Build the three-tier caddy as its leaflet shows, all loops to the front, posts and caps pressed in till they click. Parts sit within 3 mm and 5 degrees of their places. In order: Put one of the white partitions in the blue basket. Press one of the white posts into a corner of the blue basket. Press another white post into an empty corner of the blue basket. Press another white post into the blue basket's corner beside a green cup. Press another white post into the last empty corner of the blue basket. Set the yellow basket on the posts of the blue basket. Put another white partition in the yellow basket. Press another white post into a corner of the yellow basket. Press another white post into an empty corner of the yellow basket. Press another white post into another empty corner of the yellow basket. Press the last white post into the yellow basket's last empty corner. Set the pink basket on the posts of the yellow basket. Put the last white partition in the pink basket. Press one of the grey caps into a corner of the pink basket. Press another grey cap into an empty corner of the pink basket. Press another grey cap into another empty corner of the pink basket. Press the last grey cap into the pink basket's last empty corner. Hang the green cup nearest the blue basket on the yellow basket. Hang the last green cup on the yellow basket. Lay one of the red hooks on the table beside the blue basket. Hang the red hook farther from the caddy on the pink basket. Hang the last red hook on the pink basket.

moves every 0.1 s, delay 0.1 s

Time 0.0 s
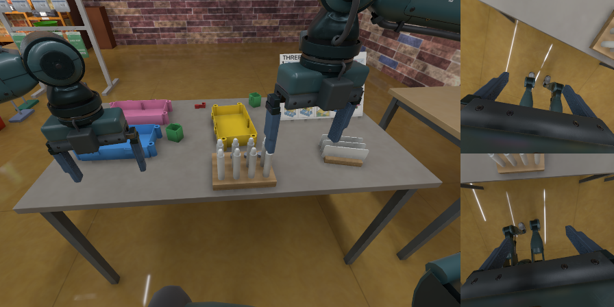C540 R533557320500600500597500526110e605514301 L443579324500600499597500524110e389534272 E486540

hold
R508504501 L494500495
R519510502 L484501487
R531516503 L474502478
R540519504 L467502472
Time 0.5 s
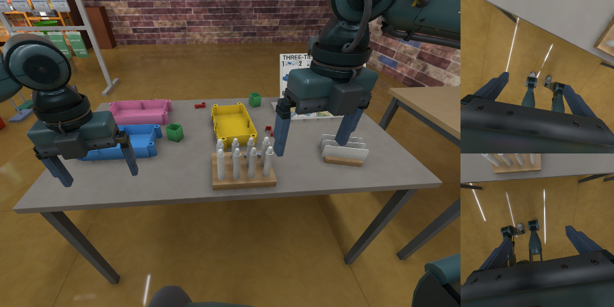C540 R541561321500600500597500526110e611520298 L436579318500600499597500524110e384535265 E486540

R544521505 L464502470
R545523505 L463502469
R545523505 L462502468
R546522504 L462502468
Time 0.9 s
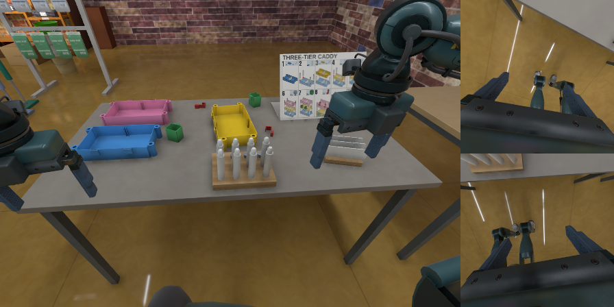C540 R560571324499600500597501526110e623532285 L420580304500600500597500524110e373537246 E486540

R545521504 L463502469
R543521505500501499500 L462502469
R536518504 L462502469
R527514503 L462503469
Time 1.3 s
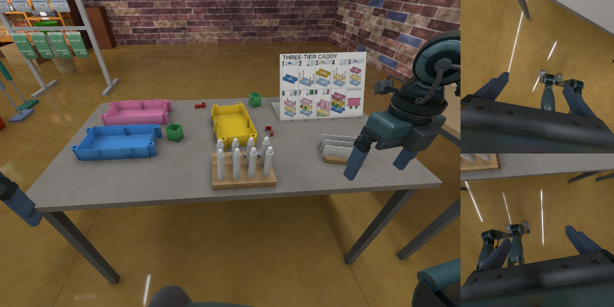C540 R579580325500600500597500525110e630540272 L403581291500600500597500524110e368539225 E486540

R516508502 L463503469500500501500
R506503501 L465502471
L470502475500499500500
L477501482
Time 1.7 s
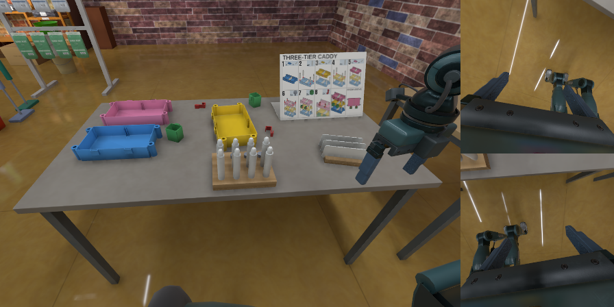C540 R583582326500600500597500525110e631542270 L388582278500600500597500525110e369541206 E486540

L486501489
hold
L499500499
hold
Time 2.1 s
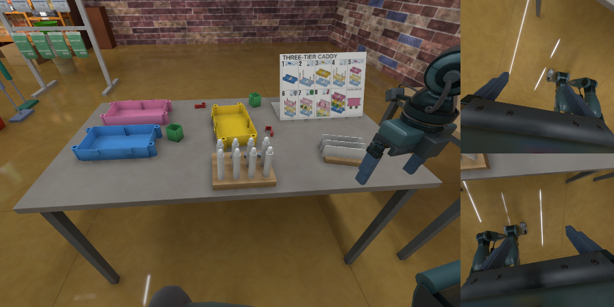C540 R583582326500600500597500525110e631542270 L384582275500600500597500525110e370541202 E486540

hold
R500497500 L500497501
R500490500e500491500 L500490501e500491501
R500482500e500483500 L500482500e500483500
R500477500e500480500 L500478500e500480500
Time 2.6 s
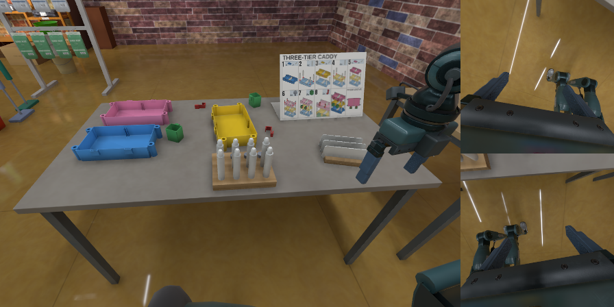C540 R583581326500600500597500525110e631540270 L384581275500600500597500525110e370540202 E486540

R500478500e500481500 L500478500e500481500
R500480501e500481500 L500480500e500481500
R500485500e500481499 L500485500e500481499
R500493500e500487498 L500493500e500486498
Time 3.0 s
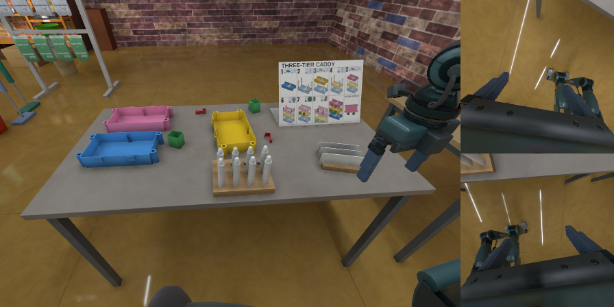C540 R583580326500600500597500525110e631540270 L384580275500600500597500525110e370540203 E486540

hold
hold
hold
hold
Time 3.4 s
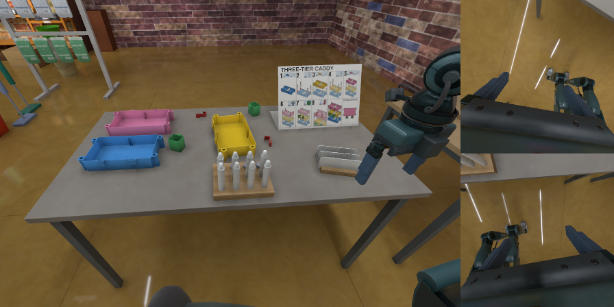C540 R583582326500600500597500525110e631542270 L384582275500600500597500525110e370541202 E486540

hold
B504498495
B512493486
B521487476
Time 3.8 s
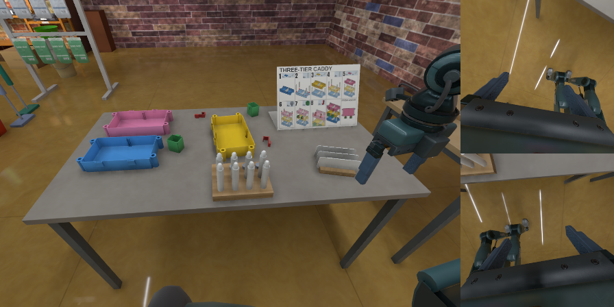C540 R583582326500600500597500525110e631542271 L384582275501600500597499525110e370541203 E486540

B530481467
B537476458
B543471450
B547468445
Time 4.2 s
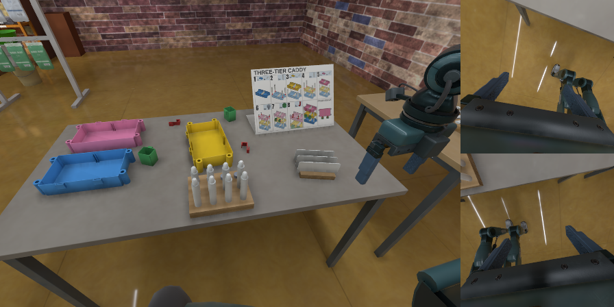C540 R583582326500600500597500525110e631542270 L384582275501600500597499525110e370541203 E486540

B551465440
B554464437
B555463436
B554463437
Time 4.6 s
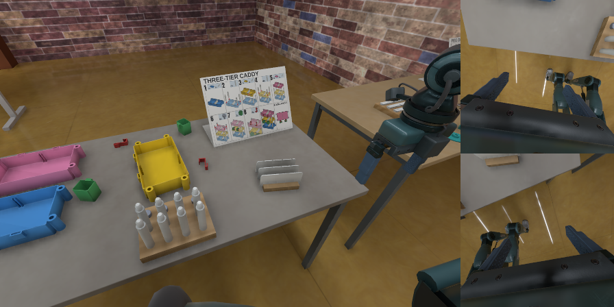C540 R583582326500600500597500525110e631542270 L384582275500600500597500525110e370541202 E486540

R501500500 L501499500 B551465440
B548468443
B543471449
B537475456
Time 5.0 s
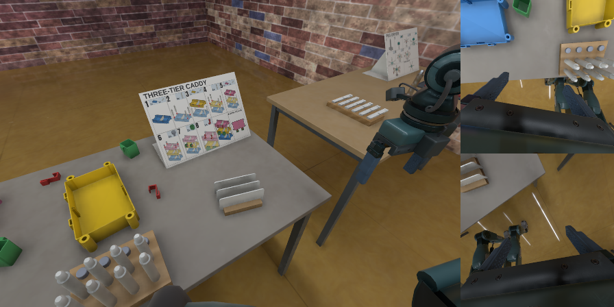C540 R583582326500600500597500525110e631542269 L384582275500600500597500525110e370541202 E486540

B531480464
B523486473
B514491483
B505497494
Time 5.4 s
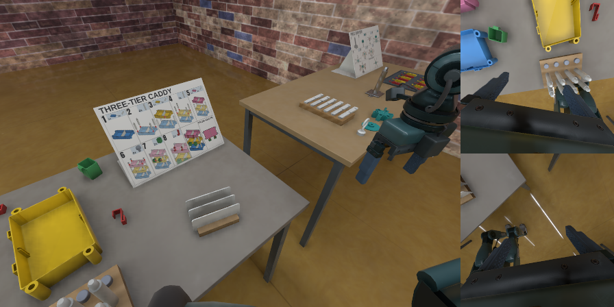C540 R583582326500600500597500525110e631541269 L384582275500600499597500525110e370541202 E486540

hold
hold
hold
hold
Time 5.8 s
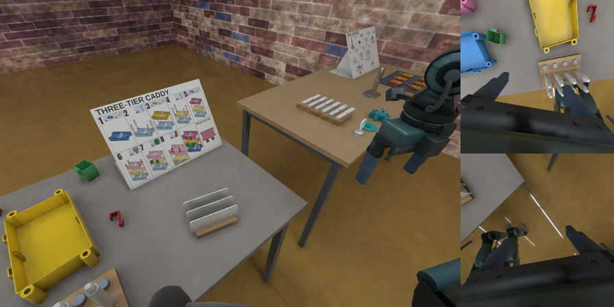C540 R583582326500600500597500525110e631542270 L384582275500600500597500525110e370541202 E486540

hold
hold
L509505509500504500460
L519509520500509500460
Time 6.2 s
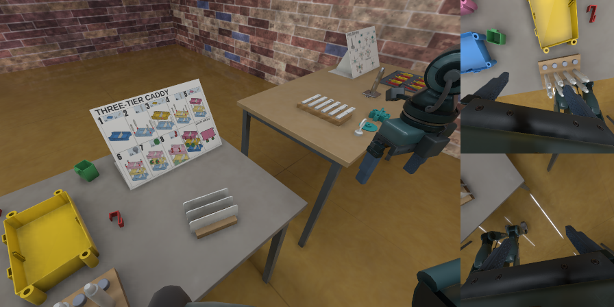C540 R583582326500600500597500525110e631542270 L386583277500600500597500523106e369541204 E486540

L527513528500512500460
L531516532500513500460
L533517534500514500460
L534517535500515500460
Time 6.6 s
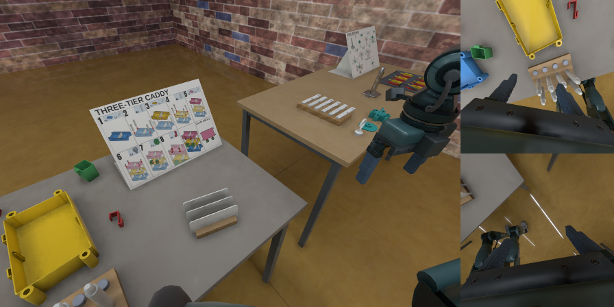C540 R583582326500600500597500525110e631542270 L399589290500600499600500503070e368543222 E486540

L534516535500516500460
L534516535501515500466e509505546
L533516534501515500500e512504544
L533516534501515500500
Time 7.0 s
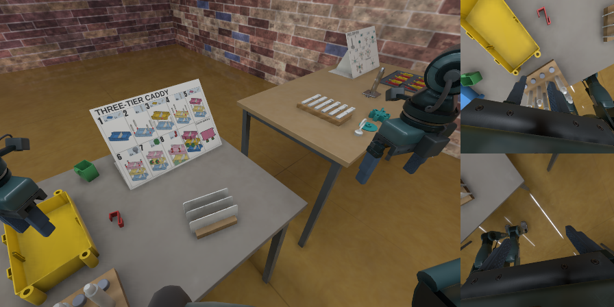C540 R583582326500600500597500525110e631542270 L414597306500600500598500479034e372546243 E486540

L534516533500515500500
L534516531500515500500
L537516528501515500500
L540516524501515500500
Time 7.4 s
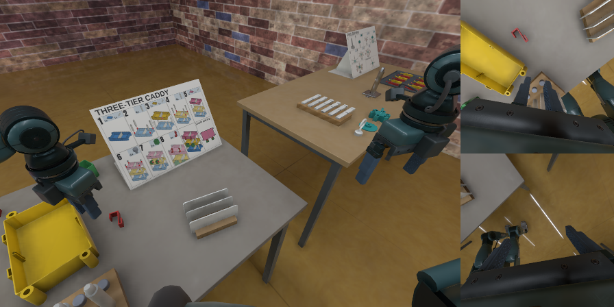C540 R583582326500600500597500525110e631542270 L430604319500600499590500457027e381550262 E486540

L543517518501514500500e526508532
L545517514500514500500e527505530
L546516512500515500500
L546516511501515500500
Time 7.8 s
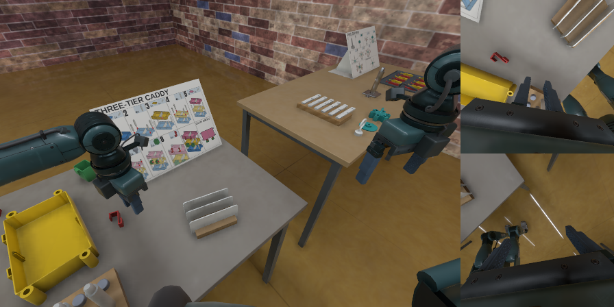C540 R583582326500600500597500525110e631542270 L450611326499600499578500438027e394553276 E486540

L546516511501515499500
L546516512500515499500
L546517512500515500500
L546516512501514500500
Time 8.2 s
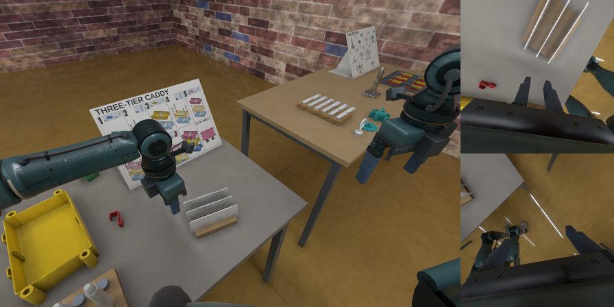C540 R583582326500600500597500525110e631541270 L470619331500600499562499421027e410558286 E486540

L546516511501514500500
L542515510500514500500e542504514
L533512508500511500500
L524508506501507500500
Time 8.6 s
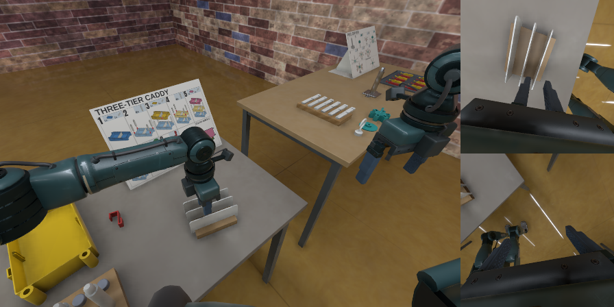C540 R583582326500600500597500525110e631542270 L488625336500600499545500411027e428560292 E486540

L513504503501504500500
hold
hold
hold
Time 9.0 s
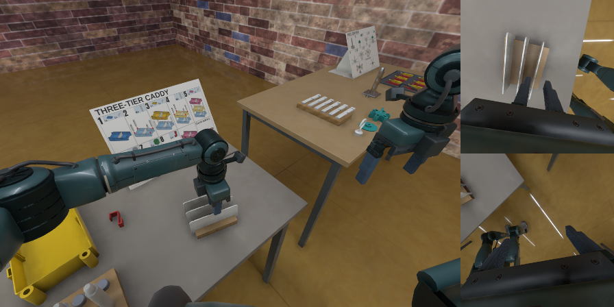C540 R583582326500600500597500525110e631542270 L492626337499600500542500409027e431561293 E486540

hold
L499510502500500499500
L497520503499501499500
L498525502
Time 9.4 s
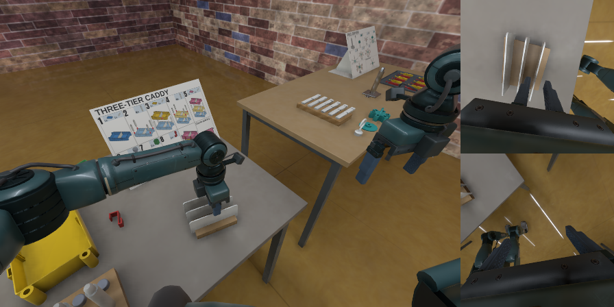C540 R583582326500600500597500525110e631542270 L491631337500600499541499409027e432563292 E486540

L500525501
L500524500
L499520500
L500511500
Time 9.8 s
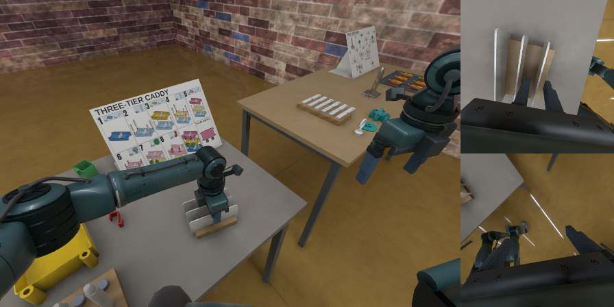C540 R583582326500600500597500525110e631542270 L491641338500600499541499409027e434569291 E486540

L500503500
hold
L500499500500500500473
hold
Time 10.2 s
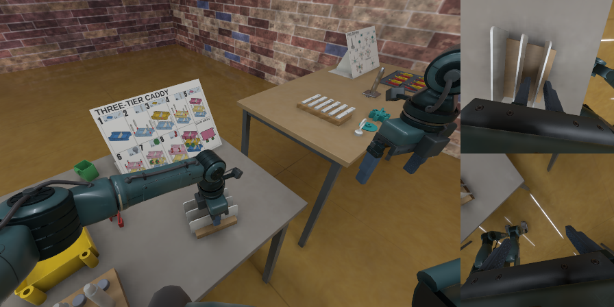C540 R583582326500600500597500525110e631542270 L491642337500600499541499409024e435569291 E486540

hold
hold
hold
hold
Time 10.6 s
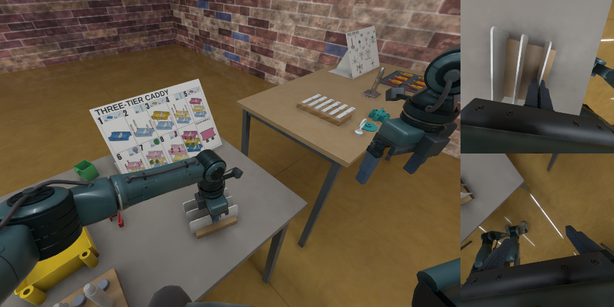C540 R583582326500600500597500525110e631542270 L491642337500600499541499409002e435569291 E486540

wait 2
L499489499
L496477497500498500500
L487471488500492500500e475485500
L478470480500487500500e463484496
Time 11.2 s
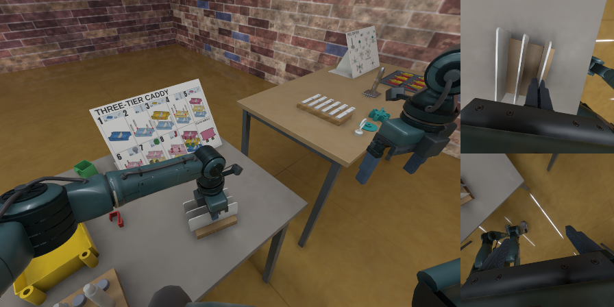C540 R583582326500600500597500525110e631542270 L490635336501600500544499410002e429565291 E486540

L472468475500484500500e459485492
L471466473499483500500e460485489
L470464473499482500500
L469465474499482500500
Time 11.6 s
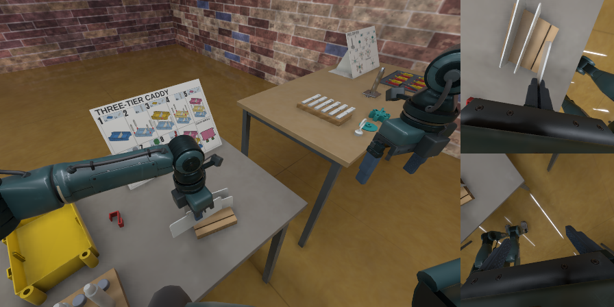C540 R583582326500600500597500525110e631542270 L478620325501600500564500423002e410558286 E486540

L467469475499482500500
L464474477499482500500
L459483481499482500500
L453490484500482500500
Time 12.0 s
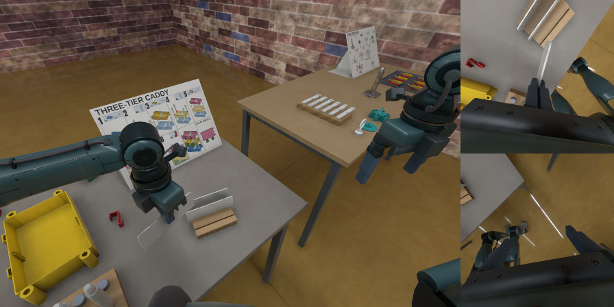C540 R583582326500600500597500525110e631542270 L463607315501600500582499443002e394554276 E486540

L450496487500483500500e464493464
L448499489499483500500
L447501491499482500500
L449503493500483500500
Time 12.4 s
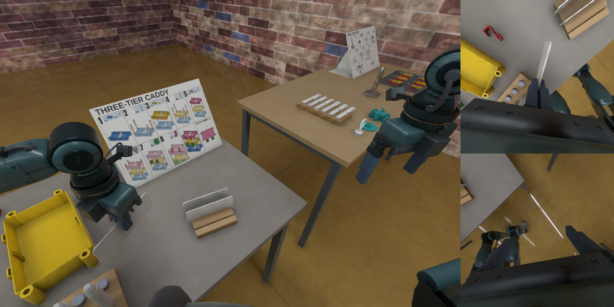C540 R583582326500600500597500525110e631542270 L440606309501600500594499467002e380551259 E486540

L450508498500483501500
L451512504500482501500
L452516510500482500500
L453519514500483500500
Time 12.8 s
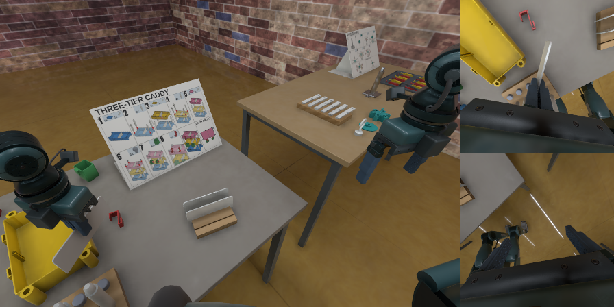C540 R583582326500600500597500525110e631542270 L418610310501600500600499494002e374552247 E486540

L454520515500483501500e498501494
L458520514500484501500
L466515512501487500500
L475511508501491500500
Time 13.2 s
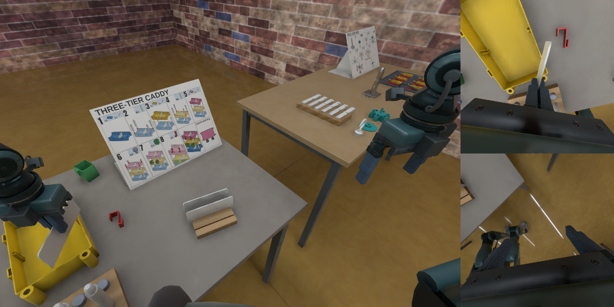C540 R583582326500600500597500525110e631542270 L399619316501600500598499519002e374554245 E486540

L487506504
L497502502500499501500
hold
hold
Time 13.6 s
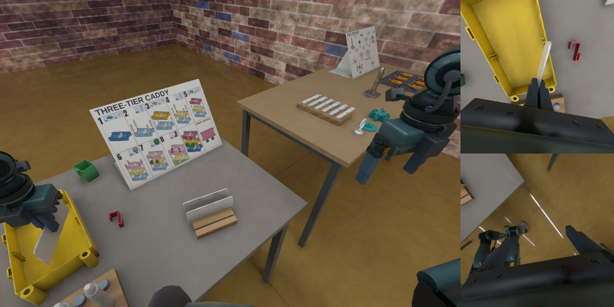C540 R583582326500600500597500525110e631542270 L394621318500600501597500525002e374554245 E486540

hold
B499504503
B499510508
B498516514
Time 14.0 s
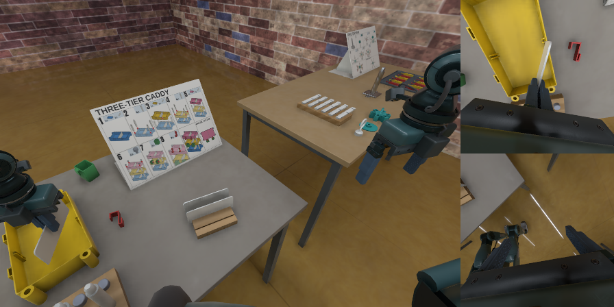C540 R583582326500600500597500525110e629542270 L394621318500600500597500525002e372554245 E486540

B497522519
B497527524
B497531526
B496533528
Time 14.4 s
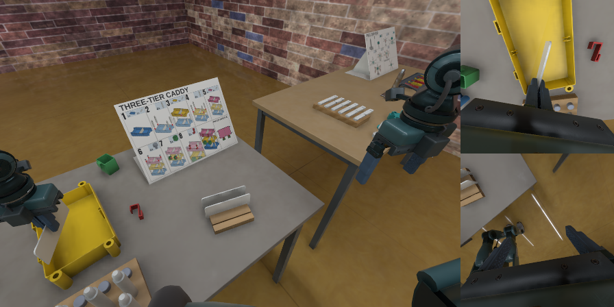C540 R583582326500600500597500525110e628542271 L394621318500600501597500525002e372554244 E486540

B496533529
B496532528
B496530526
B497526523
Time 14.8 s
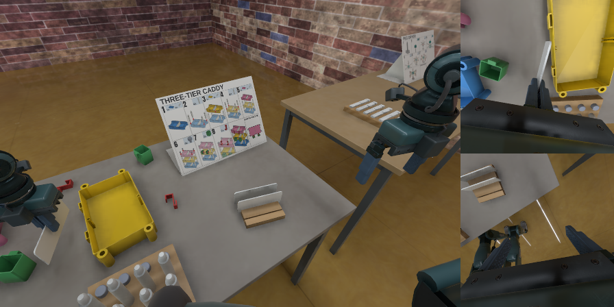C540 R583582326500600500597500525110e629542270 L394621318500600501597500525002e372554243 E486540

B498521519
B498516514
B499510509
B500504504
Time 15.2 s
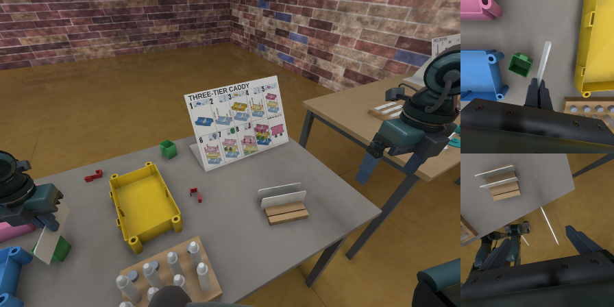C540 R583582326500600500597500525110e631542270 L394621318500600501597500525002e374554245 E486540

B500504504
B501510508
B502517515
B503523520
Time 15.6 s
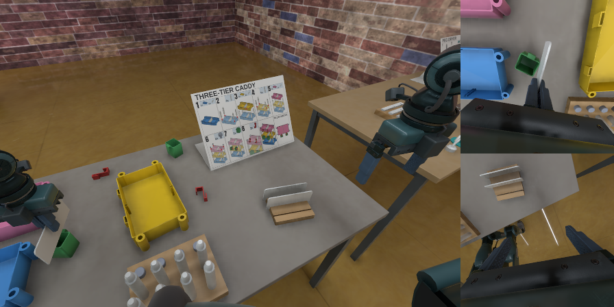C540 R583582326500600500597500525110e629542271 L394621318500600501597500525002e372554244 E486540

B503528524
B503532527
B503533529
B503534530
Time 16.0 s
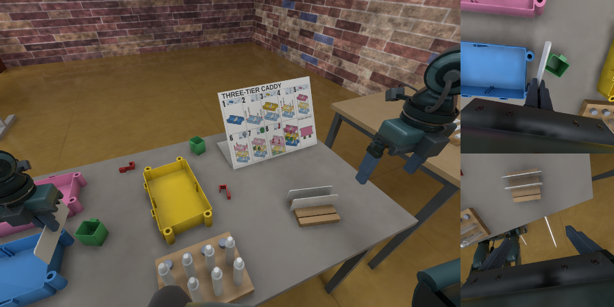C540 R583582326500600500597500525110e628542271 L394621318500600501597500525002e372554244 E486540

B503532529
B503529526
B503526522
B502521518
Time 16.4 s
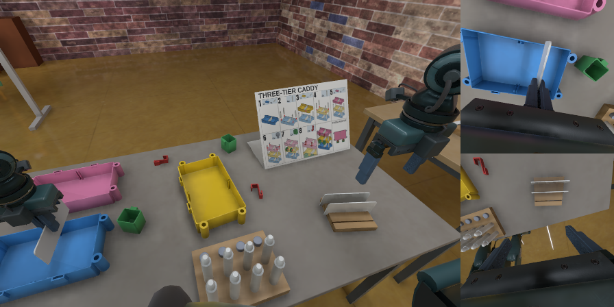C540 R583582326500600500597500525110e629542271 L394621318500600501597500525002e372554244 E486540

B501514513
B501508508
L501499500
hold
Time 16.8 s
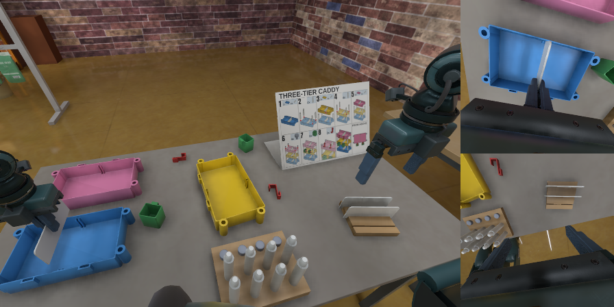C540 R583582326500600500597500525110e631542270 L394621318500600501597500525002e374554246 E486540

hold
hold
hold
L499505498
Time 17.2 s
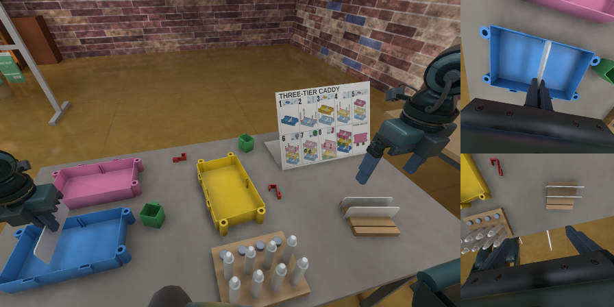C540 R583582326500600500597500525110e631542270 L394621318500600501597500525002e374554245 E486540

L498510496
L499513496
L499512498499499500500
L500507500
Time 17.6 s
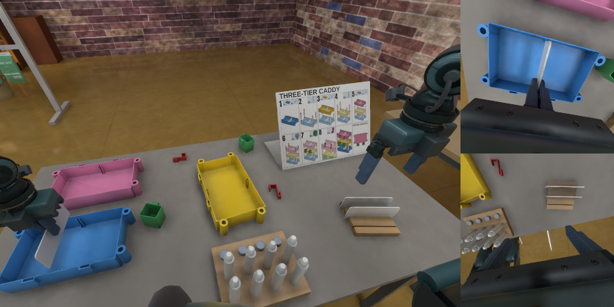C540 R583582326500600500597500525110e631542270 L394625316500600500597500525002e374556245 E486540

L501502501500500500500
hold
hold
L501500504500501500500
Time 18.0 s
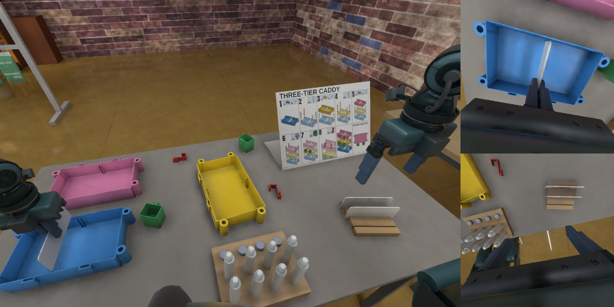C540 R583582326500600500597500525110e631542270 L394627317500600500597500525002e374556245 E486540

L503500507
L502500506
hold
hold
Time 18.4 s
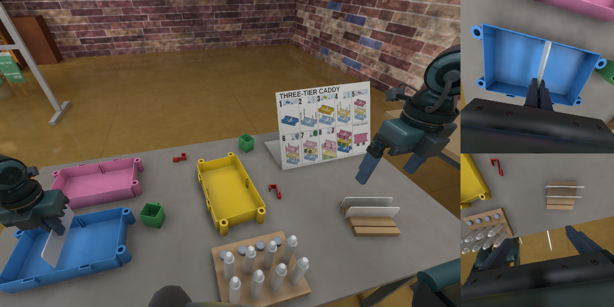C540 R583582326500600500597500525110e631542270 L394627319500600500597500525002e375557247 E486540

hold
L500501500
L500502500501501500500
L500503500
L500504500501500500500
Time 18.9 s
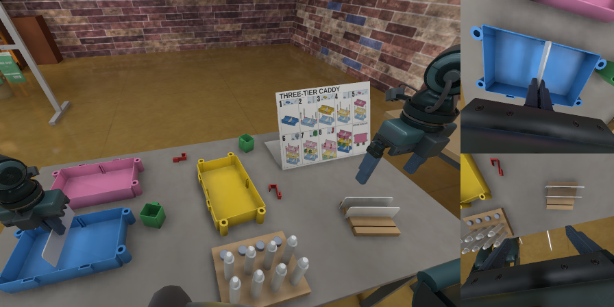C540 R583582326500600500597500525110e631542270 L395627319500600501597500524002e375557247 E486540

L500504500501500500500
L500505500501500500500
L500505500
L500505499
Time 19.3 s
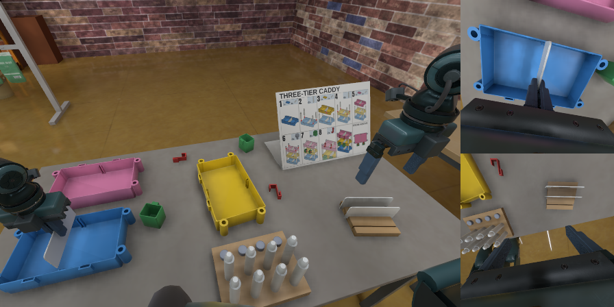C540 R583582326500600500597500525110e631542270 L395629319500600502597499524002e375558246 E486540

L501504499
L500504499499500500500
L500504500498500500500
L500504500
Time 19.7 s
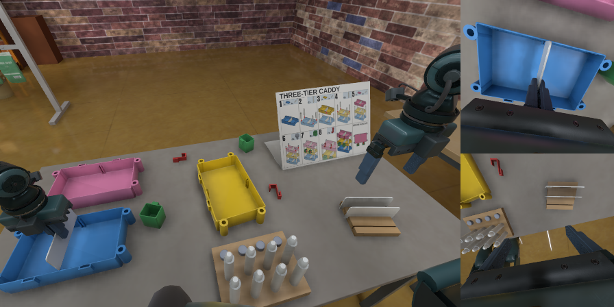C540 R583582326500600500597500525110e631542270 L395631318500600501597500524002e375559247 E486540

L500504501499500500500
L500505501499500499500
L500504500
hold
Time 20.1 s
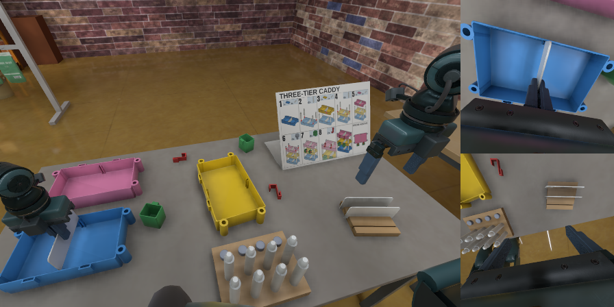C540 R583582326500600500597500525110e631542270 L395633319501600499597499524002e376559248 E486540

hold
L500506500
L500512500
L500515500
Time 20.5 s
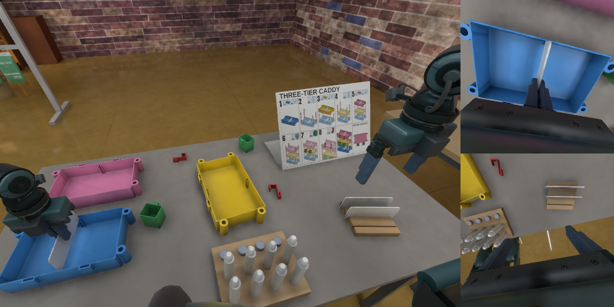C540 R583582326500600500597500525110e631542270 L395635318501600499597499524002e376561248 E486540

L500515500
L500514500
L500512500
L500508500
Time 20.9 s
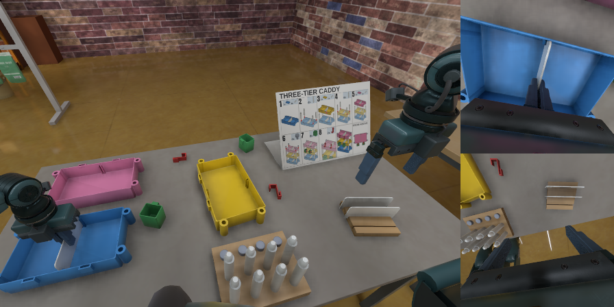C540 R583582326500600500597500525110e631542270 L395642319501600499597499524002e377563249 E486540

hold
hold
L500500500499500500525
hold
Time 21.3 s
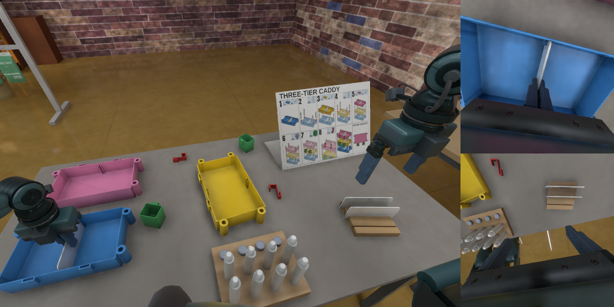C540 R583582326500600500597500525110e631542270 L395643319501600500597499524002e378563249 E486540

hold
hold
hold
hold
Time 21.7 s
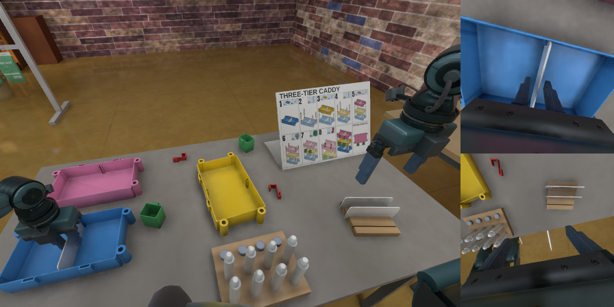C540 R583582326500600500597500525110e631542270 L395643319501600499597499524027e378564250 E486540

L500498500
L500486500
L502473500500500500513
L512466498500502500500e494483496
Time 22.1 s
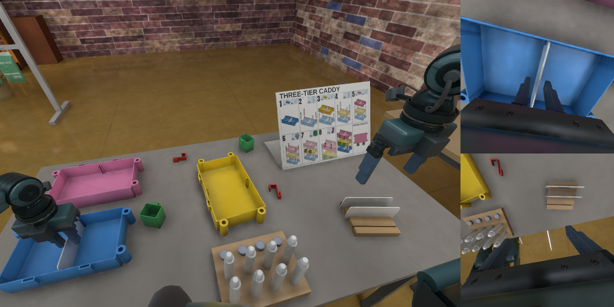C540 R583582326500600500597500525110e631542270 L395637319501600499597499524029e377561249 E486540

L523465495500504500500
L531465494500506500500
L536465493500507500500
L538465493500507500500
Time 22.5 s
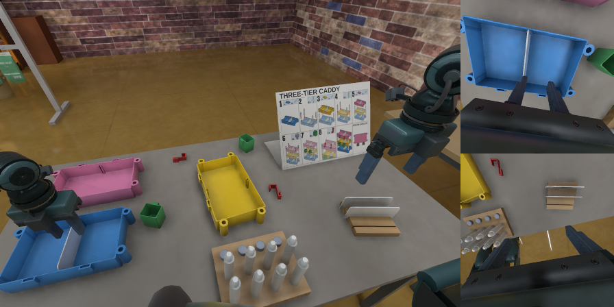C540 R583582326500600500597500525110e631542270 L408621316500600500599500516040e375555249 E486540

L538466493499507500500
L539468493499507500500
L541472494500507500500
L543480493500507499500
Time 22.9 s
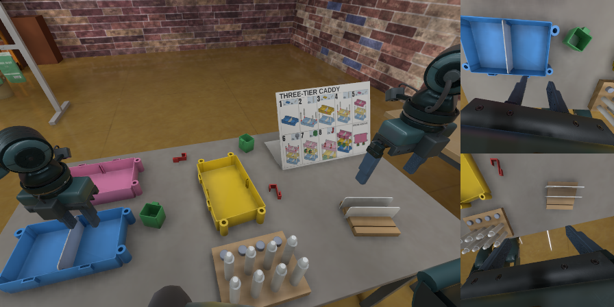C540 R583582326500600500597500525110e631542270 L425607313500600500600500505040e377552255 E486540

L546487492500507499500e512495522
L549493491500507500500
L550498491499507500500
L551501491499507499500
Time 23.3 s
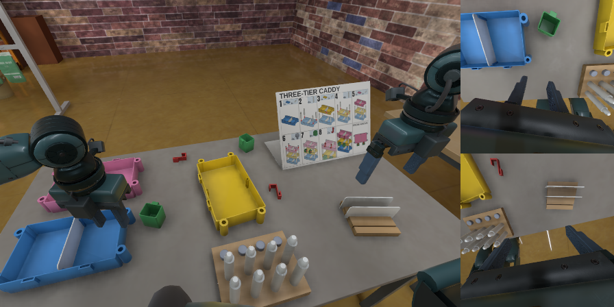C540 R583582326500600500597500525110e631542270 L446603309500600499600500494040e385551266 E486540

L551501490500507499500
L551500491500507500500
L551500491500507500500
L551500491500507500500
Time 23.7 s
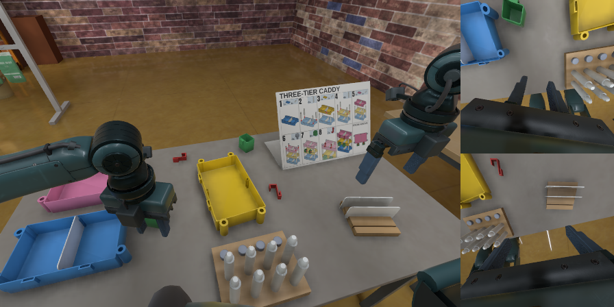C540 R583582326500600500597500525110e631542270 L469603305500600499599500483040e399554279 E486540

L551500490500507499500e538500525
L551500491500507499500
L550501491500508500500
L544506492500507500500
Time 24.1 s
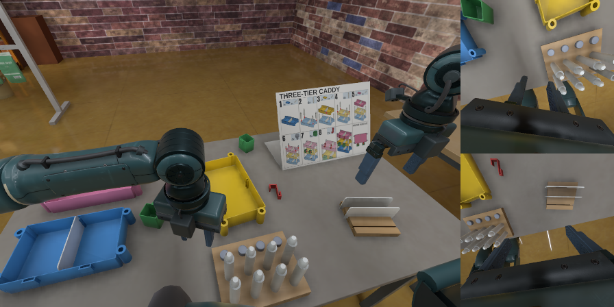C540 R583582326500600500597500525110e631542270 L492603301499600499596500472040e417554290 E486540

L536511493500506499500
L522516496500505499500
L509518498500504499500
L502512500
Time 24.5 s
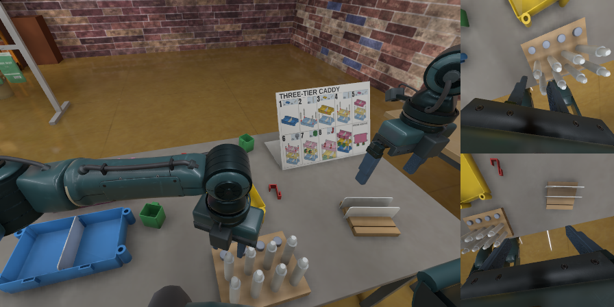C540 R583582326500600500597500525110e631542270 L502610299500600499594500465040e427558292 E486540

hold
hold
hold
L499512500
L498525500
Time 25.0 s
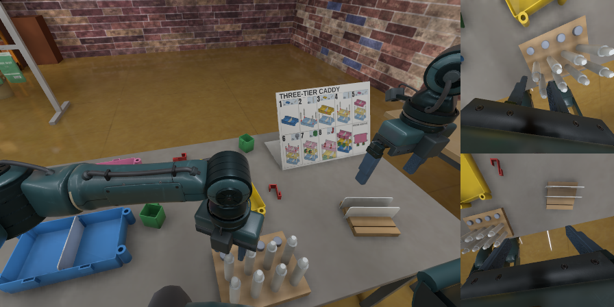C540 R583582326500600500597500525110e631542270 L502611299501600499593499464040e427560292 E486540

L499530500
L499529500
L500527500e501508498
L500523501e502508498
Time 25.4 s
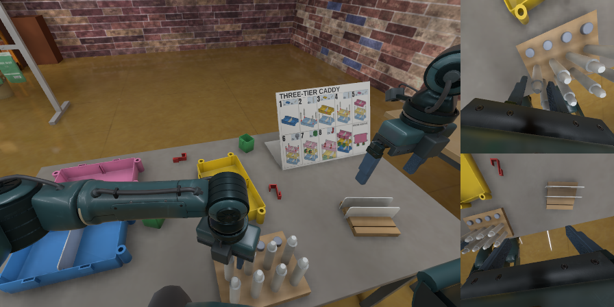C540 R583582326500600500597500525110e631542270 L502624299500600499593499464040e427565290 E486540

L500513501
hold
hold
L500500500501500500460
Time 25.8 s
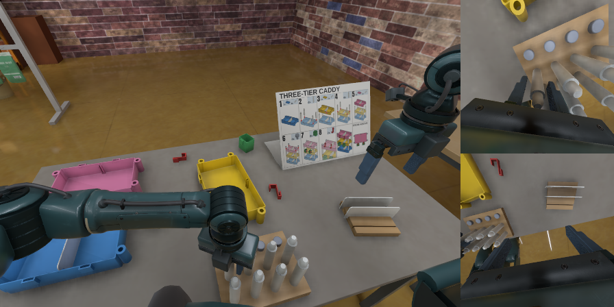C540 R583582326500600500597500525110e631542270 L502629299501600499593499464040e427567290 E486540

hold
hold
hold
hold
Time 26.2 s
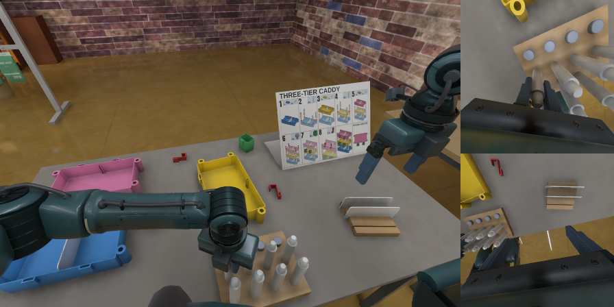C540 R583582326500600500597500525110e631542270 L502629299501600500593499464022e427567290 E486540

hold
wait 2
L500489500
L497478500
L484478502499498500500
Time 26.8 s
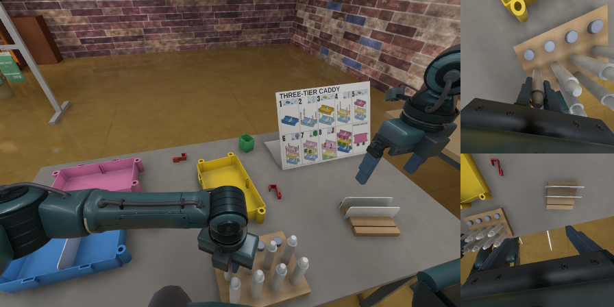C540 R583582326500600500597500525110e631542270 L502626299501600500593499464022e426565290 E486540

L470484505499495501500
L459486508500493500500
L452486508500492500500
L450485509500492500500e457485481
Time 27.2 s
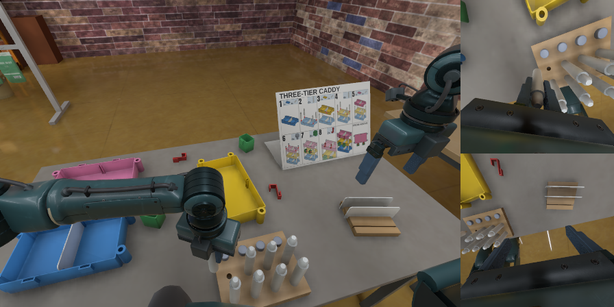C540 R583582326500600500597500525110e631542270 L487618301501600500596499472022e410561285 E486540

L450486509500492501500
L450486509500492501500
L450488508500492500500
L449491509500492500500
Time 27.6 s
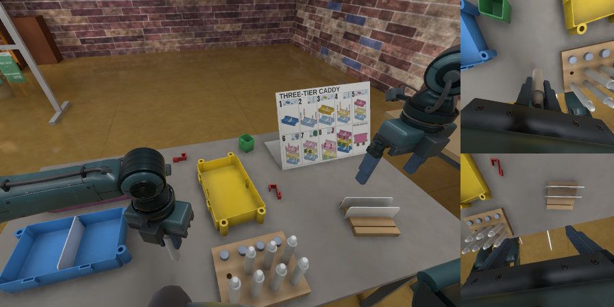C540 R583582326500600500597500525110e631542270 L465612305500600500599499484022e393555274 E486540

L448494509500492501500
L449497509500492501500
L448499510500492501500
L448500509500492500500e481492473
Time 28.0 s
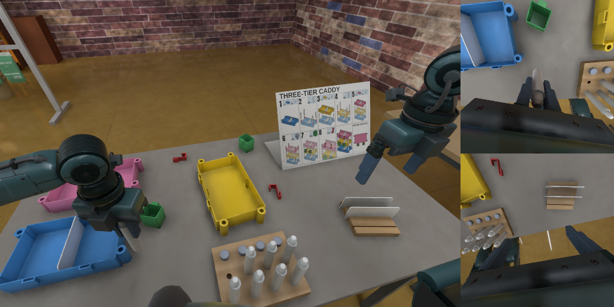C540 R583582326500600500597500525110e631542270 L442610309500600500600500497022e381553261 E486540

L448500509500492500500
L448500509500492501500
L448500509500492501500
L448500509500492500500
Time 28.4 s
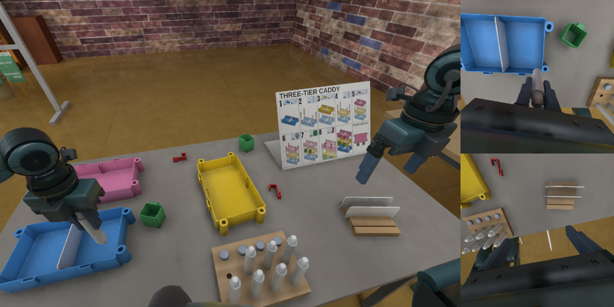C540 R583582326500600500597500525110e631542270 L419610314500600500600500509022e375550251 E486540

L448500509500492500500
L448500509501492501500
L448500509501492501500
L448500509500492501500e498494496
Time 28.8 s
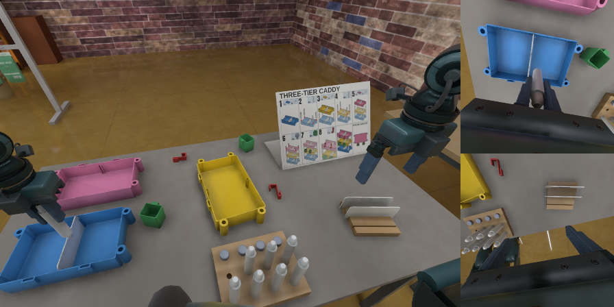C540 R583582326500600500597500525110e631542270 L396610318500600500598500521022e373550245 E486540

L447500509500492501500
L448499509500492501500
L449500509500492500500
L453502509500492500500
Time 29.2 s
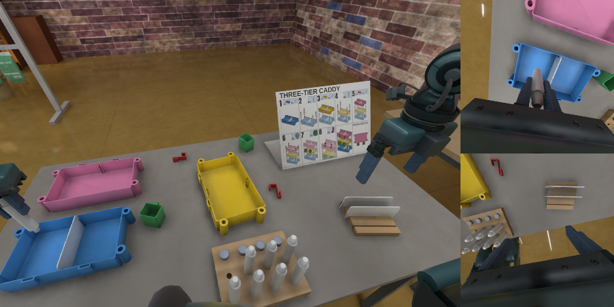C540 R583582326500600500597500525110e631542270 L372609322500600500594500533022e374548247 E486540

L460506507500493501500
L474512504
L489516503501499501500
L497511502
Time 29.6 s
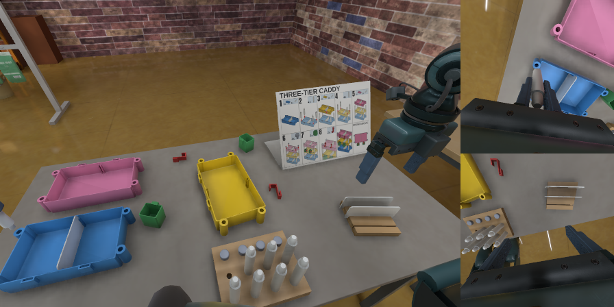C540 R583582326500600500597500525110e631542270 L357613324500600500591500541022e376551251 E486540

hold
hold
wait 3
L501500500
hold
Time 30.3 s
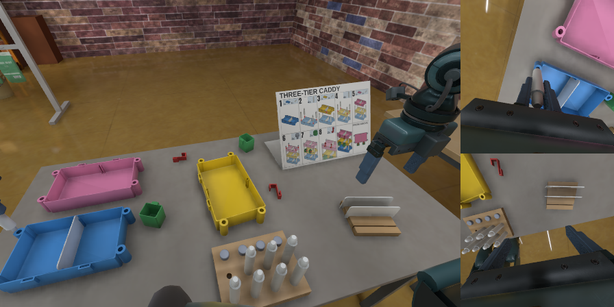C540 R583582326500600500597500525110e631542270 L357615324500600501591500541022e376551251 E486540

hold
hold
L500501501
L501503501
L501505501
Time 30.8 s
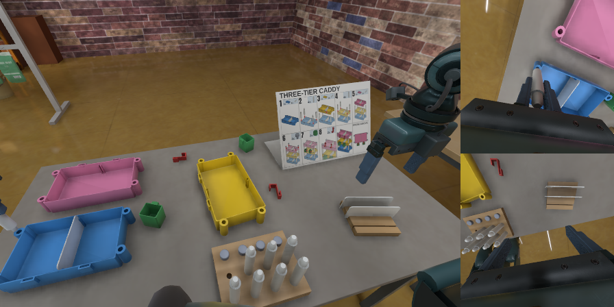C540 R583582326500600500597500525110e631542270 L358616325500600501591500541022e376551252 E486540

L500506501
L500506500
L500505500
L500505500
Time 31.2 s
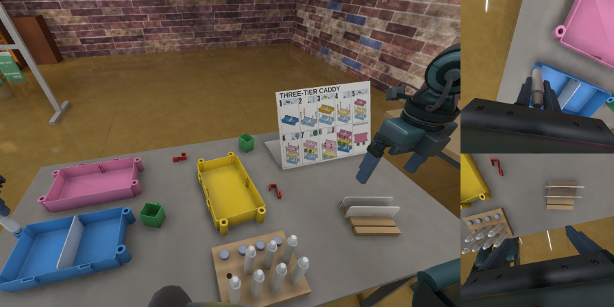C540 R583582326500600500597500525110e631542270 L358618325500600501591500541022e376552252 E486540

L500506500
L500506500
L500505500
L500505500
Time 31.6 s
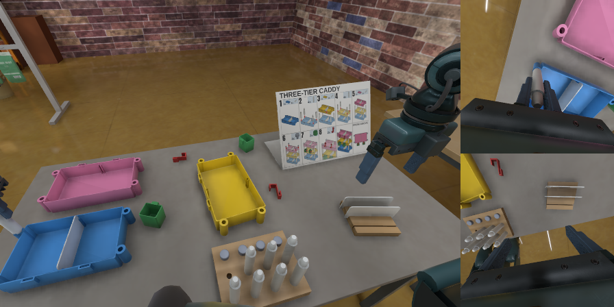C540 R583582326500600500597500525110e631542270 L358621325500600501591500541022e377553252 E486540

L500505500
L500506500
L500506500
L500507500
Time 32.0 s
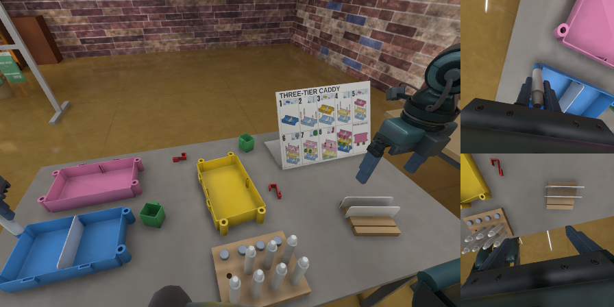C540 R583582326500600500597500525110e630542270 L357622325500600501591500541022e377554253 E486540

L500510500
L500512500
L500514500
L501515500
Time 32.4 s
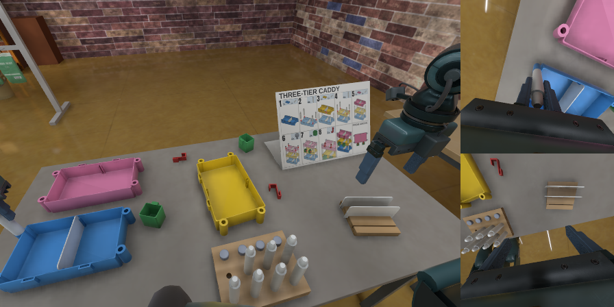C540 R583582326500600500597500525110e630542270 L357622326500600501591500541022e377555254 E486540

L500502501
L500501500
hold
hold
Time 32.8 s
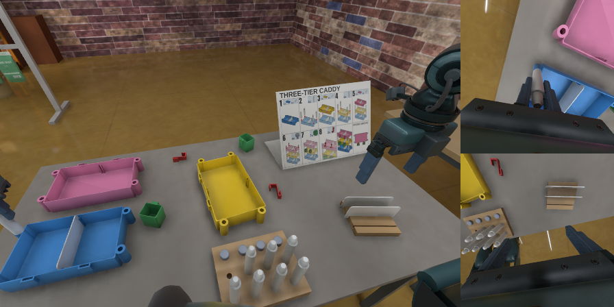C540 R583582326500600500597500525110e631541270 L357622325499600501591500541022e377554253 E486540

hold
hold
L501502499499500500518
hold
L501500500
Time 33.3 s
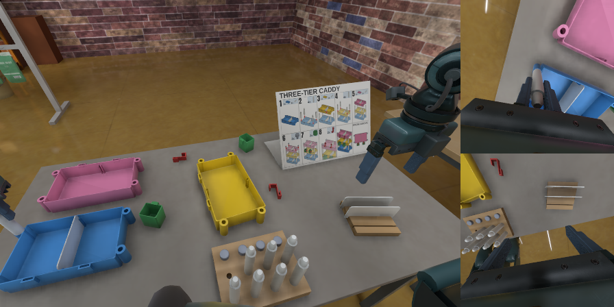C540 R583582326500600500597500525110e631542270 L358623325499600501591500541030e377555253 E486540

hold
L500496500
L500484500
L500470500
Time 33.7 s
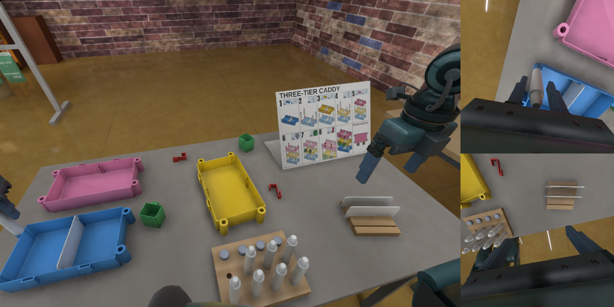C540 R583582326500600500597500525110e631541270 L358621325499600500591500541040e377553252 E486540

L500462500
L502459499500501500500
L510463497500505500500
L521471495499508500500
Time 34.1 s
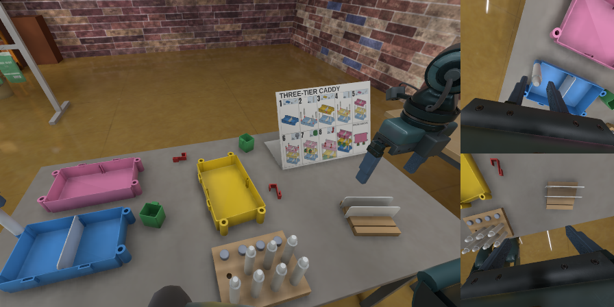C540 R583582326500600500597500525110e631542270 L359604325499600501592500539040e375548250 E486540

L535485491499509500500e494491486
L547496488500509499500
L551500487500509499500
L552501487499509500500
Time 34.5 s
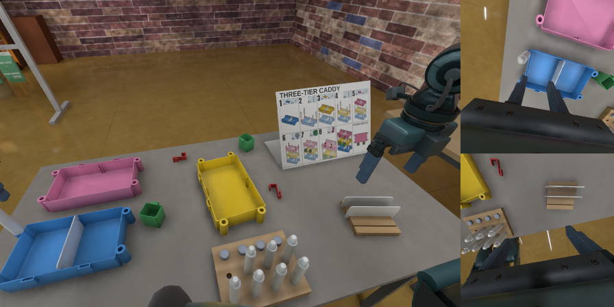C540 R583581326500600500597500525110e631541270 L375598320499600501597500526040e372545244 E486540

L553501486499509500500
L552501487500509499500
L552501487500510499500
L552501487499510499500
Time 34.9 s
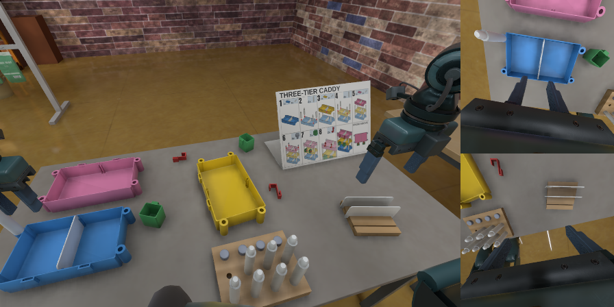C540 R583581326500600500597500525110e631541270 L398598314499600501599501512040e372547244 E486540

L552501487499509499500e505500513
L552500487499509499500e507499517
L552500487500509499500e509501520
L552501486500509500500
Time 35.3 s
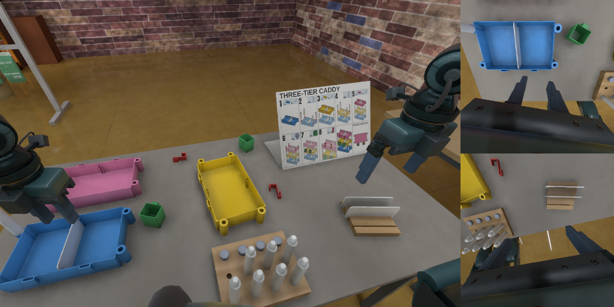C540 R583582326500600500597500525110e631542270 L421599308499600500600501497040e375547251 E486540

L552500486499509500500
L552500487499510499500
L552501487500510499500
L551500487500509499500
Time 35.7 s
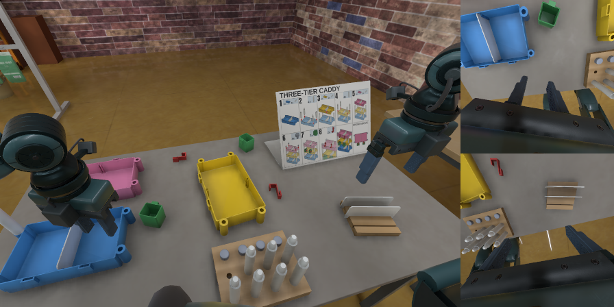C540 R583581326500600500597500525110e631541270 L444599302499600500599501483040e383549264 E486540

L551500487499509500500e528501534
L552500487499509500500e533500535
L552500487500509499500e537502533
L552501486500510499500e539501531
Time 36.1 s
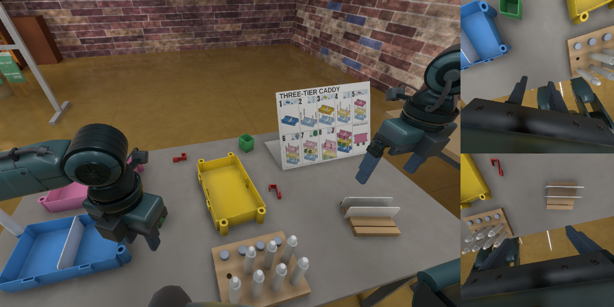C540 R583582326500600500597500525110e631542270 L467599296499600499595501469040e397550279 E486540

L551500487500510500500e543502529
L551500487500509500500e546503526
L550501487500509499500e549501522
L547505488500509499500
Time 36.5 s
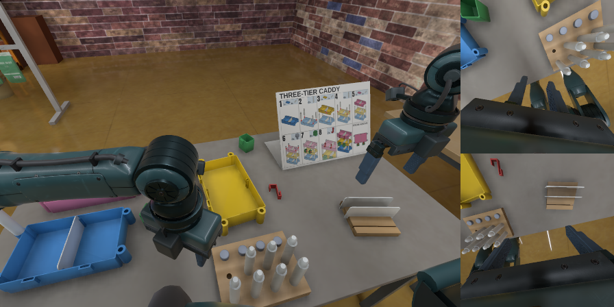C540 R583582326500600500597500525110e631542270 L490599290499600500590501456040e418550291 E486540

L537514491500509499500
L525522493500508500500
L513525496500507500500
L505521499500505499500
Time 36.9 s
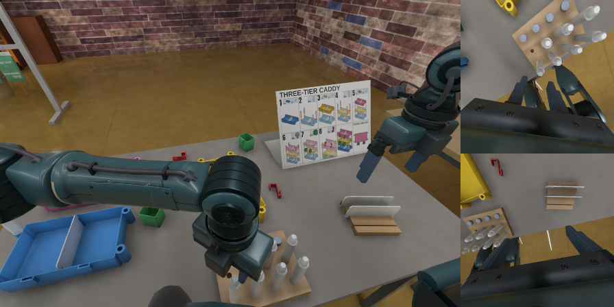C540 R583581326500600500597500525110e631541270 L505605286498600500583501444040e430554294 E486540

L500512500
hold
L500500500
hold
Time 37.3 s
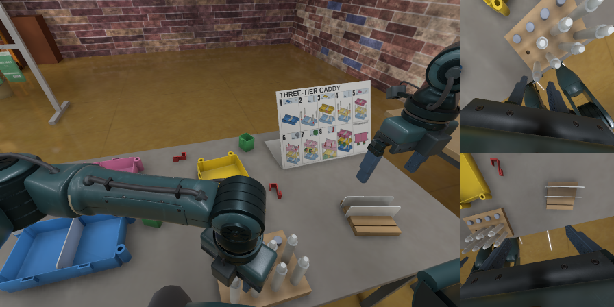C540 R583581326500600500597500525110e631541270 L505610286499600500581500442040e430555294 E486540

L500502501
L500513501
L499524502
L499529501
L500529501
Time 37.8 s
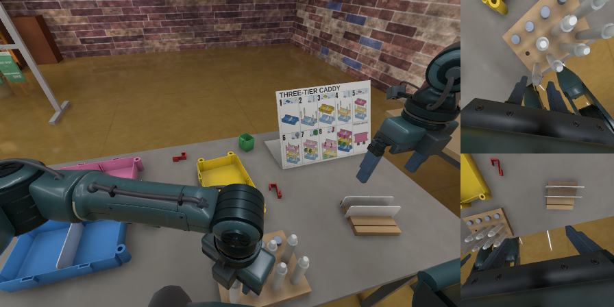C540 R583581326500600500597500525110e631541270 L505617287499600500581500442040e430560293 E486540

L500527500
L500522500
L500512500
hold
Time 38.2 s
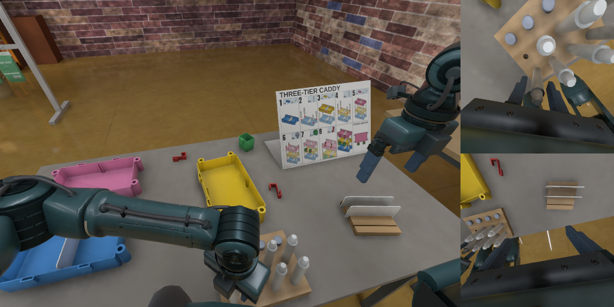C540 R583581326500600500597500525110e631541270 L505628287499600500581500442040e430565291 E486540

hold
L500500500500500500460
hold
hold
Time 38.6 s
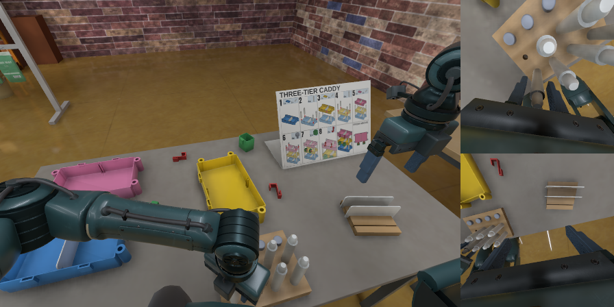C540 R583581326500600500597500525110e631541270 L505628287499600500581500442030e430565291 E486540

hold
hold
hold
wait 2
L499488500
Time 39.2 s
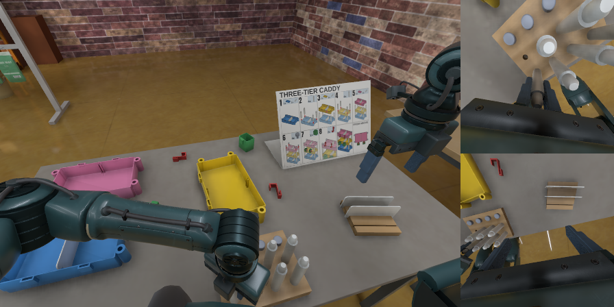C540 R583581326500600500597500525110e631541270 L505628287499600500581500442022e430565291 E486540

L496477500
L483478501500498500500e483485499
L467483502500495501500e467486494
L455484503500492500500e456486488
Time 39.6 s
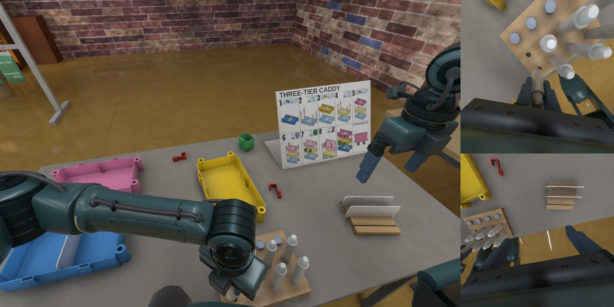C540 R583582326500600500597500525110e631541270 L500621287499600500583500444022e422560290 E486540

L450484503499491500500
L448484503499491500500
L448485503500492500500
L447487503500492501500
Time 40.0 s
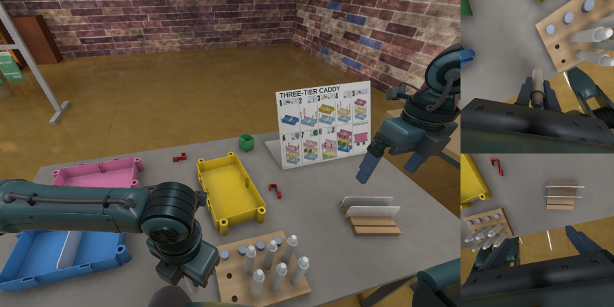C540 R583582326500600500597500525110e631542270 L477613289500600499589500455022e399554280 E486540

L447488504500491501500
L447492504500491500500
L447496503500492500500
L445499503500492501500e470490455
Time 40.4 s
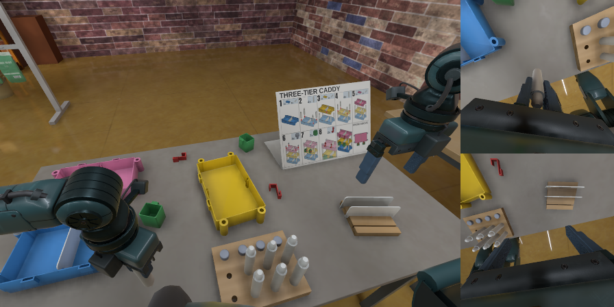C540 R583582326500600500597500525110e631542270 L454609290501600500595499467022e381550261 E486540

L445500503500491501500
L446500504500491500500
L446500503500491500500
L446500503500491501500
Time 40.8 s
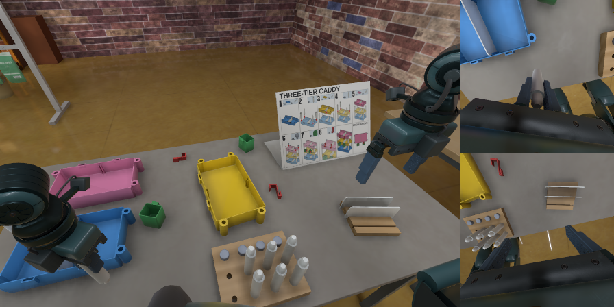C540 R583582326500600500597500525110e631542270 L430609292501600500598499480022e371547241 E486540

L445500504500492501500
L446500504500492501500
L446500503500491500500
L445500503500491500500
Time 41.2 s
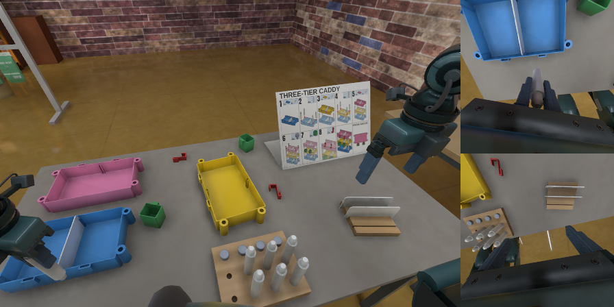C540 R583582326500600500597500525110e631542270 L406609293500600499600500493022e368546227 E486540

L445500503500491501500
L445500504500491501500
L446500504500492501500
L449502503500492501500
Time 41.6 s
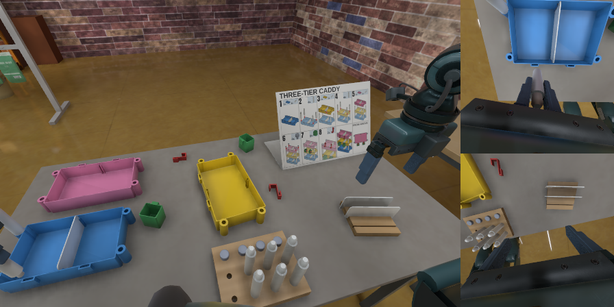C540 R583582326500600500597500525110e631542270 L381609295501600499600499507022e368545221 E486540

L456505502501492500500e499497500
L472511502
L488515502500499501500
L497511500
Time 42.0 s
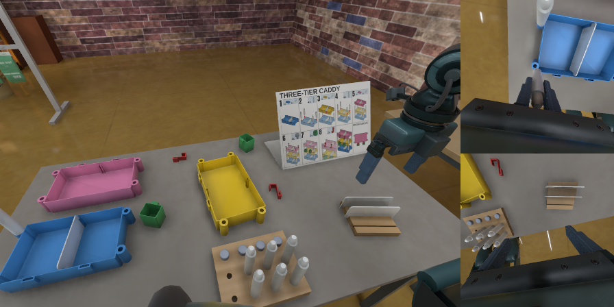C540 R583582326500600500597500525110e631542270 L365613296501600500599499516022e368545222 E486540

hold
L500500500
hold
hold
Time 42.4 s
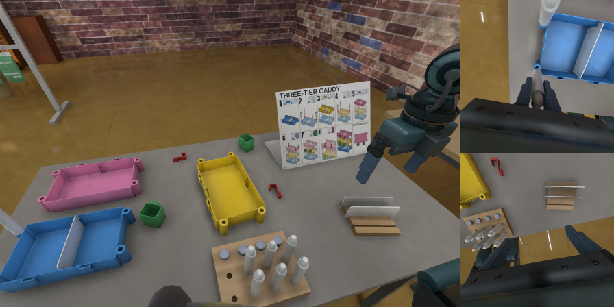C540 R583582326500600500597500525110e631542270 L365615296500600500599500516022e368545222 E486540

L500502501
L500504501
L500505501
L500505500
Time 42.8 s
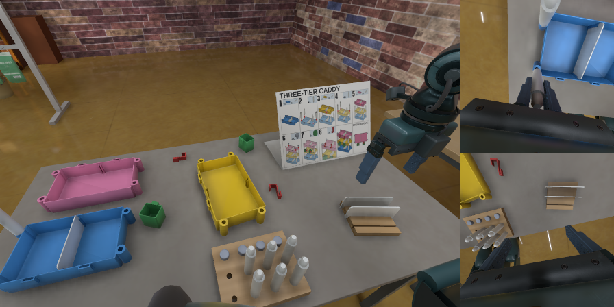C540 R583582326500600500597500525110e631542270 L365616296500600500599500516022e368546222 E486540

L500505500
L500505500
L500505500
L500505500
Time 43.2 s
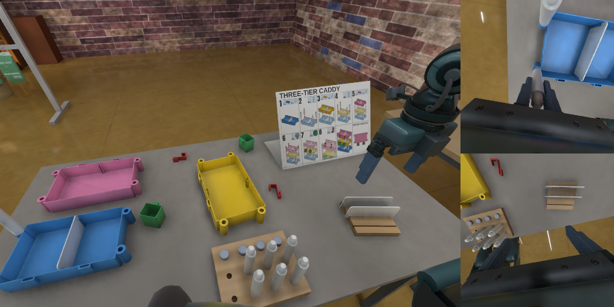C540 R583582326500600500597500525110e631542270 L365618296500600499599500516022e368546223 E486540

L500505501
L500505500
L500505500
L500506500
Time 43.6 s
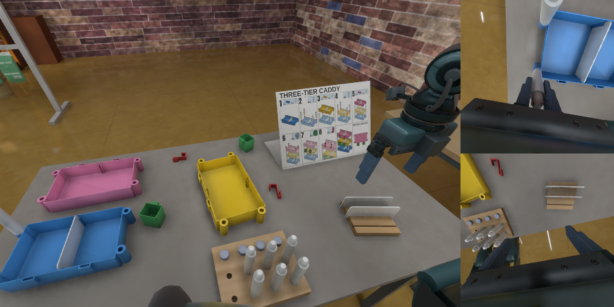C540 R583582326500600500597500525110e631542270 L365621296500600500599500516022e368547223 E486540

L500505500
L500505500
L500505500
L500507500
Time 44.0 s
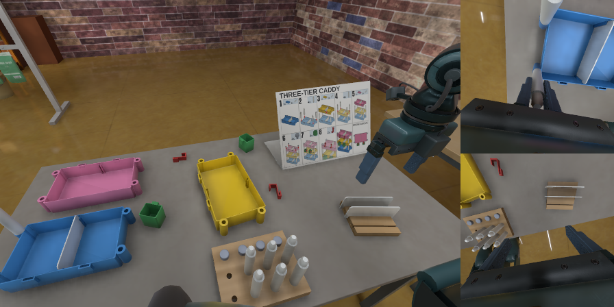C540 R583582326500600500597500525110e630542270 L364622296500600500599500516022e368547224 E486540

L500509500
L500512500
L500513500
L499501501
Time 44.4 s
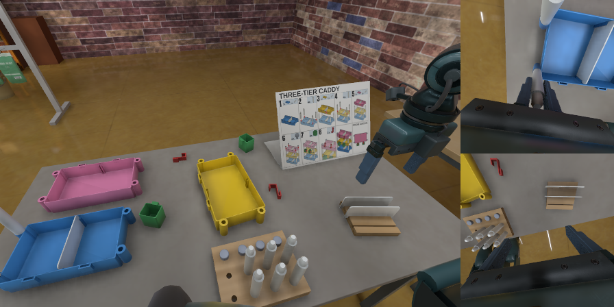C540 R583582326500600500597500525110e630542270 L364622297500600500599500516022e368548224 E486540

L500501500
hold
hold
hold
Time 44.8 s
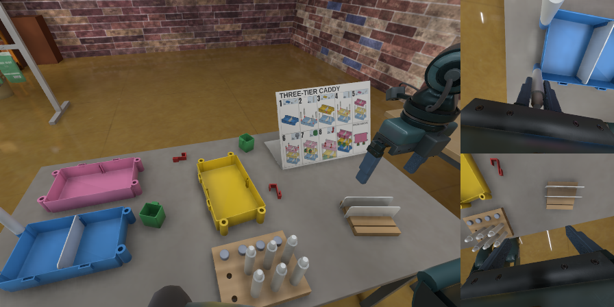C540 R583582326500600500597500525110e631542270 L364622297500600500599500516022e368547224 E486540

hold
L500501499500500500518
hold
hold
L501500500
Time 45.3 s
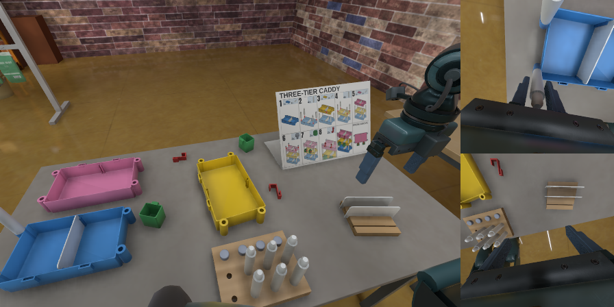C540 R583582326500600500597500525110e631542270 L365623296500600500599500516040e368547223 E486540

hold
L500490500
L500475500
L500464500
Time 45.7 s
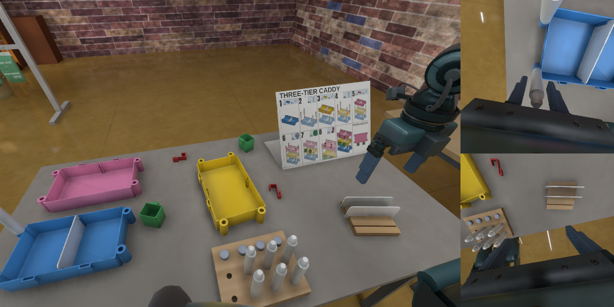C540 R583582326500600500597500525110e631542270 L365619296500600500599500516040e368546222 E486540

L500460500
L506461500500501500500
L515466501500503500500
L529479501499504500500
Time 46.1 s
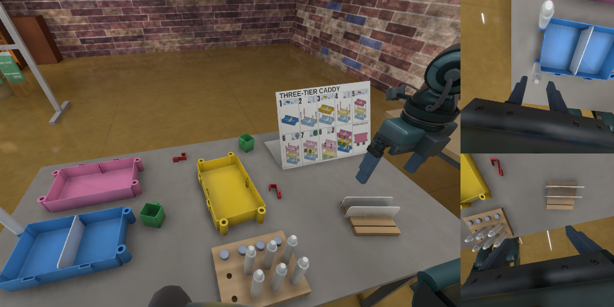C540 R583582326500600500597500525110e631542270 L367602296500600500599500514040e368544220 E486540

L544492502499505500500
L551499502500505500500
L553500502500505499500e500498513
L553500502500505499500e501497517
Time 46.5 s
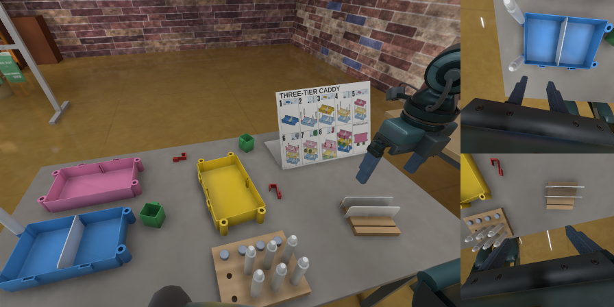C540 R583582326500600500597500525110e631541270 L386598297499600500600501507040e368543224 E486540

L553500503500504499500
L553501502500504499500
L553501502500505500500
L553500502500505500500
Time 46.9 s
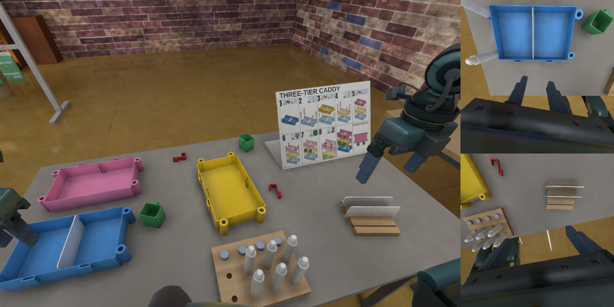C540 R583582326500600500597500525110e631541270 L409598298500600500600500500040e370543236 E486540

L552500502500505499500
L553500502500505499500e514499539
L553500502500504499500
L553500502500504499500
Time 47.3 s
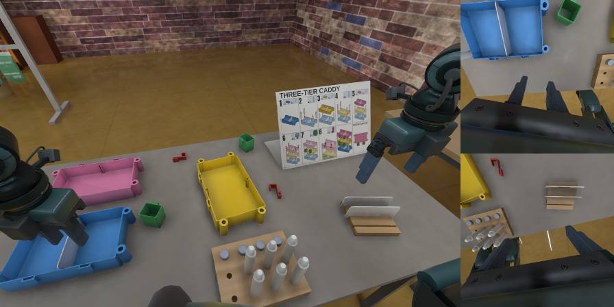C540 R583582326500600500597500525110e631541270 L433599299500600500600500493040e376544253 E486540

L552500502500505500500
L552500502500505500500
L553500502500505499500e534498541
L553500502500505499500
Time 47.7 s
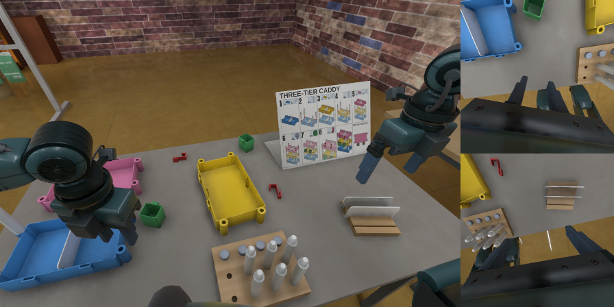C540 R583582326500600500597500525110e631542270 L456599299500600500599500486040e389544272 E486540

L552500502500505500500
L552500502500504499500
L552500502500504499500
L553500502500505500500
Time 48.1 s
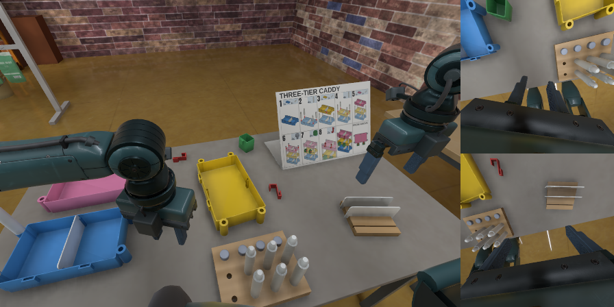C540 R583582326500600500597500525110e631542270 L479599300500600500598500479040e408545287 E486540

L553500502500505500500
L551501502500505499500
L548503502500505499500
L540511501501504499500e539502508
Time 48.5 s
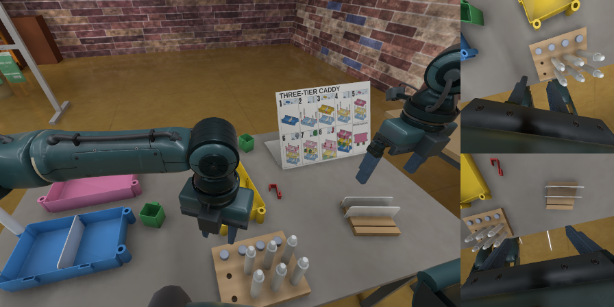C540 R583582326500600500597500525110e631542270 L503599301500600499596500471040e430546295 E486540

L529521501501504499500
L516525502500504500500
L507524501500503500500
L502517500
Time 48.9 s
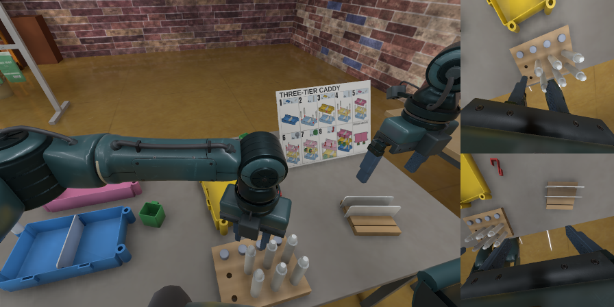C540 R583581326500600500597500525110e631541270 L514607301499600499594501466040e439549296 E486540

L500507499500501499500
hold
hold
hold
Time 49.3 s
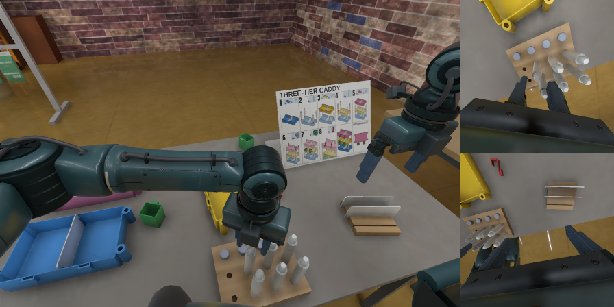C540 R583581326500600500597500525110e631541270 L514610301500600500594500465040e439551295 E486540

hold
hold
L499499500
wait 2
L501512501
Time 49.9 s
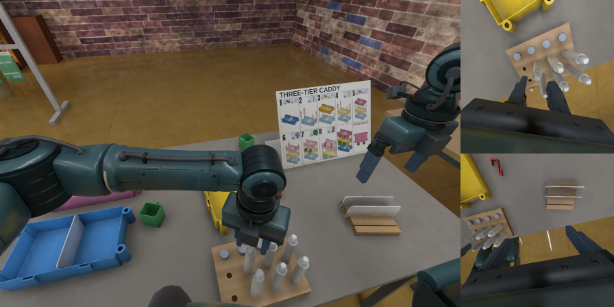C540 R583581326500600500597500525110e631541270 L514610301500600500594500465040e438550295 E486540

L501525503
L501530502
L500529501
L499527500
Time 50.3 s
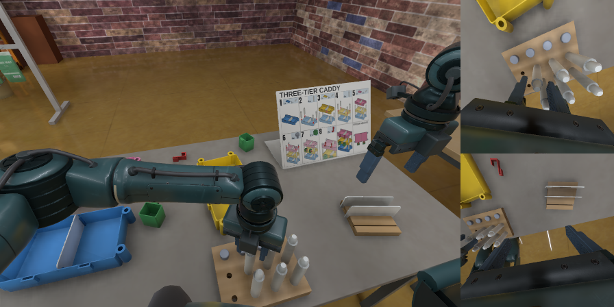C540 R583581326500600500597500525110e631541270 L514622302500600499594500465040e439557295 E486540

L500523500
L500513500
L500504500
hold
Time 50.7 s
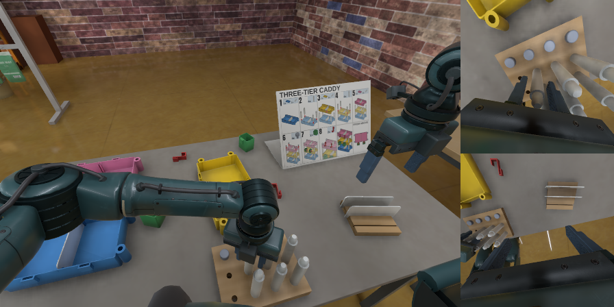C540 R583581326500600500597500525110e631541270 L514628302500600500594500465040e440560294 E486540

L500500500500500500460
hold
hold
hold
hold
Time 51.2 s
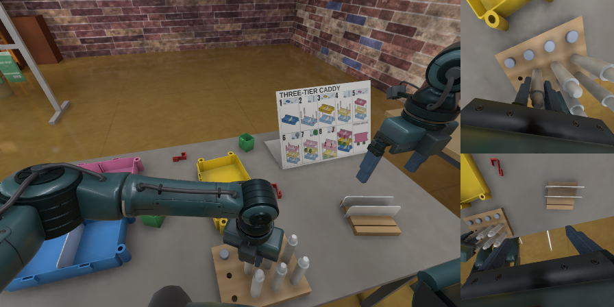C540 R583581326500600500597500525110e631541270 L514628302500600500594500465022e440560294 E486540

hold
hold
hold
L499488500e500489502
L497477501e497483503
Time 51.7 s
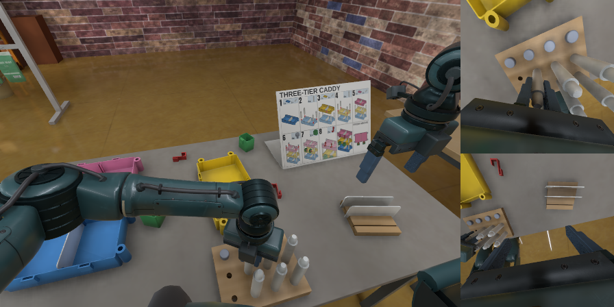C540 R583581326500600500597500525110e631541270 L514626302500600500594500465022e440559294 E486540

L487473506e485486501
L475474511e474487499
L465472515e467483497
L461470517e465480495
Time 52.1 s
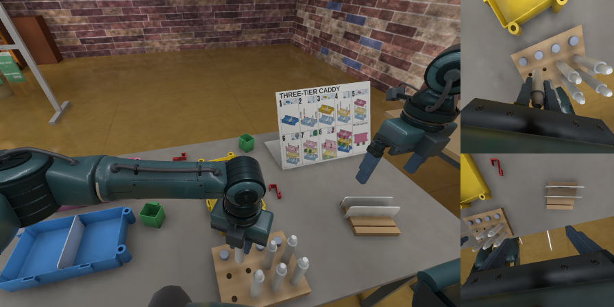C540 R583582326500600500597500525110e631542270 L504615306500600500594499465022e429552294 E486540

L459471518
L458474519500500501500
L456481520
L454487520
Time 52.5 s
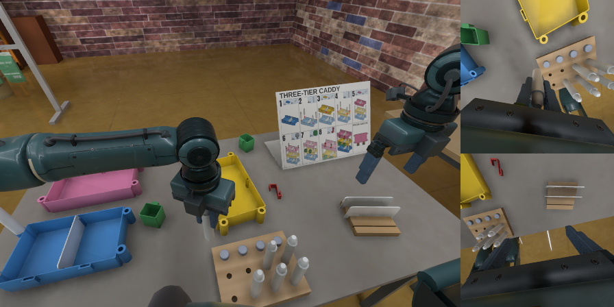C540 R583582326500600500597500525110e631542270 L485604315500600500593500464022e414545289 E486540

L452494521
L450498522
L450500522
L451501522e477496484
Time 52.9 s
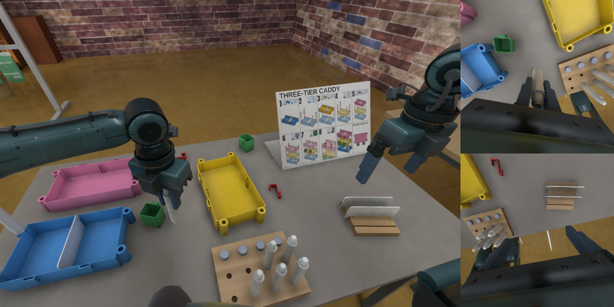C540 R583582326500600500597500525110e631542270 L463602324500600499593499464022e401545282 E486540

L451504522
L451507522
L452510521
L453512521501500501500
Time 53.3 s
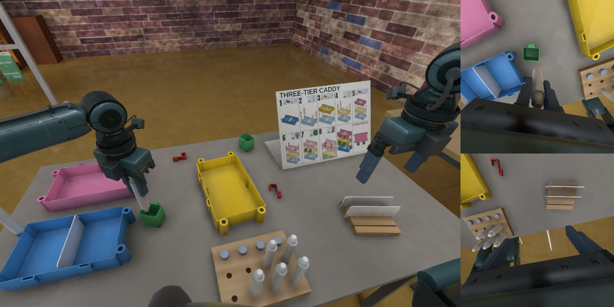C540 R583581326500600500597500525110e631541270 L442604334500600499593499464022e393545276 E486540

L456514520
L461516517
L475518510
L489518505e501506500
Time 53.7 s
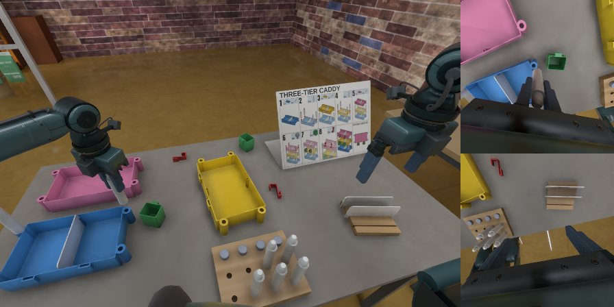C540 R583581326500600500597500525110e631541270 L426611341500600500593500464022e392548274 E486540

L497512501e501501501
hold
hold
hold
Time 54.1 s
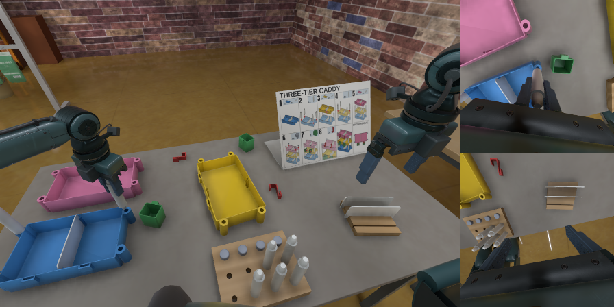C540 R583581326500600500597500525110e631541270 L425615341500600500593500464022e392549274 E486540

L500500500
L501502500
L501505500
L501506500
L501506500
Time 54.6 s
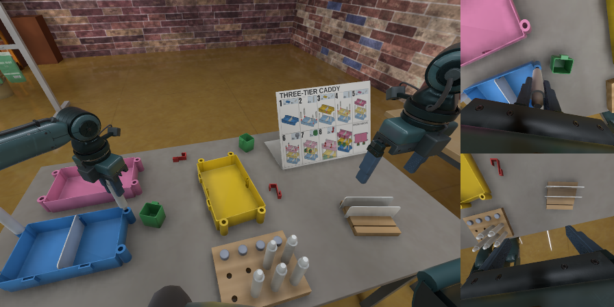C540 R583581326500600500597500525110e631541270 L425616341500600500594500465022e392550274 E486540

L501505500
L500505500
L500506500
L500506500
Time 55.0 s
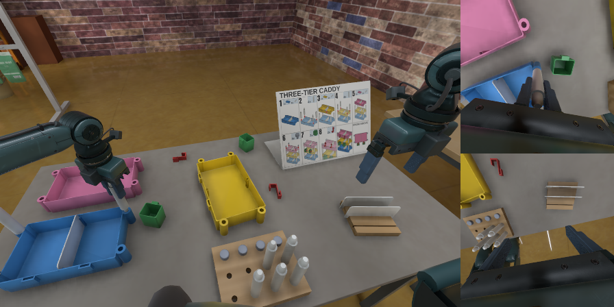C540 R583581326500600500597500525110e631541270 L425618341500600500594500465022e392551274 E486540

L500505500
L500505500
L500505500
L500505500
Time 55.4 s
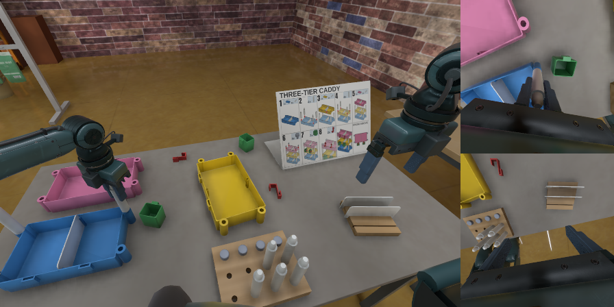C540 R583581326500600500597500525110e631541270 L425621341500600500593500465022e393552275 E486540

L500506500
L500506500
L500508500
L500510500
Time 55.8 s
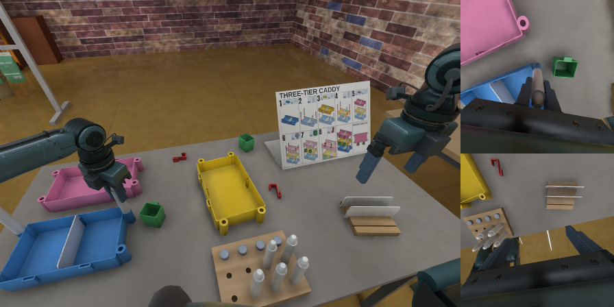C540 R583581326500600500597500525110e631542270 L425622342500600500593501465022e393553275 E486540

L500513500
L500514500
hold
L500501500
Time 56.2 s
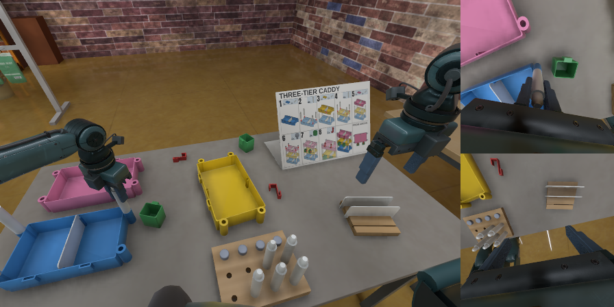C540 R583582326500600500597500525110e630542271 L425622343500600501594500465022e393553276 E486540

hold
hold
hold
hold
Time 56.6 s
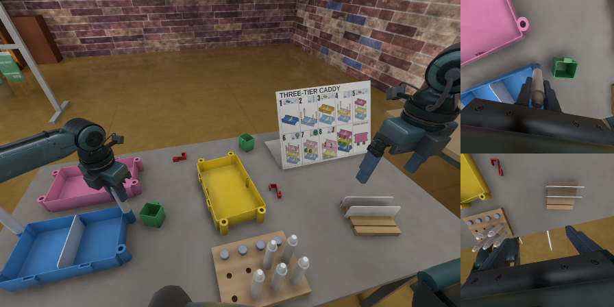C540 R583581326500600500597500525110e631541270 L425622342500600501594500465022e393553275 E486540

hold
L500501499499500500518
hold
hold
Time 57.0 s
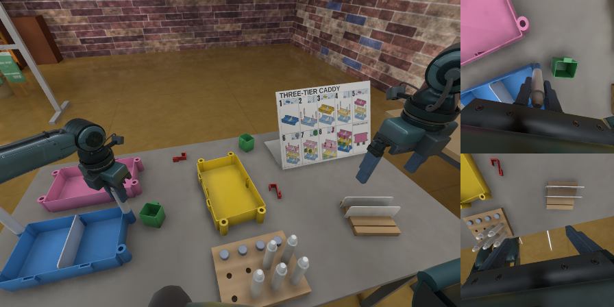C540 R583581326500600500597500525110e631541270 L425622342500600500594500465033e393553275 E486540

hold
hold
hold
L500492500
L500478500
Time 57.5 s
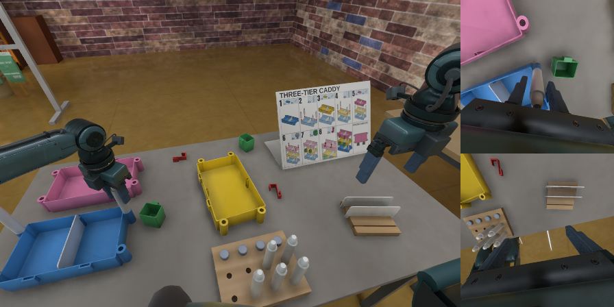C540 R583581326500600500597500525110e631541270 L425621342500600500593500464040e393553275 E486540

L500466500
L501460500
L503460495500502500500
L507465487500506500500e492482493
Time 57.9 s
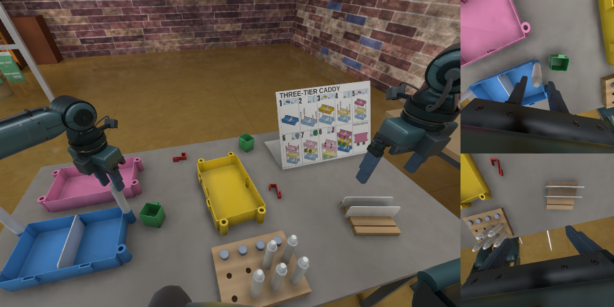C540 R583581326500600500597500525110e631541270 L426605341500600500593500463040e391546274 E486540

L514476477500509500500e489486489
L522490465500510500500e488494487
L527499457499510500500e488499487
L529500454499510500500
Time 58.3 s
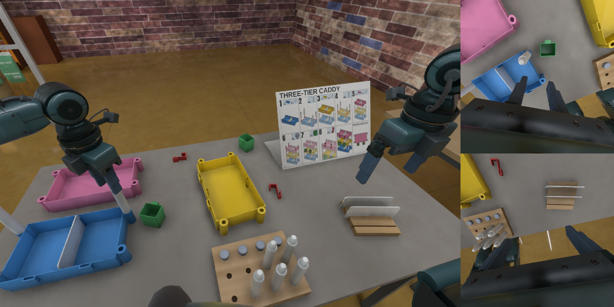C540 R583582326500600500597500525110e631542270 L434598326500600500587500450040e386542268 E486540

L530500456500509500500
L533501460500509500500
L538501464499510500500
L543501469499510500500
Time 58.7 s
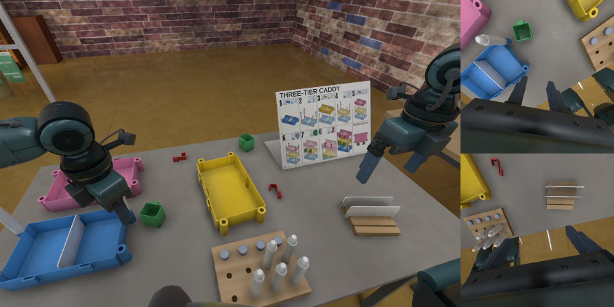C540 R583581326500600500597500525110e631541270 L449598309499600501578501438040e385543268 E486540

L545501472499510500500e520497523
L546500473499510500500
L547500474499510499500
L547502476499509499500
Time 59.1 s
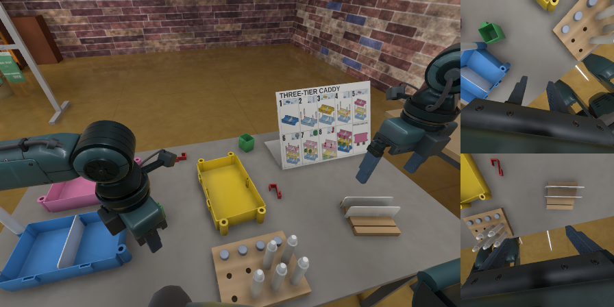C540 R583582326500600500597500525110e631541270 L469598296499600500568501427040e396542278 E486540

L548505480500509500500
L548508487500510500500
L549511492500510499500
L550515496500510499500
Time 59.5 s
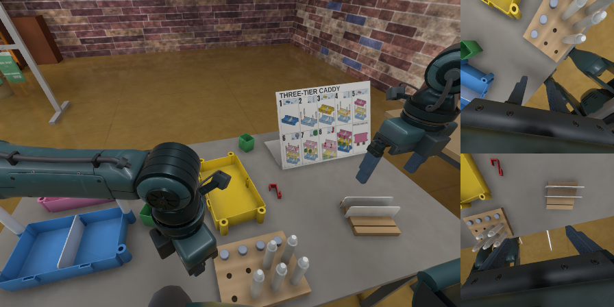C540 R583582326500600500597500525110e631541270 L491602290499600500557501418040e415545290 E486540

L550516498500510500500
L549516500500509500500
L542514500500508499500e541505507
L533511500500506499500
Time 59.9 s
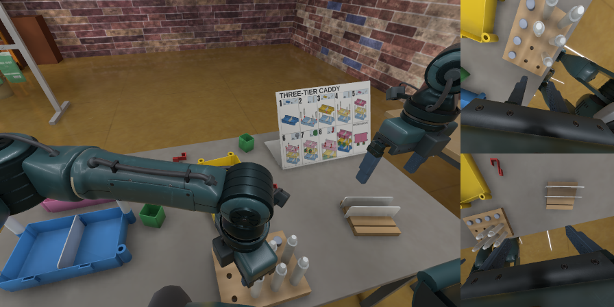C540 R583581326500600500597500525110e631541270 L512608289499600500544500410040e437548296 E486540

L520506501500504500500
L508502500
hold
hold
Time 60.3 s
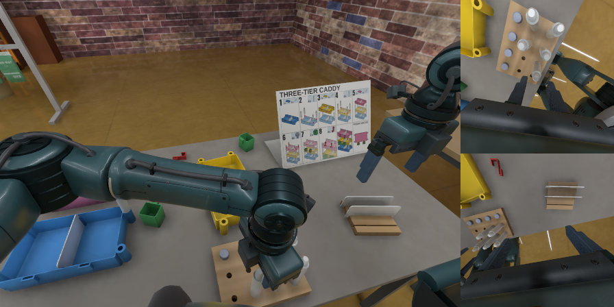C540 R583581326500600500597500525110e631541270 L517610289499600500541500409040e442549296 E486540

hold
L500512502
L500525503
L500530502
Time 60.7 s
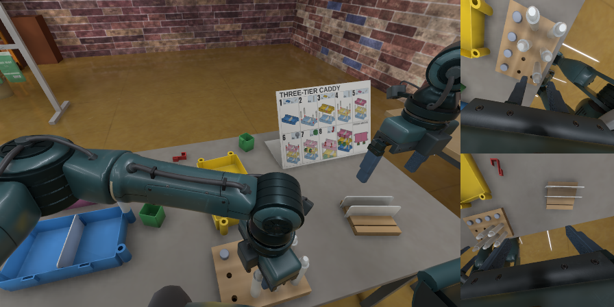C540 R583581326500600500597500525110e631541270 L517615290499600500541500409040e442552296 E486540

L500529501
L500527500
L500523500
L500513500
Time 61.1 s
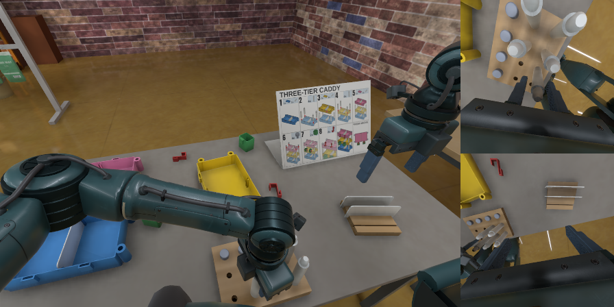C540 R583581326500600500597500525110e631541270 L517627290499600500541500409040e443558295 E486540

L500504500
hold
L500500500500500500460
hold
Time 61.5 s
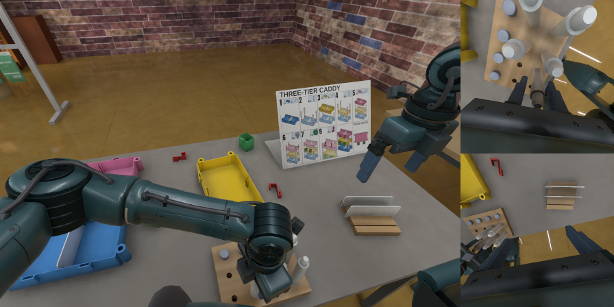C540 R583581326500600500597500525110e631541270 L517628290499600500541500409037e443559294 E486540

hold
hold
hold
hold
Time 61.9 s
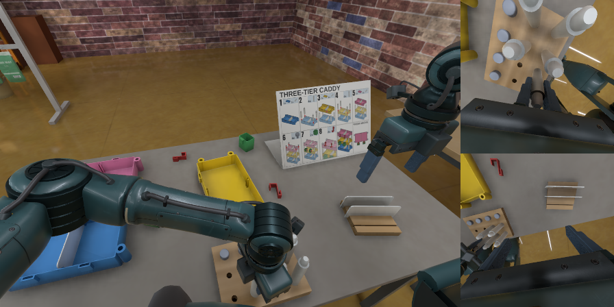C540 R583581326500600500597500525110e631541270 L517628290499600500541500409022e443559294 E486540

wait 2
L499488500
L497477501
L485476504500497500500
L472479507500494500500
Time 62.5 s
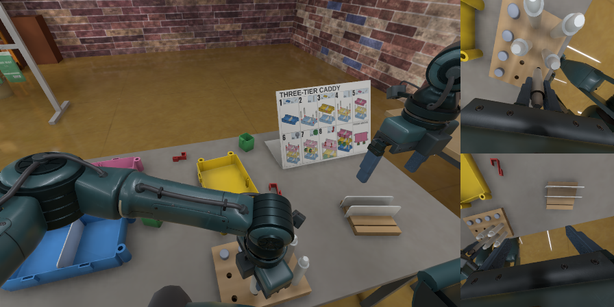C540 R583581326500600500597500525110e630541270 L514621291499600500543500410022e439555295 E486540

L462478511500493499500e459484496
L456478512500492500500e455481493
L452480512500491500500
L452484512500491500500
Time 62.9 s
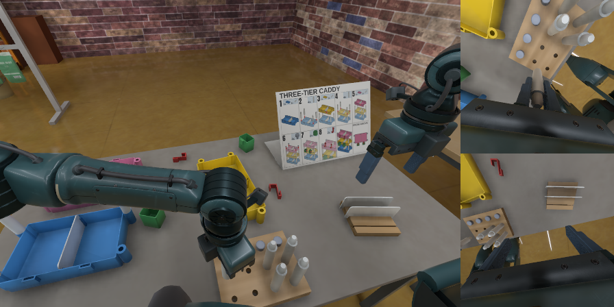C540 R583582326500600500597500525110e631542270 L495612296500600500554500416022e420548292 E486540

L451490513500491500500
L450496513500491501500
L449499514500491501500
L448499514500491500500
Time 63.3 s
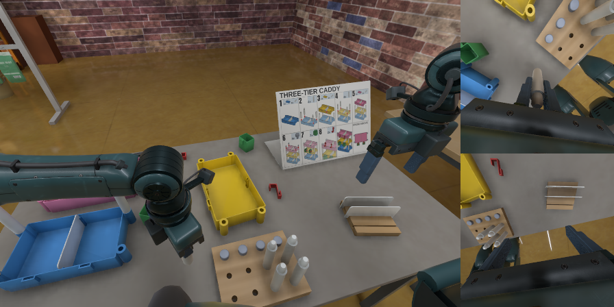C540 R583581326500600500597500525110e631541270 L473609302500600500565500424022e400546282 E486540

L448500514500492500500
L448500514500492500500e470496471
L448500514500491500500e473493471
L449500513500491500500
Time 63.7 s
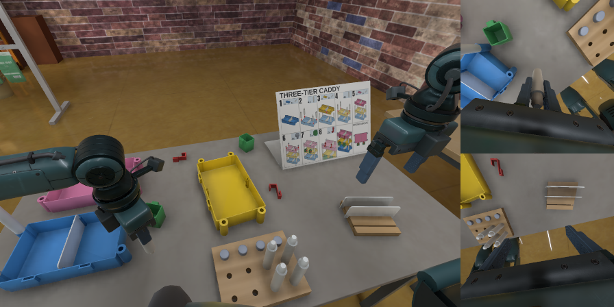C540 R583581326500600500597500525110e631542270 L450609308501600500574500433022e386545268 E486540

L453502512500491500500
L459506511500492501500
L474512507
L488515503
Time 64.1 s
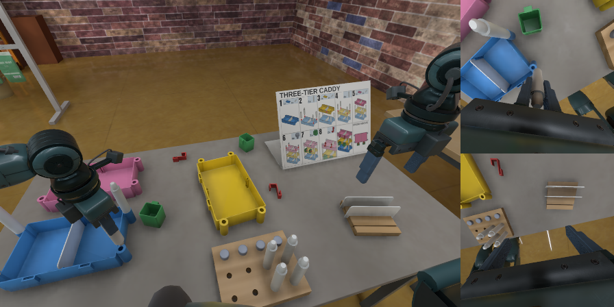C540 R583581326500600500597500525110e631541270 L433611312501600500581500441022e380545259 E486540

L497510501
hold
L500500500
L500500500
hold
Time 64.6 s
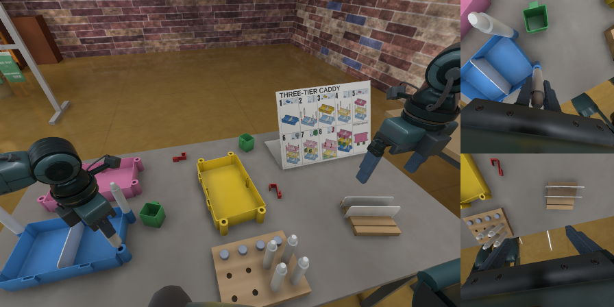C540 R583581326500600500597500525110e631541270 L432614313500600500581500441022e379546259 E486540

L500502500500499500500
L500504500
L500505500
L500506500
L500506500
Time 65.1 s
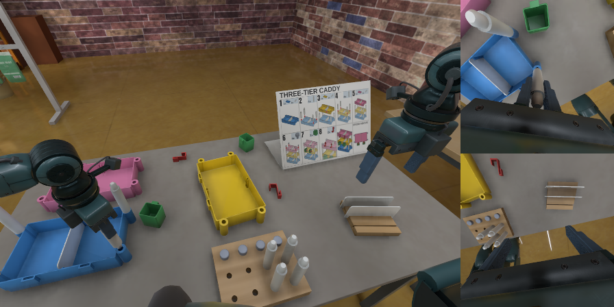C540 R583581326500600500597500525110e631541270 L432616313500600500581500442022e380547259 E486540

L500505500
L500505500
L500505500
L500505500
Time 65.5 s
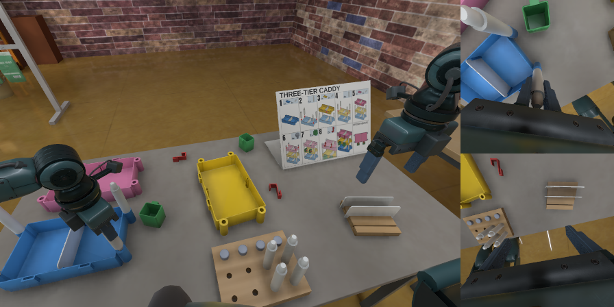C540 R583581326500600500597500525110e631541270 L432618313500600500581500442022e380549259 E486540

L500505500
L500505500
L500505500
L500505500
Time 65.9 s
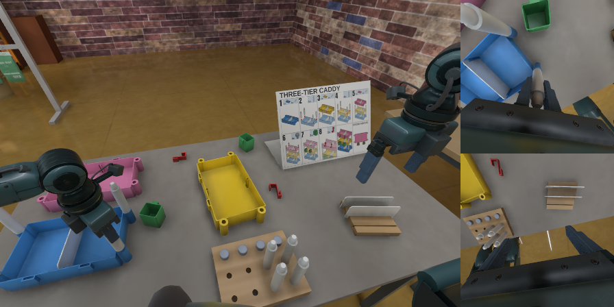C540 R583581326500600500597500525110e631541270 L432621313500600500581500442022e380550260 E486540

L500505500
L500505500
L500507500
L500509500
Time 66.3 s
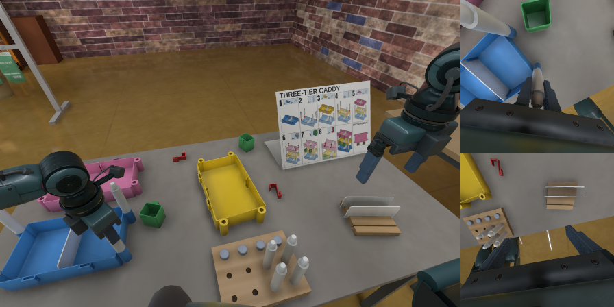C540 R583581326500600500597500525110e631541270 L432622313500600500581500442022e380550260 E486540

L500511500
L500513500
L499501501
L499500500
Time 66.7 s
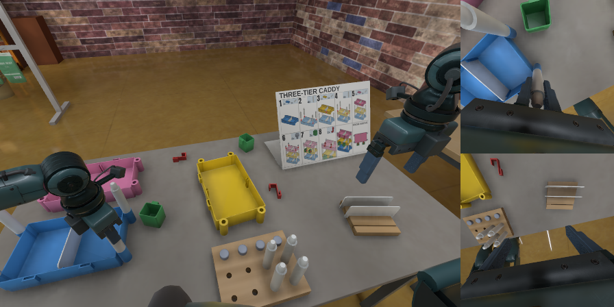C540 R583581326500600500597500525110e630542270 L432622313500600501581500442022e380551260 E486540

hold
hold
hold
hold
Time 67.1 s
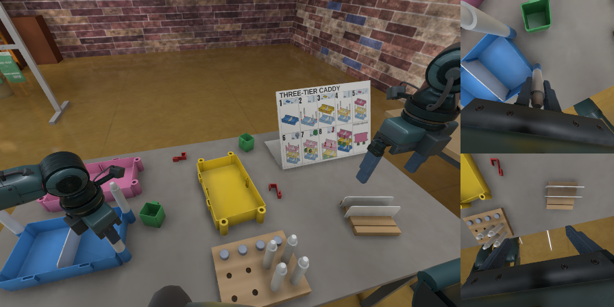C540 R583581326500600500597500525110e631541270 L432622313500600501581500442022e380550260 E486540

L500500499500500500518
hold
hold
hold
hold
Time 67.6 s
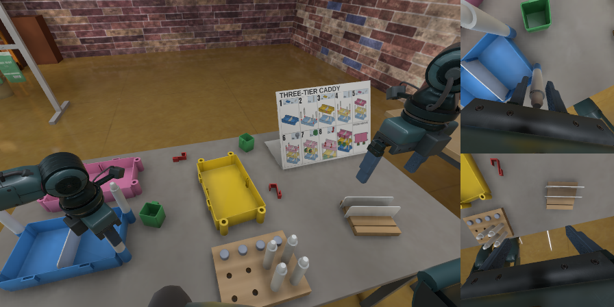C540 R583581326500600500597500525110e631541270 L432622313501600501581500442040e380550259 E486540

L500492500
L500478500
L500467500
L500462500500500500494
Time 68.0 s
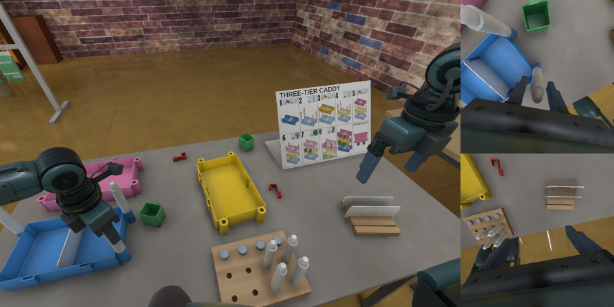C540 R583581326500600500597500525110e631541270 L432616313501600501581500442040e379547259 E486540

L504462501500502499500
L510464503501506498500
L523475508503508498500e508488512
L538489514503508497500e517494525
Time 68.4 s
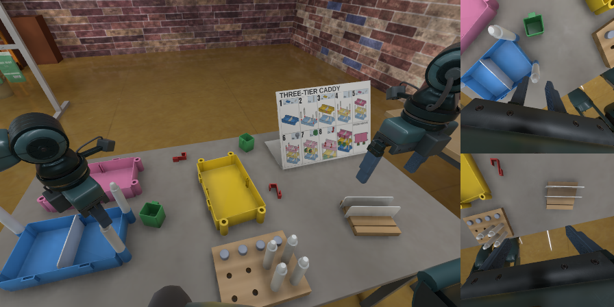C540 R583581326500600500597500525110e631541270 L435599314502600502578500437034e380541261 E486540

L547498517502508497500e522500531
L549500517503508497500e526502531
L549500517503508497500e528502530
L549500517503508497500e529502528
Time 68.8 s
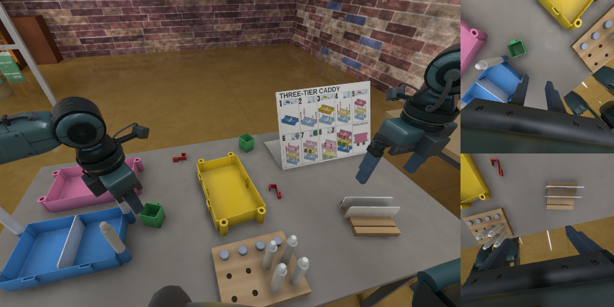C540 R583581326500600500597500525110e631542270 L456598321507600506569499428034e392542275 E486540

L549500517503508496500e531502526
L549500516503509496500
L547503516504509496500
L545509515504508497500
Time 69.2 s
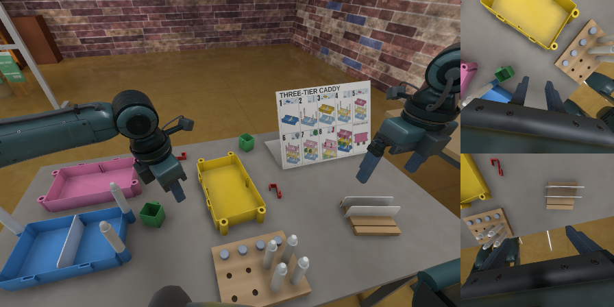C540 R583581326500600500597500525110e631541270 L477598328514599509559499419034e406543286 E486540

L541518514503508497500
L537527512502508496500
L533533511502508496500
L530537511503508496500e524519506
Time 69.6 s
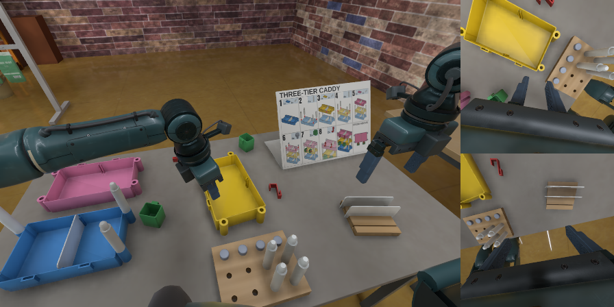C540 R583581326500600500597500525110e631541270 L495607334520597510549499413034e420551291 E486540

L529539510503508496500
L528538509502508496500
L524533508502507497500
L518524507502505497500
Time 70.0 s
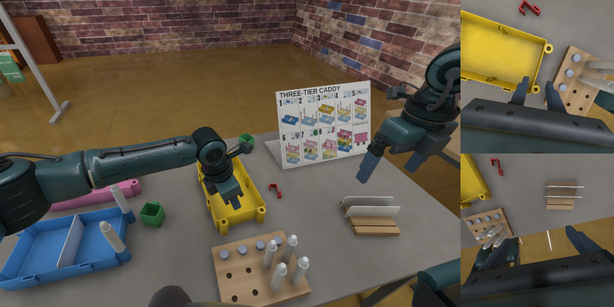C540 R583581326500600500597500525110e631541270 L508624338527596510538499407034e432560293 E486540

L510515504
L503506501
hold
hold
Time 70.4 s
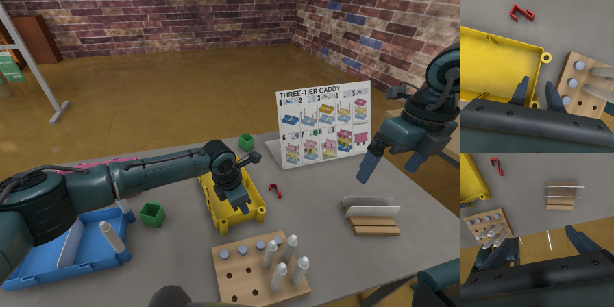C540 R583581326500600500597500525110e631541270 L512629339529595510535500406034e434563293 E486540

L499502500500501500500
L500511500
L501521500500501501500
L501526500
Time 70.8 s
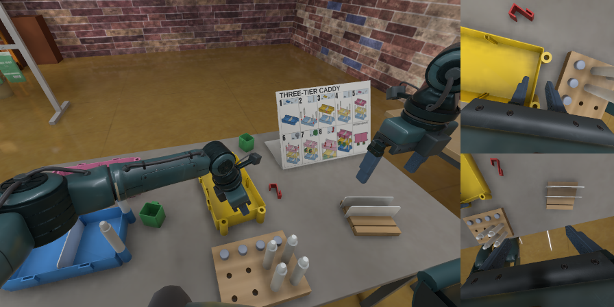C540 R583581326500600500597500525110e631541270 L512632339529595510534500406034e436566292 E486540

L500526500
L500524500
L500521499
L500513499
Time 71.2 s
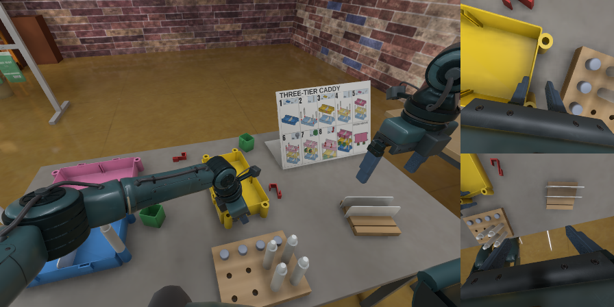C540 R583581326500600500597500525110e631541270 L513643340529595510533500406034e439571290 E486540

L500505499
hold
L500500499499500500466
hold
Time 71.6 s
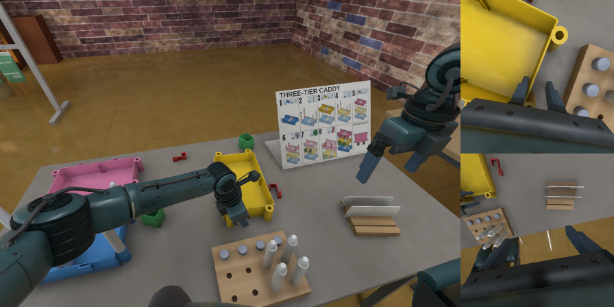C540 R583581326500600500597500525110e631541270 L513645340528595510533500406034e439572290 E486540

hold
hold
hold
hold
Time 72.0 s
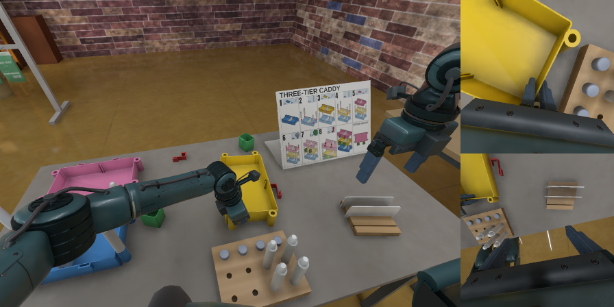C540 R583581326500600500597500525110e631541270 L513645339529595509533499405008e439572290 E486540

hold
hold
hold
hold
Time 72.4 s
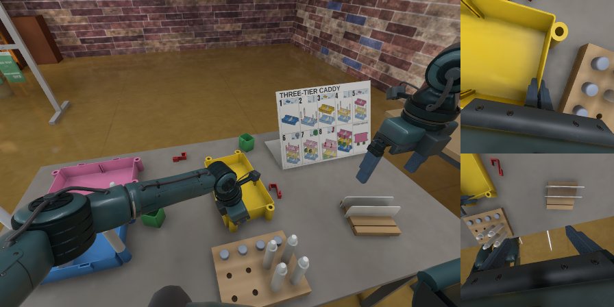C540 R583581326500600500597500525110e631541270 L512645339528596509533499406003e440572290 E486540

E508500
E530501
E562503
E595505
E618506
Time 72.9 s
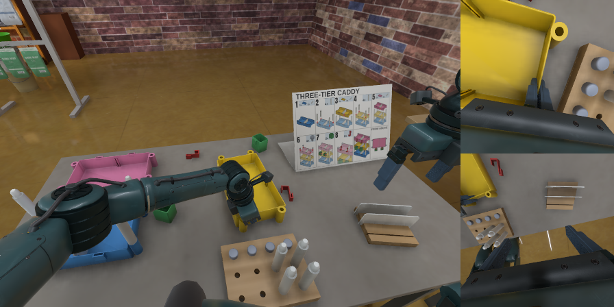C541 R598581312500600500600500509110e636541249 L530645336529596505517499402003e450571300 E495541

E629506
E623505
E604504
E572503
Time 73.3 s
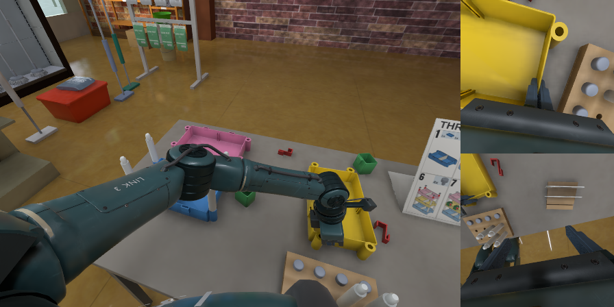C542 R627581251500600500590500456110e627541177 L582644307527596489464499407003e495571316 E526542

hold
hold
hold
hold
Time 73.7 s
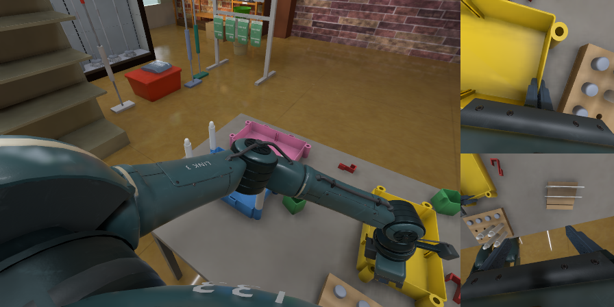C542 R629580227500600500580500440110e616541155 L596644290525596484447499415003e511571316 E537543

hold
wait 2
L498488502500498499500e495491509
L495475505500494499500e492484516
L491463512500489499500e488478522
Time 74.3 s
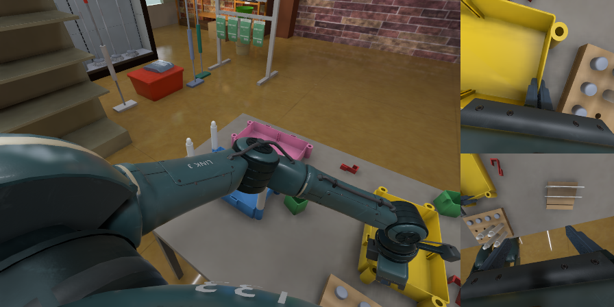C542 R629580227500600500580500440110e615541154 L595641291525595484449499414003e510567319 E537543

L487456515500485499500
L484454517501482499500
L483454517501482499500
L484453518500482499500
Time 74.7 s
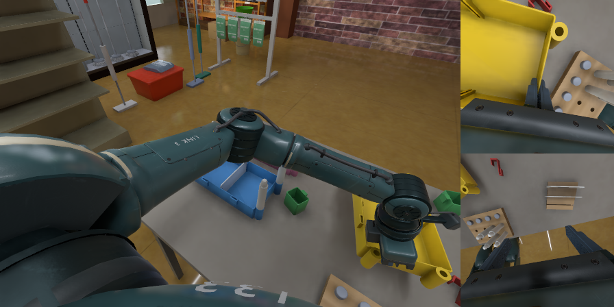C542 R629580227500600500580500440110e616541154 L589622297529595491472500404003e502557330 E537543

L484453518500482499500e483472516
L483454518501482500500
L482455518501481500500
L479463521501481500500
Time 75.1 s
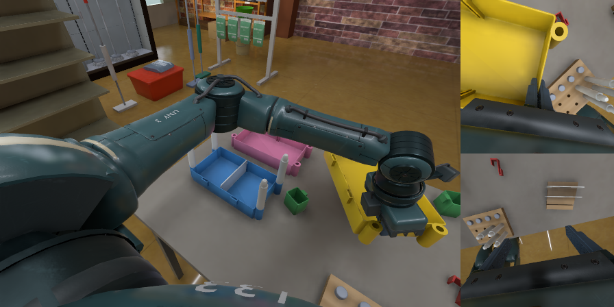C542 R629580227500600500580500440110e616541154 L581602305530595500501499400003e494546336 E537543

L475471525501482499500
L469482530500482499500
L465491534500482500500e464494513
L463497535501482501500e464495510
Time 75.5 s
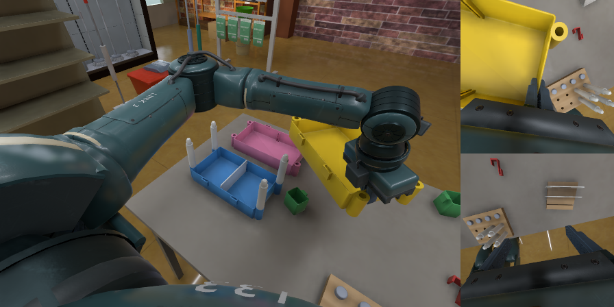C542 R629580227500600500580500440110e616541154 L569592317530595508529499404003e480542341 E537543

L462499536501482501500e462496508
L462500536501481500500e461497506
L462499536501482500500
L461499536502482501500
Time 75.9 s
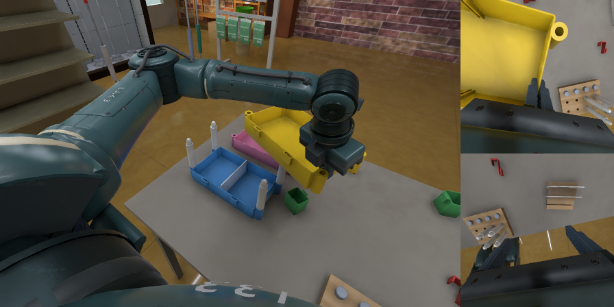C542 R629580227500600500580500440110e616541154 L552592332526595516555498417003e463541344 E537543

L462500535501482501500
L465502532501482501500
L469505529501484501500
L480510518501491501500
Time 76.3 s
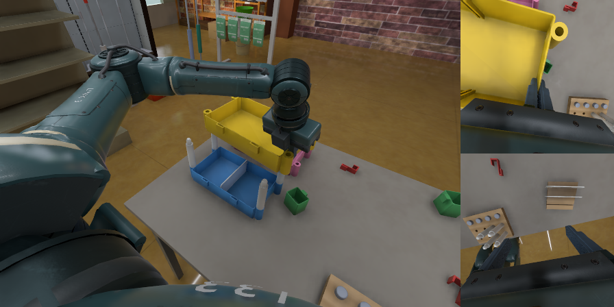C542 R629580227500600500580500440110e616541154 L536592347520595522576499435003e448542343 E537543

L491515508501497501500e493502499
L497511502
hold
hold
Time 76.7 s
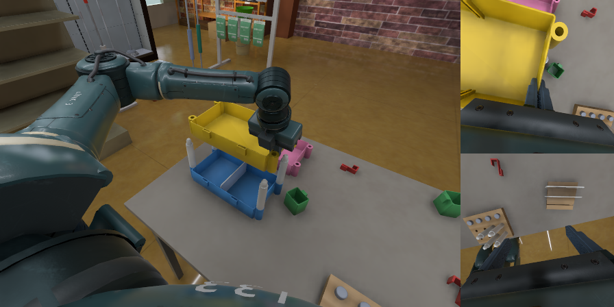C542 R629581227500600500580500440110e616541154 L532597351519595524580499439003e446543343 E537543

hold
L495502495501500502500
L490505491500500504500
L489505490500499505500
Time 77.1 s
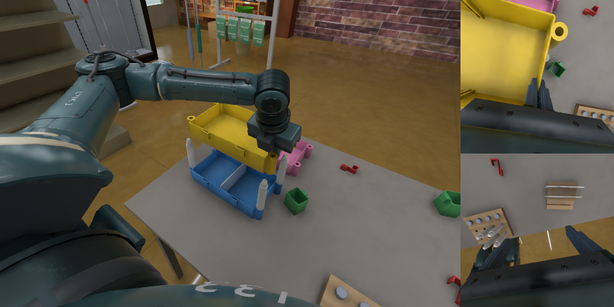C542 R629581227500600500580500440110e616541154 L530599349517596523580501439003e446543343 E537543

L491504491500499504500
L495502495
hold
L499499500
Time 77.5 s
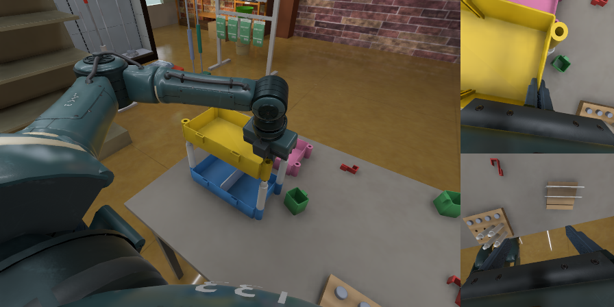C542 R629581227500600500580500440110e616541154 L527600346514596523580503440003e445543343 E537543

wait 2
L500500498500501501500
L500501496
L500502496500500500500
L500503497
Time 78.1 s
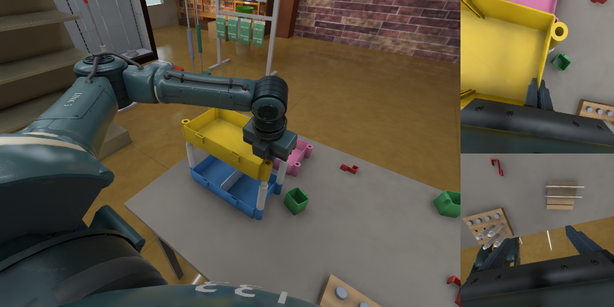C542 R629581227500600500580500440110e616541154 L528600345514597522579502439003e445544343 E537543

L500504499
L500505500
L500505500
L500504500
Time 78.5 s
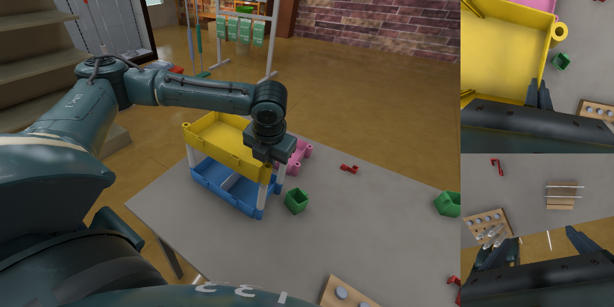C542 R629581227500600500580500440110e616541154 L528603345514597522579502439003e445545343 E537543

L500504500
L499505500
L499505500
L499505500
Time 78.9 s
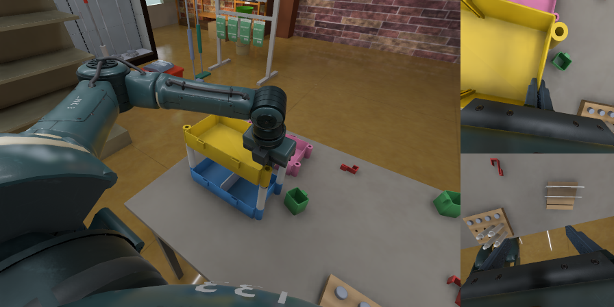C542 R629581227500600500580500440110e616541154 L528605345514597521579502439003e445546343 E537543

L500504500
L499505500
L499505500
hold
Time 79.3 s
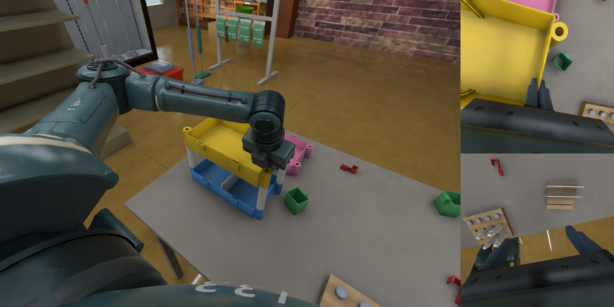C542 R629581227500600500580500440110e616541155 L528606345516596523579501439003e445547343 E537543

L500500500500500502500
hold
hold
hold
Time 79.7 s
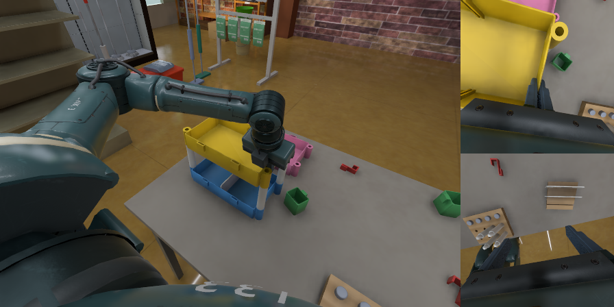C542 R629581227500600500580500440110e616541154 L528606345515596523580502439003e445546343 E537543

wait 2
R502505496500505500460 L499501500498500501531
R504510491500510500460 L499498500
R505513487500514500460 L500485500
R506515485500517500460 L499472500
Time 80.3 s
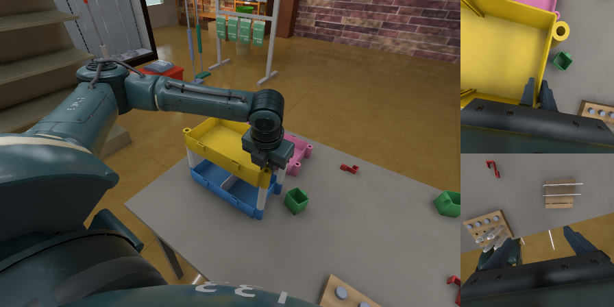C542 R631583224500600500573500432092e613542151 L527605345515597521580501439022e444545343 E537543

R506517485500518500460 L493468501500500501500
R506517485500518500460 L483470502499500502500
R506516485500518500460 L467480504497500503500
R506516484500518500466 L452490505495499503500
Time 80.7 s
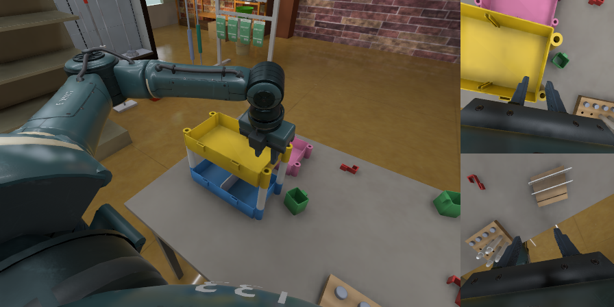C542 R633591218500600500552500414056e609545146 L522592345513597520579502439034e437541341 E537543

R505516484500518500500 L446494505495499503500
R506516485500518499500 L445494506495500504500
R506516485500518500500e490507491 L446494506495500504500
R506517485500518500500e491508493 L445494506494500504500
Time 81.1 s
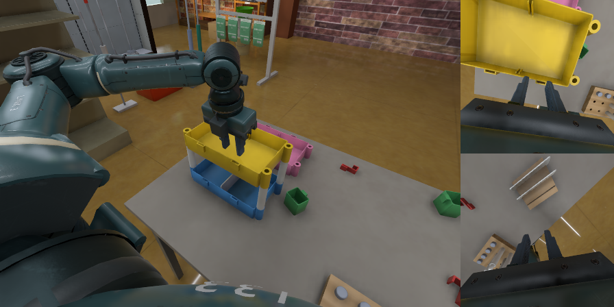C542 R636598211500600500526500403027e604548142 L498588348508599512580501440034e417540331 E537543

R507516488500518500500 L446494505494500504500
R509516491500517500500 L446495506495500504500
R511517496500517500500 L447495506495499504500
R513517501499518499500 L450495505495499504500
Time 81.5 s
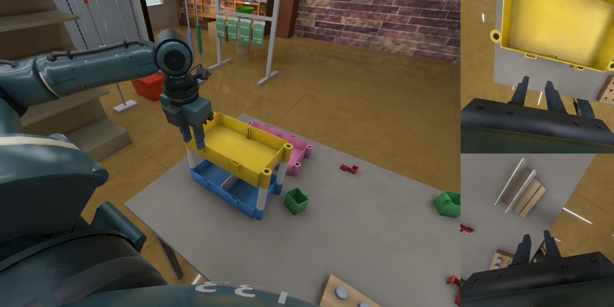C542 R640606206499600500498500400027e603548141 L474586351503600504580500440034e402540318 E537543

R514516505499518499500 L459495504496500504500
R514516506500518500500 L470497503497500503500
R514516507500518500500 L485499502
R515516507500518499500
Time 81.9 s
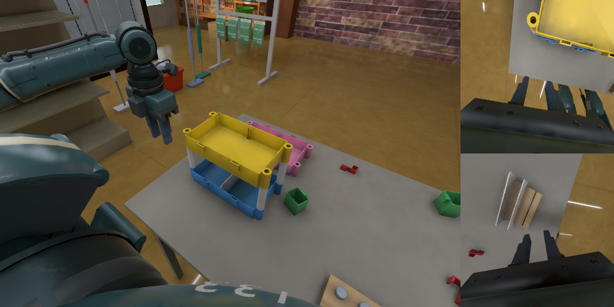C542 R646613208499600500470499404027e608546146 L458584352499600498580500440034e396540311 E537543

R515517507500518499500
R515516507501518500500 L500500500
R515516507501517500500
R515516507500517499500
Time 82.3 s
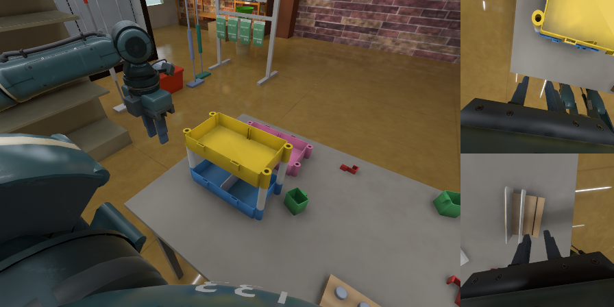C542 R653621211499600500445500416027e614544152 L457584352499600498580500440034e396540311 E537543

R515516507500517499500
R514514507500517499500
R511511505500513500500
R508508504500509500500
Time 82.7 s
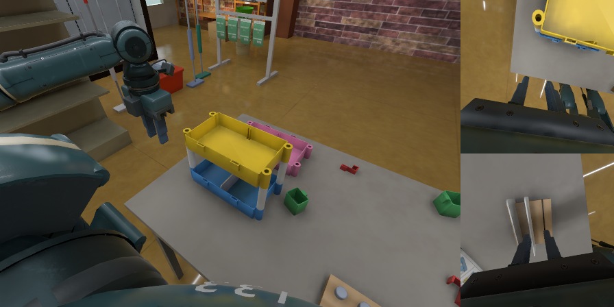C542 R659627215500600500425500433027e619542159 L457584352499600498580500440034e396540311 E537543

R504505502500505500500
hold
hold
hold
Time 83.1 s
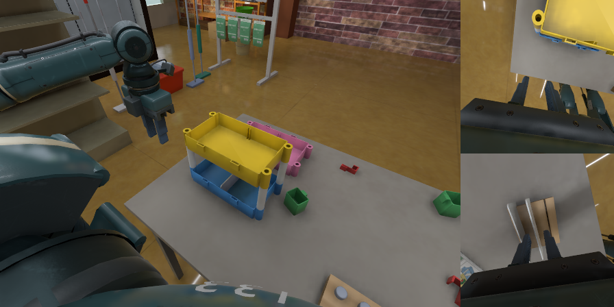C542 R660629215500600500421500438027e620542161 L457584352499600498580500440034e396540311 E537543

R500510503
R500521505501499499500
R500525503
R500522501
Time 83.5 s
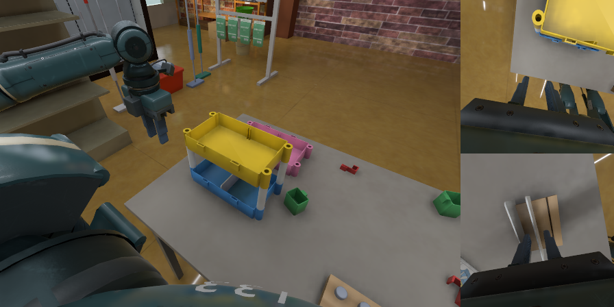C542 R660637217500600500422501438027e621543165 L457584352499600498580500440034e396540311 E537543

R500513500
hold
hold
R500499500500500500473
R500500500
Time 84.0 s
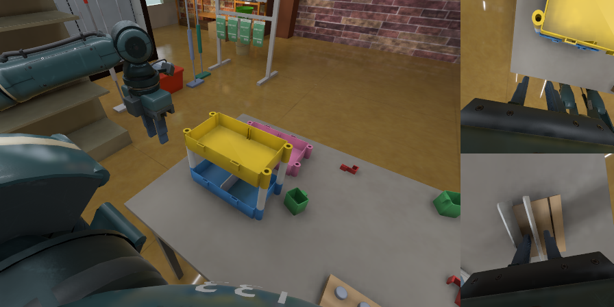C542 R660640217500600501422501438027e622544166 L458584352499600498580500440034e396540311 E537543

hold
hold
hold
hold
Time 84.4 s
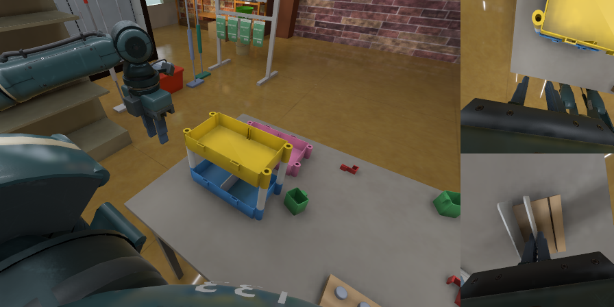C542 R660640217500600501422501438003e622544166 L457584352499600498580500440034e396540311 E537543

hold
hold
R498489501500499500500
R494478504500497500500
R481475511500492501500
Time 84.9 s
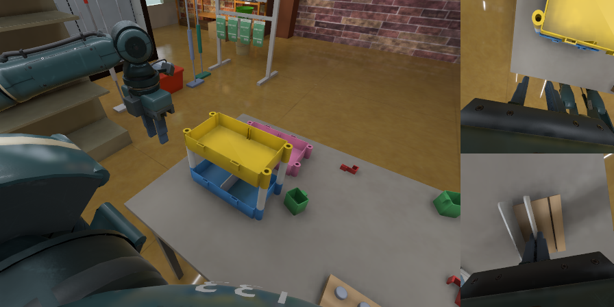C542 R660637217501600501423501437002e621543164 L457584352499600498580500440034e396540311 E537543

R469477518500486501500
R463477522500483500500
R461476523500482500500
R459475524500481500500
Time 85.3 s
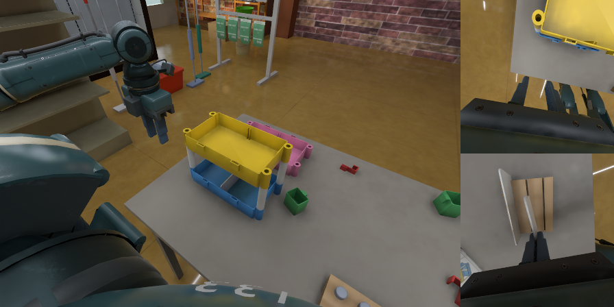C542 R646626225501600501438501421002e619542160 L457584352499600498580500440034e396540311 E537543

R460475524500481501500
R460475525500481501500
R462475525500481501500
R470475527500481501500
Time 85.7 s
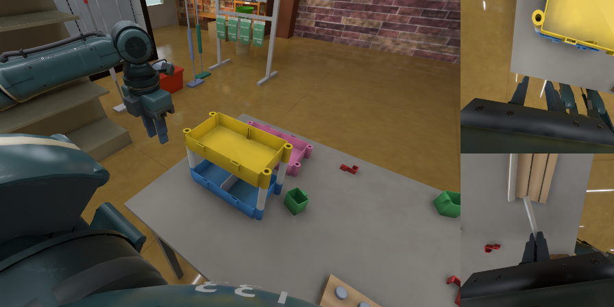C542 R628615235500600501464501407002e621541163 L457584352499600498580500440034e396540311 E537543

R482475529500482500500
R498475534500482500500
R512475537499481500500
R520475539500481500500e510486539
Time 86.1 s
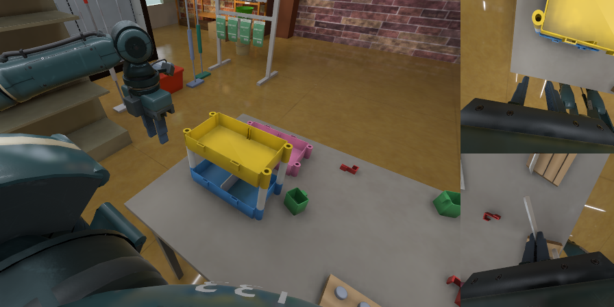C542 R623603249500600500492500400002e626537177 L458584352499600499580500440034e396540311 E537543

R523475540501481500500e507485538 Le500502501
R524475540500481500500 L500500500
R524475540500482500500
R524475540500482500500
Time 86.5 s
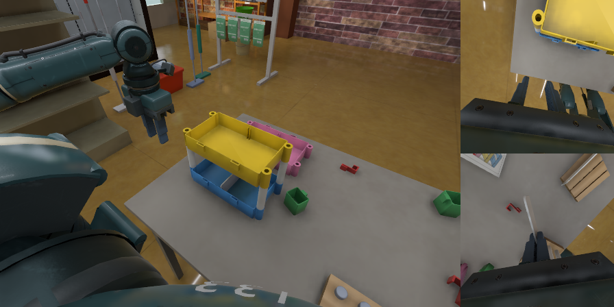C542 R633592267500600500521500402002e628531194 L458584352499600499580500440034e396540312 E537543

R522477536500483499500
R518481529501486499500
R513486521501490499500
R507494511500494499500
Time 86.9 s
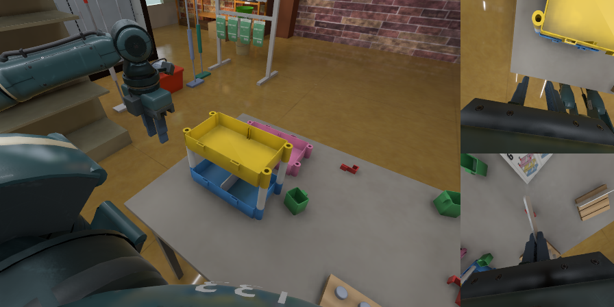C542 R642582281499600501543501410002e627528208 L458584352499600498580500440034e396540311 E537543

R502498504
R501500500500500500500
hold
hold
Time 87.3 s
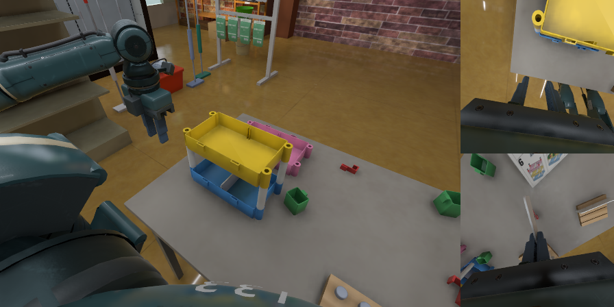C542 R643581283500600500547500412002e627528210 L458584352499600498580500440034e396540312 E537543

B498504503
B495510507
B491517512
B488523516
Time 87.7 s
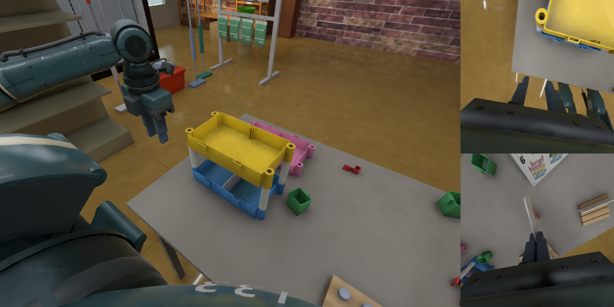C542 R643582283500600500547501411002e625528211 L457584352498600499580500440034e394540311 E537543

B486528519
B484531521
B483532522
B483532522
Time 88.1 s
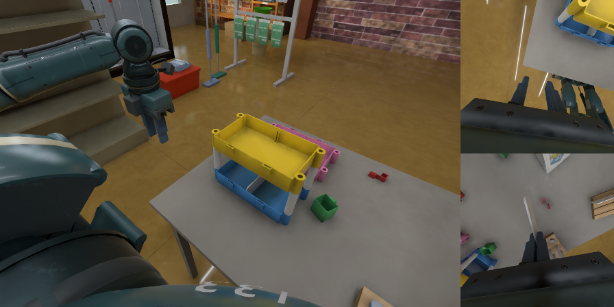C542 R643581283500600500547500411002e625528211 L458584352499600498580500440034e393540311 E537543

B484530522
R500500500 B486527520
B489523516
B491517511
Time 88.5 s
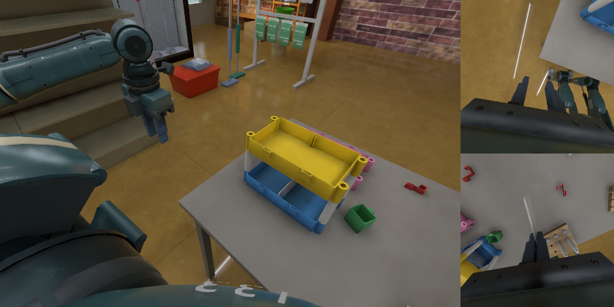C542 R643581283500600500546500411002e626528210 L458584352499600498580500440034e395540311 E537543

B494510507
B498504503
B500503502
B500506504
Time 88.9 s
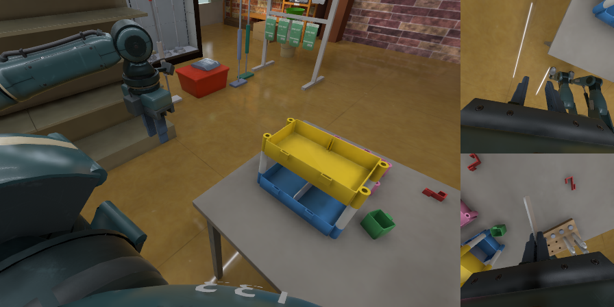C542 R643581283500600500546500411002e627528210 L458584352499600499580500440034e396540312 E537543

B500511507
B499515509
B499520511
B499523514
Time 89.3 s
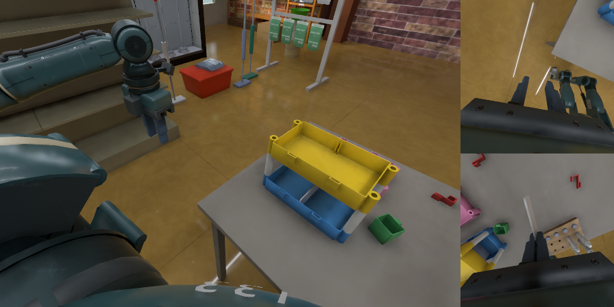C542 R643581283500600500546500411002e626528211 L458584352499600498580500440034e395540312 E537543

B498527516
B498529517
B498532519
B498533520
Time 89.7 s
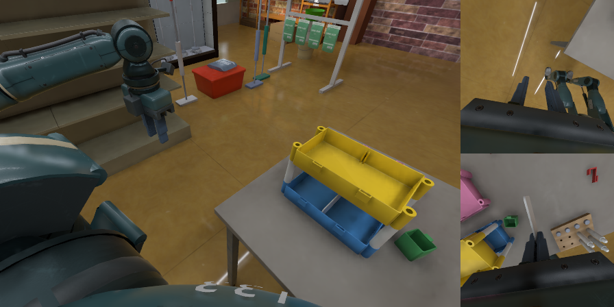C542 R643581283500600500546500411002e625528212 L458584352499600499580500440034e394540312 E537543

B497535521
B497536522
B498537522
B498537522
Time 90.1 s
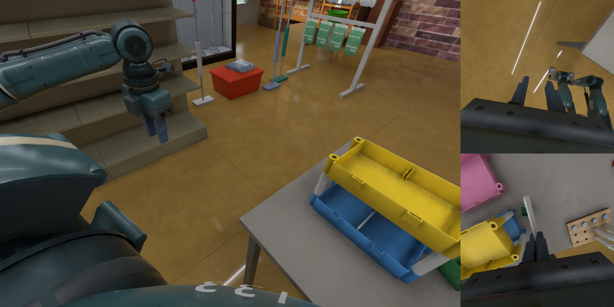C542 R643581283500600500546500411002e625528212 L458584352499600498580500440034e394540312 E537543

B498536522
B497535521
B497533520
B498531519
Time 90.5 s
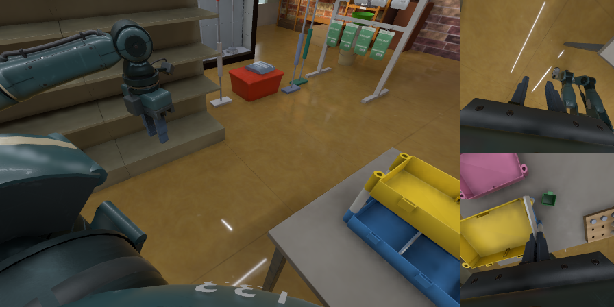C542 R643581283500600500546500411002e626528211 L458584352499600498580500440034e394540312 E537543

B499530518
B499527516
B498523514
B498519511
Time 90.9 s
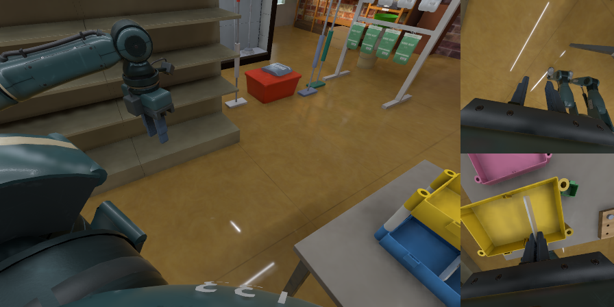C542 R643581283500600500546500411002e626528211 L458584352499600498580500440034e395540311 E537543

B499516509
B500512507
B500507505
hold
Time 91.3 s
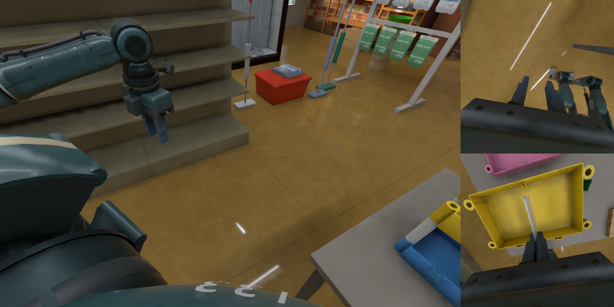C542 R643581283500600500546500411002e627528210 L458584352499600498580500440034e396540311 E537543

hold
hold
hold
hold
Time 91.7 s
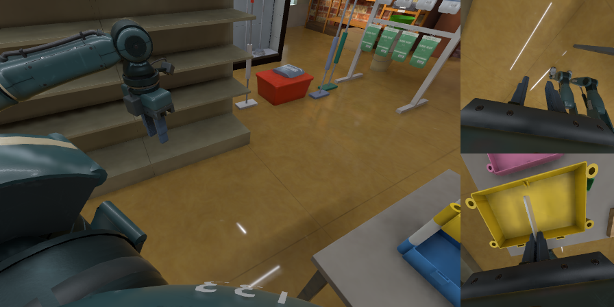C542 R643581283500600500546500411002e627528210 L458584352499600498580500440034e396540311 E537543

hold
E499500
E486499
E462498
E429496
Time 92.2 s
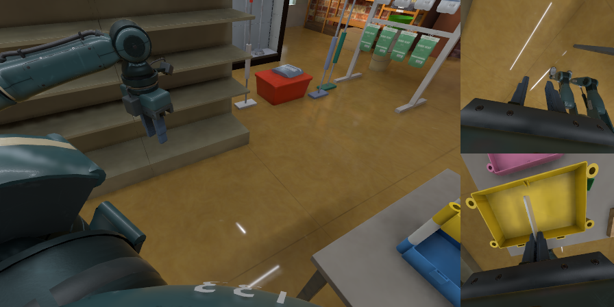C542 R641581288500600500549500413002e627528213 L454584351499600498582500443034e394540308 E535542

E398494
E373493
E358492
E353492
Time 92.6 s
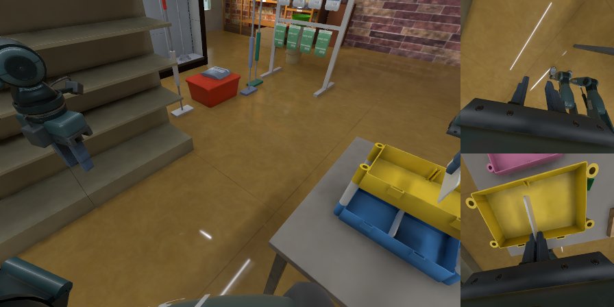C541 R601582342500600500582500443002e621528269 L405584317499600498599500484034e370541253 E509541

E360492
E378493
E406494
E440496
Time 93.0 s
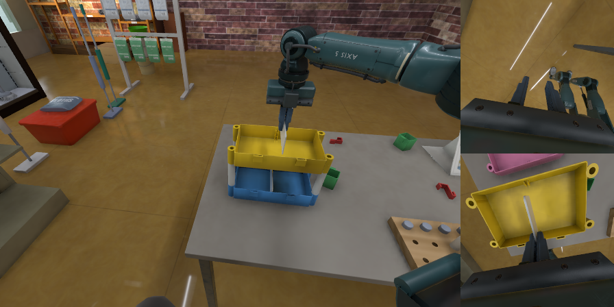C539 R520583377500600500600500499002e578529328 L372585247501600498591500542034e379542174 E475539

hold
hold
hold
hold
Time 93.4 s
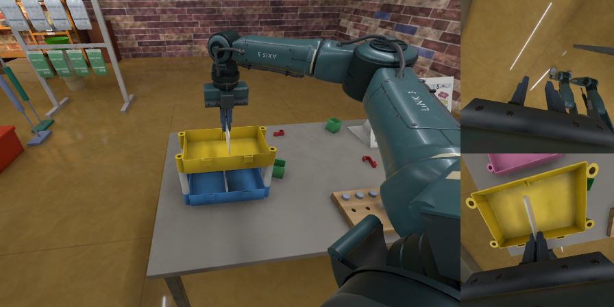C538 R498583378500600500599500514002e562529339 L370585227501600498583500555034e388542156 E467538

hold
hold
R501506501
R502512502
R502514502
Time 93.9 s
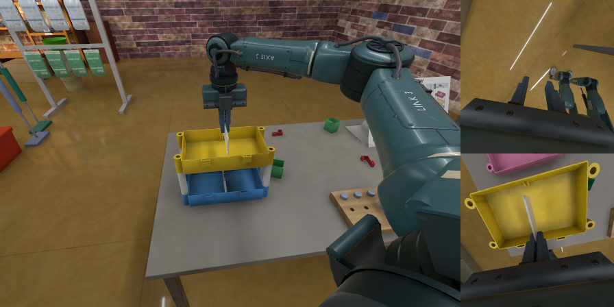C538 R498586379500600500599500514002e562530339 L370585227501600498583500555034e388542156 E467538

R501511501
R500506500
hold
hold
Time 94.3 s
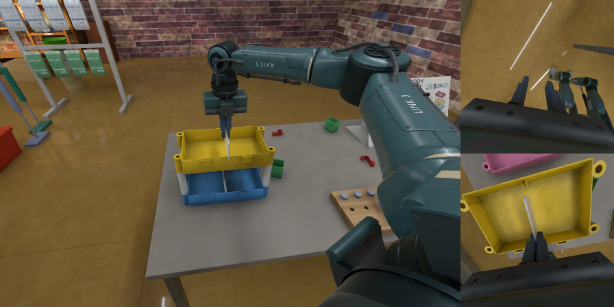C538 R498589379500600500599500514002e562532339 L370585227501600498583500555034e388542156 E467538

R500500500
R500500501
R498498507
R496497513
R495496515
R495496514
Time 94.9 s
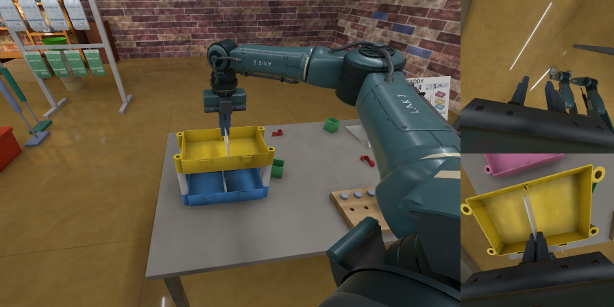C538 R497588383500600500599500514002e558532340 L370585227501600498583500555034e388542156 E467538

R497498509
hold
hold
R500499500500501500500
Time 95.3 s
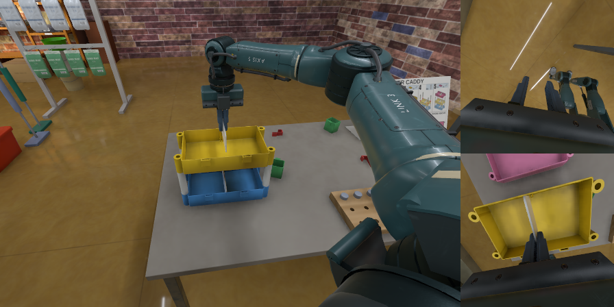C538 R496587386500600500599500514002e556532340 L370585227501600498583500555034e388542156 E467538

R500499500
hold
hold
R500501500501500500500
R500503500
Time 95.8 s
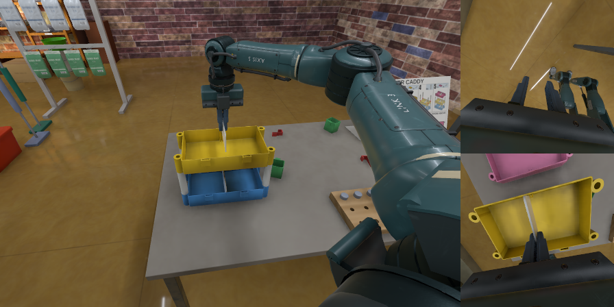C538 R496587386500600500599500513002e556532340 L370585227501600498583500555034e388542156 E467538

R500503500502499500500
R500503500
R500503500501500500500
R501504500501500501500
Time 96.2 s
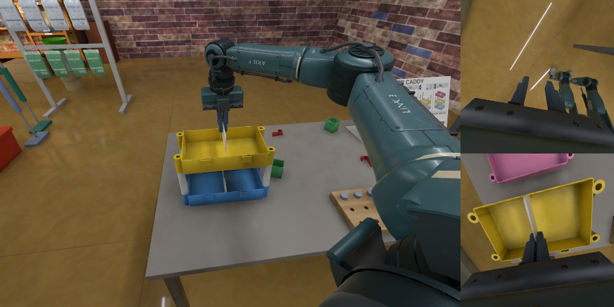C538 R496589386500600502599500514002e557532340 L370585227501600498583500555034e388542156 E467538

R501504500
R500504500
R500504499
R500504498
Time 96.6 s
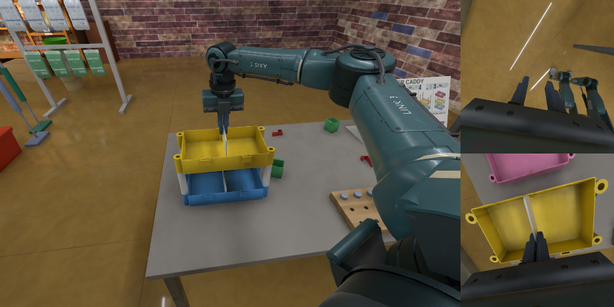C538 R496590386499600503599501514002e558533340 L370585227501600498583500555034e388542156 E467538

R500504499499500499500
R500504500498500499500
R500504500498500500500
R500504500
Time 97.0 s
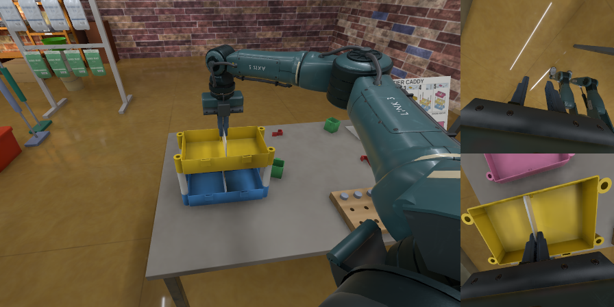C538 R496592386499600501599500514002e557534340 L370585227501600498583500555034e388542155 E467538

R500504500499500500500
R500504500
hold
R500501500
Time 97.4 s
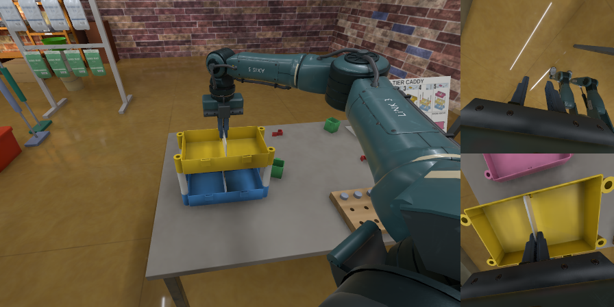C538 R496594386499600500599501514002e556534340 L370585227501600498583500555034e388542156 E467538

hold
hold
R500506500
R500512500
R500515500
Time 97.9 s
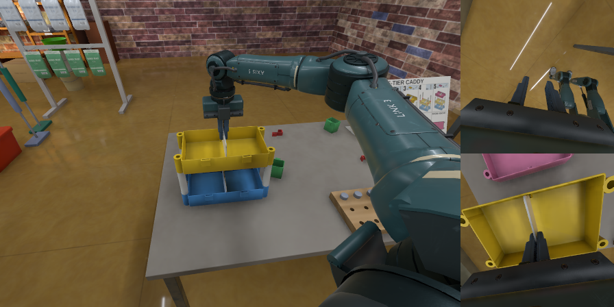C538 R496597386499600500599501514002e556536340 L370585227501600498583500555034e388542156 E467538

R500514500
R500514500
R500513500
R500508500
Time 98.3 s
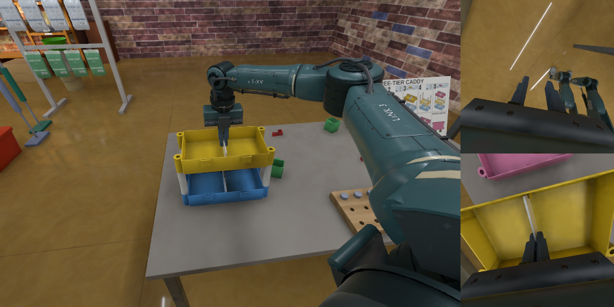C538 R496603386499600500599501514002e556538341 L370585227501600498583500555034e388542156 E467538

hold
hold
R500500500500500500525
hold
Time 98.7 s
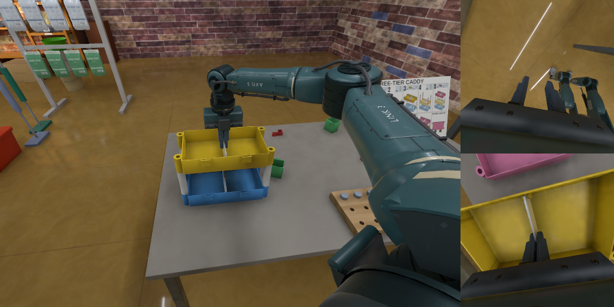C538 R496603386499600500599501514006e556539341 L370585227501600498583500555034e388542156 E467538

hold
hold
hold
hold
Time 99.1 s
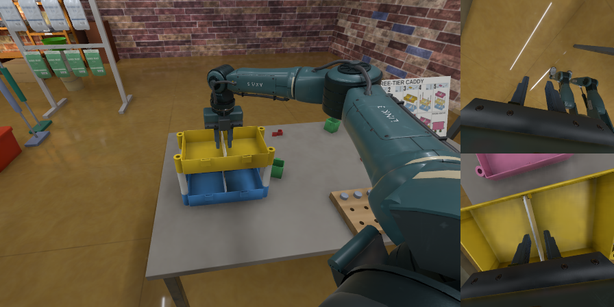C538 R496603386499600500599501514027e556539341 L370585227501600498583500555034e388542156 E467538

R500497500
R500485500
R500471500500500500513
R504463499501502500500
R511463498502504500500e513481496
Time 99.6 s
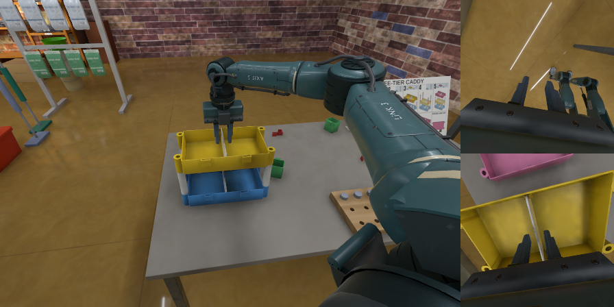C538 R496595386499600501599501514034e557534340 L370585227501600498583500555034e388542156 E467538

R528477495503506500500
R545492491503507499500
R553500490503506499500
R554500489503506500500
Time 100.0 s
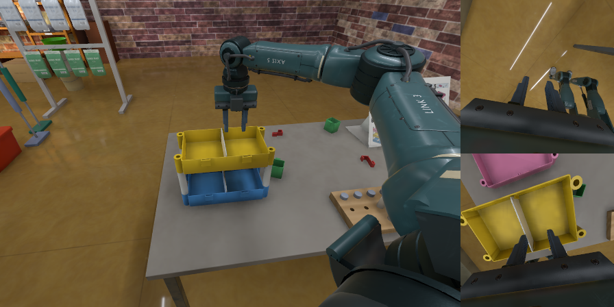C538 R511586383500600506600500505040e575532335 L370585227501600498583500555034e388542156 E467538

R552500489503507500500
R553500489503507499500
R553500489503506499500
R553500489504506499500
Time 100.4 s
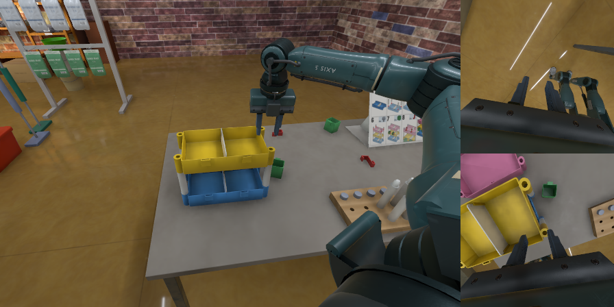C538 R534586378501599511600499495040e595536324 L370585227501600498583500555034e388542156 E467538

R553500489503506499500
R553500489503507499500
R553500489503507499500
R553500489503506500500
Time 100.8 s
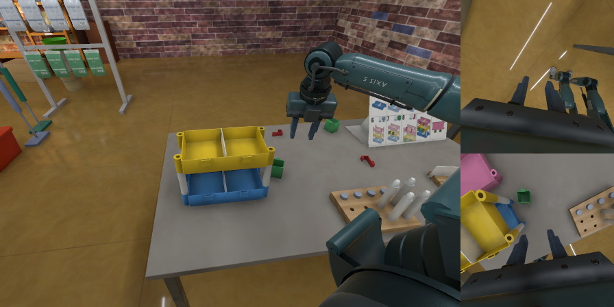C538 R558586373503599517599499485040e610543309 L370585227501600498583500555034e388542156 E467538

R553501489504506500500
R553502489504507499500e518520464
R551507490503507499500
R550512490503506499500
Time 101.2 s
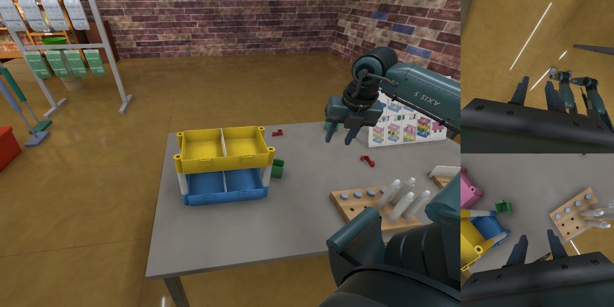C538 R582587369505597522597500475040e619551293 L370585227501600498583500555034e388542156 E467538

R549519490503506498500
R547524490503507498500e507513469
R546527491503507498500e505514470
R546527491504506498500e503512473
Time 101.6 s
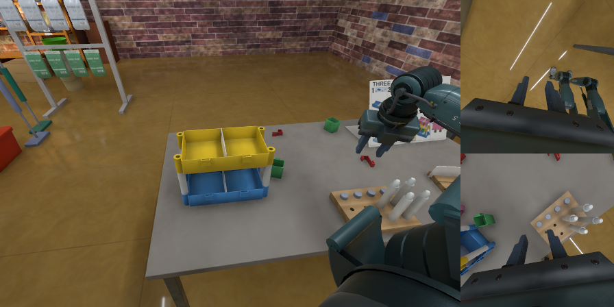C538 R603596365510596526594500465040e622556279 L370585227501600498583500555034e388542156 E467538

R545527490503506498500e502509475
R542526490503506498500e501507478
R534521493503505499500e500507485
R525515495502504499500
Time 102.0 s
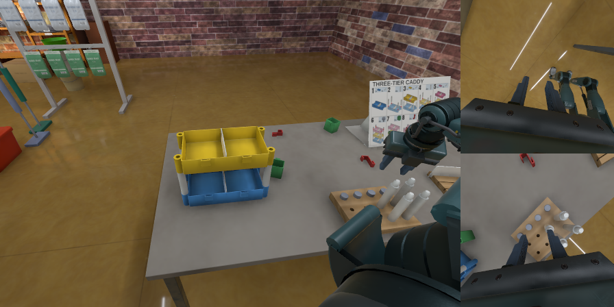C538 R622608361514595529590500457040e623560269 L370585227501600498583500555034e388542156 E467538

R513507497
hold
hold
hold
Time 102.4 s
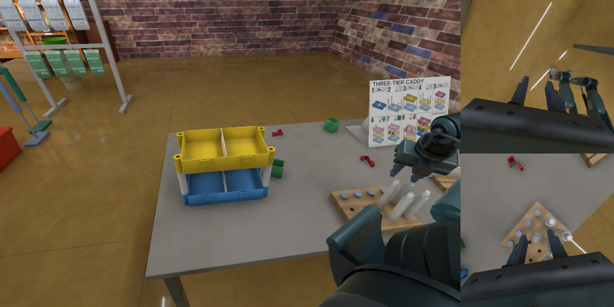C538 R627610360516594530589500455040e623561268 L370585227501600498583500555034e388542156 E467538

R498511504
R497522506
R499527505e498506505
R500529501
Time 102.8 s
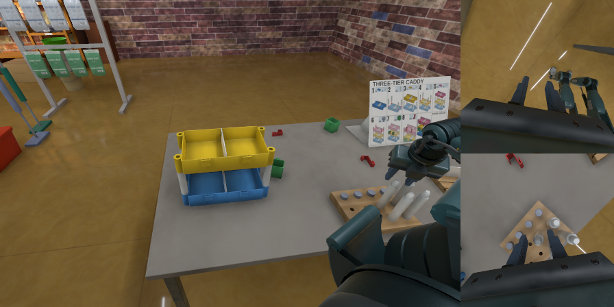C538 R626618362516594530589500455040e622561270 L370585227501600498583500555034e388542155 E467538

R500527499
R500523499
R500513500
hold
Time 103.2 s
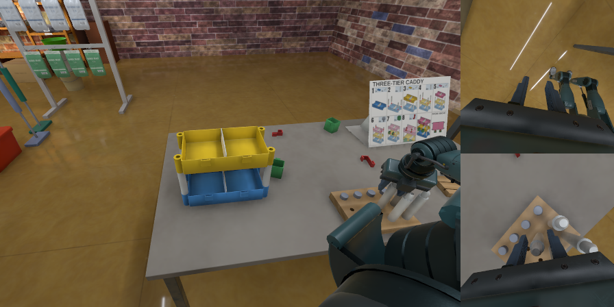C538 R627628361516594530589500454040e622562271 L370585227501600498583500555034e388542155 E467538

hold
R500500500500500500460
hold
hold
hold
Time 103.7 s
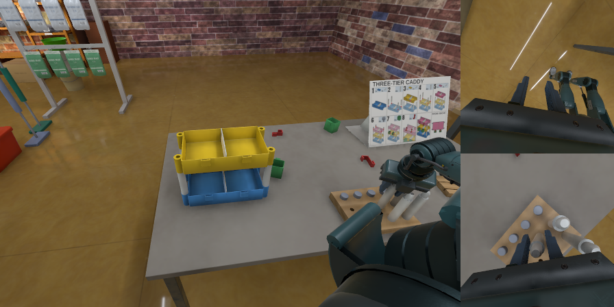C538 R627628362516594530589500454023e622562271 L370585227501600498583500555034e388542156 E467538

hold
hold
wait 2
R499488500e500501497
R497476501e501498497
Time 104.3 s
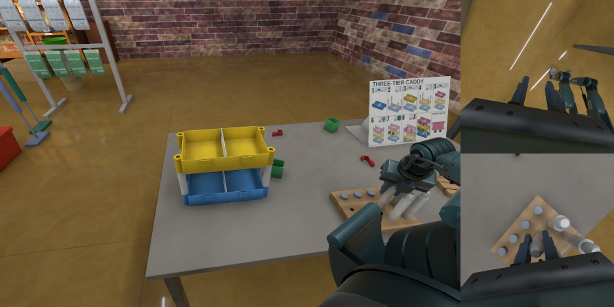C538 R627627361516594530589500454022e622563271 L370585227501600498583500555034e388542155 E467538

R487470503500498500500e501496501
R475468506500495500500e501494504
R467465508500494500500e501493509
R464463509500494500500e500493513
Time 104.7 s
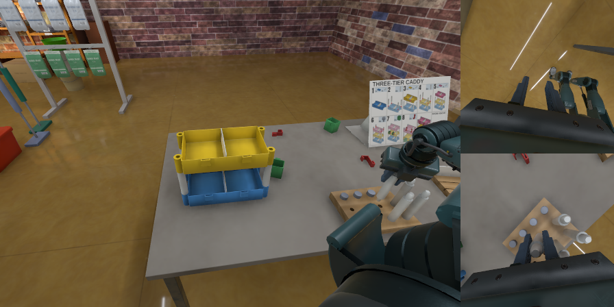C538 R619614363514594531591500459022e622560272 L370585227501600498583500555034e388542156 E467538

R463462509500494500500e499493517
R462461510500494501500e498492521
R462461509500494501500e497491523
R462461509500493500500e495490527
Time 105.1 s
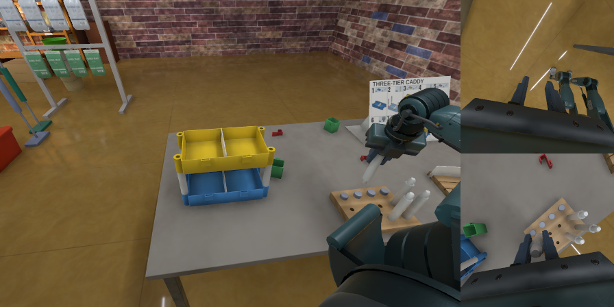C538 R602596367511594533595500468022e622557281 L370585227501600498583500555034e388542156 E467538

R461461509500493500500e494490528
R461462509500494500500
R462464509500494500500
R460467510500493500500
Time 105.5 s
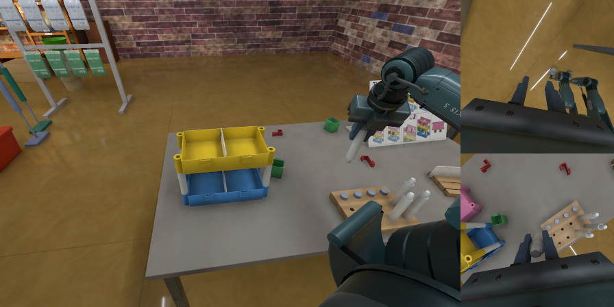C538 R585579371508594534597500477022e618551294 L370585227501600498583500555034e388542156 E467538

R456476511500493501500
R452485511500494501500
R449493512500494500500
R447497513500493500500
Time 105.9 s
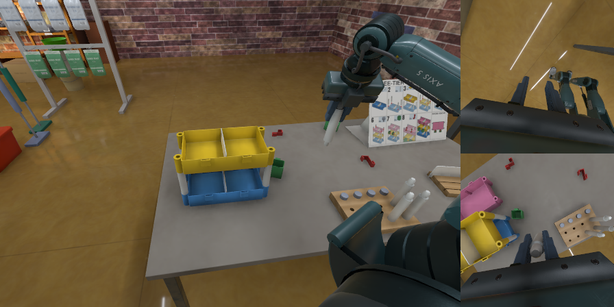C538 R565570375504594534599500487022e611543308 L370585227501600498583500555034e388542156 E467538

R446500513500493500500
R446500512500494500500
R447500511500494501500e469482528
R446500512501493501500
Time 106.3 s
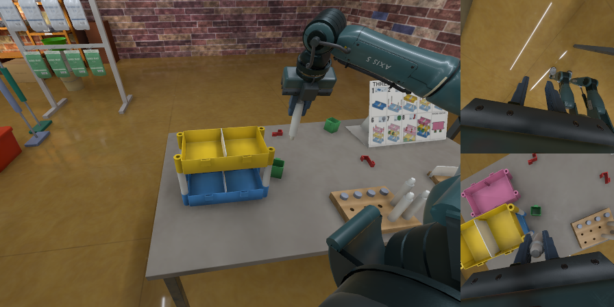C538 R541570380502594533600499497022e598535321 L370585227501600498583500555034e388542156 E467538

R446499513501493500500
R446500512500493500500
R446500512500493501500
R446499512501494501500
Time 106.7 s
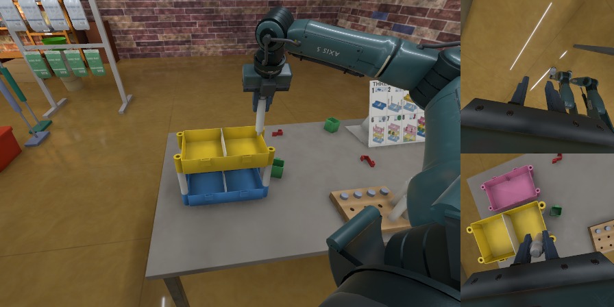C538 R517570386498594534600500507022e581529332 L370585227501600498583500555034e388542156 E467538

R446499512501494500500
R447500512501493500500
R447500512501493500500
R447499512500494501500e449494507
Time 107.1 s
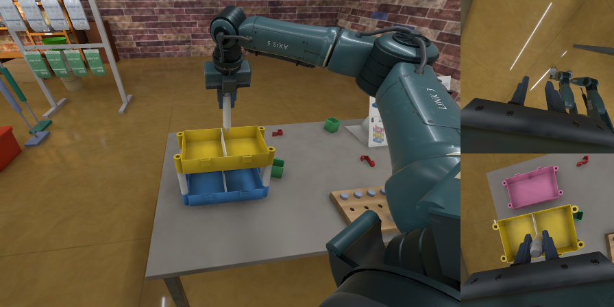C538 R493570391494594533599500517022e559526339 L370585227501600498583500555034e388542156 E467538

R446499512500493501500
R447500512501493500500
R450502512501494500500
R457504511501494500500
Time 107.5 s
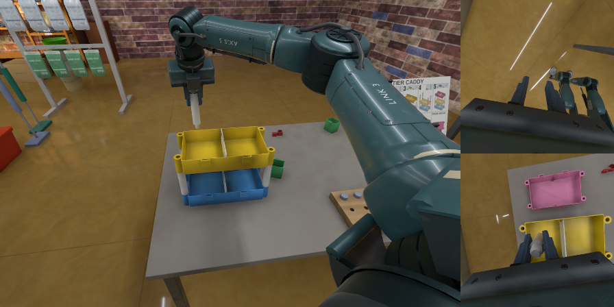C538 R469570396491594532596500527022e534526338 L370585227501600498583500555034e388542155 E467538

R473511507
R488515504
R498510503
hold
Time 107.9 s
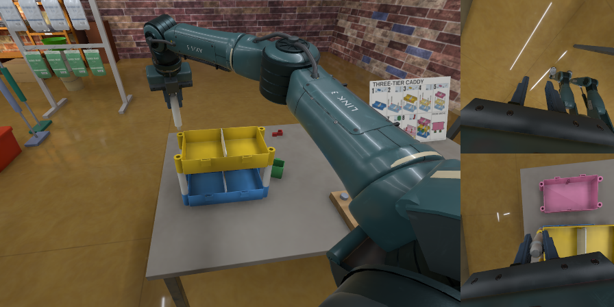C538 R458575398489594532595500531022e525530337 L370585227501600498583500555034e388542155 E467538

R501500500
hold
R500500500
R500502500
R500504500
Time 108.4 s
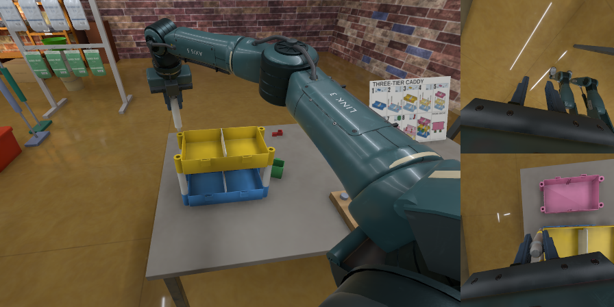C538 R458575398489594533595500531022e525530337 L370585227501600498583500555034e388542156 E467538

R501505500
R501505500
R500505500
R500505500
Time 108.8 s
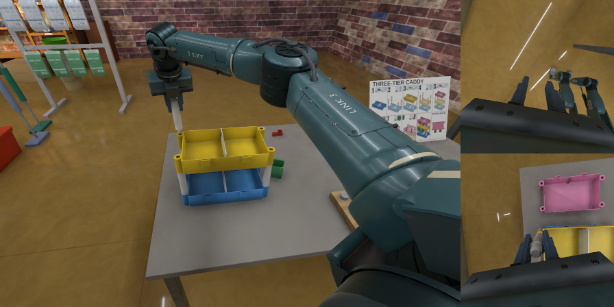C538 R458578398489594533595500531022e526531337 L370585227501600498583500555034e388542156 E467538

R500505500
R500505500
R500505499
R500506499
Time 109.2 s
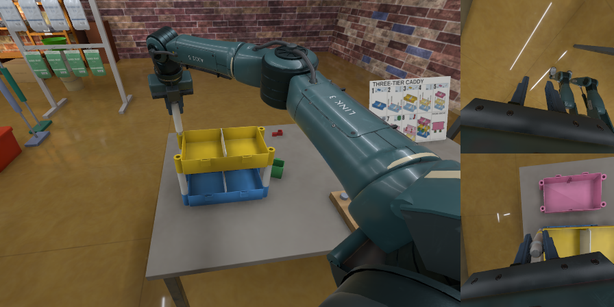C538 R458580399489594533595500531022e526532337 L370585227501600498583500555034e388542155 E467538

R500506500
R500505500
R500504500
R500504499
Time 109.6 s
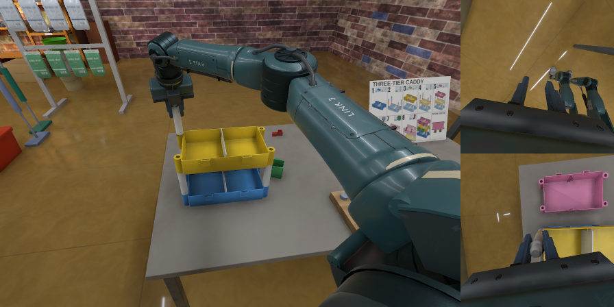C538 R458582398489594533595500531022e526533338 L370585227501600498583500555034e388542155 E467538

R500505499
R500506500
R500509500
R500511500
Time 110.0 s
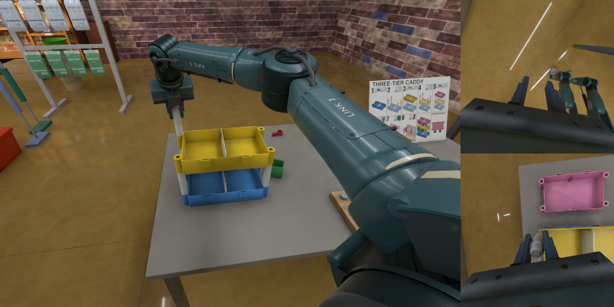C538 R458583399489594533595500531022e526533338 L370585227501600498583500555034e388542156 E467538

R500513500
R500515500
hold
hold
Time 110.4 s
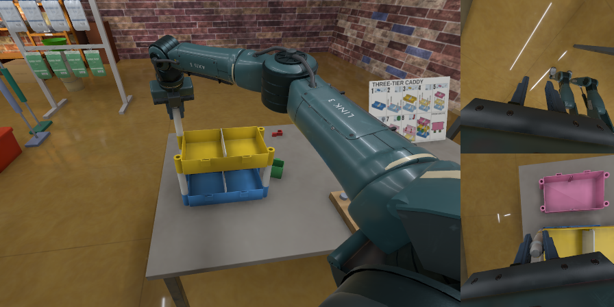C538 R458583399489594533595500531022e526534338 L370586227501600498583500555034e388542156 E467538

R500508500
R500502500499499500518
R500501499
hold
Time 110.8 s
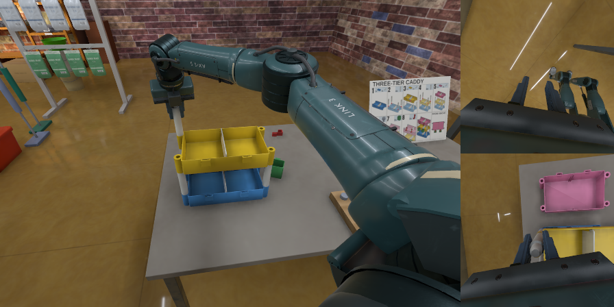C538 R459583398489594532595501531031e527533338 L370585227501600498583500555034e388542155 E467538

R500499500
R500497500
R499485500
R500471500
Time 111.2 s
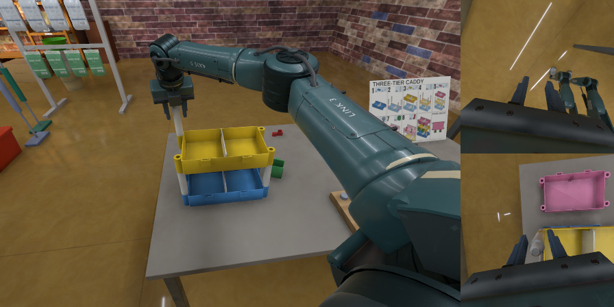C538 R458581398489594533595501531040e526532338 L370585227501600498583500555034e388542155 E467538

R500461500500501500500
R502458500
R510463503499503499500
R521471506498505499500
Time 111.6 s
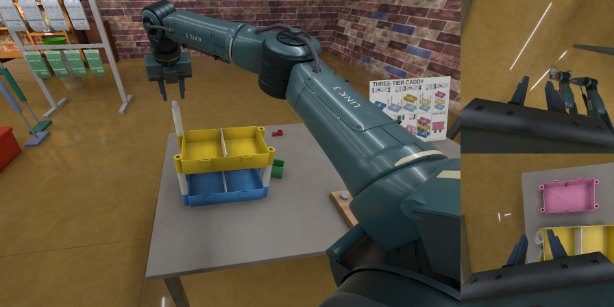C538 R460563399490594532596500529040e524524336 L370585227501600498583500555034e388542156 E467538

R535484510497505500500
R547495514497505500500
R552500516497506499500
R552501516498506499500
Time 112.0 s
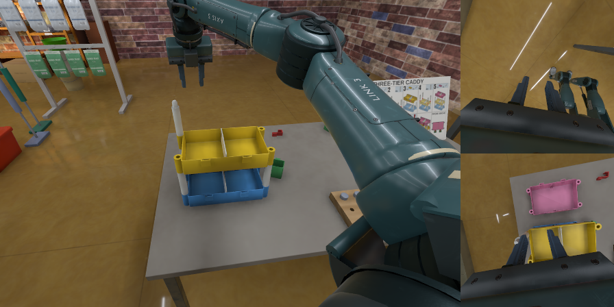C538 R479559405493595529598501521040e536523338 L370585227501600498583500555034e388542155 E467538

R551501515498505499500
R552500515497505499500
R552500515497506500500
R552501514498506500500
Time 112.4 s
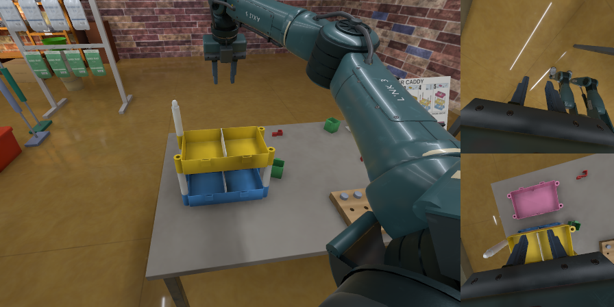C538 R502559412496597526599501513040e548524339 L370585227501600498583500555034e388542155 E467538

R552500510498505499500
R552500506498505499500
R551501499497506500500
R551501491497506500500
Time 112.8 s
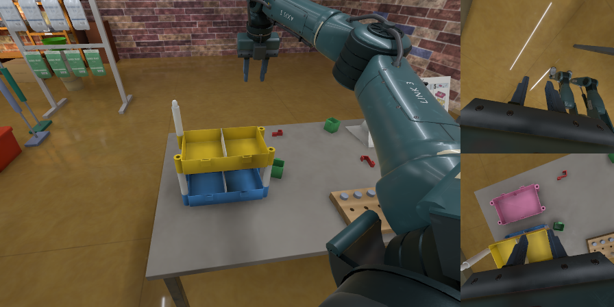C538 R525559414498597523600501504040e561525338 L370585227501600498583500555034e388542155 E467538

R552500487498506500500
R553500485497505500500
R551500484497505500500
R551500484497506500500
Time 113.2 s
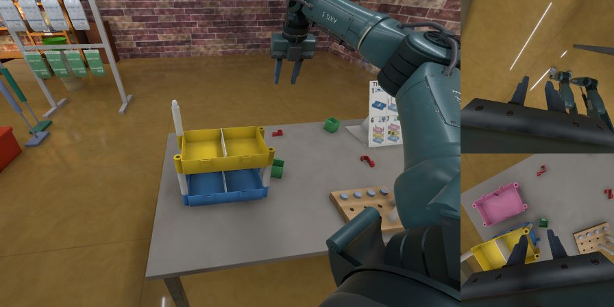C538 R548559408500598519600501496040e579527332 L370585227501600498583500555034e388542155 E467538

R552501484497506500500
R551501484497505500500
R551501483497505500500
R550501483497506500500
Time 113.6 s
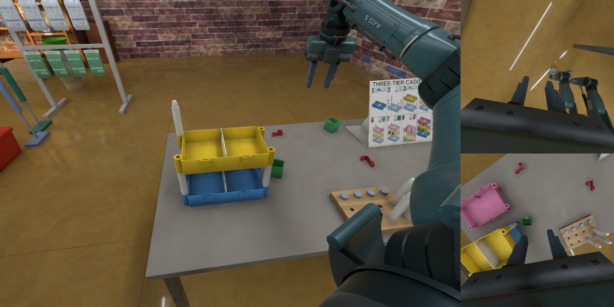C538 R571560401501599515599501488040e593531325 L370585227501600498583500555034e388542155 E467538

R547506481498506500500
R542512478498505500500
R537521474497505500500
R532528470497506501500
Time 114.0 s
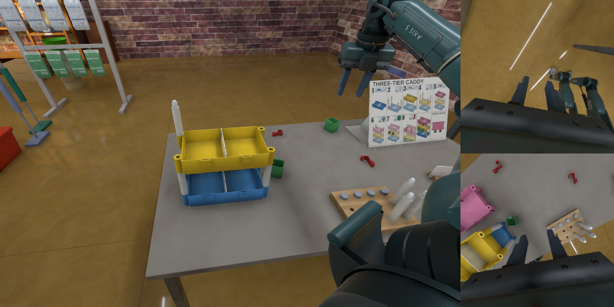C538 R590565391502599512598501479040e604537316 L370585227501600498583500555034e388542156 E467538

R528532468497506501500
R526533468497505501500e522522468
R526533468497505501500e519524469 Le500502500
R527533467497506501500e517522466
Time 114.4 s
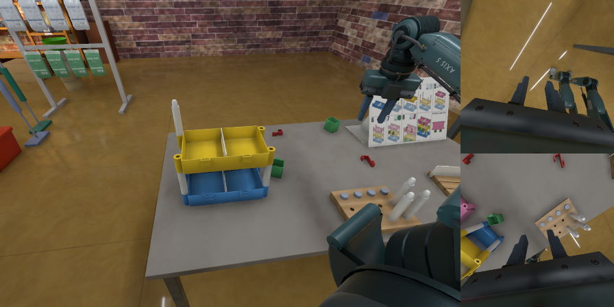C538 R603579377501600508596501471040e615546302 L370585227501600498583500555034e388542156 E467538

R526533467498505501500e514520468
R526534467498505500500e512520466
R526534467497506501500
R527534467497506501500e509508466
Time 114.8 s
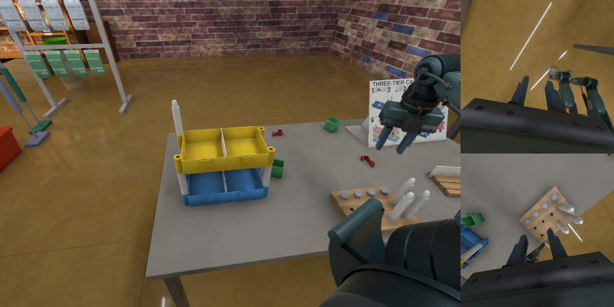C538 R615594362501600504593501462040e620555287 L370585227501600498583500555034e388542155 E467538

R526532468498505501500
R525530469498505500500
R520525475498504500500
R514518482498503501500
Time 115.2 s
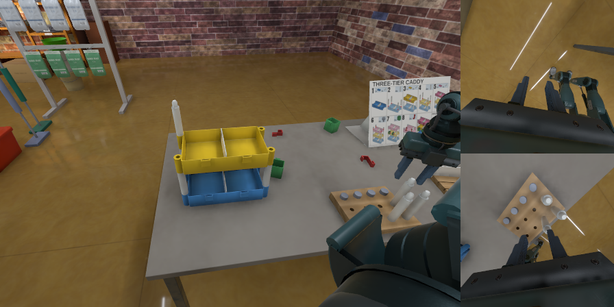C538 R625608349500600501590500456040e623558274 L370585227501600498583500555034e388542156 E467538

R507509491
hold
R501500500
hold
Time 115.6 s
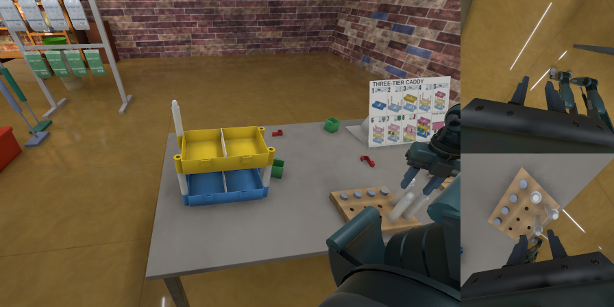C538 R627610347499600500589501455040e623558272 L370585227501600498583500555034e388542155 E467538

R500502500
R500512500e499505499
R501523499e498509499
R501529499
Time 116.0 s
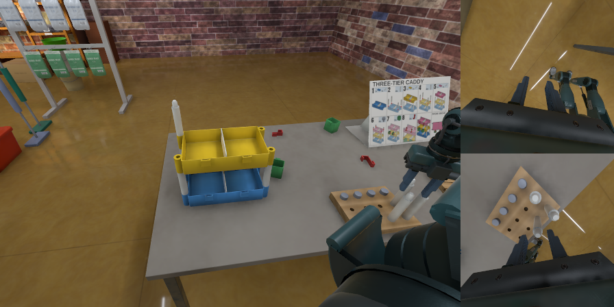C538 R627615347499600500589500455040e622560272 L370585227501600498583500555034e388542155 E467538

R500530499
R499528500
R500523500
R500513500
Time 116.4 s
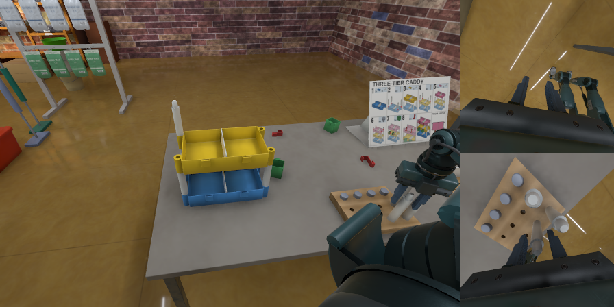C538 R627628347499600500589500454040e622561273 L370586227501600498583500555034e388542155 E467538

R500504500e499504499
hold
R500500500500500499460
hold
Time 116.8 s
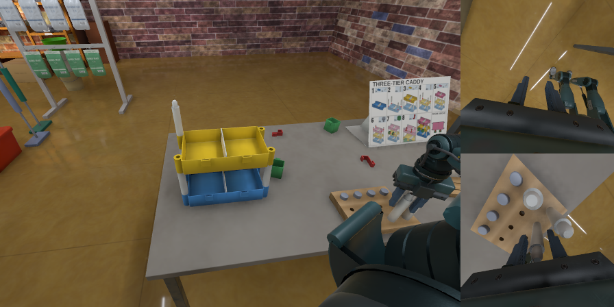C538 R627629347500600500589500454038e622562273 L370586227501600498583500555034e388542155 E467538

R500500500500500500500
hold
hold
hold
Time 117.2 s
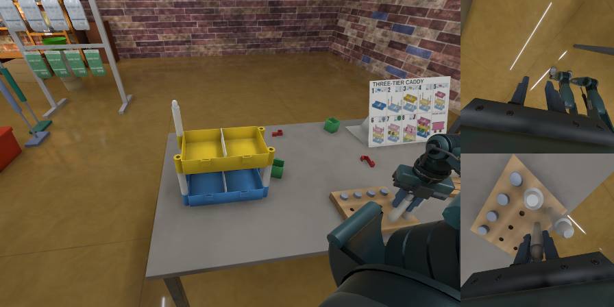C538 R627629347500600500589500454022e622562273 L370586227501600498583500555034e388542155 E467538

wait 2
R500488500
R498476500
R488471501e501497498
R477469503e501497501
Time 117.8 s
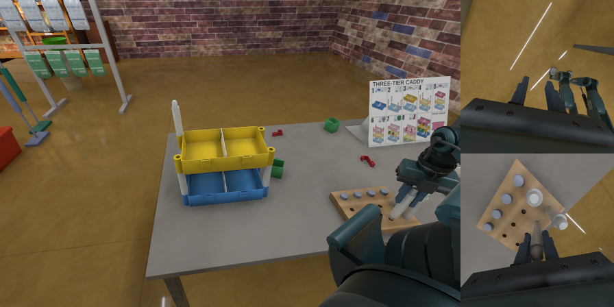C538 R625620347500600500589500455022e622561272 L370585227501600498583500555034e388542156 E467538

R469466505e501494504
R465463505e500495508
R464462505
R463461506e501485514
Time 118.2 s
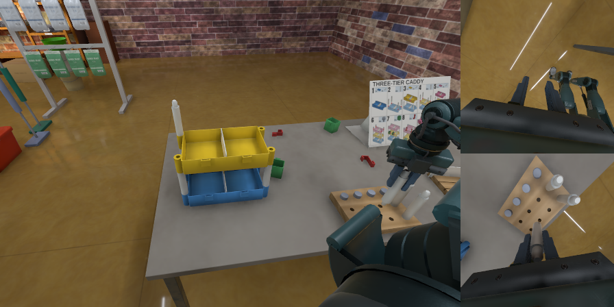C538 R610604349500600500589500455022e622558275 L370585227501600498583500555034e388542156 E467538

R463462505e501480515
R462462504e498485520
R463462505e496490523
R463461505e494492526
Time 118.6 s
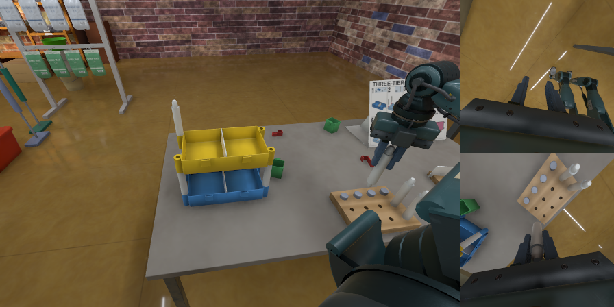C538 R594586351500600500589500455022e622551284 L370585227501600498583500555034e388542156 E467538

R462464505e491492530
R461467506
R458475506
R454483506
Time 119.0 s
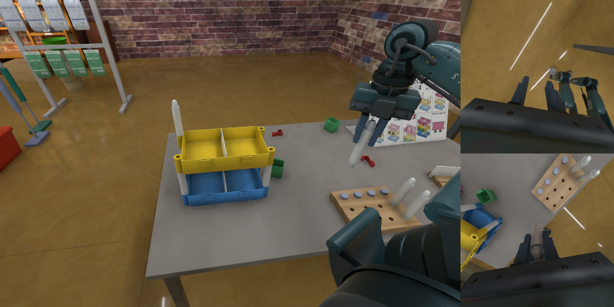C538 R576572353500600500589500455022e617547297 L370585227501600498583500555034e388542156 E467538

R450491506
R447497507
R446500507
R447500507
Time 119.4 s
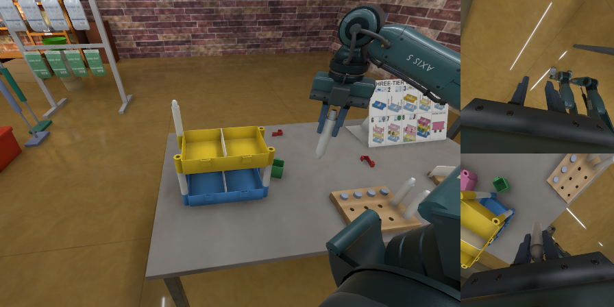C538 R553570356501600499589499455022e608540312 L370585227501600498583500555034e388542155 E467538

R447500507
R447500507
R447500507501500500500e467486527
R446500507
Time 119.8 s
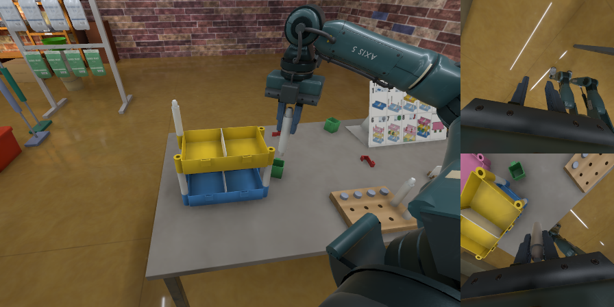C538 R529570358501600500589499455022e594535325 L370585227501600498583500555034e388542155 E467538

R447499506
R448500506
R447500507
R447500507
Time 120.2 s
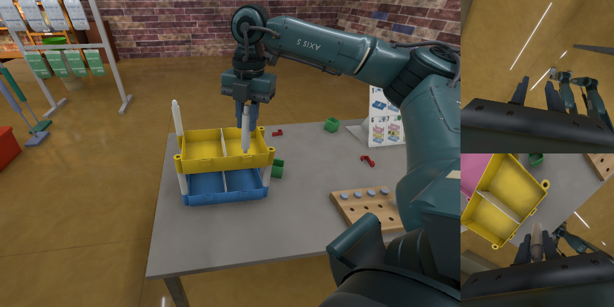C538 R506570361501600499589499455022e574530335 L370585227501600498583500555034e388542155 E467538

R447500507
R447500507e450492509
R448500507e450492505
R448500507
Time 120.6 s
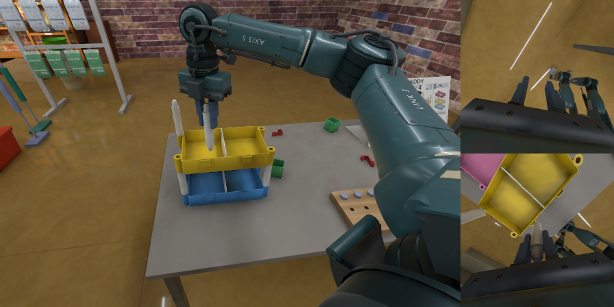C538 R482570364501600499589499455022e552527340 L370585227501600498583500555034e388542155 E467538

R451502506
R458505506
R473511504
R489516502
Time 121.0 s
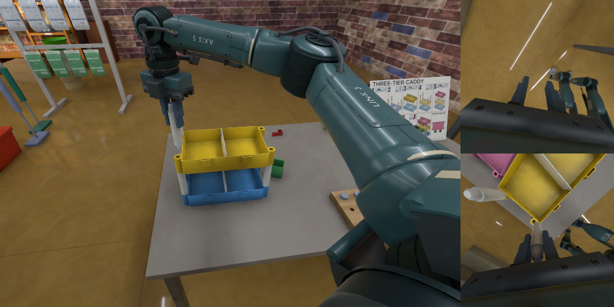C538 R464573366501600499589499455022e533528339 L370585227501600498583500555034e389542156 E467538

R498511502
hold
hold
hold
R501501500
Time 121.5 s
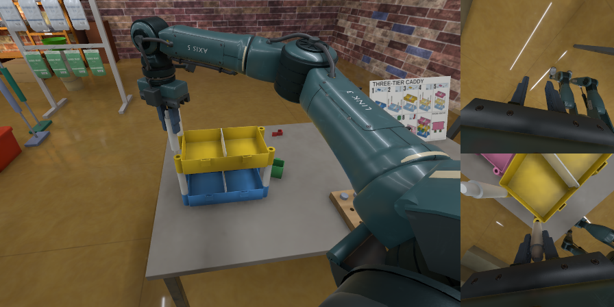C538 R463576366500600500589500455022e533529339 L370585227501600498583500555034e388542156 E467538

R501503500
R501505500
R500505500
R500505500
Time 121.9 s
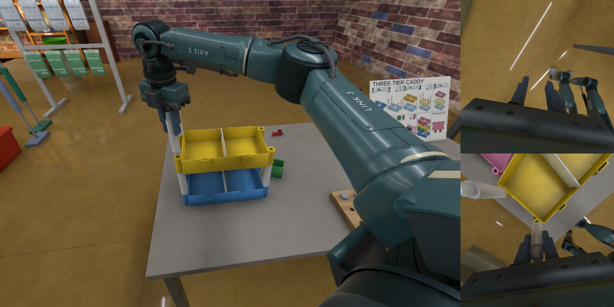C538 R464577366500600500589500455022e533530339 L370585227501600498583500555034e388542155 E467538

R500505500
R500505500
R500505500
R500505500
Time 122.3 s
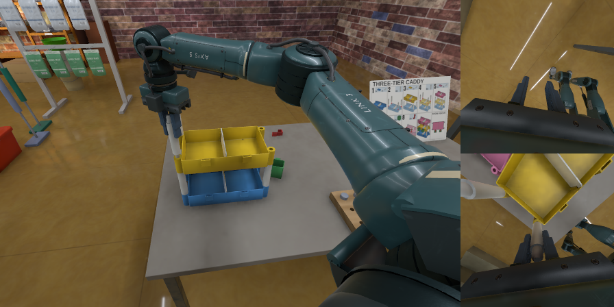C538 R464580366500600500589500455022e533531339 L370585227501600498583500555034e388542155 E467538

R500505500
R500505500
R500505500
R500505500
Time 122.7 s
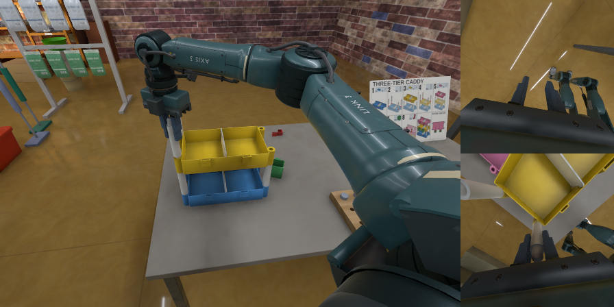C538 R464582366500600500589500455022e533532339 L370585227501600498583500555034e388542155 E467538

R500505500
R500505500
R500505500
R500507500
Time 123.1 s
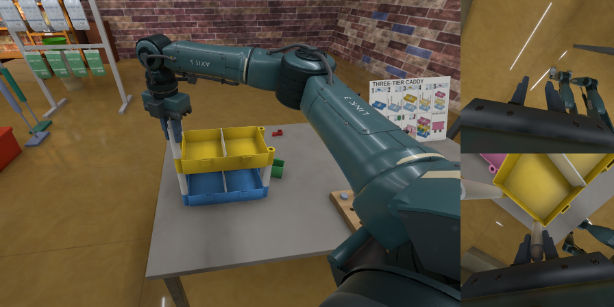C538 R463583366500600500589500455022e533533340 L370585227501600498583500555034e388542156 E467538

R500510500
R500512500
R500514500
R500514500
R499501501500500500500
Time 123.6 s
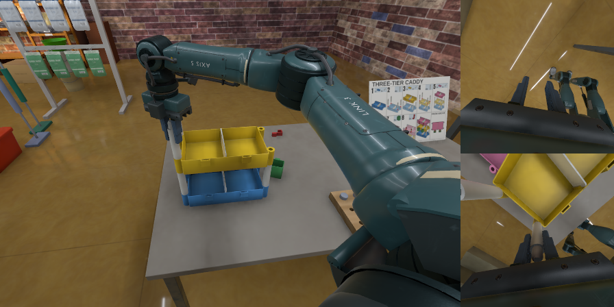C538 R463583367500600500589500455022e533533340 L370585227501600498583500555034e388542156 E467538

R500501501
hold
hold
hold
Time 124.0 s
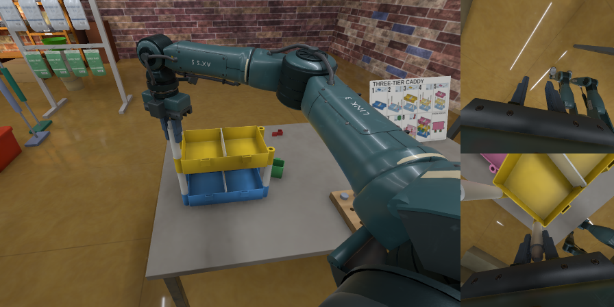C538 R463583366499600500589501455022e534533340 L370585227501600498583500555034e388542156 E467538

R500501500500500499500
R500501500500500499518
hold
hold
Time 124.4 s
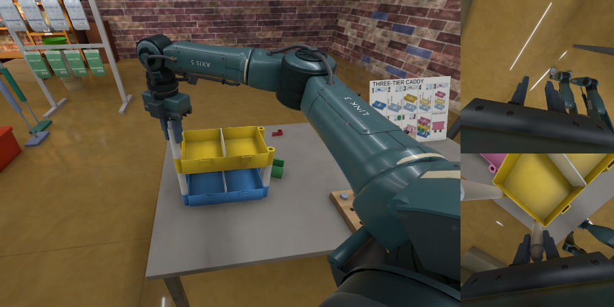C538 R464584366500600500589500455033e534533339 L370585227501600498583500555034e388542155 E467538

R500500499
hold
R500491500
R500476501
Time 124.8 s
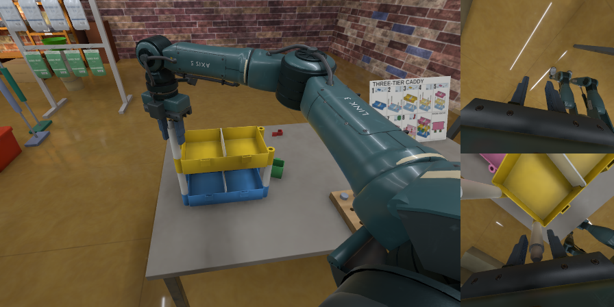C538 R464582366500600500589500455040e534533339 L370585227501600498583500555034e388542155 E467538

R500464500
R500459499
R506461503
R514466509502500499500
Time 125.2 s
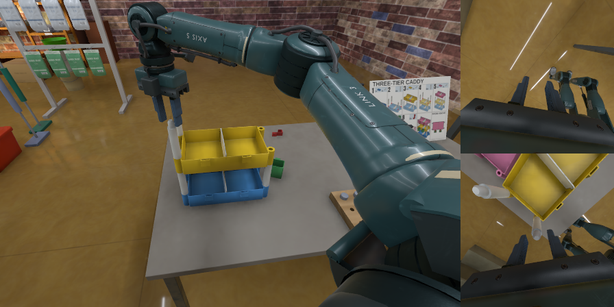C538 R465565367500600500589500455040e532525338 L370585227501600498583500555034e388542156 E467538

R526478517
R538491524502500499500
R545499529502500498500
R546501529502500498500
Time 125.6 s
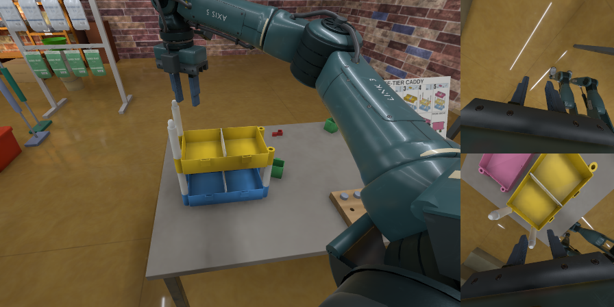C538 R480560376502600504589500455040e542523338 L370585227501600498583500555034e388542155 E467538

R546500529502500499500
R547500528502500499500
R546500528503500498500
R546500529
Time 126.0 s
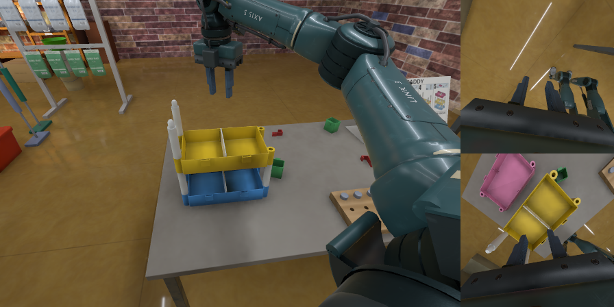C538 R500560389504600507589500455040e554524339 L370585227501600498583500555034e388542155 E467538

R547500527502501498500
R547500522503501498500
R549500515503500499500
R551500508502500499500
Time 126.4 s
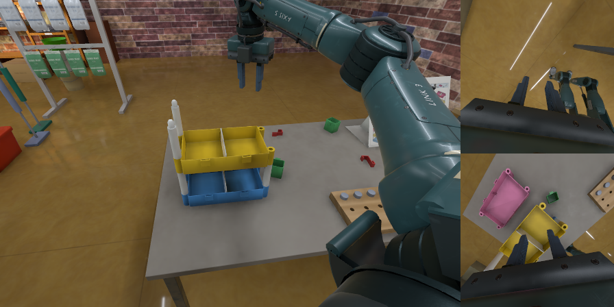C538 R521559399506599511589500454040e564525337 L370585227501600498583500555034e388542155 E467538

R553500503502500499500e537501489
R553500500502500498500
R553500498502500498500
R554500498502500499500
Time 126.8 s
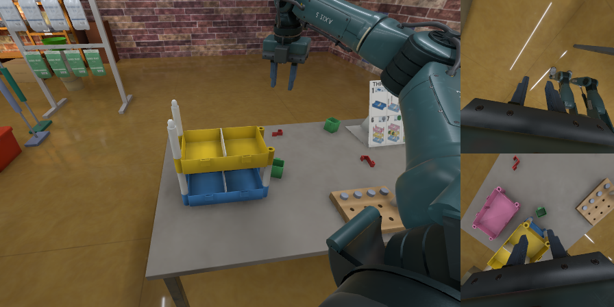C538 R545559400508599514589499454040e580527332 L370585227501600498583500555034e388542156 E467538

R554500499502500499500
R553500498502500499500
R553500498502500498500
R553500498502500498500
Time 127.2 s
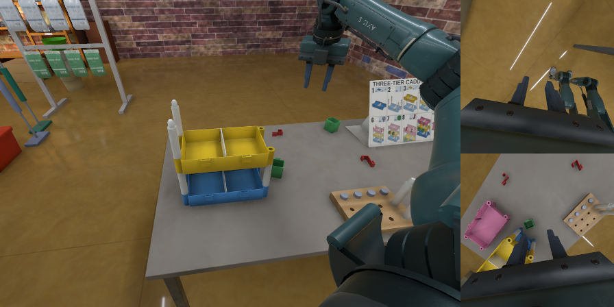C538 R569559399509598517589500455040e593531325 L370585227501600498583500555034e388542155 E467538

R552504496502500499500
R548510492502500499500
R543518487502500498500
R539525482502501498500
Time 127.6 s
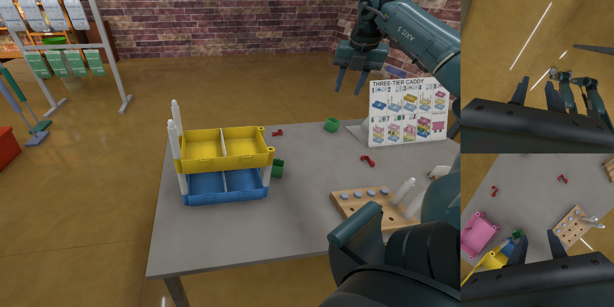C538 R590564396511597520589499455040e603537317 L370585227501600498583500555034e388542155 E467538

R536530478502501499500
R535533477502500499500
R534534476502500499500
R534533476502500499500e518520466
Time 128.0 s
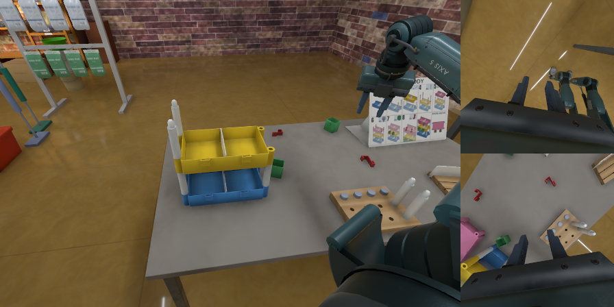C538 R606578386513596524589500454040e614545302 L370585227501600498583500555034e388542155 E467538

R534533476502500499500e515520467
R534534476502500499500e513517465
R535534475502500498500e511515464
R534534475502500499500e508515467
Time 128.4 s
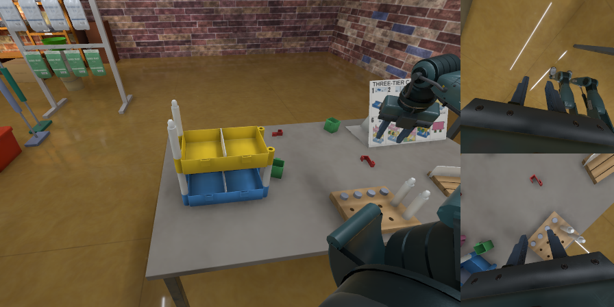C538 R622593375515595527589499454040e621554287 L370585227501600498583500555034e388542155 E467538

R533533476502500499500e506513468
R532532477502500499500e504512472
R528527481e502509477
R522520485501500499500e500509483
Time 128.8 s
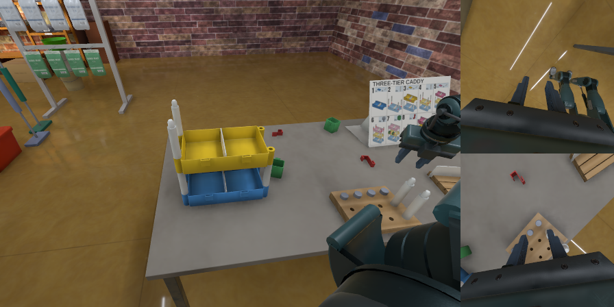C538 R636607366516594530589500454040e622559274 L370585227501600498583500555034e388542156 E467538

R513512491e500505489
R505505496
hold
hold
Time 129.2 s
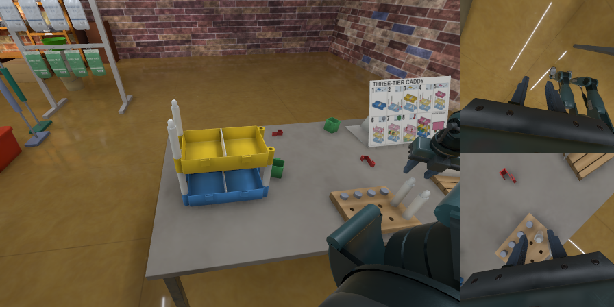C538 R639610363516594530589499454040e622560272 L370585227501600498583500555034e388542155 E467538

R500502500
R500512501
R500523501
R500529500e498507501
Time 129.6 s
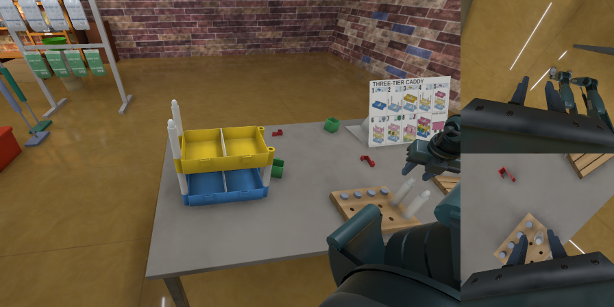C538 R639615363517594530589499454040e622560272 L370585227501600498583500555034e388542156 E467538

R500529500e497510501
R500527500
R500523500
R500513500
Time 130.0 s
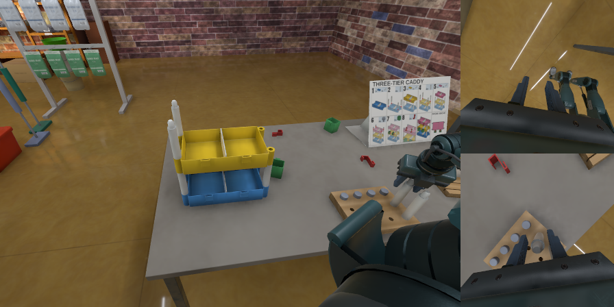C538 R639627363517594530589499454040e621563273 L370585227501600498583500555034e388542155 E467538

hold
hold
R500500499500500500460
hold
R500500500
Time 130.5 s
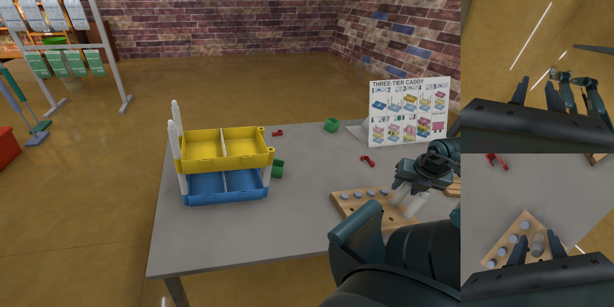C538 R639628363517594530589499454033e621563273 L370585227501600498583500555034e388542155 E467538

hold
hold
hold
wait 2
R500489500
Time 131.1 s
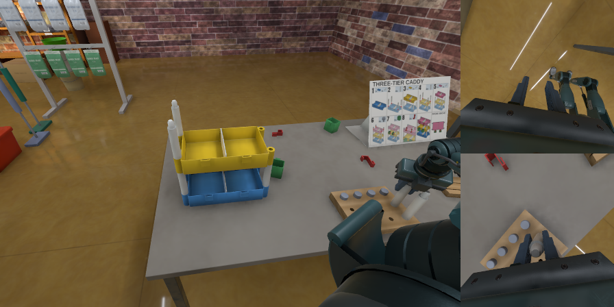C538 R639628363516594530589499454022e621563273 L370585227501600498583500555034e388542155 E467538

R498477501
R492470503e501496498
R484467507e501495503
R478463510e501493507
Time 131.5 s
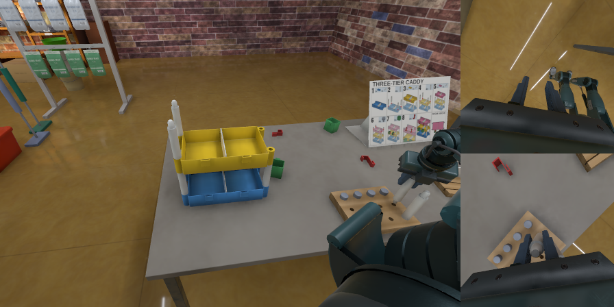C538 R636618364517594530589499454022e622561273 L370585227501600498583500555034e388542156 E467538

R474460511500500500500e500493512
R473458512e499492515
R473457512e499490517
R473458512e498490519
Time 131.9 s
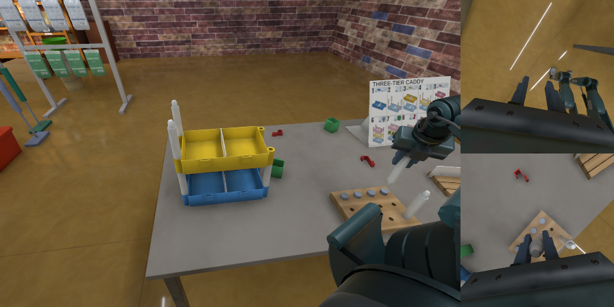C538 R625600369517594531589499454022e622557279 L370586227501600498583500555034e388542155 E467538

R473458512e497489521
R472458512e495490524
R472460512
R469464514
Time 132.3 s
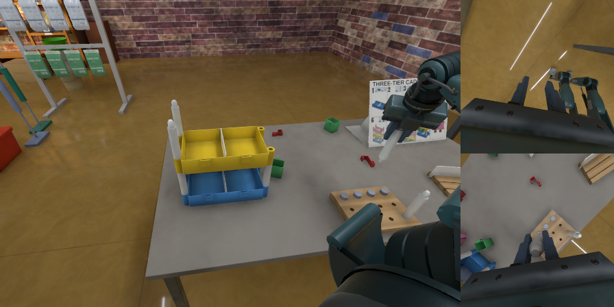C538 R613581374517594531589499454022e620552289 L370585227501600498583500555034e388542155 E467538

R465472515500500501500
R460483516
R457492518
R454497520
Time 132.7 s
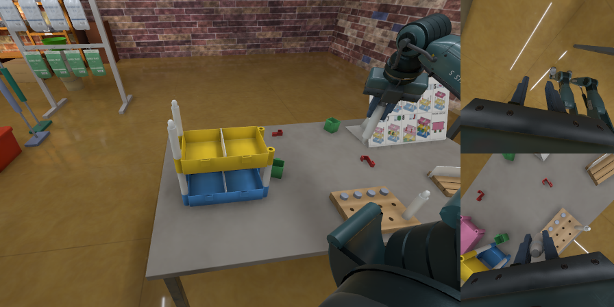C538 R596570381516594530589500454022e615546301 L370585227501600498583500555034e388542156 E467538

R452499520
R452500520
R453500520
R453500520
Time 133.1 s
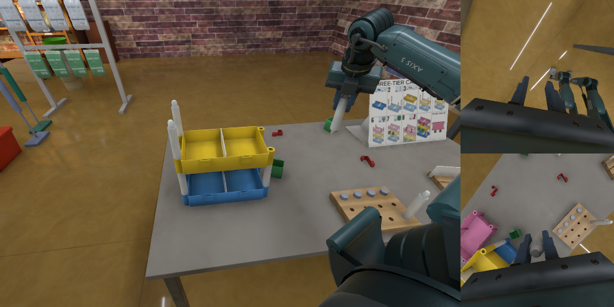C538 R575570389516594530589500454022e605539315 L370585227501600498583500555034e388542155 E467538

R452500520e471484527
R452500520e468486527
R452498520e465488526
R452501519e463488523
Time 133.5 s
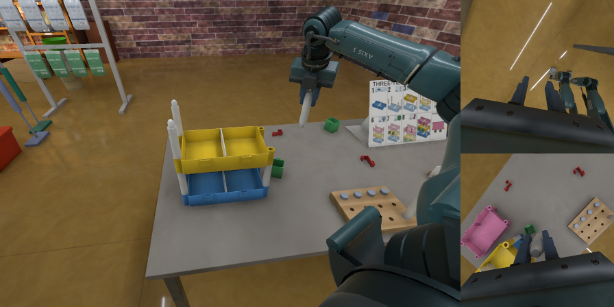C538 R554570398516594530589500454022e591533327 L370586227501600498583500555034e388542155 E467538

R453500519e461490521
R457501518501499500500
R463505515
R477512510
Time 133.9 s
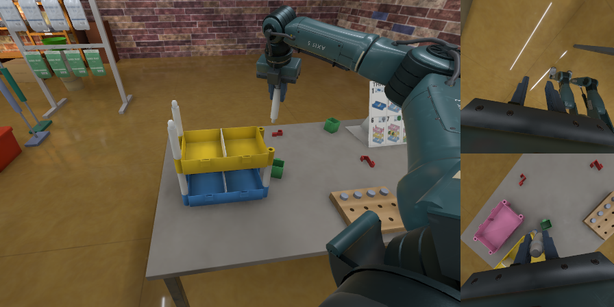C538 R534571406516594530589500455022e574530335 L370586227501600498583500555034e388542155 E467538

R490515505
R498510502
R500503500
hold
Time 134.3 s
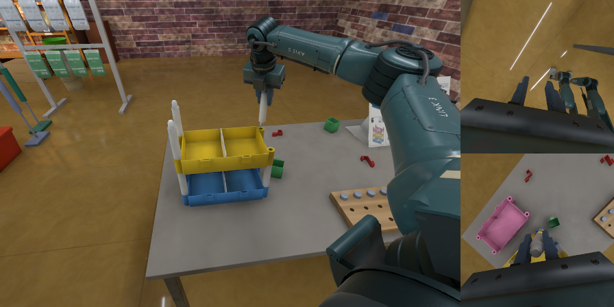C538 R529576408515594531589500455022e572532336 L370586227501600498583500555034e388542155 E467538

hold
R501501500
R500502500
R500504500
R499505500
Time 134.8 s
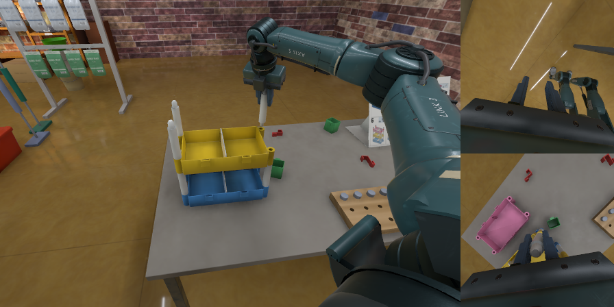C538 R529576408515594531589500455022e572532336 L370586227501600498583500555034e388542155 E467538

R500505500
R500505500
R500505500
R500505499
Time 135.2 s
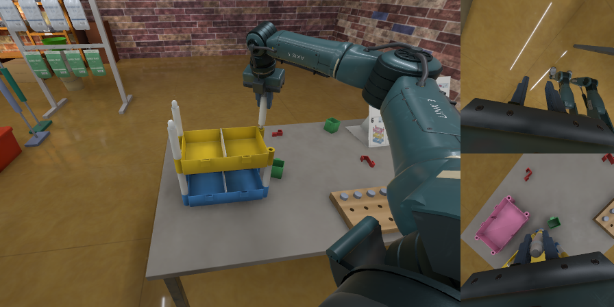C538 R529579408515594531589500455022e572533337 L370586227501600498583500555034e388542155 E467538

R500505499
R500505500
R500505500
R500505500
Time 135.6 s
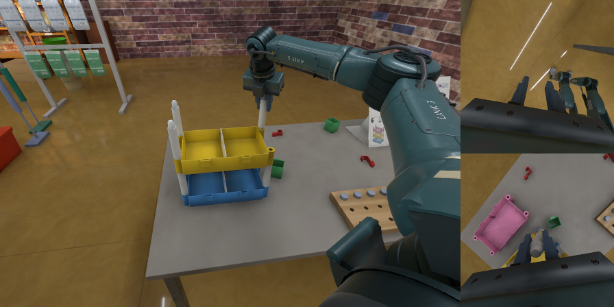C538 R529581408515594531589500455022e572534336 L370586227501600498583500555034e388542155 E467538

R500505500
R500505500
R500505500
R500505500
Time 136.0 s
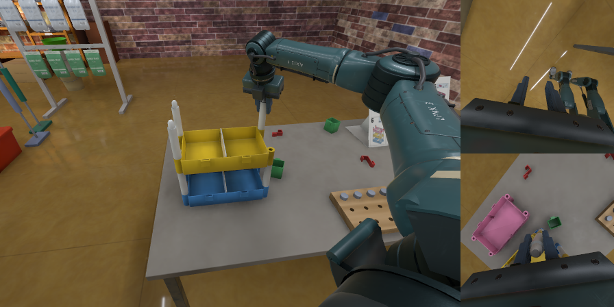C538 R529583408515594531589500455022e572534337 L370586227501600498583500555034e388542156 E467538

R500507500
R500509500
R500512500
R501514501
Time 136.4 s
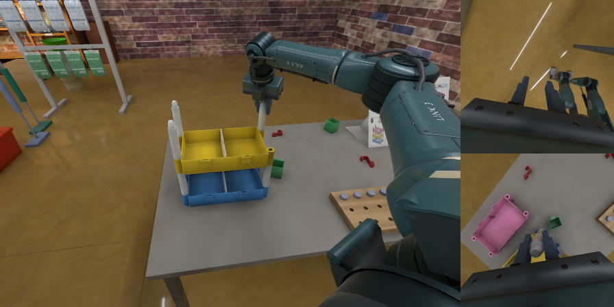C538 R529583408516594531589500455022e572535337 L370586227501600498583500555034e388542156 E467538

R501515500
hold
R500502502499500500500
R500502501
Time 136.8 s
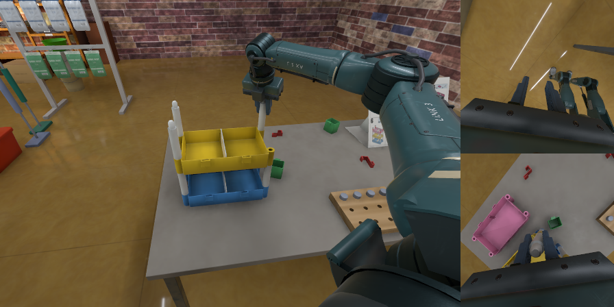C538 R529583409515594531589501455022e572535337 L370586227501600498583500555034e388542156 E467538

hold
hold
hold
R500502500
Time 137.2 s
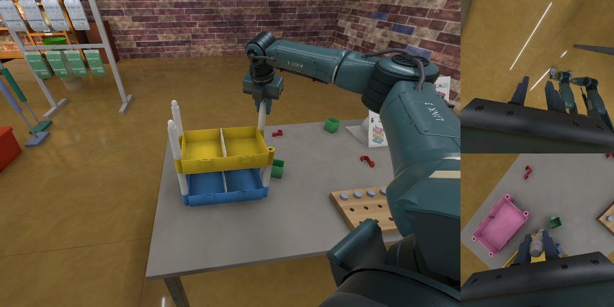C538 R529583408515594531589500455022e572535337 L370586227501600498583500555034e388542155 E467538

R500500500
hold
hold
hold
R500500500500500500518
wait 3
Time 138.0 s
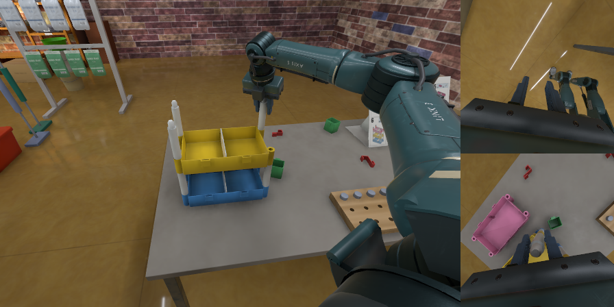C538 R529583408515594531589500455039e572535337 L370586227501600498583500555034e388542155 E467538

R500498500
R500487500
R500474499
R500464499
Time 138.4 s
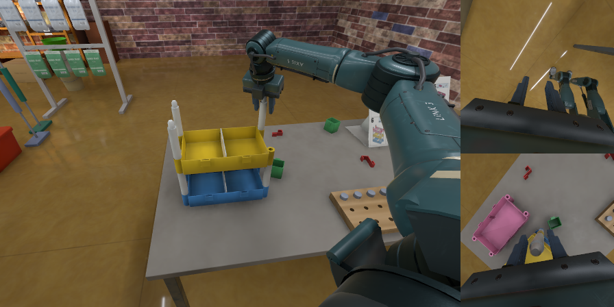C538 R529579408515594531589500455040e572533336 L370586227501600498583500555034e388542155 E467538

R502460498499500500500
R510462493497499499500
R518470487495498497500
R527493480493498497500
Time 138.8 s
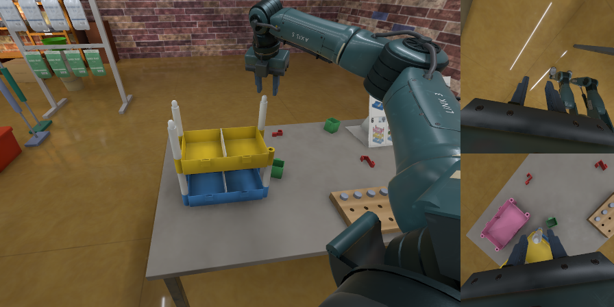C538 R532563406516595528590498456040e573527335 L370586227501600498583500555034e388542155 E467538

R533517474491497497500
R536530472490497497500
R534532472491498497500
R533530472492499498500
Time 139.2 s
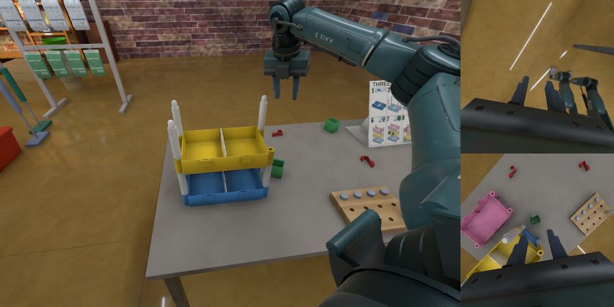C538 R547570395520597517591488461040e587533330 L370586227501600498583500555034e388542155 E467538

R535529472492499499500
R537528474493500500500
R539527475493501500500
R540524476494502501500
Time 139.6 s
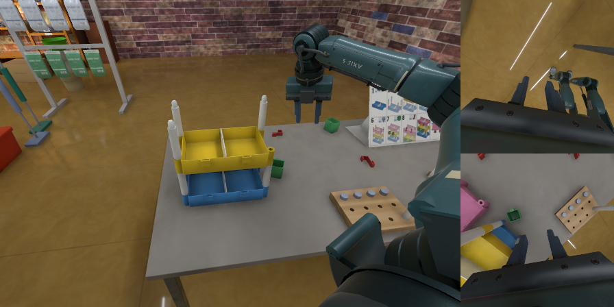C538 R563583383521598507591483463040e600539320 L370586227501600498583500555034e388542155 E467538

R541522477495503501500
R542520479495504502500
R544519481496505503500
R546517483497506503500
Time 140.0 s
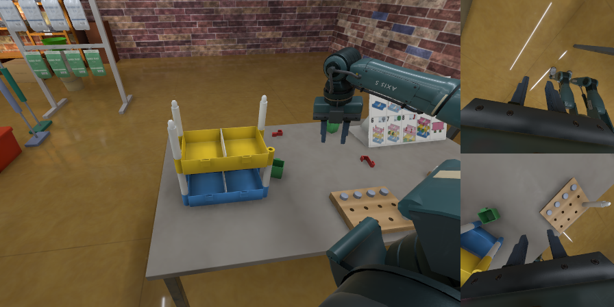C538 R581592373518598498590482460040e611543308 L370586227501600498583500555034e388542155 E467538

R546515484498506503500e516509472
R546514484499506504500e515511471
R546513484500507504500e513510473
R546513483501508504500e512508472
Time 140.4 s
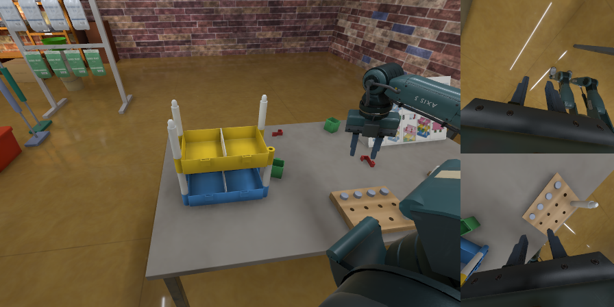C538 R602599366512599494587487452040e618547296 L370585227501600498583500555034e388542155 E467538

R546513482501507504500e510508473
R546512481502507504500e509507472
R545513480503508503500e507508475
R542513479503508503500
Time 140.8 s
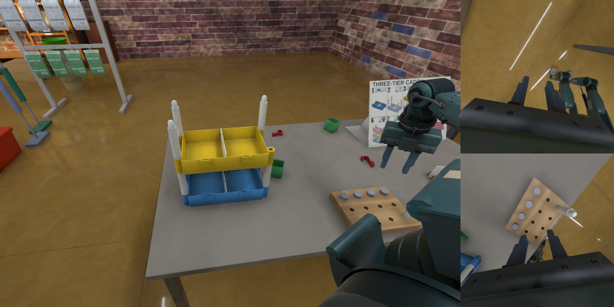C538 R623605358505600496581493442040e622551284 L370585227501600498583500555034e388541155 E467538

R538513479503507503500
R531512482502506502500
R522509487501504501500
R511505493501502501500
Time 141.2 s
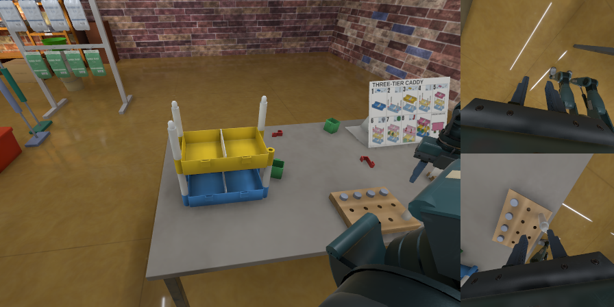C538 R638611350500600499575499434040e623553276 L370586227501600498583500555034e388542155 E467538

hold
hold
hold
hold
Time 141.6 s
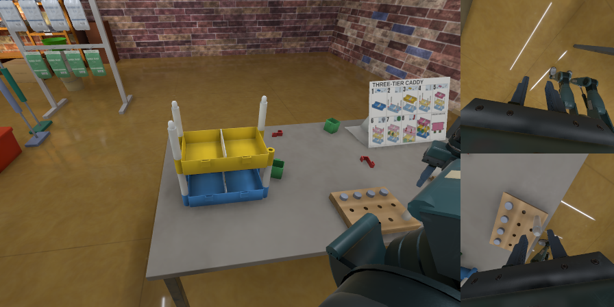C538 R640611349500600500574500433040e623553275 L370586227501600498583500555034e388542155 E467538

R500512500e499506500
R500524500
R500529500
R500528500
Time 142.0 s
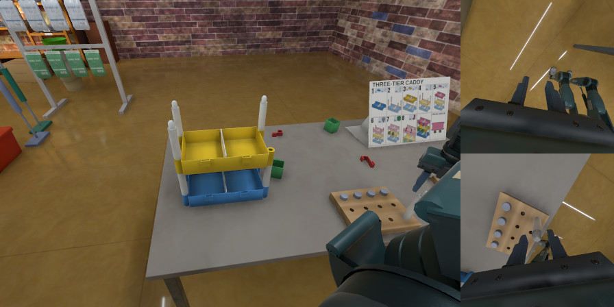C538 R639620349500600500574500433040e623555276 L370586227501600498583500555034e388542155 E467538

R500526500
R500522500e499507505
R500513500
R500504500
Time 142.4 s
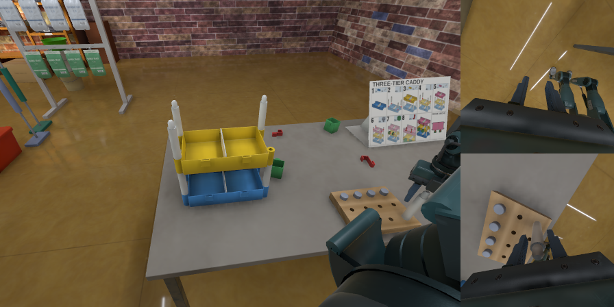C538 R639629349500600500574500433040e622556277 L370585227501600498583500555034e388542155 E467538

hold
R500500500500500499460
hold
hold
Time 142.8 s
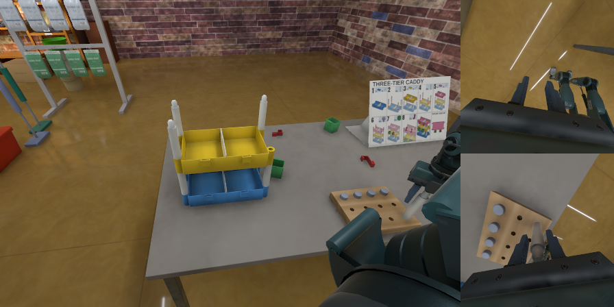C538 R639629349501600500574500433027e622556277 L370585227501600498583500555034e388542155 E467538

hold
hold
hold
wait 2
R500488500
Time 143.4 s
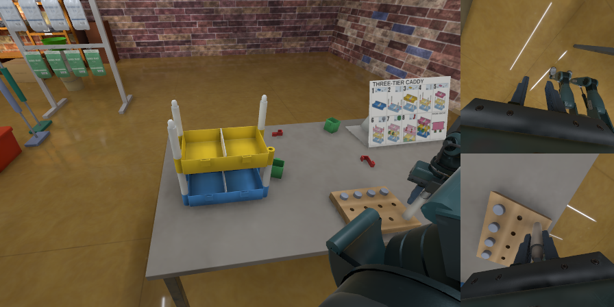C538 R639629349501600500574500433022e622556277 L370585227501600498583500555034e388542155 E467538

R498476500
R491469502
R483466505e501496498
R477461507e500498500
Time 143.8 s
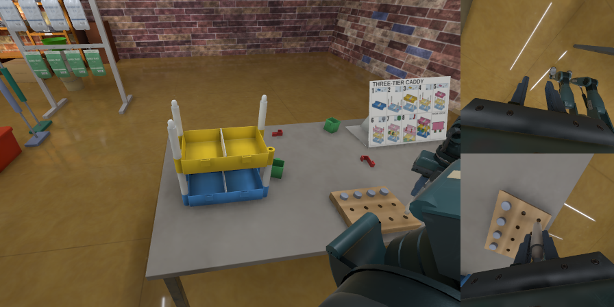C538 R636616350501600500574499433022e623554276 L370585227501600498583500555034e388542156 E467538

R473457507
R472456507499500501500
R471455508e499493510
R472455508e498492513
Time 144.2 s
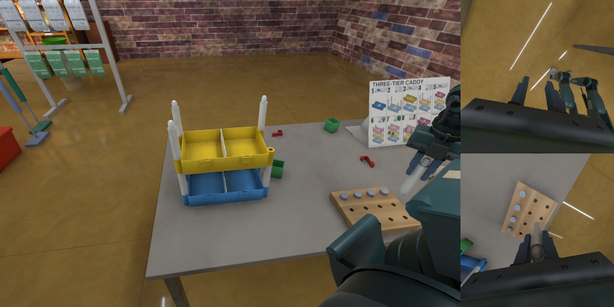C538 R623596353500600500574500433022e623551278 L370586227501600498583500555034e388542155 E467538

R472455508500500500500e498485515
R471457508e498484515
R469460508e495492521
R465467510
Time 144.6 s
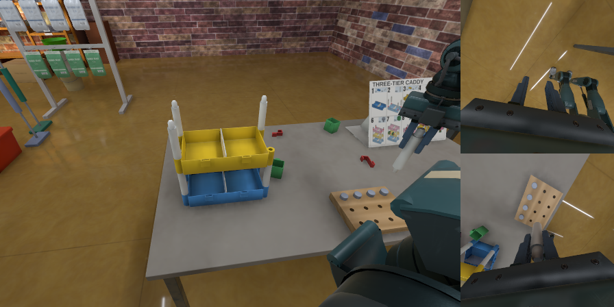C538 R610577356501600500574499433022e622546286 L370585227501600498583500555034e388542156 E467538

R461477512
R455488512
R450496513
R448499514
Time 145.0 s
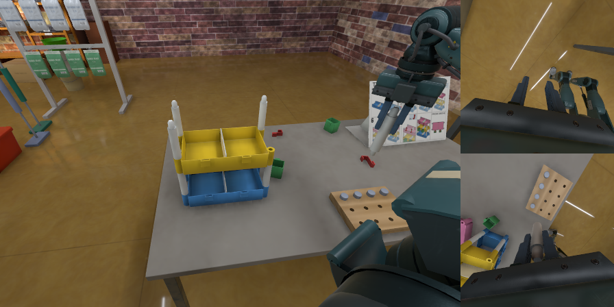C538 R591570361501600500574499433022e617543297 L370586227501600498583500555034e388542155 E467538

R448500514
R448500514
R449500513
R449500513
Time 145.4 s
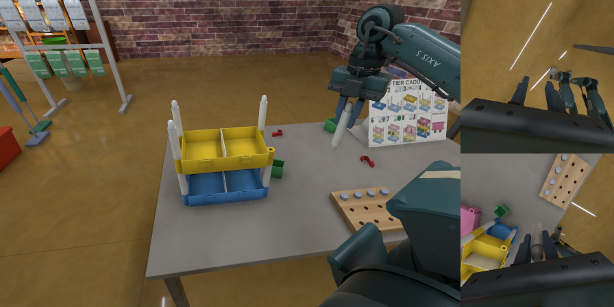C538 R568570367501600499574499433022e609541310 L370586227501600498583500555034e388542155 E467538

R448500514
R448500514
R449500514
R453502513e469493524
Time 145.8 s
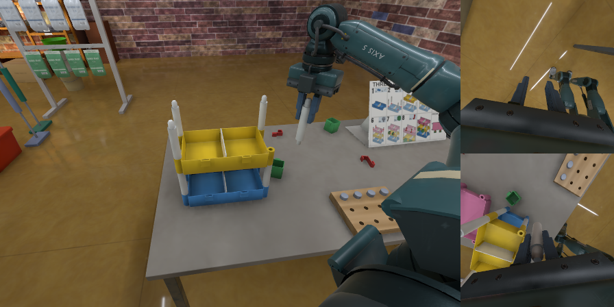C538 R545570373501600499574499433022e596539324 L370586227501600498583500555034e388542155 E467538

R459505511
R474511507
R489516503
R497511501
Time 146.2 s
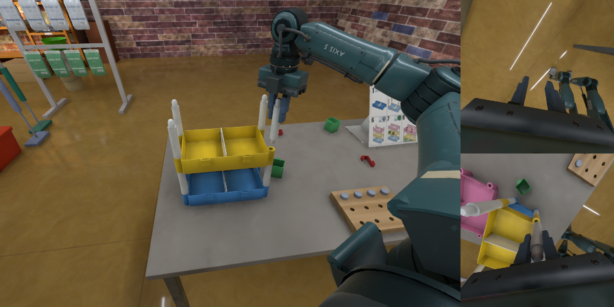C538 R532574376501600499574499433022e588538329 L370585227501600498583500555034e388542155 E467538

hold
R500500499
hold
R501500500
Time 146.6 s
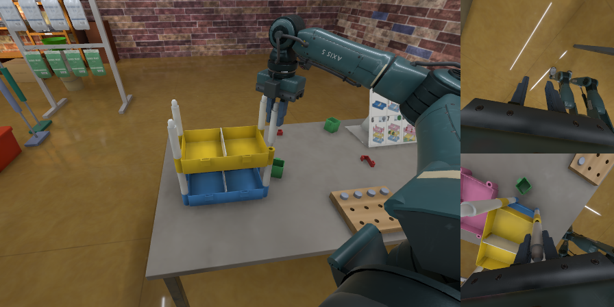C538 R532575376500600499574499433022e588538329 L370585227501600498583500555034e388542156 E467538

R501502500
R501505500
R500506500
R500505501
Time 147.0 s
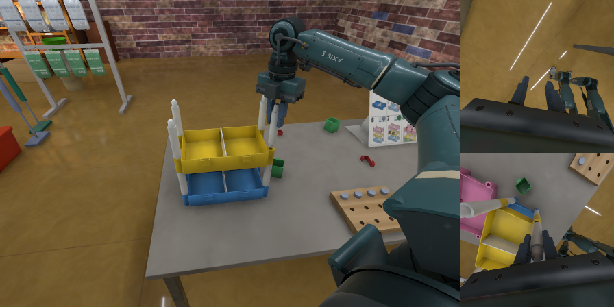C538 R532577376500600499574499433022e588539329 L370585227501600498583500555034e388542156 E467538

R500505501
R500506500
R500506499
R500506500
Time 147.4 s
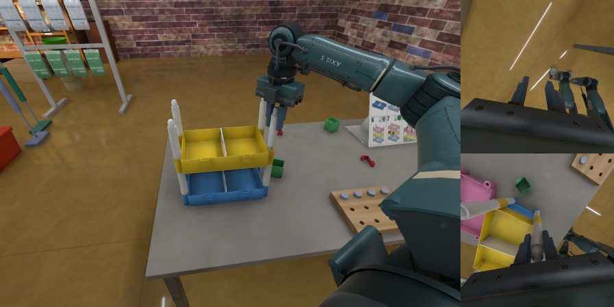C538 R532580376500600499574499433022e589539329 L370585227501600498583500555034e388542156 E467538

R500505500
R500505500
R500506500
R501506500
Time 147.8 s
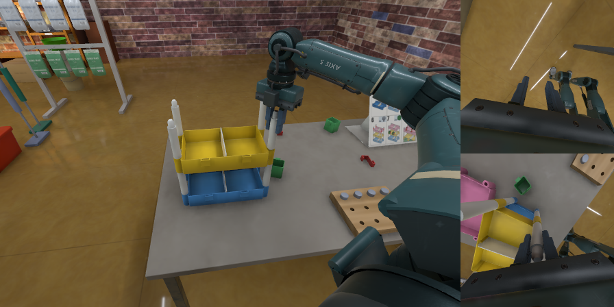C538 R532582376500600499574499433022e589540329 L370585227501600498583500555034e388542156 E467538

R501505500
R500506500
R500508500
R500511500
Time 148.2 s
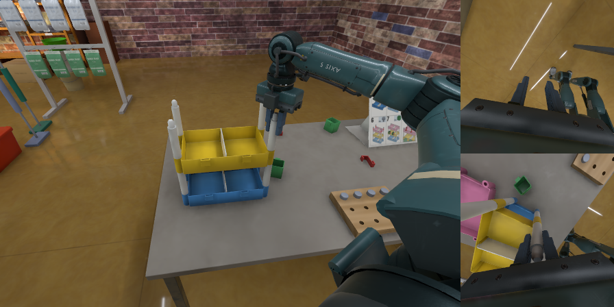C538 R532583377500600500574500433022e589541329 L370585227501600498583500555034e388542156 E467538

R500513500
R500514500
R500501501500500500500
hold
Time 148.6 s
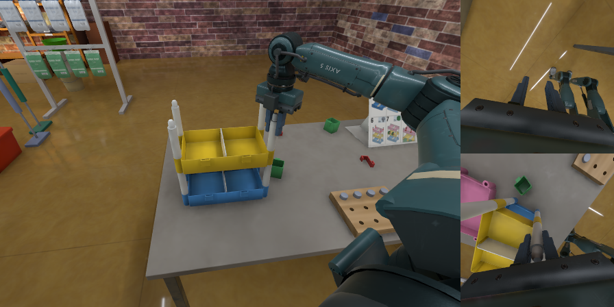C538 R532583376500600500574500433022e589541329 L370585227501600498583500555034e388542156 E467538

hold
hold
hold
hold
R500501500499500499518
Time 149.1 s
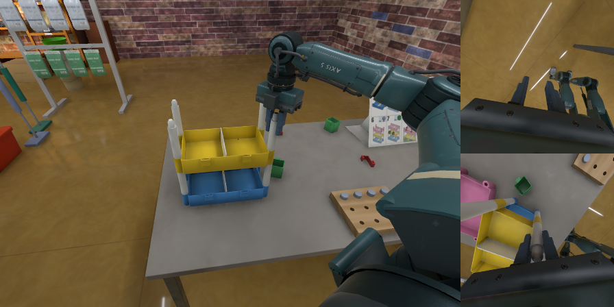C538 R532583376500600500574500433022e589541329 L370585227501600498583500555034e388542156 E467538

hold
hold
hold
R500499500
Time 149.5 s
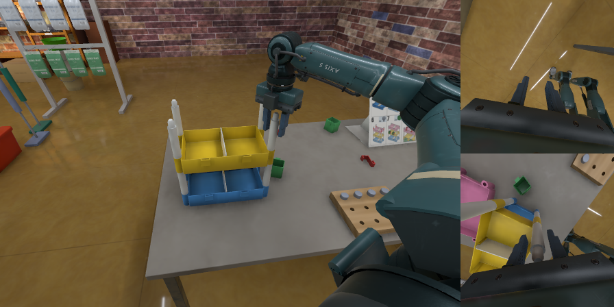C538 R532583376501600499574499433040e589541329 L370585227501600498583500555034e388542156 E467538

R500488500
R500473500500500500494
R501464500
R503460501
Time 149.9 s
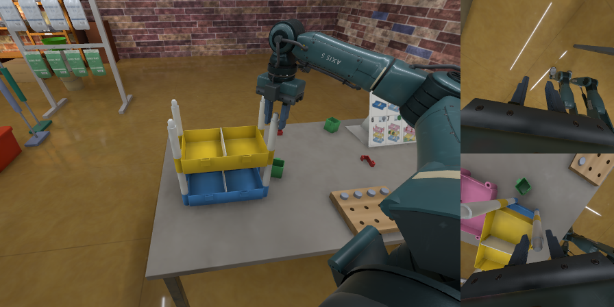C538 R533573376501600500574499433034e588538330 L370585227501600498583500555034e388542156 E467538

R517468505500501501500
R534480510500502501500
R546497511500503501500
R549510510500504501500
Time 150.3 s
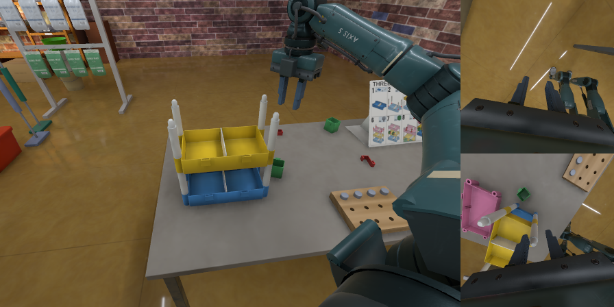C538 R546564380499600500572501431034e592537327 L370585227501600498583500555034e388542156 E467538

R550519507500504501500
R549522505500503501500
R549523502500503500500
R548524499501503500500
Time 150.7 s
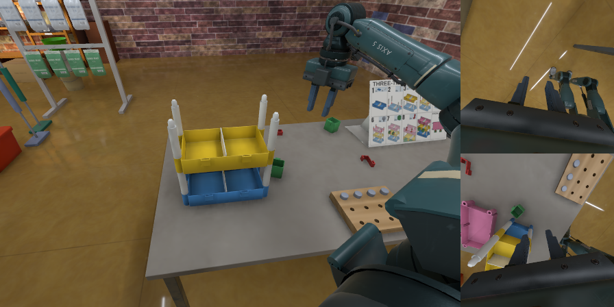C538 R567573382498600499568501427034e602540319 L370585227501600498583500555034e388542155 E467538

R548525496501503500500
R547525493501503500500
R546526491501503500500
R546526488500503500500
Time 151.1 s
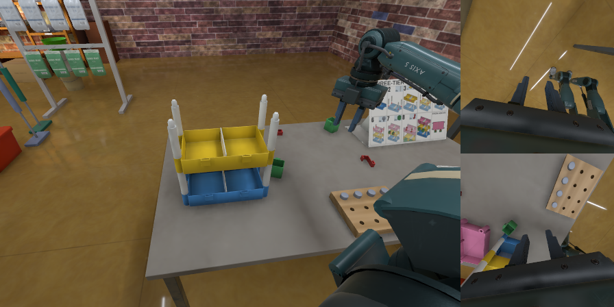C538 R588585380497600501565503424034e611542308 L370585227501600498583500555034e388542155 E467538

R545527486500503500500
R543527484500503500500e514503476
R543527481500503499500e513504476 Le500502501
R542527479500502499500e512502476
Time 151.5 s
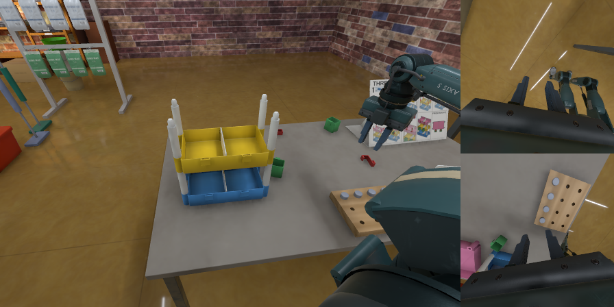C538 R608596373497600501561502421034e617542297 L370584227501600498583500555034e388542156 E467538

R540527477500502499500e511500477
R539528475500502499500e509500477
R538528473500502499500e508501477 Le500500500
R536528471500502499500e507501479 Le500499500
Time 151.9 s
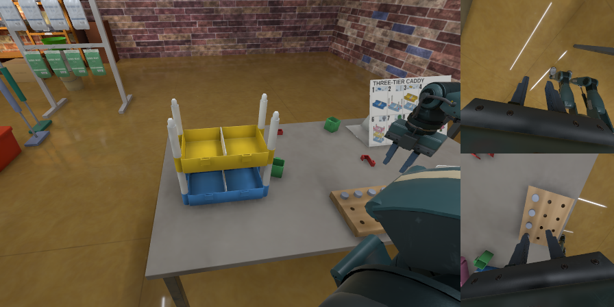C538 R626609362499600501559502419034e621542287 L370584227501600498583500555034e388541156 E467538

R534528469500502499500e506501479 Le500498500
R533528468499502499500e505502480 Le500498500
R531528467e504505483
R528527467499502499500
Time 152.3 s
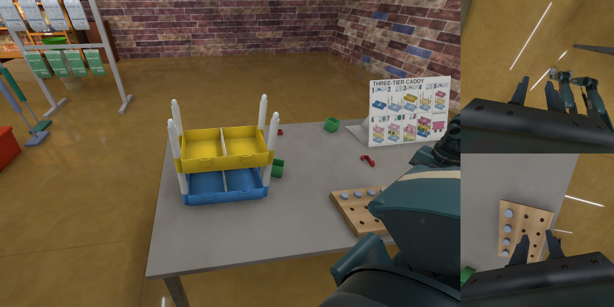C538 R640622348500600500557500418034e623544278 L370585227501600498583500555034e388541155 E467538

R522522471
R516517478
R508510488
hold
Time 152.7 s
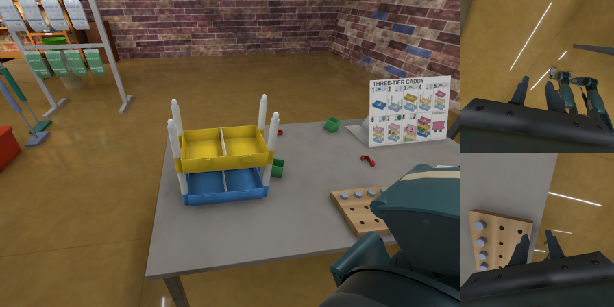C538 R648630338500600500556500417034e624545273 L370585227501600498583500555034e388541156 E467538

R500500499
hold
hold
B499498503
B497495510
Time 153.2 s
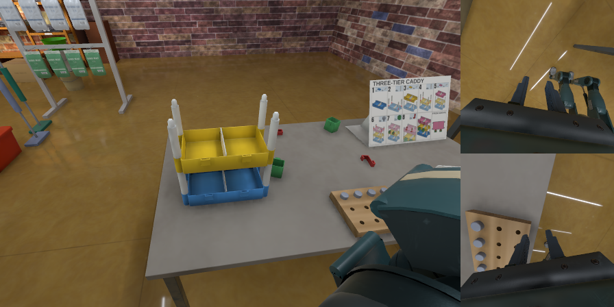C538 R648630338501600500556499417034e624545273 L370585227501600498583500555034e388541156 E467538

B495491520
B494487528
B492483536
B490480544
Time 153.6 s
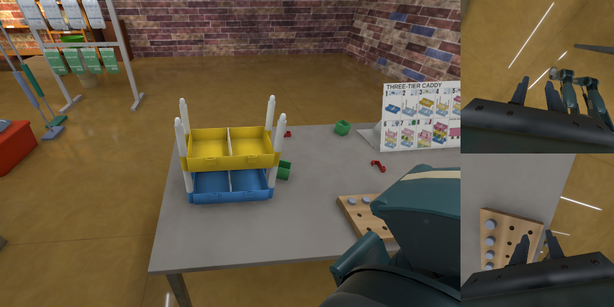C538 R648630338501600500556499417034e624545273 L370585227501600498583500555034e388541155 E467538

B488476552
B487473558
B486470563
B485468568
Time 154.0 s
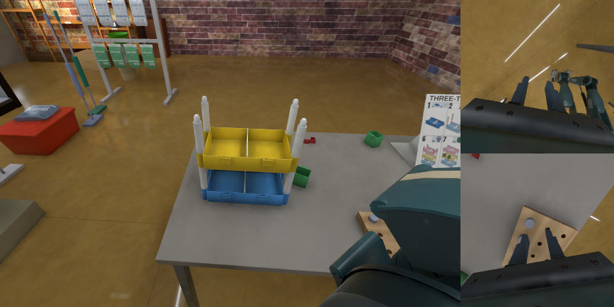C538 R648630338501600500556499417034e624545273 L370585227501600498583500555034e388541156 E467538

B484466573
B483465576
B483463578
B483462579
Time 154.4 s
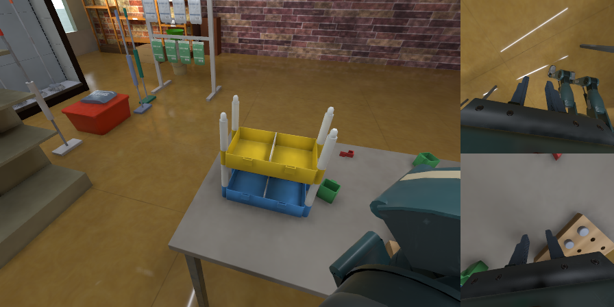C538 R648629338501600500556499417034e624545273 L370585227501600498583500555034e388541156 E467538

B483462580
B483463579
B483464578
B484465576
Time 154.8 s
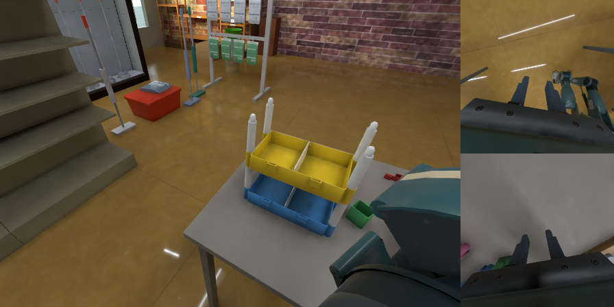C538 R648630338500600500556499417034e624545273 L370585227501600498583500555034e388541156 E467538

B485466573
B485468568
B486471562
B487473557
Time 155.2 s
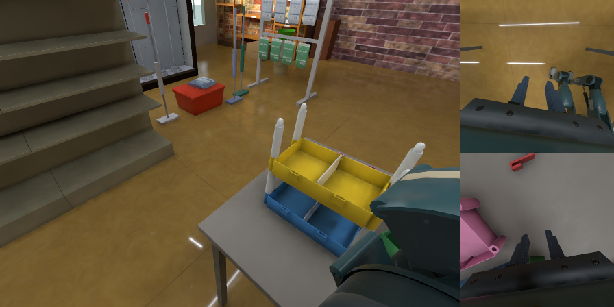C538 R648630338500600500556499417034e624545273 L370585227501600498583500555034e388541155 E467538

B488477551
B490480544
B492484536
B494487527
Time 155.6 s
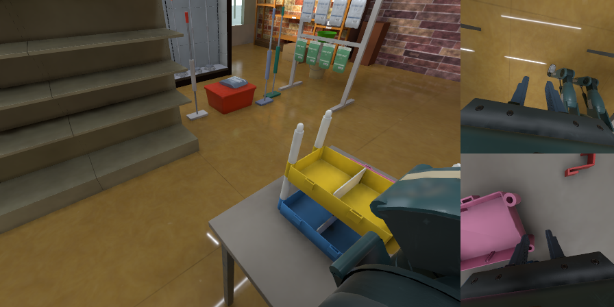C538 R648630338500600500556499417034e624545273 L370585227501600498583500555034e388541155 E467538

B495491519
B497495510
hold
hold
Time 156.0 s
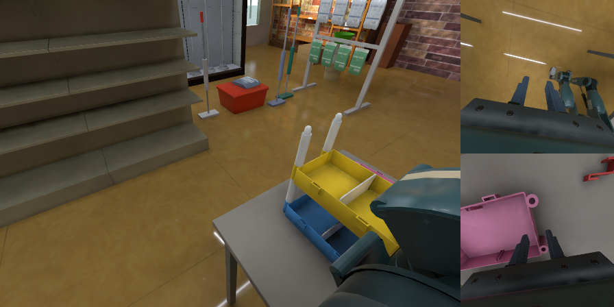C538 R648630338500600500556499417034e624545273 L370585227501600498583500555034e388541156 E467538

hold
hold
R501509504
R501519508501500501500
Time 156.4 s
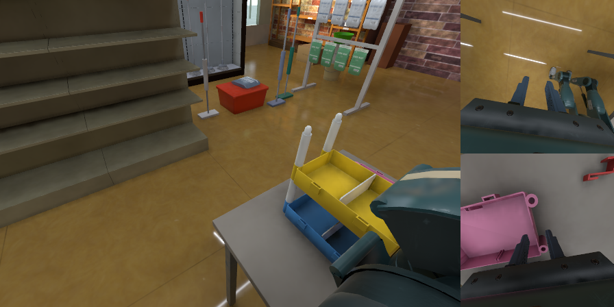C538 R648631339500600500556499417034e624545275 L370585227501600498583500555034e388541156 E467538

R501524507
R500525502
R500523500
R501520500
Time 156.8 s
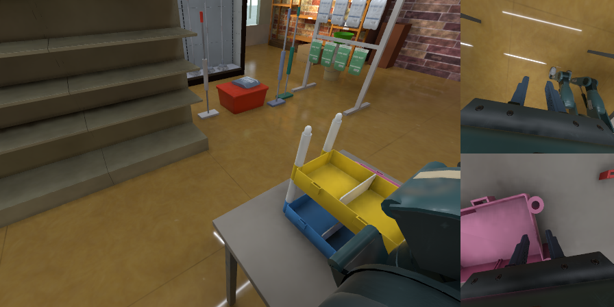C538 R648642340500600500556501417034e623549280 L370585227501600498583500555034e388541156 E467538

R500512500
hold
hold
R500500500500500500466
R500500500
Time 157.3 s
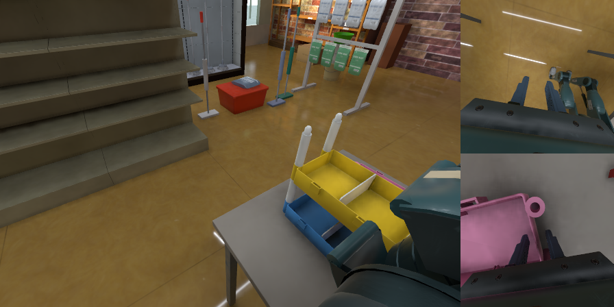C538 R648645340500600501556501417034e622550282 L370585227501600498583500555034e388541156 E467538

hold
hold
hold
hold
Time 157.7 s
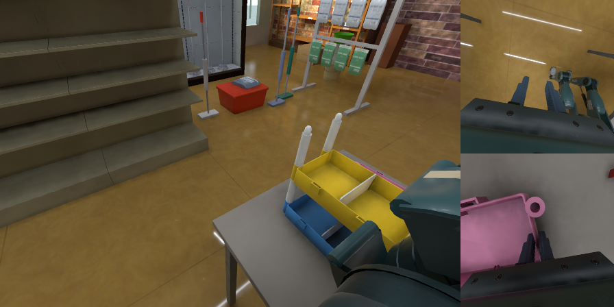C538 R648645340500600501556501417003e622550282 L370585227501600498583500555034e388541156 E467538

hold
hold
R500487500e502497493
R500474500e503491486
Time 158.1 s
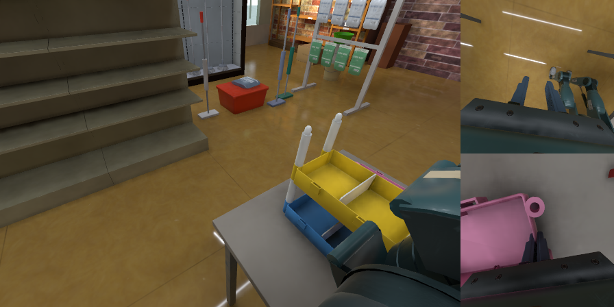C538 R648643340500600500556500417003e622550280 L370585227501600498583500555034e388541155 E467538

R500469501e503489485
R500472500
R500483501
hold
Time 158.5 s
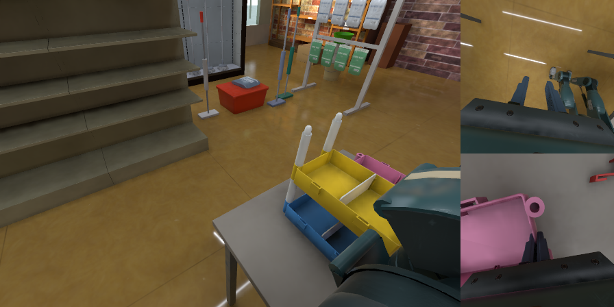C538 R648632340500600500556500417003e624546276 L370585227501600498583500555034e388541156 E467538

hold
hold
R499499500 B500500499
R499499500502500501500 B501502493
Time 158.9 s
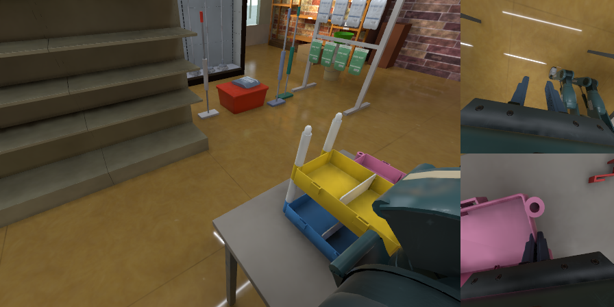C538 R648632340500600500556500417003e624546276 L370585227501600498583500555034e388541155 E467538

B502504481
B504507468
B505510456
B506513445
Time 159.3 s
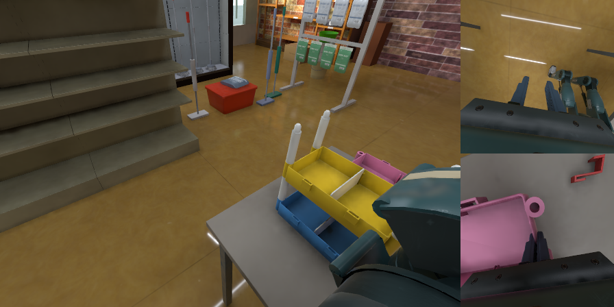C538 R648632340500600501556501417003e624546276 L370585227501600498583500555034e388541155 E467538

B507514437
B508515431
B508516427
B509516426
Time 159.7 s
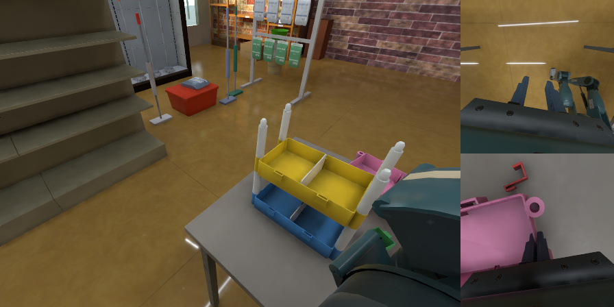C538 R648632340500600501556501417003e624546276 L370585227501600498583500555034e388541155 E467538

B509516428
B508515432
B507513439
B506511448
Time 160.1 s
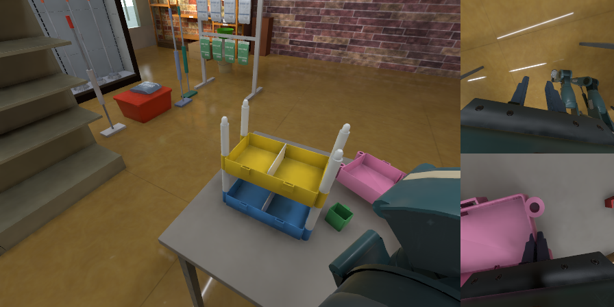C538 R648632340500600501556501417003e624546276 L370585227501600498583500555034e388541156 E467538

B504509457
B503507469
B502504483
hold
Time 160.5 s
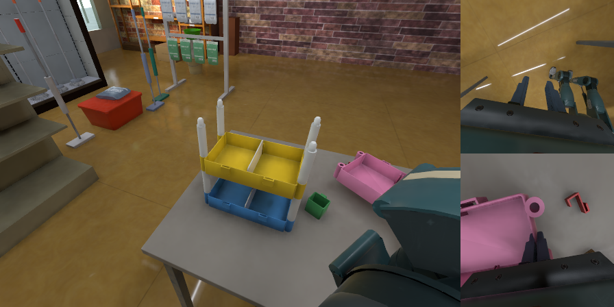C538 R648632340500600501556501417003e624546276 L370585227501600498583500555034e388541156 E467538

hold
hold
hold
hold
R494487507501503501500
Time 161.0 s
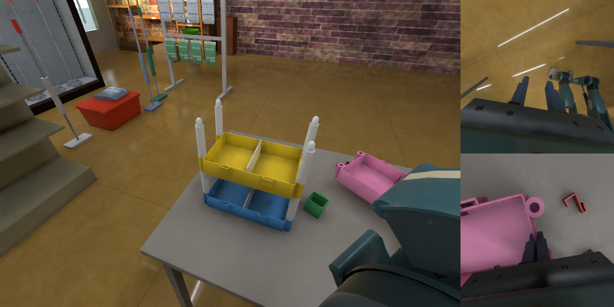C538 R648632340500600501556501417003e624546276 L370585227501600498583500555034e388541155 E467538

R488475515501507502500
R481467522501510502500
R476464527500512503500
R473463529500513503500e497496514
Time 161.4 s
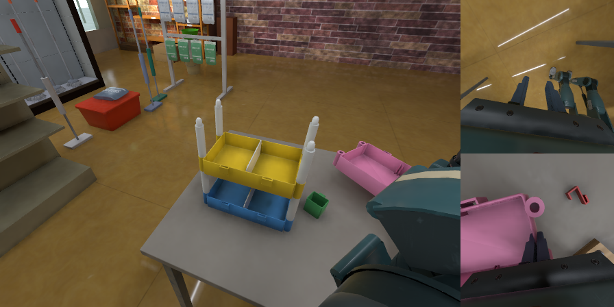C538 R642621347498600501545501411003e623542279 L370585227501600498583500555034e388541156 E467538

R472463529501514503500e497500515
R471463528501514503500e496499517
R470464528500514503500e494498521
R469465528500514503500e493499523
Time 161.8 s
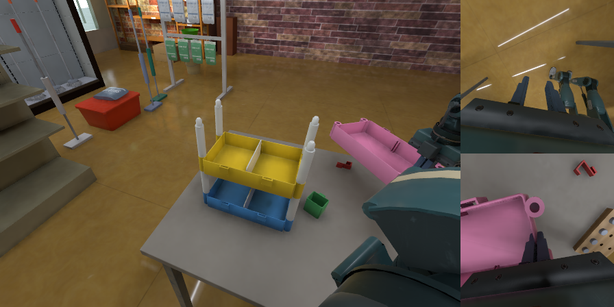C538 R629604360494600500525501403003e621541287 L370585227501600498583500555034e388541156 E467538

R467466527500515503500e492500524
R467466526500515502500e490500526
R466466525500514502500e489501527
R465466525499515502500e485502528
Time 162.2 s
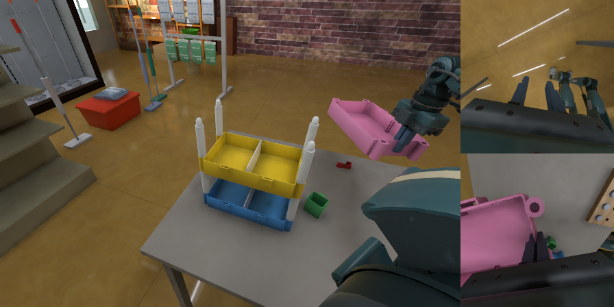C538 R615589371491600499501499400003e616541299 L370585227501600498583500555034e388541156 E467538

R464467524499515502500
R463468523499515501500
R462468522499516501500
R461469520499516501500
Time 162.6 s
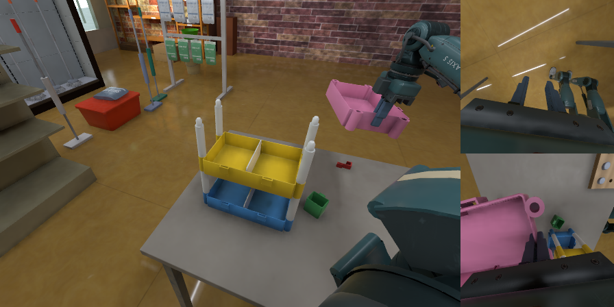C538 R599575382489599498477495403003e607541312 L370585227501600498583500555034e388541155 E467538

R459469519499516500500
R458470518499517500500
R457472517498517500500e471484524
R457473515498517500500e472477521
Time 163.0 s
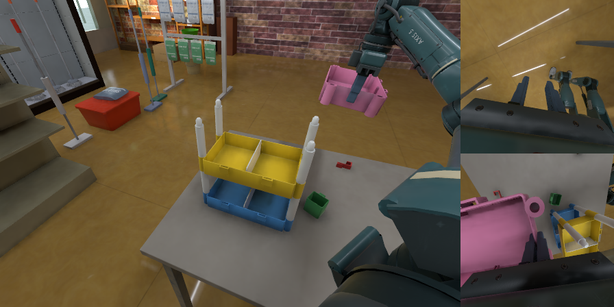C538 R581562390487599497452491413003e595537324 L370585227501600498583500555034e388541155 E467538

R457473513499517500500e473476517
R456476511499518499500e472478515
R456478510499518498500e470480514
R456481508499517498500e470482512
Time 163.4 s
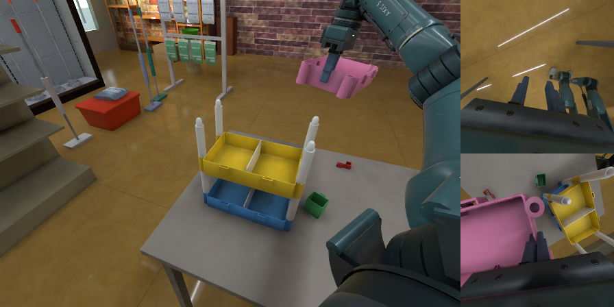C538 R561551395487599496430488430003e582527331 L370585227501600498583500555034e388541155 E467538

R457483505499517499500e471484510
R458485503499518498500e472487508
R457487501499518498500e471489508
R458490499499517497500e473491506
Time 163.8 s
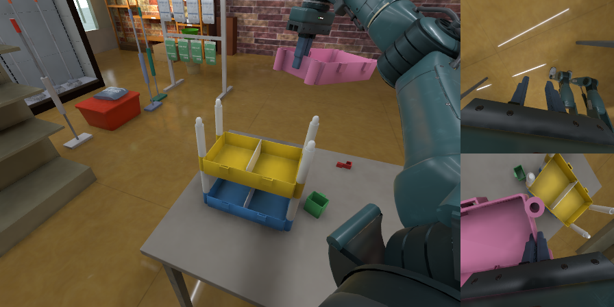C538 R542544397488599496413488452003e568521335 L370584227501600498583500555034e388541156 E467538

R459493497499517497500e474492506
R460495494499517497500e477494505
R461498493499518497500e479495503
R461500491500518496500e481493502
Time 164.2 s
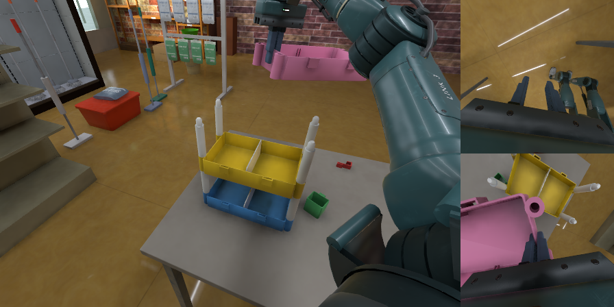C538 R523541395490599496403490478003e558518336 L370585227501600498583500555034e388541156 E467538

R461502489500518496500e483494501
R463504488500517497500e485497501
R464507487500517497500
R465511485500518496500
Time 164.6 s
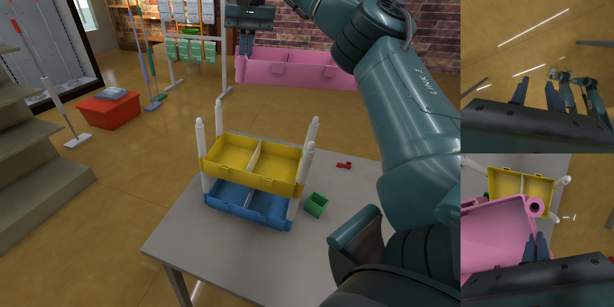C538 R506543390494600498400494506003e552518337 L370585227501600498583500555034e388541156 E467538

R466514483501517496500
R469519482501516496500
R475524484501515497500
R485526490501509498500
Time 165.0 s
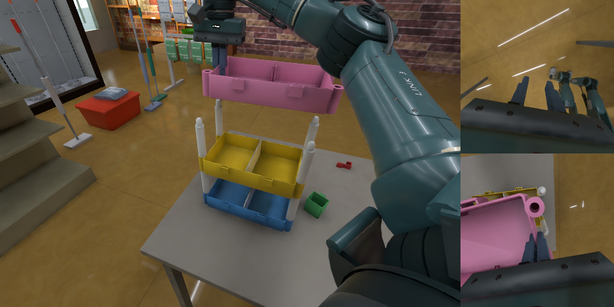C538 R492551383498600500405498532003e548520338 L370585227501600498583500555034e388541156 E467538

R495523496
R500513500
hold
R500499499499500498500
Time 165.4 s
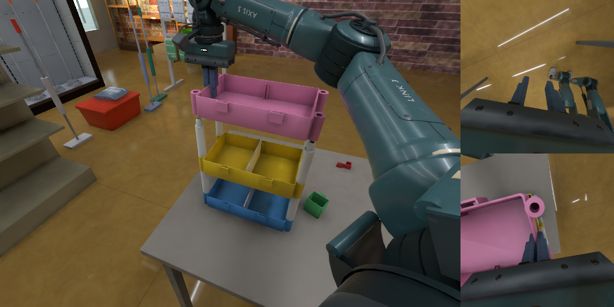C538 R489559381499600501407498537003e549523339 L370585227501600498583500555034e388541155 E467538

hold
R501499500499500499500
hold
hold
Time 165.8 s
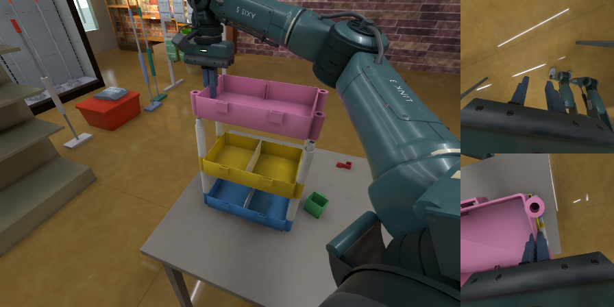C538 R489559381499600500407499537003e549523339 L370585227501600498583500555034e388541155 E467538

hold
R501501499499500498500
R501503498
R501504498499500499500
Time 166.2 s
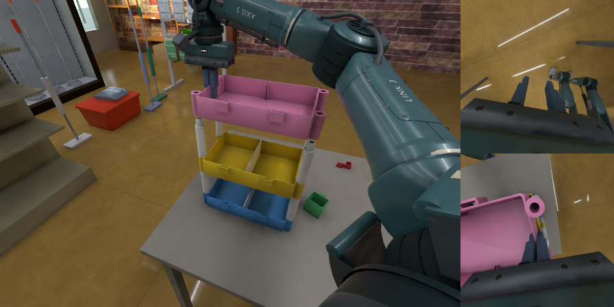C538 R489559381500600500407500537003e549524339 L370585227501600498583500555034e388541155 E467538

R501504498498500499500
R501504498
R500505499
R500505500
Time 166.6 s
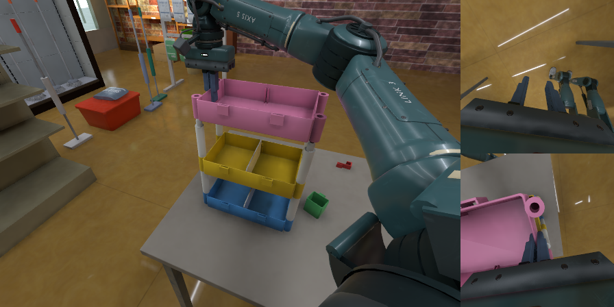C538 R490562380500600498407501537003e549525339 L370585227501600498583500555034e388541155 E467538

R500504499
R500504499
R501504500
R501505500
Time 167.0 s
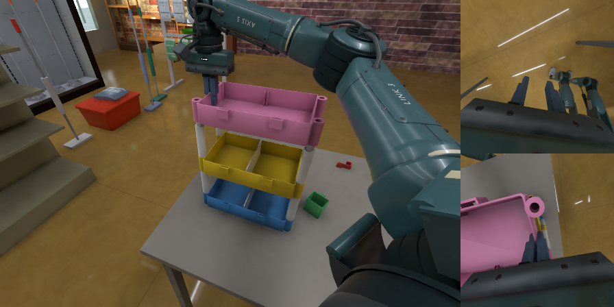C538 R489564380500600498407501537003e550526339 L370585227501600498583500555034e388541155 E467538

R501505499
R500504499
R500504500
R501504500
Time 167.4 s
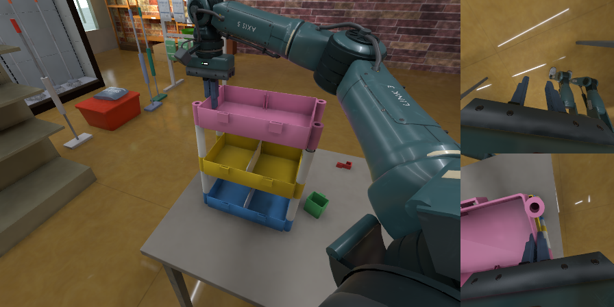C538 R489566380500600498407501537003e550527339 L370585227501600498583500555034e388541156 E467538

R501504499
hold
hold
R500501500
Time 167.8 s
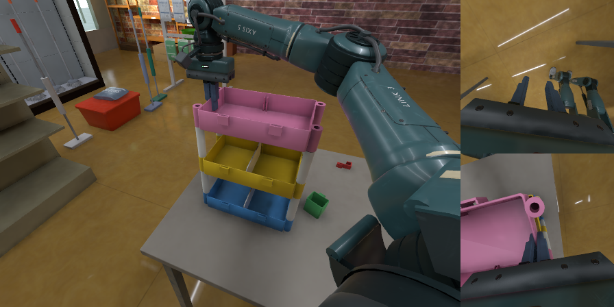C538 R489567380500600499407501537003e550527340 L370585227501600498583500555034e388541156 E467538

hold
R500501499500500500531
hold
R501501500499500500500
R500500500
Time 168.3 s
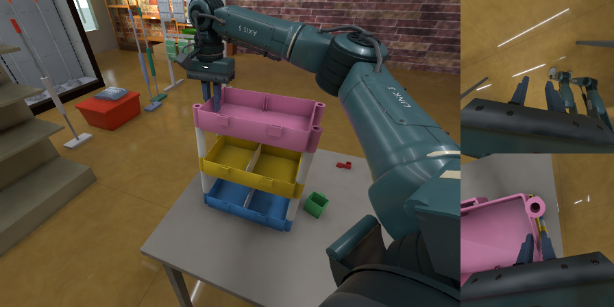C538 R490568380500600499407500537025e551528340 L370585227501600498583500555034e388541156 E467538

hold
hold
R500497500
R500485500
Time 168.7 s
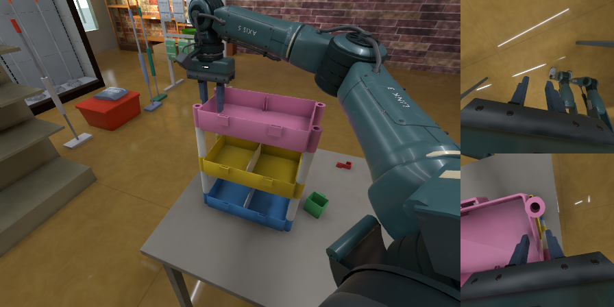C538 R490567380500600499407501537034e551527340 L370585227501600498583500555034e388541156 E467538

R501471501500500500493
R504463504500498500500
R509462508501495501500
R519471516503489501500
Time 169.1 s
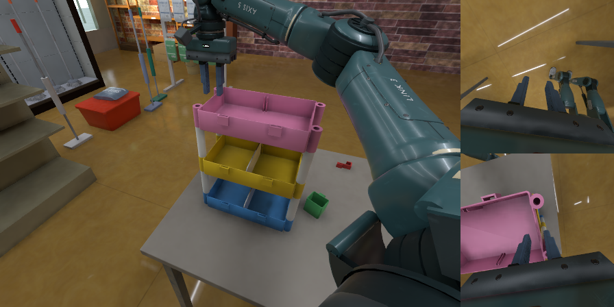C538 R492552382499600499406500533027e548521338 L370585227501600498583500555034e388541156 E467538

R530483523504484501500
R535493524503482501500
R537498522504482500500
R539502517504482499500
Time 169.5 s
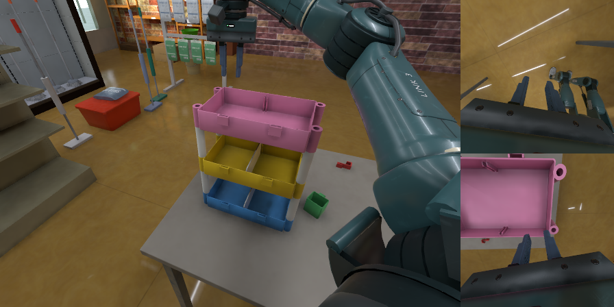C538 R506548392497600504400497508027e554520337 L370585227501600498583500555034e388541155 E467538

R542505513504482498500
R544507509504482497500
R545509505503482497500
R548512500503482496500
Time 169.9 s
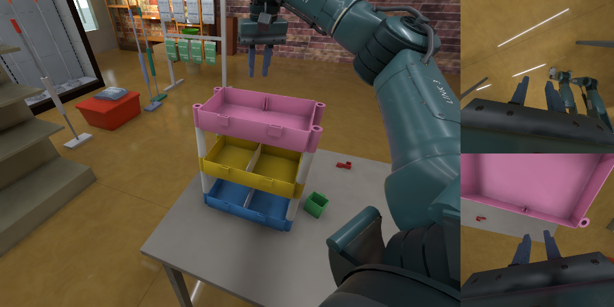C538 R525551396499600510402501480027e569523336 L370585227501600498583500555034e388541156 E467538

R550514496502482496500
R551515492501483496500
R551516488500484495500
R550517484500485494500
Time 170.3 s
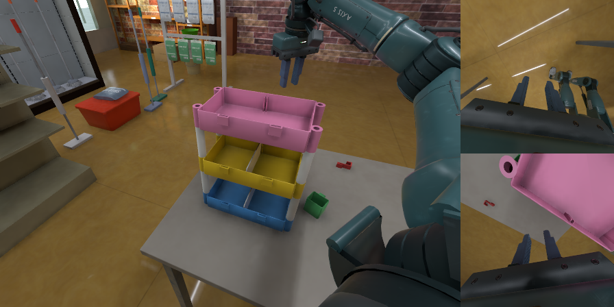C538 R548557393503599513411508455027e587530329 L370585227501600498583500555034e388541155 E467538

R548517480499486495500
R547517478498487495500
R545518476498488495500
R544518473497490495500
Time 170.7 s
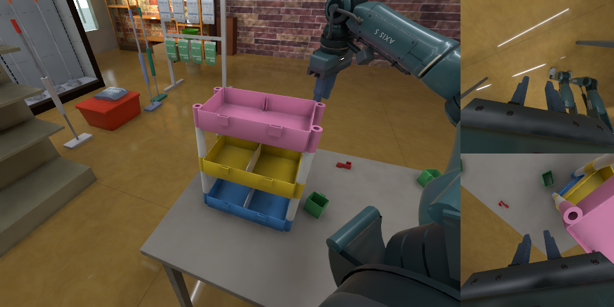C538 R569565384508599513423514437027e603537317 L370585227501600498583500555034e388541155 E467538

R543518471497491495500
R543518470496492495500
R541518468496492496500e521518467
R540518466496493496500e518520467
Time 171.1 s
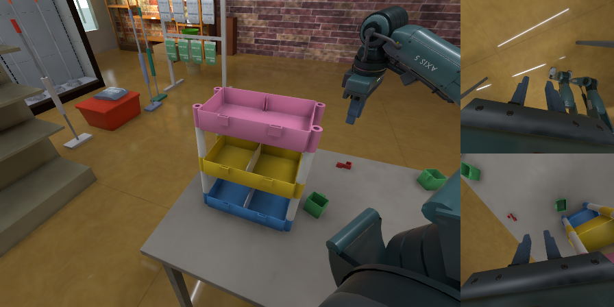C538 R588573370514599509434516427027e614544303 L370584227501600498583500555034e388541156 E467538

R539518465495494496500e517518464
R537519464495495496500e516508461
R537519462494496495500e516496457
R536517461494496496500e514487455
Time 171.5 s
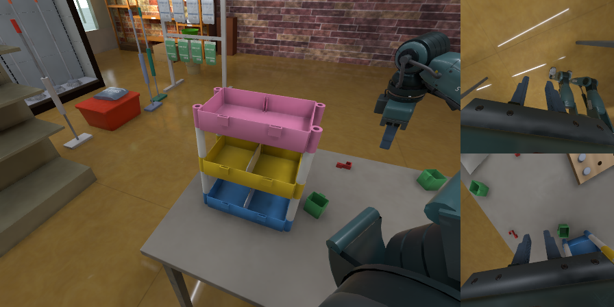C538 R605582354520598503441515421027e621548285 L370585227501600498583500555034e388541155 E467538

R534516460495497496500e511482454
R533517459495498496500e506477455
R532517459494498496500e503479459
R531518457494499496500
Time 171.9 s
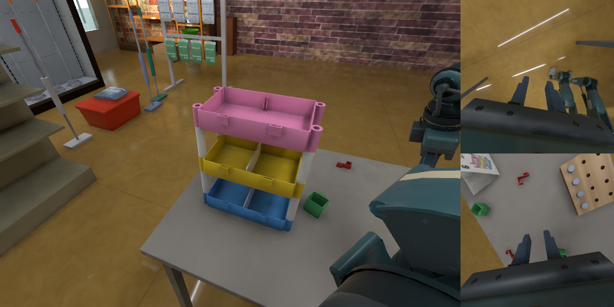C538 R620589336526596496445511417027e625540266 L370585227501600498583500555034e388541156 E467538

R530518457494500496500
R529518455494500496500e496495465
R527519454494500496500e494496465
R525519454494501496500e493497467 Le500500500
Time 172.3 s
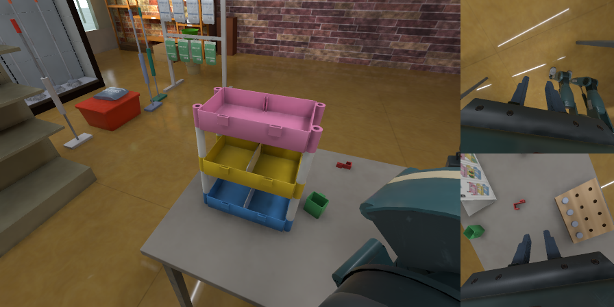C538 R633597317532594488446508416027e623536249 L370584227501600498583500555034e388541156 E467538

R523519455494502496500e493497472
R519519460494502497500e493495475
R515518464495502497500e493477488
R514517465495502496500e492455499
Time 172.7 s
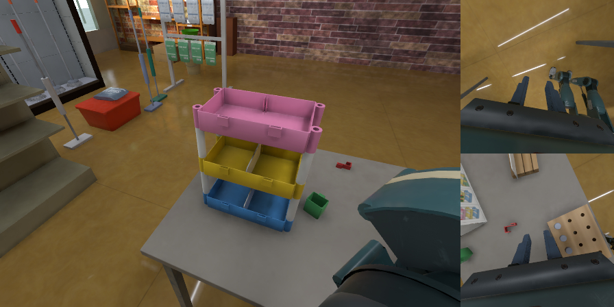C538 R642606298536591479444503417027e620532239 L370585227501600498583500555034e388541156 E467538

R514520463495502496500e493457508
R513525463495503496500e496471512
R510523471497503497500e499483515
R506517481498501498500e500489513
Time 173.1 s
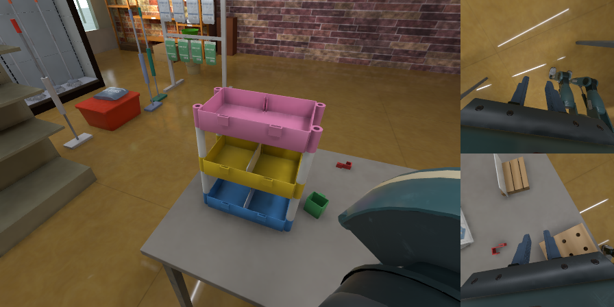C538 R647617283541587471441501419027e618518244 L370585227501600498583500555034e388541156 E467538

R502509491e500495507
hold
hold
hold
hold
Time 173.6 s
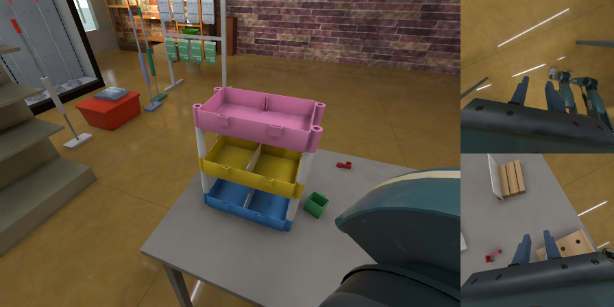C538 R648619281541586471441501419027e618517246 L370585227501600498583500555034e388541156 E467538

hold
R500500501
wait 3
B495496500
B485489501
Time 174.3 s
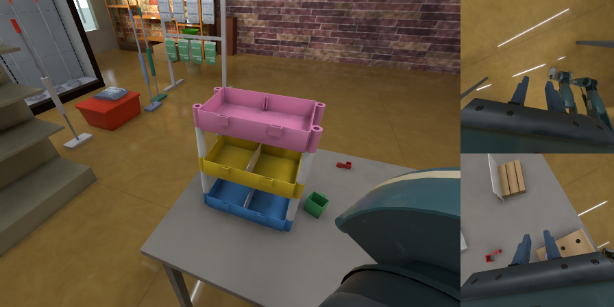C538 R648618281541586471441501419027e619517245 L370585227501600498583500555034e389541155 E467538

B476483501
B473482501
B479486500
hold
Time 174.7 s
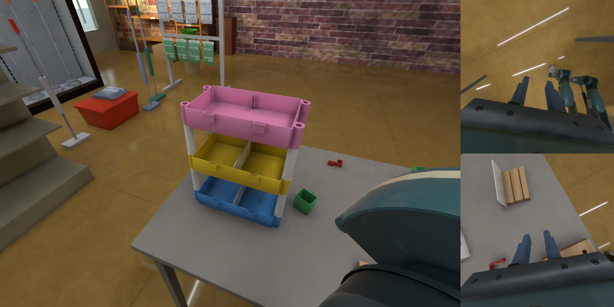C538 R647619281541586471441501419027e619517246 L370584227501600498583500555034e389541155 E467538

hold
hold
hold
hold
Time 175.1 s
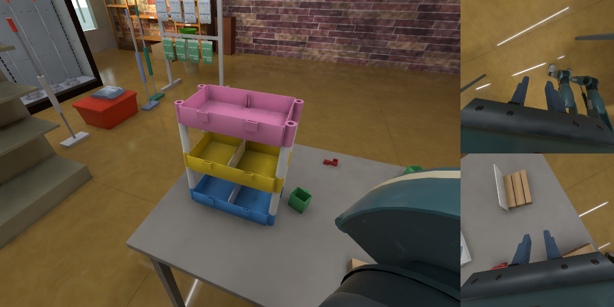C538 R648618281541586471441501419027e618517246 L370585227501600498583500555034e389541155 E467538

hold
hold
R514500497e499492509
R530500495e499488516
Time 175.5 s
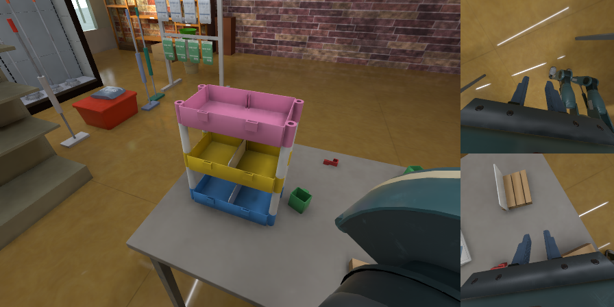C538 R648619281541586471441501419027e618515247 L370585227501600498583500555034e388541156 E467538

R542499493e500494511
R549499492e503506504
R552500491e505513501
R552501492e507518502
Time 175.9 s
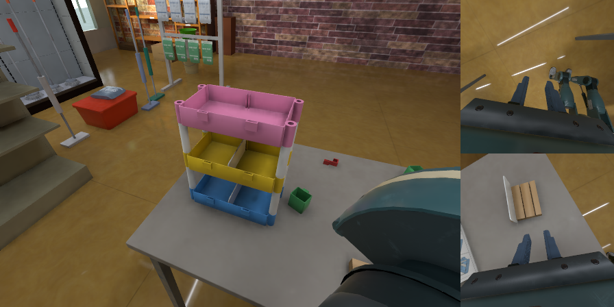C538 R668619278541586471441501419027e619517251 L370585227501600498583500555034e388541156 E467538

R552504492500500500500e508523505
R549508491e509529506
R546515492
R542519493500500500500
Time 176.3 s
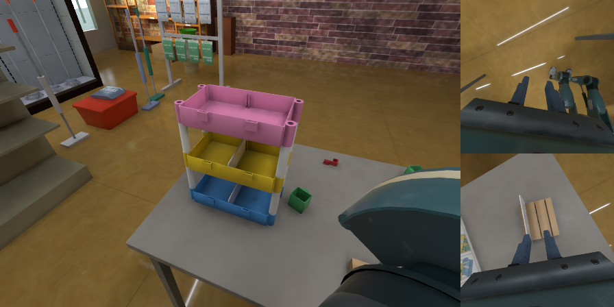C538 R690621274540587471440500420027e623530253 L370585227501600498583500555034e388541156 E467538

R534518495
R524514496
R512508498
hold
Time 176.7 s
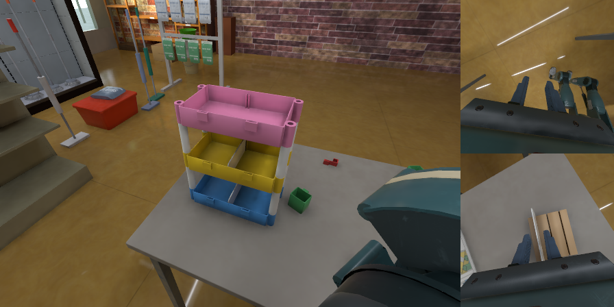C538 R704628272540587471440501420027e625543258 L370585227501600498583500555034e388541155 E467538

R500500500
hold
R500503500
R500513500499500501500e499516500
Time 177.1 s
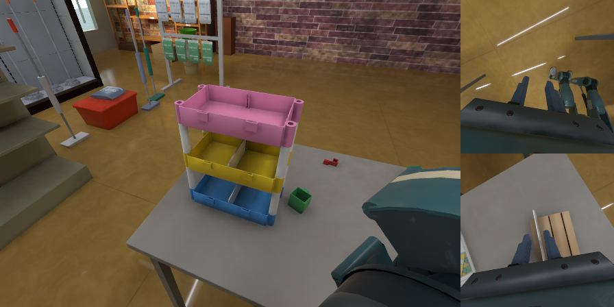C538 R704629272541587471441501420027e625543258 L370585227501600498583500555034e388541156 E467538

R500524500e498530499
R499528500e497532499
R499524500e496527501
R500514500
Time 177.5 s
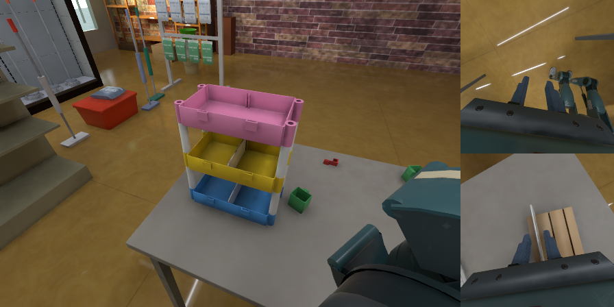C538 R704638272540587470441499419027e623556258 L370584227501600498583500555034e388541156 E467538

hold
R500500500
R500500500500500500473
hold
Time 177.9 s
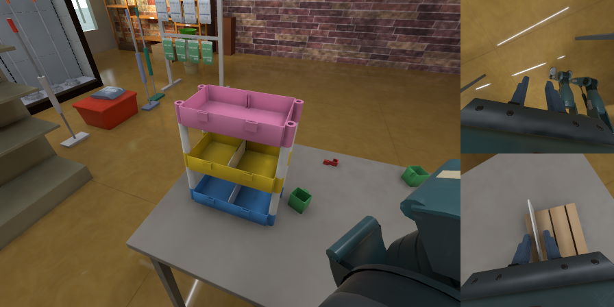C538 R704641272540587470441499420026e623557259 L370585227501600498583500555034e388541156 E467538

hold
hold
hold
hold
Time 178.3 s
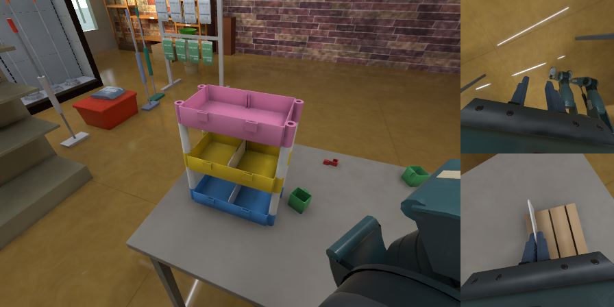C538 R704641272540587470441499420003e623557259 L370585227501600498583500555034e388541155 E467538

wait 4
R500500499
hold
hold
R499489501500499500500
R498478506500499501500
R494475520500496502500
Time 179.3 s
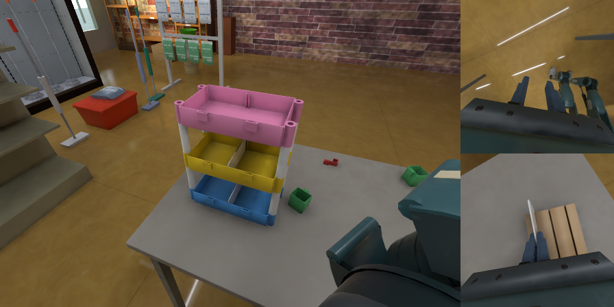C538 R704638273540587470441499419002e624553257 L370585227501600498583500555034e388541155 E467538

R491476536499493503500
R488476544499492504500
R486477547499491505500
R484477547498490505500e501488516
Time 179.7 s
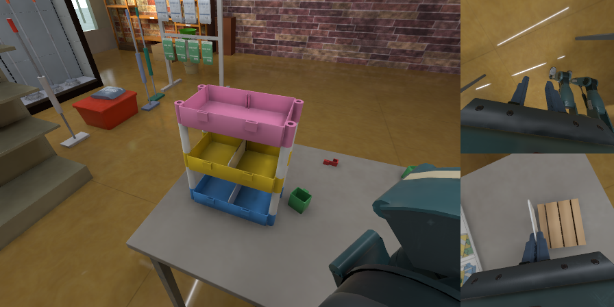C538 R699627288539588474450496413002e625544263 L370585227501600498583500555034e388541155 E467538

R483478547498490504500
R482478545499490503500
R480478545499490504500
R479477545498490504500e497492517
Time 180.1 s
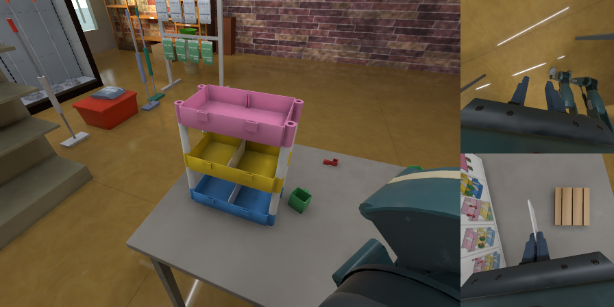C538 R691616309537590477465491407002e624538270 L370585227501600498583500555034e388541155 E467538

R478478544498490503500e498495518
R477478543499490503500e497494517
R475478543499490503500e496493519
R473477541498489503500e496495519
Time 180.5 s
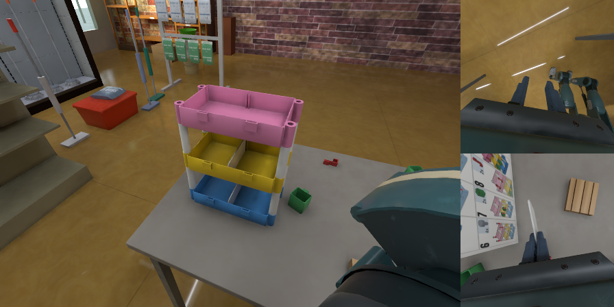C538 R681606328536592481481487403002e623535278 L370585227501600498583500555034e388541156 E467538

R472477540498489503500e496498519
R471478540499489502500e496500519
R470478539499489502500e495501520
R469478538498489502500e493502521
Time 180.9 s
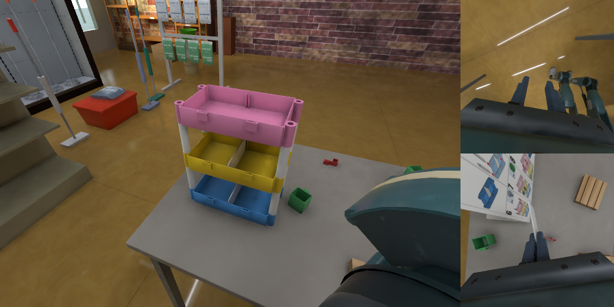C538 R668596346535592485498484401002e621535286 L370585227501600498583500555034e388541156 E467538

R467478537498489502500e492503522
R466478536499489502500e492505523
R465478535499489502500
R464478533499489501500
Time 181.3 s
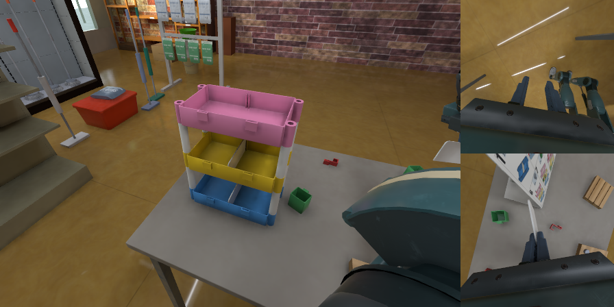C538 R653586363534593489516483403002e617537297 L370585227501600498583500555034e388541156 E467538

R463479532499488501500
R461479532500488501500
R460479530500489501500
R459479529500488501500
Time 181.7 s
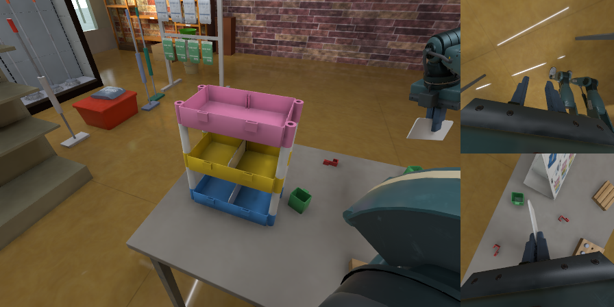C538 R636576377534594494533482407002e611540308 L370585227501600498583500555034e388541155 E467538

R461481525500489501500
R475488515500493500500
hold
hold
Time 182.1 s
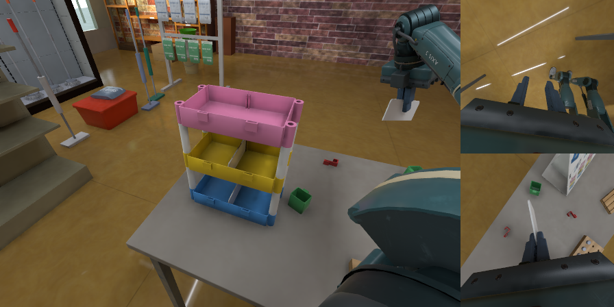C538 R623569385534594499545482413002e606542315 L370585227501600498583500555034e388541155 E467538

hold
hold
R500500500
R490495506500497500500
R471487516500492501500
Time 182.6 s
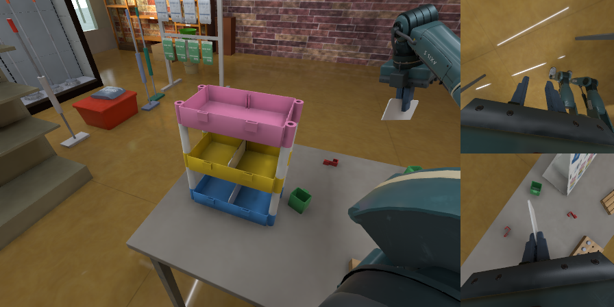C538 R623569385534594499546482413002e605542316 L370585227501600498583500555034e388541156 E467538

R456482522501489501500
R453481522501488500500e478495520 Le500501500
R453481520501488500500e480489517 Le500502500
R452482518502488500500e480488515
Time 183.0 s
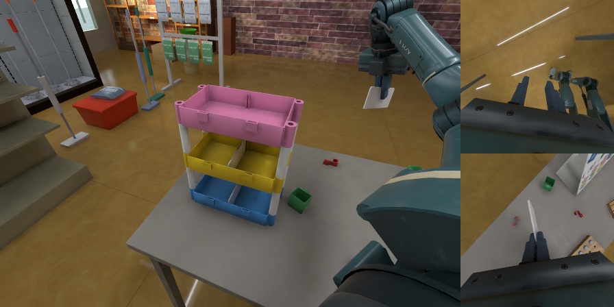C538 R604561394533594506560484422002e595540324 L370585227501600498583500555034e388542155 E467538

R450483517502487501500e480487514
R450483515502487501500e479488514
R450484513502487501500e479490512
R448485511502487501500
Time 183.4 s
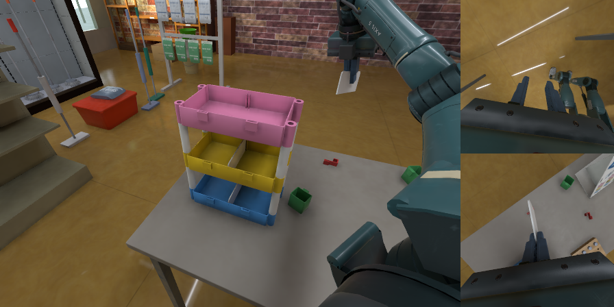C538 R582553401531594514574486434002e586535330 L370585227501600498583500555034e388542156 E467538

R447485508503487500500
R447486506503487500500
R447488504503487501500
R446489502503487501500
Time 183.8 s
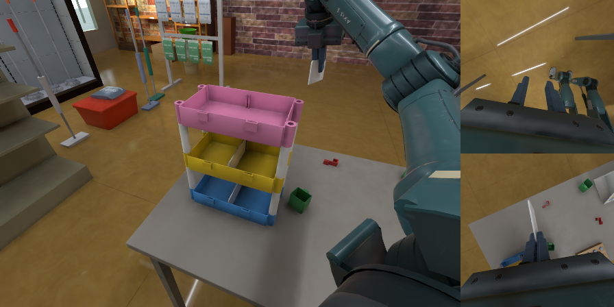C538 R558547404526593524586489450002e576532335 L370585227501600498583500555034e388542156 E467538

R446489499504487501500e482490505
R446490496504487502500e485485503
R446491494504486502500e483488504
R446492491503486502500e482494504
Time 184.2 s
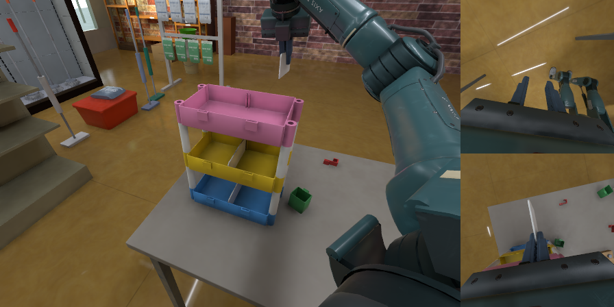C538 R534542403519592534594492468002e568527337 L370584227501600498583500555034e388542156 E467538

R447494489504487502500e481495505
R446495486504487502500e484492502
R448496483504486501500e485492501
R449498481504486502500
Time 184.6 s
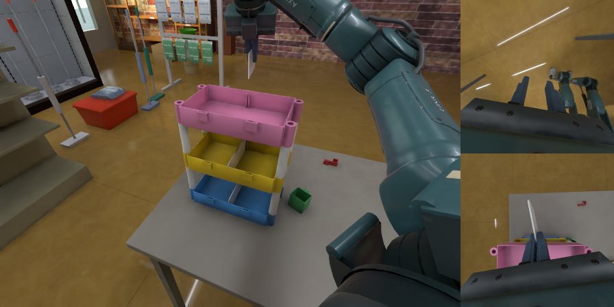C538 R510540398509590542599496488002e560525338 L370585227501600498583500555034e388542156 E467538

R450501479504487502500
R452503477504487502500
R459504478503488502500
R469505482502491501500
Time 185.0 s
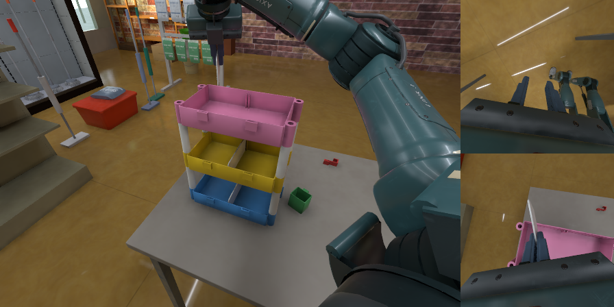C538 R489540388498587549600498508002e554525339 L370585227501600498583500555034e388542156 E467538

R481505488501494501500
hold
hold
hold
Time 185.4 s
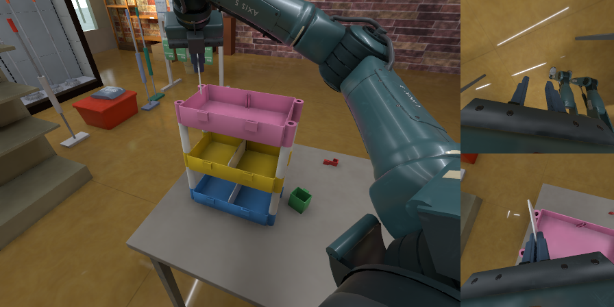C538 R482542383493587550599499515002e552525339 L370585227501600498583500555034e388542156 E467538

R500500500
B501501498
B502505494
B503510487
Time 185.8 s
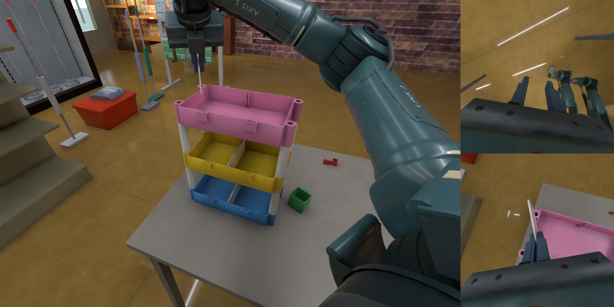C538 R482542383493587549599500515002e552525339 L370584227501600498583500555034e388542156 E467538

B505515480
B508520473
B510524468
B511527462
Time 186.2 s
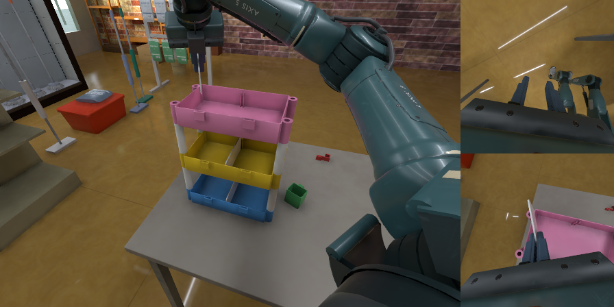C538 R482542384493587549599500515002e552525339 L370584227501600498583500555034e388542156 E467538

B512530458
B512532455
B513534453
B514535452
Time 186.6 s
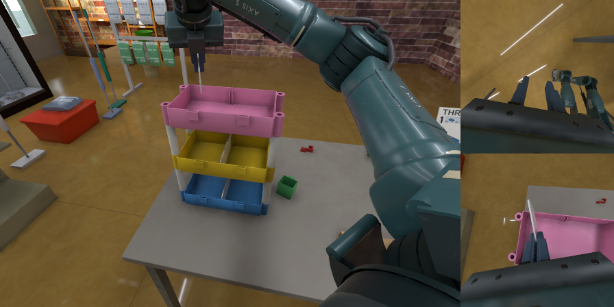C538 R482542384493587549599500515002e552525339 L370585227501600498583500555034e388542156 E467538

B514535452
B514535452
B514534453
B513532456
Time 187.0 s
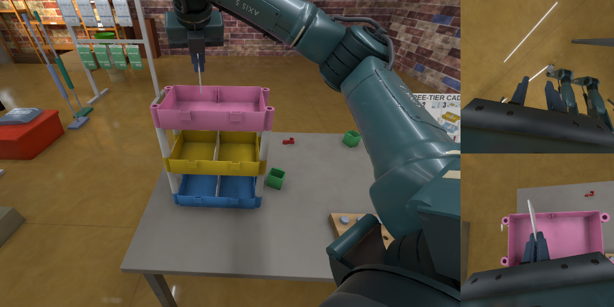C538 R482542384493587549599499515002e552525339 L370585227501600498583500555034e388542156 E467538

B512529460
B510525465
B508522470
B506518476
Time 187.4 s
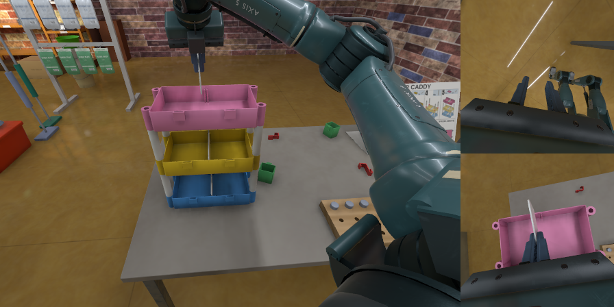C538 R482542384493587549599499515002e552525339 L370585227501600498583500555034e388542156 E467538

B505513482
B503508488
hold
hold
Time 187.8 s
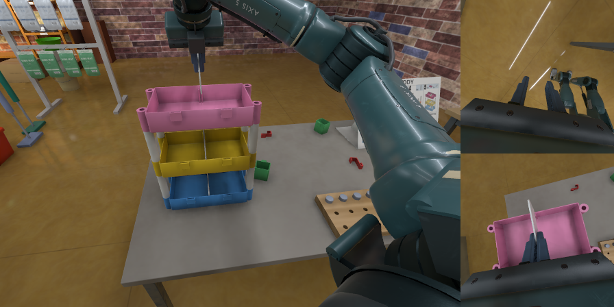C538 R482542384493587549599499515002e552525339 L370585227501600498583500555034e388542156 E467538

hold
hold
hold
R499505501
R498511501500500501500
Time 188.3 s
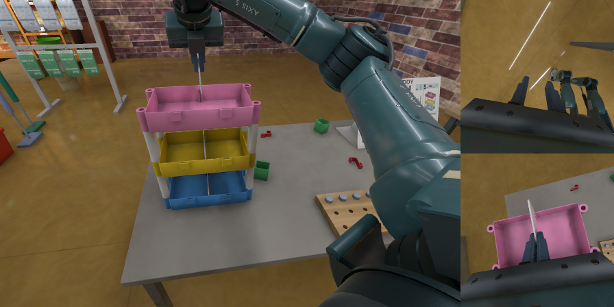C538 R482542384493587549599499515002e552526339 L370585227501600498583500555034e388542156 E467538

R498513501
R499511501
R500506500
hold
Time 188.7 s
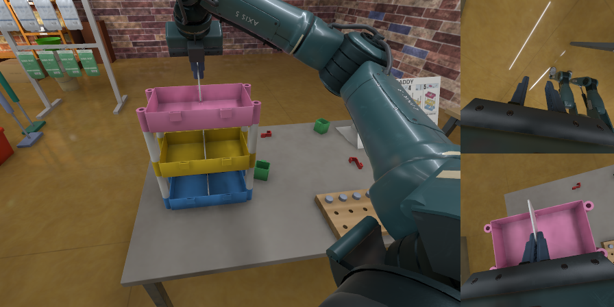C538 R481547384492587549599500515002e553528340 L370585227501600498583500555034e388542156 E467538

hold
hold
R500501500501500500500
R499503500
R499503500502501500500
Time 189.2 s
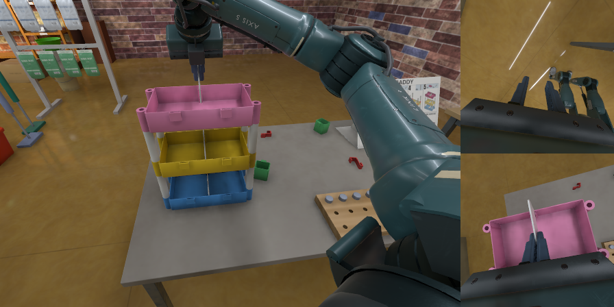C538 R481548384492586550599500515002e553528340 L370585227501600498583500555034e388542156 E467538

R499503500
R499503500501500500500
R499503500501500500500
R499504500501500500500
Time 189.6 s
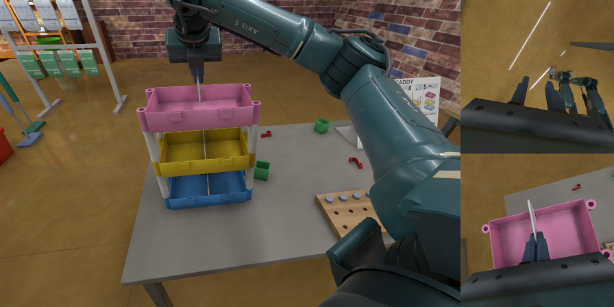C538 R481549384493585552599500514002e554529340 L370585227501600498583500555034e388542156 E467538

R500504499
R500504499
R500504498
R500504499499500500500
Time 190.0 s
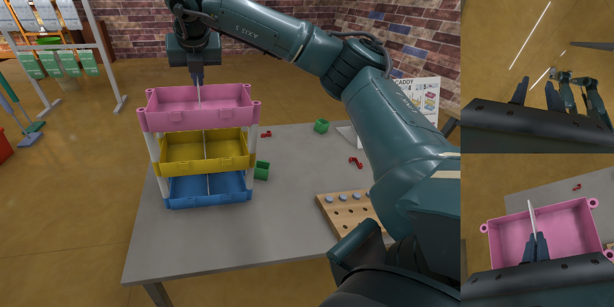C538 R481551383493585553599500514002e554530340 L370585227501600498583500555034e388542156 E467538

R500504500498500500500
R500504500498500500500
R500504500
R500504500499500500500
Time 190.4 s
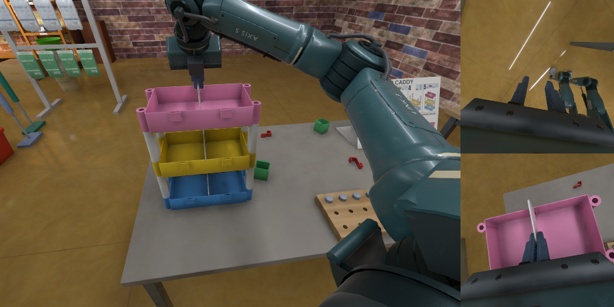C538 R481553384493586551599500514002e554531340 L370585227501600498583500555034e388542156 E467538

R500504501
R500503500499500500500
hold
hold
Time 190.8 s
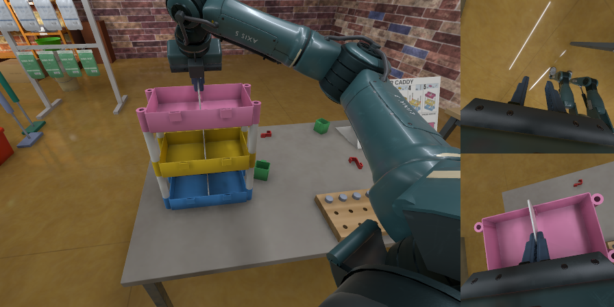C538 R481554384493587550599500514002e554531340 L370585227501600498583500555034e388542156 E467538

R500506500
R500512500
R500515500
R500515500
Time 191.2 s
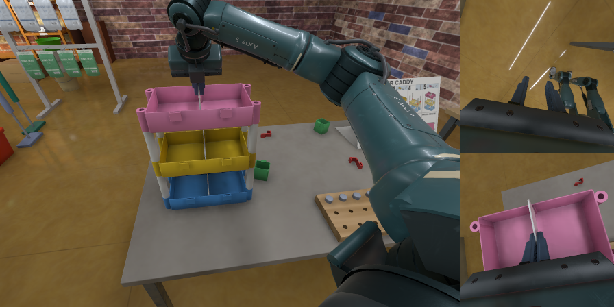C538 R481558384493587550599500514002e555533340 L370585227501600498583500555034e388542156 E467538

R500514500
R500513500
R500508500
hold
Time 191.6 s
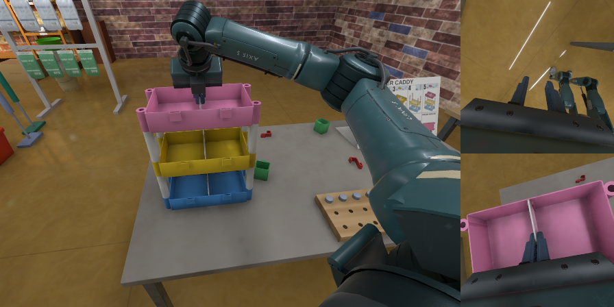C538 R481564384493587549599500514002e556535340 L370585227501600498583500555034e388542156 E467538

hold
R500500500500500500525
hold
hold
hold
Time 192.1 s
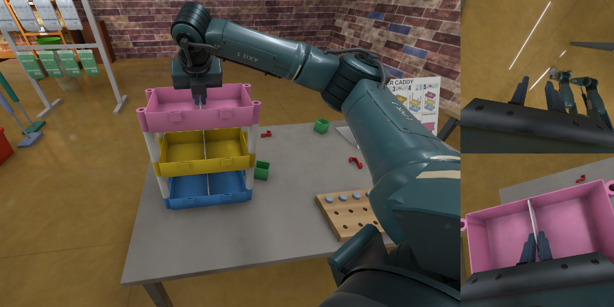C538 R481564384493587550599500514017e556535340 L370585227501600498583500555034e388542156 E467538

hold
hold
R500497500
R500485500
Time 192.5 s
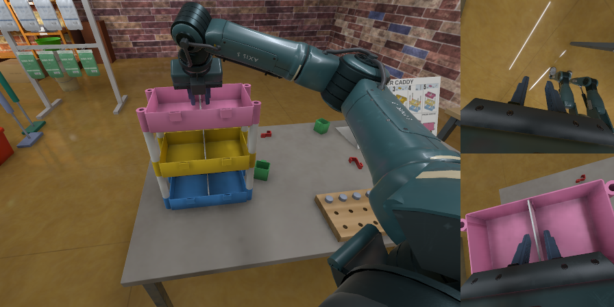C538 R481563384493587549599500514027e556535340 L370585227501600498583500555034e388542156 E467538

R500471500500501500515
R504463501500504500500
R512462504500507500500
R530476511500509500500
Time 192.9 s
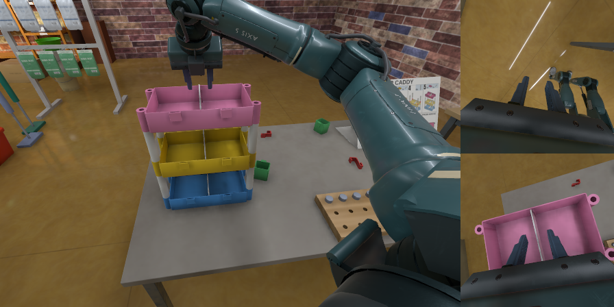C538 R484548385496587550600500508042e554529340 L370585227501600498583500555034e388542156 E467538

R546493516500510499500
R554500519501510500500
R554500517501510500500
R553500513500510500500
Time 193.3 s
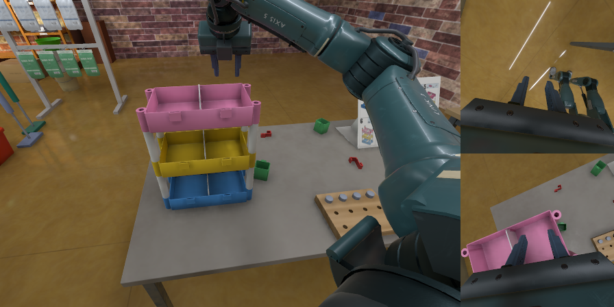C538 R505547392503586551600500493042e567530337 L370585227501600498583500555034e388542156 E467538

R553500508500510500500
R554500501500511499500
R555500495500511499500
R555500491500510500500
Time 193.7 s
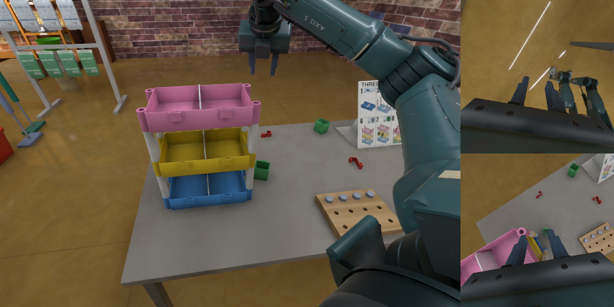C538 R529547393512586550597500477042e582532332 L370585227501600498583500555034e388542156 E467538

R555500490500510500500
R552505489500511500500
R547512489500511500500
R537524488500510499500
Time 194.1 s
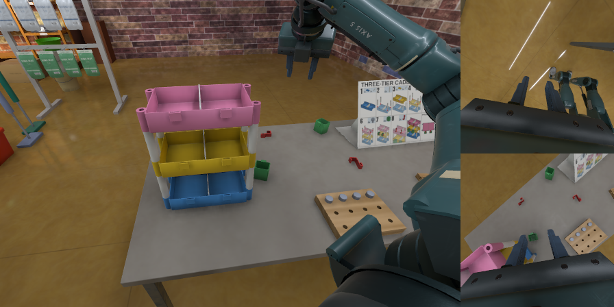C538 R552549389519586547593501462042e596536323 L370585227501600498583500555034e388542156 E467538

R529535487500510499500
R522544486500510499500
R519549486500511500500
R518551486500511500500
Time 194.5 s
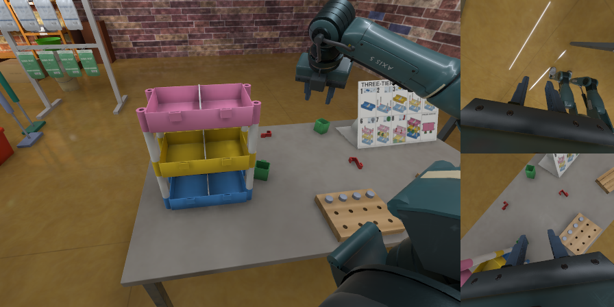C538 R563568383527586544585500448042e606541314 L370585227501600498583500555034e388542156 E467538

R517550485500510500500
R517550485500510500500
R517550486500510500500
R517550486500510500500
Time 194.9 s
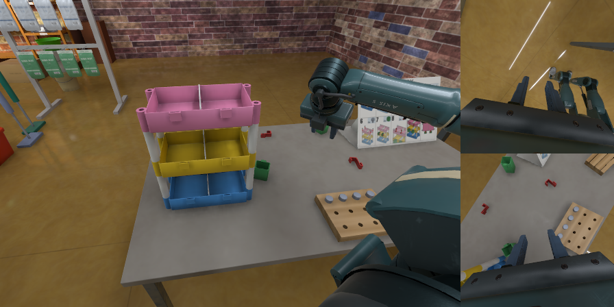C538 R571590376534585539576500435042e611542308 L370585227501600498583500555034e388542156 E467538

R517550485500510500500
R517550485500510499500
R517550485500510499500
R517549486501510500500
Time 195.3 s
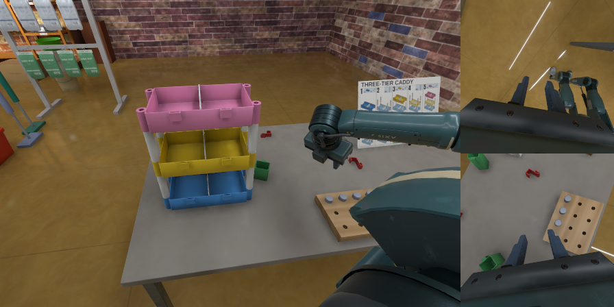C538 R579613370541585533564499424042e612543307 L370585227501600498583500555034e388542156 E467538

R516546486501509500500
R512537488500507500500
R509526492500505500500
R505513496500503500500
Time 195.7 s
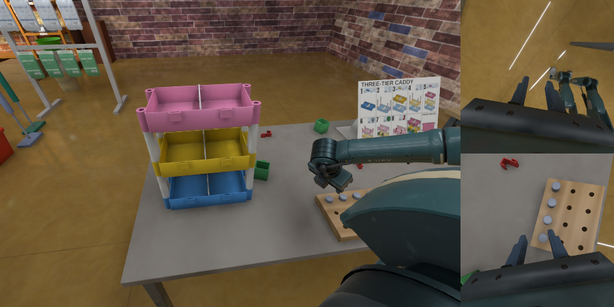C538 R584630365545585529555500417042e610545309 L370585227501600498583500555034e388542156 E467538

R501504499
hold
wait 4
R500499501
hold
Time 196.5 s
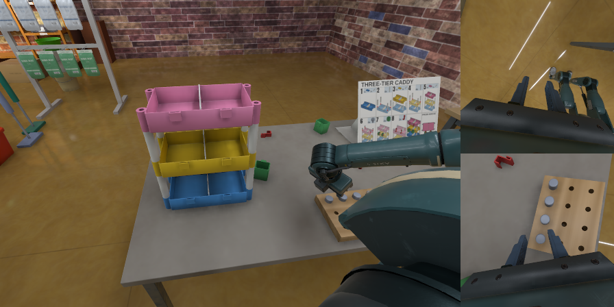C538 R585631365545585529554500416042e610545309 L370585227501600498583500555034e388542156 E467538

hold
hold
R501511498
R502522496
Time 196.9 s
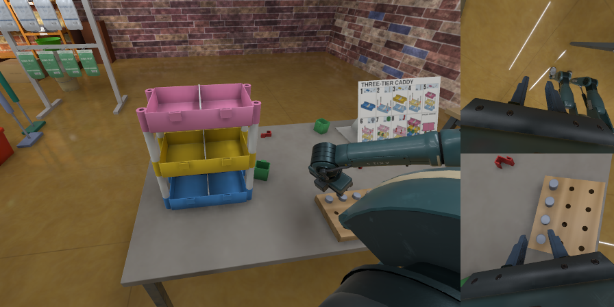C538 R585632365545585529554500416042e610545309 L370585227501600498583500555034e388542156 E467538

R501525497
R500521499
R500512500
hold
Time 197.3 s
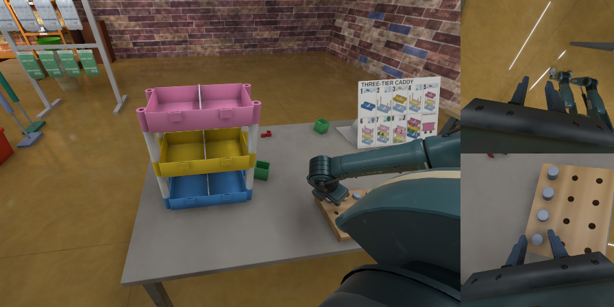C538 R585641364545585529554500416042e607548312 L370585227501600498583500555034e388542156 E467538

hold
R500499500500500500460
R500500500500500500460
R500500500500500500460
R500500500500500500467
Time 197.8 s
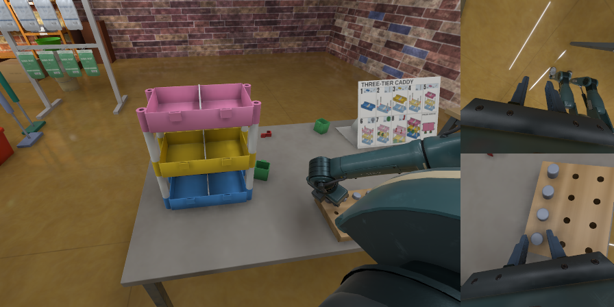C538 R585641364545585529554500416028e607548312 L370585227501600498583500555034e388542156 E467538

hold
hold
hold
hold
R500488500
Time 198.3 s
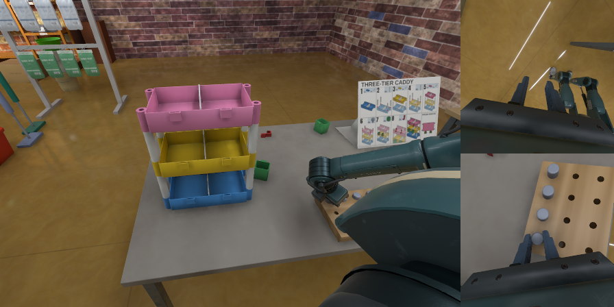C538 R585641364545585529554500416023e607548312 L370585227501600498583500555034e388542156 E467538

R499476501500499500500
R493468502500497501500
R486464503500494500500
R481458505500492500500
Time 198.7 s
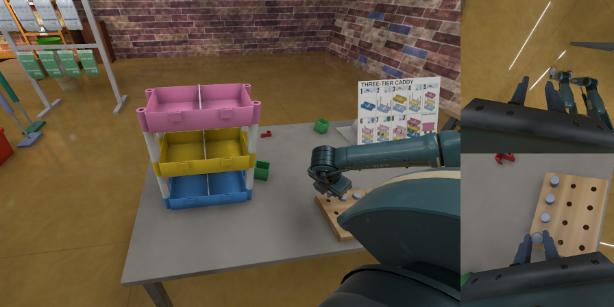C538 R582628365543585531559500419023e611544308 L370585227501600498583500555034e388542156 E467538

R478455505500491500500
R478453505500490500500
R477452506500490500500
R477452506500490500500
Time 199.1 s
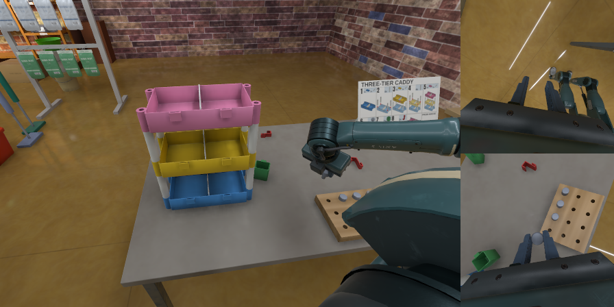C538 R572607367537585537570501429023e612542306 L370585227501600498583500555034e388542156 E467538

R477452506499490500500
R477452506499490500500
R477452506500490500500
R477452506500490500500
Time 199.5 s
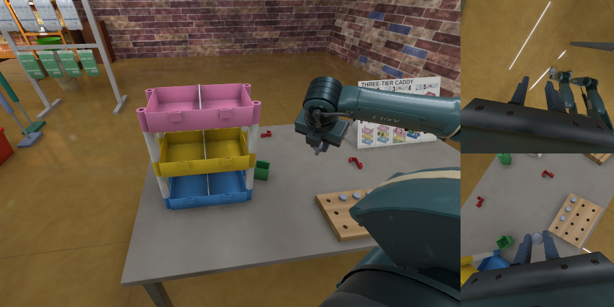C538 R562585369531585542581500441023e610542309 L370585227501600498583500555034e388542156 E467538

R477453505500490500500
R477452505500490500500
R477452506500490500500e483494520 Le500501500
R477453506500490500500e480491520
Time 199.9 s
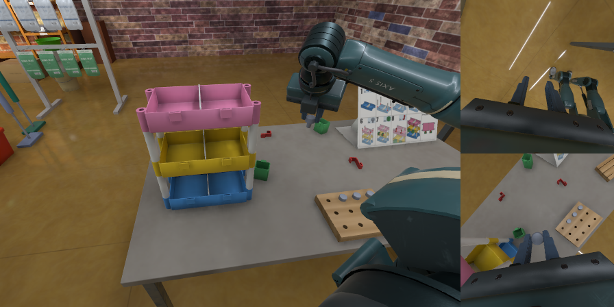C538 R552564371524585547589500454023e604541317 L370585227501600498583500555034e388542156 E467538

R476454506501490500500e479490520
R472461506501490500500e475489521
R467470507500490499500e473484520
R459481509500490499500e471483519
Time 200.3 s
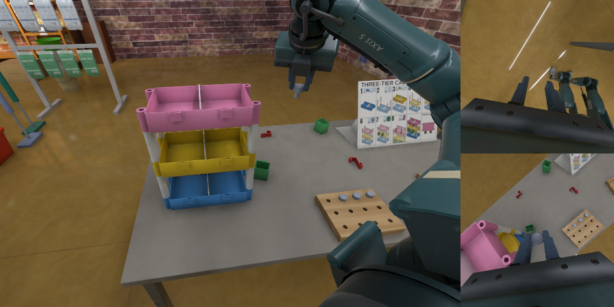C538 R539546374517585550595500469023e593535326 L370585227501600498583500555034e388542156 E467538

R452490510500490500500e470482517
R449497511500490501500e470481514
R448499511501490501500e468483513
R447500511501490500500
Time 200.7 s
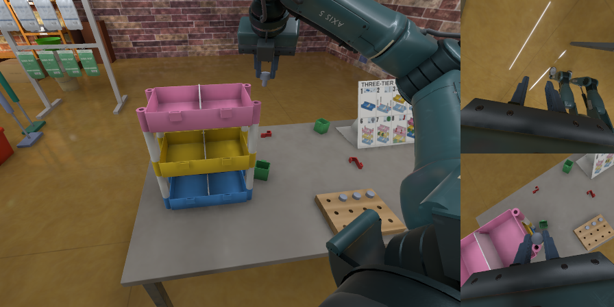C538 R517543379509585552599500484023e579527333 L370584227501600498583500555034e388542156 E467538

R446501511500490500500
R446501511500489501500
R447501511501489501500
R447500511501490501500
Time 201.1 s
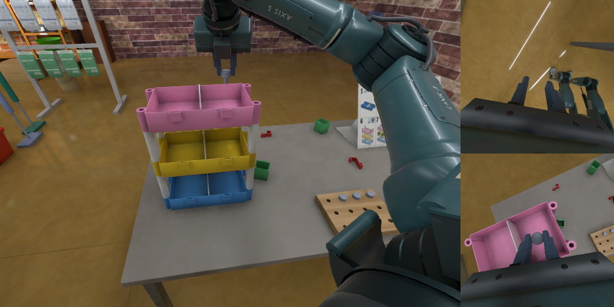C538 R493543383500585553600500500023e561524338 L370585227501600498583500555034e388542156 E467538

R446500511500490500500
R446501511500489500500
R446501511501489501500
R447500511501490501500
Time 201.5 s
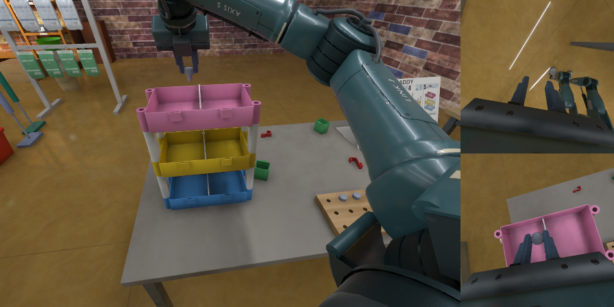C538 R469543388492585552599500515023e541522338 L370585227501600498583500555034e388542156 E467538

R447501510501490501500
R451503509501490501500
R457506509500491500500
R473512506500494500500
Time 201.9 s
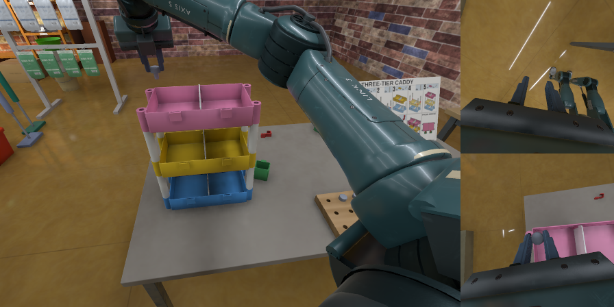C538 R448544392485585550596500529023e520522333 L370585227501600498583500555034e388542156 E467538

R488516503
R498512502
hold
hold
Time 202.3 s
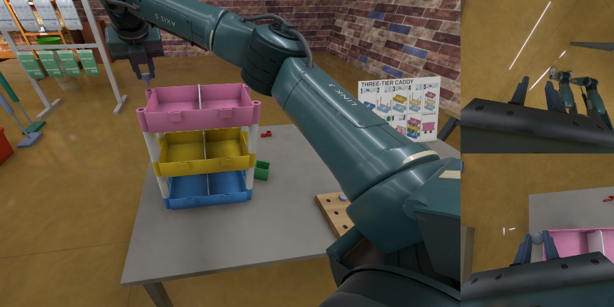C538 R445549392483585550595500531023e519524333 L370584227501600498583500555034e388542156 E467538

hold
R500501501
R499504501
R499505500
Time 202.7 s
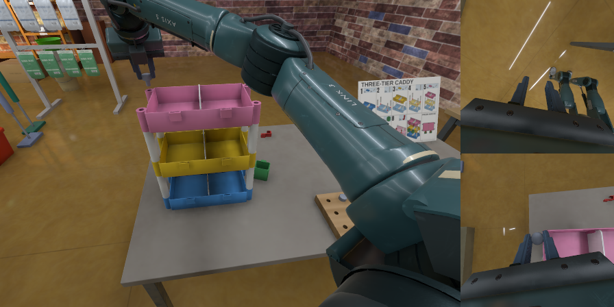C538 R444550393483585550595500531023e518524333 L370585227501600498583500555034e388542156 E467538

R499505500
R500506500
R500506500
R500506500
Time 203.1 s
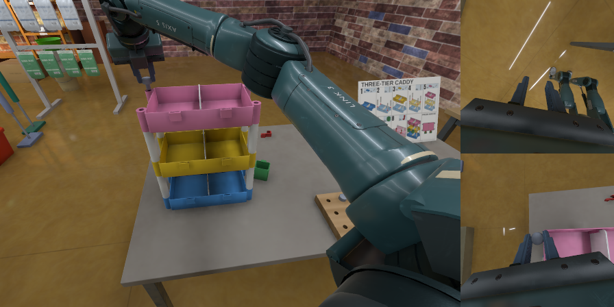C538 R444552392483585550595500531023e519525334 L370585227501600498583500555034e388542156 E467538

R500506500
R500506500
R500505500
R500505500
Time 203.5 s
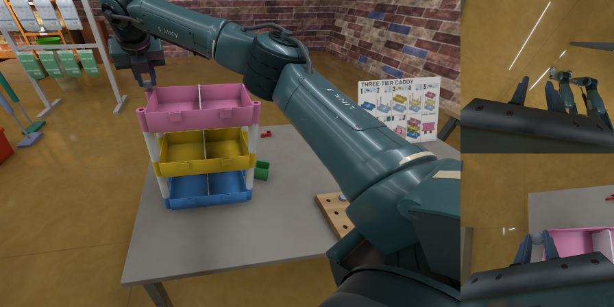C538 R444555393483585550595500531023e519527334 L370585227501600498583500555034e388542156 E467538

R500505500
R500506500
R500506499
R500506499
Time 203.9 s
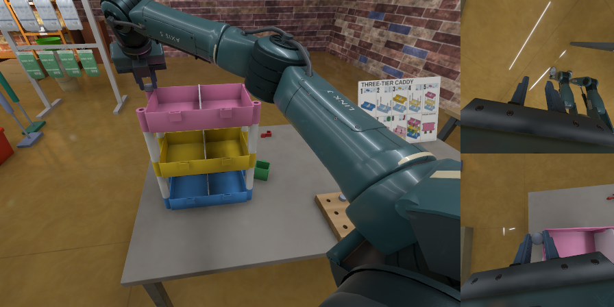C538 R444556393483585550595500531023e520528335 L370585227501600498583500555034e388542156 E467538

R500508500
R500510500
R500512500
R500513500
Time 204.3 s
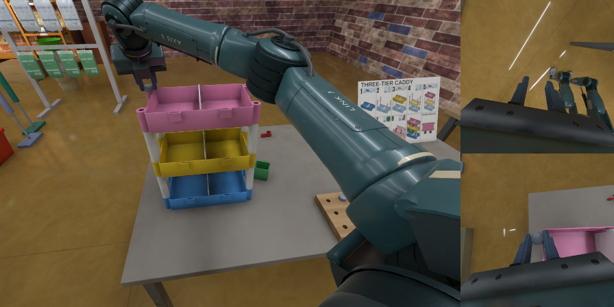C538 R444557393483584551595501531023e521528335 L370585227501600498583500555034e388542156 E467538

hold
hold
R500507500
R500502500498500499519
R500501499
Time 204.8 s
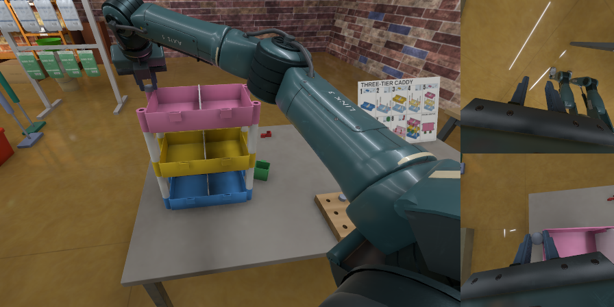C538 R444557393483584551595501531023e521528335 L370585227501600498583500555034e388542156 E467538

R500499500
hold
R500497500
R501486499
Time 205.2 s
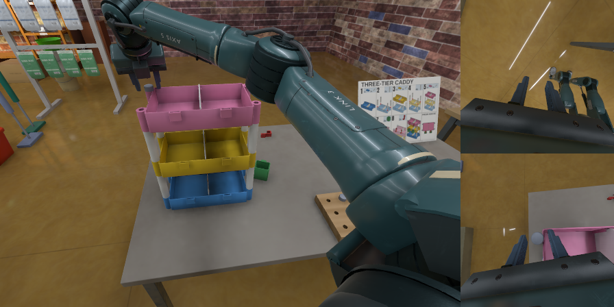C538 R444557393483585550595500531042e520528335 L370584227501600498583500555034e388542156 E467538

R504476497
R518480489499502500500
R534491480498503499500
R544498476498504499500
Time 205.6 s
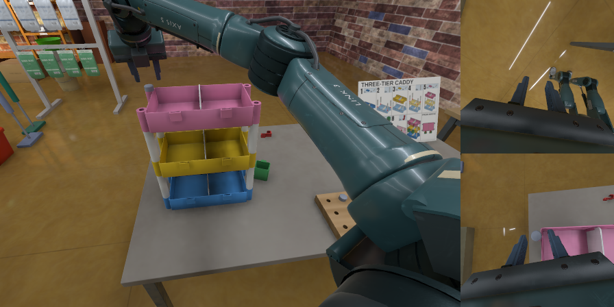C538 R450549389484585550596500530042e529524337 L370585227501600498583500555034e388542156 E467538

R547500473498504500500
R547501472498504500500
R547501472498504499500
R547501474497504499500
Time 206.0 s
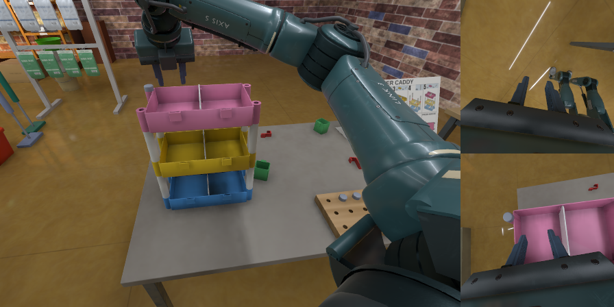C538 R470549377487586549597501524042e550525339 L370585227501600498583500555034e388542156 E467538

R548501475497504499500
R550501479497505499500
R551500483497505500500
R552500487497504500500
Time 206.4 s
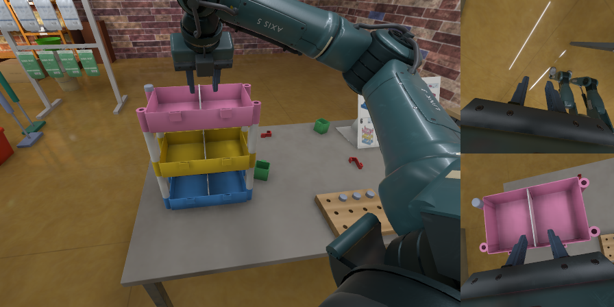C538 R492549367491588547598500518042e570528336 L370585227501600498583500555034e388542156 E467538

R553501489498504499500
R554501490498504499500
R554501490497504499500
R554501490497504500500
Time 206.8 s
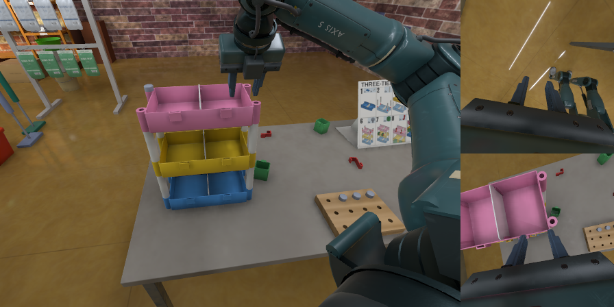C538 R515549363494589545599501512042e589532328 L370585227501600498583500555034e388542156 E467538

R553501491498504500500
R552502492498504499500
R550505492498504499500
R546514495498505499500
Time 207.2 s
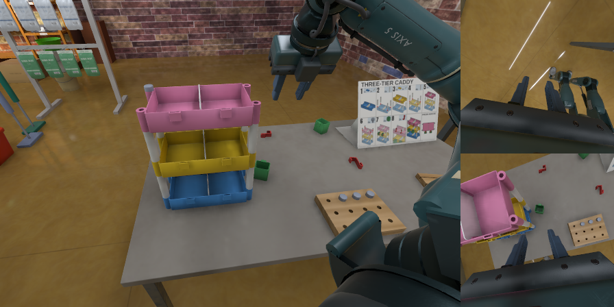C538 R538550359497590543600501506042e605538315 L370585227501600498583500555034e388542156 E467538

R540524498498504500500
R534534501498504500500
R530541503498504499500
R528545504498504500500e516510470 Le500499500
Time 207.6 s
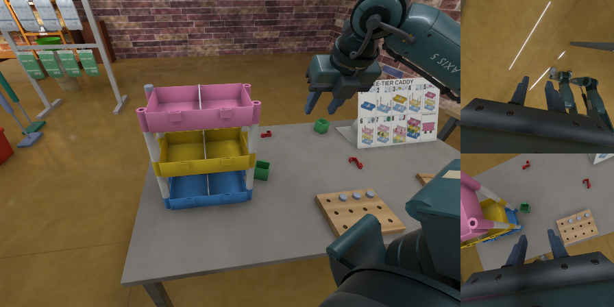C538 R555562358500592540600501500042e616543300 L370585227501600498583500555034e388542156 E467538

R527545505498504500500e513509472
R527545505498504500500e510505475
R528546504498504500500e508502477
R527546504498504500500e506501481
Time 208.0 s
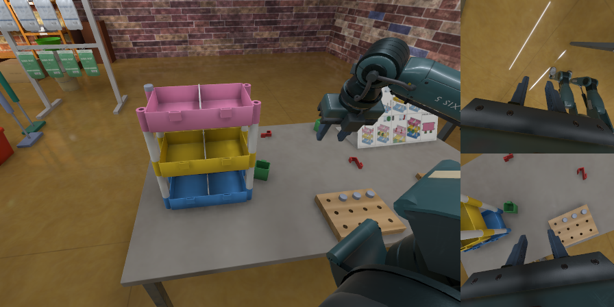C538 R567582361502593537600501494042e621546288 L370584227501600498583500555034e388542156 E467538

R527546504498504500500e505502484
R527545505499504500500
R528545505499504500500
R527544504498504500500
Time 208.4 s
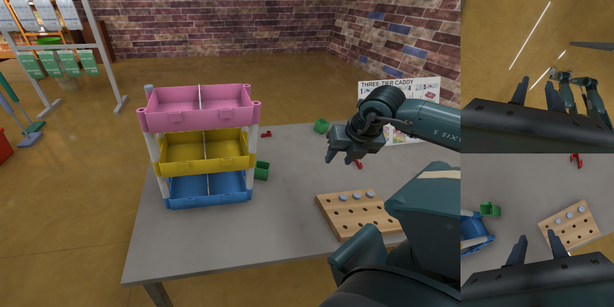C538 R579603363504594534599500488042e622546284 L370585227501600498583500555034e388542156 E467538

R527545504498504500500
R527544504499503500500e498503504
R525541504499503500500
R520533504499503500500
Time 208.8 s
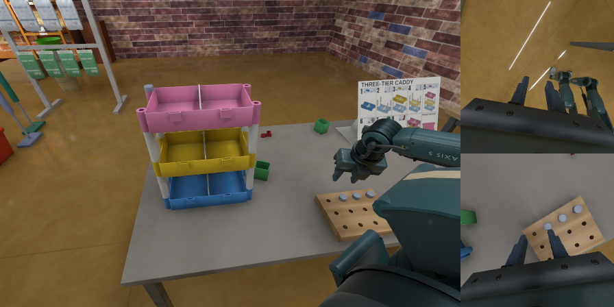C538 R592623365506595531598500482042e622546286 L370585227501600498583500555034e388542156 E467538

R514524502499502500500
R507512501
hold
hold
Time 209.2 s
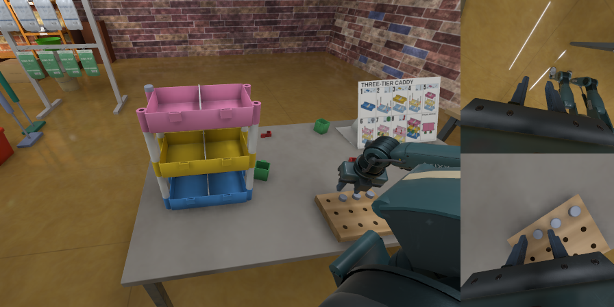C538 R597632366506595530598500480042e621545288 L370585227501600498583500555034e388542156 E467538

hold
hold
R500510500
R499520500
R499523501
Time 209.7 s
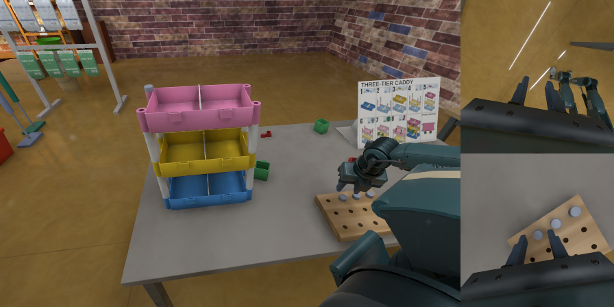C538 R597635366506595530598500480042e620545291 L370585227501600498583500555034e388542156 E467538

R500519500
R500511500
R500503500
hold
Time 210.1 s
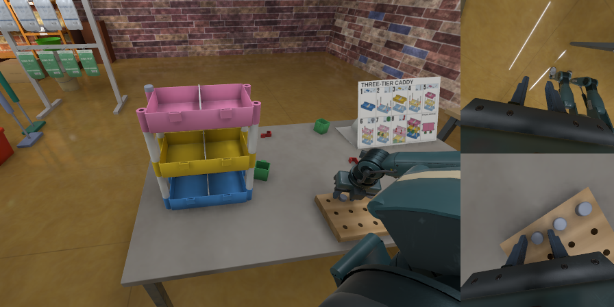C538 R596642366506595530598500480042e618545294 L370585227501600498583500555034e388542156 E467538

R500500500500500500460
R500500500500500500460
R500500500500500500460
R500500500500500500467
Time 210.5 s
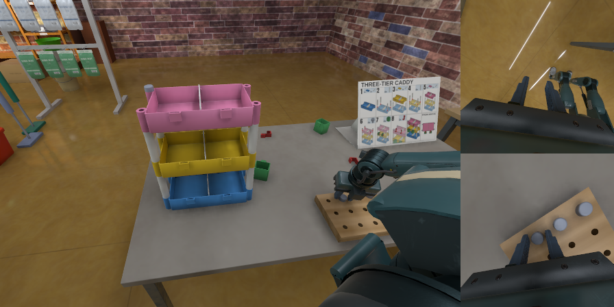C538 R596642366506595530598500480024e618545294 L370585227501600498583500555034e388542156 E467538

hold
hold
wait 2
R500488500e504502490
R498476500e506503485
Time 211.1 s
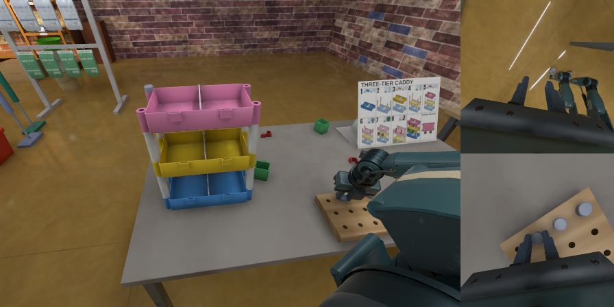C538 R596641366506595530598500480023e619545292 L370585227501600498583500555034e388542156 E467538

R492468502500498500500e505501487
R486465506500495500500e503500492
R481460508500494500500e501500497
R477455509500493500500
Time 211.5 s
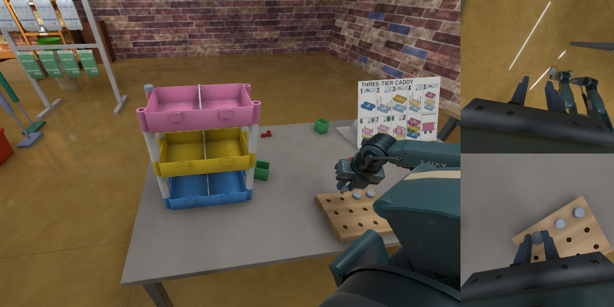C538 R592626368505595531599500484023e621546288 L370585227501600498583500555034e388542156 E467538

R476453509500493500500
R477454509499493500500
R476454510499492500500e496502511
R476454509500492500500e494503515
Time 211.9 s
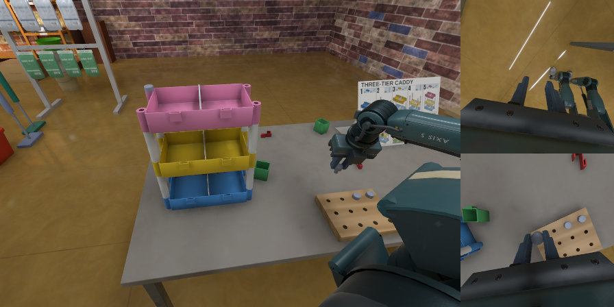C538 R582605371501595531600500496023e620546291 L370585227501600498583500555034e388542156 E467538

R477454509500493500500
R477454509500493500500
R476454509500492500500
R476454509500492500500
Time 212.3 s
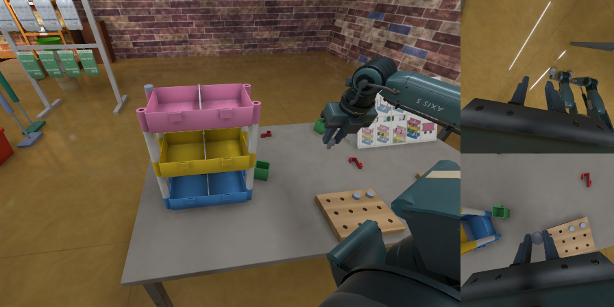C538 R571584375498595531600500508023e616544300 L370585227501600498583500555034e388542156 E467538

R477454509500493500500
R477454509500493500500
R476454509500492500500
R476454509500492500500
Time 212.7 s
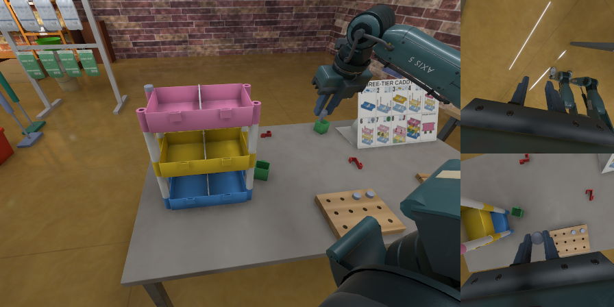C538 R561563379494595530598500519023e608540311 L370585227501600498583500555034e388542156 E467538

R473458508500493500500
R469466507500493500500
R462476505500492500500e476484520
R456486502500492500500e476485518
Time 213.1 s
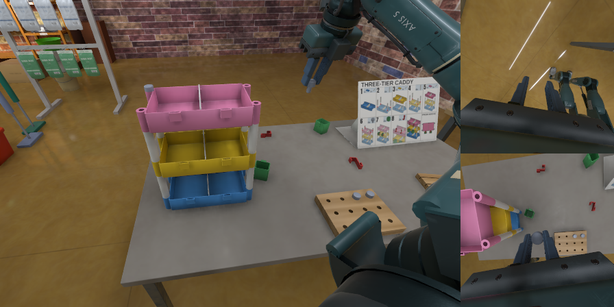C538 R548546382490595529595500531023e597533322 L370585227501600498583500555034e388542156 E467538

R451494500501493500500e475488517
R448499500501493500500
R446500499500492501500
R446501499500492501500
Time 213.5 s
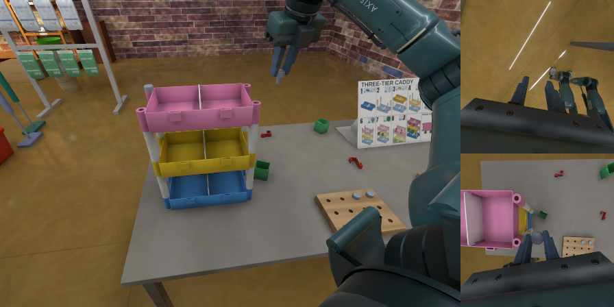C538 R526544382487595528591500542023e584529330 L370585227501600498583500555034e388542156 E467538

R447500499500492500500
R447500499500493500500
R448500496500493500500
R449500493501492501500
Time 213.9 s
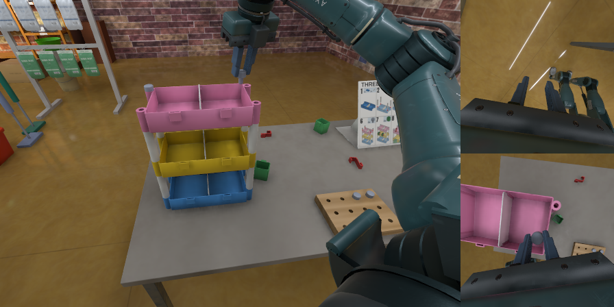C538 R502544381484595526585500552023e568525336 L370585227501600498583500555034e388542156 E467538

R449500489501492501500
R450500485500493500500e467491503
R450500482500492500500
R451499480500492500500
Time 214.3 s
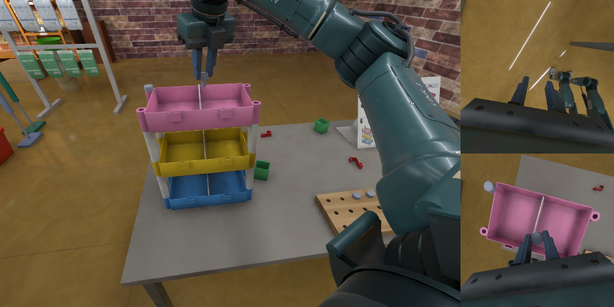C538 R479544376481595524579500562023e552522338 L370585227501600498583500555034e388542156 E467538

R451500479500492500500
R451501479500492501500
R456503481500493501500
R463505484500494500500
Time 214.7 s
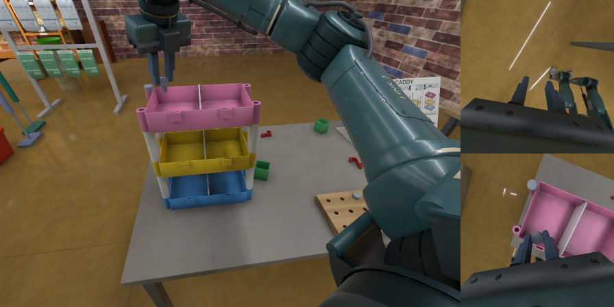C538 R458544366478595521570500571023e536520337 L370585227501600498583500555034e388542156 E467538

R476511490
R489515496
R498510499500499501500
R500504500
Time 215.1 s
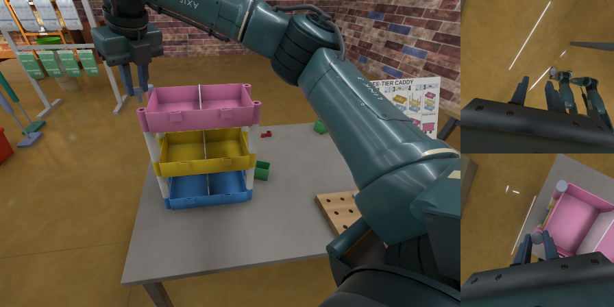C538 R449549362477595521568500574023e531522337 L370585227501600498583500555034e388542156 E467538

R500500500
hold
R500500500
R500502500
R499504500
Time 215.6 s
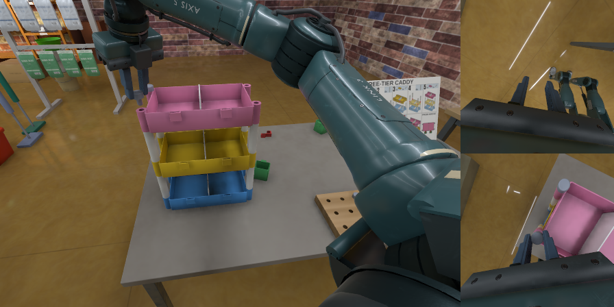C538 R449550362477595520567501574023e531523337 L370585227501600498583500555034e388542156 E467538

R500506501
R500506500
R500506500
R500506500
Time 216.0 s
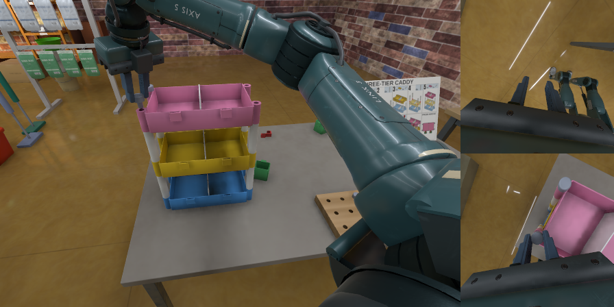C538 R449552362477595520567500574023e531524337 L370585227501600498583500555034e388542156 E467538

R500506500
R500505500
R500505500
R500505500
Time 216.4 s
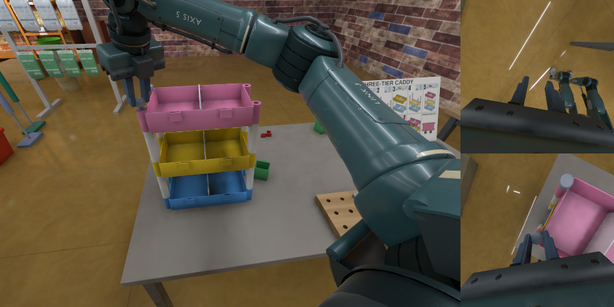C538 R449555362477595520567501574023e532525338 L370585227501600498583500555034e388542156 E467538

R500506500
R500506500
R500506500
R500505500
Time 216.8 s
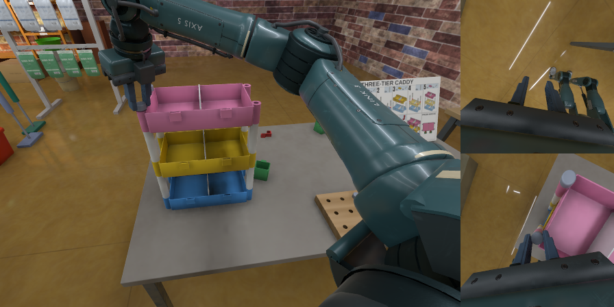C538 R449557362477595520567501574023e533526338 L370585227501600498583500555034e388542156 E467538

R500508500
R500510500
R500512501
R500514501
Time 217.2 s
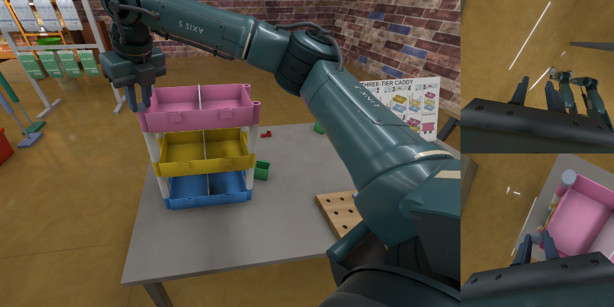C538 R448557363476595521567500574023e533527339 L370585227501600498583500555034e388542156 E467538

hold
R500514501499500498500
hold
hold
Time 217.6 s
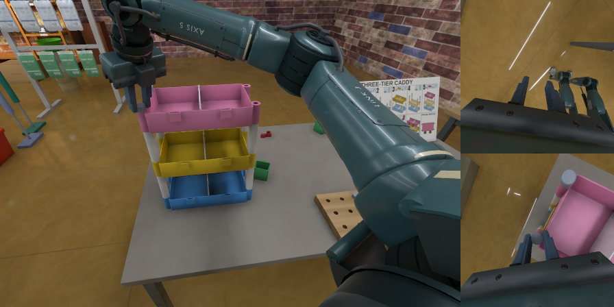C538 R448557363475594522567500574023e533527339 L370585227501600498583500555034e388542156 E467538

R500507501
R500502501498500498519
R500501501
hold
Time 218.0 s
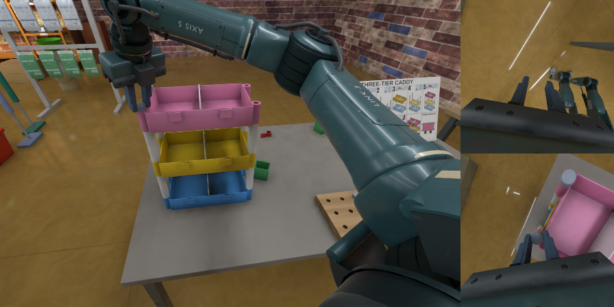C538 R449557362477595521567500574029e532526338 L370585227501600498583500555034e388542156 E467538

hold
R500497499
R501486500
R505475500500501500500
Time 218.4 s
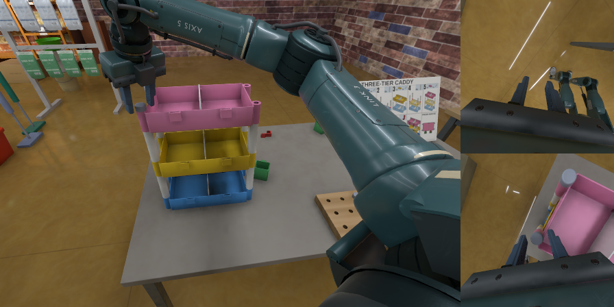C538 R449556362477595521567500574042e532525338 L370584227501600498583500555034e388542156 E467538

R521480500500504500500
R539491501500507500500
R550497503500509500500
R554499503500510500500
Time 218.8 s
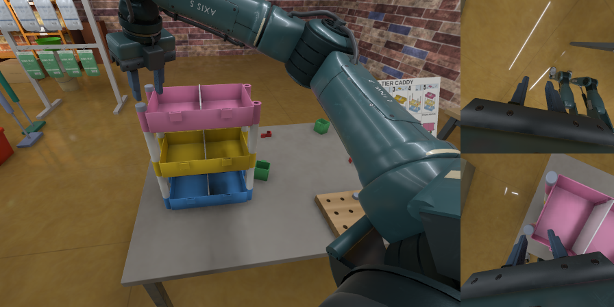C538 R461549363479595523573500569042e545523339 L370585227501600498583500555034e388542156 E467538

R554500502500510500500
R554501502499510500500
R554501502499510500500
R554500502499510499500
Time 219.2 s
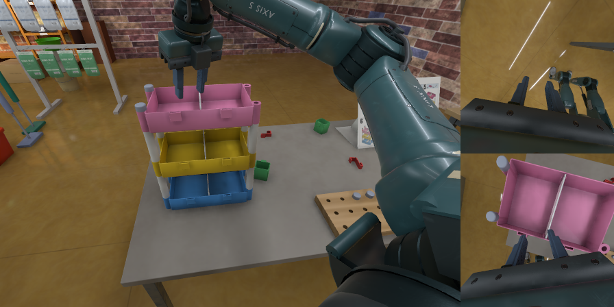C538 R485549364482595526582501557042e566526337 L370585227501600498583500555034e388542156 E467538

R554500501500509499500
R554500501500509499500
R554500502499510500500e540506482
R554500502499510500500
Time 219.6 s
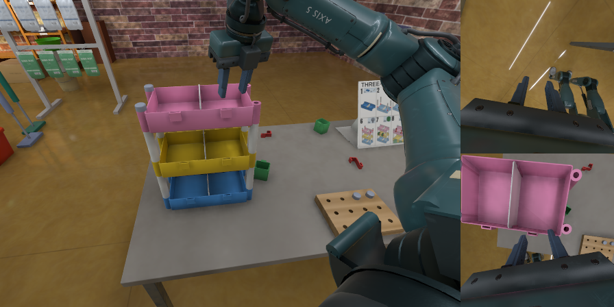C538 R509549365486595528590500544042e584530331 L370585227501600498583500555034e388542156 E467538

R554500502500510500500
R554500502500510499500
R553500502500510499500
R553501502500510499500
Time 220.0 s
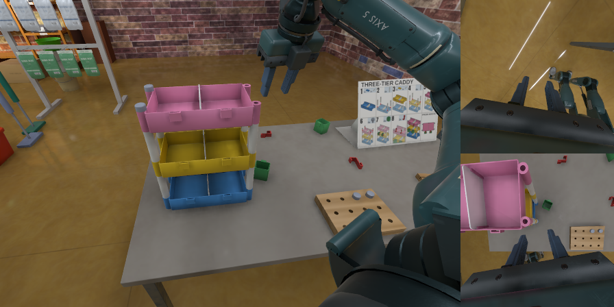C538 R533549366490595530595500530042e599535321 L370585227501600498583500555034e388542156 E467538

R553502501500510500500
R552504501499509500500
R547513501499509499500
R540523501500510499500
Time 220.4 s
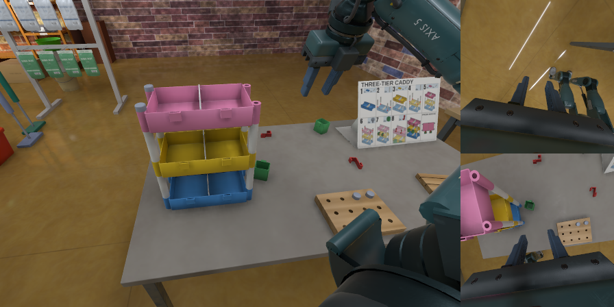C538 R556551367495595530599501516042e610540310 L370585227501600498583500555034e388542156 E467538

R534534501500510500500
R530541501500510500500e515513471
R528544501500510499500e514512473
R527546501500510499500e513509473
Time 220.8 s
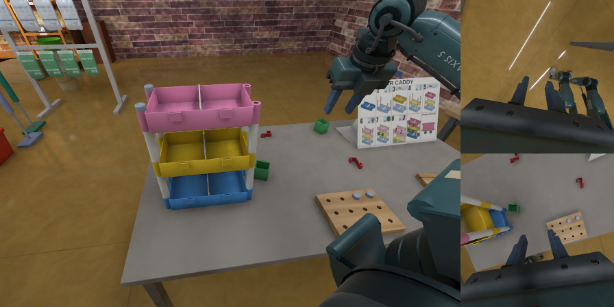C538 R570566367500595531600500500042e617545297 L370584227501600498583500555034e388542156 E467538

R527546500500510500500e511507474
R528545500500510500500e509504477
R528546500500509500500e507502480
R527546500500509500500e505503484
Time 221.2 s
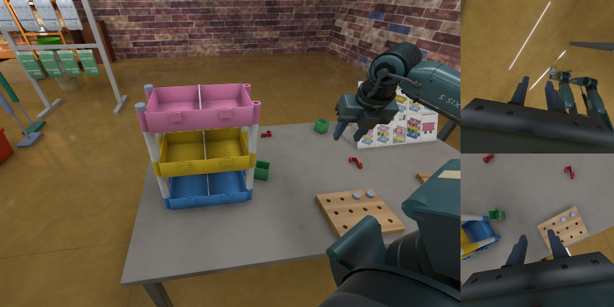C538 R583587368505595530599500485042e621547288 L370585227501600498583500555034e388542156 E467538

R527545500501510500500e503504488
R528545500501510500500
R527545500500509500500
R527545500500510499500
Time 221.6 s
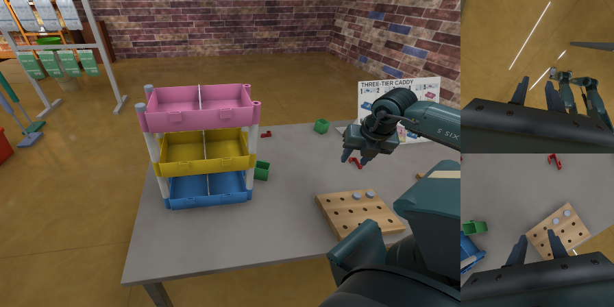C538 R595608368509595530596500471042e622548284 L370585227501600498583500555034e388542156 E467538

R527544501500510499500e499502503
R525541500500509500500
R520533500501507500500
R514523499500505500500
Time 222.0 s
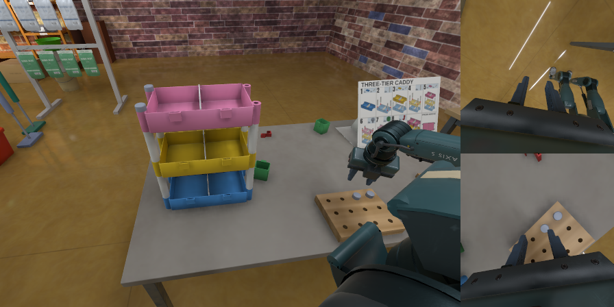C538 R606627368514595528590500457042e621548286 L370585227501600498583500555034e388542156 E467538

R507512500
hold
hold
hold
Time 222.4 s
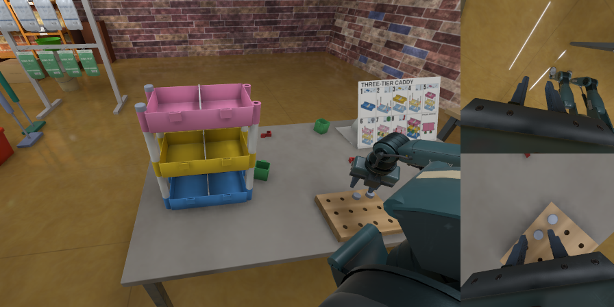C538 R609632368514595527589500454042e621548288 L370585227501600498583500555034e388542156 E467538

R500510500
R500520500
R500522500
R500519500
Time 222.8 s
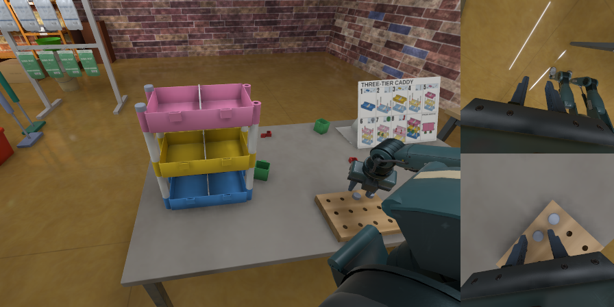C538 R609638368514595527589500454042e620547291 L370585227501600498583500555034e388542156 E467538

R500511500
hold
hold
R500500500500500500460
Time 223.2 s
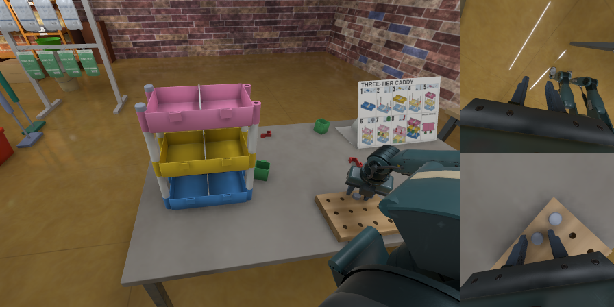C538 R609641368514595527589500454042e619547293 L370585227501600498583500555034e388542156 E467538

R500500500500500500460
R500500500500500500464
hold
hold
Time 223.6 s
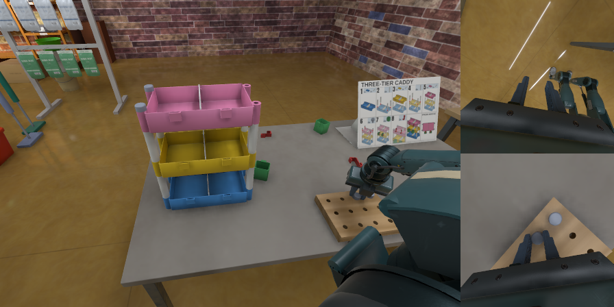C538 R609641368514595527589500454023e619547293 L370585227501600498583500555034e388542156 E467538

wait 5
R499501500
hold
hold
hold
R500490500
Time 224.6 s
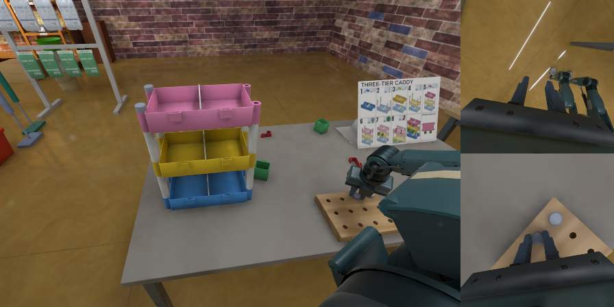C538 R609641368514595527589500454023e619547293 L370585227501600498583500555034e388542156 E467538

R499477501
R496468504500498500500
R493464508500497500500
R490458512500497500500
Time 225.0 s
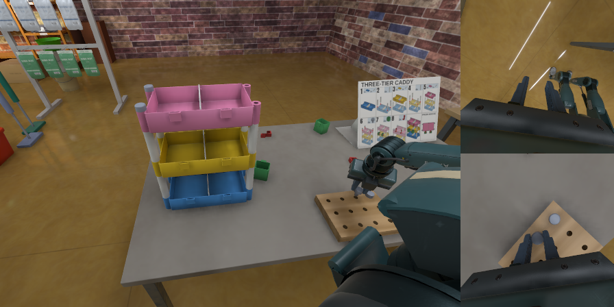C538 R608630369514595528590500456023e621546289 L370585227501600498583500555034e388542156 E467538

R488453515500496500500
R487452515500495500500
R487452515500495500500e497502508
R488452515500496500500e496503511
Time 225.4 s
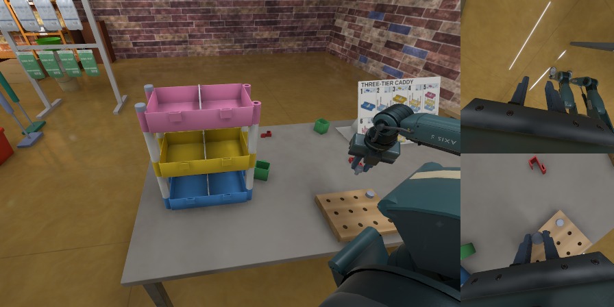C538 R602610375512595529593500462023e620546290 L370585227501600498583500555034e388542156 E467538

R487451516500496500500e495501513
R487451515500496500500
R487451515500495500500
R488452515500495500500
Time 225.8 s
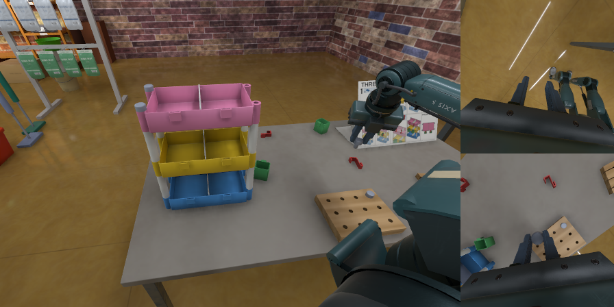C538 R597587382510595530595500469023e617545297 L370585227501600498583500555034e388542156 E467538

R488452515500496500500
R487452515500496500500
R487451515500495500500
R487453515500495499500
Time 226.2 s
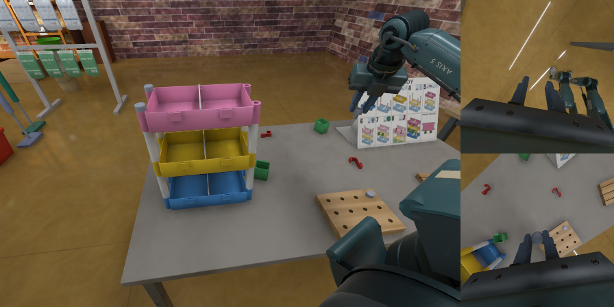C538 R591566388507595530597500476023e611541308 L370585227501600498583500555034e388542156 E467538

R485454516500496499500
R479462516500496500500
R471473516501495500500
R463485517501495499500e476485521
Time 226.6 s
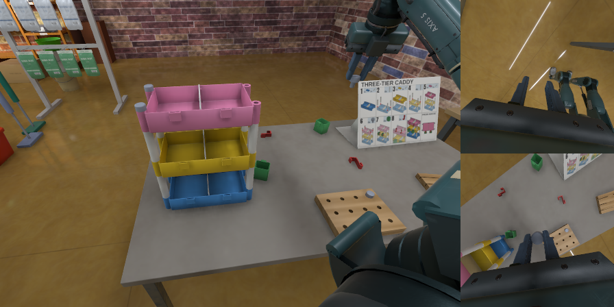C538 R583547395505595530599501483023e600535320 L370585227501600498583500555034e388542156 E467538

R455493519500496499500e474485519
R452497519500496500500
R450500517501495501500
R450501515501495500500
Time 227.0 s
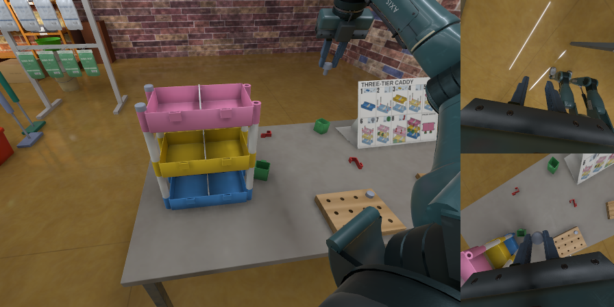C538 R563544403503595530599500490023e588530329 L370585227501600498583500555034e388542156 E467538

R449500512500495500500
R448500505500495500500
R449500499501496500500
R449499494501496501500
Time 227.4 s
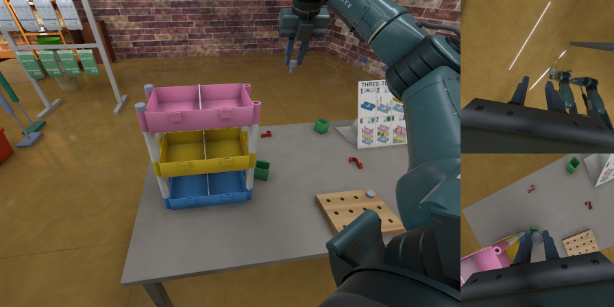C538 R540544407501595531600499497023e575527334 L370585227501600498583500555034e388542156 E467538

R449500492500495501500
R451503492500495500500
R458505493500496500500
R474511495
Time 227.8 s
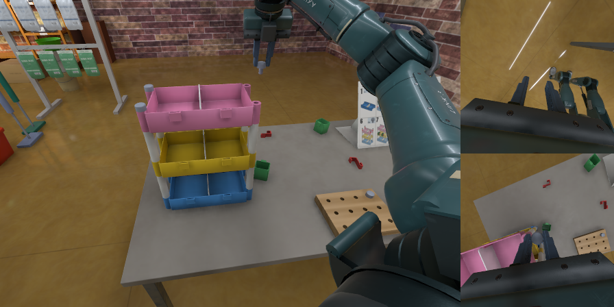C538 R518545403499595531600500504023e564526337 L370585227501600498583500555034e388542156 E467538

R489516498
R497511499
hold
hold
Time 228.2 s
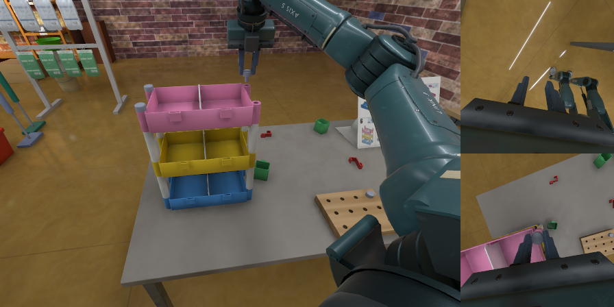C538 R513550402498595531600500505023e564528338 L370585227501600498583500555034e388542156 E467538

hold
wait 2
R501501501
R501503501
R501505501
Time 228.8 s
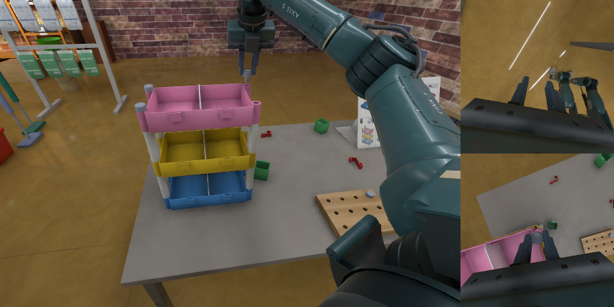C538 R513550402498595531600500505023e564529338 L370585227501600498583500555034e388542156 E467538

R500506500
R500506500
R500505500
R500505500
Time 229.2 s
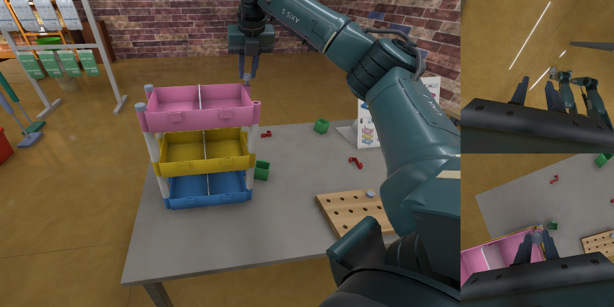C538 R513553402498595531600500505023e565530338 L370585227501600498583500555034e388542156 E467538

R500505500
R500506500
R500506500
R500505500
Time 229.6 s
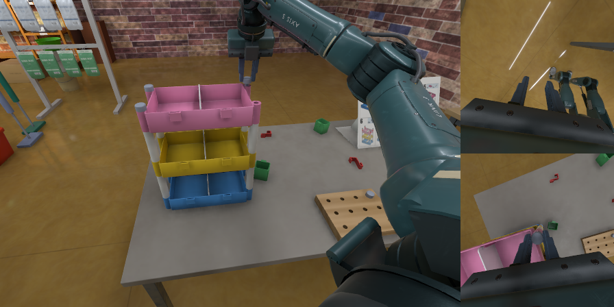C538 R513555402498595531600500505023e566531338 L370585227501600498583500555034e388542156 E467538

R500505500
R500505500
R500505500
R500507500
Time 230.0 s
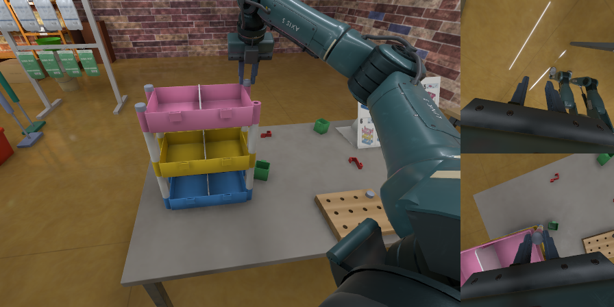C538 R513557403498595532600500505023e566532338 L370585227501600498583500555034e388542156 E467538

R500509500
R500511500
R500513500
R501514501
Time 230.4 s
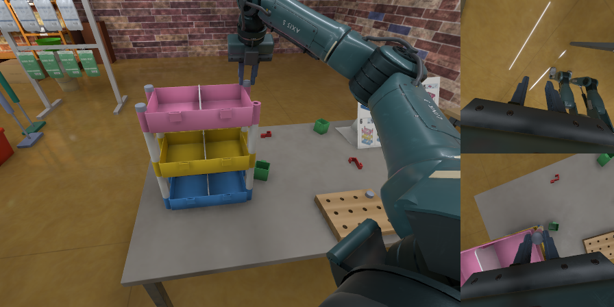C538 R513557403498594533600501505023e567532338 L370585227501600498583500555034e388542156 E467538

hold
hold
R500507500
R500502500497500499519
R500501500
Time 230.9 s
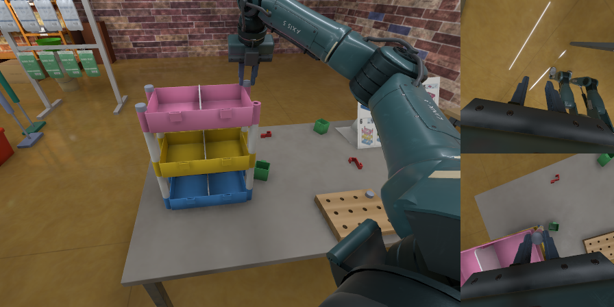C538 R513557402498595532600500505023e567532338 L370585227501600498583500555034e388542156 E467538

hold
hold
R500497500
R501486501
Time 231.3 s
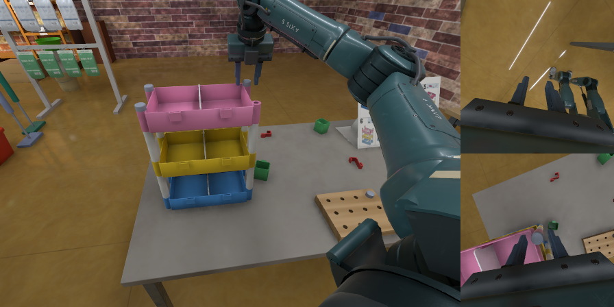C538 R513557402498595531600500505042e566532338 L370584227501600498583500555034e388542156 E467538

R505475501
R520476503500503500500
R538484507498507500500
R549489510497508500500
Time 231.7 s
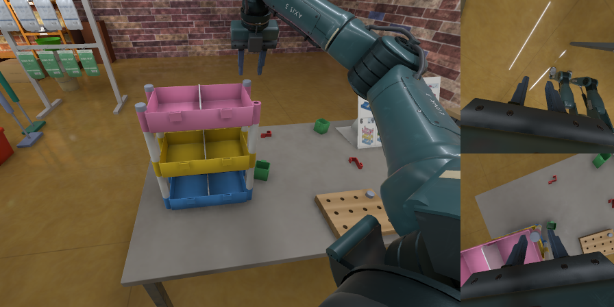C538 R520548404499595530600500502042e568528337 L370585227501600498583500555034e388542156 E467538

R551490509497508500500
R551490508498509500500
R552491507498509500500
R552494502497509500500
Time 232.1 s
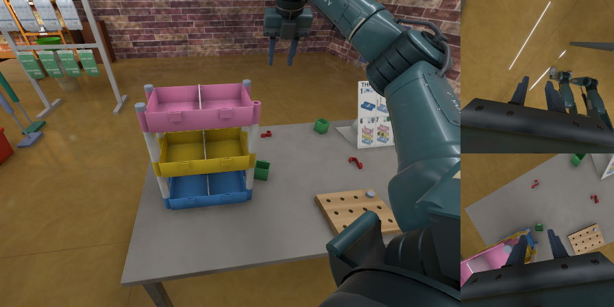C538 R542544408502596526599501489042e573526335 L370585227501600498583500555034e388542156 E467538

R552495496497509500500
R551497490498509500500
R551499487498509501500
R551501485497509501500
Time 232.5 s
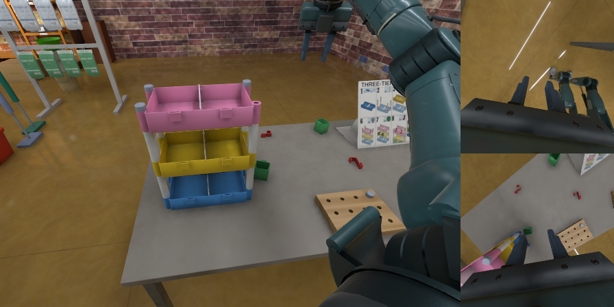C538 R565542405505597522597500475042e583526330 L370585227501600498583500555034e388542156 E467538

R550501485497509500500
R548504484497509500500
R544509484498509501500
R537520485498509501500
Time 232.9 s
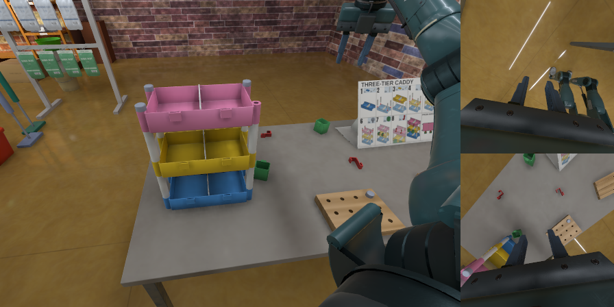C538 R587543398506598517593501462042e593529325 L370585227501600498583500555034e388542156 E467538

R529531485498509501500
R521540485498508501500
R516546485498508502500
R514547485498509502500
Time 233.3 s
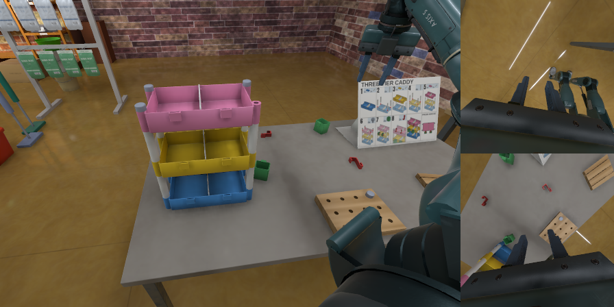C538 R599558392507599513587501450042e604538316 L370585227501600498583500555034e388542156 E467538

R515548485497509502500
R515549485498509502500
R514549485498509502500
R515548485498508502500
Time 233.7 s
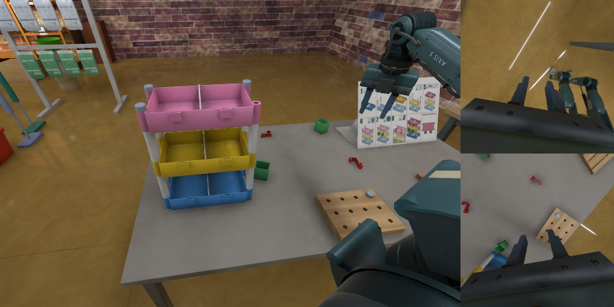C538 R605580385506599509579501438042e612542306 L370585227501600498583500555034e388542156 E467538

R515548485498508502500e510505484
R515548485498509502500e508506486 Le500502500
R514548485498509502500e505504489
R514548485498508502500e503501492
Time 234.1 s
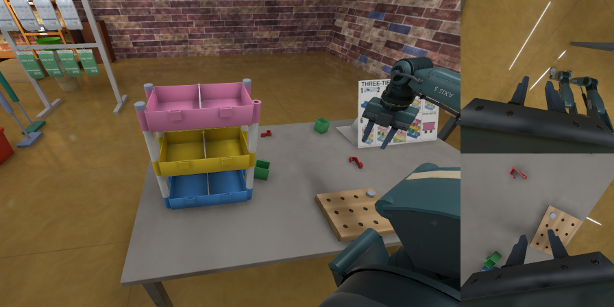C538 R612601379504600505570501428042e615543300 L370584227501600498583500555034e388542156 E467538

R515548485498508502500e501501495
R514546486499509502500e500502499
R513544486499508502500
R511535489499506501500
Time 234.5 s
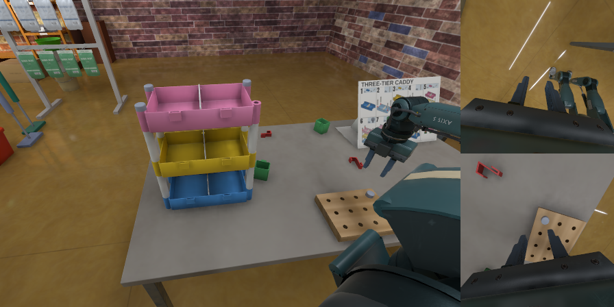C538 R618623372501600502559501420042e616545300 L370585227501600498583500555034e388542156 E467538

R508524493499504501500
R504513496
R502504498500501500500
hold
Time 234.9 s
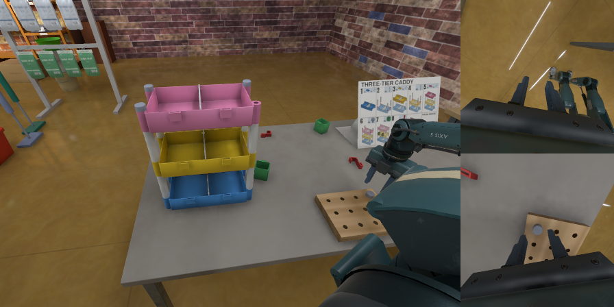C538 R621632369500600500555501417042e615545301 L370585227501600498583500555034e388542156 E467538

hold
R499510501
R499521501
R499522501
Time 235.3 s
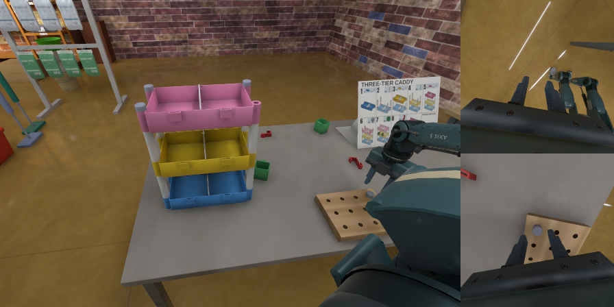C538 R621635370500600500555501416042e613545304 L370585227501600498583500555034e388542156 E467538

R501519500
R501511500
hold
hold
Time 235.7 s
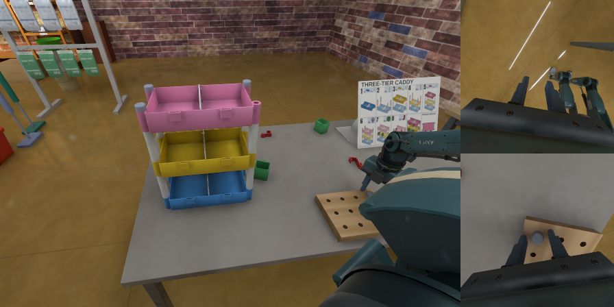C538 R621642369500600500555500416042e611546307 L370585227501600498583500555034e388542156 E467538

R500500500500500500460
R500500500500500500460
R500500500500500500462
hold
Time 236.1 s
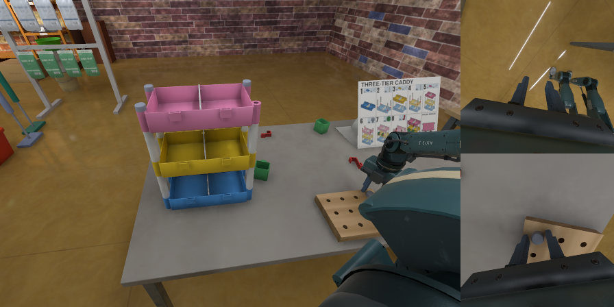C538 R621642369500600500555500416025e611546307 L370585227501600498583500555034e388542156 E467538

hold
hold
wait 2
R499489500
R498477500
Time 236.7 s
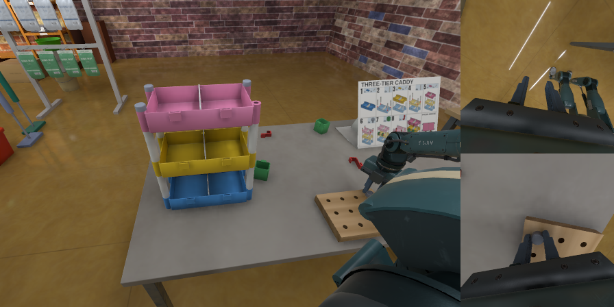C538 R621642369500600500555500416023e612545306 L370585227501600498583500555034e388542156 E467538

R494469499500498500500
R490464500499496500500
R487458501499494500500
R484454500500493500500
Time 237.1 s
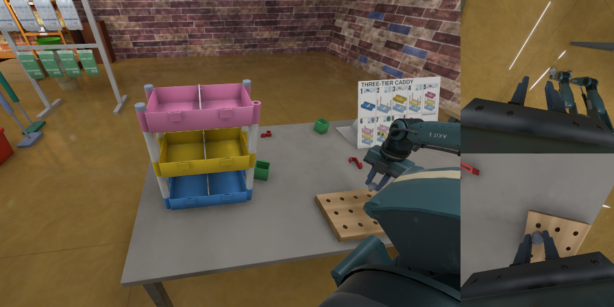C538 R618627370500600500558500419023e616544299 L370585227501600498583500555034e388542156 E467538

R483452500500493500500
R483452501499493500500
R482451501499493500500
R482451500499493500500
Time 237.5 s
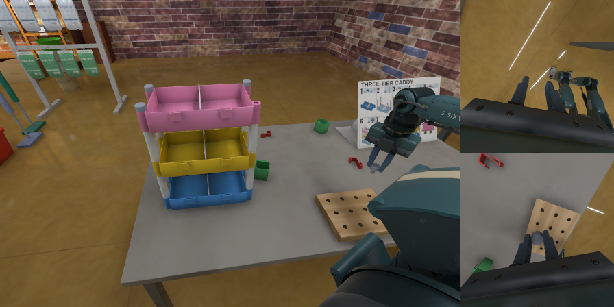C538 R611605370500600501567500426023e618543295 L370585227501600498583500555034e388542156 E467538

R483451500499493501500e498501505
R482452501499493501500e496502509
R482452501500493500500e494500512
R482454501500493500500e493499515
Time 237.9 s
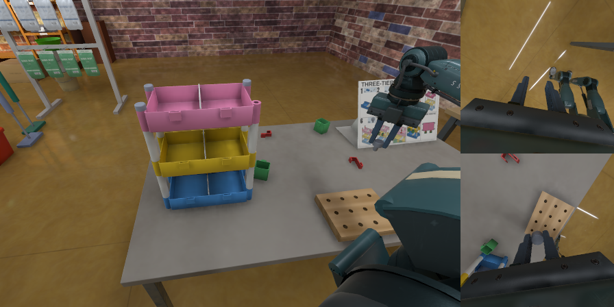C538 R603583370500600500574500433023e617543298 L370584227501600498583500555034e388542156 E467538

R488468501499495500500
R493483501
R496490500500499500500
R497490500500498500500
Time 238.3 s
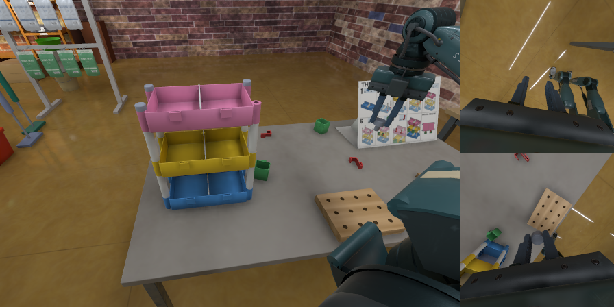C538 R599571370500600500578500438023e615542301 L370584227501600498583500555034e388542156 E467538

R496489500
R496490501500499500500
R496490501500499500500
R497489500500498500500e498494503 Le500501500
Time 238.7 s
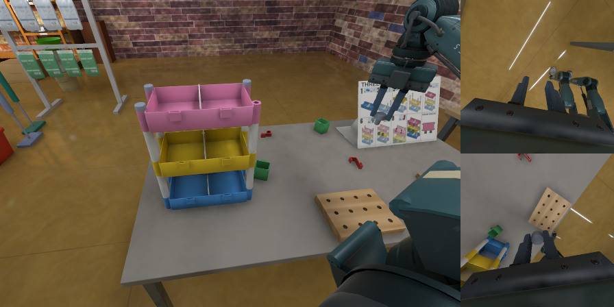C538 R597566370500600500580500439023e614542304 L370584227501600498583500555034e388542156 E467538

R497489500500498500500e499490501 Le500502500
R496490500
R495490500500499500500
R496489501500498500500
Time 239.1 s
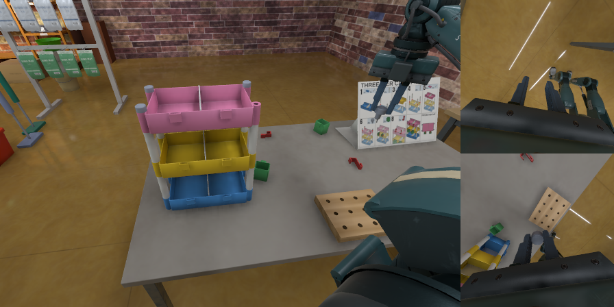C538 R596562370500600500581500441023e613539305 L370585227501600498583500555034e388543156 E467538

R496489500500498500500
R495489500500498500500e499484498 Le500501500
R496489500e499483497
R495488501500498500500e497487499 Le500499499
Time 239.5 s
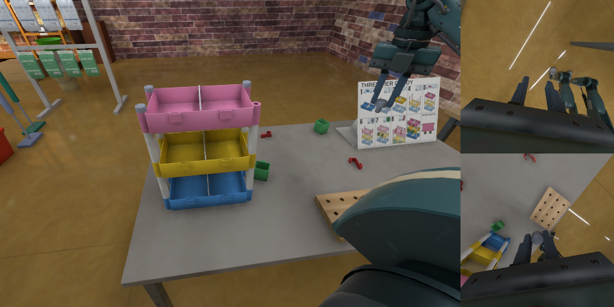C538 R594557370500600500582500443023e612533304 L370585227501600498583500555034e388544156 E467538

R495488501e497490501
R494487501500498501500e497486500
R485483500500496500500e494472498
R476479501500495500500e490458494 Le500496500
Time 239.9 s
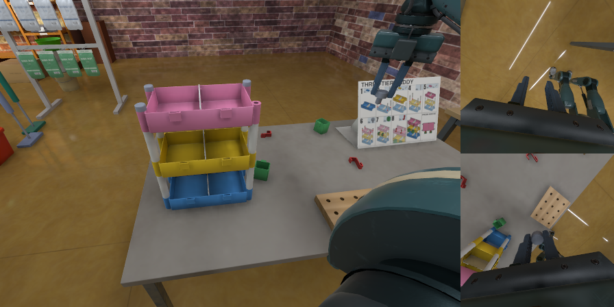C538 R591551370500600500584500446023e610525304 L370584227501600498583500555034e388543156 E467538

R464482501501494500500e484452497
R455490502501493500500e481460500
R450497502500493501500e480472506
R448500502500493501500
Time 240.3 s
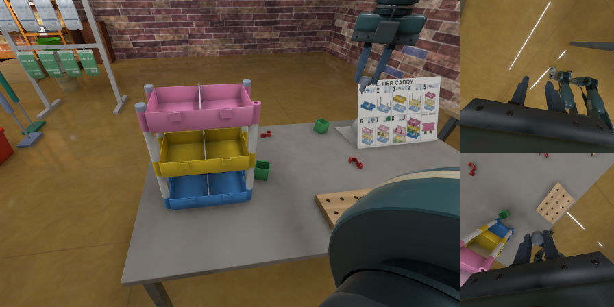C538 R574545371501600500589499455023e602507305 L370585227501600498583500555034e388542156 E467538

R448501502500493501500
R449500501500493501500
R448500501500493501500
R448500502500493501500
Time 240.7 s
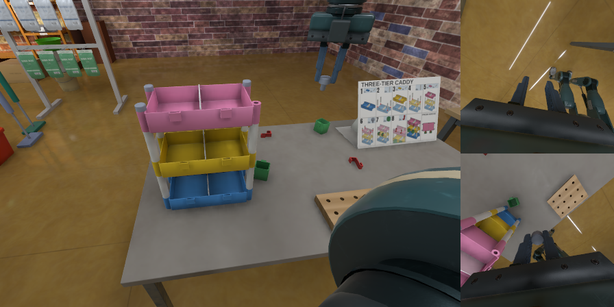C538 R551545371501600500594499465023e591499311 L370585227501600498583500555034e388542156 E467538

R449500502501493500500
R450500502501494500500e469491514
R453502501500494501500
R459505501500494501500
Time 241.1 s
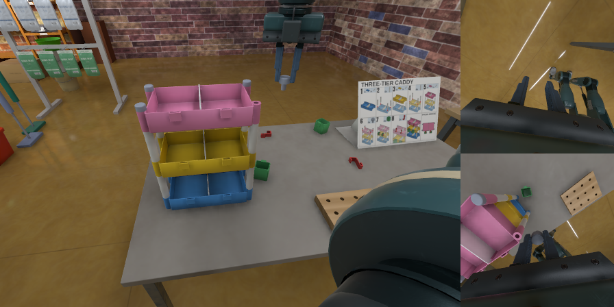C538 R528545372501600500597499475023e576494317 L370585227501600498583500555034e388542156 E467538

R473510501e483501509
R487514501e497509509
R497511501500499501500e503509506
R500505501e502504502
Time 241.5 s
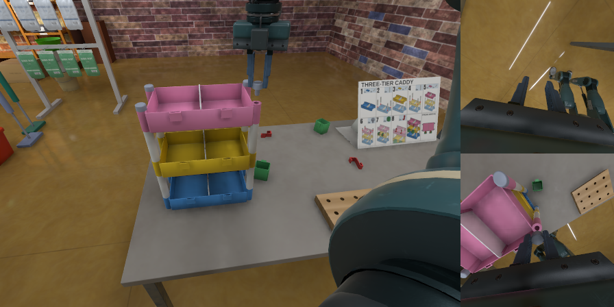C538 R517550372500600500598500479023e572496321 L370585227501600498583500555034e388542156 E467538

Re501501500
hold
hold
R501502501
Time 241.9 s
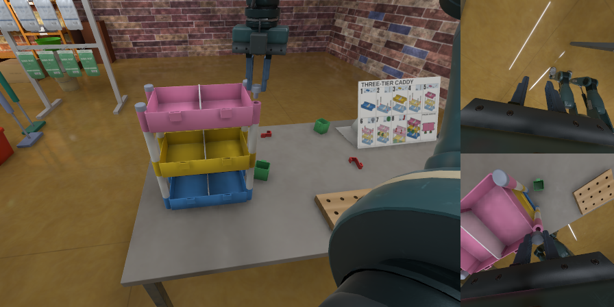C538 R517550372500600500598500480023e572496321 L370585227501600498583500555034e388542156 E467538

R501503501
R501505501
R501505500
R501505500
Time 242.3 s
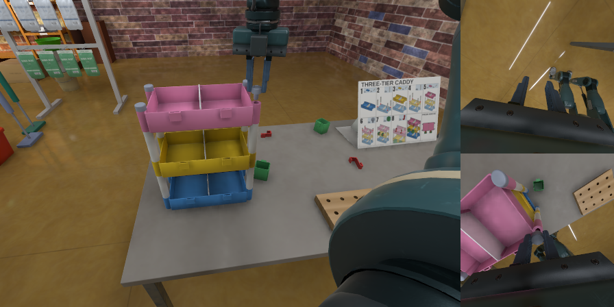C538 R518552372500600500598500480023e573497321 L370585227501600498583500555034e388542156 E467538

R501505500
R500505500
R500505501
R500505501
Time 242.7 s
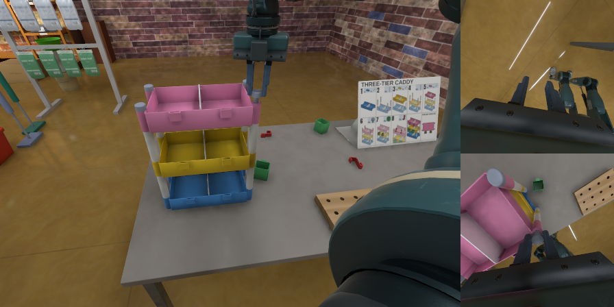C538 R518554372500600500598500480023e573498321 L370585227501600498583500555034e388542156 E467538

R500505500
R500505500
R500505500
R500505500
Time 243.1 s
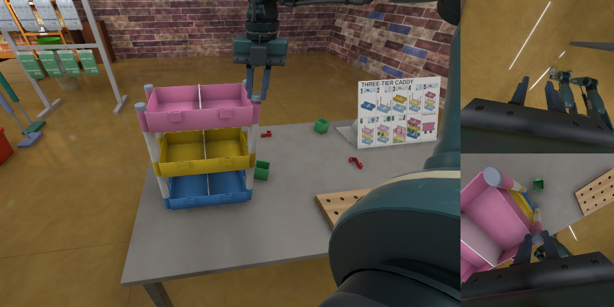C538 R518556372500600500598500480023e573498322 L370585227501600498583500555034e388542156 E467538

R500505500
R500505500
R500506500
R500508500
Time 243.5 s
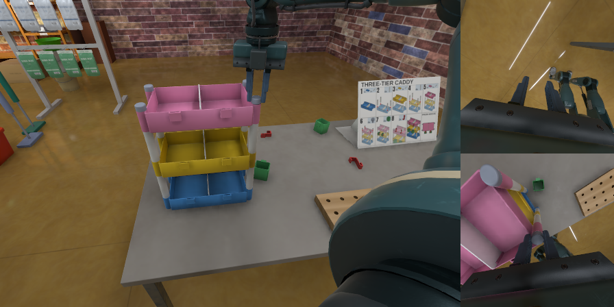C538 R518558373500600500598500480023e573499322 L370585227501600498583500555034e388542156 E467538

R500510500
R500511500
R500514500
hold
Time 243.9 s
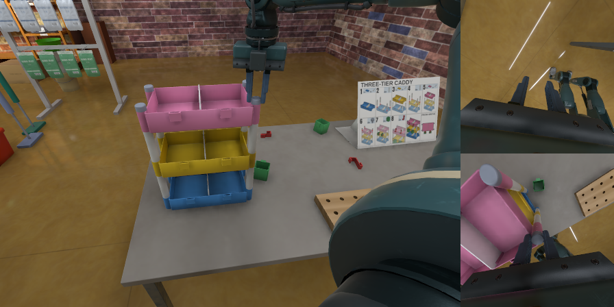C538 R518558373500600501598500480023e573499323 L370585227501600498583500555034e388542156 E467538

R500501501499500500500
hold
hold
hold
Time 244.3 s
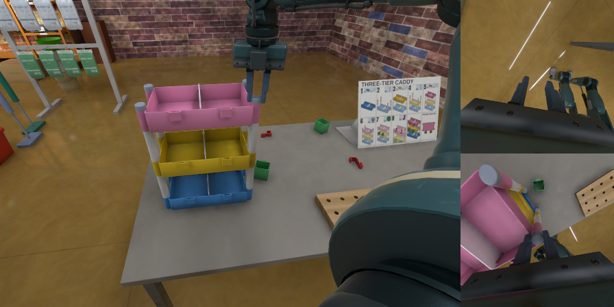C538 R518558372500600500598500480023e573499322 L370584227501600498583500555034e388542156 E467538

hold
hold
R500501500500500499519
hold
hold
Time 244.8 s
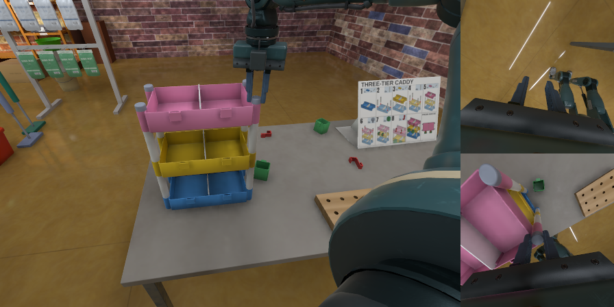C538 R518558372501600500598500480029e573499322 L370584227501600498583500555034e388542156 E467538

hold
R500499499
hold
R500497500
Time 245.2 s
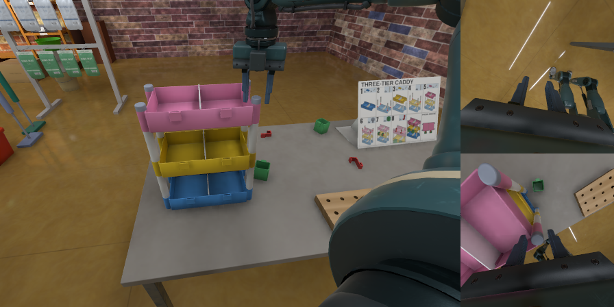C538 R518558372501600500598499480042e573498322 L370584227501600498583500555034e388542156 E467538

R501488501
R504480502500500500536
R514479505
R524484509
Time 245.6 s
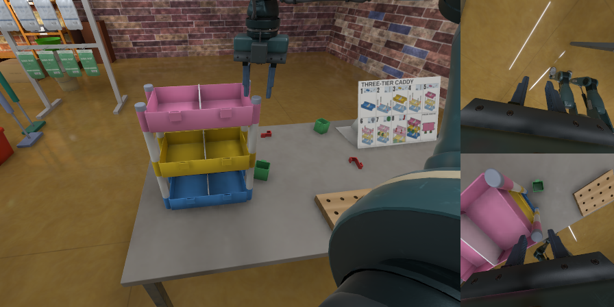C538 R519552373501600500598499480052e574497320 L370585227501600498583500555034e388542156 E467538

R531490512
R532493512
R525496509
R517497506
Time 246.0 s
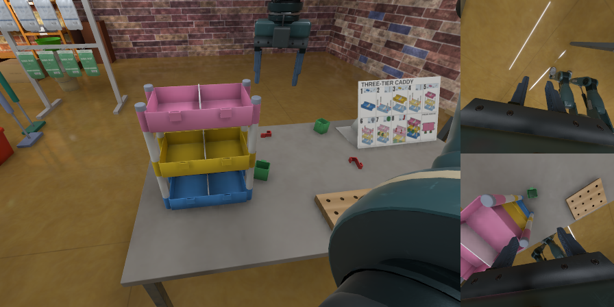C538 R532548378500600500598500480078e579499319 L370584227501600498583500555034e388542156 E467538

R508499504
hold
hold
hold
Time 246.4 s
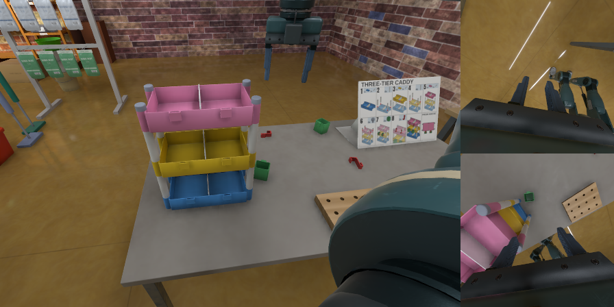C538 R535547379501600500598500480078e580499319 L370585227501600498583500555034e388542156 E467538

R501500500500501500500
R503500500500502500500
R508499502501504501500
R515499504502508502500
R523499506502512502500
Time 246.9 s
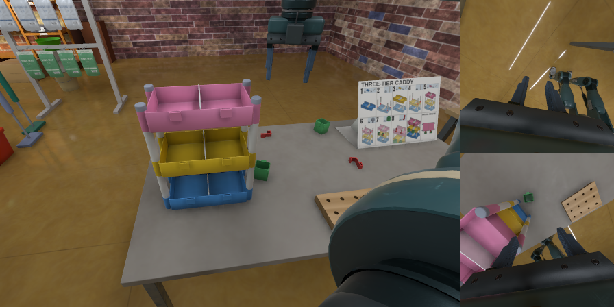C538 R538547380499600501597501475078e583500318 L370585227501600498583500555034e388542156 E467538

R529500507503515503500e516503492
R534501508503518504500e520505489
R539504508503521504500e523509488
R543508507503524505500e525512487
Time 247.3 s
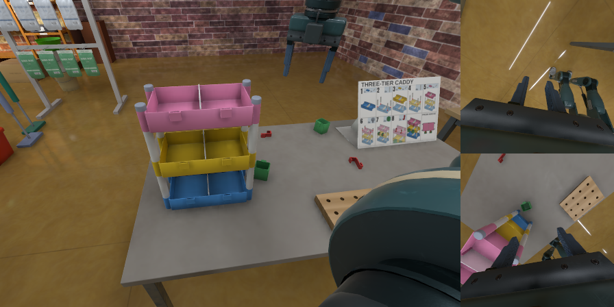C538 R552547383495600506587507452078e591503314 L370585227501600498583500555034e388542156 E467538

R544513506502525507500e526516486
R543518505501526507500e525520487
R540524504500527508500e524523489
R534530503499527509500e523527490
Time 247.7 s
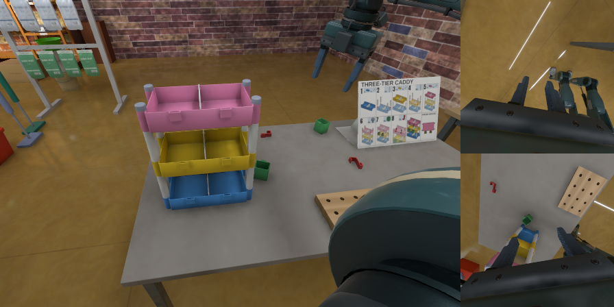C538 R571554386488599512560517422078e603512308 L370585227501600498583500555034e388542156 E467538

R527536502498526509500e520530492
R519541503497525510500e516533495
R510543504496523510500e512534498
R500544504495521510500e508535501
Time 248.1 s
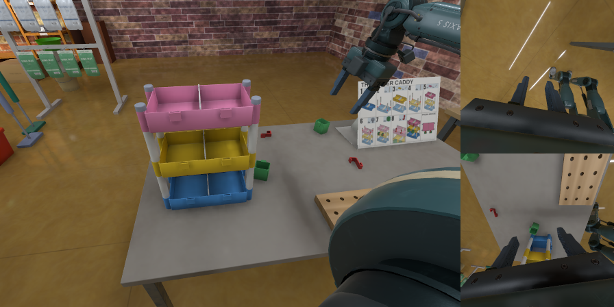C538 R581570387478596515523520405078e610526306 L370584227501600498583500555034e388542156 E467538

R489543505495519509500e503534506
R480540507495517508500e499532509
R473537507494514508500
R468532507495512507500
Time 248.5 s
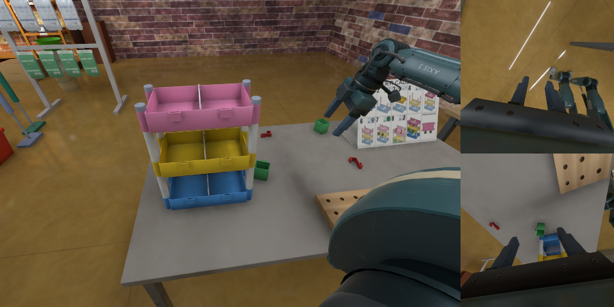C538 R575589390468594514493512401078e610541310 L370585227501600498583500555034e388542156 E467538

R465527508496511505500e490522514
R463521508496508505500e488518514
R464516508497506504500e487512514
R466512507498506503500
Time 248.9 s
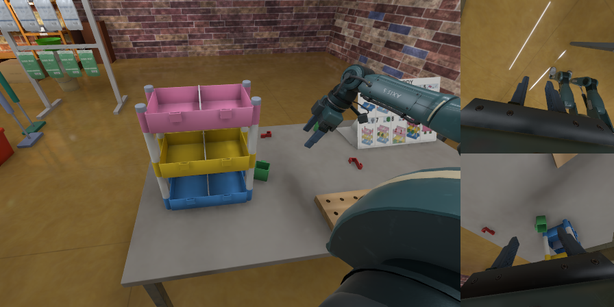C538 R559600393462592512478504403078e604549316 L370585227501600498583500555034e388542156 E467538

R469508505498505502500
R474506504498503502500e489505510
R479503504499502502500
R484501503500502501500
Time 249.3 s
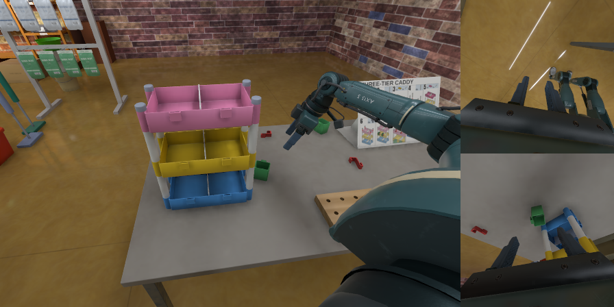C538 R547604395460591512471500404078e599552321 L370585227501600498583500555034e388542156 E467538

R491501501
hold
R500500500
R500500500
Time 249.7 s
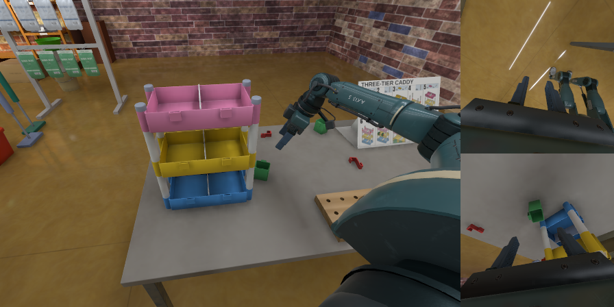C538 R543604396460591513470500405078e598553321 L370585227501600498583500555034e388542156 E467538

hold
R500501500
R496508501
R492518503
R487528505
R484534505
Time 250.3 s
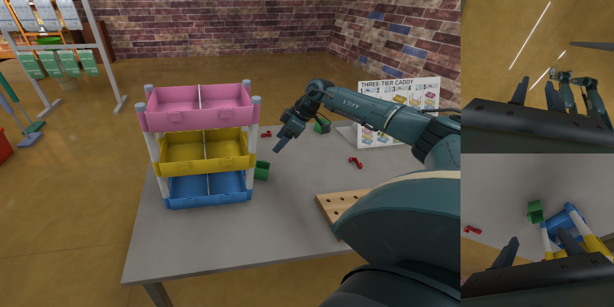C538 R540611397460591512470500405078e595556323 L370585227501600498583500555034e388542156 E467538

R483536505
R484535506
R487528505
R490520503
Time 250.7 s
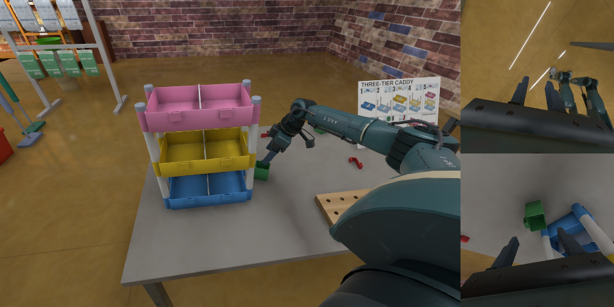C538 R533626399460591512470499405078e588563326 L370585227501600498583500555034e388542156 E467538

R495511502
R498504500
hold
hold
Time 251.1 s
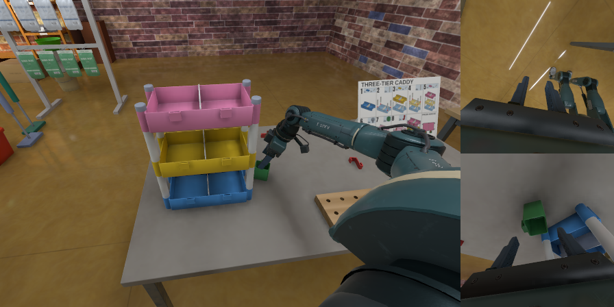C538 R531629400460591513470500405078e586564327 L370585227501600498583500555034e388542156 E467538

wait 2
R498509502
R497518504
R497523503
R499523501
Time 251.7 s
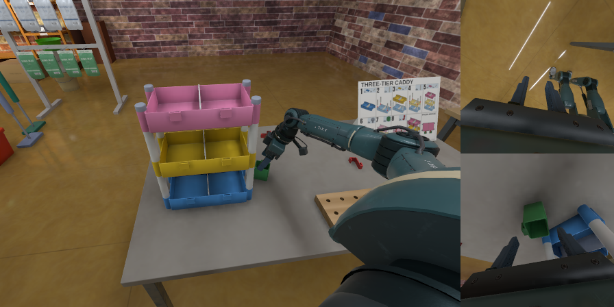C538 R530634401460591513470500405078e583568328 L370585227501600498583500555034e388542156 E467538

R500521500
R500518500
R500511500
hold
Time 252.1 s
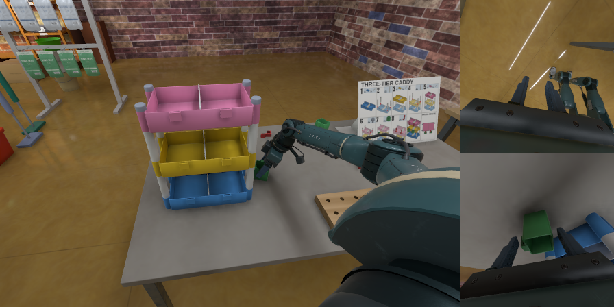C538 R530643401460591512470500405078e580571328 L370585227501600498583500555034e388542156 E467538

hold
R500499500500500500460
R500500500500500500460
R500500500500500500460
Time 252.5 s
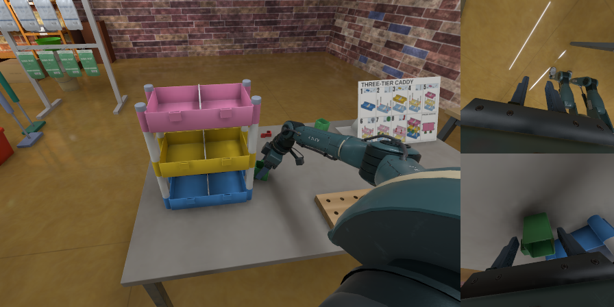C538 R530643401460591513470500405070e580571328 L370585227501600498583500555034e388542156 E467538

R500500500500500500460
R500500500500500500460
R500500500500500500490
R500500500500500500490
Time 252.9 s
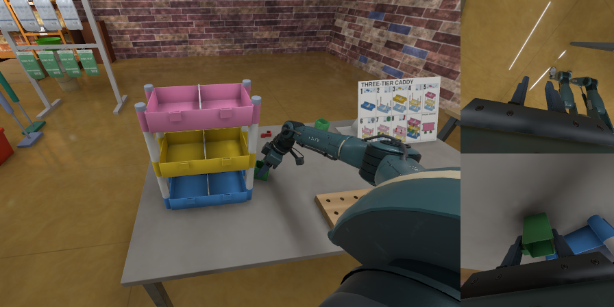C538 R530643401460591513470500405053e580571328 L370585227501600498583500555034e388542156 E467538

R500500500500500500490
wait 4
R504493500
R511485499
R524483499
R535487498
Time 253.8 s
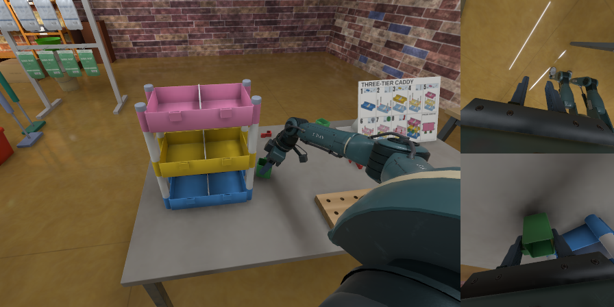C538 R536638401460591513470500405053e585568326 L370585227501600498583500555034e388542156 E467538

R535493498
R529498498
R518506499
R509512500
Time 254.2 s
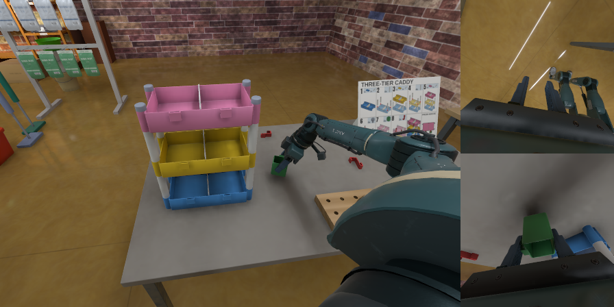C538 R549637400460591513470500405053e590566324 L370585227501600498583500555034e388542156 E467538

R502509500
hold
R500500500
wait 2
R500502500
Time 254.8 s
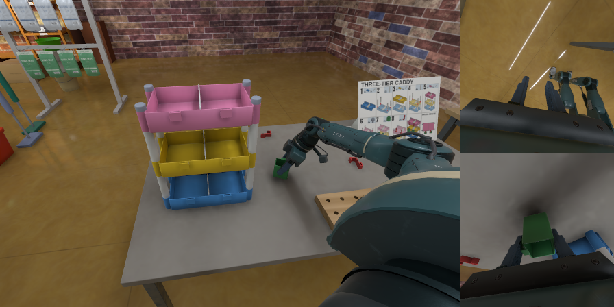C538 R549640400460591513470500405053e590567324 L370585227501600498583500555034e388542156 E467538

R500505500
R500506500
R500506500
R500505500
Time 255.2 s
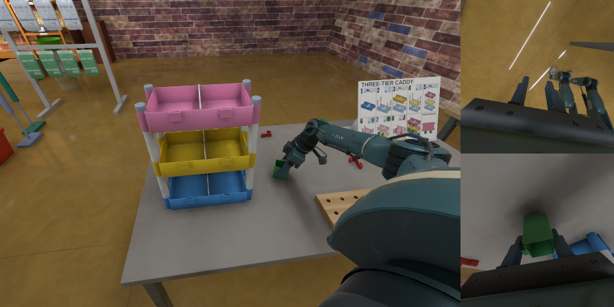C538 R549642400460591513470500405053e589568324 L370585227501600498583500555034e388542156 E467538

R500505500
R500506500
R500506500
R500500500
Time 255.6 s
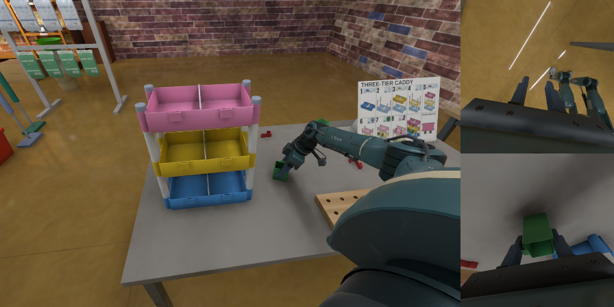C538 R549643401459591513470500405053e588569325 L370585227501600498583500555034e388542156 E467538

hold
hold
hold
hold
hold
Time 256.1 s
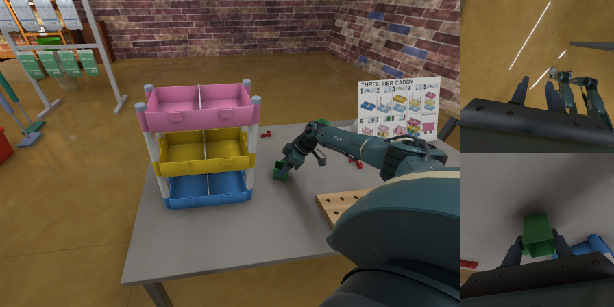C538 R549643400460591513470500405053e588569324 L370585227501600498583500555034e388542156 E467538

R500500500500500500525
hold
hold
hold
hold
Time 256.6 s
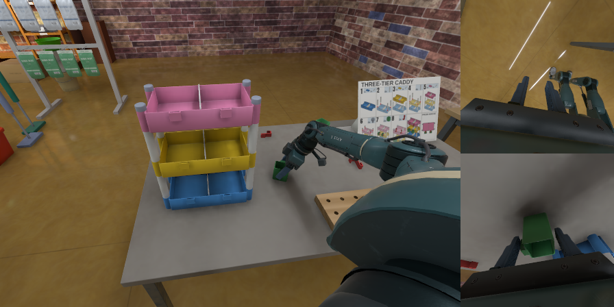C538 R549643400460591513470500405078e588569324 L370585227501600498583500555034e388542156 E467538

hold
R503493499
R509480497
R512470496500498499500
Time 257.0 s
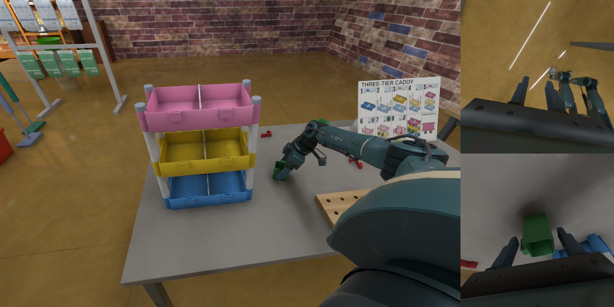C538 R550641400460591513470500405078e591566323 L370585227501600498583500555034e388542156 E467538

R510467496499494498500
R506469495498489496500
R503473493498485493500
R502481487499484492500
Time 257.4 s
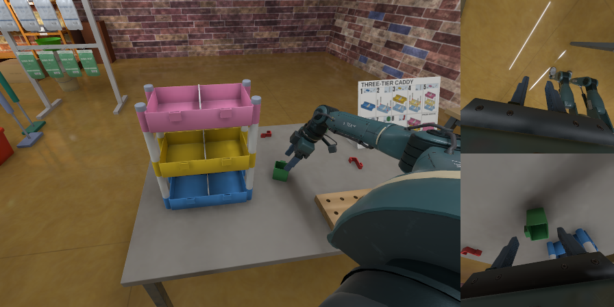C538 R554627398463593507482500402078e594560323 L370585227501600498583500555034e388542156 E467538

R502489480500483493500
R502495474501483493500
R502499469502483492500
R502501468502483492500
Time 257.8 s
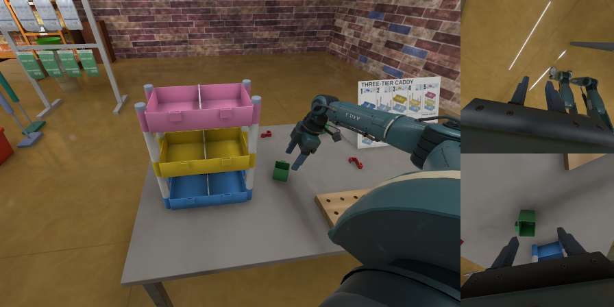C538 R555622388474597500508502400078e600555319 L370585227501600498583500555034e388542156 E467538

R502501468501484493500
R502500468501484493500
R503500469501483493500
R502500469501483492500
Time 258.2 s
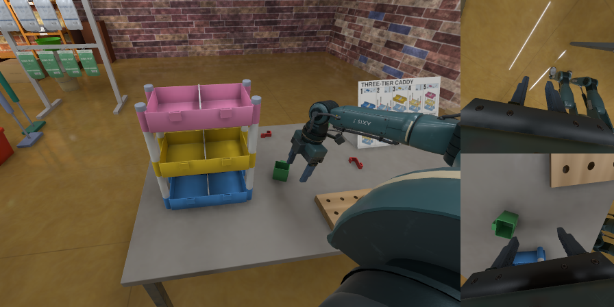C538 R556623374486599498533503406078e606549314 L370585227501600498583500555034e388542156 E467538

R501500471501484492500
R498501483502484493500
R493503503504483494500
R491505520505483495500
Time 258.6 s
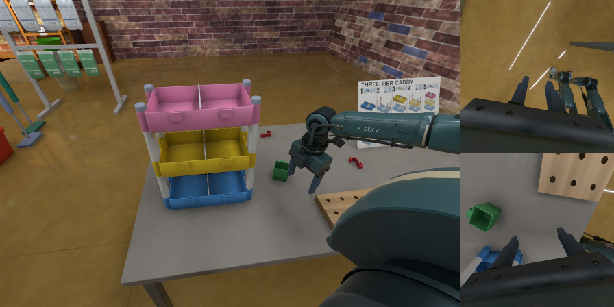C538 R556623364498600499556501417078e607548313 L370585227501600498583500555034e388542156 E467538

R494506529505483495500
R497507532506483495500
R497507532506483495500
R497506532506484495500
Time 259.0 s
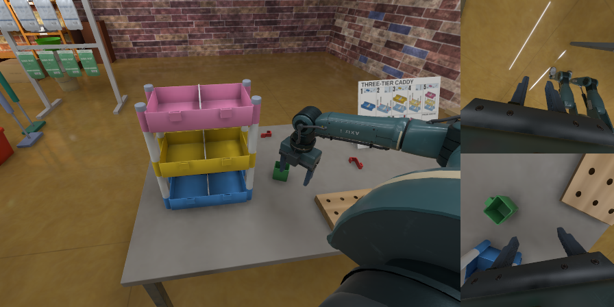C538 R553626377504600508576502435078e600556319 L370585227501600498583500555034e388542156 E467538

R497506532507484495500
R497506532507483496500
R497506532506484496500
R497505528506486496500
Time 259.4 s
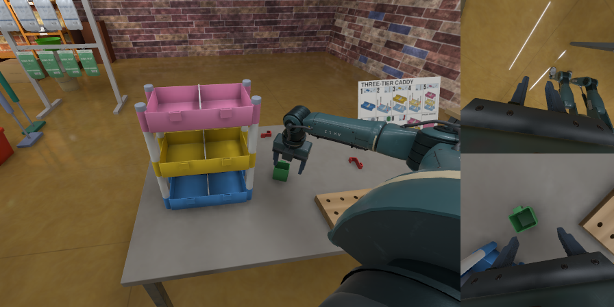C538 R552628391507598519590502457078e593561324 L370585227501600498583500555034e388542156 E467538

R497504521505489497500
R499502513503493498500
hold
hold
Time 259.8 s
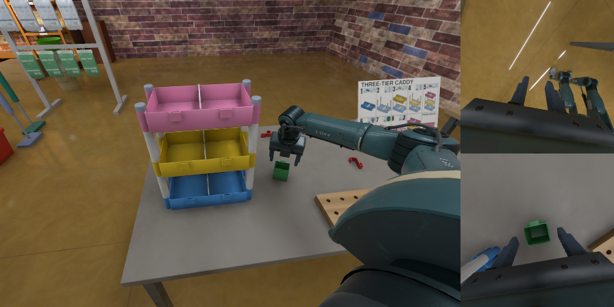C538 R551630399508596526595500470078e590563325 L370585227501600498583500555034e388542156 E467538

hold
hold
R500510500
R499520501500501500500
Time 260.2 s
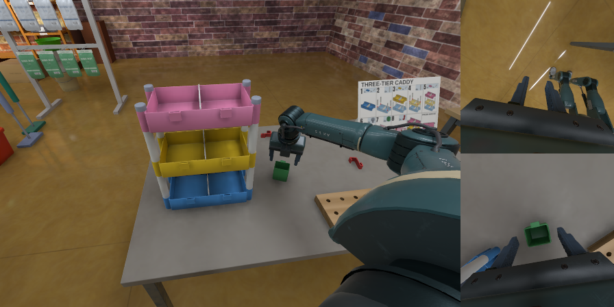C538 R551631399508596526595500470078e590563325 L370585227501600498583500555034e388542156 E467538

R499524501
R500524500
R500521500
R500517500
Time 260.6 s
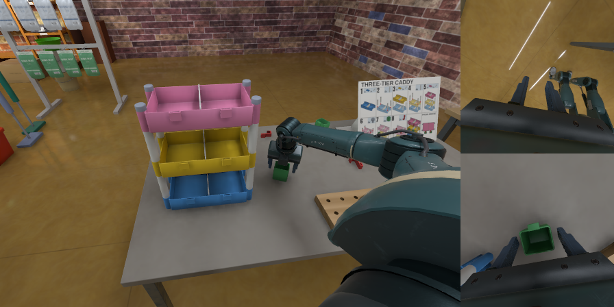C538 R551642400508596526595500469078e587567326 L370585227501600498583500555034e388542156 E467538

R501510500
hold
hold
R499500500500500500460
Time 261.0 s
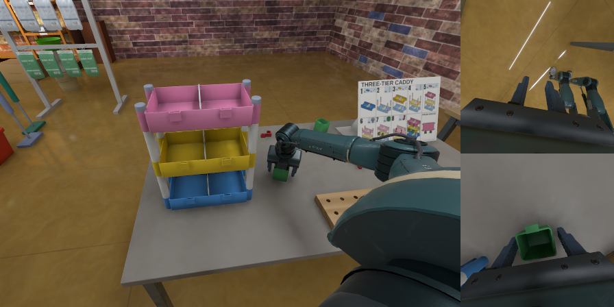C538 R551644400508596526595500469078e586568326 L370585227501600498583500555034e388542156 E467538

R500500500500500500460
R500500500500500500460
R500500500500500500460
R500500500500500500460
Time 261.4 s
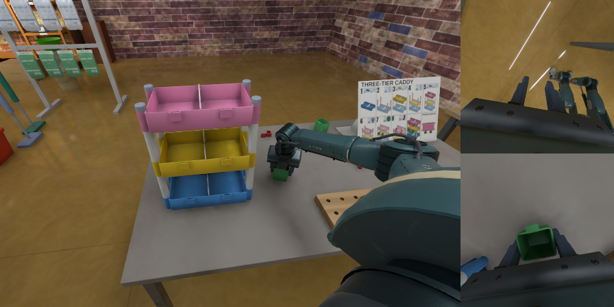C538 R551644400508596526595500469056e586568326 L370585227501600498583500555034e388542156 E467538

R500500500500500500490
R500500500500500500490
R500500500500500500490
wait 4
R499489495500499500500
R499478488
R498471478500497500500
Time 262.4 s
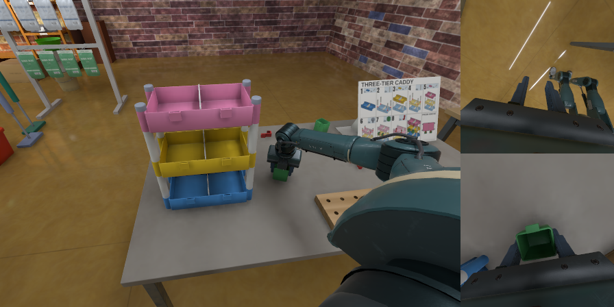C538 R550641398508596526595500470055e589566324 L370585227501600498583500555034e388542155 E467538

R496468469500496500500
R496466465500496500500
R496465463499496500500
R496465463499495500500
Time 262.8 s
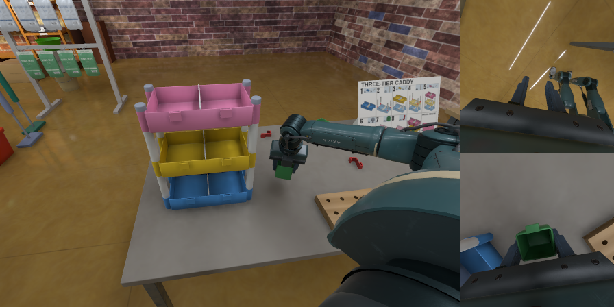C538 R549627384507596527597500476055e600555319 L370585227501600498583500555034e388542156 E467538

R495465464499495500500
R495465464499496500500
R495465463500496500500
R493467463500495501500
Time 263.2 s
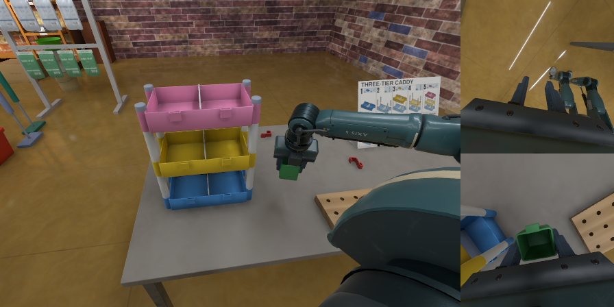C538 R547611368505596528598500482055e608545312 L370585227501600498583500555034e388542156 E467538

R489470465499495501500
R480478467499495500500
R471486469499496500500
R463493470499496500500
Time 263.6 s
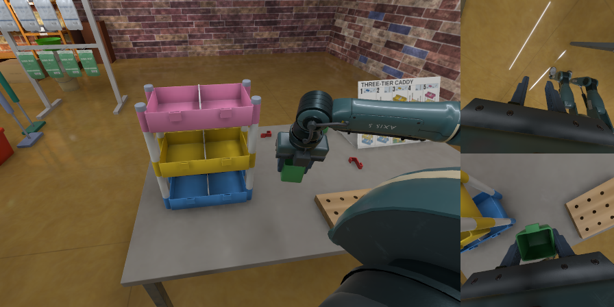C538 R541600352503596528599500490055e609543311 L370585227501600498583500555034e388542156 E467538

R458498472500495500500
R456500474500495500500e466527531
R456500476500495500500e459525531
R455500483500495500500e455527529
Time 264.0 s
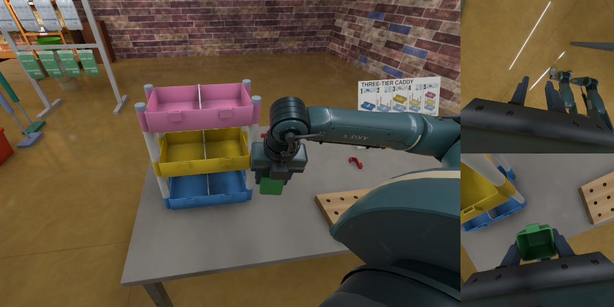C538 R523598340501596528600500497055e594555324 L370584227501600498583500555034e388542156 E467538

R453501491499496500500
R452500502500496501500e451515522
R451500510500495501500e454498520
R452500515500495500500e456491518
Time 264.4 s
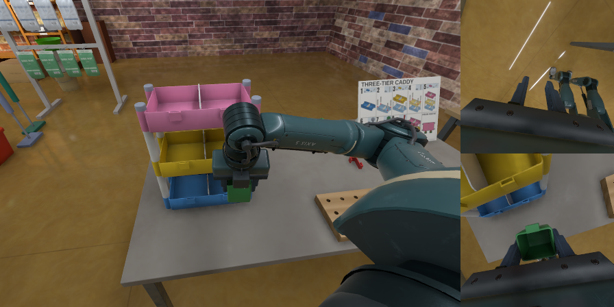C538 R502599338499596527600500504055e572562334 L370585227501600498583500555034e388542156 E467538

R451500516500495500500e456495514
R452500516500495501500e457501508
R455500515501495501500
R464500512501496501500
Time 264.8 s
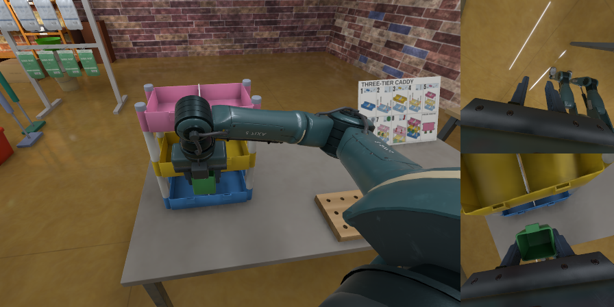C538 R480599344497596527599500511055e553561339 L370585227501600498583500555034e388542156 E467538

R474500509
R487500505500499501500
hold
hold
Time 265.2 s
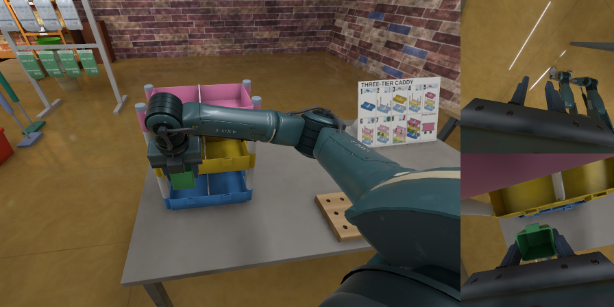C538 R471599347496596527599500514055e547561339 L370585227501600498583500555034e388542156 E467538

hold
hold
R500501502
R500502504
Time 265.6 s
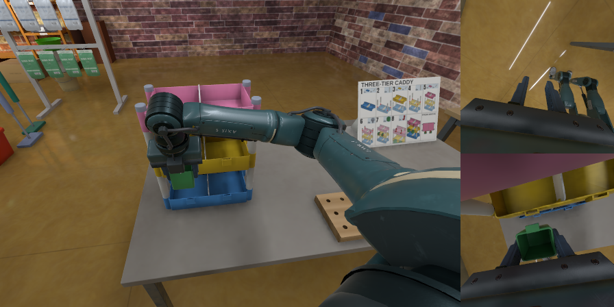C538 R471599348496596527599500514055e547561339 L370585227501600498583500555034e388542156 E467538

R500502505
R500502505
R500502505
R499501505
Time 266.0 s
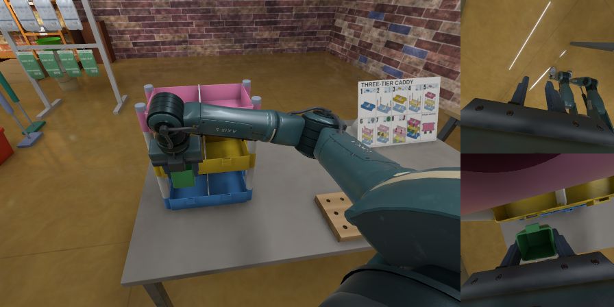C538 R471600350496596527599500514055e547561339 L370585227501600498583500555034e388542156 E467538

R499501505
R500501505
R500501505
R499500505
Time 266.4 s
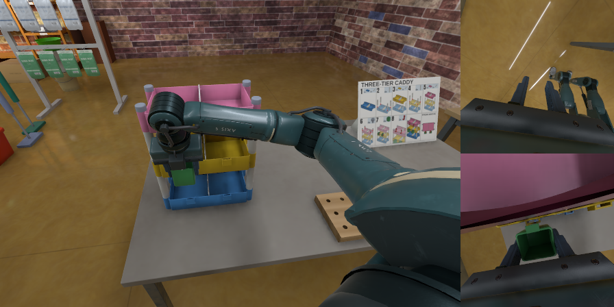C538 R471600352496596527599500514055e547561339 L370585227501600498583500555034e388542156 E467538

R499500504
R499501503
R500503502
R500505501
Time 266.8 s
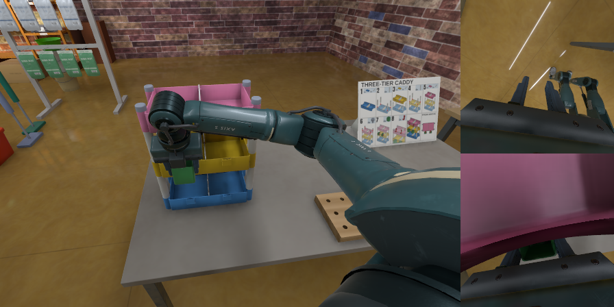C538 R470601354496596527599501514055e547561339 L370585227501600498583500555034e388542156 E467538

R500505501
R500505501
R500507500
R500506500
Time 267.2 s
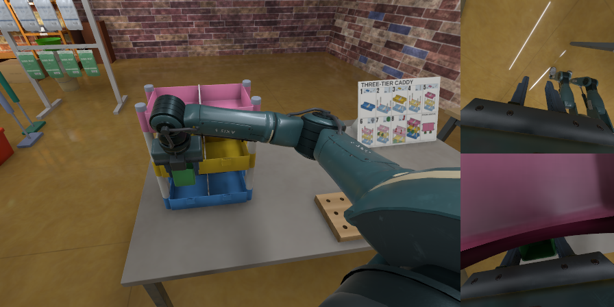C538 R470603354496596527599500514055e547562339 L370585227501600498583500555034e388542156 E467538

R500505500
R500505500
R500505500
R501505500
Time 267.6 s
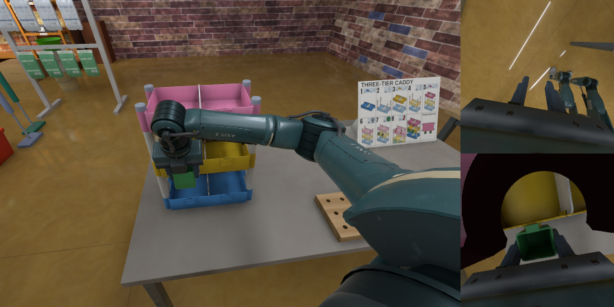C538 R470605354496596527599501514055e547563339 L370585227501600498583500555034e388542156 E467538

hold
R500501500500500499500
hold
R500501500500500500500
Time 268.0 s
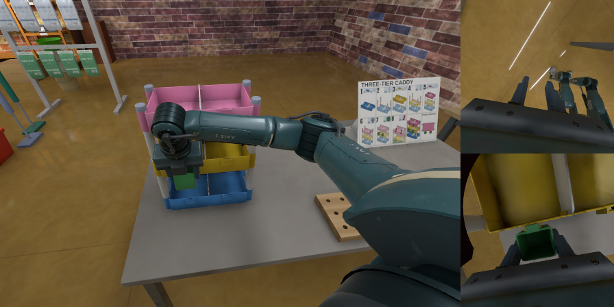C538 R470606354496596528599500514055e547563339 L370585227501600498583500555034e388542156 E467538

R500501500500500500523
hold
hold
R500500500
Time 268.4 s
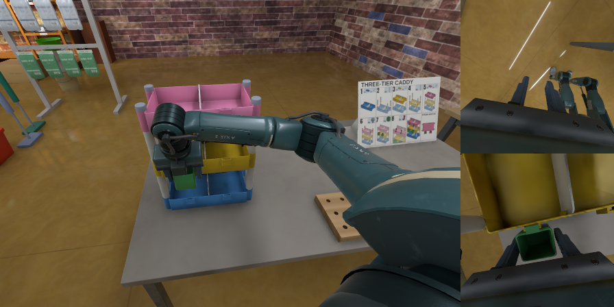C538 R470606354496596528599500514076e547563339 L370585227501600498583500555034e388542156 E467538

hold
hold
R500497499
R501486496
R502474492
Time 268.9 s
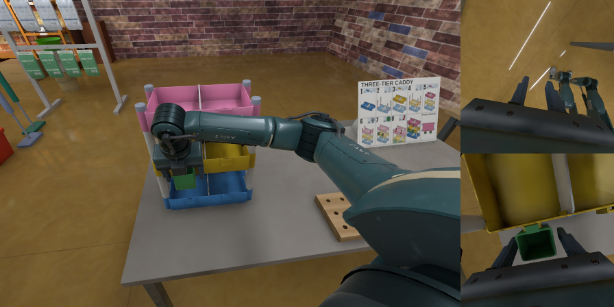C538 R470605353496596528599500514078e547562339 L370585227501600498583500555034e388542156 E467538

R507467486502501501500
R513466480505501501500e509478504
R519466475507502501500e514465505
R525468471508503501500e516459503
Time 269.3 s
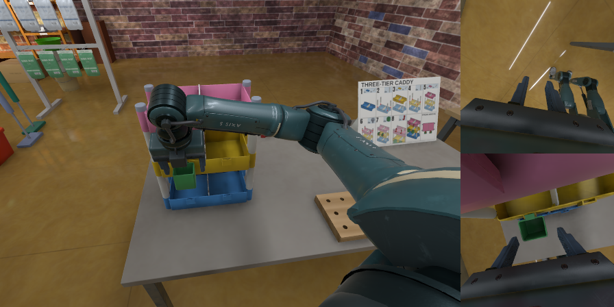C538 R475591346495594533599500513078e551552341 L370585227501600498583500555034e388542156 E467538

R530473474509503500500e520459500 Le500501500
R535478480509503500500e525460497
R542487491508504500500e534468492
R547493502508504501500e545483488
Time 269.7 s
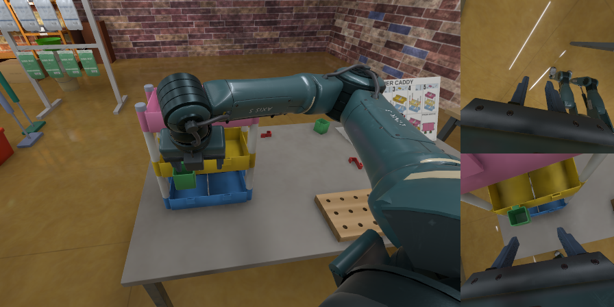C538 R489579336496589546600500509078e563535339 L370584227501600498583500555034e388542156 E467538

R545498515508503501500
R540500526509503500500
R533503533509504499500
R526507534509504499500
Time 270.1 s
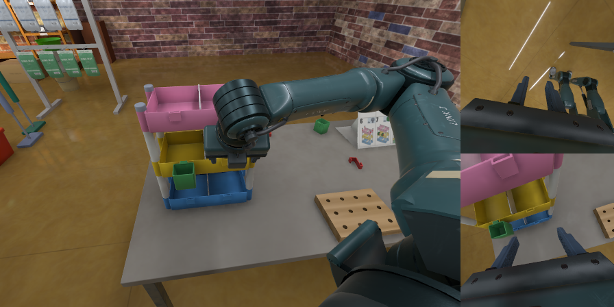C538 R508579344498582558600500503078e583537332 L370585227501600498583500555034e388542156 E467538

R520518528509503499500
R512527518509502500500
R506528509508502500500
R502524503506502500500
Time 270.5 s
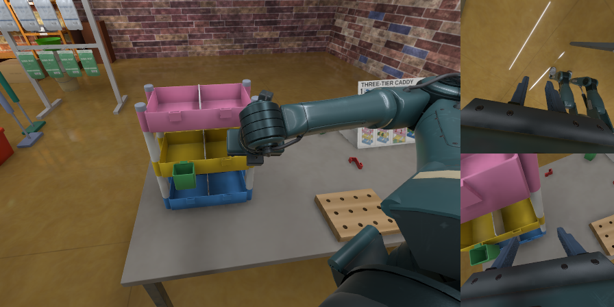C538 R515588355501573568600500499078e588542329 L370585227501600498583500555034e388542156 E467538

R500514500
hold
hold
R499500500
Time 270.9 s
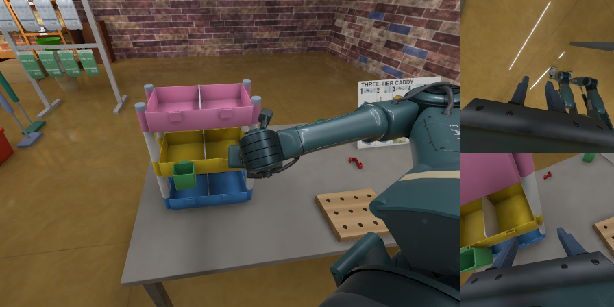C538 R515593355502571571600500498078e588544330 L370585227501600498583500555034e388542156 E467538

B499499501
B498496502
B496493504
B494490506
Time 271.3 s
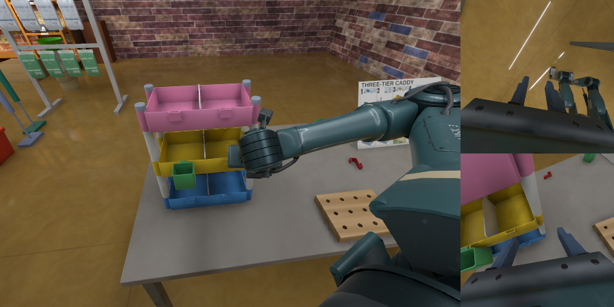C538 R515593355502571571600500498078e588544330 L370585227501600498583500555034e388542156 E467538

B492487508
B491485510
B489482511
B488480512
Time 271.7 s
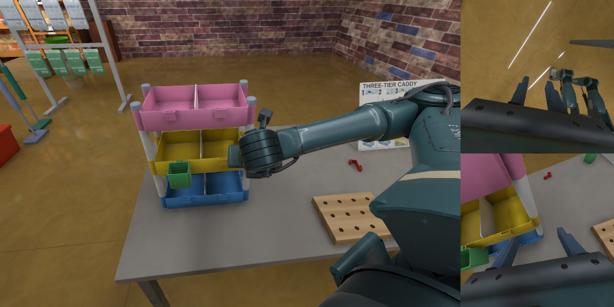C538 R515593355502571571600500498078e588544330 L370585227501600498583500555034e388542156 E467538

B487477514
B485475516
B484473517
B483471517
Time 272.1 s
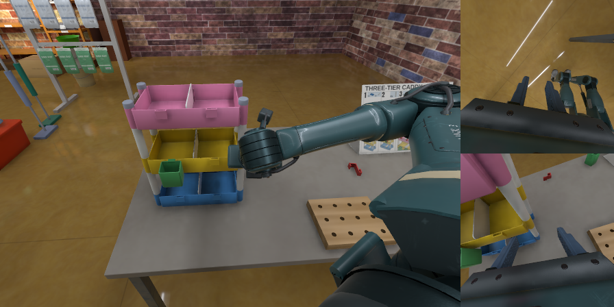C538 R515593355502571571600500498078e588544330 L370585227501600498583500555034e388542156 E467538

B482469519
B481468520
B480466521
B479464522
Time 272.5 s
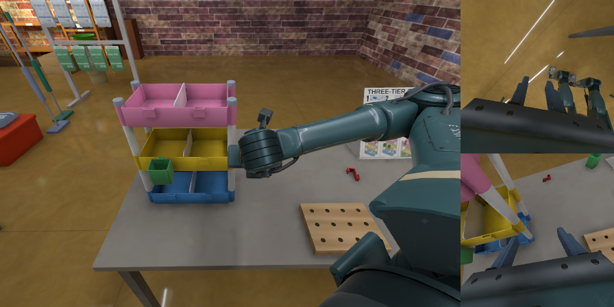C538 R515593355502571571600500498078e588544330 L370585227501600498583500555034e388542156 E467538

B479463523
B478463523
B478462523
B477461524
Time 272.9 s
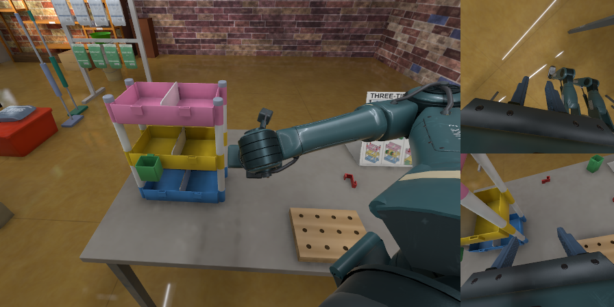C538 R515592355502571571600500498078e588544330 L370585227501600498583500555034e388542156 E467538

B477460524
B477460524
B478461524
B477461525
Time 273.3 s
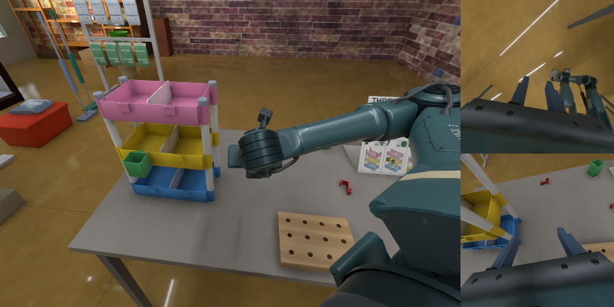C538 R515593355502571571600500498078e588544330 L370585227501600498583500555034e388542156 E467538

B477462524
B478462523
B479463522
B479464522
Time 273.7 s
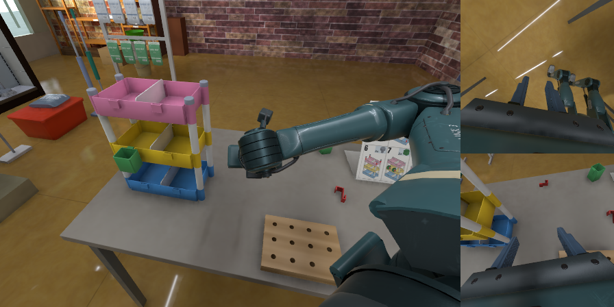C538 R515593355502571571600500498078e588544330 L370585227501600498583500555034e388542156 E467538

B480465522
B481467521
B481469519
B482470518
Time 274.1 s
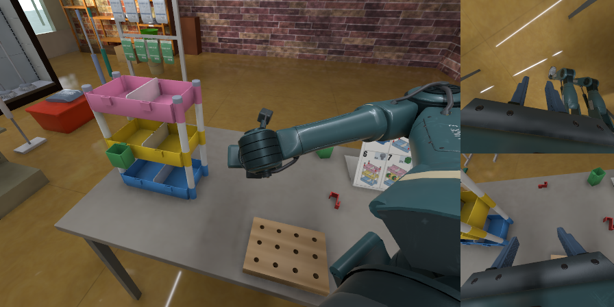C538 R515593355502571571600500498078e588544330 L370585227501600498583500555034e388542155 E467538

B484472517
B485474516
B486477515
B487479513
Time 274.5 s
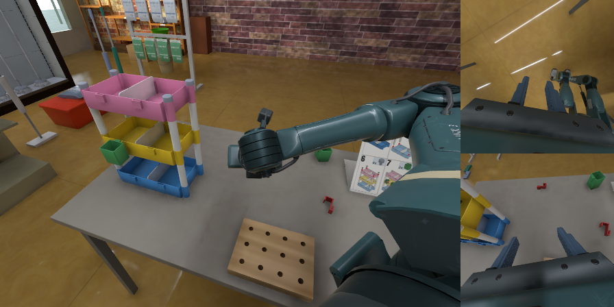C538 R515593355502571571600500498078e587544330 L370585227501600498583500555034e388542155 E467538

B489481511
B491484510
B492487509
B493489507
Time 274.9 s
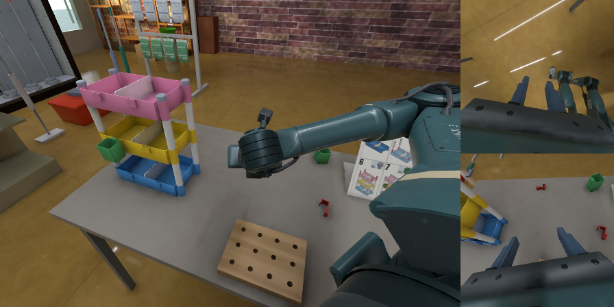C538 R515593355502571571600500498078e587544330 L370585227501600498583500555034e388542155 E467538

B495492505
B497495503
hold
hold
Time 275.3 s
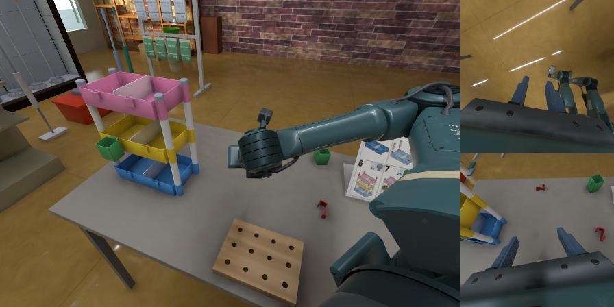C538 R515593355502571571600500498078e588544330 L370585227501600498583500555034e388542156 E467538

hold
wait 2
R500501500 L500501500
R500506500e500506500 L500506500e500506500
R500514500e500514500 L500514500e500514500
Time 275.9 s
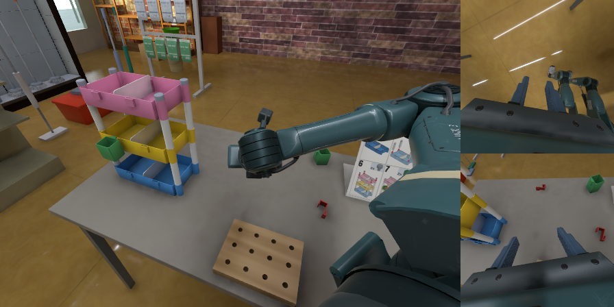C538 R515593355502571571600500498078e588545330 L370585227501600498583500555034e388543156 E467538

R500520500e500520500 L500520500e500519500
R500525500e499522500 L500525500e501520499
R500524500e499521500 L500524500e501520499
R500521500e500520500 L500521500e500520500
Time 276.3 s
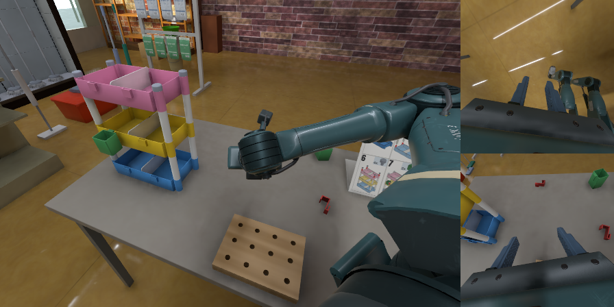C538 R515594355502571571600500498078e587546330 L370587227501600498583500555034e388543155 E467538

R500520500e500520500 L500519500e500520500
R500520500e500520500 L500520500e500520500
R500519500e500520500 L500519500e500520500
R500518500e500519500 L500518500e500520500
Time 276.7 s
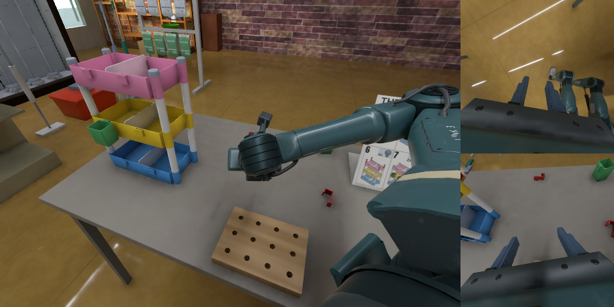C538 R515594355502571571600500498078e587546330 L370587227501600498583500555034e388543155 E467538

R500517500e501519500 L500517500e500520501
R500512500e501516500 L500512500e499518501
hold
hold
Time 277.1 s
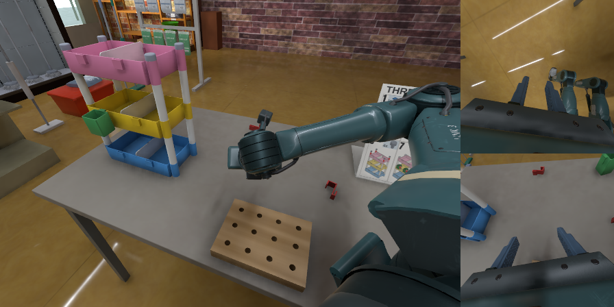C538 R515593355502571571600500498078e588544330 L370585227501600498583500555034e388542156 E467538

R500500500
hold
L500501500
R503501502
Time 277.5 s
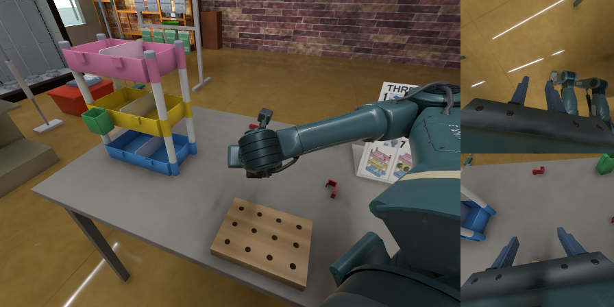C538 R515593355502571571600500498078e588544330 L370585227501600498583500555034e388542156 E467538

R513502511
R524503520
R533504528
R539505533
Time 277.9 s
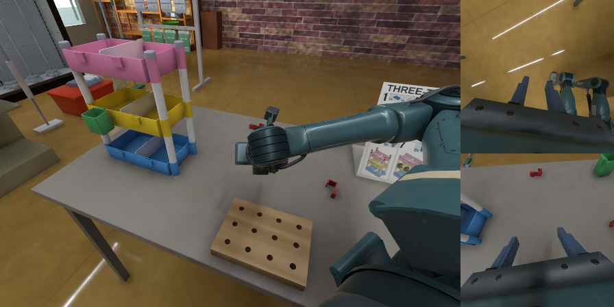C538 R522594361502571570600500498078e598544322 L370585227501600498583500555034e388542156 E467538

R541505534
R542505534
R542505534
R541505534
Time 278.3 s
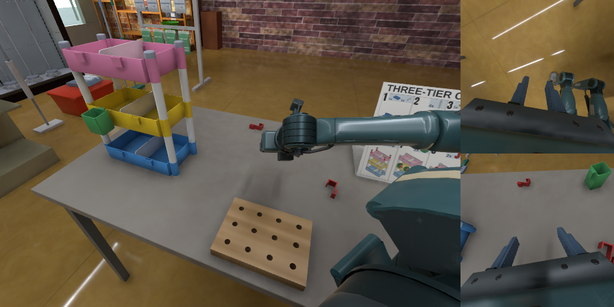C538 R541596377502571571600500498078e609544310 L370585227501600498583500555034e388542156 E467538

R541505534
R541505534
R541505534
R541505534
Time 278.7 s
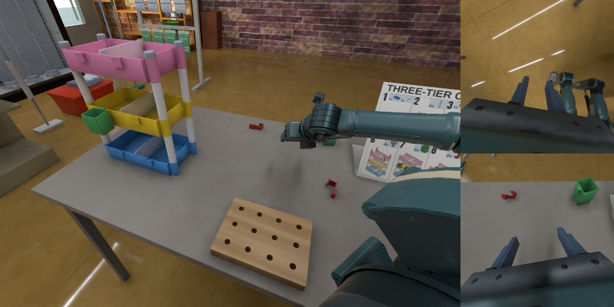C538 R559598393501571571600500498078e613543305 L370585227501600498583500555034e388542156 E467538

R540505534
R540505534
R541505534
R540505533
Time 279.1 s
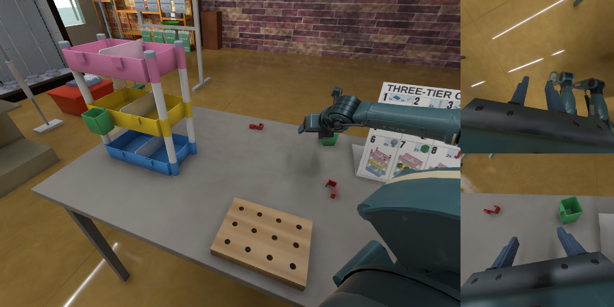C538 R577600408501571571600500498078e612543306 L370585227501600498583500555034e388542156 E467538

R539505533
R536504531
R529504525
R520503517
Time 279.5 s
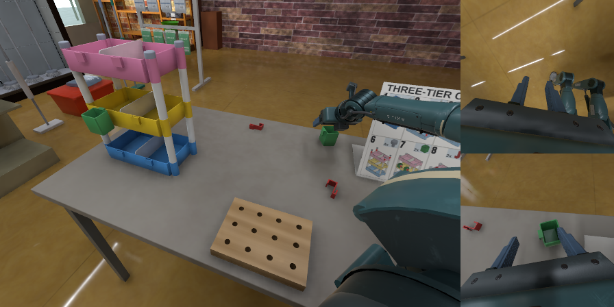C538 R594602422501571571600501498078e607545313 L370585227501600498583500555034e388542156 E467538

R509501509
hold
hold
hold
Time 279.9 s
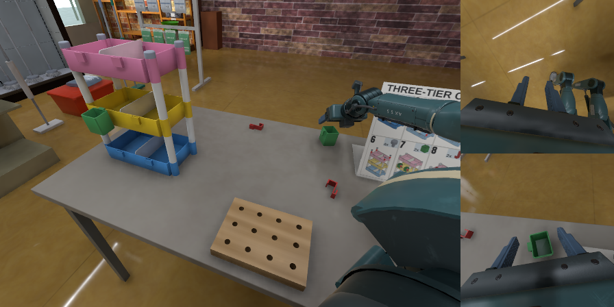C538 R597603426501570571600500498078e606545314 L370585227501600498583500555034e388542156 E467538

hold
R499507502500497499500
R498514503499494499500
R498521502
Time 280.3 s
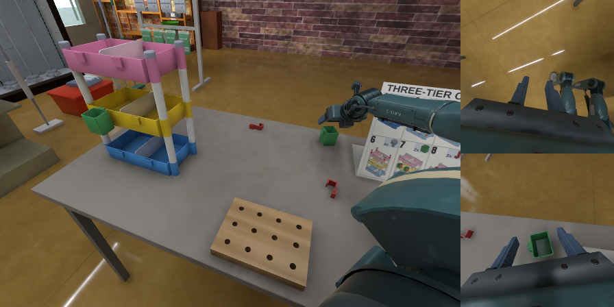C538 R597605426500571571600500501078e605546316 L370585227501600498583500555034e388542156 E467538

R500524500
R500524499
R500520500
R500512500
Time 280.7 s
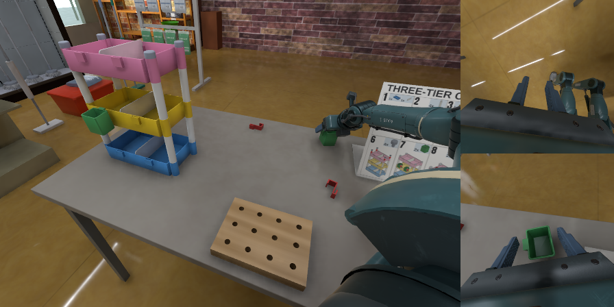C538 R597615426498571570600500503078e602549318 L370585227501600498583500555034e388542156 E467538

hold
hold
R500499500500500500460
R500500500500500500460
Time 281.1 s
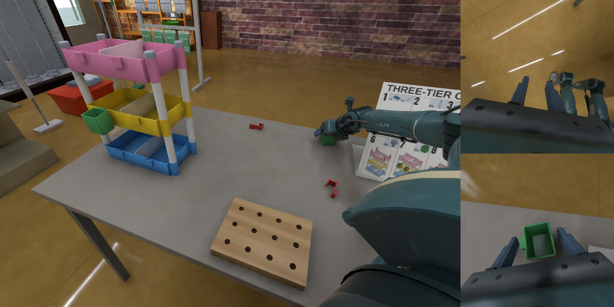C538 R597617426498571570600500503078e602549318 L370585227501600498583500555034e388542156 E467538

R500500500500500500460
R500500500500500500460
R500500500500500500460
R500500500500500500490
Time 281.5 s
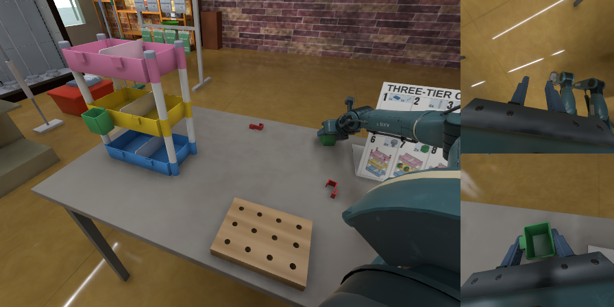C538 R597617426498571570600500503054e602549318 L370585227501600498583500555034e388542156 E467538

R500500500500500500490
R500500500500500500490
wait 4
R494492497
R486485493
R474484485
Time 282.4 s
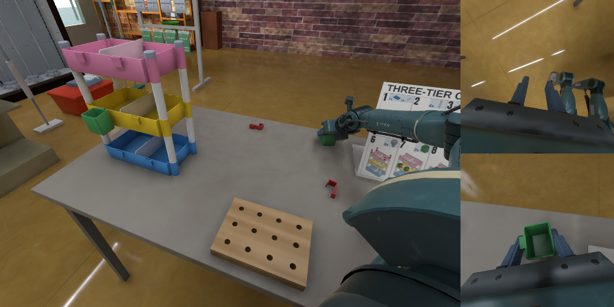C538 R595615425498571570600500503053e604547316 L370585227501600498583500555034e388542155 E467538

R463485479
R459485477
R457486476
R456486476
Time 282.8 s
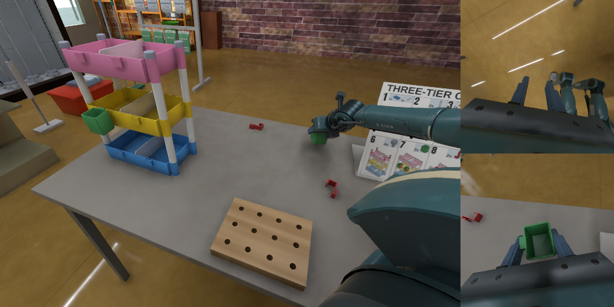C538 R579608416499571570600499503053e608545311 L370585227501600498583500555034e388542156 E467538

R456486475500501501500
R457488475
R456491475
R455494476
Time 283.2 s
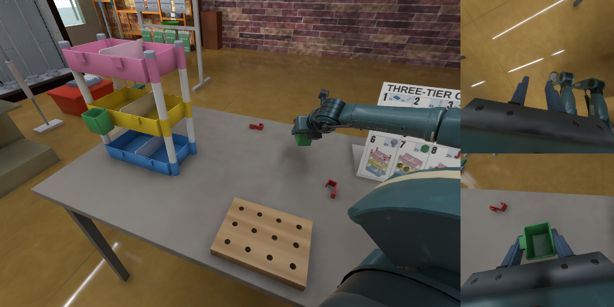C538 R560602405499571571600500502053e608544311 L370585227501600498583500555034e388542156 E467538

R456497475
R455499475500500500500
R455501475500501500500e483503520
R455501475
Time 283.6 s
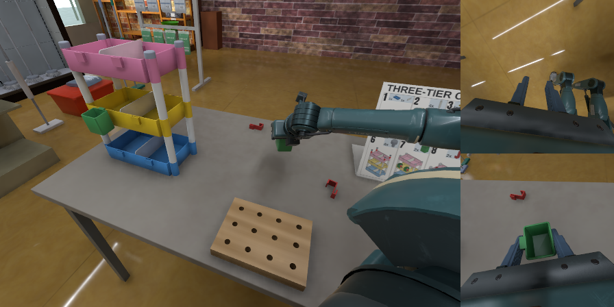C538 R540601393499571571600500501053e603546318 L370585227501600498583500555034e388542156 E467538

R455499475
R455501474
R455501474
R455501474500501500500
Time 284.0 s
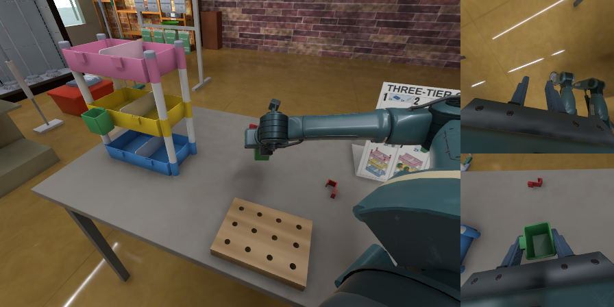C538 R520601382500571571600500501053e591549328 L370585227501600498583500555034e388542156 E467538

R455502475
R455504475e458507520
R456506475e455508517
R456508475e453508515
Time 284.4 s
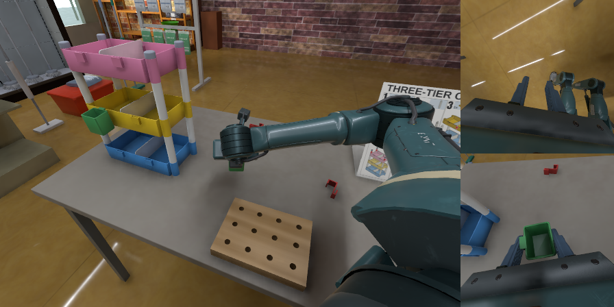C538 R500602370500571571600500500053e572553336 L370585227501600498583500555034e388542155 E467538

R455509474e450511511
R456508475
R457509475e450505504
R460511476e450496502
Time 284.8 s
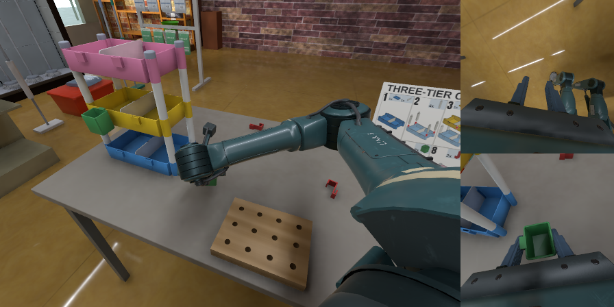C538 R481606359501571570600500499053e550557340 L370585227501600498583500555034e388542156 E467538

R465511480500501500500e455491500
R478515488e468494498
R490517495e485495499
R498511498e495496500
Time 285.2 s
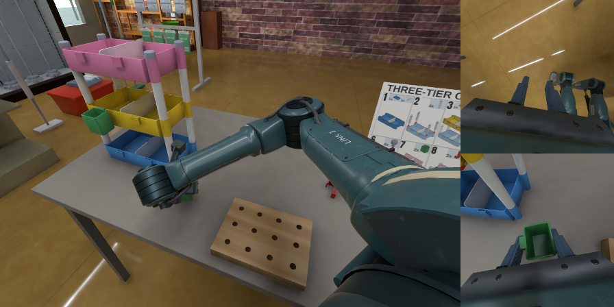C538 R468612352502571571600499498053e535554339 L370585227501600498583500555034e388542156 E467538

hold
hold
hold
hold
R500502500
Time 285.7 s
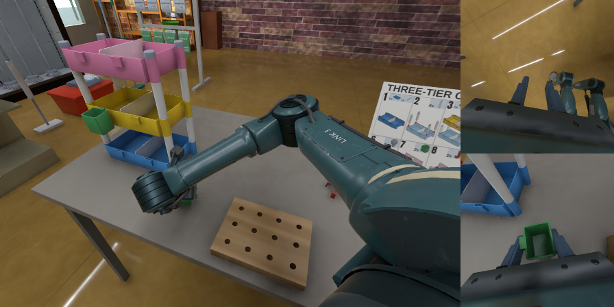C538 R468613351501571570600500499053e535553339 L370585227501600498583500555034e388542156 E467538

R500505500
R499506500
R499505500
R500505500
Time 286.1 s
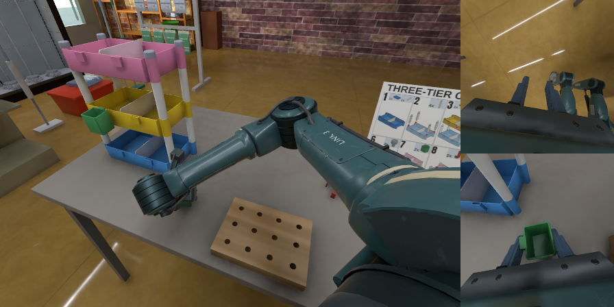C538 R468616351501571570600500499053e534554339 L370585227501600498583500555034e388542156 E467538

R500506501
R500506501
R500500500
hold
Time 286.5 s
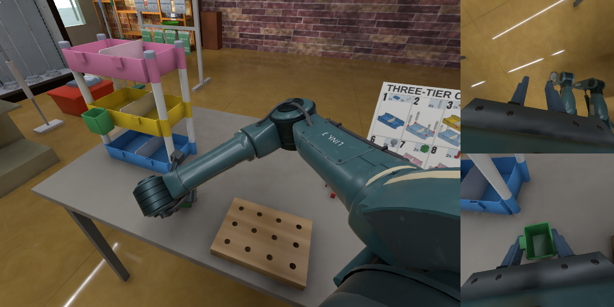C538 R468617351501571570600499499053e534555339 L370585227501600498583500555034e388542156 E467538

hold
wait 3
R500500500500500500525
hold
hold
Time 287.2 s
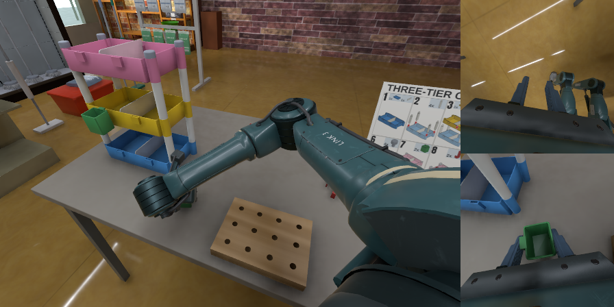C538 R468617351501571570600500499058e534555339 L370585227501600498583500555034e388542156 E467538

hold
hold
hold
R500497498
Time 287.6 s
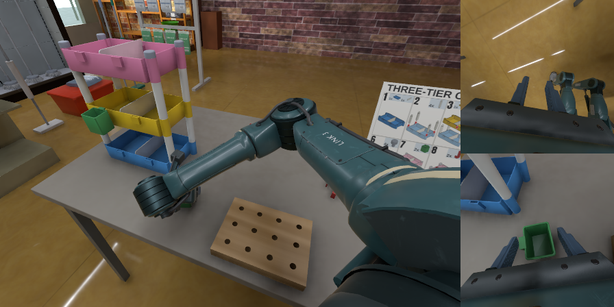C538 R468617351501571570600500499078e534555339 L370585227501600498583500555034e388542156 E467538

R500488489
R500480480499501500500e492487500
R500480481496504500500e490482500
R500484486493507501500e494487500
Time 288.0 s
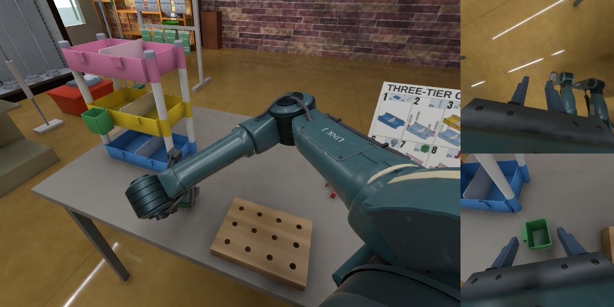C538 R468610345503573568600500496078e532550339 L370585227501600498583500555034e388542156 E467538

R501489492489510503500e502493501
R502493496487512503500e504498501
R501494497486513503500
R501494497486512503500
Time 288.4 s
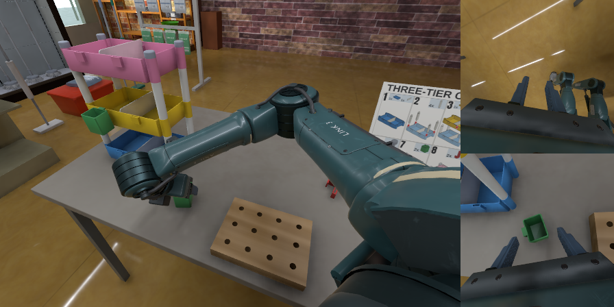C538 R468606342510584553598502479078e533548340 L370585227501600498583500555034e388542156 E467538

R501494497486512503500
R501494497486513503500
R500493497487513504500
R499493496487512505500
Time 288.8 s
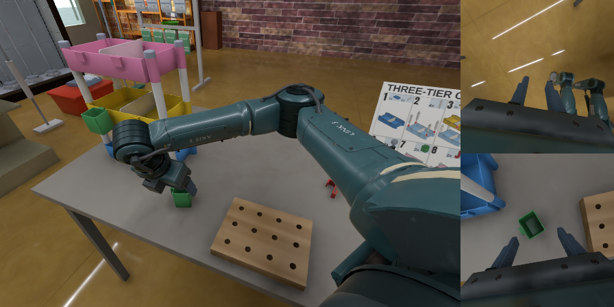C538 R469603341514594531592500460078e535548340 L370585227501600498583500555034e388542156 E467538

R499493496488512507500
R499493497488513507500
R500493498488513507500
R499494499488512508500
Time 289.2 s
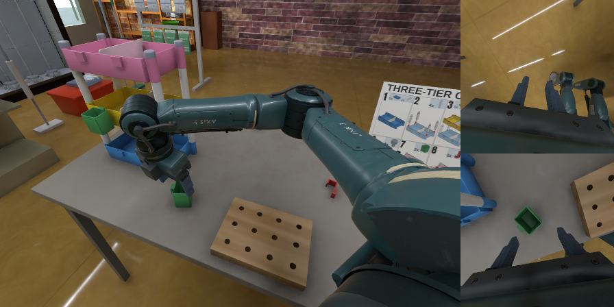C538 R468599339508599511582500443078e539550340 L370585227501600498583500555034e388542156 E467538

R499496501489512509500
R501499504490513509500
R501500505490513510500
R500500506491512511500
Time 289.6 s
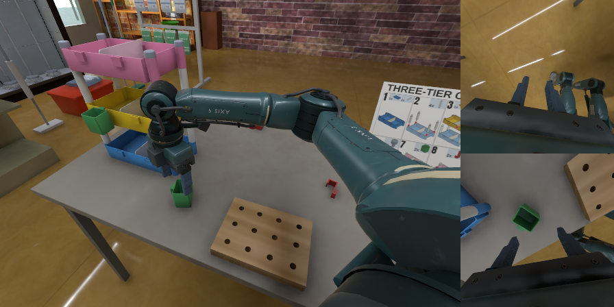C538 R468598340494600494570500428078e547553341 L370585227501600498583500555034e388542156 E467538

R500500506492512511500
R500500506493512512500e520512497
R500499507493512512500e521513496
R500499507492513512500
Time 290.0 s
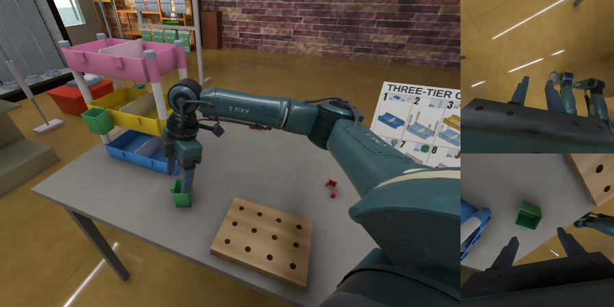C538 R468598343474595485555502417078e556557339 L370584227501600498583500555034e388542156 E467538

R500499507492513512500
R500499507493512512500
R499501506494512512500
R498503504495512513500
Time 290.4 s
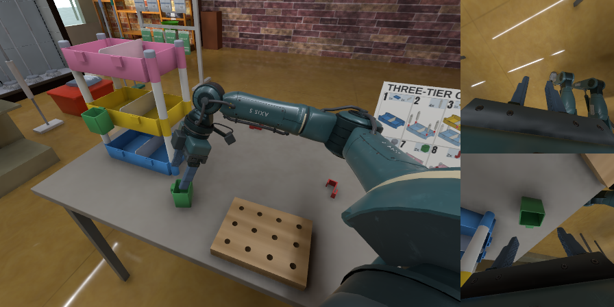C538 R468598346454587482538500407078e565561337 L370584227501600498583500555034e388542156 E467538

R498504503497512514500
R497506502498512514500
R497506501498513514500
R497506501497513514500
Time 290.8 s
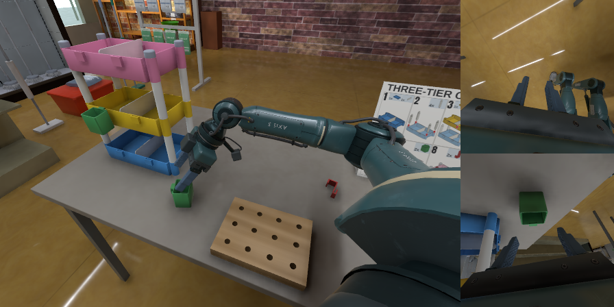C538 R467600347434574489519502402078e575565332 L370584227501600498583500555034e388542156 E467538

R497506502498512514500
R498506502498511513500
R499504501498509510500
R499503501499506507500
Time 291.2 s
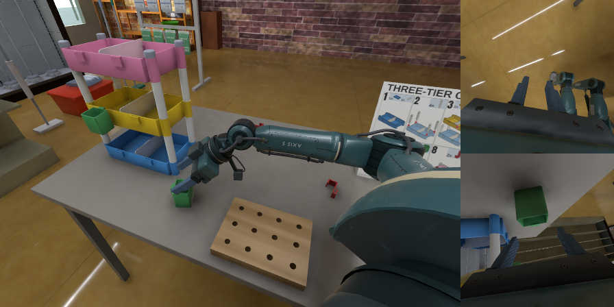C538 R466602348420560499501500400078e582568328 L370584227501600498583500555034e388542156 E467538

R499501501500503504500
hold
R500500500
hold
R500503499
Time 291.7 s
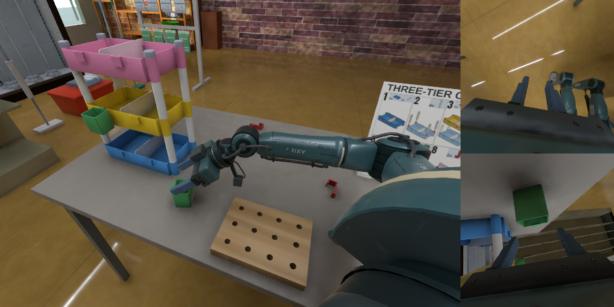C538 R466602348418557501499500400078e583568327 L370584227501600498583500555034e388542156 E467538

R499511499
R498520499
R498524500
R499524500
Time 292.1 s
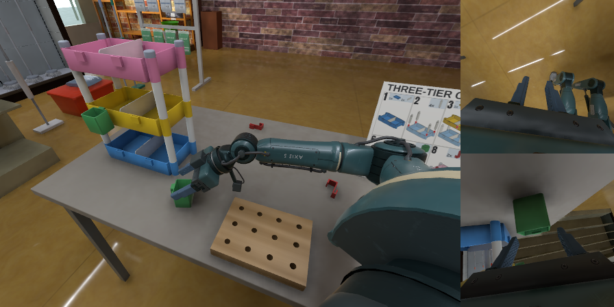C538 R465610348418557501499500400078e582571327 L370584227501600498583500555034e388542156 E467538

R500522500
R501518499
R500510500
R500503500
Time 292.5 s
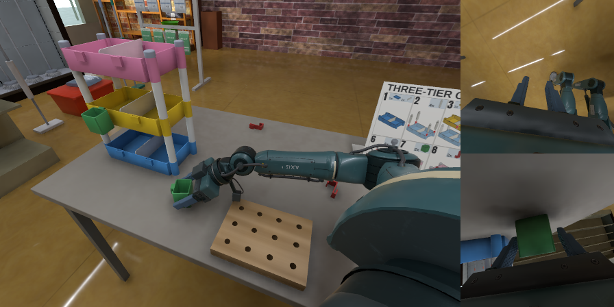C538 R465617348418557501499500400078e581574326 L370584227501600498583500555034e388542156 E467538

hold
R500500500499500500460
R500500500499500500460
R500500500500500500460
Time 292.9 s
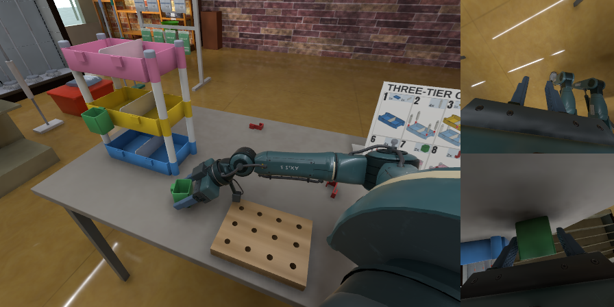C538 R465617348418557501499499400067e581574326 L370584227501600498583500555034e388542156 E467538

R500500500500501500460
R500500500500501500460
R500500500500500500490
R500500500500499500490
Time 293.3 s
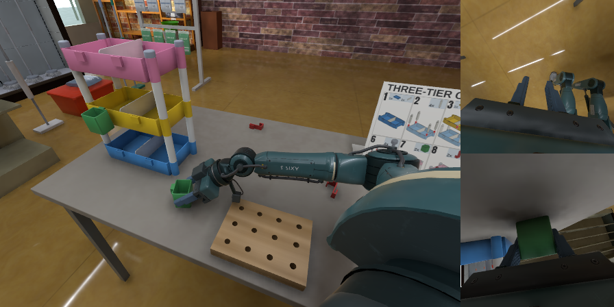C538 R465617348418557501498500400055e581574326 L370584227501600498583500555034e388542156 E467538

R500500500500500500490
hold
hold
hold
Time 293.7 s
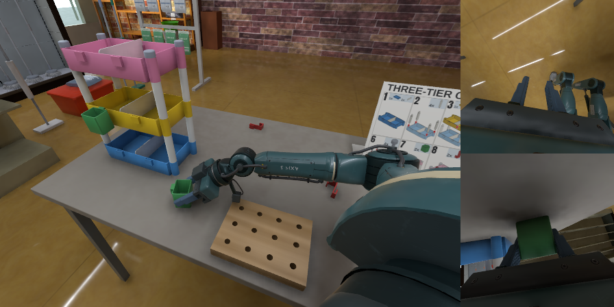C538 R465617348418557501498500400055e581574326 L370584227501600498583500555034e388542156 E467538

hold
R498492500500502500500
R494485500500505500500
R489484499500511499500
R485485498500515500500
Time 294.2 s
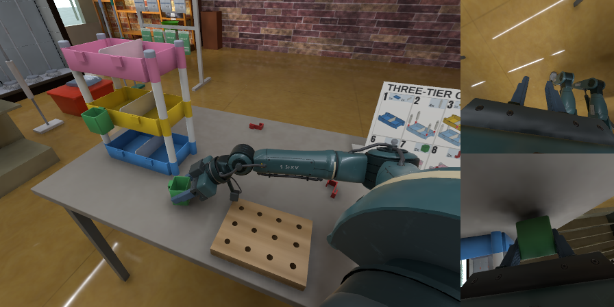C538 R462613348419558508489499401055e580574326 L370584227501600498583500555034e388542156 E467538

R483485499500518500500
R483486499500519500500
R483486499501519500500
R483486499501518501500
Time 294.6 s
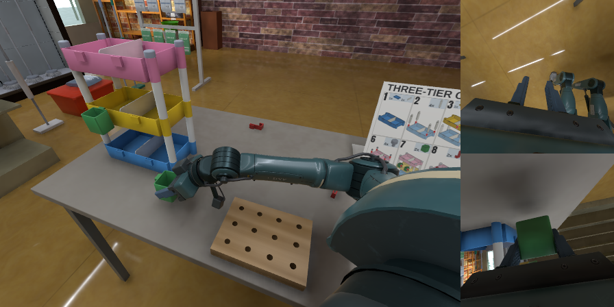C538 R455606347424558530463500407055e571583326 L370584227501600498583500555034e388542156 E467538

R483486498500518501500e467517499
R484486498500519500500
R485486498500518500500e463504504
R485486497500516500500e467475520
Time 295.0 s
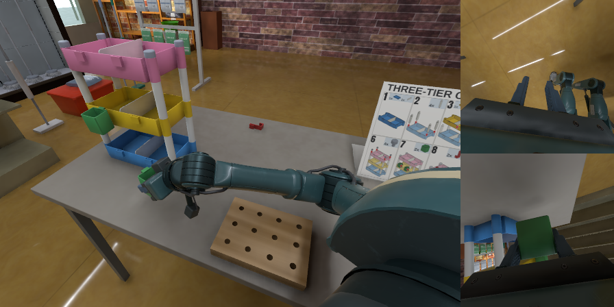C538 R448600346435558550439499421055e556588326 L370584227501600498583500555034e388542156 E467538

R486487499500516500500e466454530
R487487500500518500500e462460522
R488486501500519500500e459471511
R489485504500518500500e460474506
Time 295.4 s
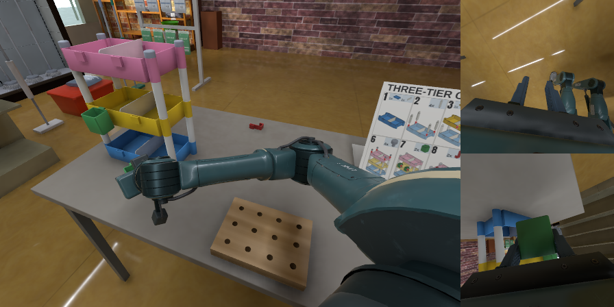C538 R442594346451557566420500440055e539572335 L370585227501600498583500555034e388542156 E467538

R491486510500518500500e465473504
R492486514500518500500e466472501
R493486516499518500500e470471500
R494486516499518500500e472471498
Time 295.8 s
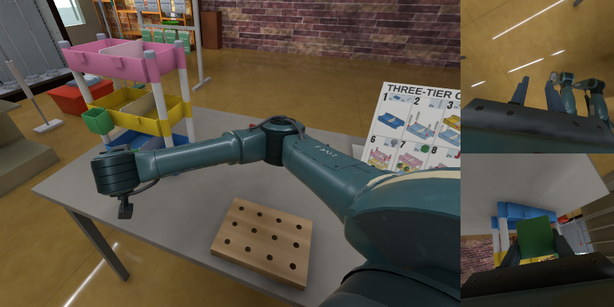C538 R438588352471558576406500465055e525559336 L370585227501600498583500555034e388542156 E467538

R495486517500518500500e471470495
R495485517500518500500e473472493
R495485516500518500500e472473490
R494486516500518500500e473473488
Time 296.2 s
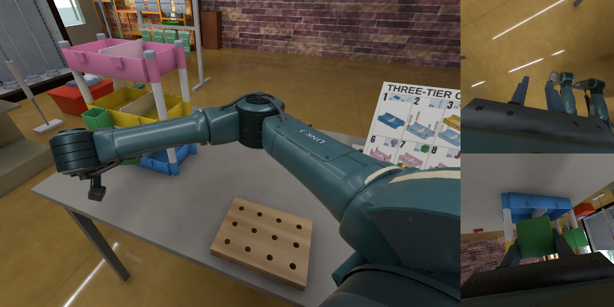C538 R436582359494558581400500492055e512547333 L370585227501600498583500555034e388542156 E467538

R494485516500518500500e472474484
R494485515500518500500e472479481
R495485515501517500500e470482478
R495486515501517501500e471490476
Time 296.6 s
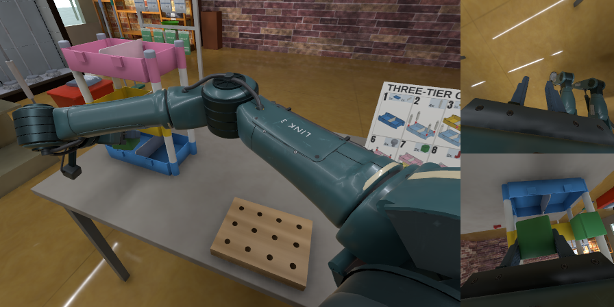C538 R433576366517558580402500520055e499537324 L370584227501600498583500555034e388542156 E467538

R495488512500514501500
R497492508500511500500
R499496505500506500500
R499498502
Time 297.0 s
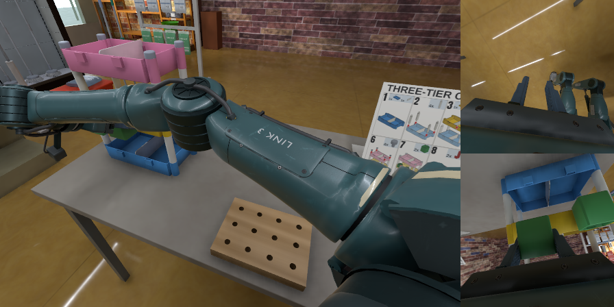C538 R432572370530558576407500537055e490537315 L370585227501600498583500555034e388542156 E467538

R500499501501500500500
hold
hold
R501501501
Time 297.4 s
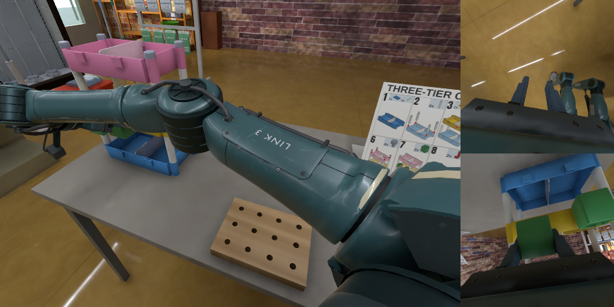C538 R432572370530557576407499537055e490537315 L370585227501600498583500555034e388542156 E467538

R502502503
R502503504
R502502505499501500500
R502502505
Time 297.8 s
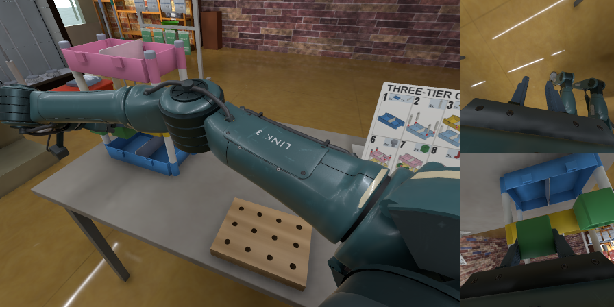C538 R433573372530558576407500537055e490538316 L370585227501600498583500555034e388542156 E467538

R502502504
R502502505
R502501505
R502500505
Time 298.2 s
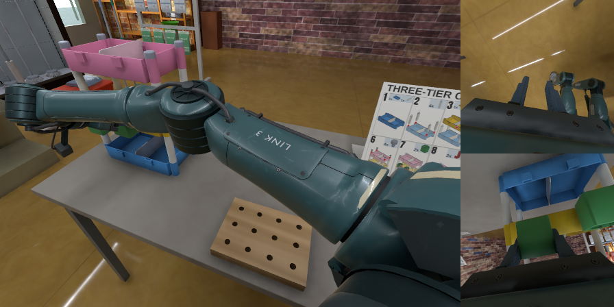C538 R433574374530558576407500537055e490538316 L370585227501600498583500555034e388542156 E467538

R502500505
R502502503
R501504501
R500505500
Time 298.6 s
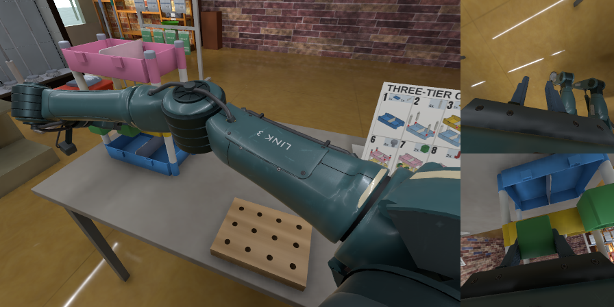C538 R434574375530558576407500537055e491539317 L370585227501600498583500555034e388542156 E467538

R499506500
R499506500
R500505500
R500505500
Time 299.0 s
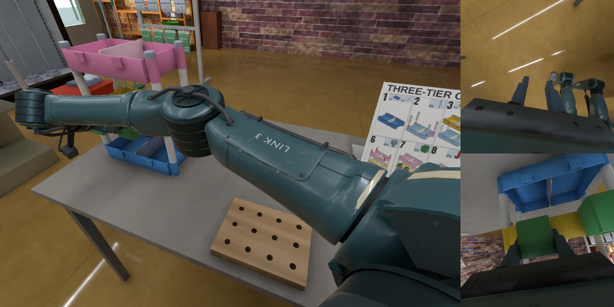C538 R434577375530558576407500537055e490540316 L370585227501600498583500555034e388542156 E467538

R500505500
R500505499
R500505499
R500504500
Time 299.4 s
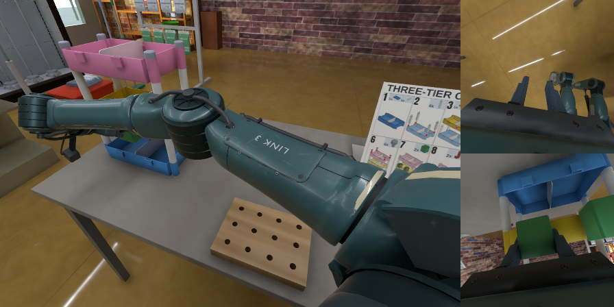C538 R434579375530558576407500537055e490541316 L370585227501600498583500555034e388542156 E467538

R500502500
hold
hold
R500500500500500500523
hold
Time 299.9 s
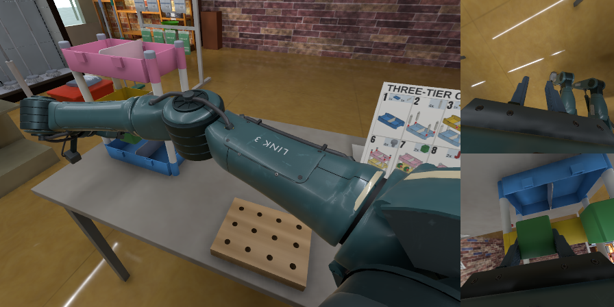C538 R434580375530558576407500537056e490542316 L370585227501600498583500555034e388542156 E467538

hold
hold
hold
hold
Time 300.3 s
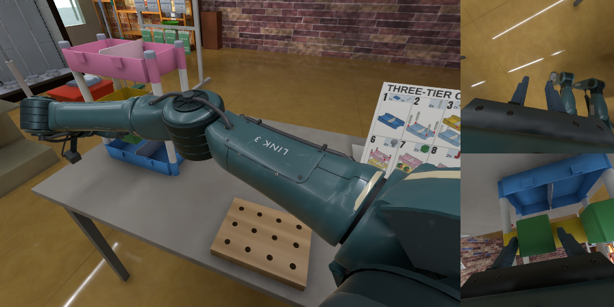C538 R434580375530558576407500537078e490542316 L370585227501600498583500555034e388542156 E467538

R499497496
R495489486
R492480479500500500497
R492469480499499499500
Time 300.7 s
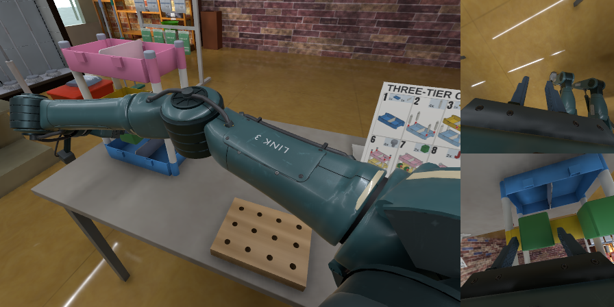C538 R432575370530558576407500537076e489539315 L370585227501600498583500555034e388542156 E467538

R496460485498498499500
R500453491497498499500
R504454495495497497500
R507468492493494496500
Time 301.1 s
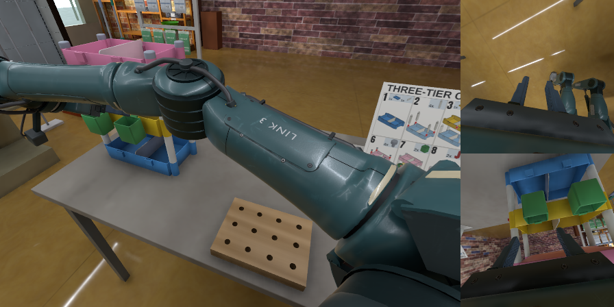C538 R432556365529561574406504533075e490528314 L370585227501600498583500555034e388542156 E467538

R511488488490491495500
R516510484488490494500
R520527480487490495500e530497524
R524538478487490496500e532492522
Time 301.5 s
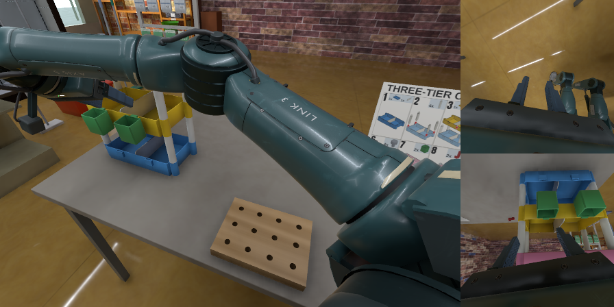C538 R438558358523570567403516517075e501524323 L370585227501600498583500555034e388542156 E467538

R528542478486490496500e531490519
R530544480486492496500e531495517
R531544483487494497500e530504517
R533544487487495499500e532514519
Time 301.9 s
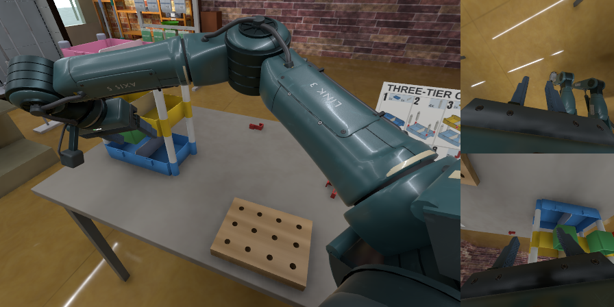C538 R451576349519581555403523500075e515522331 L370585227501600498583500555034e388542156 E467538

R534543493488496500500
R535541501490498500500
R535539508492500500500
R535536517494502501500
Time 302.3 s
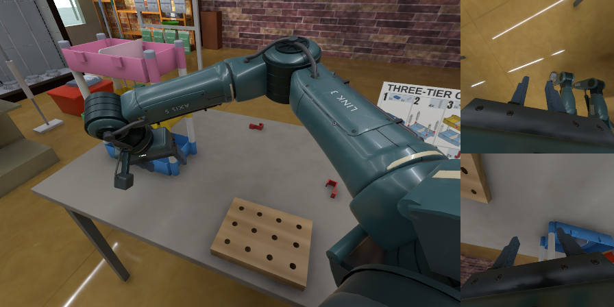C538 R467594349517589543403522493075e530531338 L370585227501600498583500555034e388542156 E467538

R534533524496503501500
R533528531498504502500
R532523535500505502500
R533519538501506502500
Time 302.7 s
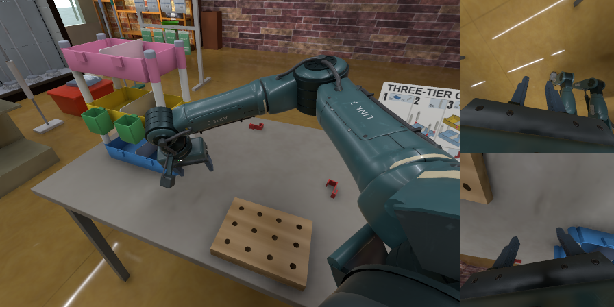C538 R481607362517591539402519498075e545537341 L370585227501600498583500555034e388542156 E467538

R533516540502507502500
R533513541503507502500
R533510541504506502500
R535508541504506502500
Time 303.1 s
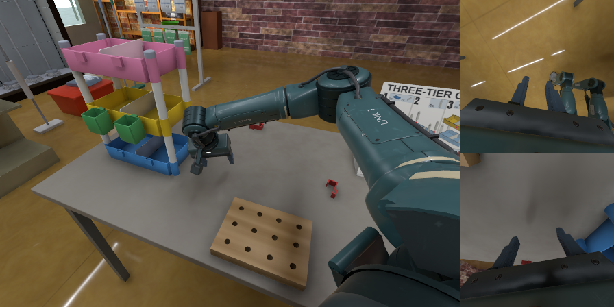C538 R496613381518590540402516509075e556541341 L370585227501600498583500555034e388542156 E467538

R535505540505507501500
R536503540505507501500
R538502539505507502500
R540500537506507502500
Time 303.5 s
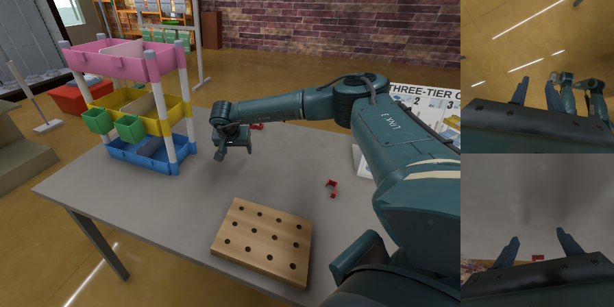C538 R512615399521587544403512521075e563544339 L370585227501600498583500555034e388542156 E467538

R540498535506506501500
R541497534506506501500e514499496
R544496533506507501500e513499496
R545495531507507501500e513501496
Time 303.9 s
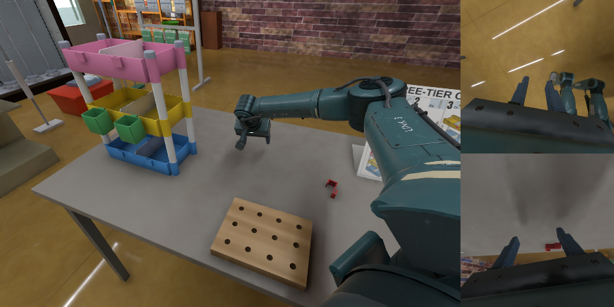C538 R531614414524583550405508532075e570544338 L370585227501600498583500555034e388542156 E467538

R546495529507506501500e512501497
R547494527506506500500
R548494524506507500500
R548496521507507500500
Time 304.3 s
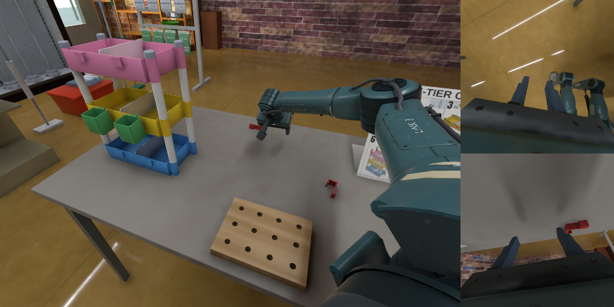C538 R552612426529579555409504542075e575545336 L370585227501600498583500555034e388542156 E467538

R545496518506506500500
R536497514505505500500
R525498509504503500500
R512499504
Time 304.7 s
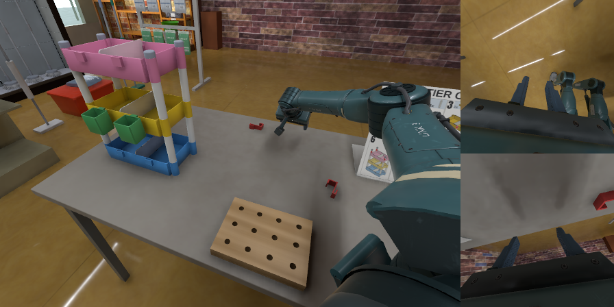C538 R568611433532575558413500548075e578546335 L370585227501600498583500555034e388542156 E467538

hold
R500500500
hold
B501501500
B508505500
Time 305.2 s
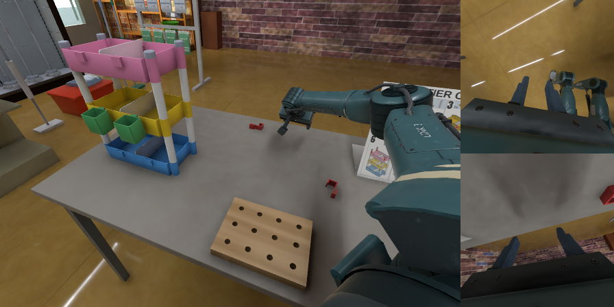C538 R569610433533574559413500549075e578546335 L370584227501600498583500555034e388542156 E467538

B518513500
B529521501
B537527501
B541530501
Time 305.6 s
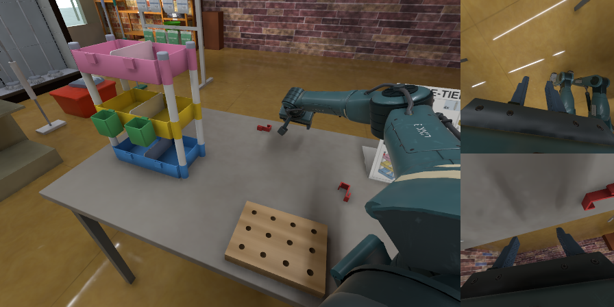C538 R568610433533574559413500548075e578546335 L370584227501600498583500555034e388542156 E467538

B542530500
B540528501
B535525501
B527520500
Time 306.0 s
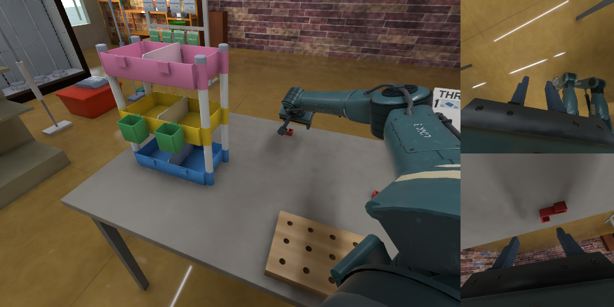C538 R569611433533574558413500549075e578546335 L370585227501600498583500555034e388542155 E467538

B517512500
hold
hold
hold
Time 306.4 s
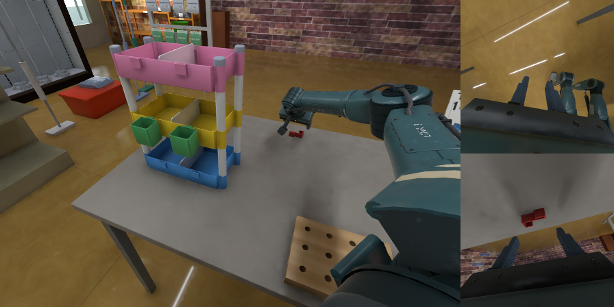C538 R569611433533574558413500549075e578546335 L370584227501600498583500555034e388542156 E467538

hold
hold
hold
R500501500
R500508502
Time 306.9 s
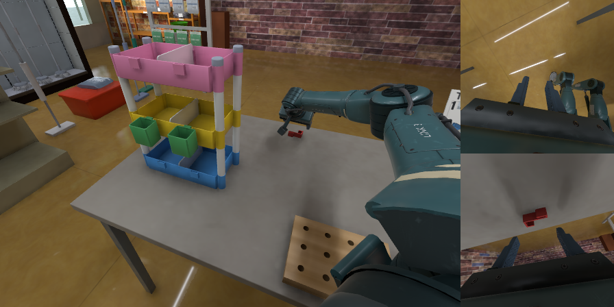C538 R569611433533574559413500549075e578546335 L370585227501600498583500555034e388542156 E467538

R500516504500499500500
R500520503
R499520501
R500519500
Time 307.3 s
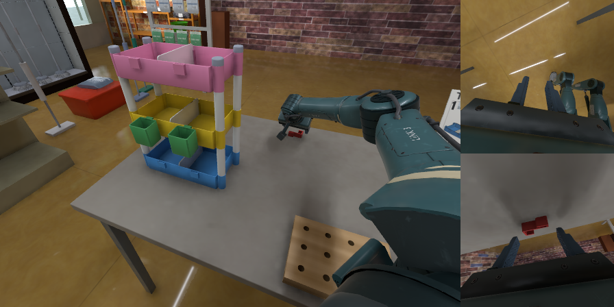C538 R569619434532574559412500548075e574550336 L370585227501600498583500555034e388542156 E467538

R500515500
R500509500
hold
hold
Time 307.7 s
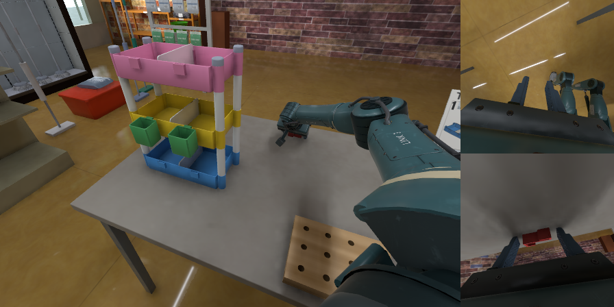C538 R569623434532574559412500548075e573553336 L370585227501600498583500555034e388542156 E467538

R500500500500500500460
R500500500500500500460
R500500500500500500460
R500500499500500500460
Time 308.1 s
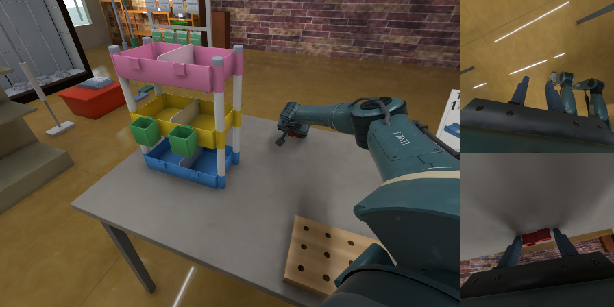C538 R569623434532574559412500548054e573553336 L370585227501600498583500555034e388542156 E467538

R500500500500500500460
R500500500500500500490
R500500500500500500490
R500500500500500500490
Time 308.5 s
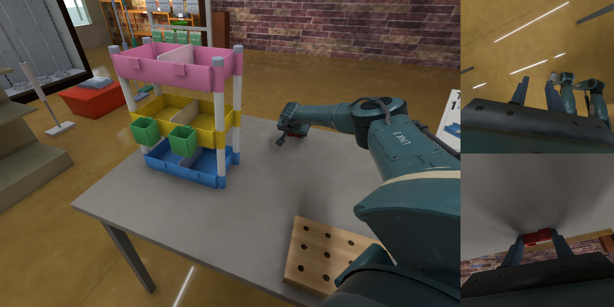C538 R569623434532574559412500548053e573553336 L370585227501600498583500555034e388542156 E467538

hold
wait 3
R498493498500497500500
R496486495500494500500
R493486490500489500500
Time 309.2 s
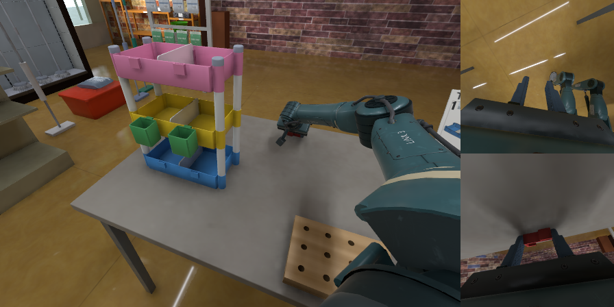C538 R568620433530574560410500544053e577550335 L370585227501600498583500555034e388542156 E467538

R488491486499485500500
R486492484499483500500
R486491484500482501500
R486492483500481501500
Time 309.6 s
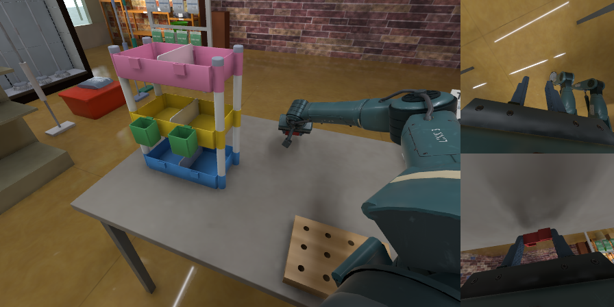C538 R562616426513574566402500520053e589547329 L370585227501600498583500555034e388542156 E467538

R486492483500482500500
R486492483500482500500
R486492483499482500500
R486491483499482501500
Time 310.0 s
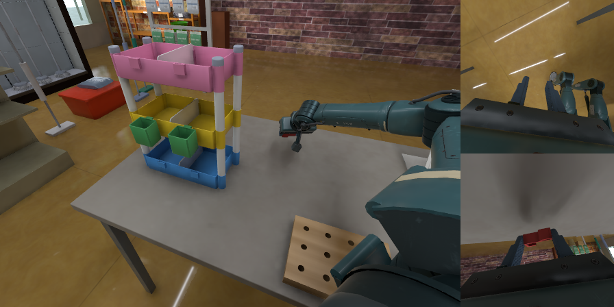C538 R556612418495574567400500492053e597545323 L370585227501600498583500555034e388542156 E467538

R486491483500482501500
R486492482500481500500
R486493482500482500500
R486493481500482500500
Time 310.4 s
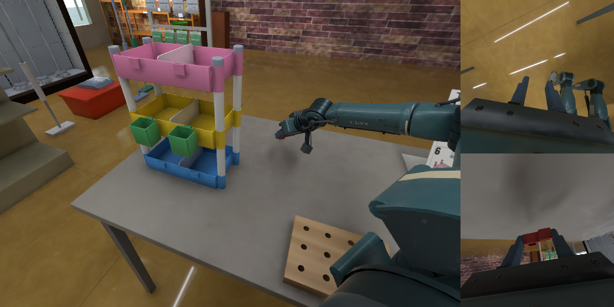C538 R549608410476574563407500465053e603544317 L370585227501600498583500555034e388542156 E467538

R486494481499481500500
R485497481499481500500
R485499479500482500500
R485500479500482500500
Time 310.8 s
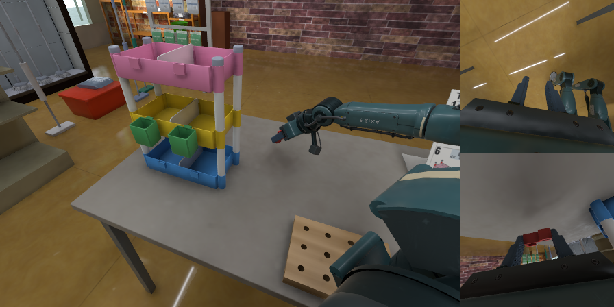C538 R543606401460574553420500440053e607544313 L370585227501600498583500555034e388542156 E467538

R486500479500481500500
R486501479500481500500
R486501478500482500500
R486500478500482500500
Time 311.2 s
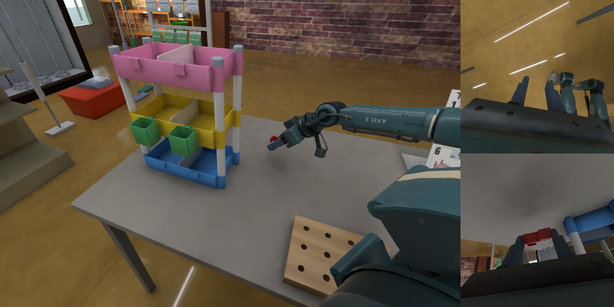C538 R537606392446574540440500420053e608544311 L370585227501600498583500555034e388542156 E467538

R486500479499481500500
R486501479499481500500
R486500478500482500500
R487500478500482500500
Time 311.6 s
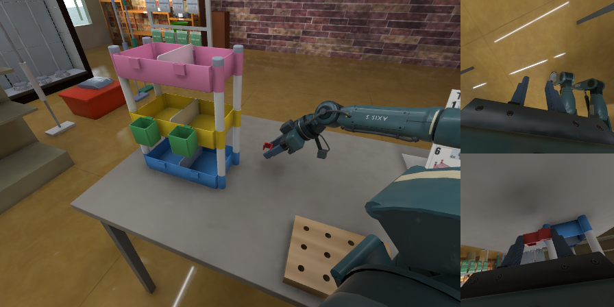C538 R531606382437574524465500406053e608544311 L370585227501600498583500555034e388542156 E467538

R488500478500481500500
R487500478500481500500
R487500478500482500500
R488500478500482500500
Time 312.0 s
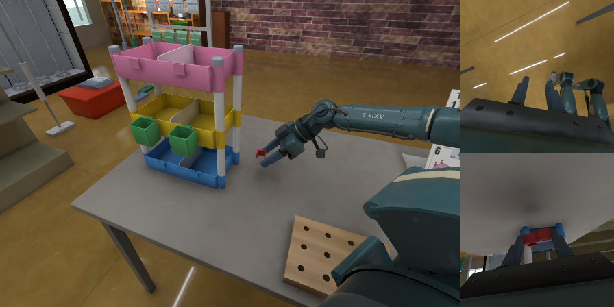C538 R525606373433574505492500400053e607544313 L370585227501600498583500555034e388542156 E467538

R488501478500481500500
R488502478499482500500
R488503478499482500500e491497510 Le500501500
R489504479500482500500
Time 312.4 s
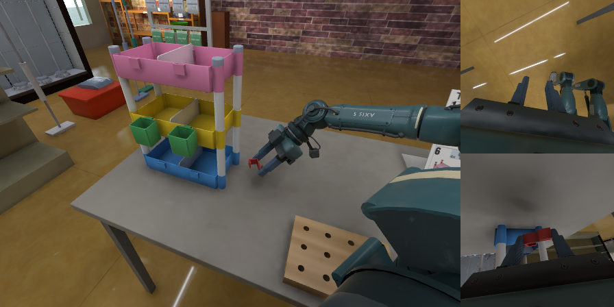C538 R520607362434574486520500402053e604544316 L370585227501600498583500555034e388542156 E467538

R489504479500482500500
R490506478500482499500
R490505479500481500500
R490505479499482500500
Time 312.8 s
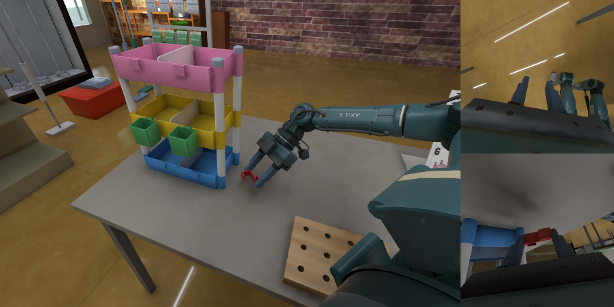C538 R515609353441574469547500412053e599545321 L370585227501600498583500555034e388542156 E467538

R490505479499482500500
R490505479500482500500
R490505479500482500500
R490505479500482500500e485498512
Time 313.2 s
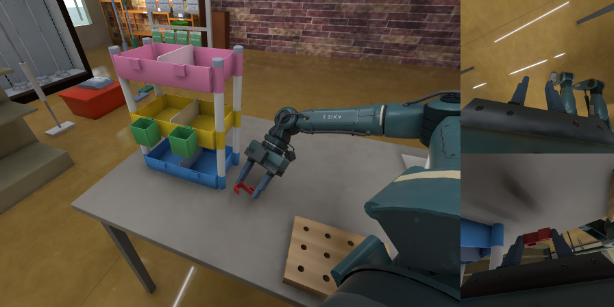C538 R511612344452574453570500428053e593546326 L370585227501600498583500555034e388542156 E467538

R491505480500482500500
R492506482500482500500
R493510484500484500500
R495514490500491500500
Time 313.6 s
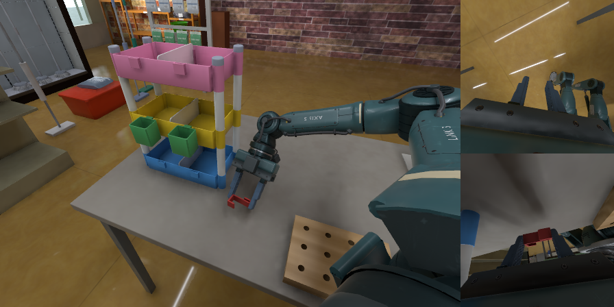C538 R507614335466574442586500449053e586545331 L370584227501600498583500555034e388542156 E467538

R498516496
R500511499
hold
hold
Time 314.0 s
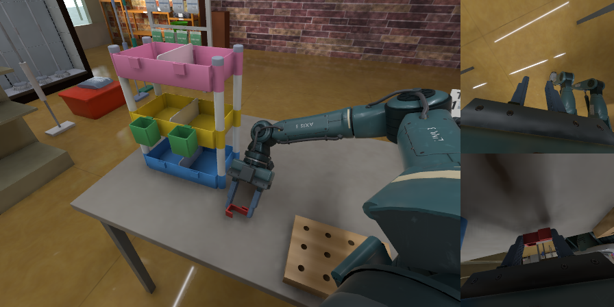C538 R507619334467574442587500451053e584547332 L370584227501600498583500555034e388542156 E467538

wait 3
R501502501
R501504501
R501505500499500500500
R501506500
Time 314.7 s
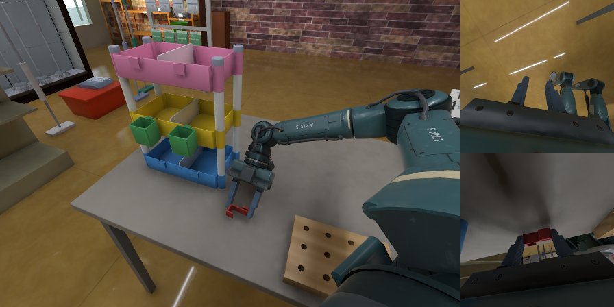C538 R507620334467574442587500451053e584548332 L370584227501600498583500555034e388542156 E467538

R501506500
R501506500
R500505500
R500500500
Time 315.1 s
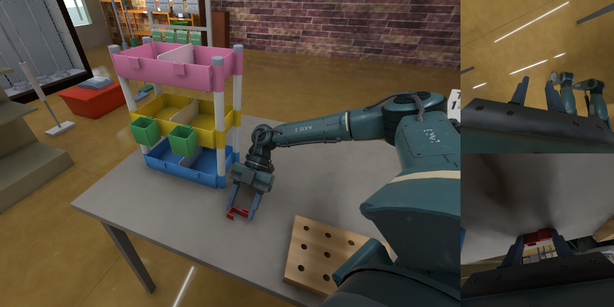C538 R507622335467573441587500451053e583549332 L370584227501600498583500555034e388542156 E467538

hold
hold
hold
hold
hold
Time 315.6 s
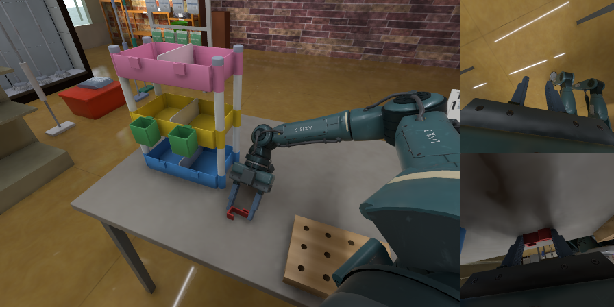C538 R507622334467574441587500451053e583548332 L370584227501600498583500555034e388542156 E467538

R501500500500499500523 L505502509502505500540
R501498501 L510505519504510501540
R504491507 L513507527505513501536
R509482514 L515508532507515501500
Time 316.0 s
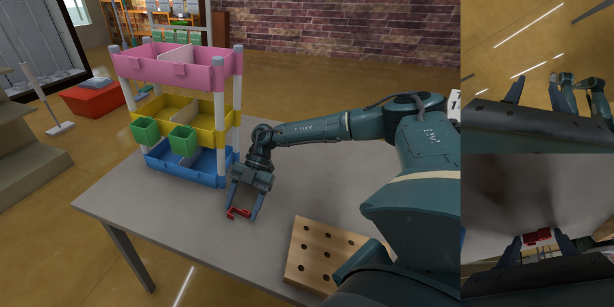C538 R508620336468574441588500452075e584548332 L374586234500600503590498544058e386542159 E467538

R515476515 L516508533507516501500
R522473514 L517509533507517501500
R529472510 L518509534508517501500
R535472505 L517508534508517500500
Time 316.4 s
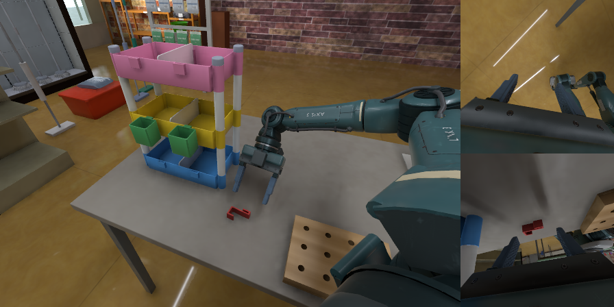C538 R518609342467574441587500451076e590545328 L382590249501599514598496520076e382542166 E467538

R538471502 L517508533507517501500
R537472502499500500500 L517508533507516501500
R537472503 L518508533507516501500
R537472503 L517508533508517501500
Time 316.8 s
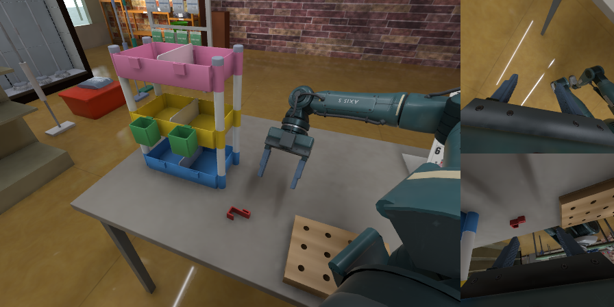C538 R534596343467574441587500451076e601543319 L389594264505597524600497494076e378543176 E467538

R536473503500500500500 L517508532508517501500e493501523
R534474503 L516507530507515501500e494500522
R527479502 L513505525505512501500
R519486501 L509504517504509500500
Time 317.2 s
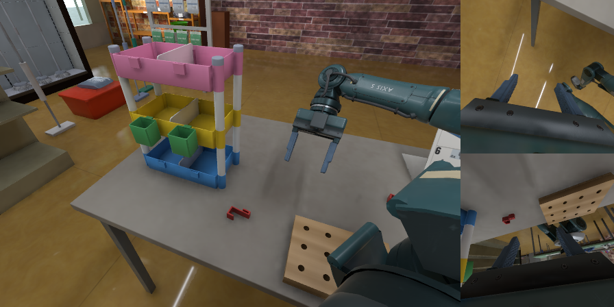C538 R549585344467574441587500451076e607542313 L396597277510594531596500471076e375543186 E467538

R509493501 L504502509
R502498500 L501500503501501500500
L500500500
hold
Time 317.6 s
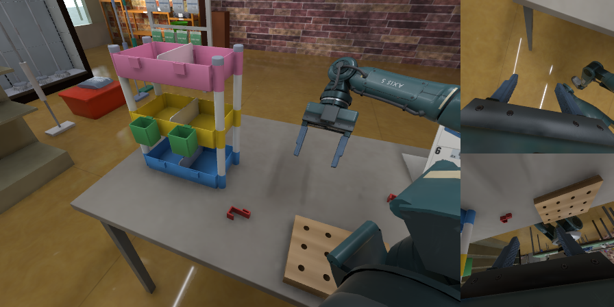C538 R551583344467574441587500451076e608542312 L397598279511594533594500467076e375544187 E467538

hold
hold
B498498495
B493493482
B487486465
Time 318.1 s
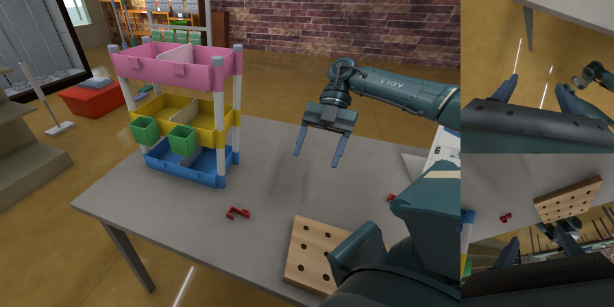C538 R551583344467574441587500452076e610542311 L398598279512594533594500467076e376544188 E467538

B481480450
B476477441
B475477440
B478478445
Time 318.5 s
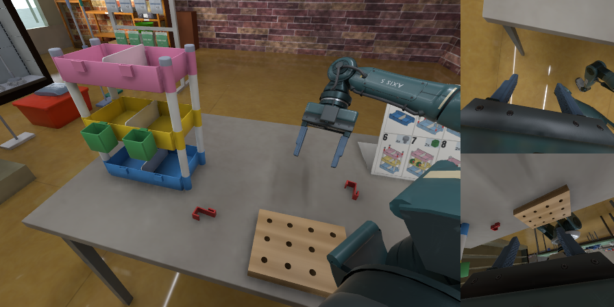C538 R551583344467574441587500451076e612542309 L397598279511594533594500467076e376544190 E467538

B483483456
B489489471
B496495487
B497495488
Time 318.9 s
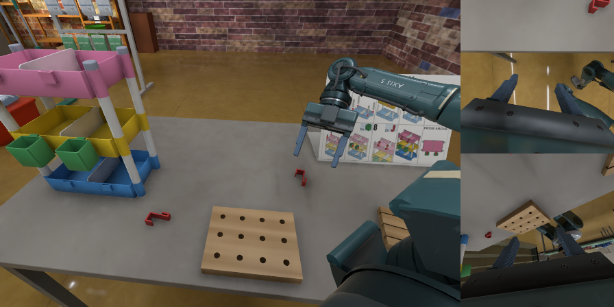C538 R551583344467574441587500451076e608542312 L397597279511594533595500467076e375544187 E467538

B493489474
B487480457
R503501500 B484474445
B482471439
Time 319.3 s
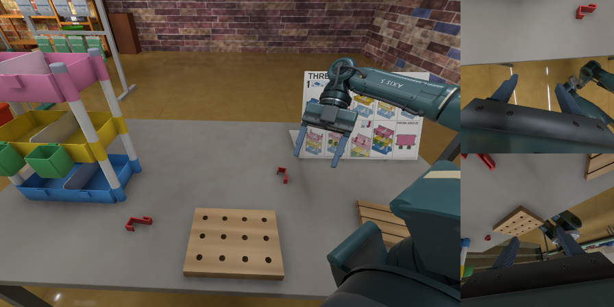C538 R551583344467574441587500451076e612542310 L397598279511594533594500467076e376544190 E467538

L500500500 B482472439
B484476446
B488481459
B493489475
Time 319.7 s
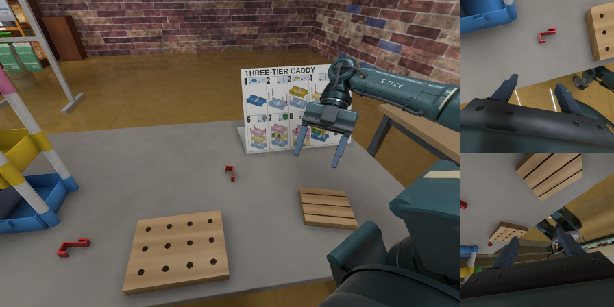C538 R551583344467574441587500451076e610542311 L397597279511594533594500467076e375544189 E467538

B498495489
B503495488
B508488474
B512479458
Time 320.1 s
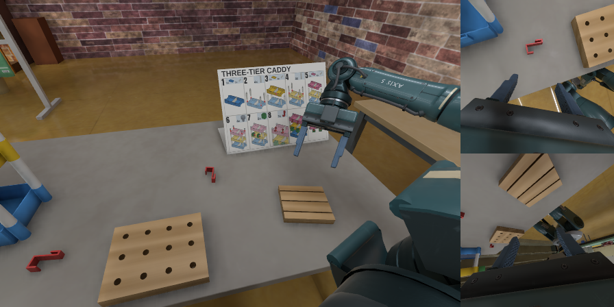C538 R552583344467574441587500451076e610542312 L398598279511594533595500467076e376544190 E467538

B514472446
B515469438
B516468436
B516469438
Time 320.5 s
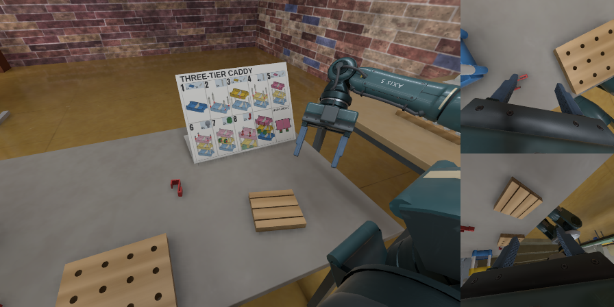C538 R551583344467574441587500451076e611542311 L397598279511594533594500467076e375544192 E467538

B514472443
B511478453
B508484467
B504492484
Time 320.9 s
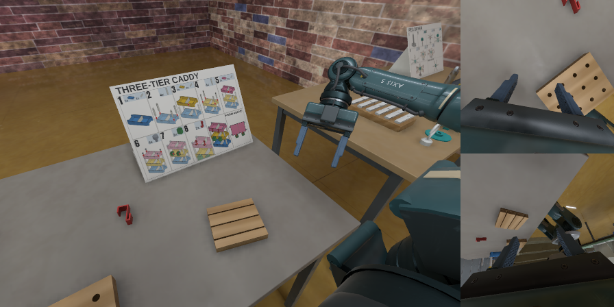C538 R551583344467574441587500451076e609542311 L397597279511594533594500467076e375544189 E467538

hold
hold
hold
hold
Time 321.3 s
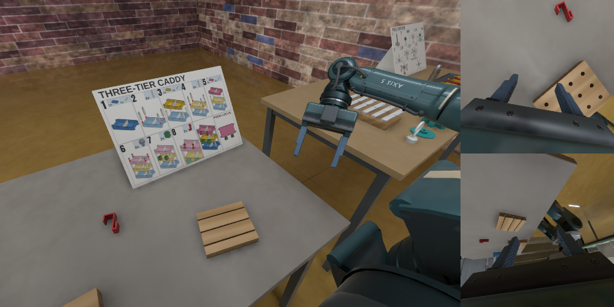C538 R551583344467574441587500451076e608542312 L397598279511594533595500467076e375544187 E467538

hold
hold
L505502509501505499500
L511505519503510497500
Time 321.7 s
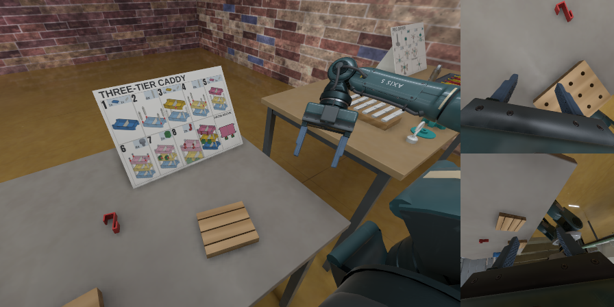C538 R551583344467574441587500451076e608542312 L398598281513593533593500464076e375544189 E467538

L515507526504513496500
L518507529505515495500
L520507532505516495500
L519508532505516495500
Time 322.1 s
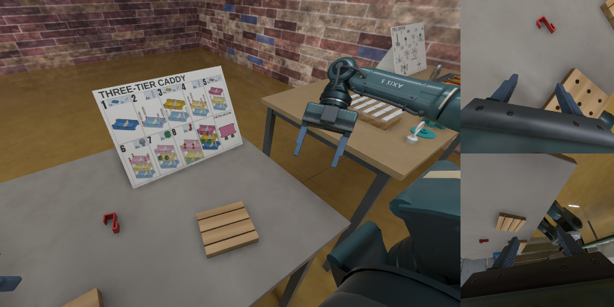C538 R551583344467574441587500451076e608542312 L406601293527590535583496444076e374548200 E467538

L519508531505517495500
L519508531505517495500
L519508531505516495500e506509533
L519508531506516495500
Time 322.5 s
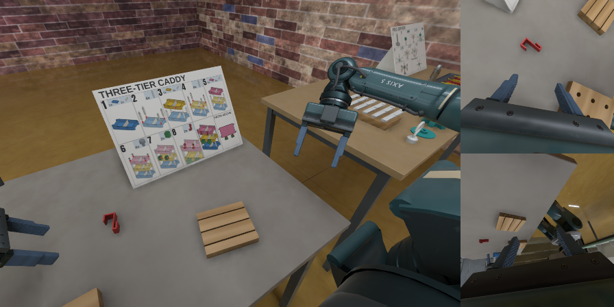C538 R551583344467574441587500451076e608542312 L415605307543584532566495425076e376552215 E467538

L519508531506517495500
L519508530505516495500
L518507529505516496500
L517507528505515496500
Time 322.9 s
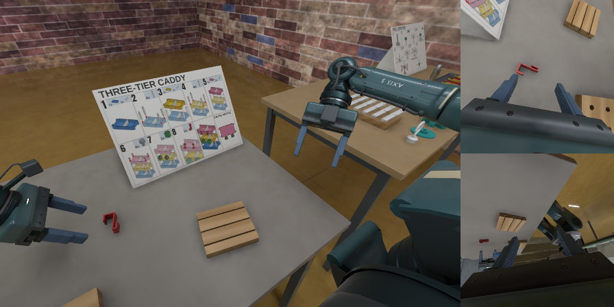C538 R551583344467574441587500451076e608542312 L423608321557578526544497410076e383559232 E467538

L514506522504512496500
L510504516503509497500
L505503508
hold
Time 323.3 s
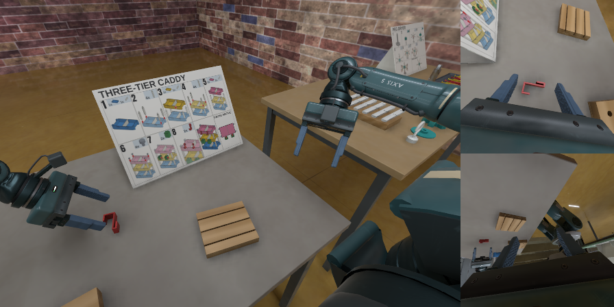C538 R551583344467574441587500451076e608542312 L428610328564574520531500405076e389562241 E467538

hold
hold
hold
L499500500
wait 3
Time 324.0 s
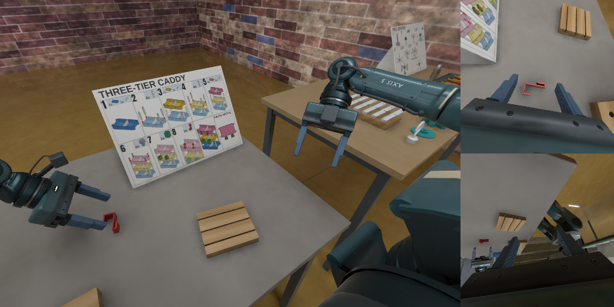C538 R551583344467574441587500451076e608542312 L428610328564574521532500405076e389562241 E467538

L502508501
L504516501
L503521500e503505501
L501521500e504507501
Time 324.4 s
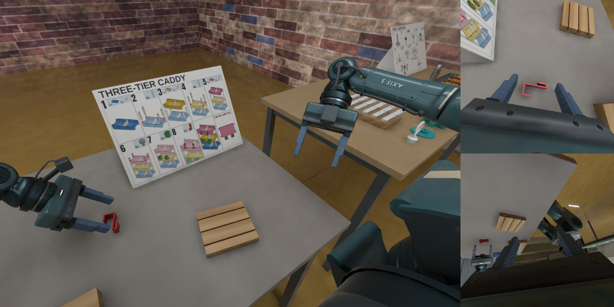C538 R551583344467574441587500451076e608542312 L429616328564574521532500405076e390564242 E467538

L500519501e505509501
L500516500
L500509499
hold
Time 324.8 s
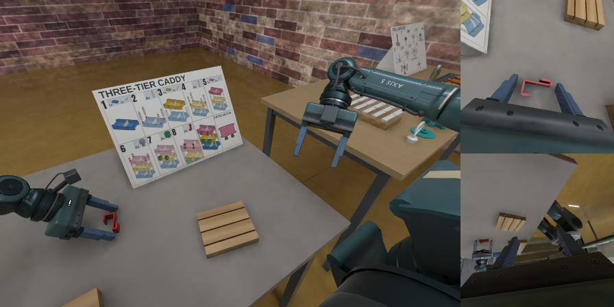C538 R551583344467574441587500451076e608542312 L429623328564574521532500405076e391568242 E467538

hold
L500500500500500501460
L500500500500500500460
L500500501500500500460
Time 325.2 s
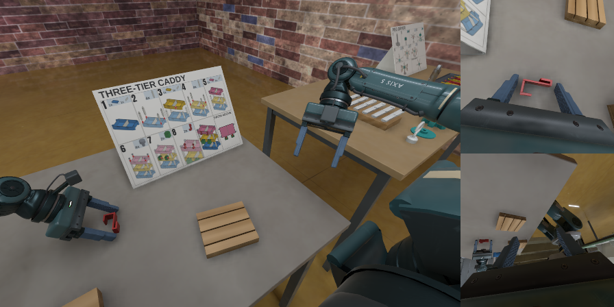C538 R551583344467574441587500451076e608542312 L429623328564574521532500405064e391568242 E467538

L500500500500500500460
L500500500500500500460
L500500500500500500490
L500500500500500500490
L500500500500500500490
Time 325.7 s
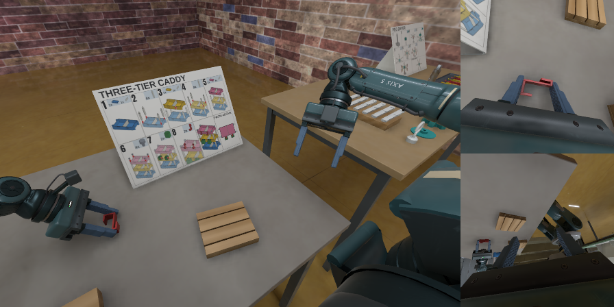C538 R551583344467574441587500451076e608542312 L429623328563574521532500405053e391568242 E467538

hold
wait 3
L501491497499498499500
L502482493498496497500
L504478487495493495500
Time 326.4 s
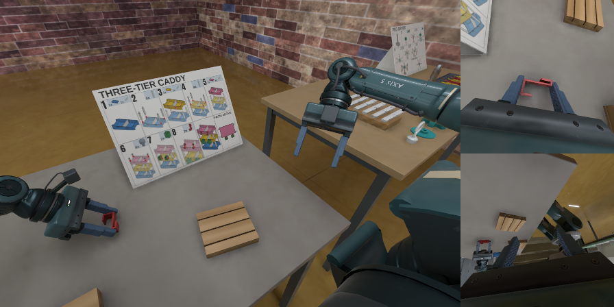C538 R551583344467574441587500451076e608542312 L429619327564573522535498406053e389567240 E467538

L506479482493490493500
L507478479492488491500e484491475
L507478477491487491500
L507478478491487491500
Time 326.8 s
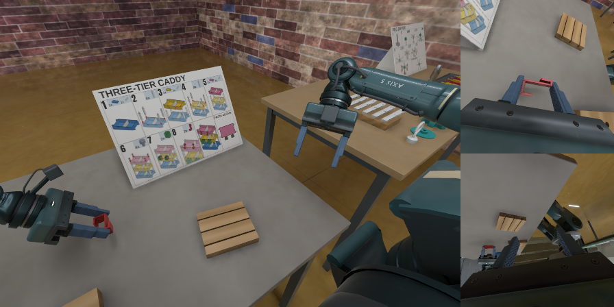C538 R551583344467574441587500451076e608542312 L432609318568569525550482415053e383563230 E467538

L507477478492487491500
L507477478492488491500
L507478478491488491500
L507478479491488491500
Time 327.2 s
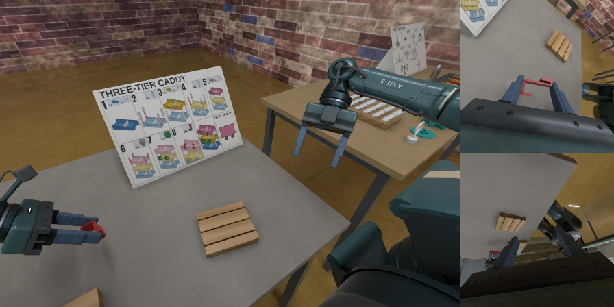C538 R551583344467574441587500451076e608542312 L435599308571563531562464430053e378560218 E467538

L507478479492488491500
L507478478492487491500
L506478478491487491500e495488474
L506478479491488491500e496487475
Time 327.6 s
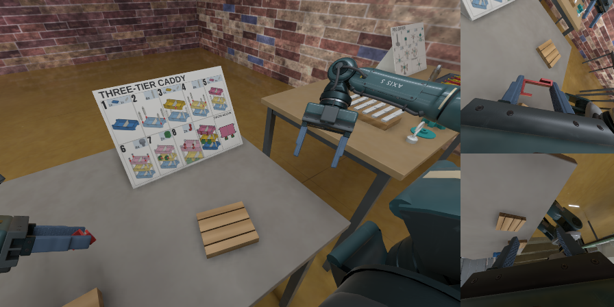C538 R551583344467574441587500451076e608542312 L438589298572558537568448449053e375555206 E467538

L506478479492488491500e497487473
L506479479492488491500
L506480480492488491500
L505484485494491493500
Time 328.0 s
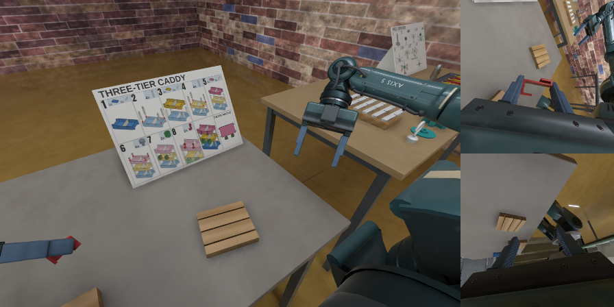C538 R551583344467574441587500451076e608542312 L440580289572554544568433470053e375550194 E467538

L503489489496494496500
L502494494498497498500
hold
hold
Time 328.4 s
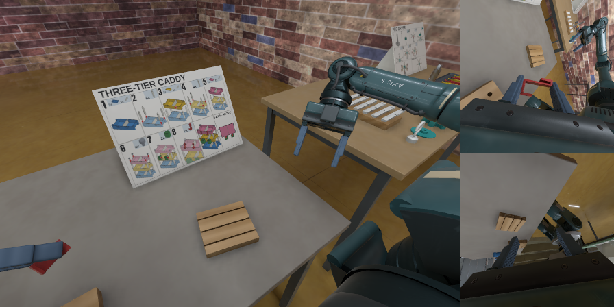C538 R551583344467574441587500451076e608542312 L441577286572552546567430476053e375548190 E467538

hold
B499501500
B498504500
B496509500
L499500500 B493513500
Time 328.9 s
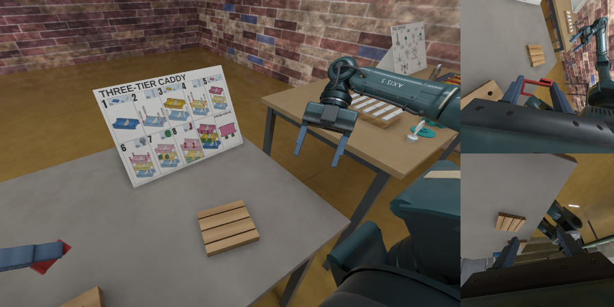C538 R551583344467574441587500451076e608542312 L441577286572553546567430476053e375548190 E467538

B491517500
B489521501
B488525501
B486528500
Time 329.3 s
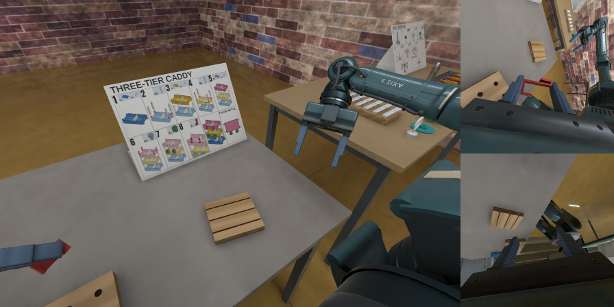C538 R551583344467574441587500451076e608542312 L441577286572553546567430476053e375548190 E467538

B484530500
B483532500
B483534500
B482536500
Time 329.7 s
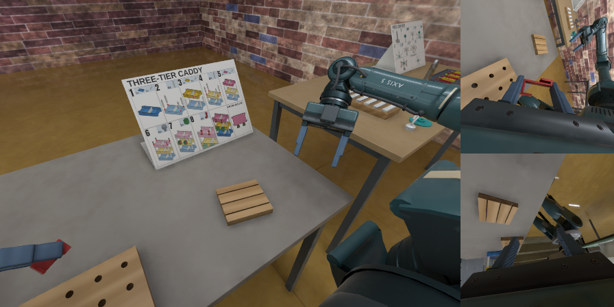C538 R551583344467574441587500451076e608542312 L441577286572553546567430476053e375548190 E467538

B481537501
B481537501
B481537500
B482536500
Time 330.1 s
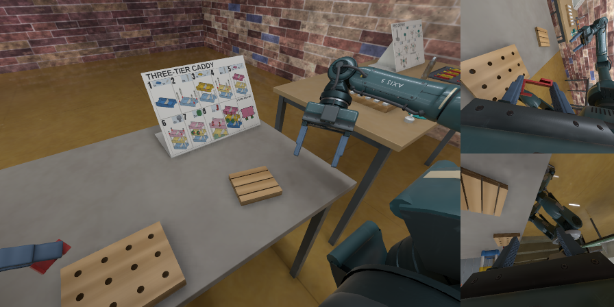C538 R551583344467574441587500451076e608542312 L441577286572552546567430476053e375548190 E467538

B482535500
B484532500
B485530500
B486527500
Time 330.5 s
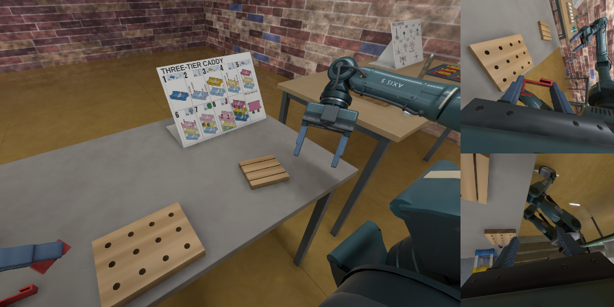C538 R551583344467574441587500451076e608542312 L441577286572553546567430476053e375548190 E467538

B487524500
B489521501
B491518501
B493513500
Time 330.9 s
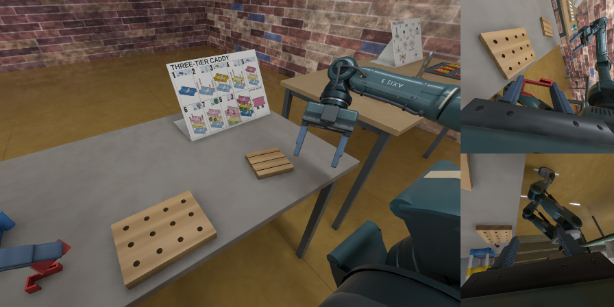C538 R551583344467574441587500451076e608542312 L441577286572552546567430476053e375548190 E467538

B496508500
B498504500
hold
hold
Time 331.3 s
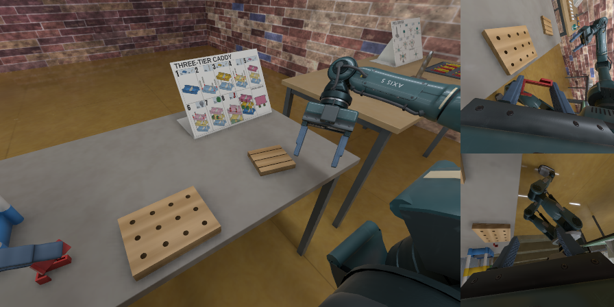C538 R551583344467574441587500451076e608542312 L441577286572552546567430476053e375548190 E467538

hold
E508499
E529494
E560488
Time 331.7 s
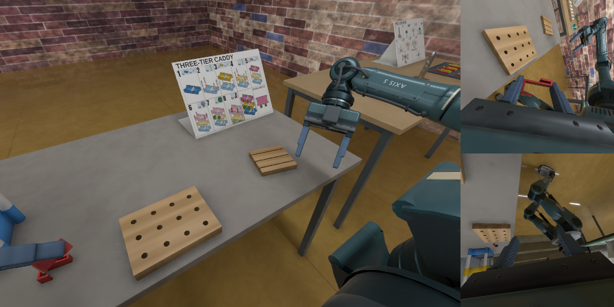C538 R556583342465574442585500448076e611543308 L443577288573553543566430474053e374549195 E469538

E593482
E620476
E638473
E646471
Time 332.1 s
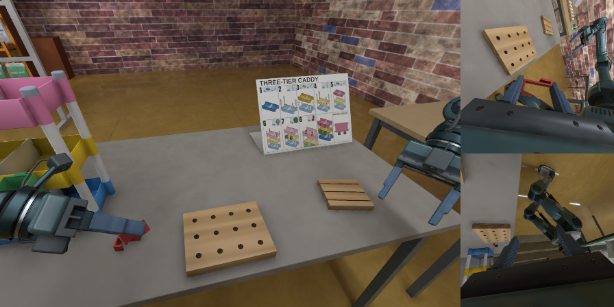C533 R602585305443574465553500415076e636545249 L477579308585553505547430446053e373551256 E496533

E643472
E629474
E604479
E571486
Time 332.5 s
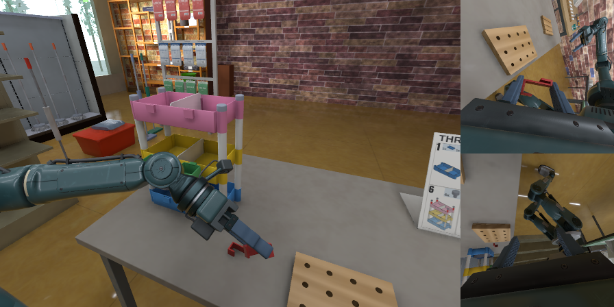C526 R629588237433574502497500400076e626547172 L526582308574553458510430430053e411553322 E529526

hold
hold
hold
hold
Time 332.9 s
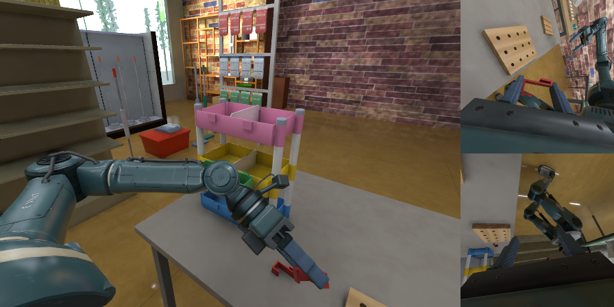C524 R629588220433574511484500401076e617548156 L537582304567553448500430429053e424554334 E537525

hold
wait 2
L496494509497497499500
L492487518494493497500
L489482526492490496500
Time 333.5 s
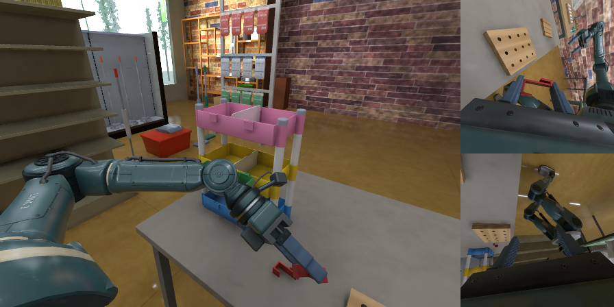C524 R629588220433574511484500401076e617548156 L535579308571549449502426432053e420554332 E537525

L488479530490489495500
L487478532489488494500
L487478532490488494500
L487477533490487495500
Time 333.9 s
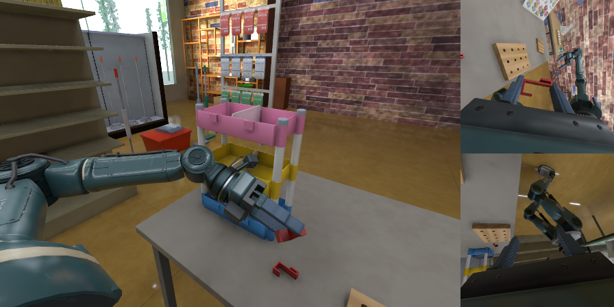C524 R629588220433574511484500401076e617548156 L530570322583535457507417445053e411552325 E537525

L487477533490488495500
L486477534489488495500
L486478534489487495500
L486478533490487494500
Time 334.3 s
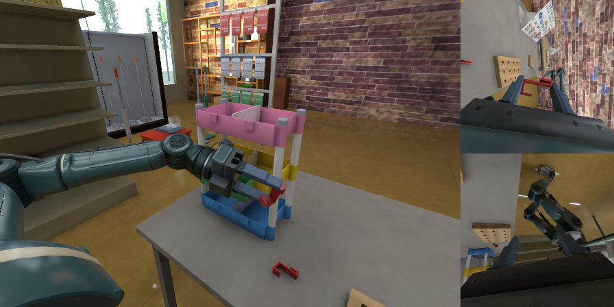C524 R629588220433574511484500401076e617548156 L523560337592523469510408462053e405550320 E537525

L487478532490488494500
L490483525492491496500
L493489517495494498500
L495491513496495498500e497500497
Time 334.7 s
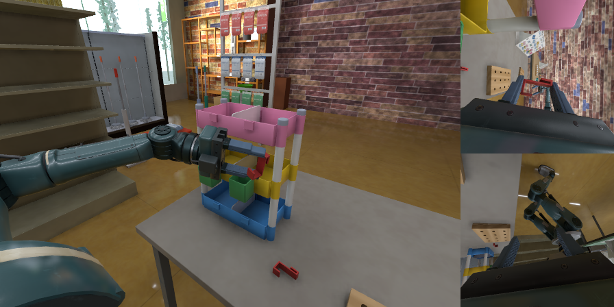C524 R629588220433574511484500401076e617548156 L519552348597514481509404474053e402549317 E537525

L495491513496495498500e498502498
L495492513496495498500e499502498
L494489516496494497500e499503498
Re501499500 L492487521494493497500e499507498
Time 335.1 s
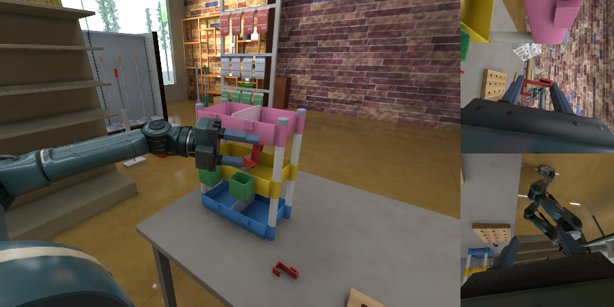C524 R629588220433574511484500401076e617548156 L517548353599510487507402480053e401550316 E537525

Re500500499 L489483526492491496500e499508498
L486480531490489495500e499506497
L486478533490488494500e499506498
L489481527492490495500e501508500
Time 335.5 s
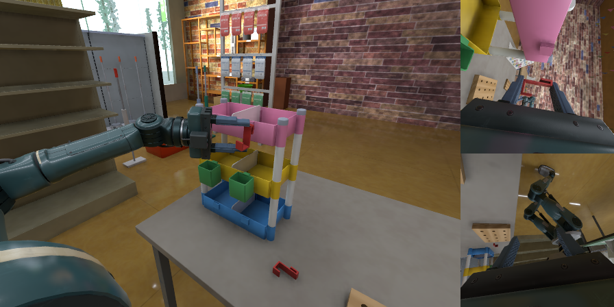C524 R629588220433574511484500401076e617548156 L511541366600503501503400495053e401552316 E537525

L491487519495493497500e501507500
L495493511497496498500e500504500
L499498504499498499500e500501500
hold
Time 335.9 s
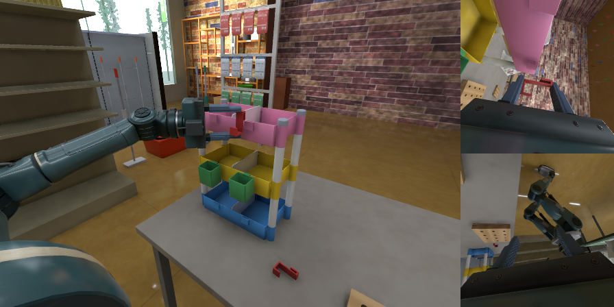C525 R629588220433574511484500401076e617548156 L508537372600500509500400500053e401554316 E537525

hold
hold
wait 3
L501501499
hold
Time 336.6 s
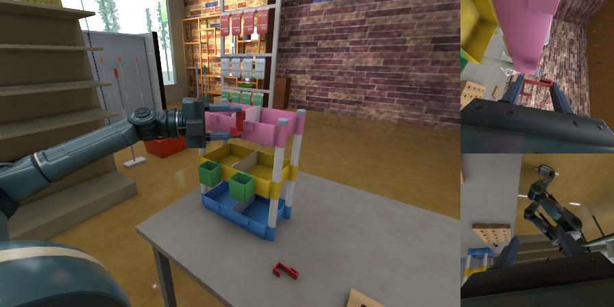C524 R629589220433574511484500401076e617548156 L509537371600500509500400500053e401554316 E537525

L500500500
hold
L500500501
L501500502
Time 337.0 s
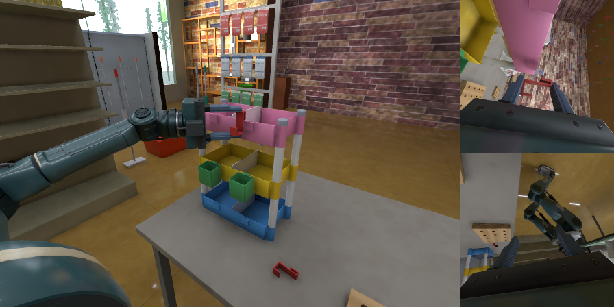C524 R629589220433574511484500401076e617548156 L509538371600500509500400500053e401555316 E537525

L503500503499501501500e505506505
L504501504
L504501505
L503501504
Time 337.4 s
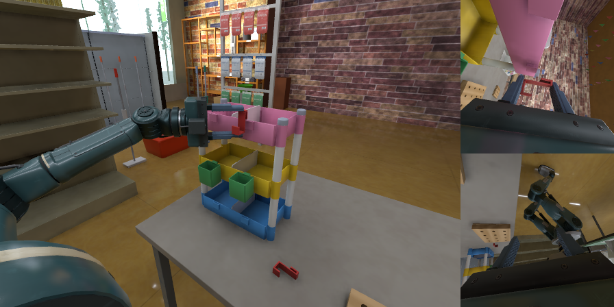C524 R629588220433574511484500401076e617548156 L510538373600501507501400501053e404557318 E537525

L503501503499500500500e507511505
L503501504
L504500504499501500500
L504500503
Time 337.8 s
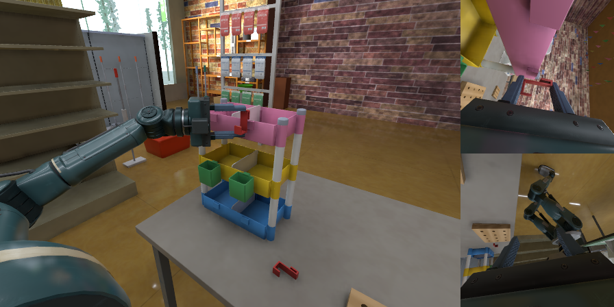C524 R629588220433574511484500401076e617548156 L512538374600501506501400502053e407561320 E537525

L504501504
L503501504
L503500504
L503500504
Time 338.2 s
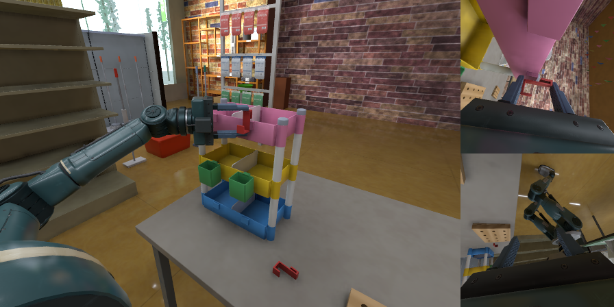C524 R629588220433574511484500401076e617548156 L514538376600501506501400502053e409563322 E537525

L502501504
L501503502
L501505500
L500506500
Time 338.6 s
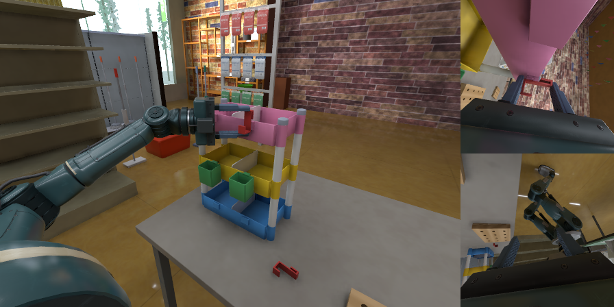C524 R629588220433574511484500401076e617548156 L514539377600501506501400502053e410564323 E537525

L500506500
L500506500
L500506501
L500506500
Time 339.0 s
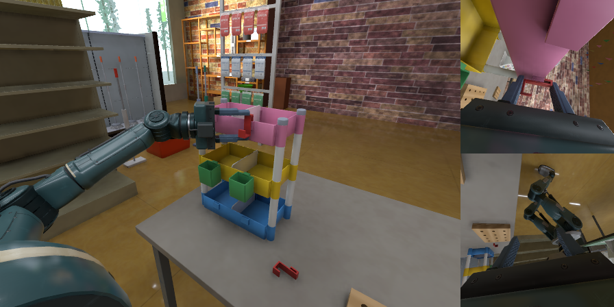C524 R629588220433574511484500401076e617548156 L514542377600501506501400502053e410565322 E537525

L500506500e502508499
L500505500e504510500
L500504500
L500503500
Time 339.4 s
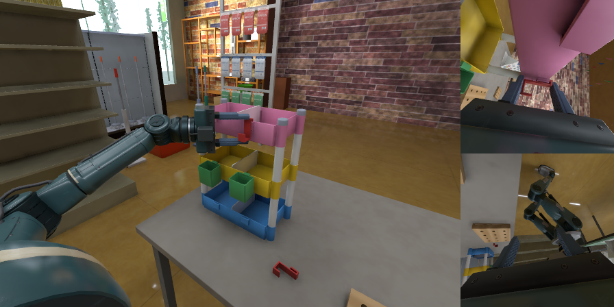C524 R629588220433574511484500401076e617548156 L514544377600501506501400502053e411568322 E537525

hold
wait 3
L500499501
hold
hold
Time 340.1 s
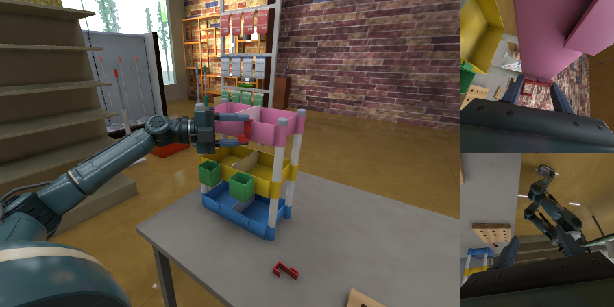C524 R629588220433574511484500401076e617548156 L514544377600501506501400502053e411568322 E537525

L500500501500500500523
hold
L500500500
hold
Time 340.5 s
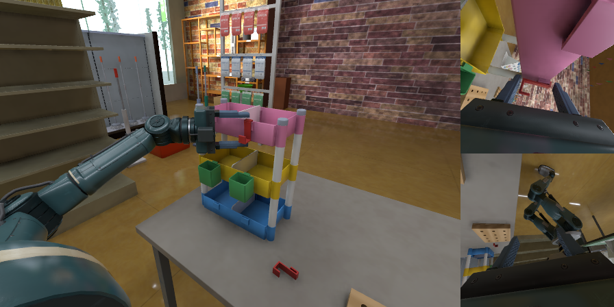C524 R629588220433574511484500401076e617548156 L514544377600501506501400502074e411568322 E537525

L499500499
L489500499e495502495
L475499497e491507489
L473501488502501503500e486507484
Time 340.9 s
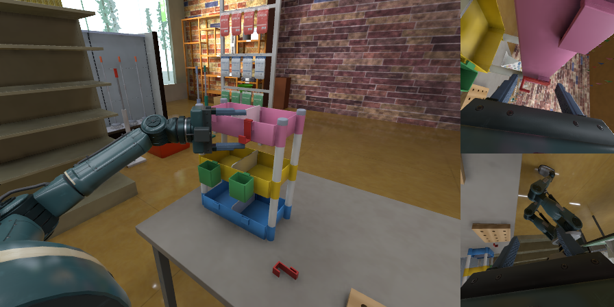C524 R629588220433574511484500401076e617548156 L508544377600501506501400502076e408570319 E537525

L480502477505501507500e483500483
L490503465509501511500
L498503457511502513500
L505504456512502514500
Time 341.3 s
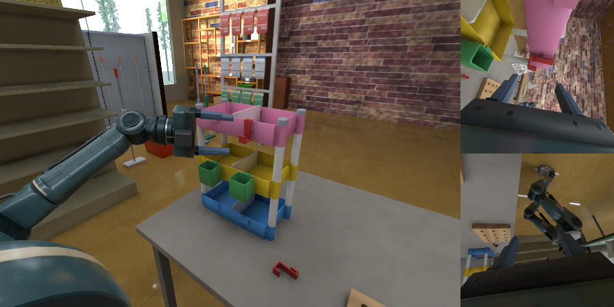C524 R629588220433574511484500401076e617548156 L503545363599515506515402490076e401570312 E537525

L510504457512502515500
L517504461512502514500
L525504465512502514500
L527508471512502514500
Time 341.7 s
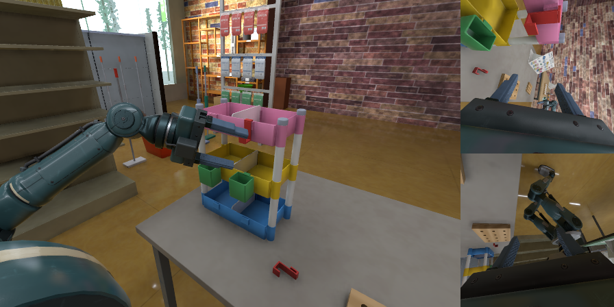C524 R629588220433574511484500401076e617548156 L510547345593535508536411472076e399562312 E537525

L527515477512502514500
L523525485512501513500
L519535493512501513500
L516542499512502513500e516457510
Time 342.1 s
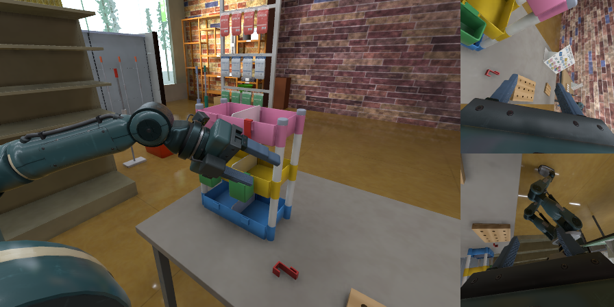C524 R629588220433574511484500401076e617548156 L521557338584552515552427456076e402540316 E537525

L515545502513502514500e522457513
L514545503513501513500
L514545503513501513500
L513546502512502513500
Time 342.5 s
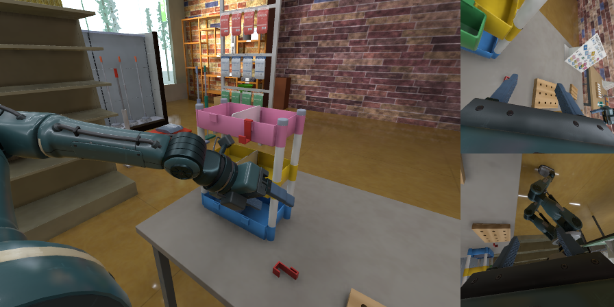C524 R629588220433574511484500401076e617548156 L527577339572564525564450442076e415522323 E537525

L514546502512502513500
L514544504513501513500
L514544504513501513500
L514543503513501513500
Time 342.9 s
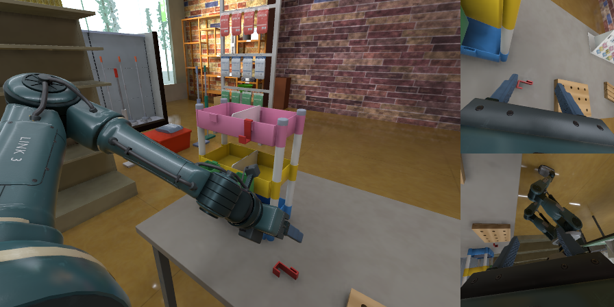C524 R629588220433574511484500401076e617548156 L533598341559572536570476433076e437520334 E537525

L514541503512501512500
L511535502510501510500
L508525501508501507500
L504514501505500504500
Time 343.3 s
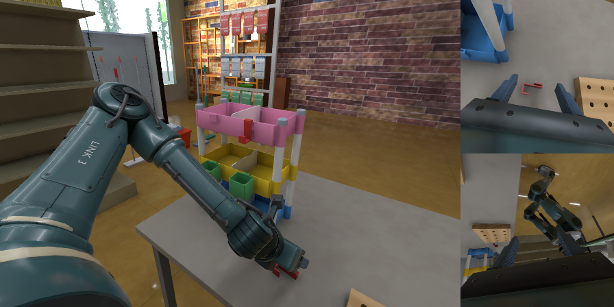C524 R629588220433574511484500401076e617548156 L538613341548574547571498430076e458525339 E537525

hold
hold
hold
hold
L500509502499500501500e506500500
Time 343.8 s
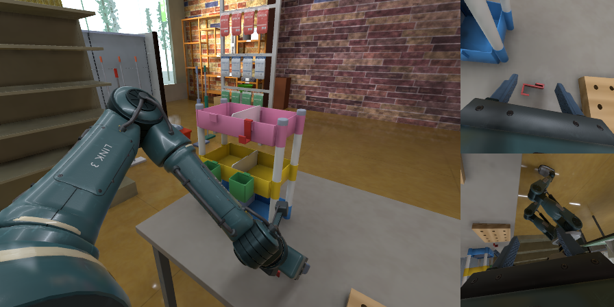C524 R629588220433574511484500401076e617548156 L538614342547574548571500430076e460526339 E537525

L500517505e514500499
L500517504e515499499
L499509501e509498499
hold
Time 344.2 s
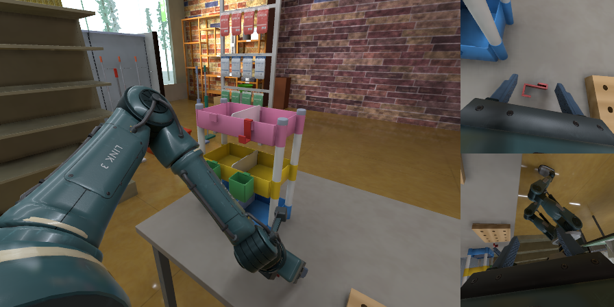C524 R629588220433574511484500401076e617548156 L538620343546575548572500430076e465525339 E537525

hold
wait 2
R500503500
R500507500e500507500 L500499500e497500498
R500512500e500514500 Le495501496
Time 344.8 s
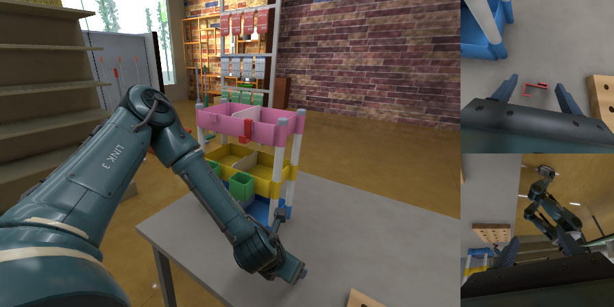C524 R629589220433574511484500401076e617549156 L538620343546575548571500430076e465525338 E537525

R500514500e500517500 Le494502495
R500515500e500517500 Le495502495
R500516500e500516500 Le495502495
R500516500e500515500 L500500500e495503495
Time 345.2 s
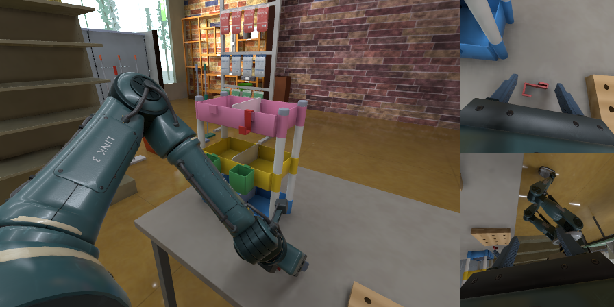C524 R629588220433574511484500401076e617549156 L538612343547575548572500430076e463519336 E537525

R500513500e500513500 L500501500e496503496
R500508500e500509500 Le497502497
R500504500
R500501500
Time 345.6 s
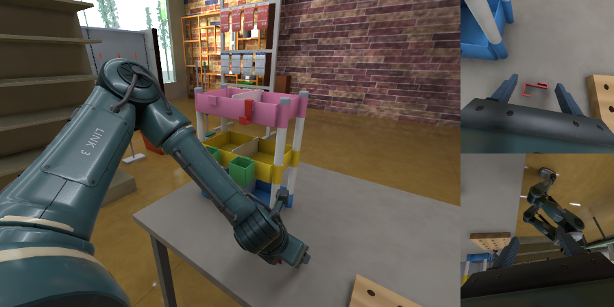C524 R629588220433574511484500401076e617548156 L538607343547575548571500430076e461515335 E537525

hold
hold
hold
L501509500500500500460e499512506
L502517500500500500460e499524510
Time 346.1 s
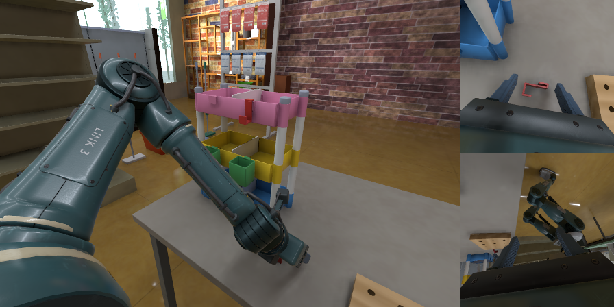C524 R629588220433574511484500401076e617548156 L538608343547575548571500430076e461517336 E537525

L502518501500500500460e500522509
L501515500500500500460e502515506
L500509500500500500460e502507503
L499508499499500500490e501504501
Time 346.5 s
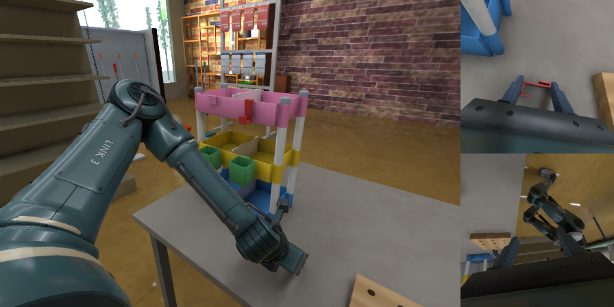C524 R629588220433574511484500401076e618548156 L539614344547574548572500430053e462524339 E537525

L499508499499500500490
L499508499499500501490
hold
hold
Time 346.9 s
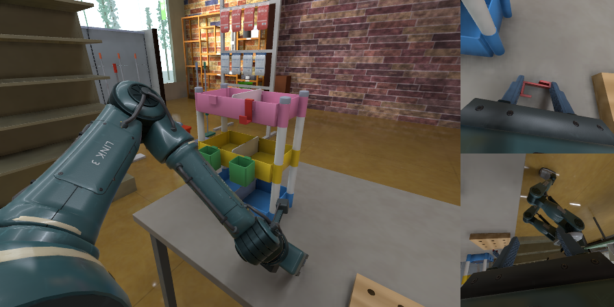C524 R629588220433574511484500401076e618548156 L539613344547573549572500430053e462524339 E537525

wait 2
L498497500498500501500
L495485500497500500500
L488474504495500495500
L478472506491499491500
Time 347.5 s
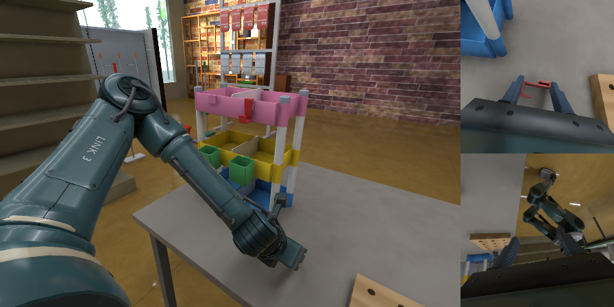C524 R629588220433574511484500401076e617548156 L536607344549574546571495430053e453519337 E537525

L473471508489498489500
L471468508489498488500
L472470507489499488500
L473473507489499489500
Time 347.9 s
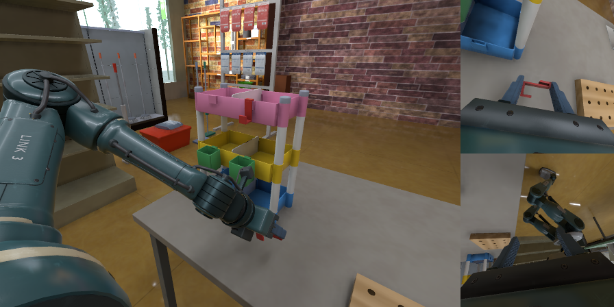C524 R629588220433574511484500401076e617548156 L524594347562571534570471435053e425519327 E537525

L478477506491499491500e462499474
L485482505494499493500e476496481
L488487504495499495500
L488488503495499496500e501470482
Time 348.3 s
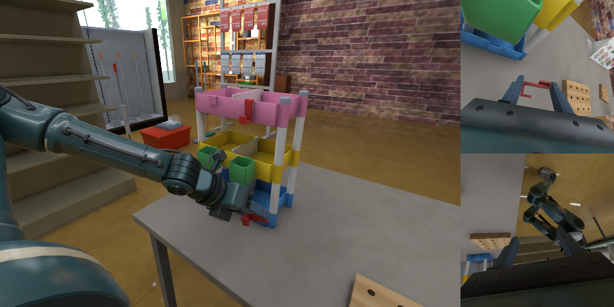C524 R629588220433574511484500401076e617548156 L517586349570566527566455440053e413516318 E537525

L489487506497498495500e522446478
L485483507495499493500e540432470
L476476504490500491500e533444465
L472467508488499488500e511470469
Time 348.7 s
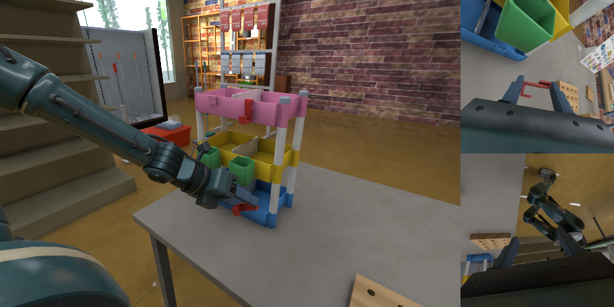C524 R629589220433574511484500401076e617548156 L509578351577560523561443446053e424492305 E537525

L473466512487499487500e493491479
L477467517487499487500e483505489
L482467522488499486500e477514498
L485466526489499485500e476520505
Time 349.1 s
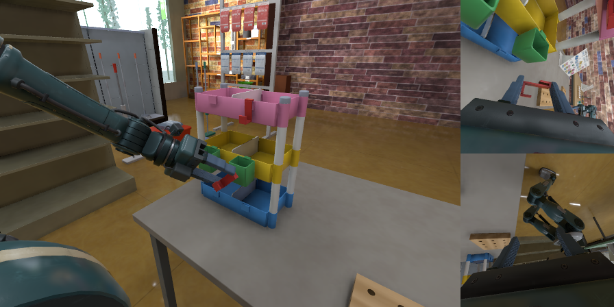C524 R629588220433574511484500401076e617548156 L498562359587547514548422459053e419492299 E537525

L487466529489498486500e484518508
L488466530489498486500
L488466530489499486500
L487465531489498486500
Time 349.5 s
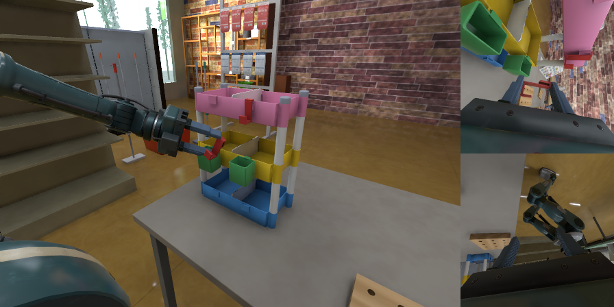C524 R629588220433574511484500401076e617548156 L492547372595529509531408475053e414498303 E537525

L487465531489498485500e503510515
L488465530489498485500e505510517
L488466529489498486500
L488470526490499488500
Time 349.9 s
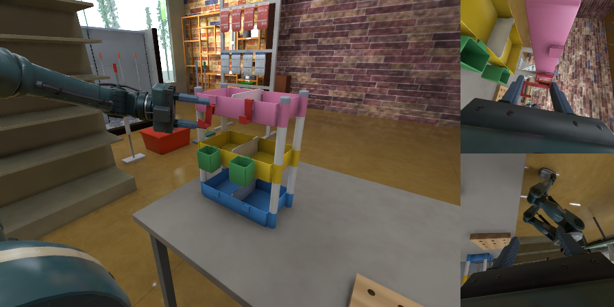C524 R629588220433574511484500401076e617548156 L486531385599509509510401492053e416503310 E537525

L491478521493499491500
L495486514496499494500
L498493506498499497500
hold
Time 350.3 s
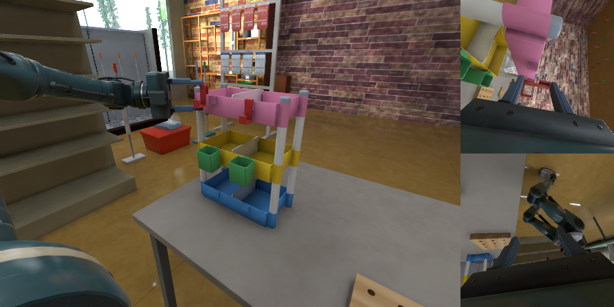C524 R629588220433574511484500401076e617548156 L484525391600500509500400500053e417506314 E537525

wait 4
L500501500
hold
hold
hold
L501500501
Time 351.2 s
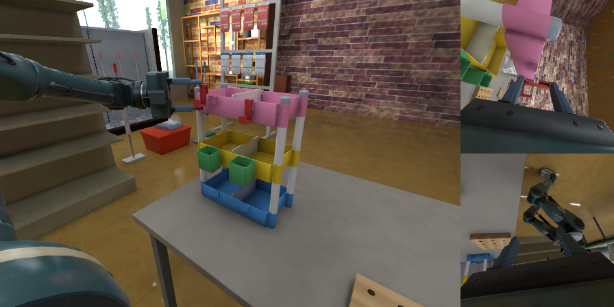C524 R629588220433574511484500401076e617548156 L484525391600500509500400500053e417506314 E537525

L502501502
L503501503
L503501504
L504501504499500499500
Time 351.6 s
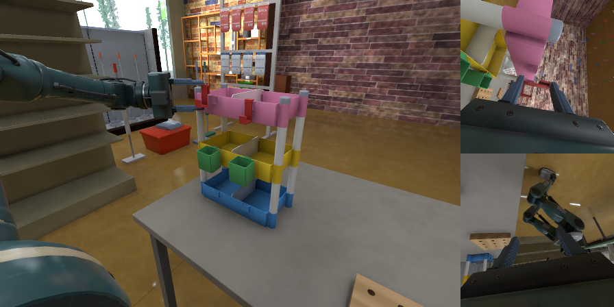C524 R629588220433574511484500401076e617548156 L485525393600500509500400500053e418507315 E537525

L504501504
L503501504
L503501504
L503501504
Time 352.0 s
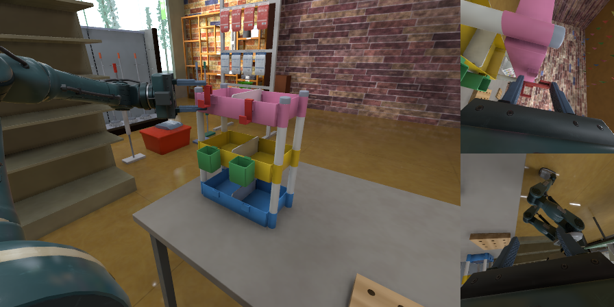C524 R629588220433574511484500401076e617548156 L486526394600500509500400501053e419508317 E537525

L503501504499500501500
L504500504
L504500504
L503501504
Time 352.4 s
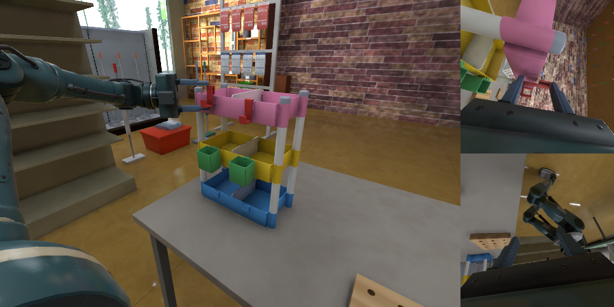C524 R629588220433574511484500401076e617548156 L488526396600501509501400502053e421508319 E537525

L502501504
L502502503
L501503501
L501505500
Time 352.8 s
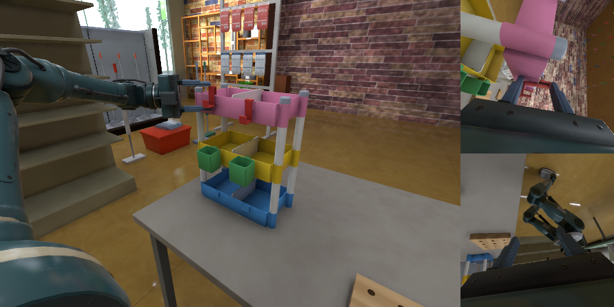C524 R629588220433574511484500401076e617548156 L488527397600501509500400502053e422508320 E537525

L500506500
L500506501
L501507500500500500500
L500506500
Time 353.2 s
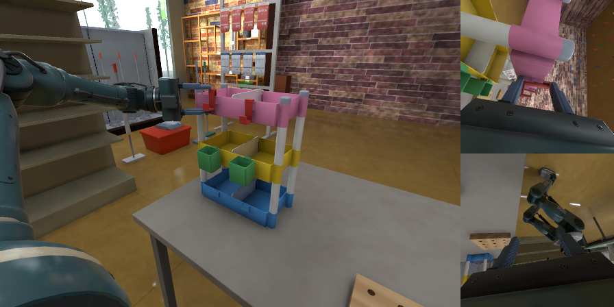C524 R629588220433574511484500401076e617548156 L488529397600500509500400502053e422509320 E537525

L500506500
L500505500
L500505500
L500504500
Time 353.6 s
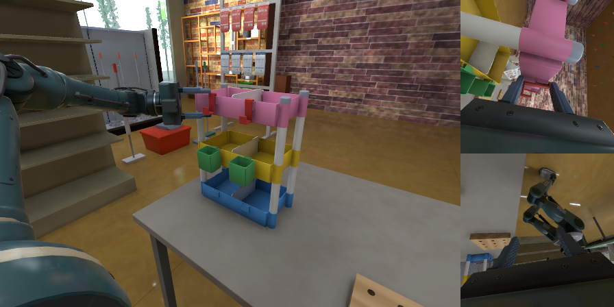C524 R629588220433574511484500401076e617548156 L488532397600500509500400502053e421510321 E537525

hold
hold
L500501500500500500523
hold
hold
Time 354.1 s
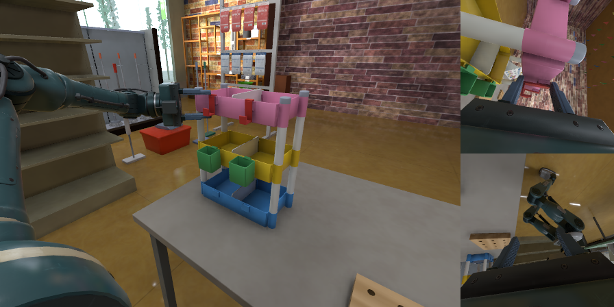C524 R629588220433574511484500401076e617548156 L488532397600500510500400502060e421511321 E537525

hold
hold
hold
L495500500
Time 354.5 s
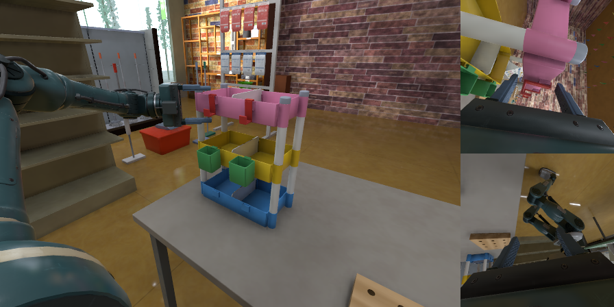C524 R629588220433574511484500401076e617548156 L488532397600500509500400502076e421511321 E537525

L483500498
L471499496
L463500492e486500489
L461500486
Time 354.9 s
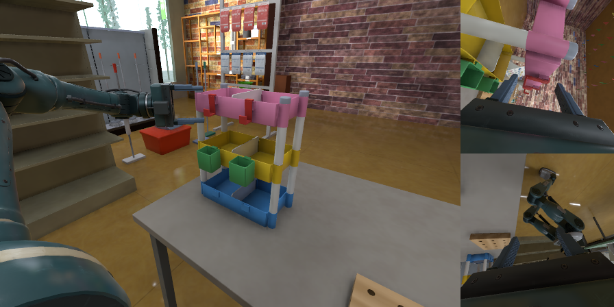C524 R629588220433574511484500401076e617548156 L479532396600500510500400502076e416511318 E537525

L459499481500500500500
L459500478
L460500477
L465500480
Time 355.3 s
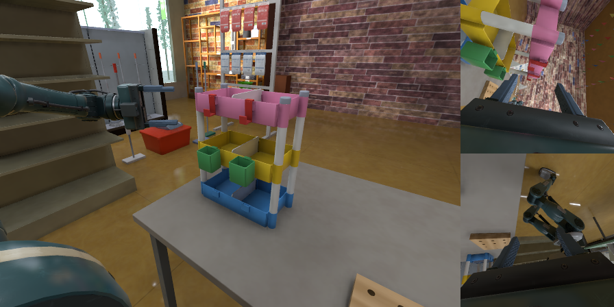C524 R629588220433574511484500401076e617548156 L461532388599500510500400502076e407511308 E537525

L473500485
L483500490e498496493
hold
L499500499
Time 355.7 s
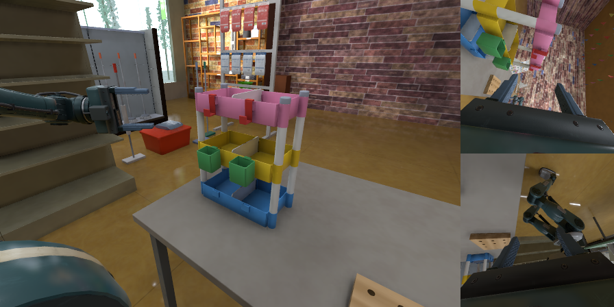C524 R629588220433574511484500401076e617548156 L451532382600500510500400502076e406509305 E537525

hold
hold
hold
hold
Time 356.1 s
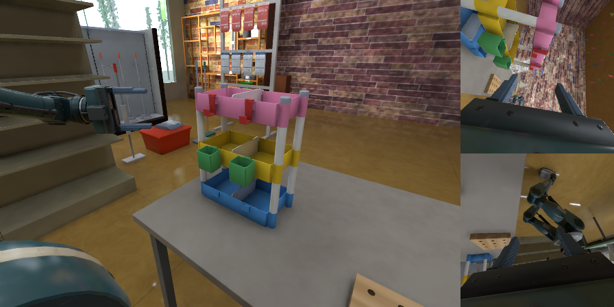C524 R629588220433574511484500401076e617548156 L451532382600500509500400502076e406509305 E537525

hold
hold
hold
hold
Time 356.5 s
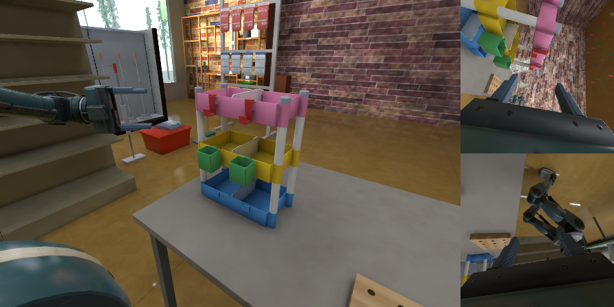C524 R629588220433574511484500401076e617548156 L451532382600500509500400502076e406509305 E537525

hold
hold
hold
hold
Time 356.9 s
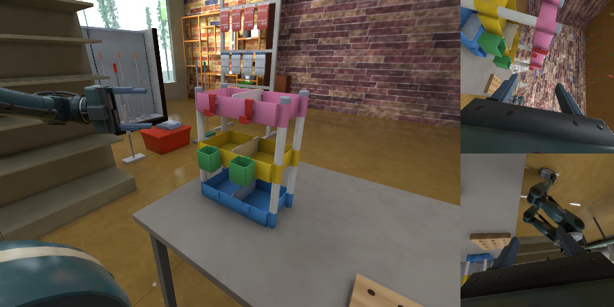C524 R629588220433574511484500401076e617548156 L451532382600500509500400502076e406509305 E537525

done
